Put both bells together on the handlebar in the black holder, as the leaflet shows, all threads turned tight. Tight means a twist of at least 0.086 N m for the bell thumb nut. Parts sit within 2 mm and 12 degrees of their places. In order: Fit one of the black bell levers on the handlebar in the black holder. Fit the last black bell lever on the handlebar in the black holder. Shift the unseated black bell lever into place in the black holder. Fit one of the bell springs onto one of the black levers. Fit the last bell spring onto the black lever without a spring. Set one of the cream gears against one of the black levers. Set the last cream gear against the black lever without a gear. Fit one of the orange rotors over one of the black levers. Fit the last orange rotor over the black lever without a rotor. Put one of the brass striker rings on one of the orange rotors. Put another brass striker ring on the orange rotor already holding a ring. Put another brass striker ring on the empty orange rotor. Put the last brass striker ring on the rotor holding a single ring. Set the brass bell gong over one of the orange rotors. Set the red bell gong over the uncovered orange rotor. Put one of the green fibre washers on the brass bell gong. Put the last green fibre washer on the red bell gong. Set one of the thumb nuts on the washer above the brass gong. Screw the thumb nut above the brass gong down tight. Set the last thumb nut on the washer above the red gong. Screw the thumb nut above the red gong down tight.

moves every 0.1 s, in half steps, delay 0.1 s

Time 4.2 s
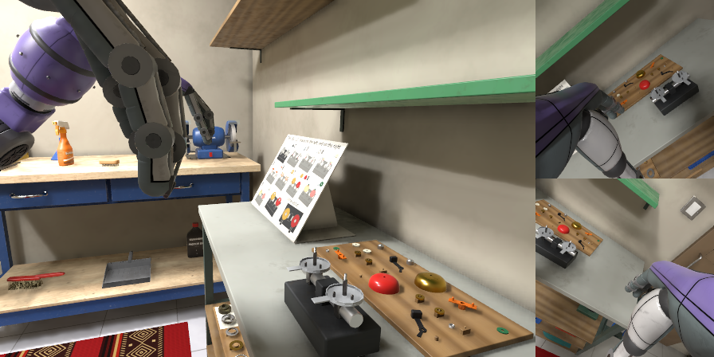C511 R472506285500600500597500524096t515488623i521606624m504606625r487607622e481461211 L460509389500600500403500476096t515512623i521394624m504394625r487393622e380510392

hold
Rm500498500
Ri498500500m500481499r500489501
Ri496500500m500456485r500458494
Ri495500500m502445462r502437467
Rm502460457r503450448
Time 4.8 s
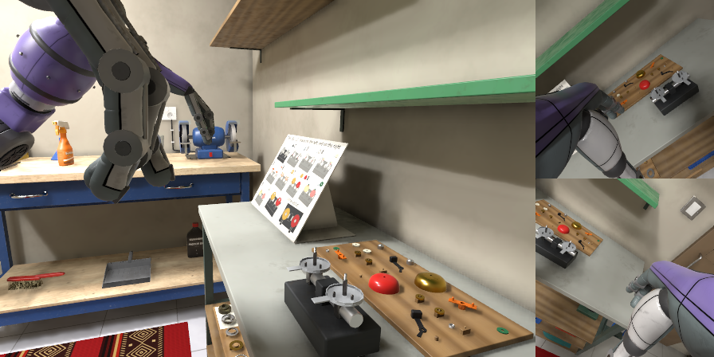C511 R472506285500600500597500524085t515488623i518605624m504571617r487576620e481461211 L460509389500600500403500476096t515512623i521394624m504394625r487393622e380510392

Ri498500500m502483470r502479458
Rr501497480
Rm500499494r500499493
Ri500499500m500500495r500500495
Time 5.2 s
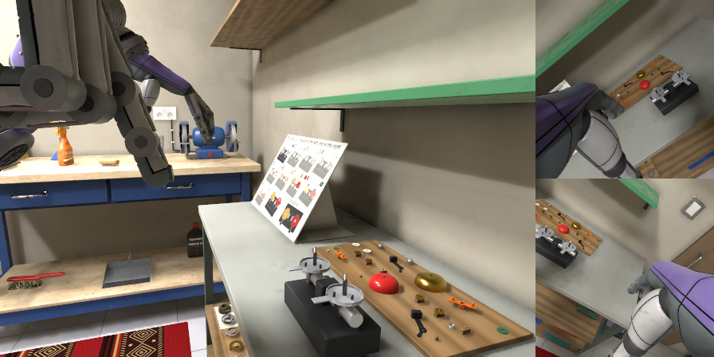C511 R472506285500600500597500524071t515488623i515605624m506543579r490540571e481461211 L460509389500600500403500476096t515512623i521394624m504394625r487393622e380510392

Rt500506501i500494501 L496500483
Rt500511501i500489501 L491500456
Rt500512501i500486498 L485500429
Rt500511499i500486492 L481500414
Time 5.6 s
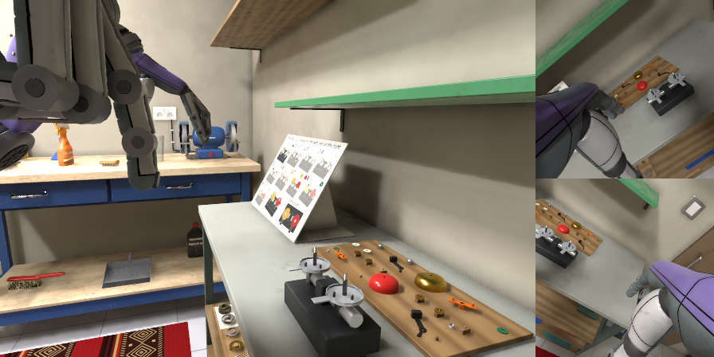C511 R472506285500600500597500524055t515498624i515593625m506543574r490540566e481461211 L458509381500600500403500476096t515512623i521394624m504394625r487393622e380510392

Rt500511493i500486485 L479500414
Rt500513485i500489486 L482500422
Rt500510484i501490491 L488500448
Rt501509489i502490497 L494500475
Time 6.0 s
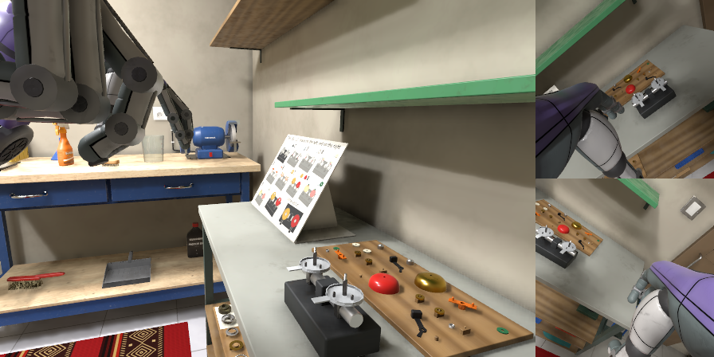C511 R472506285500600500597500524032t516513614i516577609m506543574r490540566e481461211 L454509367500600501403500476096t515512623i521394624m504394625r487393622e380508392

Rt501511495i501494499
Rt501510499i500495500 L500500502
Rt500505499i501493498m500500499r500500499
Rt500497500i500499500m500501500r500501500
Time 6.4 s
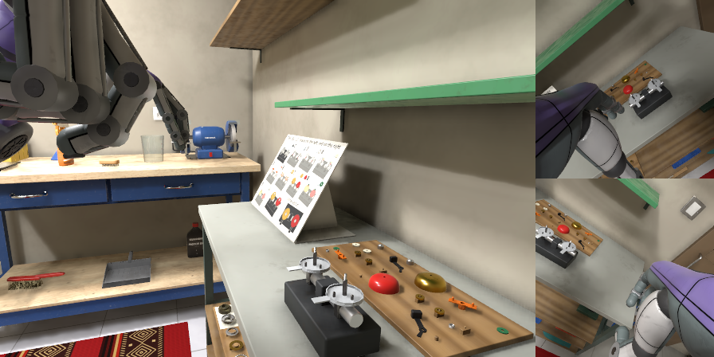C511 R472506285500600500597500524016t517524607i517568608m506543574r490540566e481461211 L454510365500600500403500476096t515512623i521394624m504394625r487393622e380506392

Rt500499500m500500501
Rt500502499i500498499m500500501
Rt501511497i502489496m500500497r500500497 B500501500
Rt500501500i500500501m500500499r500499500 B501503500
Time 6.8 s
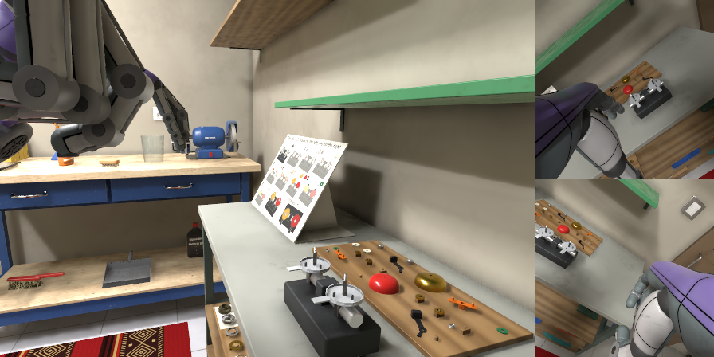C511 R472506285500600500597500524014t517525606i518566607m506543574r490541566e481461211 L454509365500600500403500476096t515512623i521394624m504394625r487393622e380507392

Rt500499501i499505502m500500501 B502506500
B502508500
B503511500
B503513500
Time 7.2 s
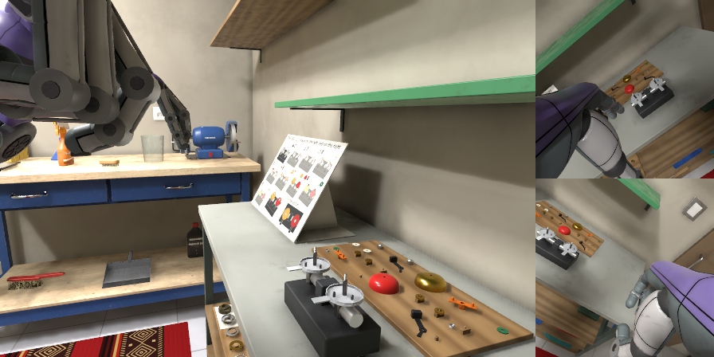C511 R473506288500600500597500524014t517526606i517568608m506543574r490540566e481461213 L454510368500600500403500476096t515512623i521394624m504394625r487393622e380507394

B504515500
B504516500
B505519500
B506521500
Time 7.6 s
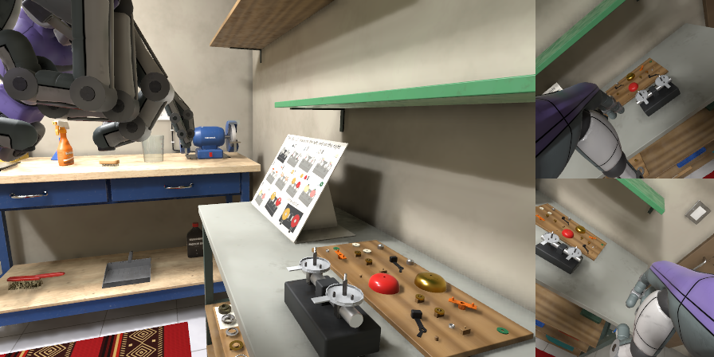C511 R473506295500600500597500524015t517526606i517568608m506543574r490540566e481461219 L454509375500600500403500476096t515512623i521394624m504394625r487393622e380507400

B506523500
B507524500
B507526500
B508528500
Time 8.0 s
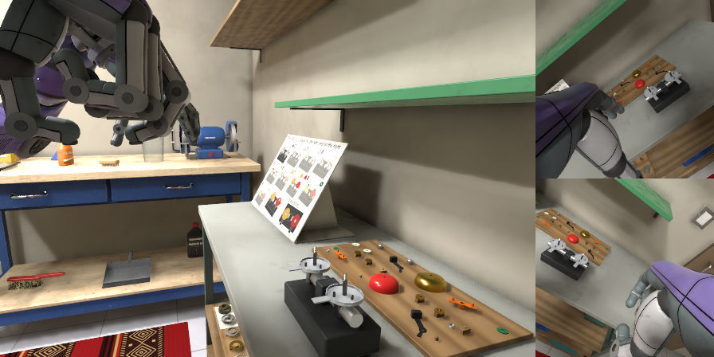C511 R473506305500600500597500524015t517526606i517568608m506543574r490540566e481461229 L454509385500600500403500476096t515512623i521394624m504394625r487393622e380507410

B508530500
B508532500
B509533500
B509535500
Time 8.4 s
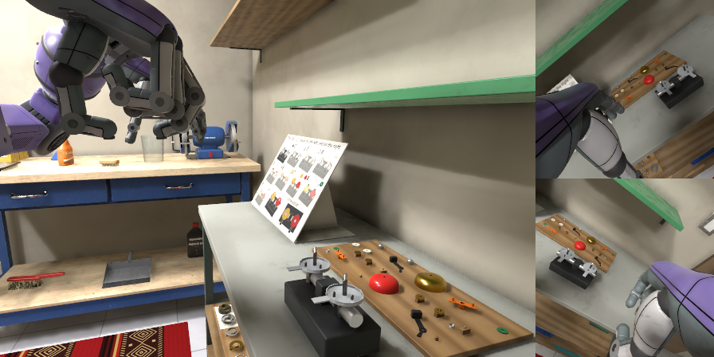C511 R473506318500600500597500524015t517526606i517568608m506543574r490540566e482461242 L455510398500600500403500476096t515512623i521394624m504394625r487393622e380507423

B510536500
B510537500
B510538500
B511539500
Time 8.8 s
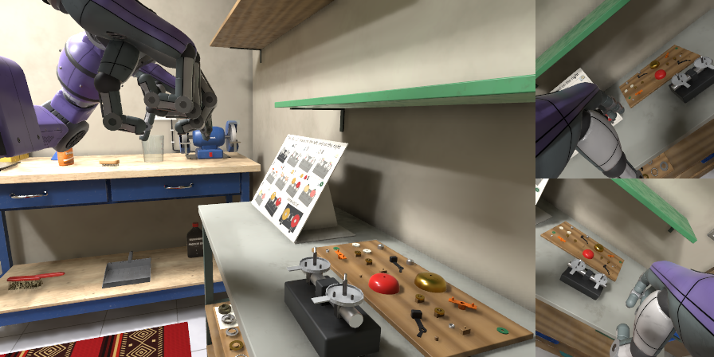C511 R473506334500600500597500524015t517526606i517568608m506543574r490540566e482461257 L455510414500600500403500476096t515512623i521394624m504394625r487393622e381507438

B511540500
B511541500
B511542500
B511541500
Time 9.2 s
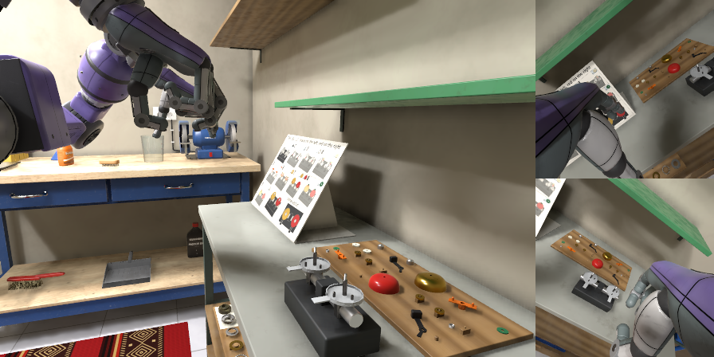C511 R474506351500600500597500524015t517526606i517568608m506543574r490540566e482461275 L455510431500600500403500476096t515512623i521394624m504394625r487393622e381507455

B511542500
B511542500
B511542500
B512543500
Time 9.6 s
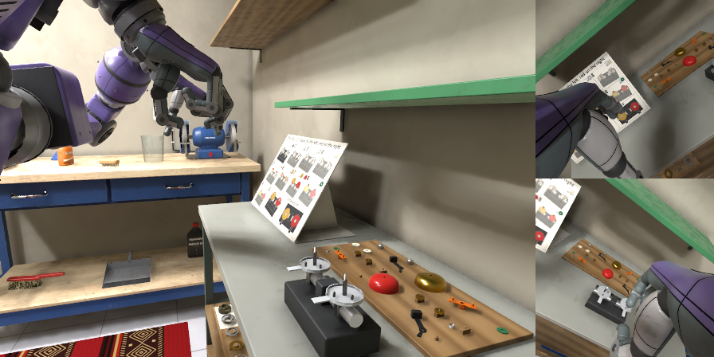C511 R474506369500600500597500524015t517526606i517568608m506543574r490540566e483461292 L455509449500600500403500476096t515512623i521394624m504394625r487393622e381507473

B512543500
B511542500
B511541500
B511541500
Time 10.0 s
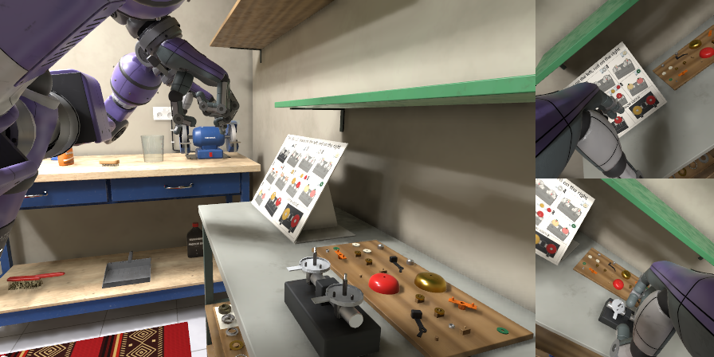C511 R474506387500600500597500524015t517526606i517568608m506543574r490540566e483461311 L456510467500600500403500476096t515512623i521394624m504394625r487393622e382507492

B511540500
B511540500
B510539500
B510537500
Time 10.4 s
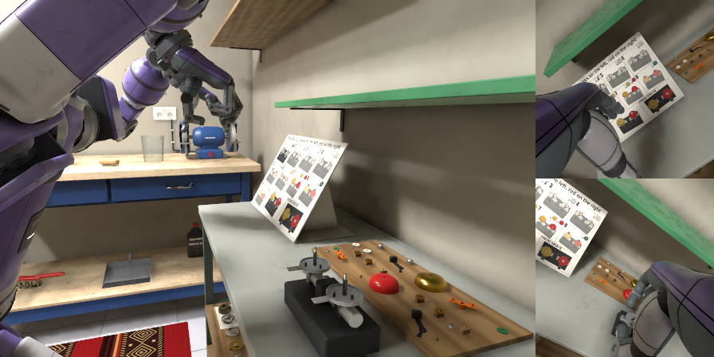C511 R475506405500600500597500524015t517526606i517568608m506543574r490540566e483461328 L456510485500600500403500476096t515512623i521394624m504394625r487393622e382507509

B510536500
B510535500
B509535500
B509533500
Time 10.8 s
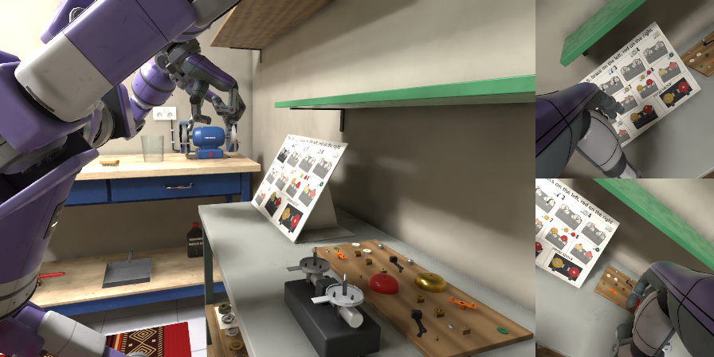C511 R475506420500600500597500524015t517526606i517568608m506543574r490540566e484461344 L457509500500600500403500476096t515512623i521394624m504394625r487393622e382507525

B508531500
B508529500
B507528500
B507526500
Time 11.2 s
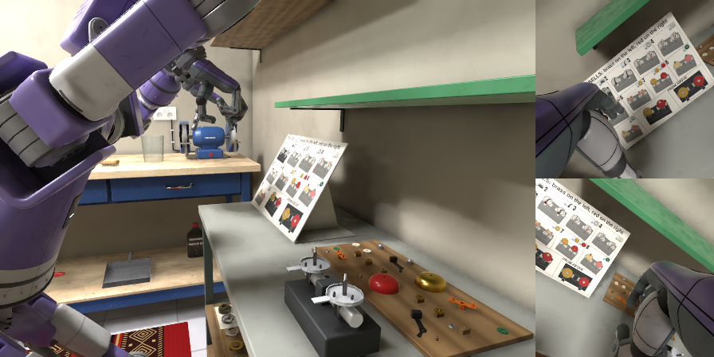C511 R475506434500600500597500524015t517526606i517568608m506543574r490540566e484461358 L457509514500600500403500476096t515512623i521394624m504394625r487393622e383507539

B506524500
B506522500
B505520500
B505518500
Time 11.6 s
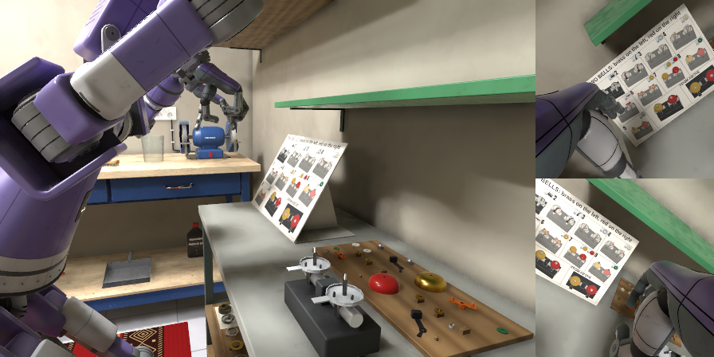C511 R475506444500600500597500524015t517526606i517568608m506543574r490540566e484461368 L457509524500600500403500476096t515512623i521394624m504394625r487393622e383507549

B504516500
B504514500
B503512500
B503509500
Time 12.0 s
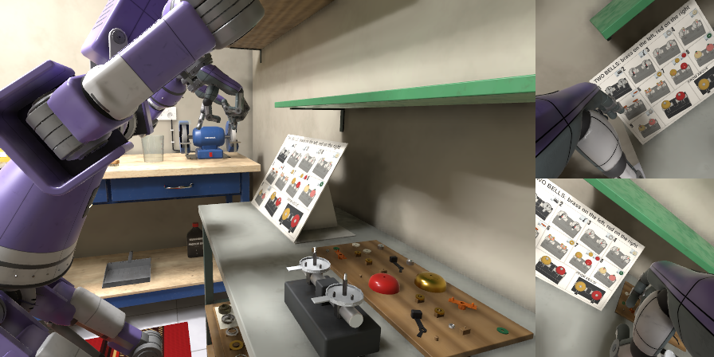C511 R475506451500600500597500524015t517526606i517568608m506543574r490540566e484461377 L457510531500600500403500476096t515512623i521394624m504394625r487393622e383507558

B502507500
B501504500
B500502500
hold
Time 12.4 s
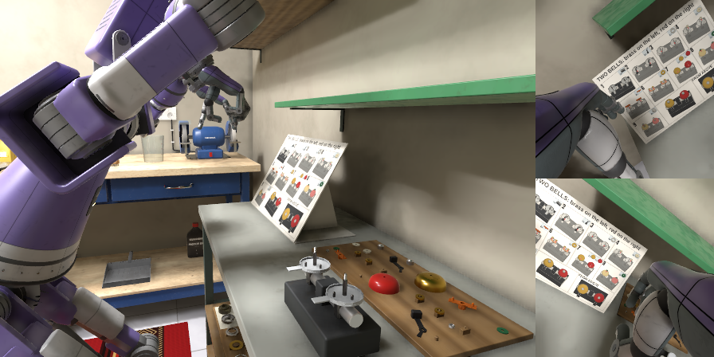C511 R475506453500600500597500524015t517526606i517568608m506543574r490540566e484461379 L457510533500600500403500476096t515512623i521394624m504394625r487393622e383507560

hold
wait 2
R500502500
R501508494499504504500
R500520486500508510500
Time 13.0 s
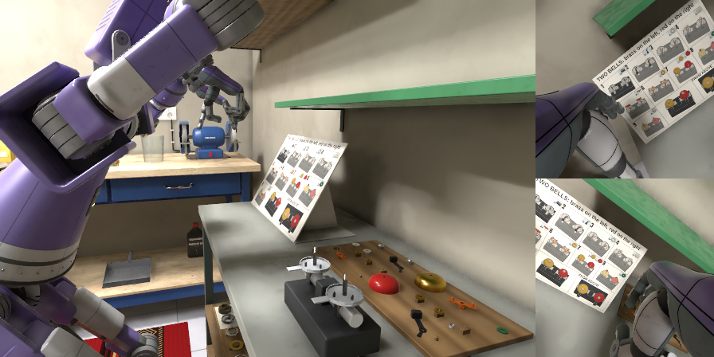C511 R475506453500600500597500524015t517526606i517568608m506543574r490540566e484461379 L457509533500600500403500476096t515512623i521394624m504394625r487393622e383507560

R500536476502514514500
R497550467501520520500
R491564456500528526500
R484574447499534534500
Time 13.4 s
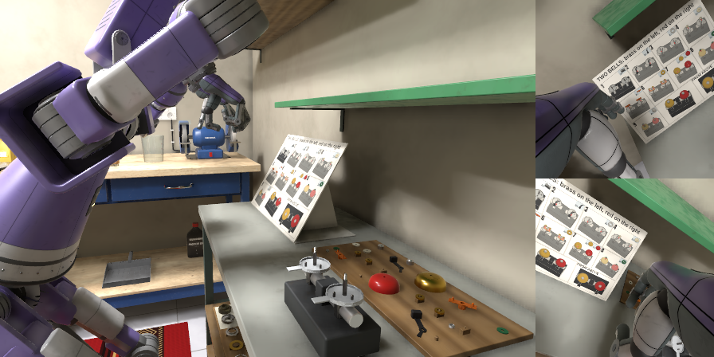C511 R475513449490599501598510515015t517526606i517568608m506543574r490540566e486466375 L457509533500600500403500476096t515512623i521394624m504394625r487393622e383507560

R472578443502540543500
R458566457510546552500e504552444
R446542482521554562500e495542439
R442510509530560567500e487530439
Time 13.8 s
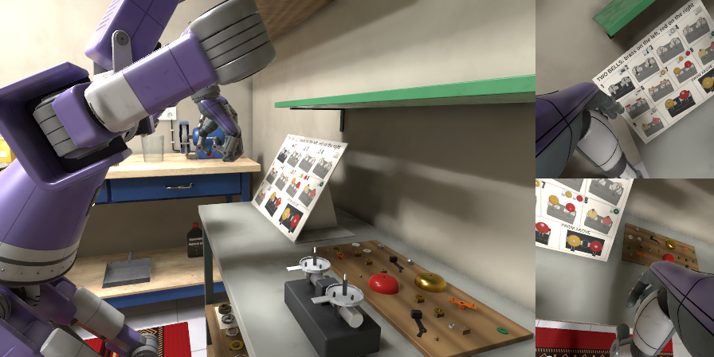C511 R468528439462592511592539489015t517526606i517568608m506543574r490540566e489477366 L457510533500600500403500476096t515512623i521394624m504394625r487393622e383507560

R445482530538564571500e483530439
R457458540539570575500e477526440
R471436544540578583500e471528435
R491418545539582591500e468532432
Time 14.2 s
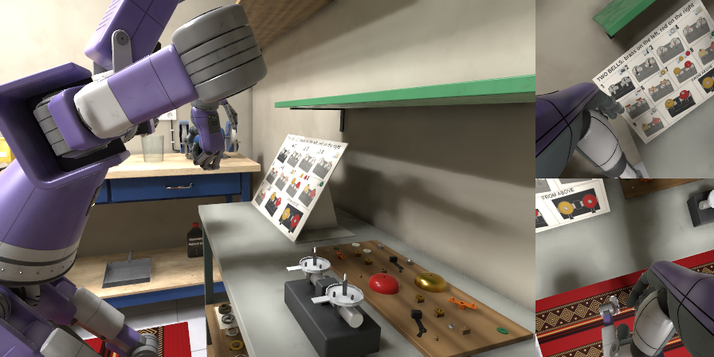C511 R456524445438557554549582470015t517526606i517568608m506543574r490540566e485483353 L457510533500600500403500476096t515512623i521394624m504394625r487393622e383507560

R516400543539590599500e460532429
R548390532539592605500e454532432
R580386516540592611500e448532431
R612388495543592618500e442534432
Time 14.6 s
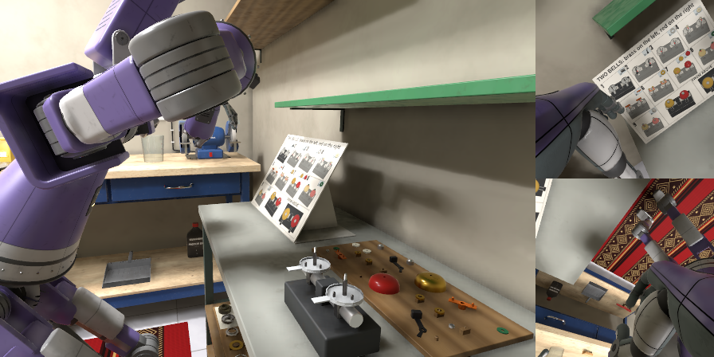C511 R461500455476495597459591494015t517526606i517568608m506543574r490540566e475490336 L457510533500600500403500476096t515512623i521394624m504394625r487393622e383507560

R642396469546594624500
R664416436549592629500
R675440403555590632500
R680468370563588631500
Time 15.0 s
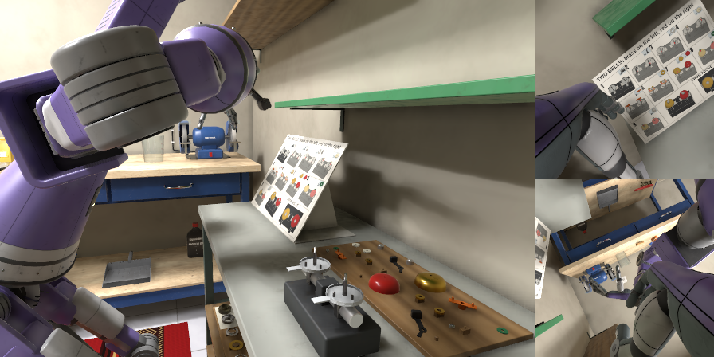C511 R489481449545478586420534550015t517526606i517568608m506543574r490540566e465495326 L457510533500600500403500476096t515512623i521394624m504394625r487393622e383507560

R668500340568586626500
R647532316572584622500
R617562301577584617500
R584584296579584607500
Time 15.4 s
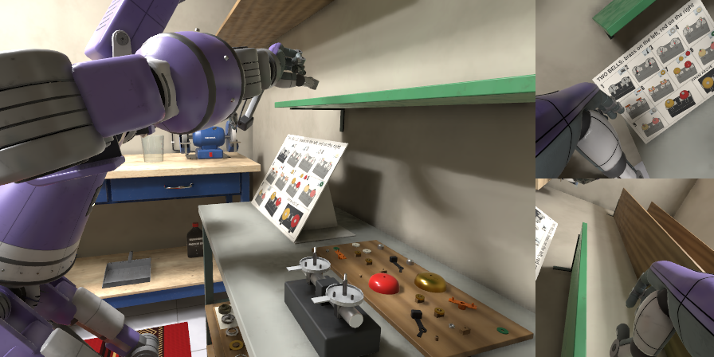C511 R526483416591518538477444580015t517526606i517568608m506543574r490540566e449501317 L457509533500600500403500476096t515512623i521394624m504394625r487393622e383507560

R550588307573582592500e426516481 Le500500498
R522570344554568573500e450514486
R501538399527544551500e479510495
R492522434508526542500e494504497
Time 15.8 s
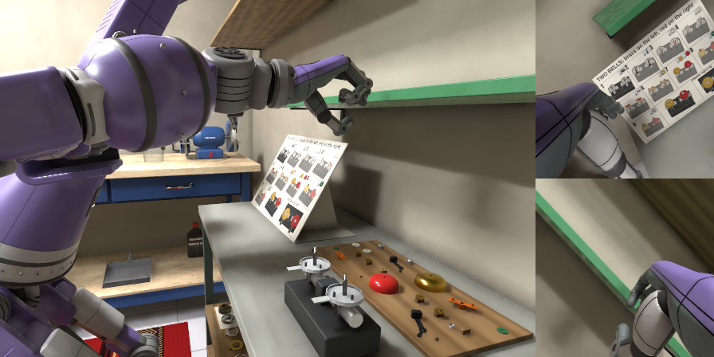C511 R537501377575565512559426533015t517526606i517568608m506543574r490540566e433505312 L457510533500600500403500476096t515512623i521394624m504394625r487393622e383507560

R484526449502518541500e498504500
R472534455500512542500e496504499
R464540460497508544500e494506499
R455548461497506546500e494508501
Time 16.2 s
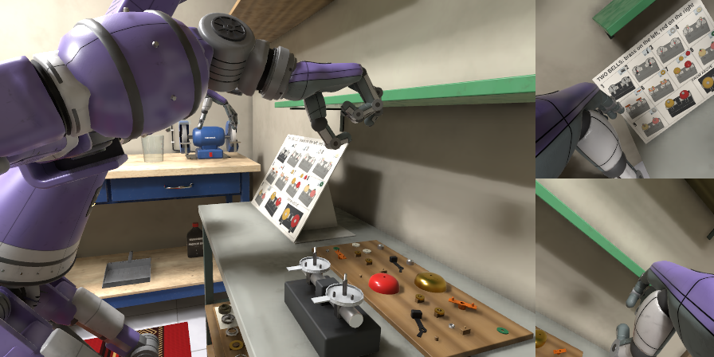C511 R533508365553584505582447520015t517526606i517568608m506543574r490540566e432506312 L457510533500600500403500476096t515512623i521394624m504394625r487393622e383507560

R449556462495504548500e490510500
R447554466495502544500e492508501
R448546470496500540500
R453538479497498534500
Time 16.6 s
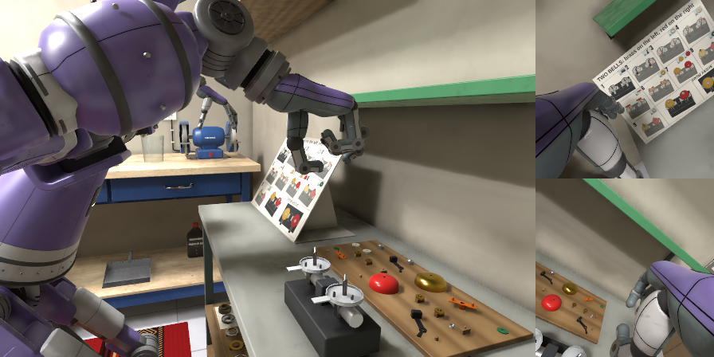C511 R521519357524597502595476518015t517526606i517568608m506543574r490540566e430507312 L457509533500600500403500476096t515512623i521394624m504394625r487393622e383507560

R460528484498496528500
R467520489499496522500
R479512493500498514500
R488506496499500508500
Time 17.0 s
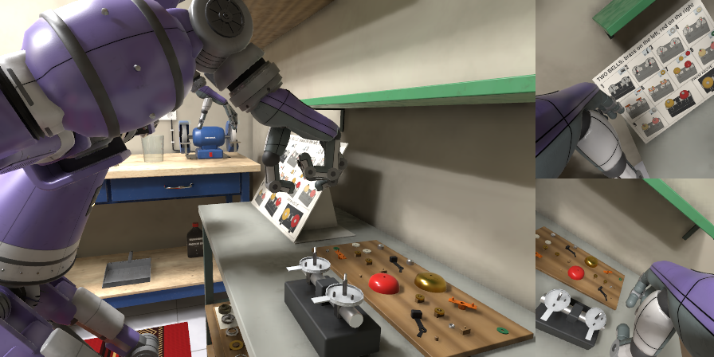C511 R512526353503600500598497520015t517526606i517568608m506543574r490540566e428508312 L457510533500600500403500476096t515512623i521394624m504394625r487393622e383507560

hold
hold
R504502503t500499500
R514510514i500501500
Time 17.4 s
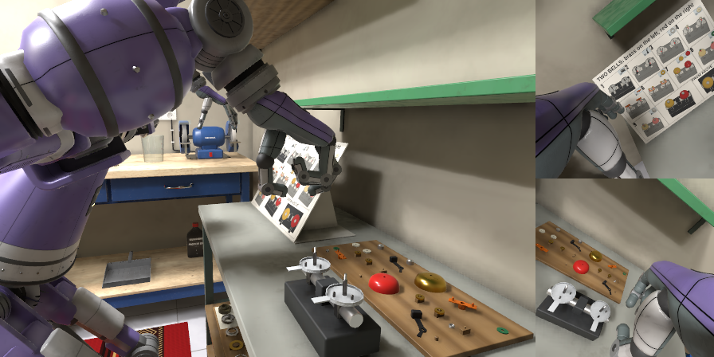C511 R510527352500600500598500520015t517526606i517568608m506543574r490540566e428508312 L457509533500600500403500476096t515512623i521394624m504394625r487393622e383507560

R526520530
R545532549
R559540564
R567548575500502498500
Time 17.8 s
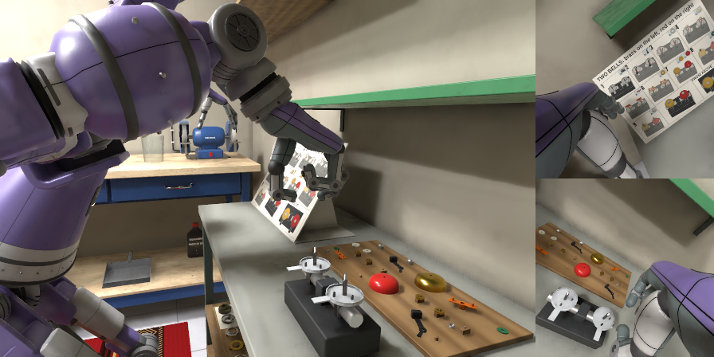C511 R515530358500600500598500520016t517525606i517569608m506543574r490540566e433506312 L457509533500600500403500476096t515512623i521394624m504394625r487393622e383507560

R569550577
R571550578500502498500
R571550578500504498500e591482542 Le500500502
R573550580
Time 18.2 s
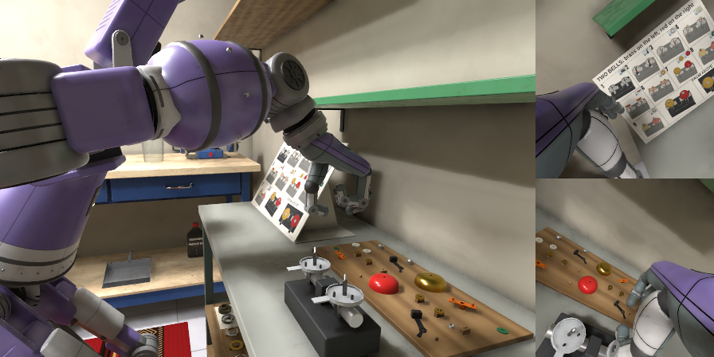C511 R529540373500600500598500519016t517525606i517569608m506543574r490540566e451502318 L457509533500600500403500476096t515512623i521394624m504394625r487393622e383507560

R573546578
R571550580500502498500
R573552580
R571550578501504496500
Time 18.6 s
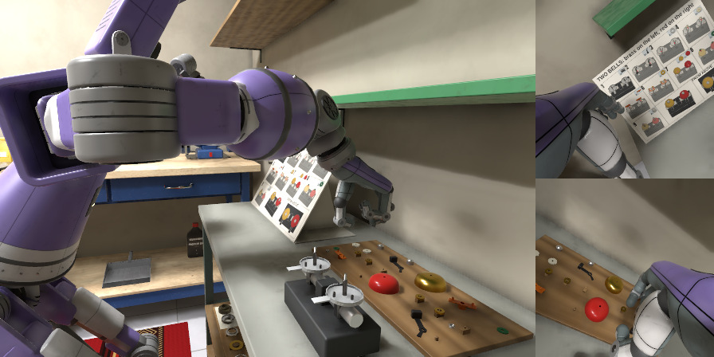C511 R544551390500600500598500518016t517525606i517569608m506543574r490540566e470500330 L457509533500600500403500476096t515512623i521394624m504394625r487393622e383506560

R571550578e569508579
R571550578
R571550576500502498500
R568554573502504498500
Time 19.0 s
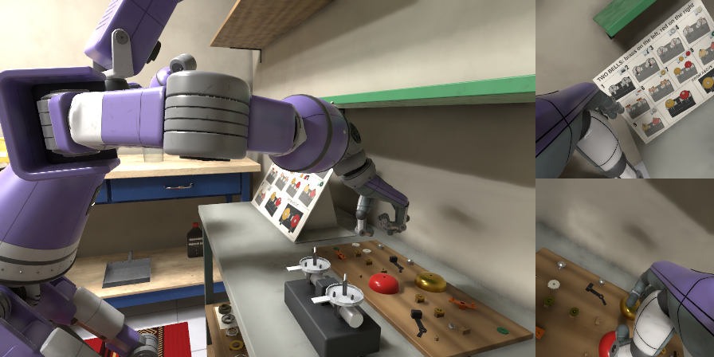C511 R559561406501600500599499516016t517525606i517569608m506543574r490540566e485502346 L457509533500600500403500476096t515512623i521394624m504394625r487393622e383506560

R562552568
R547544550
R532536531
R516522513
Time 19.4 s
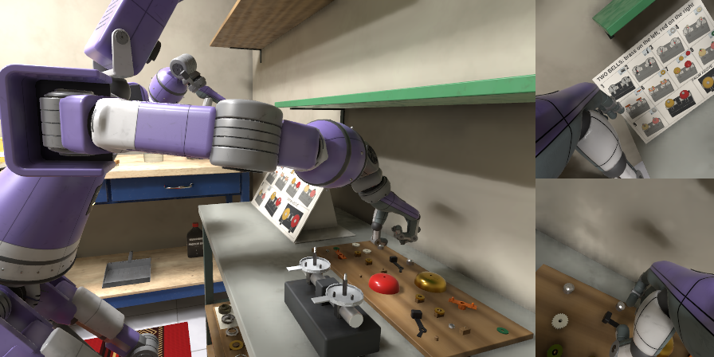C511 R571572420501600501599499515016t517525606i517569608m506543574r490540566e493508365 L457510533500600500403500476096t515512623i521394624m504394625r487393622e383507560

R506508503500502498500
hold
hold
R496484497e501484494
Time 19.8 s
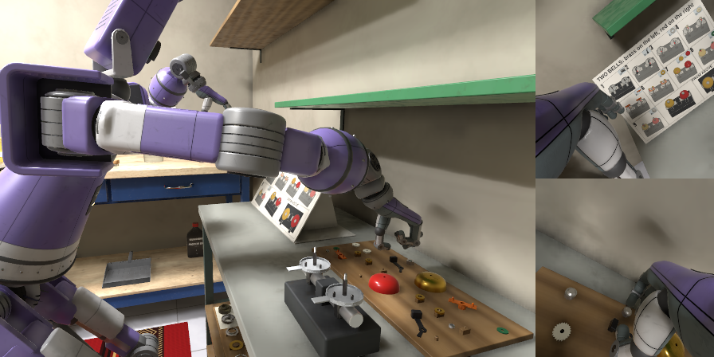C511 R573575422502600501599498514016t517525606i517569608m506543574r490540566e494510368 L457509533500600500403500476096t515512623i521394624m504394625r487393622e383507560

R491466495
R474450484
R456444473
R443446465
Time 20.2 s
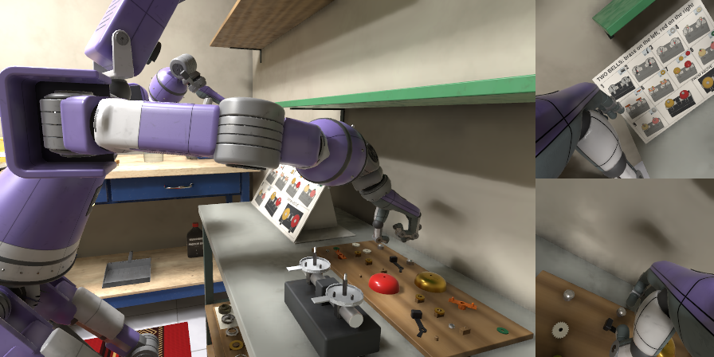C511 R571569420502600501599498514016t517525606i517569608m506543574r490540566e493506364 L457510533500600500403500476096t515512623i521394624m504394625r487393622e383507560

R441450465
R450460470
R465474478
R481486489e490486484
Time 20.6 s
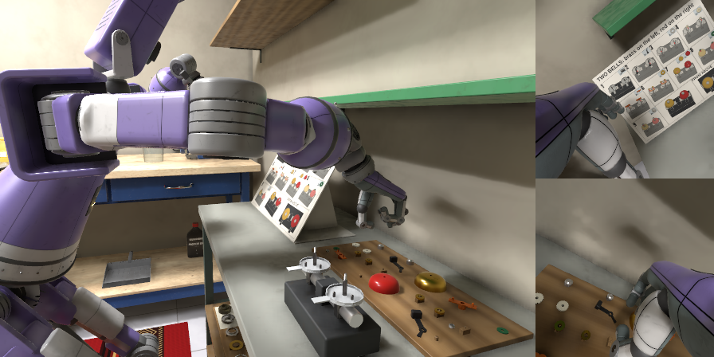C511 R559559413503600501599497514016t517525606i517569608m506543574r490540566e487501351 L457509533500600500403500476096t515512623i521394624m504394625r487393622e383507560

hold
hold
R500500500
hold
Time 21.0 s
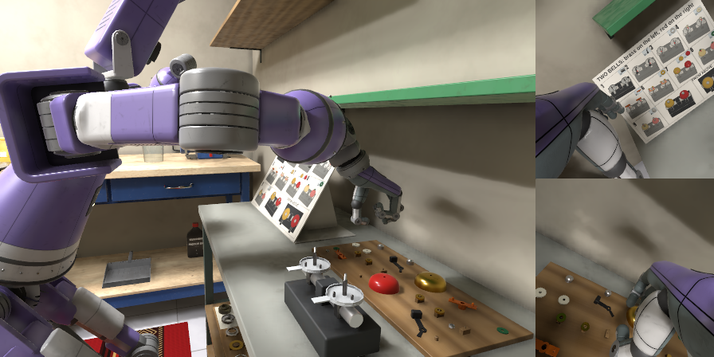C511 R557557412502600501599498514016t517525606i517569608m506543574r490540566e486500348 L457509533500600500403500476096t515512623i521394624m504394625r487393622e383507560

hold
R511510506
R524522514
R539538524
R548548530
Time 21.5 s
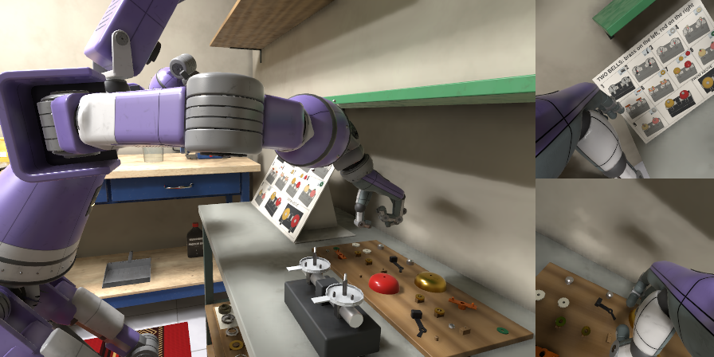C511 R560560414502600501599498514016t517525606i517569608m506543574r490540566e487501351 L457509533500600500403500476096t515512623i521394624m504394625r487393622e383507560

R552554532498498500500
R548554530
R537546522500498498500
R523536512
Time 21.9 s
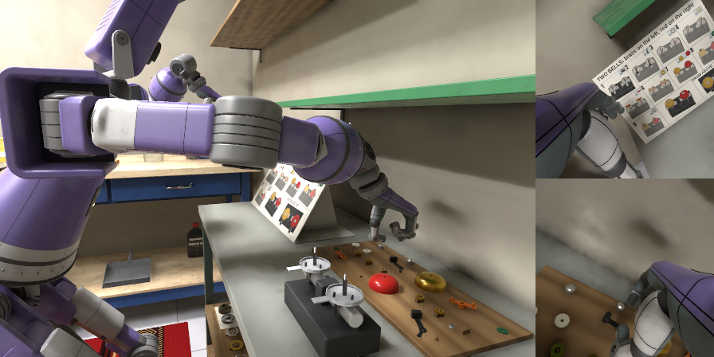C511 R570571420501600500599499515016t517525606i517569608m506543574r490540566e493507362 L457509533500600500403500476096t515512623i521394624m504394625r487393622e383507560

R510520503
hold
R500502500
hold
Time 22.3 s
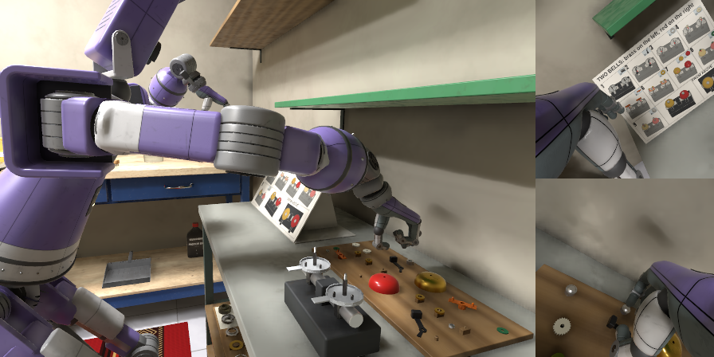C511 R572574421502600500599498515016t517525606i517569608m506543574r490540566e494510366 L457509533500600500403500476096t515512623i521394624m504394625r487393622e383507560

hold
hold
R497512506500504500500e503498509
R496524512500506500500
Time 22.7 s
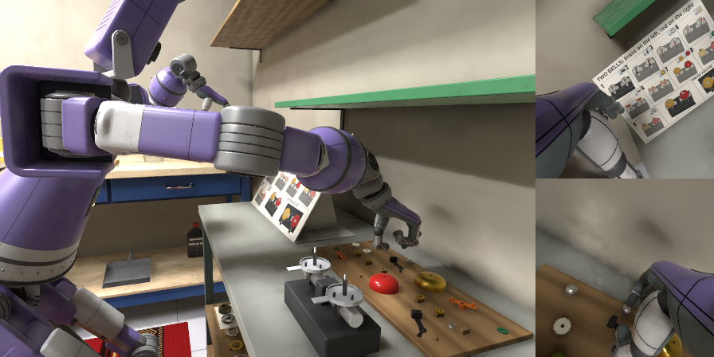C511 R572575421502600500599498515016t517525606i517569608m506543574r490540566e494510366 L457509533500600500403500476096t515512623i521394624m504394625r487393622e383507560

R496526512
R497522504
R500514500
R500510500
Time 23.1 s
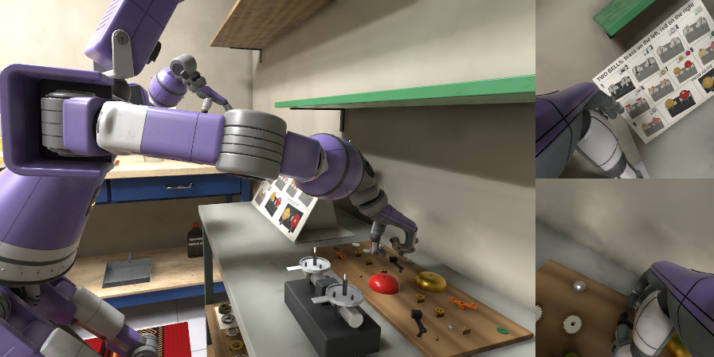C511 R572580423502600500599498513016t517525606i517569608m506543574r490540566e494512368 L457510533500600500403500476096t515512623i521394624m504394625r487393622e383507560

hold
hold
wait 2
R500502500
hold
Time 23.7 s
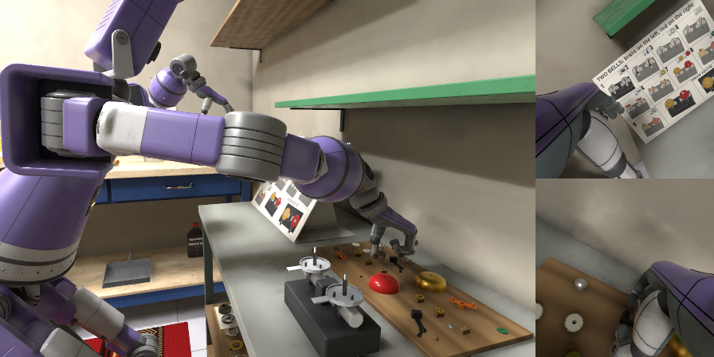C511 R572581423502600500599498513016t517525606i517569608m506543574r490540566e494512368 L457509533500600500403500476096t515512623i521394624m504394625r487393622e383507560

R500504500
hold
R500504500
hold
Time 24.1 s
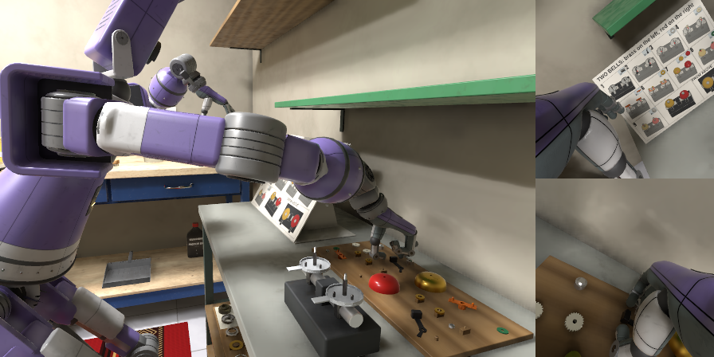C511 R572581423502600500599498513016t517525606i517569608m506543574r490540566e494512369 L457509533500600500403500476096t515512623i521394624m504394625r487393622e383507560

R500504500
hold
R500504500
hold
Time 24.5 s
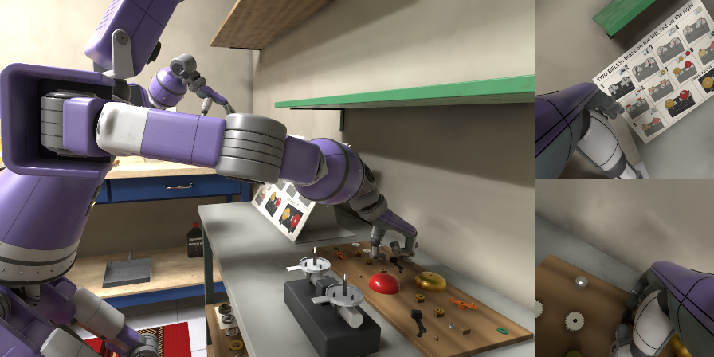C511 R572582423502600500599498513016t517525606i517569608m506543574r490540566e494513369 L457509533500600500403500476096t515512623i521394624m504394625r487393622e383507560

R500504500
hold
R500502500
R500502500
hold
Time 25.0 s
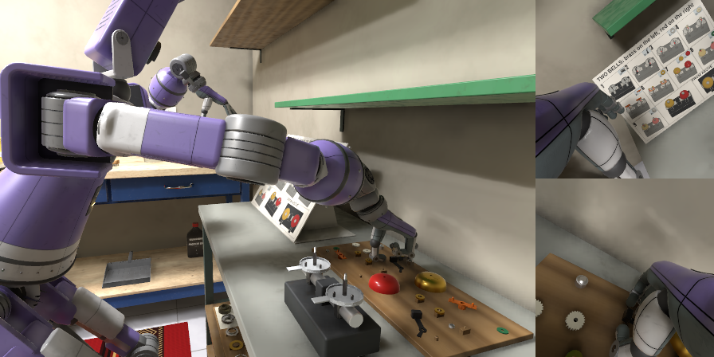C511 R572582423502600500599498513016t517525606i517569608m506543574r490540566e494513369 L457509533500600500403500476096t515512623i521394624m504394625r487393622e383507560

hold
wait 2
R500502500
hold
R500504500
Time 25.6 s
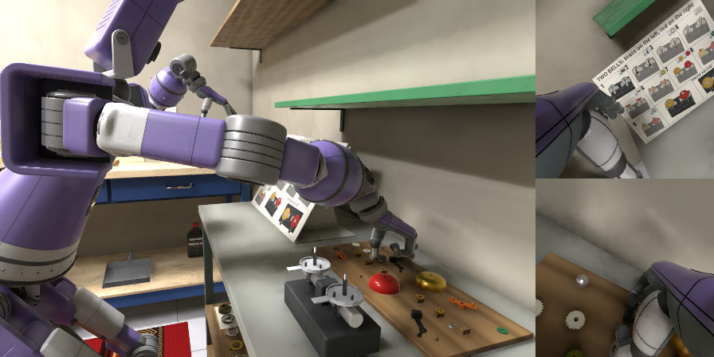C511 R572583423502600500599498513016t517525606i517569608m506543574r490540566e494513369 L457509533500600500403500476096t515512623i521394624m504394625r487393622e383507560

hold
R500504500
hold
hold
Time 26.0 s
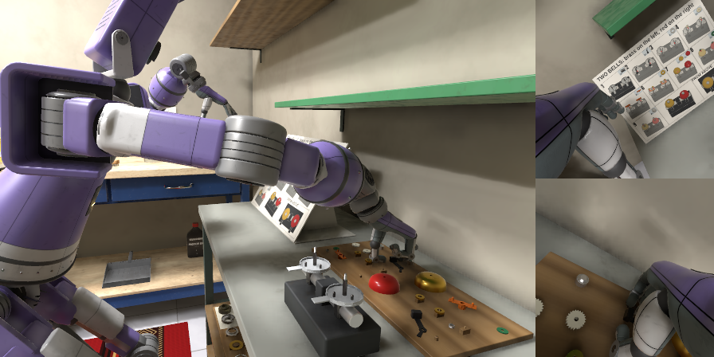C511 R572583423502600500599498513016t517525606i517569608m506543574r490540566e494513369 L457509533500600500403500476096t515512623i521394624m504394625r487393622e383507560

hold
hold
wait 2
R500502500t501501500i500499500
Rt501505500i501495500
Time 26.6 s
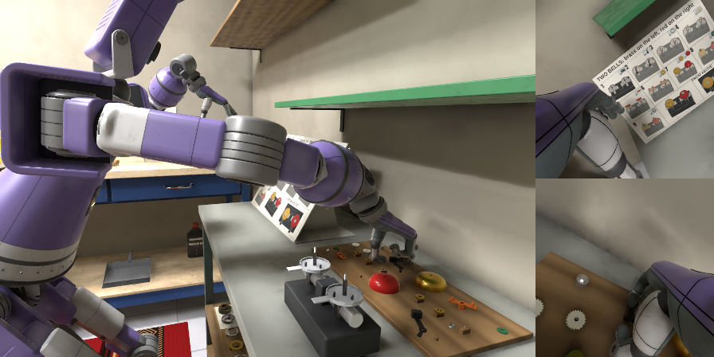C511 R572583423502600500599498513016t517525606i517569608m506543574r490540566e494513369 L457509533500600500403500476096t515512623i521394624m504394625r487393622e383507560

R502500498
R505500497i500495500
Ri500495500
Ri500495500
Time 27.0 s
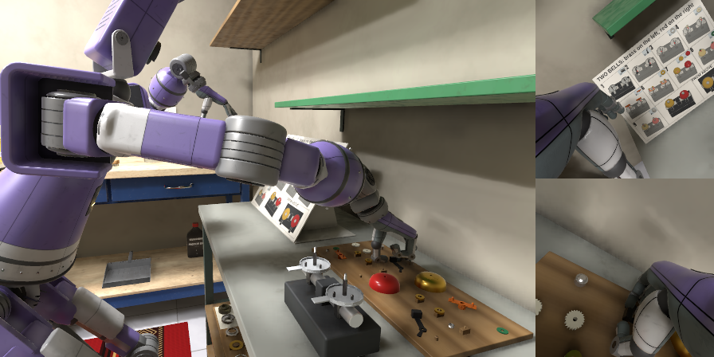C511 R572583422502600500599498513009t518529606i518564608m506543574r490540566e494513369 L457510533500600500403500476096t515512623i521394624m504394625r487393622e383507560

R502500500t500502500i501495500
Rt500503500i501495500
Rt499501500i500497500
Rt500501499i500498499m500500499r500501499
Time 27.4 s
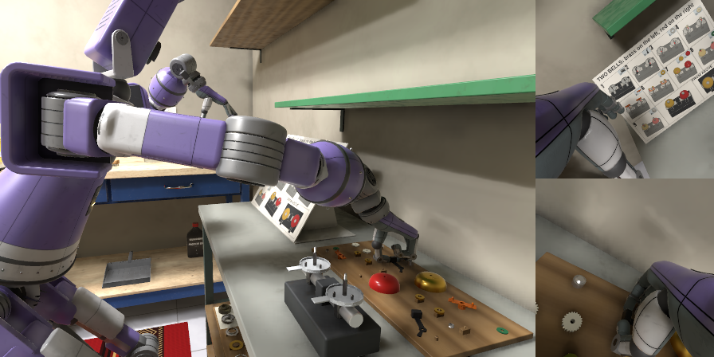C511 R573583422502600500599498512005t518531607i518559608m506543574r490540566e494514369 L457509533500600500403500476096t515512623i521394624m504394625r487393622e383507560

Rt500502498i500498498m500500497r500500497
R500496500t501504498i501496498
R500488500t500503499m500500497r500500497
R500476500m500500497r500500497
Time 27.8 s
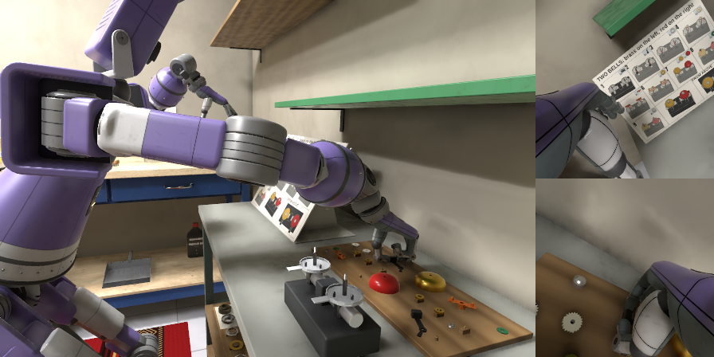C511 R572583422502600500599498513004t518532606i518559608m506543572r490540564e494513369 L457509533500600500403500476096t515512623i521394624m504394625r487393622e383507560

R497464495500498500500m500500497r500500497
R479448479500492500500
R458436459500484500500m500500497r500501498
R438438442500478500500
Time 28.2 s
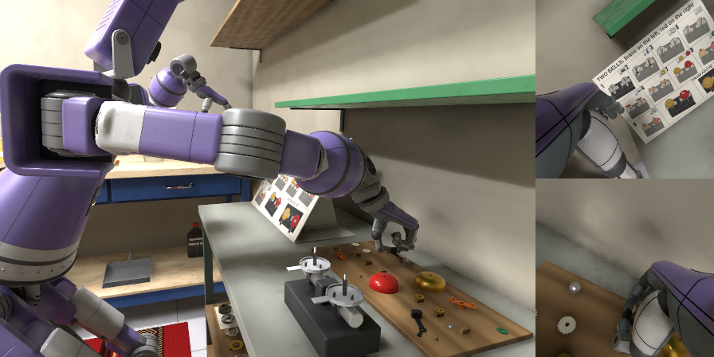C511 R570574420502600500599498516004t518532606i518559608m506543568r490540560e492508360 L457510533500600500403500476096t515512623i521394624m504394625r487393622e383507560

R427448432500476502500e445466395
R422454427500474502500e438472400
R420460427500474502500e430478404
R418462427500474502500
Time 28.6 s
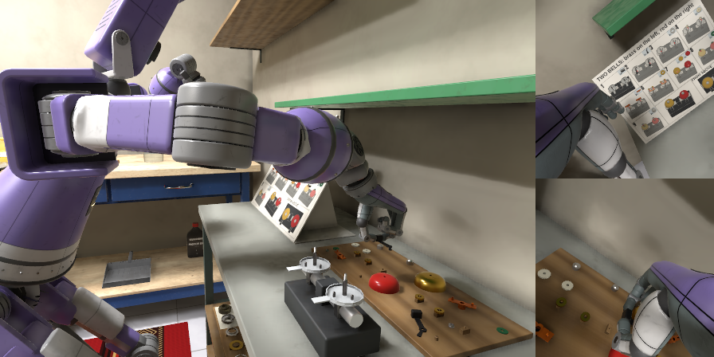C511 R557564408503600500595497531004t518533606i518559608m506543566r490541559e483503344 L457510533500600500403500476096t515512623i521394624m504394625r487393622e383507560

R418464427502474502500
R420466425502474502500
R418468425500474502500
R420470427500476502500
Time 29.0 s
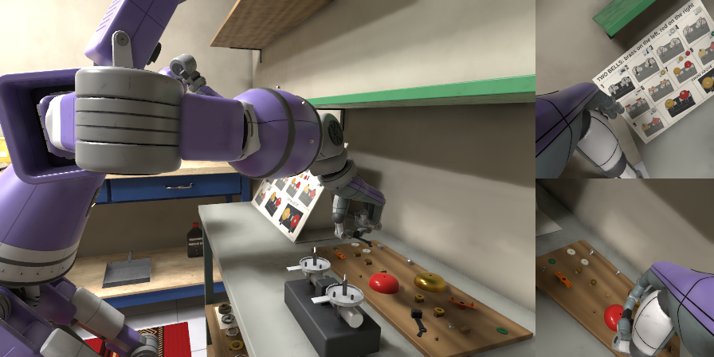C511 R540556392503600501588497548004t518533606i518559608m506543566r490541559e465502326 L457509533500600500403500476096t515512623i521394624m504394625r487393622e383507560

R424476430500476502500
R442488445500482502500
R461500462500490502500
R480506483500496502500
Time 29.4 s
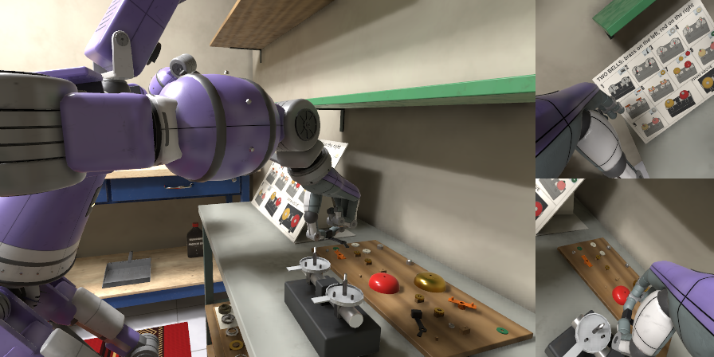C511 R525551378502600501579497561004t518533606i518559608m506543566r490541559e447504316 L457509533500600500403500476096t515512623i521394624m504394625r487393622e383507560

hold
hold
hold
R490504500500472500500
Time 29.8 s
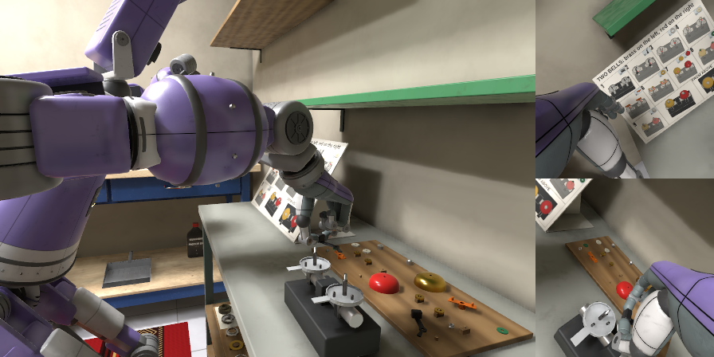C511 R523552376502600501578498563004t518533606i518559608m506543566r490541559e444505315 L457509533500600500403500476096t515512623i521394624m504394625r487393622e383507560

R477506503500444500500
R473506502500432500500
R475504504500434500500
R475504504500434500500
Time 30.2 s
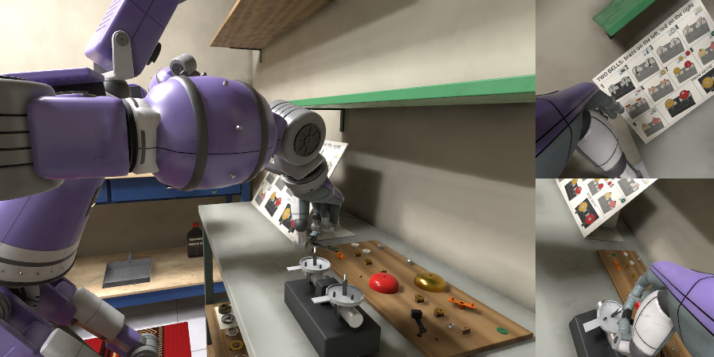C511 R518553377501600501550498586004t518533606i518559608m506543566r490541559e445505315 L457509533500600500403500476096t515512623i521394624m504394625r487393622e383507560

R475506504500436500500
R477506503500442502500
R479506503500444502500
R479506503500448500500e529494510
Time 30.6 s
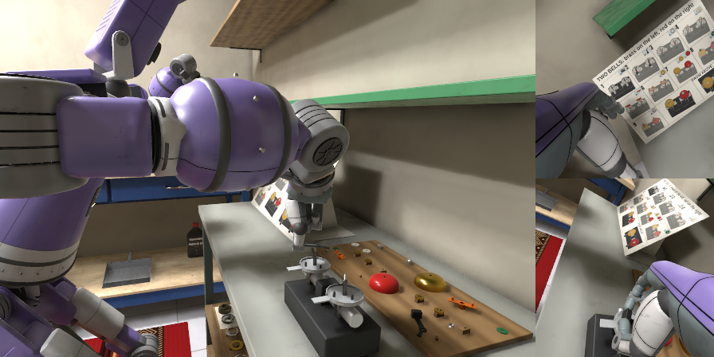C511 R513554378500600502508498600004t518533606i518559608m506543566r490541559e450504317 L457509533500600500403500476096t515512623i521394624m504394625r487393622e383507560

R481506503500452500500e527492510
R484504502500458500500e524492512
R488506502500466500500
R492510501500480500500
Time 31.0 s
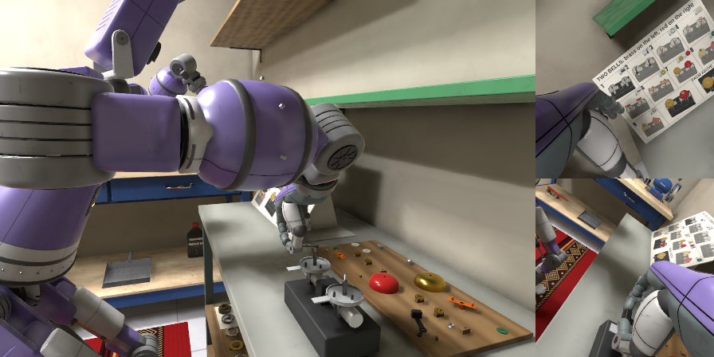C511 R509555378500600502475498597004t518533606i518559608m506543566r490541559e455503320 L457509533500600500403500476096t515512623i521394624m504394625r487393622e383507560

R496516499
R500522500
R500528500
R500528500
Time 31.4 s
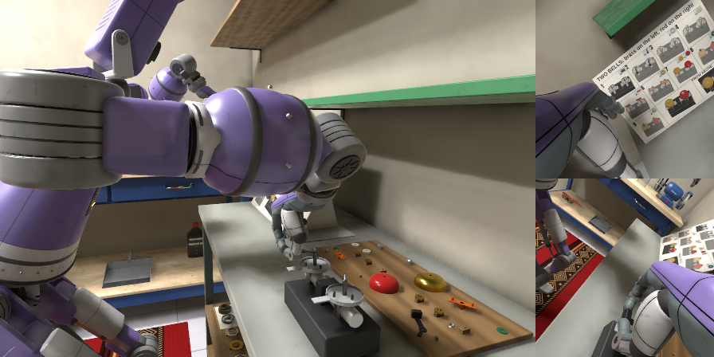C511 R509559378499600502470498595004t518533606i518559608m506543566r490541559e456503320 L457510533500600500403500476096t515512623i521394624m504394625r487393622e383507560

R500522500
R500516500
R502512500
R504508501
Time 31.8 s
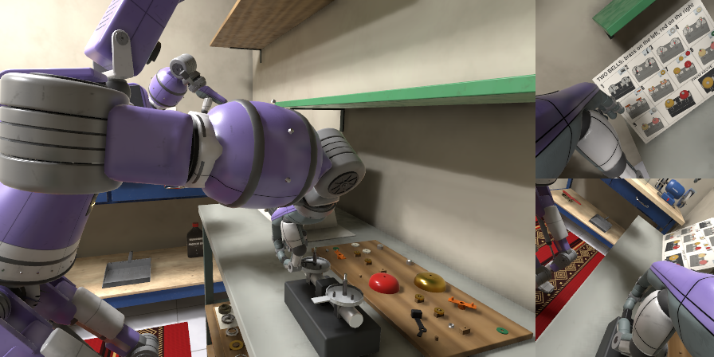C511 R509564378499600502470498595004t518533606i518559608m506543566r490541559e457504321 L457509533500600500403500476096t515512623i521394624m504394625r487393622e383507560

R504504501
R504502501
R506500503
hold
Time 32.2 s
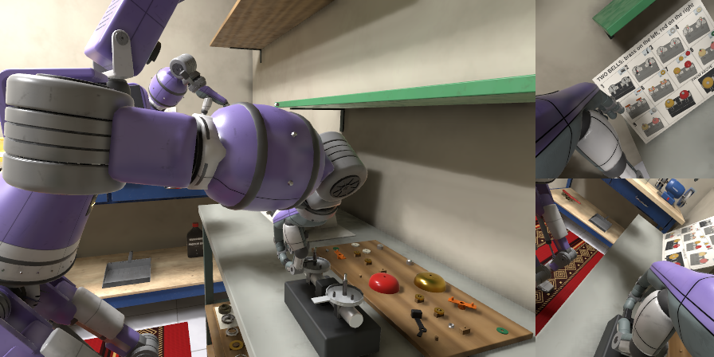C511 R509564378499600502470498595004t518533606i518559608m506543566r490541559e458505321 L457509533500600500403500476096t515512623i521394624m504394625r487393622e383507560

R502500500
hold
hold
R494496497
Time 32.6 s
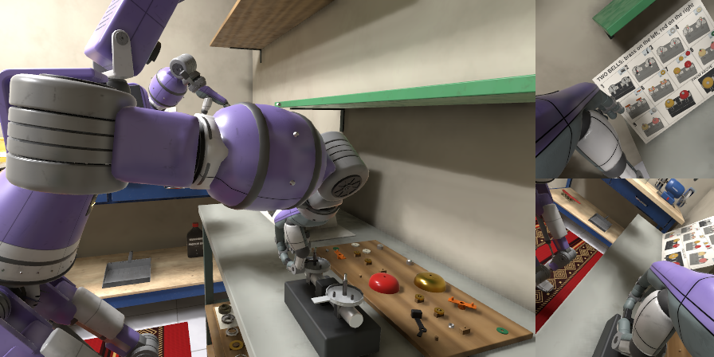C511 R510564378499600502470498595004t518533606i518559608m506543566r490541559e458505321 L457509533500600500403500476096t515512623i521394624m504394625r487393622e383507560

R491492495
R492496497
R498504500
R504506501
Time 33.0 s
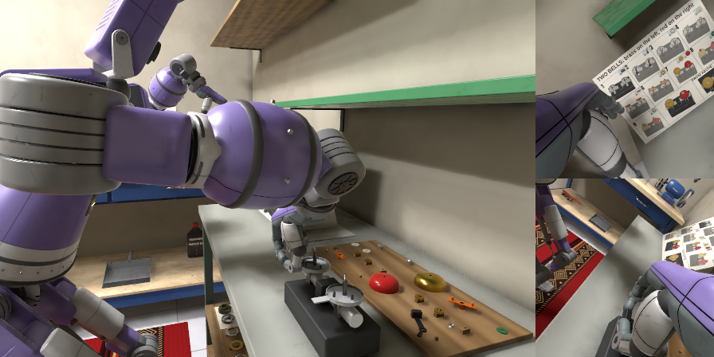C511 R509563378499600502470498595004t518533606i518559608m506543566r490541559e457504321 L457509533500600500403500476096t515512623i521394624m504394625r487393622e383507560

R506504501
R506502503
R504502503
hold
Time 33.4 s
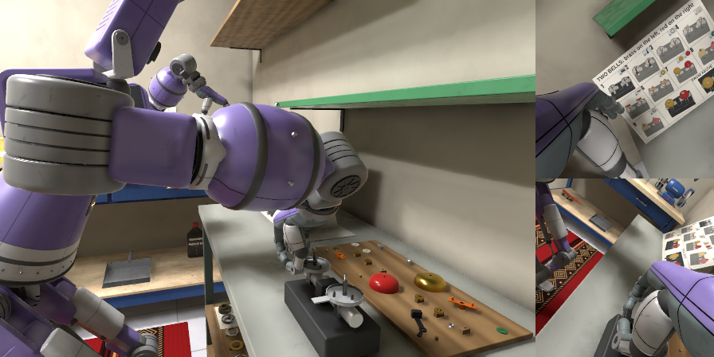C511 R510564378499600502470498595004t518533606i518559608m506543566r490541559e458505321 L457509533500600500403500476096t515512623i521394624m504394625r487393622e383507560

R502500500
hold
hold
R496496499
R490492500
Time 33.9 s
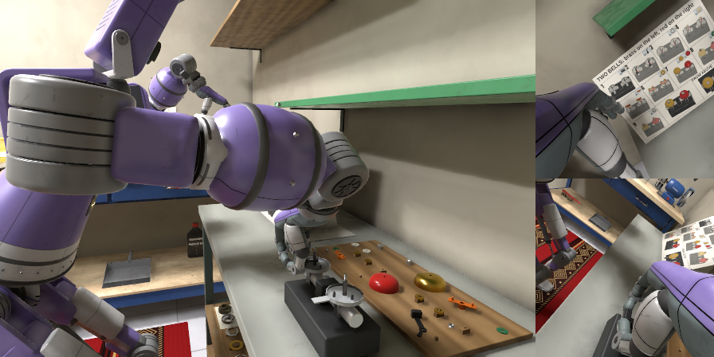C511 R510564378499600502470498595004t518533606i518559608m506543566r490541559e458505321 L457509533500600500403500476096t515512623i521394624m504394625r487393622e383507560

R492496501
R496502501
R502506500
R506504501
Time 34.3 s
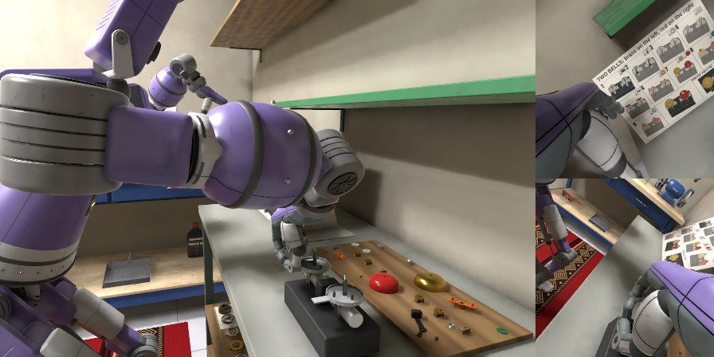C511 R509564378499600502470498595004t518533606i518559608m506543566r490541559e457505321 L457509533500600500403500476096t515512623i521394624m504394625r487393622e383507560

R506502501
R506500503
hold
hold
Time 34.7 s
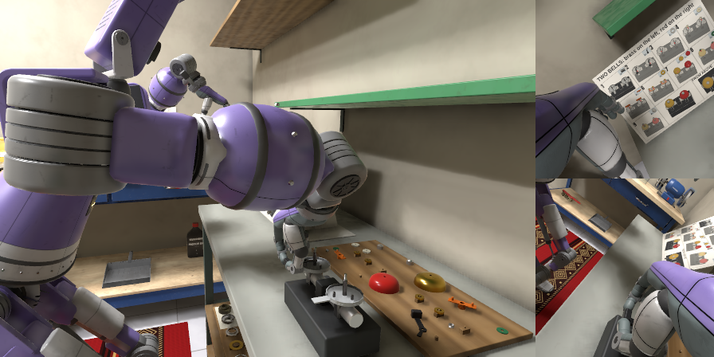C511 R510564379499600502470498595004t518533606i518559608m506543566r490541559e458505321 L457509533500600500403500476096t515512623i521394624m504394625r487393622e383507560

hold
R497496495
R493492491
R495496493
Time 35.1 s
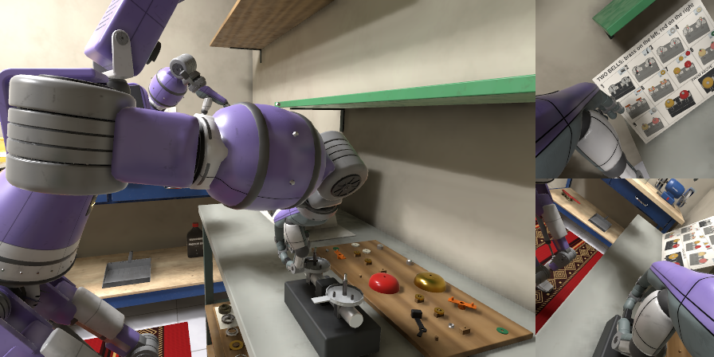C511 R509564378499600502470498595004t518533606i518559608m506543566r490541559e457505321 L457510533500600500403500476096t515512623i521394624m504394625r487393622e383507560

R498504498
R502506500
R504504503
R506502503
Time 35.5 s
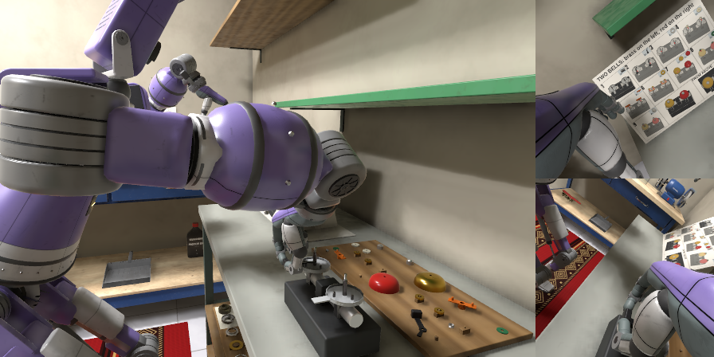C511 R509564378499600502470498595004t518533606i518559608m506543566r490541559e457505321 L457509533500600500403500476096t515512623i521394624m504394625r487393622e383507560

R506502501
hold
hold
hold
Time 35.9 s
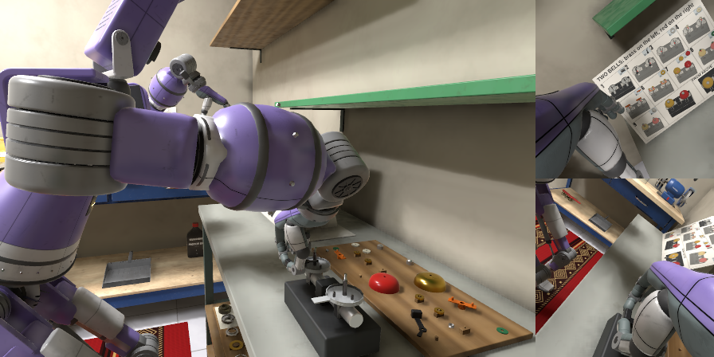C511 R510564378499600502470498595004t518533606i518559608m506543566r490541559e458505321 L457509533500600500403500476096t515512623i521394624m504394625r487393622e383507560

R495496503
R489492506
R491496505
R496502501
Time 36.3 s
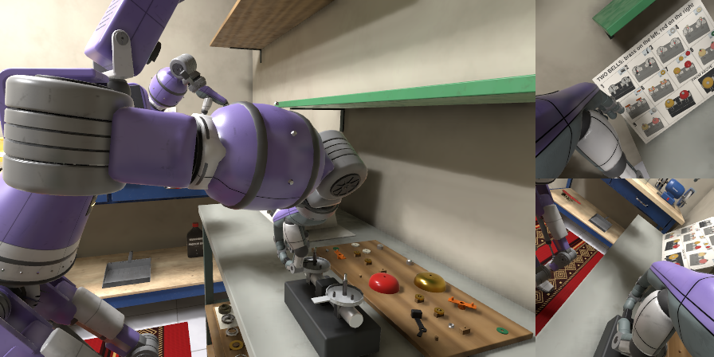C511 R509563378499600502470498595004t518533606i518559608m506543566r490541559e457505321 L457509533500600500403500476096t515512623i521394624m504394625r487393622e383507560

R502506500
R506504501
R506502501
R506502503
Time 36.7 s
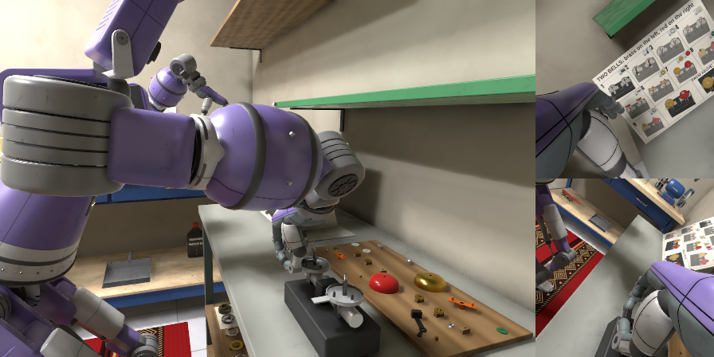C511 R509564379499600502470498595004t518533606i518559608m506543566r490541559e457505321 L457509533500600500403500476096t515512623i521394624m504394625r487393622e383507560

hold
hold
hold
R500502498
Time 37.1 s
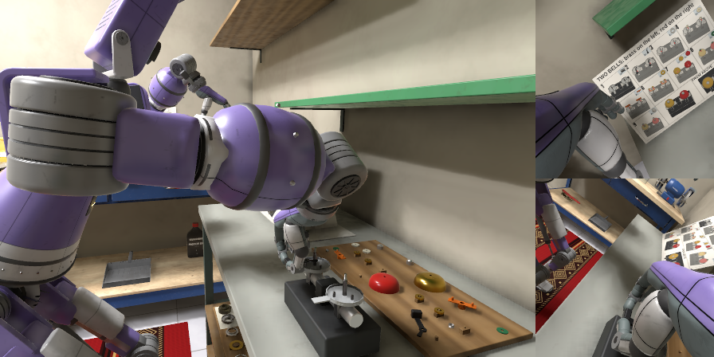C511 R510564379499600502470498595004t518532606i518559608m506543566r490541559e458505321 L457509533500600500403500476096t515512623i521394624m504394625r487393622e383507560

R500504498
R500504498
hold
hold
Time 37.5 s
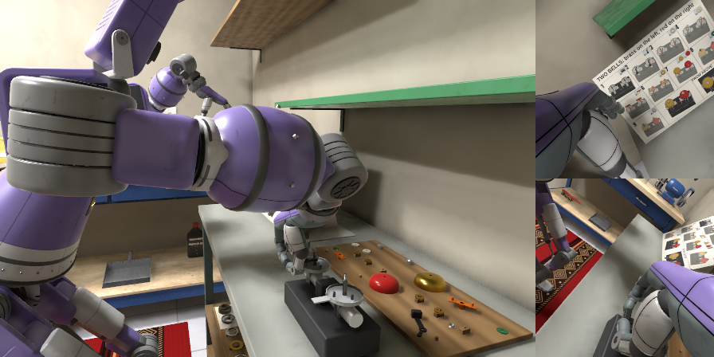C511 R510565379499600502470498595004t518532606i518559608m506543566r490541559e458505321 L457509533500600500403500476096t515512623i521394624m504394625r487393622e383507560

Rt500501500r500501500
Ri500499499r500501500
Rt500499500i500501500r500499500
Rt500499500r500499500
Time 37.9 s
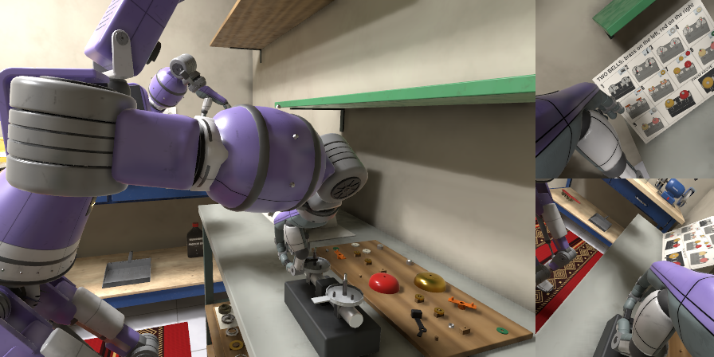C511 R510565379499600502470498595004t518532607i518560608m506543566r490542559e458505321 L457509533500600500403500476096t515512623i521394624m504394625r487393622e383507560

Rt500498500i500502500
Rt500497501i500503500
Rt499494500i499507500m500500501r500500501
Rm500500504r500500504
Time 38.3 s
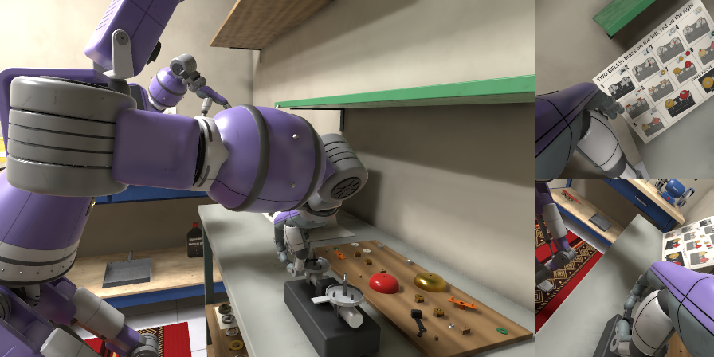C511 R510565379499600502470498595009t518529607i518563608m506543566r490541559e458505321 L457509533500600500403500476096t515512623i521394624m504394625r487393622e383507560

Rt499498499i499504499m500500506r500499505
Rm500500506r500500505
Rr500500503
R500494500
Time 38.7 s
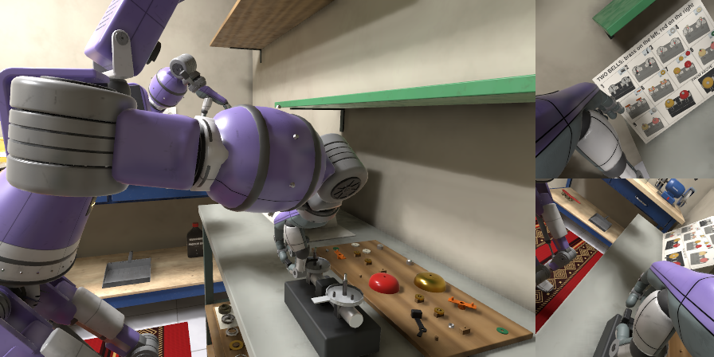C511 R510565379499600502470498595015t517526606i517568608m506543573r490540565e458505321 L457509533500600500403500476096t515512623i521394624m504394625r487393622e383507560

R500488500m500500501
R500476500
R502466500500504500500
R516454500500524500500
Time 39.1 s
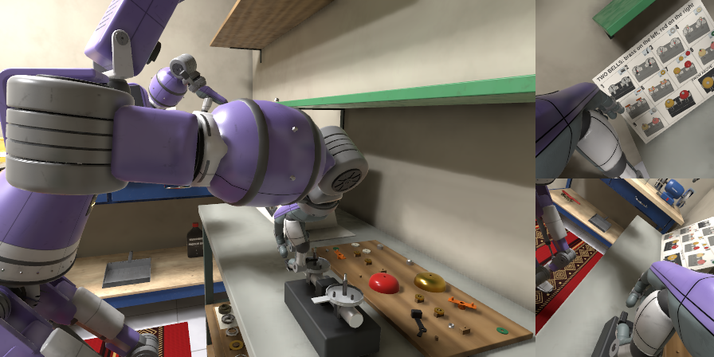C511 R510561379499600502470498595015t517526606i517568608m506543574r490540566e458505321 L457509533500600500403500476096t515512623i521394624m504394625r487393622e383507560

R534450501500548500500
R553462500500562500500
R566478502500566500500
R573494501500568500500e508490503 Le500500502
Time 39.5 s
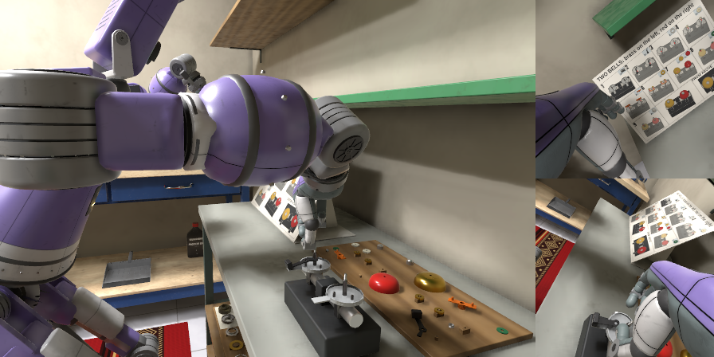C511 R520552379500600502510498599015t517526606i517568608m506543574r490540566e456503320 L457509533500600500403500476096t515512623i521394624m504394625r487393622e383507560

R575502501500570500500
R575508497500570498500
R574516495500570498500
R572522491498570498500
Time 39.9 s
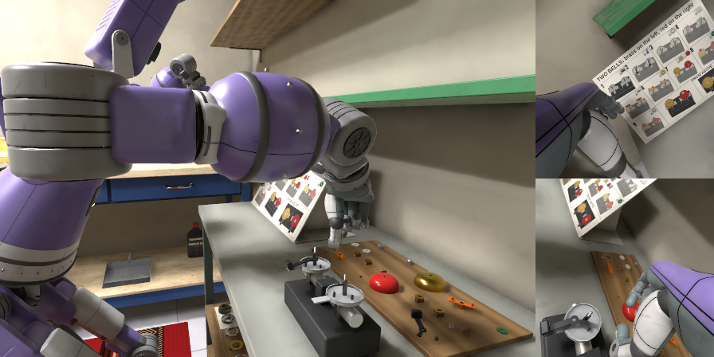C511 R533553379500600502551498586015t517526606i517568608m506543574r490540566e458502321 L457509533500600500403500476096t515512623i521394624m504394625r487393622e383507560

R571528489498570498500
R565536484500570498500
R562542479500570500500e530494519
R557546474498570500500
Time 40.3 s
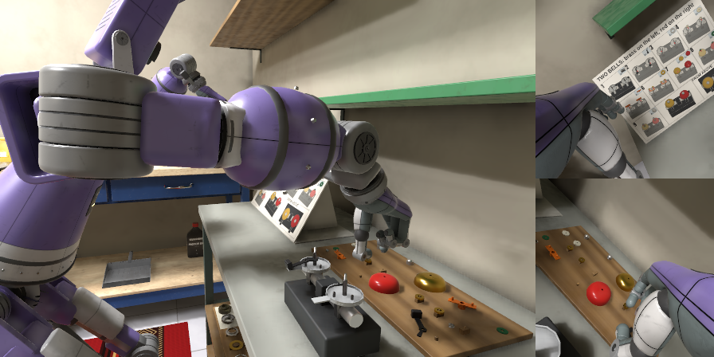C511 R547559376501600502586498550015t517526606i517568608m506543574r490540566e462502324 L457509533500600500403500476096t515512623i521394624m504394625r487393622e383507560

R553546472498570498500
R547550473498568498500
R540550474498562500500
R531548481498546500500
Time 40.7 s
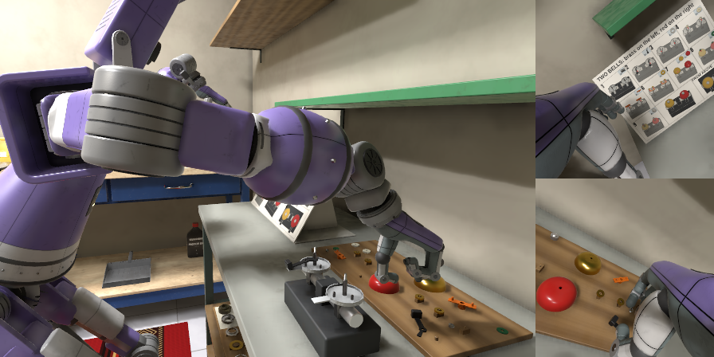C511 R558569371502600501600498504015t517526606i517568608m506543574r490540566e470502329 L457509533500600500403500476096t515512623i521394624m504394625r487393622e383507560

R520542487498530500500
R509526493
R502510498
hold
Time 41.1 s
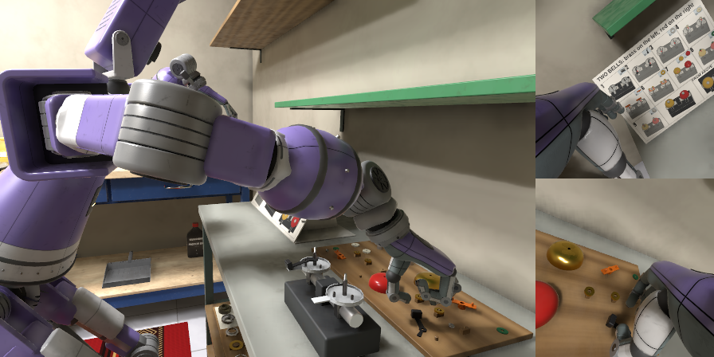C511 R562575368501600500599499486015t517526606i517568608m506543574r490540566e475505334 L457509533500600500403500476096t515512623i521394624m504394625r487393622e383507560

R498502500
hold
hold
R495478493
R487454482
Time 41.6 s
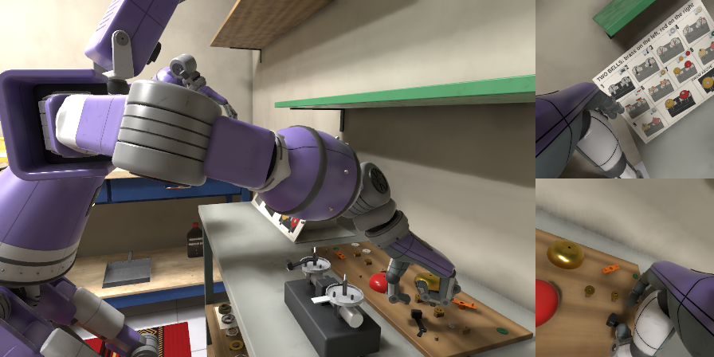C511 R561574368501600499599498486015t517526606i517568608m506543574r490540566e474505333 L457510533500600500403500476096t515512623i521394624m504394625r487393622e383507560

R472436459
R460430441
R460440441
R468458457
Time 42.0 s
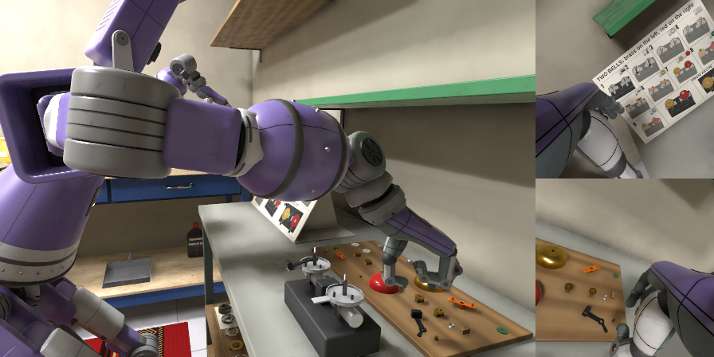C511 R554561357502600499599498486015t517526606i517568608m506543574r490540566e464502325 L457509533500600500403500476096t515512623i521394624m504394625r487393622e383507560

R483478477
hold
R500498498
hold
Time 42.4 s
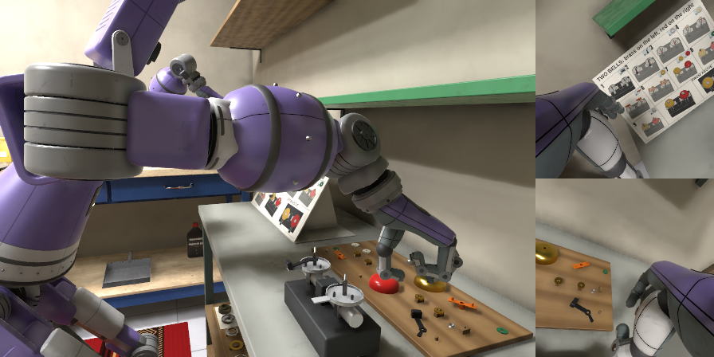C511 R552558355502600499599498486015t517526606i517568608m506543574r490540566e460502323 L457510533500600500403500476096t515512623i521394624m504394625r487393622e383507560

R500500500
hold
R501504504
R512518516e519496511
R523534532e535496524
R537554550e549502536
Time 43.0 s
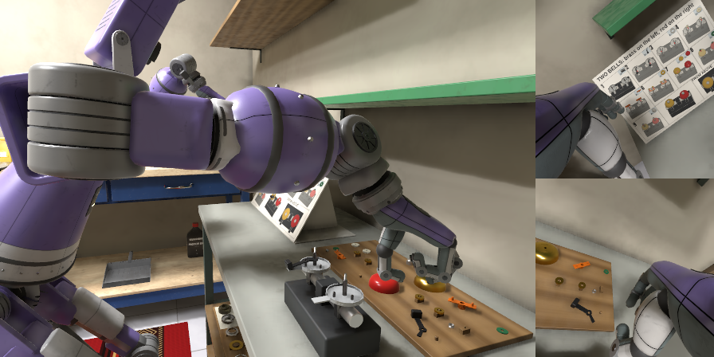C511 R553560356501600500599498486015t517526606i517568608m506543574r490540566e462502324 L457509533500600500403500476096t515512623i521394624m504394625r487393622e383507560

R542568559e560508548
R537568552500498500500e552516544
R523550534500498498500e536518532
R510530516e514510514
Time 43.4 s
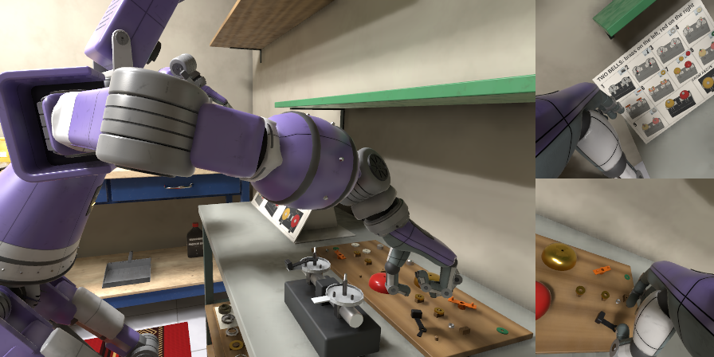C511 R561572366501600500599499487015t517526606i517568608m506543574r490540566e473503332 L457509533500600500403500476096t515512623i521394624m504394625r487393622e383507560

R503510507
hold
R500502500
hold
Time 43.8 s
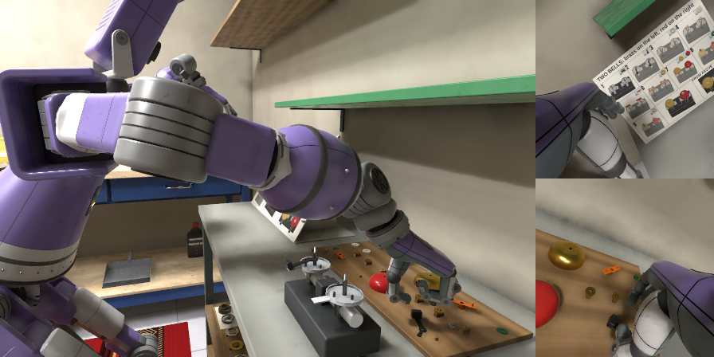C511 R562576369502600500599498487015t517526606i517568608m506543574r490540566e475505335 L457510533500600500403500476096t515512623i521394624m504394625r487393622e383507560

hold
R498484498
R495468493
R483454477
R473448462
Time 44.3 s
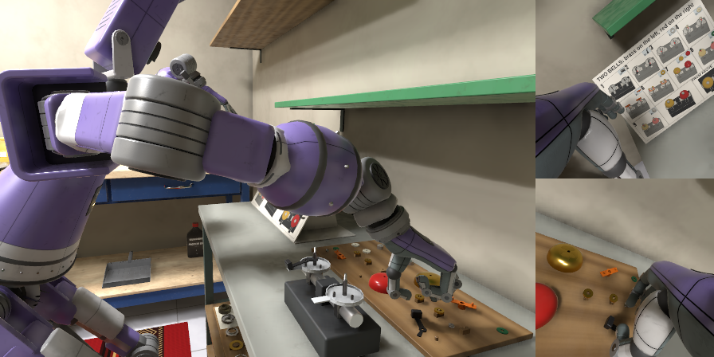C511 R562573368502600500599498487015t517526606i517568608m506543574r490540566e474504333 L457510533500600500403500476096t515512623i521394624m504394625r487393622e383507560

R467446450
R467450450
R472462459
R481472469
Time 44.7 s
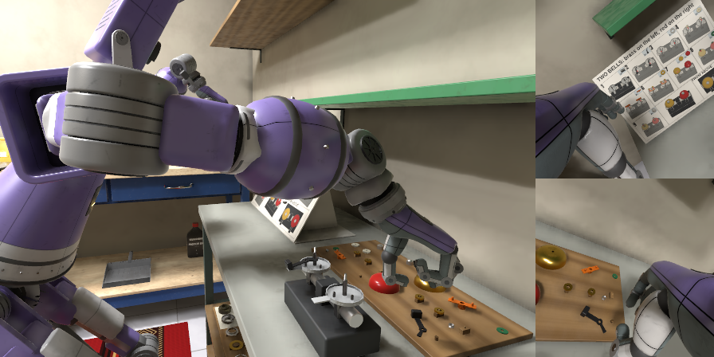C511 R556562359502600500599498487015t517526606i517568608m506543574r490540566e465502326 L457509533500600500403500476096t515512623i521394624m504394625r487393622e383507560

R489486482
R497494493
hold
hold
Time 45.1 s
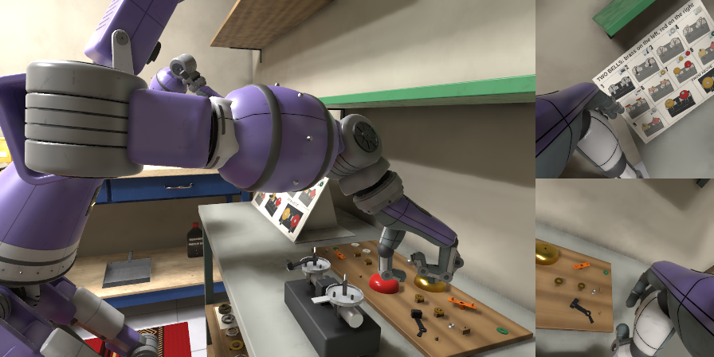C511 R553558355502600500599498487015t517526606i517568608m506543574r490540566e461502323 L457509533500600500403500476096t515512623i521394624m504394625r487393622e383507560

hold
R510516516
R521536534
R535558552
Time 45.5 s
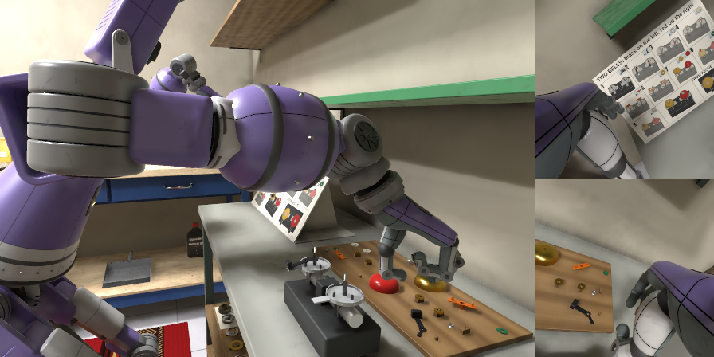C511 R553559356502600500599498487015t517526606i517568608m506543574r490540566e462502324 L457509533500600500403500476096t515512623i521394624m504394625r487393622e383507560

R541568561e561510548
R535566552e552510544
R523552534e537510534
R512530516
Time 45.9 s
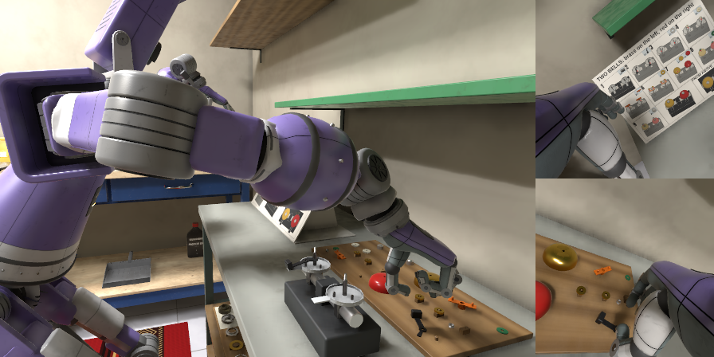C511 R561572367501600500599499487015t517526606i517568608m506543574r490540566e473504332 L457510533500600500403500476096t515512623i521394624m504394625r487393622e383507560

hold
hold
hold
R500500500
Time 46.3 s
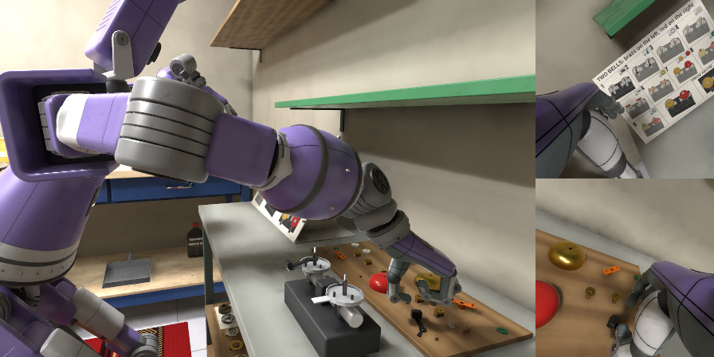C511 R562576369502600500599498487015t517526606i517568608m506543574r490540566e475505335 L457509533500600500403500476096t515512623i521394624m504394625r487393622e383507560

R500504500
R501518506500502500500
R502532510
R501532508500502500500
R500522502
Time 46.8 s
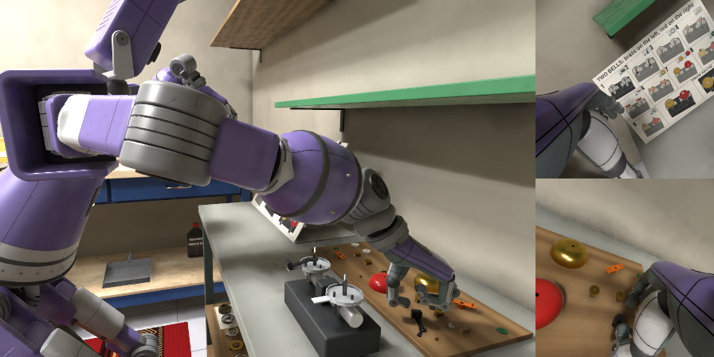C511 R562579370502600500599498486015t517526606i517568608m506543574r490540566e476506336 L457509533500600500403500476096t515512623i521394624m504394625r487393622e383507560

R500514500
R500508500
R500504500
hold
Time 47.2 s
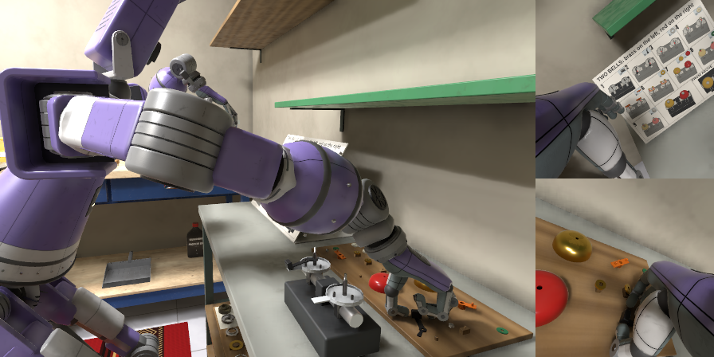C511 R562583370502600500599498485015t517526606i517568607m506543574r490540566e477507337 L457509533500600500403500476096t515512623i521394624m504394625r487393622e383507560

Ri500499500
hold
hold
hold
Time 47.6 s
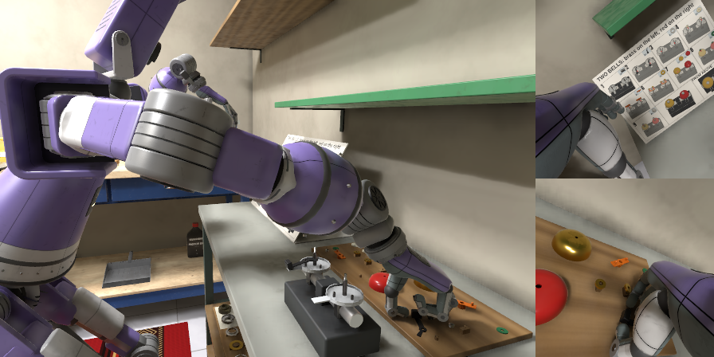C511 R562583370502600500599498485014t517526606i517568607m506543574r490540566e477507337 L457509533500600500403500476096t515512623i521394624m504394625r487393622e383507560

hold
Rt500504500i500496500
Rt500505500
Ri500495500
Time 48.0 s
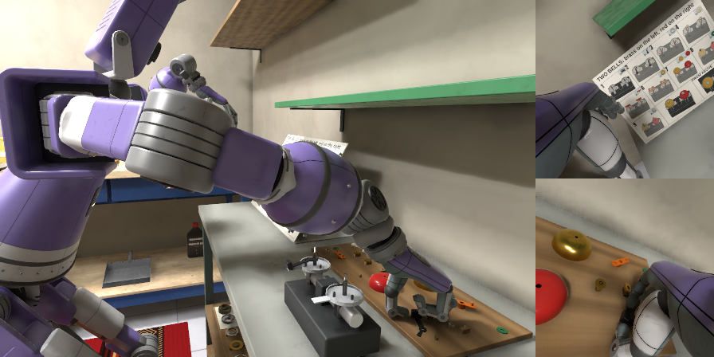C511 R562583370502600500599498485013t517527606i517567608m506543574r490540566e477507337 L457509533500600500403500476096t515512623i521394624m504394625r487393622e383507560

Ri500495500
Rt500502500i500495500
Ri500495500
Ri500497500
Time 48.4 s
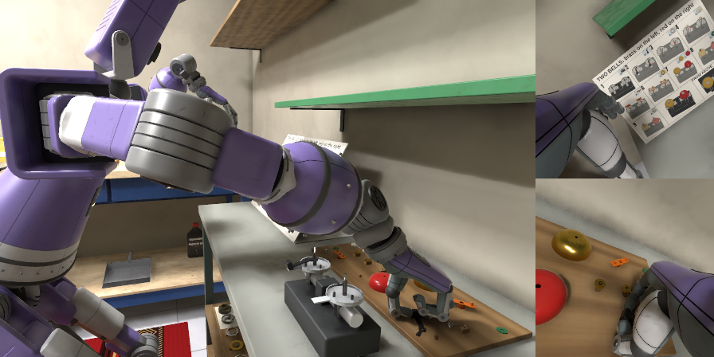C511 R562583370502600500599498485006t517531606i518561608m506543574r490540566e477507337 L457509533500600500403500476096t515512623i521394624m504394625r487393622e383507560

Rt500500499i500498499m500500499
Rt501502498i501498498m500500497r500500497
Rt501503498i501496498
Rm500500497r500500497
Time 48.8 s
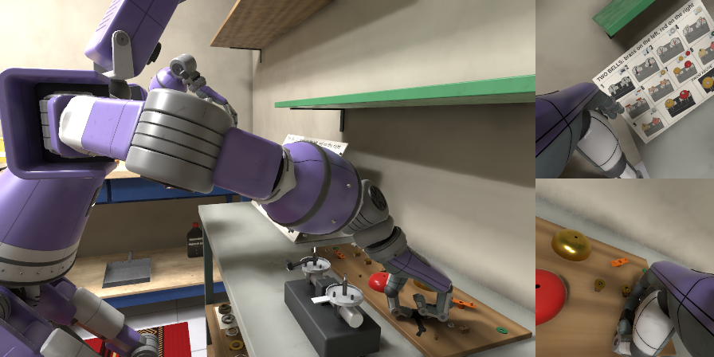C511 R562583370502600500599498485005t517531606i518559608m506543573r490540565e477507337 L457509533500600500403500476096t515512623i521394624m504394625r487393622e383507560

Rm500500497r500500497
Rt500502499m500500497
Rm500500497r500501498
R500498500
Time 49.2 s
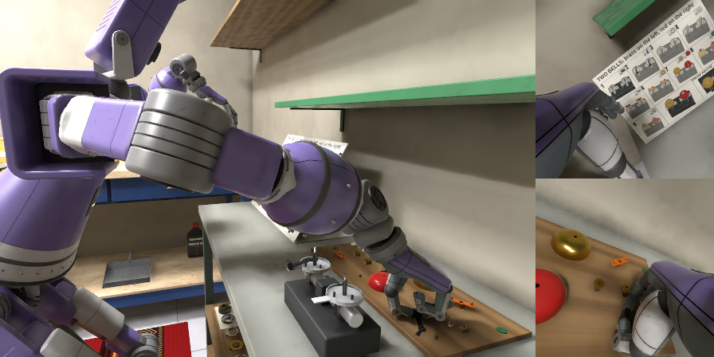C511 R562583370502600500599498485004t518533606i518560608m506543569r490540561e477507337 L457509533500600500403500476096t515512623i521394624m504394625r487393622e383507560

R500492500
R500484500m500501499r500501499
R500472500t499501500m500501500
R494452497500492500500r500500501
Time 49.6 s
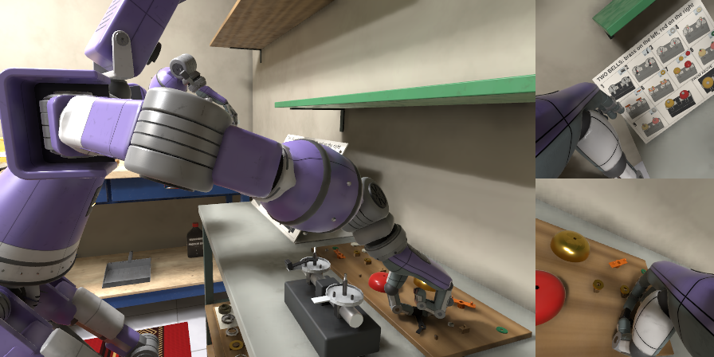C511 R562581370502600500599498486004t518533606i518560608m506544567r490542560e477507336 L457509533500600500403500476096t515512623i521394624m504394625r487393622e383507560

R477430490500474500500m500500501
R460414482500458500500t500501499
R441412473500448500500
R428418469500444500500
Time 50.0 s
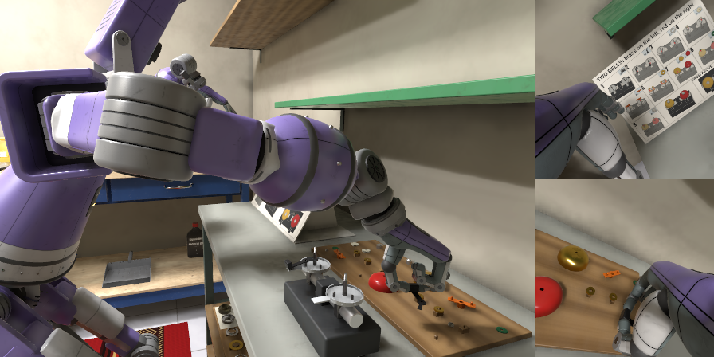C511 R558568368502600500600498502004t517532607i518559608m506544567r490542560e470503329 L457510533500600500403500476096t515512623i521394624m504394625r487393622e383507560

R419428463500442502500
R415440459500444502500
R410456452502444502500t500502499
R418478455502452502500r500500499
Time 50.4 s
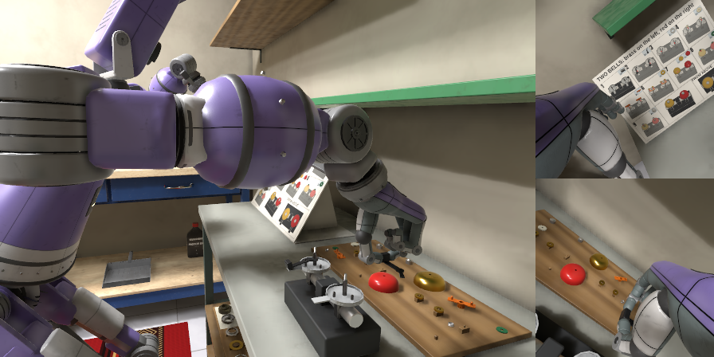C511 R542553361502600500591498541004t517532606i518559608m506544567r490542560e452503318 L457510533500600500403500476096t515512623i521394624m504394625r487393622e383507560

R439500464502466502500
R463514480500482502500m500500499
R483514491500492502500
R494508497t500501499
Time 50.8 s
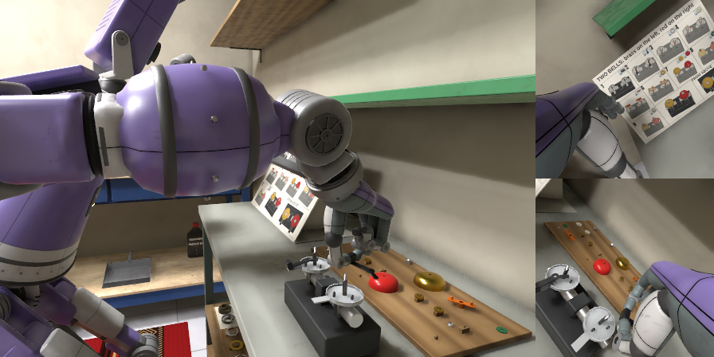C511 R529551353502600501578498562004t517532607i518559608m506544567r490542560e440505314 L457509533500600500403500476096t515512623i521394624m504394625r487393622e383507560

Rm500500501
Rr500500501
hold
hold
R492502501500472500500
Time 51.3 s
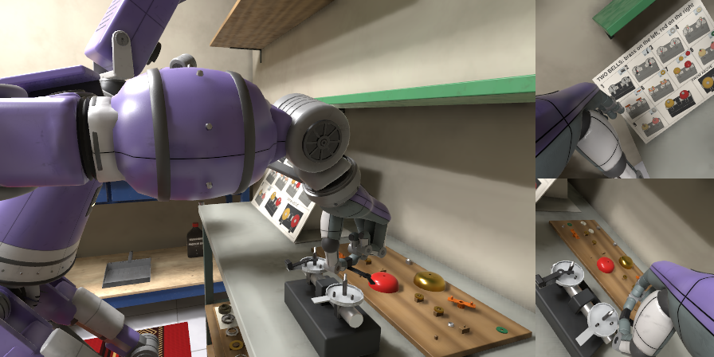C511 R528552353501600501578498563004t518532606i518559608m506544567r490542560e440505314 L457509533500600500403500476096t515512623i521394624m504394625r487393622e383507560

R482504501500444500500
R477506503500432500500
R477506503500432500500
R479504503500436500500
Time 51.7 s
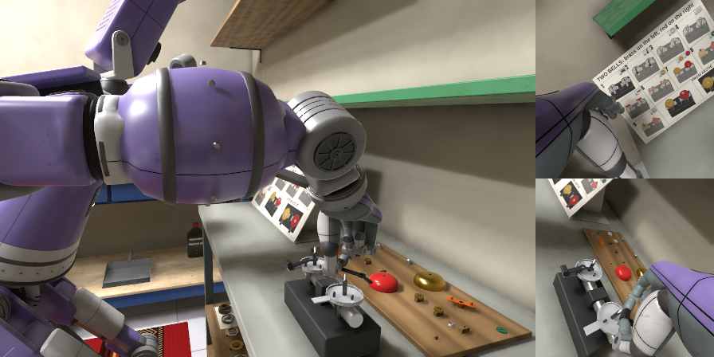C511 R525553353501600501554498584004t518532606i518559608m506544567r490542560e443505315 L457509533500600500403500476096t515512623i521394624m504394625r487393622e383507560

R480504501500438500500
R480506501500442500500
R482506501500444500500e534488515 Le500500502
R484506502500448502500e534488513
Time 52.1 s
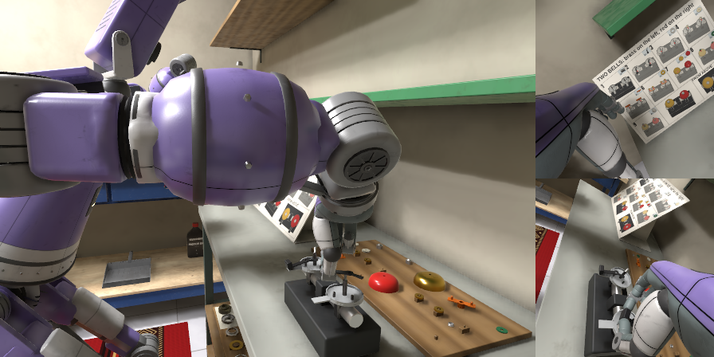C511 R521554354501600502512498599004t518532606i518559608m506544567r490542560e449504317 L457509533500600500403500476096t515512623i521394624m504394625r487393622e383507560

R486504502500452502500e532490513
R486506502500458502500e526494512
R488506502500466500500
R494510501500480500500
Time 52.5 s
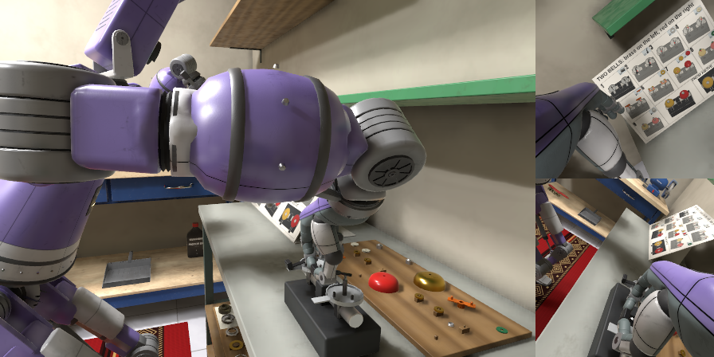C511 R517555354499600502477498597004t518532606i518559608m506544567r490542560e456502320 L457510533500600500403500476096t515512623i521394624m504394625r487393622e383507560

R498516500
R500522500
R500528500
R500526500
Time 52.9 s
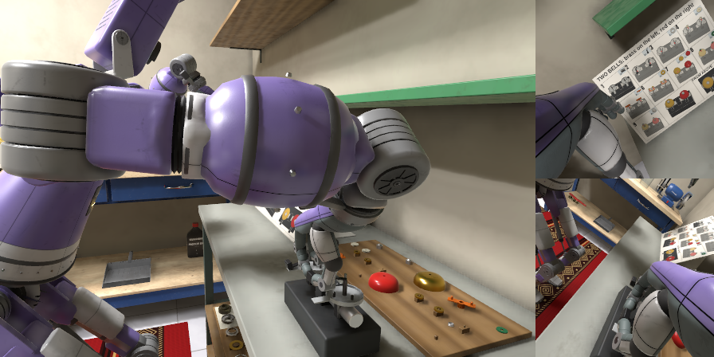C511 R516558354499600502468498595004t518532606i518559608m506544567r490542560e457502321 L457509533500600500403500476096t515512623i521394624m504394625r487393622e383507560

R500522500
R500516500
R500512500
R502506500
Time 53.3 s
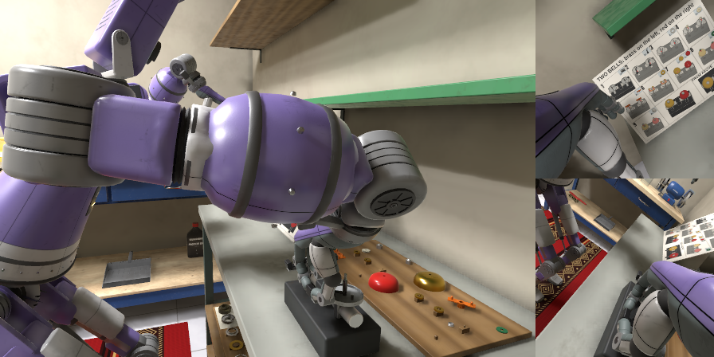C511 R516563354499600502469498595004t518532606i518559608m506544567r490542560e458503321 L457509533500600500403500476096t515512623i521394624m504394625r487393622e383507560

R504504501
R506502501
R506502501
hold
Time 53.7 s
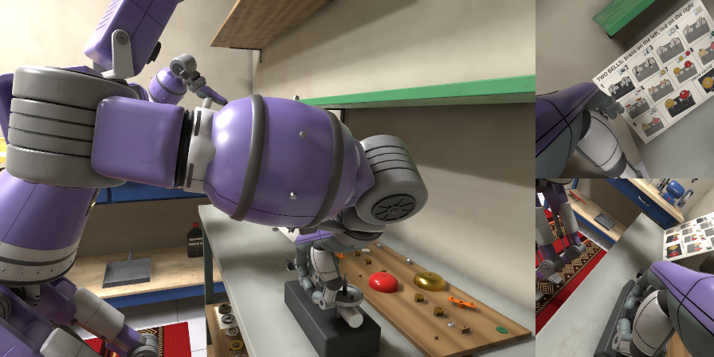C511 R517564354499600502469498595004t518532606i518559608m506544567r490542560e459503322 L457509533500600500403500476096t515512623i521394624m504394625r487393622e383507560

R502500502
hold
hold
R500504500
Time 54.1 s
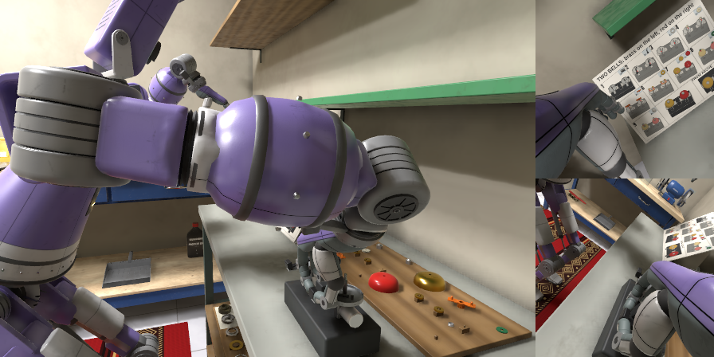C511 R518564355499600502469498595004t518532606i518559608m506544567r490542560e459503322 L457509533500600500403500476096t515512623i521394624m504394625r487393622e383507560

R500506498
hold
R500502500
hold
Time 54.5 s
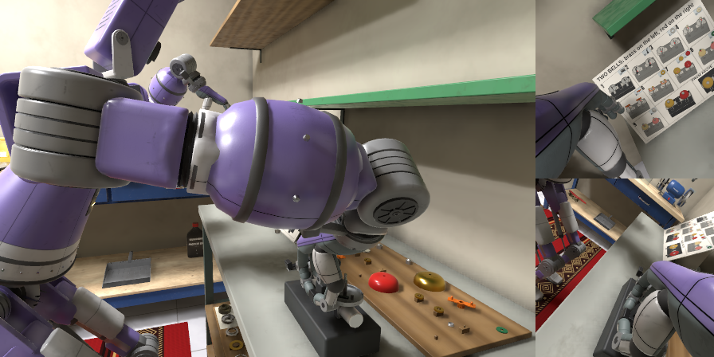C511 R518565354499600502469498595004t518532606i518559608m506544567r490542560e459503322 L457509533500600500403500476096t515512623i521394624m504394625r487393622e383507560

hold
R498500500
R496500499
hold
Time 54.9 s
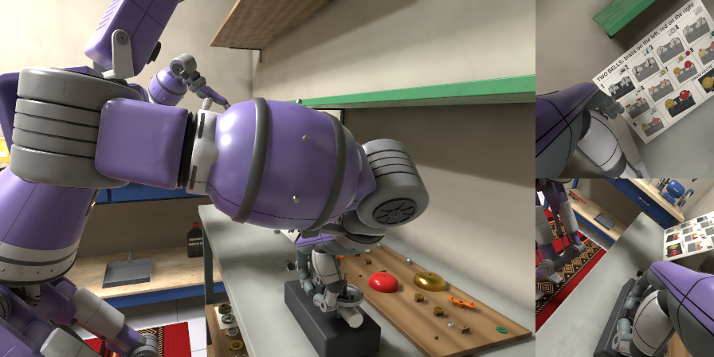C511 R517565354499600502469498595004t518532606i518559608m506544567r490542560e459503322 L457509533500600500403500476096t515512623i521394624m504394625r487393622e383507560

R496500499
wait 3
R500500500
R502500500
R502500500r500500499
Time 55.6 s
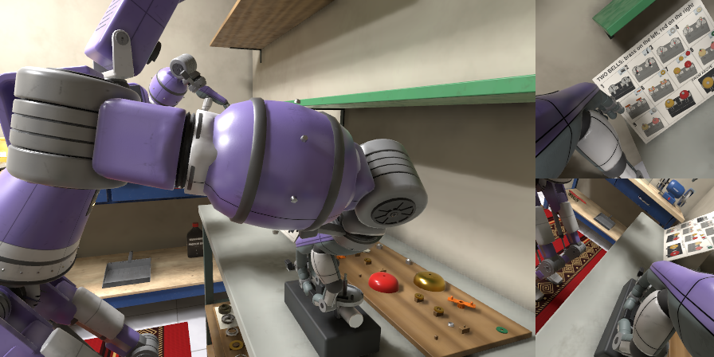C511 R517565354499600502469498595004t517532606i518559608m506544567r490542560e459503322 L457510533500600500403500476096t515512623i521394624m504394625r487393622e383507560

hold
hold
Ri500498499r500500501
Rt499500500i500499500r500500501
Rt500499500i500501500
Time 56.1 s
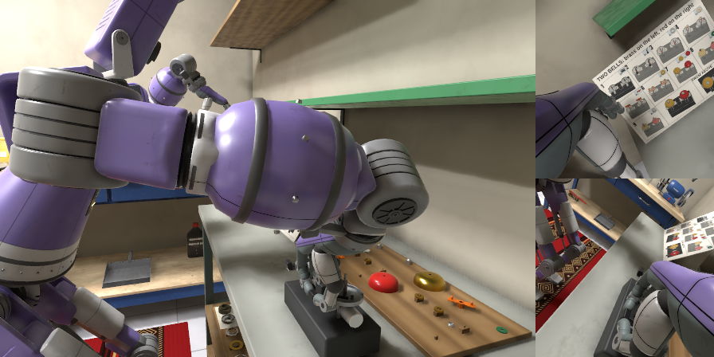C511 R517565354499600502469498595004t517532606i518560608m506544567r490542560e459503322 L457509533500600500403500476096t515512623i521394624m504394625r487393622e383507560

Rt500498500i500502500
Rt500497500i500503499
Rt500496501i500503500
Rt500496500i499506500m500500503r500499502
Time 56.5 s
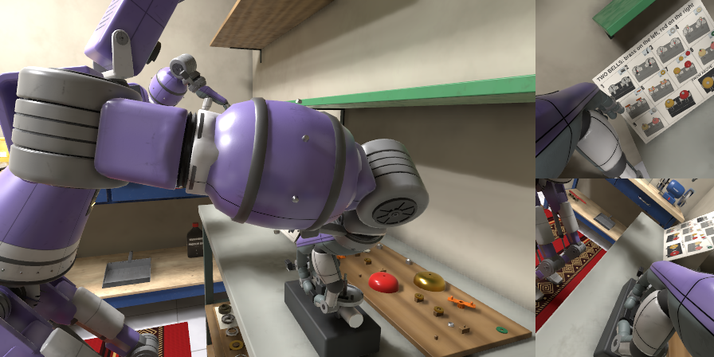C511 R517565354499600502469498595008t517530607i518562608m506544568r490542560e459503322 L457509533500600500403500476096t515512623i521394624m504394625r487393622e383507560

Ri499504500m500500504r500499504
Rt500499499m500500505r500499504
hold
R500496500m500500502r500500502
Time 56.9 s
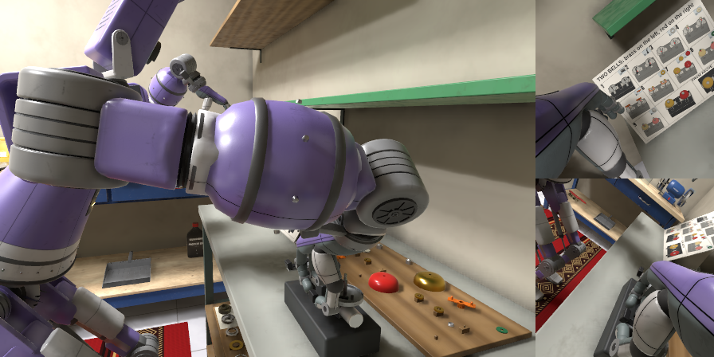C511 R517565354499600502469498595014t517526606i517567608m506544572r490540564e459503322 L457509533500600500403500476096t515512623i521394624m504394625r487393622e383507560

R500490500m500500501
R500482500m500500501
R500472500
R500464502500514500500
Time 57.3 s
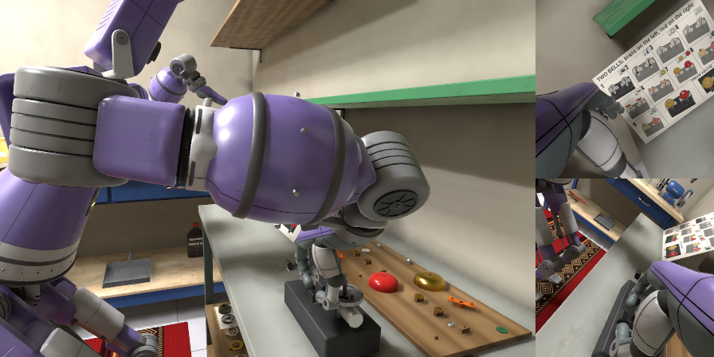C511 R517562354499600502469498595014t517526606i517567608m506544574r490541566e459503322 L457509533500600500403500476096t515512623i521394624m504394625r487393622e383507560

R497464508502538500500
R492470515504558501500
R488478523506568501500
R488484526506570499500
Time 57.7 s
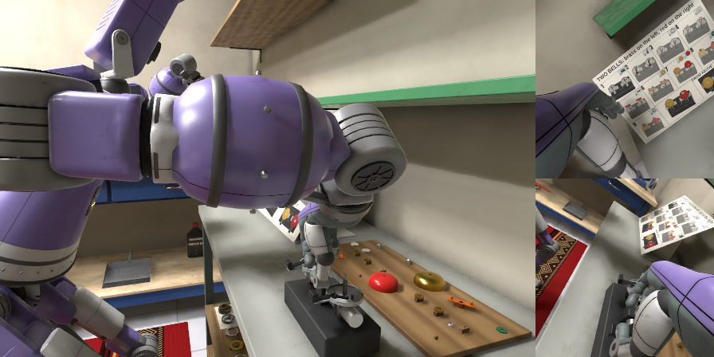C511 R516555357500600504498496600014t517526606i517567608m506544574r490541566e451503318 L457509533500600500403500476096t515512623i521394624m504394625r487393622e383507560

R487490530506572499500
R485498530506572499500e426522483
R485500532505570497500e431522487
R485502532505572497500e437520490
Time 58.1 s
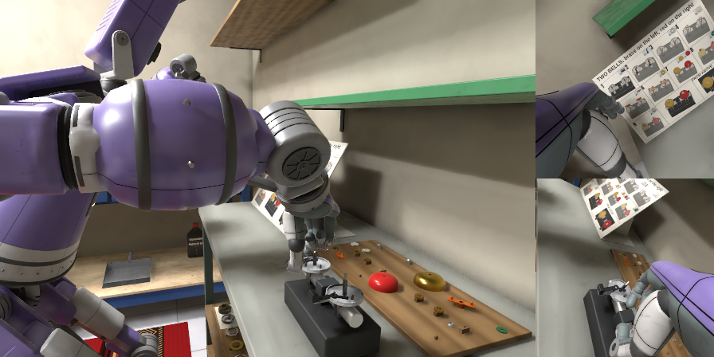C511 R514554363503600506548493588014t517526606i517567608m506544574r490541566e436506313 L457510533500600500403500476096t515512623i521394624m504394625r487393622e383507560

R485502534505570497500
R485506532505570497500
R485506532503568494500
R487506530503556494500
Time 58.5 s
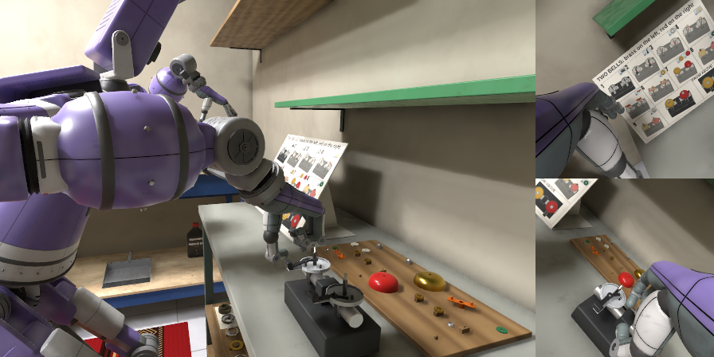C511 R511555370509599505584489554014t517526606i517567608m506544574r490541566e426508311 L457509533500600500403500476096t515512623i521394624m504394625r487393622e383507560

R487506530503540496500
R492504523502522498500
R496502512
R499502504500502500500
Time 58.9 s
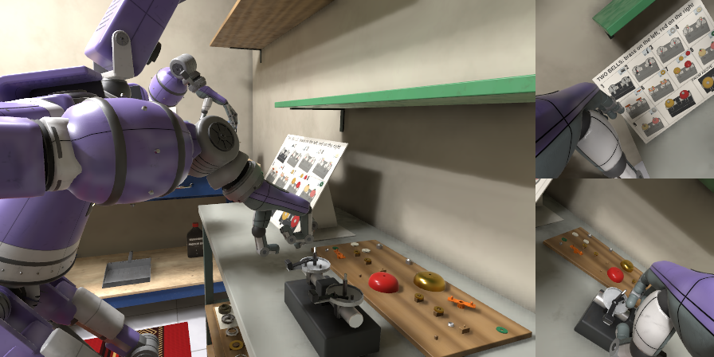C511 R509556375513599504594486532014t517526606i517567608m506544574r490541566e427508311 L457510533500600500403500476096t515512623i521394624m504394625r487393622e383507560

hold
hold
hold
R507518505507500479500t500503501i500499500e476516500
R510534514514500460500t500505499i501494498m500500499r500500499e460530500
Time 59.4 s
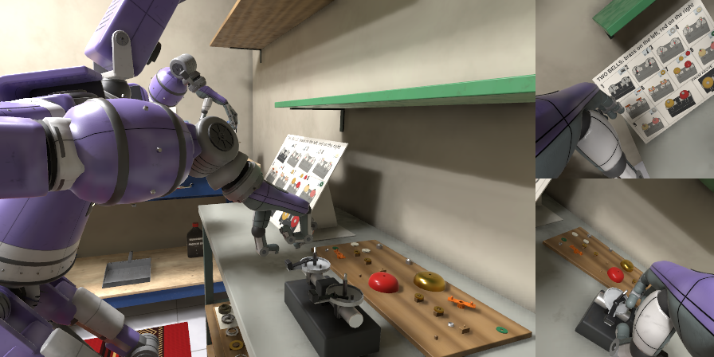C511 R509556375513599504594487531014t517526606i517567608m506544574r490541566e427508311 L457509533500600500403500476096t515512623i521394624m504394625r487393622e383507560

R504534515511498467500t500501500i500498500m500500501r500499500e468528499
R499522508t500502499i500497499m500499500
R500516502t501509496i502491496m500500498r500500498
R500512500t500499500i500499500m499500500r500501500
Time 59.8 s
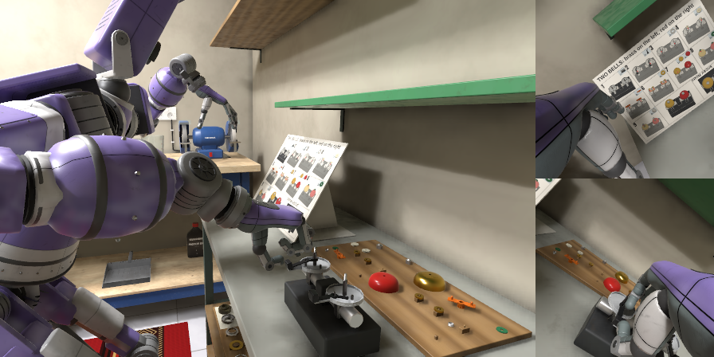C511 R511561378532594510589467530009t517530606i518564607m506543574r490540566e422512311 L457509533500600500403500476096t515512623i521394624m504394625r487393622e383507560

Rt501504499i501496499m500500499r500501499
Rt500496503i499505503m500500502r500500501
hold
Rt499497501
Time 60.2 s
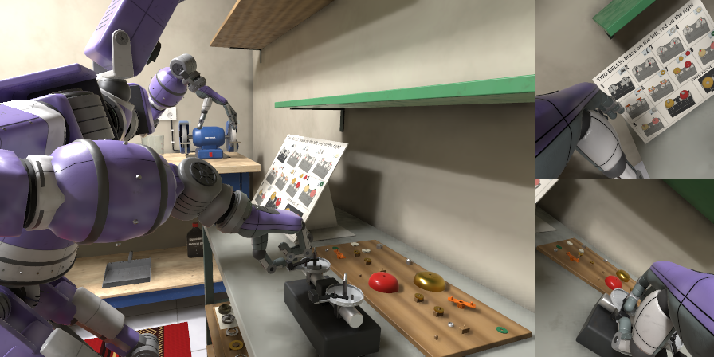C511 R511563378531594510589467530003t518534605i519560606m506543573r490541565e422513311 L457509533500600500403500476096t515512623i521394624m504394625r487393622e383507560

Rt500502500i500497500r500500501
Rt500505500i501495500
Ri501495500
Ri501495500
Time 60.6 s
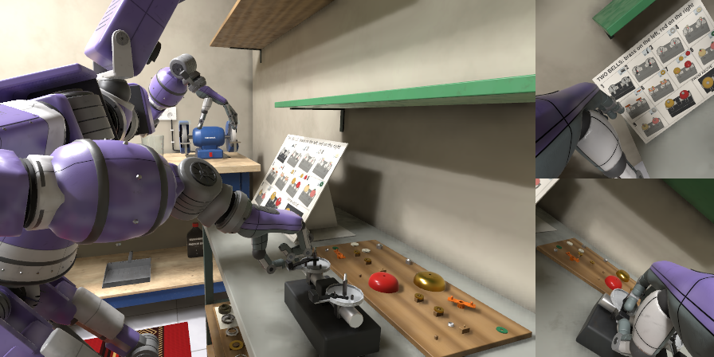C511 R511563378531594510589467530003t518533606i518560608m506543574r490540566e422512311 L457509533500600500403500476096t515512623i521394624m504394625r487393622e383507560

Ri500495500
Ri499500500
Rt500499498i500498498m500500499r500500499
Rt500501498m500500497r500500497
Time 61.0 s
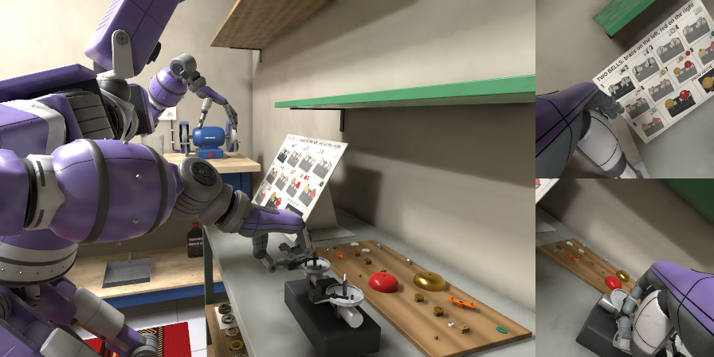C511 R511563378531594510589467530000t518535607i518557608m506543574r490540566e422512311 L457509533500600500403500476096t515512623i521394624m504394625r487393622e383507560

Ri501496498
Rt500503499i500497499m500500497r500500497
Rm500500497r500500497
Rm500500497
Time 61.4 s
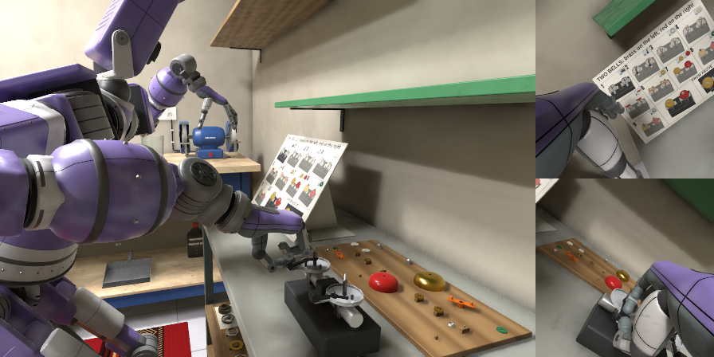C511 R511563378531594510589467530000t518535606i519555607m506543571r490540563e422512311 L457509533500600500403500476096t515512623i521394624m504394625r487393622e383507560

Rm500500497r500501497
Rm500500497
R500496498499500506500
R500492498496502516500
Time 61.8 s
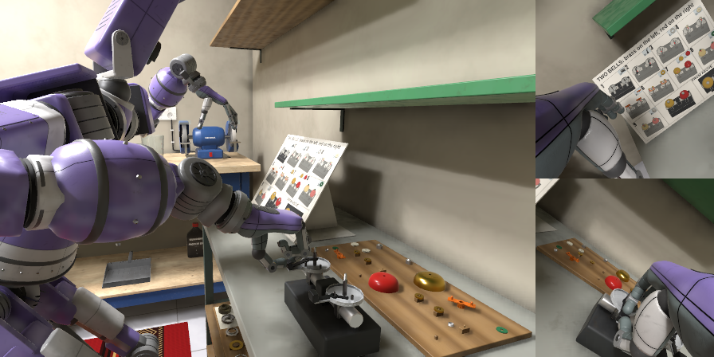C511 R511563378531594510589467530000t517535606i519555607m506544567r490541559e422512311 L457509533500600500403500476096t515512623i521394624m504394625r487393622e383507560

R500492498493504521500
R498492500492504523500
R498494500495502519500
R500496500496502514500
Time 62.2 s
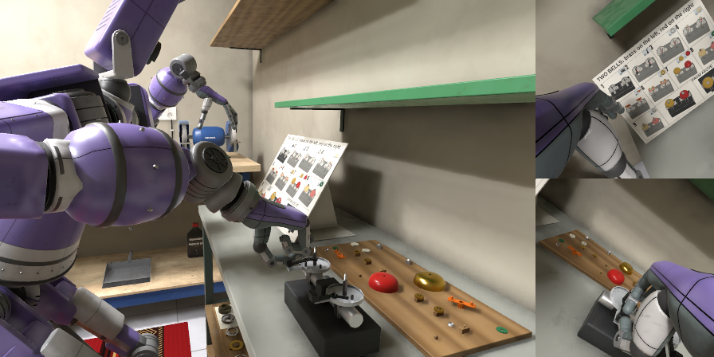C511 R510561377519598506593480530000t517535606i519555608m506544566r490541559e427510312 L457510533500600500403500476096t515512623i521394624m504394625r487393622e383507560

R500498498
hold
hold
hold
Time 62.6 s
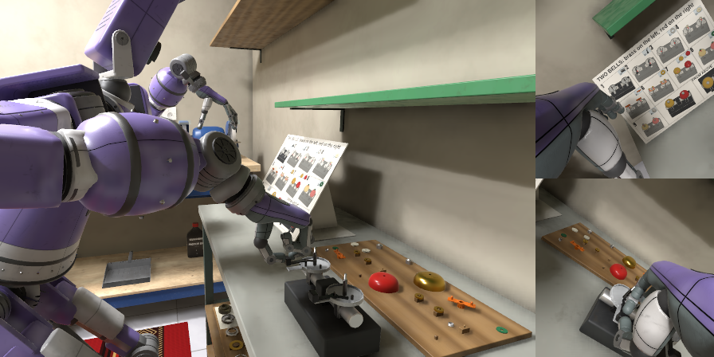C511 R510561377513599504595486529000t517535606i519555608m506544566r490541559e430509312 L457510533500600500403500476096t515512623i521394624m504394625r487393622e383507560

R500502502500502500500
R500504502500506500500
R500506500
R500506500
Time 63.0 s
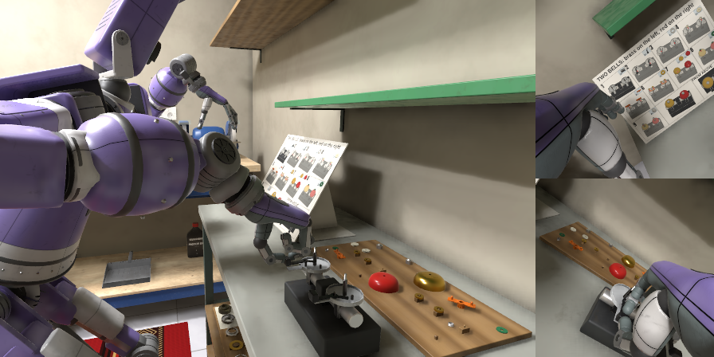C511 R510561377513599504595486527000t517535606i519555608m506544566r490541559e430509312 L457509533500600500403500476096t515512623i521394624m504394625r487393622e383507560

R502506500
R504504501
R504502501
R504500503
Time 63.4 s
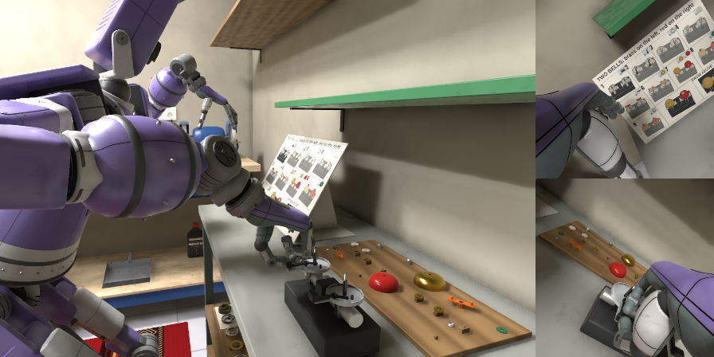C511 R510562377513599504595486527000t517535606i519555608m506544566r490541559e431509312 L457509533500600500403500476096t515512623i521394624m504394625r487393622e383507560

hold
hold
Rt501503499m500501500
hold
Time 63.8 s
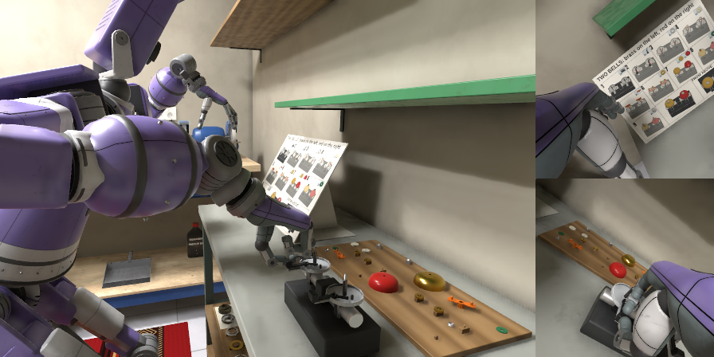C511 R510562377513599504595486527000t517535606i519555607m506544566r490541559e431509312 L457509533500600500403500476096t515512623i521394624m504394625r487393622e383507560

R502502500
R500504500
R500506500t500503499
hold
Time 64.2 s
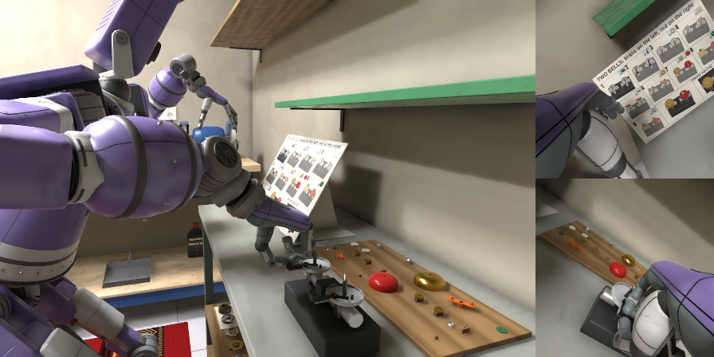C511 R510563377513599504595486527000t518535606i519555607m506544566r490541559e431509312 L457509533500600500403500476096t515512623i521394624m504394625r487393622e383507560

hold
hold
R500502500t500502500i500499500
Rt501500500i500499500
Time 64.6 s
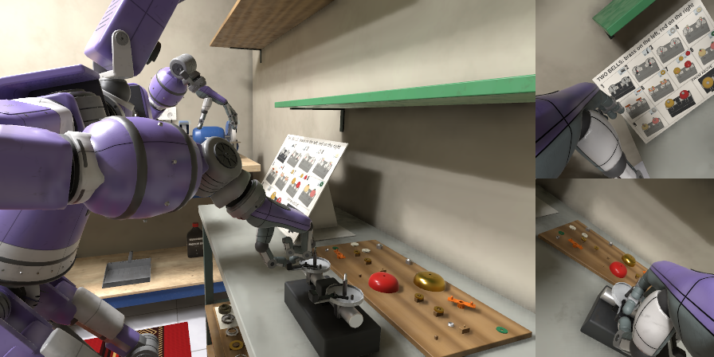C511 R510563377513599504595486527000t518535606i519555607m506544566r490541559e431509312 L457509533500600500403500476096t515512623i521394624m504394625r487393622e383507560

Rt500499500i500501500
Rt500498500i500502500
Rt500497501i500503500
Rt500496500i500503500
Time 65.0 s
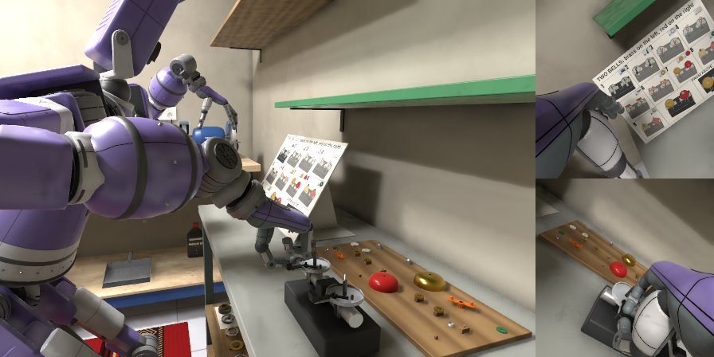C511 R510563377513599504595486527002t518533606i519556607m506544566r490541559e431509312 L457510533500600500403500476096t515512623i521394624m504394625r487393622e383507560

Rt500498500i499505500m500499502r500499502
Rm500499505r500499504
R500496500t500501500m500500506r500499505
R500492500m500500502r500500504
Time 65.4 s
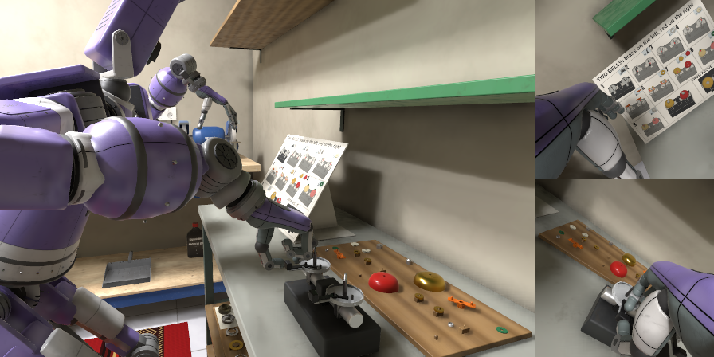C511 R510563377513599504595486527007t518531606i518562608m506543570r490540562e431509312 L457509533500600500403500476096t515512623i521394624m504394625r487393622e383507560

R500482500m500500502r500500503
R500470500m500500502
R516458498
R547450495500498502500m500500502
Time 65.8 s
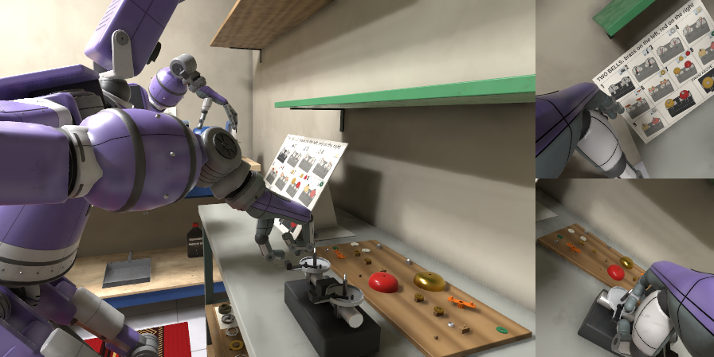C511 R510559377513599504595486527006t518531606i518562608m507543573r490540566e431508312 L457509533500600500403500476096t515512623i521394624m504394625r487393622e383507560

R578458492499498506500
R599484487497498506500
R614504485497498506500
R616518483
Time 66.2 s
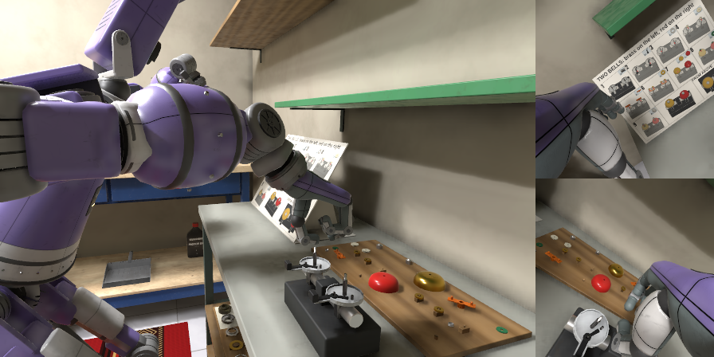C511 R527552375510599503595490528006t518531606i518562608m507543574r490540566e442505314 L457509533500600500403500476096t515512623i521394624m504394625r487393622e383507560

R614526483499498504500e583482537
R611536478497498504500e583482541
R607542474497498504500
R600550469497498504500
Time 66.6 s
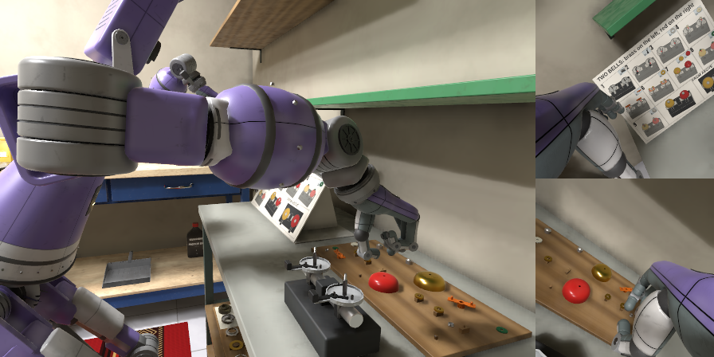C511 R550558372506600502595494530006t518531606i518562608m507543574r490540566e460501322 L457510533500600500403500476096t515512623i521394624m504394625r487393622e383507560

R594556466497498504500
R588562467497498504500
R569560472
R545552481498500500500
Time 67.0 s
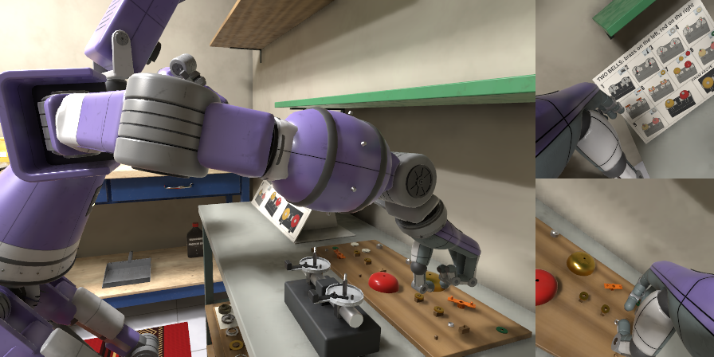C511 R569569365502600501595498532006t518531606i518562608m507543574r490540566e475503334 L457509533500600500403500476096t515512623i521394624m504394625r487393622e383507560

R522538487
R509520493
hold
hold
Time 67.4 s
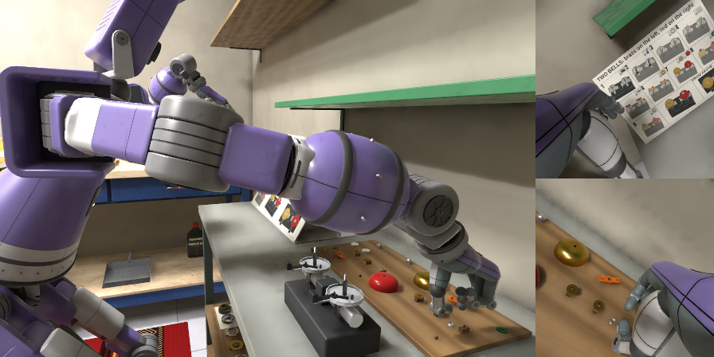C511 R574576363502600501595498532006t518531606i518562608m507543574r490540566e480508340 L457509533500600500403500476096t515512623i521394624m504394625r487393622e383507560

hold
R501516508
R504530517
R502532514
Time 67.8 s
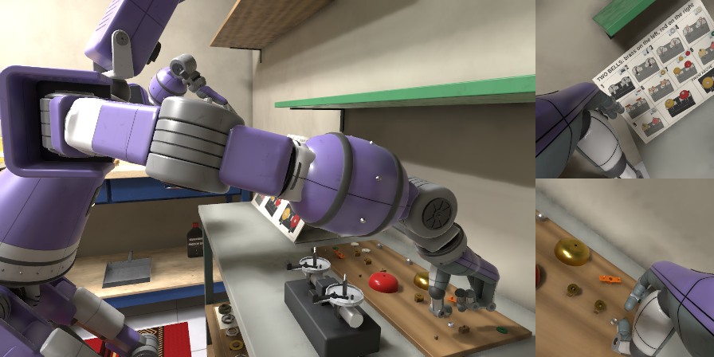C511 R574578364502600501595498532006t518531606i518562608m507543574r490540566e480509341 L457509533500600500403500476096t515512623i521394624m504394625r487393622e383507560

R501522506
R500514500
R500508500
R500504500
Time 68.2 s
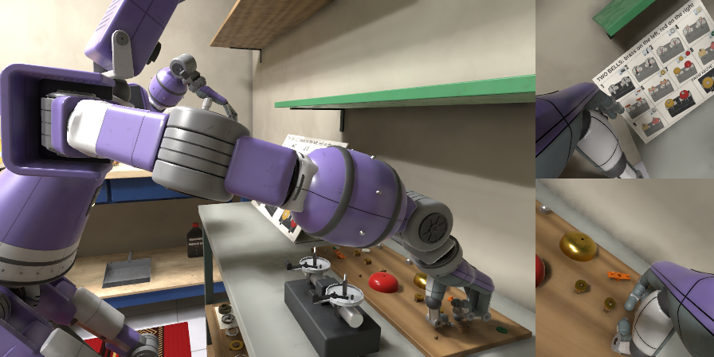C511 R574582366502600501595498531006t518531606i518562608m507543574r490540566e482511342 L457509533500600500403500476096t515512623i521394624m504394625r487393622e383507560

R500502500
hold
hold
Rt500503500i500497500
Rt500505500i501495500
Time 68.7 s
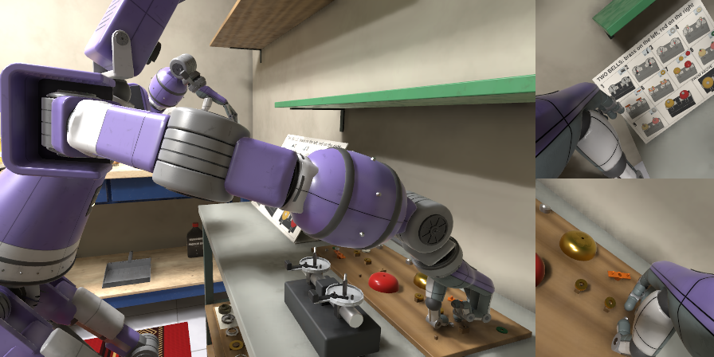C511 R574582366502600501595498531006t518532606i518562608m507543574r490540566e482512342 L457509533500600500403500476096t515512623i521394624m504394625r487393622e383507560

hold
Ri501495500
Ri500495500
Rt500501500i500495500
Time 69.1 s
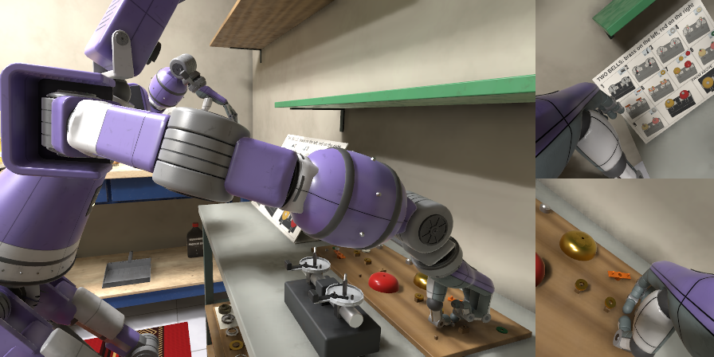C511 R574582366502600501595498532000t518536606i519556608m507543574r490540566e482512342 L457509533500600500403500476096t515512623i521394624m504394625r487393622e383507560

Rt500498500i500499500
Rt500501498i500498498m500500498r500500499
Rm500500497r500500497
Rt500503498i500497498m500500497
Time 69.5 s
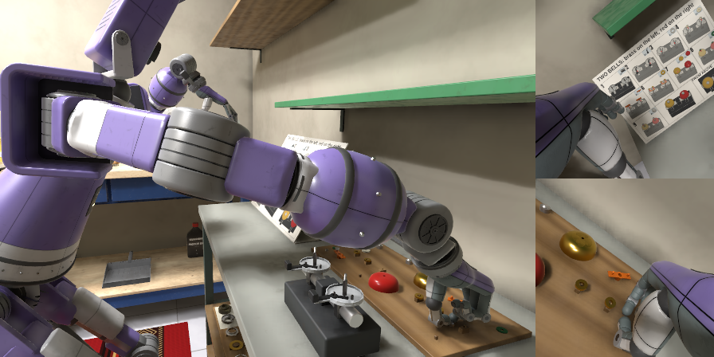C511 R574582366502600501595498532000t518535606i519554608m507543573r490540565e482512342 L457509533500600500403500476096t515512623i521394624m504394625r487393622e383507560

Rm500500497r500500497
Rm500500497r500500497
Rm500500497
Rm500500497r500501498
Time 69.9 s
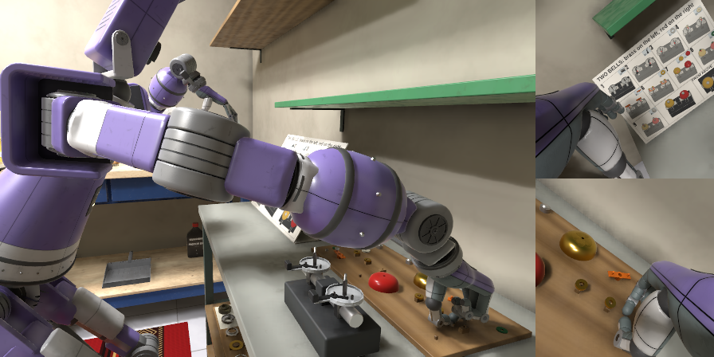C511 R574582366502600501595498532000t518535606i519554607m507543569r490540561e482512342 L457509533500600500403500476096t515512623i521394624m504394625r487393622e383507560

R500494500e502490500
R500486500
R500474500
R496466501500504500500
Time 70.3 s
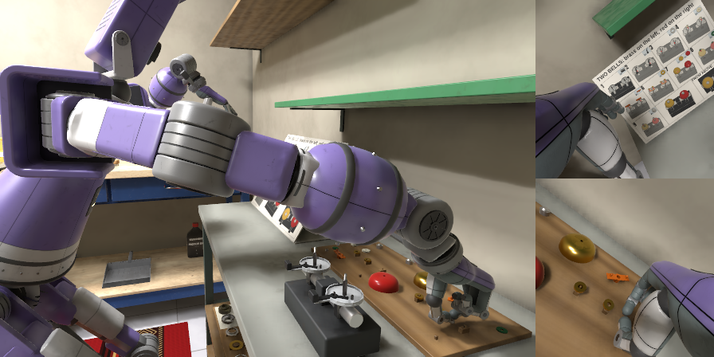C511 R574580366502600501595498532000t518535606i519554607m507543567r490541560e482510342 L457510533500600500403500476096t515512623i521394624m504394625r487393622e383507560

R481448507500518500500
R459438514500534502500
R438436523500548502500
R423444527500556502500e456476459
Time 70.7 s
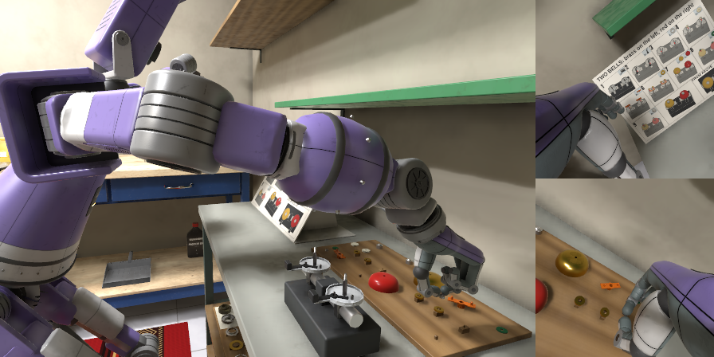C511 R568569368502600500599498516000t518535606i519554607m507543567r490541560e478503337 L457509533500600500403500476096t515512623i521394624m504394625r487393622e383507560

R413452529500558500500e463488464
R409456529500560500500
R407462526500558500500
R405464524500558500500
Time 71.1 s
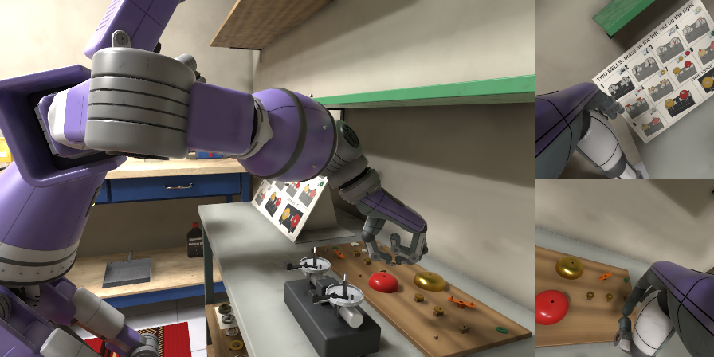C511 R550559373502600499597497475000t517535606i519554607m507543567r490541560e470499330 L457510533500600500403500476096t515512623i521394624m504394625r487393622e383507560

R400466521500558502500
R401472515499556504500e503484505
R401476511499556504500e508474511
R407482510499552504500
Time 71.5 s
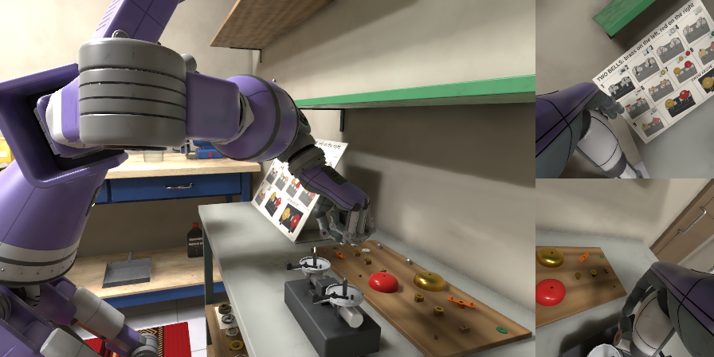C511 R530552377503600499579497438000t517535606i519554607m507543567r490541560e469497329 L457509533500600500403500476096t515512623i521394624m504394625r487393622e383507560

R426496507499540504500
R449508504499524504500
R473514502499512504500
hold
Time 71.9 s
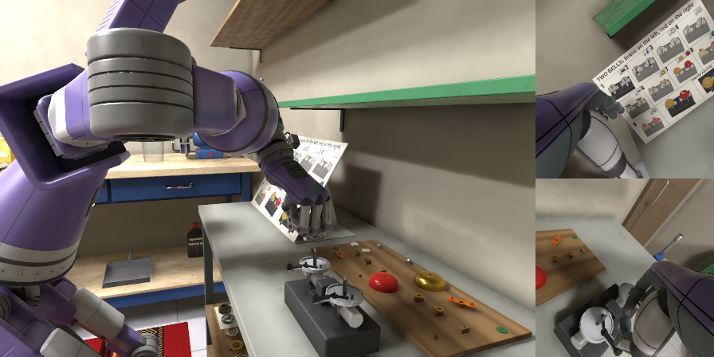C511 R516552378502600498562497421000t517535606i519554607m507543567r490541560e470494331 L457509533500600500403500476096t515512623i521394624m504394625r487393622e383507560

hold
hold
R505510505
R511520510
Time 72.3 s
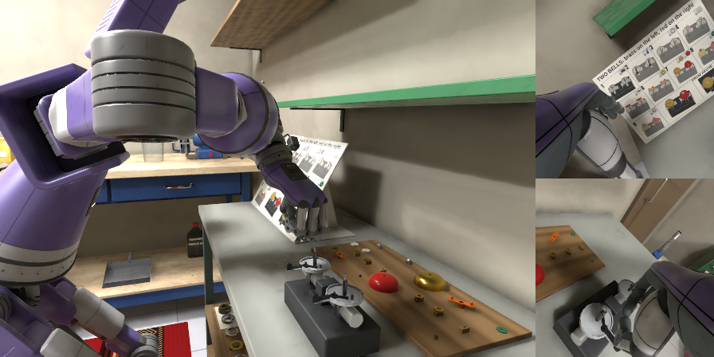C511 R516553379501600498561498421000t517535606i519554607m507543567r490541560e471495331 L457509533500600500403500476096t515512623i521394624m504394625r487393622e383507560

R511524508
R504522503
R500522500
R498526500
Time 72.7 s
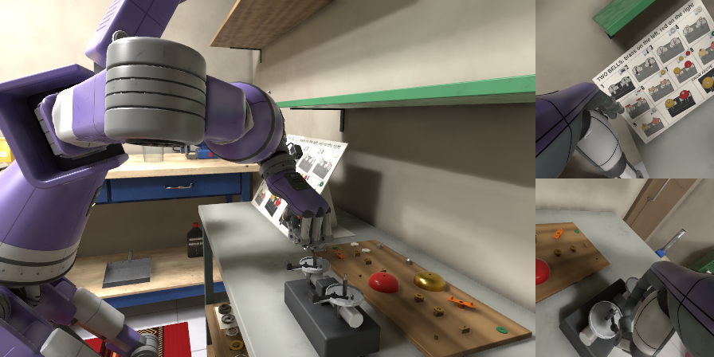C511 R517557380501600498561498421000t517535606i519554607m507543567r490541560e473496333 L457510533500600500403500476096t515512623i521394624m504394625r487393622e383507560

R500524500
R500520500
R500514500
R500510500
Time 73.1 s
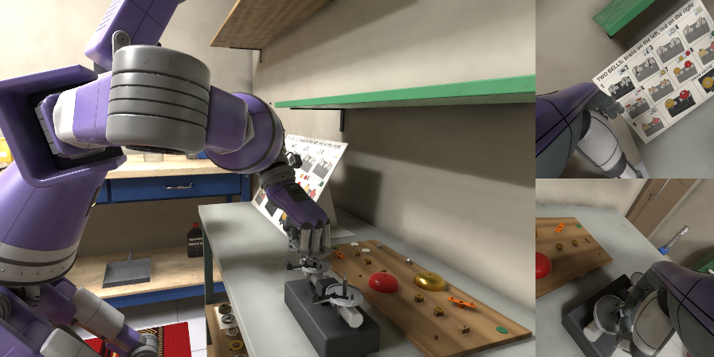C511 R517562380501600498561498421000t517535606i519554607m507543567r490541560e473498333 L457509533500600500403500476096t515512623i521394624m504394625r487393622e383507560

hold
hold
hold
R500502500
R500506500
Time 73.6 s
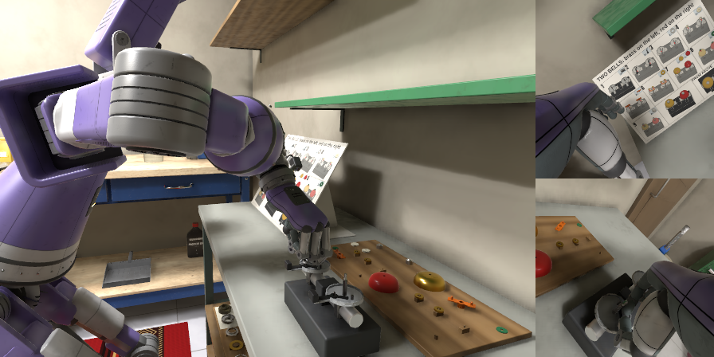C511 R517563380501600498561498421000t517535606i519554607m507543567r490541560e473498333 L457509533500600500403500476096t515512623i521394624m504394625r487393622e383507560

hold
hold
hold
Rt500502500i500498500
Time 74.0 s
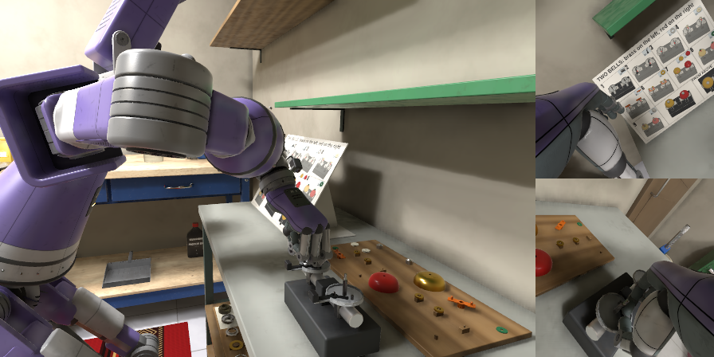C511 R517564380501600498561498421000t517535606i519554607m507543567r490541560e474498333 L457509533500600500403500476096t515512623i521394624m504394625r487393622e383507560

Rt500499500i500499500
Ri500501500
Rt500498500i500502500
Rt500497500i500503500
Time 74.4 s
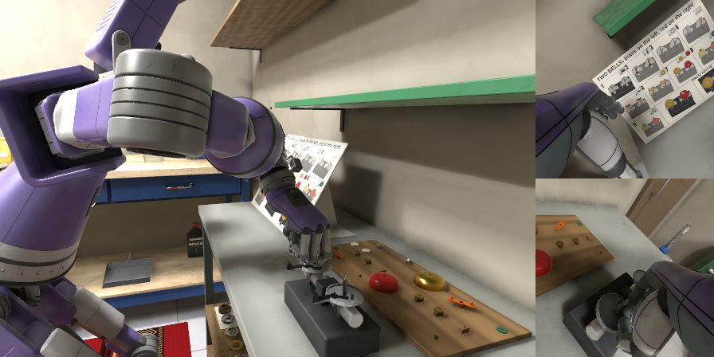C511 R517564380501600498561498421000t517535606i519554608m507543567r490541560e474498333 L457509533500600500403500476096t515512623i521394624m504394625r487393622e383507560

Rt500496500i499507500m500500502r500499503
Rt500498500m500500505r500499504
Rm500500506r500499505
R500496500
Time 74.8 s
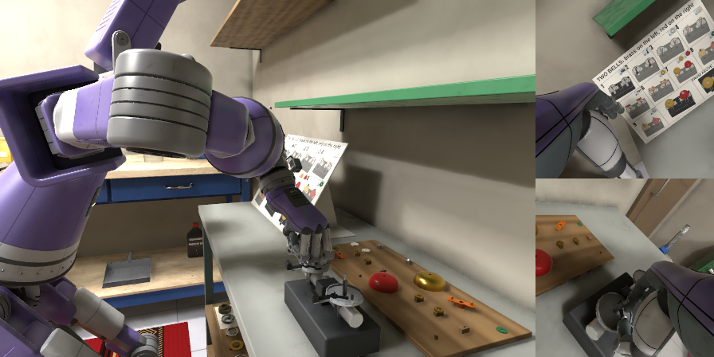C511 R517564380501600498561498421006t517531606i518561608m507543569r490540562e474498333 L457509533500600500403500476096t515512623i521394624m504394625r487393622e383507560

R500490500i500501500r500500502
R500480500m499500501e496488499
R500470500e494484497
R507460519500492500500m500500501e506478511
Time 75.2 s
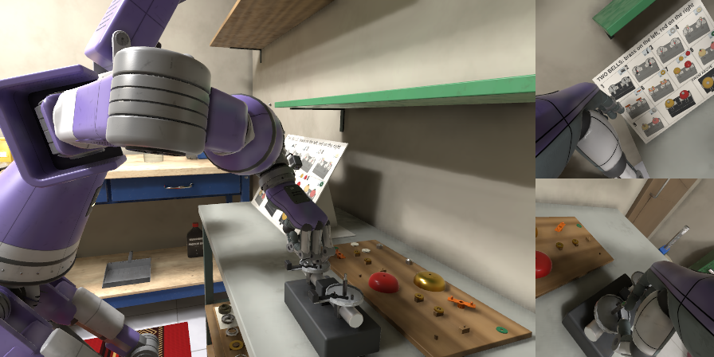C511 R517561380501600498561498421006t517531606i518562608m507543573r490540566e473497333 L457509533500600500403500476096t515512623i521394624m504394625r487393622e383507560

R516452551500482500500
R530462581500474500500
R535494602500470500500
R538522611500468500500e559494580
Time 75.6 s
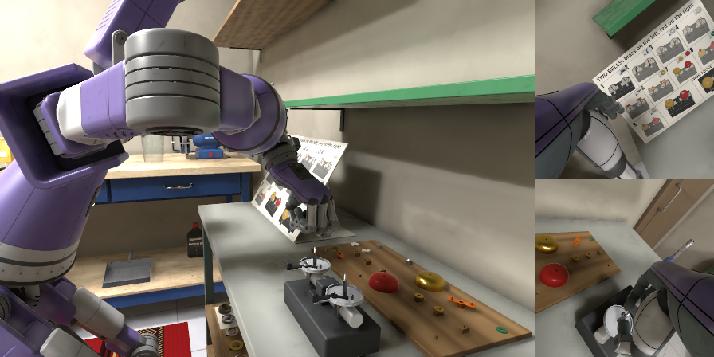C511 R521553389501600498569498428006t517531606i518563608m507543574r490540566e477493338 L457509533500600500403500476096t515512623i521394624m504394625r487393622e383507560

R538536611500466500500e554500583
R538542609500466500500
R535550604502468500500
R535554600502468498500
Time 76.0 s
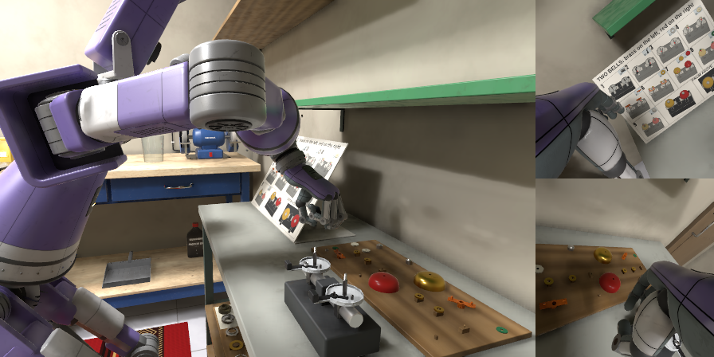C511 R528559412501600498584498446006t517531606i518563608m507543574r490540566e489493356 L457509533500600500403500476096t515512623i521394624m504394625r487393622e383506560

R534560596502468498500e528528571
R526556579502474498500
R518550553502484498500
R510536526500492498500
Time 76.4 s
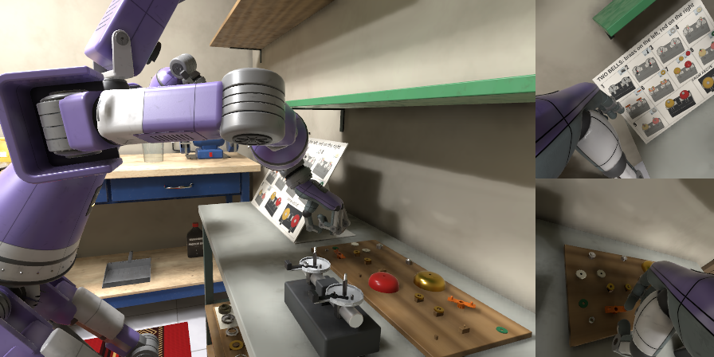C511 R535571432501600499594498465006t517531606i518563608m507543574r490540566e495499371 L457509533500600500403500476096t515512623i521394624m504394625r487393622e383506560

R505520509
hold
R500502498502500500500
hold
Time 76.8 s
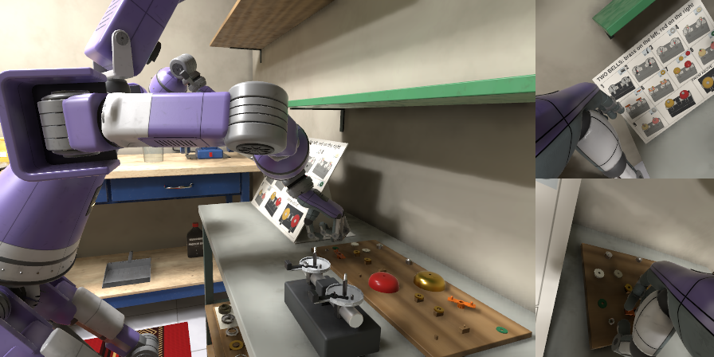C511 R536576436502600499595498469006t517531606i518563608m507543574r490540566e496502374 L457509533500600500403500476096t515512623i521394624m504394625r487393622e383507560

hold
hold
R505514509
R510528514
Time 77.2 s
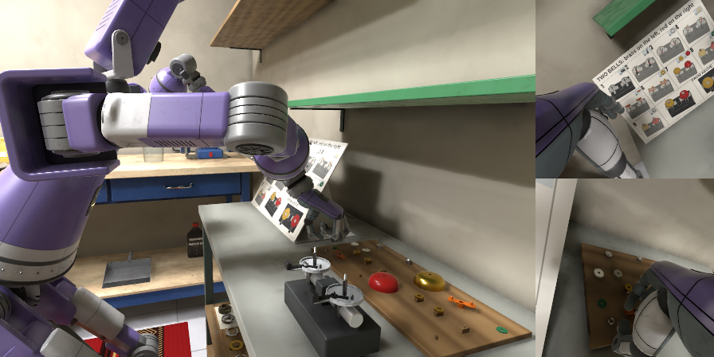C511 R536576435502600500595498469006t517531606i518563608m507543574r490540566e496502374 L457509533500600500403500476096t515512623i521394624m504394625r487393622e383507560

R508532511
R503522505
R500514500
R500508500
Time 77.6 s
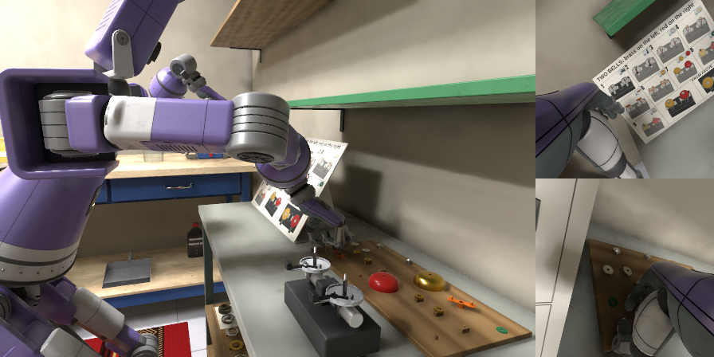C511 R538581437502600499595498469006t517531606i518563608m507543574r490540566e497506377 L457510533500600500403500476096t515512623i521394624m504394625r487393622e383507560

R500506500
hold
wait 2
Rt500505500i500495500
hold
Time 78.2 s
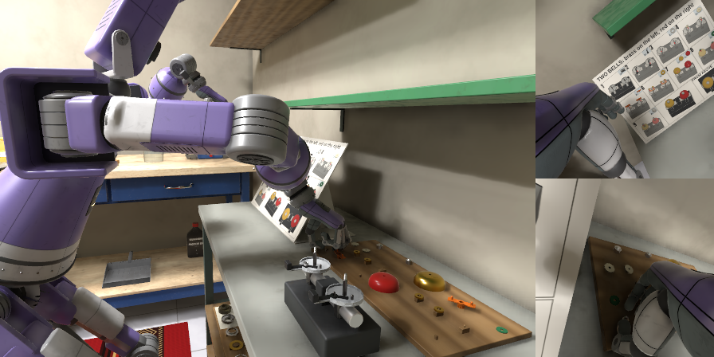C511 R538582437502600500595498469006t517531606i518563608m507543574r490540566e497506377 L457509533500600500403500476096t515512623i521394624m504394625r487393622e383507560

Ri501495500
Ri501495500
Ri501495500
Rt500501501i500495500
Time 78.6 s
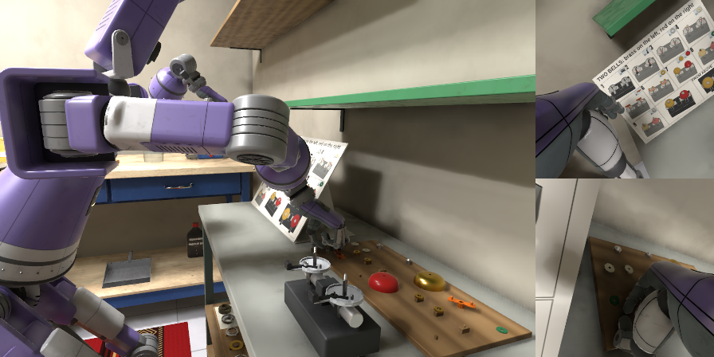C511 R538582437502600500595498469000t517536606i519557608m507543574r490540566e496506377 L457509533500600500403500476096t515512623i521394624m504394625r487393622e383507560

Rt500499500i500499499
Rt501501498i501498498m500500498r500500498
Rt501502498i501498498m500500497r500500497
Rt500504498i500497499m500500497r500500497
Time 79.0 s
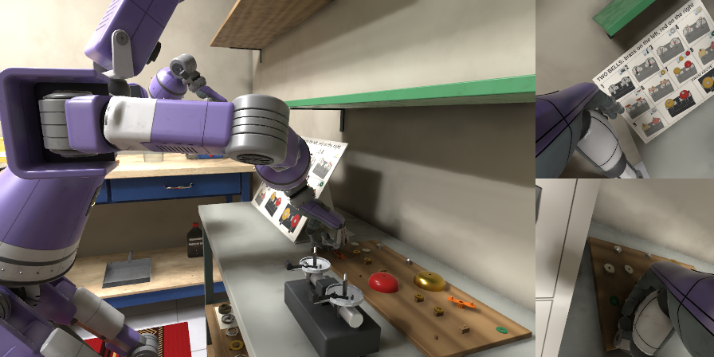C511 R538582437502600500595498469000t517535606i519554608m507543574r490540565e496506377 L457509533500600500403500476096t515512623i521394624m504394625r487393622e383507560

Rm500500497r500500497
Rm500500497r500500497
Rm500500497r500501498
R500496500m500500497r500501498e501490504
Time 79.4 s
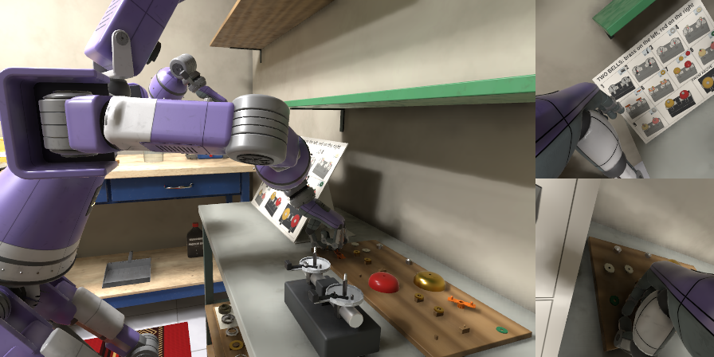C511 R538582437502600500595498469000t517536606i519554608m507543569r490540561e496506377 L457509533500600500403500476096t515512623i521394624m504394625r487393622e383507560

R500492500
R500482500
R500468498
R496452483500506500500
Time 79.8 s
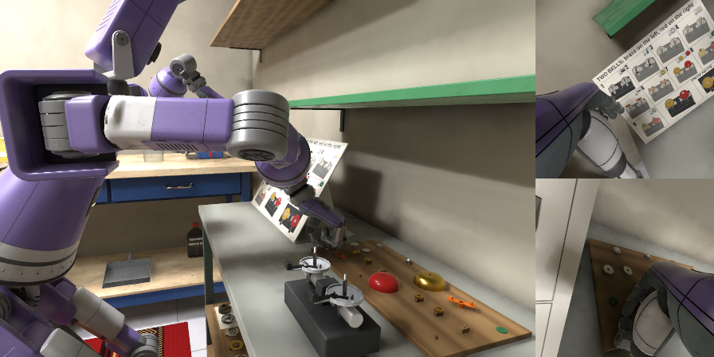C511 R538581437502600500595498469000t517536606i519554608m507543567r490541559e497504377 L457509533500600500403500476096t515512623i521394624m504394625r487393622e383507560

R493434456500516500500
R487428427500524500500e483460439
R484438407500528500500e477464428
R481450396500528500500e470470421
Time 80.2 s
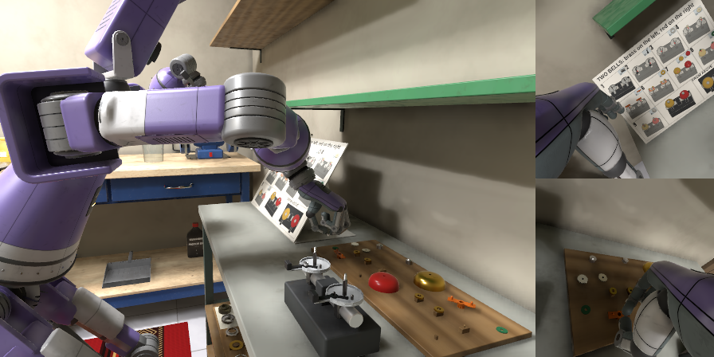C511 R536568429502600500592498460000t517536606i519554608m507543567r490541559e495498369 L457509533500600500403500476096t515512623i521394624m504394625r487393622e383507560

R481458388498530502500e466480418
R481460388498530502500e458484419
R479466386500530502500e452490418
R479470388500528500500e449492425
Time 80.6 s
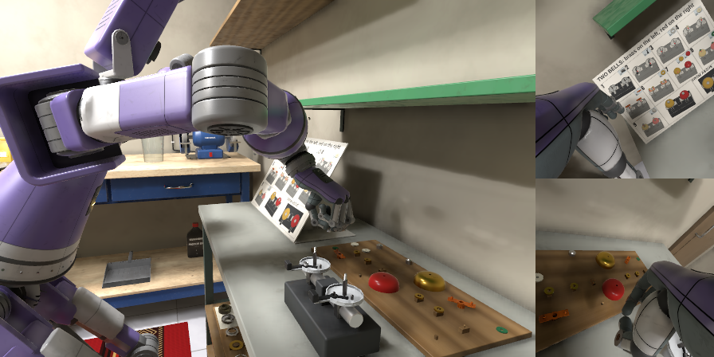C511 R532559406502600499581498441000t517536606i519554608m507543567r490541559e487493352 L457509533500600500403500476096t515512623i521394624m504394625r487393622e383507560

R479474386498528502500
R479478384498528502500
R481480384500530500500
R481486386500528500500
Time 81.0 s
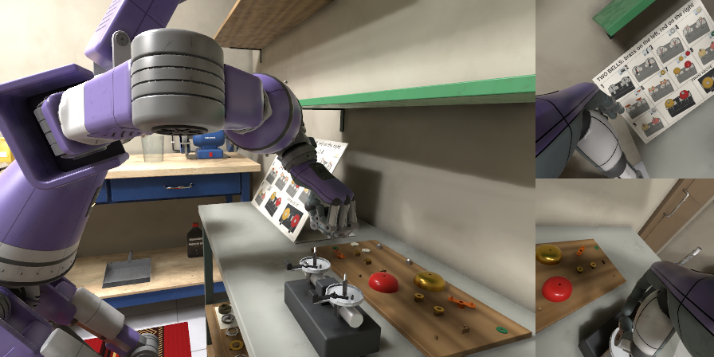C511 R528553383501600499567498426000t517536606i519554608m507543567r490541559e475493336 L457509533500600500403500476096t515512623i521394624m504394625r487393622e383507560

R481490388498528500500
R482498404498524502500
R488510433498516502500e462508474
R494514463
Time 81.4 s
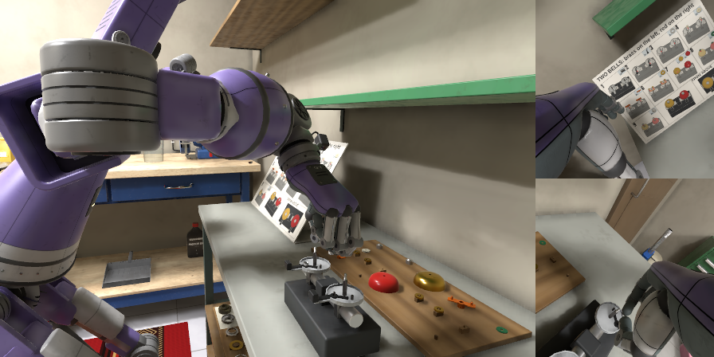C511 R524551360501600499552498415000t517536606i519554608m507543567r490541559e462498324 L457509533500600500403500476096t515512623i521394624m504394625r487393622e383507560

R498510484
R500504498500500500500
hold
hold
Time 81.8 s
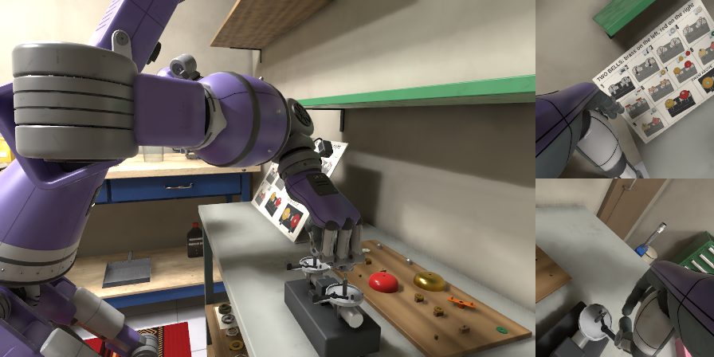C511 R523553355501600498549498413000t517536606i519554608m507543567r490541559e459498322 L457510533500600500403500476096t515512623i521394624m504394625r487393622e383507560

R500500500
hold
R504506503
R509514505
R511520506
R508520503
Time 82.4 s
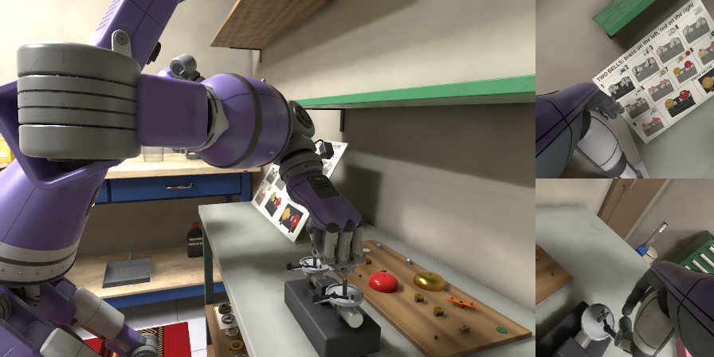C511 R524555356501600498549498413000t517536606i519554608m507543567r490541559e461498323 L457509533500600500403500476096t515512623i521394624m504394625r487393622e383507560

R502522500
R500526500
R500526500
R500522500
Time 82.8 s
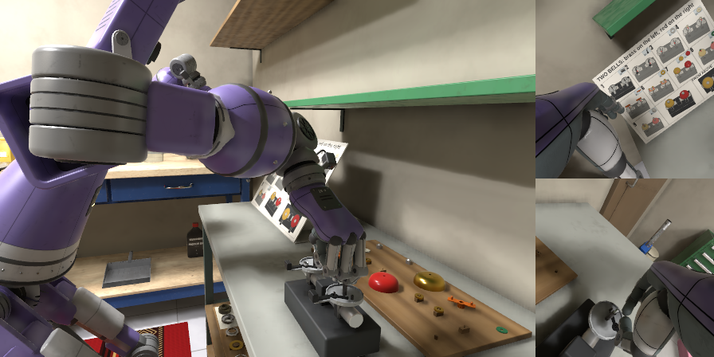C511 R525559356501600498549498413000t517536606i519554608m507543567r490541559e462499324 L457509533500600500403500476096t515512623i521394624m504394625r487393622e383507560

R500516500
R500512500
R500506500
hold
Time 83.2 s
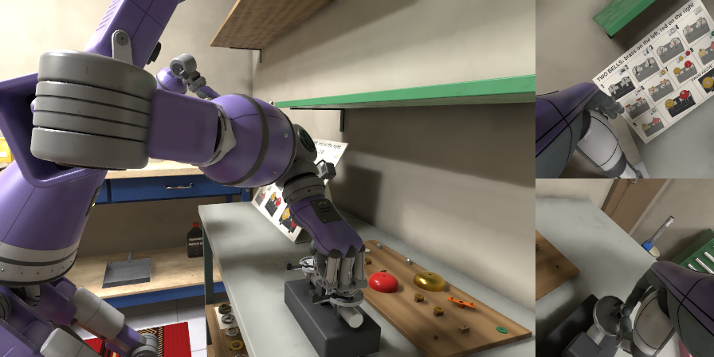C511 R525563356501600498549498413000t517536606i519554608m507543567r490541559e462500324 L457509533500600500403500476096t515512623i521394624m504394625r487393622e383507560

hold
hold
R500502500
R500506500
Rt502503499i501496498m500501500r500501500
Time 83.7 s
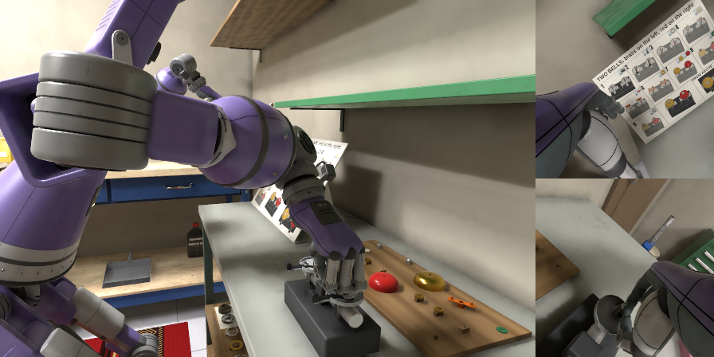C511 R525563356501600498549498413000t517536606i519554608m507543567r490541559e462500324 L457509533500600500403500476096t515512623i521394624m504394625r487393622e383507560

hold
hold
Rt500502499i500498499
Rt499500500i499500500m500499500r500499500
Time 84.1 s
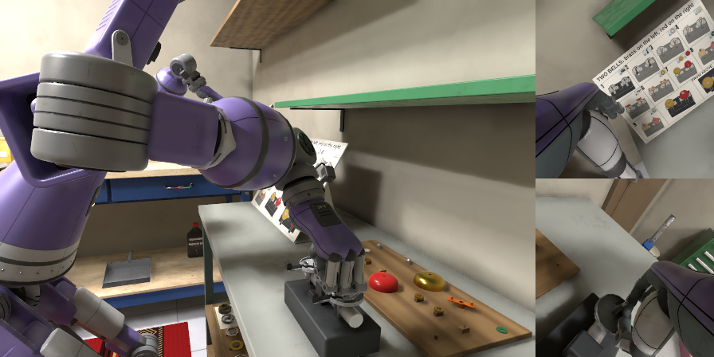C511 R525564356501600498549498413000t518535606i519554608m507544567r490542559e462500324 L457509533500600500403500476096t515512623i521394624m504394625r487393622e383507560

Rt499499500i499501500
Rt500498500i500502500
Rt500497500i500505500m500500501r500500501
Rt500492501i499511499m500500502r500499503
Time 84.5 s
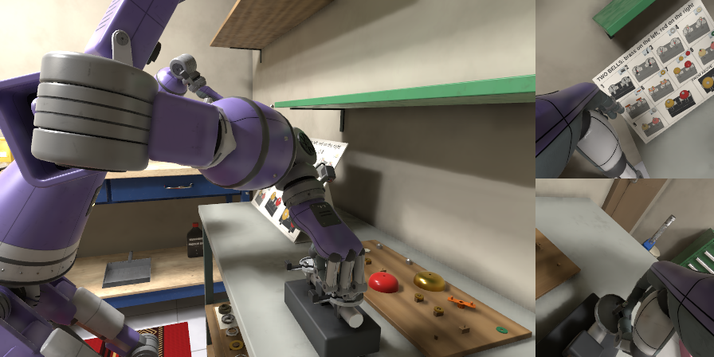C511 R525564356501600498549498413001t517533606i519556608m507543567r490541559e462500324 L457509533500600500403500476096t515512623i521394624m504394625r487393622e383507560

Rt500492500i499511499m500500505r500499505
Rt500496500m499500506r500499505
hold
Rr500500502
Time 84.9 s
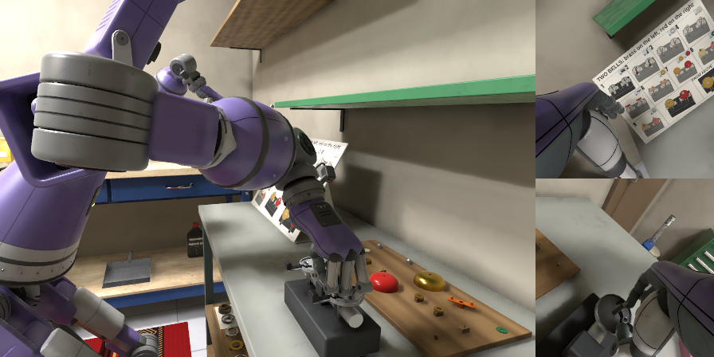C511 R525564356501600498549498413013t517527607i518567607m506543572r490540565e462500324 L457509533500600500403500476096t515512623i521394624m504394625r487393622e383507560

R500496500m500500501
R500492500
R500482500
R500468500500498500500
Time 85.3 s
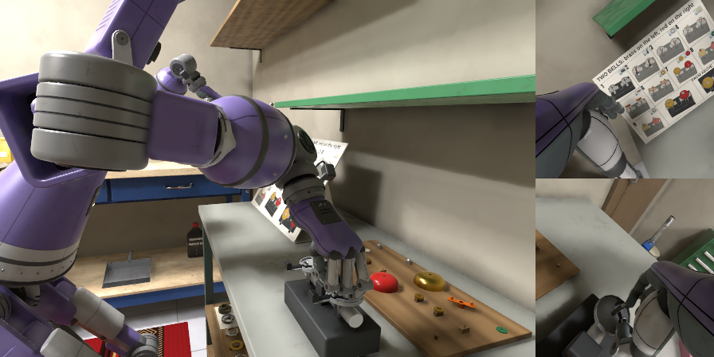C511 R525562356501600498549498413013t517527607i518567607m506543574r490540566e462500324 L457509533500600500403500476096t515512623i521394624m504394625r487393622e383507560

R509460518500488500500
R525458548500472500500
R539470577500458500500e536472530
R547490592500452500500e547478538
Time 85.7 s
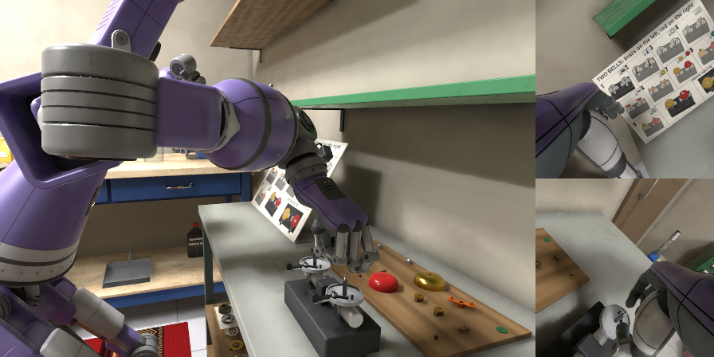C511 R528554362501600498560498420013t517527607i518567607m506543574r490540566e463498325 L457509533500600500403500476096t515512623i521394624m504394625r487393622e383507560

R551508601500448500500e552488544
R551520603500448500500e552496546
R547524600500448500500e547496548
R547526602502448498500e545496549
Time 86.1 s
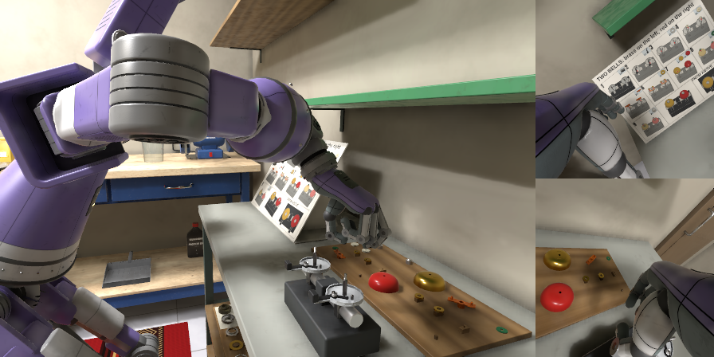C511 R540557386501600498588498452013t517527607i518567607m506543574r490540566e476495336 L457509533500600500403500476096t515512623i521394624m504394625r487393622e383507560

R543528602502448498500
R543526606502448498500
R538528607502446500500
R534528606502448500500
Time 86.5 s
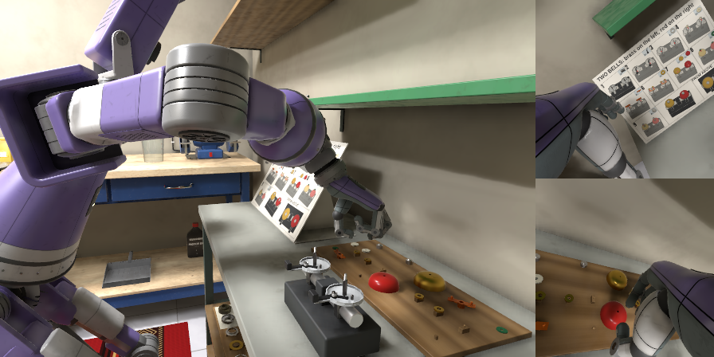C511 R547562405502600499598498482013t517527607i518567607m506543574r490540566e483495345 L457509533500600500403500476096t515512623i521394624m504394625r487393622e383507560

R530528608502448498500e535512560
R528528607500448498500e533512564
R524532605500448498500e530514567
R523536603502450500500e528520571
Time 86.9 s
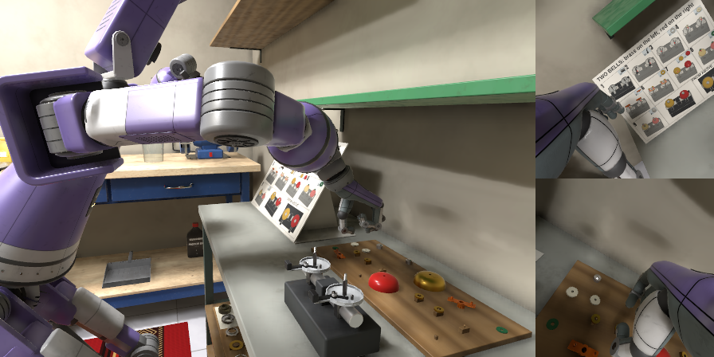C511 R554568427502600499598499520013t517527607i518567607m506543574r490540566e491498358 L457510533500600500403500476096t515512623i521394624m504394625r487393622e383507560

R520534584502460500500
R513536561502472498500
R507528533502484498500
R504516511
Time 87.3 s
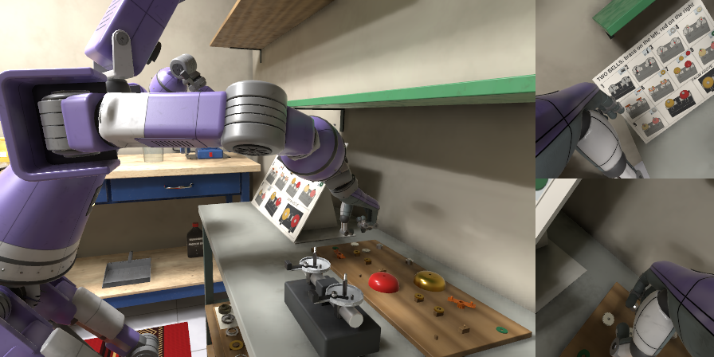C511 R557575444502600501589498546013t517527607i518567607m506543574r490540566e496503372 L457510533500600500403500476096t515512623i521394624m504394625r487393622e383507560

hold
R500502498
hold
hold
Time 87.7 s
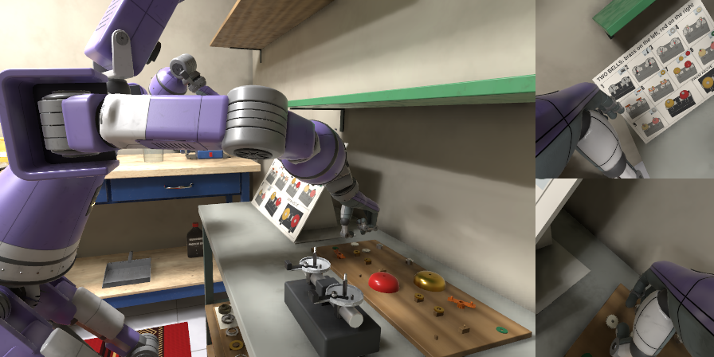C511 R557576444502600501589498546013t517527607i518567607m506543574r490540566e496504372 L457509533500600500403500476096t515512623i521394624m504394625r487393622e383507560

hold
R499514508
R498528514
R496532512
R499522506
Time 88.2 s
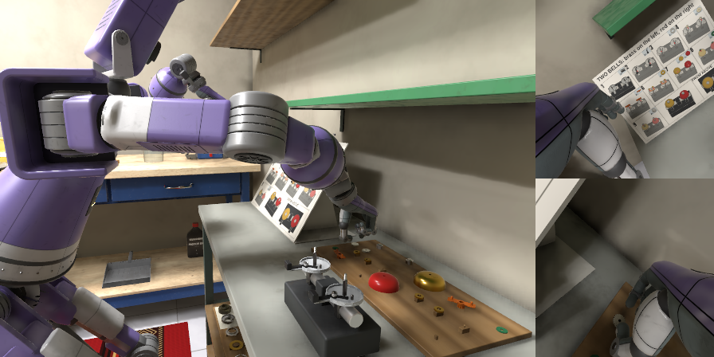C511 R557580446502600501589498546013t517527607i518567607m506543574r490540566e496506374 L457510533500600500403500476096t515512623i521394624m504394625r487393622e383507560

R500514500
R500508500
hold
hold
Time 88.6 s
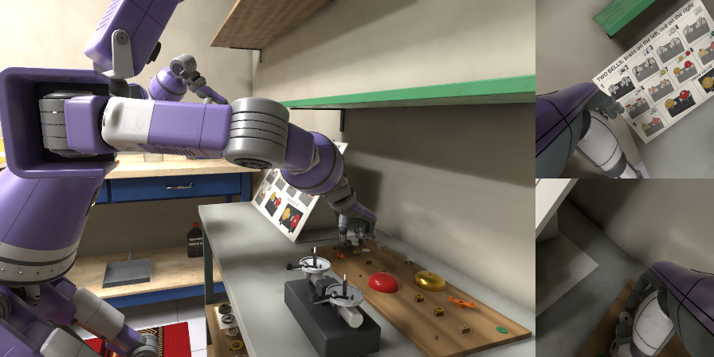C511 R557582446502600501589498546013t517527607i518567607m506543574r490540566e496508375 L457509533500600500403500476096t515512623i521394624m504394625r487393622e383507560

hold
Rt500505500i500495500
hold
Ri500495500
Ri500495500
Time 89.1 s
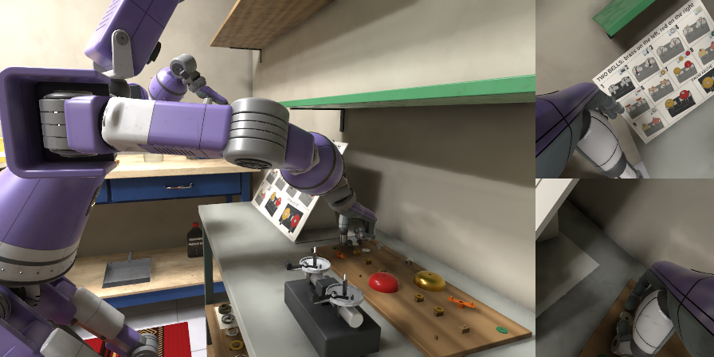C511 R557582446502600501589498546006t517532607i518563608m506543574r490540566e496508375 L457509533500600500403500476096t515512623i521394624m504394625r487393622e383507560

Rt500501500i500495500
Rt500502500i500495500
Rt500498499i500499499
Rt500501498i500498498m500500499r500500499
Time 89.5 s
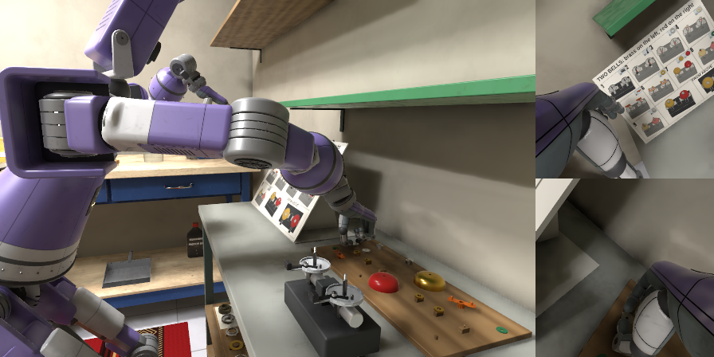C511 R557582446502600501589498546004t517532607i518559608m506543574r490540566e496508375 L457509533500600500403500476096t515512623i521394624m504394625r487393622e383507560

Rt501503498i501497498m500500497r500500497
Ri501496499m500500497
Rm500500497r500500497
Rm500500497r500500497
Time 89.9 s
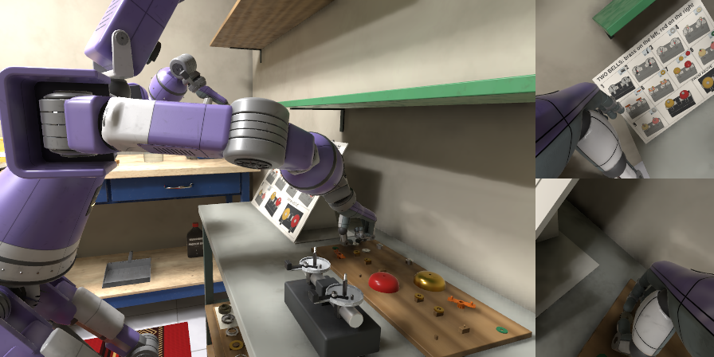C511 R557582446502600501589498546004t518532606i519559608m506543570r490540563e496508375 L457509533500600500403500476096t515512623i521394624m504394625r487393622e383507560

Rm500500497
Rm500500497r500500497
hold
R500498500i500495497m500501498r500501498
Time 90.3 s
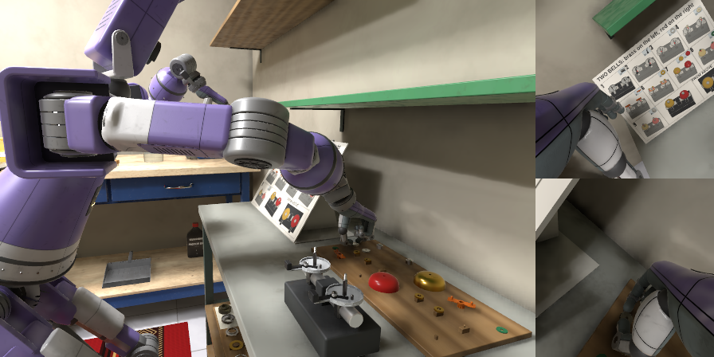C511 R557582446502600501589498546004t518532606i519560608m506543567r490540560e496508375 L457509533500600500403500476096t515512623i521394624m504394625r487393622e383507560

R500492500
R500480500
R500466498t499503498m500501499r500501499e501476496
R493452481500502500500e494468473
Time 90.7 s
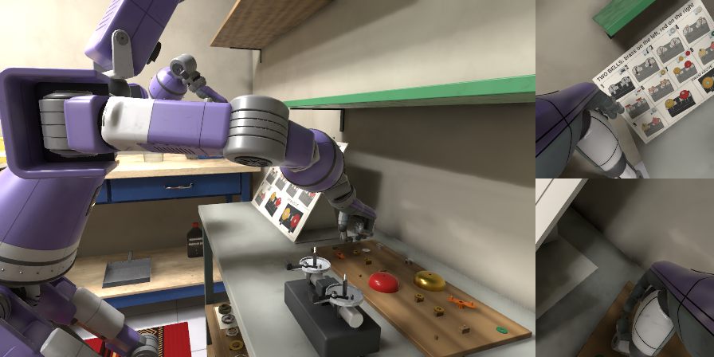C511 R557579446502600501589498546004t518532607i518559608m506544566r490541558e496507374 L457510533500600500403500476096t515512623i521394624m504394625r487393622e383507560

R475440450500506500500e485460441
R463438422500510500500e471458413
R454446402500512500500e459464399
R449456397500512502500e451474397
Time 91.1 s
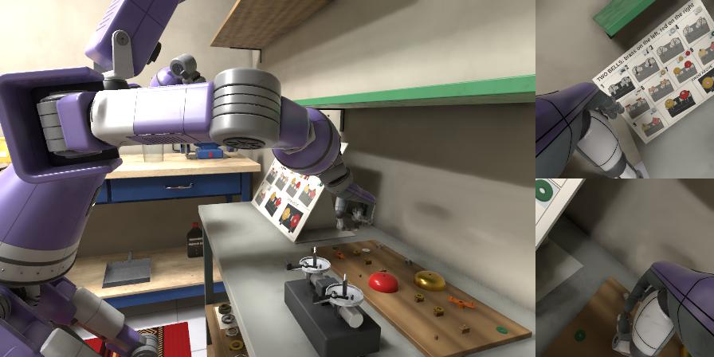C511 R551567434502600501591497541005t518532607i518560608m506545565r490542557e493499363 L457509533500600500403500476096t515512623i521394624m504394625r487393622e383507560

R448464393500512502500e441484398
R446466389500512502500e430494400
R448466391500512502500e423498405
R448470391498512502500e416502412
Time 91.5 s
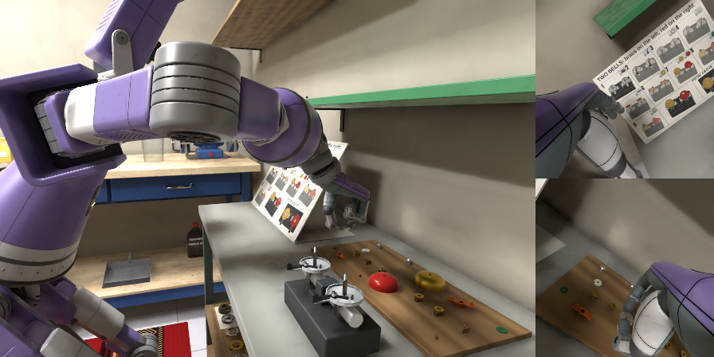C511 R541559412503600501594497533005t518532607i518560608m506545565r490542557e481495342 L457509533500600500403500476096t515512623i521394624m504394625r487393622e383507560

R448470389498512502500
R446474391500512502500
R448474393500510502500
R456484406500508502500
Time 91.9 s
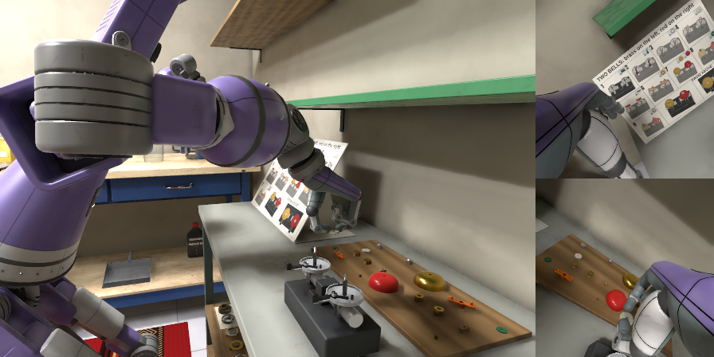C511 R530553390502600501597497525005t518532607i518560608m506545565r490542557e462498324 L457509533500600500403500476096t515512623i521394624m504394625r487393622e383507560

R468498430500506502500
R482506459
R493506483498502502500
R499504496
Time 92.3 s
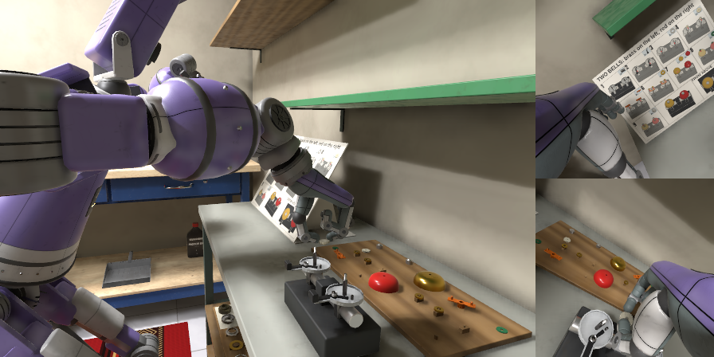C511 R524553377502600501598498522005t518532607i518560608m506545565r490542557e447504316 L457509533500600500403500476096t515512623i521394624m504394625r487393622e383507560

hold
hold
hold
R499506508
R496514516
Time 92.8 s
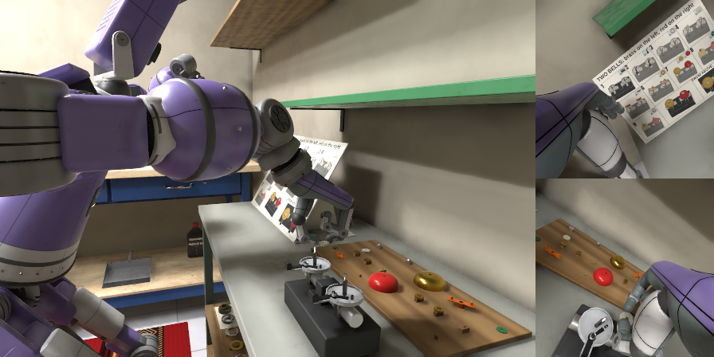C511 R524553377502600500598498521005t518532607i518560608m506545565r490542557e447504316 L457509533500600500403500476096t515512623i521394624m504394625r487393622e383507560

R496520514
R497522506
R500524502
R500528500
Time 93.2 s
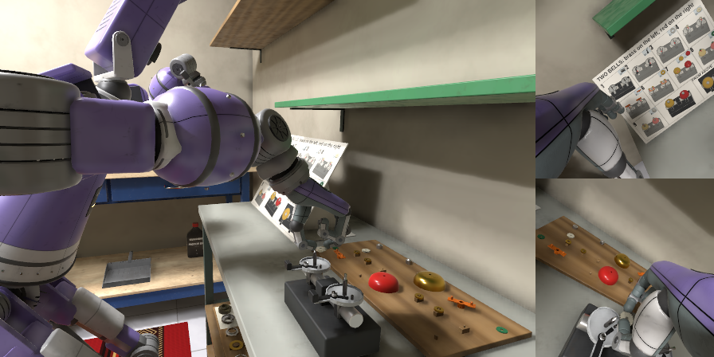C511 R523557379501600500598499521005t518532607i518560608m506545565r490542557e449504317 L457509533500600500403500476096t515512623i521394624m504394625r487393622e383507560

R500526500
R500518500
R500514500
R500508500
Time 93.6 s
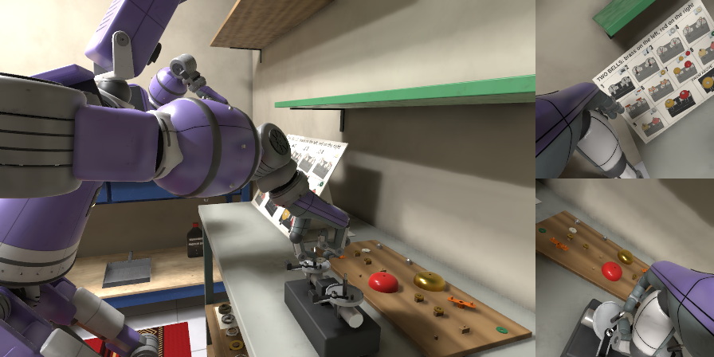C511 R523562379501600500598499522005t518532607i518560608m506545565r490542557e449504317 L457509533500600500403500476096t515512623i521394624m504394625r487393622e383507560

R500504500
hold
hold
hold
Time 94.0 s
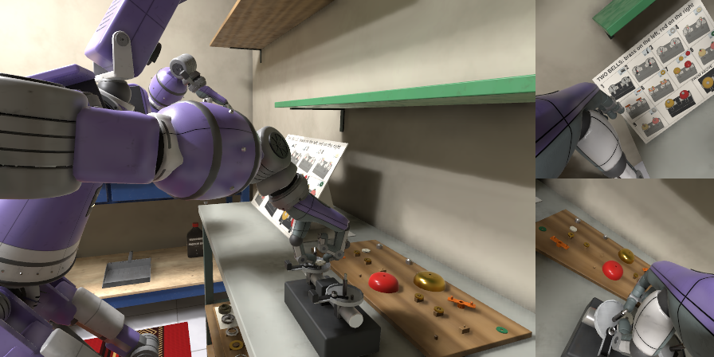C511 R523563379502600500598498522005t518532607i518560608m506545565r490542557e449504317 L457509533500600500403500476096t515512623i521394624m504394625r487393622e383507560

R500504500
R500506500
R500506500
hold
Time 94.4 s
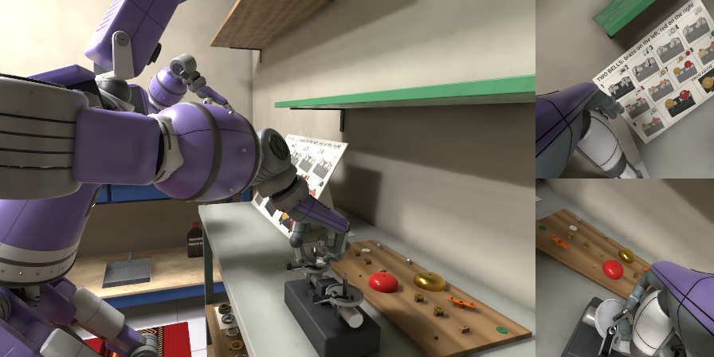C511 R523564379502600500598498521005t518532607i518560608m506545565r490542557e449504317 L457509533500600500403500476096t515512623i521394624m504394625r487393622e383507560

hold
hold
Rt500501499i501497499
Rt501500500i500499500
Rt500499500i500501500
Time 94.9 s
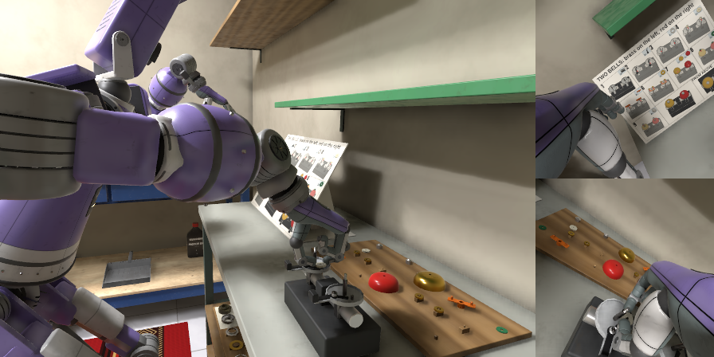C511 R523564379502600500598498521005t517532607i518560608m506545565r490542557e449504317 L457509533500600500403500476096t515512623i521394624m504394625r487393622e383507560

R500500500t500498500i500502500
Rt500497500i500503500
Rt500496501i500503500
Rt500494501i499505499m500499503r500499503
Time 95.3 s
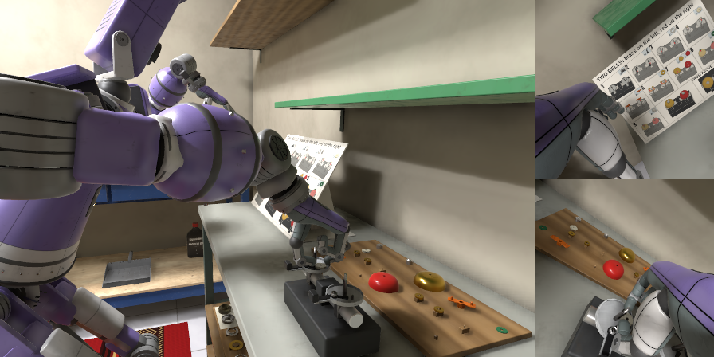C511 R523564379501600500598499522007t518531606i518562608m506545565r490542557e449504317 L457509533500600500403500476096t515512623i521394624m504394625r487393622e383507560

Rt499494501m500499505r500499505
Rt500495500m500500506r500499506
Ri500501500m500500506r500499505
R500498500
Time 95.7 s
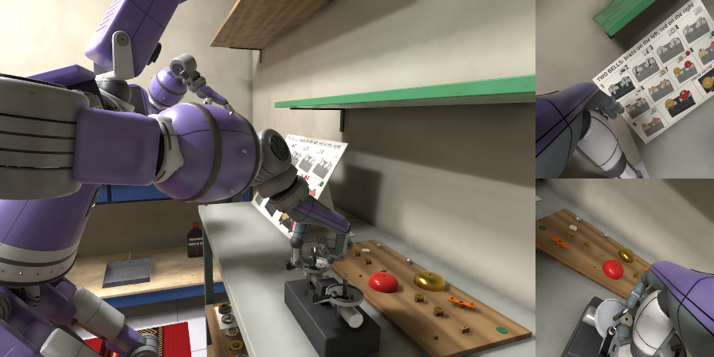C511 R523564379501600500598499522015t516525607i517566607m506544570r490541562e449504317 L457509533500600500403500476096t515512623i521394624m504394625r487393622e383507560

R500492500m500500502r500500502
R500482500t501500500m500500501
R500472500t501501500
R508464515t500503500
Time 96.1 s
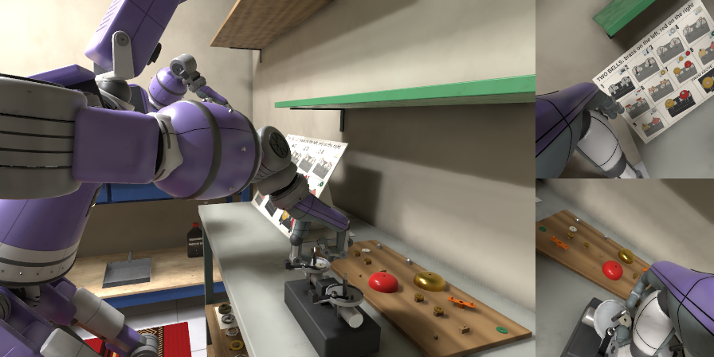C511 R523562379501600500598499522016t517524607i517567607m506544573r490540566e449504317 L457509533500600500403500476096t515512623i521394624m504394625r487393622e383507560

R522460542500502500500e545474521
R538474571e575462542
R548502586500504500500e593460557
R550526595
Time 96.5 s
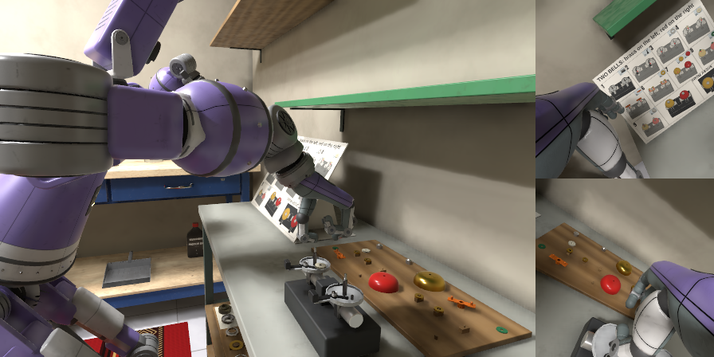C511 R527555386501600500598499521014t517526607i517567607m506544574r490540566e457500321 L457509533500600500403500476096t515512623i521394624m504394625r487393622e383507560

R550536595500504500500
R553538593500504498500
R559538592
R564534587500502498500
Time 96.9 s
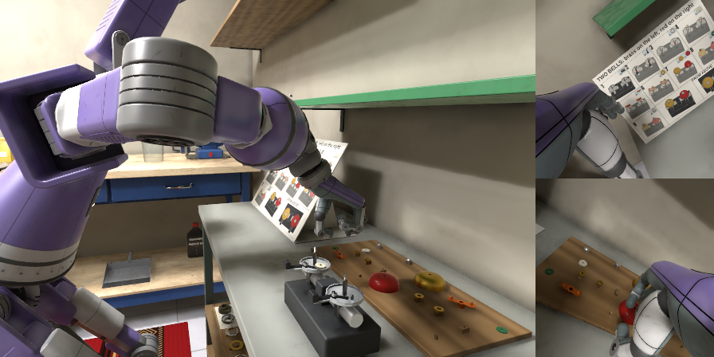C511 R538562406501600500598499518014t517527607i517567607m506544574r490540566e477496337 L457509533500600500403500476096t515512623i521394624m504394625r487393622e383506560

R568534587500504498500e562510596
R570532582e554512599
R569532575500504498500e545518600
R560534560
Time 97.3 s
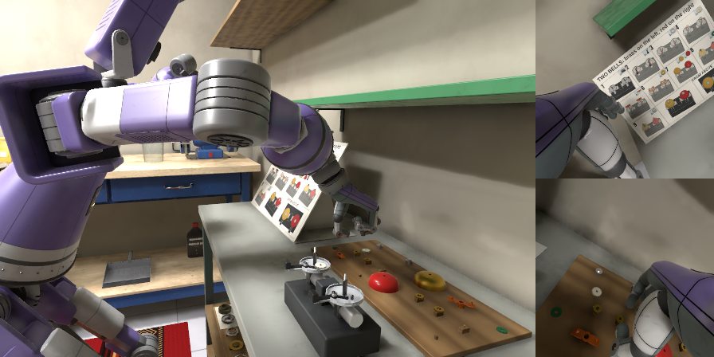C511 R552568424502600500599498516014t517527607i517567607m506544574r490540566e490498357 L457509533500600500403500476096t515512623i521394624m504394625r487393622e383507560

R542532543
R521528519
R509514505
R502506498
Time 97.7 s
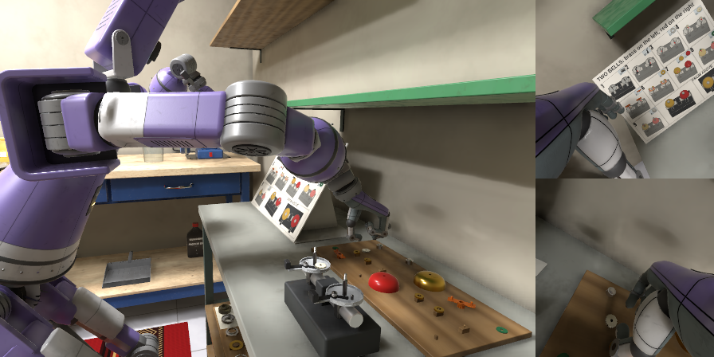C511 R561575434502600500599498514014t517527607i517567607m506544574r490540566e495502371 L457510533500600500403500476096t515512623i521394624m504394625r487393622e383507560

hold
hold
hold
R501514508
R502528514
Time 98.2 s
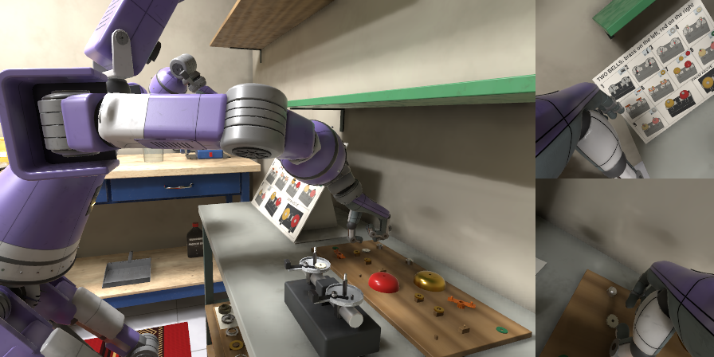C511 R561576434502600500599498514014t517527607i517567607m506544574r490540566e495503371 L457509533500600500403500476096t515512623i521394624m504394625r487393622e383507560

R500530512
R501522504
R500514500
R500510500
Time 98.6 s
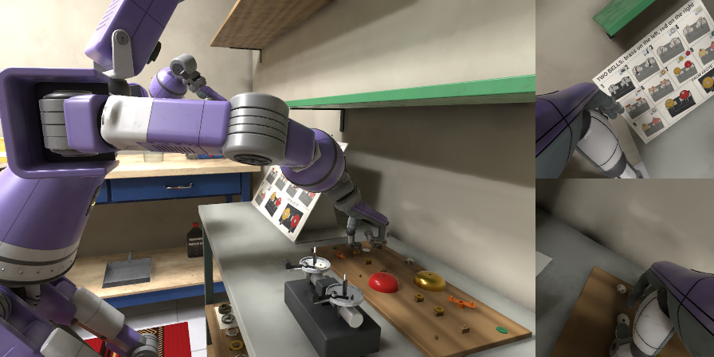C511 R561581436502600500599498514014t517527607i517567607m506544574r490540566e496506373 L457510533500600500403500476096t515512623i521394624m504394625r487393622e383507560

hold
hold
hold
Rt500504500i500495501
hold
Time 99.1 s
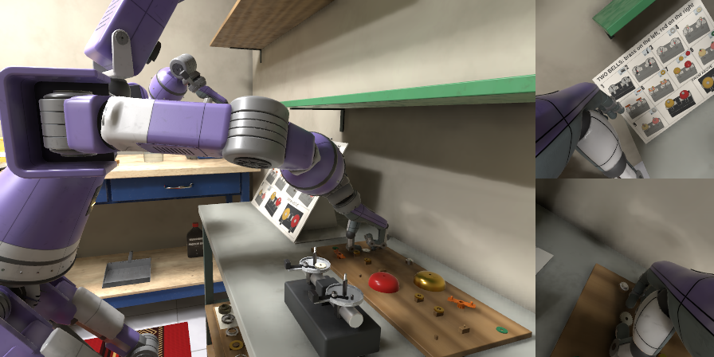C511 R561582436502600500599498514014t517527607i517567607m506544574r490540566e496507374 L457509533500600500403500476096t515512623i521394624m504394625r487393622e383507560

Rt500504500i500495500
Ri501494500
Rt500502500i501494500
Rt500502500i501494500
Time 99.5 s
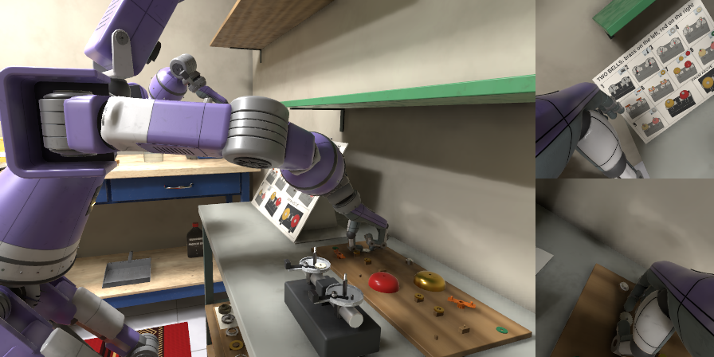C511 R561582436502600500599498514005t517531607i518560608m506544574r490540566e496507374 L457509533500600500403500476096t515512623i521394624m504394625r487393622e383507560

Rt500499499i500498498
Rt501502498i501497497m500500498r500500499
Rt501503498i501497497m500500497r500500497
Rt500505498i500496498m500500497
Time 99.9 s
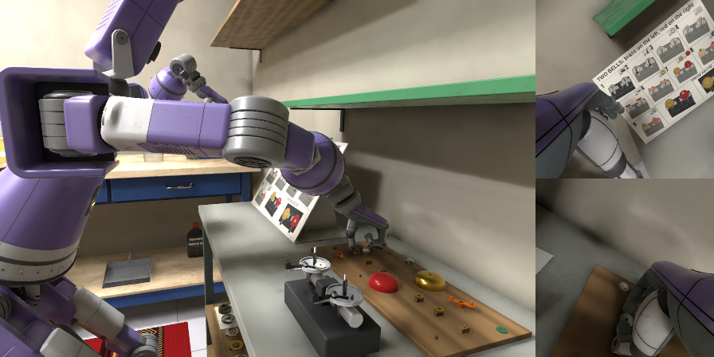C511 R561582436502600500599498514005t518531606i519558608m506544573r490540565e496507374 L457509533500600500403500476096t515512623i521394624m504394625r487393622e383507560

Rt500503498i500495498m500500497r500500497
Rm500500497r500500497
Rt500503498m500500497
R500498500m500500497r500500497
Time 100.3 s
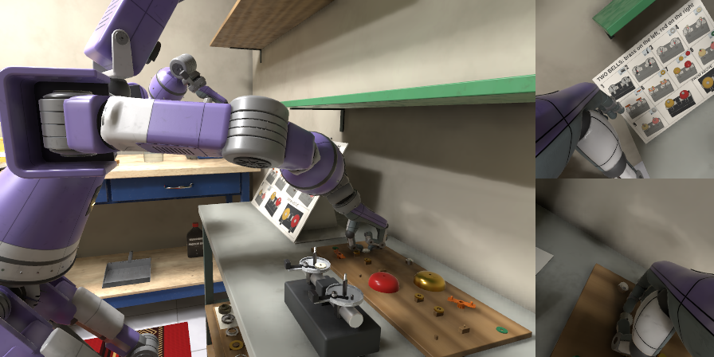C511 R561582436502600500599498514005t518532607i518559608m506544569r490540562e496507374 L457509533500600500403500476096t515512623i521394624m504394625r487393622e383507560

R500492500
R500480500m500500497r500501498
R500466498e501476496
R497452481
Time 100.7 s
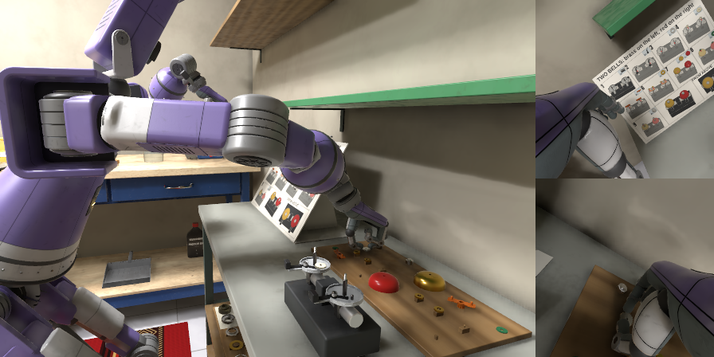C511 R561580436502600500599498514004t518532607i518559608m506544566r490541559e496506373 L457510533500600500403500476096t515512623i521394624m504394625r487393622e383507560

R489438450500498500500t499503498r500501499
R484436419
R479448398500498502500e460470403
R475462387500496502500e451478399
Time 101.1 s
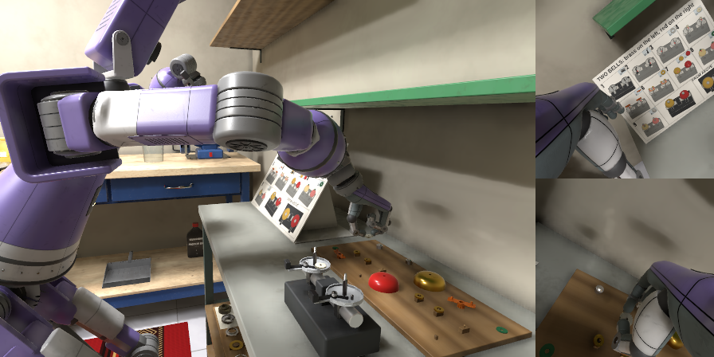C511 R559568427503600500599497515004t518532607i518559608m506544564r490542557e493499362 L457509533500600500403500476096t515512623i521394624m504394625r487393622e383507560

R471468382e441482396
R467470382e432490405
R463472385500498502500e427498410
R459472384500496502500e418504413
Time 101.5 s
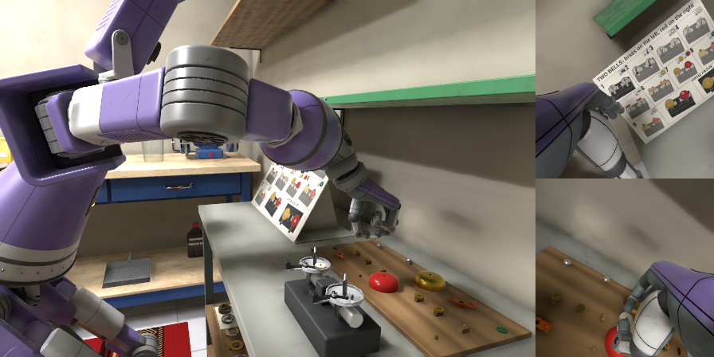C511 R553561403503600500599497517004t518532607i518559608m506544564r490542557e481495342 L457509533500600500403500476096t515512623i521394624m504394625r487393622e383507560

R455472386
R450474387500498500500
R448476391500498502500
R446478393500496502500
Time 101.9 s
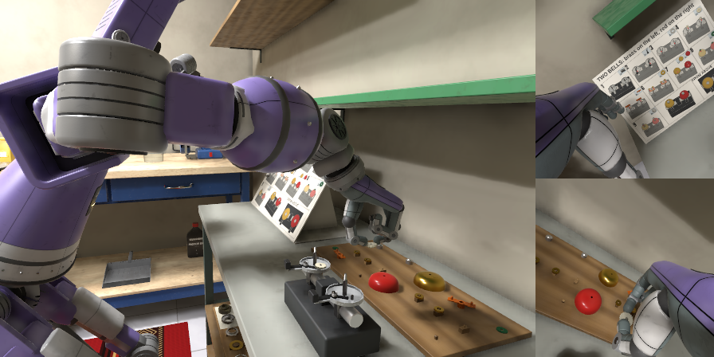C511 R544555379503600500598497519004t518532607i518559608m506544564r490542557e463498325 L457509533500600500403500476096t515512623i521394624m504394625r487393622e383507560

R445480395
R453490410
R468504434500498500500
R483510463
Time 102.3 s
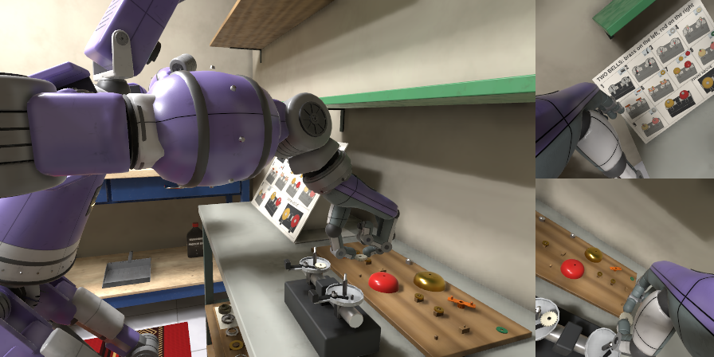C511 R533551358502600501598497521004t518532607i518559608m506544564r490542557e443505315 L457509533500600500403500476096t515512623i521394624m504394625r487393622e383507560

R495508483
hold
hold
hold
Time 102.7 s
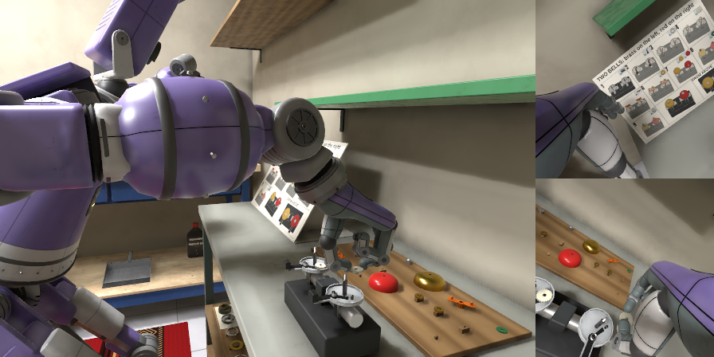C511 R531553353502600501598498522004t518532607i518559608m506544564r490542557e439506314 L457509533500600500403500476096t515512623i521394624m504394625r487393622e383507560

R499508508
R496516514
R498520512
R499522504
R500526500
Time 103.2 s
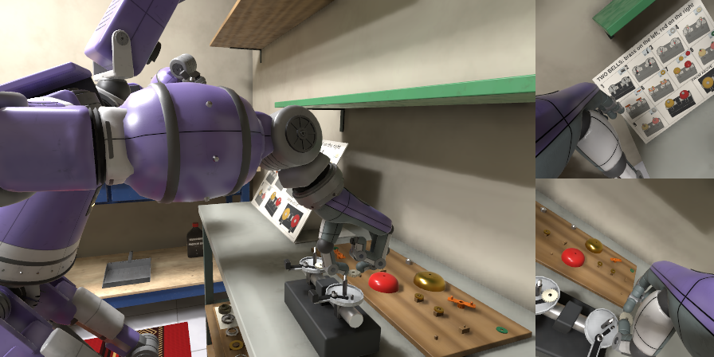C511 R531555355502600501598498522004t518532607i518559608m506544564r490542557e440506314 L457509533500600500403500476096t515512623i521394624m504394625r487393622e383507560

R500526500
R500524500
R500520500
R500514500
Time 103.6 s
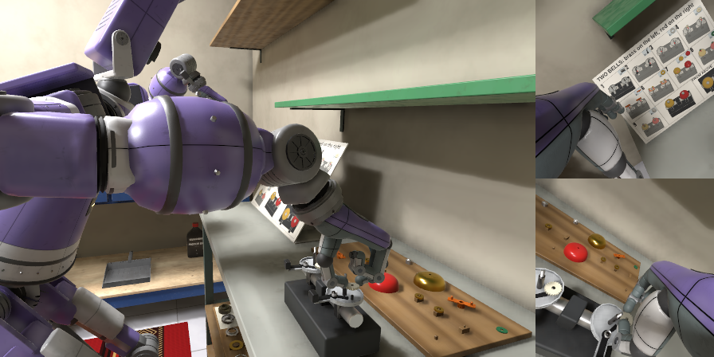C511 R531561355502600501598498522004t518532607i518559608m506544564r490542557e440506314 L457509533500600500403500476096t515512623i521394624m504394625r487393622e383507560

R500508500
R500504500
hold
hold
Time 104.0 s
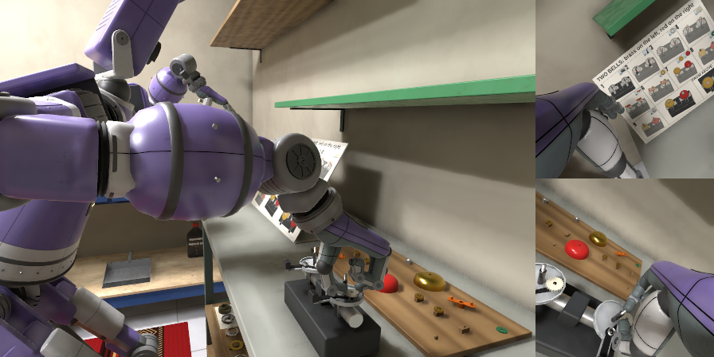C511 R531563355502600501598498522004t518532607i518559608m506544564r490542557e440506314 L457509533500600500403500476096t515512623i521394624m504394625r487393622e383507560

hold
R500504500
R500508500
hold
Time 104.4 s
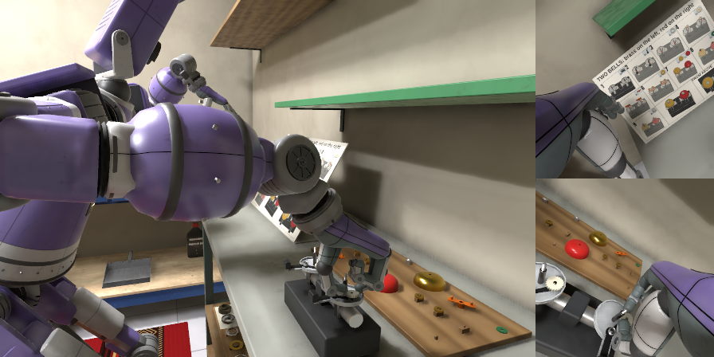C511 R531563355502600501598498522004t518532607i518559608m506544564r490542557e440506314 L457509533500600500403500476096t515512623i521394624m504394625r487393622e383507560

hold
hold
hold
Rt500502499i501497499
Rt501500500i500499500
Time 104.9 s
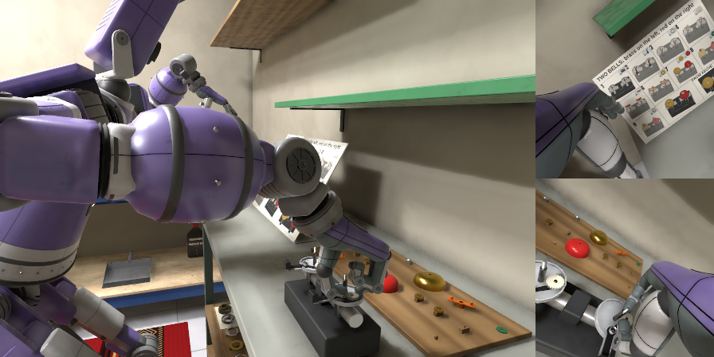C511 R531564355502600501598498522004t517532607i518559609m506544564r490542557e440506314 L457509533500600500403500476096t515512623i521394624m504394625r487393622e383507560

Rt500499500i500501500
Rt500498500i500502500
Rt500497500i500503500
Rt500496500i500504500
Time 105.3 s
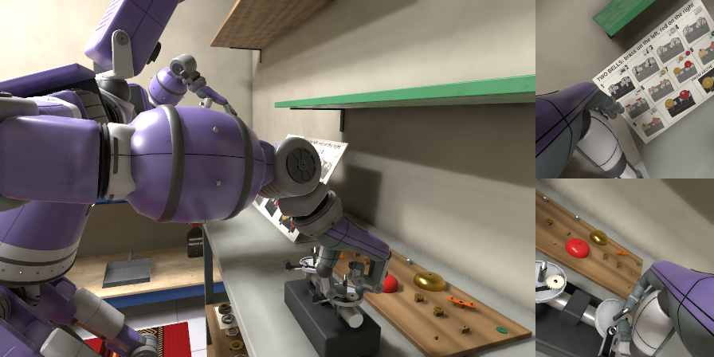C511 R531564355502600501598498522006t518531607i518560609m506544564r490542557e440506314 L457509533500600500403500476096t515512623i521394624m504394625r487393622e383507560

Rt500494500i499506499m500499504r500499503
Rt499494500m500500506r500499505
Rm500500506r500498506
Rt500497500m500500505r500499505
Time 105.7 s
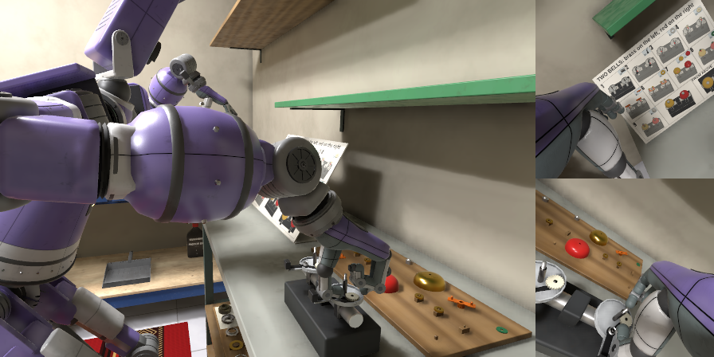C511 R531564355502600501598498522015t517525606i517566608m506543569r490541561e440506314 L457509533500600500403500476096t515512623i521394624m504394625r487393622e383507560

R498498500m500500504
R498492500r500500502
R500480500t501500500
R502468500t500503500r500500501
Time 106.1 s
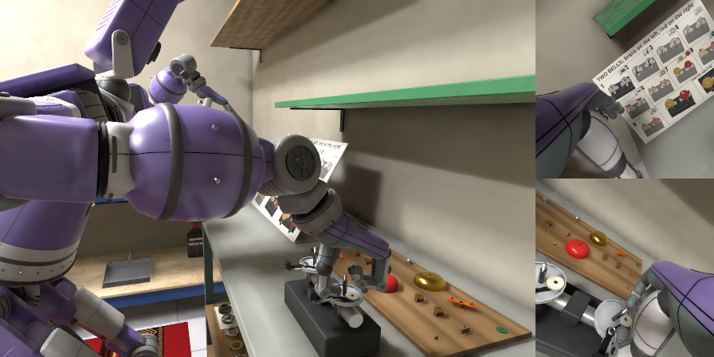C511 R531563355502600501598498522017t517523606i517567608m506543574r490540565e440507314 L457509533500600500403500476096t515512623i521394624m504394625r487393622e383507560

R507458519500496500500t500504500
R518452551500488500500
R532462582500484500500
R539484603500482500500e580466532 Le500500502
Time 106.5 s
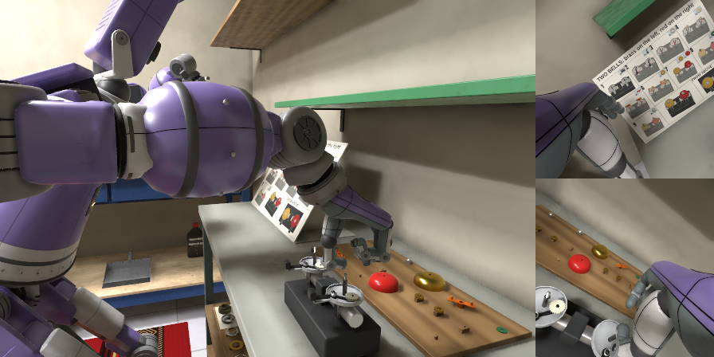C511 R533554362502600501596497527014t517527606i517567608m506544574r490540566e443505315 L457509533500600500403500476096t515512623i521394624m504394625r487393622e383507560

R539506613500480500500e588466544
R539518615500478500500e587468550
R531530616500480500500e586476558
R525534615500480500500
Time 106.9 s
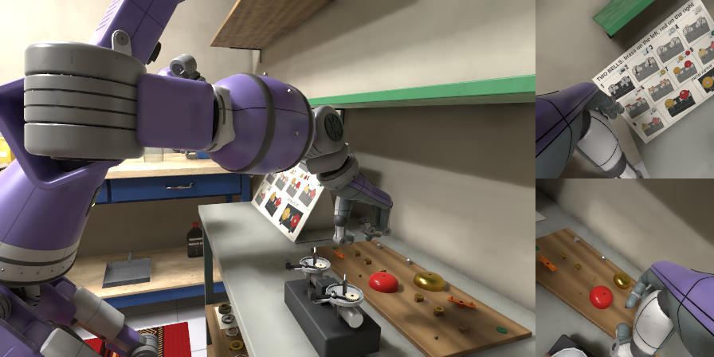C511 R541555385502600501591498540013t517527606i517567608m506544574r490540566e461498323 L457510533500600500403500476096t515512623i521394624m504394625r487393622e383507560

R517540614500480500500
R509546615500478498500
R503550610502480498500e561508566
R500554605502480500500e556510569
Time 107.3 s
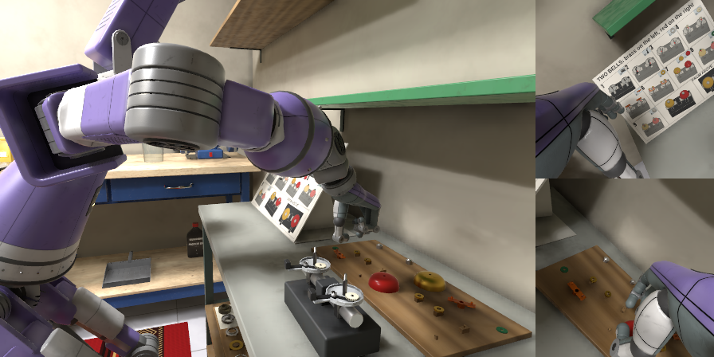C511 R544564409502600500585498553013t517527606i517567608m506544574r490540566e476497336 L457509533500600500403500476096t515512623i521394624m504394625r487393622e383507560

R499552587500484500500
R499546557500490498500
R499536530
R500516512
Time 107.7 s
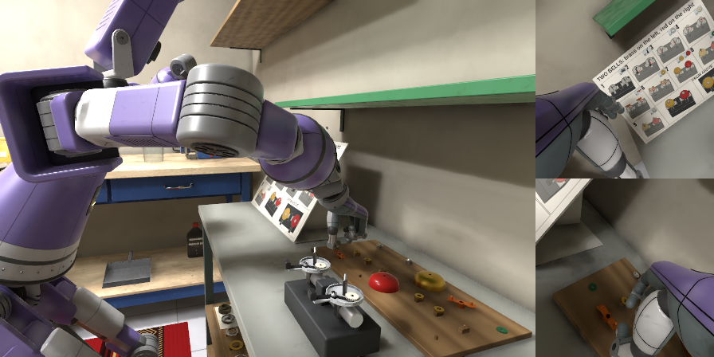C511 R544575425501600501579499561013t517527606i517567608m506544574r490540566e486500349 L457510533500600500403500476096t515512623i521394624m504394625r487393622e383507560

R500504502
hold
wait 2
R497510510500498500500
R493520517500496500500
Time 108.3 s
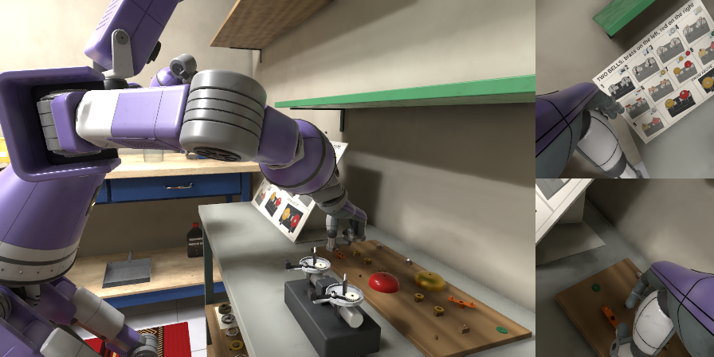C511 R544576425502600501579498561013t517527606i517567608m506544574r490540566e487501350 L457509533500600500403500476096t515512623i521394624m504394625r487393622e383507560

R494524515
R497520506500498500500
R500514500
R500508498
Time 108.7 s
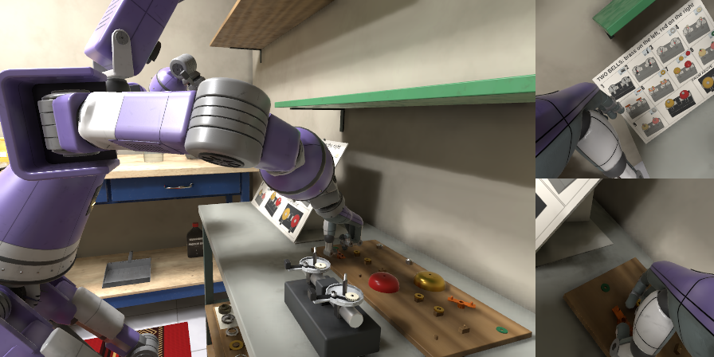C511 R543580428502600501578498563013t517527606i517567608m506544574r490540566e488503352 L457510533500600500403500476096t515512623i521394624m504394625r487393622e383507560

R500504500
R500502500
hold
hold
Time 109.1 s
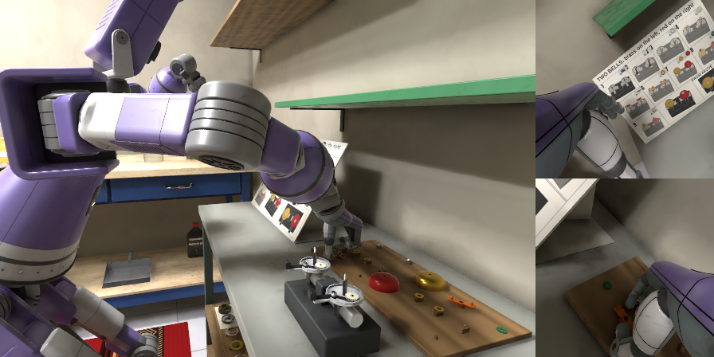C511 R543581428502600501578498563013t517527606i517567608m506544574r490540566e488504352 L457509533500600500403500476096t515512623i521394624m504394625r487393622e383507560

Rt500503500i500495500
hold
Rt501503500i501495500
Rt501503500i501495500
Rt500503500i501495500
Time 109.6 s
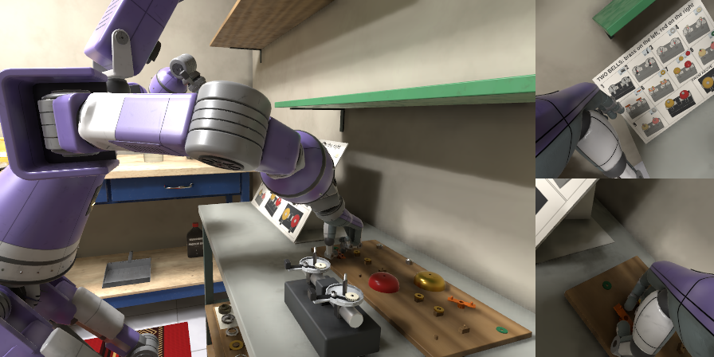C511 R543581428502600501578498563008t518530606i518562608m506544574r490540566e488504352 L457509533500600500403500476096t515512623i521394624m504394625r487393622e383507560

Rt500503500i501495500
Rt499503500i500495500
Rt500503500i500495500
Rt500502500i500499500
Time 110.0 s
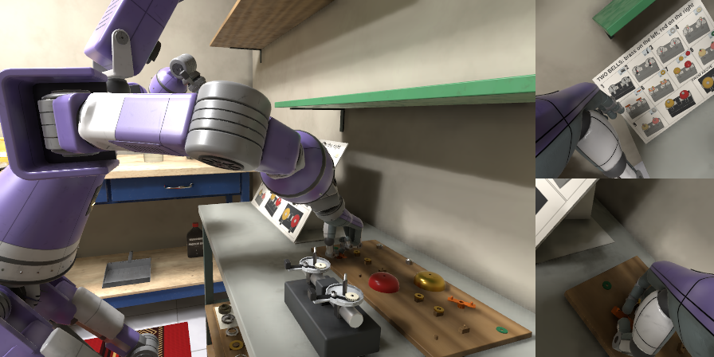C511 R543581428502600501578498563001t517533607i519556608m506544574r490540566e488504352 L457509533500600500403500476096t515512623i521394624m504394625r487393622e383507560

Rt500501498i500498498
Rt501503497i501496497m500500497r500500497
hold
Ri501495498m500500497r500500497
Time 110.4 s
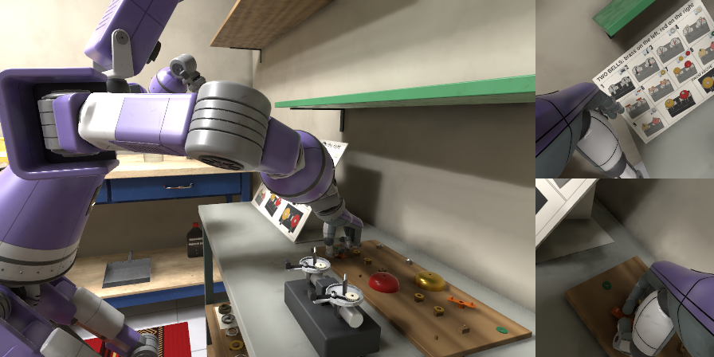C511 R543581428502600501578498563001t518534606i519556608m506544572r490540564e488504352 L457509533500600500403500476096t515512623i521394624m504394625r487393622e383507560

Rt500503499m500500497r500500497
Rm500500497
Rm500500497r500500497
hold
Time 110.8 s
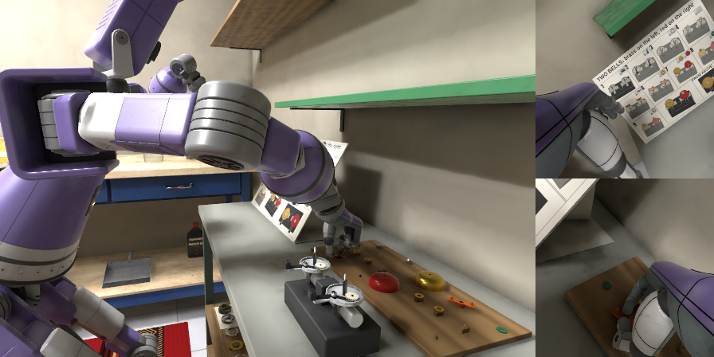C511 R543581428502600501578498563001t518534607i519556609m507544568r490540561e488504352 L457509533500600500403500476096t515512623i521394624m504394625r487393622e383507560

R500498500m500500497r500501498
R500492500
R500482500
R500470500i501495497m500501499r500501499
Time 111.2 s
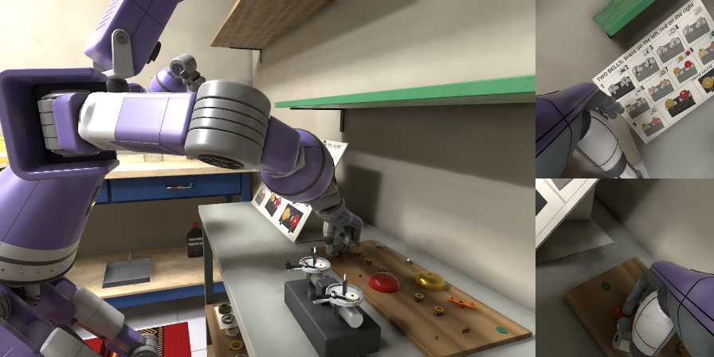C511 R543580428502600501578498563001t518534607i519556609m507544565r490541559e488504352 L457510533500600500403500476096t515512623i521394624m504394625r487393622e383507560

R496454487500502500500e490470484
R485436463500506500500
R475430438500510500500
R468434420500512500500
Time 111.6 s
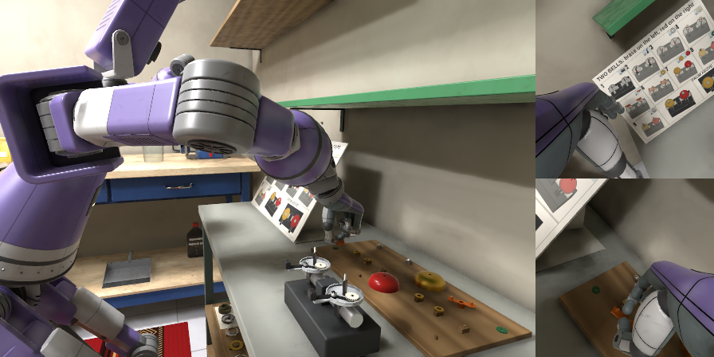C511 R541569423502600501579498561001t518534607i519556609m507545564r490542558e485499348 L457510533500600500403500476096t515512623i521394624m504394625r487393622e383507560

R465444410500514502500
R464450405500514502500
R462452401500514502500
R461454399500514500500
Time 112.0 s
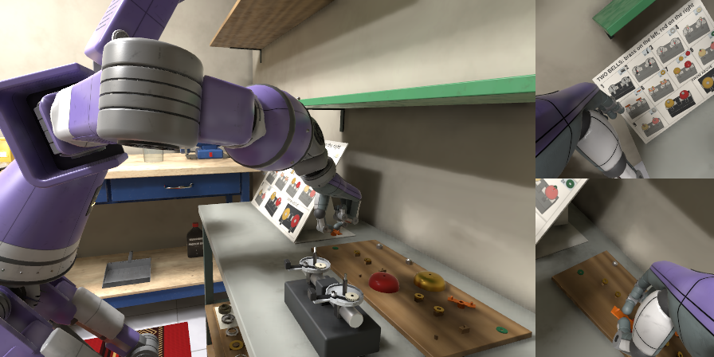C511 R534557404502600501585498553001t518534607i519556609m507545564r490542558e472496332 L457510533500600500403500476096t515512623i521394624m504394625r487393622e383507560

R462458403500512500500
R462462405500512502500
R468474420500510502500
R477490440498506502500
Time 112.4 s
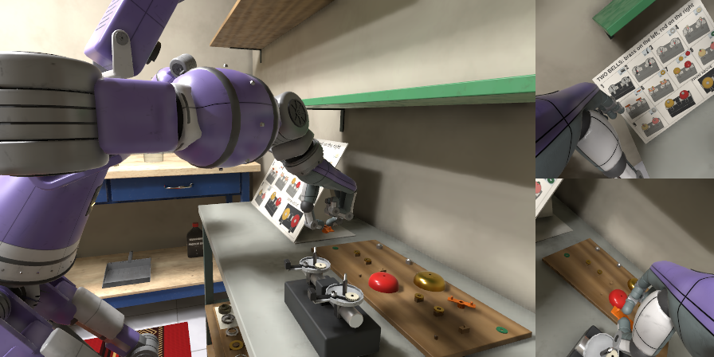C511 R525548382502600502590497544001t518534607i519556609m507545564r490542558e449502317 L457509533500600500403500476096t515512623i521394624m504394625r487393622e383507560

R487502464
R496504485
R499504496
hold
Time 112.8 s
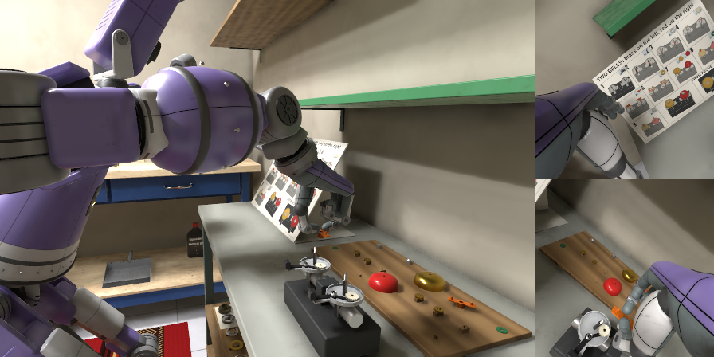C511 R523549378502600501590498543001t518534607i519556609m507545564r490542558e446503316 L457509533500600500403500476096t515512623i521394624m504394625r487393622e383507560

hold
hold
R497510510
R493520517500498500500
R491524521
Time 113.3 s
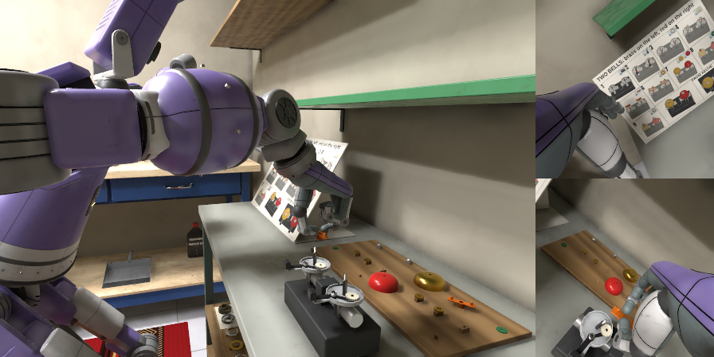C511 R523550379502600500590498543001t518534607i519556609m507545564r490542558e446503316 L457509533500600500403500476096t515512623i521394624m504394625r487393622e383507560

R493522517500498500500
R497524510
R500524502
R500520500
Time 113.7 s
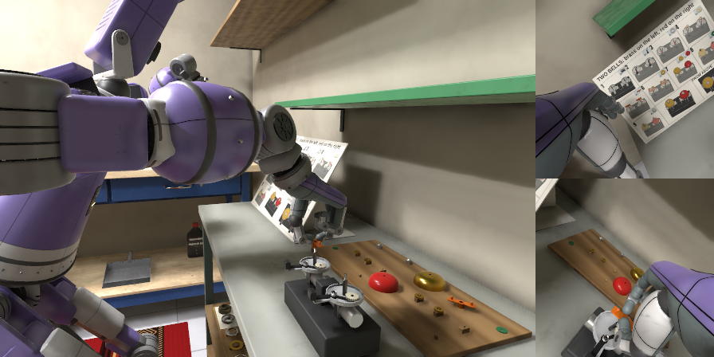C511 R522555382502600500589498545001t518534607i519556609m507545564r490542558e447503316 L457509533500600500403500476096t515512623i521394624m504394625r487393622e383507560

R500512500
hold
hold
hold
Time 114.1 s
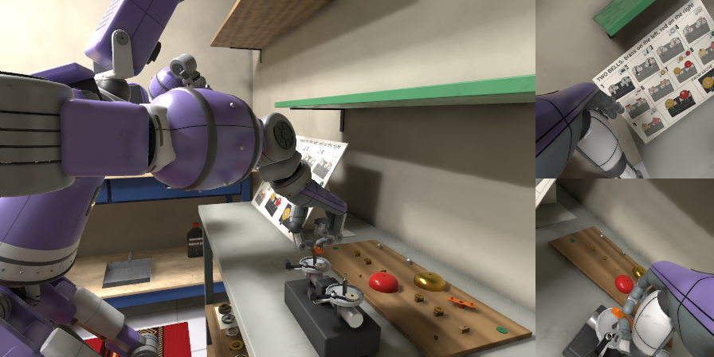C511 R522557382502600500589498545001t518534607i519556608m507545564r490542558e447504316 L457509533500600500403500476096t515512623i521394624m504394625r487393622e383507560

R500508500
R500514500
R500520500
R498522500
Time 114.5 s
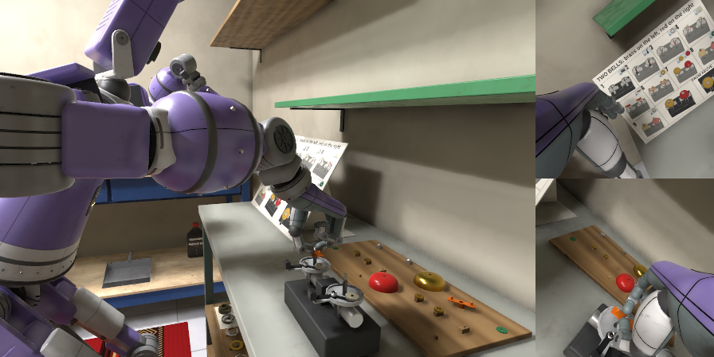C511 R522559382502600500590498545001t518534607i519556608m507545564r490542558e447504316 L457509533500600500403500476096t515512623i521394624m504394625r487393622e383507560

R498518500
R500512500
R500506500
hold
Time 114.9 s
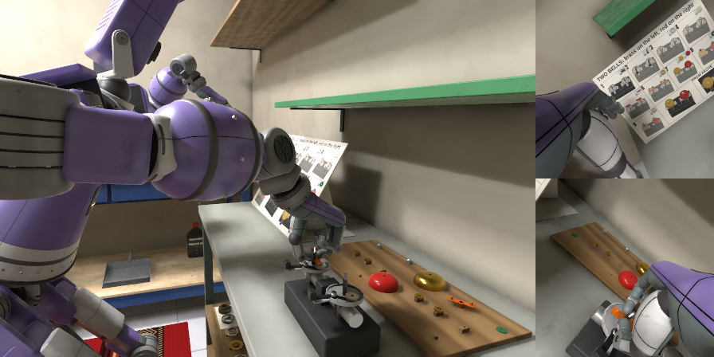C511 R522563382502600500589498545001t518534607i519556608m507545564r490542558e448504316 L457509533500600500403500476096t515512623i521394624m504394625r487393622e383507560

hold
hold
hold
hold
hold
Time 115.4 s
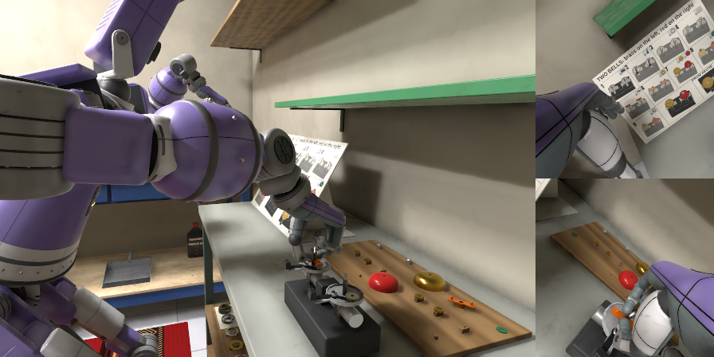C511 R522563382502600500589498545001t518534607i519556608m507545564r490542558e448504316 L457509533500600500403500476096t515512623i521394624m504394625r487393622e383507560

hold
hold
hold
hold
hold
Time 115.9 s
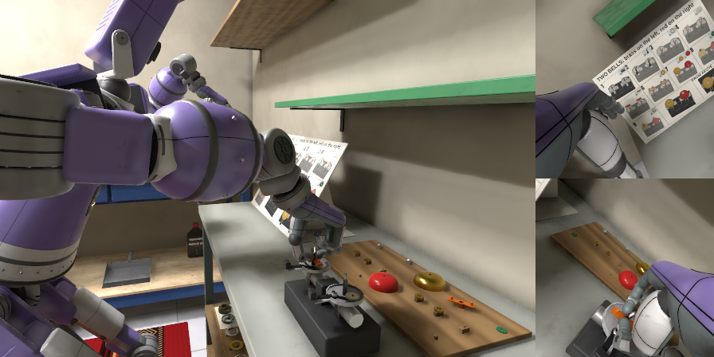C511 R522563382502600500589498545001t518534607i519556608m507545564r490542558e448504316 L457509533500600500403500476096t515512623i521394624m504394625r487393622e383507560

hold
hold
hold
hold
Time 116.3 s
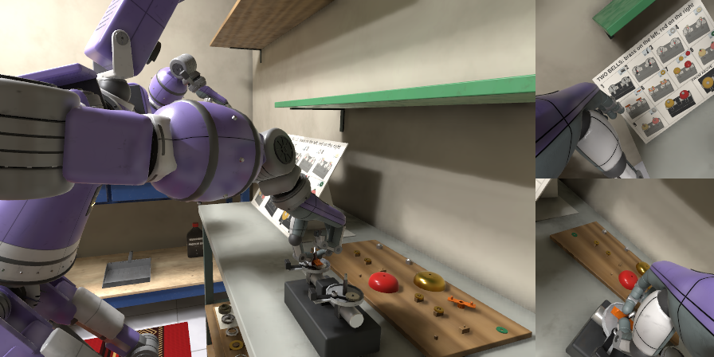C511 R522563382502600500589498545001t518534607i519556608m507545564r490542558e448504316 L457509533500600500403500476096t515512623i521394624m504394625r487393622e383507560

hold
hold
hold
hold
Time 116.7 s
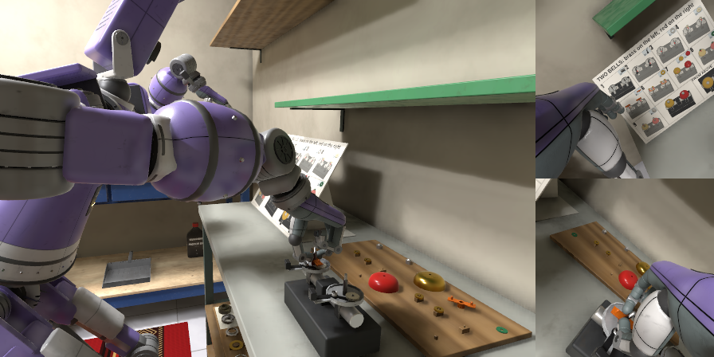C511 R522563382502600500589498545001t518534607i519556608m507545564r490542558e448504316 L457509533500600500403500476096t515512623i521394624m504394625r487393622e383507560

hold
hold
hold
hold
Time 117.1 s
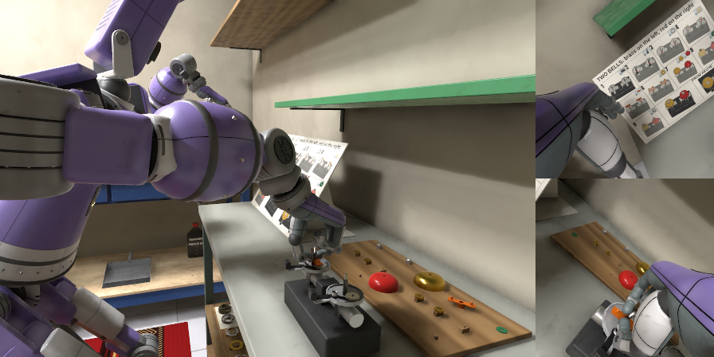C511 R522563382502600500589498545001t518534607i519556608m507545564r490542558e448504316 L457509533500600500403500476096t515512623i521394624m504394625r487393622e383507560

hold
hold
hold
hold
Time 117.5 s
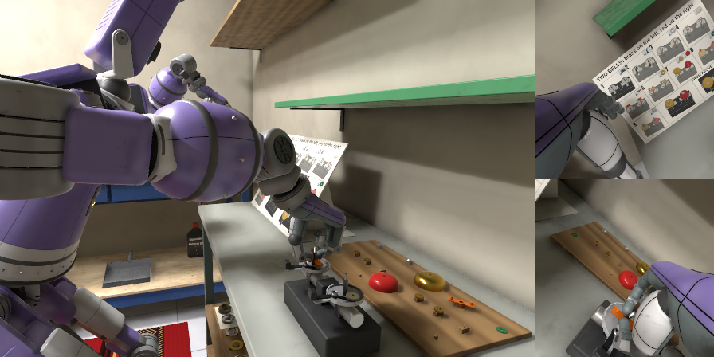C511 R522563382502600500589498545001t518534607i519556608m507545564r490542558e448504316 L457509533500600500403500476096t515512623i521394624m504394625r487393622e383507560

hold
hold
hold
hold
hold
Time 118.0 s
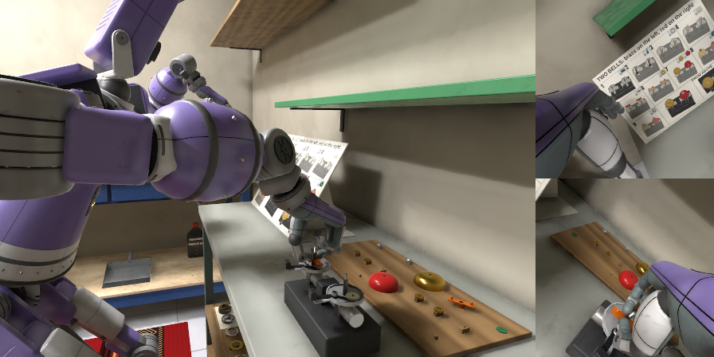C511 R522563382502600500589498545001t518534607i519556608m507545564r490542558e448504316 L457509533500600500403500476096t515512623i521394624m504394625r487393622e383507560

hold
Rt499502499i500497498
Rt499500500i500499500
Rt500499500i500501500
Rt500498500i500502500
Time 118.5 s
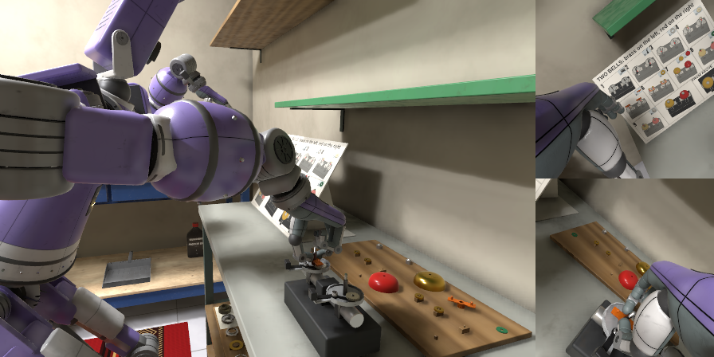C511 R522563382502600501589498545002t517533607i519556609m507545564r490542558e448504316 L457509533500600500403500476096t515512623i521394624m504394625r487393622e383507560

Rt501497500i500503500
Rt500495500i499507500m500499503r500499503
Rt500498500m500500506r500499505
Ri499504499m500499507r500499506
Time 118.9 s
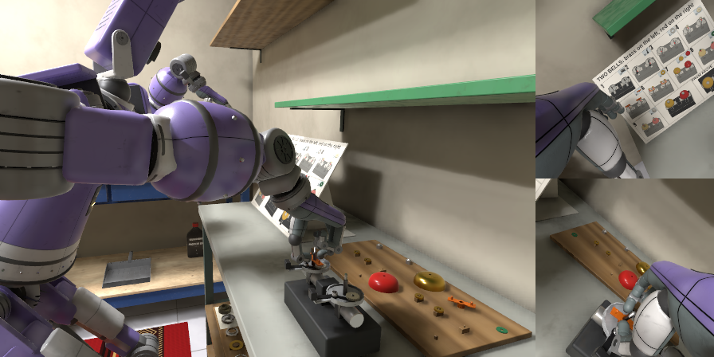C511 R522563382502600500589498545008t518529607i518561608m507544566r490541559e448504316 L457509533500600500403500476096t515512623i521394624m504394625r487393622e383507560

Rt500502499m500500506r500499505
hold
R500498500t500501500
R500492500m500500501r500500501
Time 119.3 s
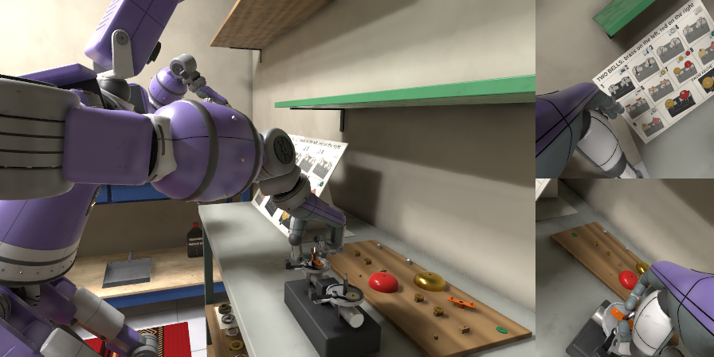C511 R522563382502600500589498545008t518531606i518564608m507544573r490540565e448504316 L457509533500600500403500476096t515512623i521394624m504394625r487393622e383507560

R500484500
R500478500
R492468497500506498500
R479454491503518492500
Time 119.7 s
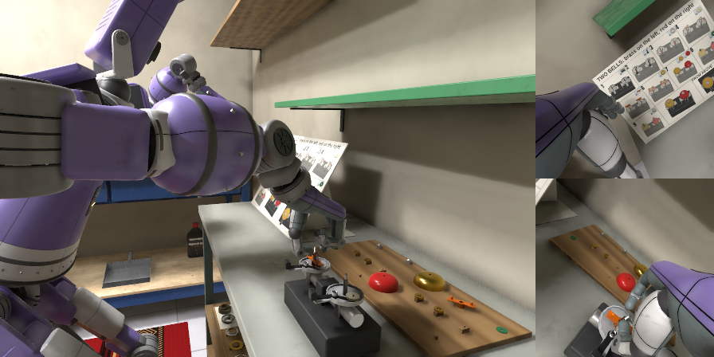C511 R522559381502600500590498544008t518531607i518564608m507544574r490540566e447504316 L457509533500600500403500476096t515512623i521394624m504394625r487393622e383507560

R460460482504530488500
R443488475504538486500e428534483
R443510475504532488500e431540487
R454514481503522492500
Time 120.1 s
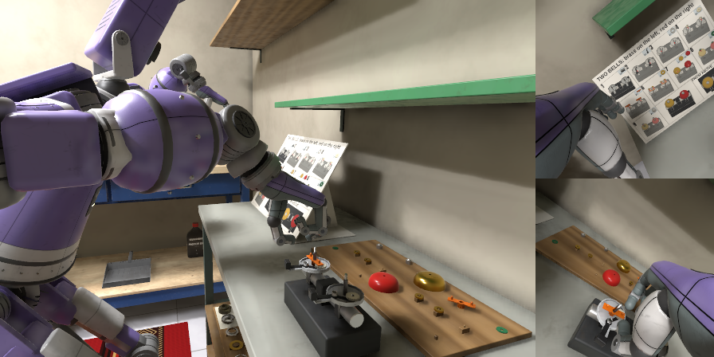C511 R513554377510599502597489523008t518531607i518564608m507544574r490540566e437507313 L457510533500600500403500476096t515512623i521394624m504394625r487393622e383507560

R474512488503510496500
R487510494
hold
hold
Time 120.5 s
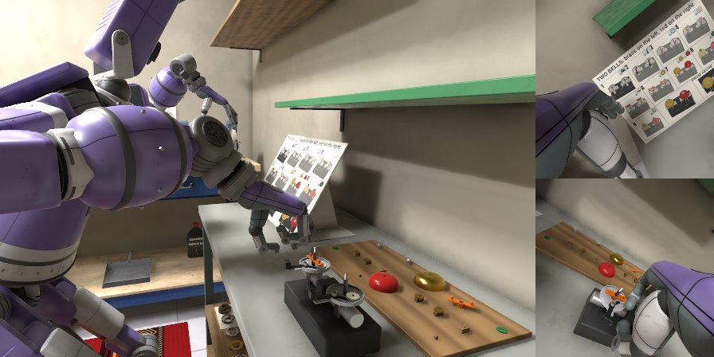C511 R508556375514599503598486517008t518531607i518564608m507544574r490540566e428512312 L457509533500600500403500476096t515512623i521394624m504394625r487393622e383507560

hold
R506518511498498500500
R511536518498496500500
R512536516
R505524505
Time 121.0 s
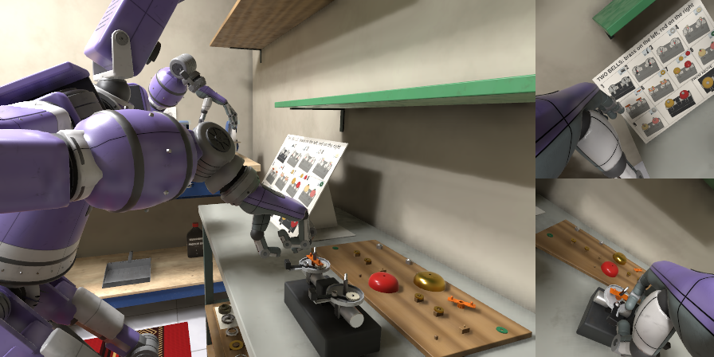C511 R509559377513599502597486518008t518531607i518564608m507544574r490540566e431511312 L457509533500600500403500476096t515512623i521394624m504394625r487393622e383507560

R500514500
R498510500
R500504500
hold
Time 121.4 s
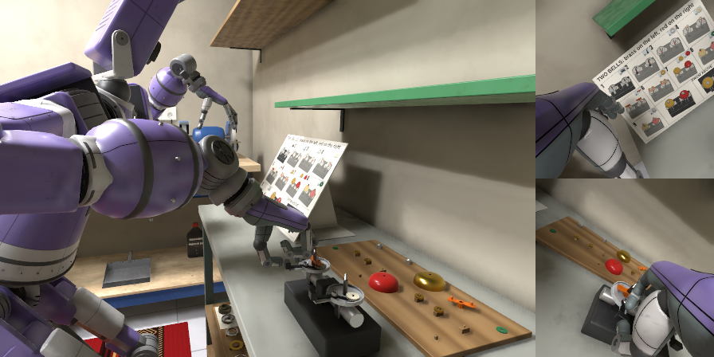C511 R510563378513599502597486519008t518531607i518564608m507544574r490540566e433510312 L457509533500600500403500476096t515512623i521394624m504394625r487393622e383507560

hold
R500500500
Rt500503500i500497500
Rt500505500i501495500
hold
Ri501495500
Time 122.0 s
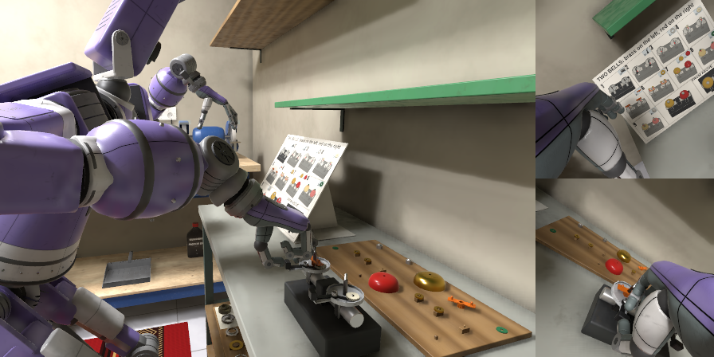C511 R510563378513599502597486519004t518533607i518561608m507544574r490540566e433510312 L457509533500600500403500476096t515512623i521394624m504394625r487393622e383507560

Ri500495500
Rt500496499i500495500
Rt500498500i500499500
Rt500502498i500499498m500500499r500500499
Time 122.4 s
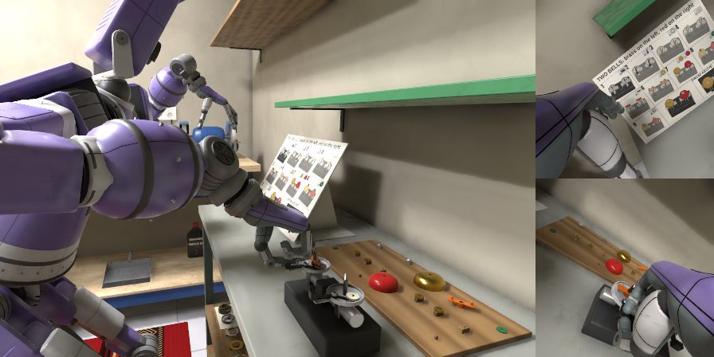C511 R510563378513599502597486519001t517534607i519556608m507544574r490540566e433510312 L457509533500600500403500476096t515512623i521394624m504394625r487393622e383507560

Ri500498498m500500497r500500497
Rt500503499
Rm500500497r500500497
Ri500497499m500500497r500500497
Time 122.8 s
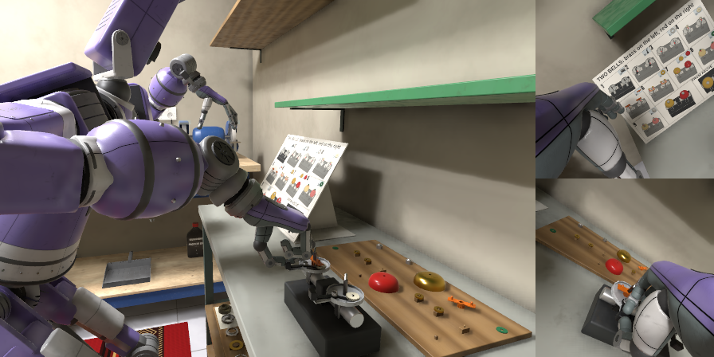C511 R510563378513599502597486519000t517535606i519555607m507544571r490540563e433510312 L457509533500600500403500476096t515512623i521394624m504394625r487393622e383507560

Rt500503499m500500497
Rm500500497r500501498
R500500500500498500500r500501498
R500500498500494500500
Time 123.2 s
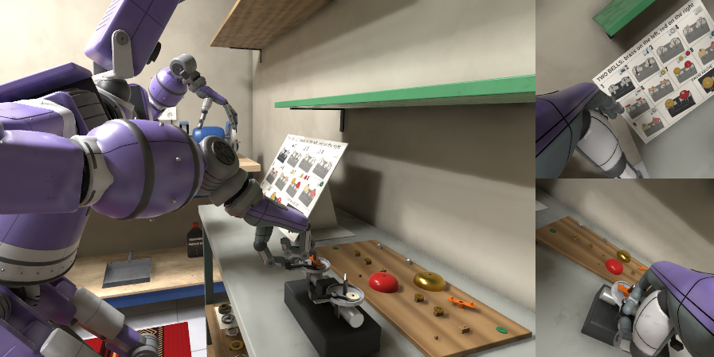C511 R510563378513599502597486519000t517535606i519555607m507544568r490541560e433510312 L457509533500600500403500476096t515512623i521394624m504394625r487393622e383507560

R501500496502490500500
R501500496502488500500
R503500496500488500500
R502500498500490500500
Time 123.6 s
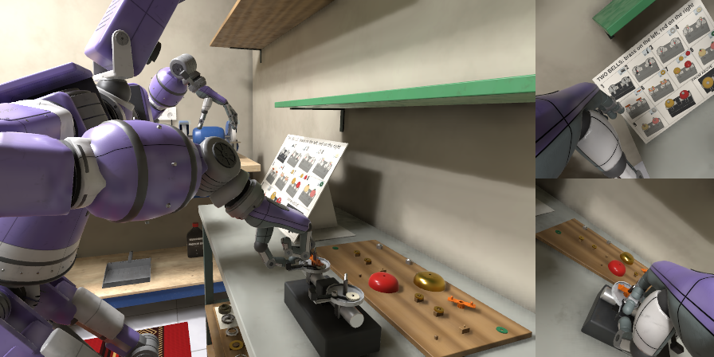C511 R510563377513599504596486524000t517535606i519555608m507544567r490541559e431511312 L457509533500600500403500476096t515512623i521394624m504394625r487393622e383507560

R500500498500492500500
hold
hold
hold
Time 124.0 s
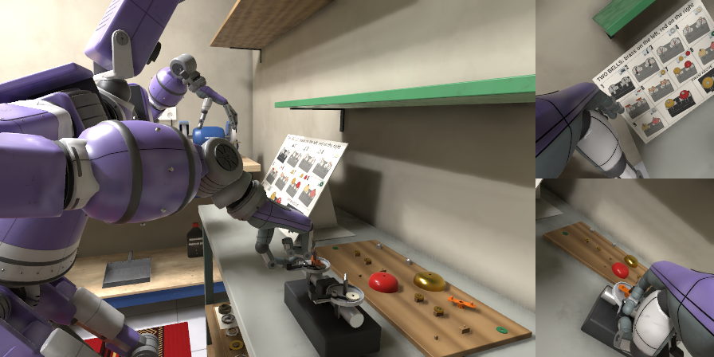C511 R510563377513599504594486530000t517535606i519555608m507544567r490541559e430511312 L457509533500600500403500476096t515512623i521394624m504394625r487393622e383507560

hold
Rt500502499i500498499
Rt500501500i500499500
Rt500499500i500501500
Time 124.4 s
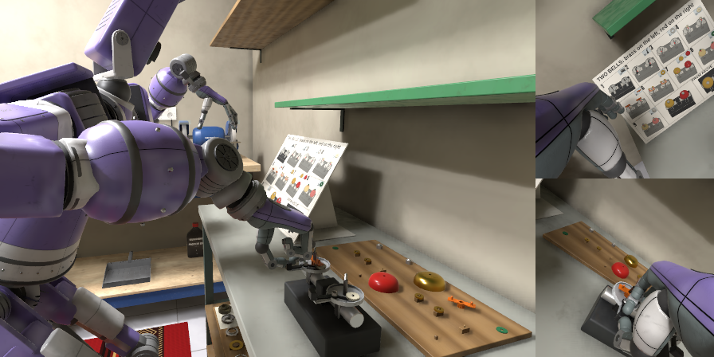C511 R510563377513599504594486530000t517535606i519555608m507544567r490541559e430511312 L457509533500600500403500476096t515512623i521394624m504394625r487393622e383507560

Rt500498500i500502500
Rt500497500i500503500
hold
Rt500499500i499503500m500500503r500499502
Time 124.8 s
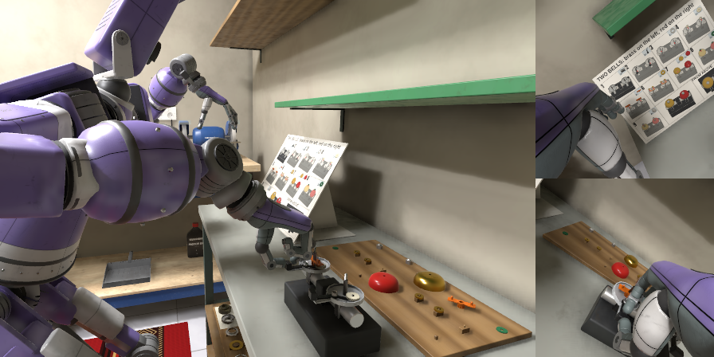C511 R510563377513599504594486530002t517533606i519557608m507544567r490541559e430511312 L457509533500600500403500476096t515512623i521394624m504394625r487393622e383507560

Rt500501500i499503500m500500505r500499504
R500498500m500500505r500499505
R500494500m500499503r500500504
R500486500m499500502r500500503
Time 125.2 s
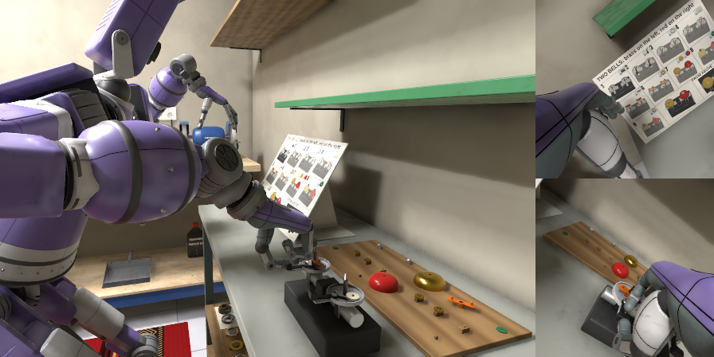C511 R510563377513599504594486530004t517533606i518561608m507544571r490540563e430511312 L457509533500600500403500476096t515512623i521394624m504394625r487393622e383507560

R500472500m499500502
R512460504500496500500
R542452515500490502500
R575456528497484504500
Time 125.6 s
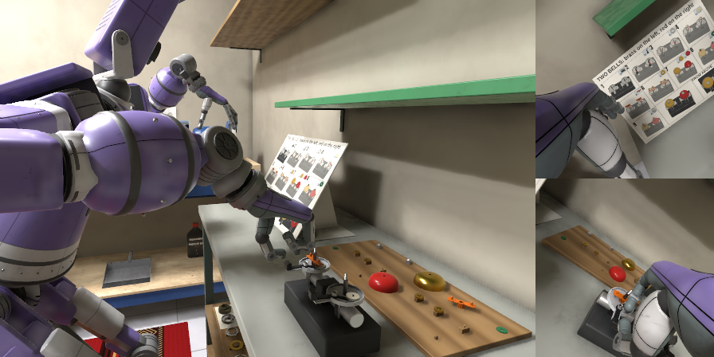C511 R512556377513599504594487532004t517533606i518561608m506543574r490540566e433509312 L457509533500600500403500476096t515512623i521394624m504394625r487393622e383507560

R599480537497480506500
R613504542497478506500
R615522542497478506500e617456556 Le502500500
R611530543497478506500e609462565
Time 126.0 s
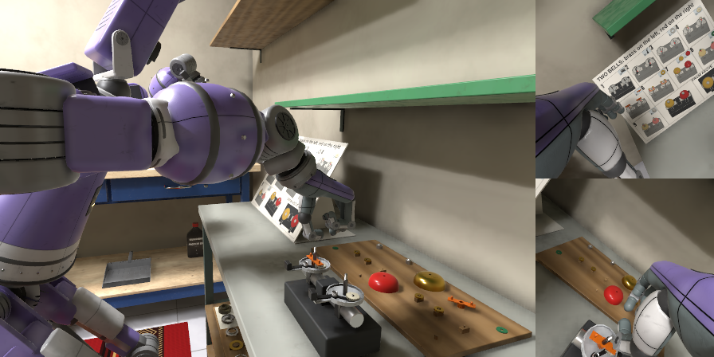C511 R530553384508600504590491543004t517533606i518561608m506543574r490540566e451502318 L457509533500600500403500476096t515512623i521394624m504394625r487393622e383507560

R611534543497478504500e604472575
R609542543497478504500
R605544540495480503500
R597544539496482501500
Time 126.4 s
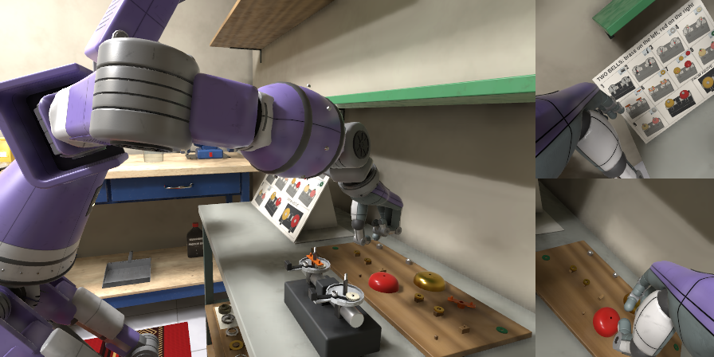C511 R552560393503600503582496557004t517533606i518561608m506543574r490540566e473497333 L457510533500600500403500476096t515512623i521394624m504394625r487393622e383507560

R574538532498488500500
R548526519498492500500
R525514510
hold
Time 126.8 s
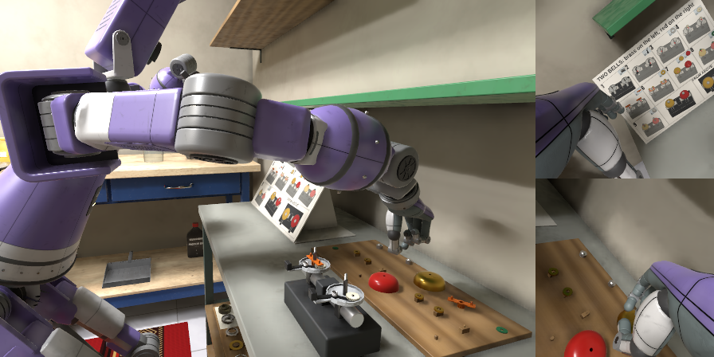C511 R568567400501600502576498565004t517533606i518561608m506543574r490540566e486503349 L457510533500600500403500476096t515512623i521394624m504394625r487393622e383507560

R500502498
hold
hold
B500499500
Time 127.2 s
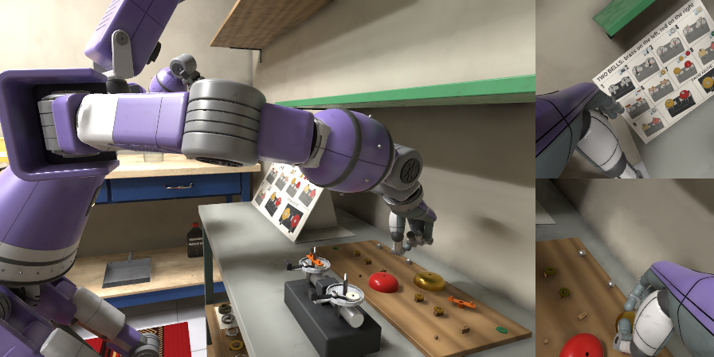C511 R569568401501600501575498566004t517533606i518561608m506543574r490540566e487503350 L457509533500600500403500476096t515512623i521394624m504394625r487393622e383507560

B500495500
B500488500
B501480500
B501473500
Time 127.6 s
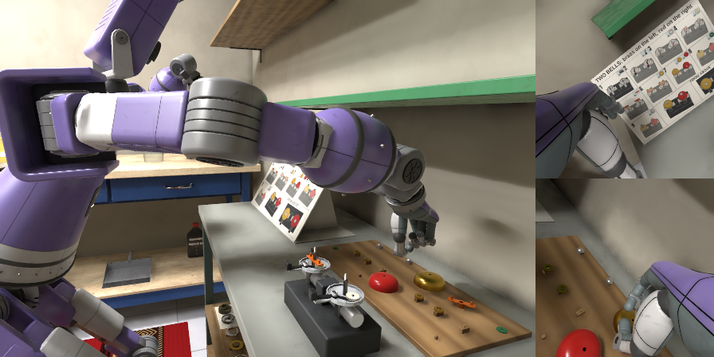C511 R569567398502600501575498566004t517533606i518561608m506543574r490540566e487503348 L457510531500600500403500476096t515512623i521394624m504394625r487393622e384507558

B501468500
B501466500
B502466500
B502468500
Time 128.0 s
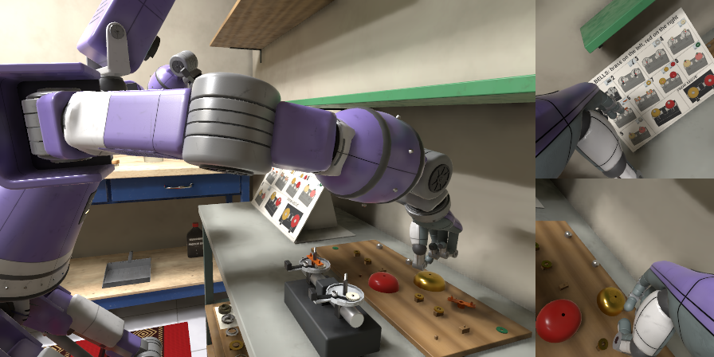C511 R573568385502600501575498566004t517533606i518561608m506543574r490540566e491503336 L461509518500600500403500476096t515512623i521394624m504394625r487393622e387507546

B501472500
B501479500
B500486500
B500494500
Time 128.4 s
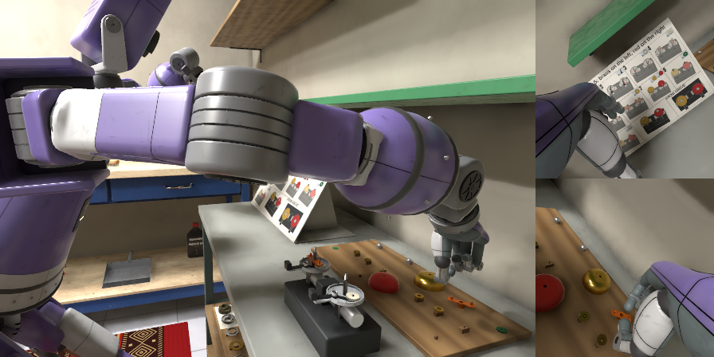C511 R577568374502600501575498566004t517533606i518561608m506543574r490540566e495503324 L465509506500600500403500476096t515512623i521394624m504394625r487393622e391507534

hold
R500500502
hold
hold
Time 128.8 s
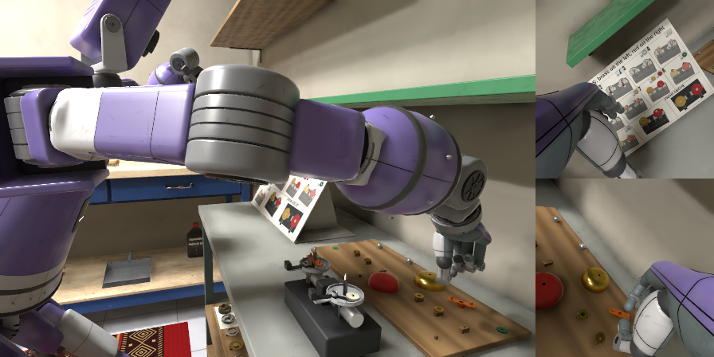C511 R577568374502600501575498566004t517533606i518561608m506543574r490540566e495503323 L465510507500600500403500476096t515512623i521394624m504394625r487393622e391507533

hold
hold
hold
R521514507t500496500i499503500
R541528512
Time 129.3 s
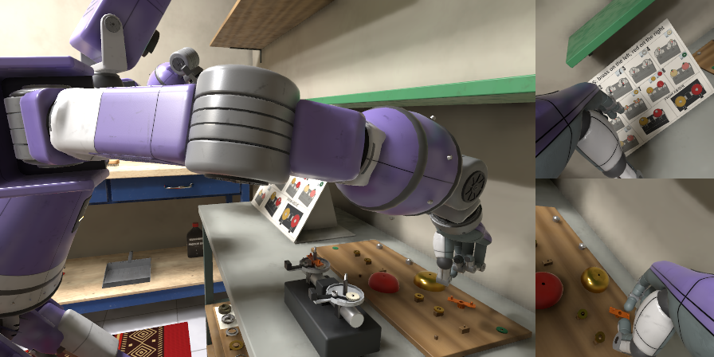C511 R577568374502600501575498566004t517533606i518561608m506543574r490540566e495503323 L465509507500600500403500476096t515512623i521394624m504394625r487393622e391507533

R546538517i500503500
R542536515
R525524508
hold
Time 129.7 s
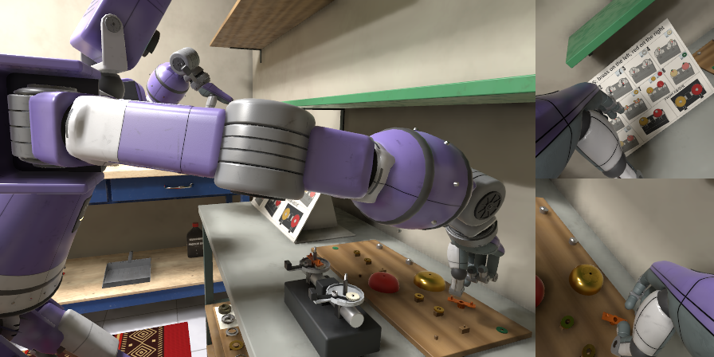C511 R585574377501600501575498566010t517529606i518565608m506543574r490540566e500510335 L465510507500600500403500476096t515512623i521394624m504394625r487393622e391507533

R502502500
hold
hold
hold
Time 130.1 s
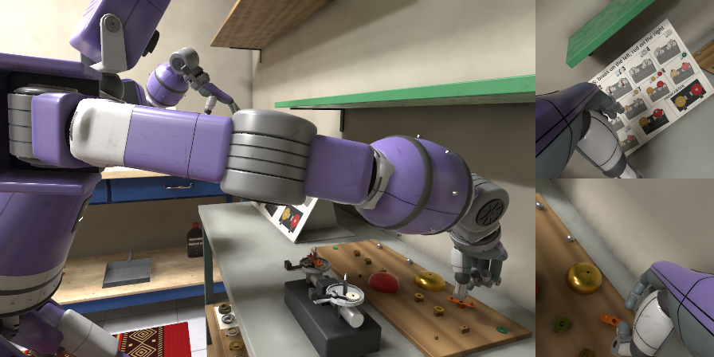C511 R586576377501600501575498566010t517529606i518565608m506543574r490540566e501512337 L465509507500600500403500476096t515512623i521394624m504394625r487393622e391507533

R495510503
R493520509
R495524507
R499520504
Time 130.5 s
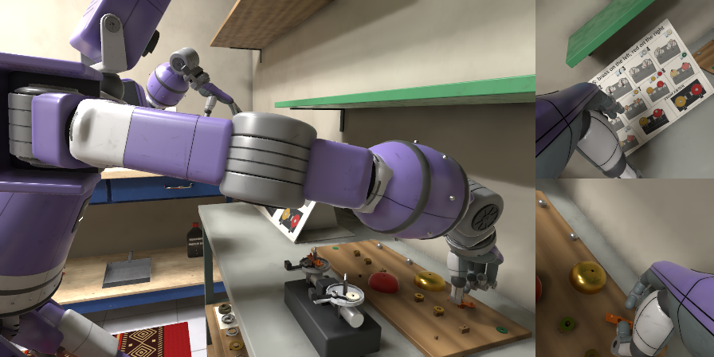C511 R585578378501600501575498566010t517529606i518565608m506543574r490540566e500512337 L465509507500600500403500476096t515512623i521394624m504394625r487393622e391507533

R500516500
R500510500
hold
hold
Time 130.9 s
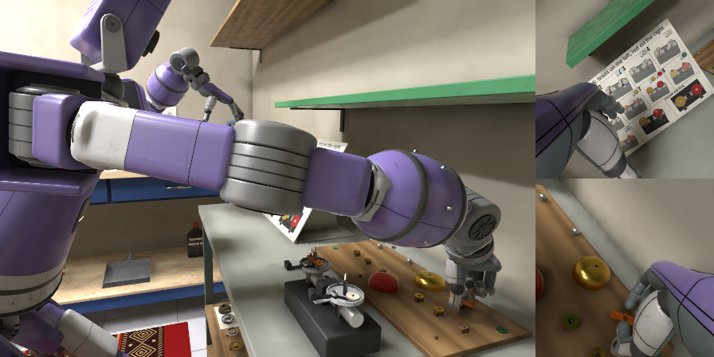C511 R585581378502600501575498566010t517529606i518565608m506543574r490540566e500514338 L465509507500600500403500476096t515512623i521394624m504394625r487393622e391507533

hold
Rt500505500i500495500
hold
Ri500495500
Ri501494500
Rt500501500i501494500
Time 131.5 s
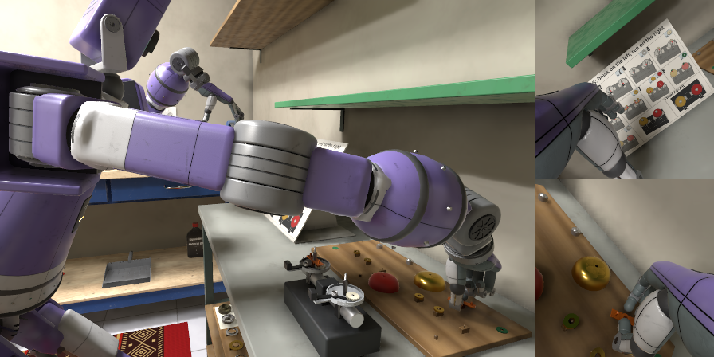C511 R585581378502600501575498566003t517534606i518561608m506543574r490540566e500514338 L465509507500600500403500476096t515512623i521394624m504394625r487393622e391507533

Rt501501500i501494499
Rt500498500i500499499
Rt500501499i500497498m500500499r500500499
Rt500503498i500497498m500500497r500500497
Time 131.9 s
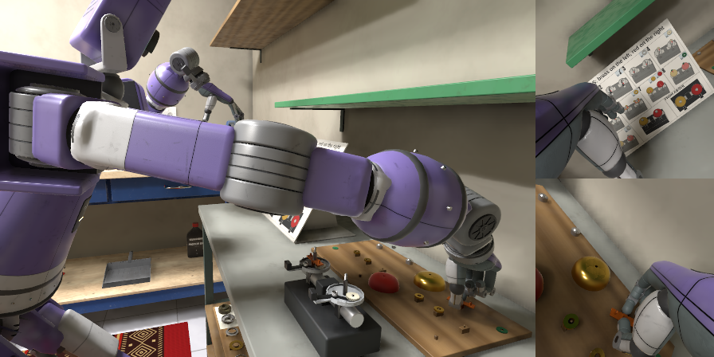C511 R585581378502600501575498566001t518533607i519556608m506543574r490540566e500514338 L465509507500600500403500476096t515512623i521394624m504394625r487393622e391507533

Rt501504498i501496498
Ri501495498m500500497r500500497
Rt500504498m500500497r500500497
Rm500500497
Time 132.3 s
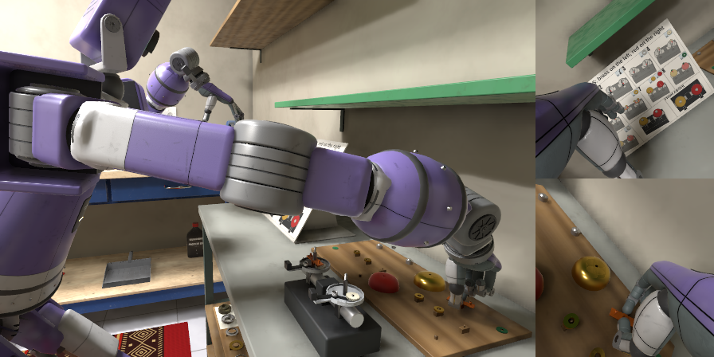C511 R585581378502600501575498566001t518534607i519556608m506543571r490540563e500514338 L465509507500600500403500476096t515512623i521394624m504394625r487393622e391507533

Rm500500497r500500497
hold
R500498500m500500497r500501498
R500492500
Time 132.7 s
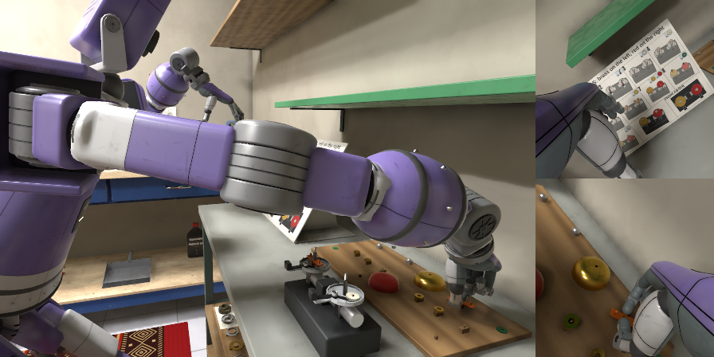C511 R585581378502600501575498566001t518534607i519556609m506543567r490540559e500514338 L465509507500600500403500476096t515512623i521394624m504394625r487393622e391507533

R500480500
R498466500i501495497m500501499r500501499
R483450491500506500500e490454462
R457436479500516500500
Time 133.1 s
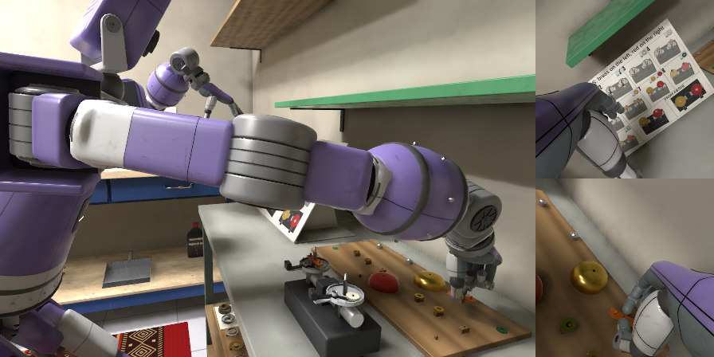C511 R585577379502600501575498566001t518534607i519556609m506544565r490541558e500512336 L465509507500600500403500476096t515512623i521394624m504394625r487393622e391507533

R430430467500524500500
R409436460502528500500
R399446456502530502500
R395452456500530502500e422466413
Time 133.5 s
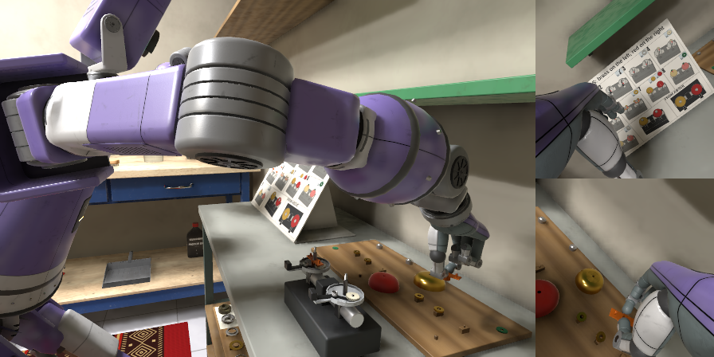C511 R573564372503600501584497554001t518534607i519556608m506544564r490542557e491497319 L465509507500600500403500476096t515512623i521394624m504394625r487393622e391507533

R394454453500530502500e417484419
R392456453500530502500e415514422
R394458451500530502500e412526430
R396462450500528502500
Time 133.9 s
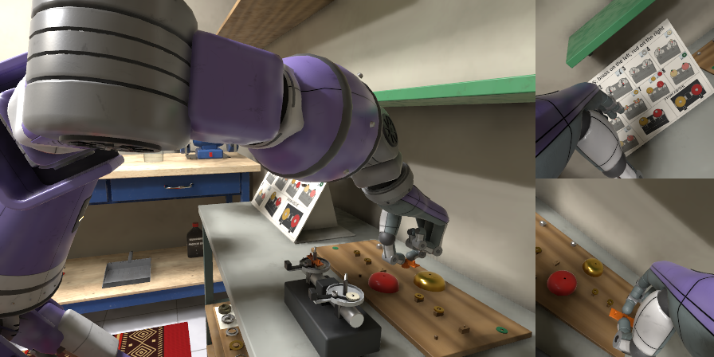C511 R551554363503600501594497535001t518534607i519556608m506544564r490542557e474494301 L465509507500600500403500476096t515512623i521394624m504394625r487393622e391507533

R411470458500524502500
R432486467500518502500
R457500479
R481504489497504504500
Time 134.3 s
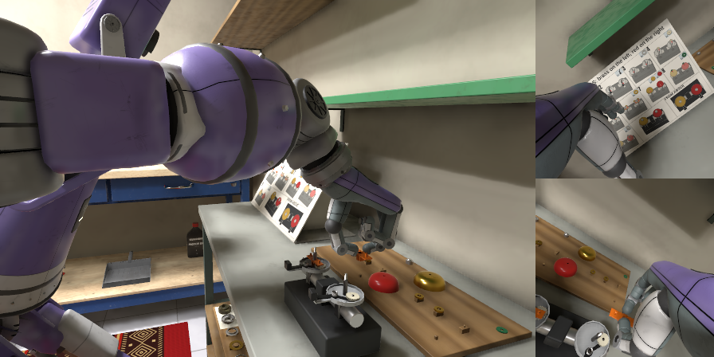C511 R532548355503600501598497518001t518534607i519556608m506544564r490542557e458501291 L464509507500600500403500476096t515512623i521394624m504394625r487393622e391507533

R496504497
hold
hold
hold
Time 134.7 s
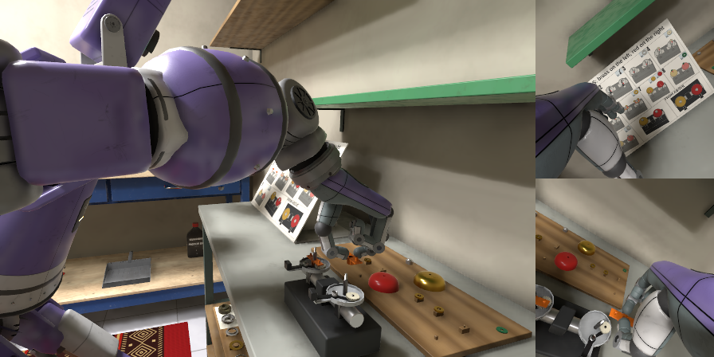C511 R530549353502600500599498516001t518534607i519556608m506544564r490542557e457502290 L465510507500600500403500476096t515512623i521394624m504394625r487393622e391507533

R498520516500494500500
R497538530500490500500
R496542524500492500500
R499530508
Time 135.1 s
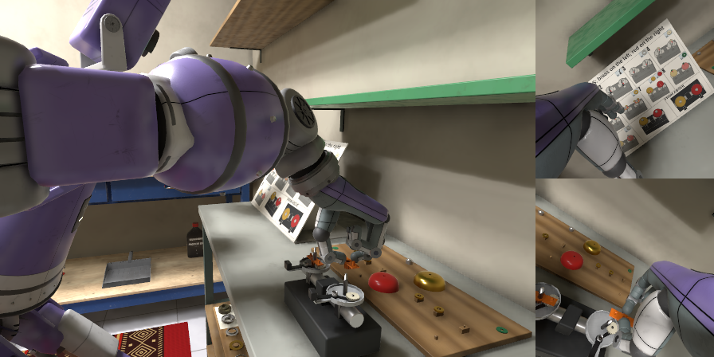C511 R529553356501600500598499519001t518534607i519556608m506544564r490542557e459501291 L465509507500600500403500476096t515512623i521394624m504394625r487393622e391507533

R500518500
R500510500
R500506500
hold
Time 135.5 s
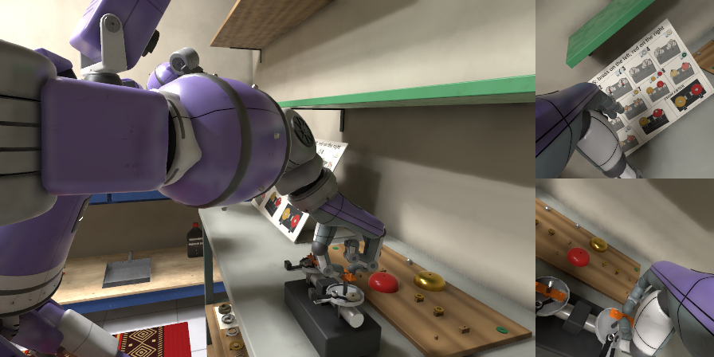C511 R529557357502600500598498521001t518534607i519556608m506544564r490542557e459502291 L465509507500600500403500476096t515512623i521394624m504394625r487393622e391507533

R500500500
hold
hold
hold
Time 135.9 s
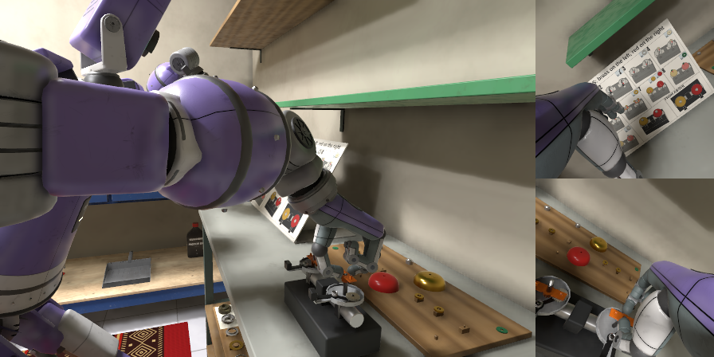C511 R529558357502600500598498521001t518534607i519556608m506544564r490542557e459502291 L465509507500600500403500476096t515512623i521394624m504394625r487393622e391507533

R500506500
R500514500
R500522500
R500522500
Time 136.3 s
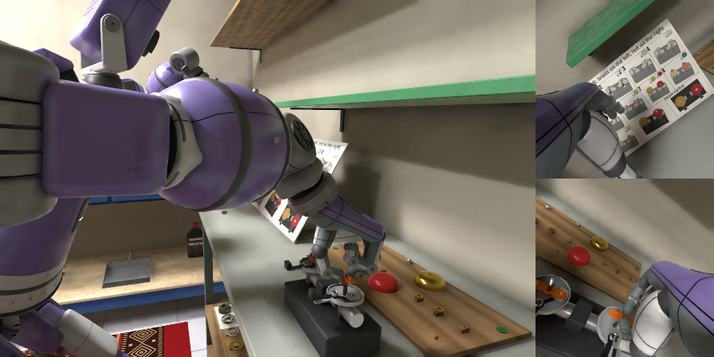C511 R529559357502600500598498521001t518534607i519556608m506544564r490542557e460502291 L465509507500600500403500476096t515512623i521394624m504394625r487393622e391507533

R500518500
R500512500
hold
hold
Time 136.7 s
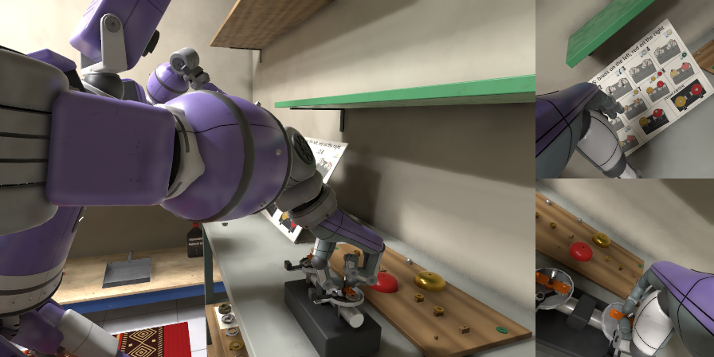C511 R529563357502600500598498521001t518534607i519556608m506544564r490542557e460503292 L465509507500600500403500476096t515512623i521394624m504394625r487393622e391507533

hold
Rt500502499i500497498
Rt501500500i500499500
Rt500499500i500501500
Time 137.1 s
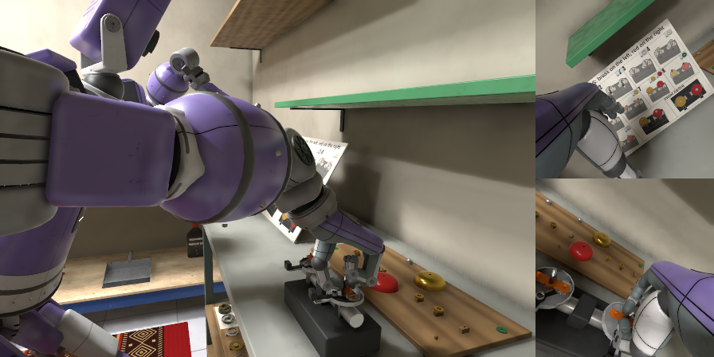C511 R529563357502600500598498521001t518534607i518556608m506544564r490542557e460503292 L465509507500600500403500476096t515512623i521394624m504394625r487393622e391507533

Rt500498500i500502500
Rt500497500i500503500
Rt500496500i499507500m500499504r500499504
Rt499499500m500500506r500499505
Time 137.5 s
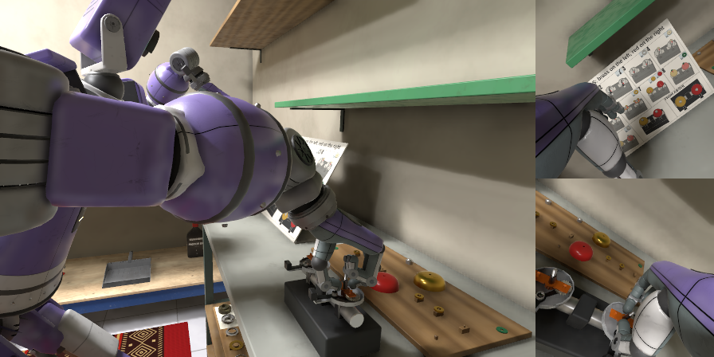C511 R529563357502600500598498521005t518531607i519559609m506544564r490542557e460503292 L465509507500600500403500476096t515512623i521394624m504394625r487393622e391507533

Ri499504499m500500506r500499506
Rm500500506r500499505
Rm500500502
R500498500m500500502
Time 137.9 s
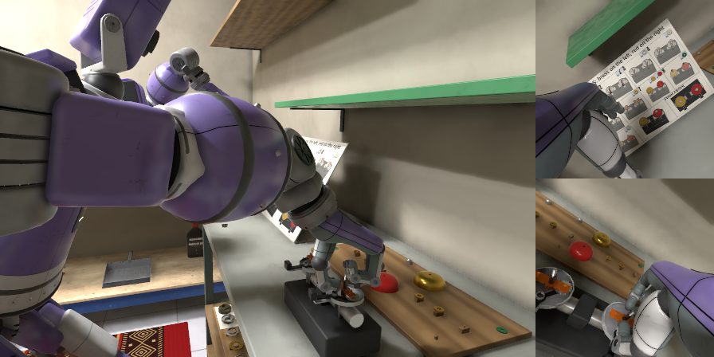C511 R529563357502600500598498521008t517530607i518564608m506543572r490540565e460503292 L465509507500600500403500476096t515512623i521394624m504394625r487393622e391507533

R500492500m500500502r500500501
R500484500t501500500
R500474500
R498466500500500498500
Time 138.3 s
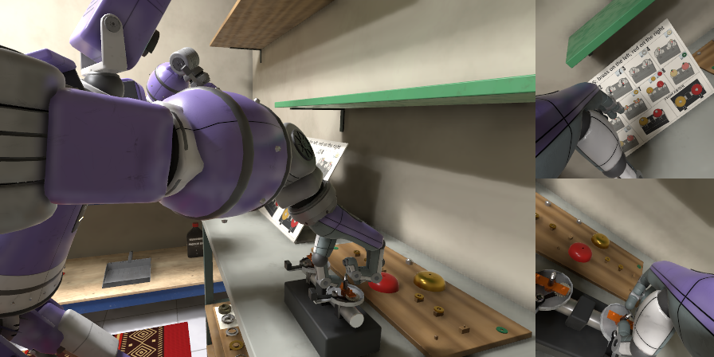C511 R529561357501600500598499521008t517530607i518564608m506543574r490540566e460502292 L465509507500600500403500476096t515512623i521394624m504394625r487393622e391507533

R492462497501500496500
R479466491501502492500
R458478481502506490500
R447496478504506488500
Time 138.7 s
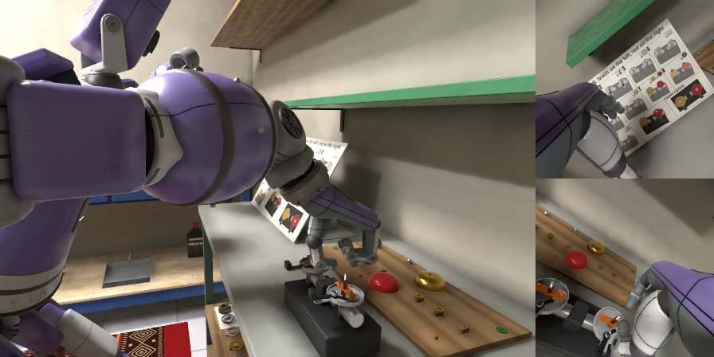C511 R526553356506600501598494520008t518530607i518564608m506543574r490540566e456503290 L465510507500600500403500476096t515512623i521394624m504394625r487393622e391507533

R447514478502506488500e424540480
R462520484502504490500
R483512493
hold
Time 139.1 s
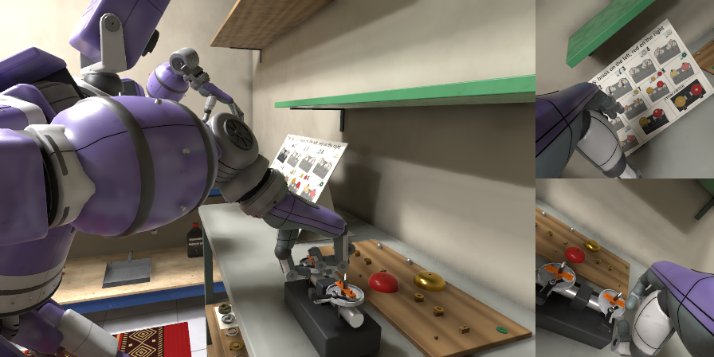C511 R517555352514599502598486516008t518530607i518564608m506543574r490540566e442510286 L464509507500600500403500476096t515512623i521394624m504394625r487393622e391507533

hold
hold
hold
R501518508
R500536516
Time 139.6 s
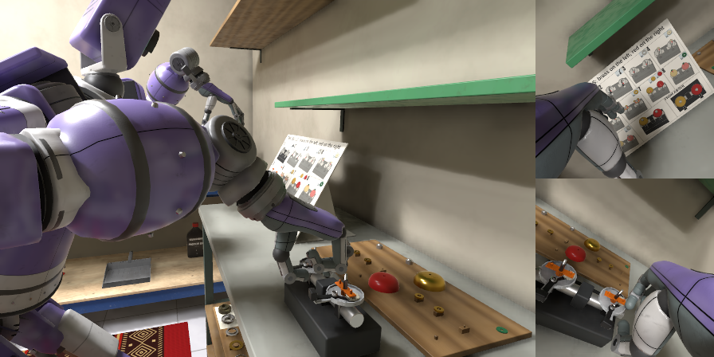C511 R517556352513599502598486516008t518530607i518564608m506543574r490540566e441510286 L465509507500600500403500476096t515512623i521394624m504394625r487393622e391507533

R500536512
R501524506
R500514500
R500508500
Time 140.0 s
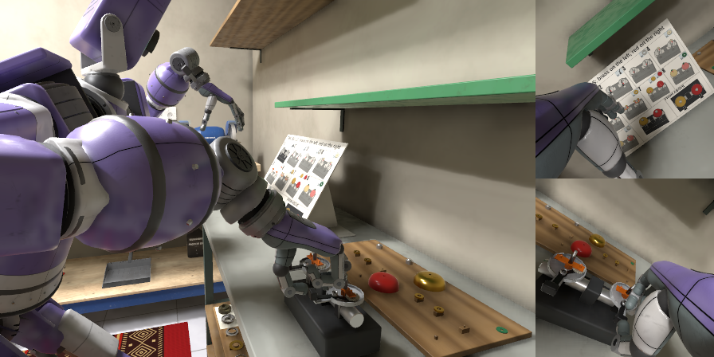C511 R517563354513599502598487516008t518530607i518564608m506543574r490540566e445509287 L465509507500600500403500476096t515512623i521394624m504394625r487393622e391507533

hold
R500502500
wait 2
Rt500503500i501497500
Rt500505499i501495500
Rt500504500
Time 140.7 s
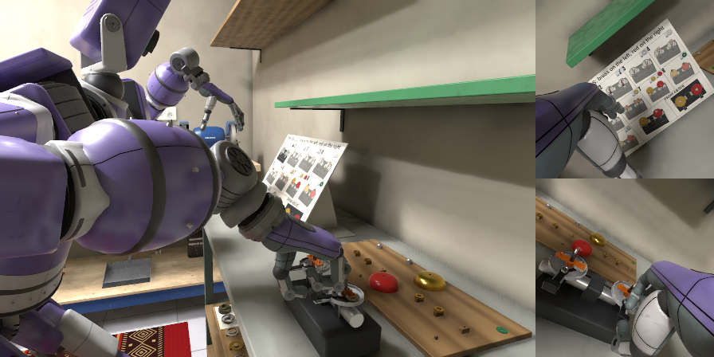C511 R517563354513599502598487516007t518531607i518564608m506543574r490540566e445509287 L465509507500600500403500476096t515512623i521394624m504394625r487393622e391507533

Ri500495500
Rt500501500i500495500
Rt499502500i500495500
Rt500497500i501495500
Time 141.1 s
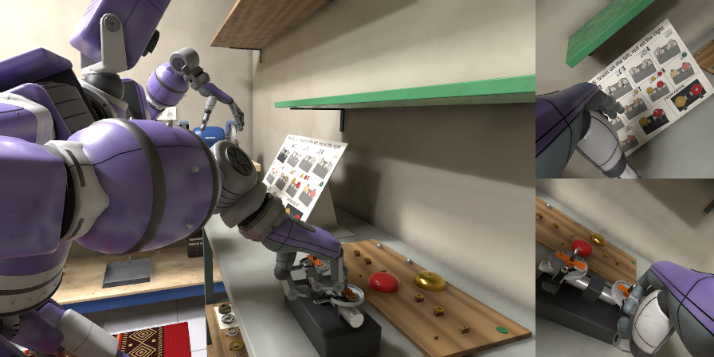C511 R517563354513599502598487516000t518535607i518557608m506543574r490540566e445509287 L465509507500600500403500476096t515512623i521394624m504394625r487393622e391507533

Rt500500499i500498499
Rt500502498i500498498m500500497r500500497
hold
Rt500503499i500497499m500500497r500500497
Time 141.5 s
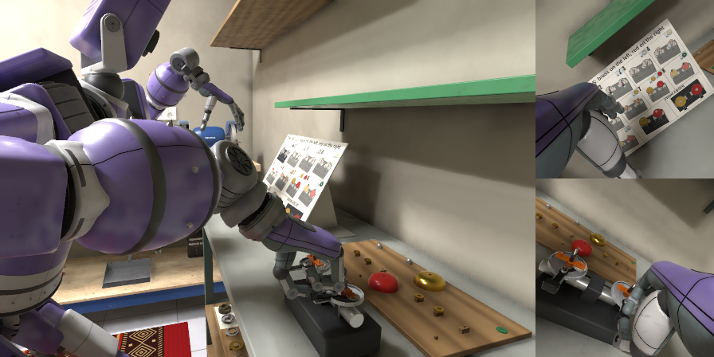C511 R517563354513599502598487516000t518534606i519555608m506543573r490540565e445509287 L465510507500600500403500476096t515512623i521394624m504394625r487393622e391507533

Rm500500497r500500497
Rm500500497
R500500500500498500500i501497498m500500497r500501498
R500500498500492500500m500500497r500501498
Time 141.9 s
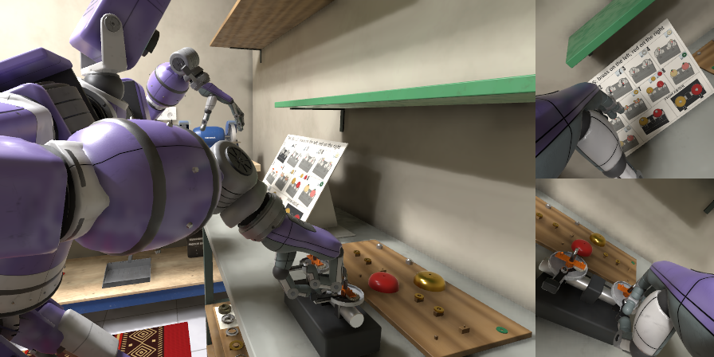C511 R517563354513599502598487516000t517535606i519555608m506544569r490540561e445509287 L465509507500600500403500476096t515512623i521394624m504394625r487393622e391507533

R501502496500488500500
R503502494500484500500
R503500496500484500500
R501500496500486500500
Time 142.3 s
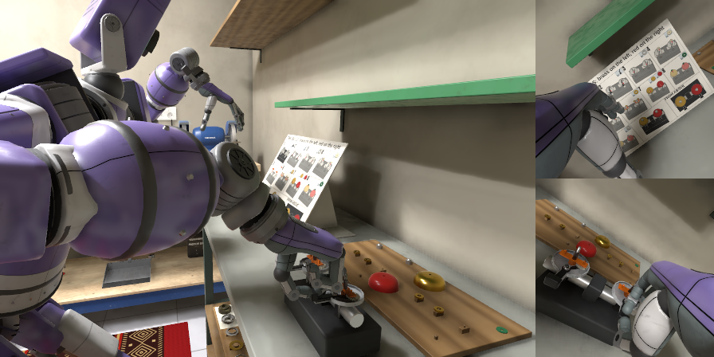C511 R518563354513599503596487524000t518535606i519555608m506544566r490541559e442510286 L465509507500600500403500476096t515512623i521394624m504394625r487393622e391507533

R501500496500490500500
hold
hold
hold
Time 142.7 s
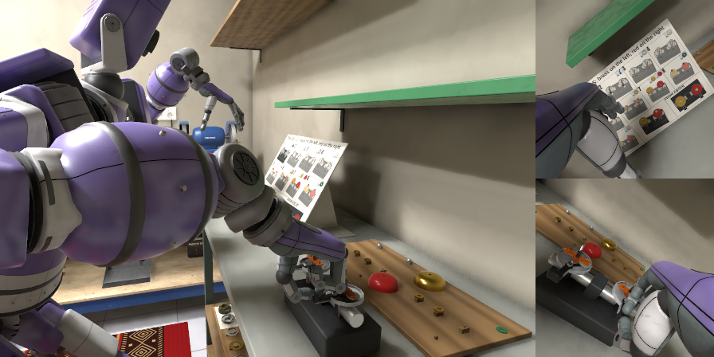C511 R518563353513599504594487530000t518535606i519555608m506544566r490541559e440510286 L465509507500600500403500476096t515512623i521394624m504394625r487393622e391507533

Rt500502499i500498499
Rt500500501i500499500
Rt500499500i500501500
Rt500498500i500502500
Rt500497500i500503500
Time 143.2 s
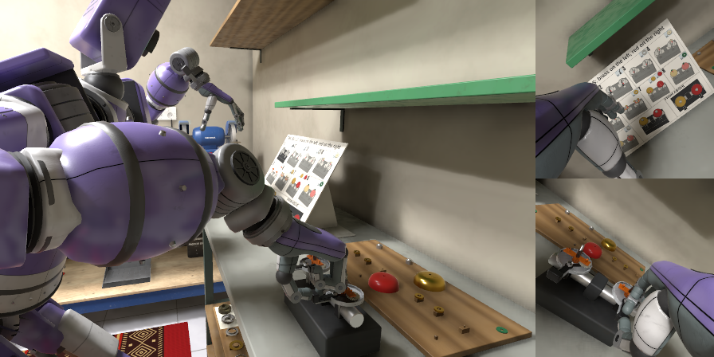C511 R518563353513599504594487530000t518534607i519555608m506544566r490541559e440510286 L465509507500600500403500476096t515512623i521394624m504394625r487393622e391507533

Rt500497500i500503500
Rt500494501i499508500m500500503r500499503
Rt500497500m500500505r500499505
Ri499505500m500500506
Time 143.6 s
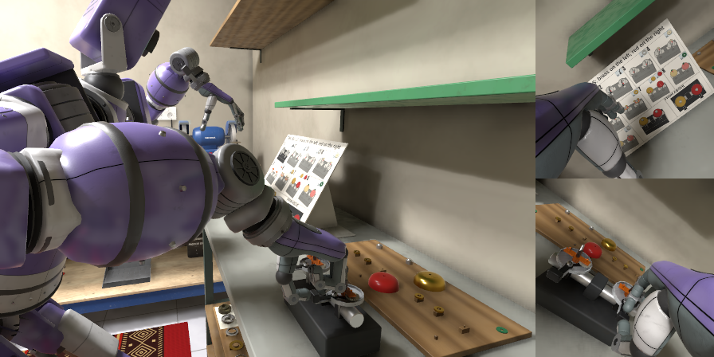C511 R518563353513599504594487530007t518530607i519560608m506543567r490541560e440510286 L465509507500600500403500476096t515512623i521394624m504394625r487393622e391507533

Rr500500503
R500496500m500500503r500500502
R500492500
R500480500r500500501
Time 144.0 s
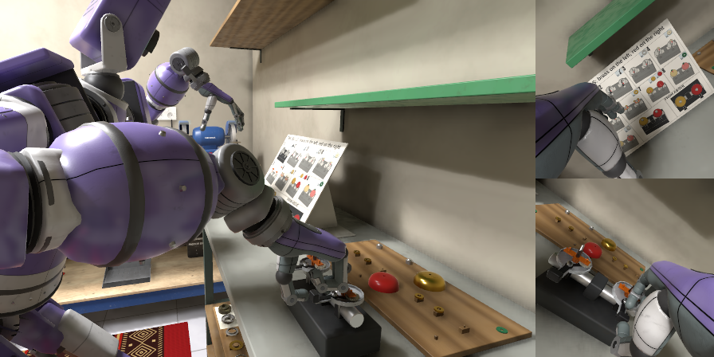C511 R518563353513599504594487530010t518529606i518565608m506543573r490540565e440510286 L465509507500600500403500476096t515512623i521394624m504394625r487393622e391507533

R500468500
R519458509500498502500
R551452526499498504500
R583464541499498506500
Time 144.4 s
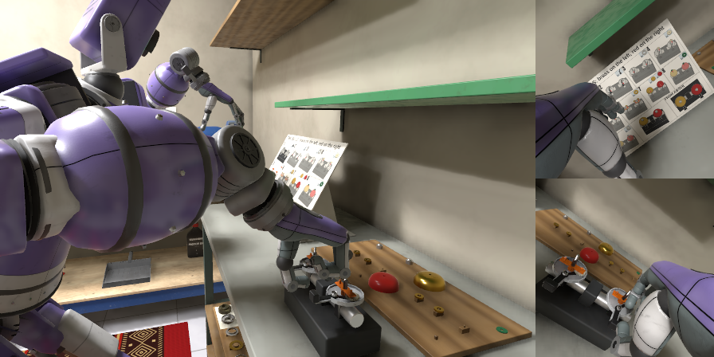C511 R519557353512599504594487531011t518529606i518565608m506543574r490540566e441510286 L464509507500600500403500476096t515512623i521394624m504394625r487393622e391507533

R602488550497498506500
R609512555497498506500
R607526555499498504500
R607540557499498504500
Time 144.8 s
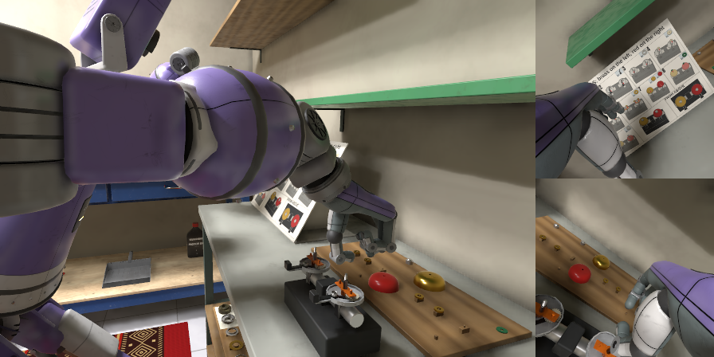C511 R538553363508600503594492532011t518529606i518565608m506543574r490540566e465500294 L465510507500600500403500476096t515512623i521394624m504394625r487393622e391507533

R599550556497498504500
R593560555497496504500e586500584
R585570551497496504500e576508586
R569568541
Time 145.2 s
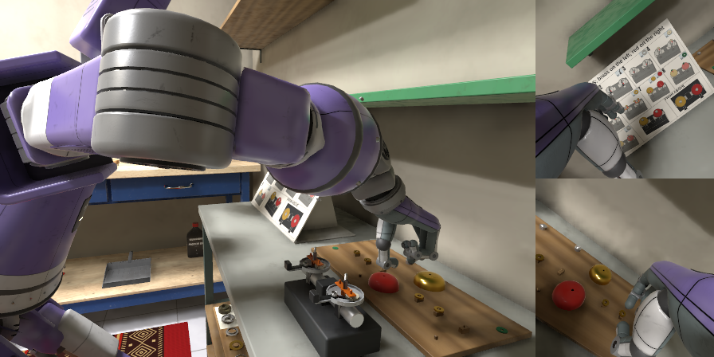C511 R558563375503600502594496534011t518529606i518565608m506543574r490540566e485497311 L465510507500600500403500476096t515512623i521394624m504394625r487393622e391507533

R545560525500500502500
R523542512500500500500
R508522501
R502508498
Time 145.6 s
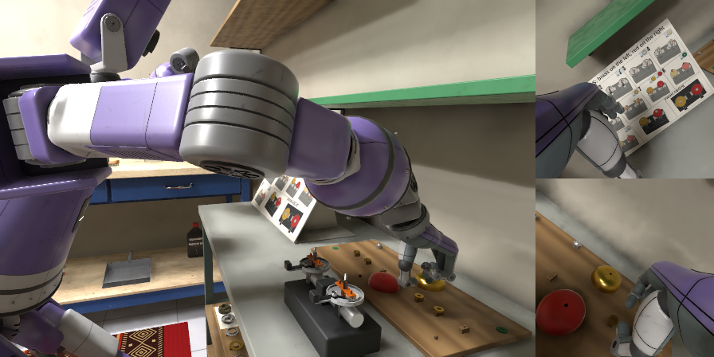C511 R569575381501600501594499535011t518529606i518565608m506543574r490540566e494502323 L465510507500600500403500476096t515512623i521394624m504394625r487393622e391507533

R500502498
hold
hold
R499510506
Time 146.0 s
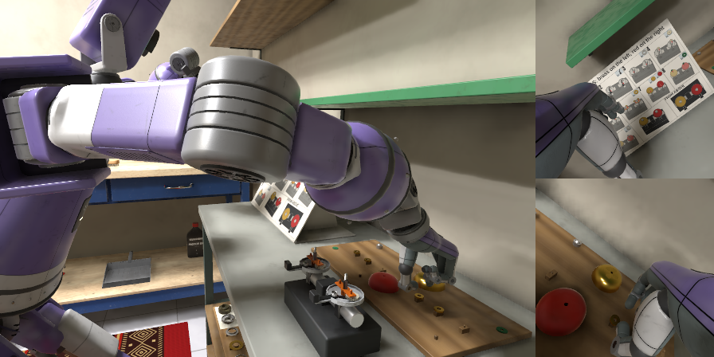C511 R569576381502600501593498535011t518529606i518565608m506543574r490540566e494502323 L465509507500600500403500476096t515512623i521394624m504394625r487393622e391507533

R500520512
R500524510
R501520504
R502514500
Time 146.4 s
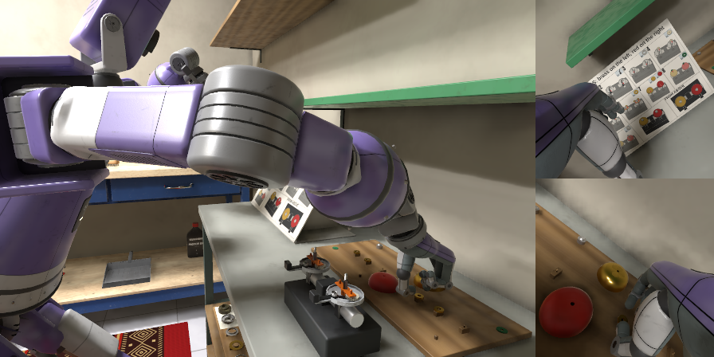C511 R569579383502600501593498535011t518529606i518565608m506543574r490540566e495504325 L465510507500600500403500476096t515512623i521394624m504394625r487393622e391507533

R500508500
R500504500
hold
hold
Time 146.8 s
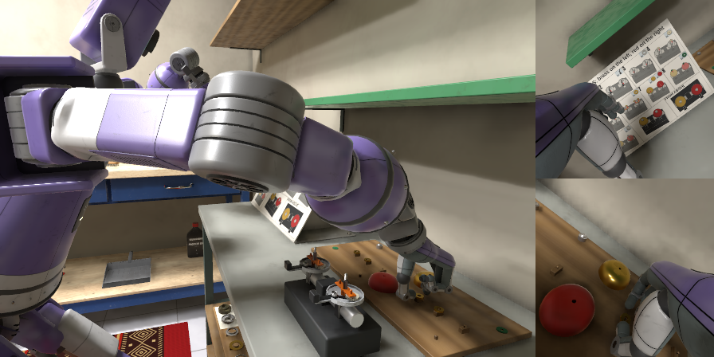C511 R569581383502600501594498535011t518529606i518565608m506543574r490540566e496505325 L465509507500600500403500476096t515512623i521394624m504394625r487393622e391507533

hold
Rt500505500i500495500
hold
Ri500495500
Rt500502500i501495500
Ri501495500
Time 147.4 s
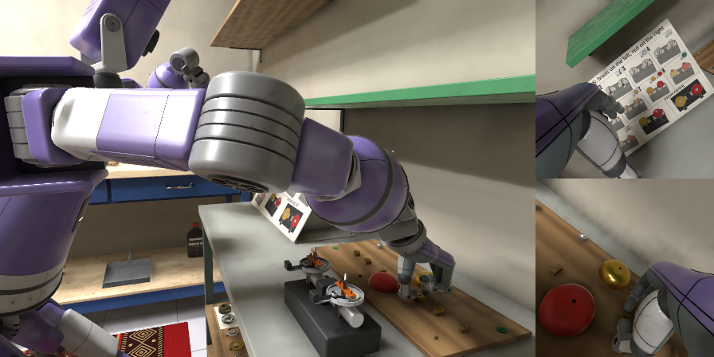C511 R569581383502600501593498535004t518533607i518561608m506543574r490540566e496505325 L465509507500600500403500476096t515512623i521394624m504394625r487393622e391507533

Rt500502500i501495500
Rt500500499i500498499
Rt500502498i500498498m500500497r500500498
Rr500500497
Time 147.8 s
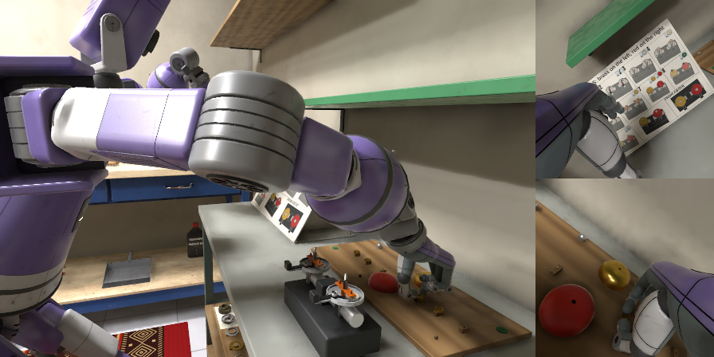C511 R569581383502600501593498535002t517533607i519557609m506543574r490540566e496505325 L465509507500600500403500476096t515512623i521394624m504394625r487393622e391507533

Rt501504498i501496498m500500497r500500497
Rm500500497r500500497
Rm500500497r500500497
Rm500500497
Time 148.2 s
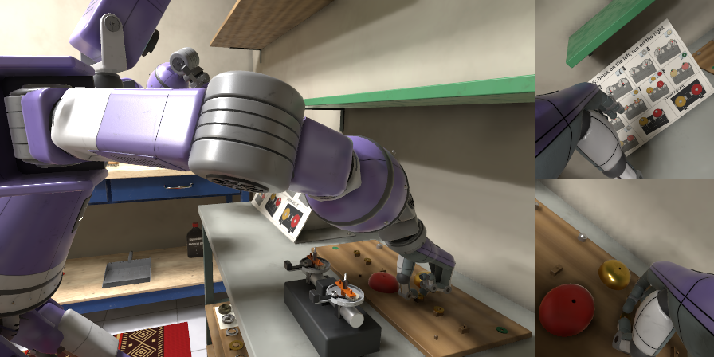C511 R569581383502600501594498535002t518533606i519558608m506543570r490540562e496505325 L465509507500600500403500476096t515512623i521394624m504394625r487393622e391507533

R500498500
R500492500m500501498r500501499
R500480500
R498468500
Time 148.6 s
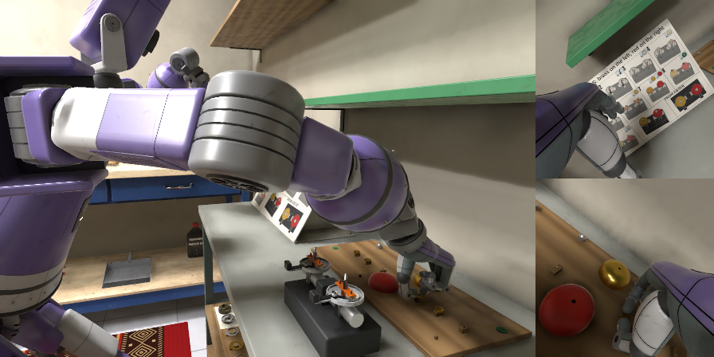C511 R569580383502600501594498535002t518533607i519558608m506544567r490540560e496505325 L465510507500600500403500476096t515512623i521394624m504394625r487393622e391507533

R482450501500496500500e487470480
R453432501500492500500e477460464
R423424502500490500500
R403434501500488502500
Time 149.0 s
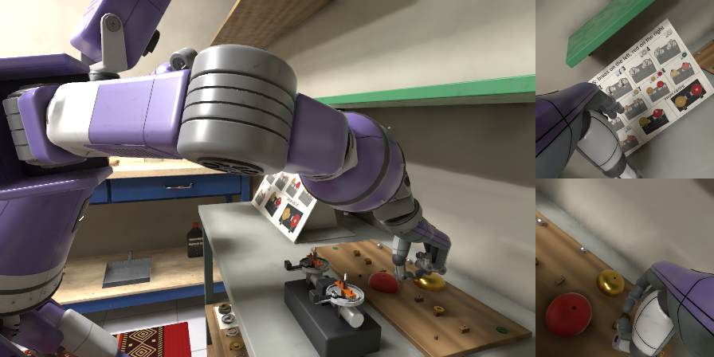C511 R565570383502600501592497538003t518533607i519558608m506544566r490541559e493499321 L465510507500600500403500476096t515512623i521394624m504394625r487393622e391507533

R392438502500486502500
R387448501500486502500e446486443
R385454501500486502500e445488447
R387458501500488502500e448494454
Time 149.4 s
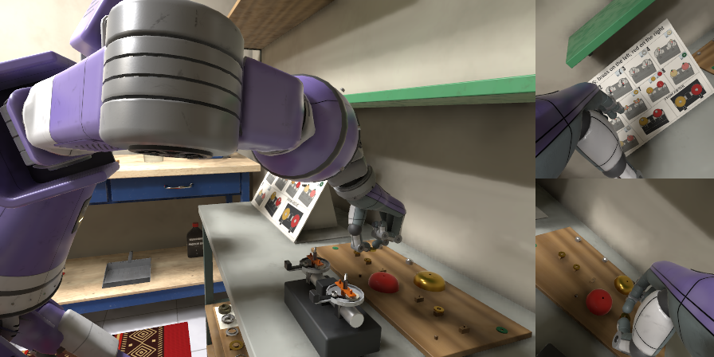C511 R544557383502600501589498546003t518533607i519558608m506544566r490541559e482495308 L465509507500600500403500476096t515512623i521394624m504394625r487393622e391507533

R403472501500490502500e457502463
R429490501500492502500
R455502501
R482504501
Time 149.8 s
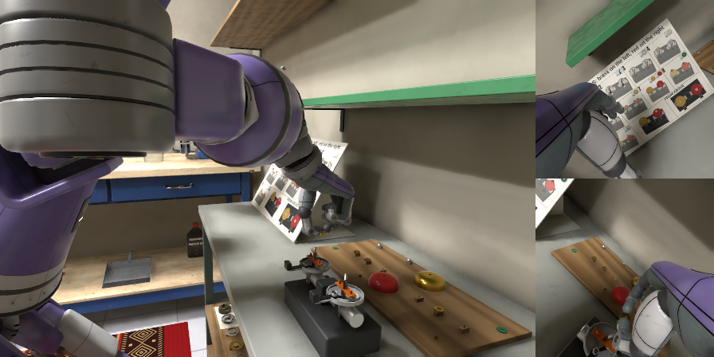C511 R523551383502600501585497553003t518533607i519558608m506544566r490541559e473495300 L465510507500600500403500476096t515512623i521394624m504394625r487393622e391507533

hold
hold
hold
R495516505
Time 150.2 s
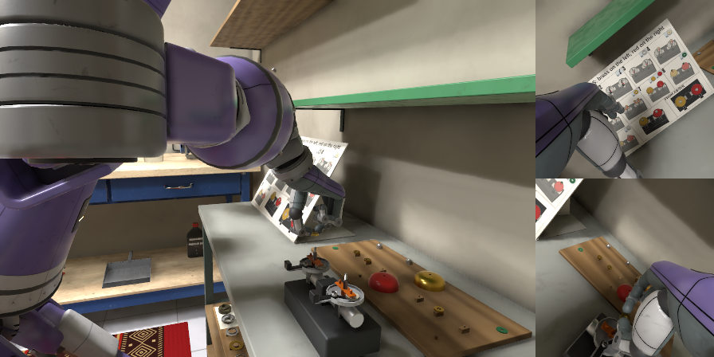C511 R521552384502600501585498553003t518533607i519558608m506544566r490541559e473495300 L465509507500600500403500476096t515512623i521394624m504394625r487393622e391507533

R492530511
R494536511
R497532506
R500524500
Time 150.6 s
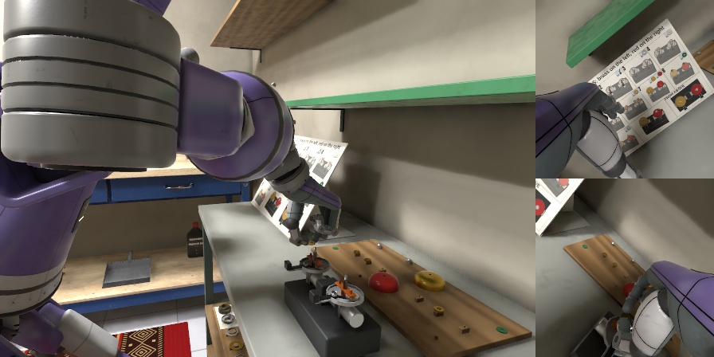C511 R520557385501600501585498553003t518533607i519558608m506544566r490541559e474497301 L465509507500600500403500476096t515512623i521394624m504394625r487393622e391507533

R500518498
R500514500
R500510500
hold
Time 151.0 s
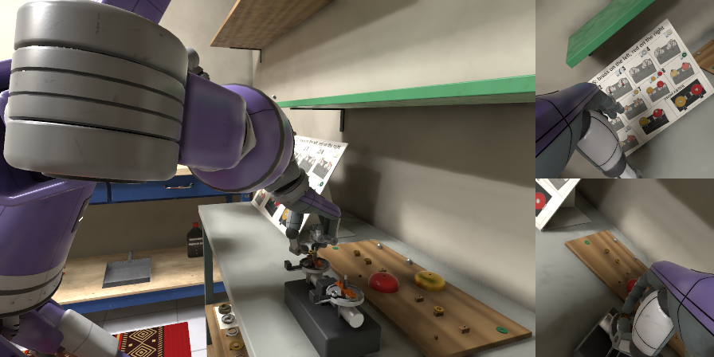C511 R520561385501600501585498553003t518533607i519558608m506544566r490541559e475498301 L465509507500600500403500476096t515512623i521394624m504394625r487393622e391507533

hold
hold
R500504500
R500506500
hold
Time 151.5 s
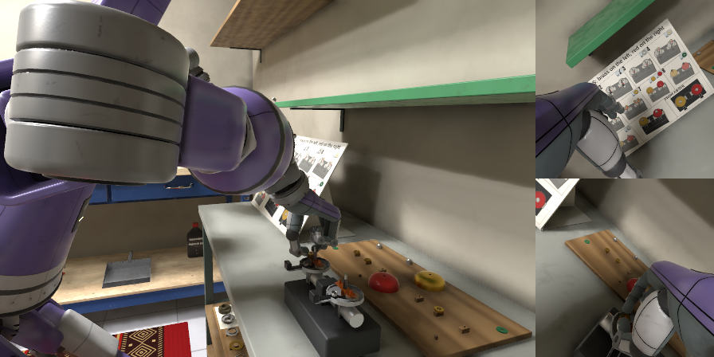C511 R520562385502600501585498553003t518533607i519558608m506544566r490541559e475499301 L465509507500600500403500476096t515512623i521394624m504394625r487393622e391507533

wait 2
Rt500502499i500498499
Rt499500500i500499500
Rt500499500i500501500
Rt500498500i500502500
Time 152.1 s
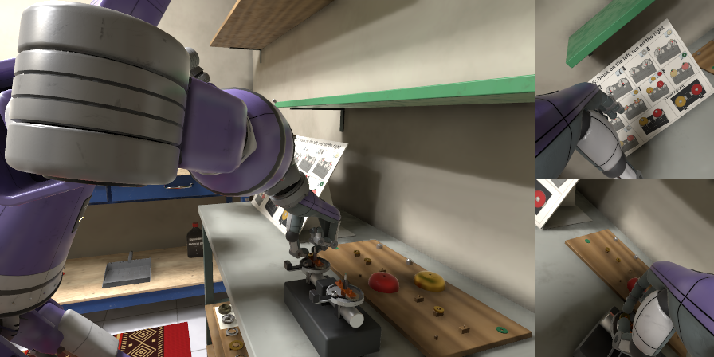C511 R520562385501600501585498553003t518533607i519558608m506544566r490541559e475499301 L465509507500600500403500476096t515512623i521394624m504394625r487393622e391507533

Rt501497500i500503500
Rt500494501i499507500m500499504r500499503
Rt500497500m500499505r500499505
Ri499504499m500500506
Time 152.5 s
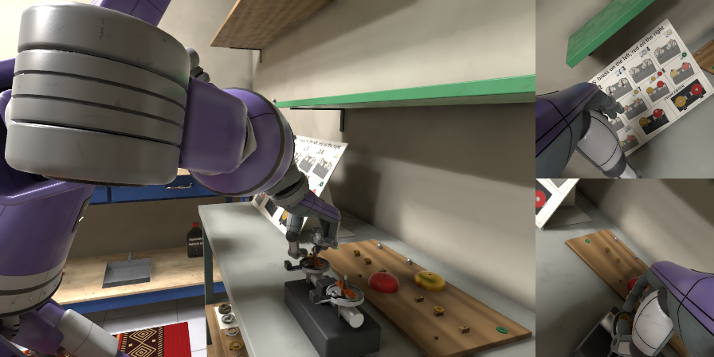C511 R520562385502600501585498553008t518530607i519561608m506544567r490541560e475499301 L465509507500600500403500476096t515512623i521394624m504394625r487393622e391507533

Rm500500504r500500503
Rr500500502
R500498500
R500492500m500500501
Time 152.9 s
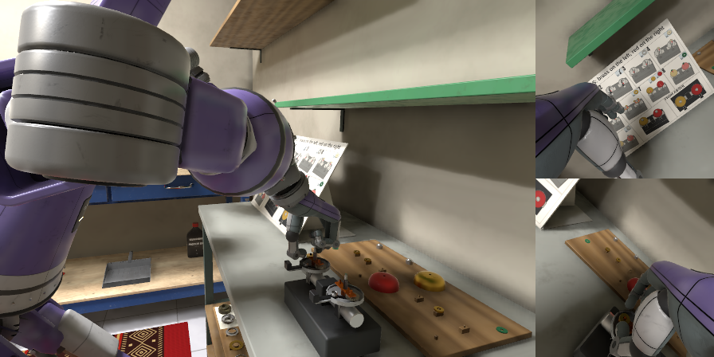C511 R520562385502600501585498553011t518528607i518565608m506543573r490540565e475499301 L465509507500600500403500476096t515512623i521394624m504394625r487393622e391507533

R500482500
R500470500
R516460498e498478502
R547454495
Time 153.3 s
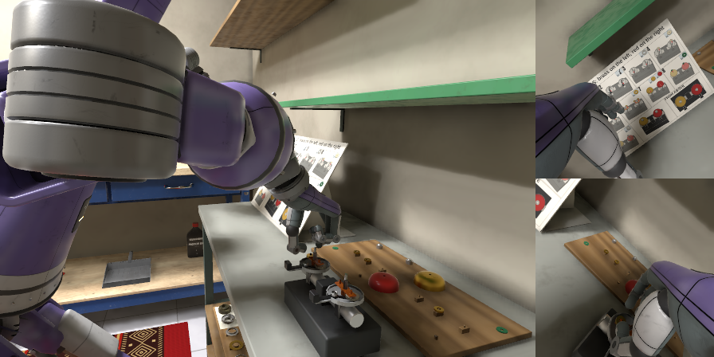C511 R520559385501600501585498553011t518528607i518566608m506543574r490540566e475498301 L465509507500600500403500476096t515512623i521394624m504394625r487393622e391507533

R578470492
R599502489
R608530482
R611542476
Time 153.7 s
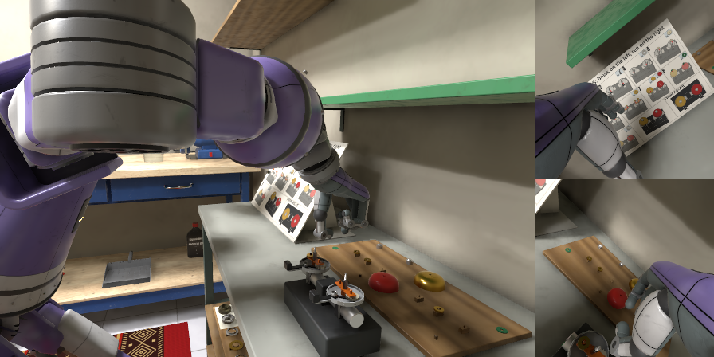C511 R534553384501600501585499553011t518528607i518566608m506543574r490540566e478494304 L465509507500600500403500476096t515512623i521394624m504394625r487393622e391507533

R606548470e535510534
R600550465500502498500e535512536
R597554462e535520538
R593558462e534530540
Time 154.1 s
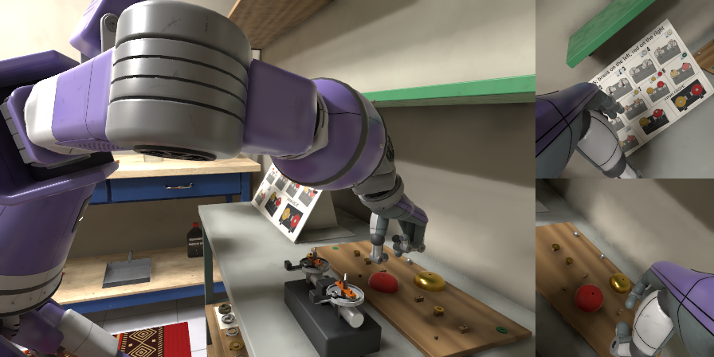C511 R556562378501600501585499553011t518528607i518566608m506543574r490540566e486496311 L465509507500600500403500476096t515512623i521394624m504394625r487393622e391507533

R576554469e532530539
R550550477
R526536488
R511518494
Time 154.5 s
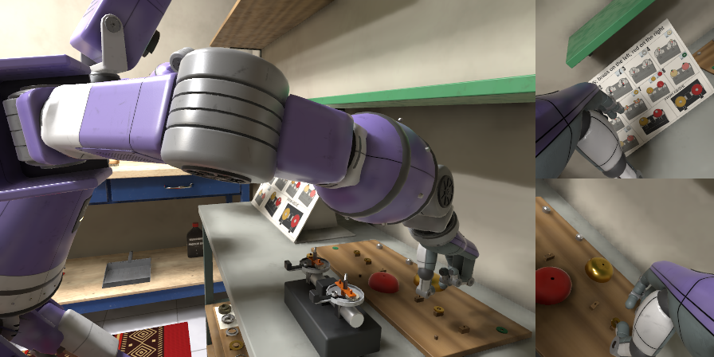C511 R572573372501600501585499553011t518528607i518566608m506543574r490540566e492502319 L465509507500600500403500476096t515512623i521394624m504394625r487393622e391507533

hold
hold
hold
R499512508
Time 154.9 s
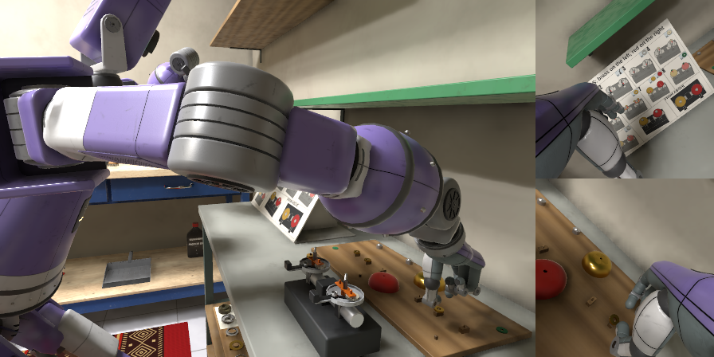C511 R573576371502600501585498552011t518528607i518566608m506543574r490540566e493504320 L465509507500600500403500476096t515512623i521394624m504394625r487393622e391507533

R498522514
R498524510
R500518502
R500514500
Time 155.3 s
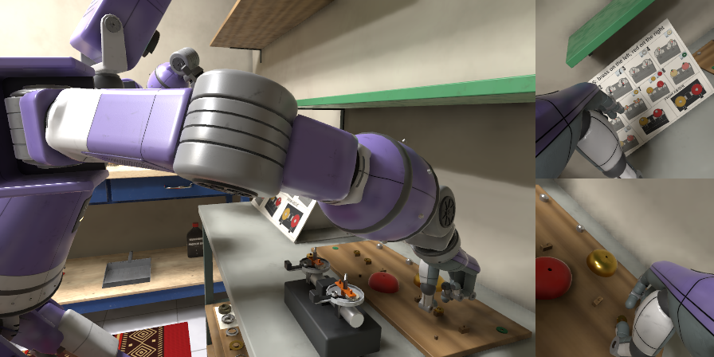C511 R573579373502600501585498552011t518528607i518566608m506543574r490540566e493505321 L465510507500600500403500476096t515512623i521394624m504394625r487393622e391507533

R500508500
hold
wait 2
Rt500505500i501495500
hold
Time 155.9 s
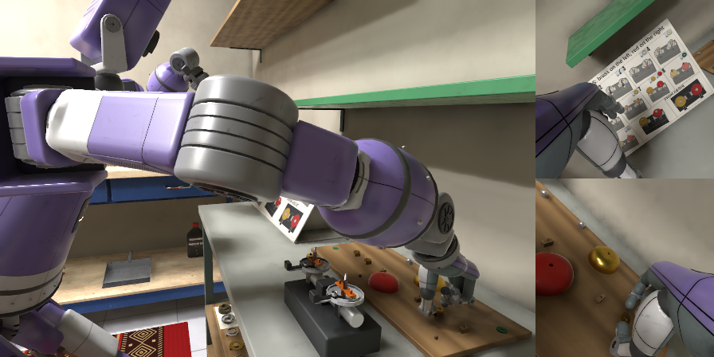C511 R573581373502600501585498552011t518528607i518565608m506543574r490540566e494506322 L465509507500600500403500476096t515512623i521394624m504394625r487393622e391507533

Ri500495500
Ri500495500
Rt499498500i500495500
Rt500496499i501495500
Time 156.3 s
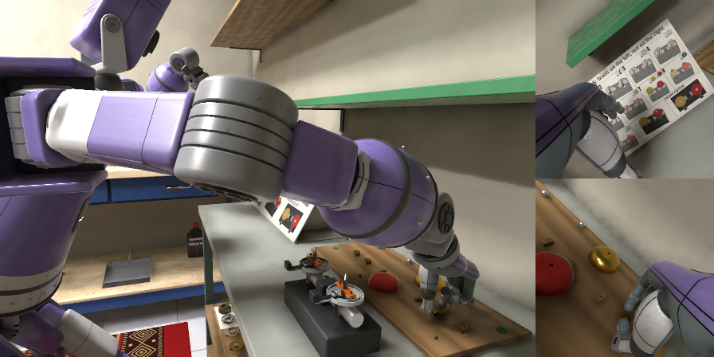C511 R573581373502600501585498552004t518533607i518560608m507543574r490540566e494506322 L465509507500600500403500476096t515512623i521394624m504394625r487393622e391507533

Rt500501499i500499499
Rt500503498i500499498m500500497r500500498
Rt500504499r500500497
Rt500503499i500497499m500500497r500500497
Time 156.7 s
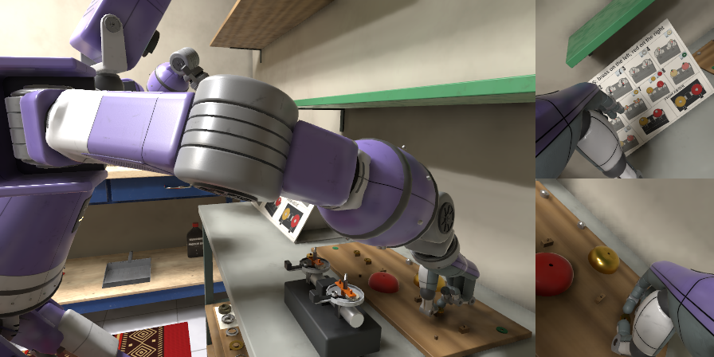C511 R573581373502600501585498552004t518532606i518558607m507543572r490540565e494506322 L465509507500600500403500476096t515512623i521394624m504394625r487393622e391507533

Rm500500497r500500497
Rm500500497r500500497
Rm500500497r500501498
R500498500
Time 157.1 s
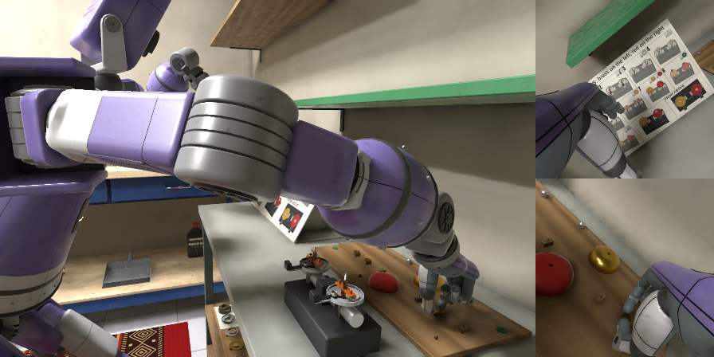C511 R573581373502600501585498552003t518533607i518558608m507544569r490540561e494506322 L465509507500600500403500476096t515512623i521394624m504394625r487393622e391507533

R500492500m500501498r500501499
R500480500
R498468500
R482450501
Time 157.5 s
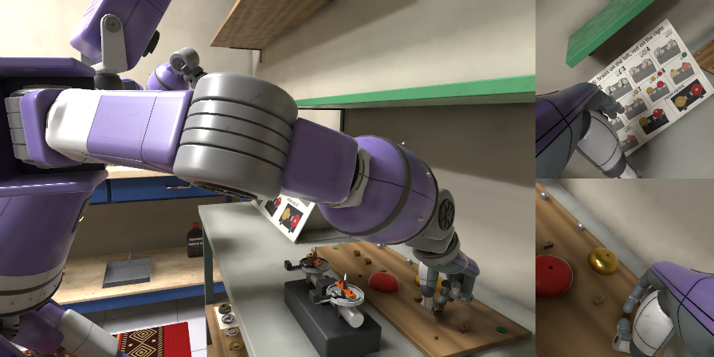C511 R573579373502600501585498552003t518533607i518558608m507544566r490541560e493505321 L465510507500600500403500476096t515512623i521394624m504394625r487393622e391507533

R451432503e470456459
R420424506
R398432507
R390444507
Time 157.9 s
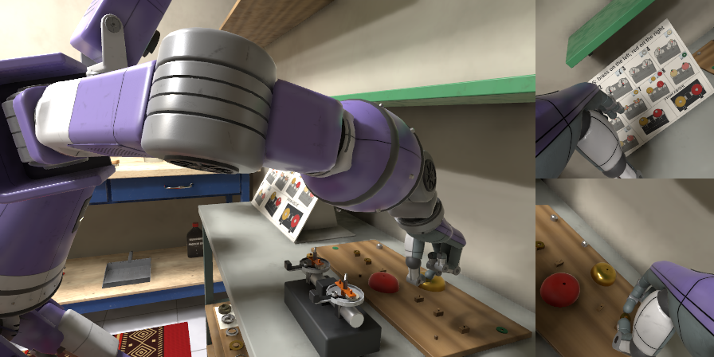C511 R564566374502600501585498552003t518533607i518558608m507545566r490541560e488498313 L465510507500600500403500476096t515512623i521394624m504394625r487393622e391507533

R383448508
R383454508500498502500
R385458509e446500459
R400472509e454502467
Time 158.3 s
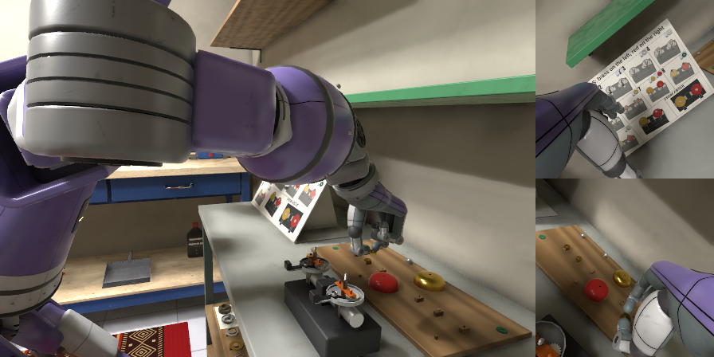C511 R541555375503600501585497553003t518533607i518558608m507545566r490541560e475496301 L465510507500600500403500476096t515512623i521394624m504394625r487393622e391507533

R424490507e469506479
R455502503e482506487
R480504501
hold
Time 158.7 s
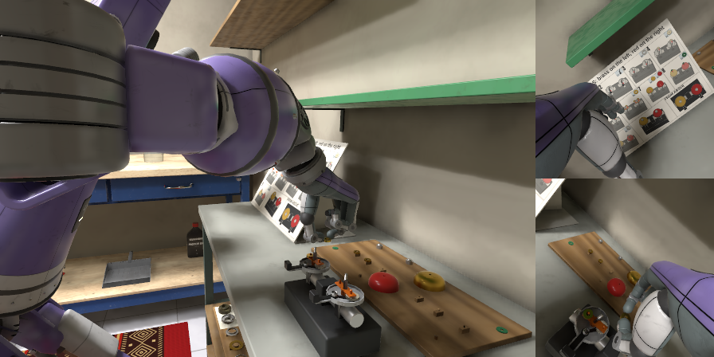C511 R524551376502600501585497553003t518533607i518558608m507545566r490541560e468497296 L465510507500600500403500476096t515512623i521394624m504394625r487393622e391507533

hold
hold
R495516507
R492532513
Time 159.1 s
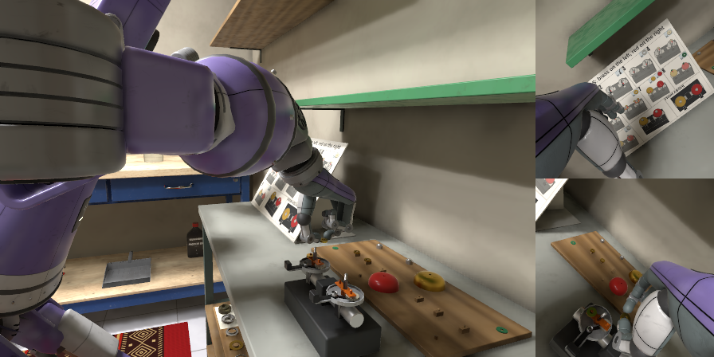C511 R524552376502600501585498553003t518533607i518558608m507545566r490541560e467497296 L465510507500600500403500476096t515512623i521394624m504394625r487393622e391507533

R492536511
R497530504
R500524500
R500520500
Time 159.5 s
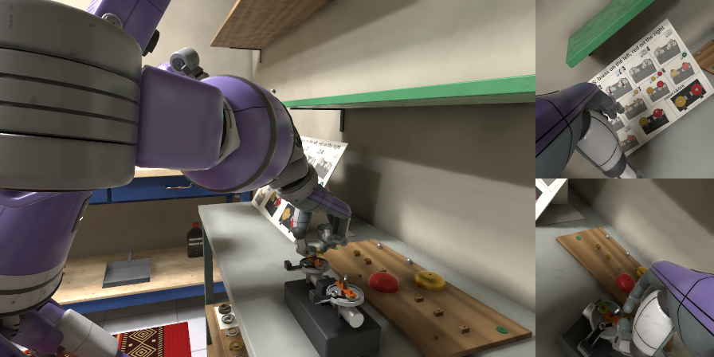C511 R522559378501600501585498553003t518533607i518558608m507545566r490541560e469499297 L465510507500600500403500476096t515512623i521394624m504394625r487393622e391507533

R500514500
R500508500
R500504500
hold
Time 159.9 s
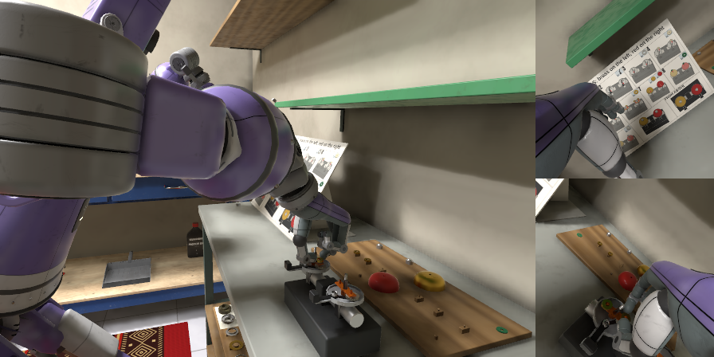C511 R523561378502600501585498553003t518533607i518558608m507545566r490541560e470499297 L465509507500600500403500476096t515512623i521394624m504394625r487393622e391507533

hold
R500504500
R500506500
hold
hold
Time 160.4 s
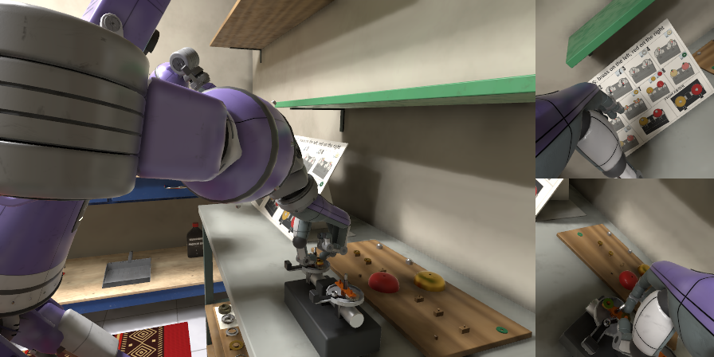C511 R522562378502600501585498553003t518533607i518558608m507545566r490541560e470500297 L465509507500600500403500476096t515512623i521394624m504394625r487393622e391507533

hold
hold
hold
hold
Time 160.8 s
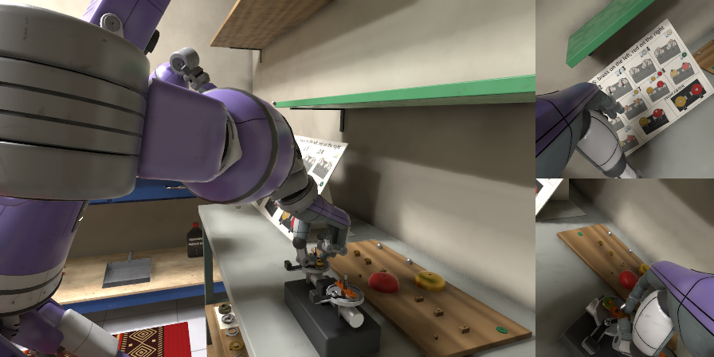C511 R522562378502600501585498553003t518533607i518558608m507545566r490541560e470500297 L465509507500600500403500476096t515512623i521394624m504394625r487393622e391507533

hold
hold
Rt499501499i500498499
Rt501500500i500499500
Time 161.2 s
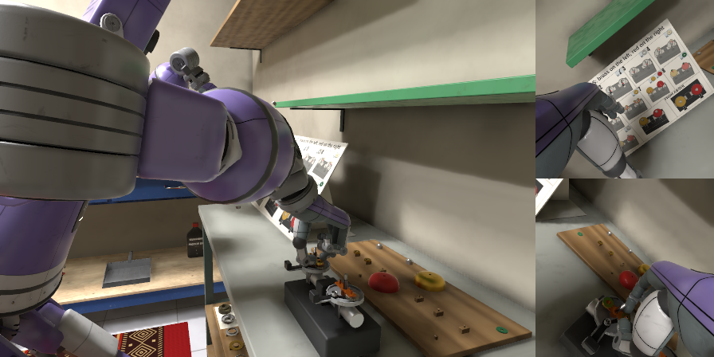C511 R522562378502600501585498553003t518533607i518558608m507545566r490541560e470500297 L465509507500600500403500476096t515512623i521394624m504394625r487393622e391507533

Rt500499500i500501500
Rt501498500i500502500
Rt500497500i500503500
Rt500495501i499507500m500499504r500499503
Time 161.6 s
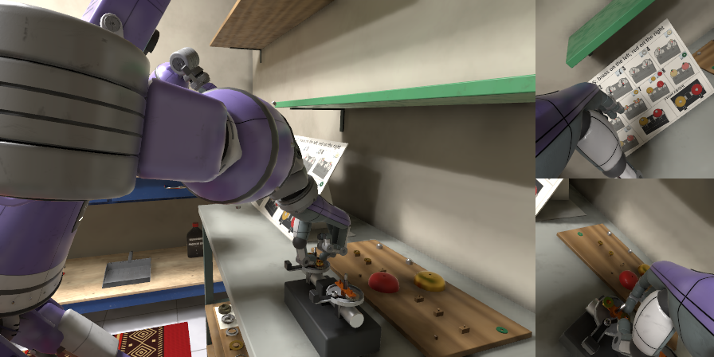C511 R522562378502600501585498553005t518532607i518559608m507545566r490541560e470500297 L465509507500600500403500476096t515512623i521394624m504394625r487393622e391507533

Rt499497500m500499505r500499505
Rm500500506r500499505
Ri500501499
Rm500500503r500500502
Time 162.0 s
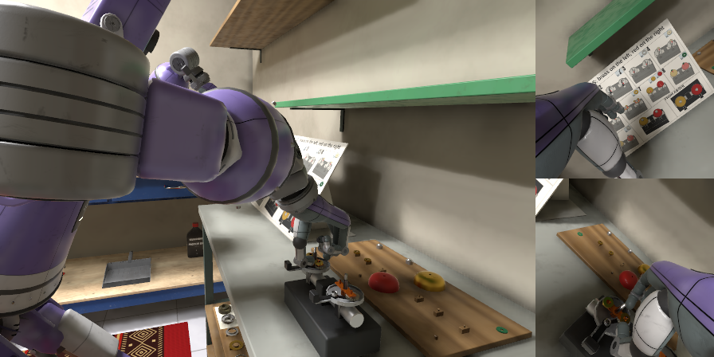C511 R522562378502600501585498553012t517528607i517566608m507544571r490540564e470500297 L465509507500600500403500476096t515512623i521394624m504394625r487393622e391507533

R500498500
R500492500
R500482500
R500472500
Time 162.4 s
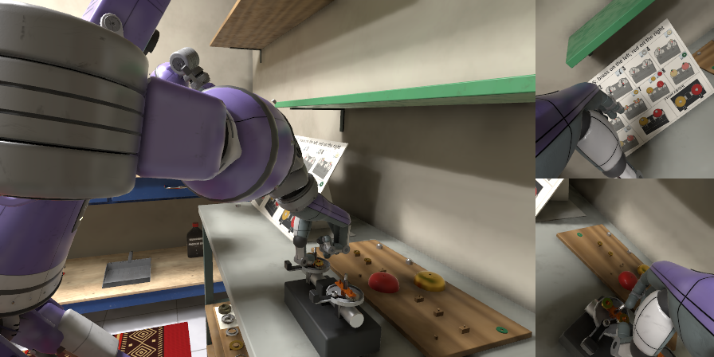C511 R523561378502600501585498553011t517528607i517566607m507543574r490540566e470500297 L465509507500600500403500476096t515512623i521394624m504394625r487393622e391507533

R513462510
R534454529500502500500e534468527
R557468549e559460550
R573500564500502500500
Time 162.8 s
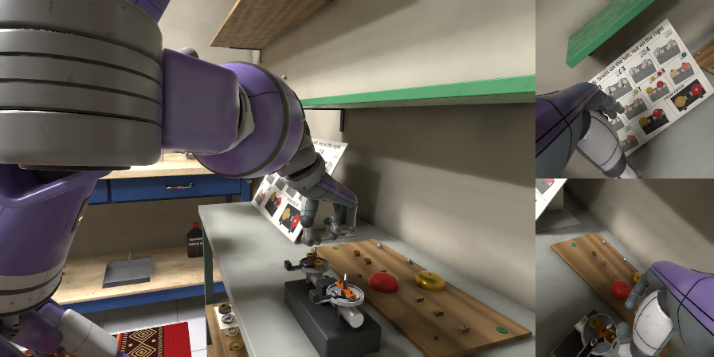C511 R529553383502600501585498552011t517528607i517566607m507543574r490540566e476494302 L465509507500600500403500476096t515512623i521394624m504394625r487393622e391507533

R580528573500504500500
R577540577
R570548582500504498500
R564552583e564514595
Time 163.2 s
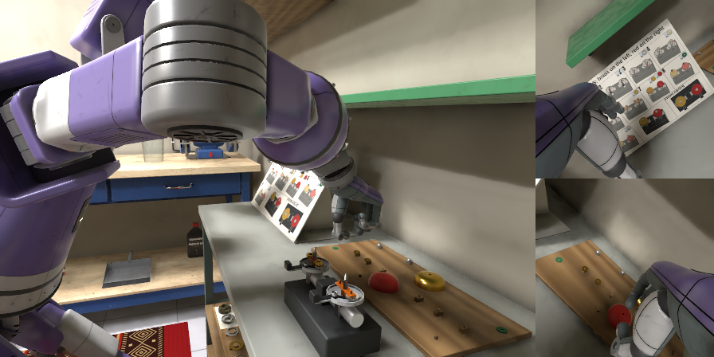C511 R543559397501600501586499551012t517528607i517566607m507544574r490540566e488493315 L465509507500600500403500476096t515512623i521394624m504394625r487393622e391507533

R558554582500502498500
R555558579502504498500
R545556565
R530548543
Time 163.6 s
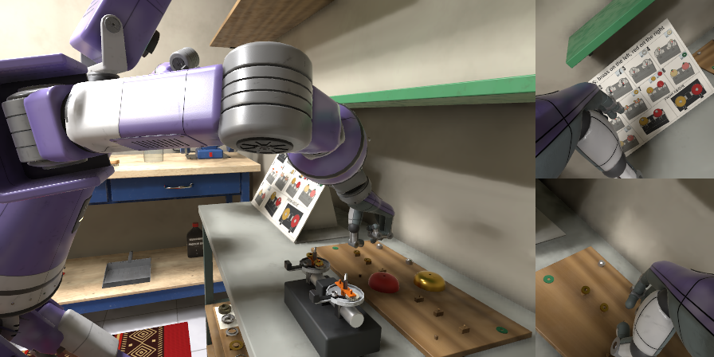C511 R556571415501600501587499548012t517528607i517566607m507544574r490540566e501499339 L465510507500600500403500476096t515512623i521394624m504394625r487393622e391507533

R515534521
R505520507
hold
hold
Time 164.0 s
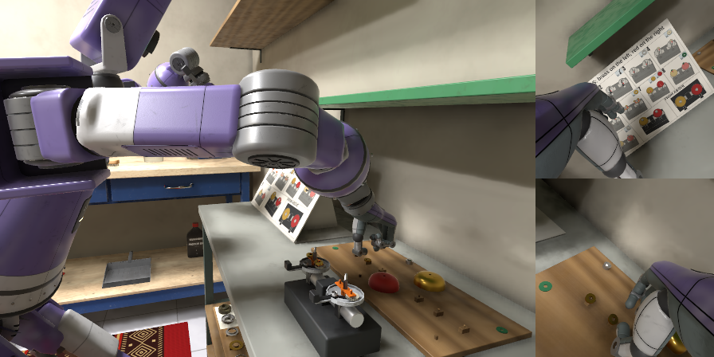C511 R558576418502600501588498548012t517528607i517566607m507544574r490540566e503502342 L465509507500600500403500476096t515512623i521394624m504394625r487393622e391507533

hold
R497510510
R496520516
R498524514e505508519
R501518504
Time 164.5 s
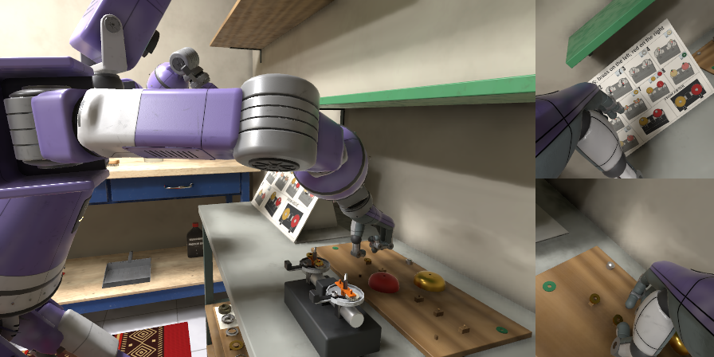C511 R557578420502600501588498548012t517528607i517566607m507544574r490540566e503504345 L465510507500600500403500476096t515512623i521394624m504394625r487393622e391507533

R500512500
R498510500
hold
R500502500
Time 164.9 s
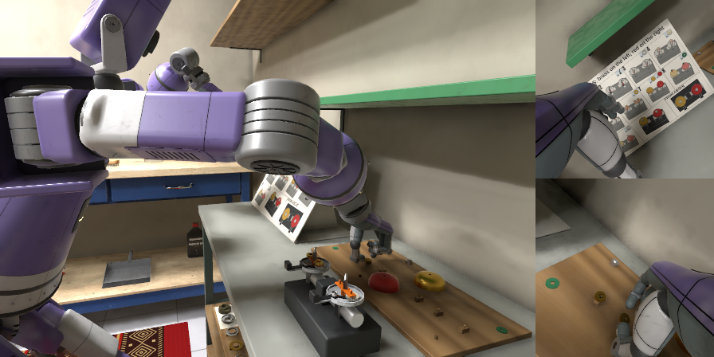C511 R557581420502600501588498548012t517528607i517566607m507544574r490540566e503504345 L465509507500600500403500476096t515512623i521394624m504394625r487393622e391507533

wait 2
Rt501505500i501495501
hold
Ri500495500
Rt500502500i500494500
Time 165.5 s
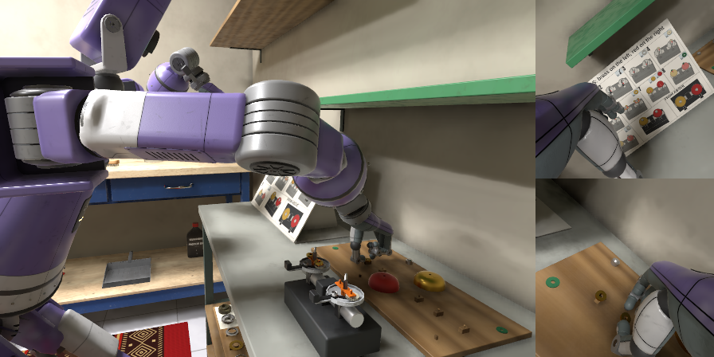C511 R557581420502600501588498548006t518531607i518562608m507544574r490540566e503505345 L465509507500600500403500476096t515512623i521394624m504394625r487393622e391507533

hold
Rt500502500i501495500
Rt500500499i500498499
Rt500502498i500498498m500500497r500500497
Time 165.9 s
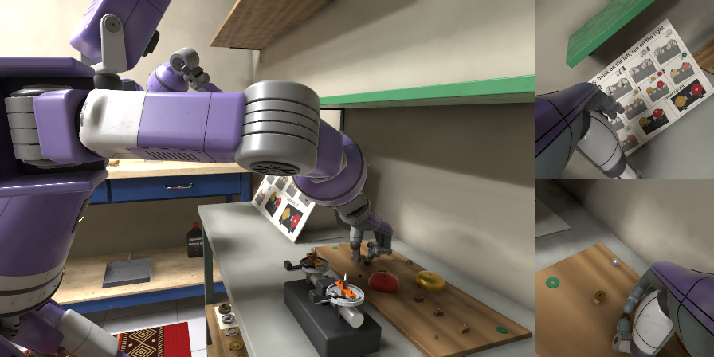C511 R557581420502600501588498548003t518533607i518558609m507544574r490540566e503505345 L465509507500600500403500476096t515512623i521394624m504394625r487393622e391507533

hold
Rt501504498i501496498m500500497r500500497
Rm500500497r500500497
Rt500502499m500500497
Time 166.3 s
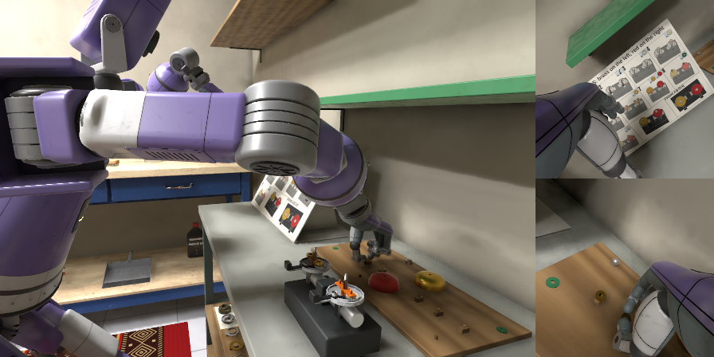C511 R557581420502600501588498548003t518533607i518558608m507544571r490540563e503505345 L465509507500600500403500476096t515512623i521394624m504394625r487393622e391507533

Ri500496499r500501498
R500498500
R500492500
R500482500
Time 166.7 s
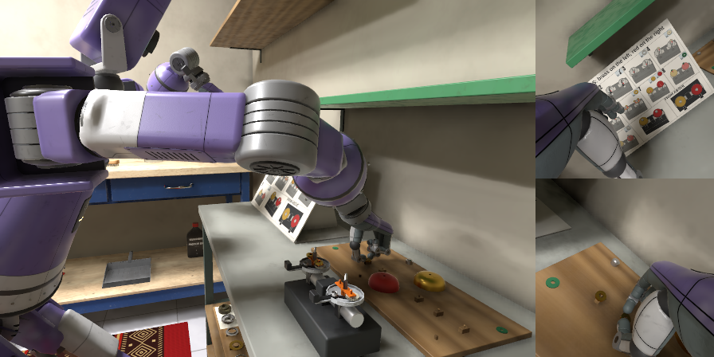C511 R557581420502600501588498548002t518533607i518557609m507544568r490541560e503505345 L465509507500600500403500476096t515512623i521394624m504394625r487393622e391507533

R500470500
R496454487
R491434464
R485432437500498500500e476458434
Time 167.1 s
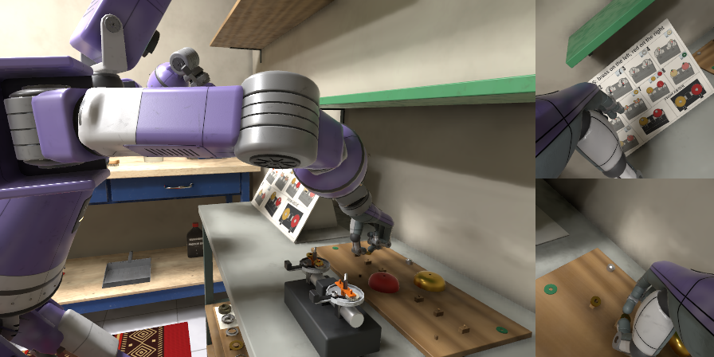C511 R557575419502600501588498548002t518533607i518557609m507544568r490541560e503501343 L465510507500600500403500476096t515512623i521394624m504394625r487393622e391507533

R479440414e464460416
R471454400500496502500
R465460396
R459464397
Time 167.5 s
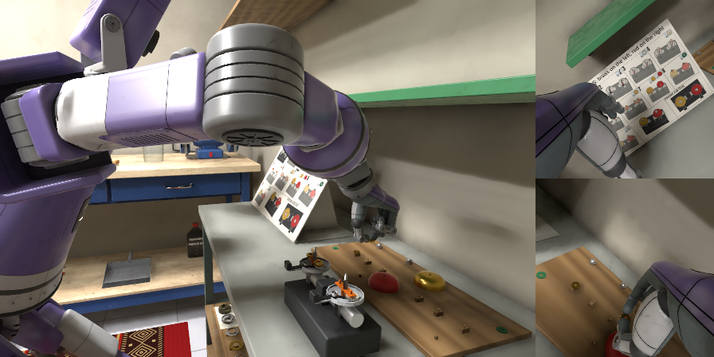C511 R553562403502600502587497550002t518533607i518557609m507544568r490541560e496494326 L465510507500600500403500476096t515512623i521394624m504394625r487393622e391507533

R453468400498498502500t501503498i501496498
R448468401498496502500m500500499
R444470400r500501499
R442474406500498500500t500503498
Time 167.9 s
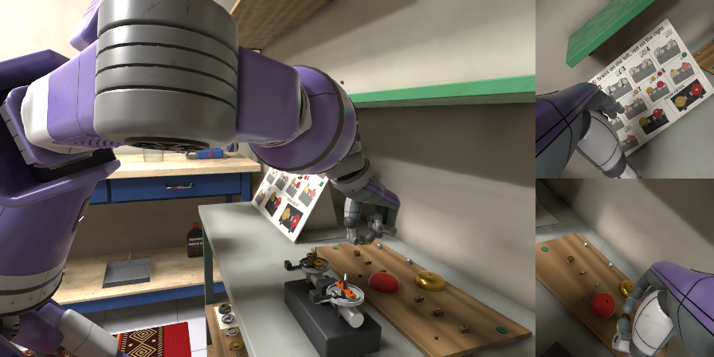C511 R542554380502600501586498552002t518533607i519557609m507544568r490541560e476495302 L465510507500600500403500476096t515512623i521394624m504394625r487393622e391507533

R441476410500498500500m500501499
R451488426500498502500
R466502446
R481510469
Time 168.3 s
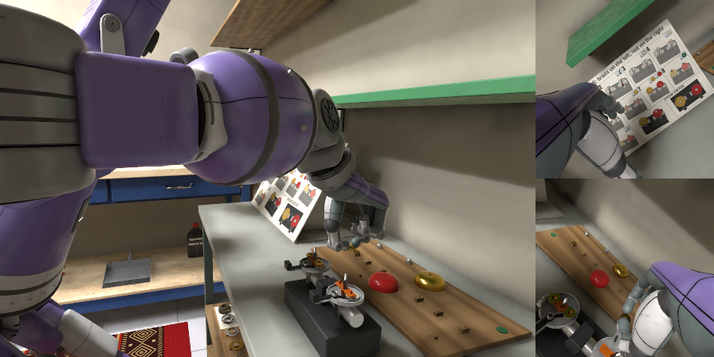C511 R532550364502600502585497552003t518533607i519557609m507544567r490542559e462500293 L464509507500600500403500476096t515512623i521394624m504394625r487393622e391507533

R492508487t499502499
Rm500499501
Rt500502499r500499501
hold
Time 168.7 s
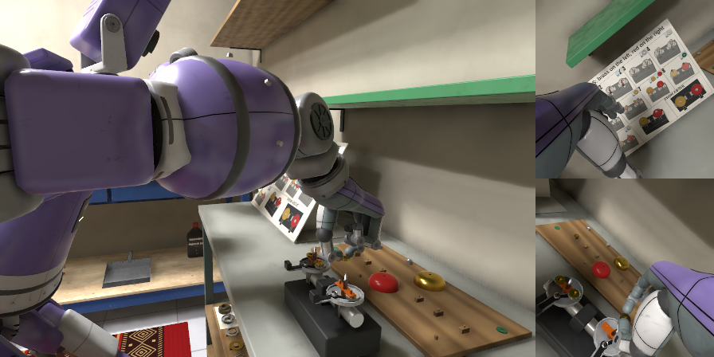C511 R529552360502600501585498553003t518533607i519557609m507544567r490542559e457502290 L465509507500600500403500476096t515512623i521394624m504394625r487393622e391507533

hold
R497516508
R494532513
R494536511
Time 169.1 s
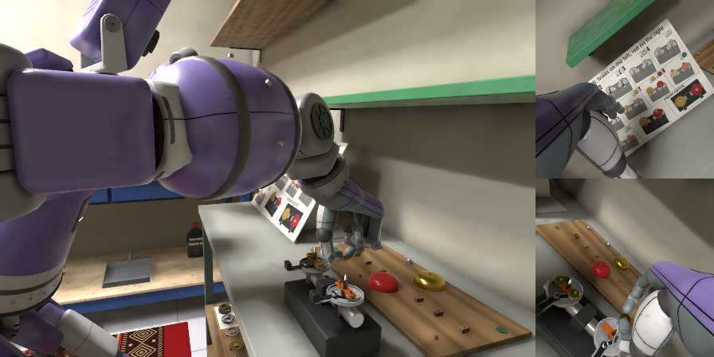C511 R529553360502600501585498552002t518533607i519557609m507544567r490541560e458502291 L465509507500600500403500476096t515512623i521394624m504394625r487393622e391507533

R495530503
R498524500
R500520498
R502514500
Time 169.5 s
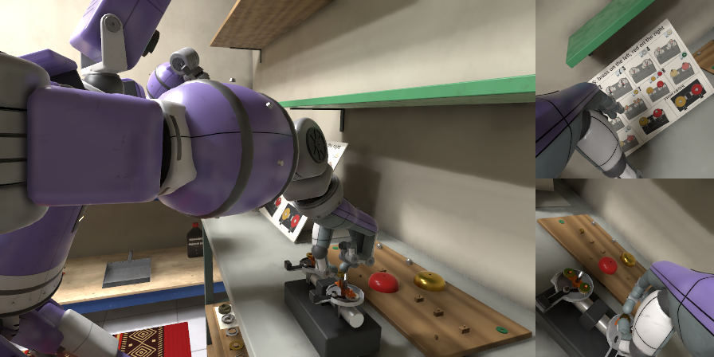C511 R528559362501600501585498553002t518533607i519557609m507544567r490541560e458503291 L465509507500600500403500476096t515512623i521394624m504394625r487393622e391507533

R502508500
R500504500
hold
hold
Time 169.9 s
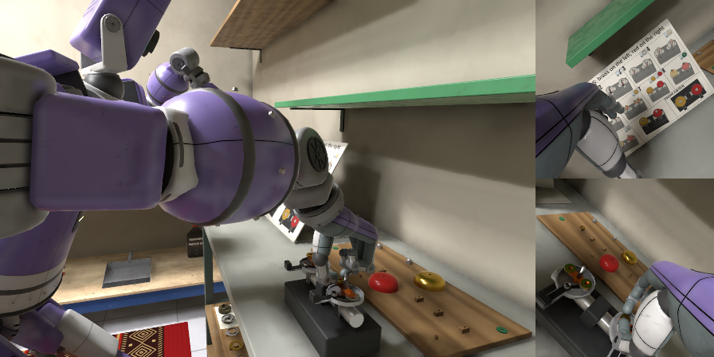C511 R528561362502600501585498553002t518533607i519557609m507544567r490541560e459503291 L465509507500600500403500476096t515512623i521394624m504394625r487393622e391507533

R500504500
R500506500
hold
hold
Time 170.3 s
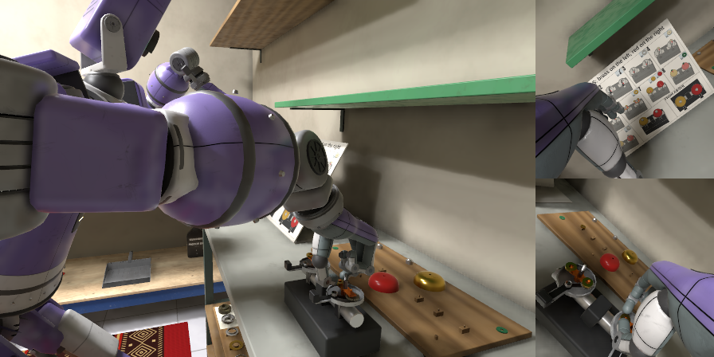C511 R528562362502600501585498553002t518533607i519557609m507544567r490541560e459503291 L465509507500600500403500476096t515512623i521394624m504394625r487393622e391507533

hold
hold
hold
hold
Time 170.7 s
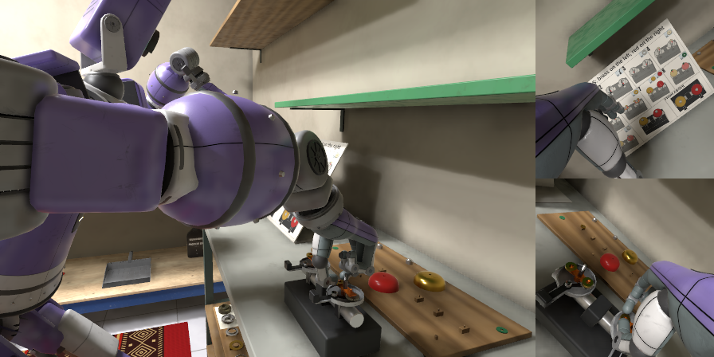C511 R528562362502600501585498553002t518533607i519557609m507544567r490541560e459503291 L465509507500600500403500476096t515512623i521394624m504394625r487393622e391507533

Ri500497498
Rt500501499i500499499
Rt500499500i501500500
Ri500501500
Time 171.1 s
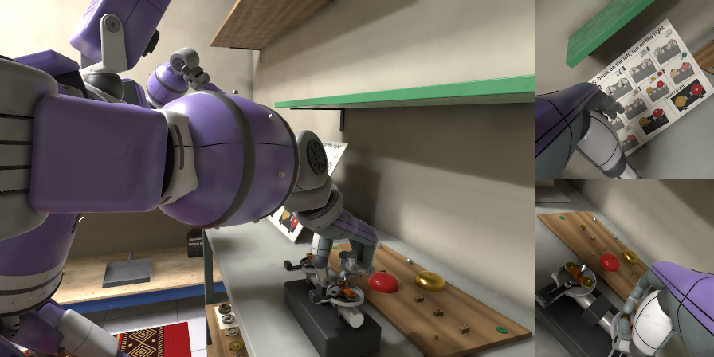C511 R528562362502600501585498553002t518533607i518557609m507544567r490541560e459503291 L465509507500600500403500476096t515512623i521394624m504394625r487393622e391507533

Rt500498500i500502500
Rt500495500i499507500m500500502r500500502
Ri499508499m500500504r500499504
Rt499498499m499500505r500499504
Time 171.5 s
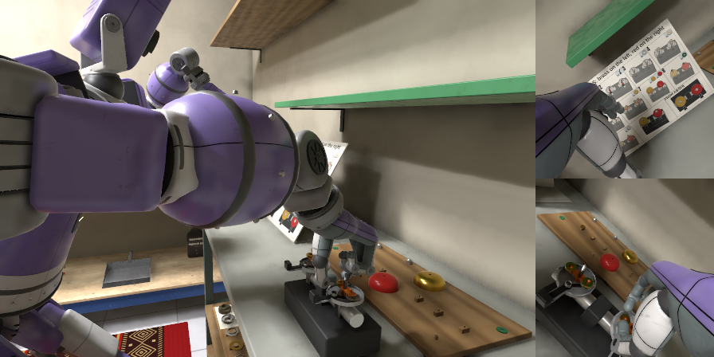C511 R528562362502600501585498553009t518529607i518562609m507543569r490541561e459503291 L465509507500600500403500476096t515512623i521394624m504394625r487393622e391507533

Rm499500504r500499503
R500496500r500500502
R500490500m500500502
R500480500i500499500
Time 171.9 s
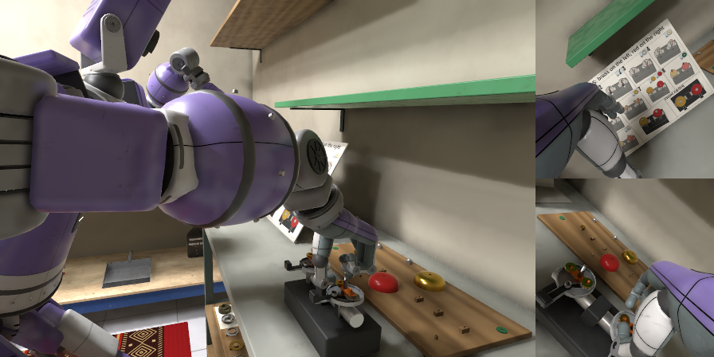C511 R528561362502600501585498553011t517528606i518566608m506543573r490540565e459503291 L465509507500600500403500476096t515512623i521394624m504394625r487393622e391507533

R500470500
R511462520
R529458551e554464529 Le500500502
R546474582500498500500
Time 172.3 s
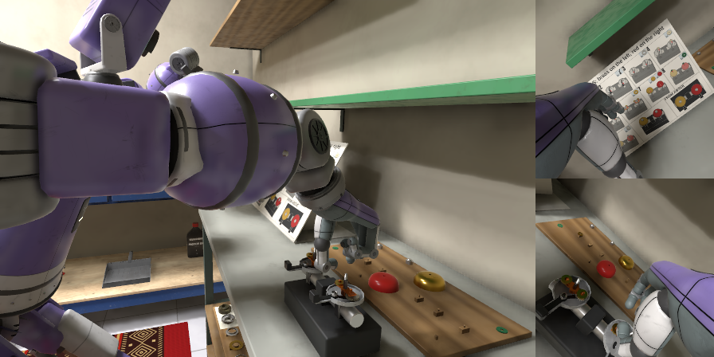C511 R530554366501600501585498553011t517528606i518565608m506543574r490540566e463500293 L464509506500600500403500476096t515512623i521394624m504394625r487393622e391507533

R556502596
R557524606
R555532605
R550536607500498498500e585492594
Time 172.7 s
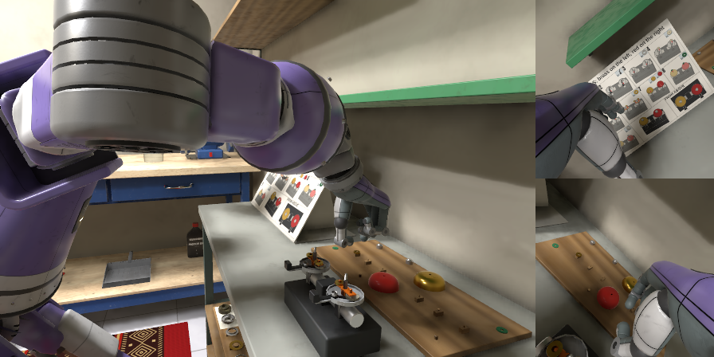C511 R541556384501600501585499553011t517528606i518565608m506543574r490540566e479494305 L465509507500600500403500476096t515512623i521394624m504394625r487393622e391507533

R546538606e574498596
R540540611e569508602
R531542612e557518604
R527544611e549526605
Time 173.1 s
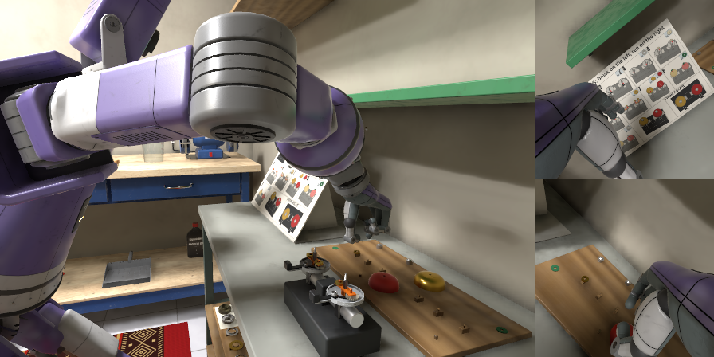C511 R549564407501600501584498554011t517528606i518565608m506543574r490540566e495493325 L465509507500600500403500476096t515512623i521394624m504394625r487393622e391507533

R522546607500498500500e539528603
R517546586
R512540556
R506532529
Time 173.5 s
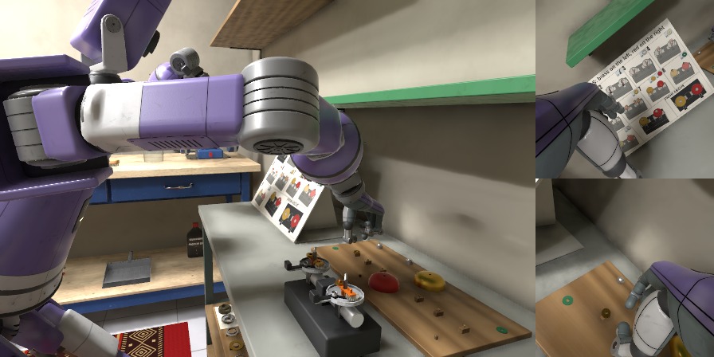C511 R554573427501600500584499555011t517528606i518565608m506543574r490540566e503498346 L465510507500600500403500476096t515512623i521394624m504394625r487393622e391507533

R502516510
hold
hold
R500504500
R499512506
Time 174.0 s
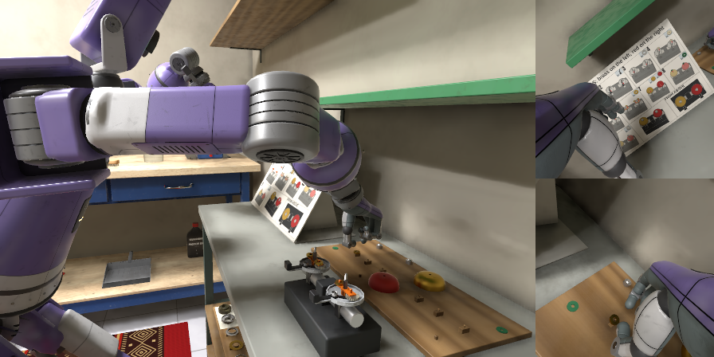C511 R554576429501600501584499555011t517528606i518565608m506543574r490540566e504502350 L465509507500600500403500476096t515512623i521394624m504394625r487393622e391507533

R498520512
R500520510
R499518506
R500514502
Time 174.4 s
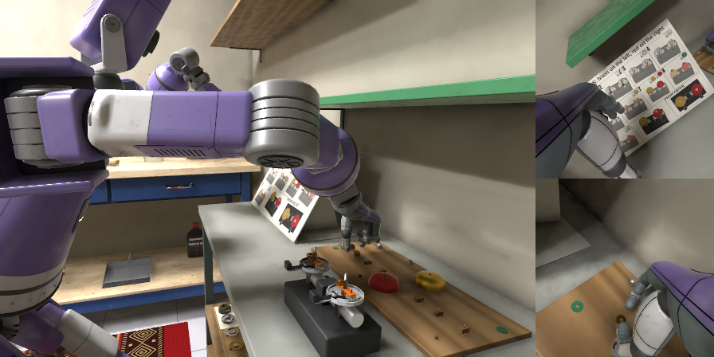C511 R554579431501600501584499555011t517528606i518565608m506543574r490540566e505504352 L465510507500600500403500476096t515512623i521394624m504394625r487393622e391507533

R500510500
hold
hold
R500500498
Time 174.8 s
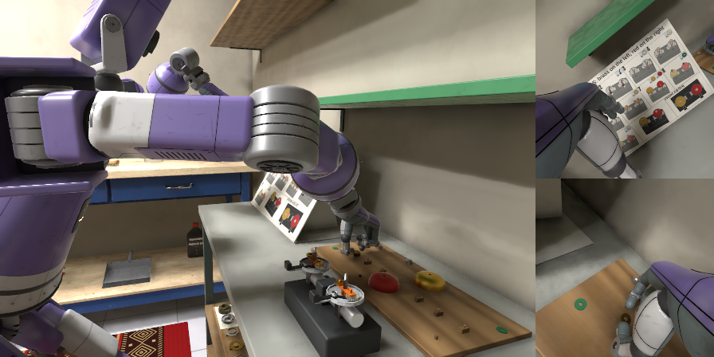C511 R554581431501600501584498555011t517528606i518565608m506543574r490540566e505505353 L465509507500600500403500476096t515512623i521394624m504394625r487393622e391507533

hold
Rt500503500i500497500
Rt500505500i500495500
Ri500495500
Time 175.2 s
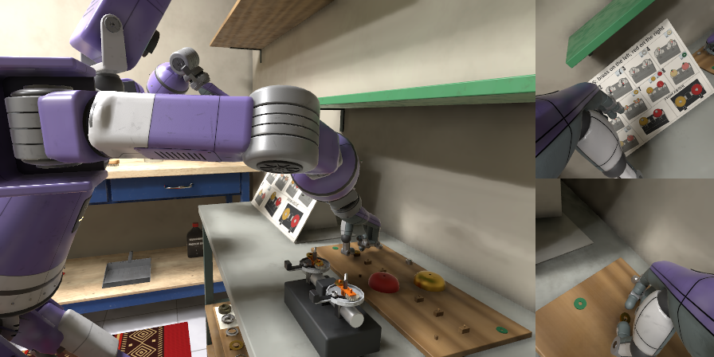C511 R554581431501600501584498555009t517530606i518564608m506543574r490540566e505505353 L465509507500600500403500476096t515512623i521394624m504394625r487393622e391507533

Ri501495500
Ri501495500
Rt500502500i500495500
Rt501498500i500499499
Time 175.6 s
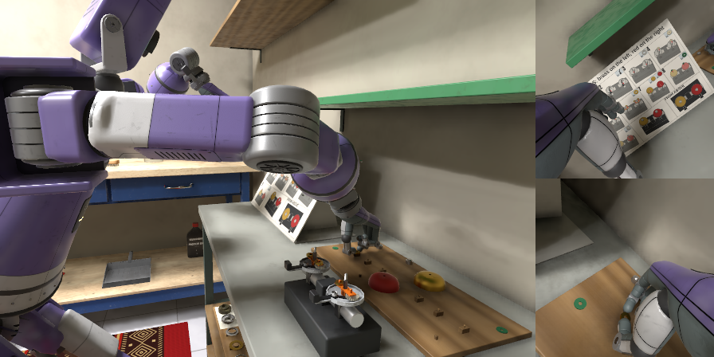C511 R554581431501600501584498555003t517533606i519558608m506543574r490540566e505505352 L465509507500600500403500476096t515512623i521394624m504394625r487393622e391507533

Rt501502498i500498498m500500498r500500499
Rm500500497r500500497
Rt500502499i500497499m500500497
Rm500500497r500500497
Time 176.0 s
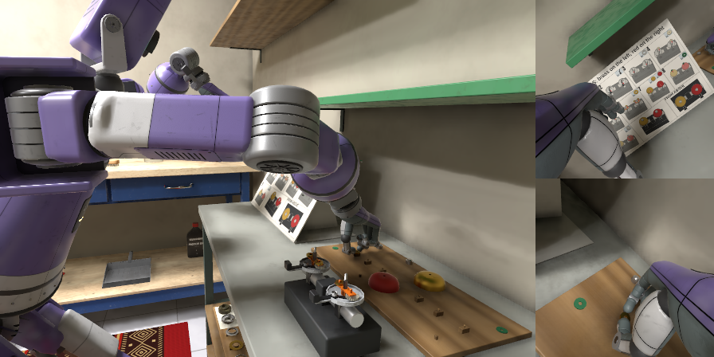C511 R554581431501600501584498555003t518533606i518558608m506543572r490540564e505505352 L465509507500600500403500476096t515512623i521394624m504394625r487393622e391507533

Rm500500497r500501498
hold
R500500500r500501499
R500494500
R500488500
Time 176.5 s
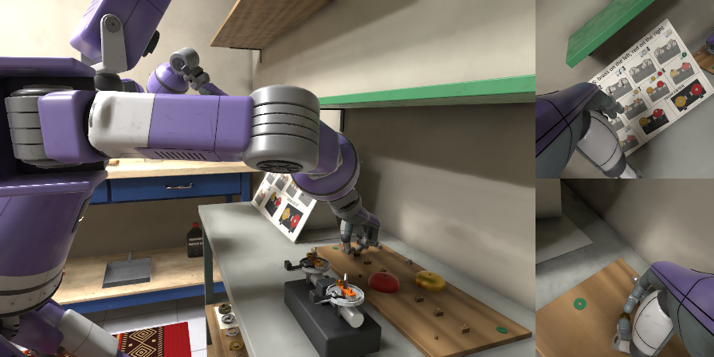C511 R554581431501600501584498555003t518533606i518558608m506543569r490541561e505505352 L465509507500600500403500476096t515512623i521394624m504394625r487393622e391507533

R500476500
R499464496e498474490
R496446473e493462467
R495434443e485454439
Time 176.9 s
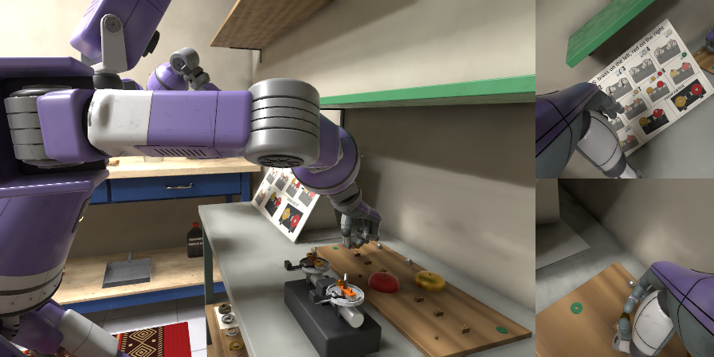C511 R554576430501600501584498555003t518533606i518558608m506543569r490542561e504502351 L465509507500600500403500476096t515512623i521394624m504394625r487393622e391507533

R491440414e475460413
R487452399e468470406
R484464390500502502500e459482399
R483466388e448484401
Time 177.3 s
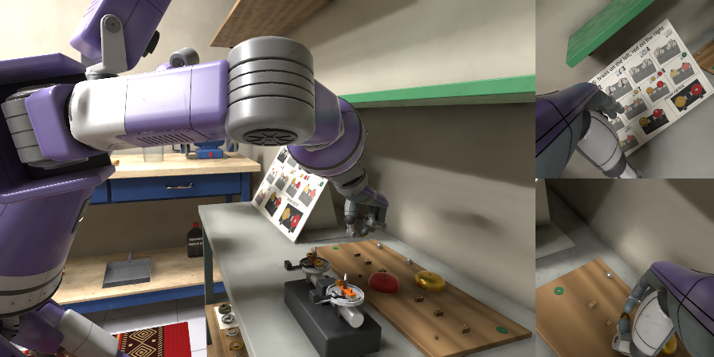C511 R552564415502600501584498555003t518533606i518558608m506543569r490542561e500495336 L465509507500600500403500476096t515512623i521394624m504394625r487393622e391507533

R477470387i501496498m500501499r500500499e440490400
R470472390500500500500e434496405
R464472389m500500498
R462474393r500500499
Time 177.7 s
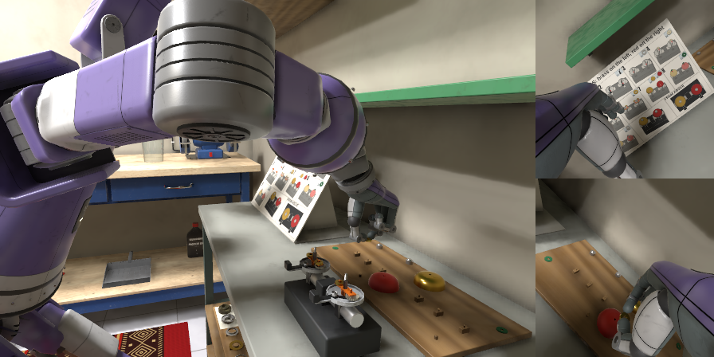C511 R547558391502600501584498554003t518533606i518558608m506544568r490542560e488493315 L465510507500600500403500476096t515512623i521394624m504394625r487393622e391507533

R457476394500502502500m500500499
R455476394
R457478400
R458484407
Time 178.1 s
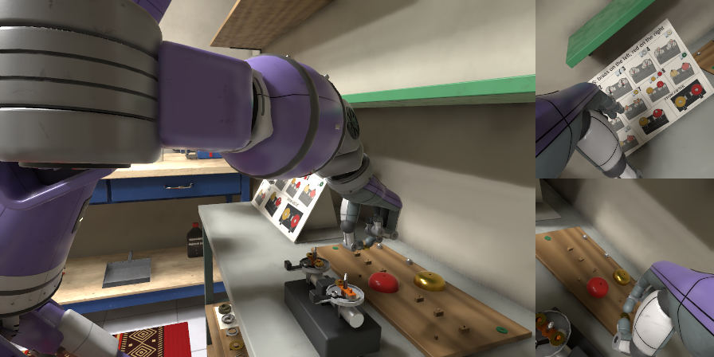C511 R537552366502600502585497553003t518533606i519558608m506544566r490542559e465499294 L465509507500600500403500476096t515512623i521394624m504394625r487393622e391507533

R469498426
R479508452
R491510476
R497506491
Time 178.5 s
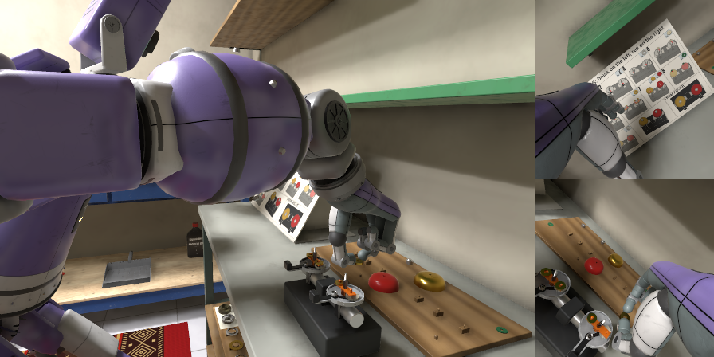C511 R532551354502600502585498553003t518533606i519558608m506544566r490542559e455503290 L465509507500600500403500476096t515512623i521394624m504394625r487393622e391507533

Rm500500501r500500501
hold
hold
R497516506
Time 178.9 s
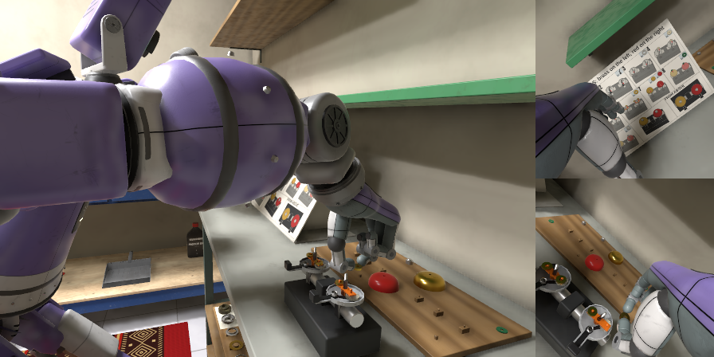C511 R531552353502600501585498553003t518533606i519558608m506544567r490542560e454504289 L465509507500600500403500476096t515512623i521394624m504394625r487393622e391507533

R492530511
R493536509
R497530504
R500526500
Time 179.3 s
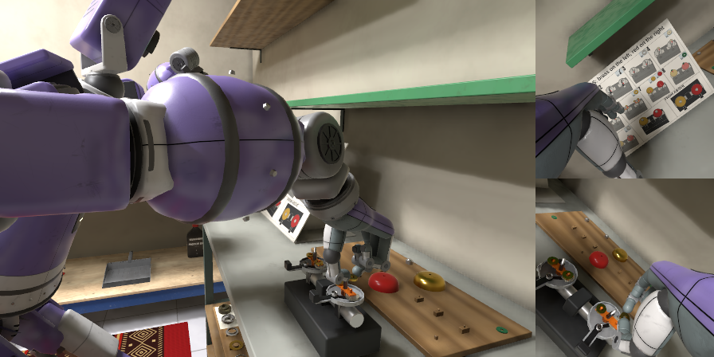C511 R530557354501600501585498553003t518533606i519558608m506544567r490542560e454504289 L465509507500600500403500476096t515512623i521394624m504394625r487393622e391507533

R500520500
R500514500
R500508502
hold
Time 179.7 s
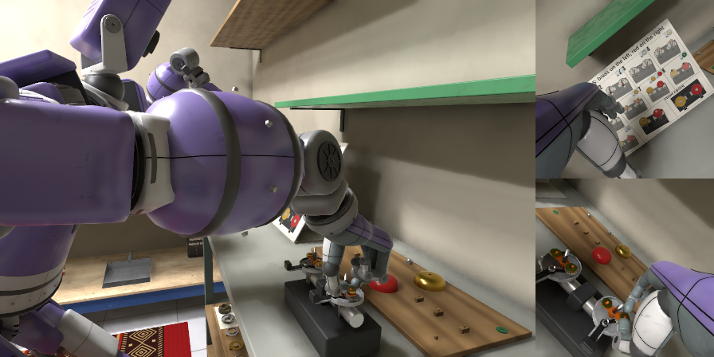C511 R530561354501600501585498553003t518533606i519558608m506544567r490542560e455504289 L465509507500600500403500476096t515512623i521394624m504394625r487393622e391507533

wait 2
R500502498
R500504498
R500504500
hold
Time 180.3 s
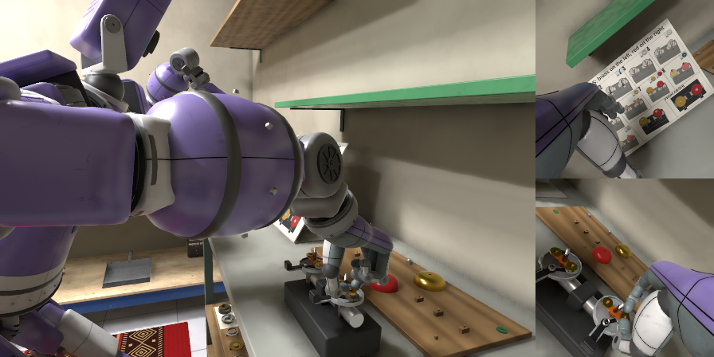C511 R530562354502600501585498553003t518533606i519558608m506544567r490542560e455505289 L465509507500600500403500476096t515512623i521394624m504394625r487393622e391507533

hold
hold
hold
hold
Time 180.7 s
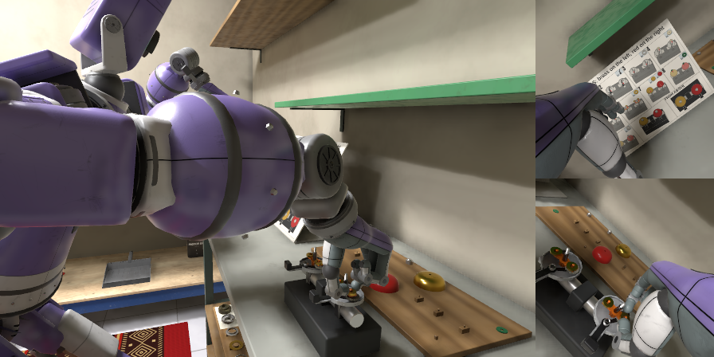C511 R530562354501600501585498553003t518533606i519558608m506544567r490542560e455505290 L465509507500600500403500476096t515512623i521394624m504394625r487393622e391507533

hold
Rt499500500m500500501
Ri500498499
Rt500500499i500501500m500500499
Rt501499499i500502500m500500499
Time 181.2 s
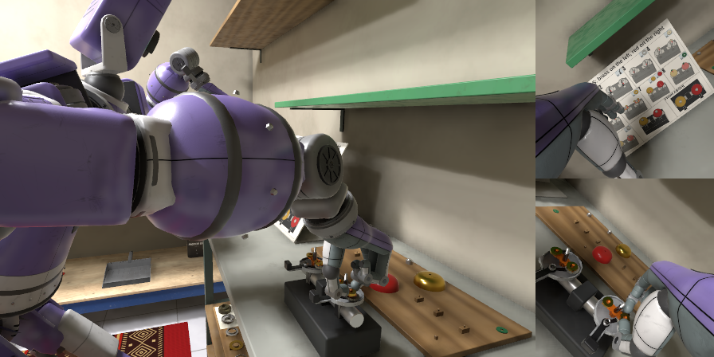C511 R530562354501600501585498553003t517532607i519558608m506544568r490542560e455505290 L465509507500600500403500476096t515512623i521394624m504394625r487393622e391507533

Rt501498500i500503500
Rt500495501i499506500m500500502r500500502
Rt499491501i499511500m500500504r500499504
Rt498487502i498515500m500500505r500499504
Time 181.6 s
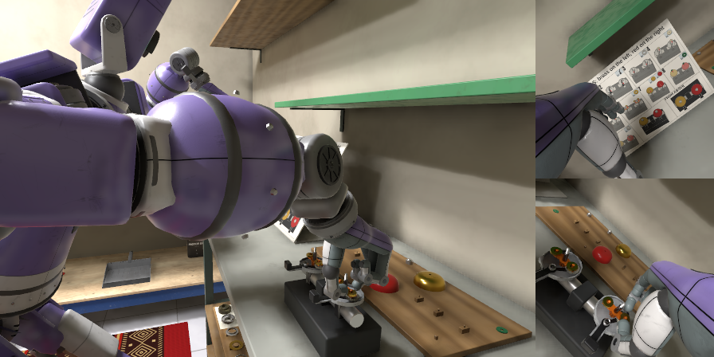C511 R530562354501600501585498553008t518530606i518561608m506544567r490542561e455505290 L465509507500600500403500476096t515512623i521394624m504394625r487393622e391507533

Rt498487502i498514500m500500504r500499503
Rt498493500m500500503r500500502
Rt499497499
hold
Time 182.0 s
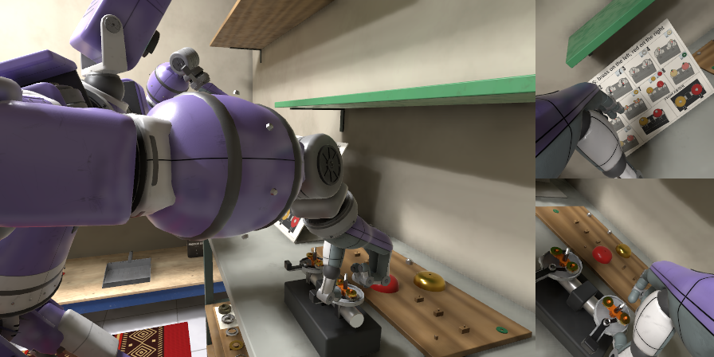C511 R530562354501600501585498553030t516515608i516578608m506544573r490540565e455505290 L465509507500600500403500476096t515512623i521394624m504394625r487393622e391507533

Rm500500501
R500496500
R500490500
R500480500
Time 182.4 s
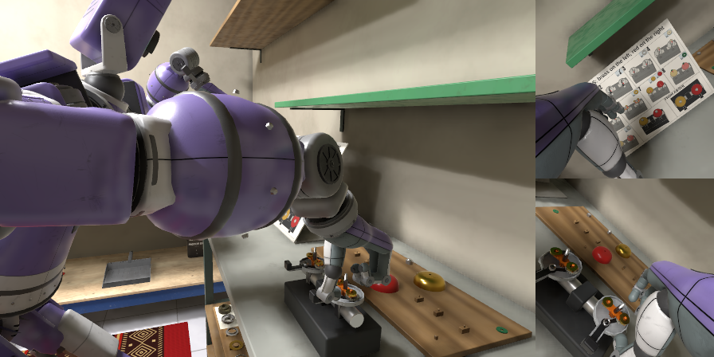C511 R530562354501600501585498553031t515515607i516579608m506544574r490541566e455505290 L465509507500600500403500476096t515512623i521394624m504394625r487393622e391507533

R502472500
R518466515502500498500
R541464535505502495500
R565478554505502493500e566464532 Le502500500
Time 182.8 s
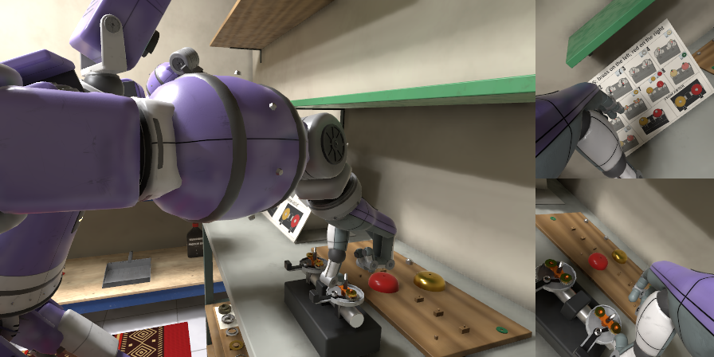C511 R534555357503600503585496553031t515515607i516579608m506544574r490541566e458503291 L464509507500600500403500476096t515512623i521394624m504394625r487393622e391507533

R577500566505502491500e580462545
R582518569506504489500e583468553
R581528569508504489500e582488559
R581530567508502489500e575494562
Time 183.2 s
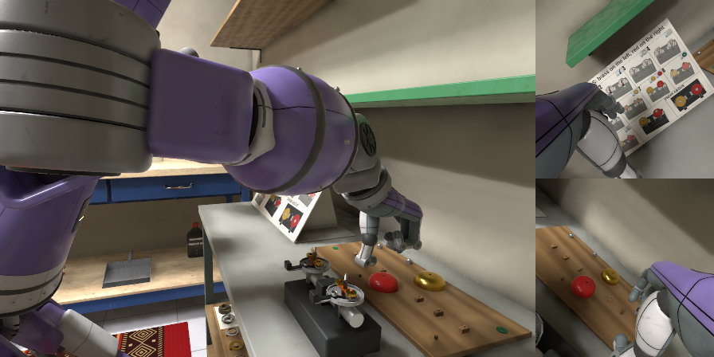C511 R549556370509599506585489551031t515515607i516579608m506544574r490541566e471497299 L465510507500600500403500476096t515512623i521394624m504394625r487393622e391507533

R582534569508502489500
R581536569506504489500
R581538569506504489500
R579538565506504489500
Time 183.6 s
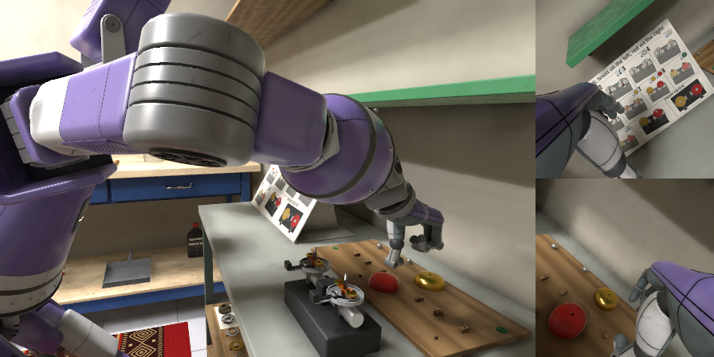C511 R566563384516598511585481549031t515515607i516579608m506544574r490541566e487497313 L465509507500600500403500476096t515512623i521394624m504394625r487393622e391507533

R574540560508502489500
R559538550505502491500
R538534530503502494500
R520522515
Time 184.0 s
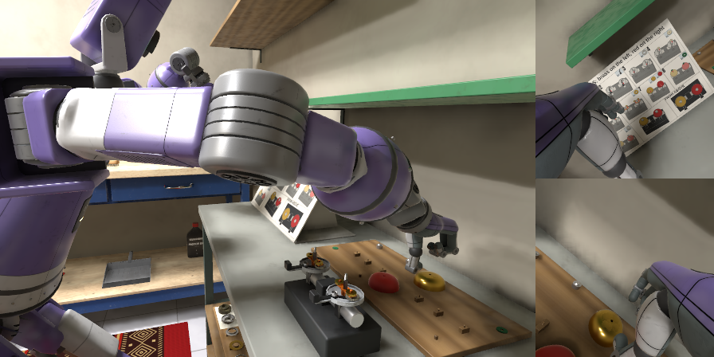C511 R579570396521597514585475547031t515515607i516579608m506544574r490541566e497504328 L465510507500600500403500476096t515512623i521394624m504394625r487393622e391507533

R507512505
R502504500
hold
hold
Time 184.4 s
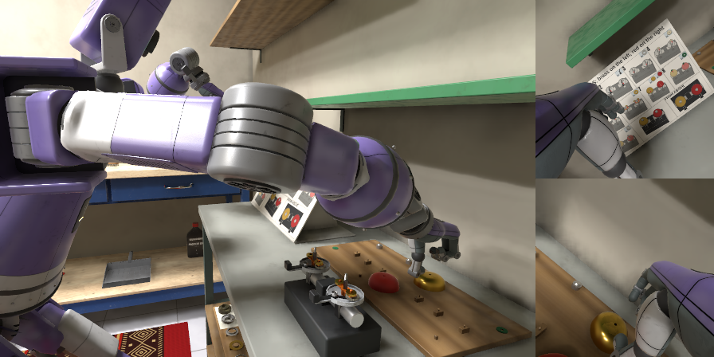C511 R581573397522596514585474546031t515515607i516579608m506544574r490541566e499507331 L465509507500600500403500476096t515512623i521394624m504394625r487393622e391507533

hold
Ri505493504
hold
Ri504493504
Ri501494503
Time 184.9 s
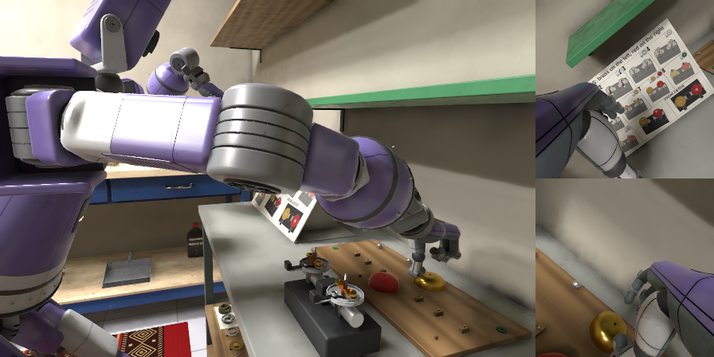C511 R581573397522596515585474546028t515515607i520573612m506544574r490541566e498507331 L465509507500600500403500476096t515512623i521394624m504394625r487393622e391507533

Ri500497503
Ri500500503
Ri500503503
Ri500504503
Ri500504503
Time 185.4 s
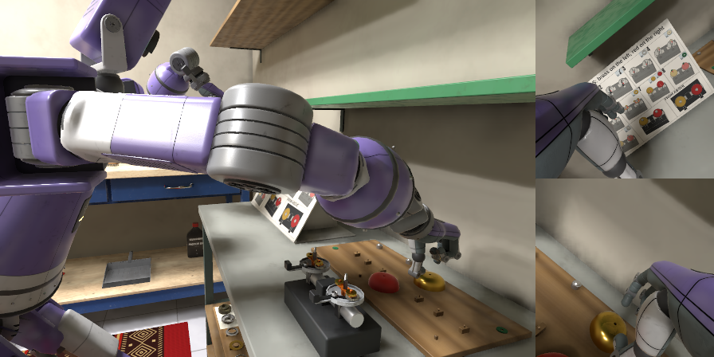C511 R581573397522596514585474546028t515515607i521571617m506544574r490541566e498507331 L465509507500600500403500476096t515512623i521394624m504394625r487393622e391507533

Ri500504503
Ri500504503
Ri500504502
Ri500498502
Ri500505502
Ri500506502
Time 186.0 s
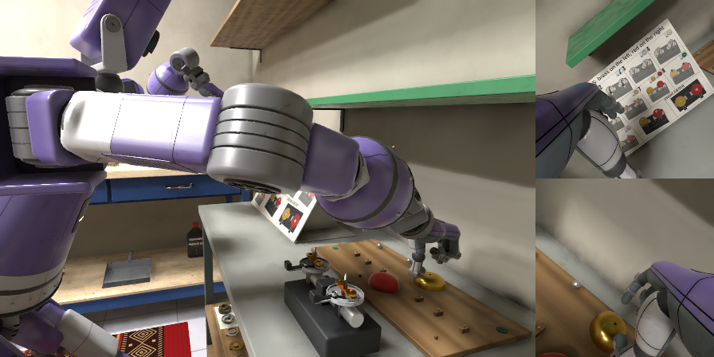C511 R581573397522596514585474546031t515515607i521578622m506544574r490541566e498507331 L465509507500600500403500476096t515512623i521394624m504394625r487393622e391507533

Ri500508501
Ri500506501
Ri500505501
Ri500504501
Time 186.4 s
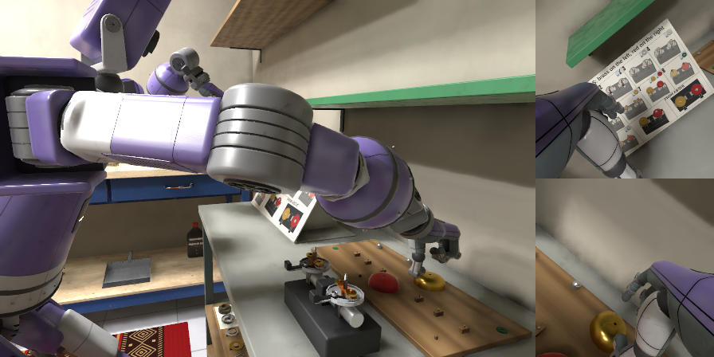C511 R581573397522596514585474546035t515515607i521585624m506544574r490541566e498507331 L465509507500600500403500476096t515512623i521394624m504394625r487393622e391507533

Ri500505501
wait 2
R500510500
R500520500e503506507
R500526500
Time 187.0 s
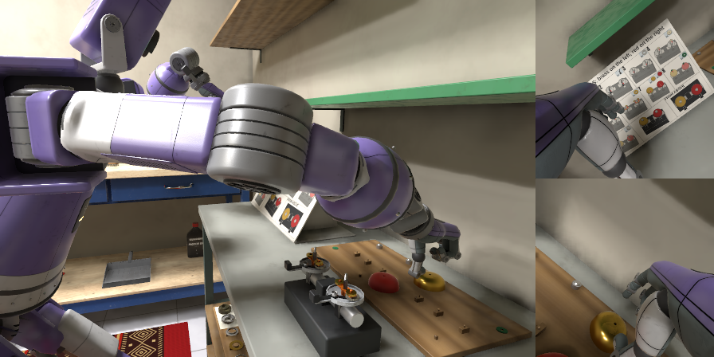C511 R581573397522596515585474546038t515515607i521592625m506544574r490541566e498507331 L465509507500600500403500476096t515512623i521394624m504394625r487393622e391507533

R500526500
R498524498
R500520498
R502512500
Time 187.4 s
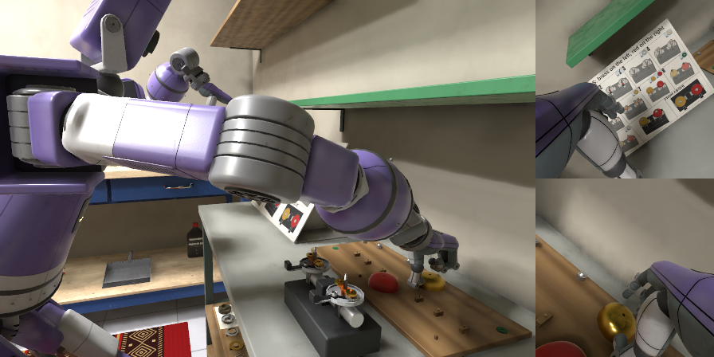C511 R581579397522596515585474546038t515515607i521592625m506544574r490541566e499510332 L465509507500600500403500476096t515512623i521394624m504394625r487393622e391507533

R500510502
hold
hold
hold
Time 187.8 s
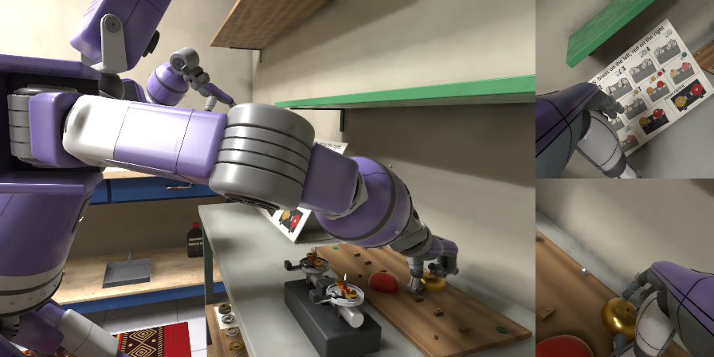C511 R581581397522596515585474546038t515515607i521592625m506544574r490541566e499511333 L465509507500600500403500476096t515512623i521394624m504394625r487393622e391507533

Ri500488500
Ri501488500
Ri501489500
Ri500491500
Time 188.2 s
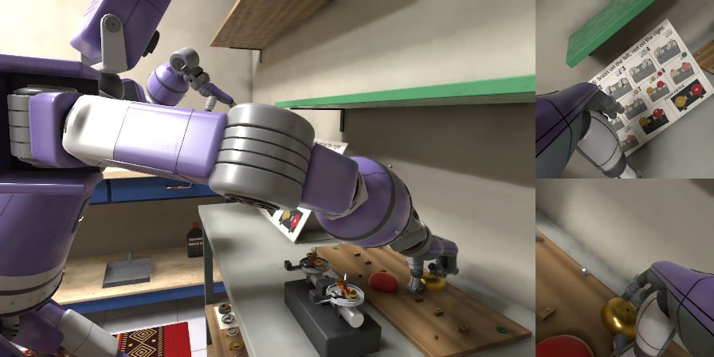C511 R581581397522596515585474546033t515515607i522582625m506544574r490541566e499511332 L465509507500600500403500476096t515512623i521394624m504394625r487393622e391507533

hold
Ri500492500
Ri500492500
hold
hold
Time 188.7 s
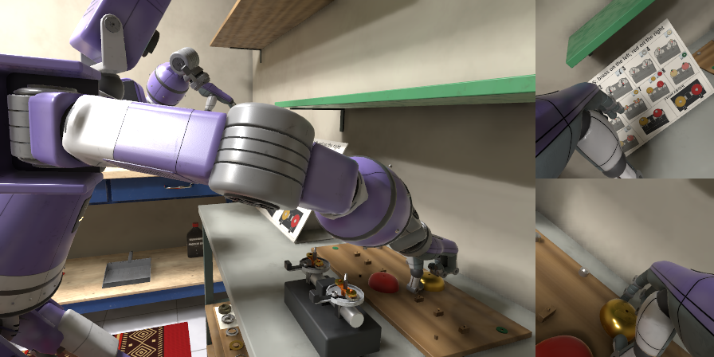C511 R581580397522596515585474546032t515514608i522579626m506544574r490541566e499511332 L465509507500600500403500476096t515512623i521394624m504394625r487393622e391507533

R500496498
R500488498
R498474498
R489460494500504500500
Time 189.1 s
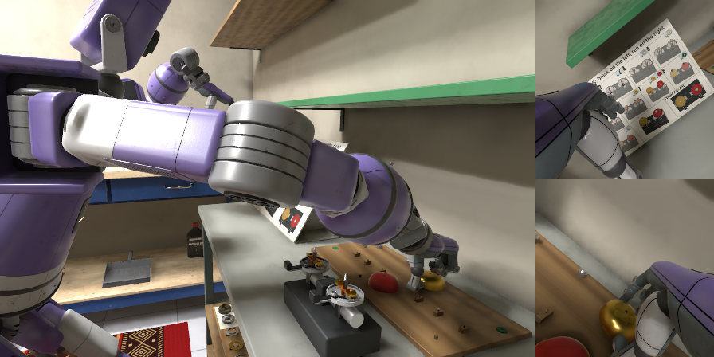C511 R581579397522596514585474546032t515514608i522579626m506544574r490541566e499510332 L465510507500600500403500476096t515512623i521394624m504394625r487393622e391507533

R465448476500520500500
R440440458500536500500e462486429
R424440444500544500500e457484427
R416444441500548500500e455486435
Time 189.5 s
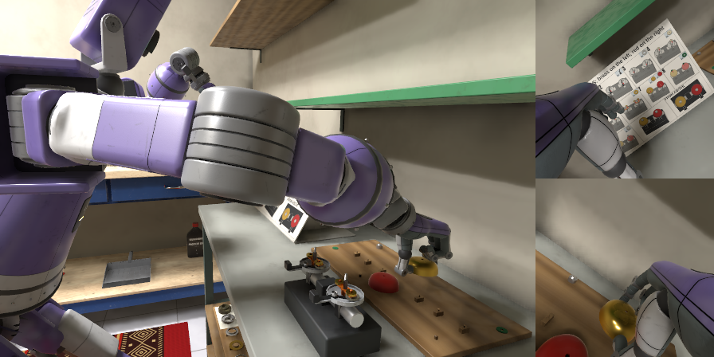C511 R572568391525596511591473531032t515514608i522579626m506544574r490541566e494508323 L465509507500600500403500476096t515512623i521394624m504394625r487393622e391507533

R409452435500550502500e458488445
R409452435500550500500e462484456
R407458435500550502500e465488462
R409460435500550502500e469488467
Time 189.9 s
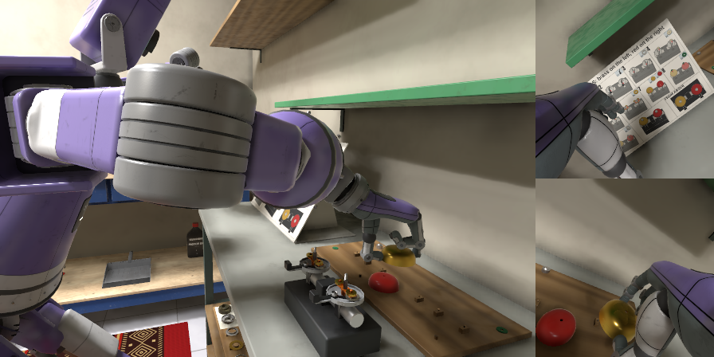C511 R554558377527596502596473497032t515514608i522579626m506544574r490541566e485505310 L465510507500600500403500476096t515512623i521394624m504394625r487393622e391507533

R413460436500550502500e474484474
R416464441498546502500
R431468451498534502500
R453480466497520504500
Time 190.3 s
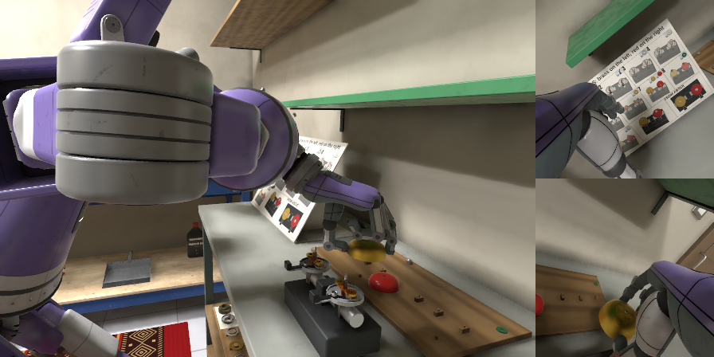C511 R536549364527596493590473466032t515514608i522578626m506544574r490541566e479502304 L465509507500600500403500476096t515512623i521394624m504394625r487393622e391507533

R475490480499510504500
R491498493500504502500
R498500500
hold
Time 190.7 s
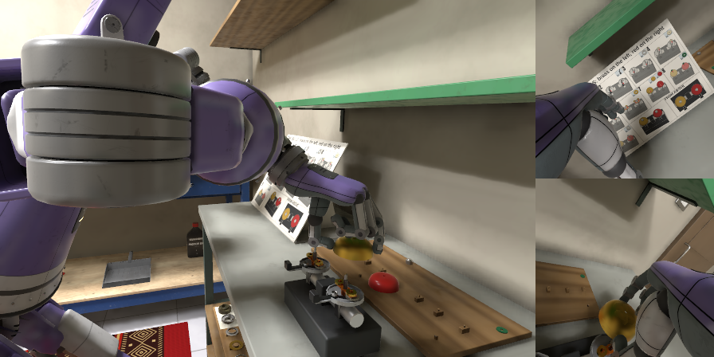C511 R531547360525596491588473460032t515514608i522578626m506544574r490541566e476502302 L465509507500600500403500476096t515512623i521394624m504394625r487393622e391507533

hold
B499502500
B495509500
B491518500
B487525500
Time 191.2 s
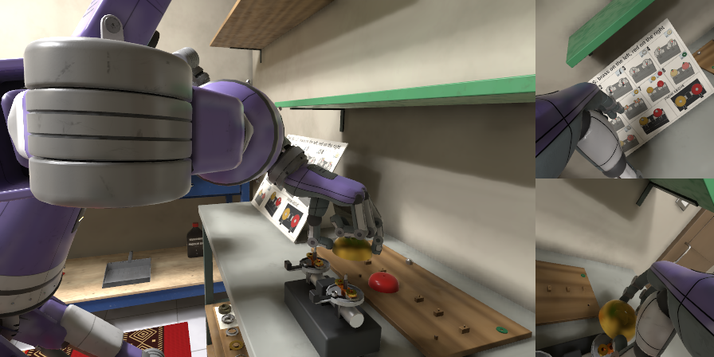C511 R531547361525596491588474460032t515514608i522578626m506544574r490541566e475502303 L464509507500600500403500476096t515512623i521394624m504394625r487393622e390507534

B484529500
B484529500
B487525500
B490518500
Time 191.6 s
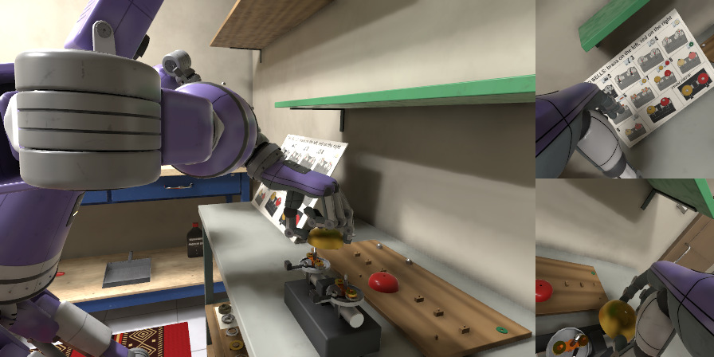C511 R522547371525596491588473460032t515514608i522578626m506544574r490541566e467502312 L455510517500600500403500476096t515512623i521394624m504394625r487393622e382507544

B495508500
hold
hold
hold
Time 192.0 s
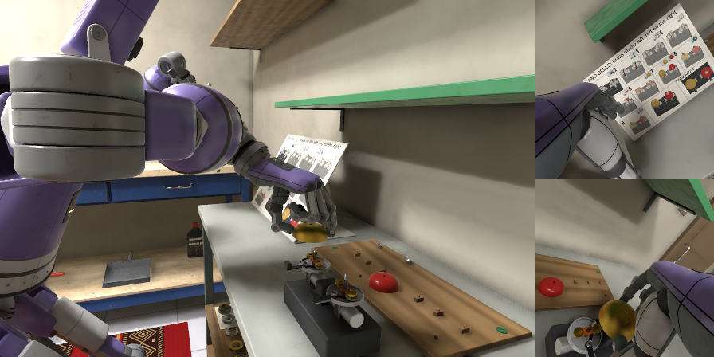C511 R518547375525596491588473460032t515514608i522578626m506544574r490541566e463502316 L451509521500600500403500476096t515512623i521394624m504394625r487393622e378507548

hold
hold
hold
hold
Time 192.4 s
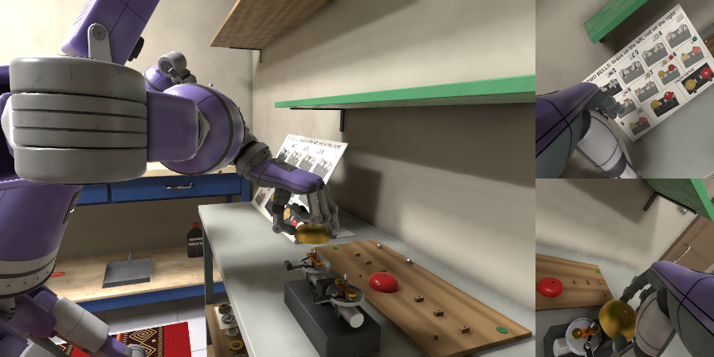C511 R518547375525596491588474460032t515514608i522578626m506544574r490541566e463502316 L451509521500600500403500476096t515512623i521394624m504394625r487393622e378507548

R500510500
R500518500
R500516500
hold
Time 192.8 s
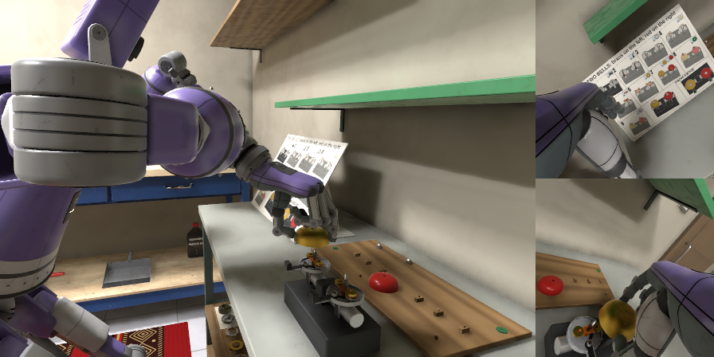C511 R518549375525596491588474460032t515514608i522578626m506544574r490541566e463503316 L451509521500600500403500476096t515512623i521394624m504394625r487393622e378507548

hold
hold
R506512513
R512522524502500498500
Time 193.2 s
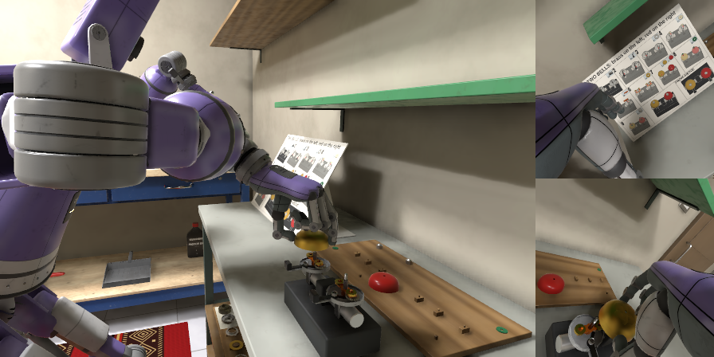C511 R518550375525596491588474460032t515514608i522578626m506544574r490541566e463503316 L451509521500600500403500476096t515512623i521394624m504394625r487393622e378507548

R512528526504500499500
R511526522504500499500
R504520513
R501516504
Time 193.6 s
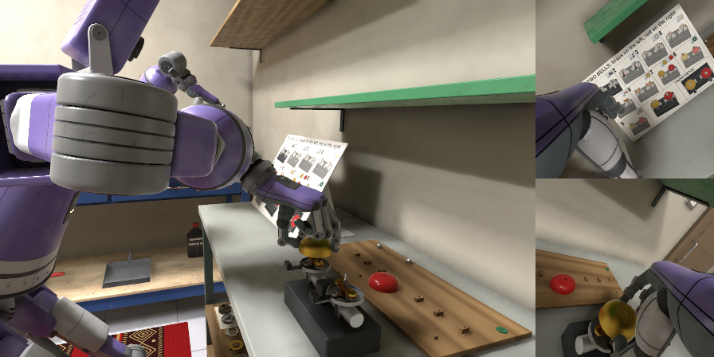C511 R521556380526596493588474460032t515514608i522578626m506544574r490541566e468505320 L452509521500600500403500476096t515512623i521394624m504394625r487393622e378507548

R500514500
R500516500
R500512500
R500508500
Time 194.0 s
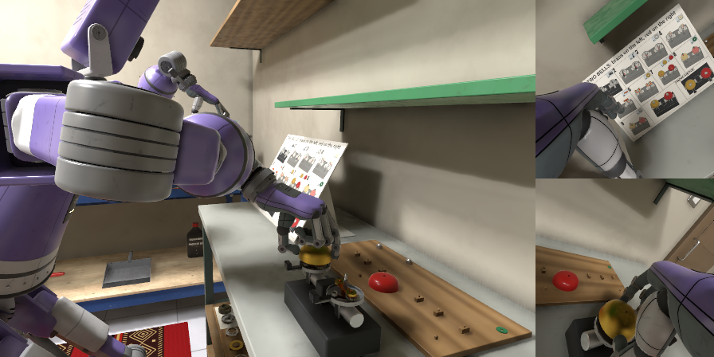C511 R521559380526596494588474460032t515514608i522578626m506544574r490541566e468506321 L452509521500600500403500476096t515512623i521394624m504394625r487393622e378507548

R500506500
hold
hold
hold
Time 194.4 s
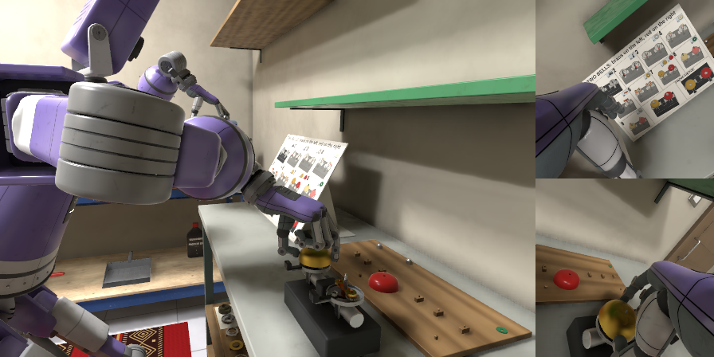C511 R521560380526596494588474460033t515513608i522578626m506544574r490541566e469507321 L451509521500600500403500476096t515512623i521394624m504394625r487393622e378507548

R500504500
R500506500
R500508500
R500506500
hold
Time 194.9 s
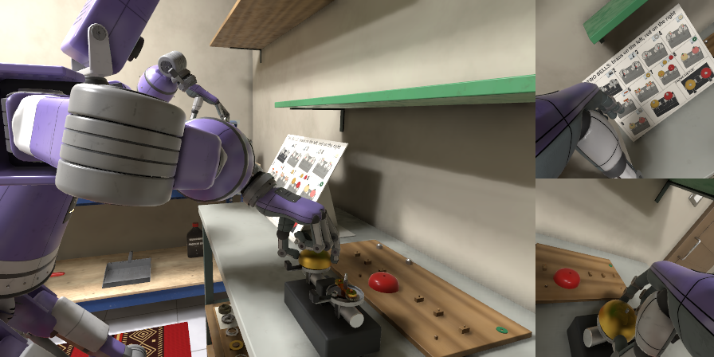C511 R521561380526596493588474460032t515513608i522578626m506544574r490541566e469507321 L452509521500600500403500476096t515512623i521394624m504394625r487393622e378507548

hold
Rt500501500i500508500
Rt500500501i500512500
Rt500499500i500512499
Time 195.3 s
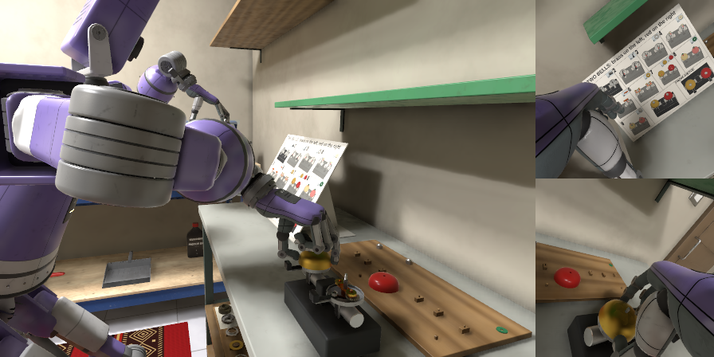C511 R521561380526596494588474460033t515514608i522580626m506544574r490541566e469507321 L451509521500600500403500476096t515512623i521394624m504394625r487393622e378507548

Rt500499500i500509499
Ri500502500
Ri499499500
hold
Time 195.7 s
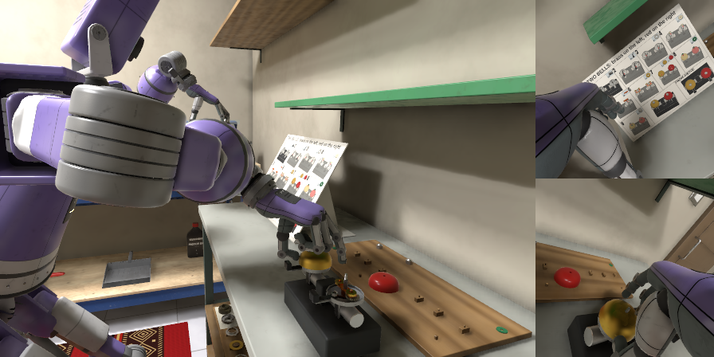C511 R521561380526596494588474460040t515513608i522591626m506544574r490541566e469507321 L452509521500600500403500476096t515512623i521394624m504394625r487393622e378507548

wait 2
R500498500
R498494500
R498482502
R496474501
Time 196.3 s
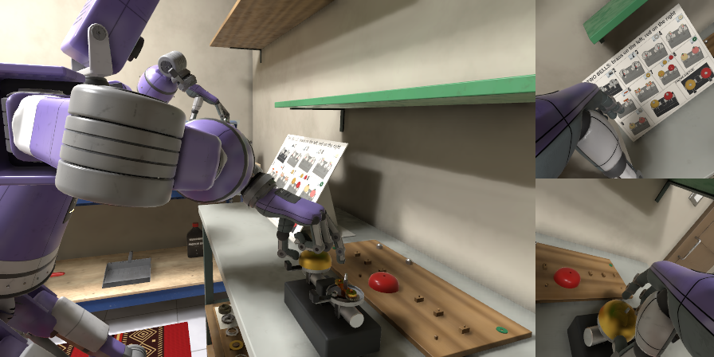C511 R520560380526596494588474460039t515513608i521590626m506544574r490541566e469507321 L452509521500600500403500476096t515512623i521394624m504394625r487393622e378507548

R498468502e500482500
R500470500
R500480500
hold
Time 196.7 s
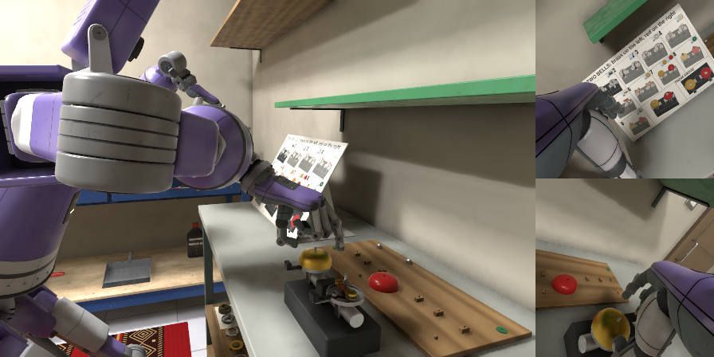C511 R520554381526596494588474460039t515513608i521590626m506544574r490541566e468504321 L451510521500600500403500476096t515512623i521394624m504394625r487393622e378507548

hold
hold
R506484503
R513470506
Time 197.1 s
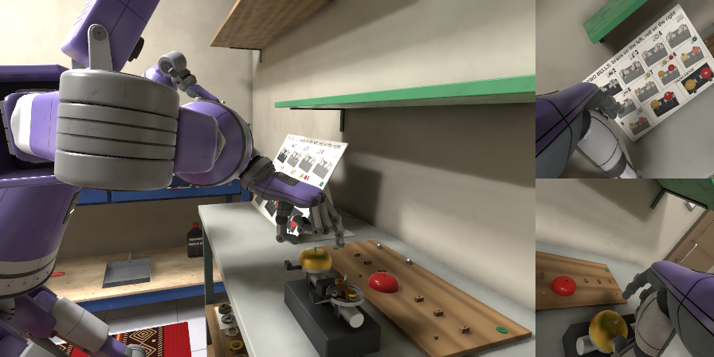C511 R520553380526596493588474460039t515513608i521590626m506544574r490541566e468504321 L452509521500600500403500476096t515512623i521394624m504394625r487393622e378507548

R542480517498498500500
R570502529
R586524535498498500500e543502549
R589538538498496500500e542508553
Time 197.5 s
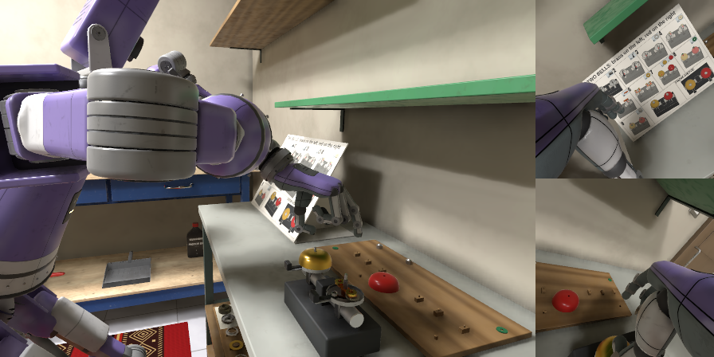C511 R530551385526596493588474461039t515513608i521590626m506544574r490541566e472503325 L451509521500600500403500476096t515512623i521394624m504394625r487393622e378507548

R589550538e542516557
R582558535500496500500e538526558
R574562530498496500500e531526551
R567564526e527526551
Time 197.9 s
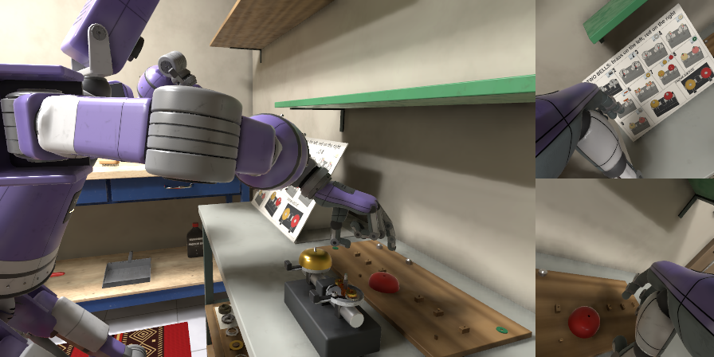C511 R548561392525597492589474463039t515513608i521590626m506544574r490541566e481506336 L452509521500600500403500476096t515512623i521394624m504394625r487393622e378507548

R546558519
R526542512500498498500
R510526503
hold
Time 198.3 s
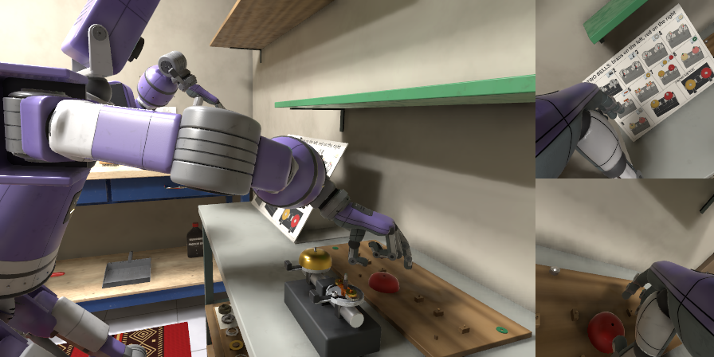C511 R557572396525596492590474464039t515513608i521590626m506544574r490541566e485511345 L452509521500600500403500476096t515512623i521394624m504394625r487393622e378507548

R500504500
hold
hold
hold
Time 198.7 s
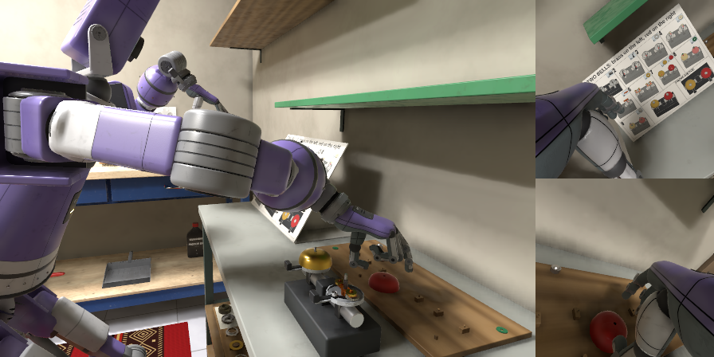C511 R557573396526596492590473465039t515513608i521590626m506544574r490541566e485512345 L452509521500600500403500476096t515512623i521394624m504394625r487393622e378507548

R500510500
R500520500
R500526502
R500524500
R498524500
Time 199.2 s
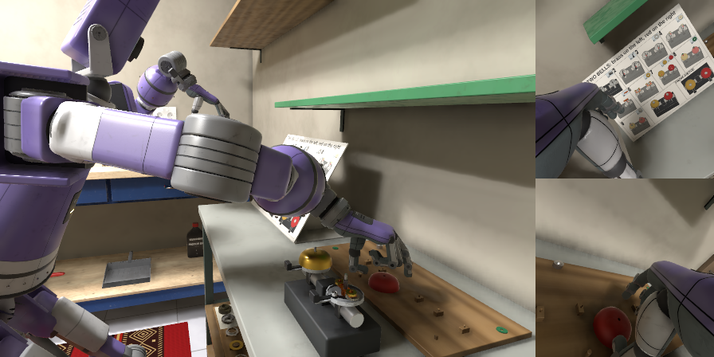C511 R557576396526596492590473465039t515513608i521590626m506544574r490541566e485513346 L452509521500600500403500476096t515512623i521394624m504394625r487393622e378507548

R500518500
R500514500
R500508500
R500504500
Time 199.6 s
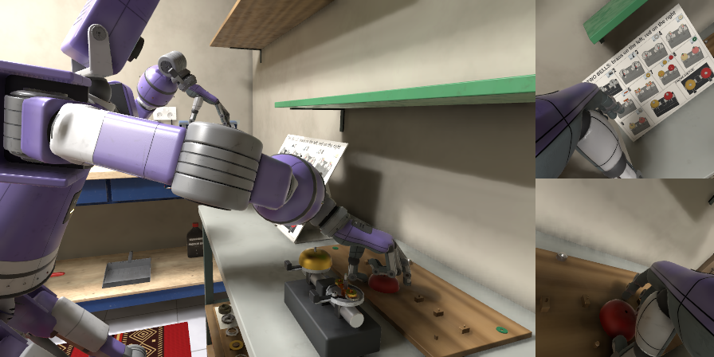C511 R557580396526596492590473465039t515513608i521590626m506544574r490541566e485516347 L452509521500600500403500476096t515512623i521394624m504394625r487393622e378507548

hold
hold
Ri500488500
hold
Ri500488500
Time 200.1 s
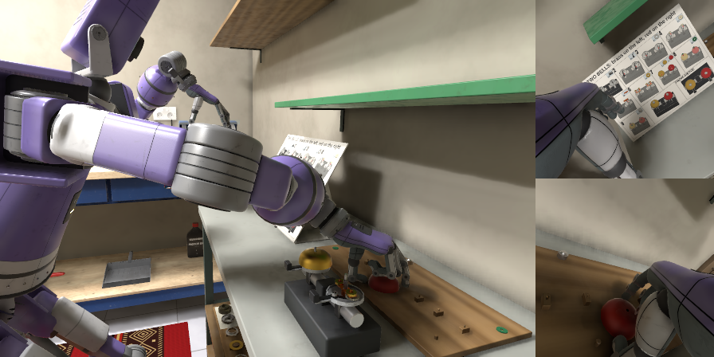C511 R557580396526596492590473465036t515513608i521584626m506544574r490541566e485516347 L451509521500600500403500476096t515512623i521394624m504394625r487393622e378507548

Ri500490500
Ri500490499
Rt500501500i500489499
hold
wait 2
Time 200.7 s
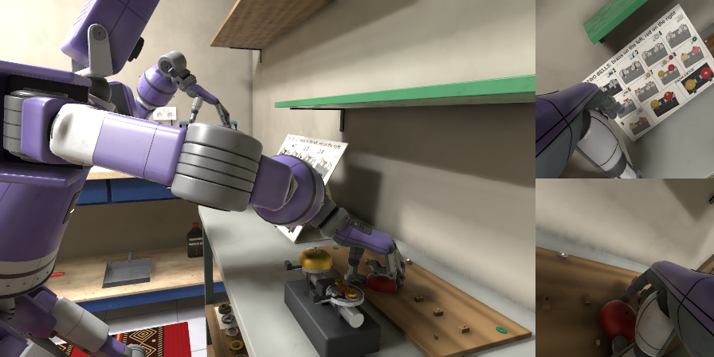C511 R557580396526596492590473465033t515512608i522576626m506544574r490541566e485516347 L451509521500600500403500476096t515512623i521394624m504394625r487393622e378507548

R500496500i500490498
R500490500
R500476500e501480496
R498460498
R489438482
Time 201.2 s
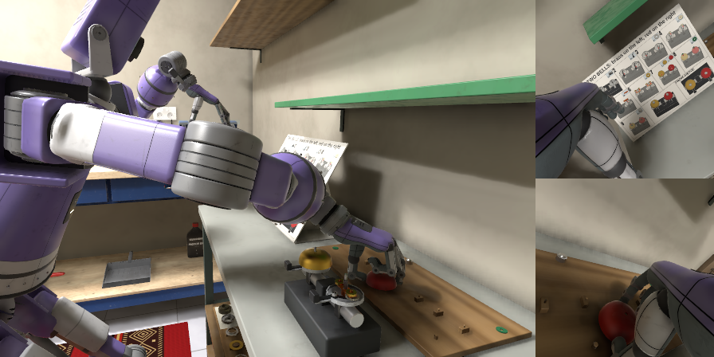C511 R557578396526596492590473465033t515512609i522575626m506544574r490541566e485514346 L452509521500600500403500476096t515512623i521394624m504394625r487393622e378507548

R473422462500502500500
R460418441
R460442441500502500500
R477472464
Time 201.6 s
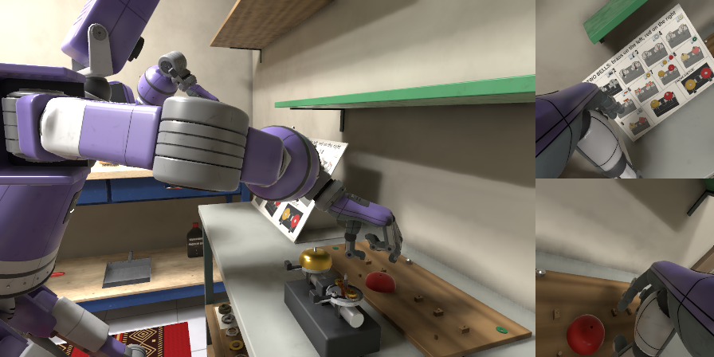C511 R552563389526596492589473464026t515514608i522566624m506544574r490541566e481508337 L452510521500600500403500476096t515512623i521394624m504394625r487393622e378507548

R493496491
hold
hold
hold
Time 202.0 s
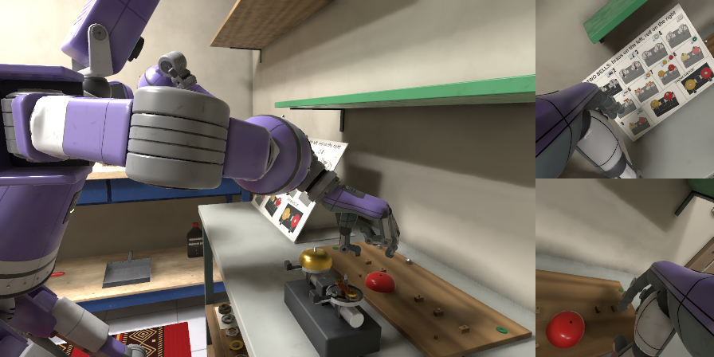C511 R549560385526596492589473463026t515514608i522566624m506544574r490541566e478506332 L452510521500600500403500476096t515512623i521394624m504394625r487393622e378507548

R506512513
R516526529
R524542544500498500500
R529548551
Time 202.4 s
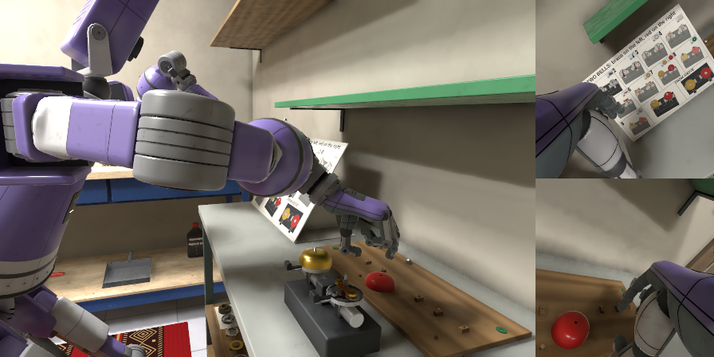C511 R550562387526596492589473463026t515514608i522566624m506544574r490541566e480507335 L451509521500600500403500476096t515512623i521394624m504394625r487393622e378507548

R522544542500498500500
R514536528
R508522513
R503510505
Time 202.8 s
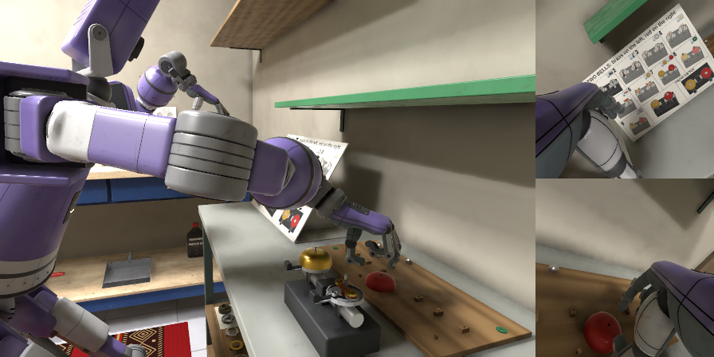C511 R555571395525596492590473464026t515514608i522566624m506544574r490541566e484512344 L452510521500600500403500476096t515512623i521394624m504394625r487393622e378507548

hold
hold
hold
Ri499515501
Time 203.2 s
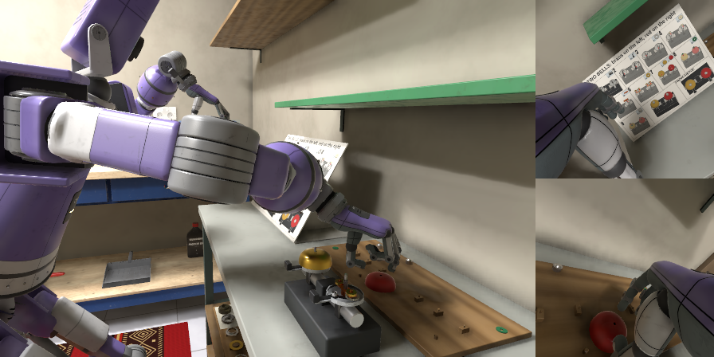C511 R555573396526596492590473465026t515514608i522566624m506544574r490541566e485513345 L451509521500600500403500476096t515512623i521394624m504394625r487393622e378507548

Ri499519502
Ri499519501
Ri500513500
hold
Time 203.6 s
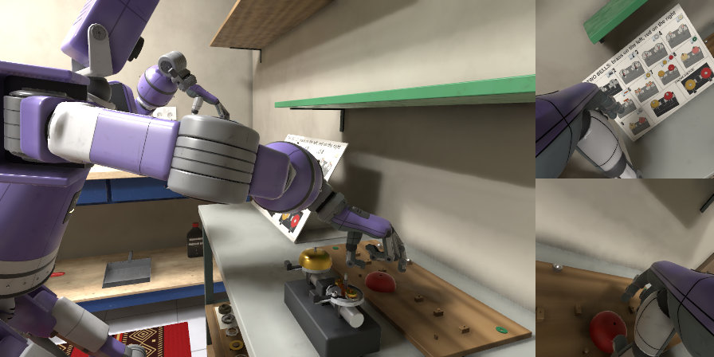C511 R555572396526596492590473465036t515514608i521586626m506544574r490541566e485513344 L452509521500600500403500476096t515512623i521394624m504394625r487393622e378507548

hold
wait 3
R500510500
R498520500e501502504
R498528502
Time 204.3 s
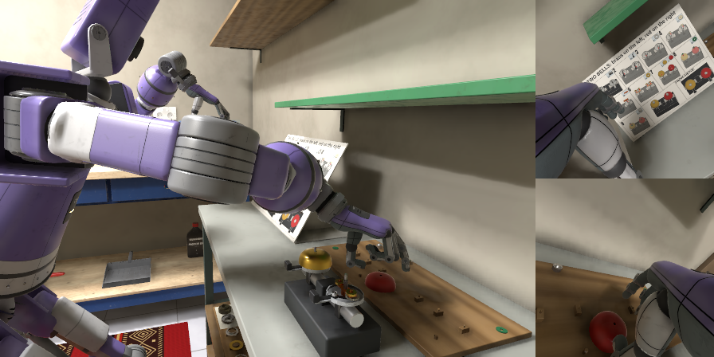C511 R555573396526596492590473465039t515514608i521592626m506544574r490541566e485513345 L451509521500600500403500476096t515512623i521394624m504394625r487393622e378507548

R500524502
R500524500500500502500
R500520500
R500514500
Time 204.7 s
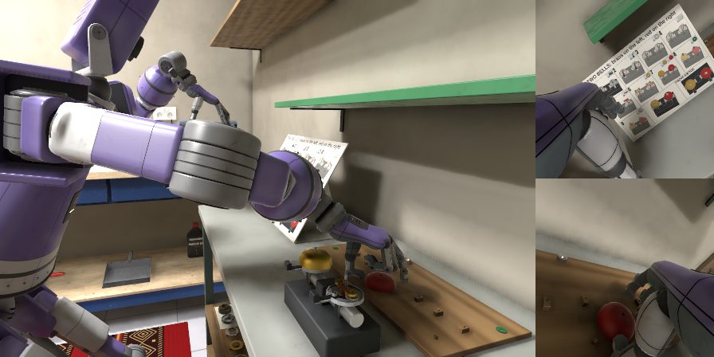C511 R555578396525596492590473464039t515514608i521592626m506544574r490541566e485515346 L452510521500600500403500476096t515512623i521394624m504394625r487393622e378507548

R500508500
hold
hold
hold
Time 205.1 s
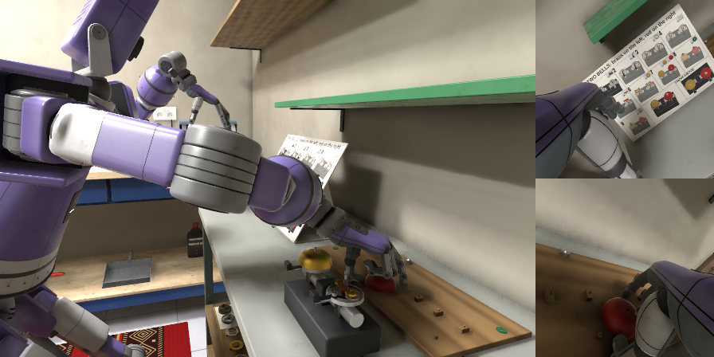C511 R555580396525596492590474465039t515514608i521592626m506544574r490541566e485516346 L451509521500600500403500476096t515512623i521394624m504394625r487393622e378507548

Ri500489500
Ri501488500
Ri500488500
Ri500490500
Ri500490499
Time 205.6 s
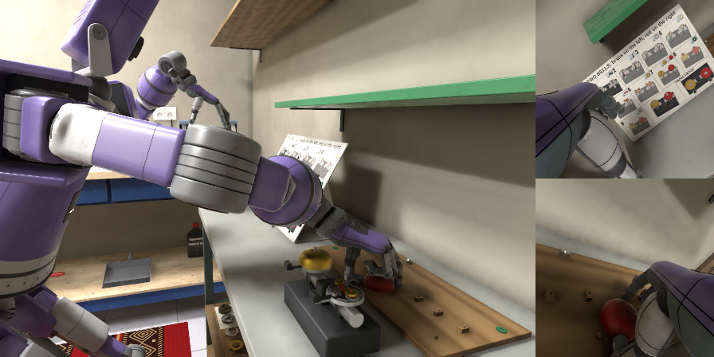C511 R555580396525596492590474465033t515514608i521579626m506544574r490541566e485516346 L452509521500600500403500476096t515512623i521394624m504394625r487393622e378507548

Ri500489499
Ri500488498
hold
Ri499489498
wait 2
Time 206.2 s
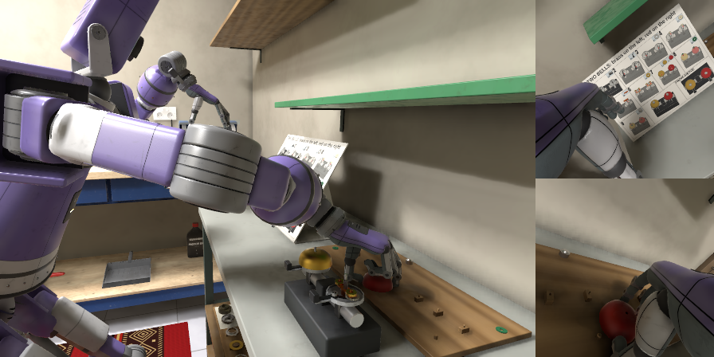C511 R555580396525597492590474465033t515512608i522576626m506544574r490541566e485516346 L451509521500600500403500476096t515512623i521394624m504394625r487393622e378507548

R500496500
R500488500
R500476500
R499460496
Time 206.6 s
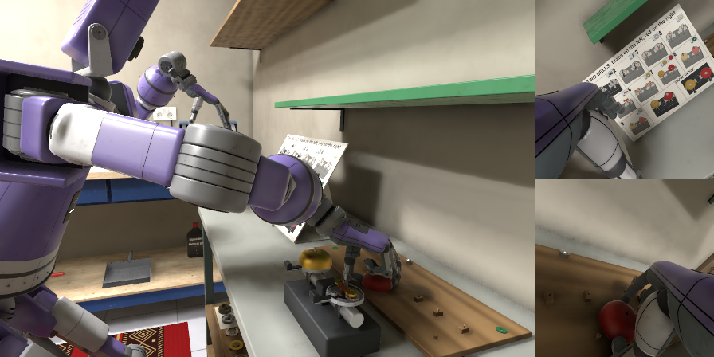C511 R555579396525597492590474465033t515512609i522576626m506544574r490541566e485516346 L452510521500600500403500476096t515512623i521394624m504394625r487393622e378507548

R489438482e490466470
R475420462e481456453
R463420440500502500500
R453428424
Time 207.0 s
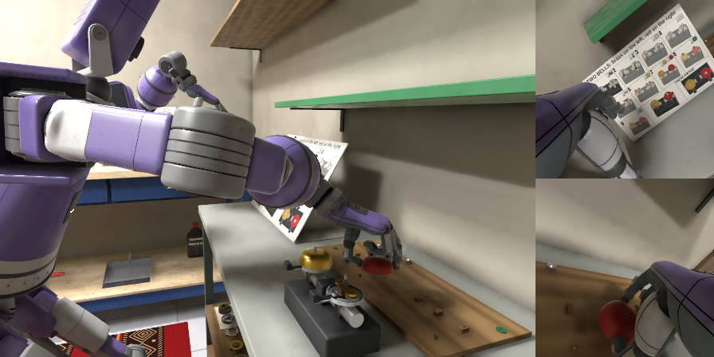C511 R553568393525596492590474465033t515512609i522576626m506544574r490541566e483510340 L452510521500600500403500476096t515512623i521394624m504394625r487393622e378507548

R446442417500504502500
R443446412
R441452408
R441462408500502500500
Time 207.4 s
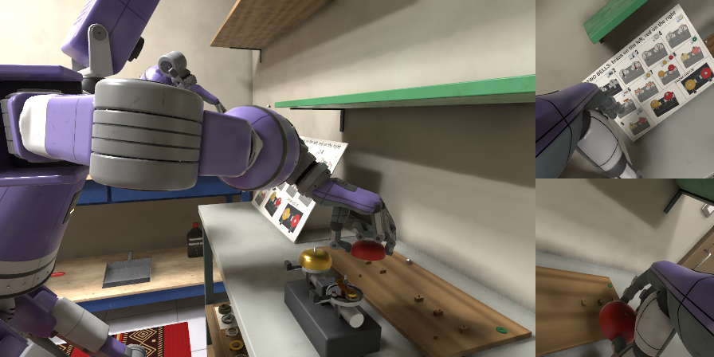C511 R542554376525596492589474463033t515512609i522576626m506544574r490541566e471505323 L452510521500600500403500476096t515512623i521394624m504394625r487393622e378507548

R442470406500504500500
R444482415
R457498435
R472510457
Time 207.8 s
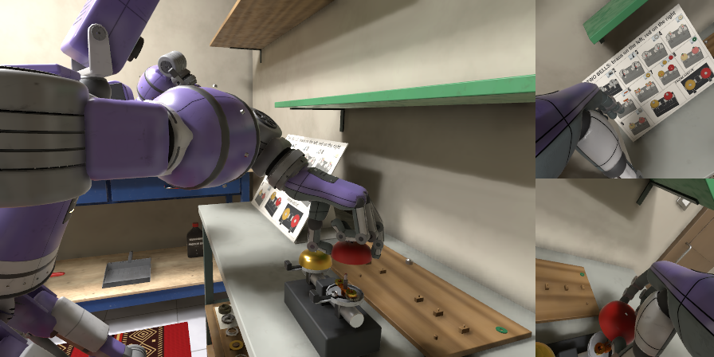C511 R528548355525596491588474461033t515512609i522576626m506544574r490541566e448504306 L451509521500600500403500476096t515512623i521394624m504394625r487393622e378507548

R487514480
R497508493
hold
hold
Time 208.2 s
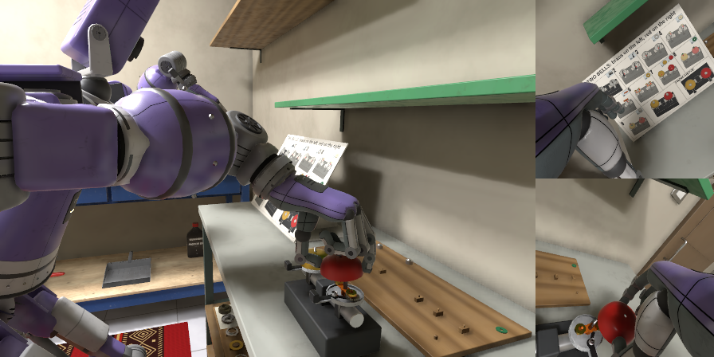C511 R526550351525596491588474461033t515512609i522575626m506544574r490541566e445505305 L452509521500600500403500476096t515512623i521394624m504394625r487393622e378507548

hold
R508510511503502509500
R517518523506502515500
R518524525505500517500
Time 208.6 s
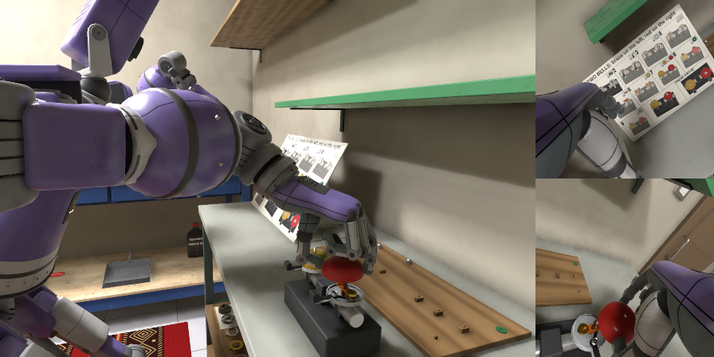C511 R527551352521597492589478460033t515512609i522575626m506544574r490541566e446505306 L451509521500600500403500476096t515512623i521394624m504394625r487393622e378507548

R515524521504500513500
R508520511503500509500e523492512
R503516505e509492505
R500512500e502500502
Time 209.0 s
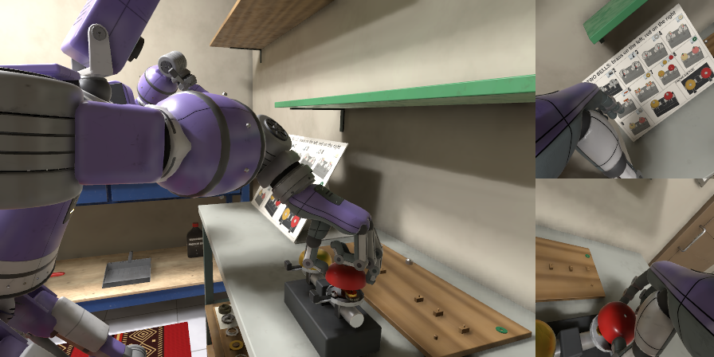C511 R529556356513599495590486460033t515512609i522575626m506544574r490541566e453504309 L452509521500600500403500476096t515512623i521394624m504394625r487393622e378507548

R498516500
R500512500
R500510500
hold
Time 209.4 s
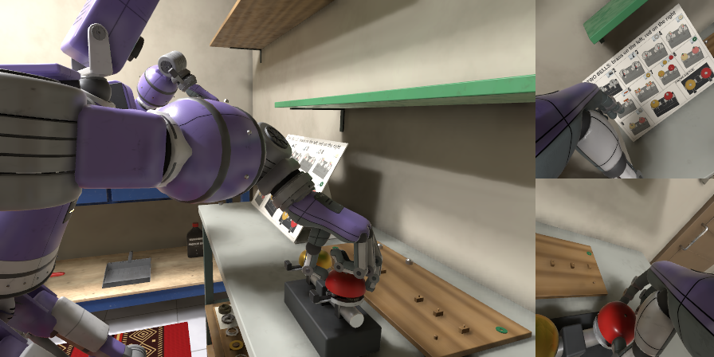C511 R529558356513599495591486460033t515512609i522575626m506544574r490541566e453504309 L451509521500600500403500476096t515512623i521394624m504394625r487393622e378507548

hold
R500500500
hold
hold
R500504500
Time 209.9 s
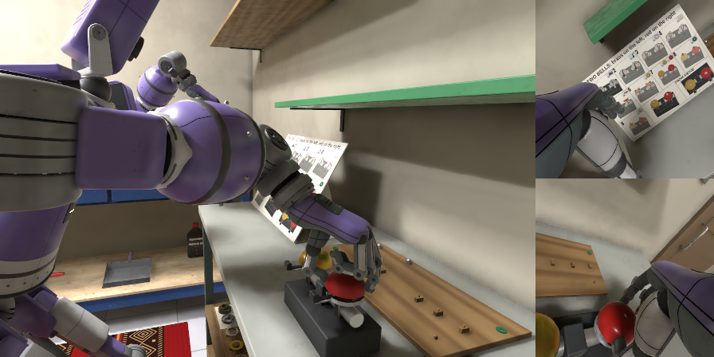C511 R529559356513599495591486460033t515512609i522575626m506544574r490541566e453505309 L452509521500600500403500476096t515512623i521394624m504394625r487393622e378507548

R500508500
R500508500
R500506500
hold
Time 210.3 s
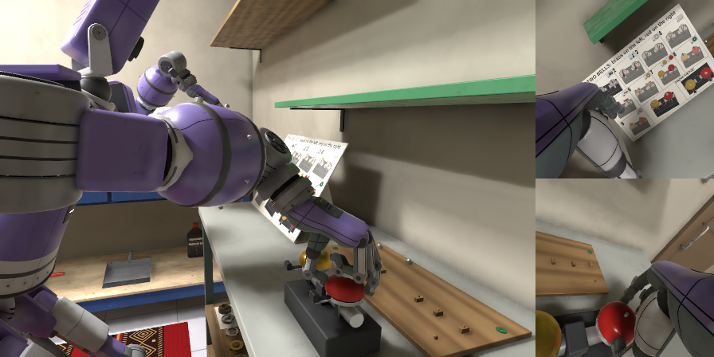C511 R529560356513599495591486460033t515512609i522575626m506544574r490541566e453505309 L452509521500600500403500476096t515512623i521394624m504394625r487393622e378507548

hold
hold
Rt500501500i500512500
Rt500501500i499512500
Rt500499500i499512500
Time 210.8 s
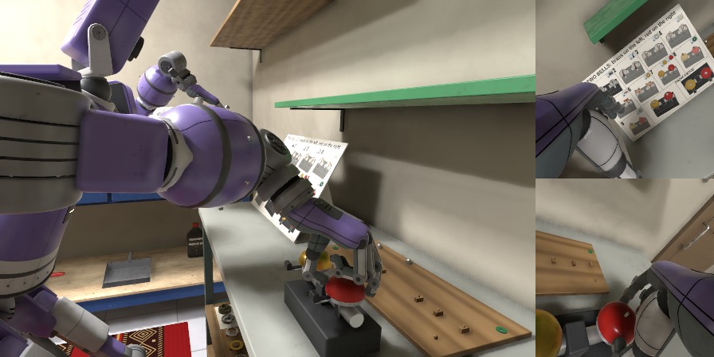C511 R529560356513599495591486460034t515512609i521580626m506544574r490541566e454505309 L452509521500600500403500476096t515512623i521394624m504394625r487393622e378507548

Rt500499500i500511499
Ri501506500
Ri501502500
Ri500499500
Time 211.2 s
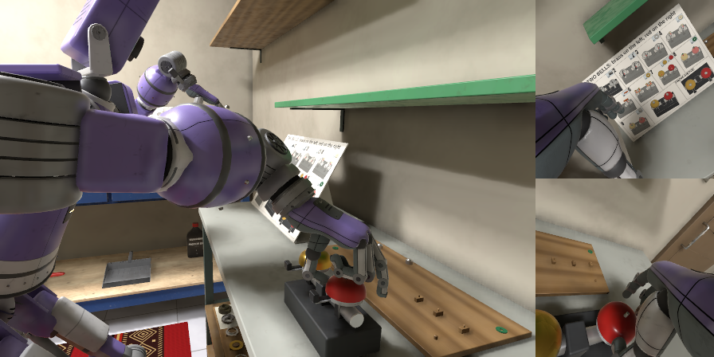C511 R529560356513599495591486460041t515511609i522592626m506544574r490541566e454505309 L452509521500600500403500476096t515512623i521394624m504394625r487393622e378507548

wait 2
R500498502
R498494502
R496482501
R496474501
R498468502
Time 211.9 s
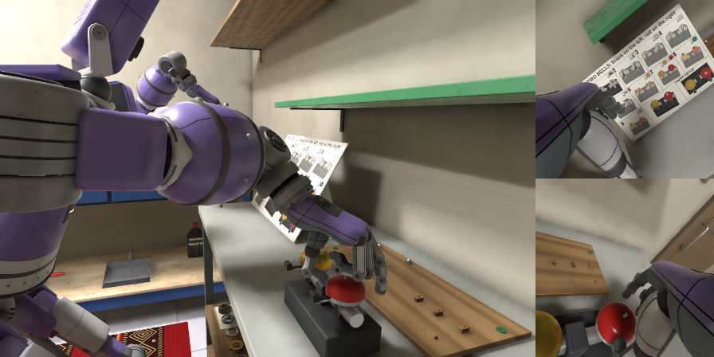C511 R529559356513599495591486460041t515511609i521591625m506544574r490541566e453505309 L452510521500600500403500476096t515512623i521394624m504394625r487393622e378507548

R500468500
R500480498
R500494500
hold
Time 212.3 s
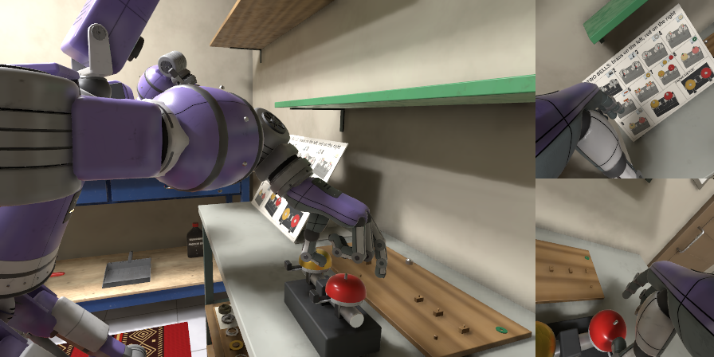C511 R528553357513599495591486460041t515511609i521591625m506544574r490541566e453504309 L451509521500600500403500476096t515512623i521394624m504394625r487393622e378507548

hold
R503484509t501509498i494493491
R505472523t502514498i495488483
R510478556500494502500t502513498i497489484
R515494587501488504500t501510499i500490491
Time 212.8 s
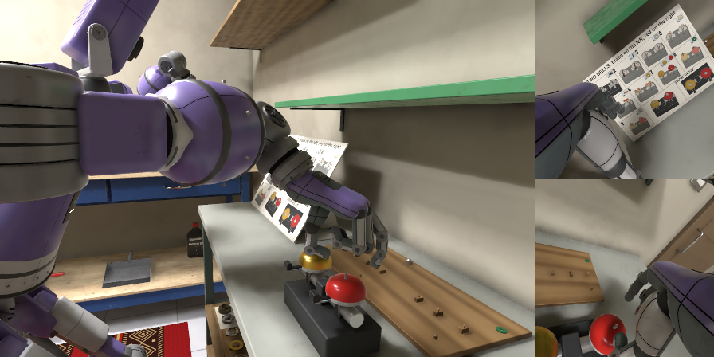C511 R529550359513599495591486460029t516519607i517582617m506544574r490541566e454503310 L451509521500600500403500476096t515512623i521394624m504394625r487393622e378507548

R520508606501484504500i501490498e572490556
R521518612501482504500i501489500e573490564
R522522611501482504500t499495499i500498499m500500499e570496571
R519528614501482504500t501505497i502491496m500500497r500500498e566504573
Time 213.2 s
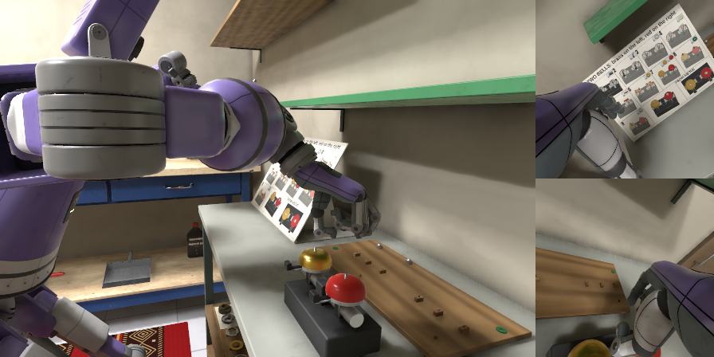C511 R532551379511599497595489469013t517529607i517569608m506544574r490541566e468501320 L452509521500600500403500476096t515512623i521394624m504394625r487393622e378507548

R521530612501482504500t500498500i500497500m500499500r500500501e561506578
R520534608501484504500t501501501m500500501e553510577
R520534610501482504500t500502500i500497500m500500501r500500501e550514584
R518538608501482504500t501513495i502488494m500500497r500500497e542518583
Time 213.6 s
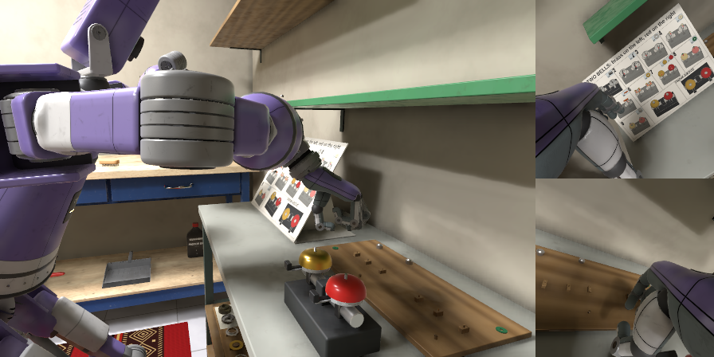C511 R537557402507600498598493481011t517528606i518564607m506543574r490541566e481502337 L452509521500600500403500476096t515512623i521394624m504394625r487393622e378507548

R520540606502482502500t500501500i500499500m500500501r500499500e536518584
R520544606502482502500t500496502i499505503
R519550602501484504500r500500502
R516548592501484504500
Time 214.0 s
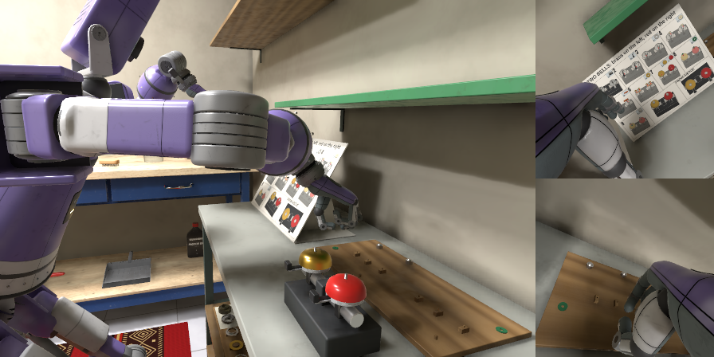C511 R540565425504600499600496494005t518532605i518561607m506543574r490540566e489506355 L451510521500600500403500476096t515512623i521394624m504394625r487393622e378507548

R512542567500488502500i500501500
R508536542
R505522519
R501510504
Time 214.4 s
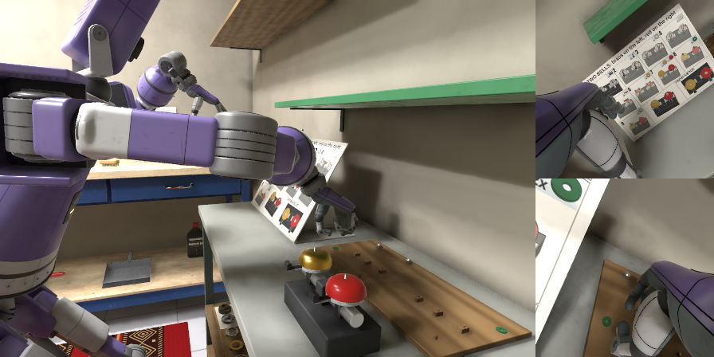C511 R543575440502600499600498502010t518529607i518565608m506543575r490540566e491513370 L452509521500600500403500476096t515512623i521394624m504394625r487393622e378507548

hold
hold
hold
R503518507500498500500e500502510
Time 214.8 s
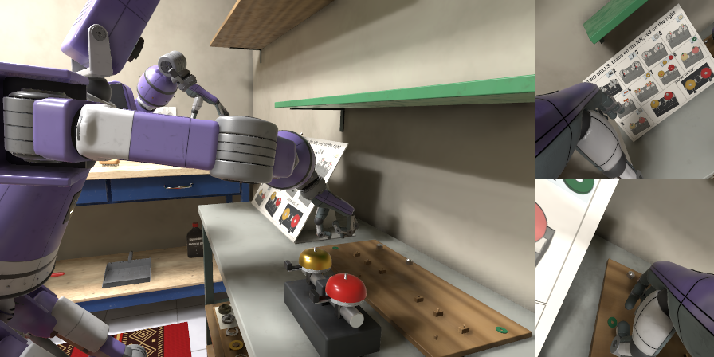C511 R543576440502600500600498502010t518529607i518565608m506543575r490540566e491513370 L451509521500600500403500476096t515512623i521394624m504394625r487393622e378507548

R504536511
R502536510
R501524504
R502512500
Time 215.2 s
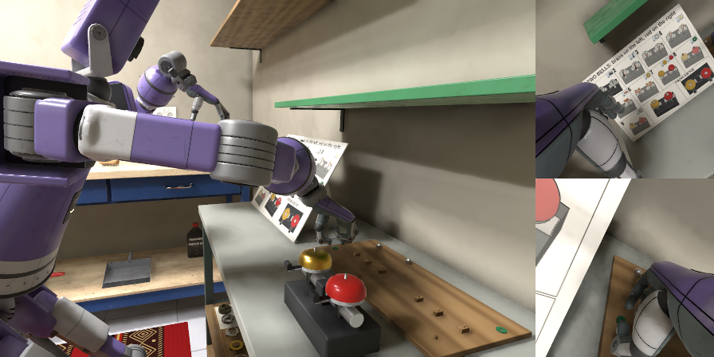C511 R544581442502600499600498503010t518529607i518565608m506543575r490540566e491515372 L452510521500600500403500476096t515512623i521394624m504394625r487393622e378507548

R500508498
hold
hold
hold
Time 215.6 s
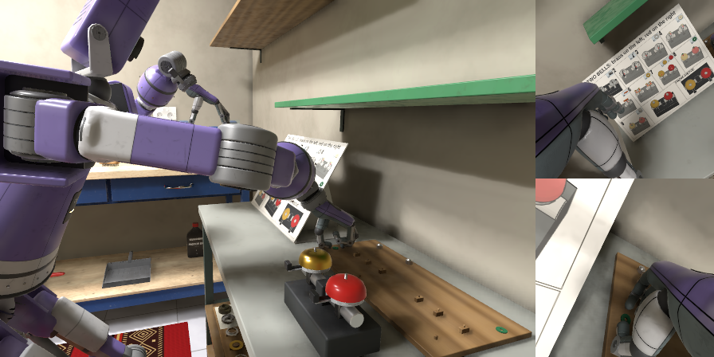C511 R544583442502600500600498503010t518529607i518565608m506543575r490540566e491516372 L451509521500600500403500476096t515512623i521394624m504394625r487393622e378507548

hold
Rt500505500i500495500
hold
Ri501495500
Rt500502500i501495500
Ri501495500
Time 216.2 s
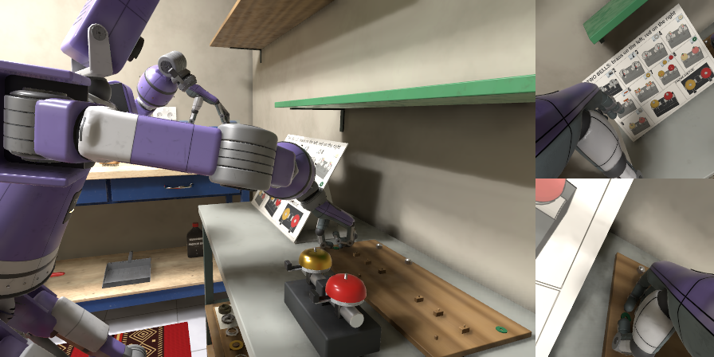C511 R544583442502600500600498503003t518533607i518560608m506543575r490540566e491516372 L451509521500600500403500476096t515512623i521394624m504394625r487393622e378507548

Rt500498499i500499499
Rt500501498i500498498m500500497r500500498
Rr500500497
Rt500504499i500497499m500500497
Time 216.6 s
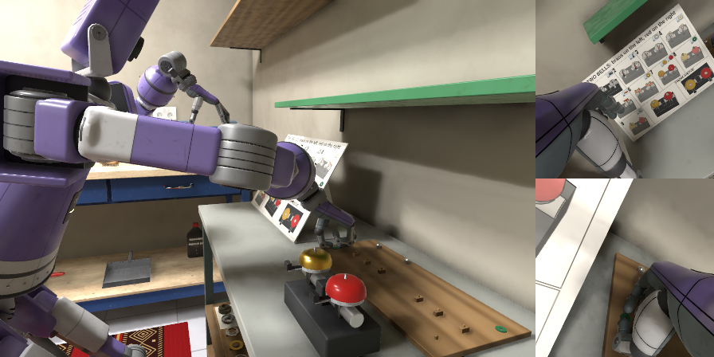C511 R544583442502600500600498503003t517532606i519558607m506543574r490540566e491516372 L452510521500600500403500476096t515512623i521394624m504394625r487393622e378507548

Rt501503499m500500497r500500497
Rm500500497r500500497
Rt500502499i500497499m500500497r500500497
Rr500501498
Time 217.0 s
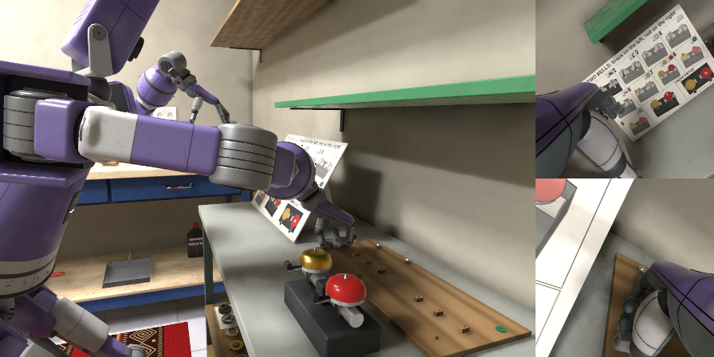C511 R544583442502600500600498503003t518533606i518558608m506543570r490540562e491516372 L451509521500600500403500476096t515512623i521394624m504394625r487393622e378507548

R500498500
R500492500
R500482500
R500472500
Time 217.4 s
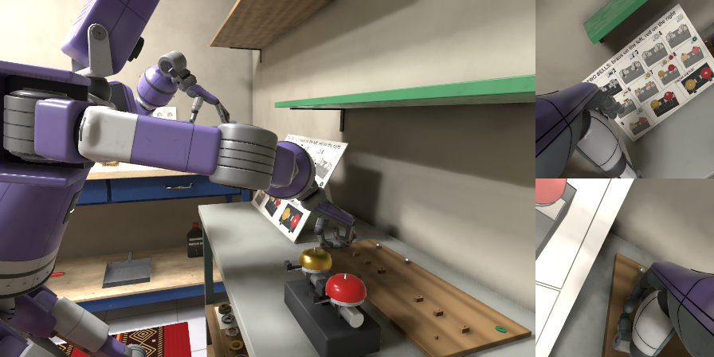C511 R544582442502600500600498503003t517533607i518558608m507543568r490541560e491516372 L452510521500600500403500476096t515512623i521394624m504394625r487393622e378507548

R496458485
R488440462500498500500e498462449
R477436436500496500500e492456422
R470438417500494500500
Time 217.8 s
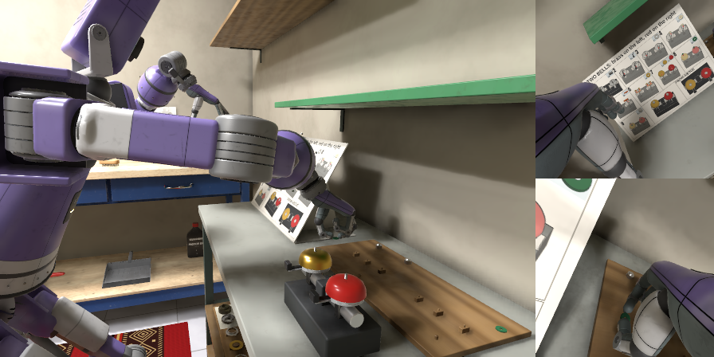C511 R543574438502600500600498503003t517533607i518558608m507543568r490541560e491511367 L452510521500600500403500476096t515512623i521394624m504394625r487393622e378507548

R466450406500494502500
R464454402500496502500
R465458400500496502500
R465460400500494502500m500501499e445476398
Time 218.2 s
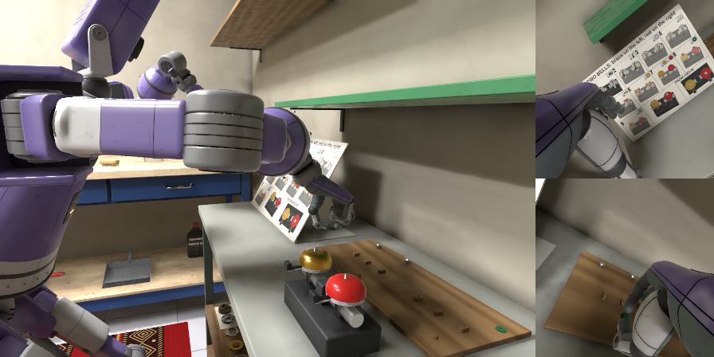C511 R536562420503600500600497507003t517533607i518558608m507543568r490541560e486505346 L452509521500600500403500476096t515512623i521394624m504394625r487393622e378507548

R463462397500494502500t501504498i501495498r500500499e438478405
R463462397500494502500m500500498e427486406
R465464400r499501499e422494413
R466470402500496500500t500503498m500500499e419496423
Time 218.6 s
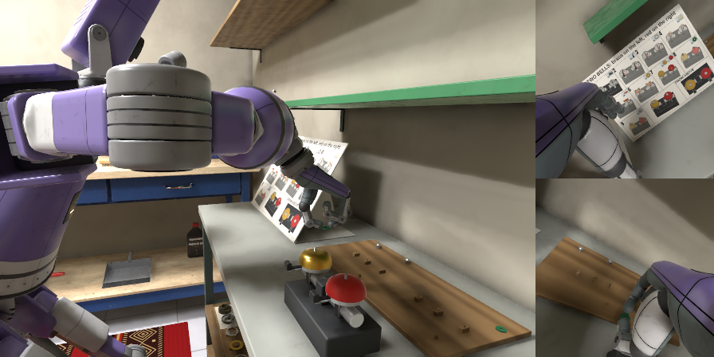C511 R528554399502600500599498511003t518533607i518558608m507544567r490541559e473501326 L452509521500600500403500476096t515512623i521394624m504394625r487393622e378507548

R470482417
R477494440500496502500t500502499i501497498
R487502466m500500501
R496504485m500500502r501499501
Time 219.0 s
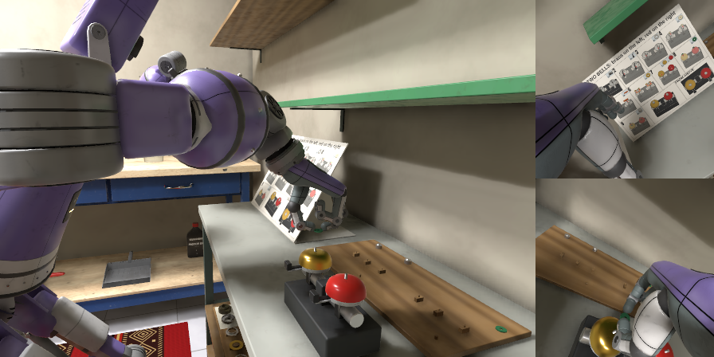C511 R522550382502600501599498514003t518533607i519558608m507544566r489542559e458501312 L451509521500600500403500476096t515512623i521394624m504394625r487393622e378507548

hold
hold
R499518506
R498534512
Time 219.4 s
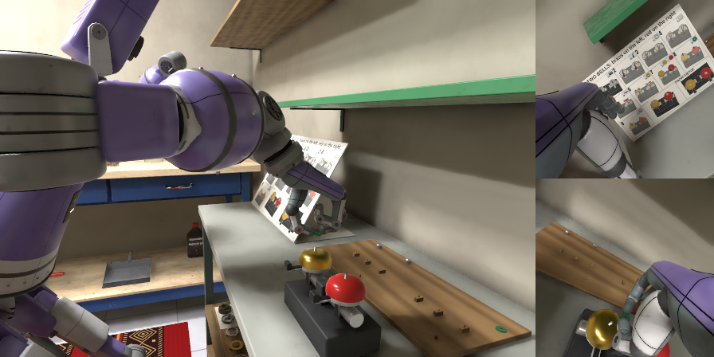C511 R522550380502600500599498514003t518533607i519558608m507544568r490541560e456502311 L452509521500600500403500476096t515512623i521394624m504394625r487393622e378507548

R498532512
R499520506
R500512502
R500508498
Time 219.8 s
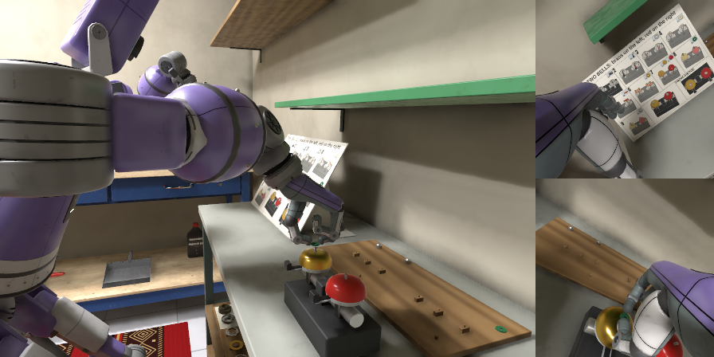C511 R521556382501600500599499514003t518533607i519558608m507544568r490541560e458503312 L452510521500600500403500476096t515512623i521394624m504394625r487393622e378507548

R500506498
hold
hold
hold
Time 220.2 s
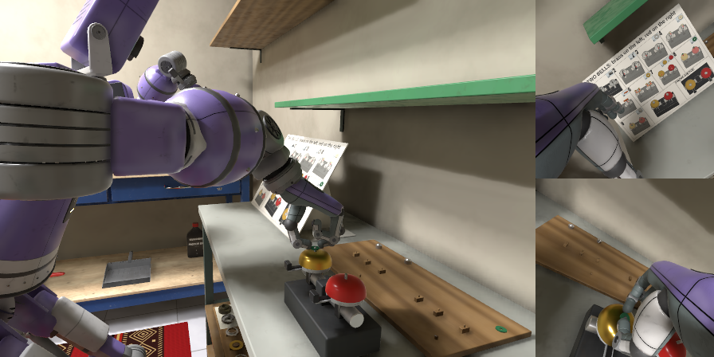C511 R521557381502600500599498514003t518533607i519558608m507544568r490541560e458503312 L452509521500600500403500476096t515512623i521394624m504394625r487393622e378507548

R500504500
R500508500
hold
hold
hold
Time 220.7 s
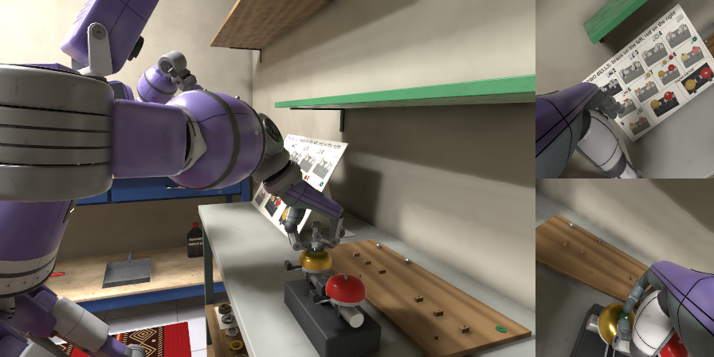C511 R521558381501600500599498514003t518533607i519558608m507544568r490541560e458504312 L452509521500600500403500476096t515512623i521394624m504394625r487393622e378507548

Rt500501499i500498499
Rt500499500i500499500
Ri500501500
Rt500498500i500502500
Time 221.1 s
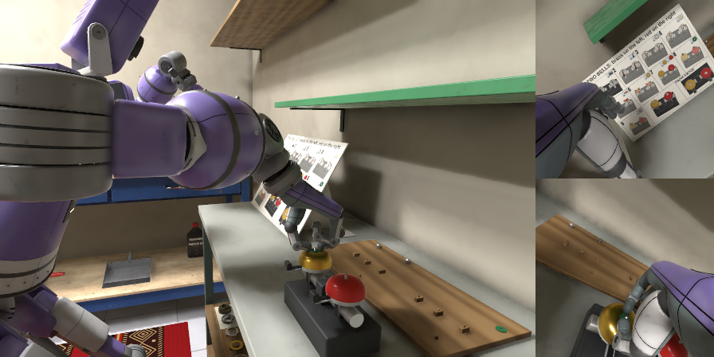C511 R521558381502600500599498514003t518533607i519558608m507544568r490541560e458504312 L452509521500600500403500476096t515512623i521394624m504394625r487393622e378507548

Rt500497500i500505500m500500501r500500501
Ri499505500m500500503r500499503
Rt500499500m500499505r500499505
hold
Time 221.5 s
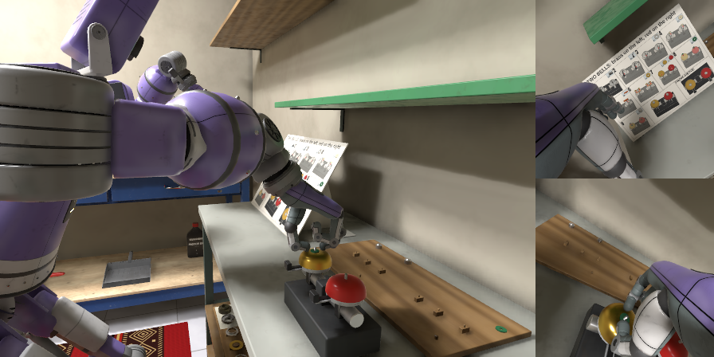C511 R521558381502600500599498514008t518530607i519562608m507544569r490541561e458504312 L452509521500600500403500476096t515512623i521394624m504394625r487393622e378507548

R500498500m500500503r500500503
R500492500
R500482500
R503472496m500500501
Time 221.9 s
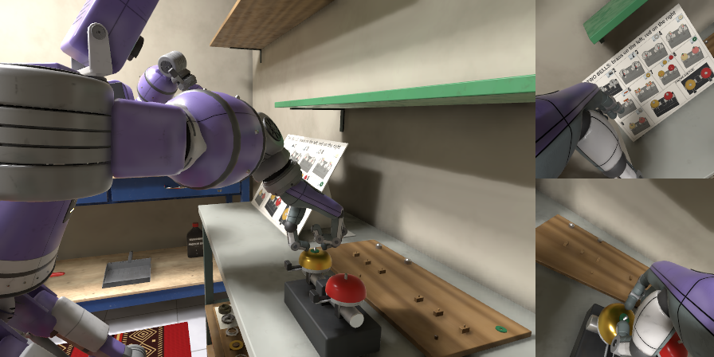C511 R521558381502600500599498514009t518530607i518564608m507543573r490540565e458504312 L452509521500600500403500476096t515512623i521394624m504394625r487393622e378507548

R512470476500504500500
R527474443500512500500
R537484415500520500500
R543496403500522500500
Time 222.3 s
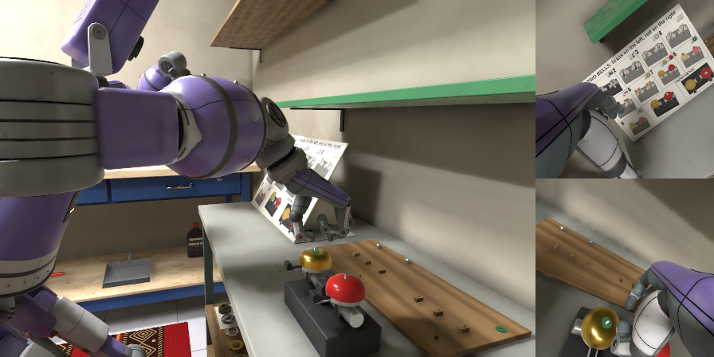C511 R524552376502600500599498510009t518530607i518564608m507543574r490540565e455503310 L451510521500600500403500476096t515512623i521394624m504394625r487393622e378507548

R546504396500524500500
R546510396500524500500
R546512396498526500500
R546516396498526498500
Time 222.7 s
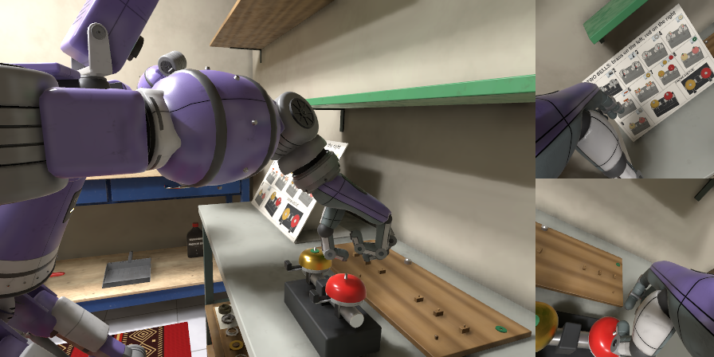C511 R534553352501600500600499492009t518530607i518564608m507543574r490540566e449504307 L451509521500600500403500476096t515512623i521394624m504394625r487393622e378507548

R546518398498524498500
R546522400500524500500
R546524400500526500500e515498506
R546526400498526498500e521498509
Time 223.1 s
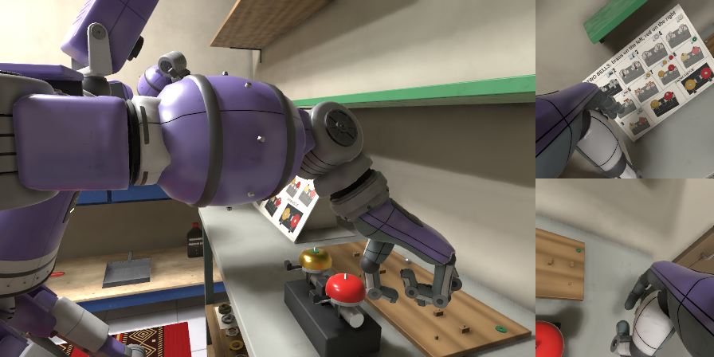C511 R543556334501600500597499476009t518530607i518564608m507543574r490540566e450504307 L451509521500600500403500476096t515512623i521394624m504394625r487393622e378507548

R545526402498524498500e526500514
R546530400498524500500
R545528402498524500500
R542530407498524498500
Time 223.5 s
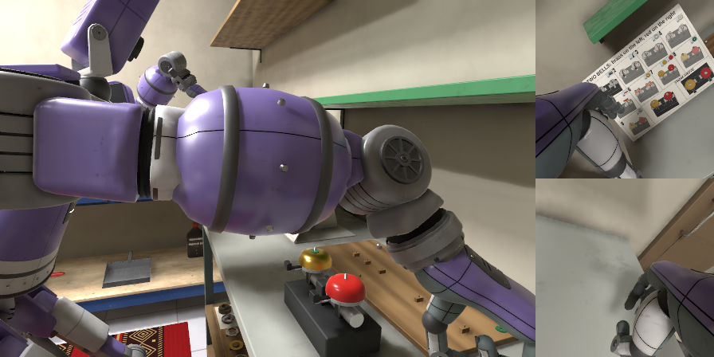C511 R552562313501600500591499459009t518530607i518564608m507543574r490540566e455505310 L451509521500600500403500476096t515512623i521394624m504394625r487393622e378507548

R536524423498518498500
R529520442498512498500
R520512465
R511506483500502500500
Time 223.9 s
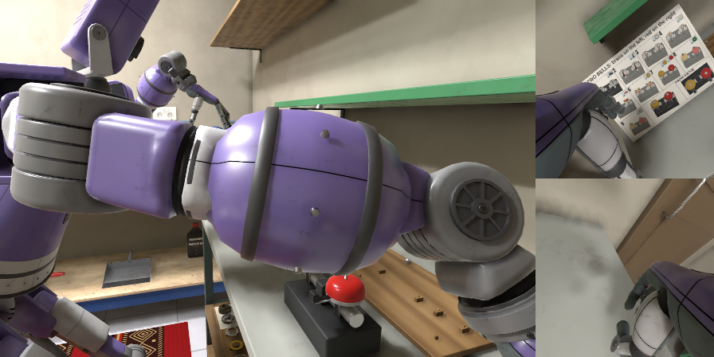C511 R560567296501600499585498448009t518530607i518564608m507543574r490540566e464507317 L452509521500600500403500476096t515512623i521394624m504394625r487393622e378507548

hold
hold
hold
hold
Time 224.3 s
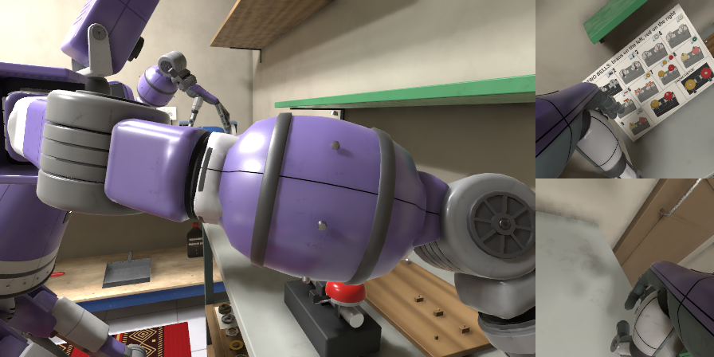C511 R561568294501600499585498447009t518530607i518564608m507543574r490540566e466508319 L452509521500600500403500476096t515512623i521394624m504394625r487393622e378507548

B500500504
B500500516
B500500534
B499500551
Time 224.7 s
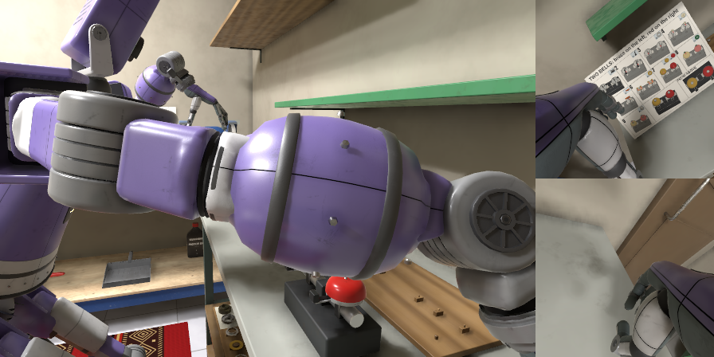C511 R564568299502600499586498449009t518530607i518564608m507543574r490540566e467508320 L449509523500600500404500473096t515512623i521394624m504394625r487393622e376507548

B499500562
B499500568
B499499568
B499499565
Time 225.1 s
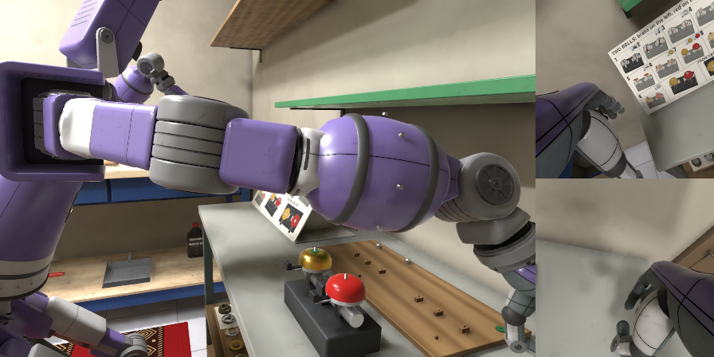C511 R583568333502600499594498465009t518530607i518564608m507543574r490540566e483508335 L429509533500600500410500456096t515512623i521394624m504394625r487393622e354507544

B499500556
B499500541
B500500523
hold
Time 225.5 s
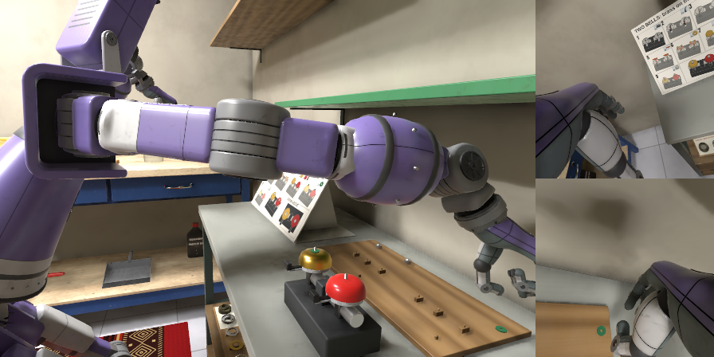C511 R593567363502600499598498480009t518530607i518564608m507543574r490540566e495508352 L411510538500600500417500444096t515512623i521394624m504394625r487393622e334507538

hold
hold
hold
hold
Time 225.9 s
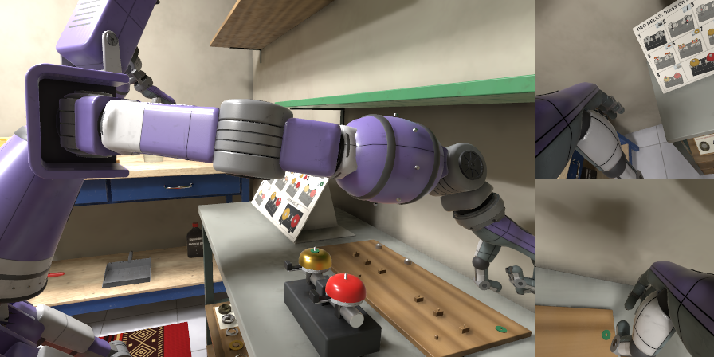C511 R593568364502600500598498480009t518530607i518564608m507543574r490540566e496508353 L411509538500600500418500443096t515512623i521394624m504394625r487393622e333507537

hold
R497516495500506500500t500499500i500501500
R494532489500514500500
R494540487500518500500
R496536489500518500500
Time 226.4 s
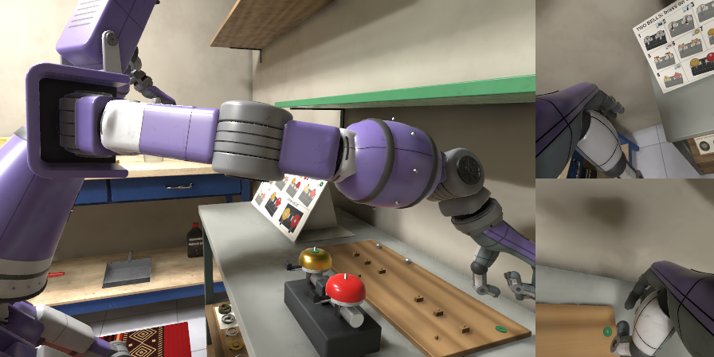C511 R592571363502600500597498476010t518529607i518565608m507543574r490540566e495509353 L411509538500600500418500443096t515512623i521394624m504394625r487393622e333507537

R497522495500512500500
R498508500
hold
hold
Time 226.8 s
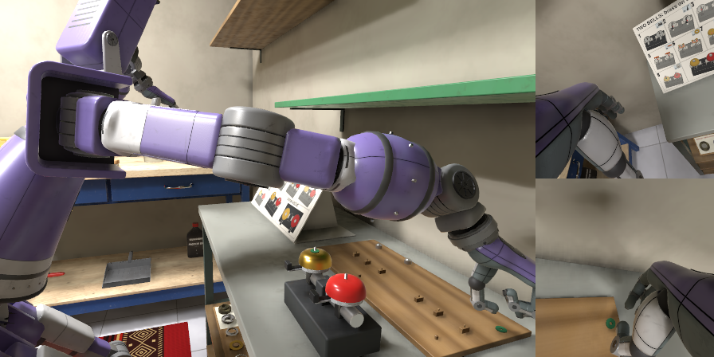C511 R592576361502600500594498467010t518529607i518565608m507543574r490540566e496511354 L411509538500600500418500443096t515512623i521394624m504394625r487393622e333507537

R503520507
R506538513
R504538513
R503522505
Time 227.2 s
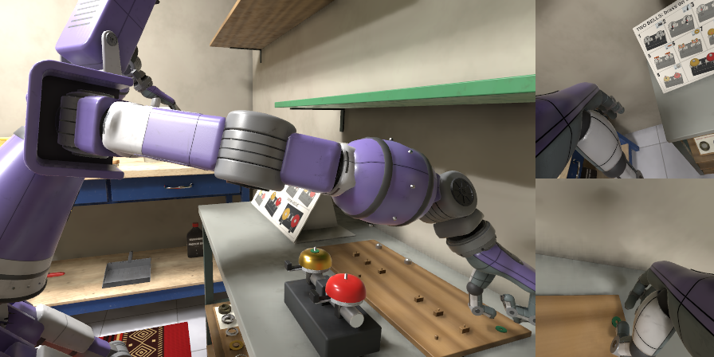C511 R592580363501600500594499467010t518529607i518565608m507543574r490540566e497513356 L411509538500600500418500443096t515512623i521394624m504394625r487393622e333507537

R500512500
R500508500
R500504500
R500502500
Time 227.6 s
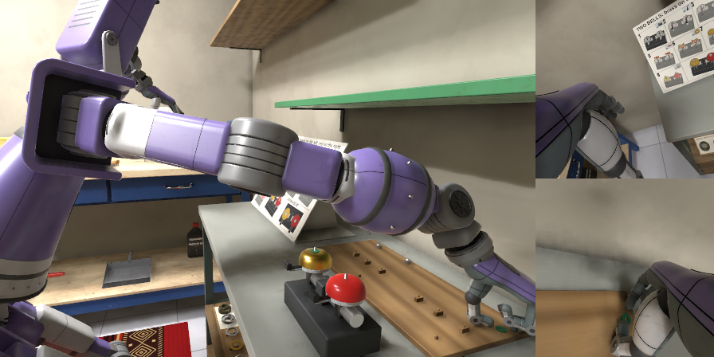C511 R592583363502600500594498467010t518529607i518565608m507543574r490540566e497514358 L411509538500600500418500443096t515512623i521394624m504394625r487393622e333507537

hold
Rt499500500i499500500
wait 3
Rt500505500i500495500
hold
hold
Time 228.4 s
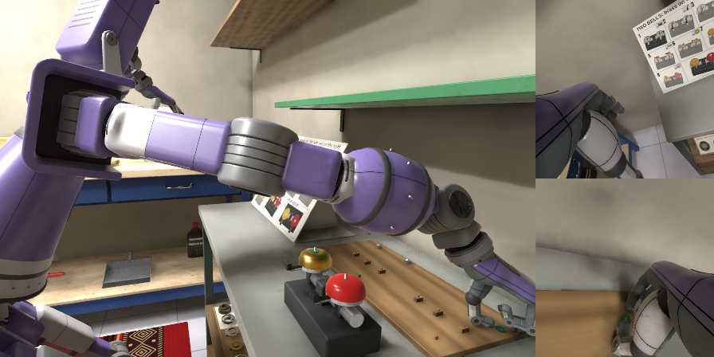C511 R592583363502600500594498467007t517531607i518563608m507543574r490540566e497514358 L411509538500600500418500443096t515512623i521394624m504394625r487393622e333507537

Ri500495500
Rt500502500
Ri500495500
Rt500499499i500499499
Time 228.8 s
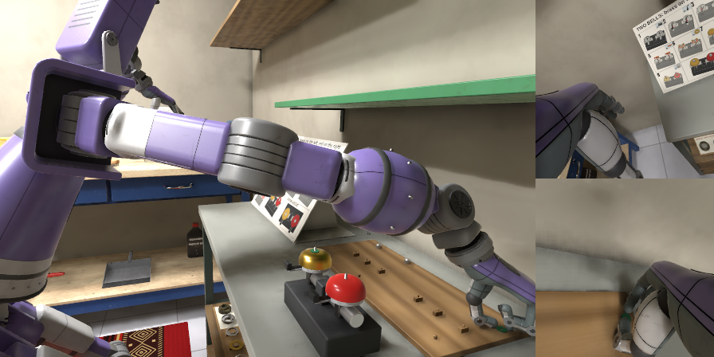C511 R592583363502600500594498467002t517534607i518558608m507543574r490540566e497514358 L411509538500600500418500443096t515512623i521394624m504394625r487393622e333507537

Rt501502498i501497498m500500498r500500498
Rm500500497r500500497
Rt501504499i501497499m500500497
Rm500500497r500500497
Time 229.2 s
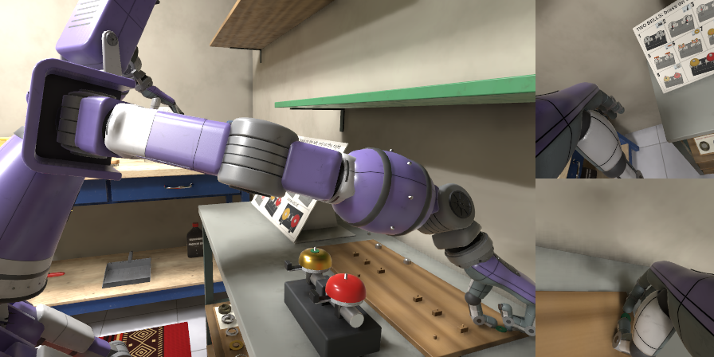C511 R592583363502600500594498467002t518533606i519558608m507544572r490540563e497514358 L411509538500600500418500443096t515512623i521394624m504394625r487393622e333507537

Rm500500497r500500497
Ri500496498m500500497
R500498500m500500497r500501498
R500494500
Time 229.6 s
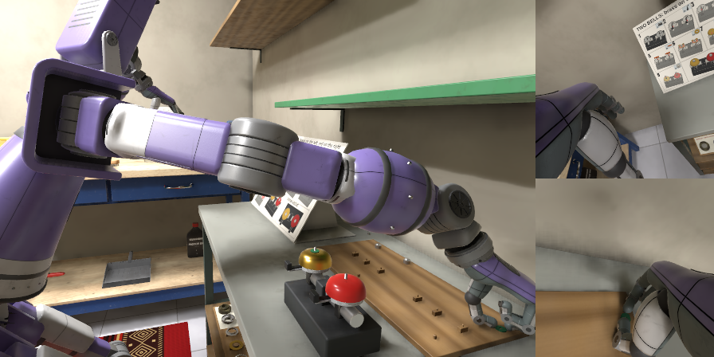C511 R592583363502600500594498467002t518533607i519558608m507544568r490540560e497514358 L411509538500600500418500443096t515512623i521394624m504394625r487393622e333507537

R500484500m500501498r499501498
R500472500
R486456498500496500500
R462442494500490500500
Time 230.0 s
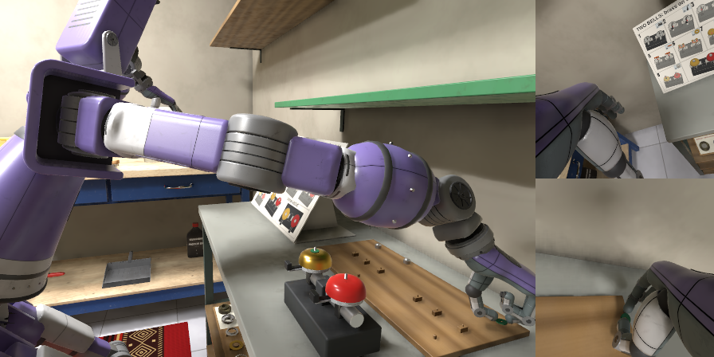C511 R592579363502600500595498467003t518533607i518558608m507545566r490542558e497513357 L411510538500600500418500443096t515512623i521394624m504394625r487393622e333507537

R434436492500484500500
R414440491500480500500
R402446491500478500500
R398454491500478502500
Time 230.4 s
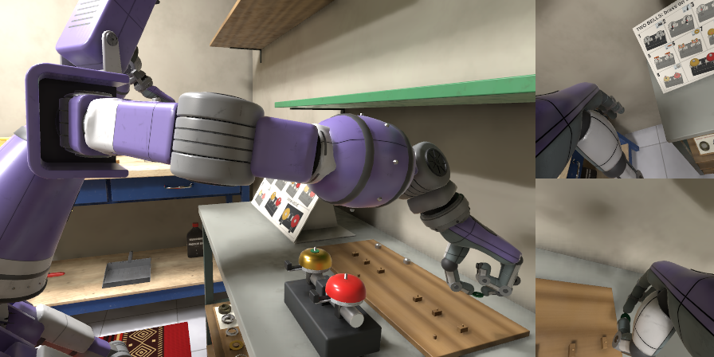C511 R578566362503600499598497479003t518533607i518558608m507545566r489542558e486507340 L411509538500600500418500443096t515512623i521394624m504394625r487393622e333507537

R396458490502478502500
R394460490502476502500e411498434
R394462490500476502500e410504442
R396464490500478502500e408508452
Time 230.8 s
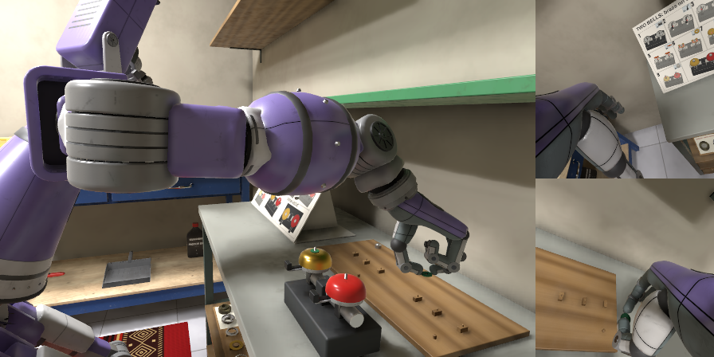C511 R557557360503600499600497495003t518533607i518558608m507545566r489542558e468505324 L411510538500600500418500443096t515512623i521394624m504394625r487393622e333507537

R396464490502478502500e407508460
R400472491502478502500
R414482491500482502500
R436496494500488502500
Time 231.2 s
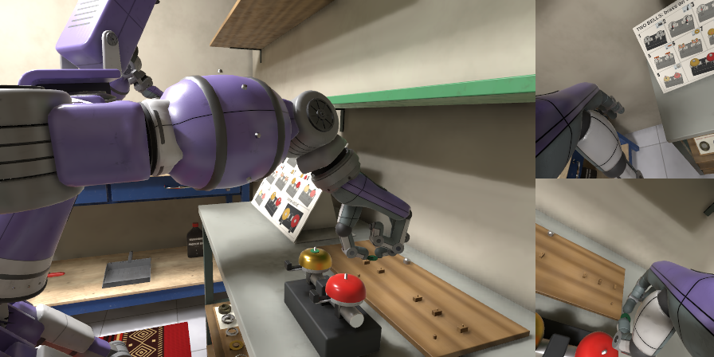C511 R536550358504600500599496510003t518533607i518558608m507545566r489542558e449506315 L411509538500600500418500443096t515512623i521394624m504394625r487393622e333507537

R462504496
Rt499504498
hold
hold
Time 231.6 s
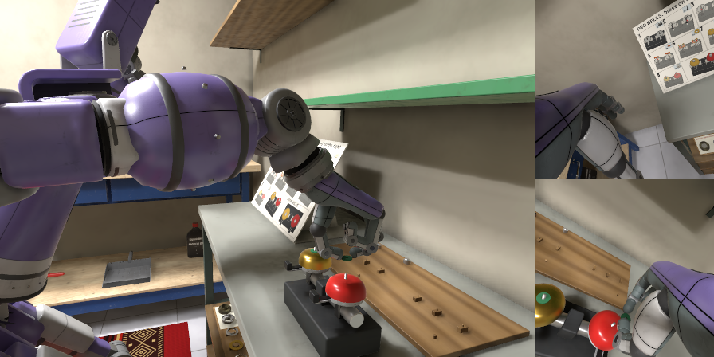C511 R529551357503600500599497514003t517533607i518558608m507545566r489542558e440506313 L411510538500600500418500443096t515512623i521394624m504394625r487393622e333507537

R499518504
R497532506502500502500
R497532506
R500520502500500500500
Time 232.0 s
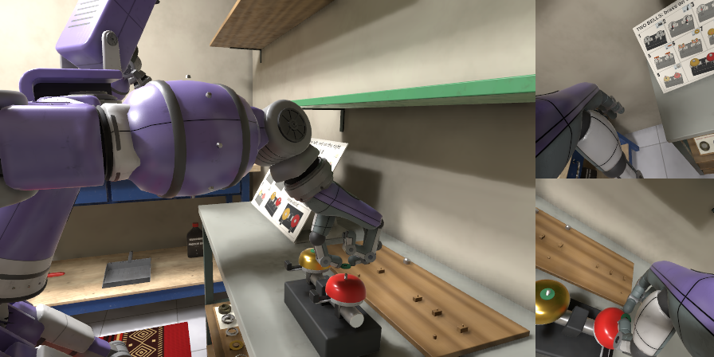C511 R529555358502600500599498514003t517533607i518558608m507545566r489542558e440506313 L411509538500600500418500443096t515512623i521394624m504394625r487393622e333507537

R500512500
R500508500
hold
hold
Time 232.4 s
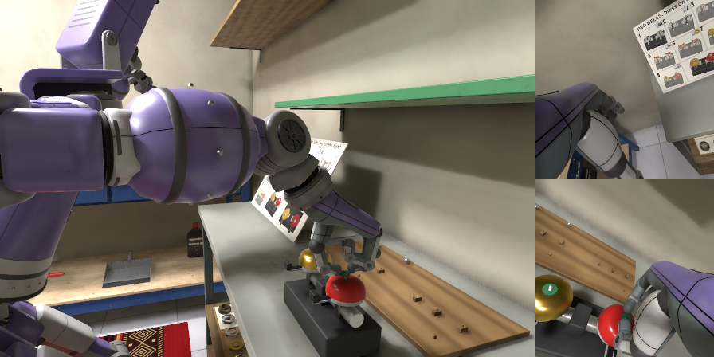C511 R529557358502600500599498514002t517533607i519557607m507545566r489542558e441506313 L411509538500600500418500443096t515512623i521394624m504394625r487393622e333507537

hold
R500498500e500506500
R500494500t501504497i500497500e498510500
R500494498e498504500
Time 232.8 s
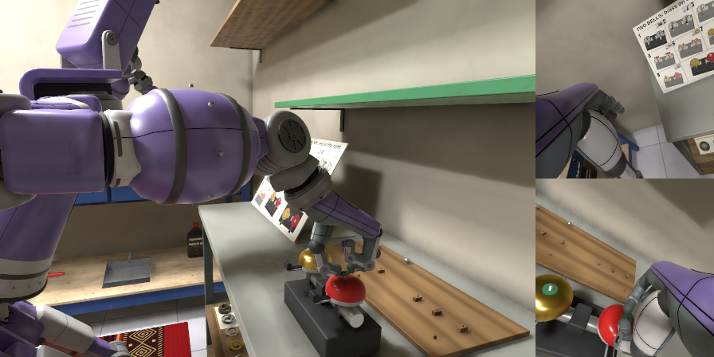C511 R529557358502600500599498514002t517533607i519557607m507545566r489542558e441506313 L411509538500600500418500443096t515512623i521394624m504394625r487393622e333507537

hold
R498500498
R498504500
R500506500
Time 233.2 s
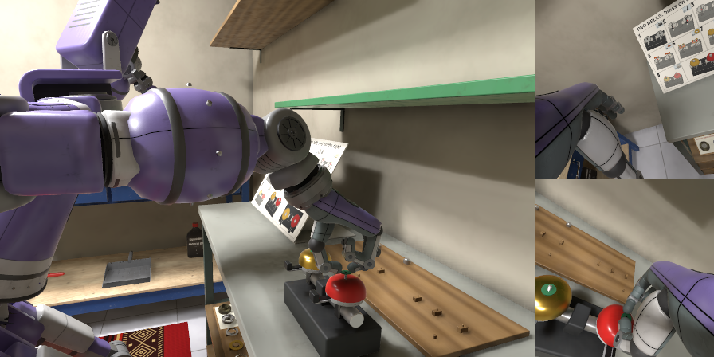C511 R528556357502600500599498514002t517534606i518558609m507545566r489542558e440507313 L411509538500600500418500443096t515512623i521394624m504394625r487393622e333507537

R500506500
hold
hold
hold
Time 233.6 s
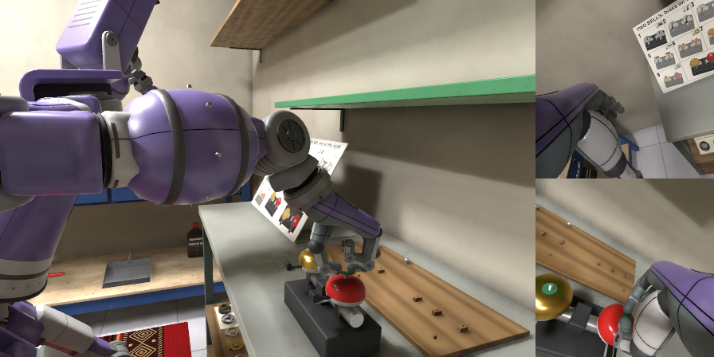C511 R528557358502600500599498514002t517534605i518558609m507545566r489542558e440507313 L411510538500600500418500443096t515512623i521394624m504394625r487393622e333507537

R500500500
R500496500
R502496498t500502499i501495497
hold
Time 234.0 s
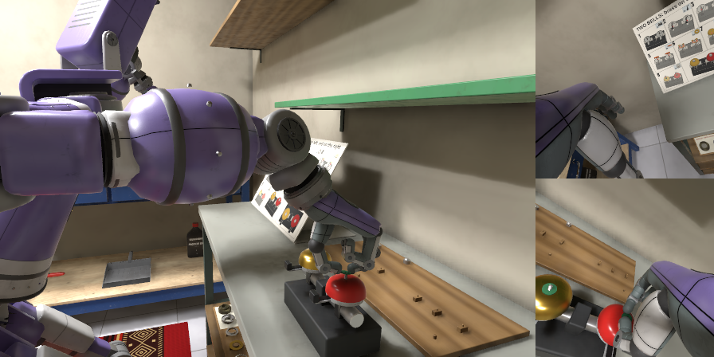C511 R528556358502600500599498514002t517535605i518558609m507545566r489542558e440507313 L411510538500600500418500443096t515512623i521394624m504394625r487393622e333507537

R502500500
R502502500
R500506500
R500506500
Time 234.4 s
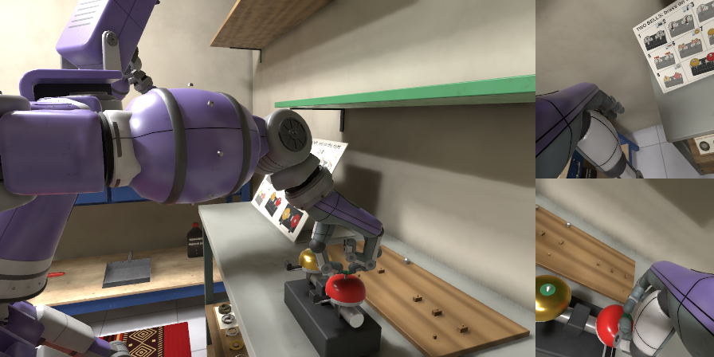C511 R529557357502600500599498514002t517534606i518558608m507545566r489542558e441507313 L411509538500600500418500443096t515512623i521394624m504394625r487393622e333507537

hold
hold
R500500500
R500496500
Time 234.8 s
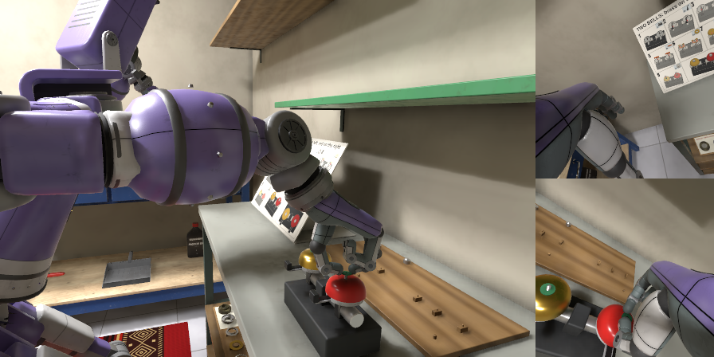C511 R529557357502600500599498514002t517534606i518558608m507545566r489542558e441507313 L411509538500600500418500443096t515512623i521394624m504394625r487393622e333507537

R498494502
R495496503
R496502501
R498504500
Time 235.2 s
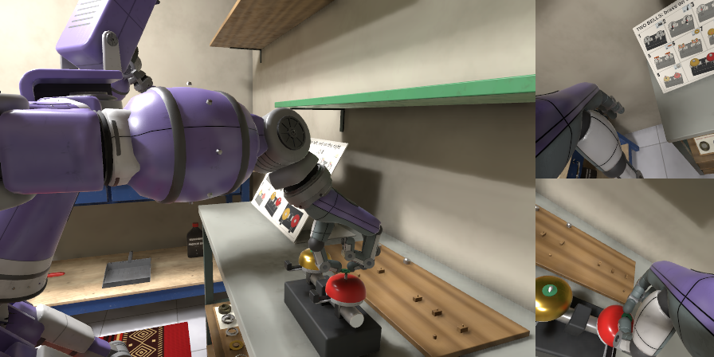C511 R528556358502600500599498514002t517534606i518558608m507545566r489542558e440507313 L411509538500600500418500443096t515512623i521394624m504394625r487393622e333507537

R500506500
R500506500
hold
hold
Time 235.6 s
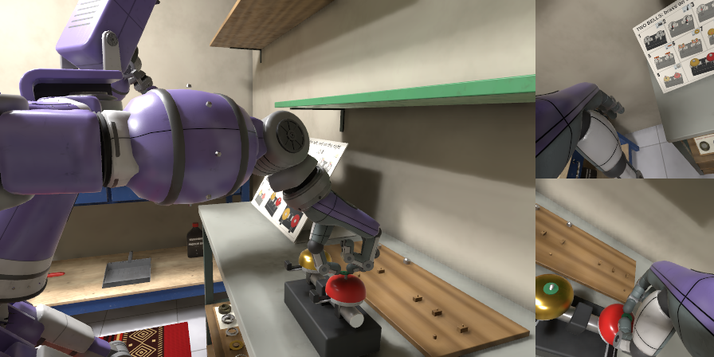C511 R528557358502600500599498514002t517534606i518558608m507545566r489542558e440507313 L411509538500600500418500443096t515512623i521394624m504394625r487393622e333507537

R500498500
R500494500
R504494501
R506498501
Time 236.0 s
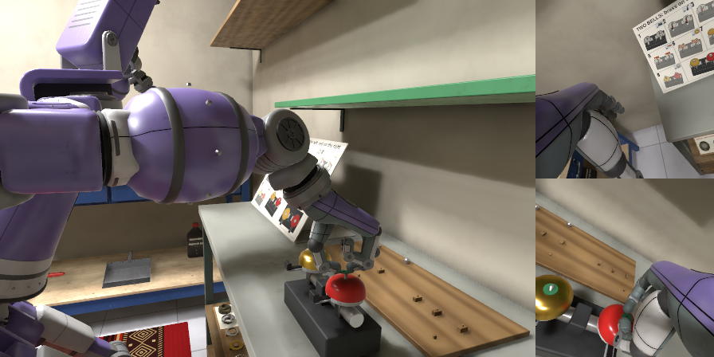C511 R528556358502600500599498514002t517534606i518558608m507545566r489542558e440506313 L411509538500600500418500443096t515512623i521394624m504394625r487393622e333507537

R504502501t500502499
R502504500
R500506500
R500506500
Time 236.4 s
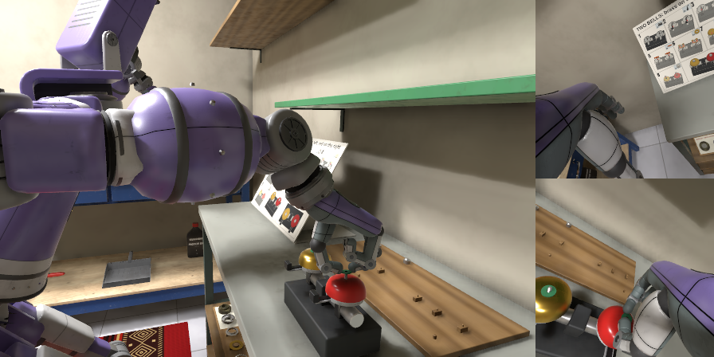C511 R529557358502600500599498514002t517534606i518557608m507545566r489542558e441506313 L411509538500600500418500443096t515512623i521394624m504394625r487393622e333507537

hold
hold
hold
R500504500
R500508500
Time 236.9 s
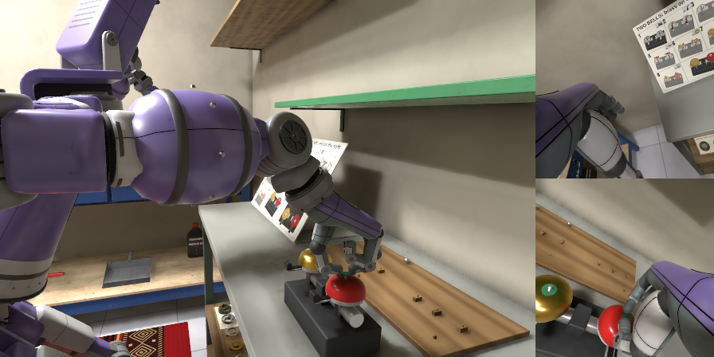C511 R529557358502600500599498514002t517534606i518557608m507545566r489542558e441506313 L411509538500600500418500443096t515512623i521394624m504394625r487393622e333507537

R500508500
hold
hold
hold
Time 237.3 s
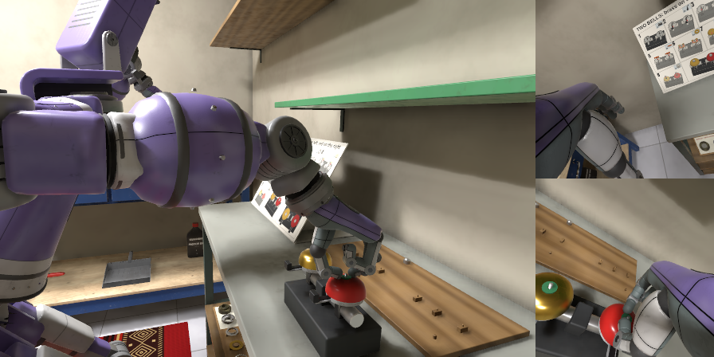C511 R529559358502600500599498514002t517534606i518557608m507545566r489542558e441506313 L411509538500600500418500443096t515512623i521394624m504394625r487393622e333507537

Rt500501500i500498499
Rt500500499i500499500
Rt500499500i500501500
Rt500498500i500502500
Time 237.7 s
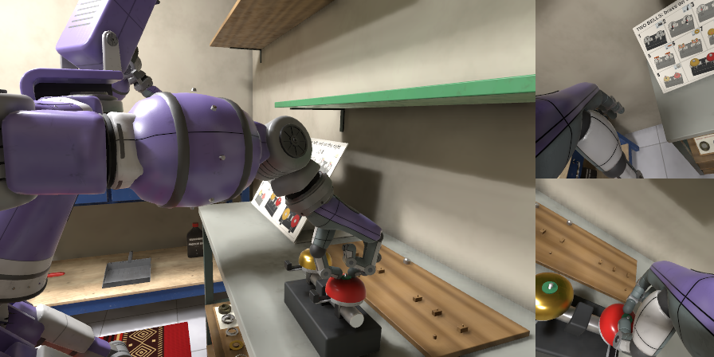C511 R529559358502600500599498514002t517534606i518557608m507545566r489542558e441506313 L411509538500600500418500443096t515512623i521394624m504394625r487393622e333507537

Rt500497500i500503500
Rt500494500i499508500m500499503r500499503
Rt500496500m500499505r500499505
Rm500500506r500499506
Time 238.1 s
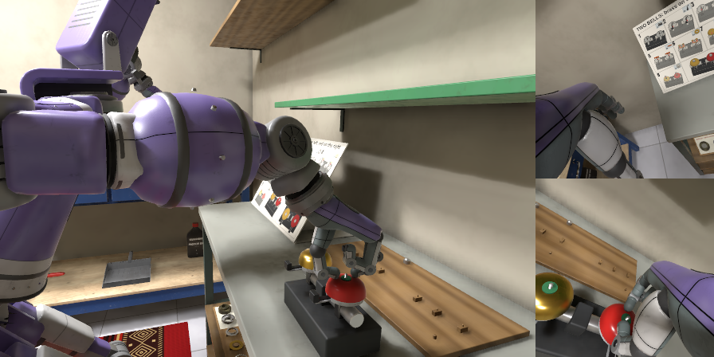C511 R529559358502600500599498514011t517528606i518565608m507544568r489541561e441506313 L411509538500600500418500443096t515512623i521394624m504394625r487393622e333507537

Rm500500505r501500505
hold
R500496500
R500492500m500500501
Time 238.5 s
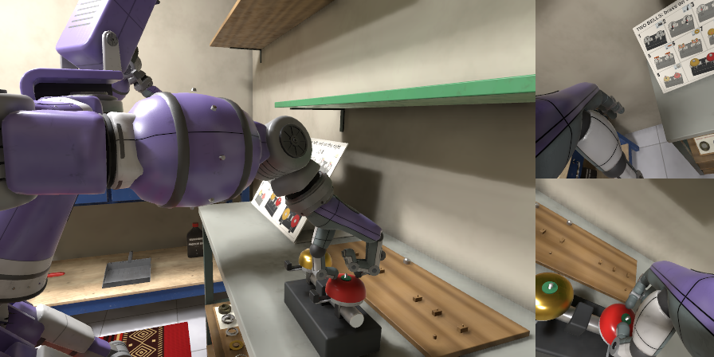C511 R529559358502600500599498514012t517528606i517566608m507544573r490541565e441506313 L411509538500600500418500443096t515512623i521394624m504394625r487393622e333507537

R502484502
R507474507e508506501
R526476530500498500500
R549492560500496500500
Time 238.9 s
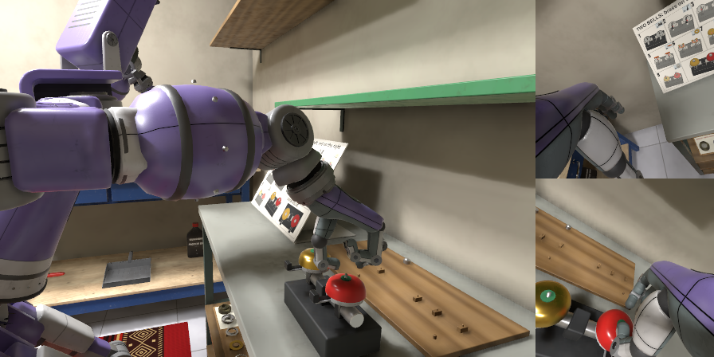C511 R530555359502600500599498514012t517528606i517566608m507544574r490541566e442507313 L411510538500600500418500443096t515512623i521394624m504394625r487393622e333507537

R570508584500494500500
R579520593500494500500
R581528595500492500500
R579532595500492498500
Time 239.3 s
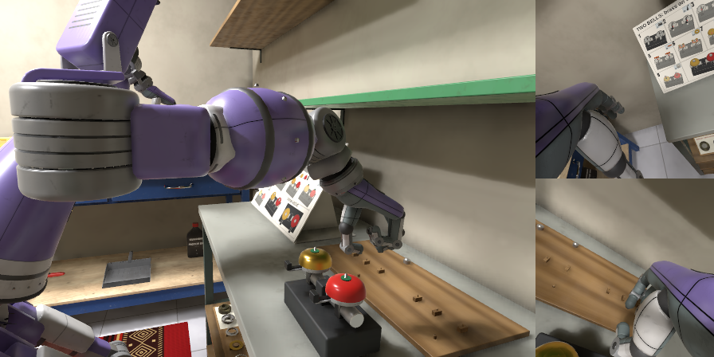C511 R546557379501600501598499519012t517528606i517566608m507544574r490541566e466505322 L411509538500600500418500443096t515512623i521394624m504394625r487393622e333507537

R579534595500494498500
R579534595500494498500
R579534593500492498500e586500586
R577534591500492498500
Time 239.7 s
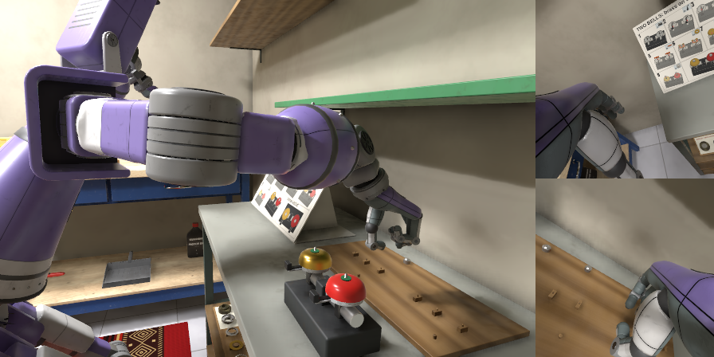C511 R560564396501600501597499523012t517528606i517566608m507544574r490541566e481506334 L411509538500600500418500443096t515512623i521394624m504394625r487393622e333507537

R577534589498494498500
R574540586500494500500
R563538574500494498500
R545536551
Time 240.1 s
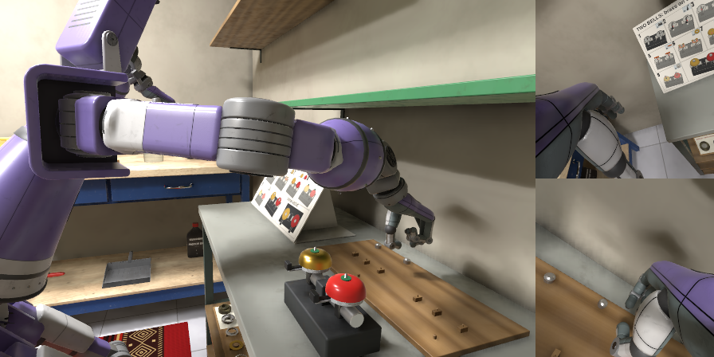C511 R576571415501600501596499528012t517528606i517566608m507544574r490541566e496507355 L411510538500600500418500443096t515512623i521394624m504394625r487393622e333507537

R526526528
R511514510
R504504501
R500502498
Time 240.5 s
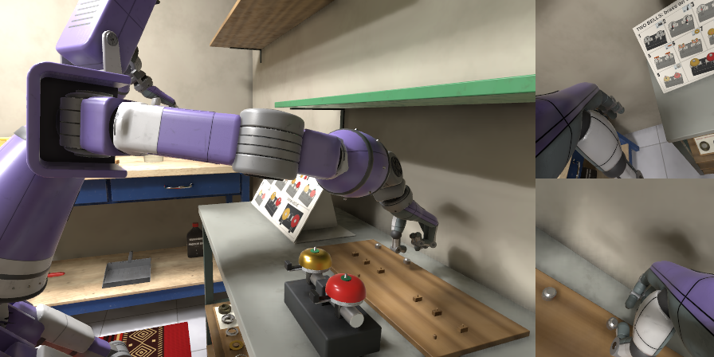C511 R581576420502600501596498528012t517528606i517566608m507544574r490541566e500511365 L411509538500600500418500443096t515512623i521394624m504394625r487393622e333507537

hold
hold
hold
R497518506e505500509
R495532509
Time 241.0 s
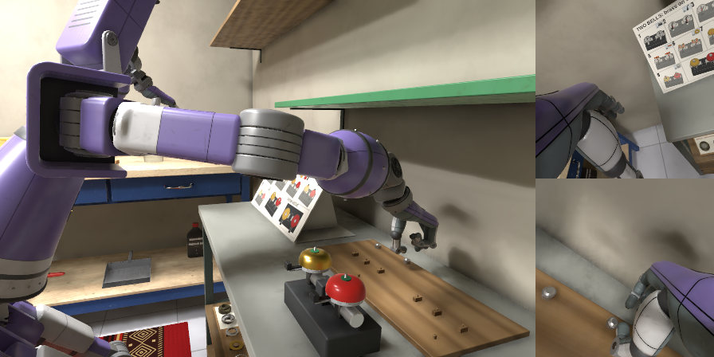C511 R581576420502600501596498528012t517528606i517566608m507544574r490541566e500511365 L411509538500600500418500443096t515512623i521394624m504394625r487393622e333507537

R497532510
R497524504
R500514500
R500508498
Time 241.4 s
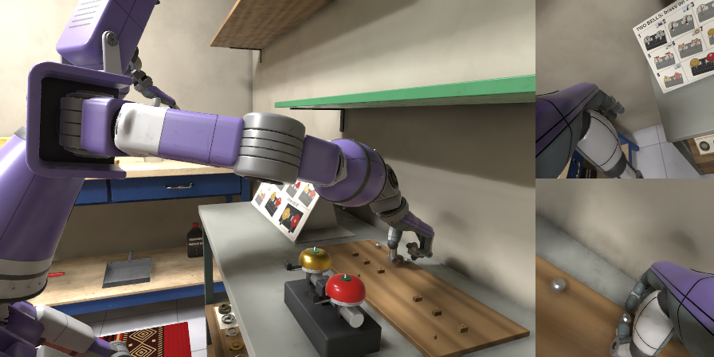C511 R580582421502600501596498528012t517528606i517566608m507544574r490541566e501512367 L411509538500600500418500443096t515512623i521394624m504394625r487393622e333507537

R500504500
hold
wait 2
Rt500505500i500495500
hold
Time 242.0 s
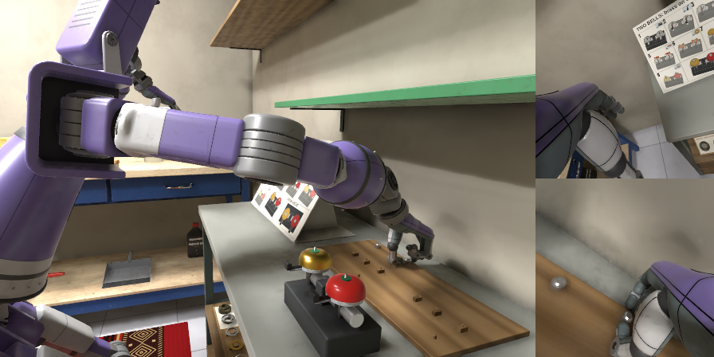C511 R580583421502600501596498528012t517528606i517566608m507544574r490541566e501513367 L411509538500600500418500443096t515512623i521394624m504394625r487393622e333507537

Ri501495500
Rt500502500i501495500
Ri501495500
Rt500498500i500499499
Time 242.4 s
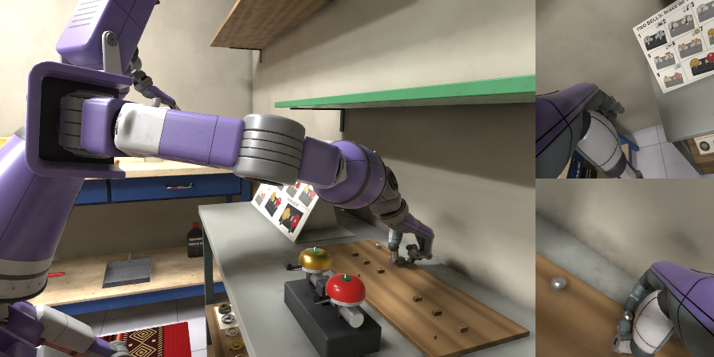C511 R580583421502600501596498528005t517532606i518560608m507544574r490541566e501513367 L411509538500600500418500443096t515512623i521394624m504394625r487393622e333507537

Rt500501499i500498498m500500499r500500499
Rt500503498i500497498m500500497r500500497
Rt501504498i501496498
Rt501504498i501495498m500500497r500500497
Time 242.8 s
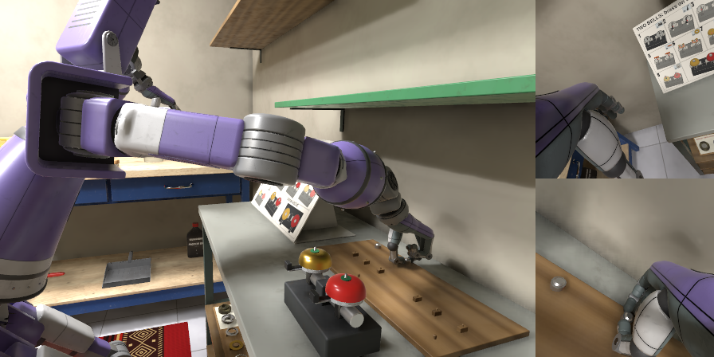C511 R580583421502600501596498528004t517532606i518559608m507544573r490541564e501513367 L411509538500600500418500443096t515512623i521394624m504394625r487393622e333507537

Ri501495498m500500497r500500497
Rt499501500i500497499m500500497
Rm500500497r499501498
R500498500
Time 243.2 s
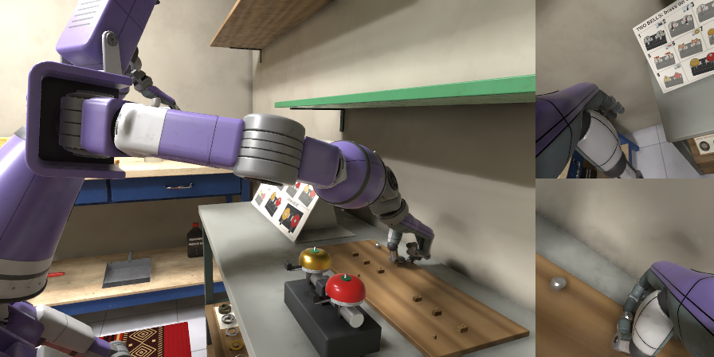C511 R580583421502600501596498528004t518533606i518559608m507544569r490541561e501513367 L411509538500600500418500443096t515512623i521394624m504394625r487393622e333507537

R500492500t500501499
R500480500500498500500
R498466498
R483452489500488500500
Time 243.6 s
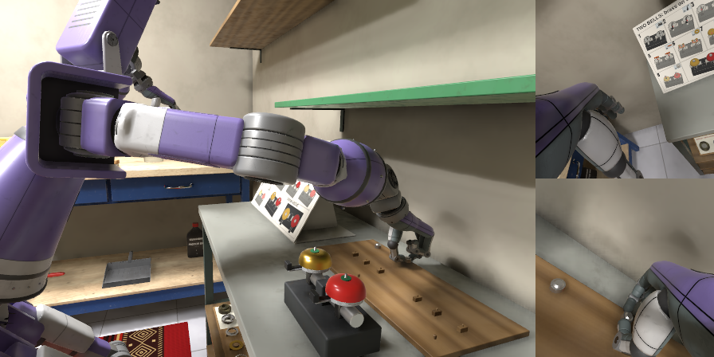C511 R580581421502600500596498529004t518533606i518559608m507544567r490542559e501512367 L411509538500600500418500443096t515512623i521394624m504394625r487393622e333507537

R460438474500470500500i501496498m500500501r500500501
R438436454500454500500
R422440444500446500500t500502499
R414448440500444502500i501495498m500500499r500500499
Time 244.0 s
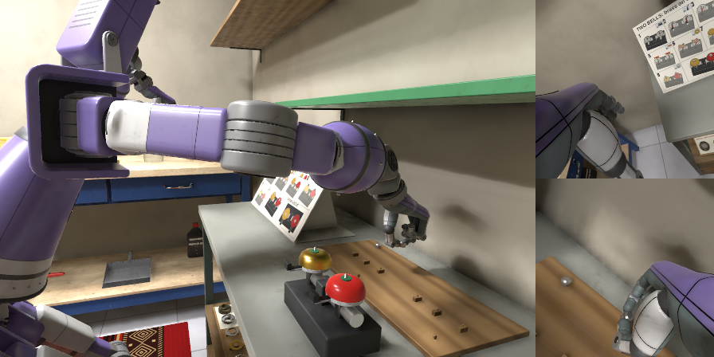C511 R573570416502600501589498546004t518533606i518559608m507544568r490542560e496508354 L411510538500600500418500443096t515512623i521394624m504394625r487393622e333507537

R410456440500444502500t500503498r500500498
R410460438502444502500i501494497m500501498
R409460435502442502500t500504498m500501498r500501498
R408462437500442502500m500500497r500501498
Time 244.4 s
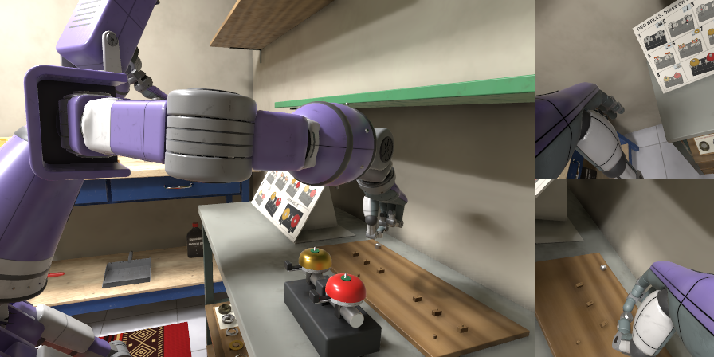C511 R555560404502600501564498577004t518533606i519559609m507544566r490542559e483505336 L411510538500600500418500443096t515512623i521394624m504394625r487393622e333507537

R406464437500442502500m500500497r500501498
R410468438500444502500
R410470438500444502500e447504464 Le500500498
R421478445499452504500e456508473
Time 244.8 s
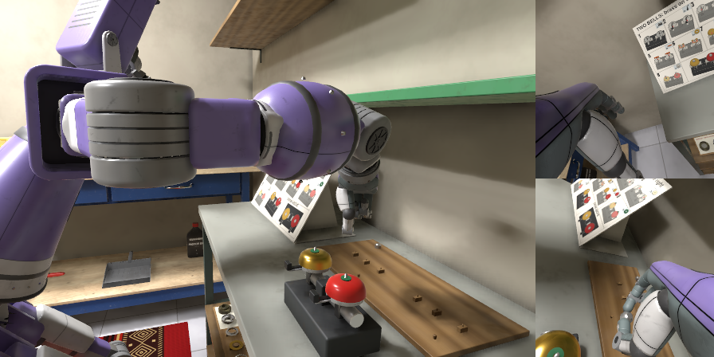C511 R536552391502600502529498596004t518533606i519559609m507544563r489543556e470504325 L411510538500600500418500443096t515512623i521394624m504394625r487393622e333507537

R443494461501468504500e467508479
R465504476499482504500
R485506490500494502500t500503498
Rt500501499i500496498m500500501r500500501
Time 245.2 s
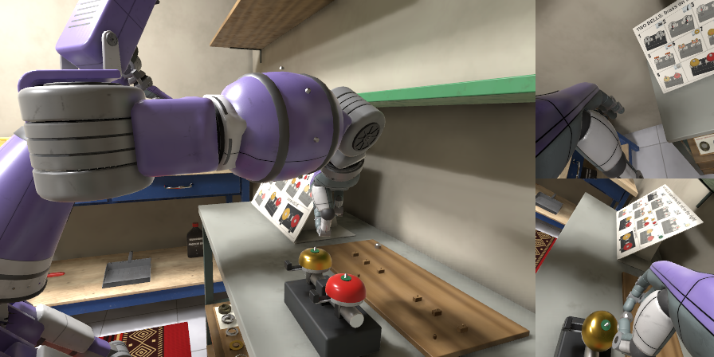C511 R523550382501600502504498600004t518533606i519559609m507544563r489543556e462505320 L411509538500600500418500443096t515512623i521394624m504394625r487393622e333507537

Rm500500503r500499502
Rm500500504r500499503
hold
hold
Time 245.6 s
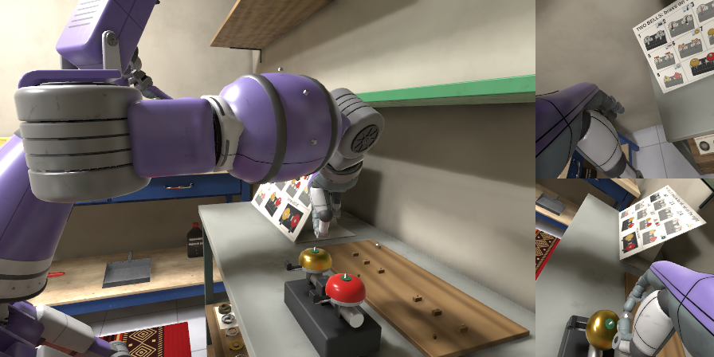C511 R523550382500600502504498600004t518533606i518559609m507544565r490542558e462505320 L411510538500600500418500443096t515512623i521394624m504394625r487393622e333507537

R492518501
R486532500
R488532500m500499501r500499501
R496520499
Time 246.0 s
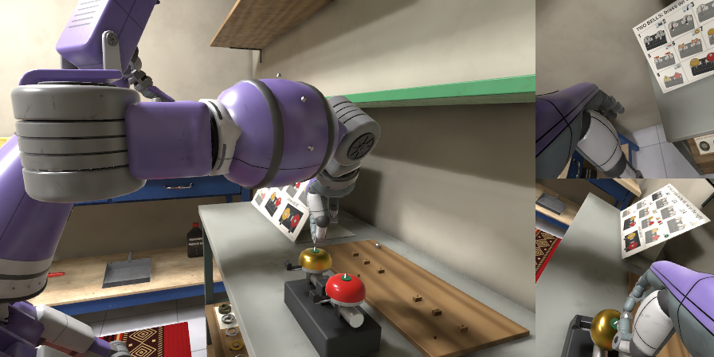C511 R521554382500600502504498600004t518533606i518559609m507544567r489542559e461505319 L411510538500600500418500443096t515512623i521394624m504394625r487393622e333507537

R500512500
R500508500
hold
hold
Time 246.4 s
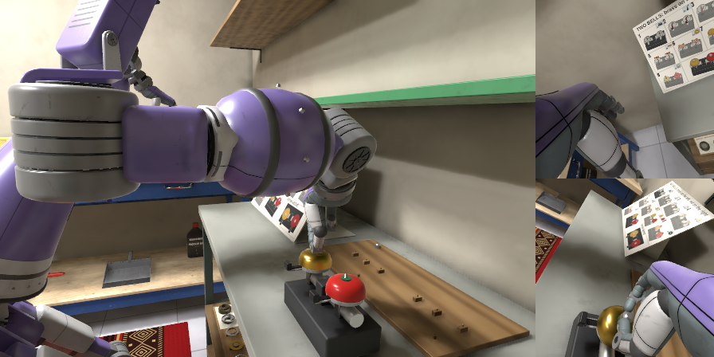C511 R521557382500600502504498600003t518533606i518559609m507543568r490541560e460505319 L411509538500600500418500443096t515512623i521394624m504394625r487393622e333507537

hold
R500502500500502500500
R500504500500506500500
R500502500500512500500
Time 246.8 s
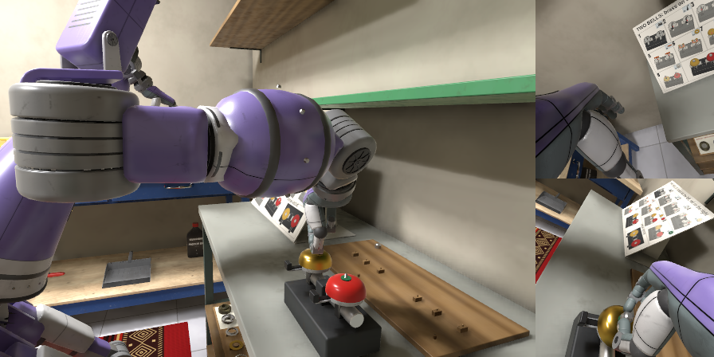C511 R521557382500600502504498600003t518533606i518559609m507543568r490541560e460505319 L411509538500600500418500443096t515512623i521394624m504394625r487393622e333507537

R500502500500524500500
R500502500500556500500t500502499
R500502500498586500500i501496498e443490477
R500502500500596500500m500501499r500501499
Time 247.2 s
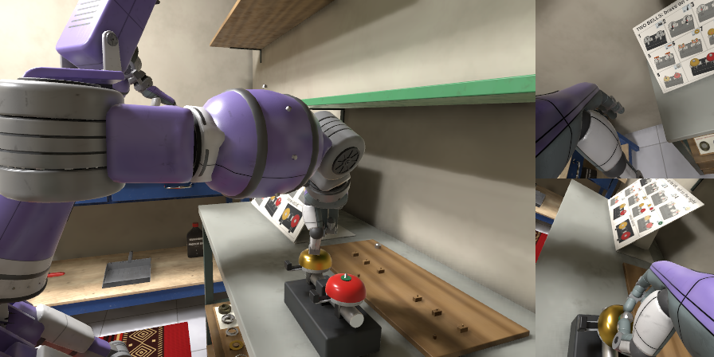C511 R521557382500600502533498594004t517533606i518559608m507543568r490541560e453504316 L411510538500600500418500443096t515512623i521394624m504394625r487393622e333507537

R500502498500590500500i501495498e460486486
R500502498500586500500t501503498i501494497m500501498r500501498
R500502500500586500500m500500497r500501498e493506495
R498502500500586500500t501504498r500501497
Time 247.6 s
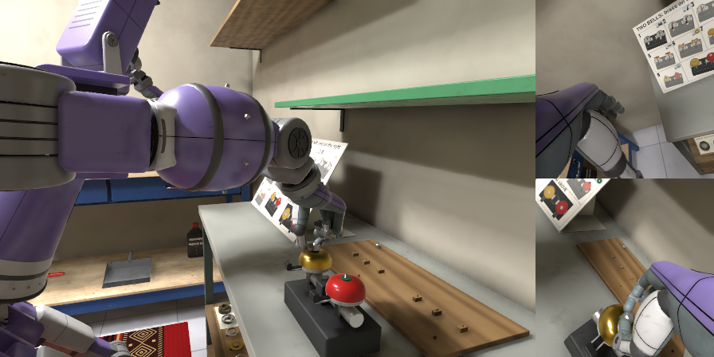C511 R521558382501600500578499562004t517533606i518559608m507545566r489542559e448502315 L411509538500600500418500443096t515512623i521394624m504394625r487393622e333507537

R500502500500594498500m500500498
R500502498500604498500
R500500498500612498500
R500500498500614500500
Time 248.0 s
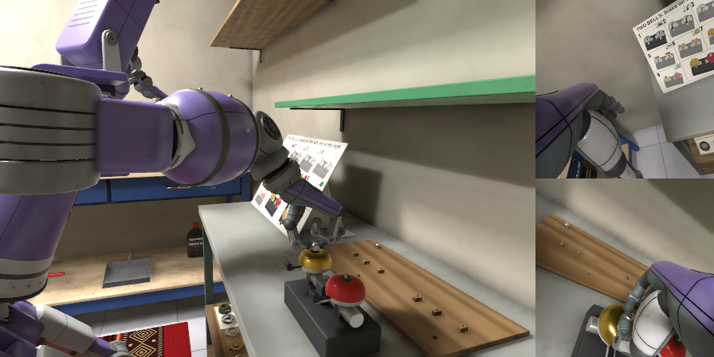C511 R521558382502600500600498501004t518533606i518560608m507545564r489543556e455503317 L411510538500600500418500443096t515512623i521394624m504394625r487393622e333507537

R500500498498614500500
R498500498498610500500
R498500500498582500500
hold
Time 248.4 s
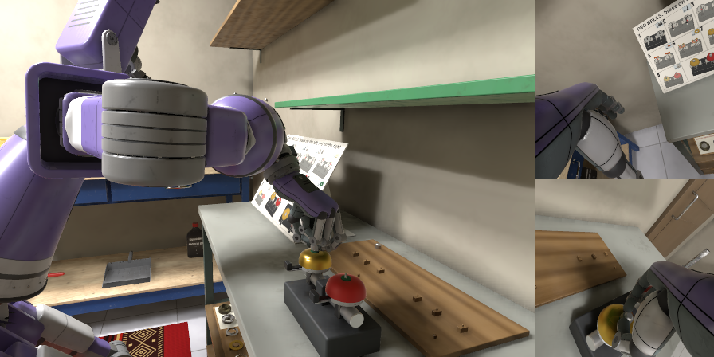C511 R521558381502600499564498423004t518533606i518559608m507545563r489543556e479505332 L411510538500600500418500443096t515512623i521394624m504394625r487393622e333507537

Rt500503498m500501499
R498500500500500500500
hold
hold
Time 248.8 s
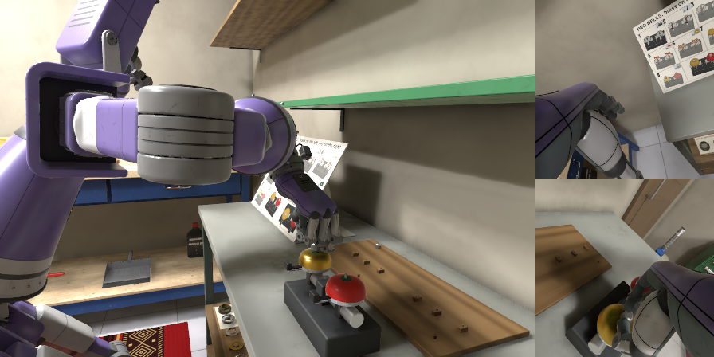C511 R521558381502600499557498418004t518533606i518559608m507545563r489543556e480505332 L411509538500600500418500443096t515512623i521394624m504394625r487393622e333507537

R500500500t500501499i500497499
R500500498500498500500t500499500i500501500
R500500498500492500500
R500500498500484500500t500498500i500502500
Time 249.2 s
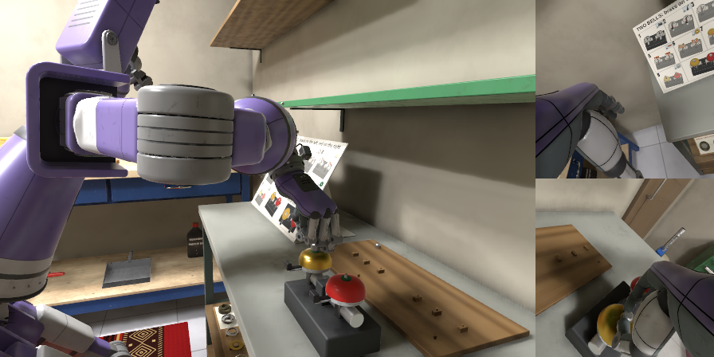C511 R521558381501600499558498419005t518532606i518560608m507546563r489543556e480505332 L411510538500600500418500443096t515512623i521394624m504394625r487393622e333507537

R500500500500454500500t500498500i500502500
R500502500500414500500e428498444
R500500500500386500500t500499500i500501500e396498427
R500498500500380500500t500501500i500502500m500499505r500498504
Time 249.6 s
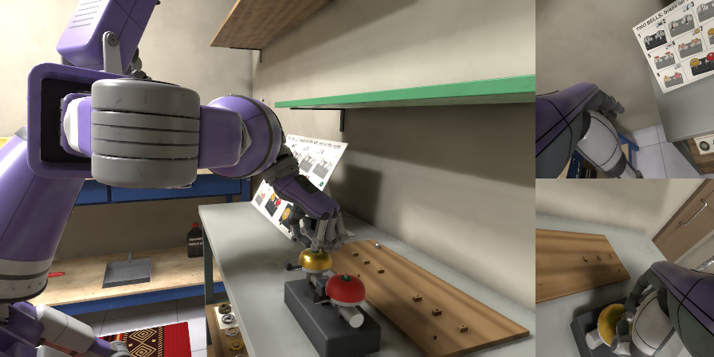C511 R521558381501600499587498451008t518530606i518562608m507546563r489543556e472504326 L411510538500600500418500443096t515512623i521394624m504394625r487393622e333507537

R502498500502382500500m500498507r500499505e391496447
R500502500502390500500t499501500m500498507r500499505e416480467
R500498500502398498500i499500500m499500506r500499505e450452486
R500498500502410498500m499500505r501499505e478436499
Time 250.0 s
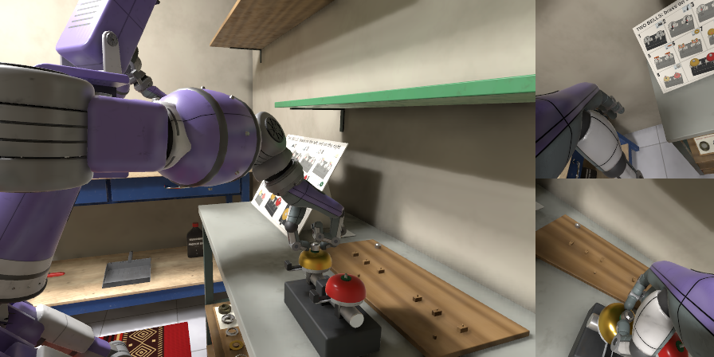C511 R521558381500600500593500537007t518531606i518563608m507543571r490541562e450500315 L411510538500600500418500443096t515512623i521394624m504394625r487393622e333507537

R502496500502420498500
R504498501502424498500
R504498501502420498500
R502500502502418500500
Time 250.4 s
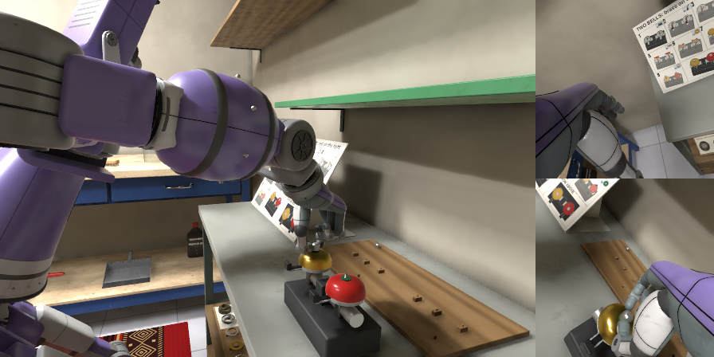C511 R521558381501600501564499577007t517531606i518564608m506543574r490541566e450495316 L411510538500600500418500443096t515512623i521394624m504394625r487393622e333507537

R500500502502412500500
R498500502500396500500
R498500502500386500500
R500500502500380500500
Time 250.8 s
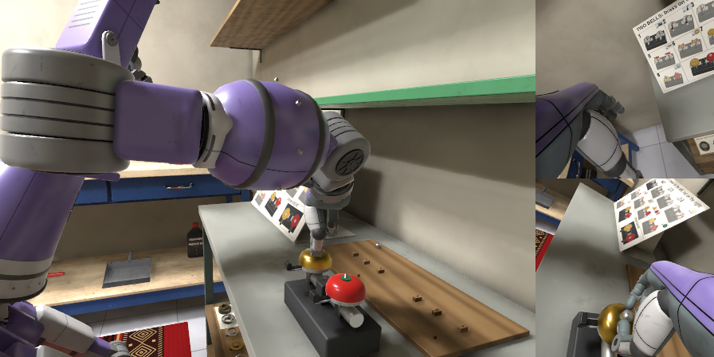C511 R521558382500600502501498600007t517531606i518564608m506543574r490541566e459500319 L411509538500600500418500443096t515512623i521394624m504394625r487393622e333507537

R500500502500398500500
R500500502500442500500
hold
hold
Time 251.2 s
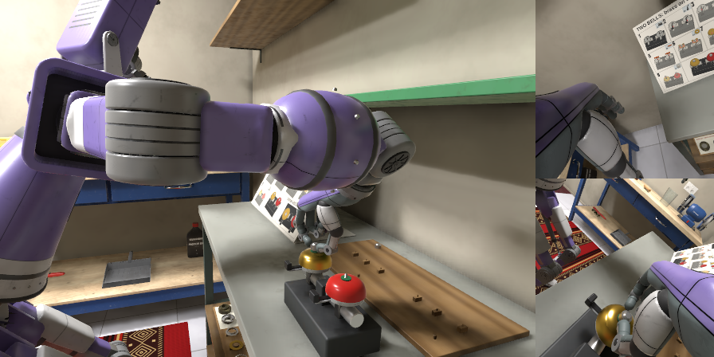C511 R521558382499600503446497584008t517531606i518564608m506543574r490541566e474504328 L411510538500600500418500443096t515512623i521394624m504394625r487393622e333507537

R498500500498500500500
hold
hold
R500500500500502500500i501495500
R500500500500506500500i501494500
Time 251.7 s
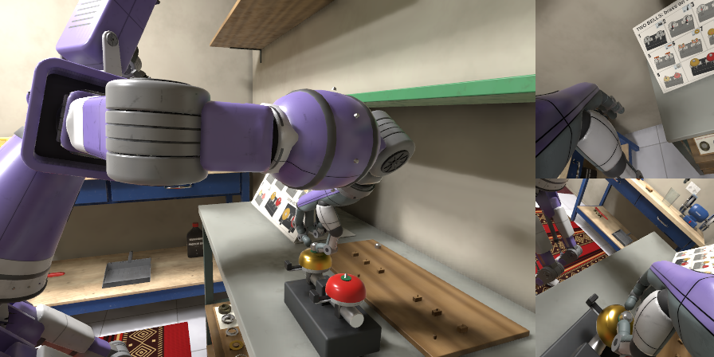C511 R521557382499600502446498584008t517531606i518564608m506543574r490541566e474504328 L411509538500600500418500443096t515512623i521394624m504394625r487393622e333507537

R500502500500512500500i501494499
R500502500500524500500i500494499
R502500498500560500500t500502499i500498499
R502500498500598500500t501504498i501497498m500500497r500500498e424484452
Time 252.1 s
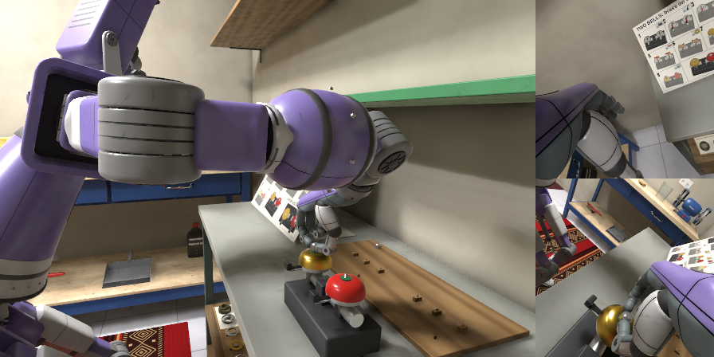C511 R521558382499600502454498589005t517531606i518558608m506543574r490541566e472504327 L411510538500600500418500443096t515512623i521394624m504394625r487393622e333507537

R501500496500616500500t501505498r500500497
R500500498500616500500i501495497m500500497
R500500498502604500500m500500497r500500497
R500500500502590498500t501504498i501493497m500500497r499500497
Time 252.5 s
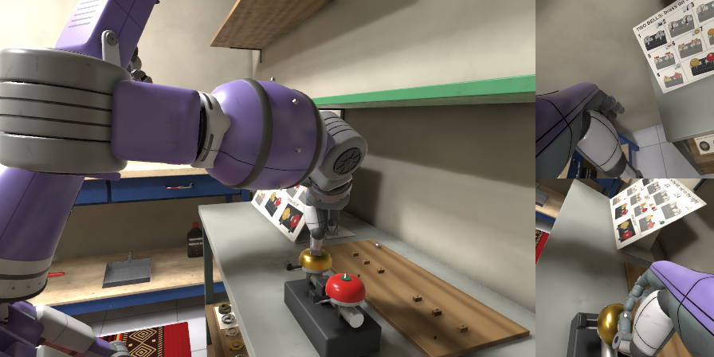C511 R521558382500600501526499597003t518533606i519559608m506543571r490541563e457499318 L411509538500600500418500443096t515512623i521394624m504394625r487393622e333507537

R500500500500580498500t500504498m500500497e469470493
R500500500500576500500m500500497r500500497
R498500500500576500500m500500497e490498497
R498500500500574500500m501500497r500501497
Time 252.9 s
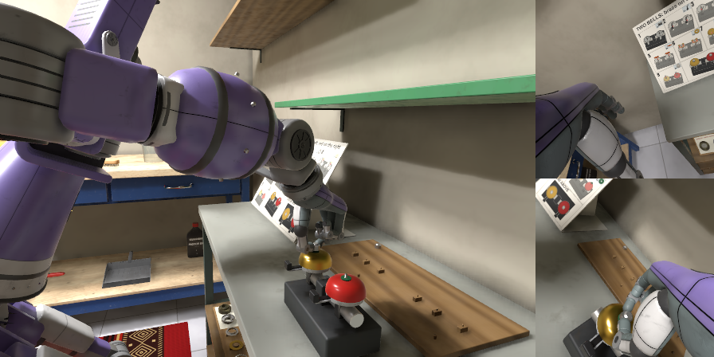C511 R521558381501600501581499559003t517533606i519559608m506543567r490541559e449493316 L411510538500600500418500443096t515512623i521394624m504394625r487393622e333507537

R500500500500582500500
R500500500500594498500t501504498i501493496m500501498r500501498e546528515
R500500500500606498500
R500500500500614500500
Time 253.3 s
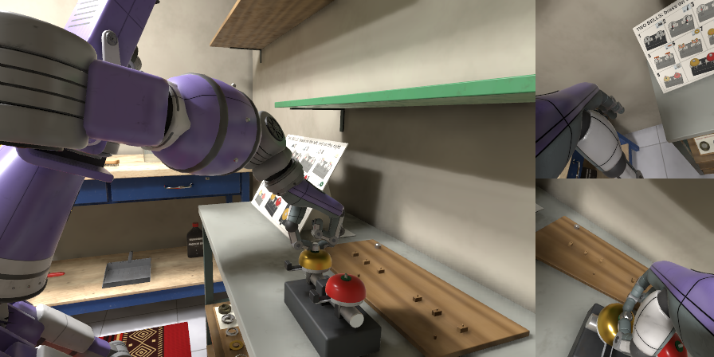C511 R521558381501600500599499511003t517533606i519559608m507544564r490542557e454496317 L411510538500600500418500443096t515512623i521394624m504394625r487393622e333507537

R500500500498618500500m500501499r500501499
R500500500498620500500
R500500500498598502500
R500500500498552502500
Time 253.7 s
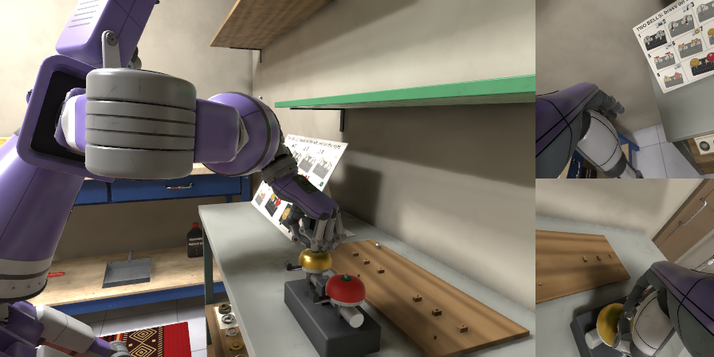C511 R521558381502600500575498434004t517533606i519559608m506545563r490543555e474504328 L411509538500600500418500443096t515512623i521394624m504394625r487393622e333507537

R500500500498516502500
hold
Rt500502498i500495497
Rt500501499i500497499
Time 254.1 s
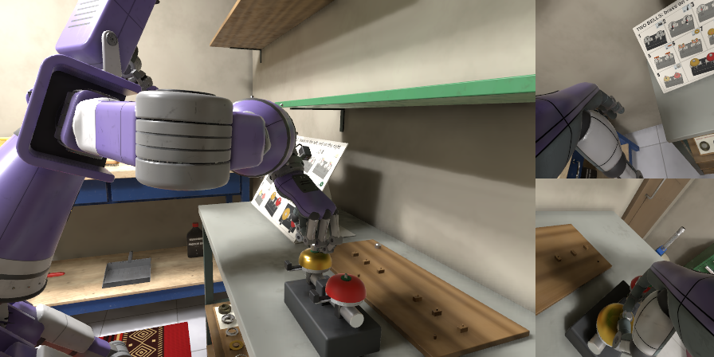C511 R521558381501600499557498418004t518533606i519559608m506545562r490543555e479506332 L411509538500600500418500443096t515512623i521394624m504394625r487393622e333507537

Rt500501500i500499500
R502498500500494500500t500499500i500501500
R502500500500488500500t500498500i500502500
R500500500500464500500t500497500i500502500
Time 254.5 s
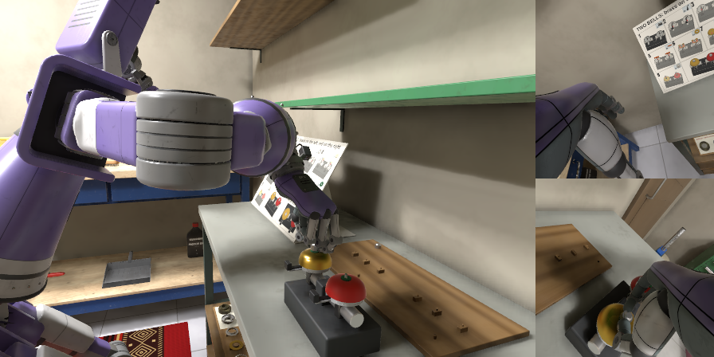C511 R521558381501600499559498419005t517532607i518559609m506545562r490543555e479506332 L411509538500600500418500443096t515512623i521394624m504394625r487393622e333507537

R500502500500426500500i500502500
R500500500500394500500t500499500i500502500m500500501r500500501e407464435
R500500500500380500500t500501499i500502499m500499505r500499505
R500498500502382500500m500498507
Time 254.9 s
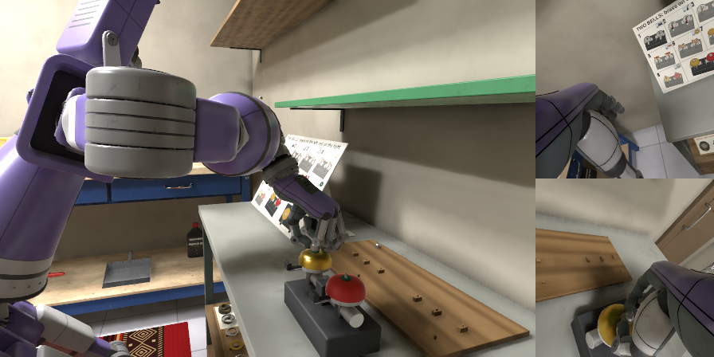C511 R521558381501600499589498455009t517530607i518562609m506545563r490543555e468501324 L411510538500600500418500443096t515512623i521394624m504394625r487393622e333507537

R498500500502388500500t500501500m500498508r500499505
R498500500502396500500m500500506r500499505e442448485
R500498500502414498500m500500504r500499505e473438502
R504498501502426498500r500499504
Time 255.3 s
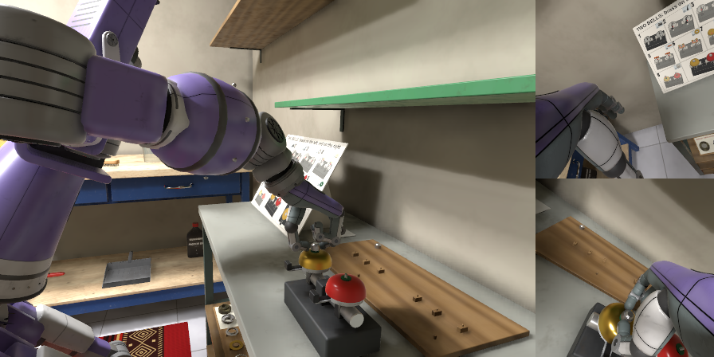C511 R521558381501600500595499532007t517531606i518563608m506543572r490541562e451492316 L411509538500600500418500443096t515512623i521394624m504394625r487393622e333507537

R504498501502432500500
R504498501502434500500m500500501
R500500500500430500500
R500500502500426500500
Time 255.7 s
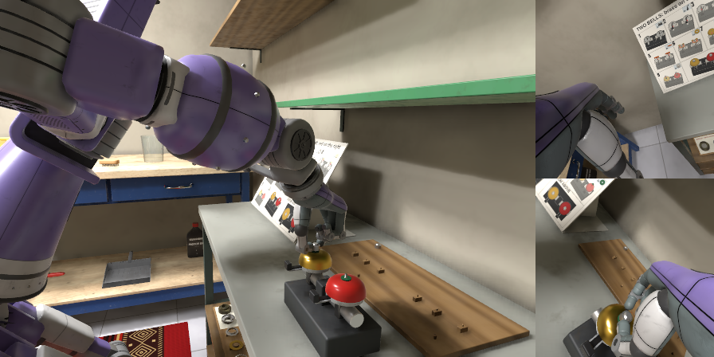C511 R521558381501600501567499574007t517531607i518563608m506543574r490540566e451487317 L411510538500600500418500443096t515512623i521394624m504394625r487393622e333507537

R500500502502418500500
R500500502502402500500
R498500502500388500500
R500500502500380500500
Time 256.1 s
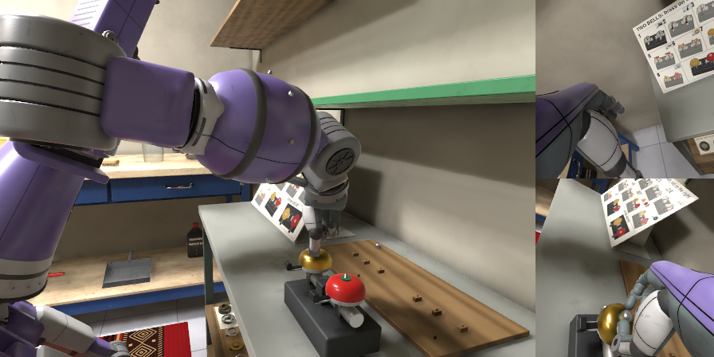C511 R521558382500600502514498599007t517531607i518563608m506543574r490540566e459496319 L411509538500600500418500443096t515512623i521394624m504394625r487393622e333507537

R500500502500394500500
R500500502500434500500
hold
hold
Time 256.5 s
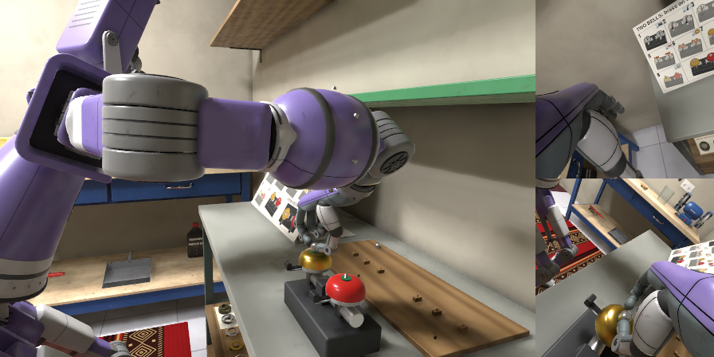C511 R521558382499600503447497585007t517531607i518563608m506543574r490540566e474504328 L411510538500600500418500443096t515512623i521394624m504394625r487393622e333507537

hold
R500502500
hold
hold
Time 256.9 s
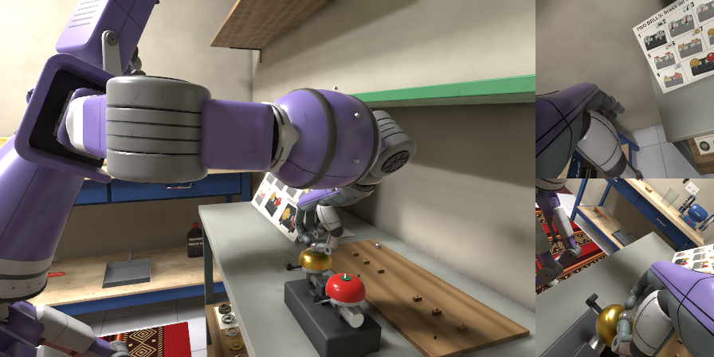C511 R521558382499600502446498584007t517531607i518563608m506543574r490540566e475504328 L411509538500600500418500443096t515512623i521394624m504394625r487393622e333507537

R500502498
hold
R500502500
hold
Rt500501500i500499500
Rt500505500i500495500
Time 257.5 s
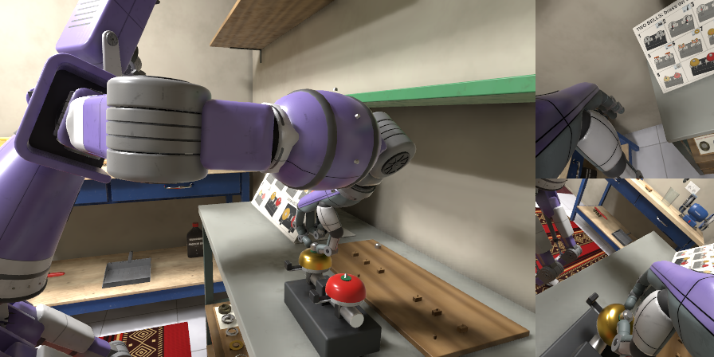C511 R521558382499600502446498584007t517531606i518563608m506543574r490540566e474504328 L411509538500600500418500443096t515512623i521394624m504394625r487393622e333507537

R500500500500504500500
R500500500500510500500t500499500i500495500
R500500500500518500500t500499499i500499499
R500500500500548500500t501502498i501497498m500500499r500500499
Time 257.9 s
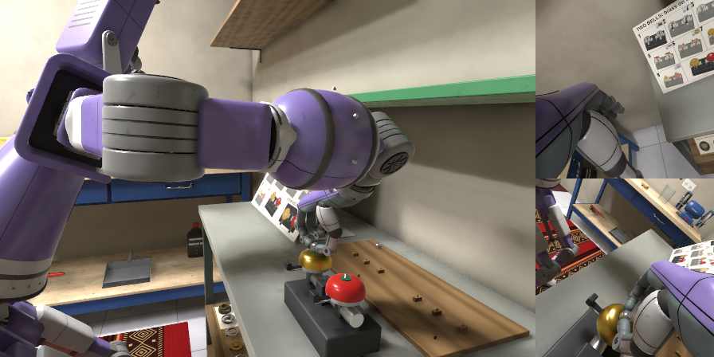C511 R521558382499600502450498587004t517532607i518559608m506543574r490540566e474503328 L411509538500600500418500443096t515512623i521394624m504394625r487393622e333507537

R500500500498588500500t501506497i501496497m500500497r500500497
R500500498500612500500t501506497i501495497e414464453
R500500498500618500500t501506498i501494498m500500497r500500497
R500498498502606498500m500500497r500500497
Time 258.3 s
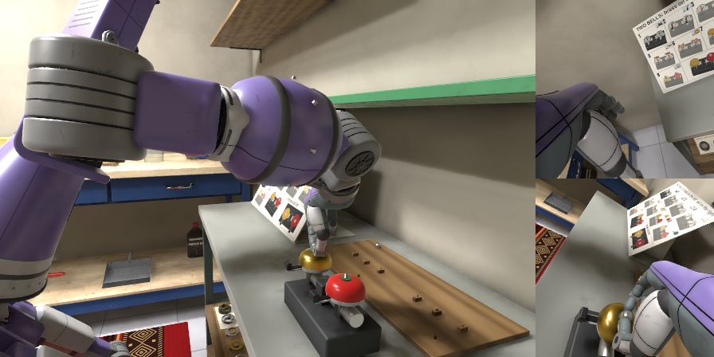C511 R521558382500600501511499599003t518533606i518559607m506543571r490540563e463498321 L411510538500600500418500443096t515512623i521394624m504394625r487393622e333507537

R498498500502582498500m500500497
R500500500500570498500i501494497m500500497r500500497
R500500500500566500500
R498500500500562500500m500500497r500501497
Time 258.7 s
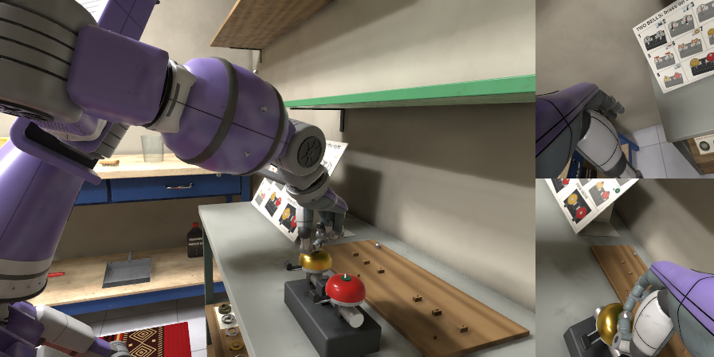C511 R522558381501600501565499576003t518533606i519559608m506543568r490540560e452488317 L411509538500600500418500443096t515512623i521394624m504394625r487393622e333507537

R498500502500562500500e496486501
R498500502500562500500m500500497r500501498
R500500502500566500500e511530496
R500500500500580500500
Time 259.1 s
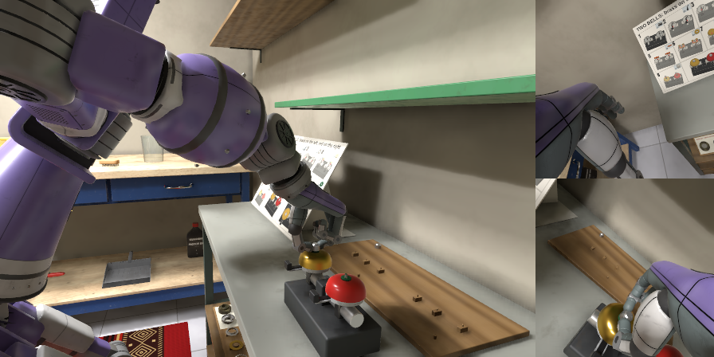C511 R521558381501600500594499534003t518533606i518559608m507543564r490542557e452486318 L411509538500600500418500443096t515512623i521394624m504394625r487393622e333507537

R500500500500596498500m500501499r500501499
R500500500498610498500
R502500500498616500500
R502500500498620500500
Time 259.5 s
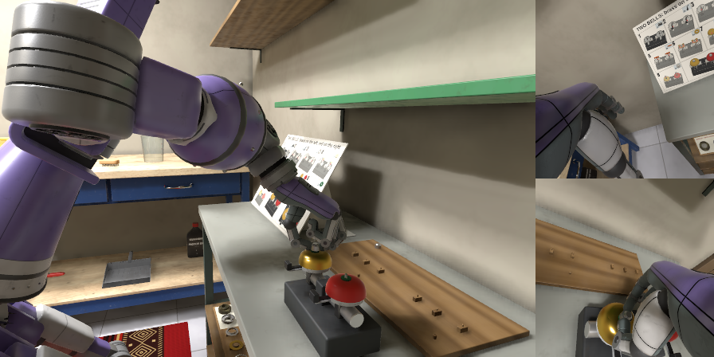C511 R521558381502600500596498471003t518533606i519559608m506544563r490543556e461493320 L411509538500600500418500443096t515512623i521394624m504394625r487393622e333507537

R500500502498616500500
R500498502498576502500
R502498500498534502500
R502500500
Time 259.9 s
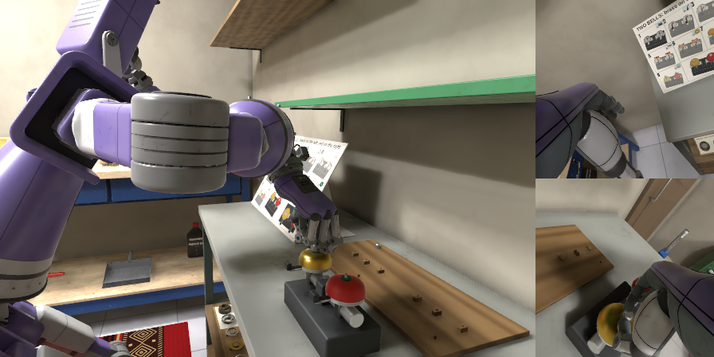C511 R521558381501600499558498419004t517533607i518559608m506544563r490543556e478507331 L411510538500600500418500443096t515512623i521394624m504394625r487393622e333507537

hold
Rt501505498i501495498m500501500
R502500500500498502500t500502499i500498499
R500500500500496502500t500499500i500501500m500499500
R500500500500490502500m500499500
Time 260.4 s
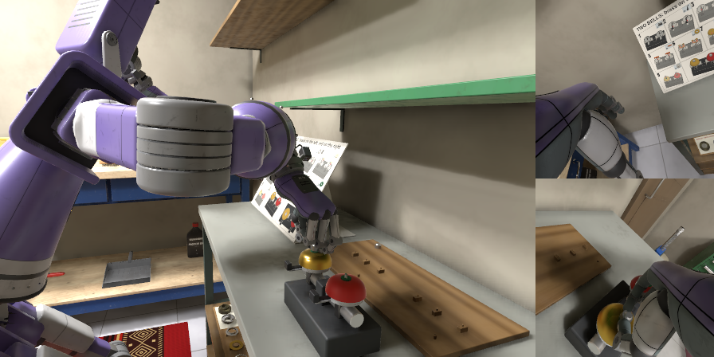C511 R521558381502600499557498418004t517533607i519559608m506545563r490543556e479508332 L411509538500600500418500443096t515512623i521394624m504394625r487393622e333507537

R500500500500480502500t500498500i500502500
R502500500500446500500t500498500i500502500
R502500500500408500500t500498500e426444444
R500498500500386500500t500499500i499502500m500500502r500499502
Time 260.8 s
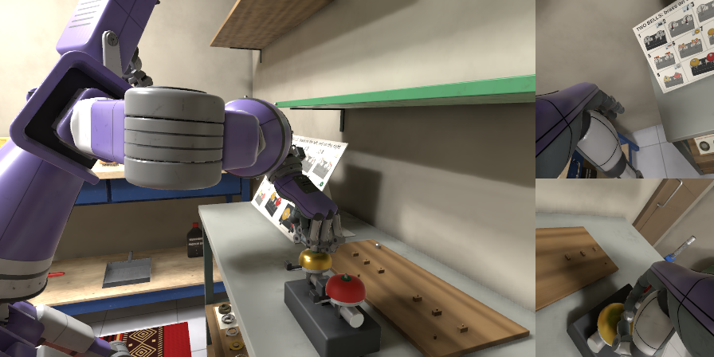C511 R521558381501600499572498430007t517531607i518561608m507544563r490543556e476504329 L411510538500600500418500443096t515512623i521394624m504394625r487393622e333507537

R498498500500380500500t500501500m500499505r500498505
R498500500500388500500m500500506r500498506
R500500500502396500500m500500506r500499506
R500498500502410500500m500500506r500500505
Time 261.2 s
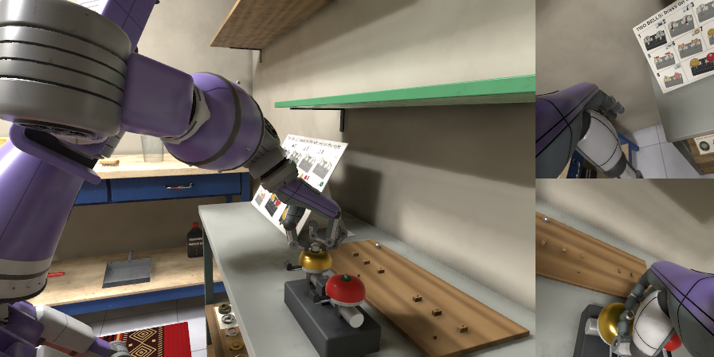C511 R521558381501600499600499504008t517530607i518563608m506543568r490541560e456490319 L411509538500600500418500443096t515512623i521394624m504394625r487393622e333507537

R502498500502424500500
R502498500502432500500r500500502
R504498499502438498500m500500501
R502500498500438498500
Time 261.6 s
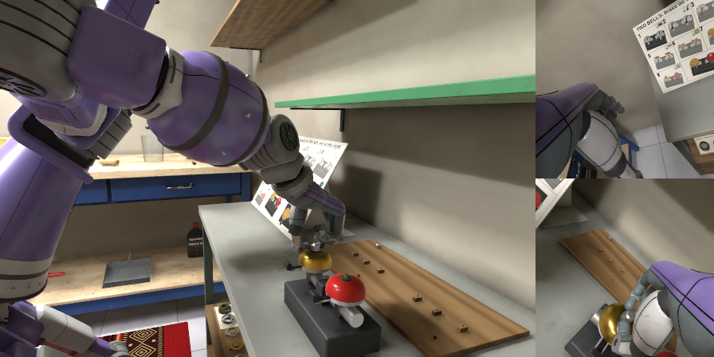C511 R521558382501600500582499558007t517531607i518563608m507543573r490540565e451482319 L411510538500600500418500443096t515512623i521394624m504394625r487393622e333507537

R500500500500434500500
R500500502502428500500
R499500504502434500500
R499500504502460500500
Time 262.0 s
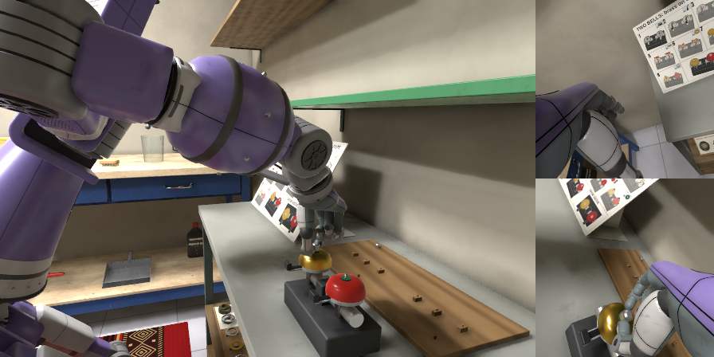C511 R521558381501600501547498588007t517531607i518563608m507543574r490540566e454489318 L411509538500600500418500443096t515512623i521394624m504394625r487393622e333507537

R498500502500486500500
hold
hold
R500500500500502500500t500504500i500496500
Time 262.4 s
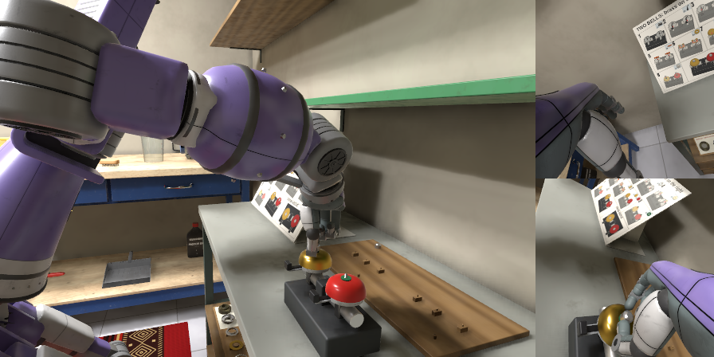C511 R521558382501600502531498595007t517531607i518563608m507543574r490540566e456492318 L411509538500600500418500443096t515512623i521394624m504394625r487393622e333507537

R500500500500506500500t500505500i501494500
R500500500500512500500t500500499
R502500500500522500500i500499499
R502500500498538502500t501502498i501498498
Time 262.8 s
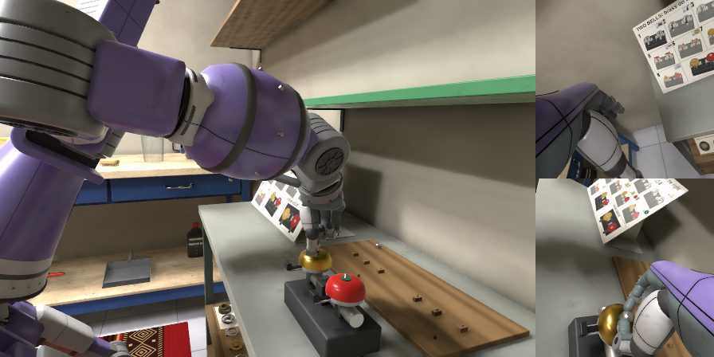C511 R521558382501600502535498594004t517532607i518559609m507543574r490540566e455491318 L411509538500600500418500443096t515512623i521394624m504394625r487393622e333507537

R500500498498552500500t501506497i501496497m500500498r500500497
R500500498500560500500t501507497i501494497m500500497e483454505
R500500498500562500500t500505498i500495498m500500497r500500497
R498500500500560500500i501494497m500500497r500500497e493470507
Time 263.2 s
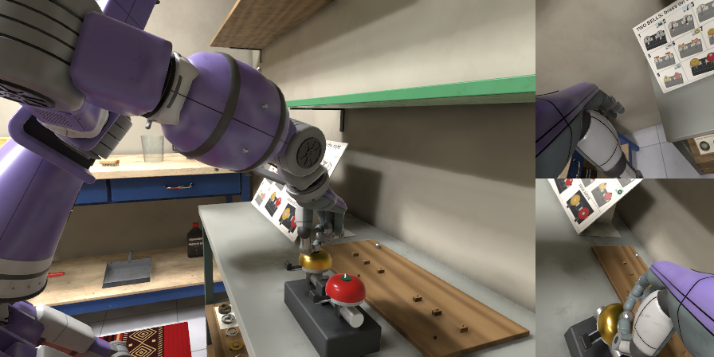C511 R521558381501600501564499577003t518533606i519559608m507543572r490540564e452484319 L411509538500600500418500443096t515512623i521394624m504394625r487393622e333507537

R498500500500558500500m500500497
R500500500502558500500m500500497r500500497
R500500500500562500500t502505498m500500497r500501497
R500500498500580500500
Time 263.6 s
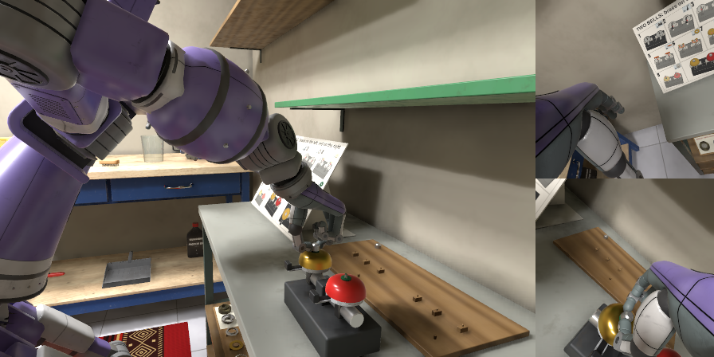C511 R521558381501600501589499545003t517533606i519559608m507543568r490540560e452481319 L411509538500600500418500443096t515512623i521394624m504394625r487393622e333507537

R500500498500598500500m500500497r500501498e552560506
R500500498500610498500
R500500500500618498500m500501498r500501498
R500500500498620500500
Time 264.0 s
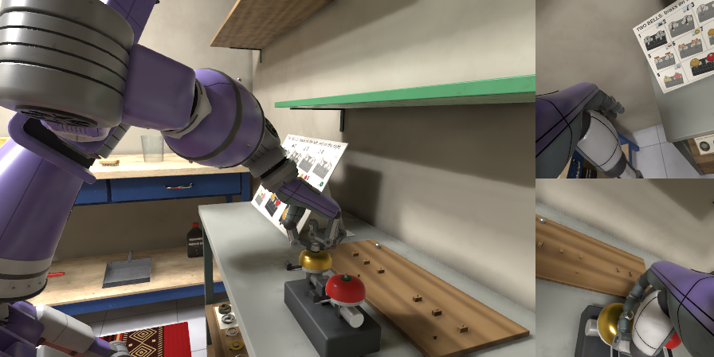C511 R521558381502600500598498481003t518533606i519559608m507543565r490542557e461491321 L411509538500600500418500443096t515512623i521394624m504394625r487393622e333507537

R500500500498614502500
R500500500498576502500m500501499r500501499
R498500500498532502500
hold
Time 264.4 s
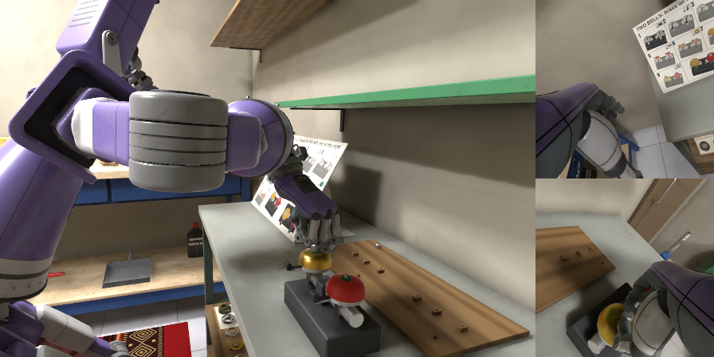C511 R521558381502600499560498420004t517533607i519559608m507544563r490543556e479507332 L411510538500600500418500443096t515512623i521394624m504394625r487393622e333507537

Rt501504498i500495498
R500500500t501502498i500497498r500500501
Rt500502499i500498499m500500501r500499502
Rt500501499i500499499r500500501
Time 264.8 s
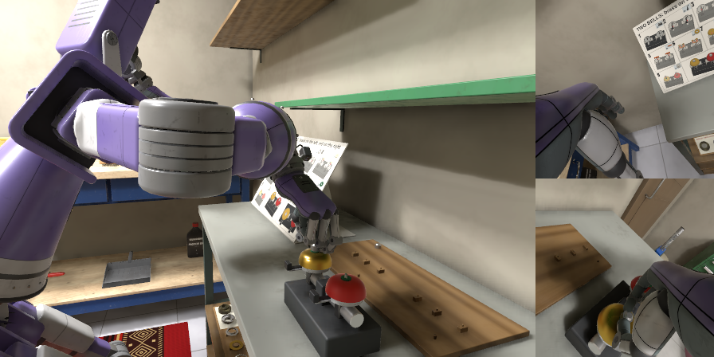C511 R521558381501600498557498418004t518533607i518559608m507545563r490543556e480508333 L411509538500600500418500443096t515512623i521394624m504394625r487393622e333507537

R500500500500498500500t499500500i500499500m500500499r500500499
R500500500500494500500t500499500i500501500m500500499
R500500498500488500500t500498500i500502500
R500500498500464500500t500497501i500502500
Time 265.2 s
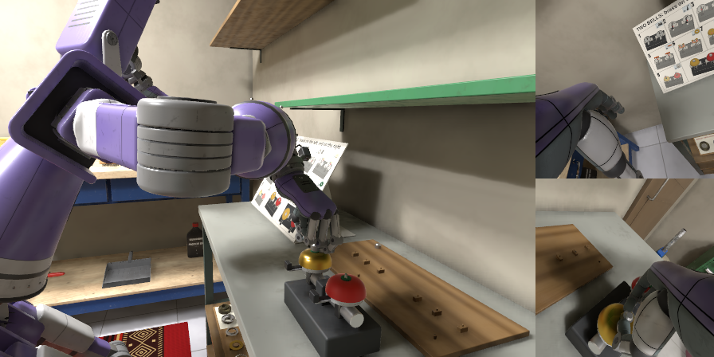C511 R521558381501600498560498420006t518532607i518560608m507545563r490543555e479508332 L411510538500600500418500443096t515512623i521394624m504394625r487393622e333507537

R500500500502426500500t500498500
R500500500502396500500i500501500e410422442
R500498500500382500500t500501500i500502500m500499503r500499502
R500498500500384500500t500501500i500501500m500499506r500499505e399426458
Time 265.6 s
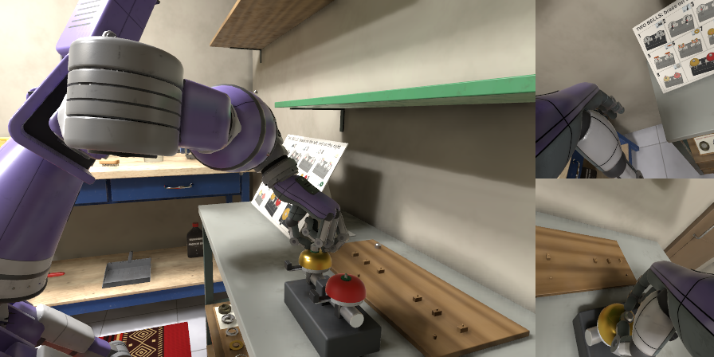C511 R521558381501600499593498464009t518530607i518562608m507545563r490543555e469498324 L411510538500600500418500443096t515512623i521394624m504394625r487393622e333507537

R498498502502392500500r500497506
R498500502502402500500m500500506r500498506
R500500500502418500500m500500506r500499505
R502498498502434498500r500500504
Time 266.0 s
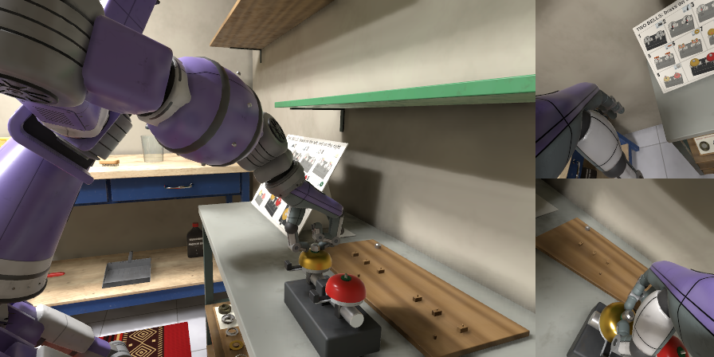C511 R521558381501600499593499537008t518530607i518563608m507544570r490540563e453484319 L411509538500600500418500443096t515512623i521394624m504394625r487393622e333507537

R502498498502442498500
R502498500502444500500
R504500501500440500500
R502502502500434500500
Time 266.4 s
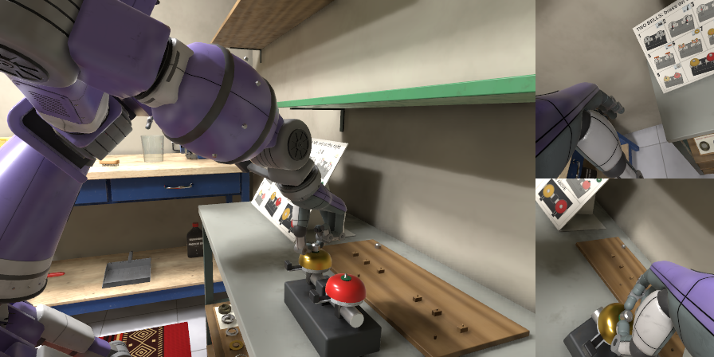C511 R521558381501600501566499575008t518530607i518563608m507544574r490540566e452482319 L411510538500600500418500443096t515512623i521394624m504394625r487393622e333507537

R500500502502428500500
R498500502502422500500
R498500502500404500500
R498500502500388500500
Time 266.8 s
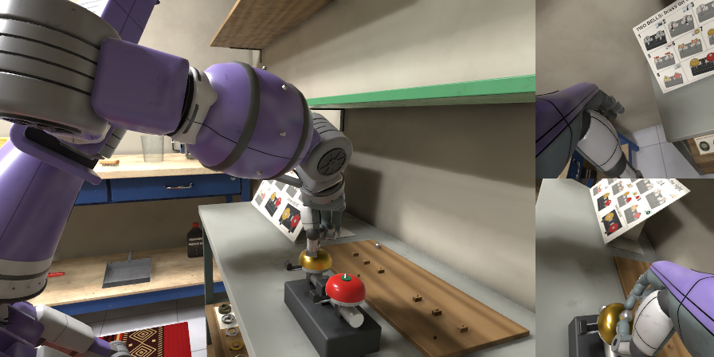C511 R521558381500600502524498597008t518530607i518563608m507544574r490540566e456491319 L411509538500600500418500443096t515512623i521394624m504394625r487393622e333507537

R500500502500380500500
R500500502500392500500
R500502500498434500500
hold
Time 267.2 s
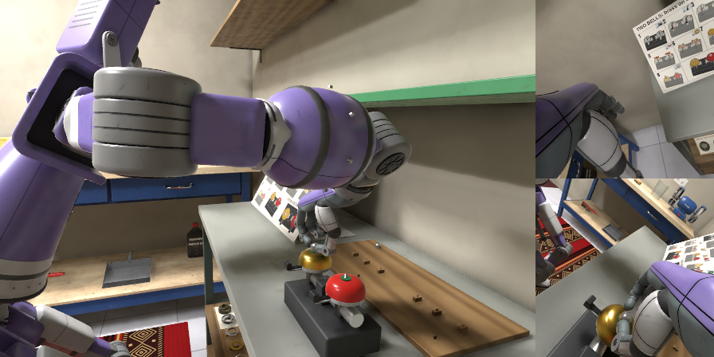C511 R521558382499600503449497586008t518530607i518563608m507544574r490540566e472502326 L411510538500600500418500443096t515512623i521394624m504394625r487393622e333507537

R498500498
R498500500
Rt500504500i500496500
R500502500500502502500t500505500i501495500
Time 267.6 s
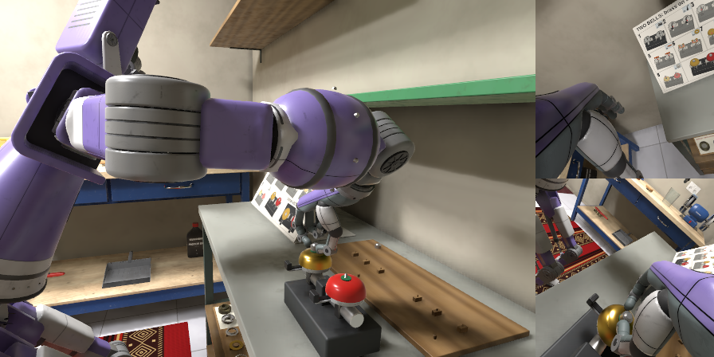C511 R521558382499600502446498584008t518531607i518563608m507544574r490540566e474504328 L411509538500600500418500443096t515512623i521394624m504394625r487393622e333507537

R500500500500506500500t500503500i501495500
R500500500500514500500t500499499i500499499
R500500500500532500500t500502498i500497498
R500502500500568500500t500505497i500495497m500500497r500500497
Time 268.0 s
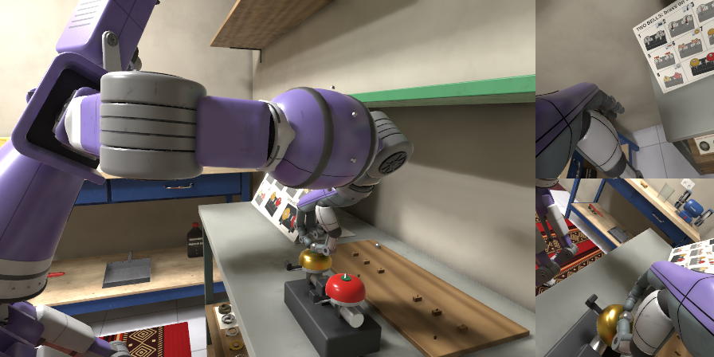C511 R521558382499600502452498588005t518532607i518559608m507544574r490540566e474503327 L411509538500600500418500443096t515512623i521394624m504394625r487393622e333507537

R500500498498602500500t501506497i501494497
R500500498500618500500m500500497r500500497e417442461
R500500498502614498500t501506497i501494497m500500497r500500497
R500500498502594498500m500500497
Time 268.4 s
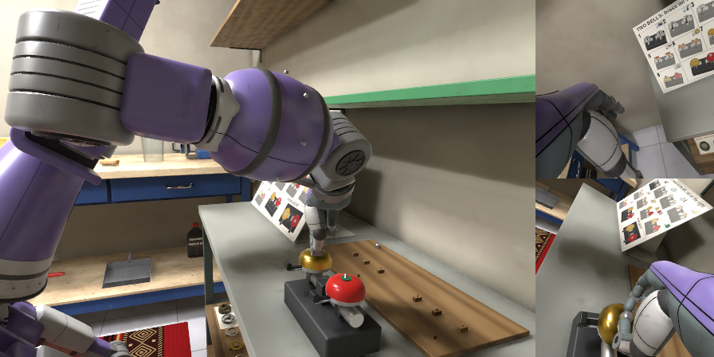C511 R521558382500600501521499598003t518533606i518559608m507544570r490540562e461494320 L411509538500600500418500443096t515512623i521394624m504394625r487393622e333507537

R500500498500574500500m500500497r500500497
R500500498500562500500
R500500498500560498500m500500497r500501497e491438517
R498500500500556500500e496460514
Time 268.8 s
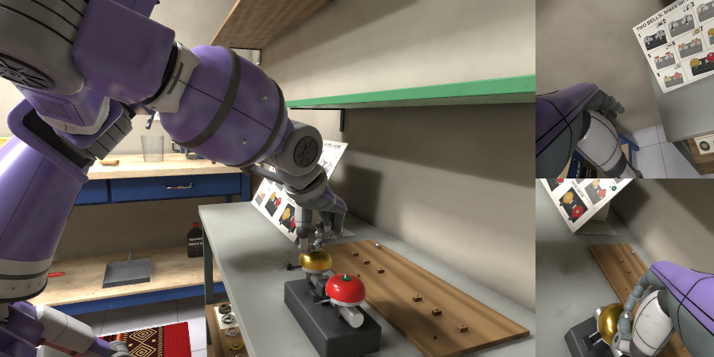C511 R521558381501600501568499574003t518533606i518559608m507544567r490540559e453481320 L411510538500600500418500443096t515512623i521394624m504394625r487393622e333507537

R498500500500552500500m500500497r500501498e492500497
R498500500500552500500e491538482
R500500500500556500500e499552482
R500500500500570500500t501505498m500501499r500501499
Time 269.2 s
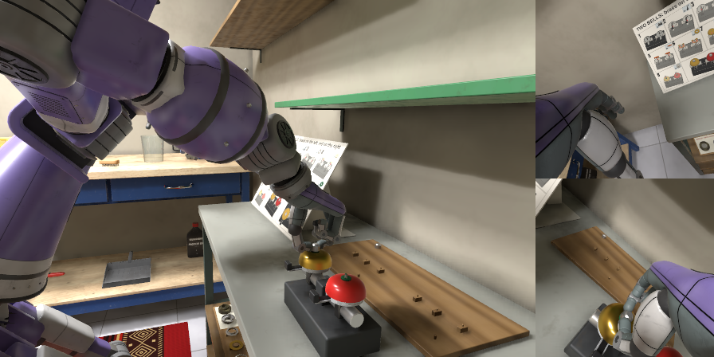C511 R521558381501600501590499543003t517534606i518559608m507544564r490541557e452480320 L411510538500600500418500443096t515512623i521394624m504394625r487393622e333507537

R500500500500588500500
R500500500498604500500
R500500500498616500500
R500500498498620500500
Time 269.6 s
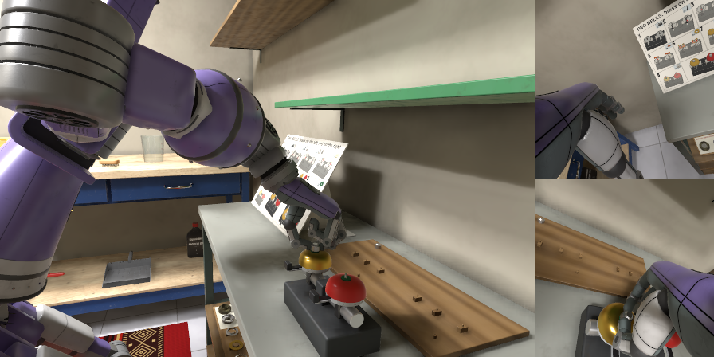C511 R521558381501600500598499480004t518533606i518559608m507545563r490542556e459490320 L411509538500600500418500443096t515512623i521394624m504394625r487393622e333507537

R500500498498620500500
R498500500498596500500
R500500500498550500500
R500500500498514502500
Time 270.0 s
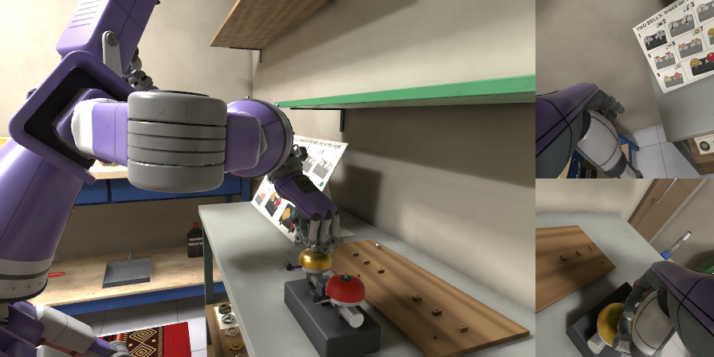C511 R521558381502600499559498419004t518533606i518559608m507545563r490542556e478506331 L411510538500600500418500443096t515512623i521394624m504394625r487393622e333507537

hold
Rt501505498r500501500
Rt500503499i500497499
R500498500500498500500t499500500i500499500r500499500
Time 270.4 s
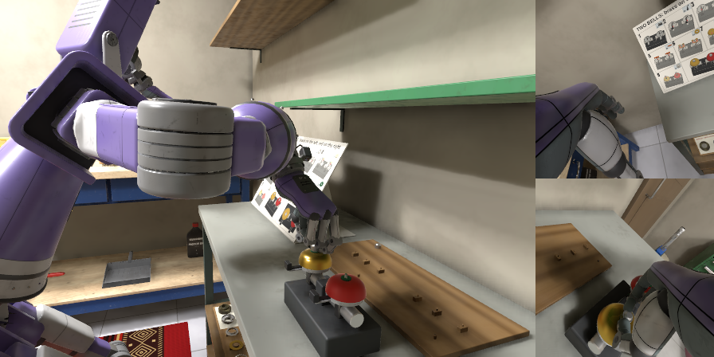C511 R521558381501600498557498418004t518533607i518559608m507545563r490543556e479508332 L411509538500600500418500443096t515512623i521394624m504394625r487393622e333507537

R500500500500494500500t500499500i500501500r500499500
R500500500500488500500t501498500i500502500
R500500500500462500500t501497500i500502499
R500500500500420500500t500498500e437444448
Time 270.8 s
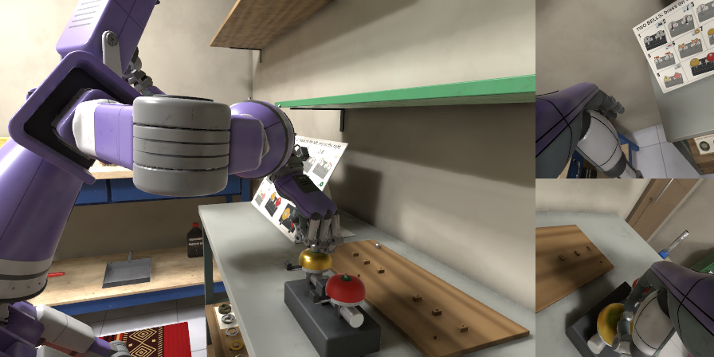C511 R521558381501600499563498423006t518531607i518561608m507545563r490542556e479507332 L411510538500600500418500443096t515512623i521394624m504394625r487393622e333507537

R500500500500392500500t499500500i500502500m500500501r500500501
R500498500502380500500m500499505r500499505
R498500500502384500500m500500506r500498507
R500498500502396500500m500500506r500498506
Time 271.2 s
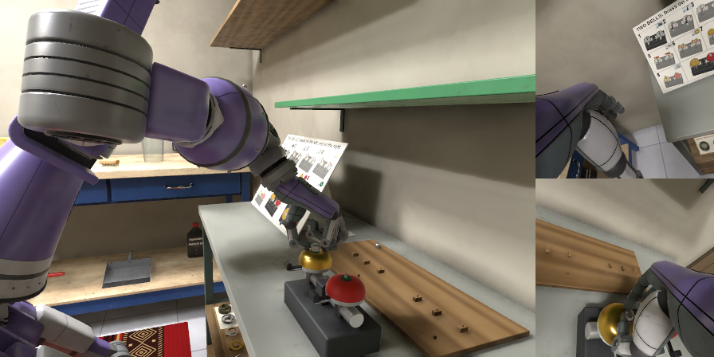C511 R521558381501600499599499487008t517530607i518562608m507544566r490541559e463494321 L411509538500600500418500443096t515512623i521394624m504394625r487393622e333507537

R500500500502406500500m499500506r500500505
R502498500502418500500r500500503
R502498500502434498500m500499503r500500502
R502498500502442498500r500500501
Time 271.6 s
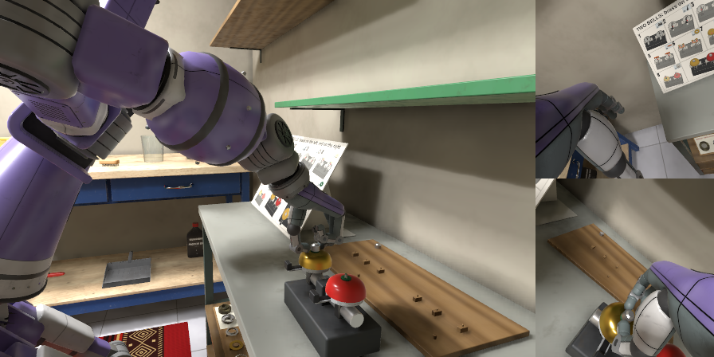C511 R521558381501600500587499549008t517531607i518563608m506544573r490540565e452483319 L411509538500600500418500443096t515512623i521394624m504394625r487393622e333507537

R502500498500444500500m500500501
R502500498500440500500
R500500502502432500500
R499500504502426500500
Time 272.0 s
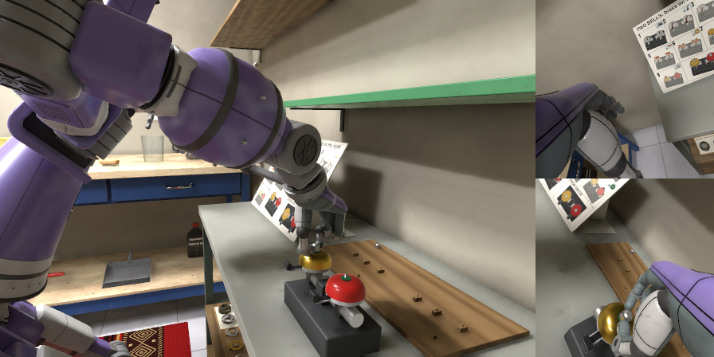C511 R521558381501600501560499580008t517531607i518563608m506544574r490540566e452483319 L411510538500600500418500443096t515512623i521394624m504394625r487393622e333507537

R499500504500416500500
R500500502500400500500
R498500502500386500500
R498500502500380500500
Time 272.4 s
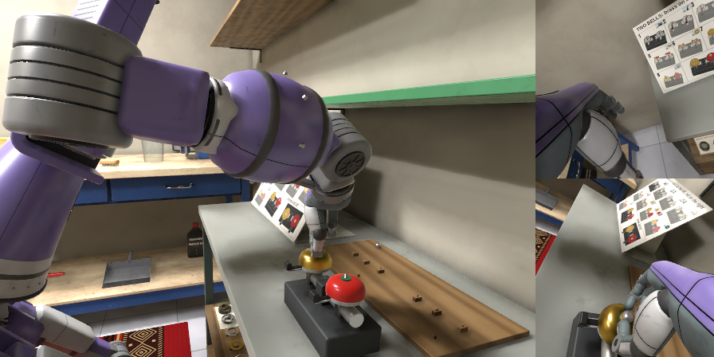C511 R521558382500600502500498600008t517531607i518563608m506544574r490540566e461495320 L411509538500600500418500443096t515512623i521394624m504394625r487393622e333507537

R498500500500398500500
R500500500500444500500
Rt501501499
hold
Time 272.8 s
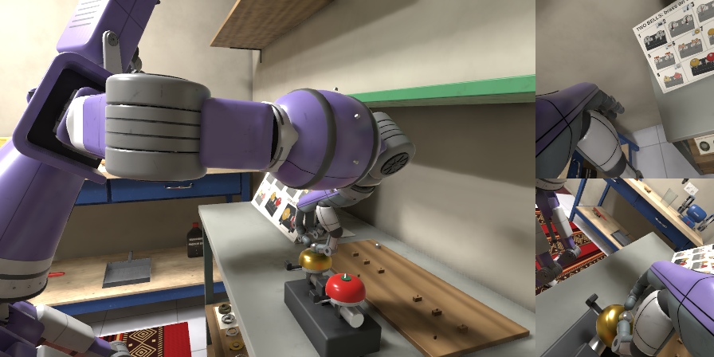C511 R521558382499600503446497584008t517530607i518563608m506544574r490540566e474503328 L411510538500600500418500443096t515512623i521394624m504394625r487393622e333507537

R500502500498500500500
hold
R500500500
hold
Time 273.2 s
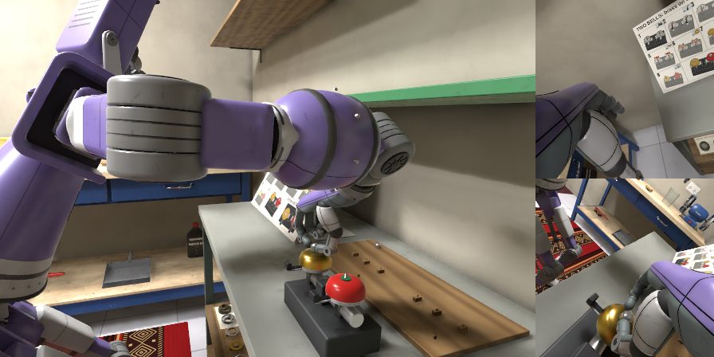C511 R521558382499600502446498584007t518531606i518563608m506544574r490540566e474503328 L411509538500600500418500443096t515512623i521394624m504394625r487393622e333507537

hold
R500498500t499500501
hold
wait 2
R498500500500502500500t500505499i500495500
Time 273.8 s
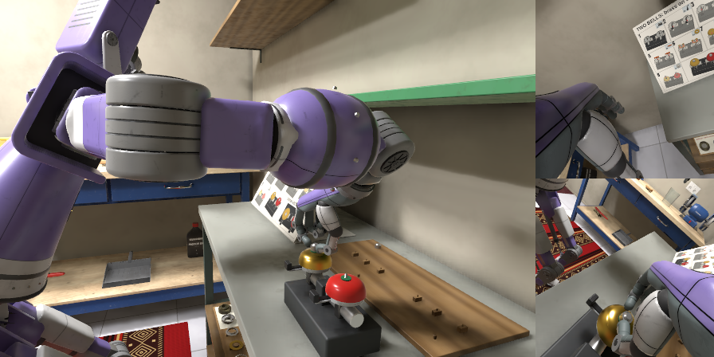C511 R521558382499600502446498584007t517531607i518563608m506544574r490540566e474503328 L411509538500600500418500443096t515512623i521394624m504394625r487393622e333507537

R500500500500506500500
R500500500500512500500t500500499i500495500
R500500500500524500500i500499499
R500500500500560500500t501502498i501498498
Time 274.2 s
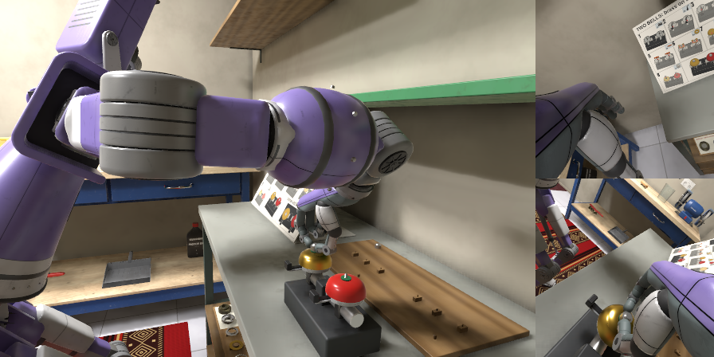C511 R521558382499600502451498587005t517532607i518559608m506544574r490540566e473503327 L411509538500600500418500443096t515512623i521394624m504394625r487393622e333507537

R500502498500596500500t501506498i501496498m500500497r500500497
R500500498500616500500t501507497i501494497e414448456
R498500498500616500500m500500497r500500497
R500500498500598500500t501505498m500500497r500500497
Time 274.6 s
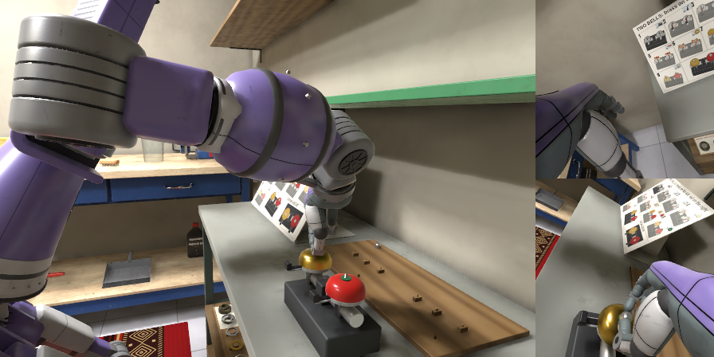C511 R521558382500600501516499599003t517533606i518559608m506544571r490540563e461495320 L411509538500600500418500443096t515512623i521394624m504394625r487393622e333507537

R498500498500578500500m500500497
R500500498500564498500m500500497r500500497
R500502498500560498500
R498500500500558500500m500500497r500501497e496450516
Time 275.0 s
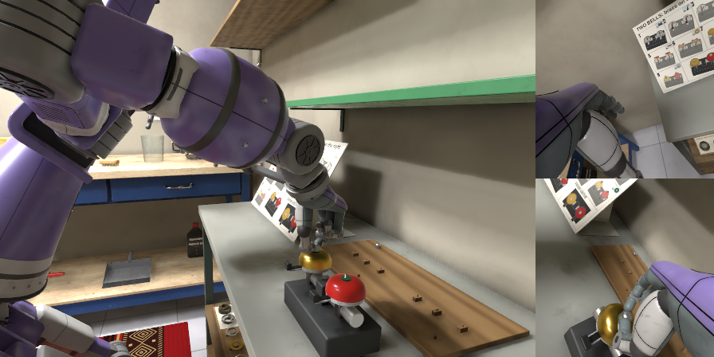C511 R521558381501600501570499571003t518533606i518559608m506544567r490540559e452480320 L411510538500600500418500443096t515512623i521394624m504394625r487393622e333507537

R496500501500554500500e494492501
R498502500500554500500m500500497r500501498e492532487
R498502500500554498500e496548483
R498502500500570500500m500501498r500501499
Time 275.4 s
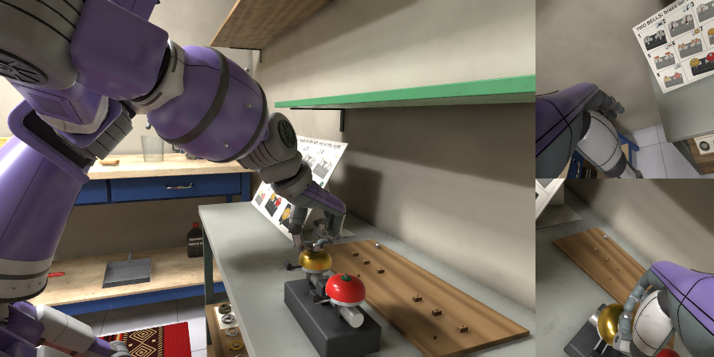C511 R521558381501600501590499544003t517534606i518560608m506544564r490541557e451480319 L411510538500600500418500443096t515512623i521394624m504394625r487393622e333507537

R498502500500588500500
R500502500500602500500
R500500500498614498500
R500500500498618500500
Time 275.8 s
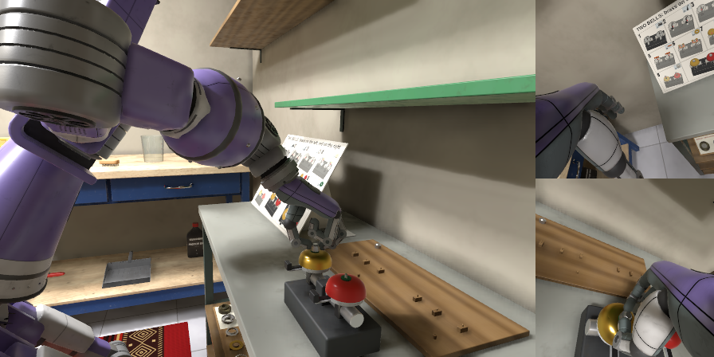C511 R521558381501600500598499481003t518534606i518560608m506545563r490542556e458490320 L411509538500600500418500443096t515512623i521394624m504394625r487393622e333507537

R500500500498618500500
R498500500498600500500
R500500500496556499500
R500500500
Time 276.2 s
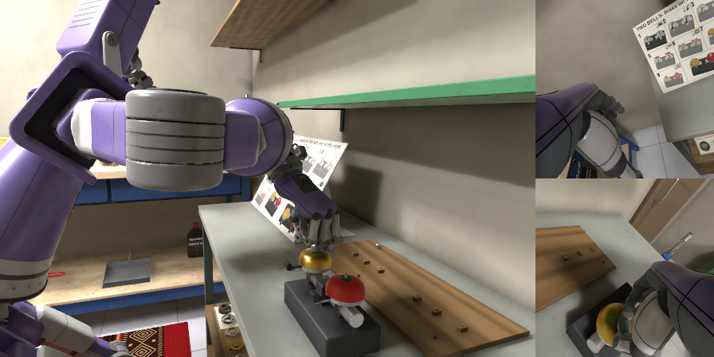C511 R521558381501600499560499420004t518533606i518559608m506545563r490542556e477506330 L411510538500600500418500443096t515512623i521394624m504394625r487393622e333507537

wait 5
R502502500
hold
hold
hold
Rt500502499i501496498
R500500500500496500500t500501500i500499500
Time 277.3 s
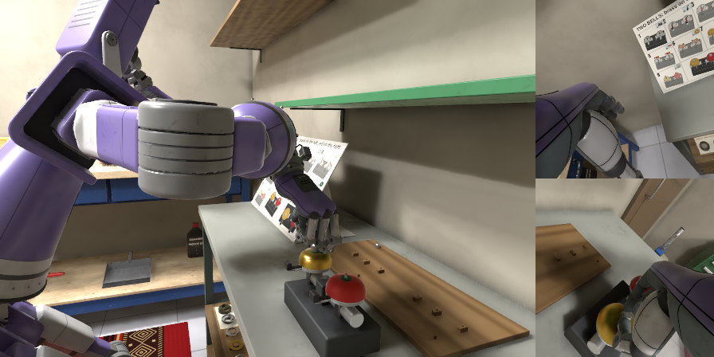C511 R521558381501600498557498418004t518533606i518559608m506545563r490542556e480508333 L411509538500600500418500443096t515512623i521394624m504394625r487393622e333507537

R500500500500490500500t500499500i500501500
R502502500500478500500t500498500i500502500
R502502498502442500500t500497500i500502500
R502500498502404500500t500498500e418432441
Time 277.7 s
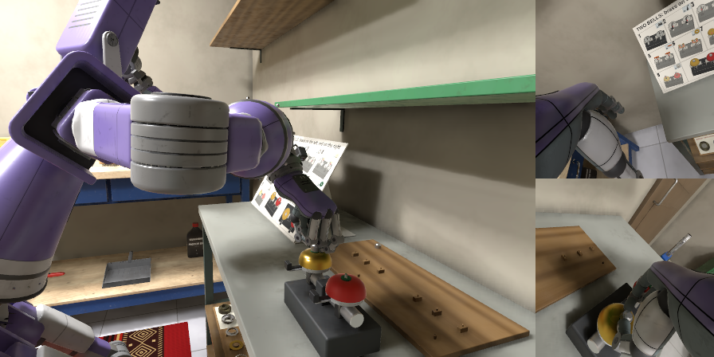C511 R521558381501600498567498426006t518532606i518561608m506545563r490542556e478507331 L411510538500600500418500443096t515512623i521394624m504394625r487393622e333507537

R498498500500382500500
R498500502502382500500
R498500500502390500500
R500498500502400500500t500501500i500501499m500499504r500499504
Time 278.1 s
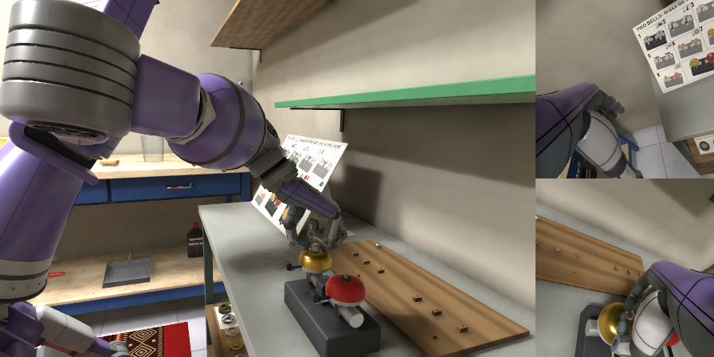C511 R521558381501600499600499497008t518530606i518562608m506545563r490542556e460492320 L411509538500600500418500443096t515512623i521394624m504394625r487393622e333507537

R500498500502410500500m500500506r500499505
R502498500502426498500m500499505r500499505
R502498500502438498500m500499505r500499504e495480503
R502498500502442500500m500499505r500499504
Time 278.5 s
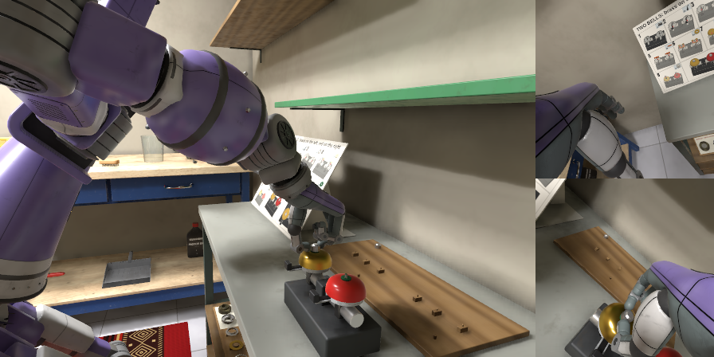C511 R521558381501600500584499554007t518531606i518563607m506544569r490541562e451482319 L411509538500600500418500443096t515512623i521394624m504394625r487393622e333507537

R502500500500440500500m500500504
R502500500500434500500r500500502
R500500502502428500500m500500501
R499500504502424500500m500500501r500500501
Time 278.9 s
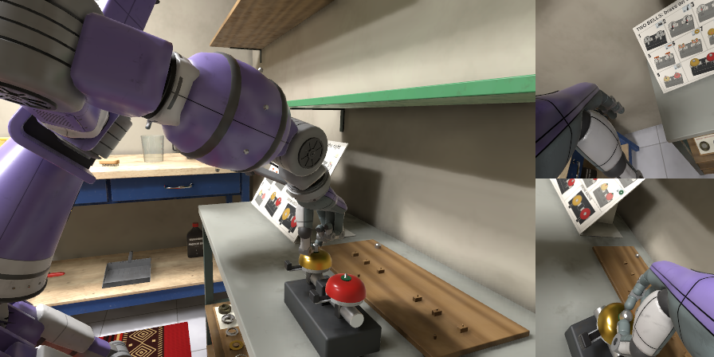C511 R521558381501600501553499585007t518531606i518563607m506543573r490540565e453486318 L411510538500600500418500443096t515512623i521394624m504394625r487393622e333507537

R499500504500406500500
R498500502500390500500
R498500502500380500500
R500500500500386500500
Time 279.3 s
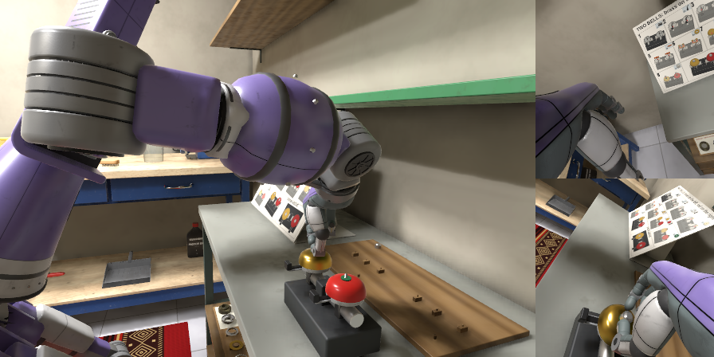C511 R521558382500600502487498599007t518531606i518563607m506543574r490540566e463497321 L411509538500600500418500443096t515512623i521394624m504394625r487393622e333507537

R500500500500426500500
hold
hold
hold
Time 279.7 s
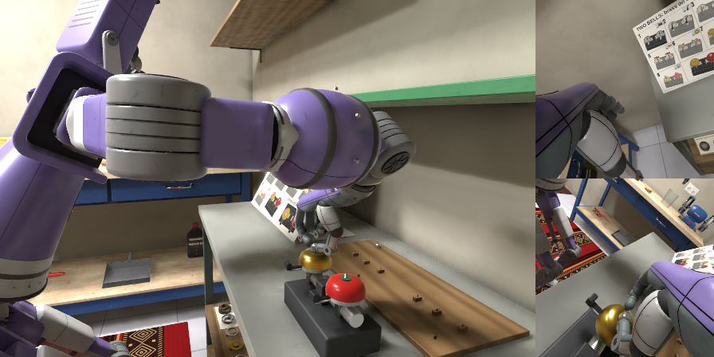C511 R521558382499600503446497584007t518531606i518563607m506543574r490540566e474503328 L411509538500600500418500443096t515512623i521394624m504394625r487393622e333507537

hold
Rt499500500
Ri500495500
R500502500498502500500
R500502500498508500500i500495500
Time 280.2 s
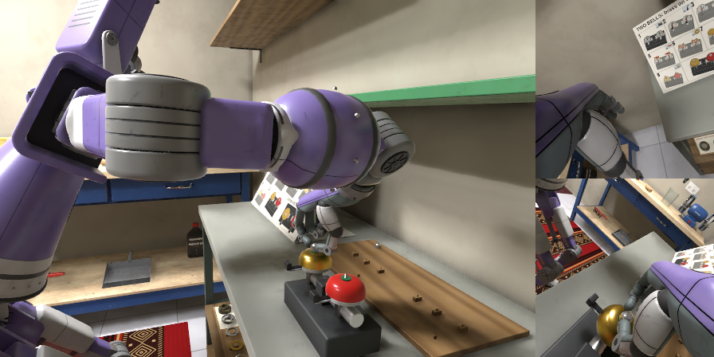C511 R521558382499600502447498585005t517531606i518559608m506543574r490540566e474503328 L411509538500600500418500443096t515512623i521394624m504394625r487393622e333507537

R500500500500516500500i500495500
R500500500500542500500t500502499i500499499
R500502498500580500500t501505498i501497497m500500498r500500498
R502502498500608500500t501507497i501495496m500500497r500500497e420454455
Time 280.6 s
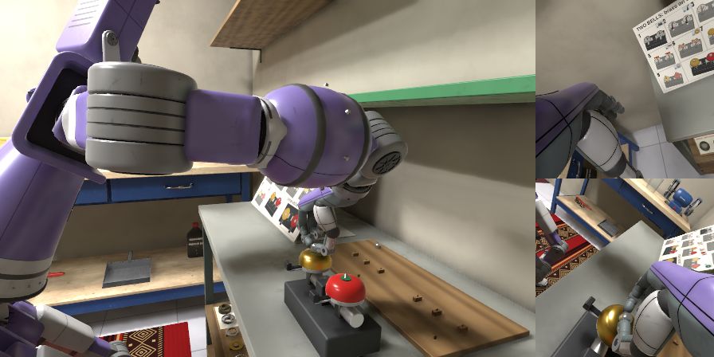C511 R521558382499600501467499594004t517531606i518558608m506543574r490540566e471502326 L411510538500600500418500443096t515512623i521394624m504394625r487393622e333507537

R500500498500618500500i501494497m500500497r500500497
R500500500502608498500t501505498m500500497r500500497
R500500500500586498500t500504498m500500497r500500497
R500500498500570500500m500500497r500500497
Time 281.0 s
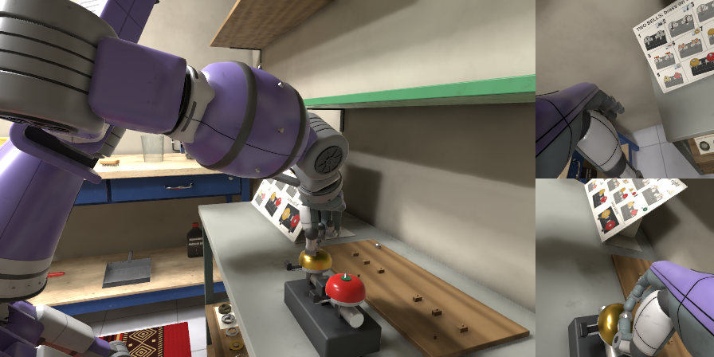C511 R521558382501600501542498591003t518533606i518560608m506543570r490540562e456491318 L411509538500600500418500443096t515512623i521394624m504394625r487393622e333507537

R500500498500566500500
R500500500500560500500m500500497r500501497
R498500502500556500500e497470510
R498500502502554500500m500500497r500501498e491518491
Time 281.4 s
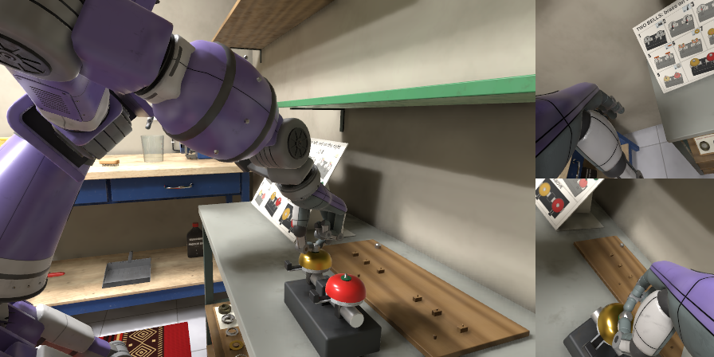C511 R521558381501600500578499563003t518534606i518560608m506543566r490541558e452478320 L411510538500600500418500443096t515512623i521394624m504394625r487393622e333507537

R500502500502554498500e493550481
R500502500500562500500m500501498r500501499e510558487
R500502500498582500500
R500502500498600500500
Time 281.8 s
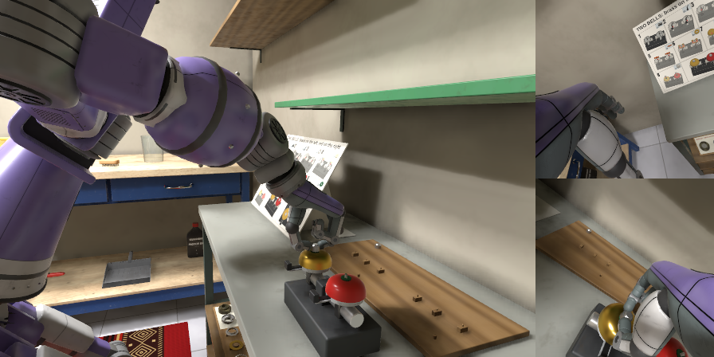C511 R521558381501600501597499525003t518534606i518560608m506544564r490542557e452485318 L411509538500600500418500443096t515512623i521394624m504394625r487393622e333507537

R500500500498614500500t500503499m500501499r500501499
R500502500500618500500
R500502500500618500500
R500500500498608500500
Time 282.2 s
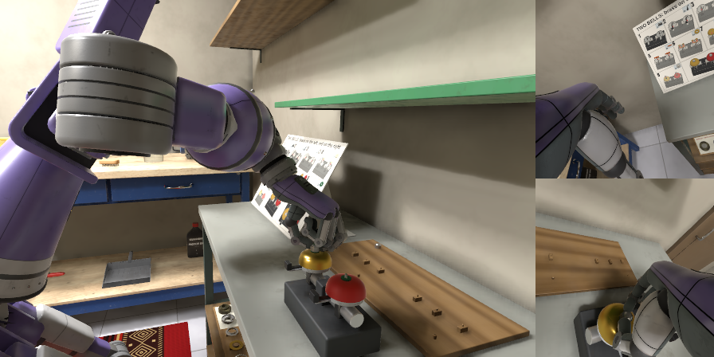C511 R521558381502600500585498448004t517533606i518560608m506545562r490543556e467497323 L411509538500600500418500443096t515512623i521394624m504394625r487393622e333507537

R500500500496570501500
hold
hold
hold
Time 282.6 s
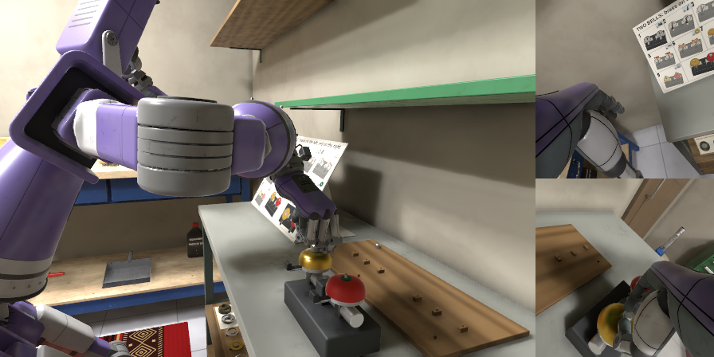C511 R521558381502600498557498418004t517533606i518559608m506545562r490543556e479508332 L411510538500600500418500443096t515512623i521394624m504394625r487393622e333507537

Rt500503499i501495497
R500500500500496500500t500501499i500499499
R500500500500490500500t500499500i500501500
R500500498500478500500t500498500i500502500
R500502498500442502500t500497501i500502500
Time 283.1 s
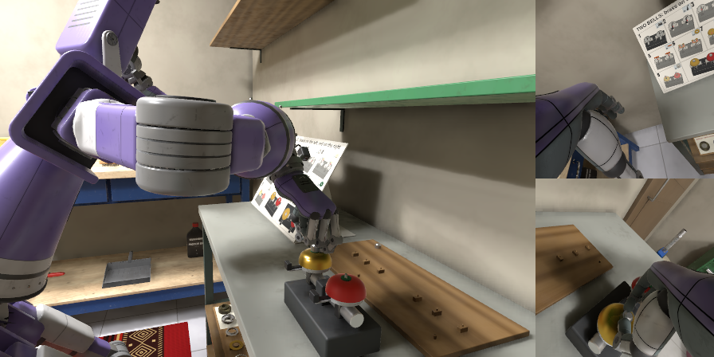C511 R521558381502600498562498421005t517532606i518560608m506545562r490543556e478506331 L411509538500600500418500443096t515512623i521394624m504394625r487393622e333507537

R500502498500404502500t500498500e420438441
R500500500502384500500
R500498502502382500500t500501500i500501500m500499504r500499503
R498498502502388500500m500499506r500498506e408440466
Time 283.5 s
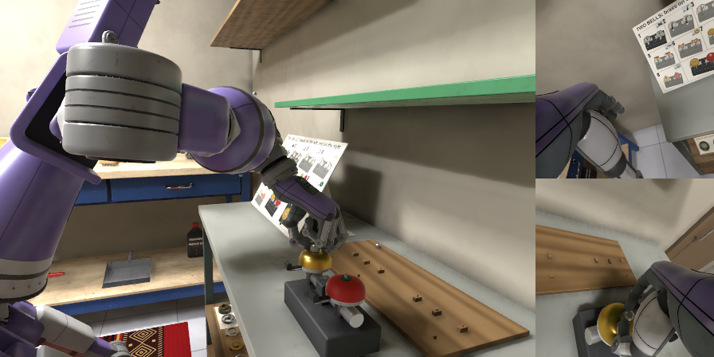C511 R521558381501600499594498466008t517530606i518562608m506545562r490543556e466497322 L411510538500600500418500443096t515512623i521394624m504394625r487393622e333507537

R500498500502398500500m500500506r500497506
R500498500502412500500m500500506r500499505
R502498500502428498500m500499505r500499504e485454508
R502498500502436498500m500499504r500500503
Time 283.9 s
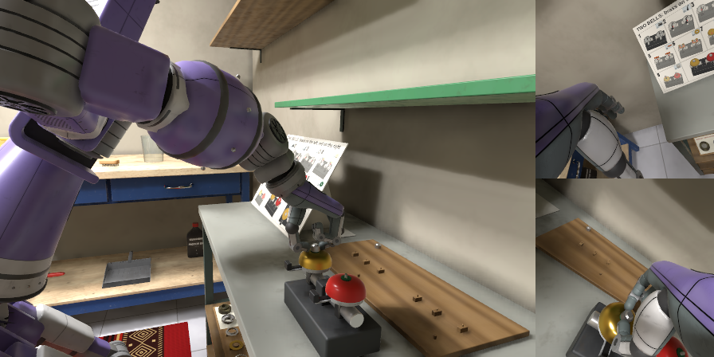C511 R521558381501600499593500538007t517531607i518563608m506544570r490540562e452486318 L411509538500600500418500443096t515512623i521394624m504394625r487393622e333507537

R502498498502442500500r500500502
R504498499502440500500
R502502500502436500500m500500501r500500501
R499500504502428500500
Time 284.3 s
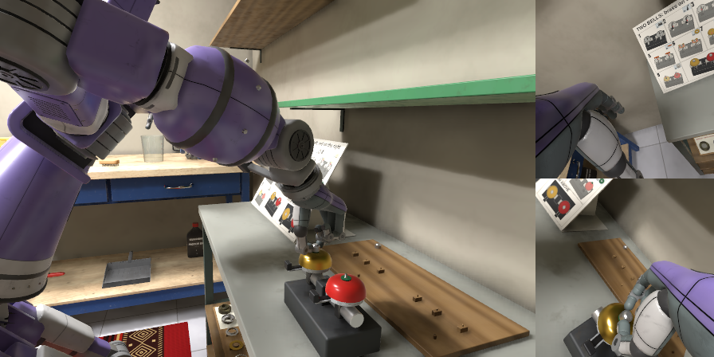C511 R521558381501600501568499573007t517531607i518563608m506543573r490540565e452483319 L411509538500600500418500443096t515512623i521394624m504394625r487393622e333507537

R497500504500422500500
R498500502500408500500
R498500502500390500500
R500500502500380500500
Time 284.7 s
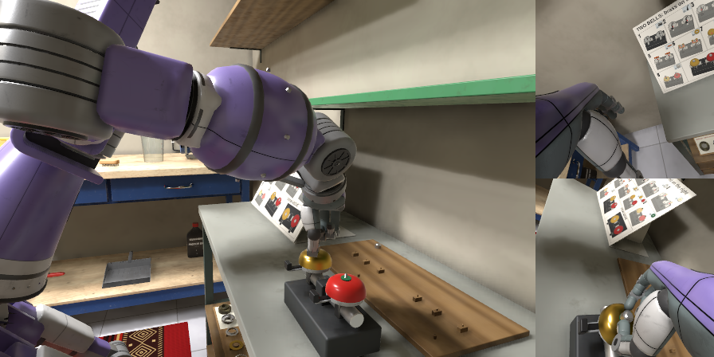C511 R521558382500600502518499598007t517531607i518563608m506543574r490540566e459494319 L411509538500600500418500443096t515512623i521394624m504394625r487393622e333507537

R500500502500384500500
R500500500500428500500
hold
hold
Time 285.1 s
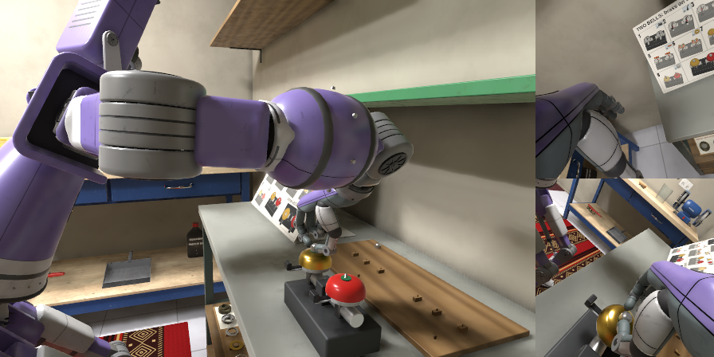C511 R521558382499600503446497584007t518531607i518563608m506543574r490540566e474503328 L411510538500600500418500443096t515512623i521394624m504394625r487393622e333507537

hold
hold
hold
Rt500505500i500494500
R500502500500504500500
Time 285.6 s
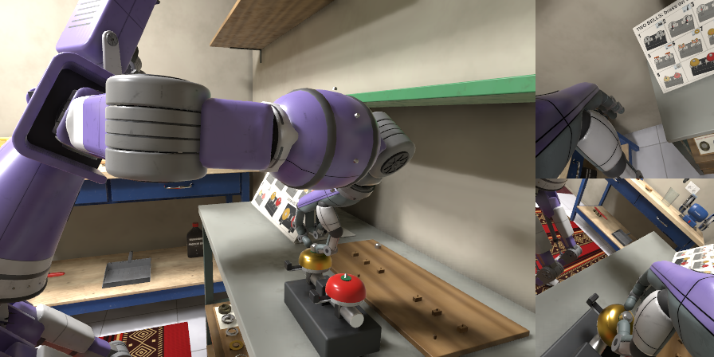C511 R521558382499600502446498584007t517531607i518563608m506543574r490540566e474503328 L411509538500600500418500443096t515512623i521394624m504394625r487393622e333507537

R500502500500512500500t500500499i500494500
R500500502500526500500t500500499i500498499
R500502500498562500500t501503498i501497497m500500499r500500499
R502502498498596500500t501507497i501495496m500500497r500500497e428462457
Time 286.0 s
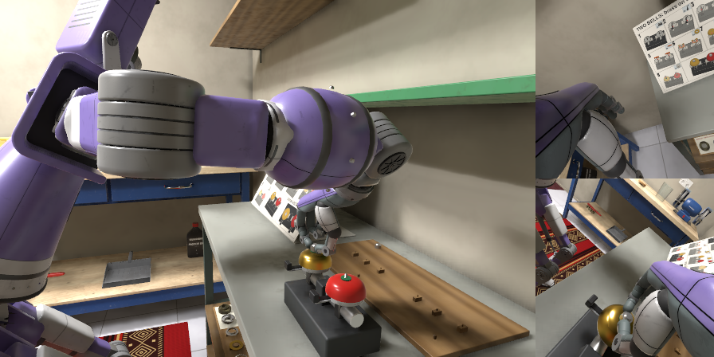C511 R521558382499600502459498591004t517531607i518558608m506543574r490540566e470501325 L411510538500600500418500443096t515512623i521394624m504394625r487393622e333507537

R500500498500616500500
R500500498502616498500m500500497r500500497
R500500498502598498500i501494497m500500497r500500497
R500500498500576500500m500500497r500500497
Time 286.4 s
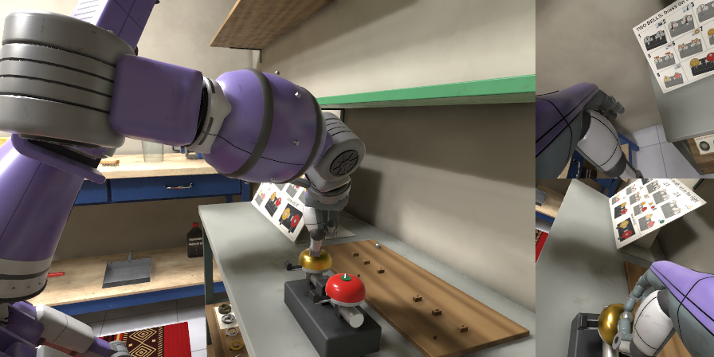C511 R521558382500600501527499596003t517533606i518559608m507543571r490540563e457493319 L411509538500600500418500443096t515512623i521394624m504394625r487393622e333507537

R500500498500566500500m500500497r500500497
R500500498500564500500
R500500500500560500500m500500497r500501497e495464509
R498500500500558500500e491506495
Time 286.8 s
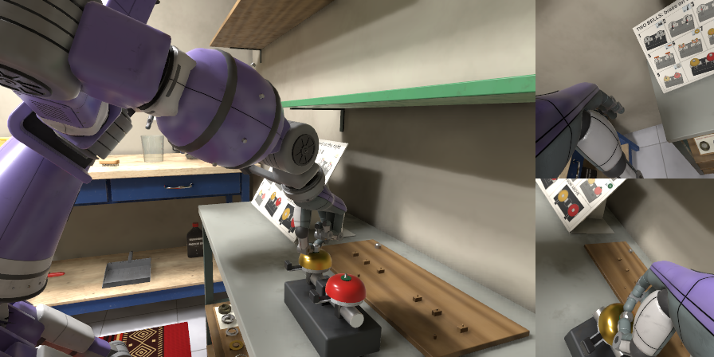C511 R521558381501600501571499571003t517533606i518559608m507543567r490540559e452481319 L411510538500600500418500443096t515512623i521394624m504394625r487393622e333507537

R500500500500558498500m500500497
R500500498500562500500m500501498r500501499
R500500498498578500500
R500500498498596500500e551554508
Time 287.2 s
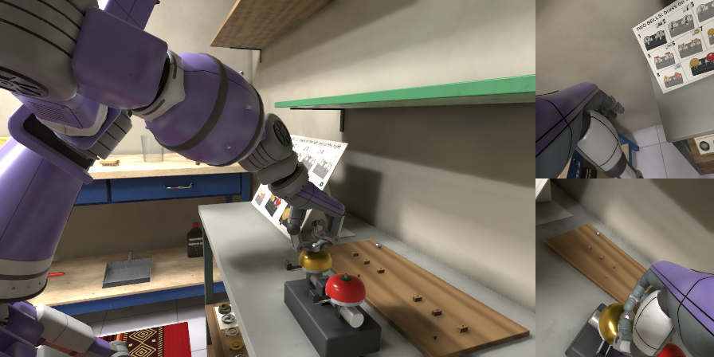C511 R521558382501600501594499535003t517533606i518560608m507544564r490542557e452484319 L411509538500600500418500443096t515512623i521394624m504394625r487393622e333507537

R500500498498608498500m500501499r499501499
R500500498500616498500
R500500498498622500500
R500500498498618500500
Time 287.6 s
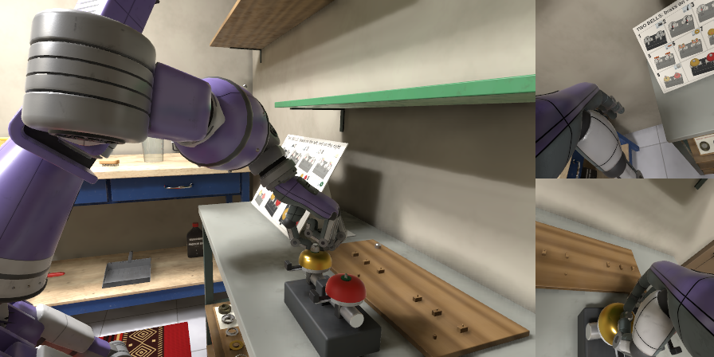C511 R521558381502600500593499463004t517533606i518559608m507545563r489543556e466496323 L411509538500600500418500443096t515512623i521394624m504394625r487393622e333507537

R498500498498582500500
R498500500498536502500
R498500500498508502500t501504498
Rt501502499i501496498
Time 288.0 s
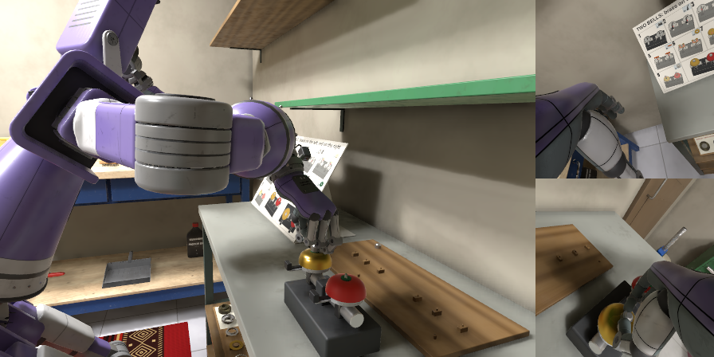C511 R521558381502600499558498418004t517533606i518559608m507545563r489543556e479507332 L411510538500600500418500443096t515512623i521394624m504394625r487393622e333507537

Rm500500501r501500501
hold
Rt500501499i500498499r500500501
R500500500500498500500t500499500i499500500m500500499r499500499
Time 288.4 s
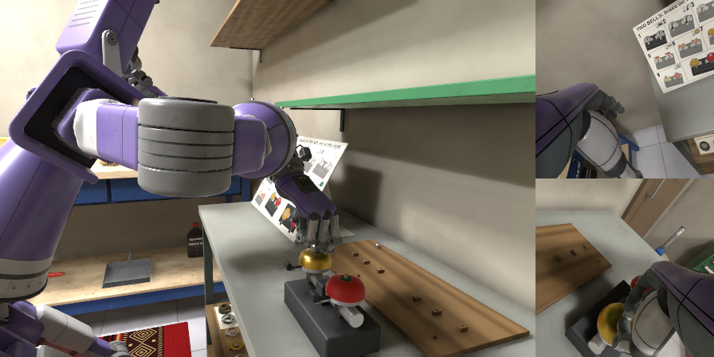C511 R521558381501600498557498418004t518533606i519559608m507545563r490543557e480508332 L411509538500600500418500443096t515512623i521394624m504394625r487393622e333507537

R500500500500492500500i500501500m500500499
R500500498500482500500t500498500i500502500
R500500498500448500500t500498500i500502500
R502500498500410500500e426442442
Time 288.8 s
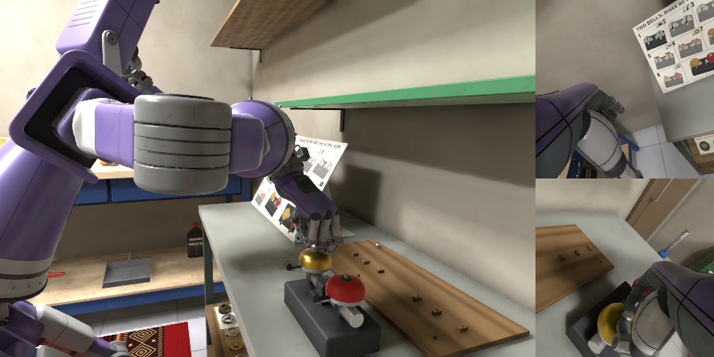C511 R521558381501600498562498422006t518532606i518561608m507545563r489543556e478507331 L411510538500600500418500443096t515512623i521394624m504394625r487393622e333507537

R500498500500386500500
R498498500502382500500
R498500500502388500500i500501500m500500501r500500501
R500498502502400500500t500501500m500499505r501499505
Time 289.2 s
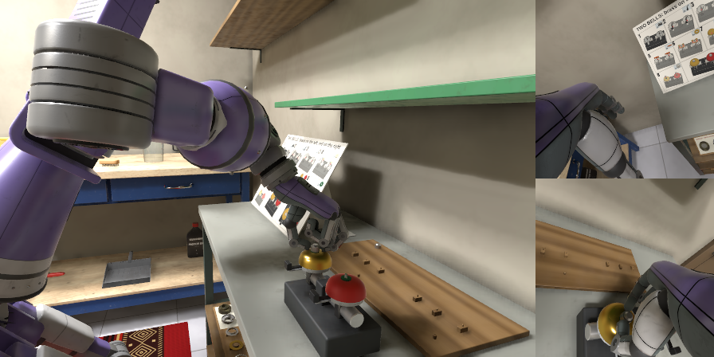C511 R521558381501600499599499483008t518530606i518562608m507545563r489543555e461493320 L411509538500600500418500443096t515512623i521394624m504394625r487393622e333507537

R502498502502408500500m500498507r501497506
R502498500502422498500m500498508r501498507
R502498498502434498500m500500506r500499505
R502498498502442498500m500501504r500500504e503478509
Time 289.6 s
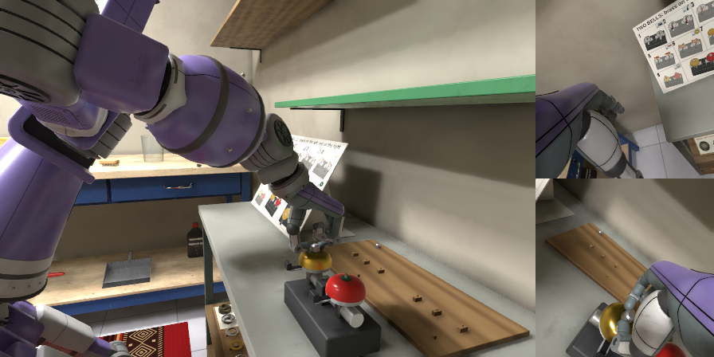C511 R521558382501600500585499552007t518531606i518563608m507543571r490540563e451482319 L411509538500600500418500443096t515512623i521394624m504394625r487393622e333507537

R504498499502442498500t499500500
R504500501500436500500
R500500502500430500500
R497500504502424500500
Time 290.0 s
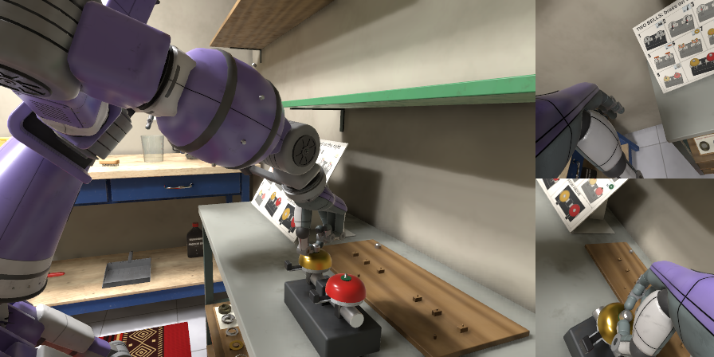C511 R521558381501600501561499579007t518531606i518563608m507544574r490540566e453484319 L411510538500600500418500443096t515512623i521394624m504394625r487393622e333507537

R497500504502410500500
R500500502500392500500
R500500502500380500500m500500501
R500500502500384500500
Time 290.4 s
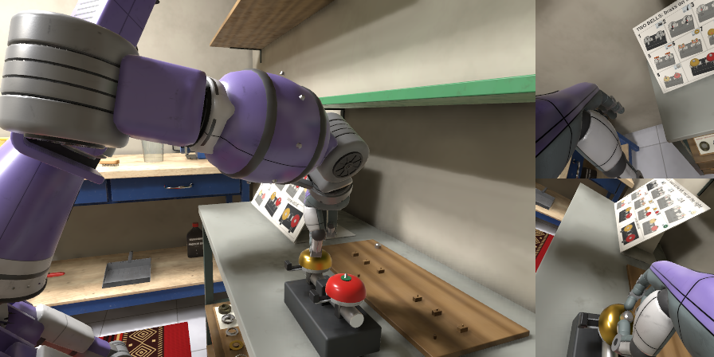C511 R521558382500600502501498600007t517531606i518563608m507544574r490540566e462496321 L411509538500600500418500443096t515512623i521394624m504394625r487393622e333507537

R500500502498420500500
R500500500498464502500
hold
hold
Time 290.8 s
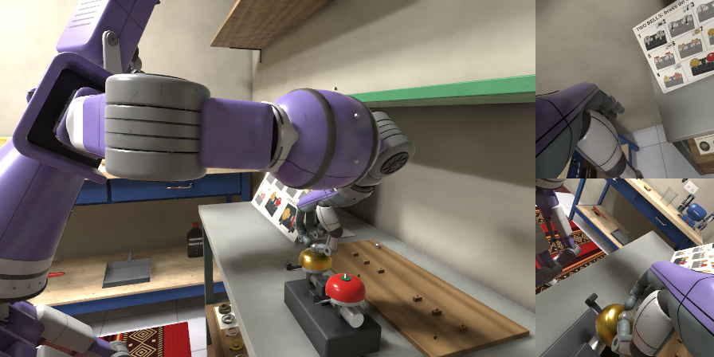C511 R521558382499600502446497584007t517531606i518563608m507544574r490540566e474504328 L411510538500600500418500443096t515512623i521394624m504394625r487393622e333507537

R500502500498502500500t500502500i500498500
R500502500498506500500t500505500i500495500
R498500500500512500500t500501500i500495500
R498500500500524500500t500499500i500494500
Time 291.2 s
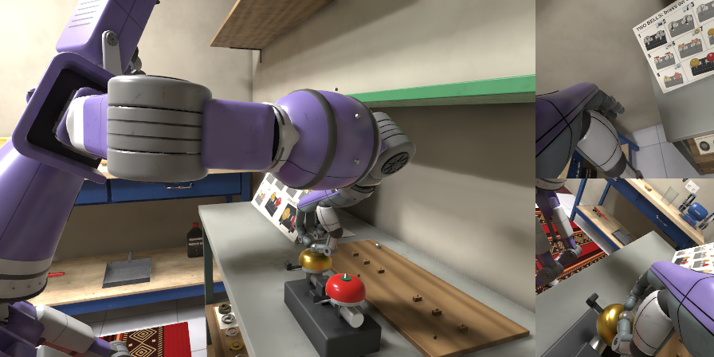C511 R521558382499600501448498585005t517532607i518561608m507544574r490540566e474503328 L411509538500600500418500443096t515512623i521394624m504394625r487393622e333507537

R500502500500560498500t501501499i501498499
R502502498498596498500t501505497i501497497m500500498r500500498
R501500496500618500500t501508496i501496496m500500497r500500497e414448456
R500500498502616500500t501506498m500500497r500500497
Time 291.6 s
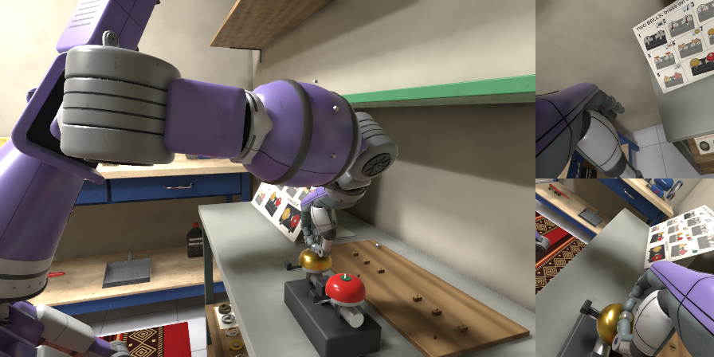C511 R521558382500600501486499599004t517532606i519559608m507544574r490540565e466498322 L411510538500600500418500443096t515512623i521394624m504394625r487393622e333507537

R500498500502598498500t501506498i501493497m500500497r500500497
R500498500500578498500m500500497r500500497
R500498500500568498500m500500497r500500497
R500500498500562498500
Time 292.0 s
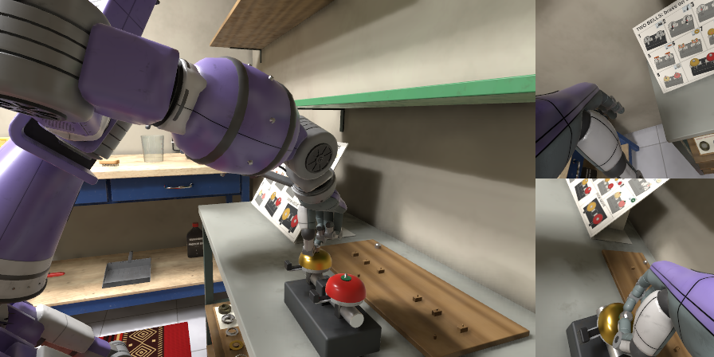C511 R521558381501600501554499584003t517533606i518559608m507544570r490540561e454486319 L411509538500600500418500443096t515512623i521394624m504394625r487393622e333507537

R498500500500556500500m500500497r500501497e498452516
R498500502502554500500e496496499
R498500502502554500500m500500497r500501498e494538485
R500500500500556500500e497554479
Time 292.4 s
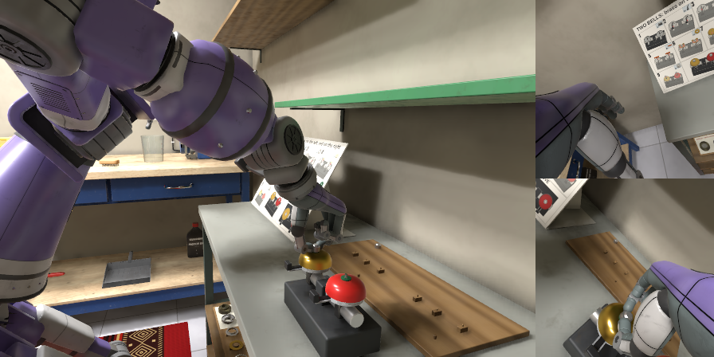C511 R521558381501600500583499555003t517533606i518559608m507544566r490541558e452478321 L411509538500600500418500443096t515512623i521394624m504394625r487393622e333507537

R500502500500570500500m500500497r500501499
R500500500500588500500e540556502
R500500500500604500500
R500500500498614500500
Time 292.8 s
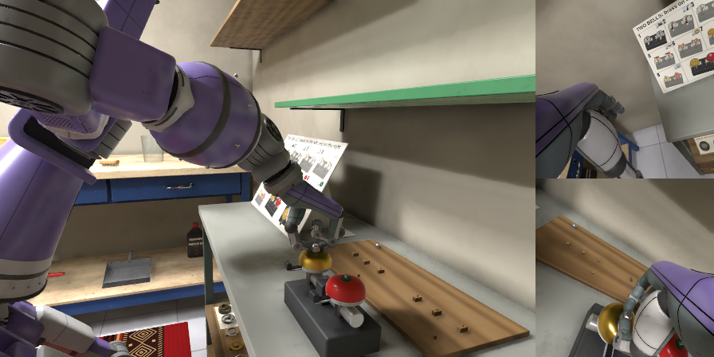C511 R521558381502600500600498509003t517533606i518559608m507544563r490542556e455488319 L411509538500600500418500443096t515512623i521394624m504394625r487393622e333507537

R500500500498618500500
R500500500498620500500
R500500500498596502500
R500500500498550502500
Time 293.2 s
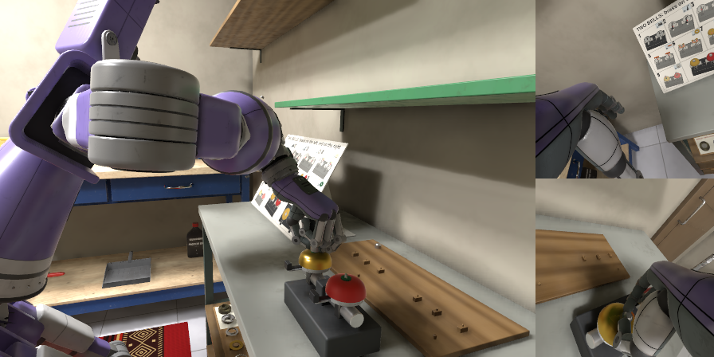C511 R521558381502600499567498426003t517533606i518559608m507544563r490542556e478506331 L411510538500600500418500443096t515512623i521394624m504394625r487393622e333507537

hold
hold
hold
R500500500t501503499i501497498
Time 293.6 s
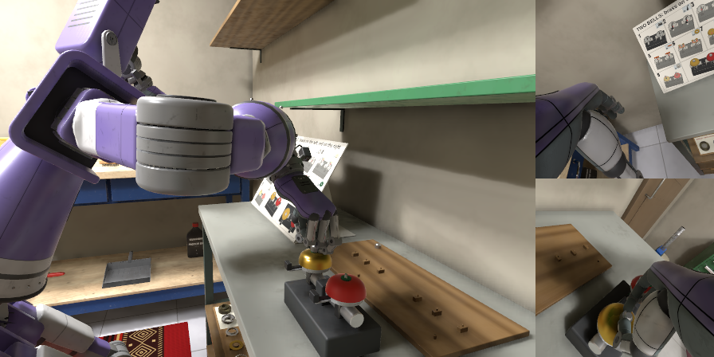C511 R521558381502600499557498418003t517533606i518559608m507544563r490542556e479507332 L411509538500600500418500443096t515512623i521394624m504394625r487393622e333507537

R500500500500496502500t499500500i500499500
R500500500500490502500t500499500i500501500
R500500500500478500500t500498500i500502500
R500500500500440500500t501497500i500503500
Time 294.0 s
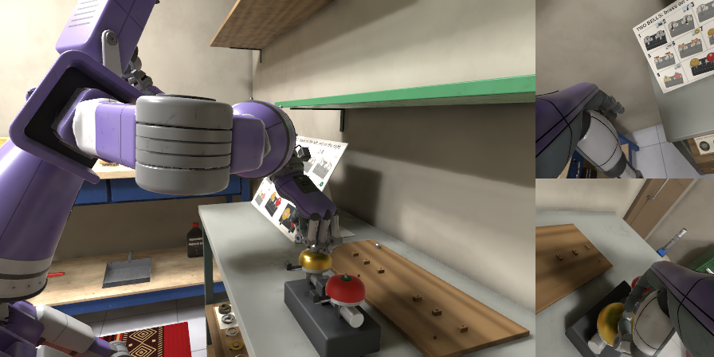C511 R521558381501600498560498420004t517533607i518559609m507544563r490542556e479507332 L411509538500600500418500443096t515512623i521394624m504394625r487393622e333507537

R502500500500402500500t500497500e420442441
R500500500500382500500t500499500i499502500m500500502r500499502
R498500500502380500500t500501500i499501499m500499506r500499505
R498498500502388500500i500501499m500499508r500498506
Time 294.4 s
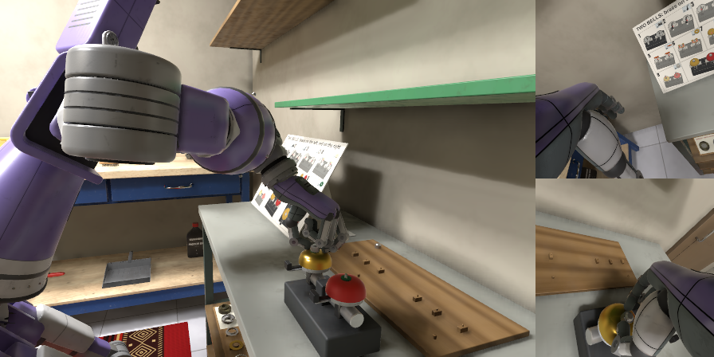C511 R521558381502600499594498467009t517529607i518562609m507544563r490542557e465497322 L411510538500600500418500443096t515512623i521394624m504394625r487393622e333507537

R500498502502400500500r500499506
R500498500502410500500m499501505r500499504
R502498500502426500500r500500503e485456506
R502498500502438498500m500500503
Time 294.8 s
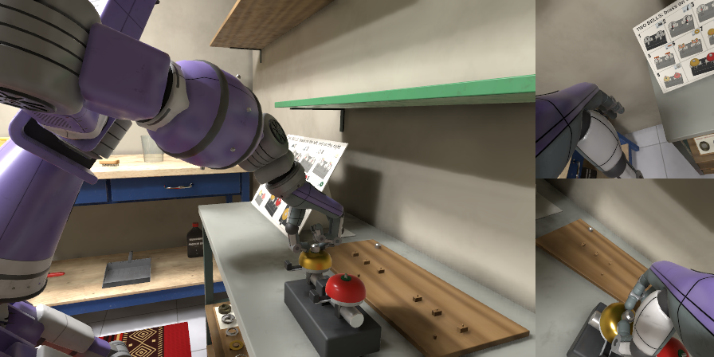C511 R521559382501600500592499539007t517531607i518563608m506543571r490540564e452485318 L411509538500600500418500443096t515512623i521394624m504394625r487393622e333507537

R502500500502442498500
R504500499500440500500i500499500m500500501
R502500500500434500500
R500500502502426500500
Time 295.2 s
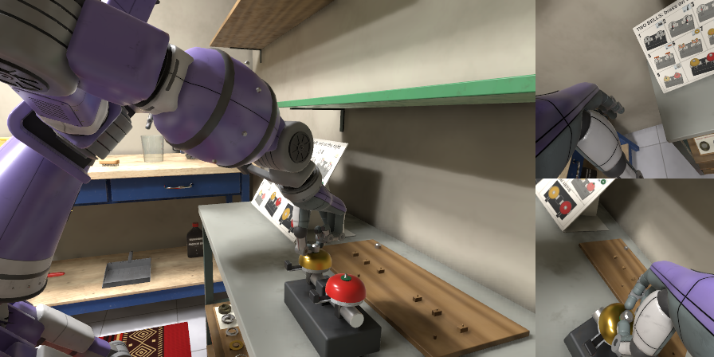C511 R521558381501600500567499574007t517531607i518563608m506543574r490540566e452483319 L411510538500600500418500443096t515512623i521394624m504394625r487393622e333507537

R497500504502420500500
R497500504500404500500
R500500502500396500500
R500498502500428500500
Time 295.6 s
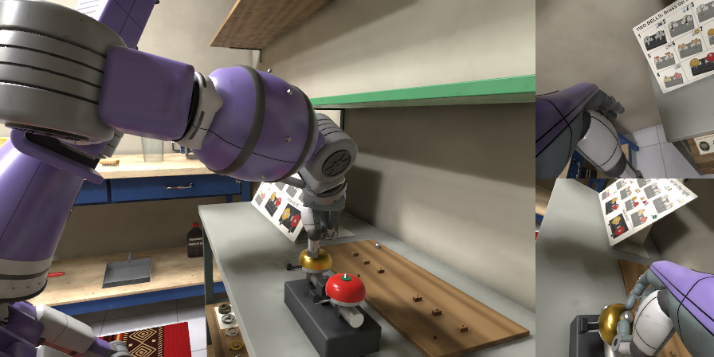C511 R521558382500600502516498599007t517531607i518563608m506543574r490540566e459494319 L411509538500600500418500443096t515512623i521394624m504394625r487393622e333507537

R500500500500472500500
hold
hold
hold
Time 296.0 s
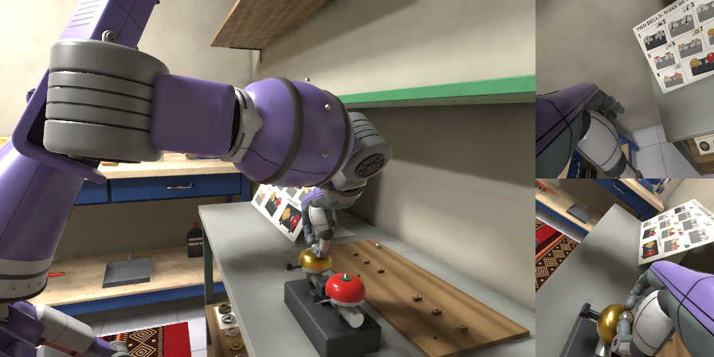C511 R521558382500600502484498599007t517531607i518563608m506543574r490540566e466498322 L411509538500600500418500443096t515512623i521394624m504394625r487393622e333507537

hold
R500500500500502500500t500505500i500495500
R500500500500504500500
R500500500500512500500t500499500i500495500
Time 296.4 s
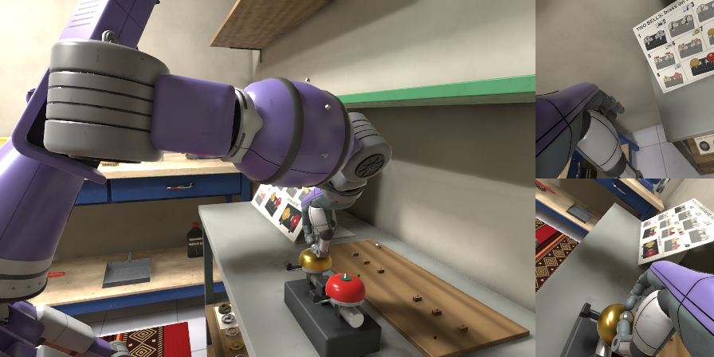C511 R521558382500600502484498599006t517531607i518562608m506543574r490540566e466498322 L411509538500600500418500443096t515512623i521394624m504394625r487393622e333507537

R500500502500526500500t500499499i500499499
R500502500498560500500t501503498i501497498m500500499
R500502498498594500500t501506497i501496497m500500497r500500497
R500500498500596500500t501507497i501495498e444452483
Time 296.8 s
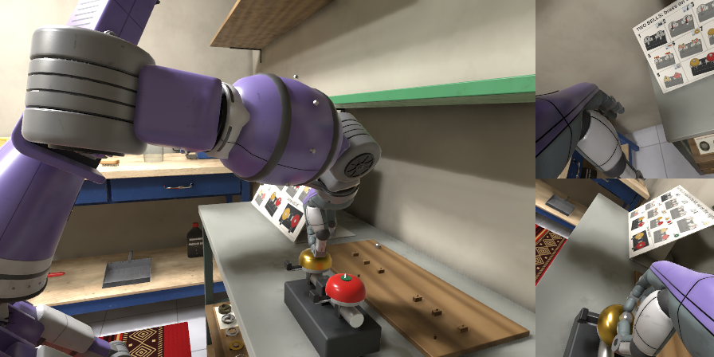C511 R521558382500600501506499600005t517531606i518559608m506543574r490540566e461495320 L411510538500600500418500443096t515512623i521394624m504394625r487393622e333507537

R500498498502580498500m500500497r500500497
R500498498500570498500t501506498i501494498m500500497r500500497
R500498498500564500500i501494497m500500497
R498500500500560500500t501505498m500500497r500500497e498450516
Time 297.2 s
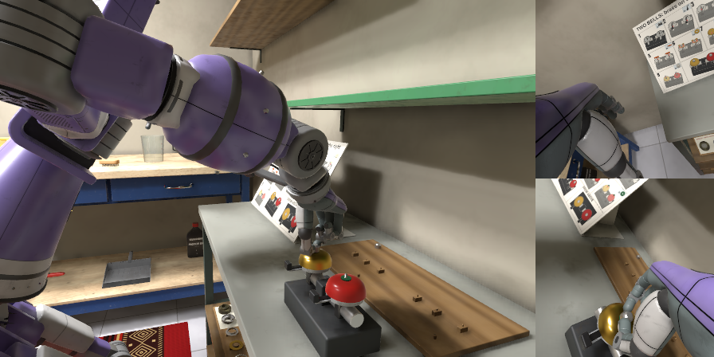C511 R521558381501600501562499578003t517533606i519559608m506543570r490540562e453484319 L411509538500600500418500443096t515512623i521394624m504394625r487393622e333507537

R498500502502556500500m500500497r500501497e494496499
R498500500502554500500m500500497e492536485
R500500500500560500500m500500497r500501498e501562482
R500502500498578500500r500501498e522564491
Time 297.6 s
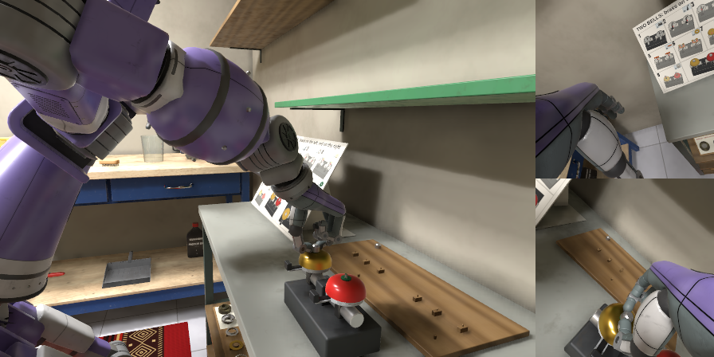C511 R521558381501600501588498547003t517533606i519559608m506543566r490541558e451482319 L411509538500600500418500443096t515512623i521394624m504394625r487393622e333507537

R500500500500598500500m500501498
R500500498500612500500
R500500498500620500500
R498500498498624500500
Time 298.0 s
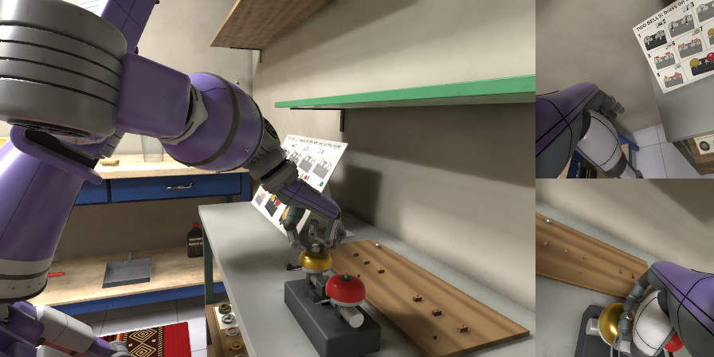C511 R521558381502600500599498485003t517533606i519559608m506544563r490542556e460493320 L411509538500600500418500443096t515512623i521394624m504394625r487393622e333507537

R498500498498620502500
R496500497496584501500
hold
R496500497498508502500
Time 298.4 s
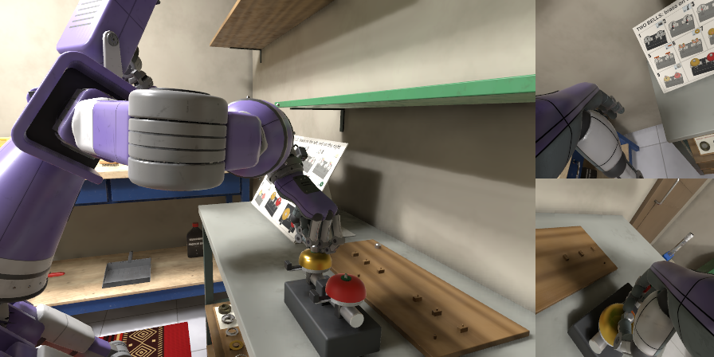C511 R521558381502600499560498420004t517533607i519559608m506544563r490542556e479507332 L411510538500600500418500443096t515512623i521394624m504394625r487393622e333507537

hold
R498500500
Rr500501500
Rt500502499i500498499
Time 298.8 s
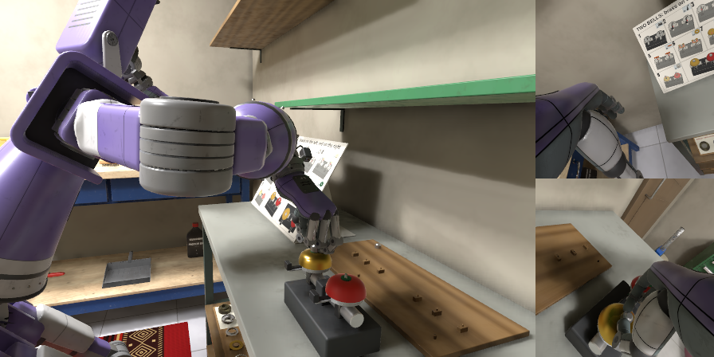C511 R521558381501600498557497418004t518533607i519559608m506544563r490542556e480508333 L411510538500600500418500443096t515512623i521394624m504394625r487393622e333507537

R496500499502498500500t500499500i500501500r500499500
R496500497502492500500r500499500
R498500498500482500500t500498500i500502500
R500500500500450500500t500498500i500502500
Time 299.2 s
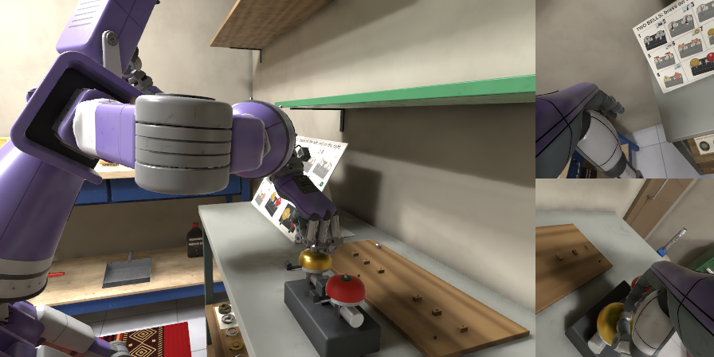C511 R521558381501600498560498420005t518532607i519560608m506544563r490542556e479507332 L411510538500600500418500443096t515512623i521394624m504394625r487393622e333507537

R502500500500414502500t500498500
R500500498500392502500t500499500i500502500m500500502r500500502e404436437
R500500500500388500500t500501500m500499505r500499504
R500500502502388500500i499501500m500500506r500499505
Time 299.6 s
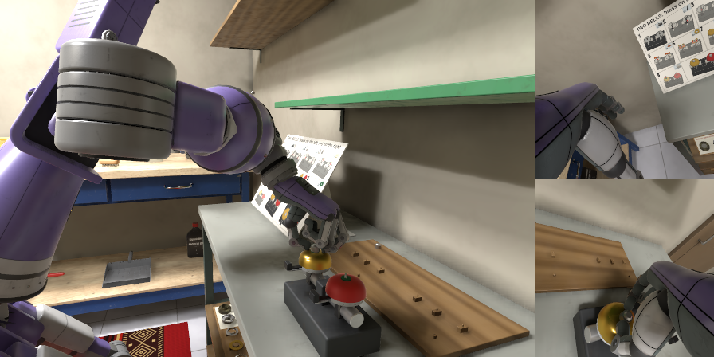C511 R521558381501600499598499479008t518530607i519563608m506544566r490542558e462495321 L411509538500600500418500443096t515512623i521394624m504394625r487393622e333507537

R500500502502388500500m500500506r500499506
R502498500504404501500m500500505r500499505
R502498500504424499500m500500502
R502498500502436498500m500500502
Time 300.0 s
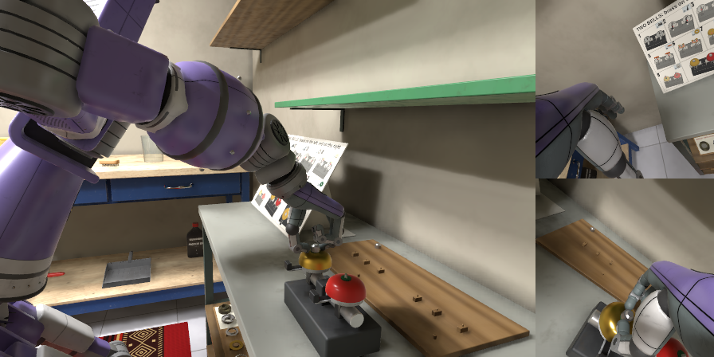C511 R521559381501600500592500540007t518531607i518563608m506544572r490540564e452487318 L411510538500600500418500443096t515512623i521394624m504394625r487393622e333507537

R502498500502440498500m500500502r500500501
R504498499500440500500
R504498501500438500500r500500501
R502500502502438500500t499500500
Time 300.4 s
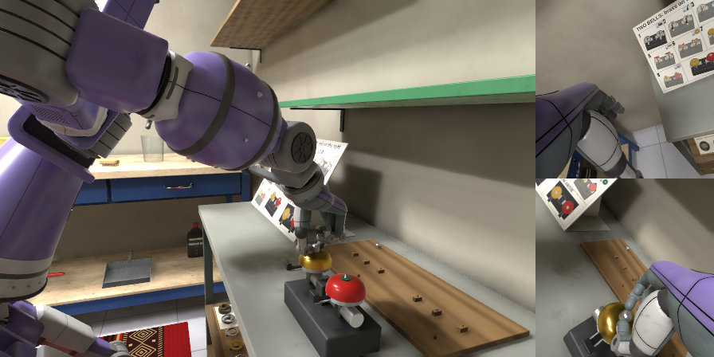C511 R522558381501600500566499575007t518531607i518563608m506544574r490540565e452484318 L411509538500600500418500443096t515512623i521394624m504394625r487393622e333507537

R499500504502424500500
R497500504500406500500
R499500504500416500500
R500500502502454500500
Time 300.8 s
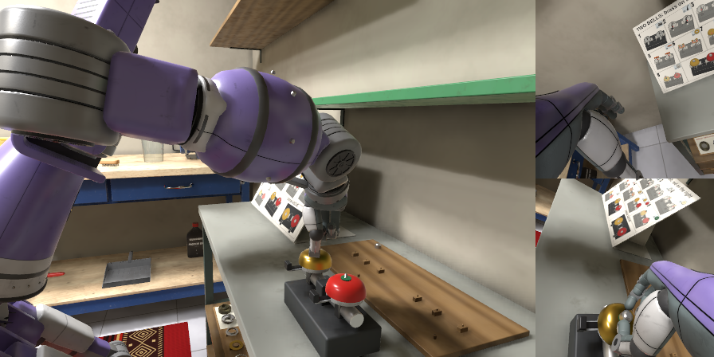C511 R521558382500600502514498599007t517531607i518563608m506544574r490540566e458494319 L411509538500600500418500443096t515512623i521394624m504394625r487393622e333507537

hold
hold
hold
Ri500495500
hold
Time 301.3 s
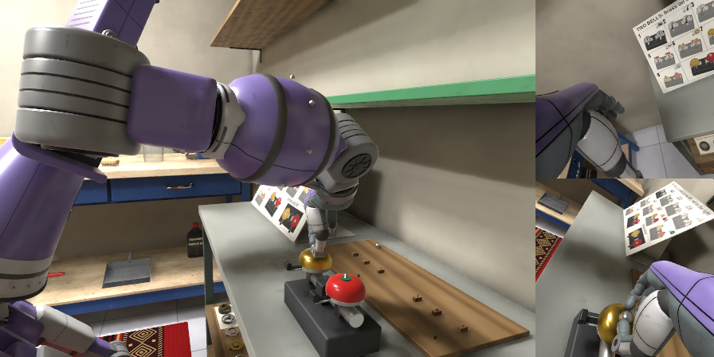C511 R521558382500600502503498600008t517531607i518563608m506544574r490540566e462496320 L411509538500600500418500443096t515512623i521394624m504394625r487393622e333507537

Ri501494500
Ri501494500
Rt501503498i501497498
Rt501507497i501495496m500500498r500501498
Rt501510495i501493494m500500497r500500497
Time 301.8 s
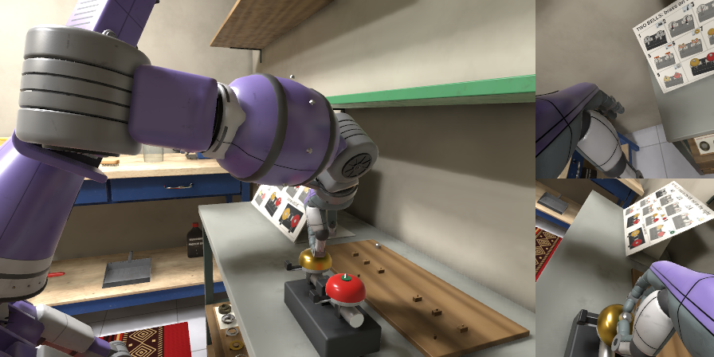C511 R521558382500600502503498600004t518531606i519558609m506544574r490540566e462496320 L411510538500600500418500443096t515512623i521394624m504394625r487393622e333507537

Ri501492495m500500497r500500497
R502500500500506500500t500508497m500500497r500500497
R502500500498518500500t500504498i501494497m500500497r500500497
R502500500498534500500t500505498m500500497r500500497
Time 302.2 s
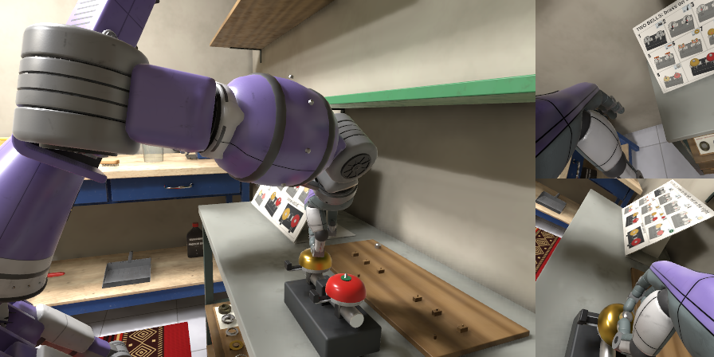C511 R521558382500600502506498600004t518533606i518559608m506544570r490541562e462496320 L411509538500600500418500443096t515512623i521394624m504394625r487393622e333507537

R500500500500548500500t500504498m500500497r500500497
R500500500500560498500m500500497r500501497
R500500498500564498500t501504498m500500497
R500500498500564500500m500500497r500501498
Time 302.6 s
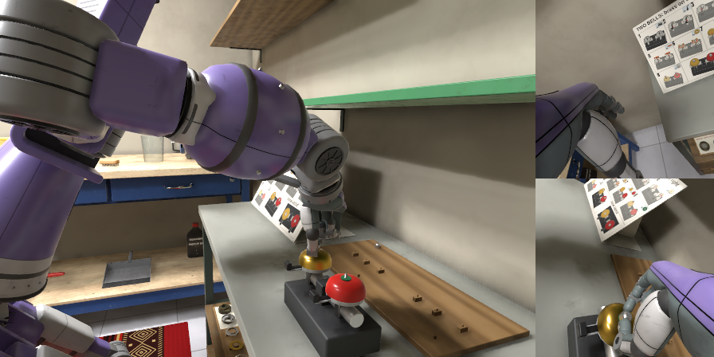C511 R521558382501600501541499591003t516533607i518558608m506544566r490541558e456491318 L411509538500600500418500443096t515512623i521394624m504394625r487393622e333507537

R500500498500564500500e481454505
R500500498500562500500m500501499r500501499
R498500498502560500500m500501499r500501499e493474507
R498500498502562500500
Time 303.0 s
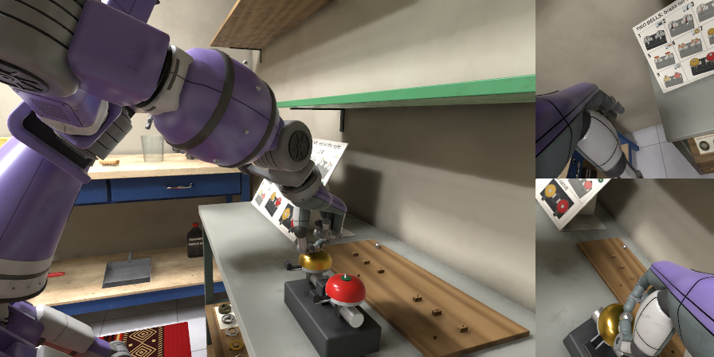C511 R521558382502600501576498565004t516533607i518559608m506544563r490542556e452482319 L411510538500600500418500443096t515512623i521394624m504394625r487393622e333507537

R500502498500564500500t503504498
R501502496500566500500t503505497i501492496
R501500494500566500500t502506497i502491496
R501500494500558500500t502507496i502490495
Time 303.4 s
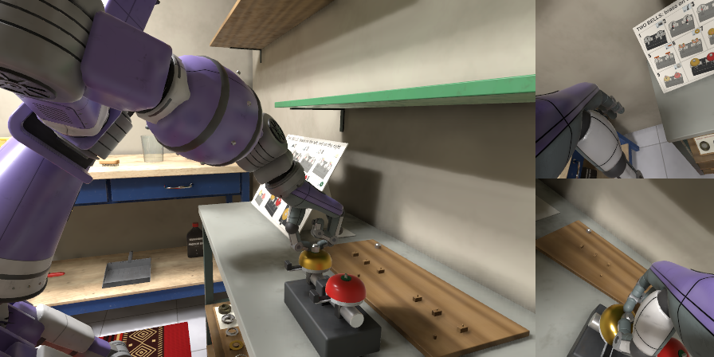C511 R521558382502600500597498525004t518533606i518559608m506545563r490543556e453483319 L411510538500600500418500443096t515512623i521394624m504394625r487393622e333507537

R501500496500536500500t501508496
Rt501509496
Rt501508496
R501500496t501509495i501489494
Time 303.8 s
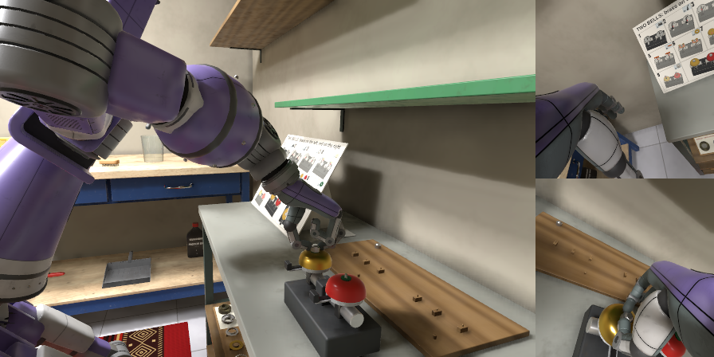C511 R521558382502600500600498504003t518533606i519559608m506545563r490543556e456487319 L411510538500600500418500443096t515512623i521394624m504394625r487393622e333507537

R501500496500508500500i502489494
R499500494500528500500
R499500494500538500500
R499500496500528502500
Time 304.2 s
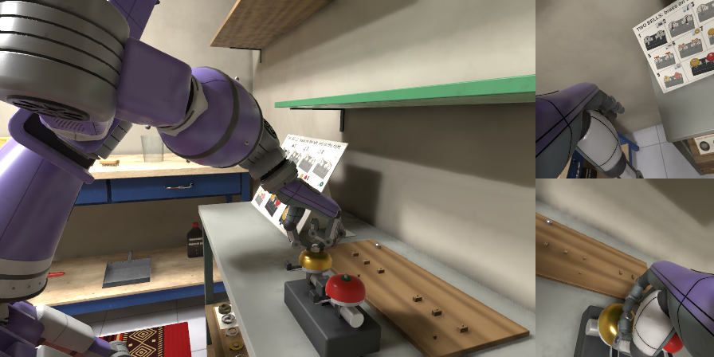C511 R521558381503600500600497492003t517533606i520558608m506545563r490543556e458488320 L411510538500600500418500443096t515512623i521394624m504394625r487393622e333507537

hold
hold
R499502494500522500500
R499502494500542500500
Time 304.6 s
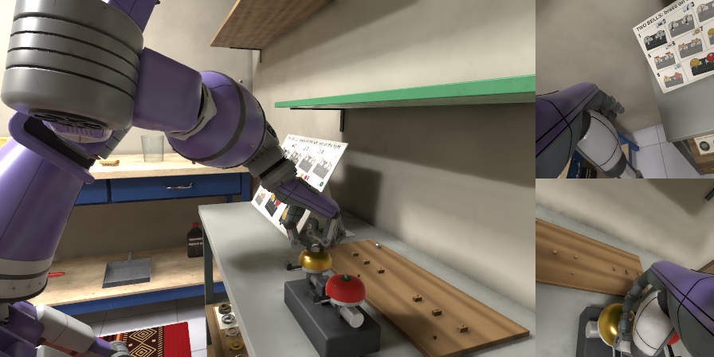C511 R521558381502600500599498483003t517533606i520558609m506545563r490543556e460490321 L411510538500600500418500443096t515512623i521394624m504394625r487393622e333507537

R499502494500534502500
hold
Rt504509495
R497502493
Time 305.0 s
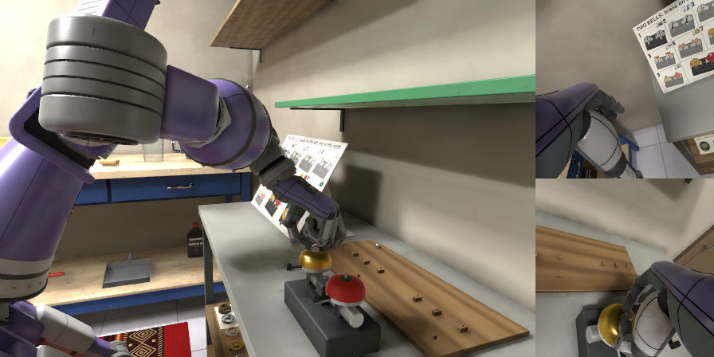C511 R521558381503600500594497465003t515533606i520559609m506545563r490543556e465494323 L411510538500600500418500443096t515512623i521394624m504394625r487393622e333507537

R500500498500500500500
hold
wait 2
R500500500500500500500t505510495
hold
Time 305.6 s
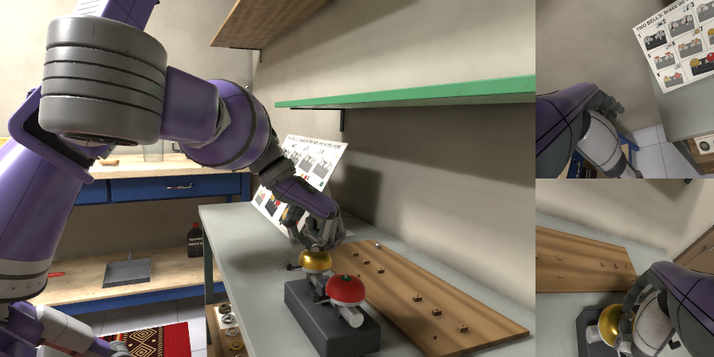C511 R521558382503600500594497466003t516533606i520559609m506545563r490543556e465494323 L411510538500600500418500443096t515512623i521394624m504394625r487393622e333507537

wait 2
Rt504509496
Rt502504498i500495497
Rt499500500i500501500
Rt500499500
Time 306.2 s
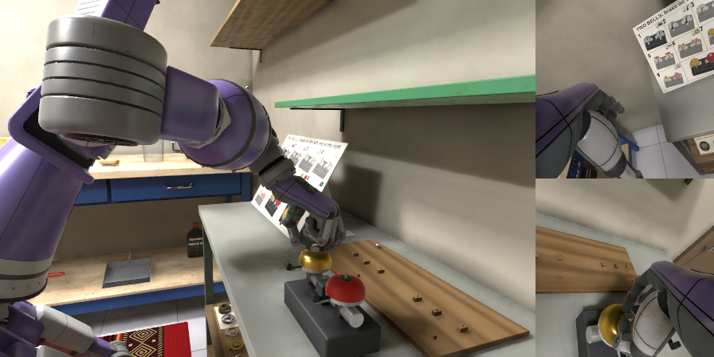C511 R521558382503600500594497466003t517533607i520559609m506545563r490543556e465494323 L411509538500600500418500443096t515512623i521394624m504394625r487393622e333507537

Rt500498500i500502500
Rt500497501i500503500
Rt500496501i500504500
Rt500495500i499506500m500499505r500499504
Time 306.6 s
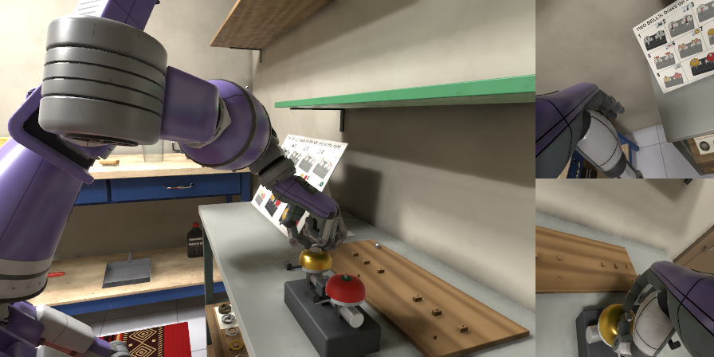C511 R521558382503600500594497466008t517530607i520561609m506545563r490543556e465494323 L411509538500600500418500443096t515512623i521394624m504394625r487393622e333507537

Rt500498499i498505499m500498507r500499505
Ri498503499m500498507r500499505
Rm500500506r500499506
R498498498t501500500m500501504r500499505
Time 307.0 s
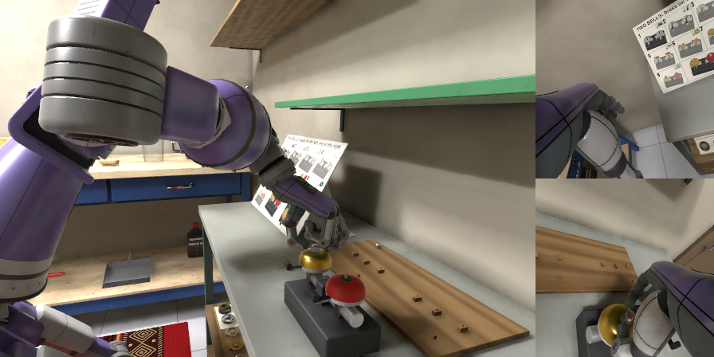C511 R521558382503600500594497466012t517528607i518567608m506543570r490541561e465494323 L411509538500600500418500443096t515512623i521394624m504394625r487393622e333507537

R499492494500502502500i500499500m500501503
R502482500
R508472511500498500500r500500501
R527478536500490500500
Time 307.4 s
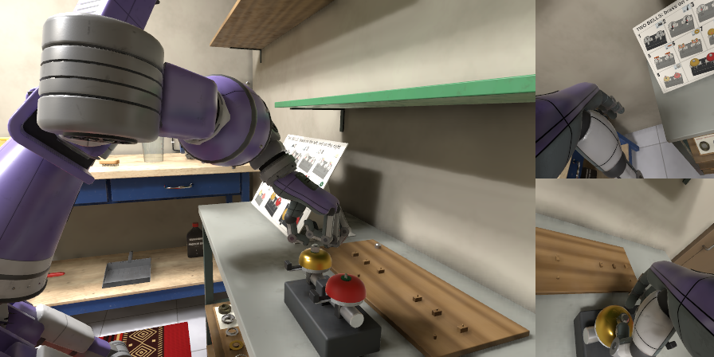C511 R521555381502600500594498465012t517527607i518566608m506544574r490540565e465494322 L411509538500600500418500443096t515512623i521394624m504394625r487393622e333507537

R551494562500478500500
R570512582500470500500
R577524591500466500500
R577530593500464500500
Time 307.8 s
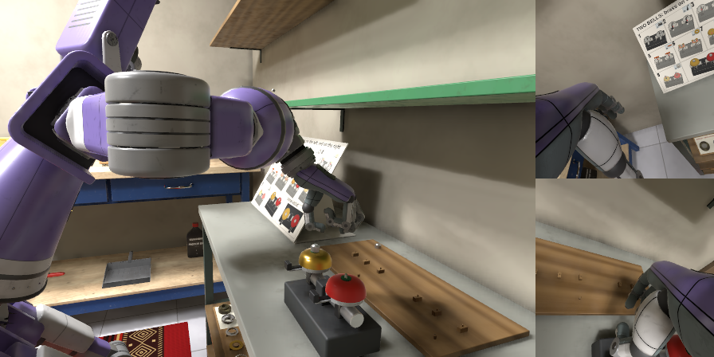C511 R533555395502600500598498481012t518527607i518566608m506544574r490540566e475503328 L411509538500600500418500443096t515512623i521394624m504394625r487393622e333507537

R575530590500464500500
R575532590500464498500e552554571
R574534588500464498500
R575536590500464498500
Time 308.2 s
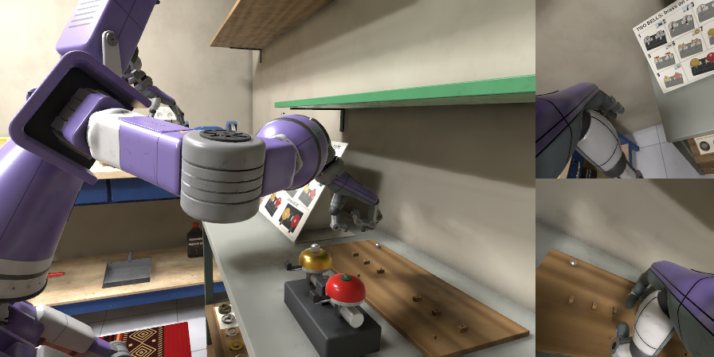C511 R550562416501600500600499510012t518527607i518566608m506544574r490540566e490519346 L411509538500600500418500443096t515512623i521394624m504394625r487393622e333507537

R576538588500464498500
R574538586500464498500
R570538582500466498500
R556538567500472498500
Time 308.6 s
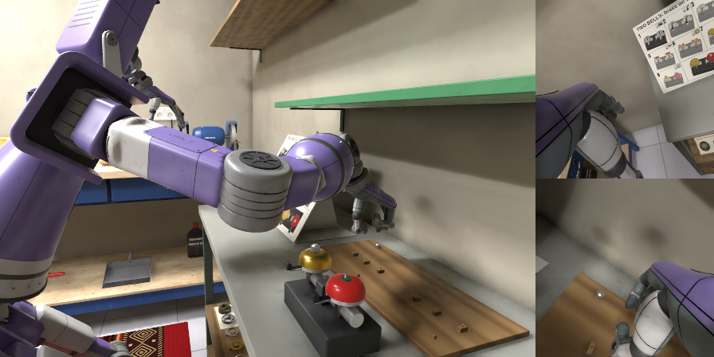C511 R563569432500600500595500532012t518527607i518566608m506544574r490541566e496525360 L411509538500600500418500443096t515512623i521394624m504394625r487393622e333507537

R543536549501482496500
R524526526501492496500
R511514510
hold
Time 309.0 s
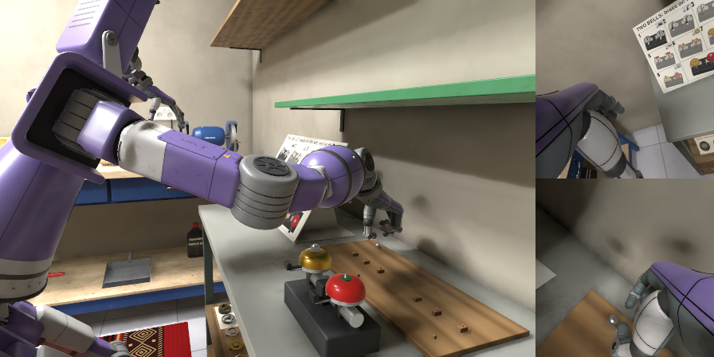C511 R571576441501600500591499542012t518527607i518566608m506544574r490541566e499529373 L411510538500600500418500443096t515512623i521394624m504394625r487393622e333507537

hold
hold
R499518506e501500504
R498534512
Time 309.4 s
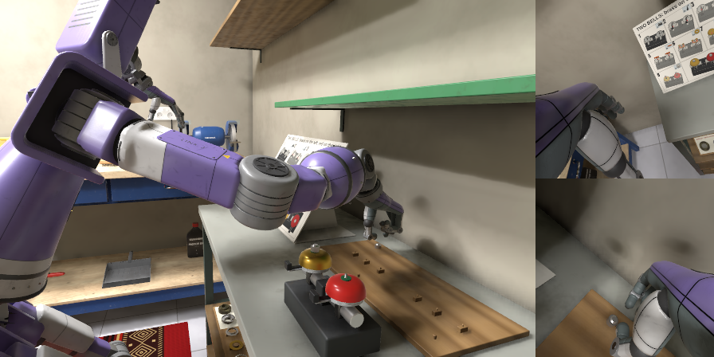C511 R571576441502600500591498542012t518527607i518566608m506544574r490541566e499529373 L411509538500600500418500443096t515512623i521394624m504394625r487393622e333507537

R498534510
R499524504
R502514500
R500508500
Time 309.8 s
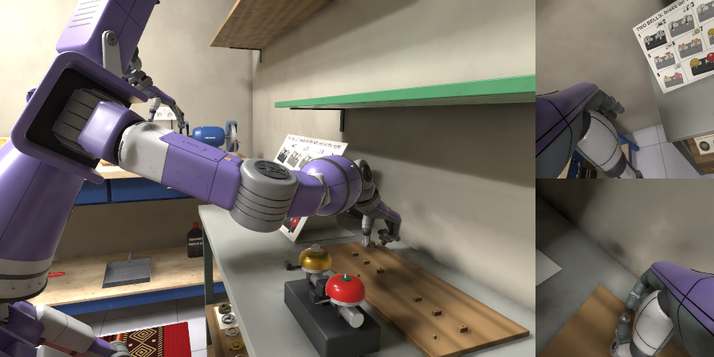C511 R571582443502600500591498542012t518527607i518566608m506544574r490541566e498531375 L411509538500600500418500443096t515512623i521394624m504394625r487393622e333507537

R500504500
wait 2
Rt500503500i500497500
Rt500505500i500495500
Ri500495500
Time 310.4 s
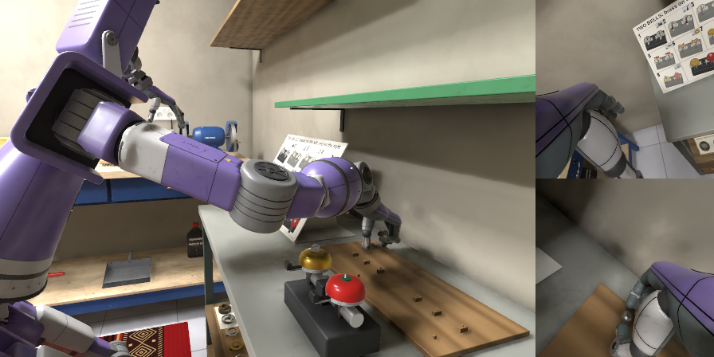C511 R571583443502600500591498542010t518529607i518564608m506544574r490541566e498531375 L411509538500600500418500443096t515512623i521394624m504394625r487393622e333507537

Rt500503500i501495500
Rt500502500i501495500
Rt500501500i501495500
Rt500499499i500498499
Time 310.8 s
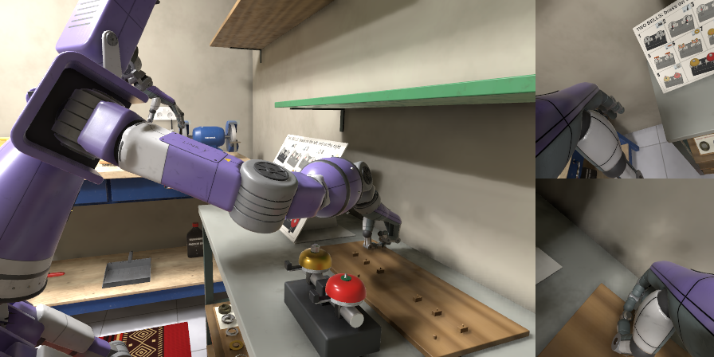C511 R571583443502600500591498542004t518532607i518560608m506544574r490541566e498531375 L411509538500600500418500443096t515512623i521394624m504394625r487393622e333507537

Rt500502497i500497497m500500497r500500497
Rt500504497
Rt501505498i501496498m500500497r500500497
Ri501495498m500500497r500500497
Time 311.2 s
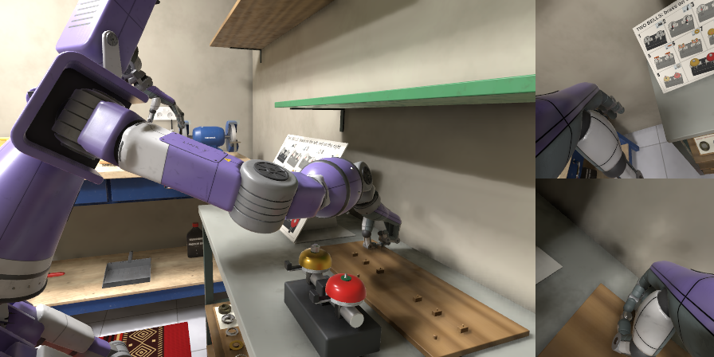C511 R571583443502600500591498542004t518533605i518559607m507544572r490541564e498531375 L411509538500600500418500443096t515512623i521394624m504394625r487393622e333507537

Rt500503499m500500497
Rm500500497r500500497
Rm500500497r500500497
R500494500
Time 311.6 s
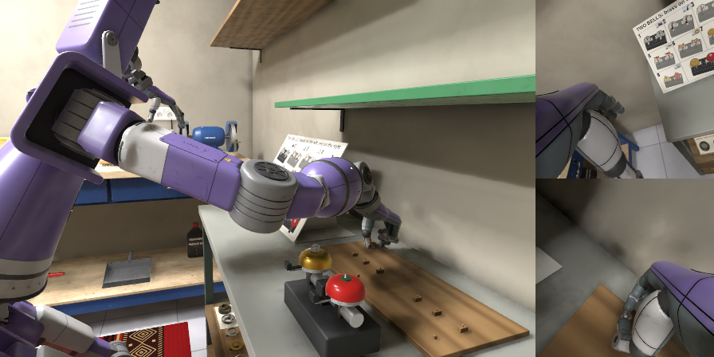C511 R571583443502600500591498542003t518533606i518559608m507544568r490541560e498531375 L411509538500600500418500443096t515512623i521394624m504394625r487393622e333507537

R500488500m500500497r500501497
R500476500
R497464493500496500500
R486448470500486500500m500501498r500501499
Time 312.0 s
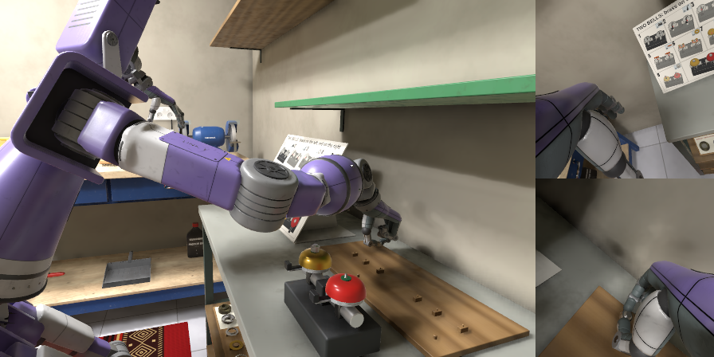C511 R571581443502600500591498542003t518533606i518559608m507544564r490541557e499531375 L411509538500600500418500443096t515512623i521394624m504394625r487393622e333507537

R473440441500476500500
R462442417500468500500
R456452404500462502500
R453462400500462502500
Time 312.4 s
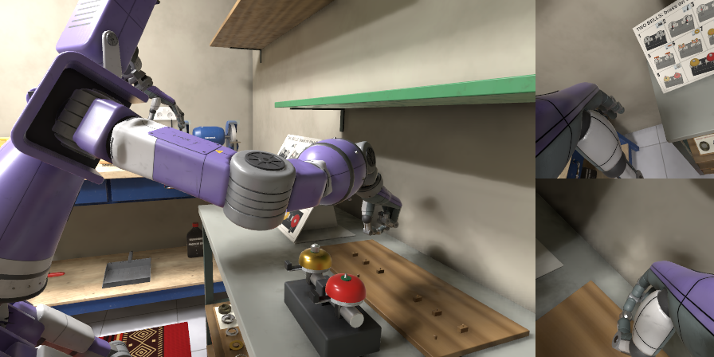C511 R566569432503600501583497555004t518533606i518559608m507545563r490542556e496525361 L411509538500600500418500443096t515512623i521394624m504394625r487393622e333507537

R451464397500462502500
R449468397502462502500
R451470399502462502500
R453472398500462502500
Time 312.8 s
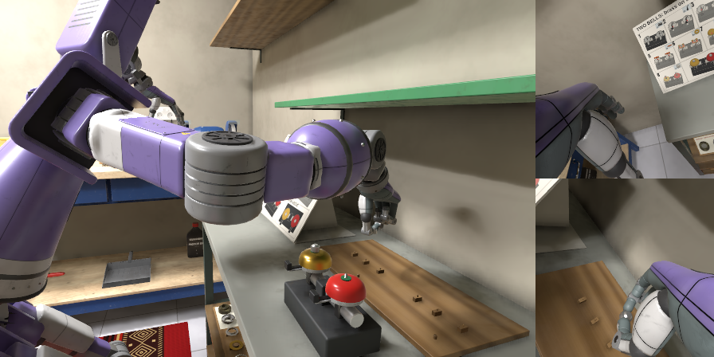C511 R556562411502600501565498576004t518533606i518559608m507545563r490542556e486516341 L411509538500600500418500443096t515512623i521394624m504394625r487393622e333507537

R453472398500460502500
R453470398500462502500
R451470395500462502500
R451472395500462502500e452452468
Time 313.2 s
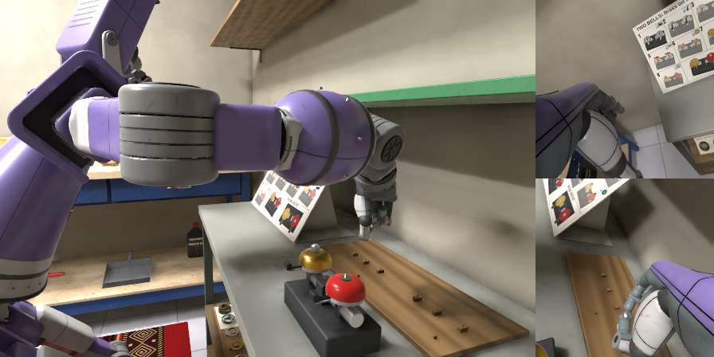C511 R546556391502600501543498590004t518533606i518559608m507545563r490542556e475503329 L411509538500600500418500443096t515512623i521394624m504394625r487393622e333507537

R453474398502462502500e457468475
R453478396502462502500
R454482404500466502500
R465492426500476502500
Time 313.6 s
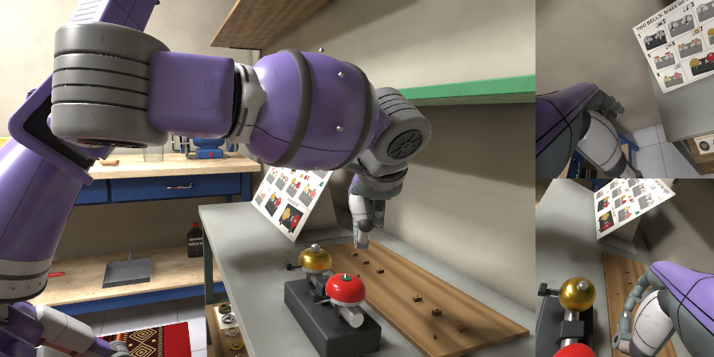C511 R536551370501600502517498599004t518533606i518559608m507545563r490542556e466494323 L411510538500600500418500443096t515512623i521394624m504394625r487393622e333507537

R477504450500484502500
R488508474
R496506489
hold
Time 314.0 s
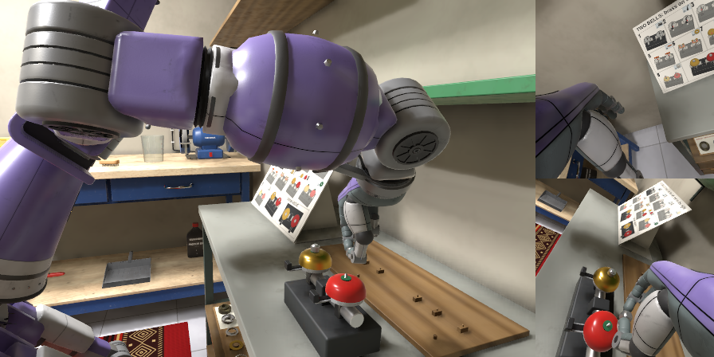C511 R531550358500600502504498600004t518533606i518559608m507545563r490542556e462492321 L411509538500600500418500443096t515512623i521394624m504394625r487393622e333507537

hold
hold
R494518501
R488534500
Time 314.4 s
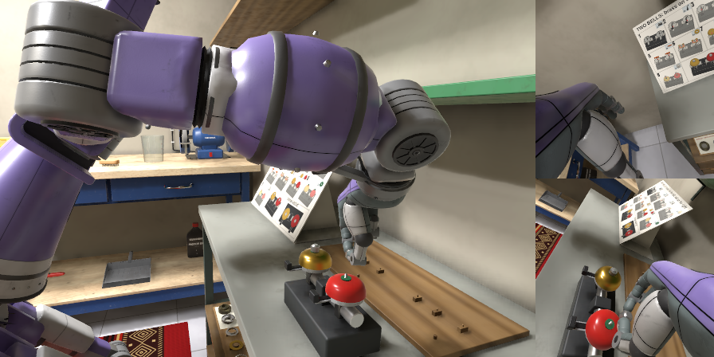C511 R530551358500600502504498600004t518533606i518559608m507545563r490542556e462492321 L411509538500600500418500443096t515512623i521394624m504394625r487393622e333507537

R490532500
R496520499
R498512500
R500508500
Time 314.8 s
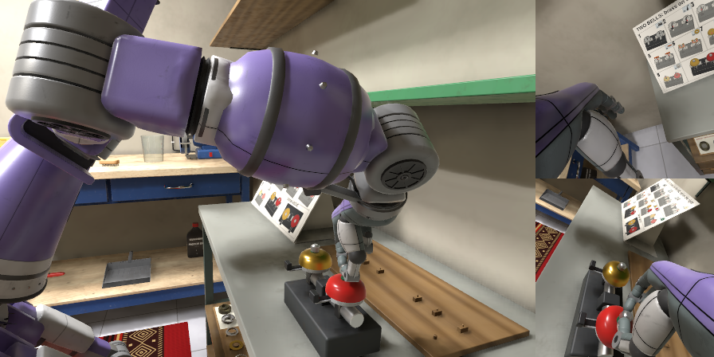C511 R529557358500600502504498600004t518533606i518559608m507545563r490542556e462492321 L411509538500600500418500443096t515512623i521394624m504394625r487393622e333507537

hold
hold
hold
hold
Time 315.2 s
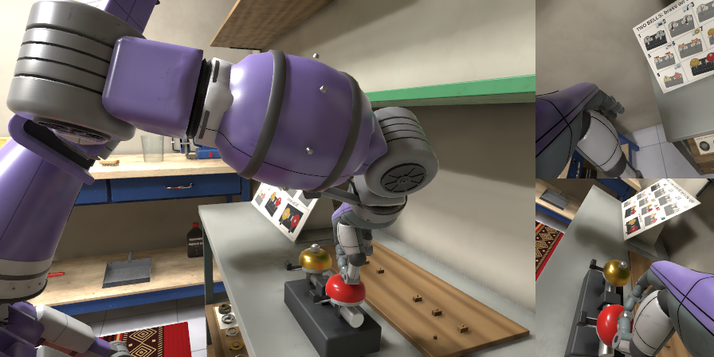C511 R529557358500600502504498600004t518533606i518559608m507545563r490542556e462492321 L411509538500600500418500443096t515512623i521394624m504394625r487393622e333507537

Re497516495
hold
Re497520495
Ri501494497r500501500e495522495
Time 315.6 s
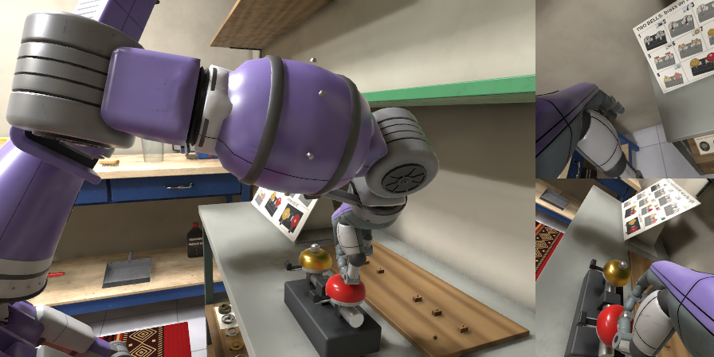C511 R529557358500600502504498600004t518533606i518559608m507545563r490542556e461494320 L411509538500600500418500443096t515512623i521394624m504394625r487393622e333507537

Re495524495
Re495524495
hold
R500502502500504500500
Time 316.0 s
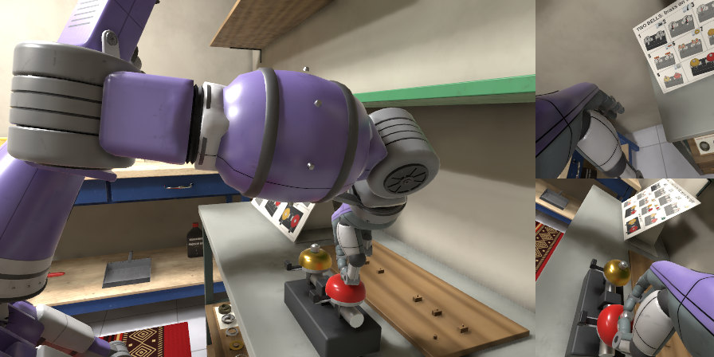C511 R529557358500600502504498600004t518533606i518559608m507545563r490543556e461500319 L411509538500600500418500443096t515512623i521394624m504394625r487393622e333507537

R500504500500510500500
R500502500500516500500e487502494
R500500500498540500500
R500500498498580500500
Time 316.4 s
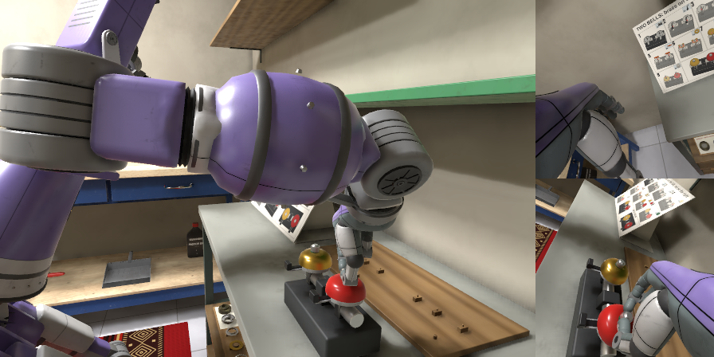C511 R529558358500600502513498599004t518533606i518559608m507545563r490543556e459500319 L411510538500600500418500443096t515512623i521394624m504394625r487393622e333507537

R500500498500602500500
R498500498500594498500e439456487
R498500498500582498500
R500500498500572498500
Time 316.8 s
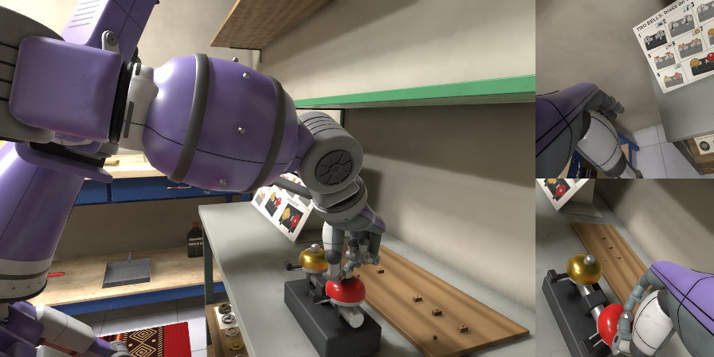C511 R529558358501600501570499571004t518533606i518559608m507545563r490543556e447493315 L411509538500600500418500443096t515512623i521394624m504394625r487393622e333507537

R498500498500566500500
R498500498500560500500
R498502500500556500500
R498502500500558500500
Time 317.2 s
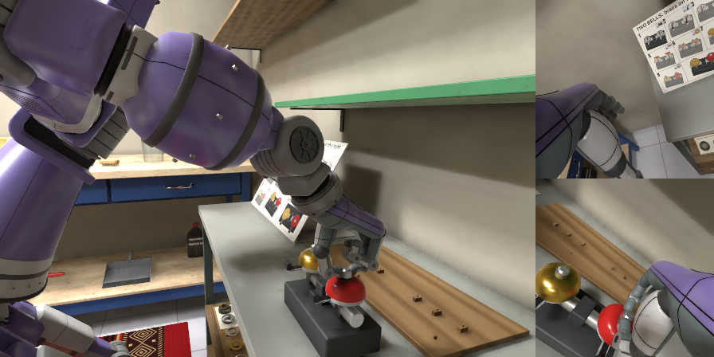C511 R529558358501600500595499532004t518533606i518559608m507545563r490543556e445480318 L411510538500600500418500443096t515512623i521394624m504394625r487393622e333507537

R498502500500572500500
R498502498500584500500
R498500498500596500500t500503499i502492496
R498500498498608500500
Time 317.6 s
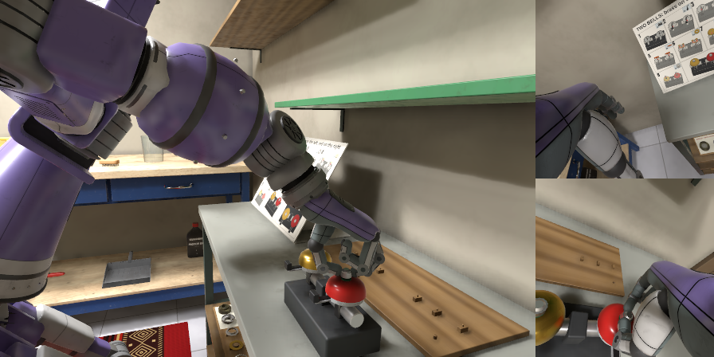C511 R529558357501600500598499479004t518533606i518559608m507545563r490543556e448481318 L411509538500600500418500443096t515512623i521394624m504394625r487393622e333507537

R498500500498618500500
R498500500498622500500
R498500500498598500500
R498500502498556502500
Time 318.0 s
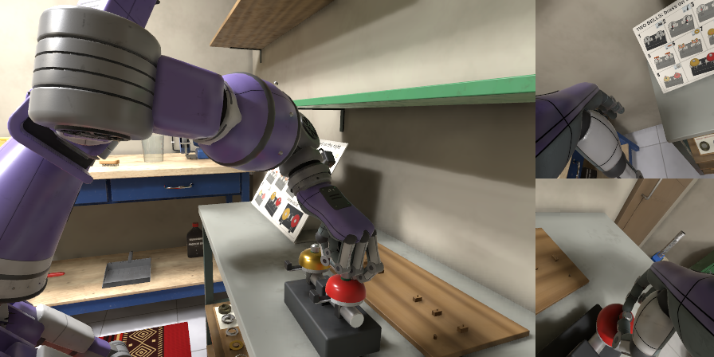C511 R529558357502600499545498411004t518533607i519558608m507545563r490543556e468496324 L411510538500600500418500443096t515512623i521394624m504394625r487393622e333507537

hold
hold
hold
R500500500t500502499i500496498
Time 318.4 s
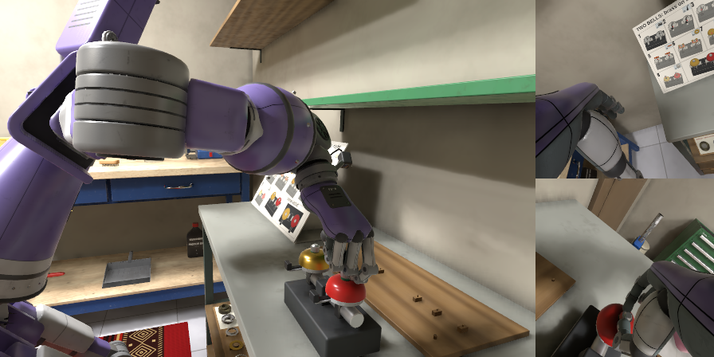C511 R528558357501600498538498408004t518533607i519558608m507545563r490543556e470498325 L411509538500600500418500443096t515512623i521394624m504394625r487393622e333507537

R500500500500496500500t500501500i500499500
R500500500500490500500t500499500i500501500
R500500500500478500500t500498500i500502500
R502502498500444500500t500497500i500502499e455468477
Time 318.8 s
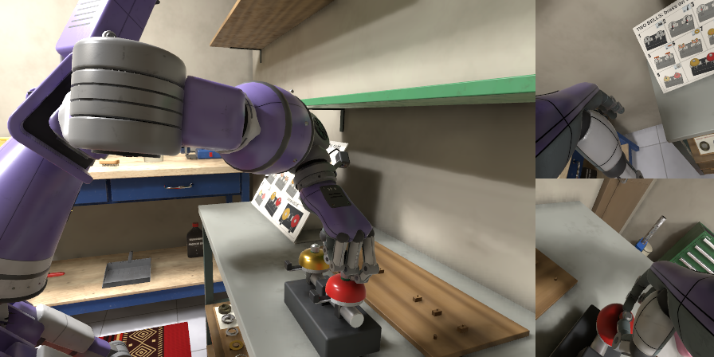C511 R528558357501600498543498410005t518532607i519560608m507545563r490543556e469498325 L411509538500600500418500443096t515512623i521394624m504394625r487393622e333507537

R502500498500410500500
R500498500500390500500t500499500i500502500m500500502r500499502
R498498500500388500500t500501499i499502500m500499505r500498504
R498500502502390500500m500498507r500498506e425450487
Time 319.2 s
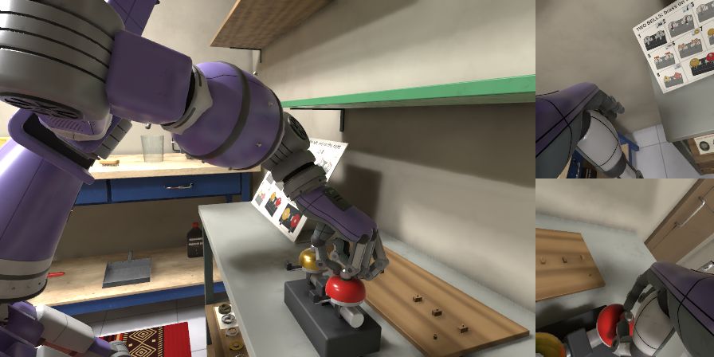C511 R529558357501600498588498453009t518530607i519562608m507545564r490543557e457488320 L411509538500600500418500443096t515512623i521394624m504394625r487393622e333507537

R500500500502394500500t500501500m500499507r500498506
R502498498502410500500m500500506r500499505
R502498498502434498500r500500504
R502498500502446498500r500500502
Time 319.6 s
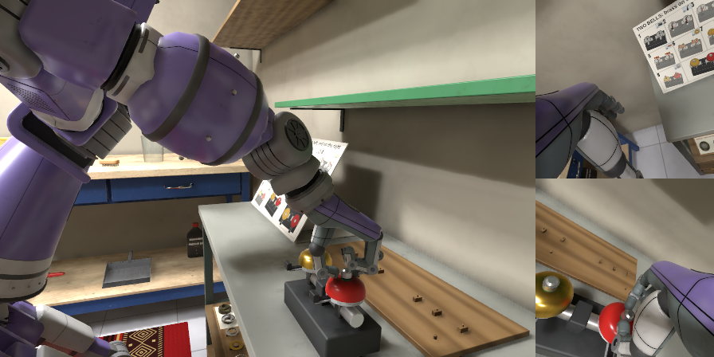C511 R529558357501600500598499520007t518531607i518563608m507543572r490540564e446478319 L411509538500600500418500443096t515512623i521394624m504394625r487393622e333507537

R502500498500452498500m500500501r500500501
R503500496498446498500
R500500500500440500500
R499500504502432502500
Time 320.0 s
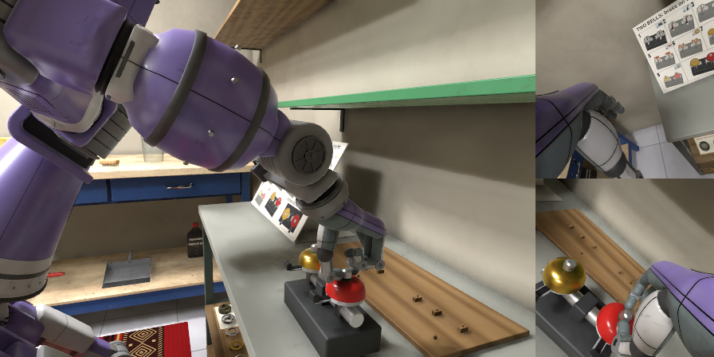C511 R529558357502600500584498554007t518531607i518563608m507543574r490540566e446479318 L411510538500600500418500443096t515512623i521394624m504394625r487393622e333507537

R499500504500424500500
R500500502500406500500
R500500502500392500500
R500500502500388500500
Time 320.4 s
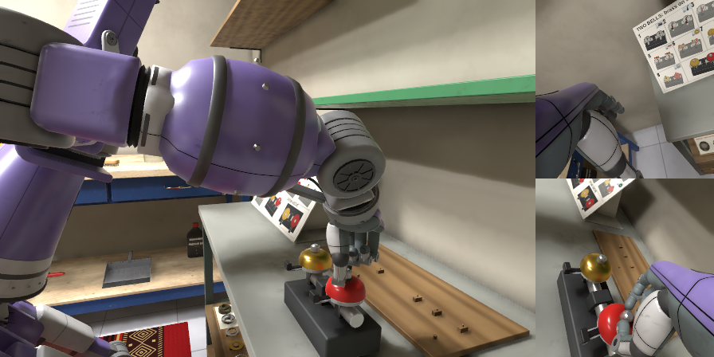C511 R529558358501600502529498596007t518531607i518563608m507543574r490540566e455497317 L411509538500600500418500443096t515512623i521394624m504394625r487393622e333507537

R500500502500388500500
R498502500498386500500
R498502500498400502500
R500502500498442502500
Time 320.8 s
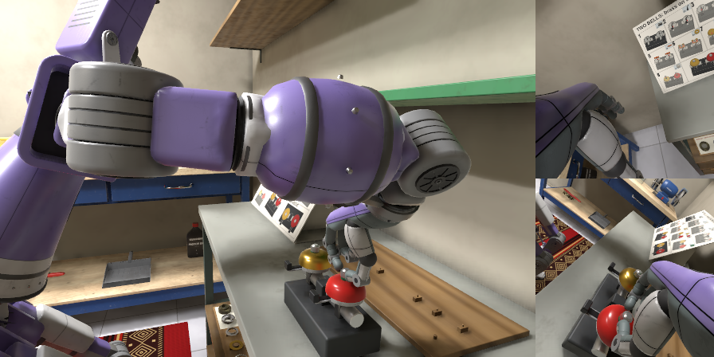C511 R529557358500600503460497592007t518531607i518563608m507543574r490540566e469502324 L411509538500600500418500443096t515512623i521394624m504394625r487393622e333507537

hold
R498502498
hold
Rt500504500i500496500
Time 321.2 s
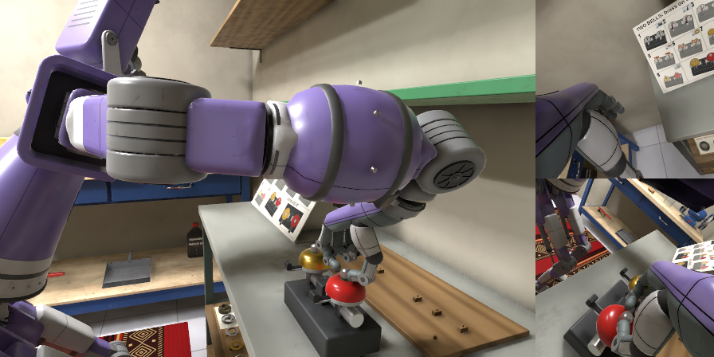C511 R528558358499600502446498584007t518531607i518563608m507543574r490540566e474504328 L411509538500600500418500443096t515512623i521394624m504394625r487393622e333507537

Rt500505500i500495500
R500502500500506500500t500502500i500495500
R500500500500514500500t500499499
R500500500498530500500t500501498i500498499
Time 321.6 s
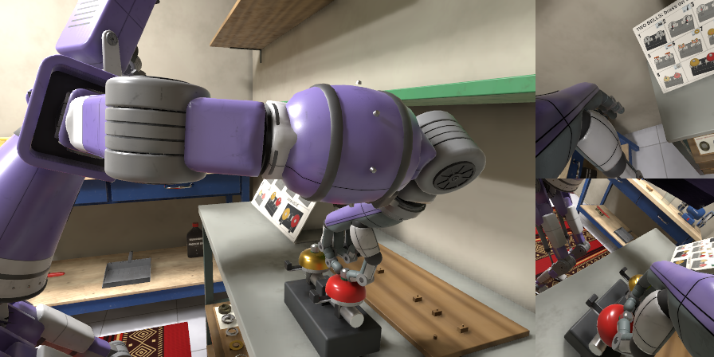C511 R529558358499600502449498586004t518532607i518559608m507543574r490540566e474504328 L411509538500600500418500443096t515512623i521394624m504394625r487393622e333507537

R500502498498564500500t501504498i501497498m500500498r500500498
R500502498500596500500t501507497i501495497m500500497r500500497
R500500498502610500500m500500497e406470451
R500500498502610498500i501494497m500500497r500500497
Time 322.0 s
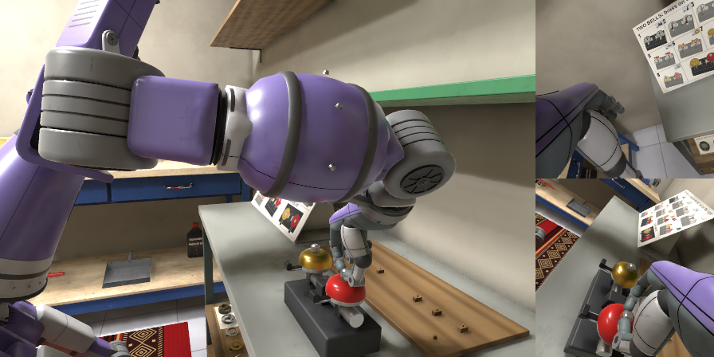C511 R529558358499600501497499600003t518533606i518559608m507543571r490540563e465500322 L411509538500600500418500443096t515512623i521394624m504394625r487393622e333507537

R500500498500612498500m500500497r500500497
R498500498500604500500m500500497
R500500498500586498500m500500497r500500497
R500500498500570498500
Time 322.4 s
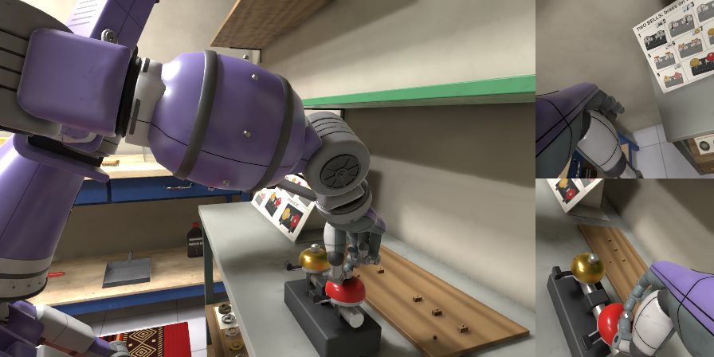C511 R529558358501600501566499575003t518534606i518559608m507543568r490540560e448491316 L411510538500600500418500443096t515512623i521394624m504394625r487393622e333507537

R500500498500562498500t500505498i501493497m500500497r500501497
R500500498500556500500e511410536
R500500500500550500500e518418541
R498500500500544500500m500501498r500501499e512454526
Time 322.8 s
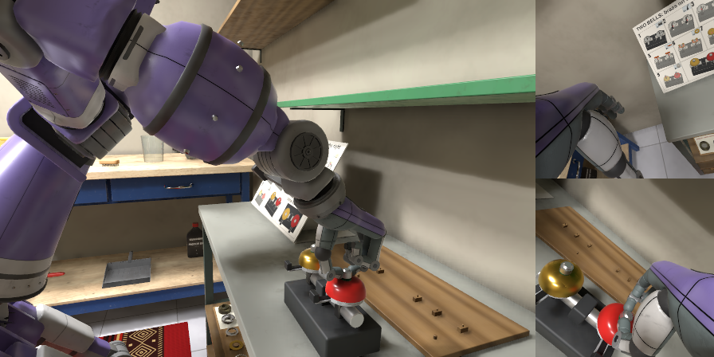C511 R529558357501600500592499540003t518533606i518559608m507543564r490541557e447475320 L411510538500600500418500443096t515512623i521394624m504394625r487393622e333507537

R498500500502542500500
R500500500502544500500
R500502500500550500500
R500502500500574500500
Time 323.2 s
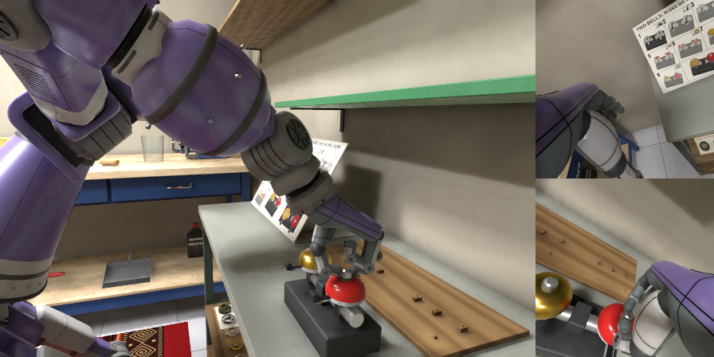C511 R529558357501600500599499510003t518534606i518559608m507544563r490542556e448471322 L411509538500600500418500443096t515512623i521394624m504394625r487393622e333507537

R500500498500598500500
R500500498500610500500
R500500498498614500500
R500500498498612500500
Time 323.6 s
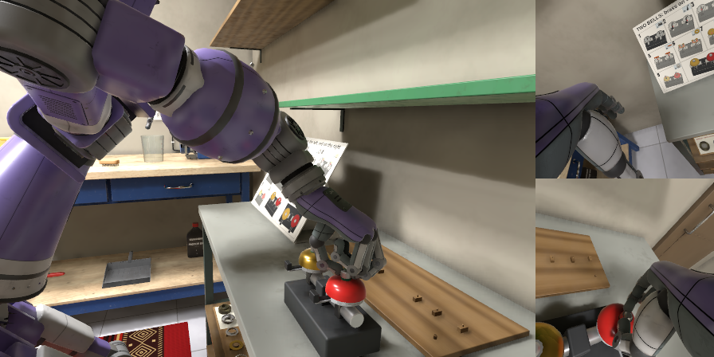C511 R529558357502600499583498445003t518533606i518559608m507544563r490542556e455481321 L411510538500600500418500443096t515512623i521394624m504394625r487393622e333507537

R498500500500606500500
R498500500500566502500
hold
R498502500500504502500
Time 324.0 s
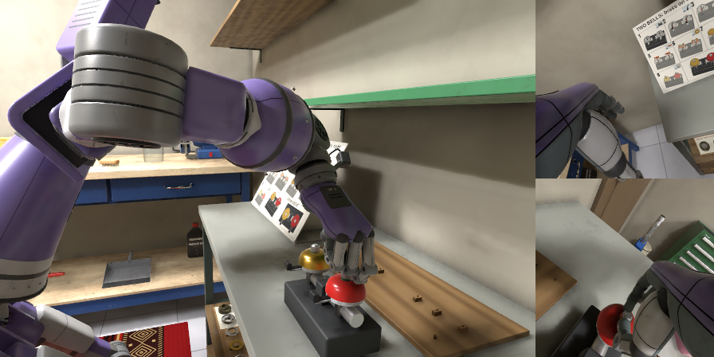C511 R529558357501600498539498408003t518533607i518558608m507544563r490542556e469495325 L411510538500600500418500443096t515512623i521394624m504394625r487393622e333507537

hold
hold
Rt500504498i501495497r500501500
R500500500500498500500t500501499i500499499r500501500
R500500500500490500500t500499500i500501500r500499500
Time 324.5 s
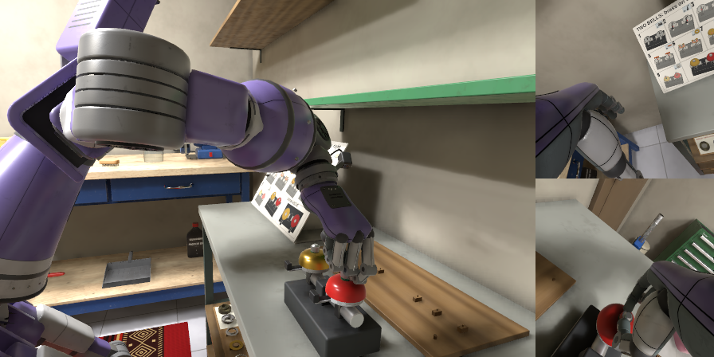C511 R528558357501600498539498408004t518533607i518559608m507544563r490543556e470496325 L411510538500600500418500443096t515512623i521394624m504394625r487393622e333507537

R500500498500478500500t500498500i500501500r500499500
R500500498500444500500t500497500i500502500e456456481
R500500500500410500500i500502500
R500500500500392500500t500498500
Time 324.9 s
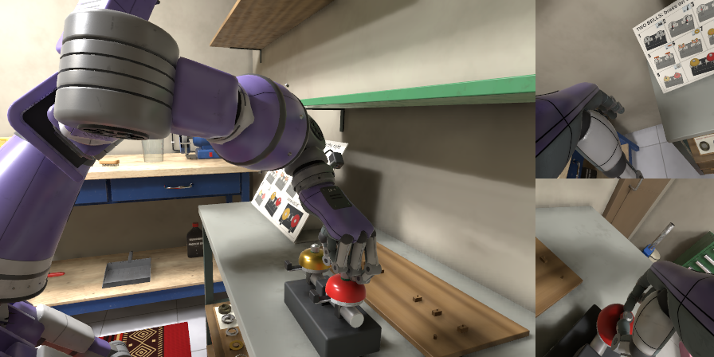C511 R529558357501600498556498418006t518531606i518560608m507544563r490542556e466491323 L411510538500600500418500443096t515512623i521394624m504394625r487393622e333507537

R500500500502388500500t500499500i500502500m500500502r500500502
R500500502502394500500t500501500m500499505r500499505
R500498502502400500500m500498507r500499505
R500498500502416500500m500499507r500499506
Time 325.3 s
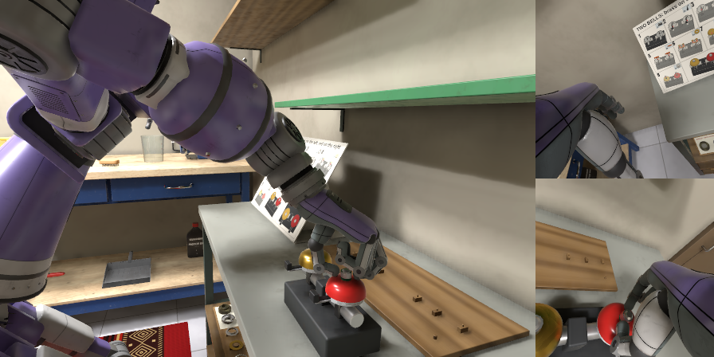C511 R529558357501600499598499479009t518529606i518563608m507544565r490542558e451477321 L411509538500600500418500443096t515512623i521394624m504394625r487393622e333507537

R502496498502442498500m499500506r500499505e499460518
R502498500502458498500
R502500498500462498500m500501502e503492507
R502500498500464498500r500500501
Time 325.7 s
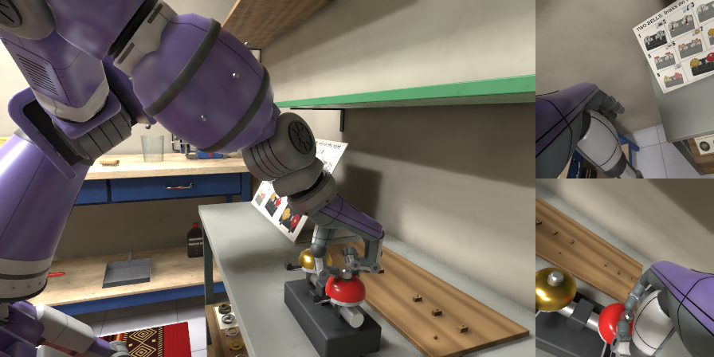C511 R529558358501600501596499527008t518530606i518563608m506543573r490540565e449468324 L411509538500600500418500443096t515512623i521394624m504394625r487393622e333507537

R500500500500462500500
R500500500500450502500
R500502502500436502500
R499500504500426500500
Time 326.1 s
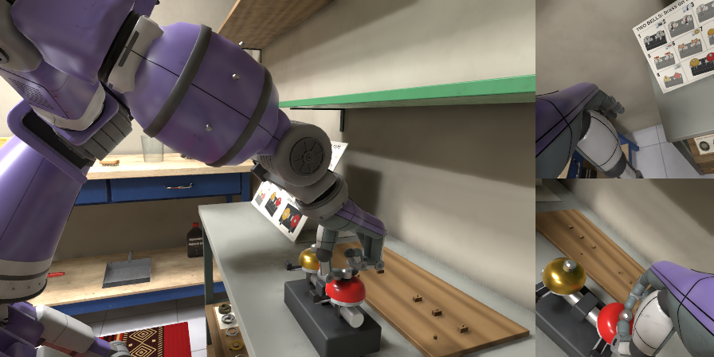C511 R529558357501600501585499553008t518530606i518563608m506544574r490540566e446479319 L411509538500600500418500443096t515512623i521394624m504394625r487393622e333507537

R499500504500414500500
R500500502500400500500
R500500502500388500500
R500500500500386500500
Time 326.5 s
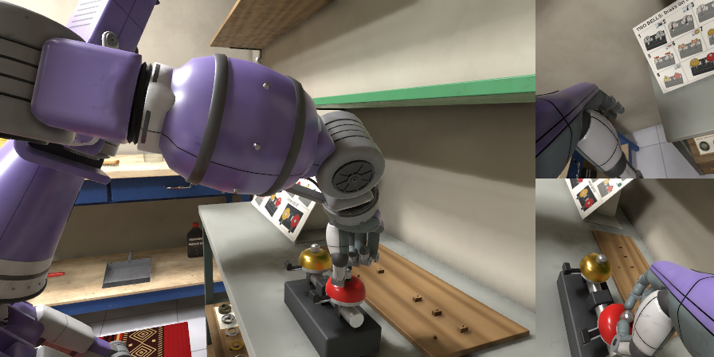C511 R529558358500600502540498592008t518530606i518563608m506544574r490540566e453495317 L411509538500600500418500443096t515512623i521394624m504394625r487393622e333507537

R500500500500386500500
R498502500498388500500
R498502500498418500500
R500502500498462502500
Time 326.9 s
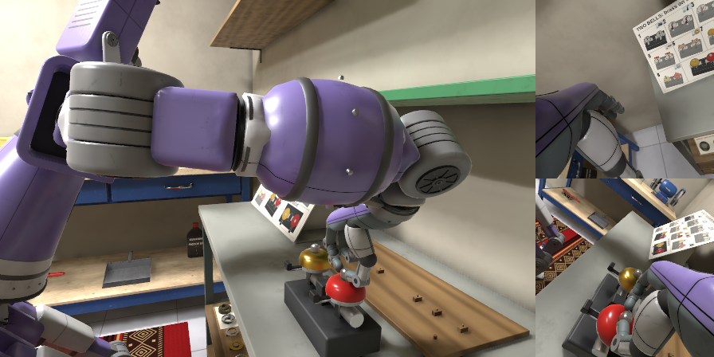C511 R529558358500600503461497592008t518530606i518563608m506544574r490540566e471503325 L411509538500600500418500443096t515512623i521394624m504394625r487393622e333507537

hold
R498502498
hold
hold
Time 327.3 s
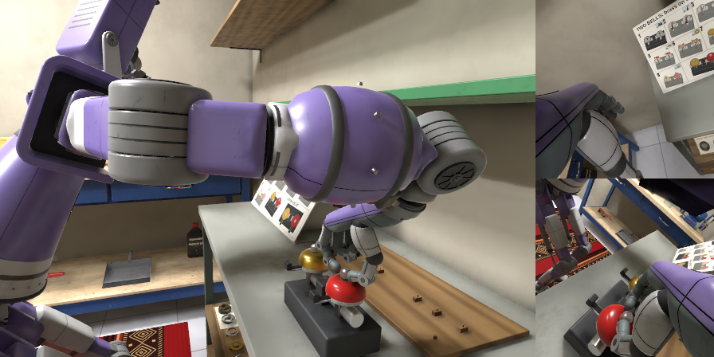C511 R528558358499600502446497584008t518530606i518563608m506544574r490540566e475504328 L411509538500600500418500443096t515512623i521394624m504394625r487393622e333507537

R500500500498502500500t499504500i500496500
R500500500498506500500t499505500i500495500
R500500500500512500500i500495500
R500500500500524500500t500499500
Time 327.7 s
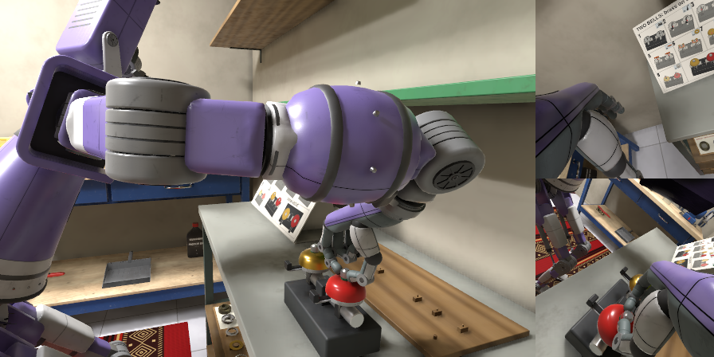C511 R528558358499600501448498586004t517533607i518560608m507544574r490540566e474504328 L411509538500600500418500443096t515512623i521394624m504394625r487393622e333507537

R500500500500558500500t501501498i501498498
R502502500500590500500t501504497i501496497m500500498r500500498
R500500498500610498500t501507497i501495497m500500497r500500497e410460452
R500500498500612498500t501505498m500500497r500500497
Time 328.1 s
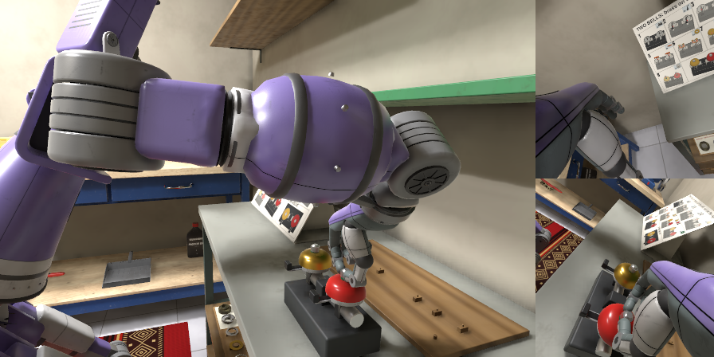C511 R529558358499600501492499600003t518533606i519559608m507544573r490540565e466500322 L411509538500600500418500443096t515512623i521394624m504394625r487393622e333507537

R500500498500614498500t501506498i501494498m500500497r500500497
R501500496500610500500i501494497m500500497r500500497
R498500498502592498500m500500497r500500497
R498500498502576498500e472434508
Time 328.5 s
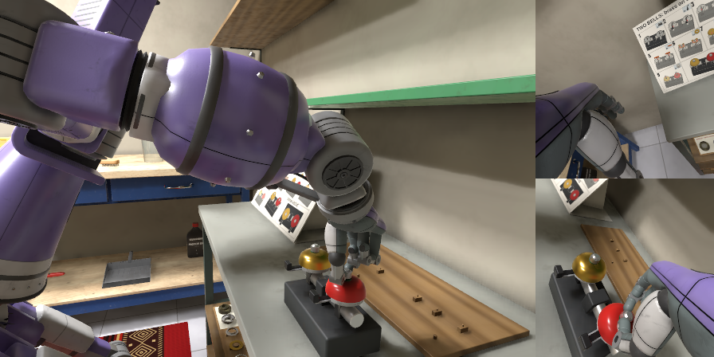C511 R529558358500600501566499576003t518533606i518559608m507544569r490540561e449490316 L411509538500600500418500443096t515512623i521394624m504394625r487393622e333507537

R501500496500564498500i501493497m500500497r500501497
R501498496498558498500
R500498498500544500500m500500497r500501498
R498500500500534500500e524436544
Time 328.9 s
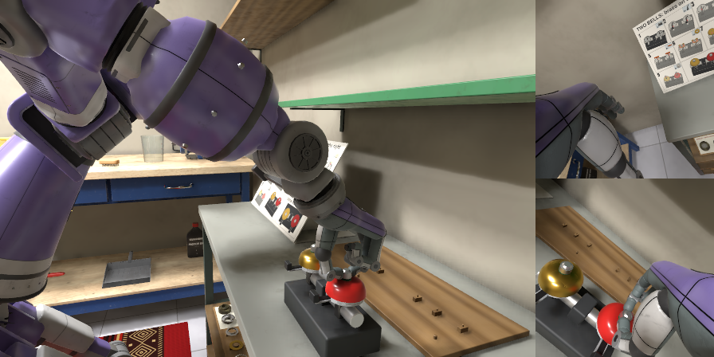C511 R529558357502600500592498540003t519534606i518559608m507544565r490541558e448473321 L411510538500600500418500443096t515512623i521394624m504394625r487393622e333507537

R498500502500532500500t499504498i501494497m500501498r500501499
R498500502500534500500
R500500500502534500500t500505497i502493496m500501499r499501499
R500500498500536500500
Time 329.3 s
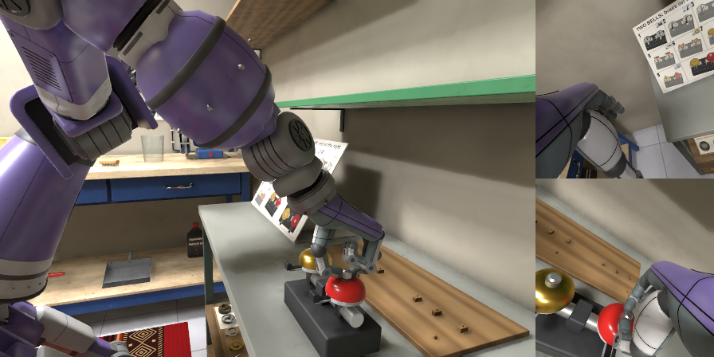C511 R529558357502600500598498517003t517533606i518559608m507545563r490542557e450466326 L411510538500600500418500443096t515512623i521394624m504394625r487393622e333507537

R498502500500554500500t500504498i501494497r500501499
R500500500500582500500t500502499i500496498e526540490
R500500500500604500500m500499502r500500501
R500500498498612500500r500499502
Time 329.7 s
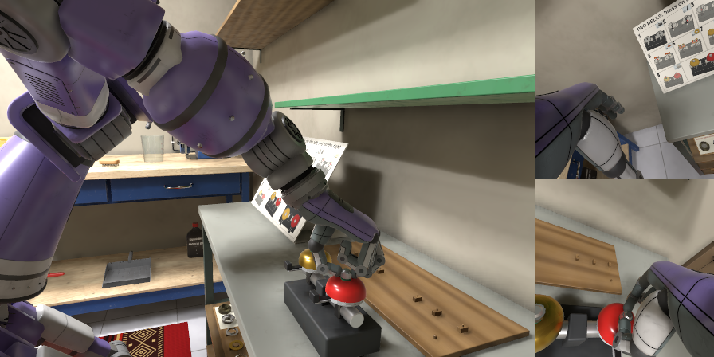C511 R529558357501600500596499471004t518533606i518559608m507545563r490543556e451474322 L411509538500600500418500443096t515512623i521394624m504394625r487393622e333507537

R500500500498612500500t500504498i501495497m500500501
R500500498498614500500m500501499r500501500
R498500500500586500500t501505497i501494497r500501499
R498500500500542502500t501506497
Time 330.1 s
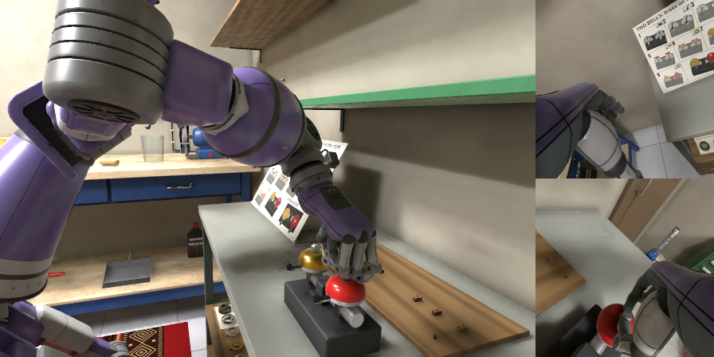C511 R529558357502600498547498412004t517533607i519559608m507545564r490543557e466489324 L411510538500600500418500443096t515512623i521394624m504394625r487393622e333507537

Rm500500499r500500499
R498500500500502502500
Rt500505497i501495497
Rt500503498i501497498
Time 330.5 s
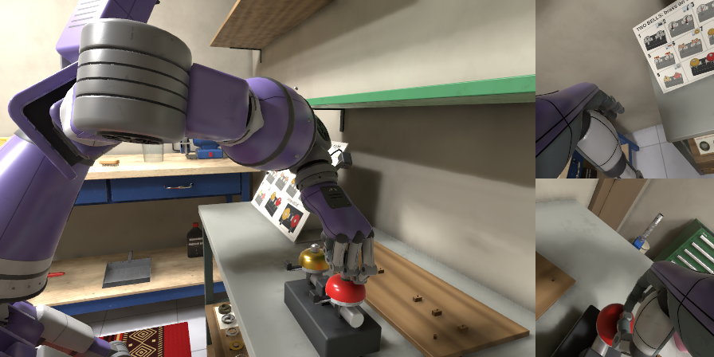C511 R528558357501600498538498408004t518533607i518559608m507545563r490543556e470494326 L411509538500600500418500443096t515512623i521394624m504394625r487393622e333507537

Rt500501499i500498499
R500500498500498500500t500499500i499500500
R500500498500492500500i500501500
R500500498500486500500t500498500i500502500
R500500500500460500500t500498500i500502500
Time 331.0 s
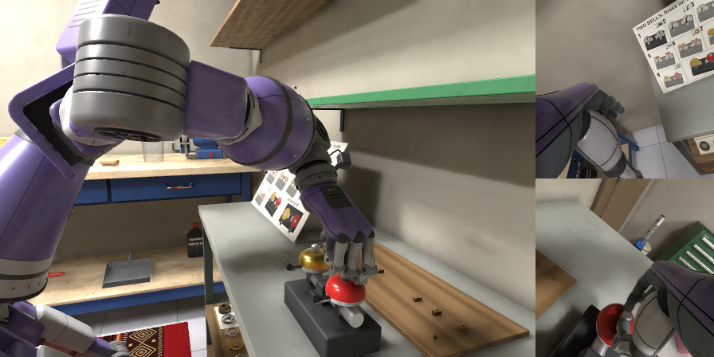C511 R528558357501600498542498409006t518532607i518560608m507545563r490543556e470493326 L411510538500600500418500443096t515512623i521394624m504394625r487393622e333507537

R502500500500422500500i500502500e444432483
R502500500500396500500t500499500
R500500500502388500500
R500500502502386500500
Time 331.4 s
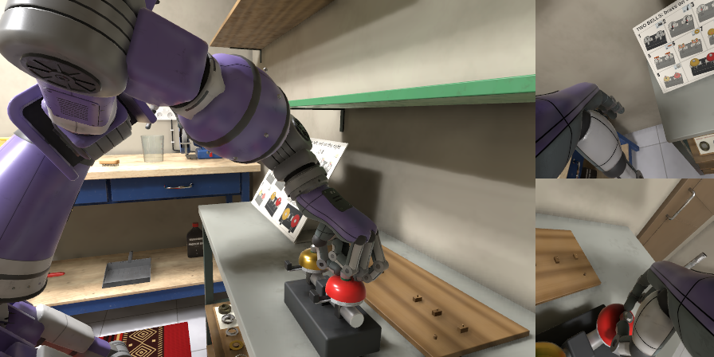C511 R529558357501600498584498445009t518530607i518562608m507545563r490543556e460482323 L411509538500600500418500443096t515512623i521394624m504394625r487393622e333507537

R498500502502388500500i500501500m500500501r500500501
R498498500502408500500t500501500m500499505r500498505
R500496500502440498500m500499506r500499505
R502498500502460498500m500500506r500499505
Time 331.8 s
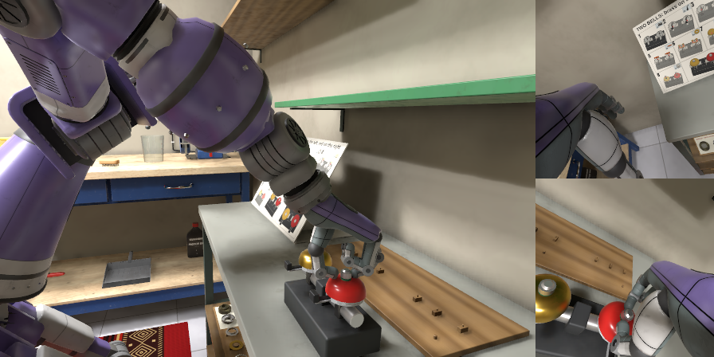C511 R528558357501600500599499513008t518530607i518563608m507544566r490542559e450469324 L411509538500600500418500443096t515512623i521394624m504394625r487393622e333507537

R500500502502470500500t499501500m500499505r500499505e526456540
R505498497500474498500i499500500m500499505
R505498497498474498500r500499503
R500500500500470500500
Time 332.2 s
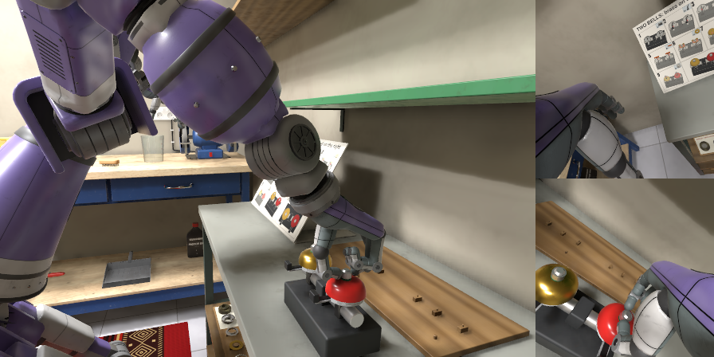C511 R529558357502600500594498533007t517531607i518563608m507543573r490541565e453461330 L411510538500600500418500443096t515512623i521394624m504394625r487393622e333507537

R497502504500468502500e471574451
R500502502500458502500
R500502502500444500500
R500500502500434500500
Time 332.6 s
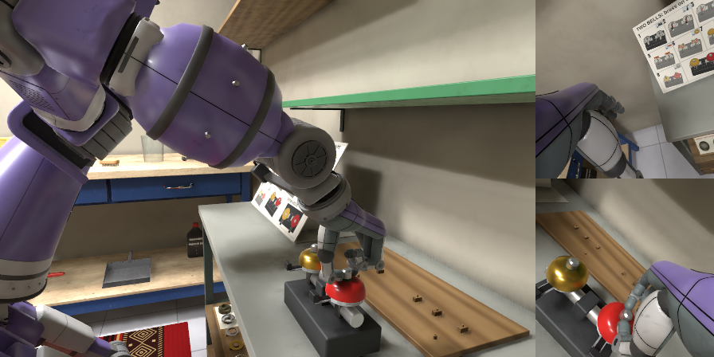C511 R529558357501600501582499557007t517531607i518563608m507543574r490540566e447477319 L411510538500600500418500443096t515512623i521394624m504394625r487393622e333507537

R500500502500424500500
R500500502500406500500
R500500502500392500500
R500500500500386500500
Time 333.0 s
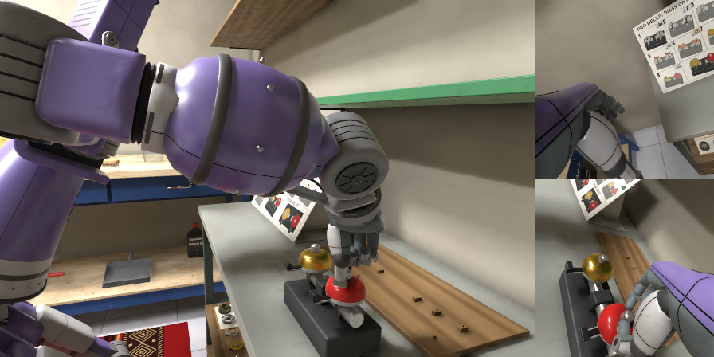C511 R529558358500600502526498596007t517531607i518563608m507543574r490540566e455496318 L411509538500600500418500443096t515512623i521394624m504394625r487393622e333507537

R500500500498386500500
R498502500498388500500
R498502500498406502500
R500502500498448502500
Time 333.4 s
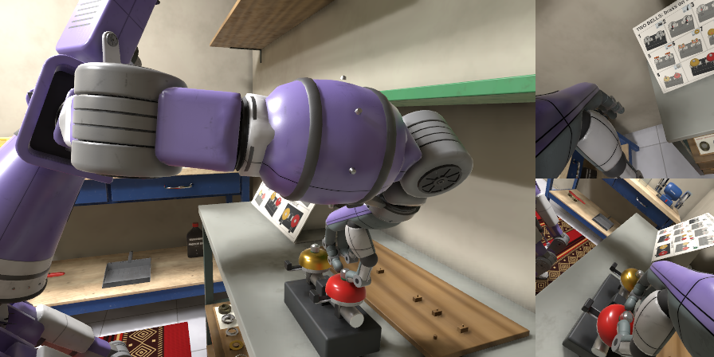C511 R528558358500600503457497590007t517531607i518563608m507543574r490540566e469502324 L411509538500600500418500443096t515512623i521394624m504394625r487393622e333507537

hold
hold
hold
hold
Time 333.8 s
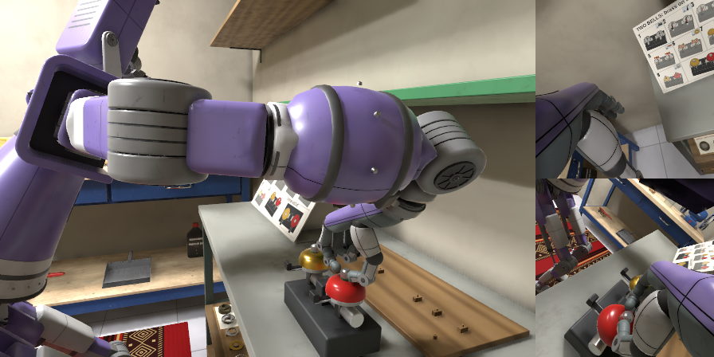C511 R528558358499600502446498584007t517531607i518563608m507543574r490540566e475504328 L411509538500600500418500443096t515512623i521394624m504394625r487393622e333507537

R500502498500502500500t500502500i500497500
R498500498500506500500t500505500i500495500
R498500500500514500500i501495500
R500500500500524500500t500499499i500499499
R500500500500556500500t501501498i501498498
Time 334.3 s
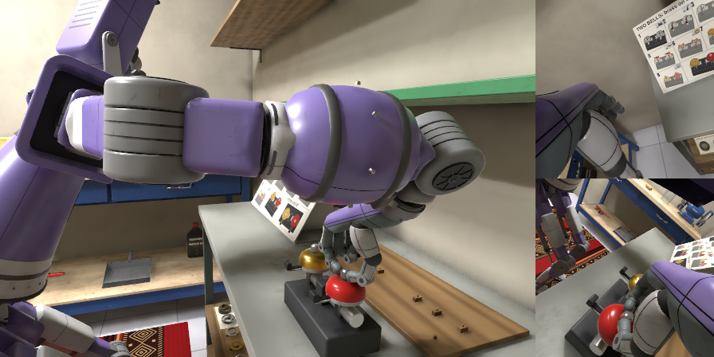C511 R528558358499600502450498587003t517533607i518560609m507543574r490540566e474504327 L411509538500600500418500443096t515512623i521394624m504394625r487393622e333507537

R500500500498590500500t501504497i501496497m500500498r500500497
R500500498500608500500t501506497i501495498m500500497
R500500498500612500500m500500497r500500497e407460460
R500500498500614498500t501506498i501494498m500500497r500500497
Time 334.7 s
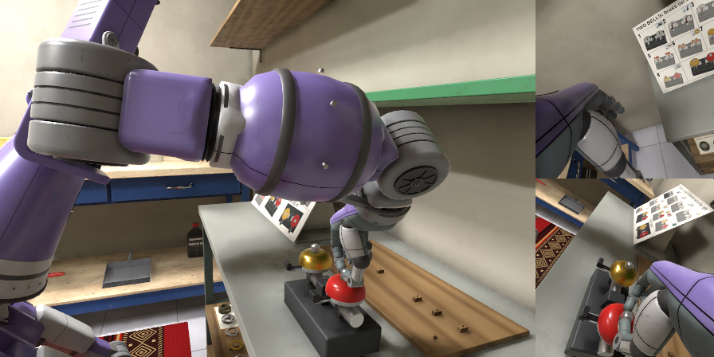C511 R529558358500600501503499600003t517533606i519559607m507543572r490540563e461497320 L411509538500600500418500443096t515512623i521394624m504394625r487393622e333507537

R500500498500612498500m500500497
R498500498502588498500m500500497r500500497
R500500498502568498500m500500497r500501497
R500500498500556498500e498422524
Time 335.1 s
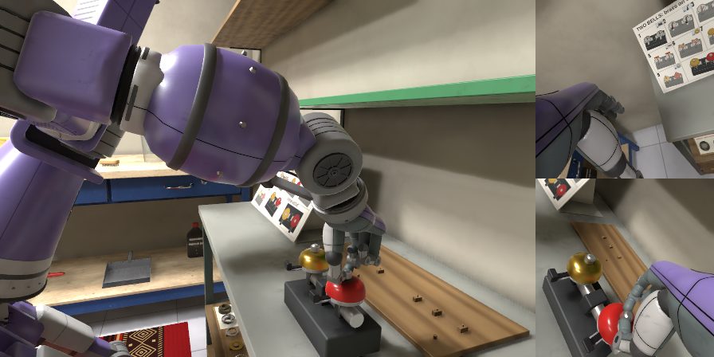C511 R529558358501600501570499571003t518534606i519559608m507543568r490540560e447486316 L411510538500600500418500443096t515512623i521394624m504394625r487393622e333507537

R501500496498554500500m500500497r500501498
R500500498500544500500
R500500498500534498500e528424553
R498500500500528500500t500504498i500495497m500501498r500501499
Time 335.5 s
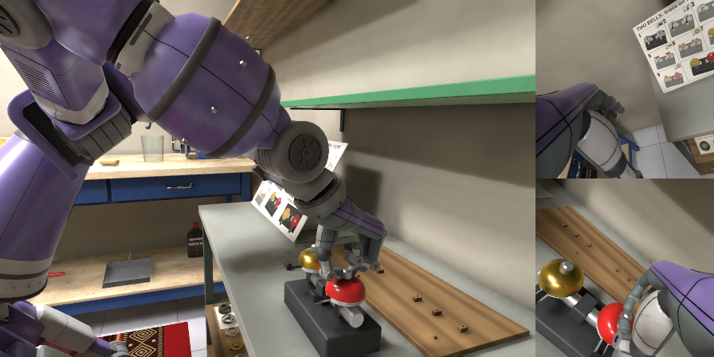C511 R529558357501600500591499541003t518534606i519559608m507543565r490542557e449469324 L411510538500600500418500443096t515512623i521394624m504394625r487393622e333507537

R498500502500526502500t500505497i500494497
R500500500500526500500m500501499r500501499
R500500498500528498500m500501500
R500500498500528500500
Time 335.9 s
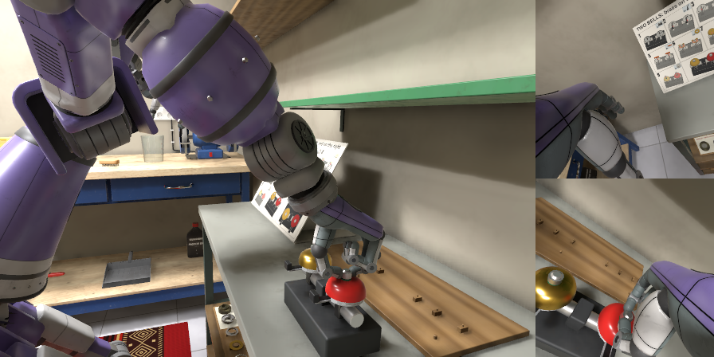C511 R529558357501600500597499523003t517534606i518559608m507544563r490543556e451464328 L411510538500600500418500443096t515512623i521394624m504394625r487393622e333507537

R500500500500528500500t501503499i501495498
R500500500500544500500t500502499i501497498m500500501r500500501
R500500498500578500500m500499502r500499502
R500500498500602500500m500499503
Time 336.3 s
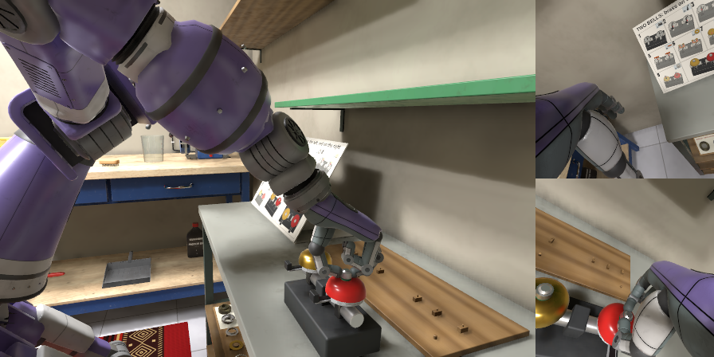C511 R529558357502600500600498499004t518533606i518559608m507545563r490543556e449471323 L411510538500600500418500443096t515512623i521394624m504394625r487393622e333507537

R500500500500610500500t500503499i500496498m500500502
R500500500498612500500t500504498m500501500
R500500498498612500500i501495498m500501498r500501499
R498500498498590500500t501506498
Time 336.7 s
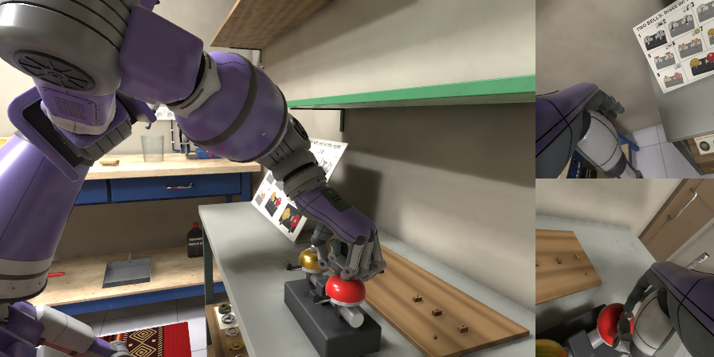C511 R529558357502600499572498431004t518533607i518559608m507545566r490542558e461484323 L411509538500600500418500443096t515512623i521394624m504394625r487393622e333507537

R498500500500548502500t501506497i501494497m500500498
Rr500500499
Rt501505497i501495497
Rt500503498i500497498
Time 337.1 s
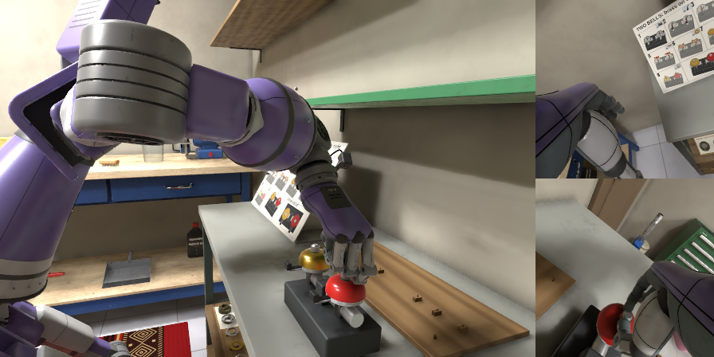C511 R528558357501600498538498408004t518533607i518559608m507545563r490543557e470494326 L411509538500600500418500443096t515512623i521394624m504394625r487393622e333507537

Rt500502499i500499499
R500500498500498500500t499500500i500499500
R500500498500494500500t500499500i500501500
R500500498500486500500t500498500i500502500
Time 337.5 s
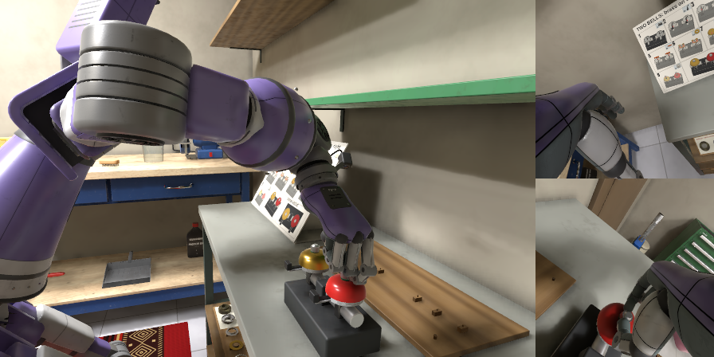C511 R528558357501600498539498408004t518533607i518559608m507545563r490543556e470494326 L411510538500600500418500443096t515512623i521394624m504394625r487393622e333507537

R500500498500462500500t500497500
R502500500500426500500t500498500i500502500e444434481
R500500500500398500500
R500500500502388500500
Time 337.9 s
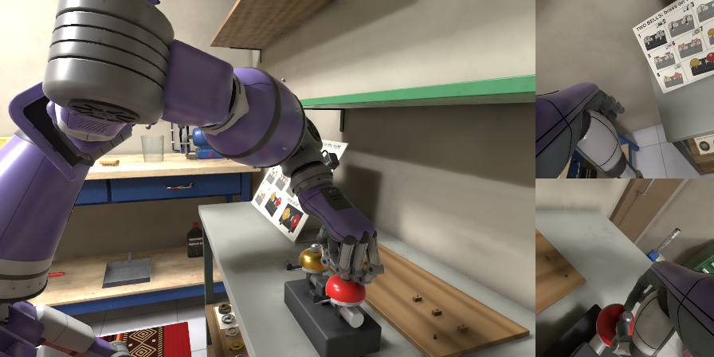C511 R529558357501600498563498422008t518530607i518561608m507545563r490543556e464487324 L411510538500600500418500443096t515512623i521394624m504394625r487393622e333507537

R500498502502390500500
R500500502502390500500t500501500i500501500m500499503r500499503
R500500502502404500500m500499506r500498506
R502498500502436498500m500500506r500498506
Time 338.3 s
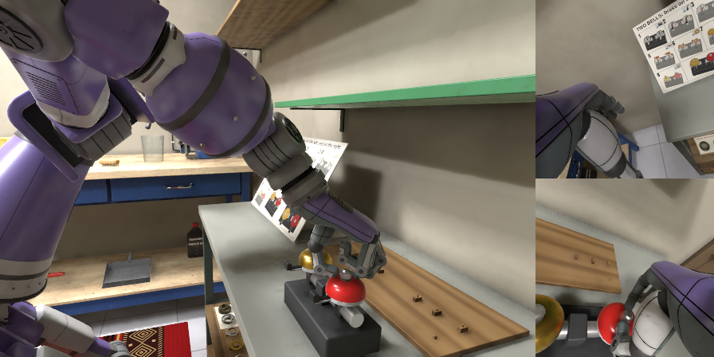C511 R529558357501600499599499490009t518530607i518562608m507545564r490542557e450472323 L411509538500600500418500443096t515512623i521394624m504394625r487393622e333507537

R502496500502464498500m500500506r500499506
R500498500502474500500m500500505e513470522
R500500500500476500500t499501500m500499504r500500503
R502500498498478498500e510488512
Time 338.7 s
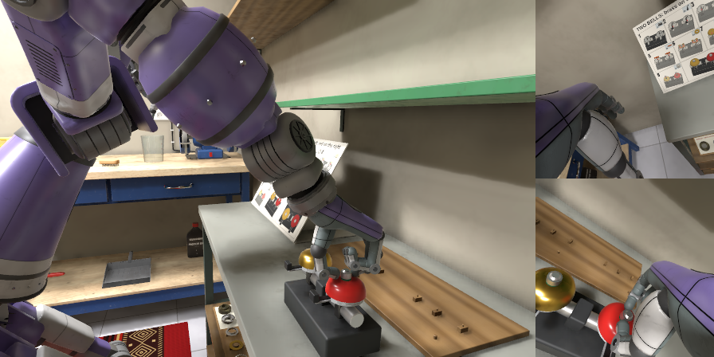C511 R529558357501600501597499525008t518530607i518563608m507544572r490540564e451464328 L411509538500600500418500443096t515512623i521394624m504394625r487393622e333507537

R502500498498478498500e494516487
R500500500500476500500e476548460
R498500500502474500500e474560456
R500500502500470500500
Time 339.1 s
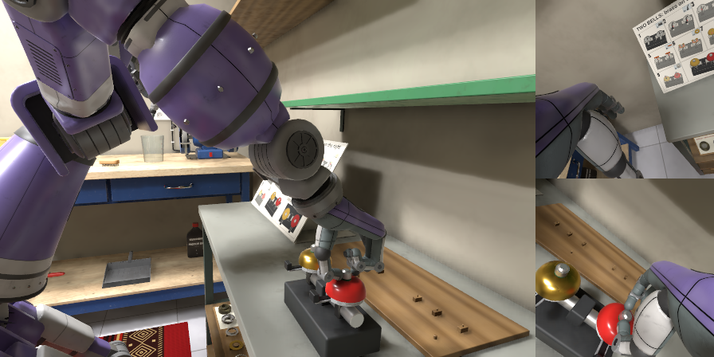C511 R529558357502600500592498540007t517531607i518563608m507543574r490540566e451466326 L411510538500600500418500443096t515512623i521394624m504394625r487393622e333507537

R500500502500454502500e484580461
R500502502500438502500
R500500502500426500500
R500500502500408500500
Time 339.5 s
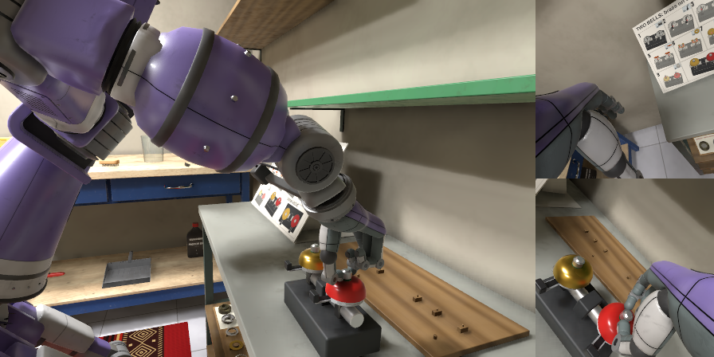C511 R529558357501600501575499566007t517531607i518563608m507543574r490540566e447482318 L411510538500600500418500443096t515512623i521394624m504394625r487393622e333507537

R500500502500396500500
R500500502500388500500
R500500500500388500500
R500502500498386500500
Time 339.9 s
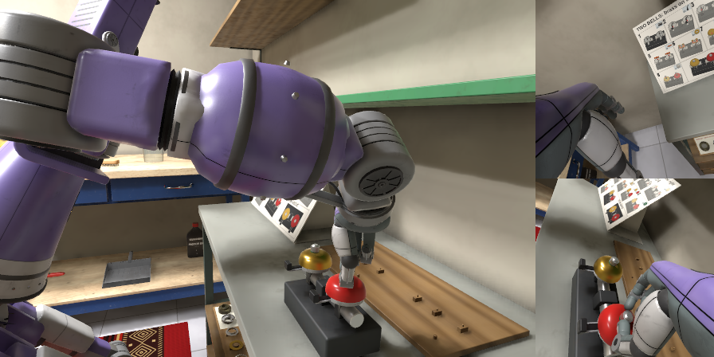C511 R529558358500600502514498599007t517531607i518563608m507543574r490540566e458496319 L411509538500600500418500443096t515512623i521394624m504394625r487393622e333507537

R498502500498396500500
R498502500498432502500
Rt500500499
hold
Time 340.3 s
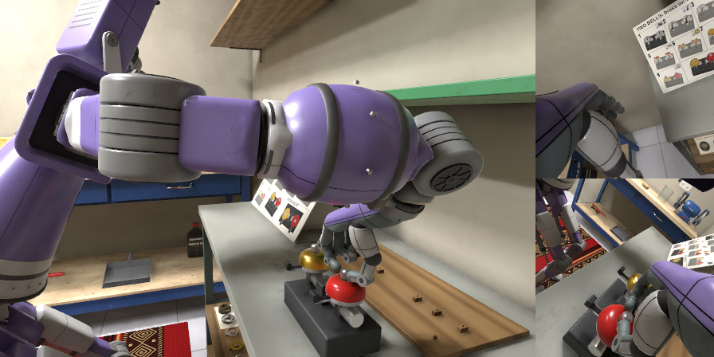C511 R529558358499600503448497585007t517531607i518563608m507543574r490540566e474504328 L411510538500600500418500443096t515512623i521394624m504394625r487393622e333507537

hold
hold
hold
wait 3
R500500500500502500500t500502500i500498500
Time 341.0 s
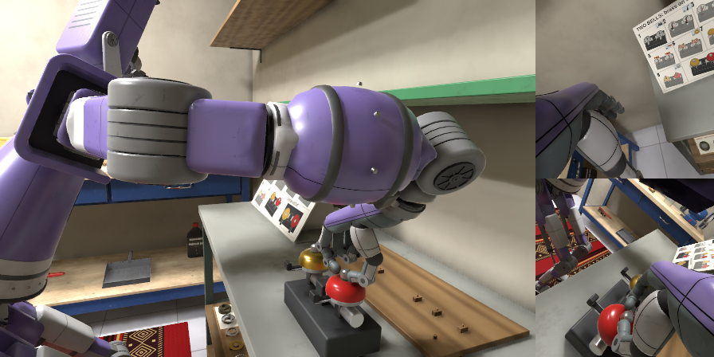C511 R528558358499600502446498584007t517531606i518563608m507543574r490540566e475504328 L411509538500600500418500443096t515512623i521394624m504394625r487393622e333507537

R500500500500504500500t500505500i500495500
R500500500500512500500i500495500
R500500500500524500500t500499500i500495500
R500502500500556500500t500500499i500498499e456484469
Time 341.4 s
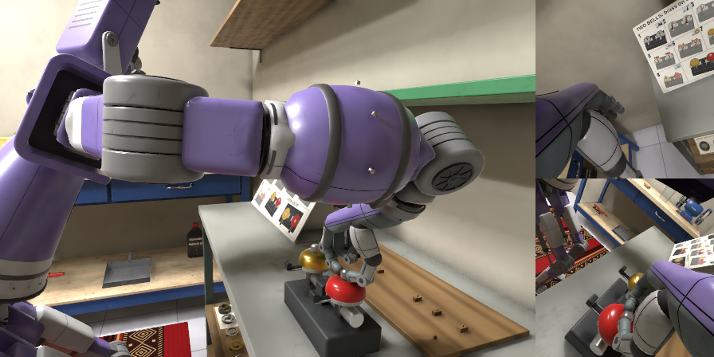C511 R528558358499600502452498588003t517533607i518560609m507543574r490540566e474504328 L411509538500600500418500443096t515512623i521394624m504394625r487393622e333507537

R502502498500590500500t501503498i501497497m500500499r500500498
R500500498500608498500t501507497i501496497m500500497r500500497e412466452
R500498498500614498500i501495497r500500497
R500498498500612498500i501494497m500500497r500500497
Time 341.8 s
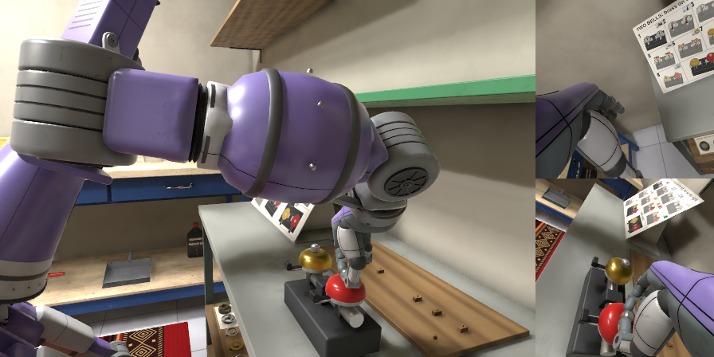C511 R529558358500600501513499599003t517534606i518559608m507543572r490540564e461499320 L411509538500600500418500443096t515512623i521394624m504394625r487393622e333507537

R500498498500612498500m500500497r500500497
R500498498502592498500m500500497e454438497
R500498498502572498500m500500497r500501497
R503498496500562498500
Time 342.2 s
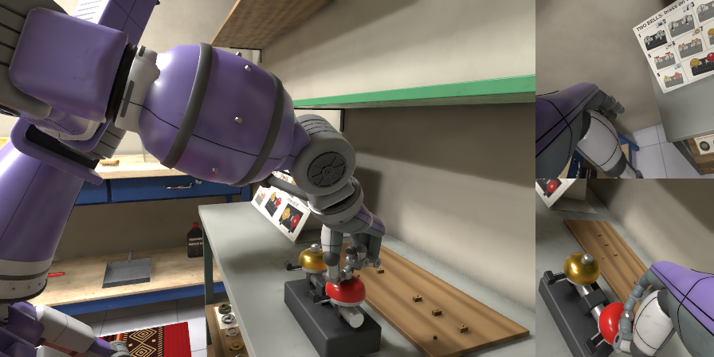C511 R529558358501600501574499567002t517534605i518559608m507543568r490540560e447487316 L411509538500600500418500443096t515512623i521394624m504394625r487393622e333507537

R501498496498558498500m500500497r500501497
R500498498500548498500e522414544
R500498500500538498500e525428546
R500498500502532500500i501494497m500501498r500501499e516462529
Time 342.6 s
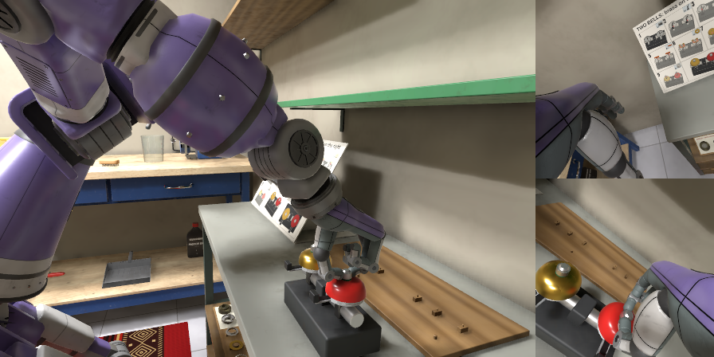C511 R529558357502600500594498534002t518534606i518559608m507543565r490542557e449470323 L411510538500600500418500443096t515512623i521394624m504394625r487393622e333507537

R500498500502532500500
R500498500500536500500t501503499i501495498r500501499
R500498498500538500500t500501500i500497499
R500500500500558500500m500500502r500500501
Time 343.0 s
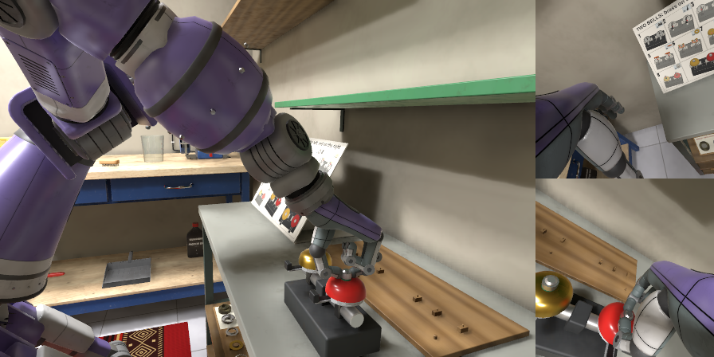C511 R529558357501600500600499508003t518534606i518559608m507544563r490543556e449470323 L411509538500600500418500443096t515512623i521394624m504394625r487393622e333507537

R500500498500586500500r500499502
R500500498500606498500i501496498m500500502
R500500498498614500500t501503498
R500500498498614500500t501504498i501495497
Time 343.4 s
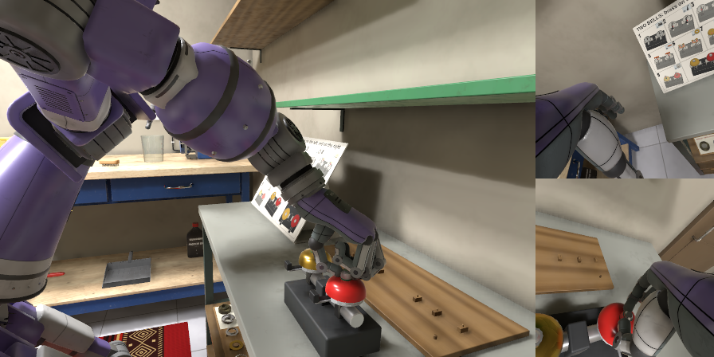C511 R529558357502600500587498451003t517533606i518559608m507544565r490542558e454478321 L411509538500600500418500443096t515512623i521394624m504394625r487393622e333507537

R500500498500612500500t501505498m500500498r500501499
R498500498500578502500t501506498i501494497
R498498498500538502500i501494496m500501498r500501498
Rt501506497
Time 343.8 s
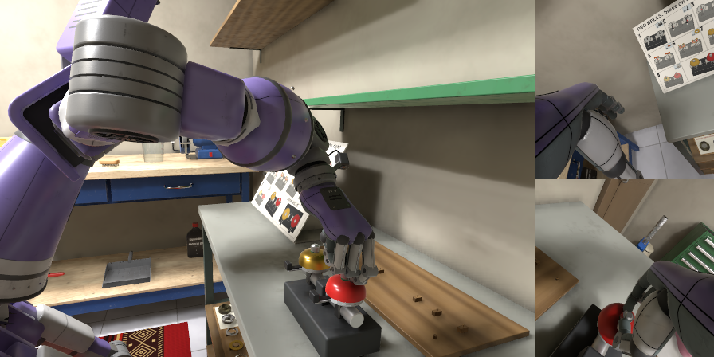C511 R529558357501600499540498408003t518533607i518558608m507544564r490543557e469494325 L411510538500600500418500443096t515512623i521394624m504394625r487393622e333507537

hold
Ri501495496
Rt500502499i500498499
R500500498500498502500t500499500i500501500
R500500498500492502500
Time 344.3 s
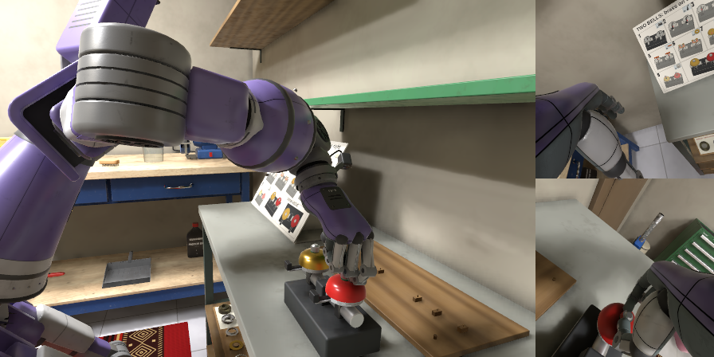C511 R529558357501600498539498408004t518533606i518559609m507545563r490543556e470495325 L411510538500600500418500443096t515512623i521394624m504394625r487393622e333507537

R500500498500484502500t500498500i500502500
R500500498500456500500t500497500i500502500
R502500498500418500500i500502500
R500500500500394500500
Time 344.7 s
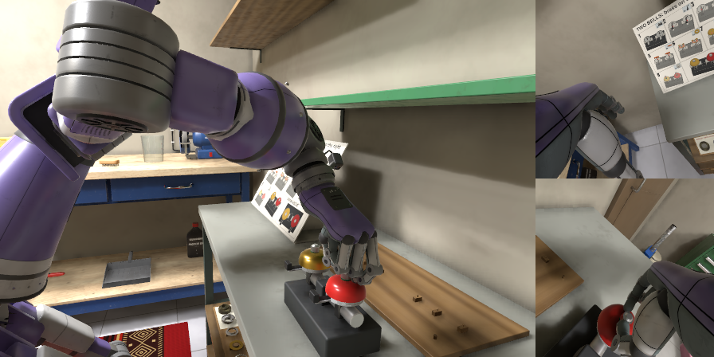C511 R529558357501600498558498419008t518530607i518561609m507545563r490543556e467491324 L411510538500600500418500443096t515512623i521394624m504394625r487393622e333507537

R498500502502388502500e417424485
R498500502502386502500
R498502502502388500500t500501500i500502500m500499504r500499504
R498500500502412500500t500502499i500501499m500500506r500499505
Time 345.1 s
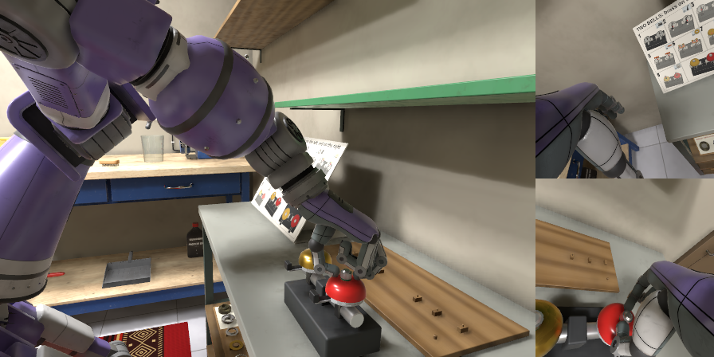C511 R529558357501600499599499484009t518529607i518562609m507545563r490543556e452475322 L411509538500600500418500443096t515512623i521394624m504394625r487393622e333507537

R502498498502442498500m500500506r500499505
R502498500502464498500t500501500m500499505r500499505
R500500502502472500500m499499504r500499504e518464529
R502498498500476500500m499499504r500499504
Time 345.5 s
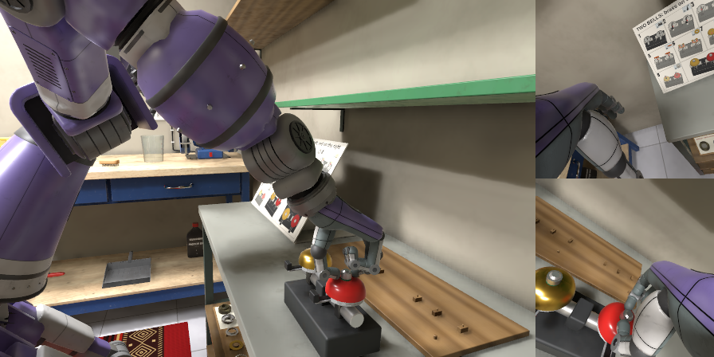C511 R529558357501600500597499525007t518531606i518563608m507544571r490541563e451466326 L411510538500600500418500443096t515512623i521394624m504394625r487393622e333507537

R502498498500476498500e499508494
R500500498500474498500e477546464
R498502502502472500500
R500502502500468502500e480568459
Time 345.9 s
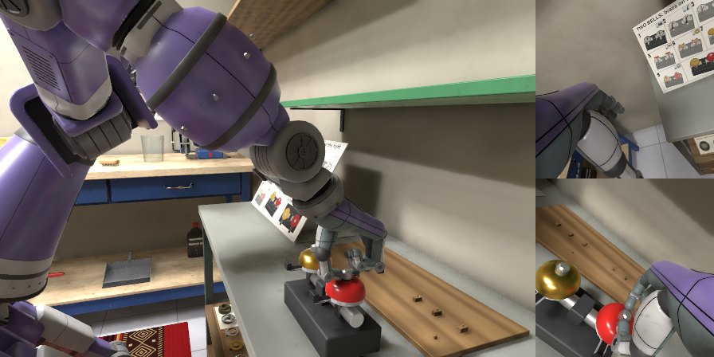C511 R529558357502600501591498541007t518531607i518563608m506543574r490541566e450467325 L411510538500600500418500443096t515512623i521394624m504394625r487393622e333507537

R500500502500452502500
R500500502500436500500
R500500502500426500500
R500500500498412500500
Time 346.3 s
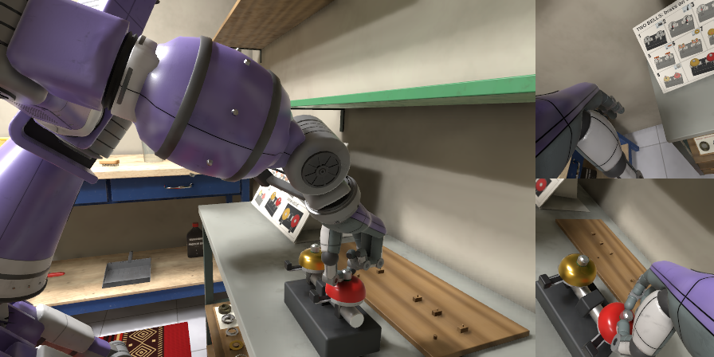C511 R529558357501600502570498571007t518531607i518563608m506543574r490541566e447484317 L411510538500600500418500443096t515512623i521394624m504394625r487393622e333507537

R500500502500396500500
R502500502500388500500
R500500500500388500500
R498502500498388500500
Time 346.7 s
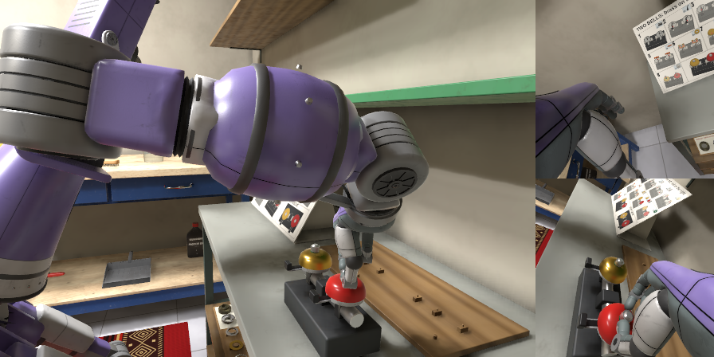C511 R529558358500600502504498600007t518531607i518563608m506543574r490541566e459497319 L411509538500600500418500443096t515512623i521394624m504394625r487393622e333507537

R498502500498392500500
R498502500498432502500
R500502498498476502500
hold
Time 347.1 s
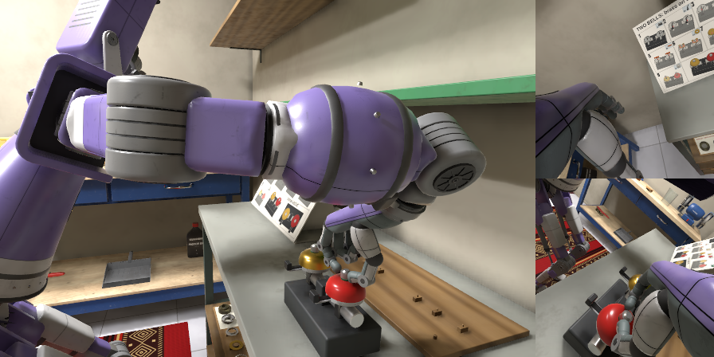C511 R529558358499600503446497584007t518531607i518563608m506543574r490541566e474504328 L411510538500600500418500443096t515512623i521394624m504394625r487393622e333507537

R498502498498500500500
hold
R500500500
hold
hold
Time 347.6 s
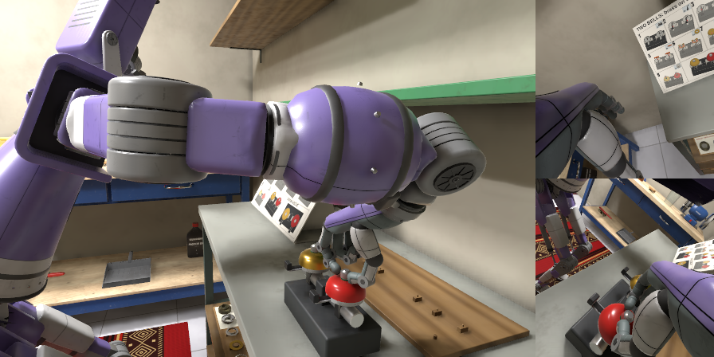C511 R528558358499600502446498584007t518531607i518563608m506543574r490541566e475504328 L411509538500600500418500443096t515512623i521394624m504394625r487393622e333507537

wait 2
R500500500500502500500t499505500i500495500
R500500500500506500500
R500500500500512500500t500504500i500495500
R500500500500524500500t500499499i500499499
R500502500500556500500t501502498i501497498m500500499r500500499e456486469
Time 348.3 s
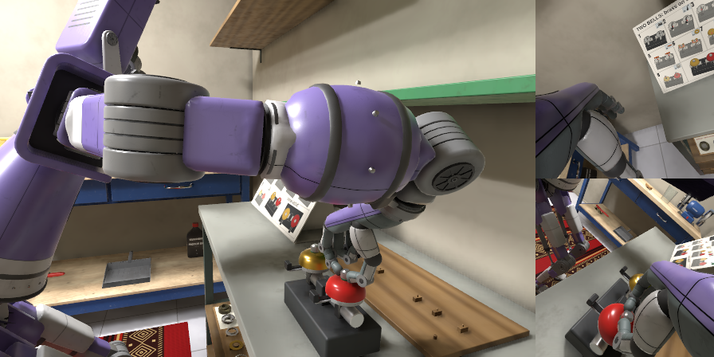C511 R529558358499600502450498587003t517533607i518560608m506543574r490541566e474503327 L411509538500600500418500443096t515512623i521394624m504394625r487393622e333507537

R502502500500590500500t501505497i501495497m500500497r500500497
R500500498500608500500t501506497e410468452
R500498498500612500500i501494498m500500497r500500497
R500500498500610498500t501506498m500500497r500500497
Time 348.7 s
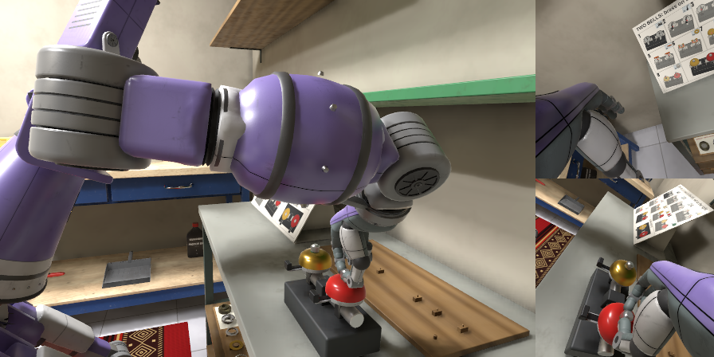C511 R529558358500600501512499599003t517534606i518560608m506543571r490541563e457497318 L411509538500600500418500443096t515512623i521394624m504394625r487393622e333507537

R500500498500610498500m500500497
R500500498502592498500m500500497r500500497
R500500498502574498500
R501500496500562498500i501494497m501500497r500501497e491432517
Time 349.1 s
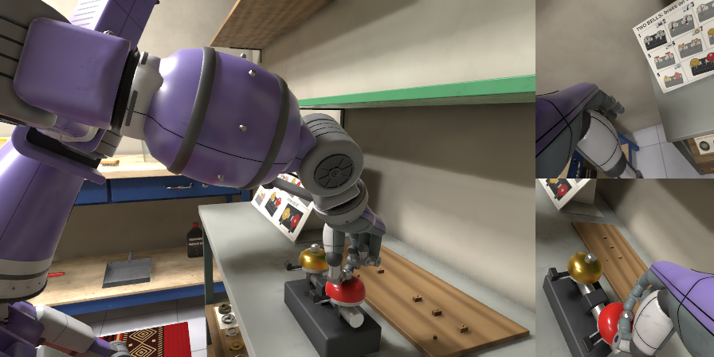C511 R529558358501600501570499571003t518534606i519559608m506543568r490541560e447488316 L411510538500600500418500443096t515512623i521394624m504394625r487393622e333507537

R501500496498556500500
R500498498500550500500
R500500500500542500500m500501498r500501499e526426544
R500500500502538500500e516460527
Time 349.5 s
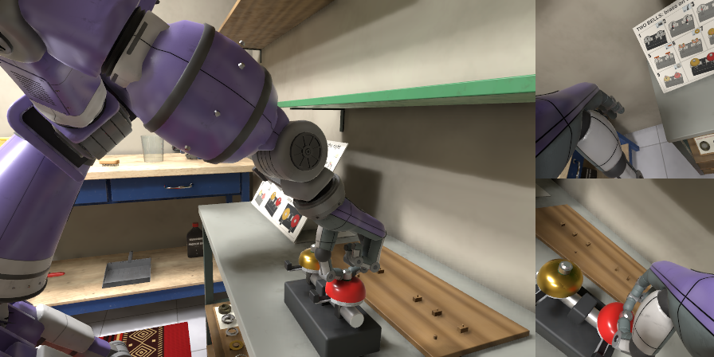C511 R529558357501600500593499538002t518534606i519559608m507543565r490542557e448472322 L411510538500600500418500443096t515512623i521394624m504394625r487393622e333507537

R500500500502538500500t499504498r500501499
R500500500500538500500t500502498i500497498m500501500
R500500500500548500500t500502499m500500501r500500501
R500500498500574500500m500500502
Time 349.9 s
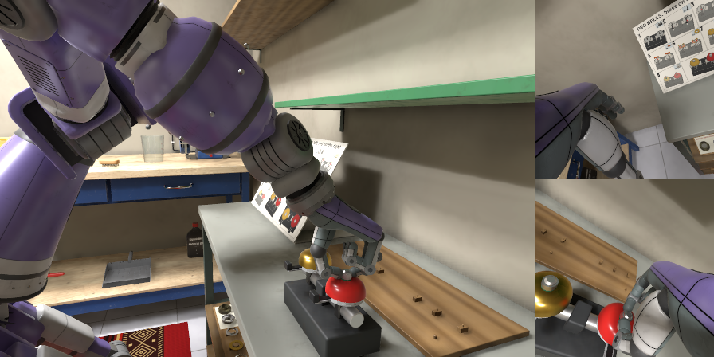C511 R529558357501600500600499508004t518533606i518559608m507545563r490543556e449472322 L411509538500600500418500443096t515512623i521394624m504394625r487393622e333507537

R500500498500598500500r500499502
R500500498498608498500t500503498i501496498
R500500498498614500500t500505498r499500500
R500500498500614500500i501496498m500500499r500501499
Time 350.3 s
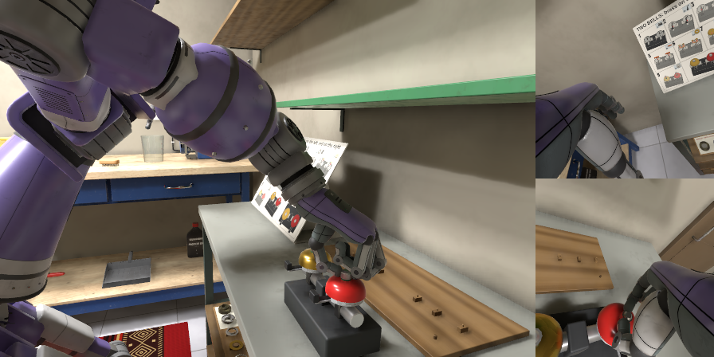C511 R529558357502600499588498452004t518533607i518559607m507545565r490542558e456480321 L411509538500600500418500443096t515512623i521394624m504394625r487393622e333507537

R500500498500598500500t500506497i500495498m500500498r500501498
R498500498500558502500t501507497
R498502498500522502500i501495498
R498502498500504502500
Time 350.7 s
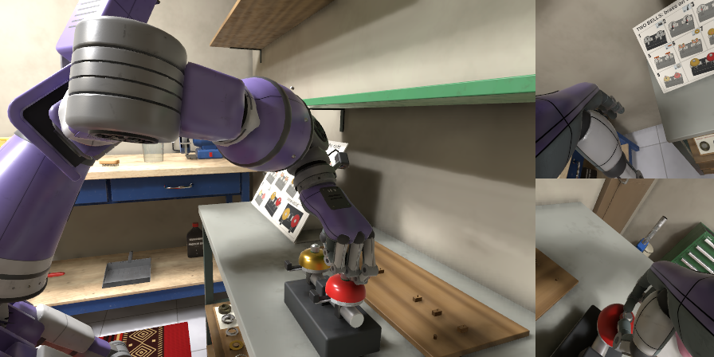C511 R529558357502600498540498408004t517533607i518558608m507545563r490543556e470494325 L411510538500600500418500443096t515512623i521394624m504394625r487393622e333507537

hold
Rt500504498i500497498
R500502500500498502500t500501500i500499500
R500502500500496502500t500499500i500501500
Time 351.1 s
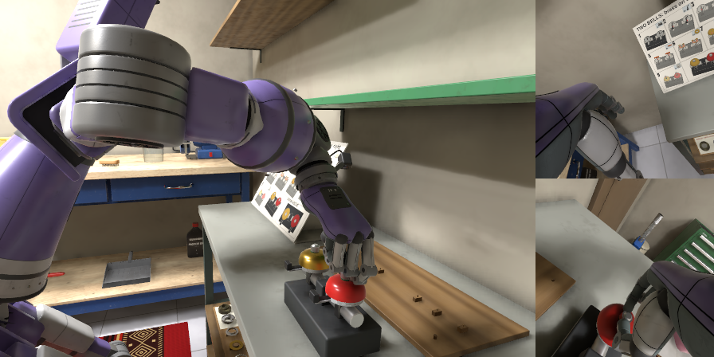C511 R529558357501600498539497408004t518532607i518558608m507545563r490543556e470495325 L411510538500600500418500443096t515512623i521394624m504394625r487393622e333507537

R500500500500488500500t500498500i500502500
R500500498502472500500t500497500i500502500
R502502498502436500500i500502500
R500502500500406502500e430426479
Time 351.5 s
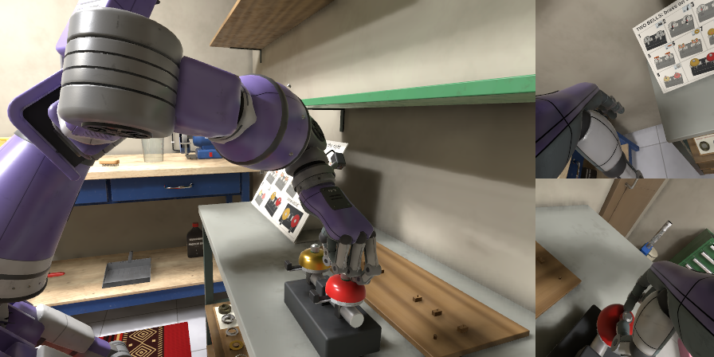C511 R529558357501600498552498415008t518530607i518561608m507545563r490543556e468493325 L411510538500600500418500443096t515512623i521394624m504394625r487393622e333507537

R498500502500390502500
R500498502502390500500
R500498500502390500500t500502500i500501500m500499504r500499504
R498500500502398500500t500502499m500499507r500499505
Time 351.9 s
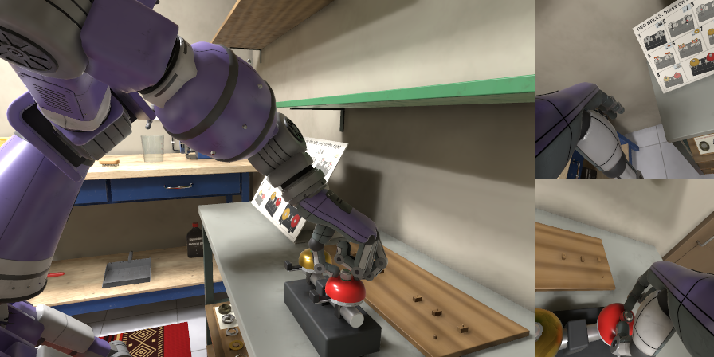C511 R529558357501600499597498474009t518529607i518562608m507544563r490543556e454478321 L411509538500600500418500443096t515512623i521394624m504394625r487393622e333507537

R500500500502424498500m500499507r500499505
R502498500502450498500m499500506r500499505
R502498500502466500500r500499504e514464526
R502498500500470500500m500500503r500499503e510484514
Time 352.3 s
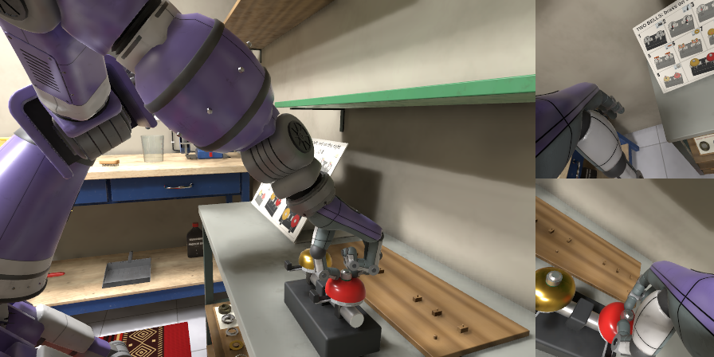C511 R529558357501600500597499526007t518531606i518562608m506543572r490541564e451465326 L411510538500600500418500443096t515512623i521394624m504394625r487393622e333507537

R502498498500470498500r500499502
R502500498500468498500e481550465
R500502500500466500500
R500502502500454502500
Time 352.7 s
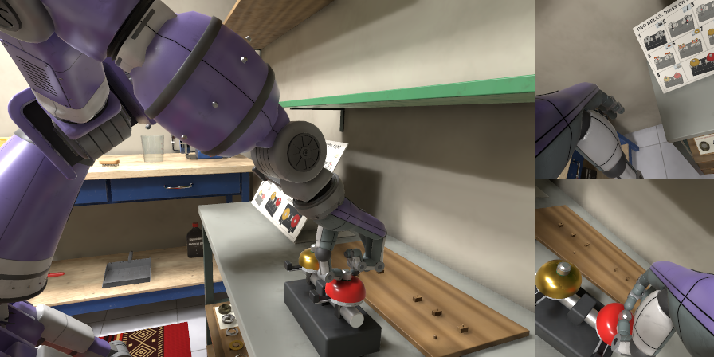C511 R529558357502600501590498544007t518531606i518563608m506543574r490540566e449470323 L411509538500600500418500443096t515512623i521394624m504394625r487393622e333507537

R500502502500440502500
R500500502500432500500
R500500502500418500500
R500500502500402500500
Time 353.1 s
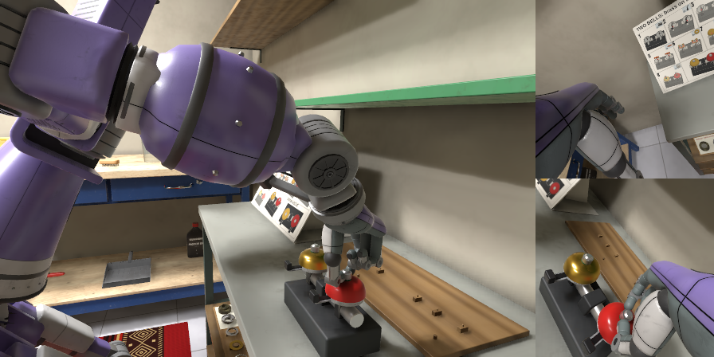C511 R529558357501600501563498577007t518531606i518563608m506543574r490540566e447487316 L411509538500600500418500443096t515512623i521394624m504394625r487393622e333507537

R500500502500392500500
R500500502500386500500
R500500500498388500500
R498502500498388500500
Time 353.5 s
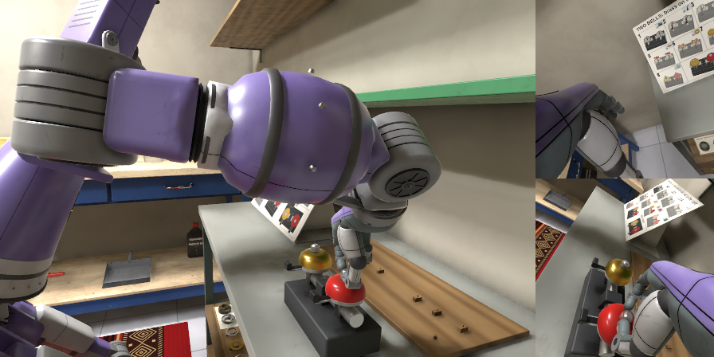C511 R529558358500600503492497600007t518531606i518563608m506543574r490540566e461498320 L411509538500600500418500443096t515512623i521394624m504394625r487393622e333507537

R498502500498414502500
R500502498498458502500
Ri499500500
R498500498
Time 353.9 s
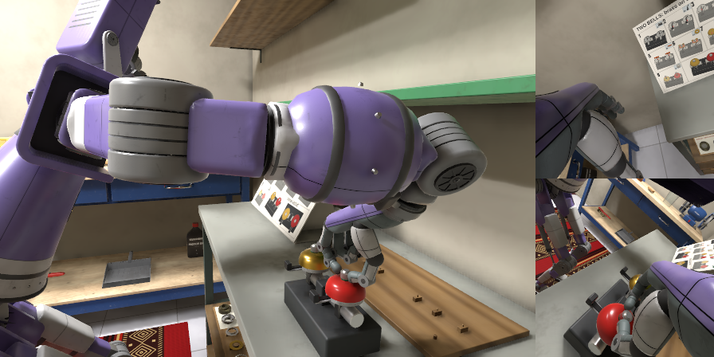C511 R529558358499600502446497584007t518531606i518563608m506543574r490540566e475504328 L411510538500600500418500443096t515512623i521394624m504394625r487393622e333507537

Ri500499500
Rt500505500i501495500
R500502500500504500500
R500502500500510500500i501495500
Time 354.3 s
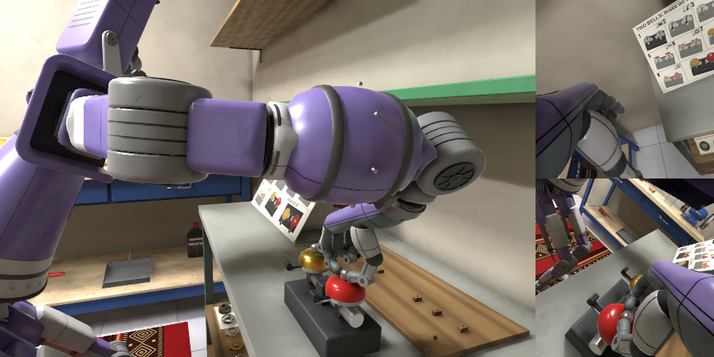C511 R529558358499600502446498584004t518533607i518560608m507543574r490540566e475504328 L411509538500600500418500443096t515512623i521394624m504394625r487393622e333507537

R500502500500516500500t500500499i500499499
R500502500500542500500t500503497i500497497m500500498r500501498
R502502500500580500500t501506496i501495496m500500497r500500497
R500500498500604500500m500500497
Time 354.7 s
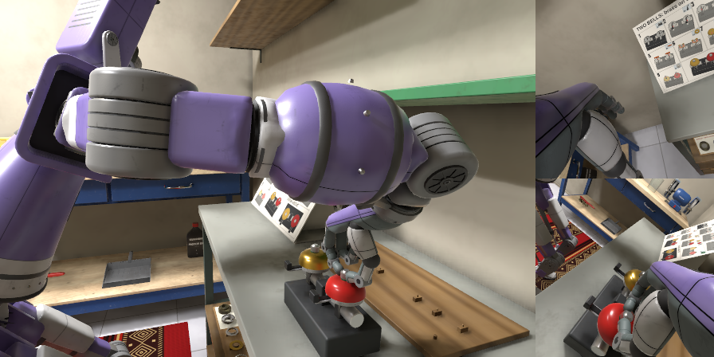C511 R529558358499600502467498594003t517533606i518559607m507543573r490540565e472503326 L411510538500600500418500443096t515512623i521394624m504394625r487393622e333507537

R500498498500612500500t501505498i501495498m500500497r500500497e406462455
R500500498500612500500m500500497r500500497
R500500498500612498500m500500497
R500500498500596498500m500500497r500501497
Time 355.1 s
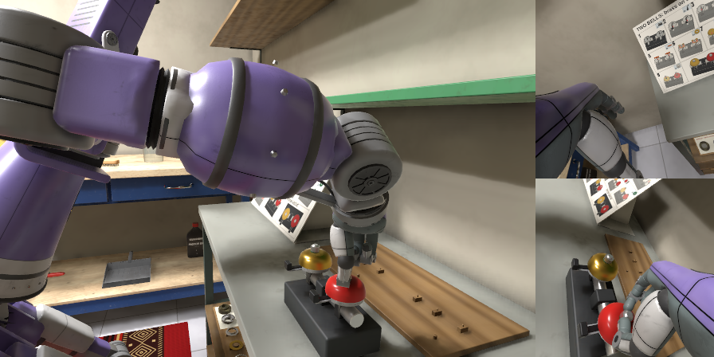C511 R529558358500600501545499589003t518534606i519560607m507543569r490540561e454494317 L411509538500600500418500443096t515512623i521394624m504394625r487393622e333507537

R500500498500572498500
R500500498500558498500m500500497r500501497e491426519
R500500498500554498500
R500500498500548500500
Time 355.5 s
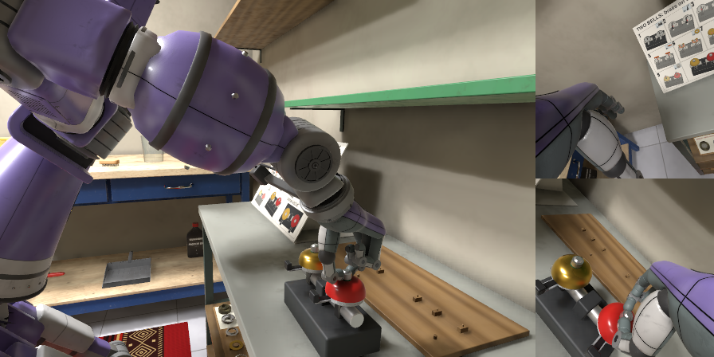C511 R529558357502600500583498555003t518534606i519560608m507543565r490541558e447480318 L411510538500600500418500443096t515512623i521394624m504394625r487393622e333507537

R500498498500538500500t500504498m500501498r500501499e529420551
R502498498500530500500e529434551
R500500500502526500500r500501499
R498502502502526500500t499503499i500496498m500501499r500501499
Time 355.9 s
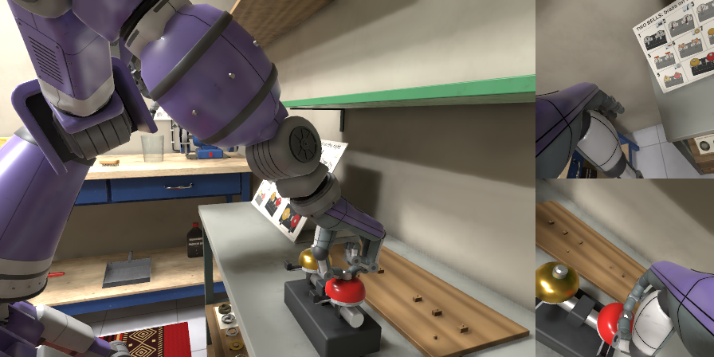C511 R529558357502600500595498532003t518534606i519559608m507544563r490542556e452463328 L411510538500600500418500443096t515512623i521394624m504394625r487393622e333507537

R500500500502528500500t500501500i500498499m500501500r500501500
R500500498500528500500t500502499i500497498m500500501r500500501
R500500498500526500500t501501499i501497499
R500500500500530500500t500501499i500498499m500499502r500499502
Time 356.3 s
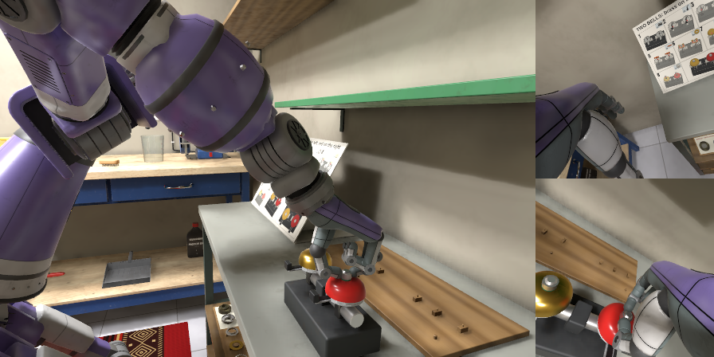C511 R529558357502600500599498513004t518533606i518560608m507545563r490543556e450467325 L411509538500600500418500443096t515512623i521394624m504394625r487393622e333507537

R500502500500558500500m500500502r500499502
R500502498500590500500m500500502
R502500498500608500500i500497499
R500500498498614500500t500502499
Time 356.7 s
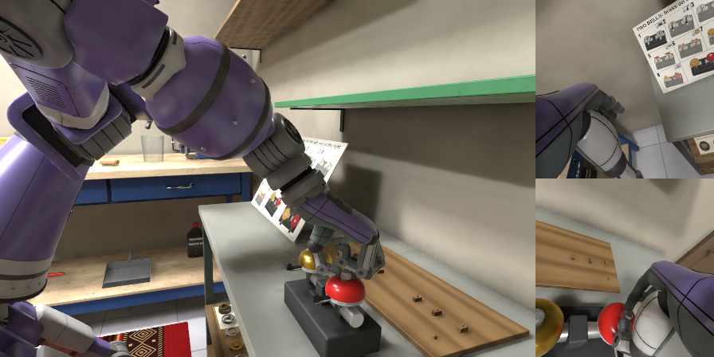C511 R529558357502600500594498465004t518533606i518560607m507544566r490542558e451475321 L411509538500600500418500443096t515512623i521394624m504394625r487393622e333507537

R500500500498612500500t500503498i500497498m500500499r500500499
R500500500498608502500t501504498i501496498m500500498
R500500500500574502500t501505498r500501498
R500502498500530502500t501505497i501495497m500501498
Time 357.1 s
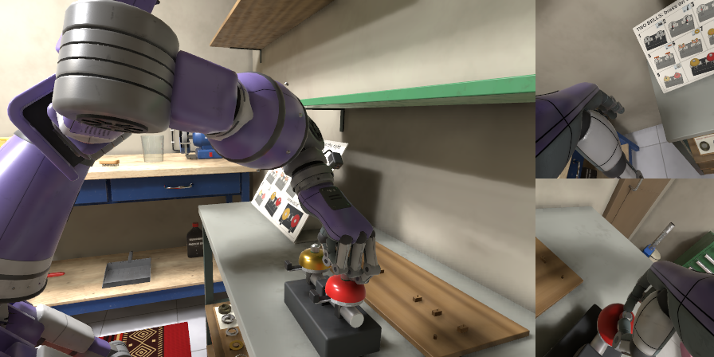C511 R529558357501600498544498410004t518533606i518559607m507544565r490542558e468491324 L411510538500600500418500443096t515512623i521394624m504394625r487393622e333507537

hold
Ri501495498
Rt500504498i501496498
Rt500502499i500499499
R500502500500496500500t500499500i500501500
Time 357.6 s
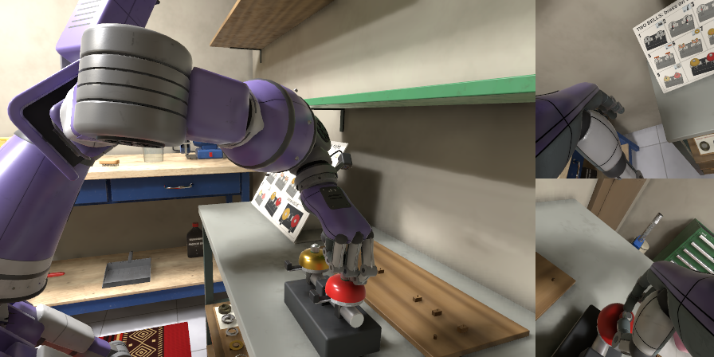C511 R528558357501600498538497408004t518533606i519559607m507545563r490543556e470495326 L411510538500600500418500443096t515512623i521394624m504394625r487393622e333507537

R500502500500490500500
R500500498502480502500t500498500i500502500
R502500498502448502500t500498500
R502502500500412502500
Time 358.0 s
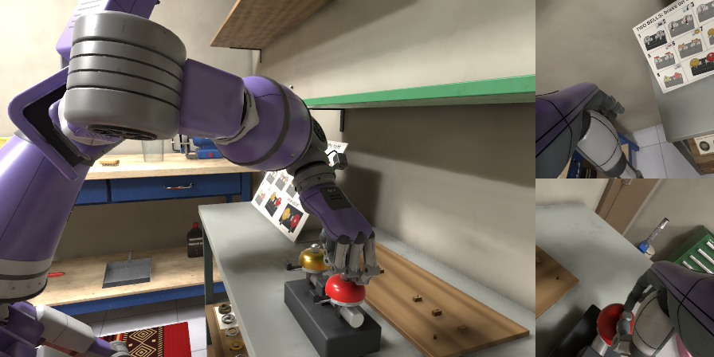C511 R529558357501600498548498412007t518531606i518561607m507545563r490543556e469493325 L411510538500600500418500443096t515512623i521394624m504394625r487393622e333507537

R498500502500392500500e418416481
R498500502502384500500
R498500500502388500500
R498500500502390502500t500501500i500501500m500499504r500499503
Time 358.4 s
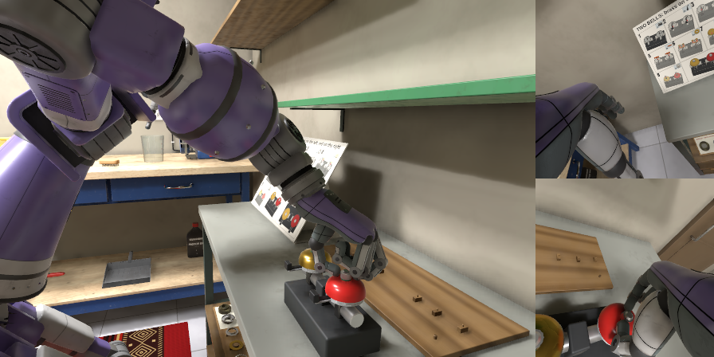C511 R529558357502600499595498469008t518530606i518561607m507545563r490543556e455478322 L411509538500600500418500443096t515512623i521394624m504394625r487393622e333507537

R500498500502418500500m500500506r500499505
R502498500502452498500m500499506r500499505
R502500500502472498500m500499505r500499504
R500500500502476500500t499500500m500499504r500499504
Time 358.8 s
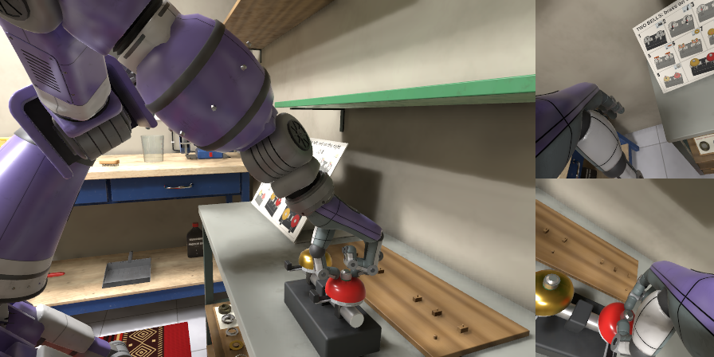C511 R529558357501600500598499519007t518531606i518562608m507544569r490542561e450467325 L411510538500600500418500443096t515512623i521394624m504394625r487393622e333507537

R500498500500478500500m500500503e519464531
R502498498498480498500m500500502r500499502
R502500498500480498500m500500502e492518485
R500502498500478500500r500500501e481542465
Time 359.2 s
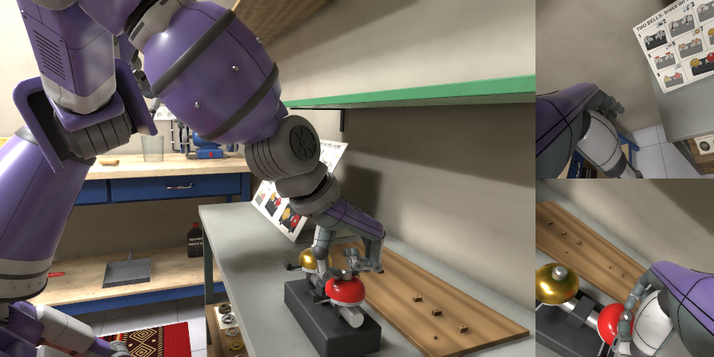C511 R529558357502600500594498534007t517531606i518562608m507544573r490540565e453461330 L411510538500600500418500443096t515512623i521394624m504394625r487393622e333507537

R500500502500476500500
R500500502500476500500e479556462
R498502502500464502500e483568463
R500502500500444502500
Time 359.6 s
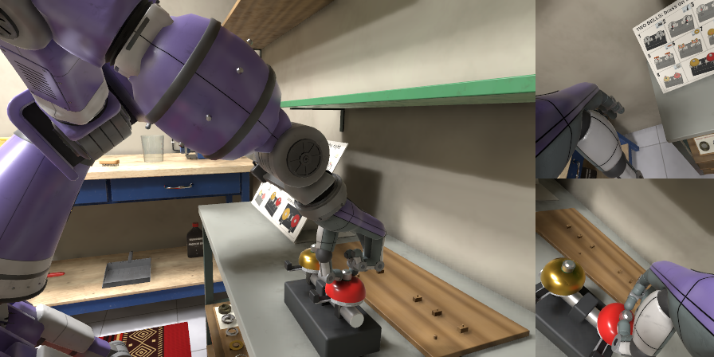C511 R529558357502600501587498549007t517531606i518562608m507544574r490540566e449471322 L411510538500600500418500443096t515512623i521394624m504394625r487393622e333507537

R502500502500430500500
R500500502500416500500
R500500502500400500500
R500500502500390500500
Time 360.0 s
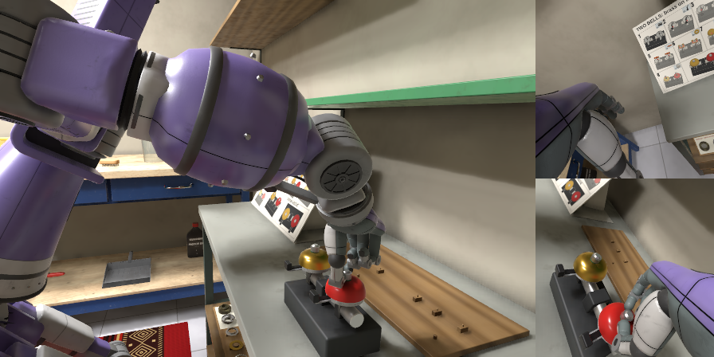C511 R529558358501600502550498587007t517531606i518562608m507544574r490540566e449489316 L411509538500600500418500443096t515512623i521394624m504394625r487393622e333507537

R500500502500386500500
R500500500498388500500
R498500500498388500500
R498502500498414502500
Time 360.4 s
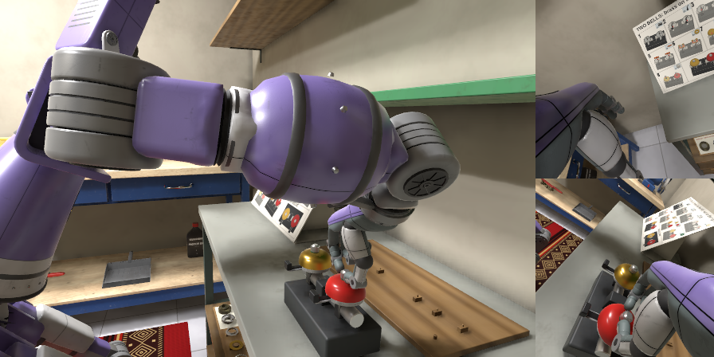C511 R529558358500600503471497596007t517531607i518562608m507544574r490540566e466500322 L411509538500600500418500443096t515512623i521394624m504394625r487393622e333507537

R500502498498460502500
hold
hold
hold
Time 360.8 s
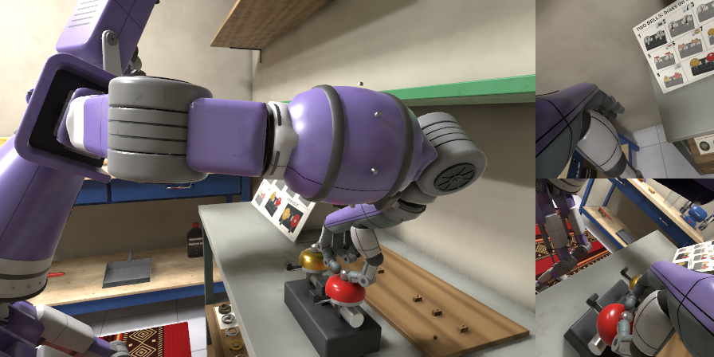C511 R528558358499600502446497584007t517531607i518562608m507544574r490540566e475504328 L411509538500600500418500443096t515512623i521394624m504394625r487393622e333507537

R500502500
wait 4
R500500500500502500500t500505500i500495500
R500500500500506500500
R500500500500512500500t500502500i500495500
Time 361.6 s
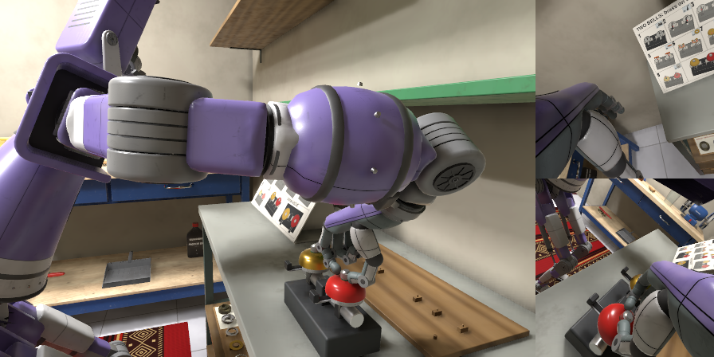C511 R528558358499600502447498585006t517532607i518561608m507544574r490540566e475504328 L411509538500600500418500443096t515512623i521394624m504394625r487393622e333507537

R500500500500524500500t500500499i500499499
R500502500500556500500t501503498i501497498m500500498r500500499e458484469
R500502500500590500500t501506497i501496497m500500497r500500497
R500500498500608500500t501506497i501495498m500500497e410470452
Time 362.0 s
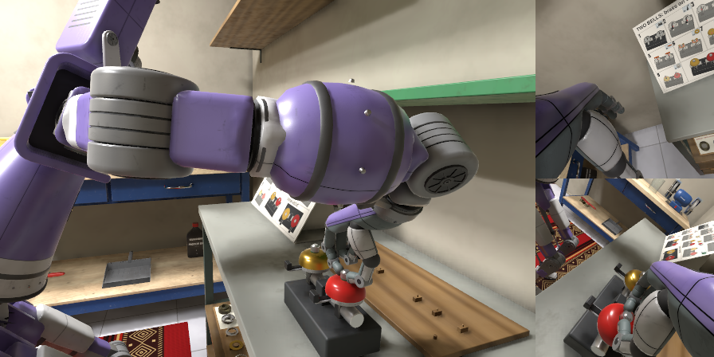C511 R529558358499600501466498594004t517532606i518559607m507544574r490540566e470502325 L411510538500600500418500443096t515512623i521394624m504394625r487393622e333507537

R500500498500612500500t501507497m500500497r500500497
R500500498500612498500i501494498m500500497r500500497
R498500498500606498500m500500497
R498500498500590498500m500500497r500501497
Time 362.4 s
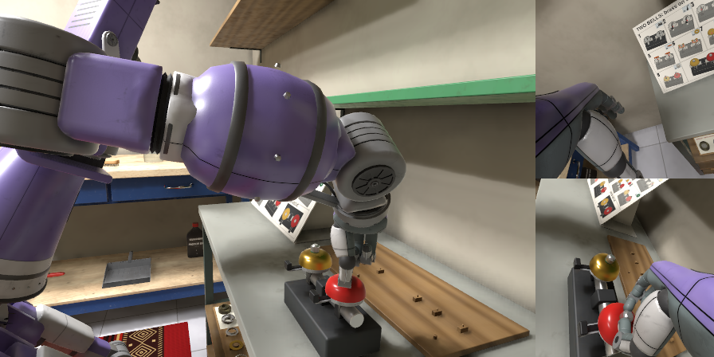C511 R529559358500600501542499591003t517533606i519559607m507544570r490541562e452494317 L411509538500600500418500443096t515512623i521394624m504394625r487393622e333507537

R500500498500570498500
R500500498500562500500m500500497r500501497
R500500498500558500500
R500500498500546498500m500500497r500501498
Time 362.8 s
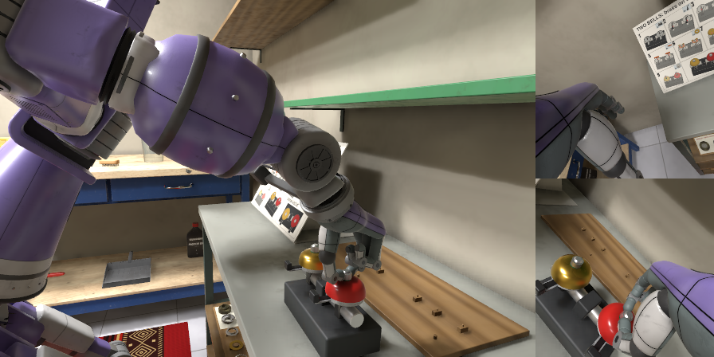C511 R529558357501600500584499554003t518534606i519559608m507544566r490542558e446480318 L411509538500600500418500443096t515512623i521394624m504394625r487393622e333507537

R500500500500538498500
R498500502502532500500e516462527
R498500502502532500500t500505498m500501499r500501499
R500500500502534500500t501504498i501495497
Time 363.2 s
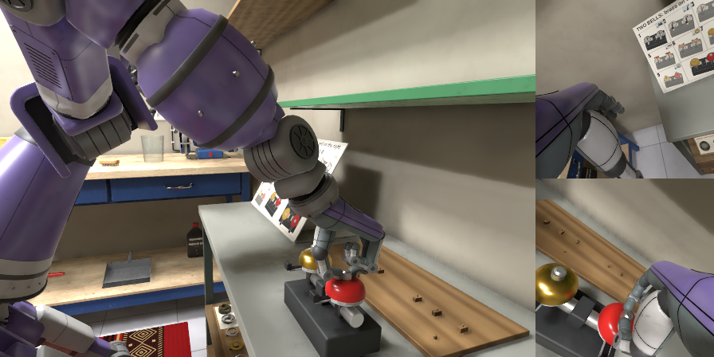C511 R529558357502600500596498527003t517534606i519559608m507544563r490543556e451465327 L411509538500600500418500443096t515512623i521394624m504394625r487393622e333507537

R500500500500534500500i501494497
R500502500500548502500
R500502500500578500500i500495497
R500500500500602500500t500503499i500496498
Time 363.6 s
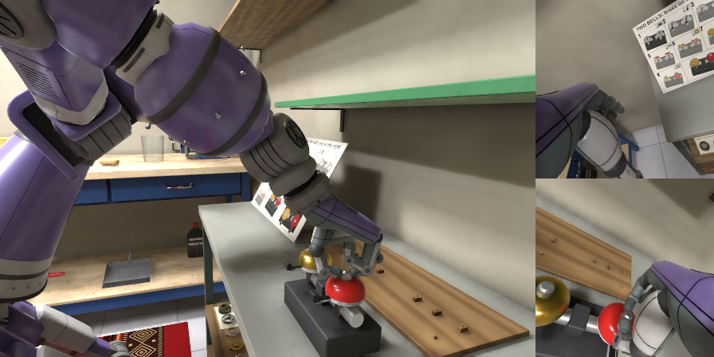C511 R529558357501600500600499500003t518533606i519559608m507545563r490543556e449472322 L411509538500600500418500443096t515512623i521394624m504394625r487393622e333507537

R500500500498612500500t500504499i501495498
R500500500498612500500t500505498i501495497
R498500500500614500500t501506497i501495497
R498500500500594500500i501494497
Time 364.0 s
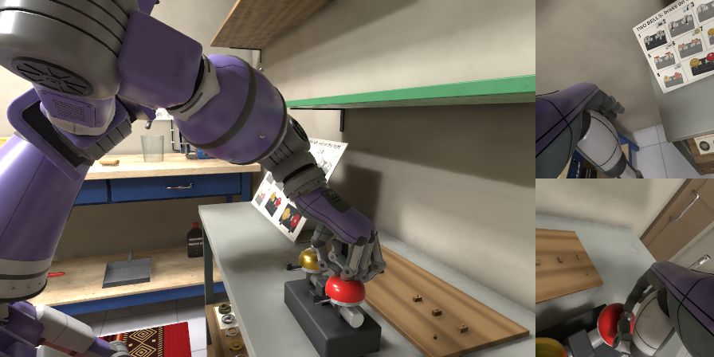C511 R529558357502600499573498432004t517533607i519559608m507545563r490543556e461485322 L411509538500600500418500443096t515512623i521394624m504394625r487393622e333507537

R498500500500550502500
hold
R498500500500502502500i501495497
Rt500503498i500497498
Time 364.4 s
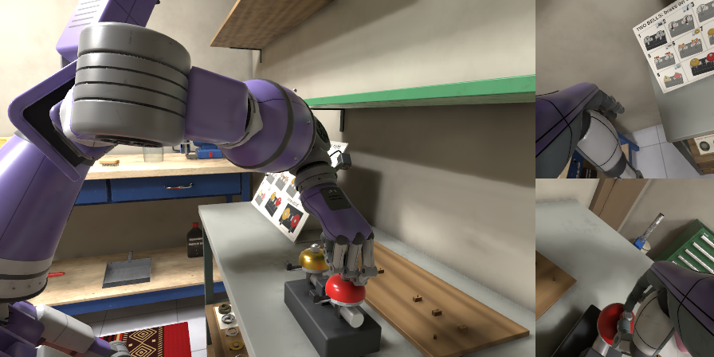C511 R529558357501600498539498408004t518533607i518559608m507545563r490543556e470495325 L411509538500600500418500443096t515512623i521394624m504394625r487393622e333507537

Rt500503499i500498499m500500502r500499502
Rt500501499i500499499m500500501r500499501
R500500500t500501500i500499500m500500499r500500499
R500500500500496500500t500499500i500501500m500500499r500501499
R500500500500488500500t500498500i500501500
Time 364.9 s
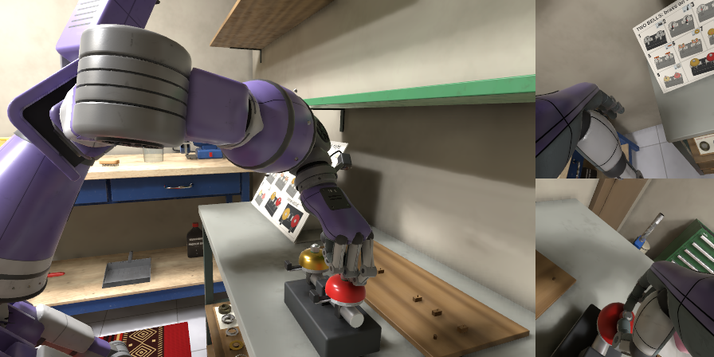C511 R528558357501600498539498408004t518533607i518559608m507545563r490543556e470495326 L411509538500600500418500443096t515512623i521394624m504394625r487393622e333507537

R500500498500466500500t500497501i500502500
R502500498500430500500t500498500
R500500500500402500500
R500500502500388500500e418420483
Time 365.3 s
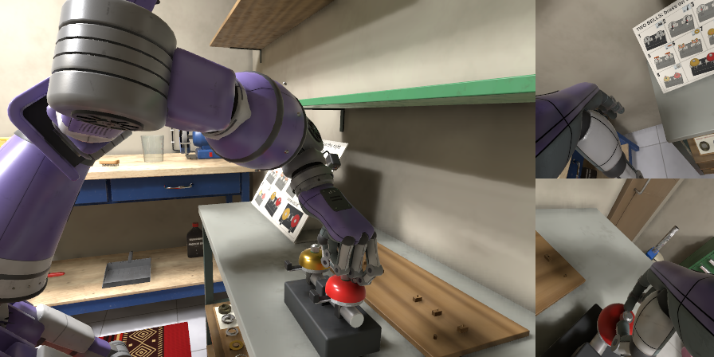C511 R529558357501600498561498421008t518530607i518561608m507545563r490543556e465488324 L411510538500600500418500443096t515512623i521394624m504394625r487393622e333507537

R500500502502386500500
R498500502502388502500t500501500i500501500m500499504r500498503
R498498500502402500500m500499506r500498505
R500498498502434498500i500501500m500499506
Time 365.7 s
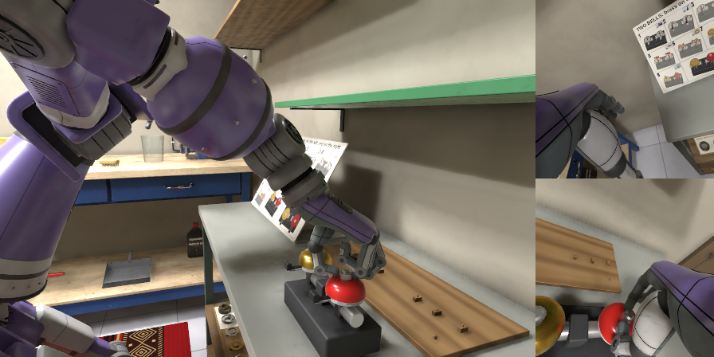C511 R529559358501600499599499488008t518530607i518562608m507544564r490543557e451474322 L411509538500600500418500443096t515512623i521394624m504394625r487393622e333507537

R502498498502458498500r500499503
R502500500502470500500m500500503r500499503
R505498497500474498500m500500503r500499504e503494507
R505498497500472498500m500500503e479544466
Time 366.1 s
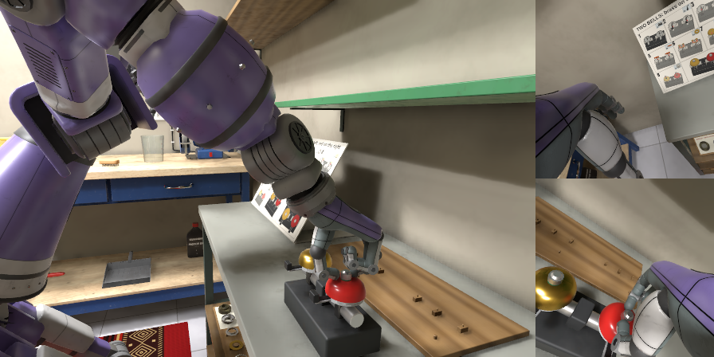C511 R529559358501600500597499525007t518531607i518563608m507543570r490541562e452464327 L411509538500600500418500443096t515512623i521394624m504394625r487393622e333507537

R500500502500470500500m499500503r500500502
R498502502500468502500r500500501
R498502502500456502500m500500501r500500501
R500502502500442500500
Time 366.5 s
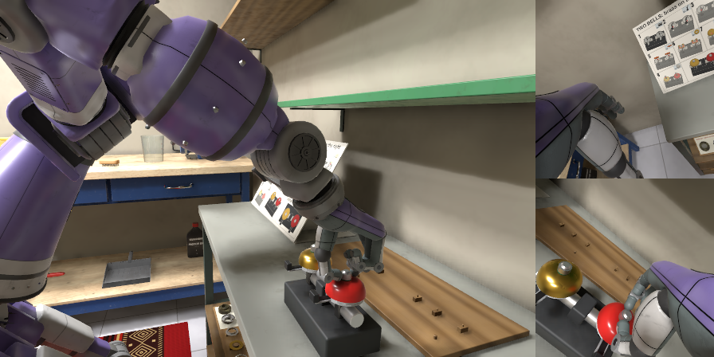C511 R529558357502600501590498544007t518531607i518563608m506543574r490540565e448474321 L411509538500600500418500443096t515512623i521394624m504394625r487393622e333507537

R500500502500432500500
R500500502500420500500
R499500504500404500500
R500500502500392500500
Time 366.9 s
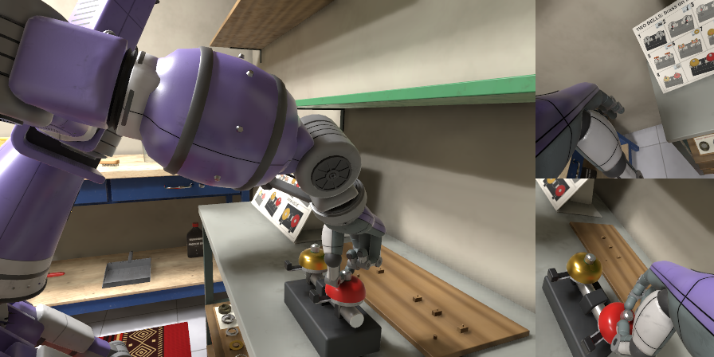C511 R529558357501600502560498580007t518531607i518563608m506543574r490540566e448491316 L411509538500600500418500443096t515512623i521394624m504394625r487393622e333507537

R500500500498390500500
R500500500500418500500
R500502500500458500500
hold
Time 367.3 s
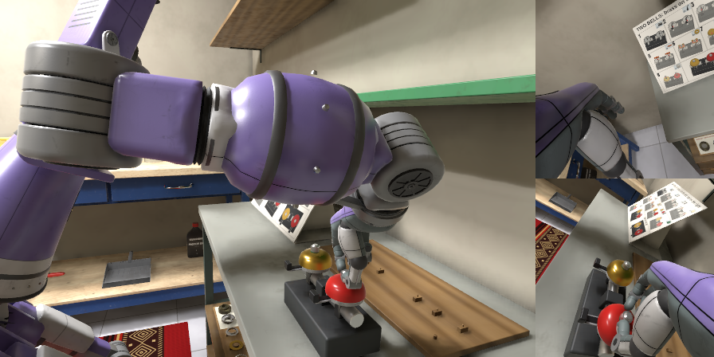C511 R529558358500600503493497600007t518531607i518563608m506543574r490540566e463500321 L411509538500600500418500443096t515512623i521394624m504394625r487393622e333507537

hold
hold
hold
R500500500498502500500t500504500i500496500
R500500500498506500500t499505500i500495500
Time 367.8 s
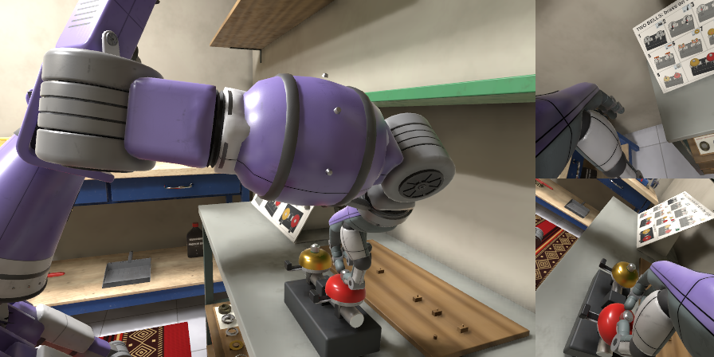C511 R529558358500600502488498599007t518531607i518563608m506543574r490540566e465500322 L411509538500600500418500443096t515512623i521394624m504394625r487393622e333507537

R500500500500514500500t499500500i500495500
R500500500500524500500t500499499i500499500
R500500500500556500500t501502498i501498498
R500502498500590500500t501506497i501496497m500500497r500500497
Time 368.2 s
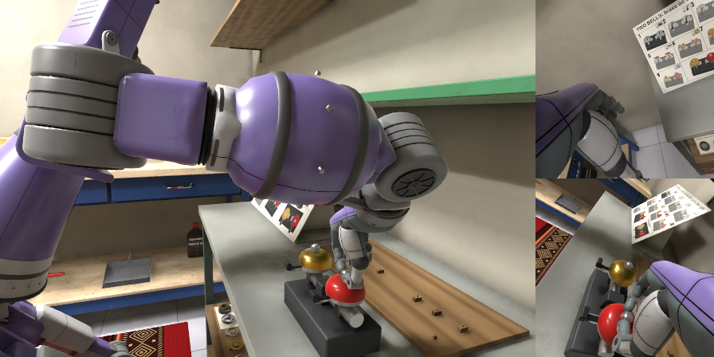C511 R529558358500600502498498600005t517531607i518559609m506543574r490540566e462499320 L411509538500600500418500443096t515512623i521394624m504394625r487393622e333507537

R500500498500606500500t501507497i501495497
R500500498500608500500m500500497r500500497
R500498498500588498500t501505498m500500497r500500497e456438499
R500498498500566498500i501494498m500500497
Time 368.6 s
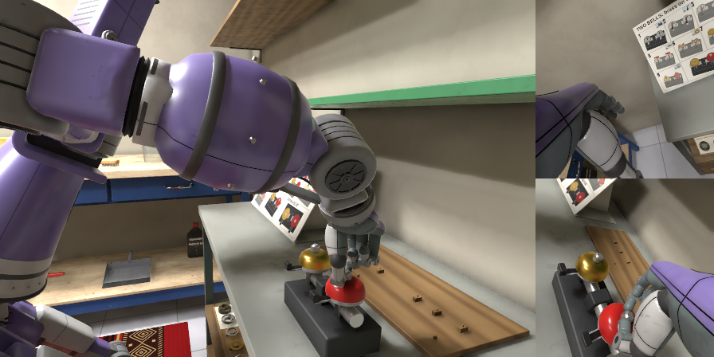C511 R529559358500600501563499578003t517533606i519559607m507543571r490540563e449489316 L411509538500600500418500443096t515512623i521394624m504394625r487393622e333507537

R501498496500556498500t501505498m500500497r500500497
R501498496500554498500t501504498m500500497r500501497
R500500498500548500500t501505498m500500497
R498500502502540502500m500500497r500501498e521444536
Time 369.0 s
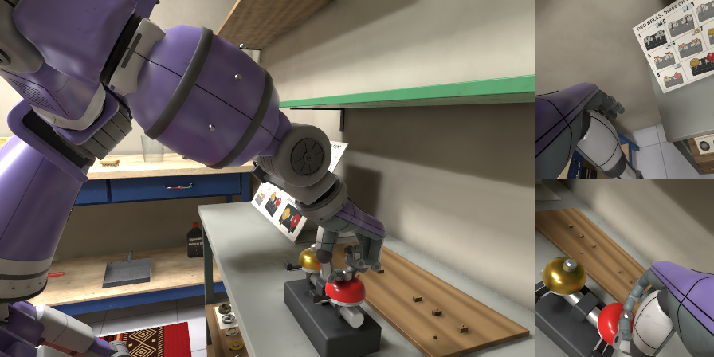C511 R529558357502600500590498544003t518533606i519559608m507543567r490541559e447474321 L411509538500600500418500443096t515512623i521394624m504394625r487393622e333507537

R498500502502538500500r500501498
R498502500500538500500m500501498
R500500500500538500500i501493496r500501499
R500502500500546500500m500501499r500501499
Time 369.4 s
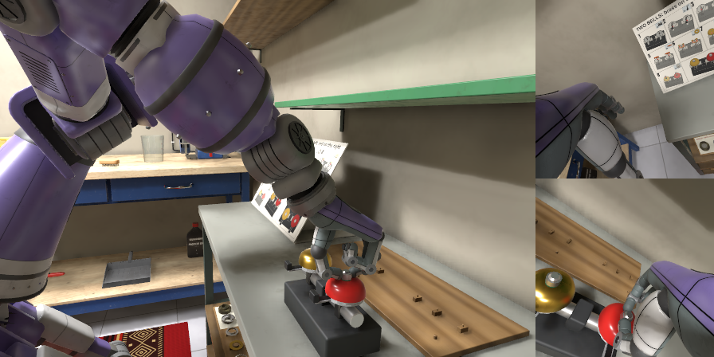C511 R529558357502600500598498518003t517533606i519559608m507544564r490542556e449469324 L411509538500600500418500443096t515512623i521394624m504394625r487393622e333507537

R500502500500572500500m500501499
R498500500500598500500
R500500500500608500500
R500500498498612500500
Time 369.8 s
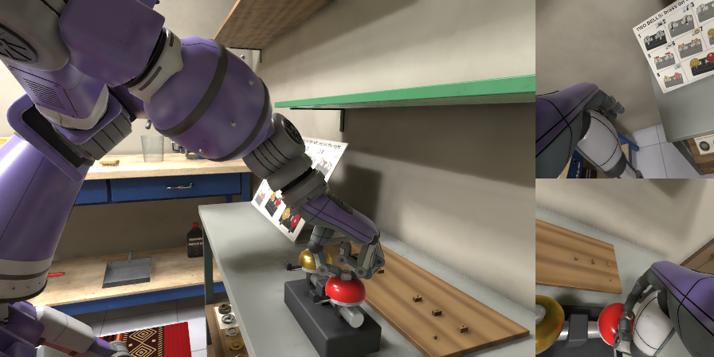C511 R529558357502600500595498470004t517533606i519559608m507545563r490543556e452477321 L411509538500600500418500443096t515512623i521394624m504394625r487393622e333507537

R498500498498612500500
R498500498498604502500
R496500499499564504500
R496500499500524502500
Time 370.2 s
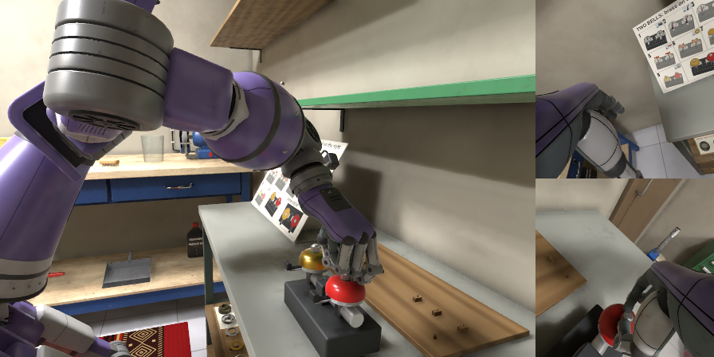C511 R529558357502600498548498412004t517533607i519558608m507545562r490543556e468493324 L411510538500600500418500443096t515512623i521394624m504394625r487393622e333507537

hold
hold
R496500499t501504498i500496498
R496500499500496502500t500501499i500499499
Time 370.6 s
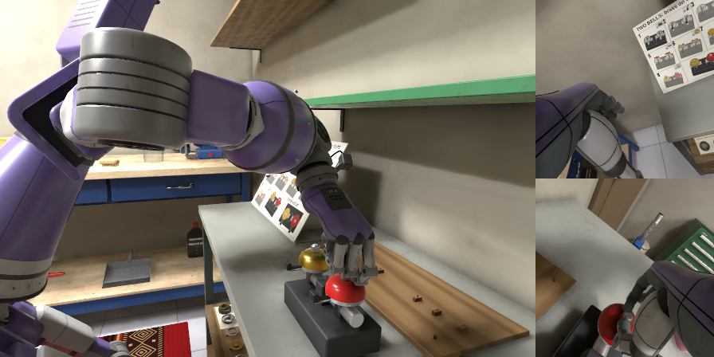C511 R529558357501600498538498408004t518533607i519558608m507545562r490543556e470496326 L411509538500600500418500443096t515512623i521394624m504394625r487393622e333507537

R496500499500490502500t500499500i500501500
R496500499500478500500t499498500i500501500
R500500498500444500500t500497500i500502500
R500500498500408500500e429426477
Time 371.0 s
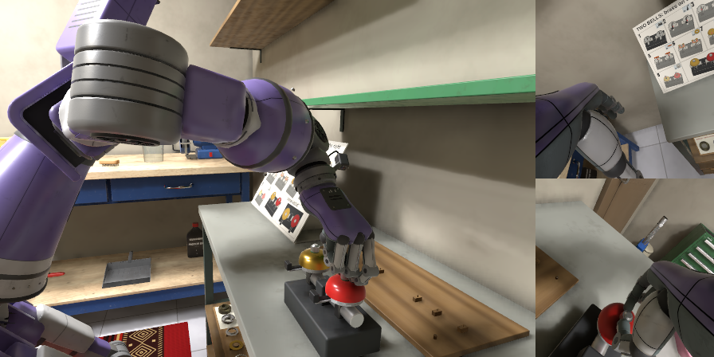C511 R528558357501600498545498411006t518532607i518560608m507545562r490543556e469494325 L411510538500600500418500443096t515512623i521394624m504394625r487393622e333507537

R500500500500390500500
R500500500502388500500
R500500500502388502500t500501500i500502500m500499504r500499503
R500500500502394502500m500499505r500498505
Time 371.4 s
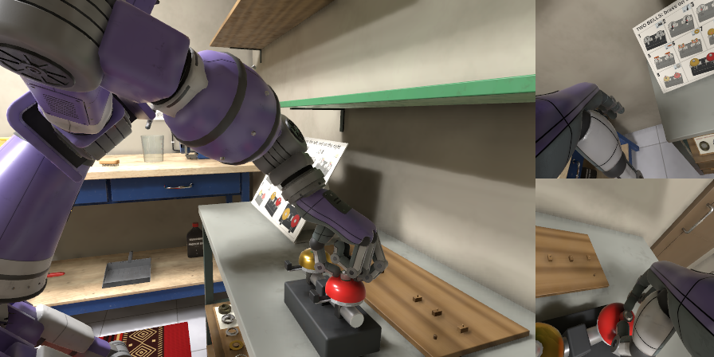C511 R529559357502600499592498460009t518529607i518561608m507545562r490543556e454479321 L411509538500600500418500443096t515512623i521394624m504394625r487393622e333507537

R500498500502420498500
R502498500501448496500m500500503
R500500500500466498500m500499503r500500502
R500500500500470500500i499500500m500499504r500499504e520462529
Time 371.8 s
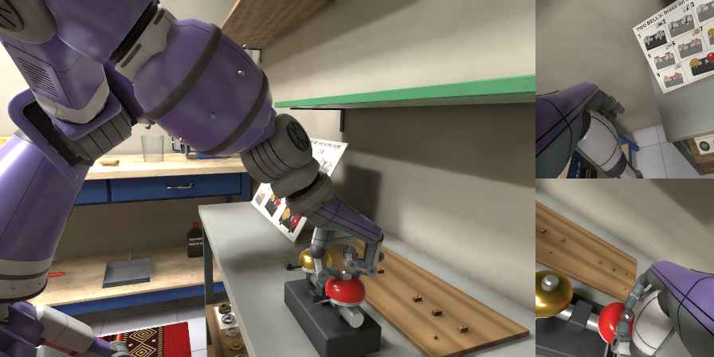C511 R529559357502600500598498518008t518530607i518563608m507544568r490541560e449469324 L411509538500600500418500443096t515512623i521394624m504394625r487393622e333507537

R502498498500472500500m500500504e510484514
R505498497500474500500e491524482
R502500500502472500500m500500502r500500502
R500500502502468500500e476566458
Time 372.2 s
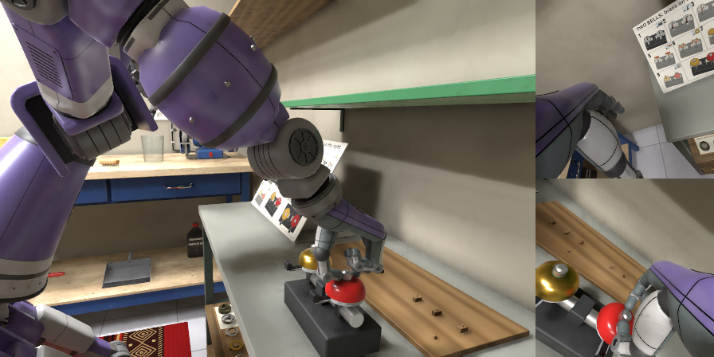C511 R529558357502600500593499537008t518530607i518563608m507544572r490540564e451466326 L411510538500600500418500443096t515512623i521394624m504394625r487393622e333507537

R498502502500454500500m500500501
R500502502498440500500
R501500504500432500500m500500501
R500500502500418500500
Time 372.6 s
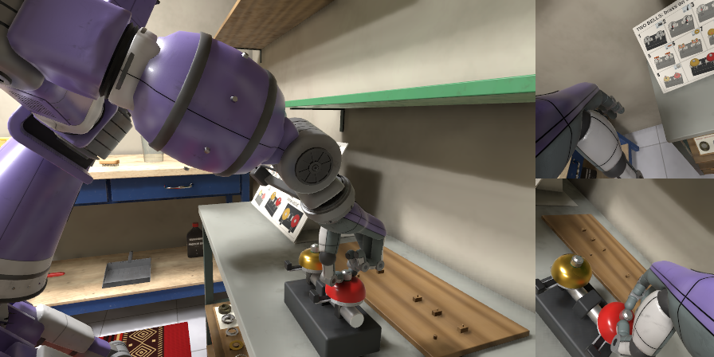C511 R529559357501600501577498564008t518530607i518563608m507543573r490540566e447483317 L411510538500600500418500443096t515512623i521394624m504394625r487393622e333507537

R500500502500402500500
R502498502500420500500
R502500500500462500500
hold
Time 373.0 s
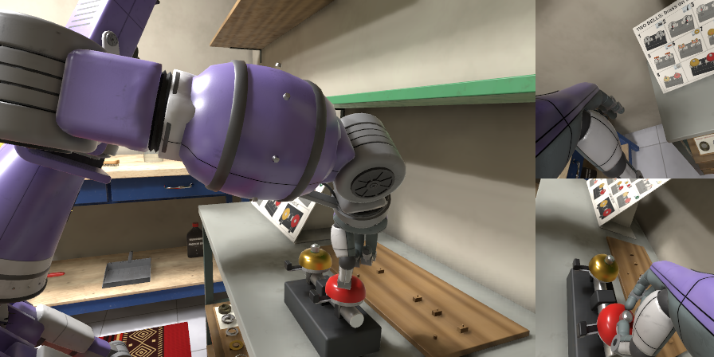C511 R529558358501600502528498596008t518530607i518563608m507543574r490540566e455496318 L411509538500600500418500443096t515512623i521394624m504394625r487393622e333507537

R498500500
hold
hold
Rt500504499i501496500
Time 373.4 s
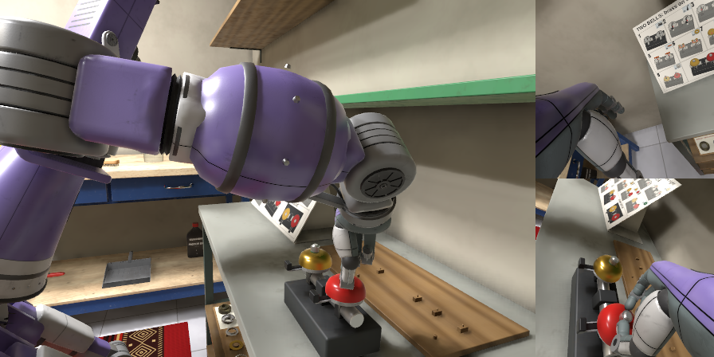C511 R529558358500600502524498597008t518530607i518563608m507543574r490540566e456496318 L411509538500600500418500443096t515512623i521394624m504394625r487393622e333507537

Rt500505499i501495500
Rt500502500i501495500
Rt500500499i500499500
Rt500504498i500496498m500500499r500500499
Rt500508496i501493496m500500497r500500497
R500500500500504500500t501510495i502491495
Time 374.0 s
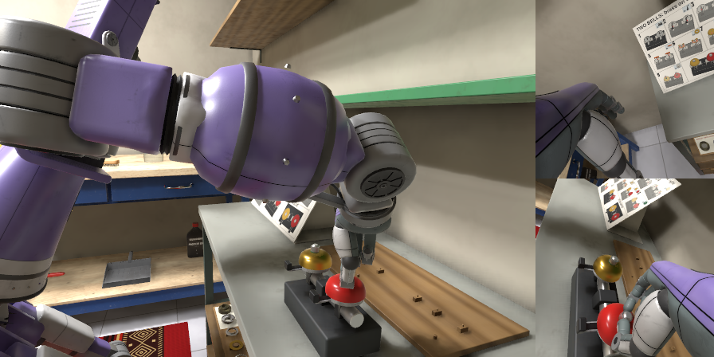C511 R529558358500600502524498597004t518532606i518559608m507543573r490540565e456496318 L411509538500600500418500443096t515512623i521394624m504394625r487393622e333507537

R500500500500514500500m500500497r500500497
R500500500500526500500t500509496i501492496m500500497r500500497
R500500498500542500500t500505498i500495498m500500497
R500500498500554500500m500500497r500501497
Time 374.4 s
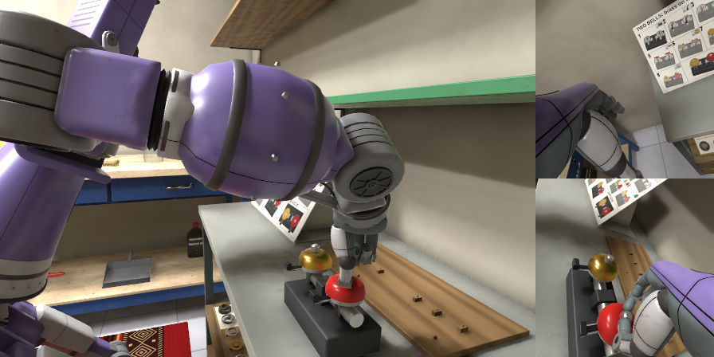C511 R529558358501600502537498593003t517533606i518559608m507543569r490540561e454495317 L411509538500600500418500443096t515512623i521394624m504394625r487393622e333507537

R500500498500558500500m500500497r500501497
R500500498500560500500m500500497
R500500498498562500500t502505498m500500497r500501498
R498500498500558500500t502506498i501494497m500501498
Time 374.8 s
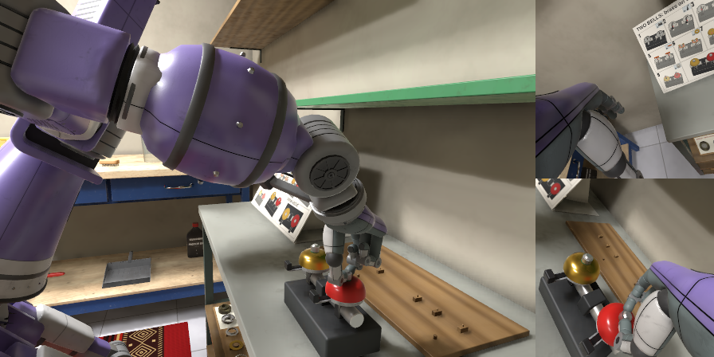C511 R529558357501600501572498569003t516533606i518559608m507543565r490541558e448487316 L411509538500600500418500443096t515512623i521394624m504394625r487393622e333507537

R498500500500550500500t503507497i501493496m500501498r500501499
R498500498500546500500t503506498i501494497r500501499
R498500500500542500500t503507497i501493497m500501499e527422549
R497502504502536500500t504508496i502492496e518454531
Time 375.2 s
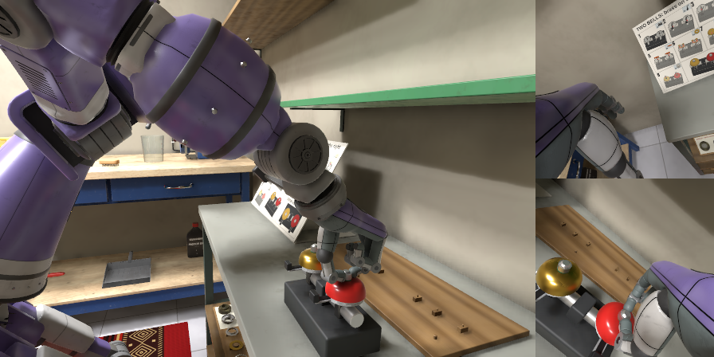C511 R529558357502600500592498540003t516534606i518559608m507544563r490543556e449471323 L411509538500600500418500443096t515512623i521394624m504394625r487393622e333507537

R497502504502532500500t504509496
R498500502500532500500t504510495i502490495
R498500502500538500500
R500500502500548500500
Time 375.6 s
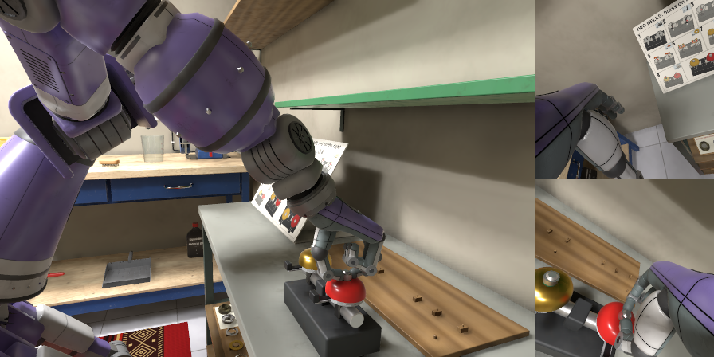C511 R529558357502600500599498517003t516534606i519559608m507545563r490543556e450467325 L411509538500600500418500443096t515512623i521394624m504394625r487393622e333507537

R500500502498546500500
R500500500498528500500
hold
hold
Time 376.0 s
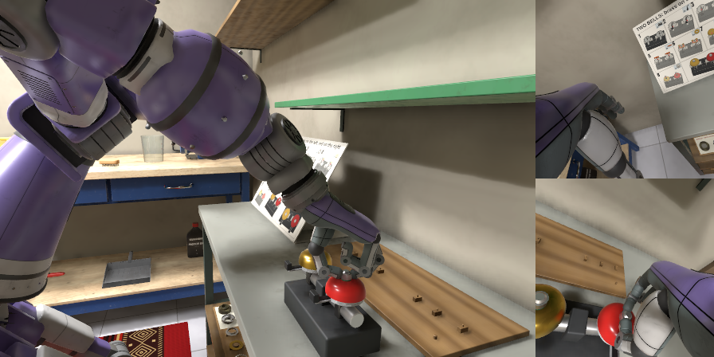C511 R529558357502600500600498493003t516534606i519559608m507545563r490543556e449473321 L411509538500600500418500443096t515512623i521394624m504394625r487393622e333507537

R500500500500524500500
R500500500500542500500
R500500500500532500500
R500500500500514500500
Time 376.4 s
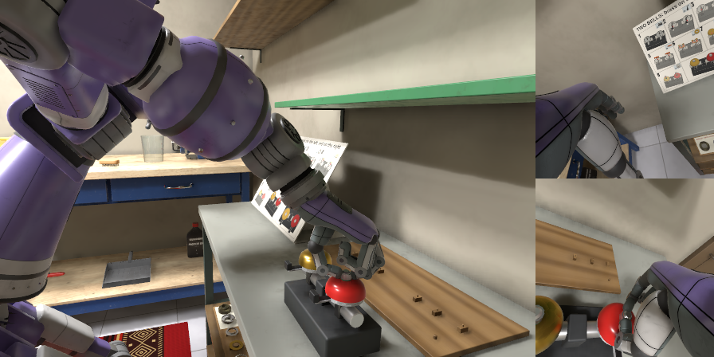C511 R529558357502600500597498475003t516534606i519559608m507545563r490543556e451476321 L411509538500600500418500443096t515512623i521394624m504394625r487393622e333507537

hold
Rt505510496
R500500500500504502500
R500500500500524502500
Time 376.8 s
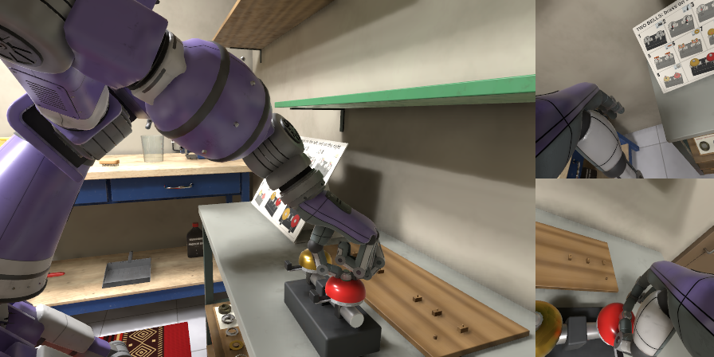C511 R529558357502600500596498473003t517534606i519559608m507545563r490543556e451476321 L411509538500600500418500443096t515512623i521394624m504394625r487393622e333507537

R500500502500540500500
R500500502500532500500
hold
hold
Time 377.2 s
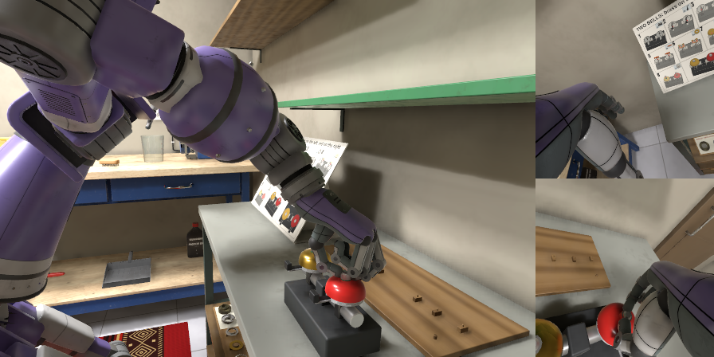C511 R529558357502600499589498454003t517533607i519559608m507545563r490543556e455479321 L411509538500600500418500443096t515512623i521394624m504394625r487393622e333507537

hold
R502500502498522500500
R502500502500540500500
R502500502500534500500
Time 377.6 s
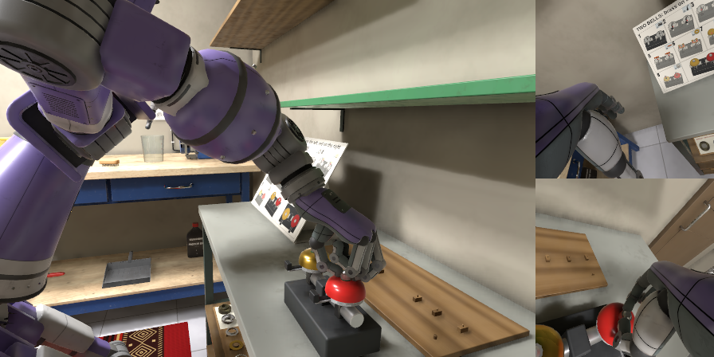C511 R529558357502600499584498445003t517534607i519559608m507545563r490543556e456480321 L411509538500600500418500443096t515512623i521394624m504394625r487393622e333507537

hold
hold
hold
R502500502500504500500
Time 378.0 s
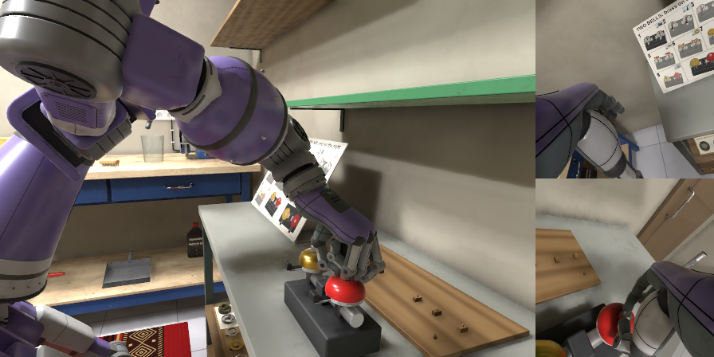C511 R528558357502600499578498437003t517533607i519559608m507545563r490543556e460483322 L411509538500600500418500443096t515512623i521394624m504394625r487393622e333507537

R502500502500522500500
R502500502500538500500
R502500502500530500500
hold
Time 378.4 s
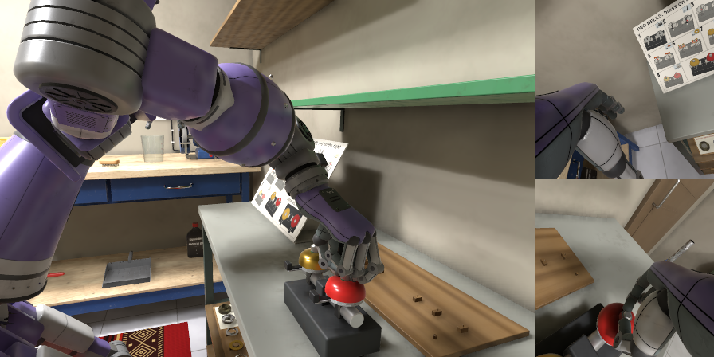C511 R528558357502600498566498425004t517533607i519559608m507545563r490543556e463486323 L411509538500600500418500443096t515512623i521394624m504394625r487393622e333507537

hold
R502502500500502502500t504508496i501492495
Rt501503499i500497499
Rt500499500i500501500
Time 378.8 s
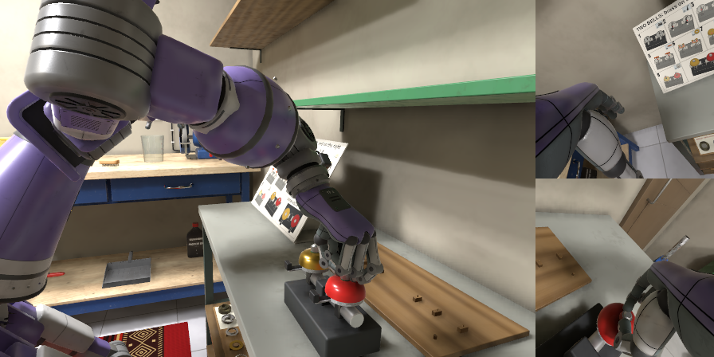C511 R528558357501600498564498423004t517533607i519559608m507545563r490543556e464488323 L411509538500600500418500443096t515512623i521394624m504394625r487393622e333507537

R502500500500500500500t500499500
Rt501498500i500502500
Rt501497500i500503500
R500500500t500494500i499507500m500499502r500499502
Rt500488501i499511500m500499505r500499505
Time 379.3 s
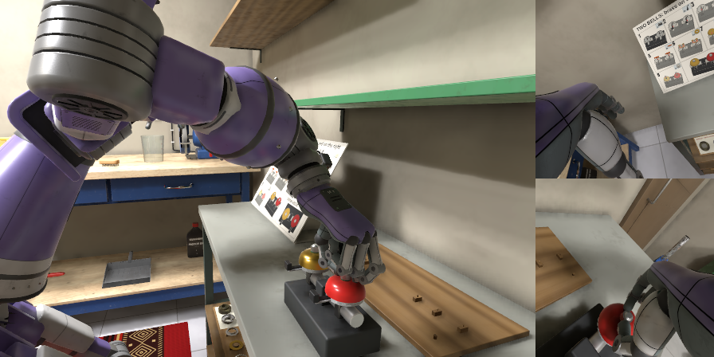C511 R529558357501600498564498423009t516530607i519562608m507545563r490543556e464488323 L411509538500600500418500443096t515512623i521394624m504394625r487393622e333507537

Rt499487501i498514499m500498507r500499505
Rt497485508i497516506m500499507r500499506
Rt498489510i498513510m500500506r500499505
Ri499508508r500499504
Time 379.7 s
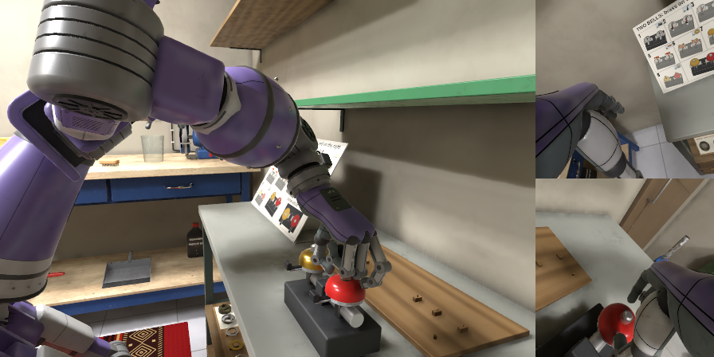C511 R529558357501600498564498423033t515513612i516580612m507543571r490541563e464488323 L411509538500600500418500443096t515512623i521394624m504394625r487393622e333507537

Rt499497503
hold
Rt501499500
R500494500m500500501
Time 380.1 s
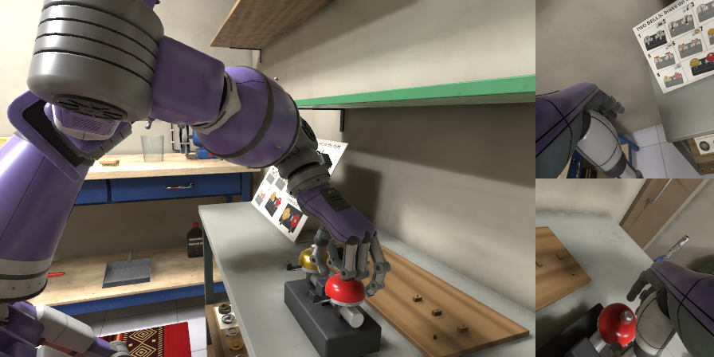C511 R529558357501600498564498423041t513509617i515585618m507544573r490540566e464488323 L411509538500600500418500443096t515512623i521394624m504394625r487393622e333507537

R500488500
R498478500
R492468499500498500500
R471450502
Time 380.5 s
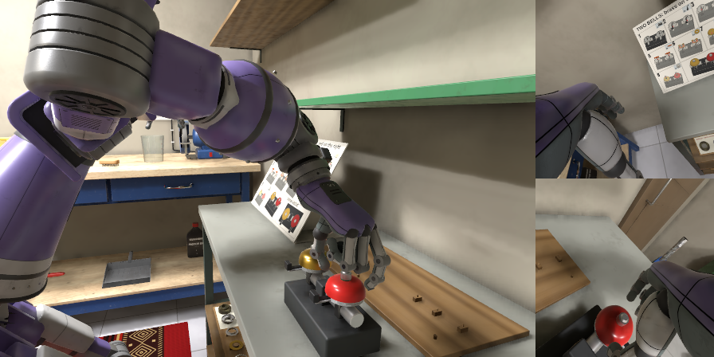C511 R528555357501600498564498423041t515508617i515585618m507544574r490540566e464487323 L411509538500600500418500443096t515512623i521394624m504394625r487393622e333507537

R445436504502500500500e450462486
R424436505e439460487
R416448505504500503500
R430466506
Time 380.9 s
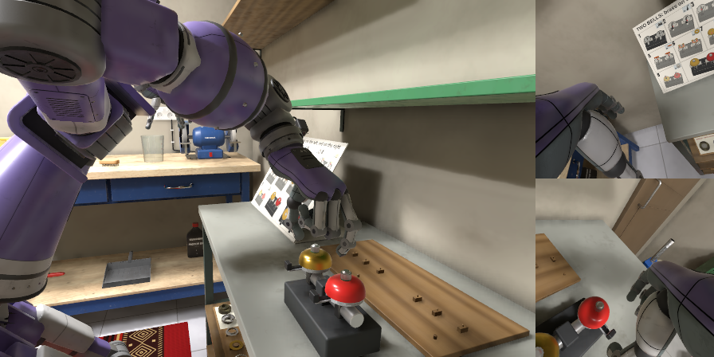C511 R516543358502600499564498423041t515508617i515585618m507544574r490540566e454480321 L411509538500600500418500443096t515512623i521394624m504394625r487393622e333507537

R449476504
R473488502
R490494500500500502500
hold
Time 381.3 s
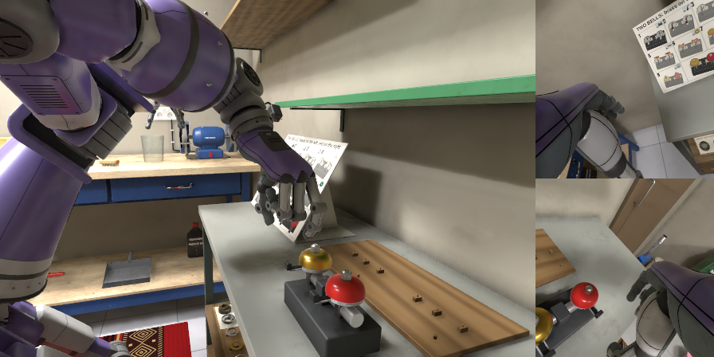C511 R507539359501600500564499423042t515508617i515585618m507544574r490540566e445475320 L411509538500600500418500443096t515512623i521394624m504394625r487393622e333507537

hold
hold
hold
hold
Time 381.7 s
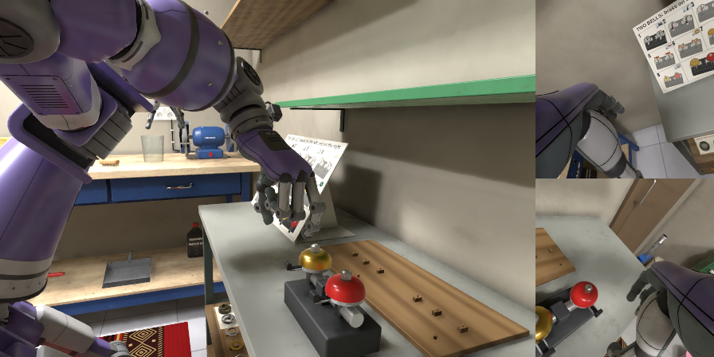C511 R507538359500600500564500423042t515508617i515585618m507544574r490540566e445475320 L411509538500600500418500443096t515512623i521394624m504394625r487393622e333507537

hold
hold
hold
hold
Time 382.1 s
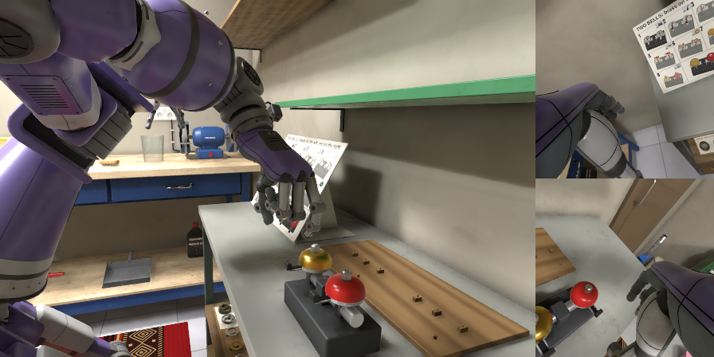C511 R507538359500600500564500423042t515508617i515585618m507544574r490540566e445475320 L411509538500600500418500443096t515512623i521394624m504394625r487393622e333507537

done
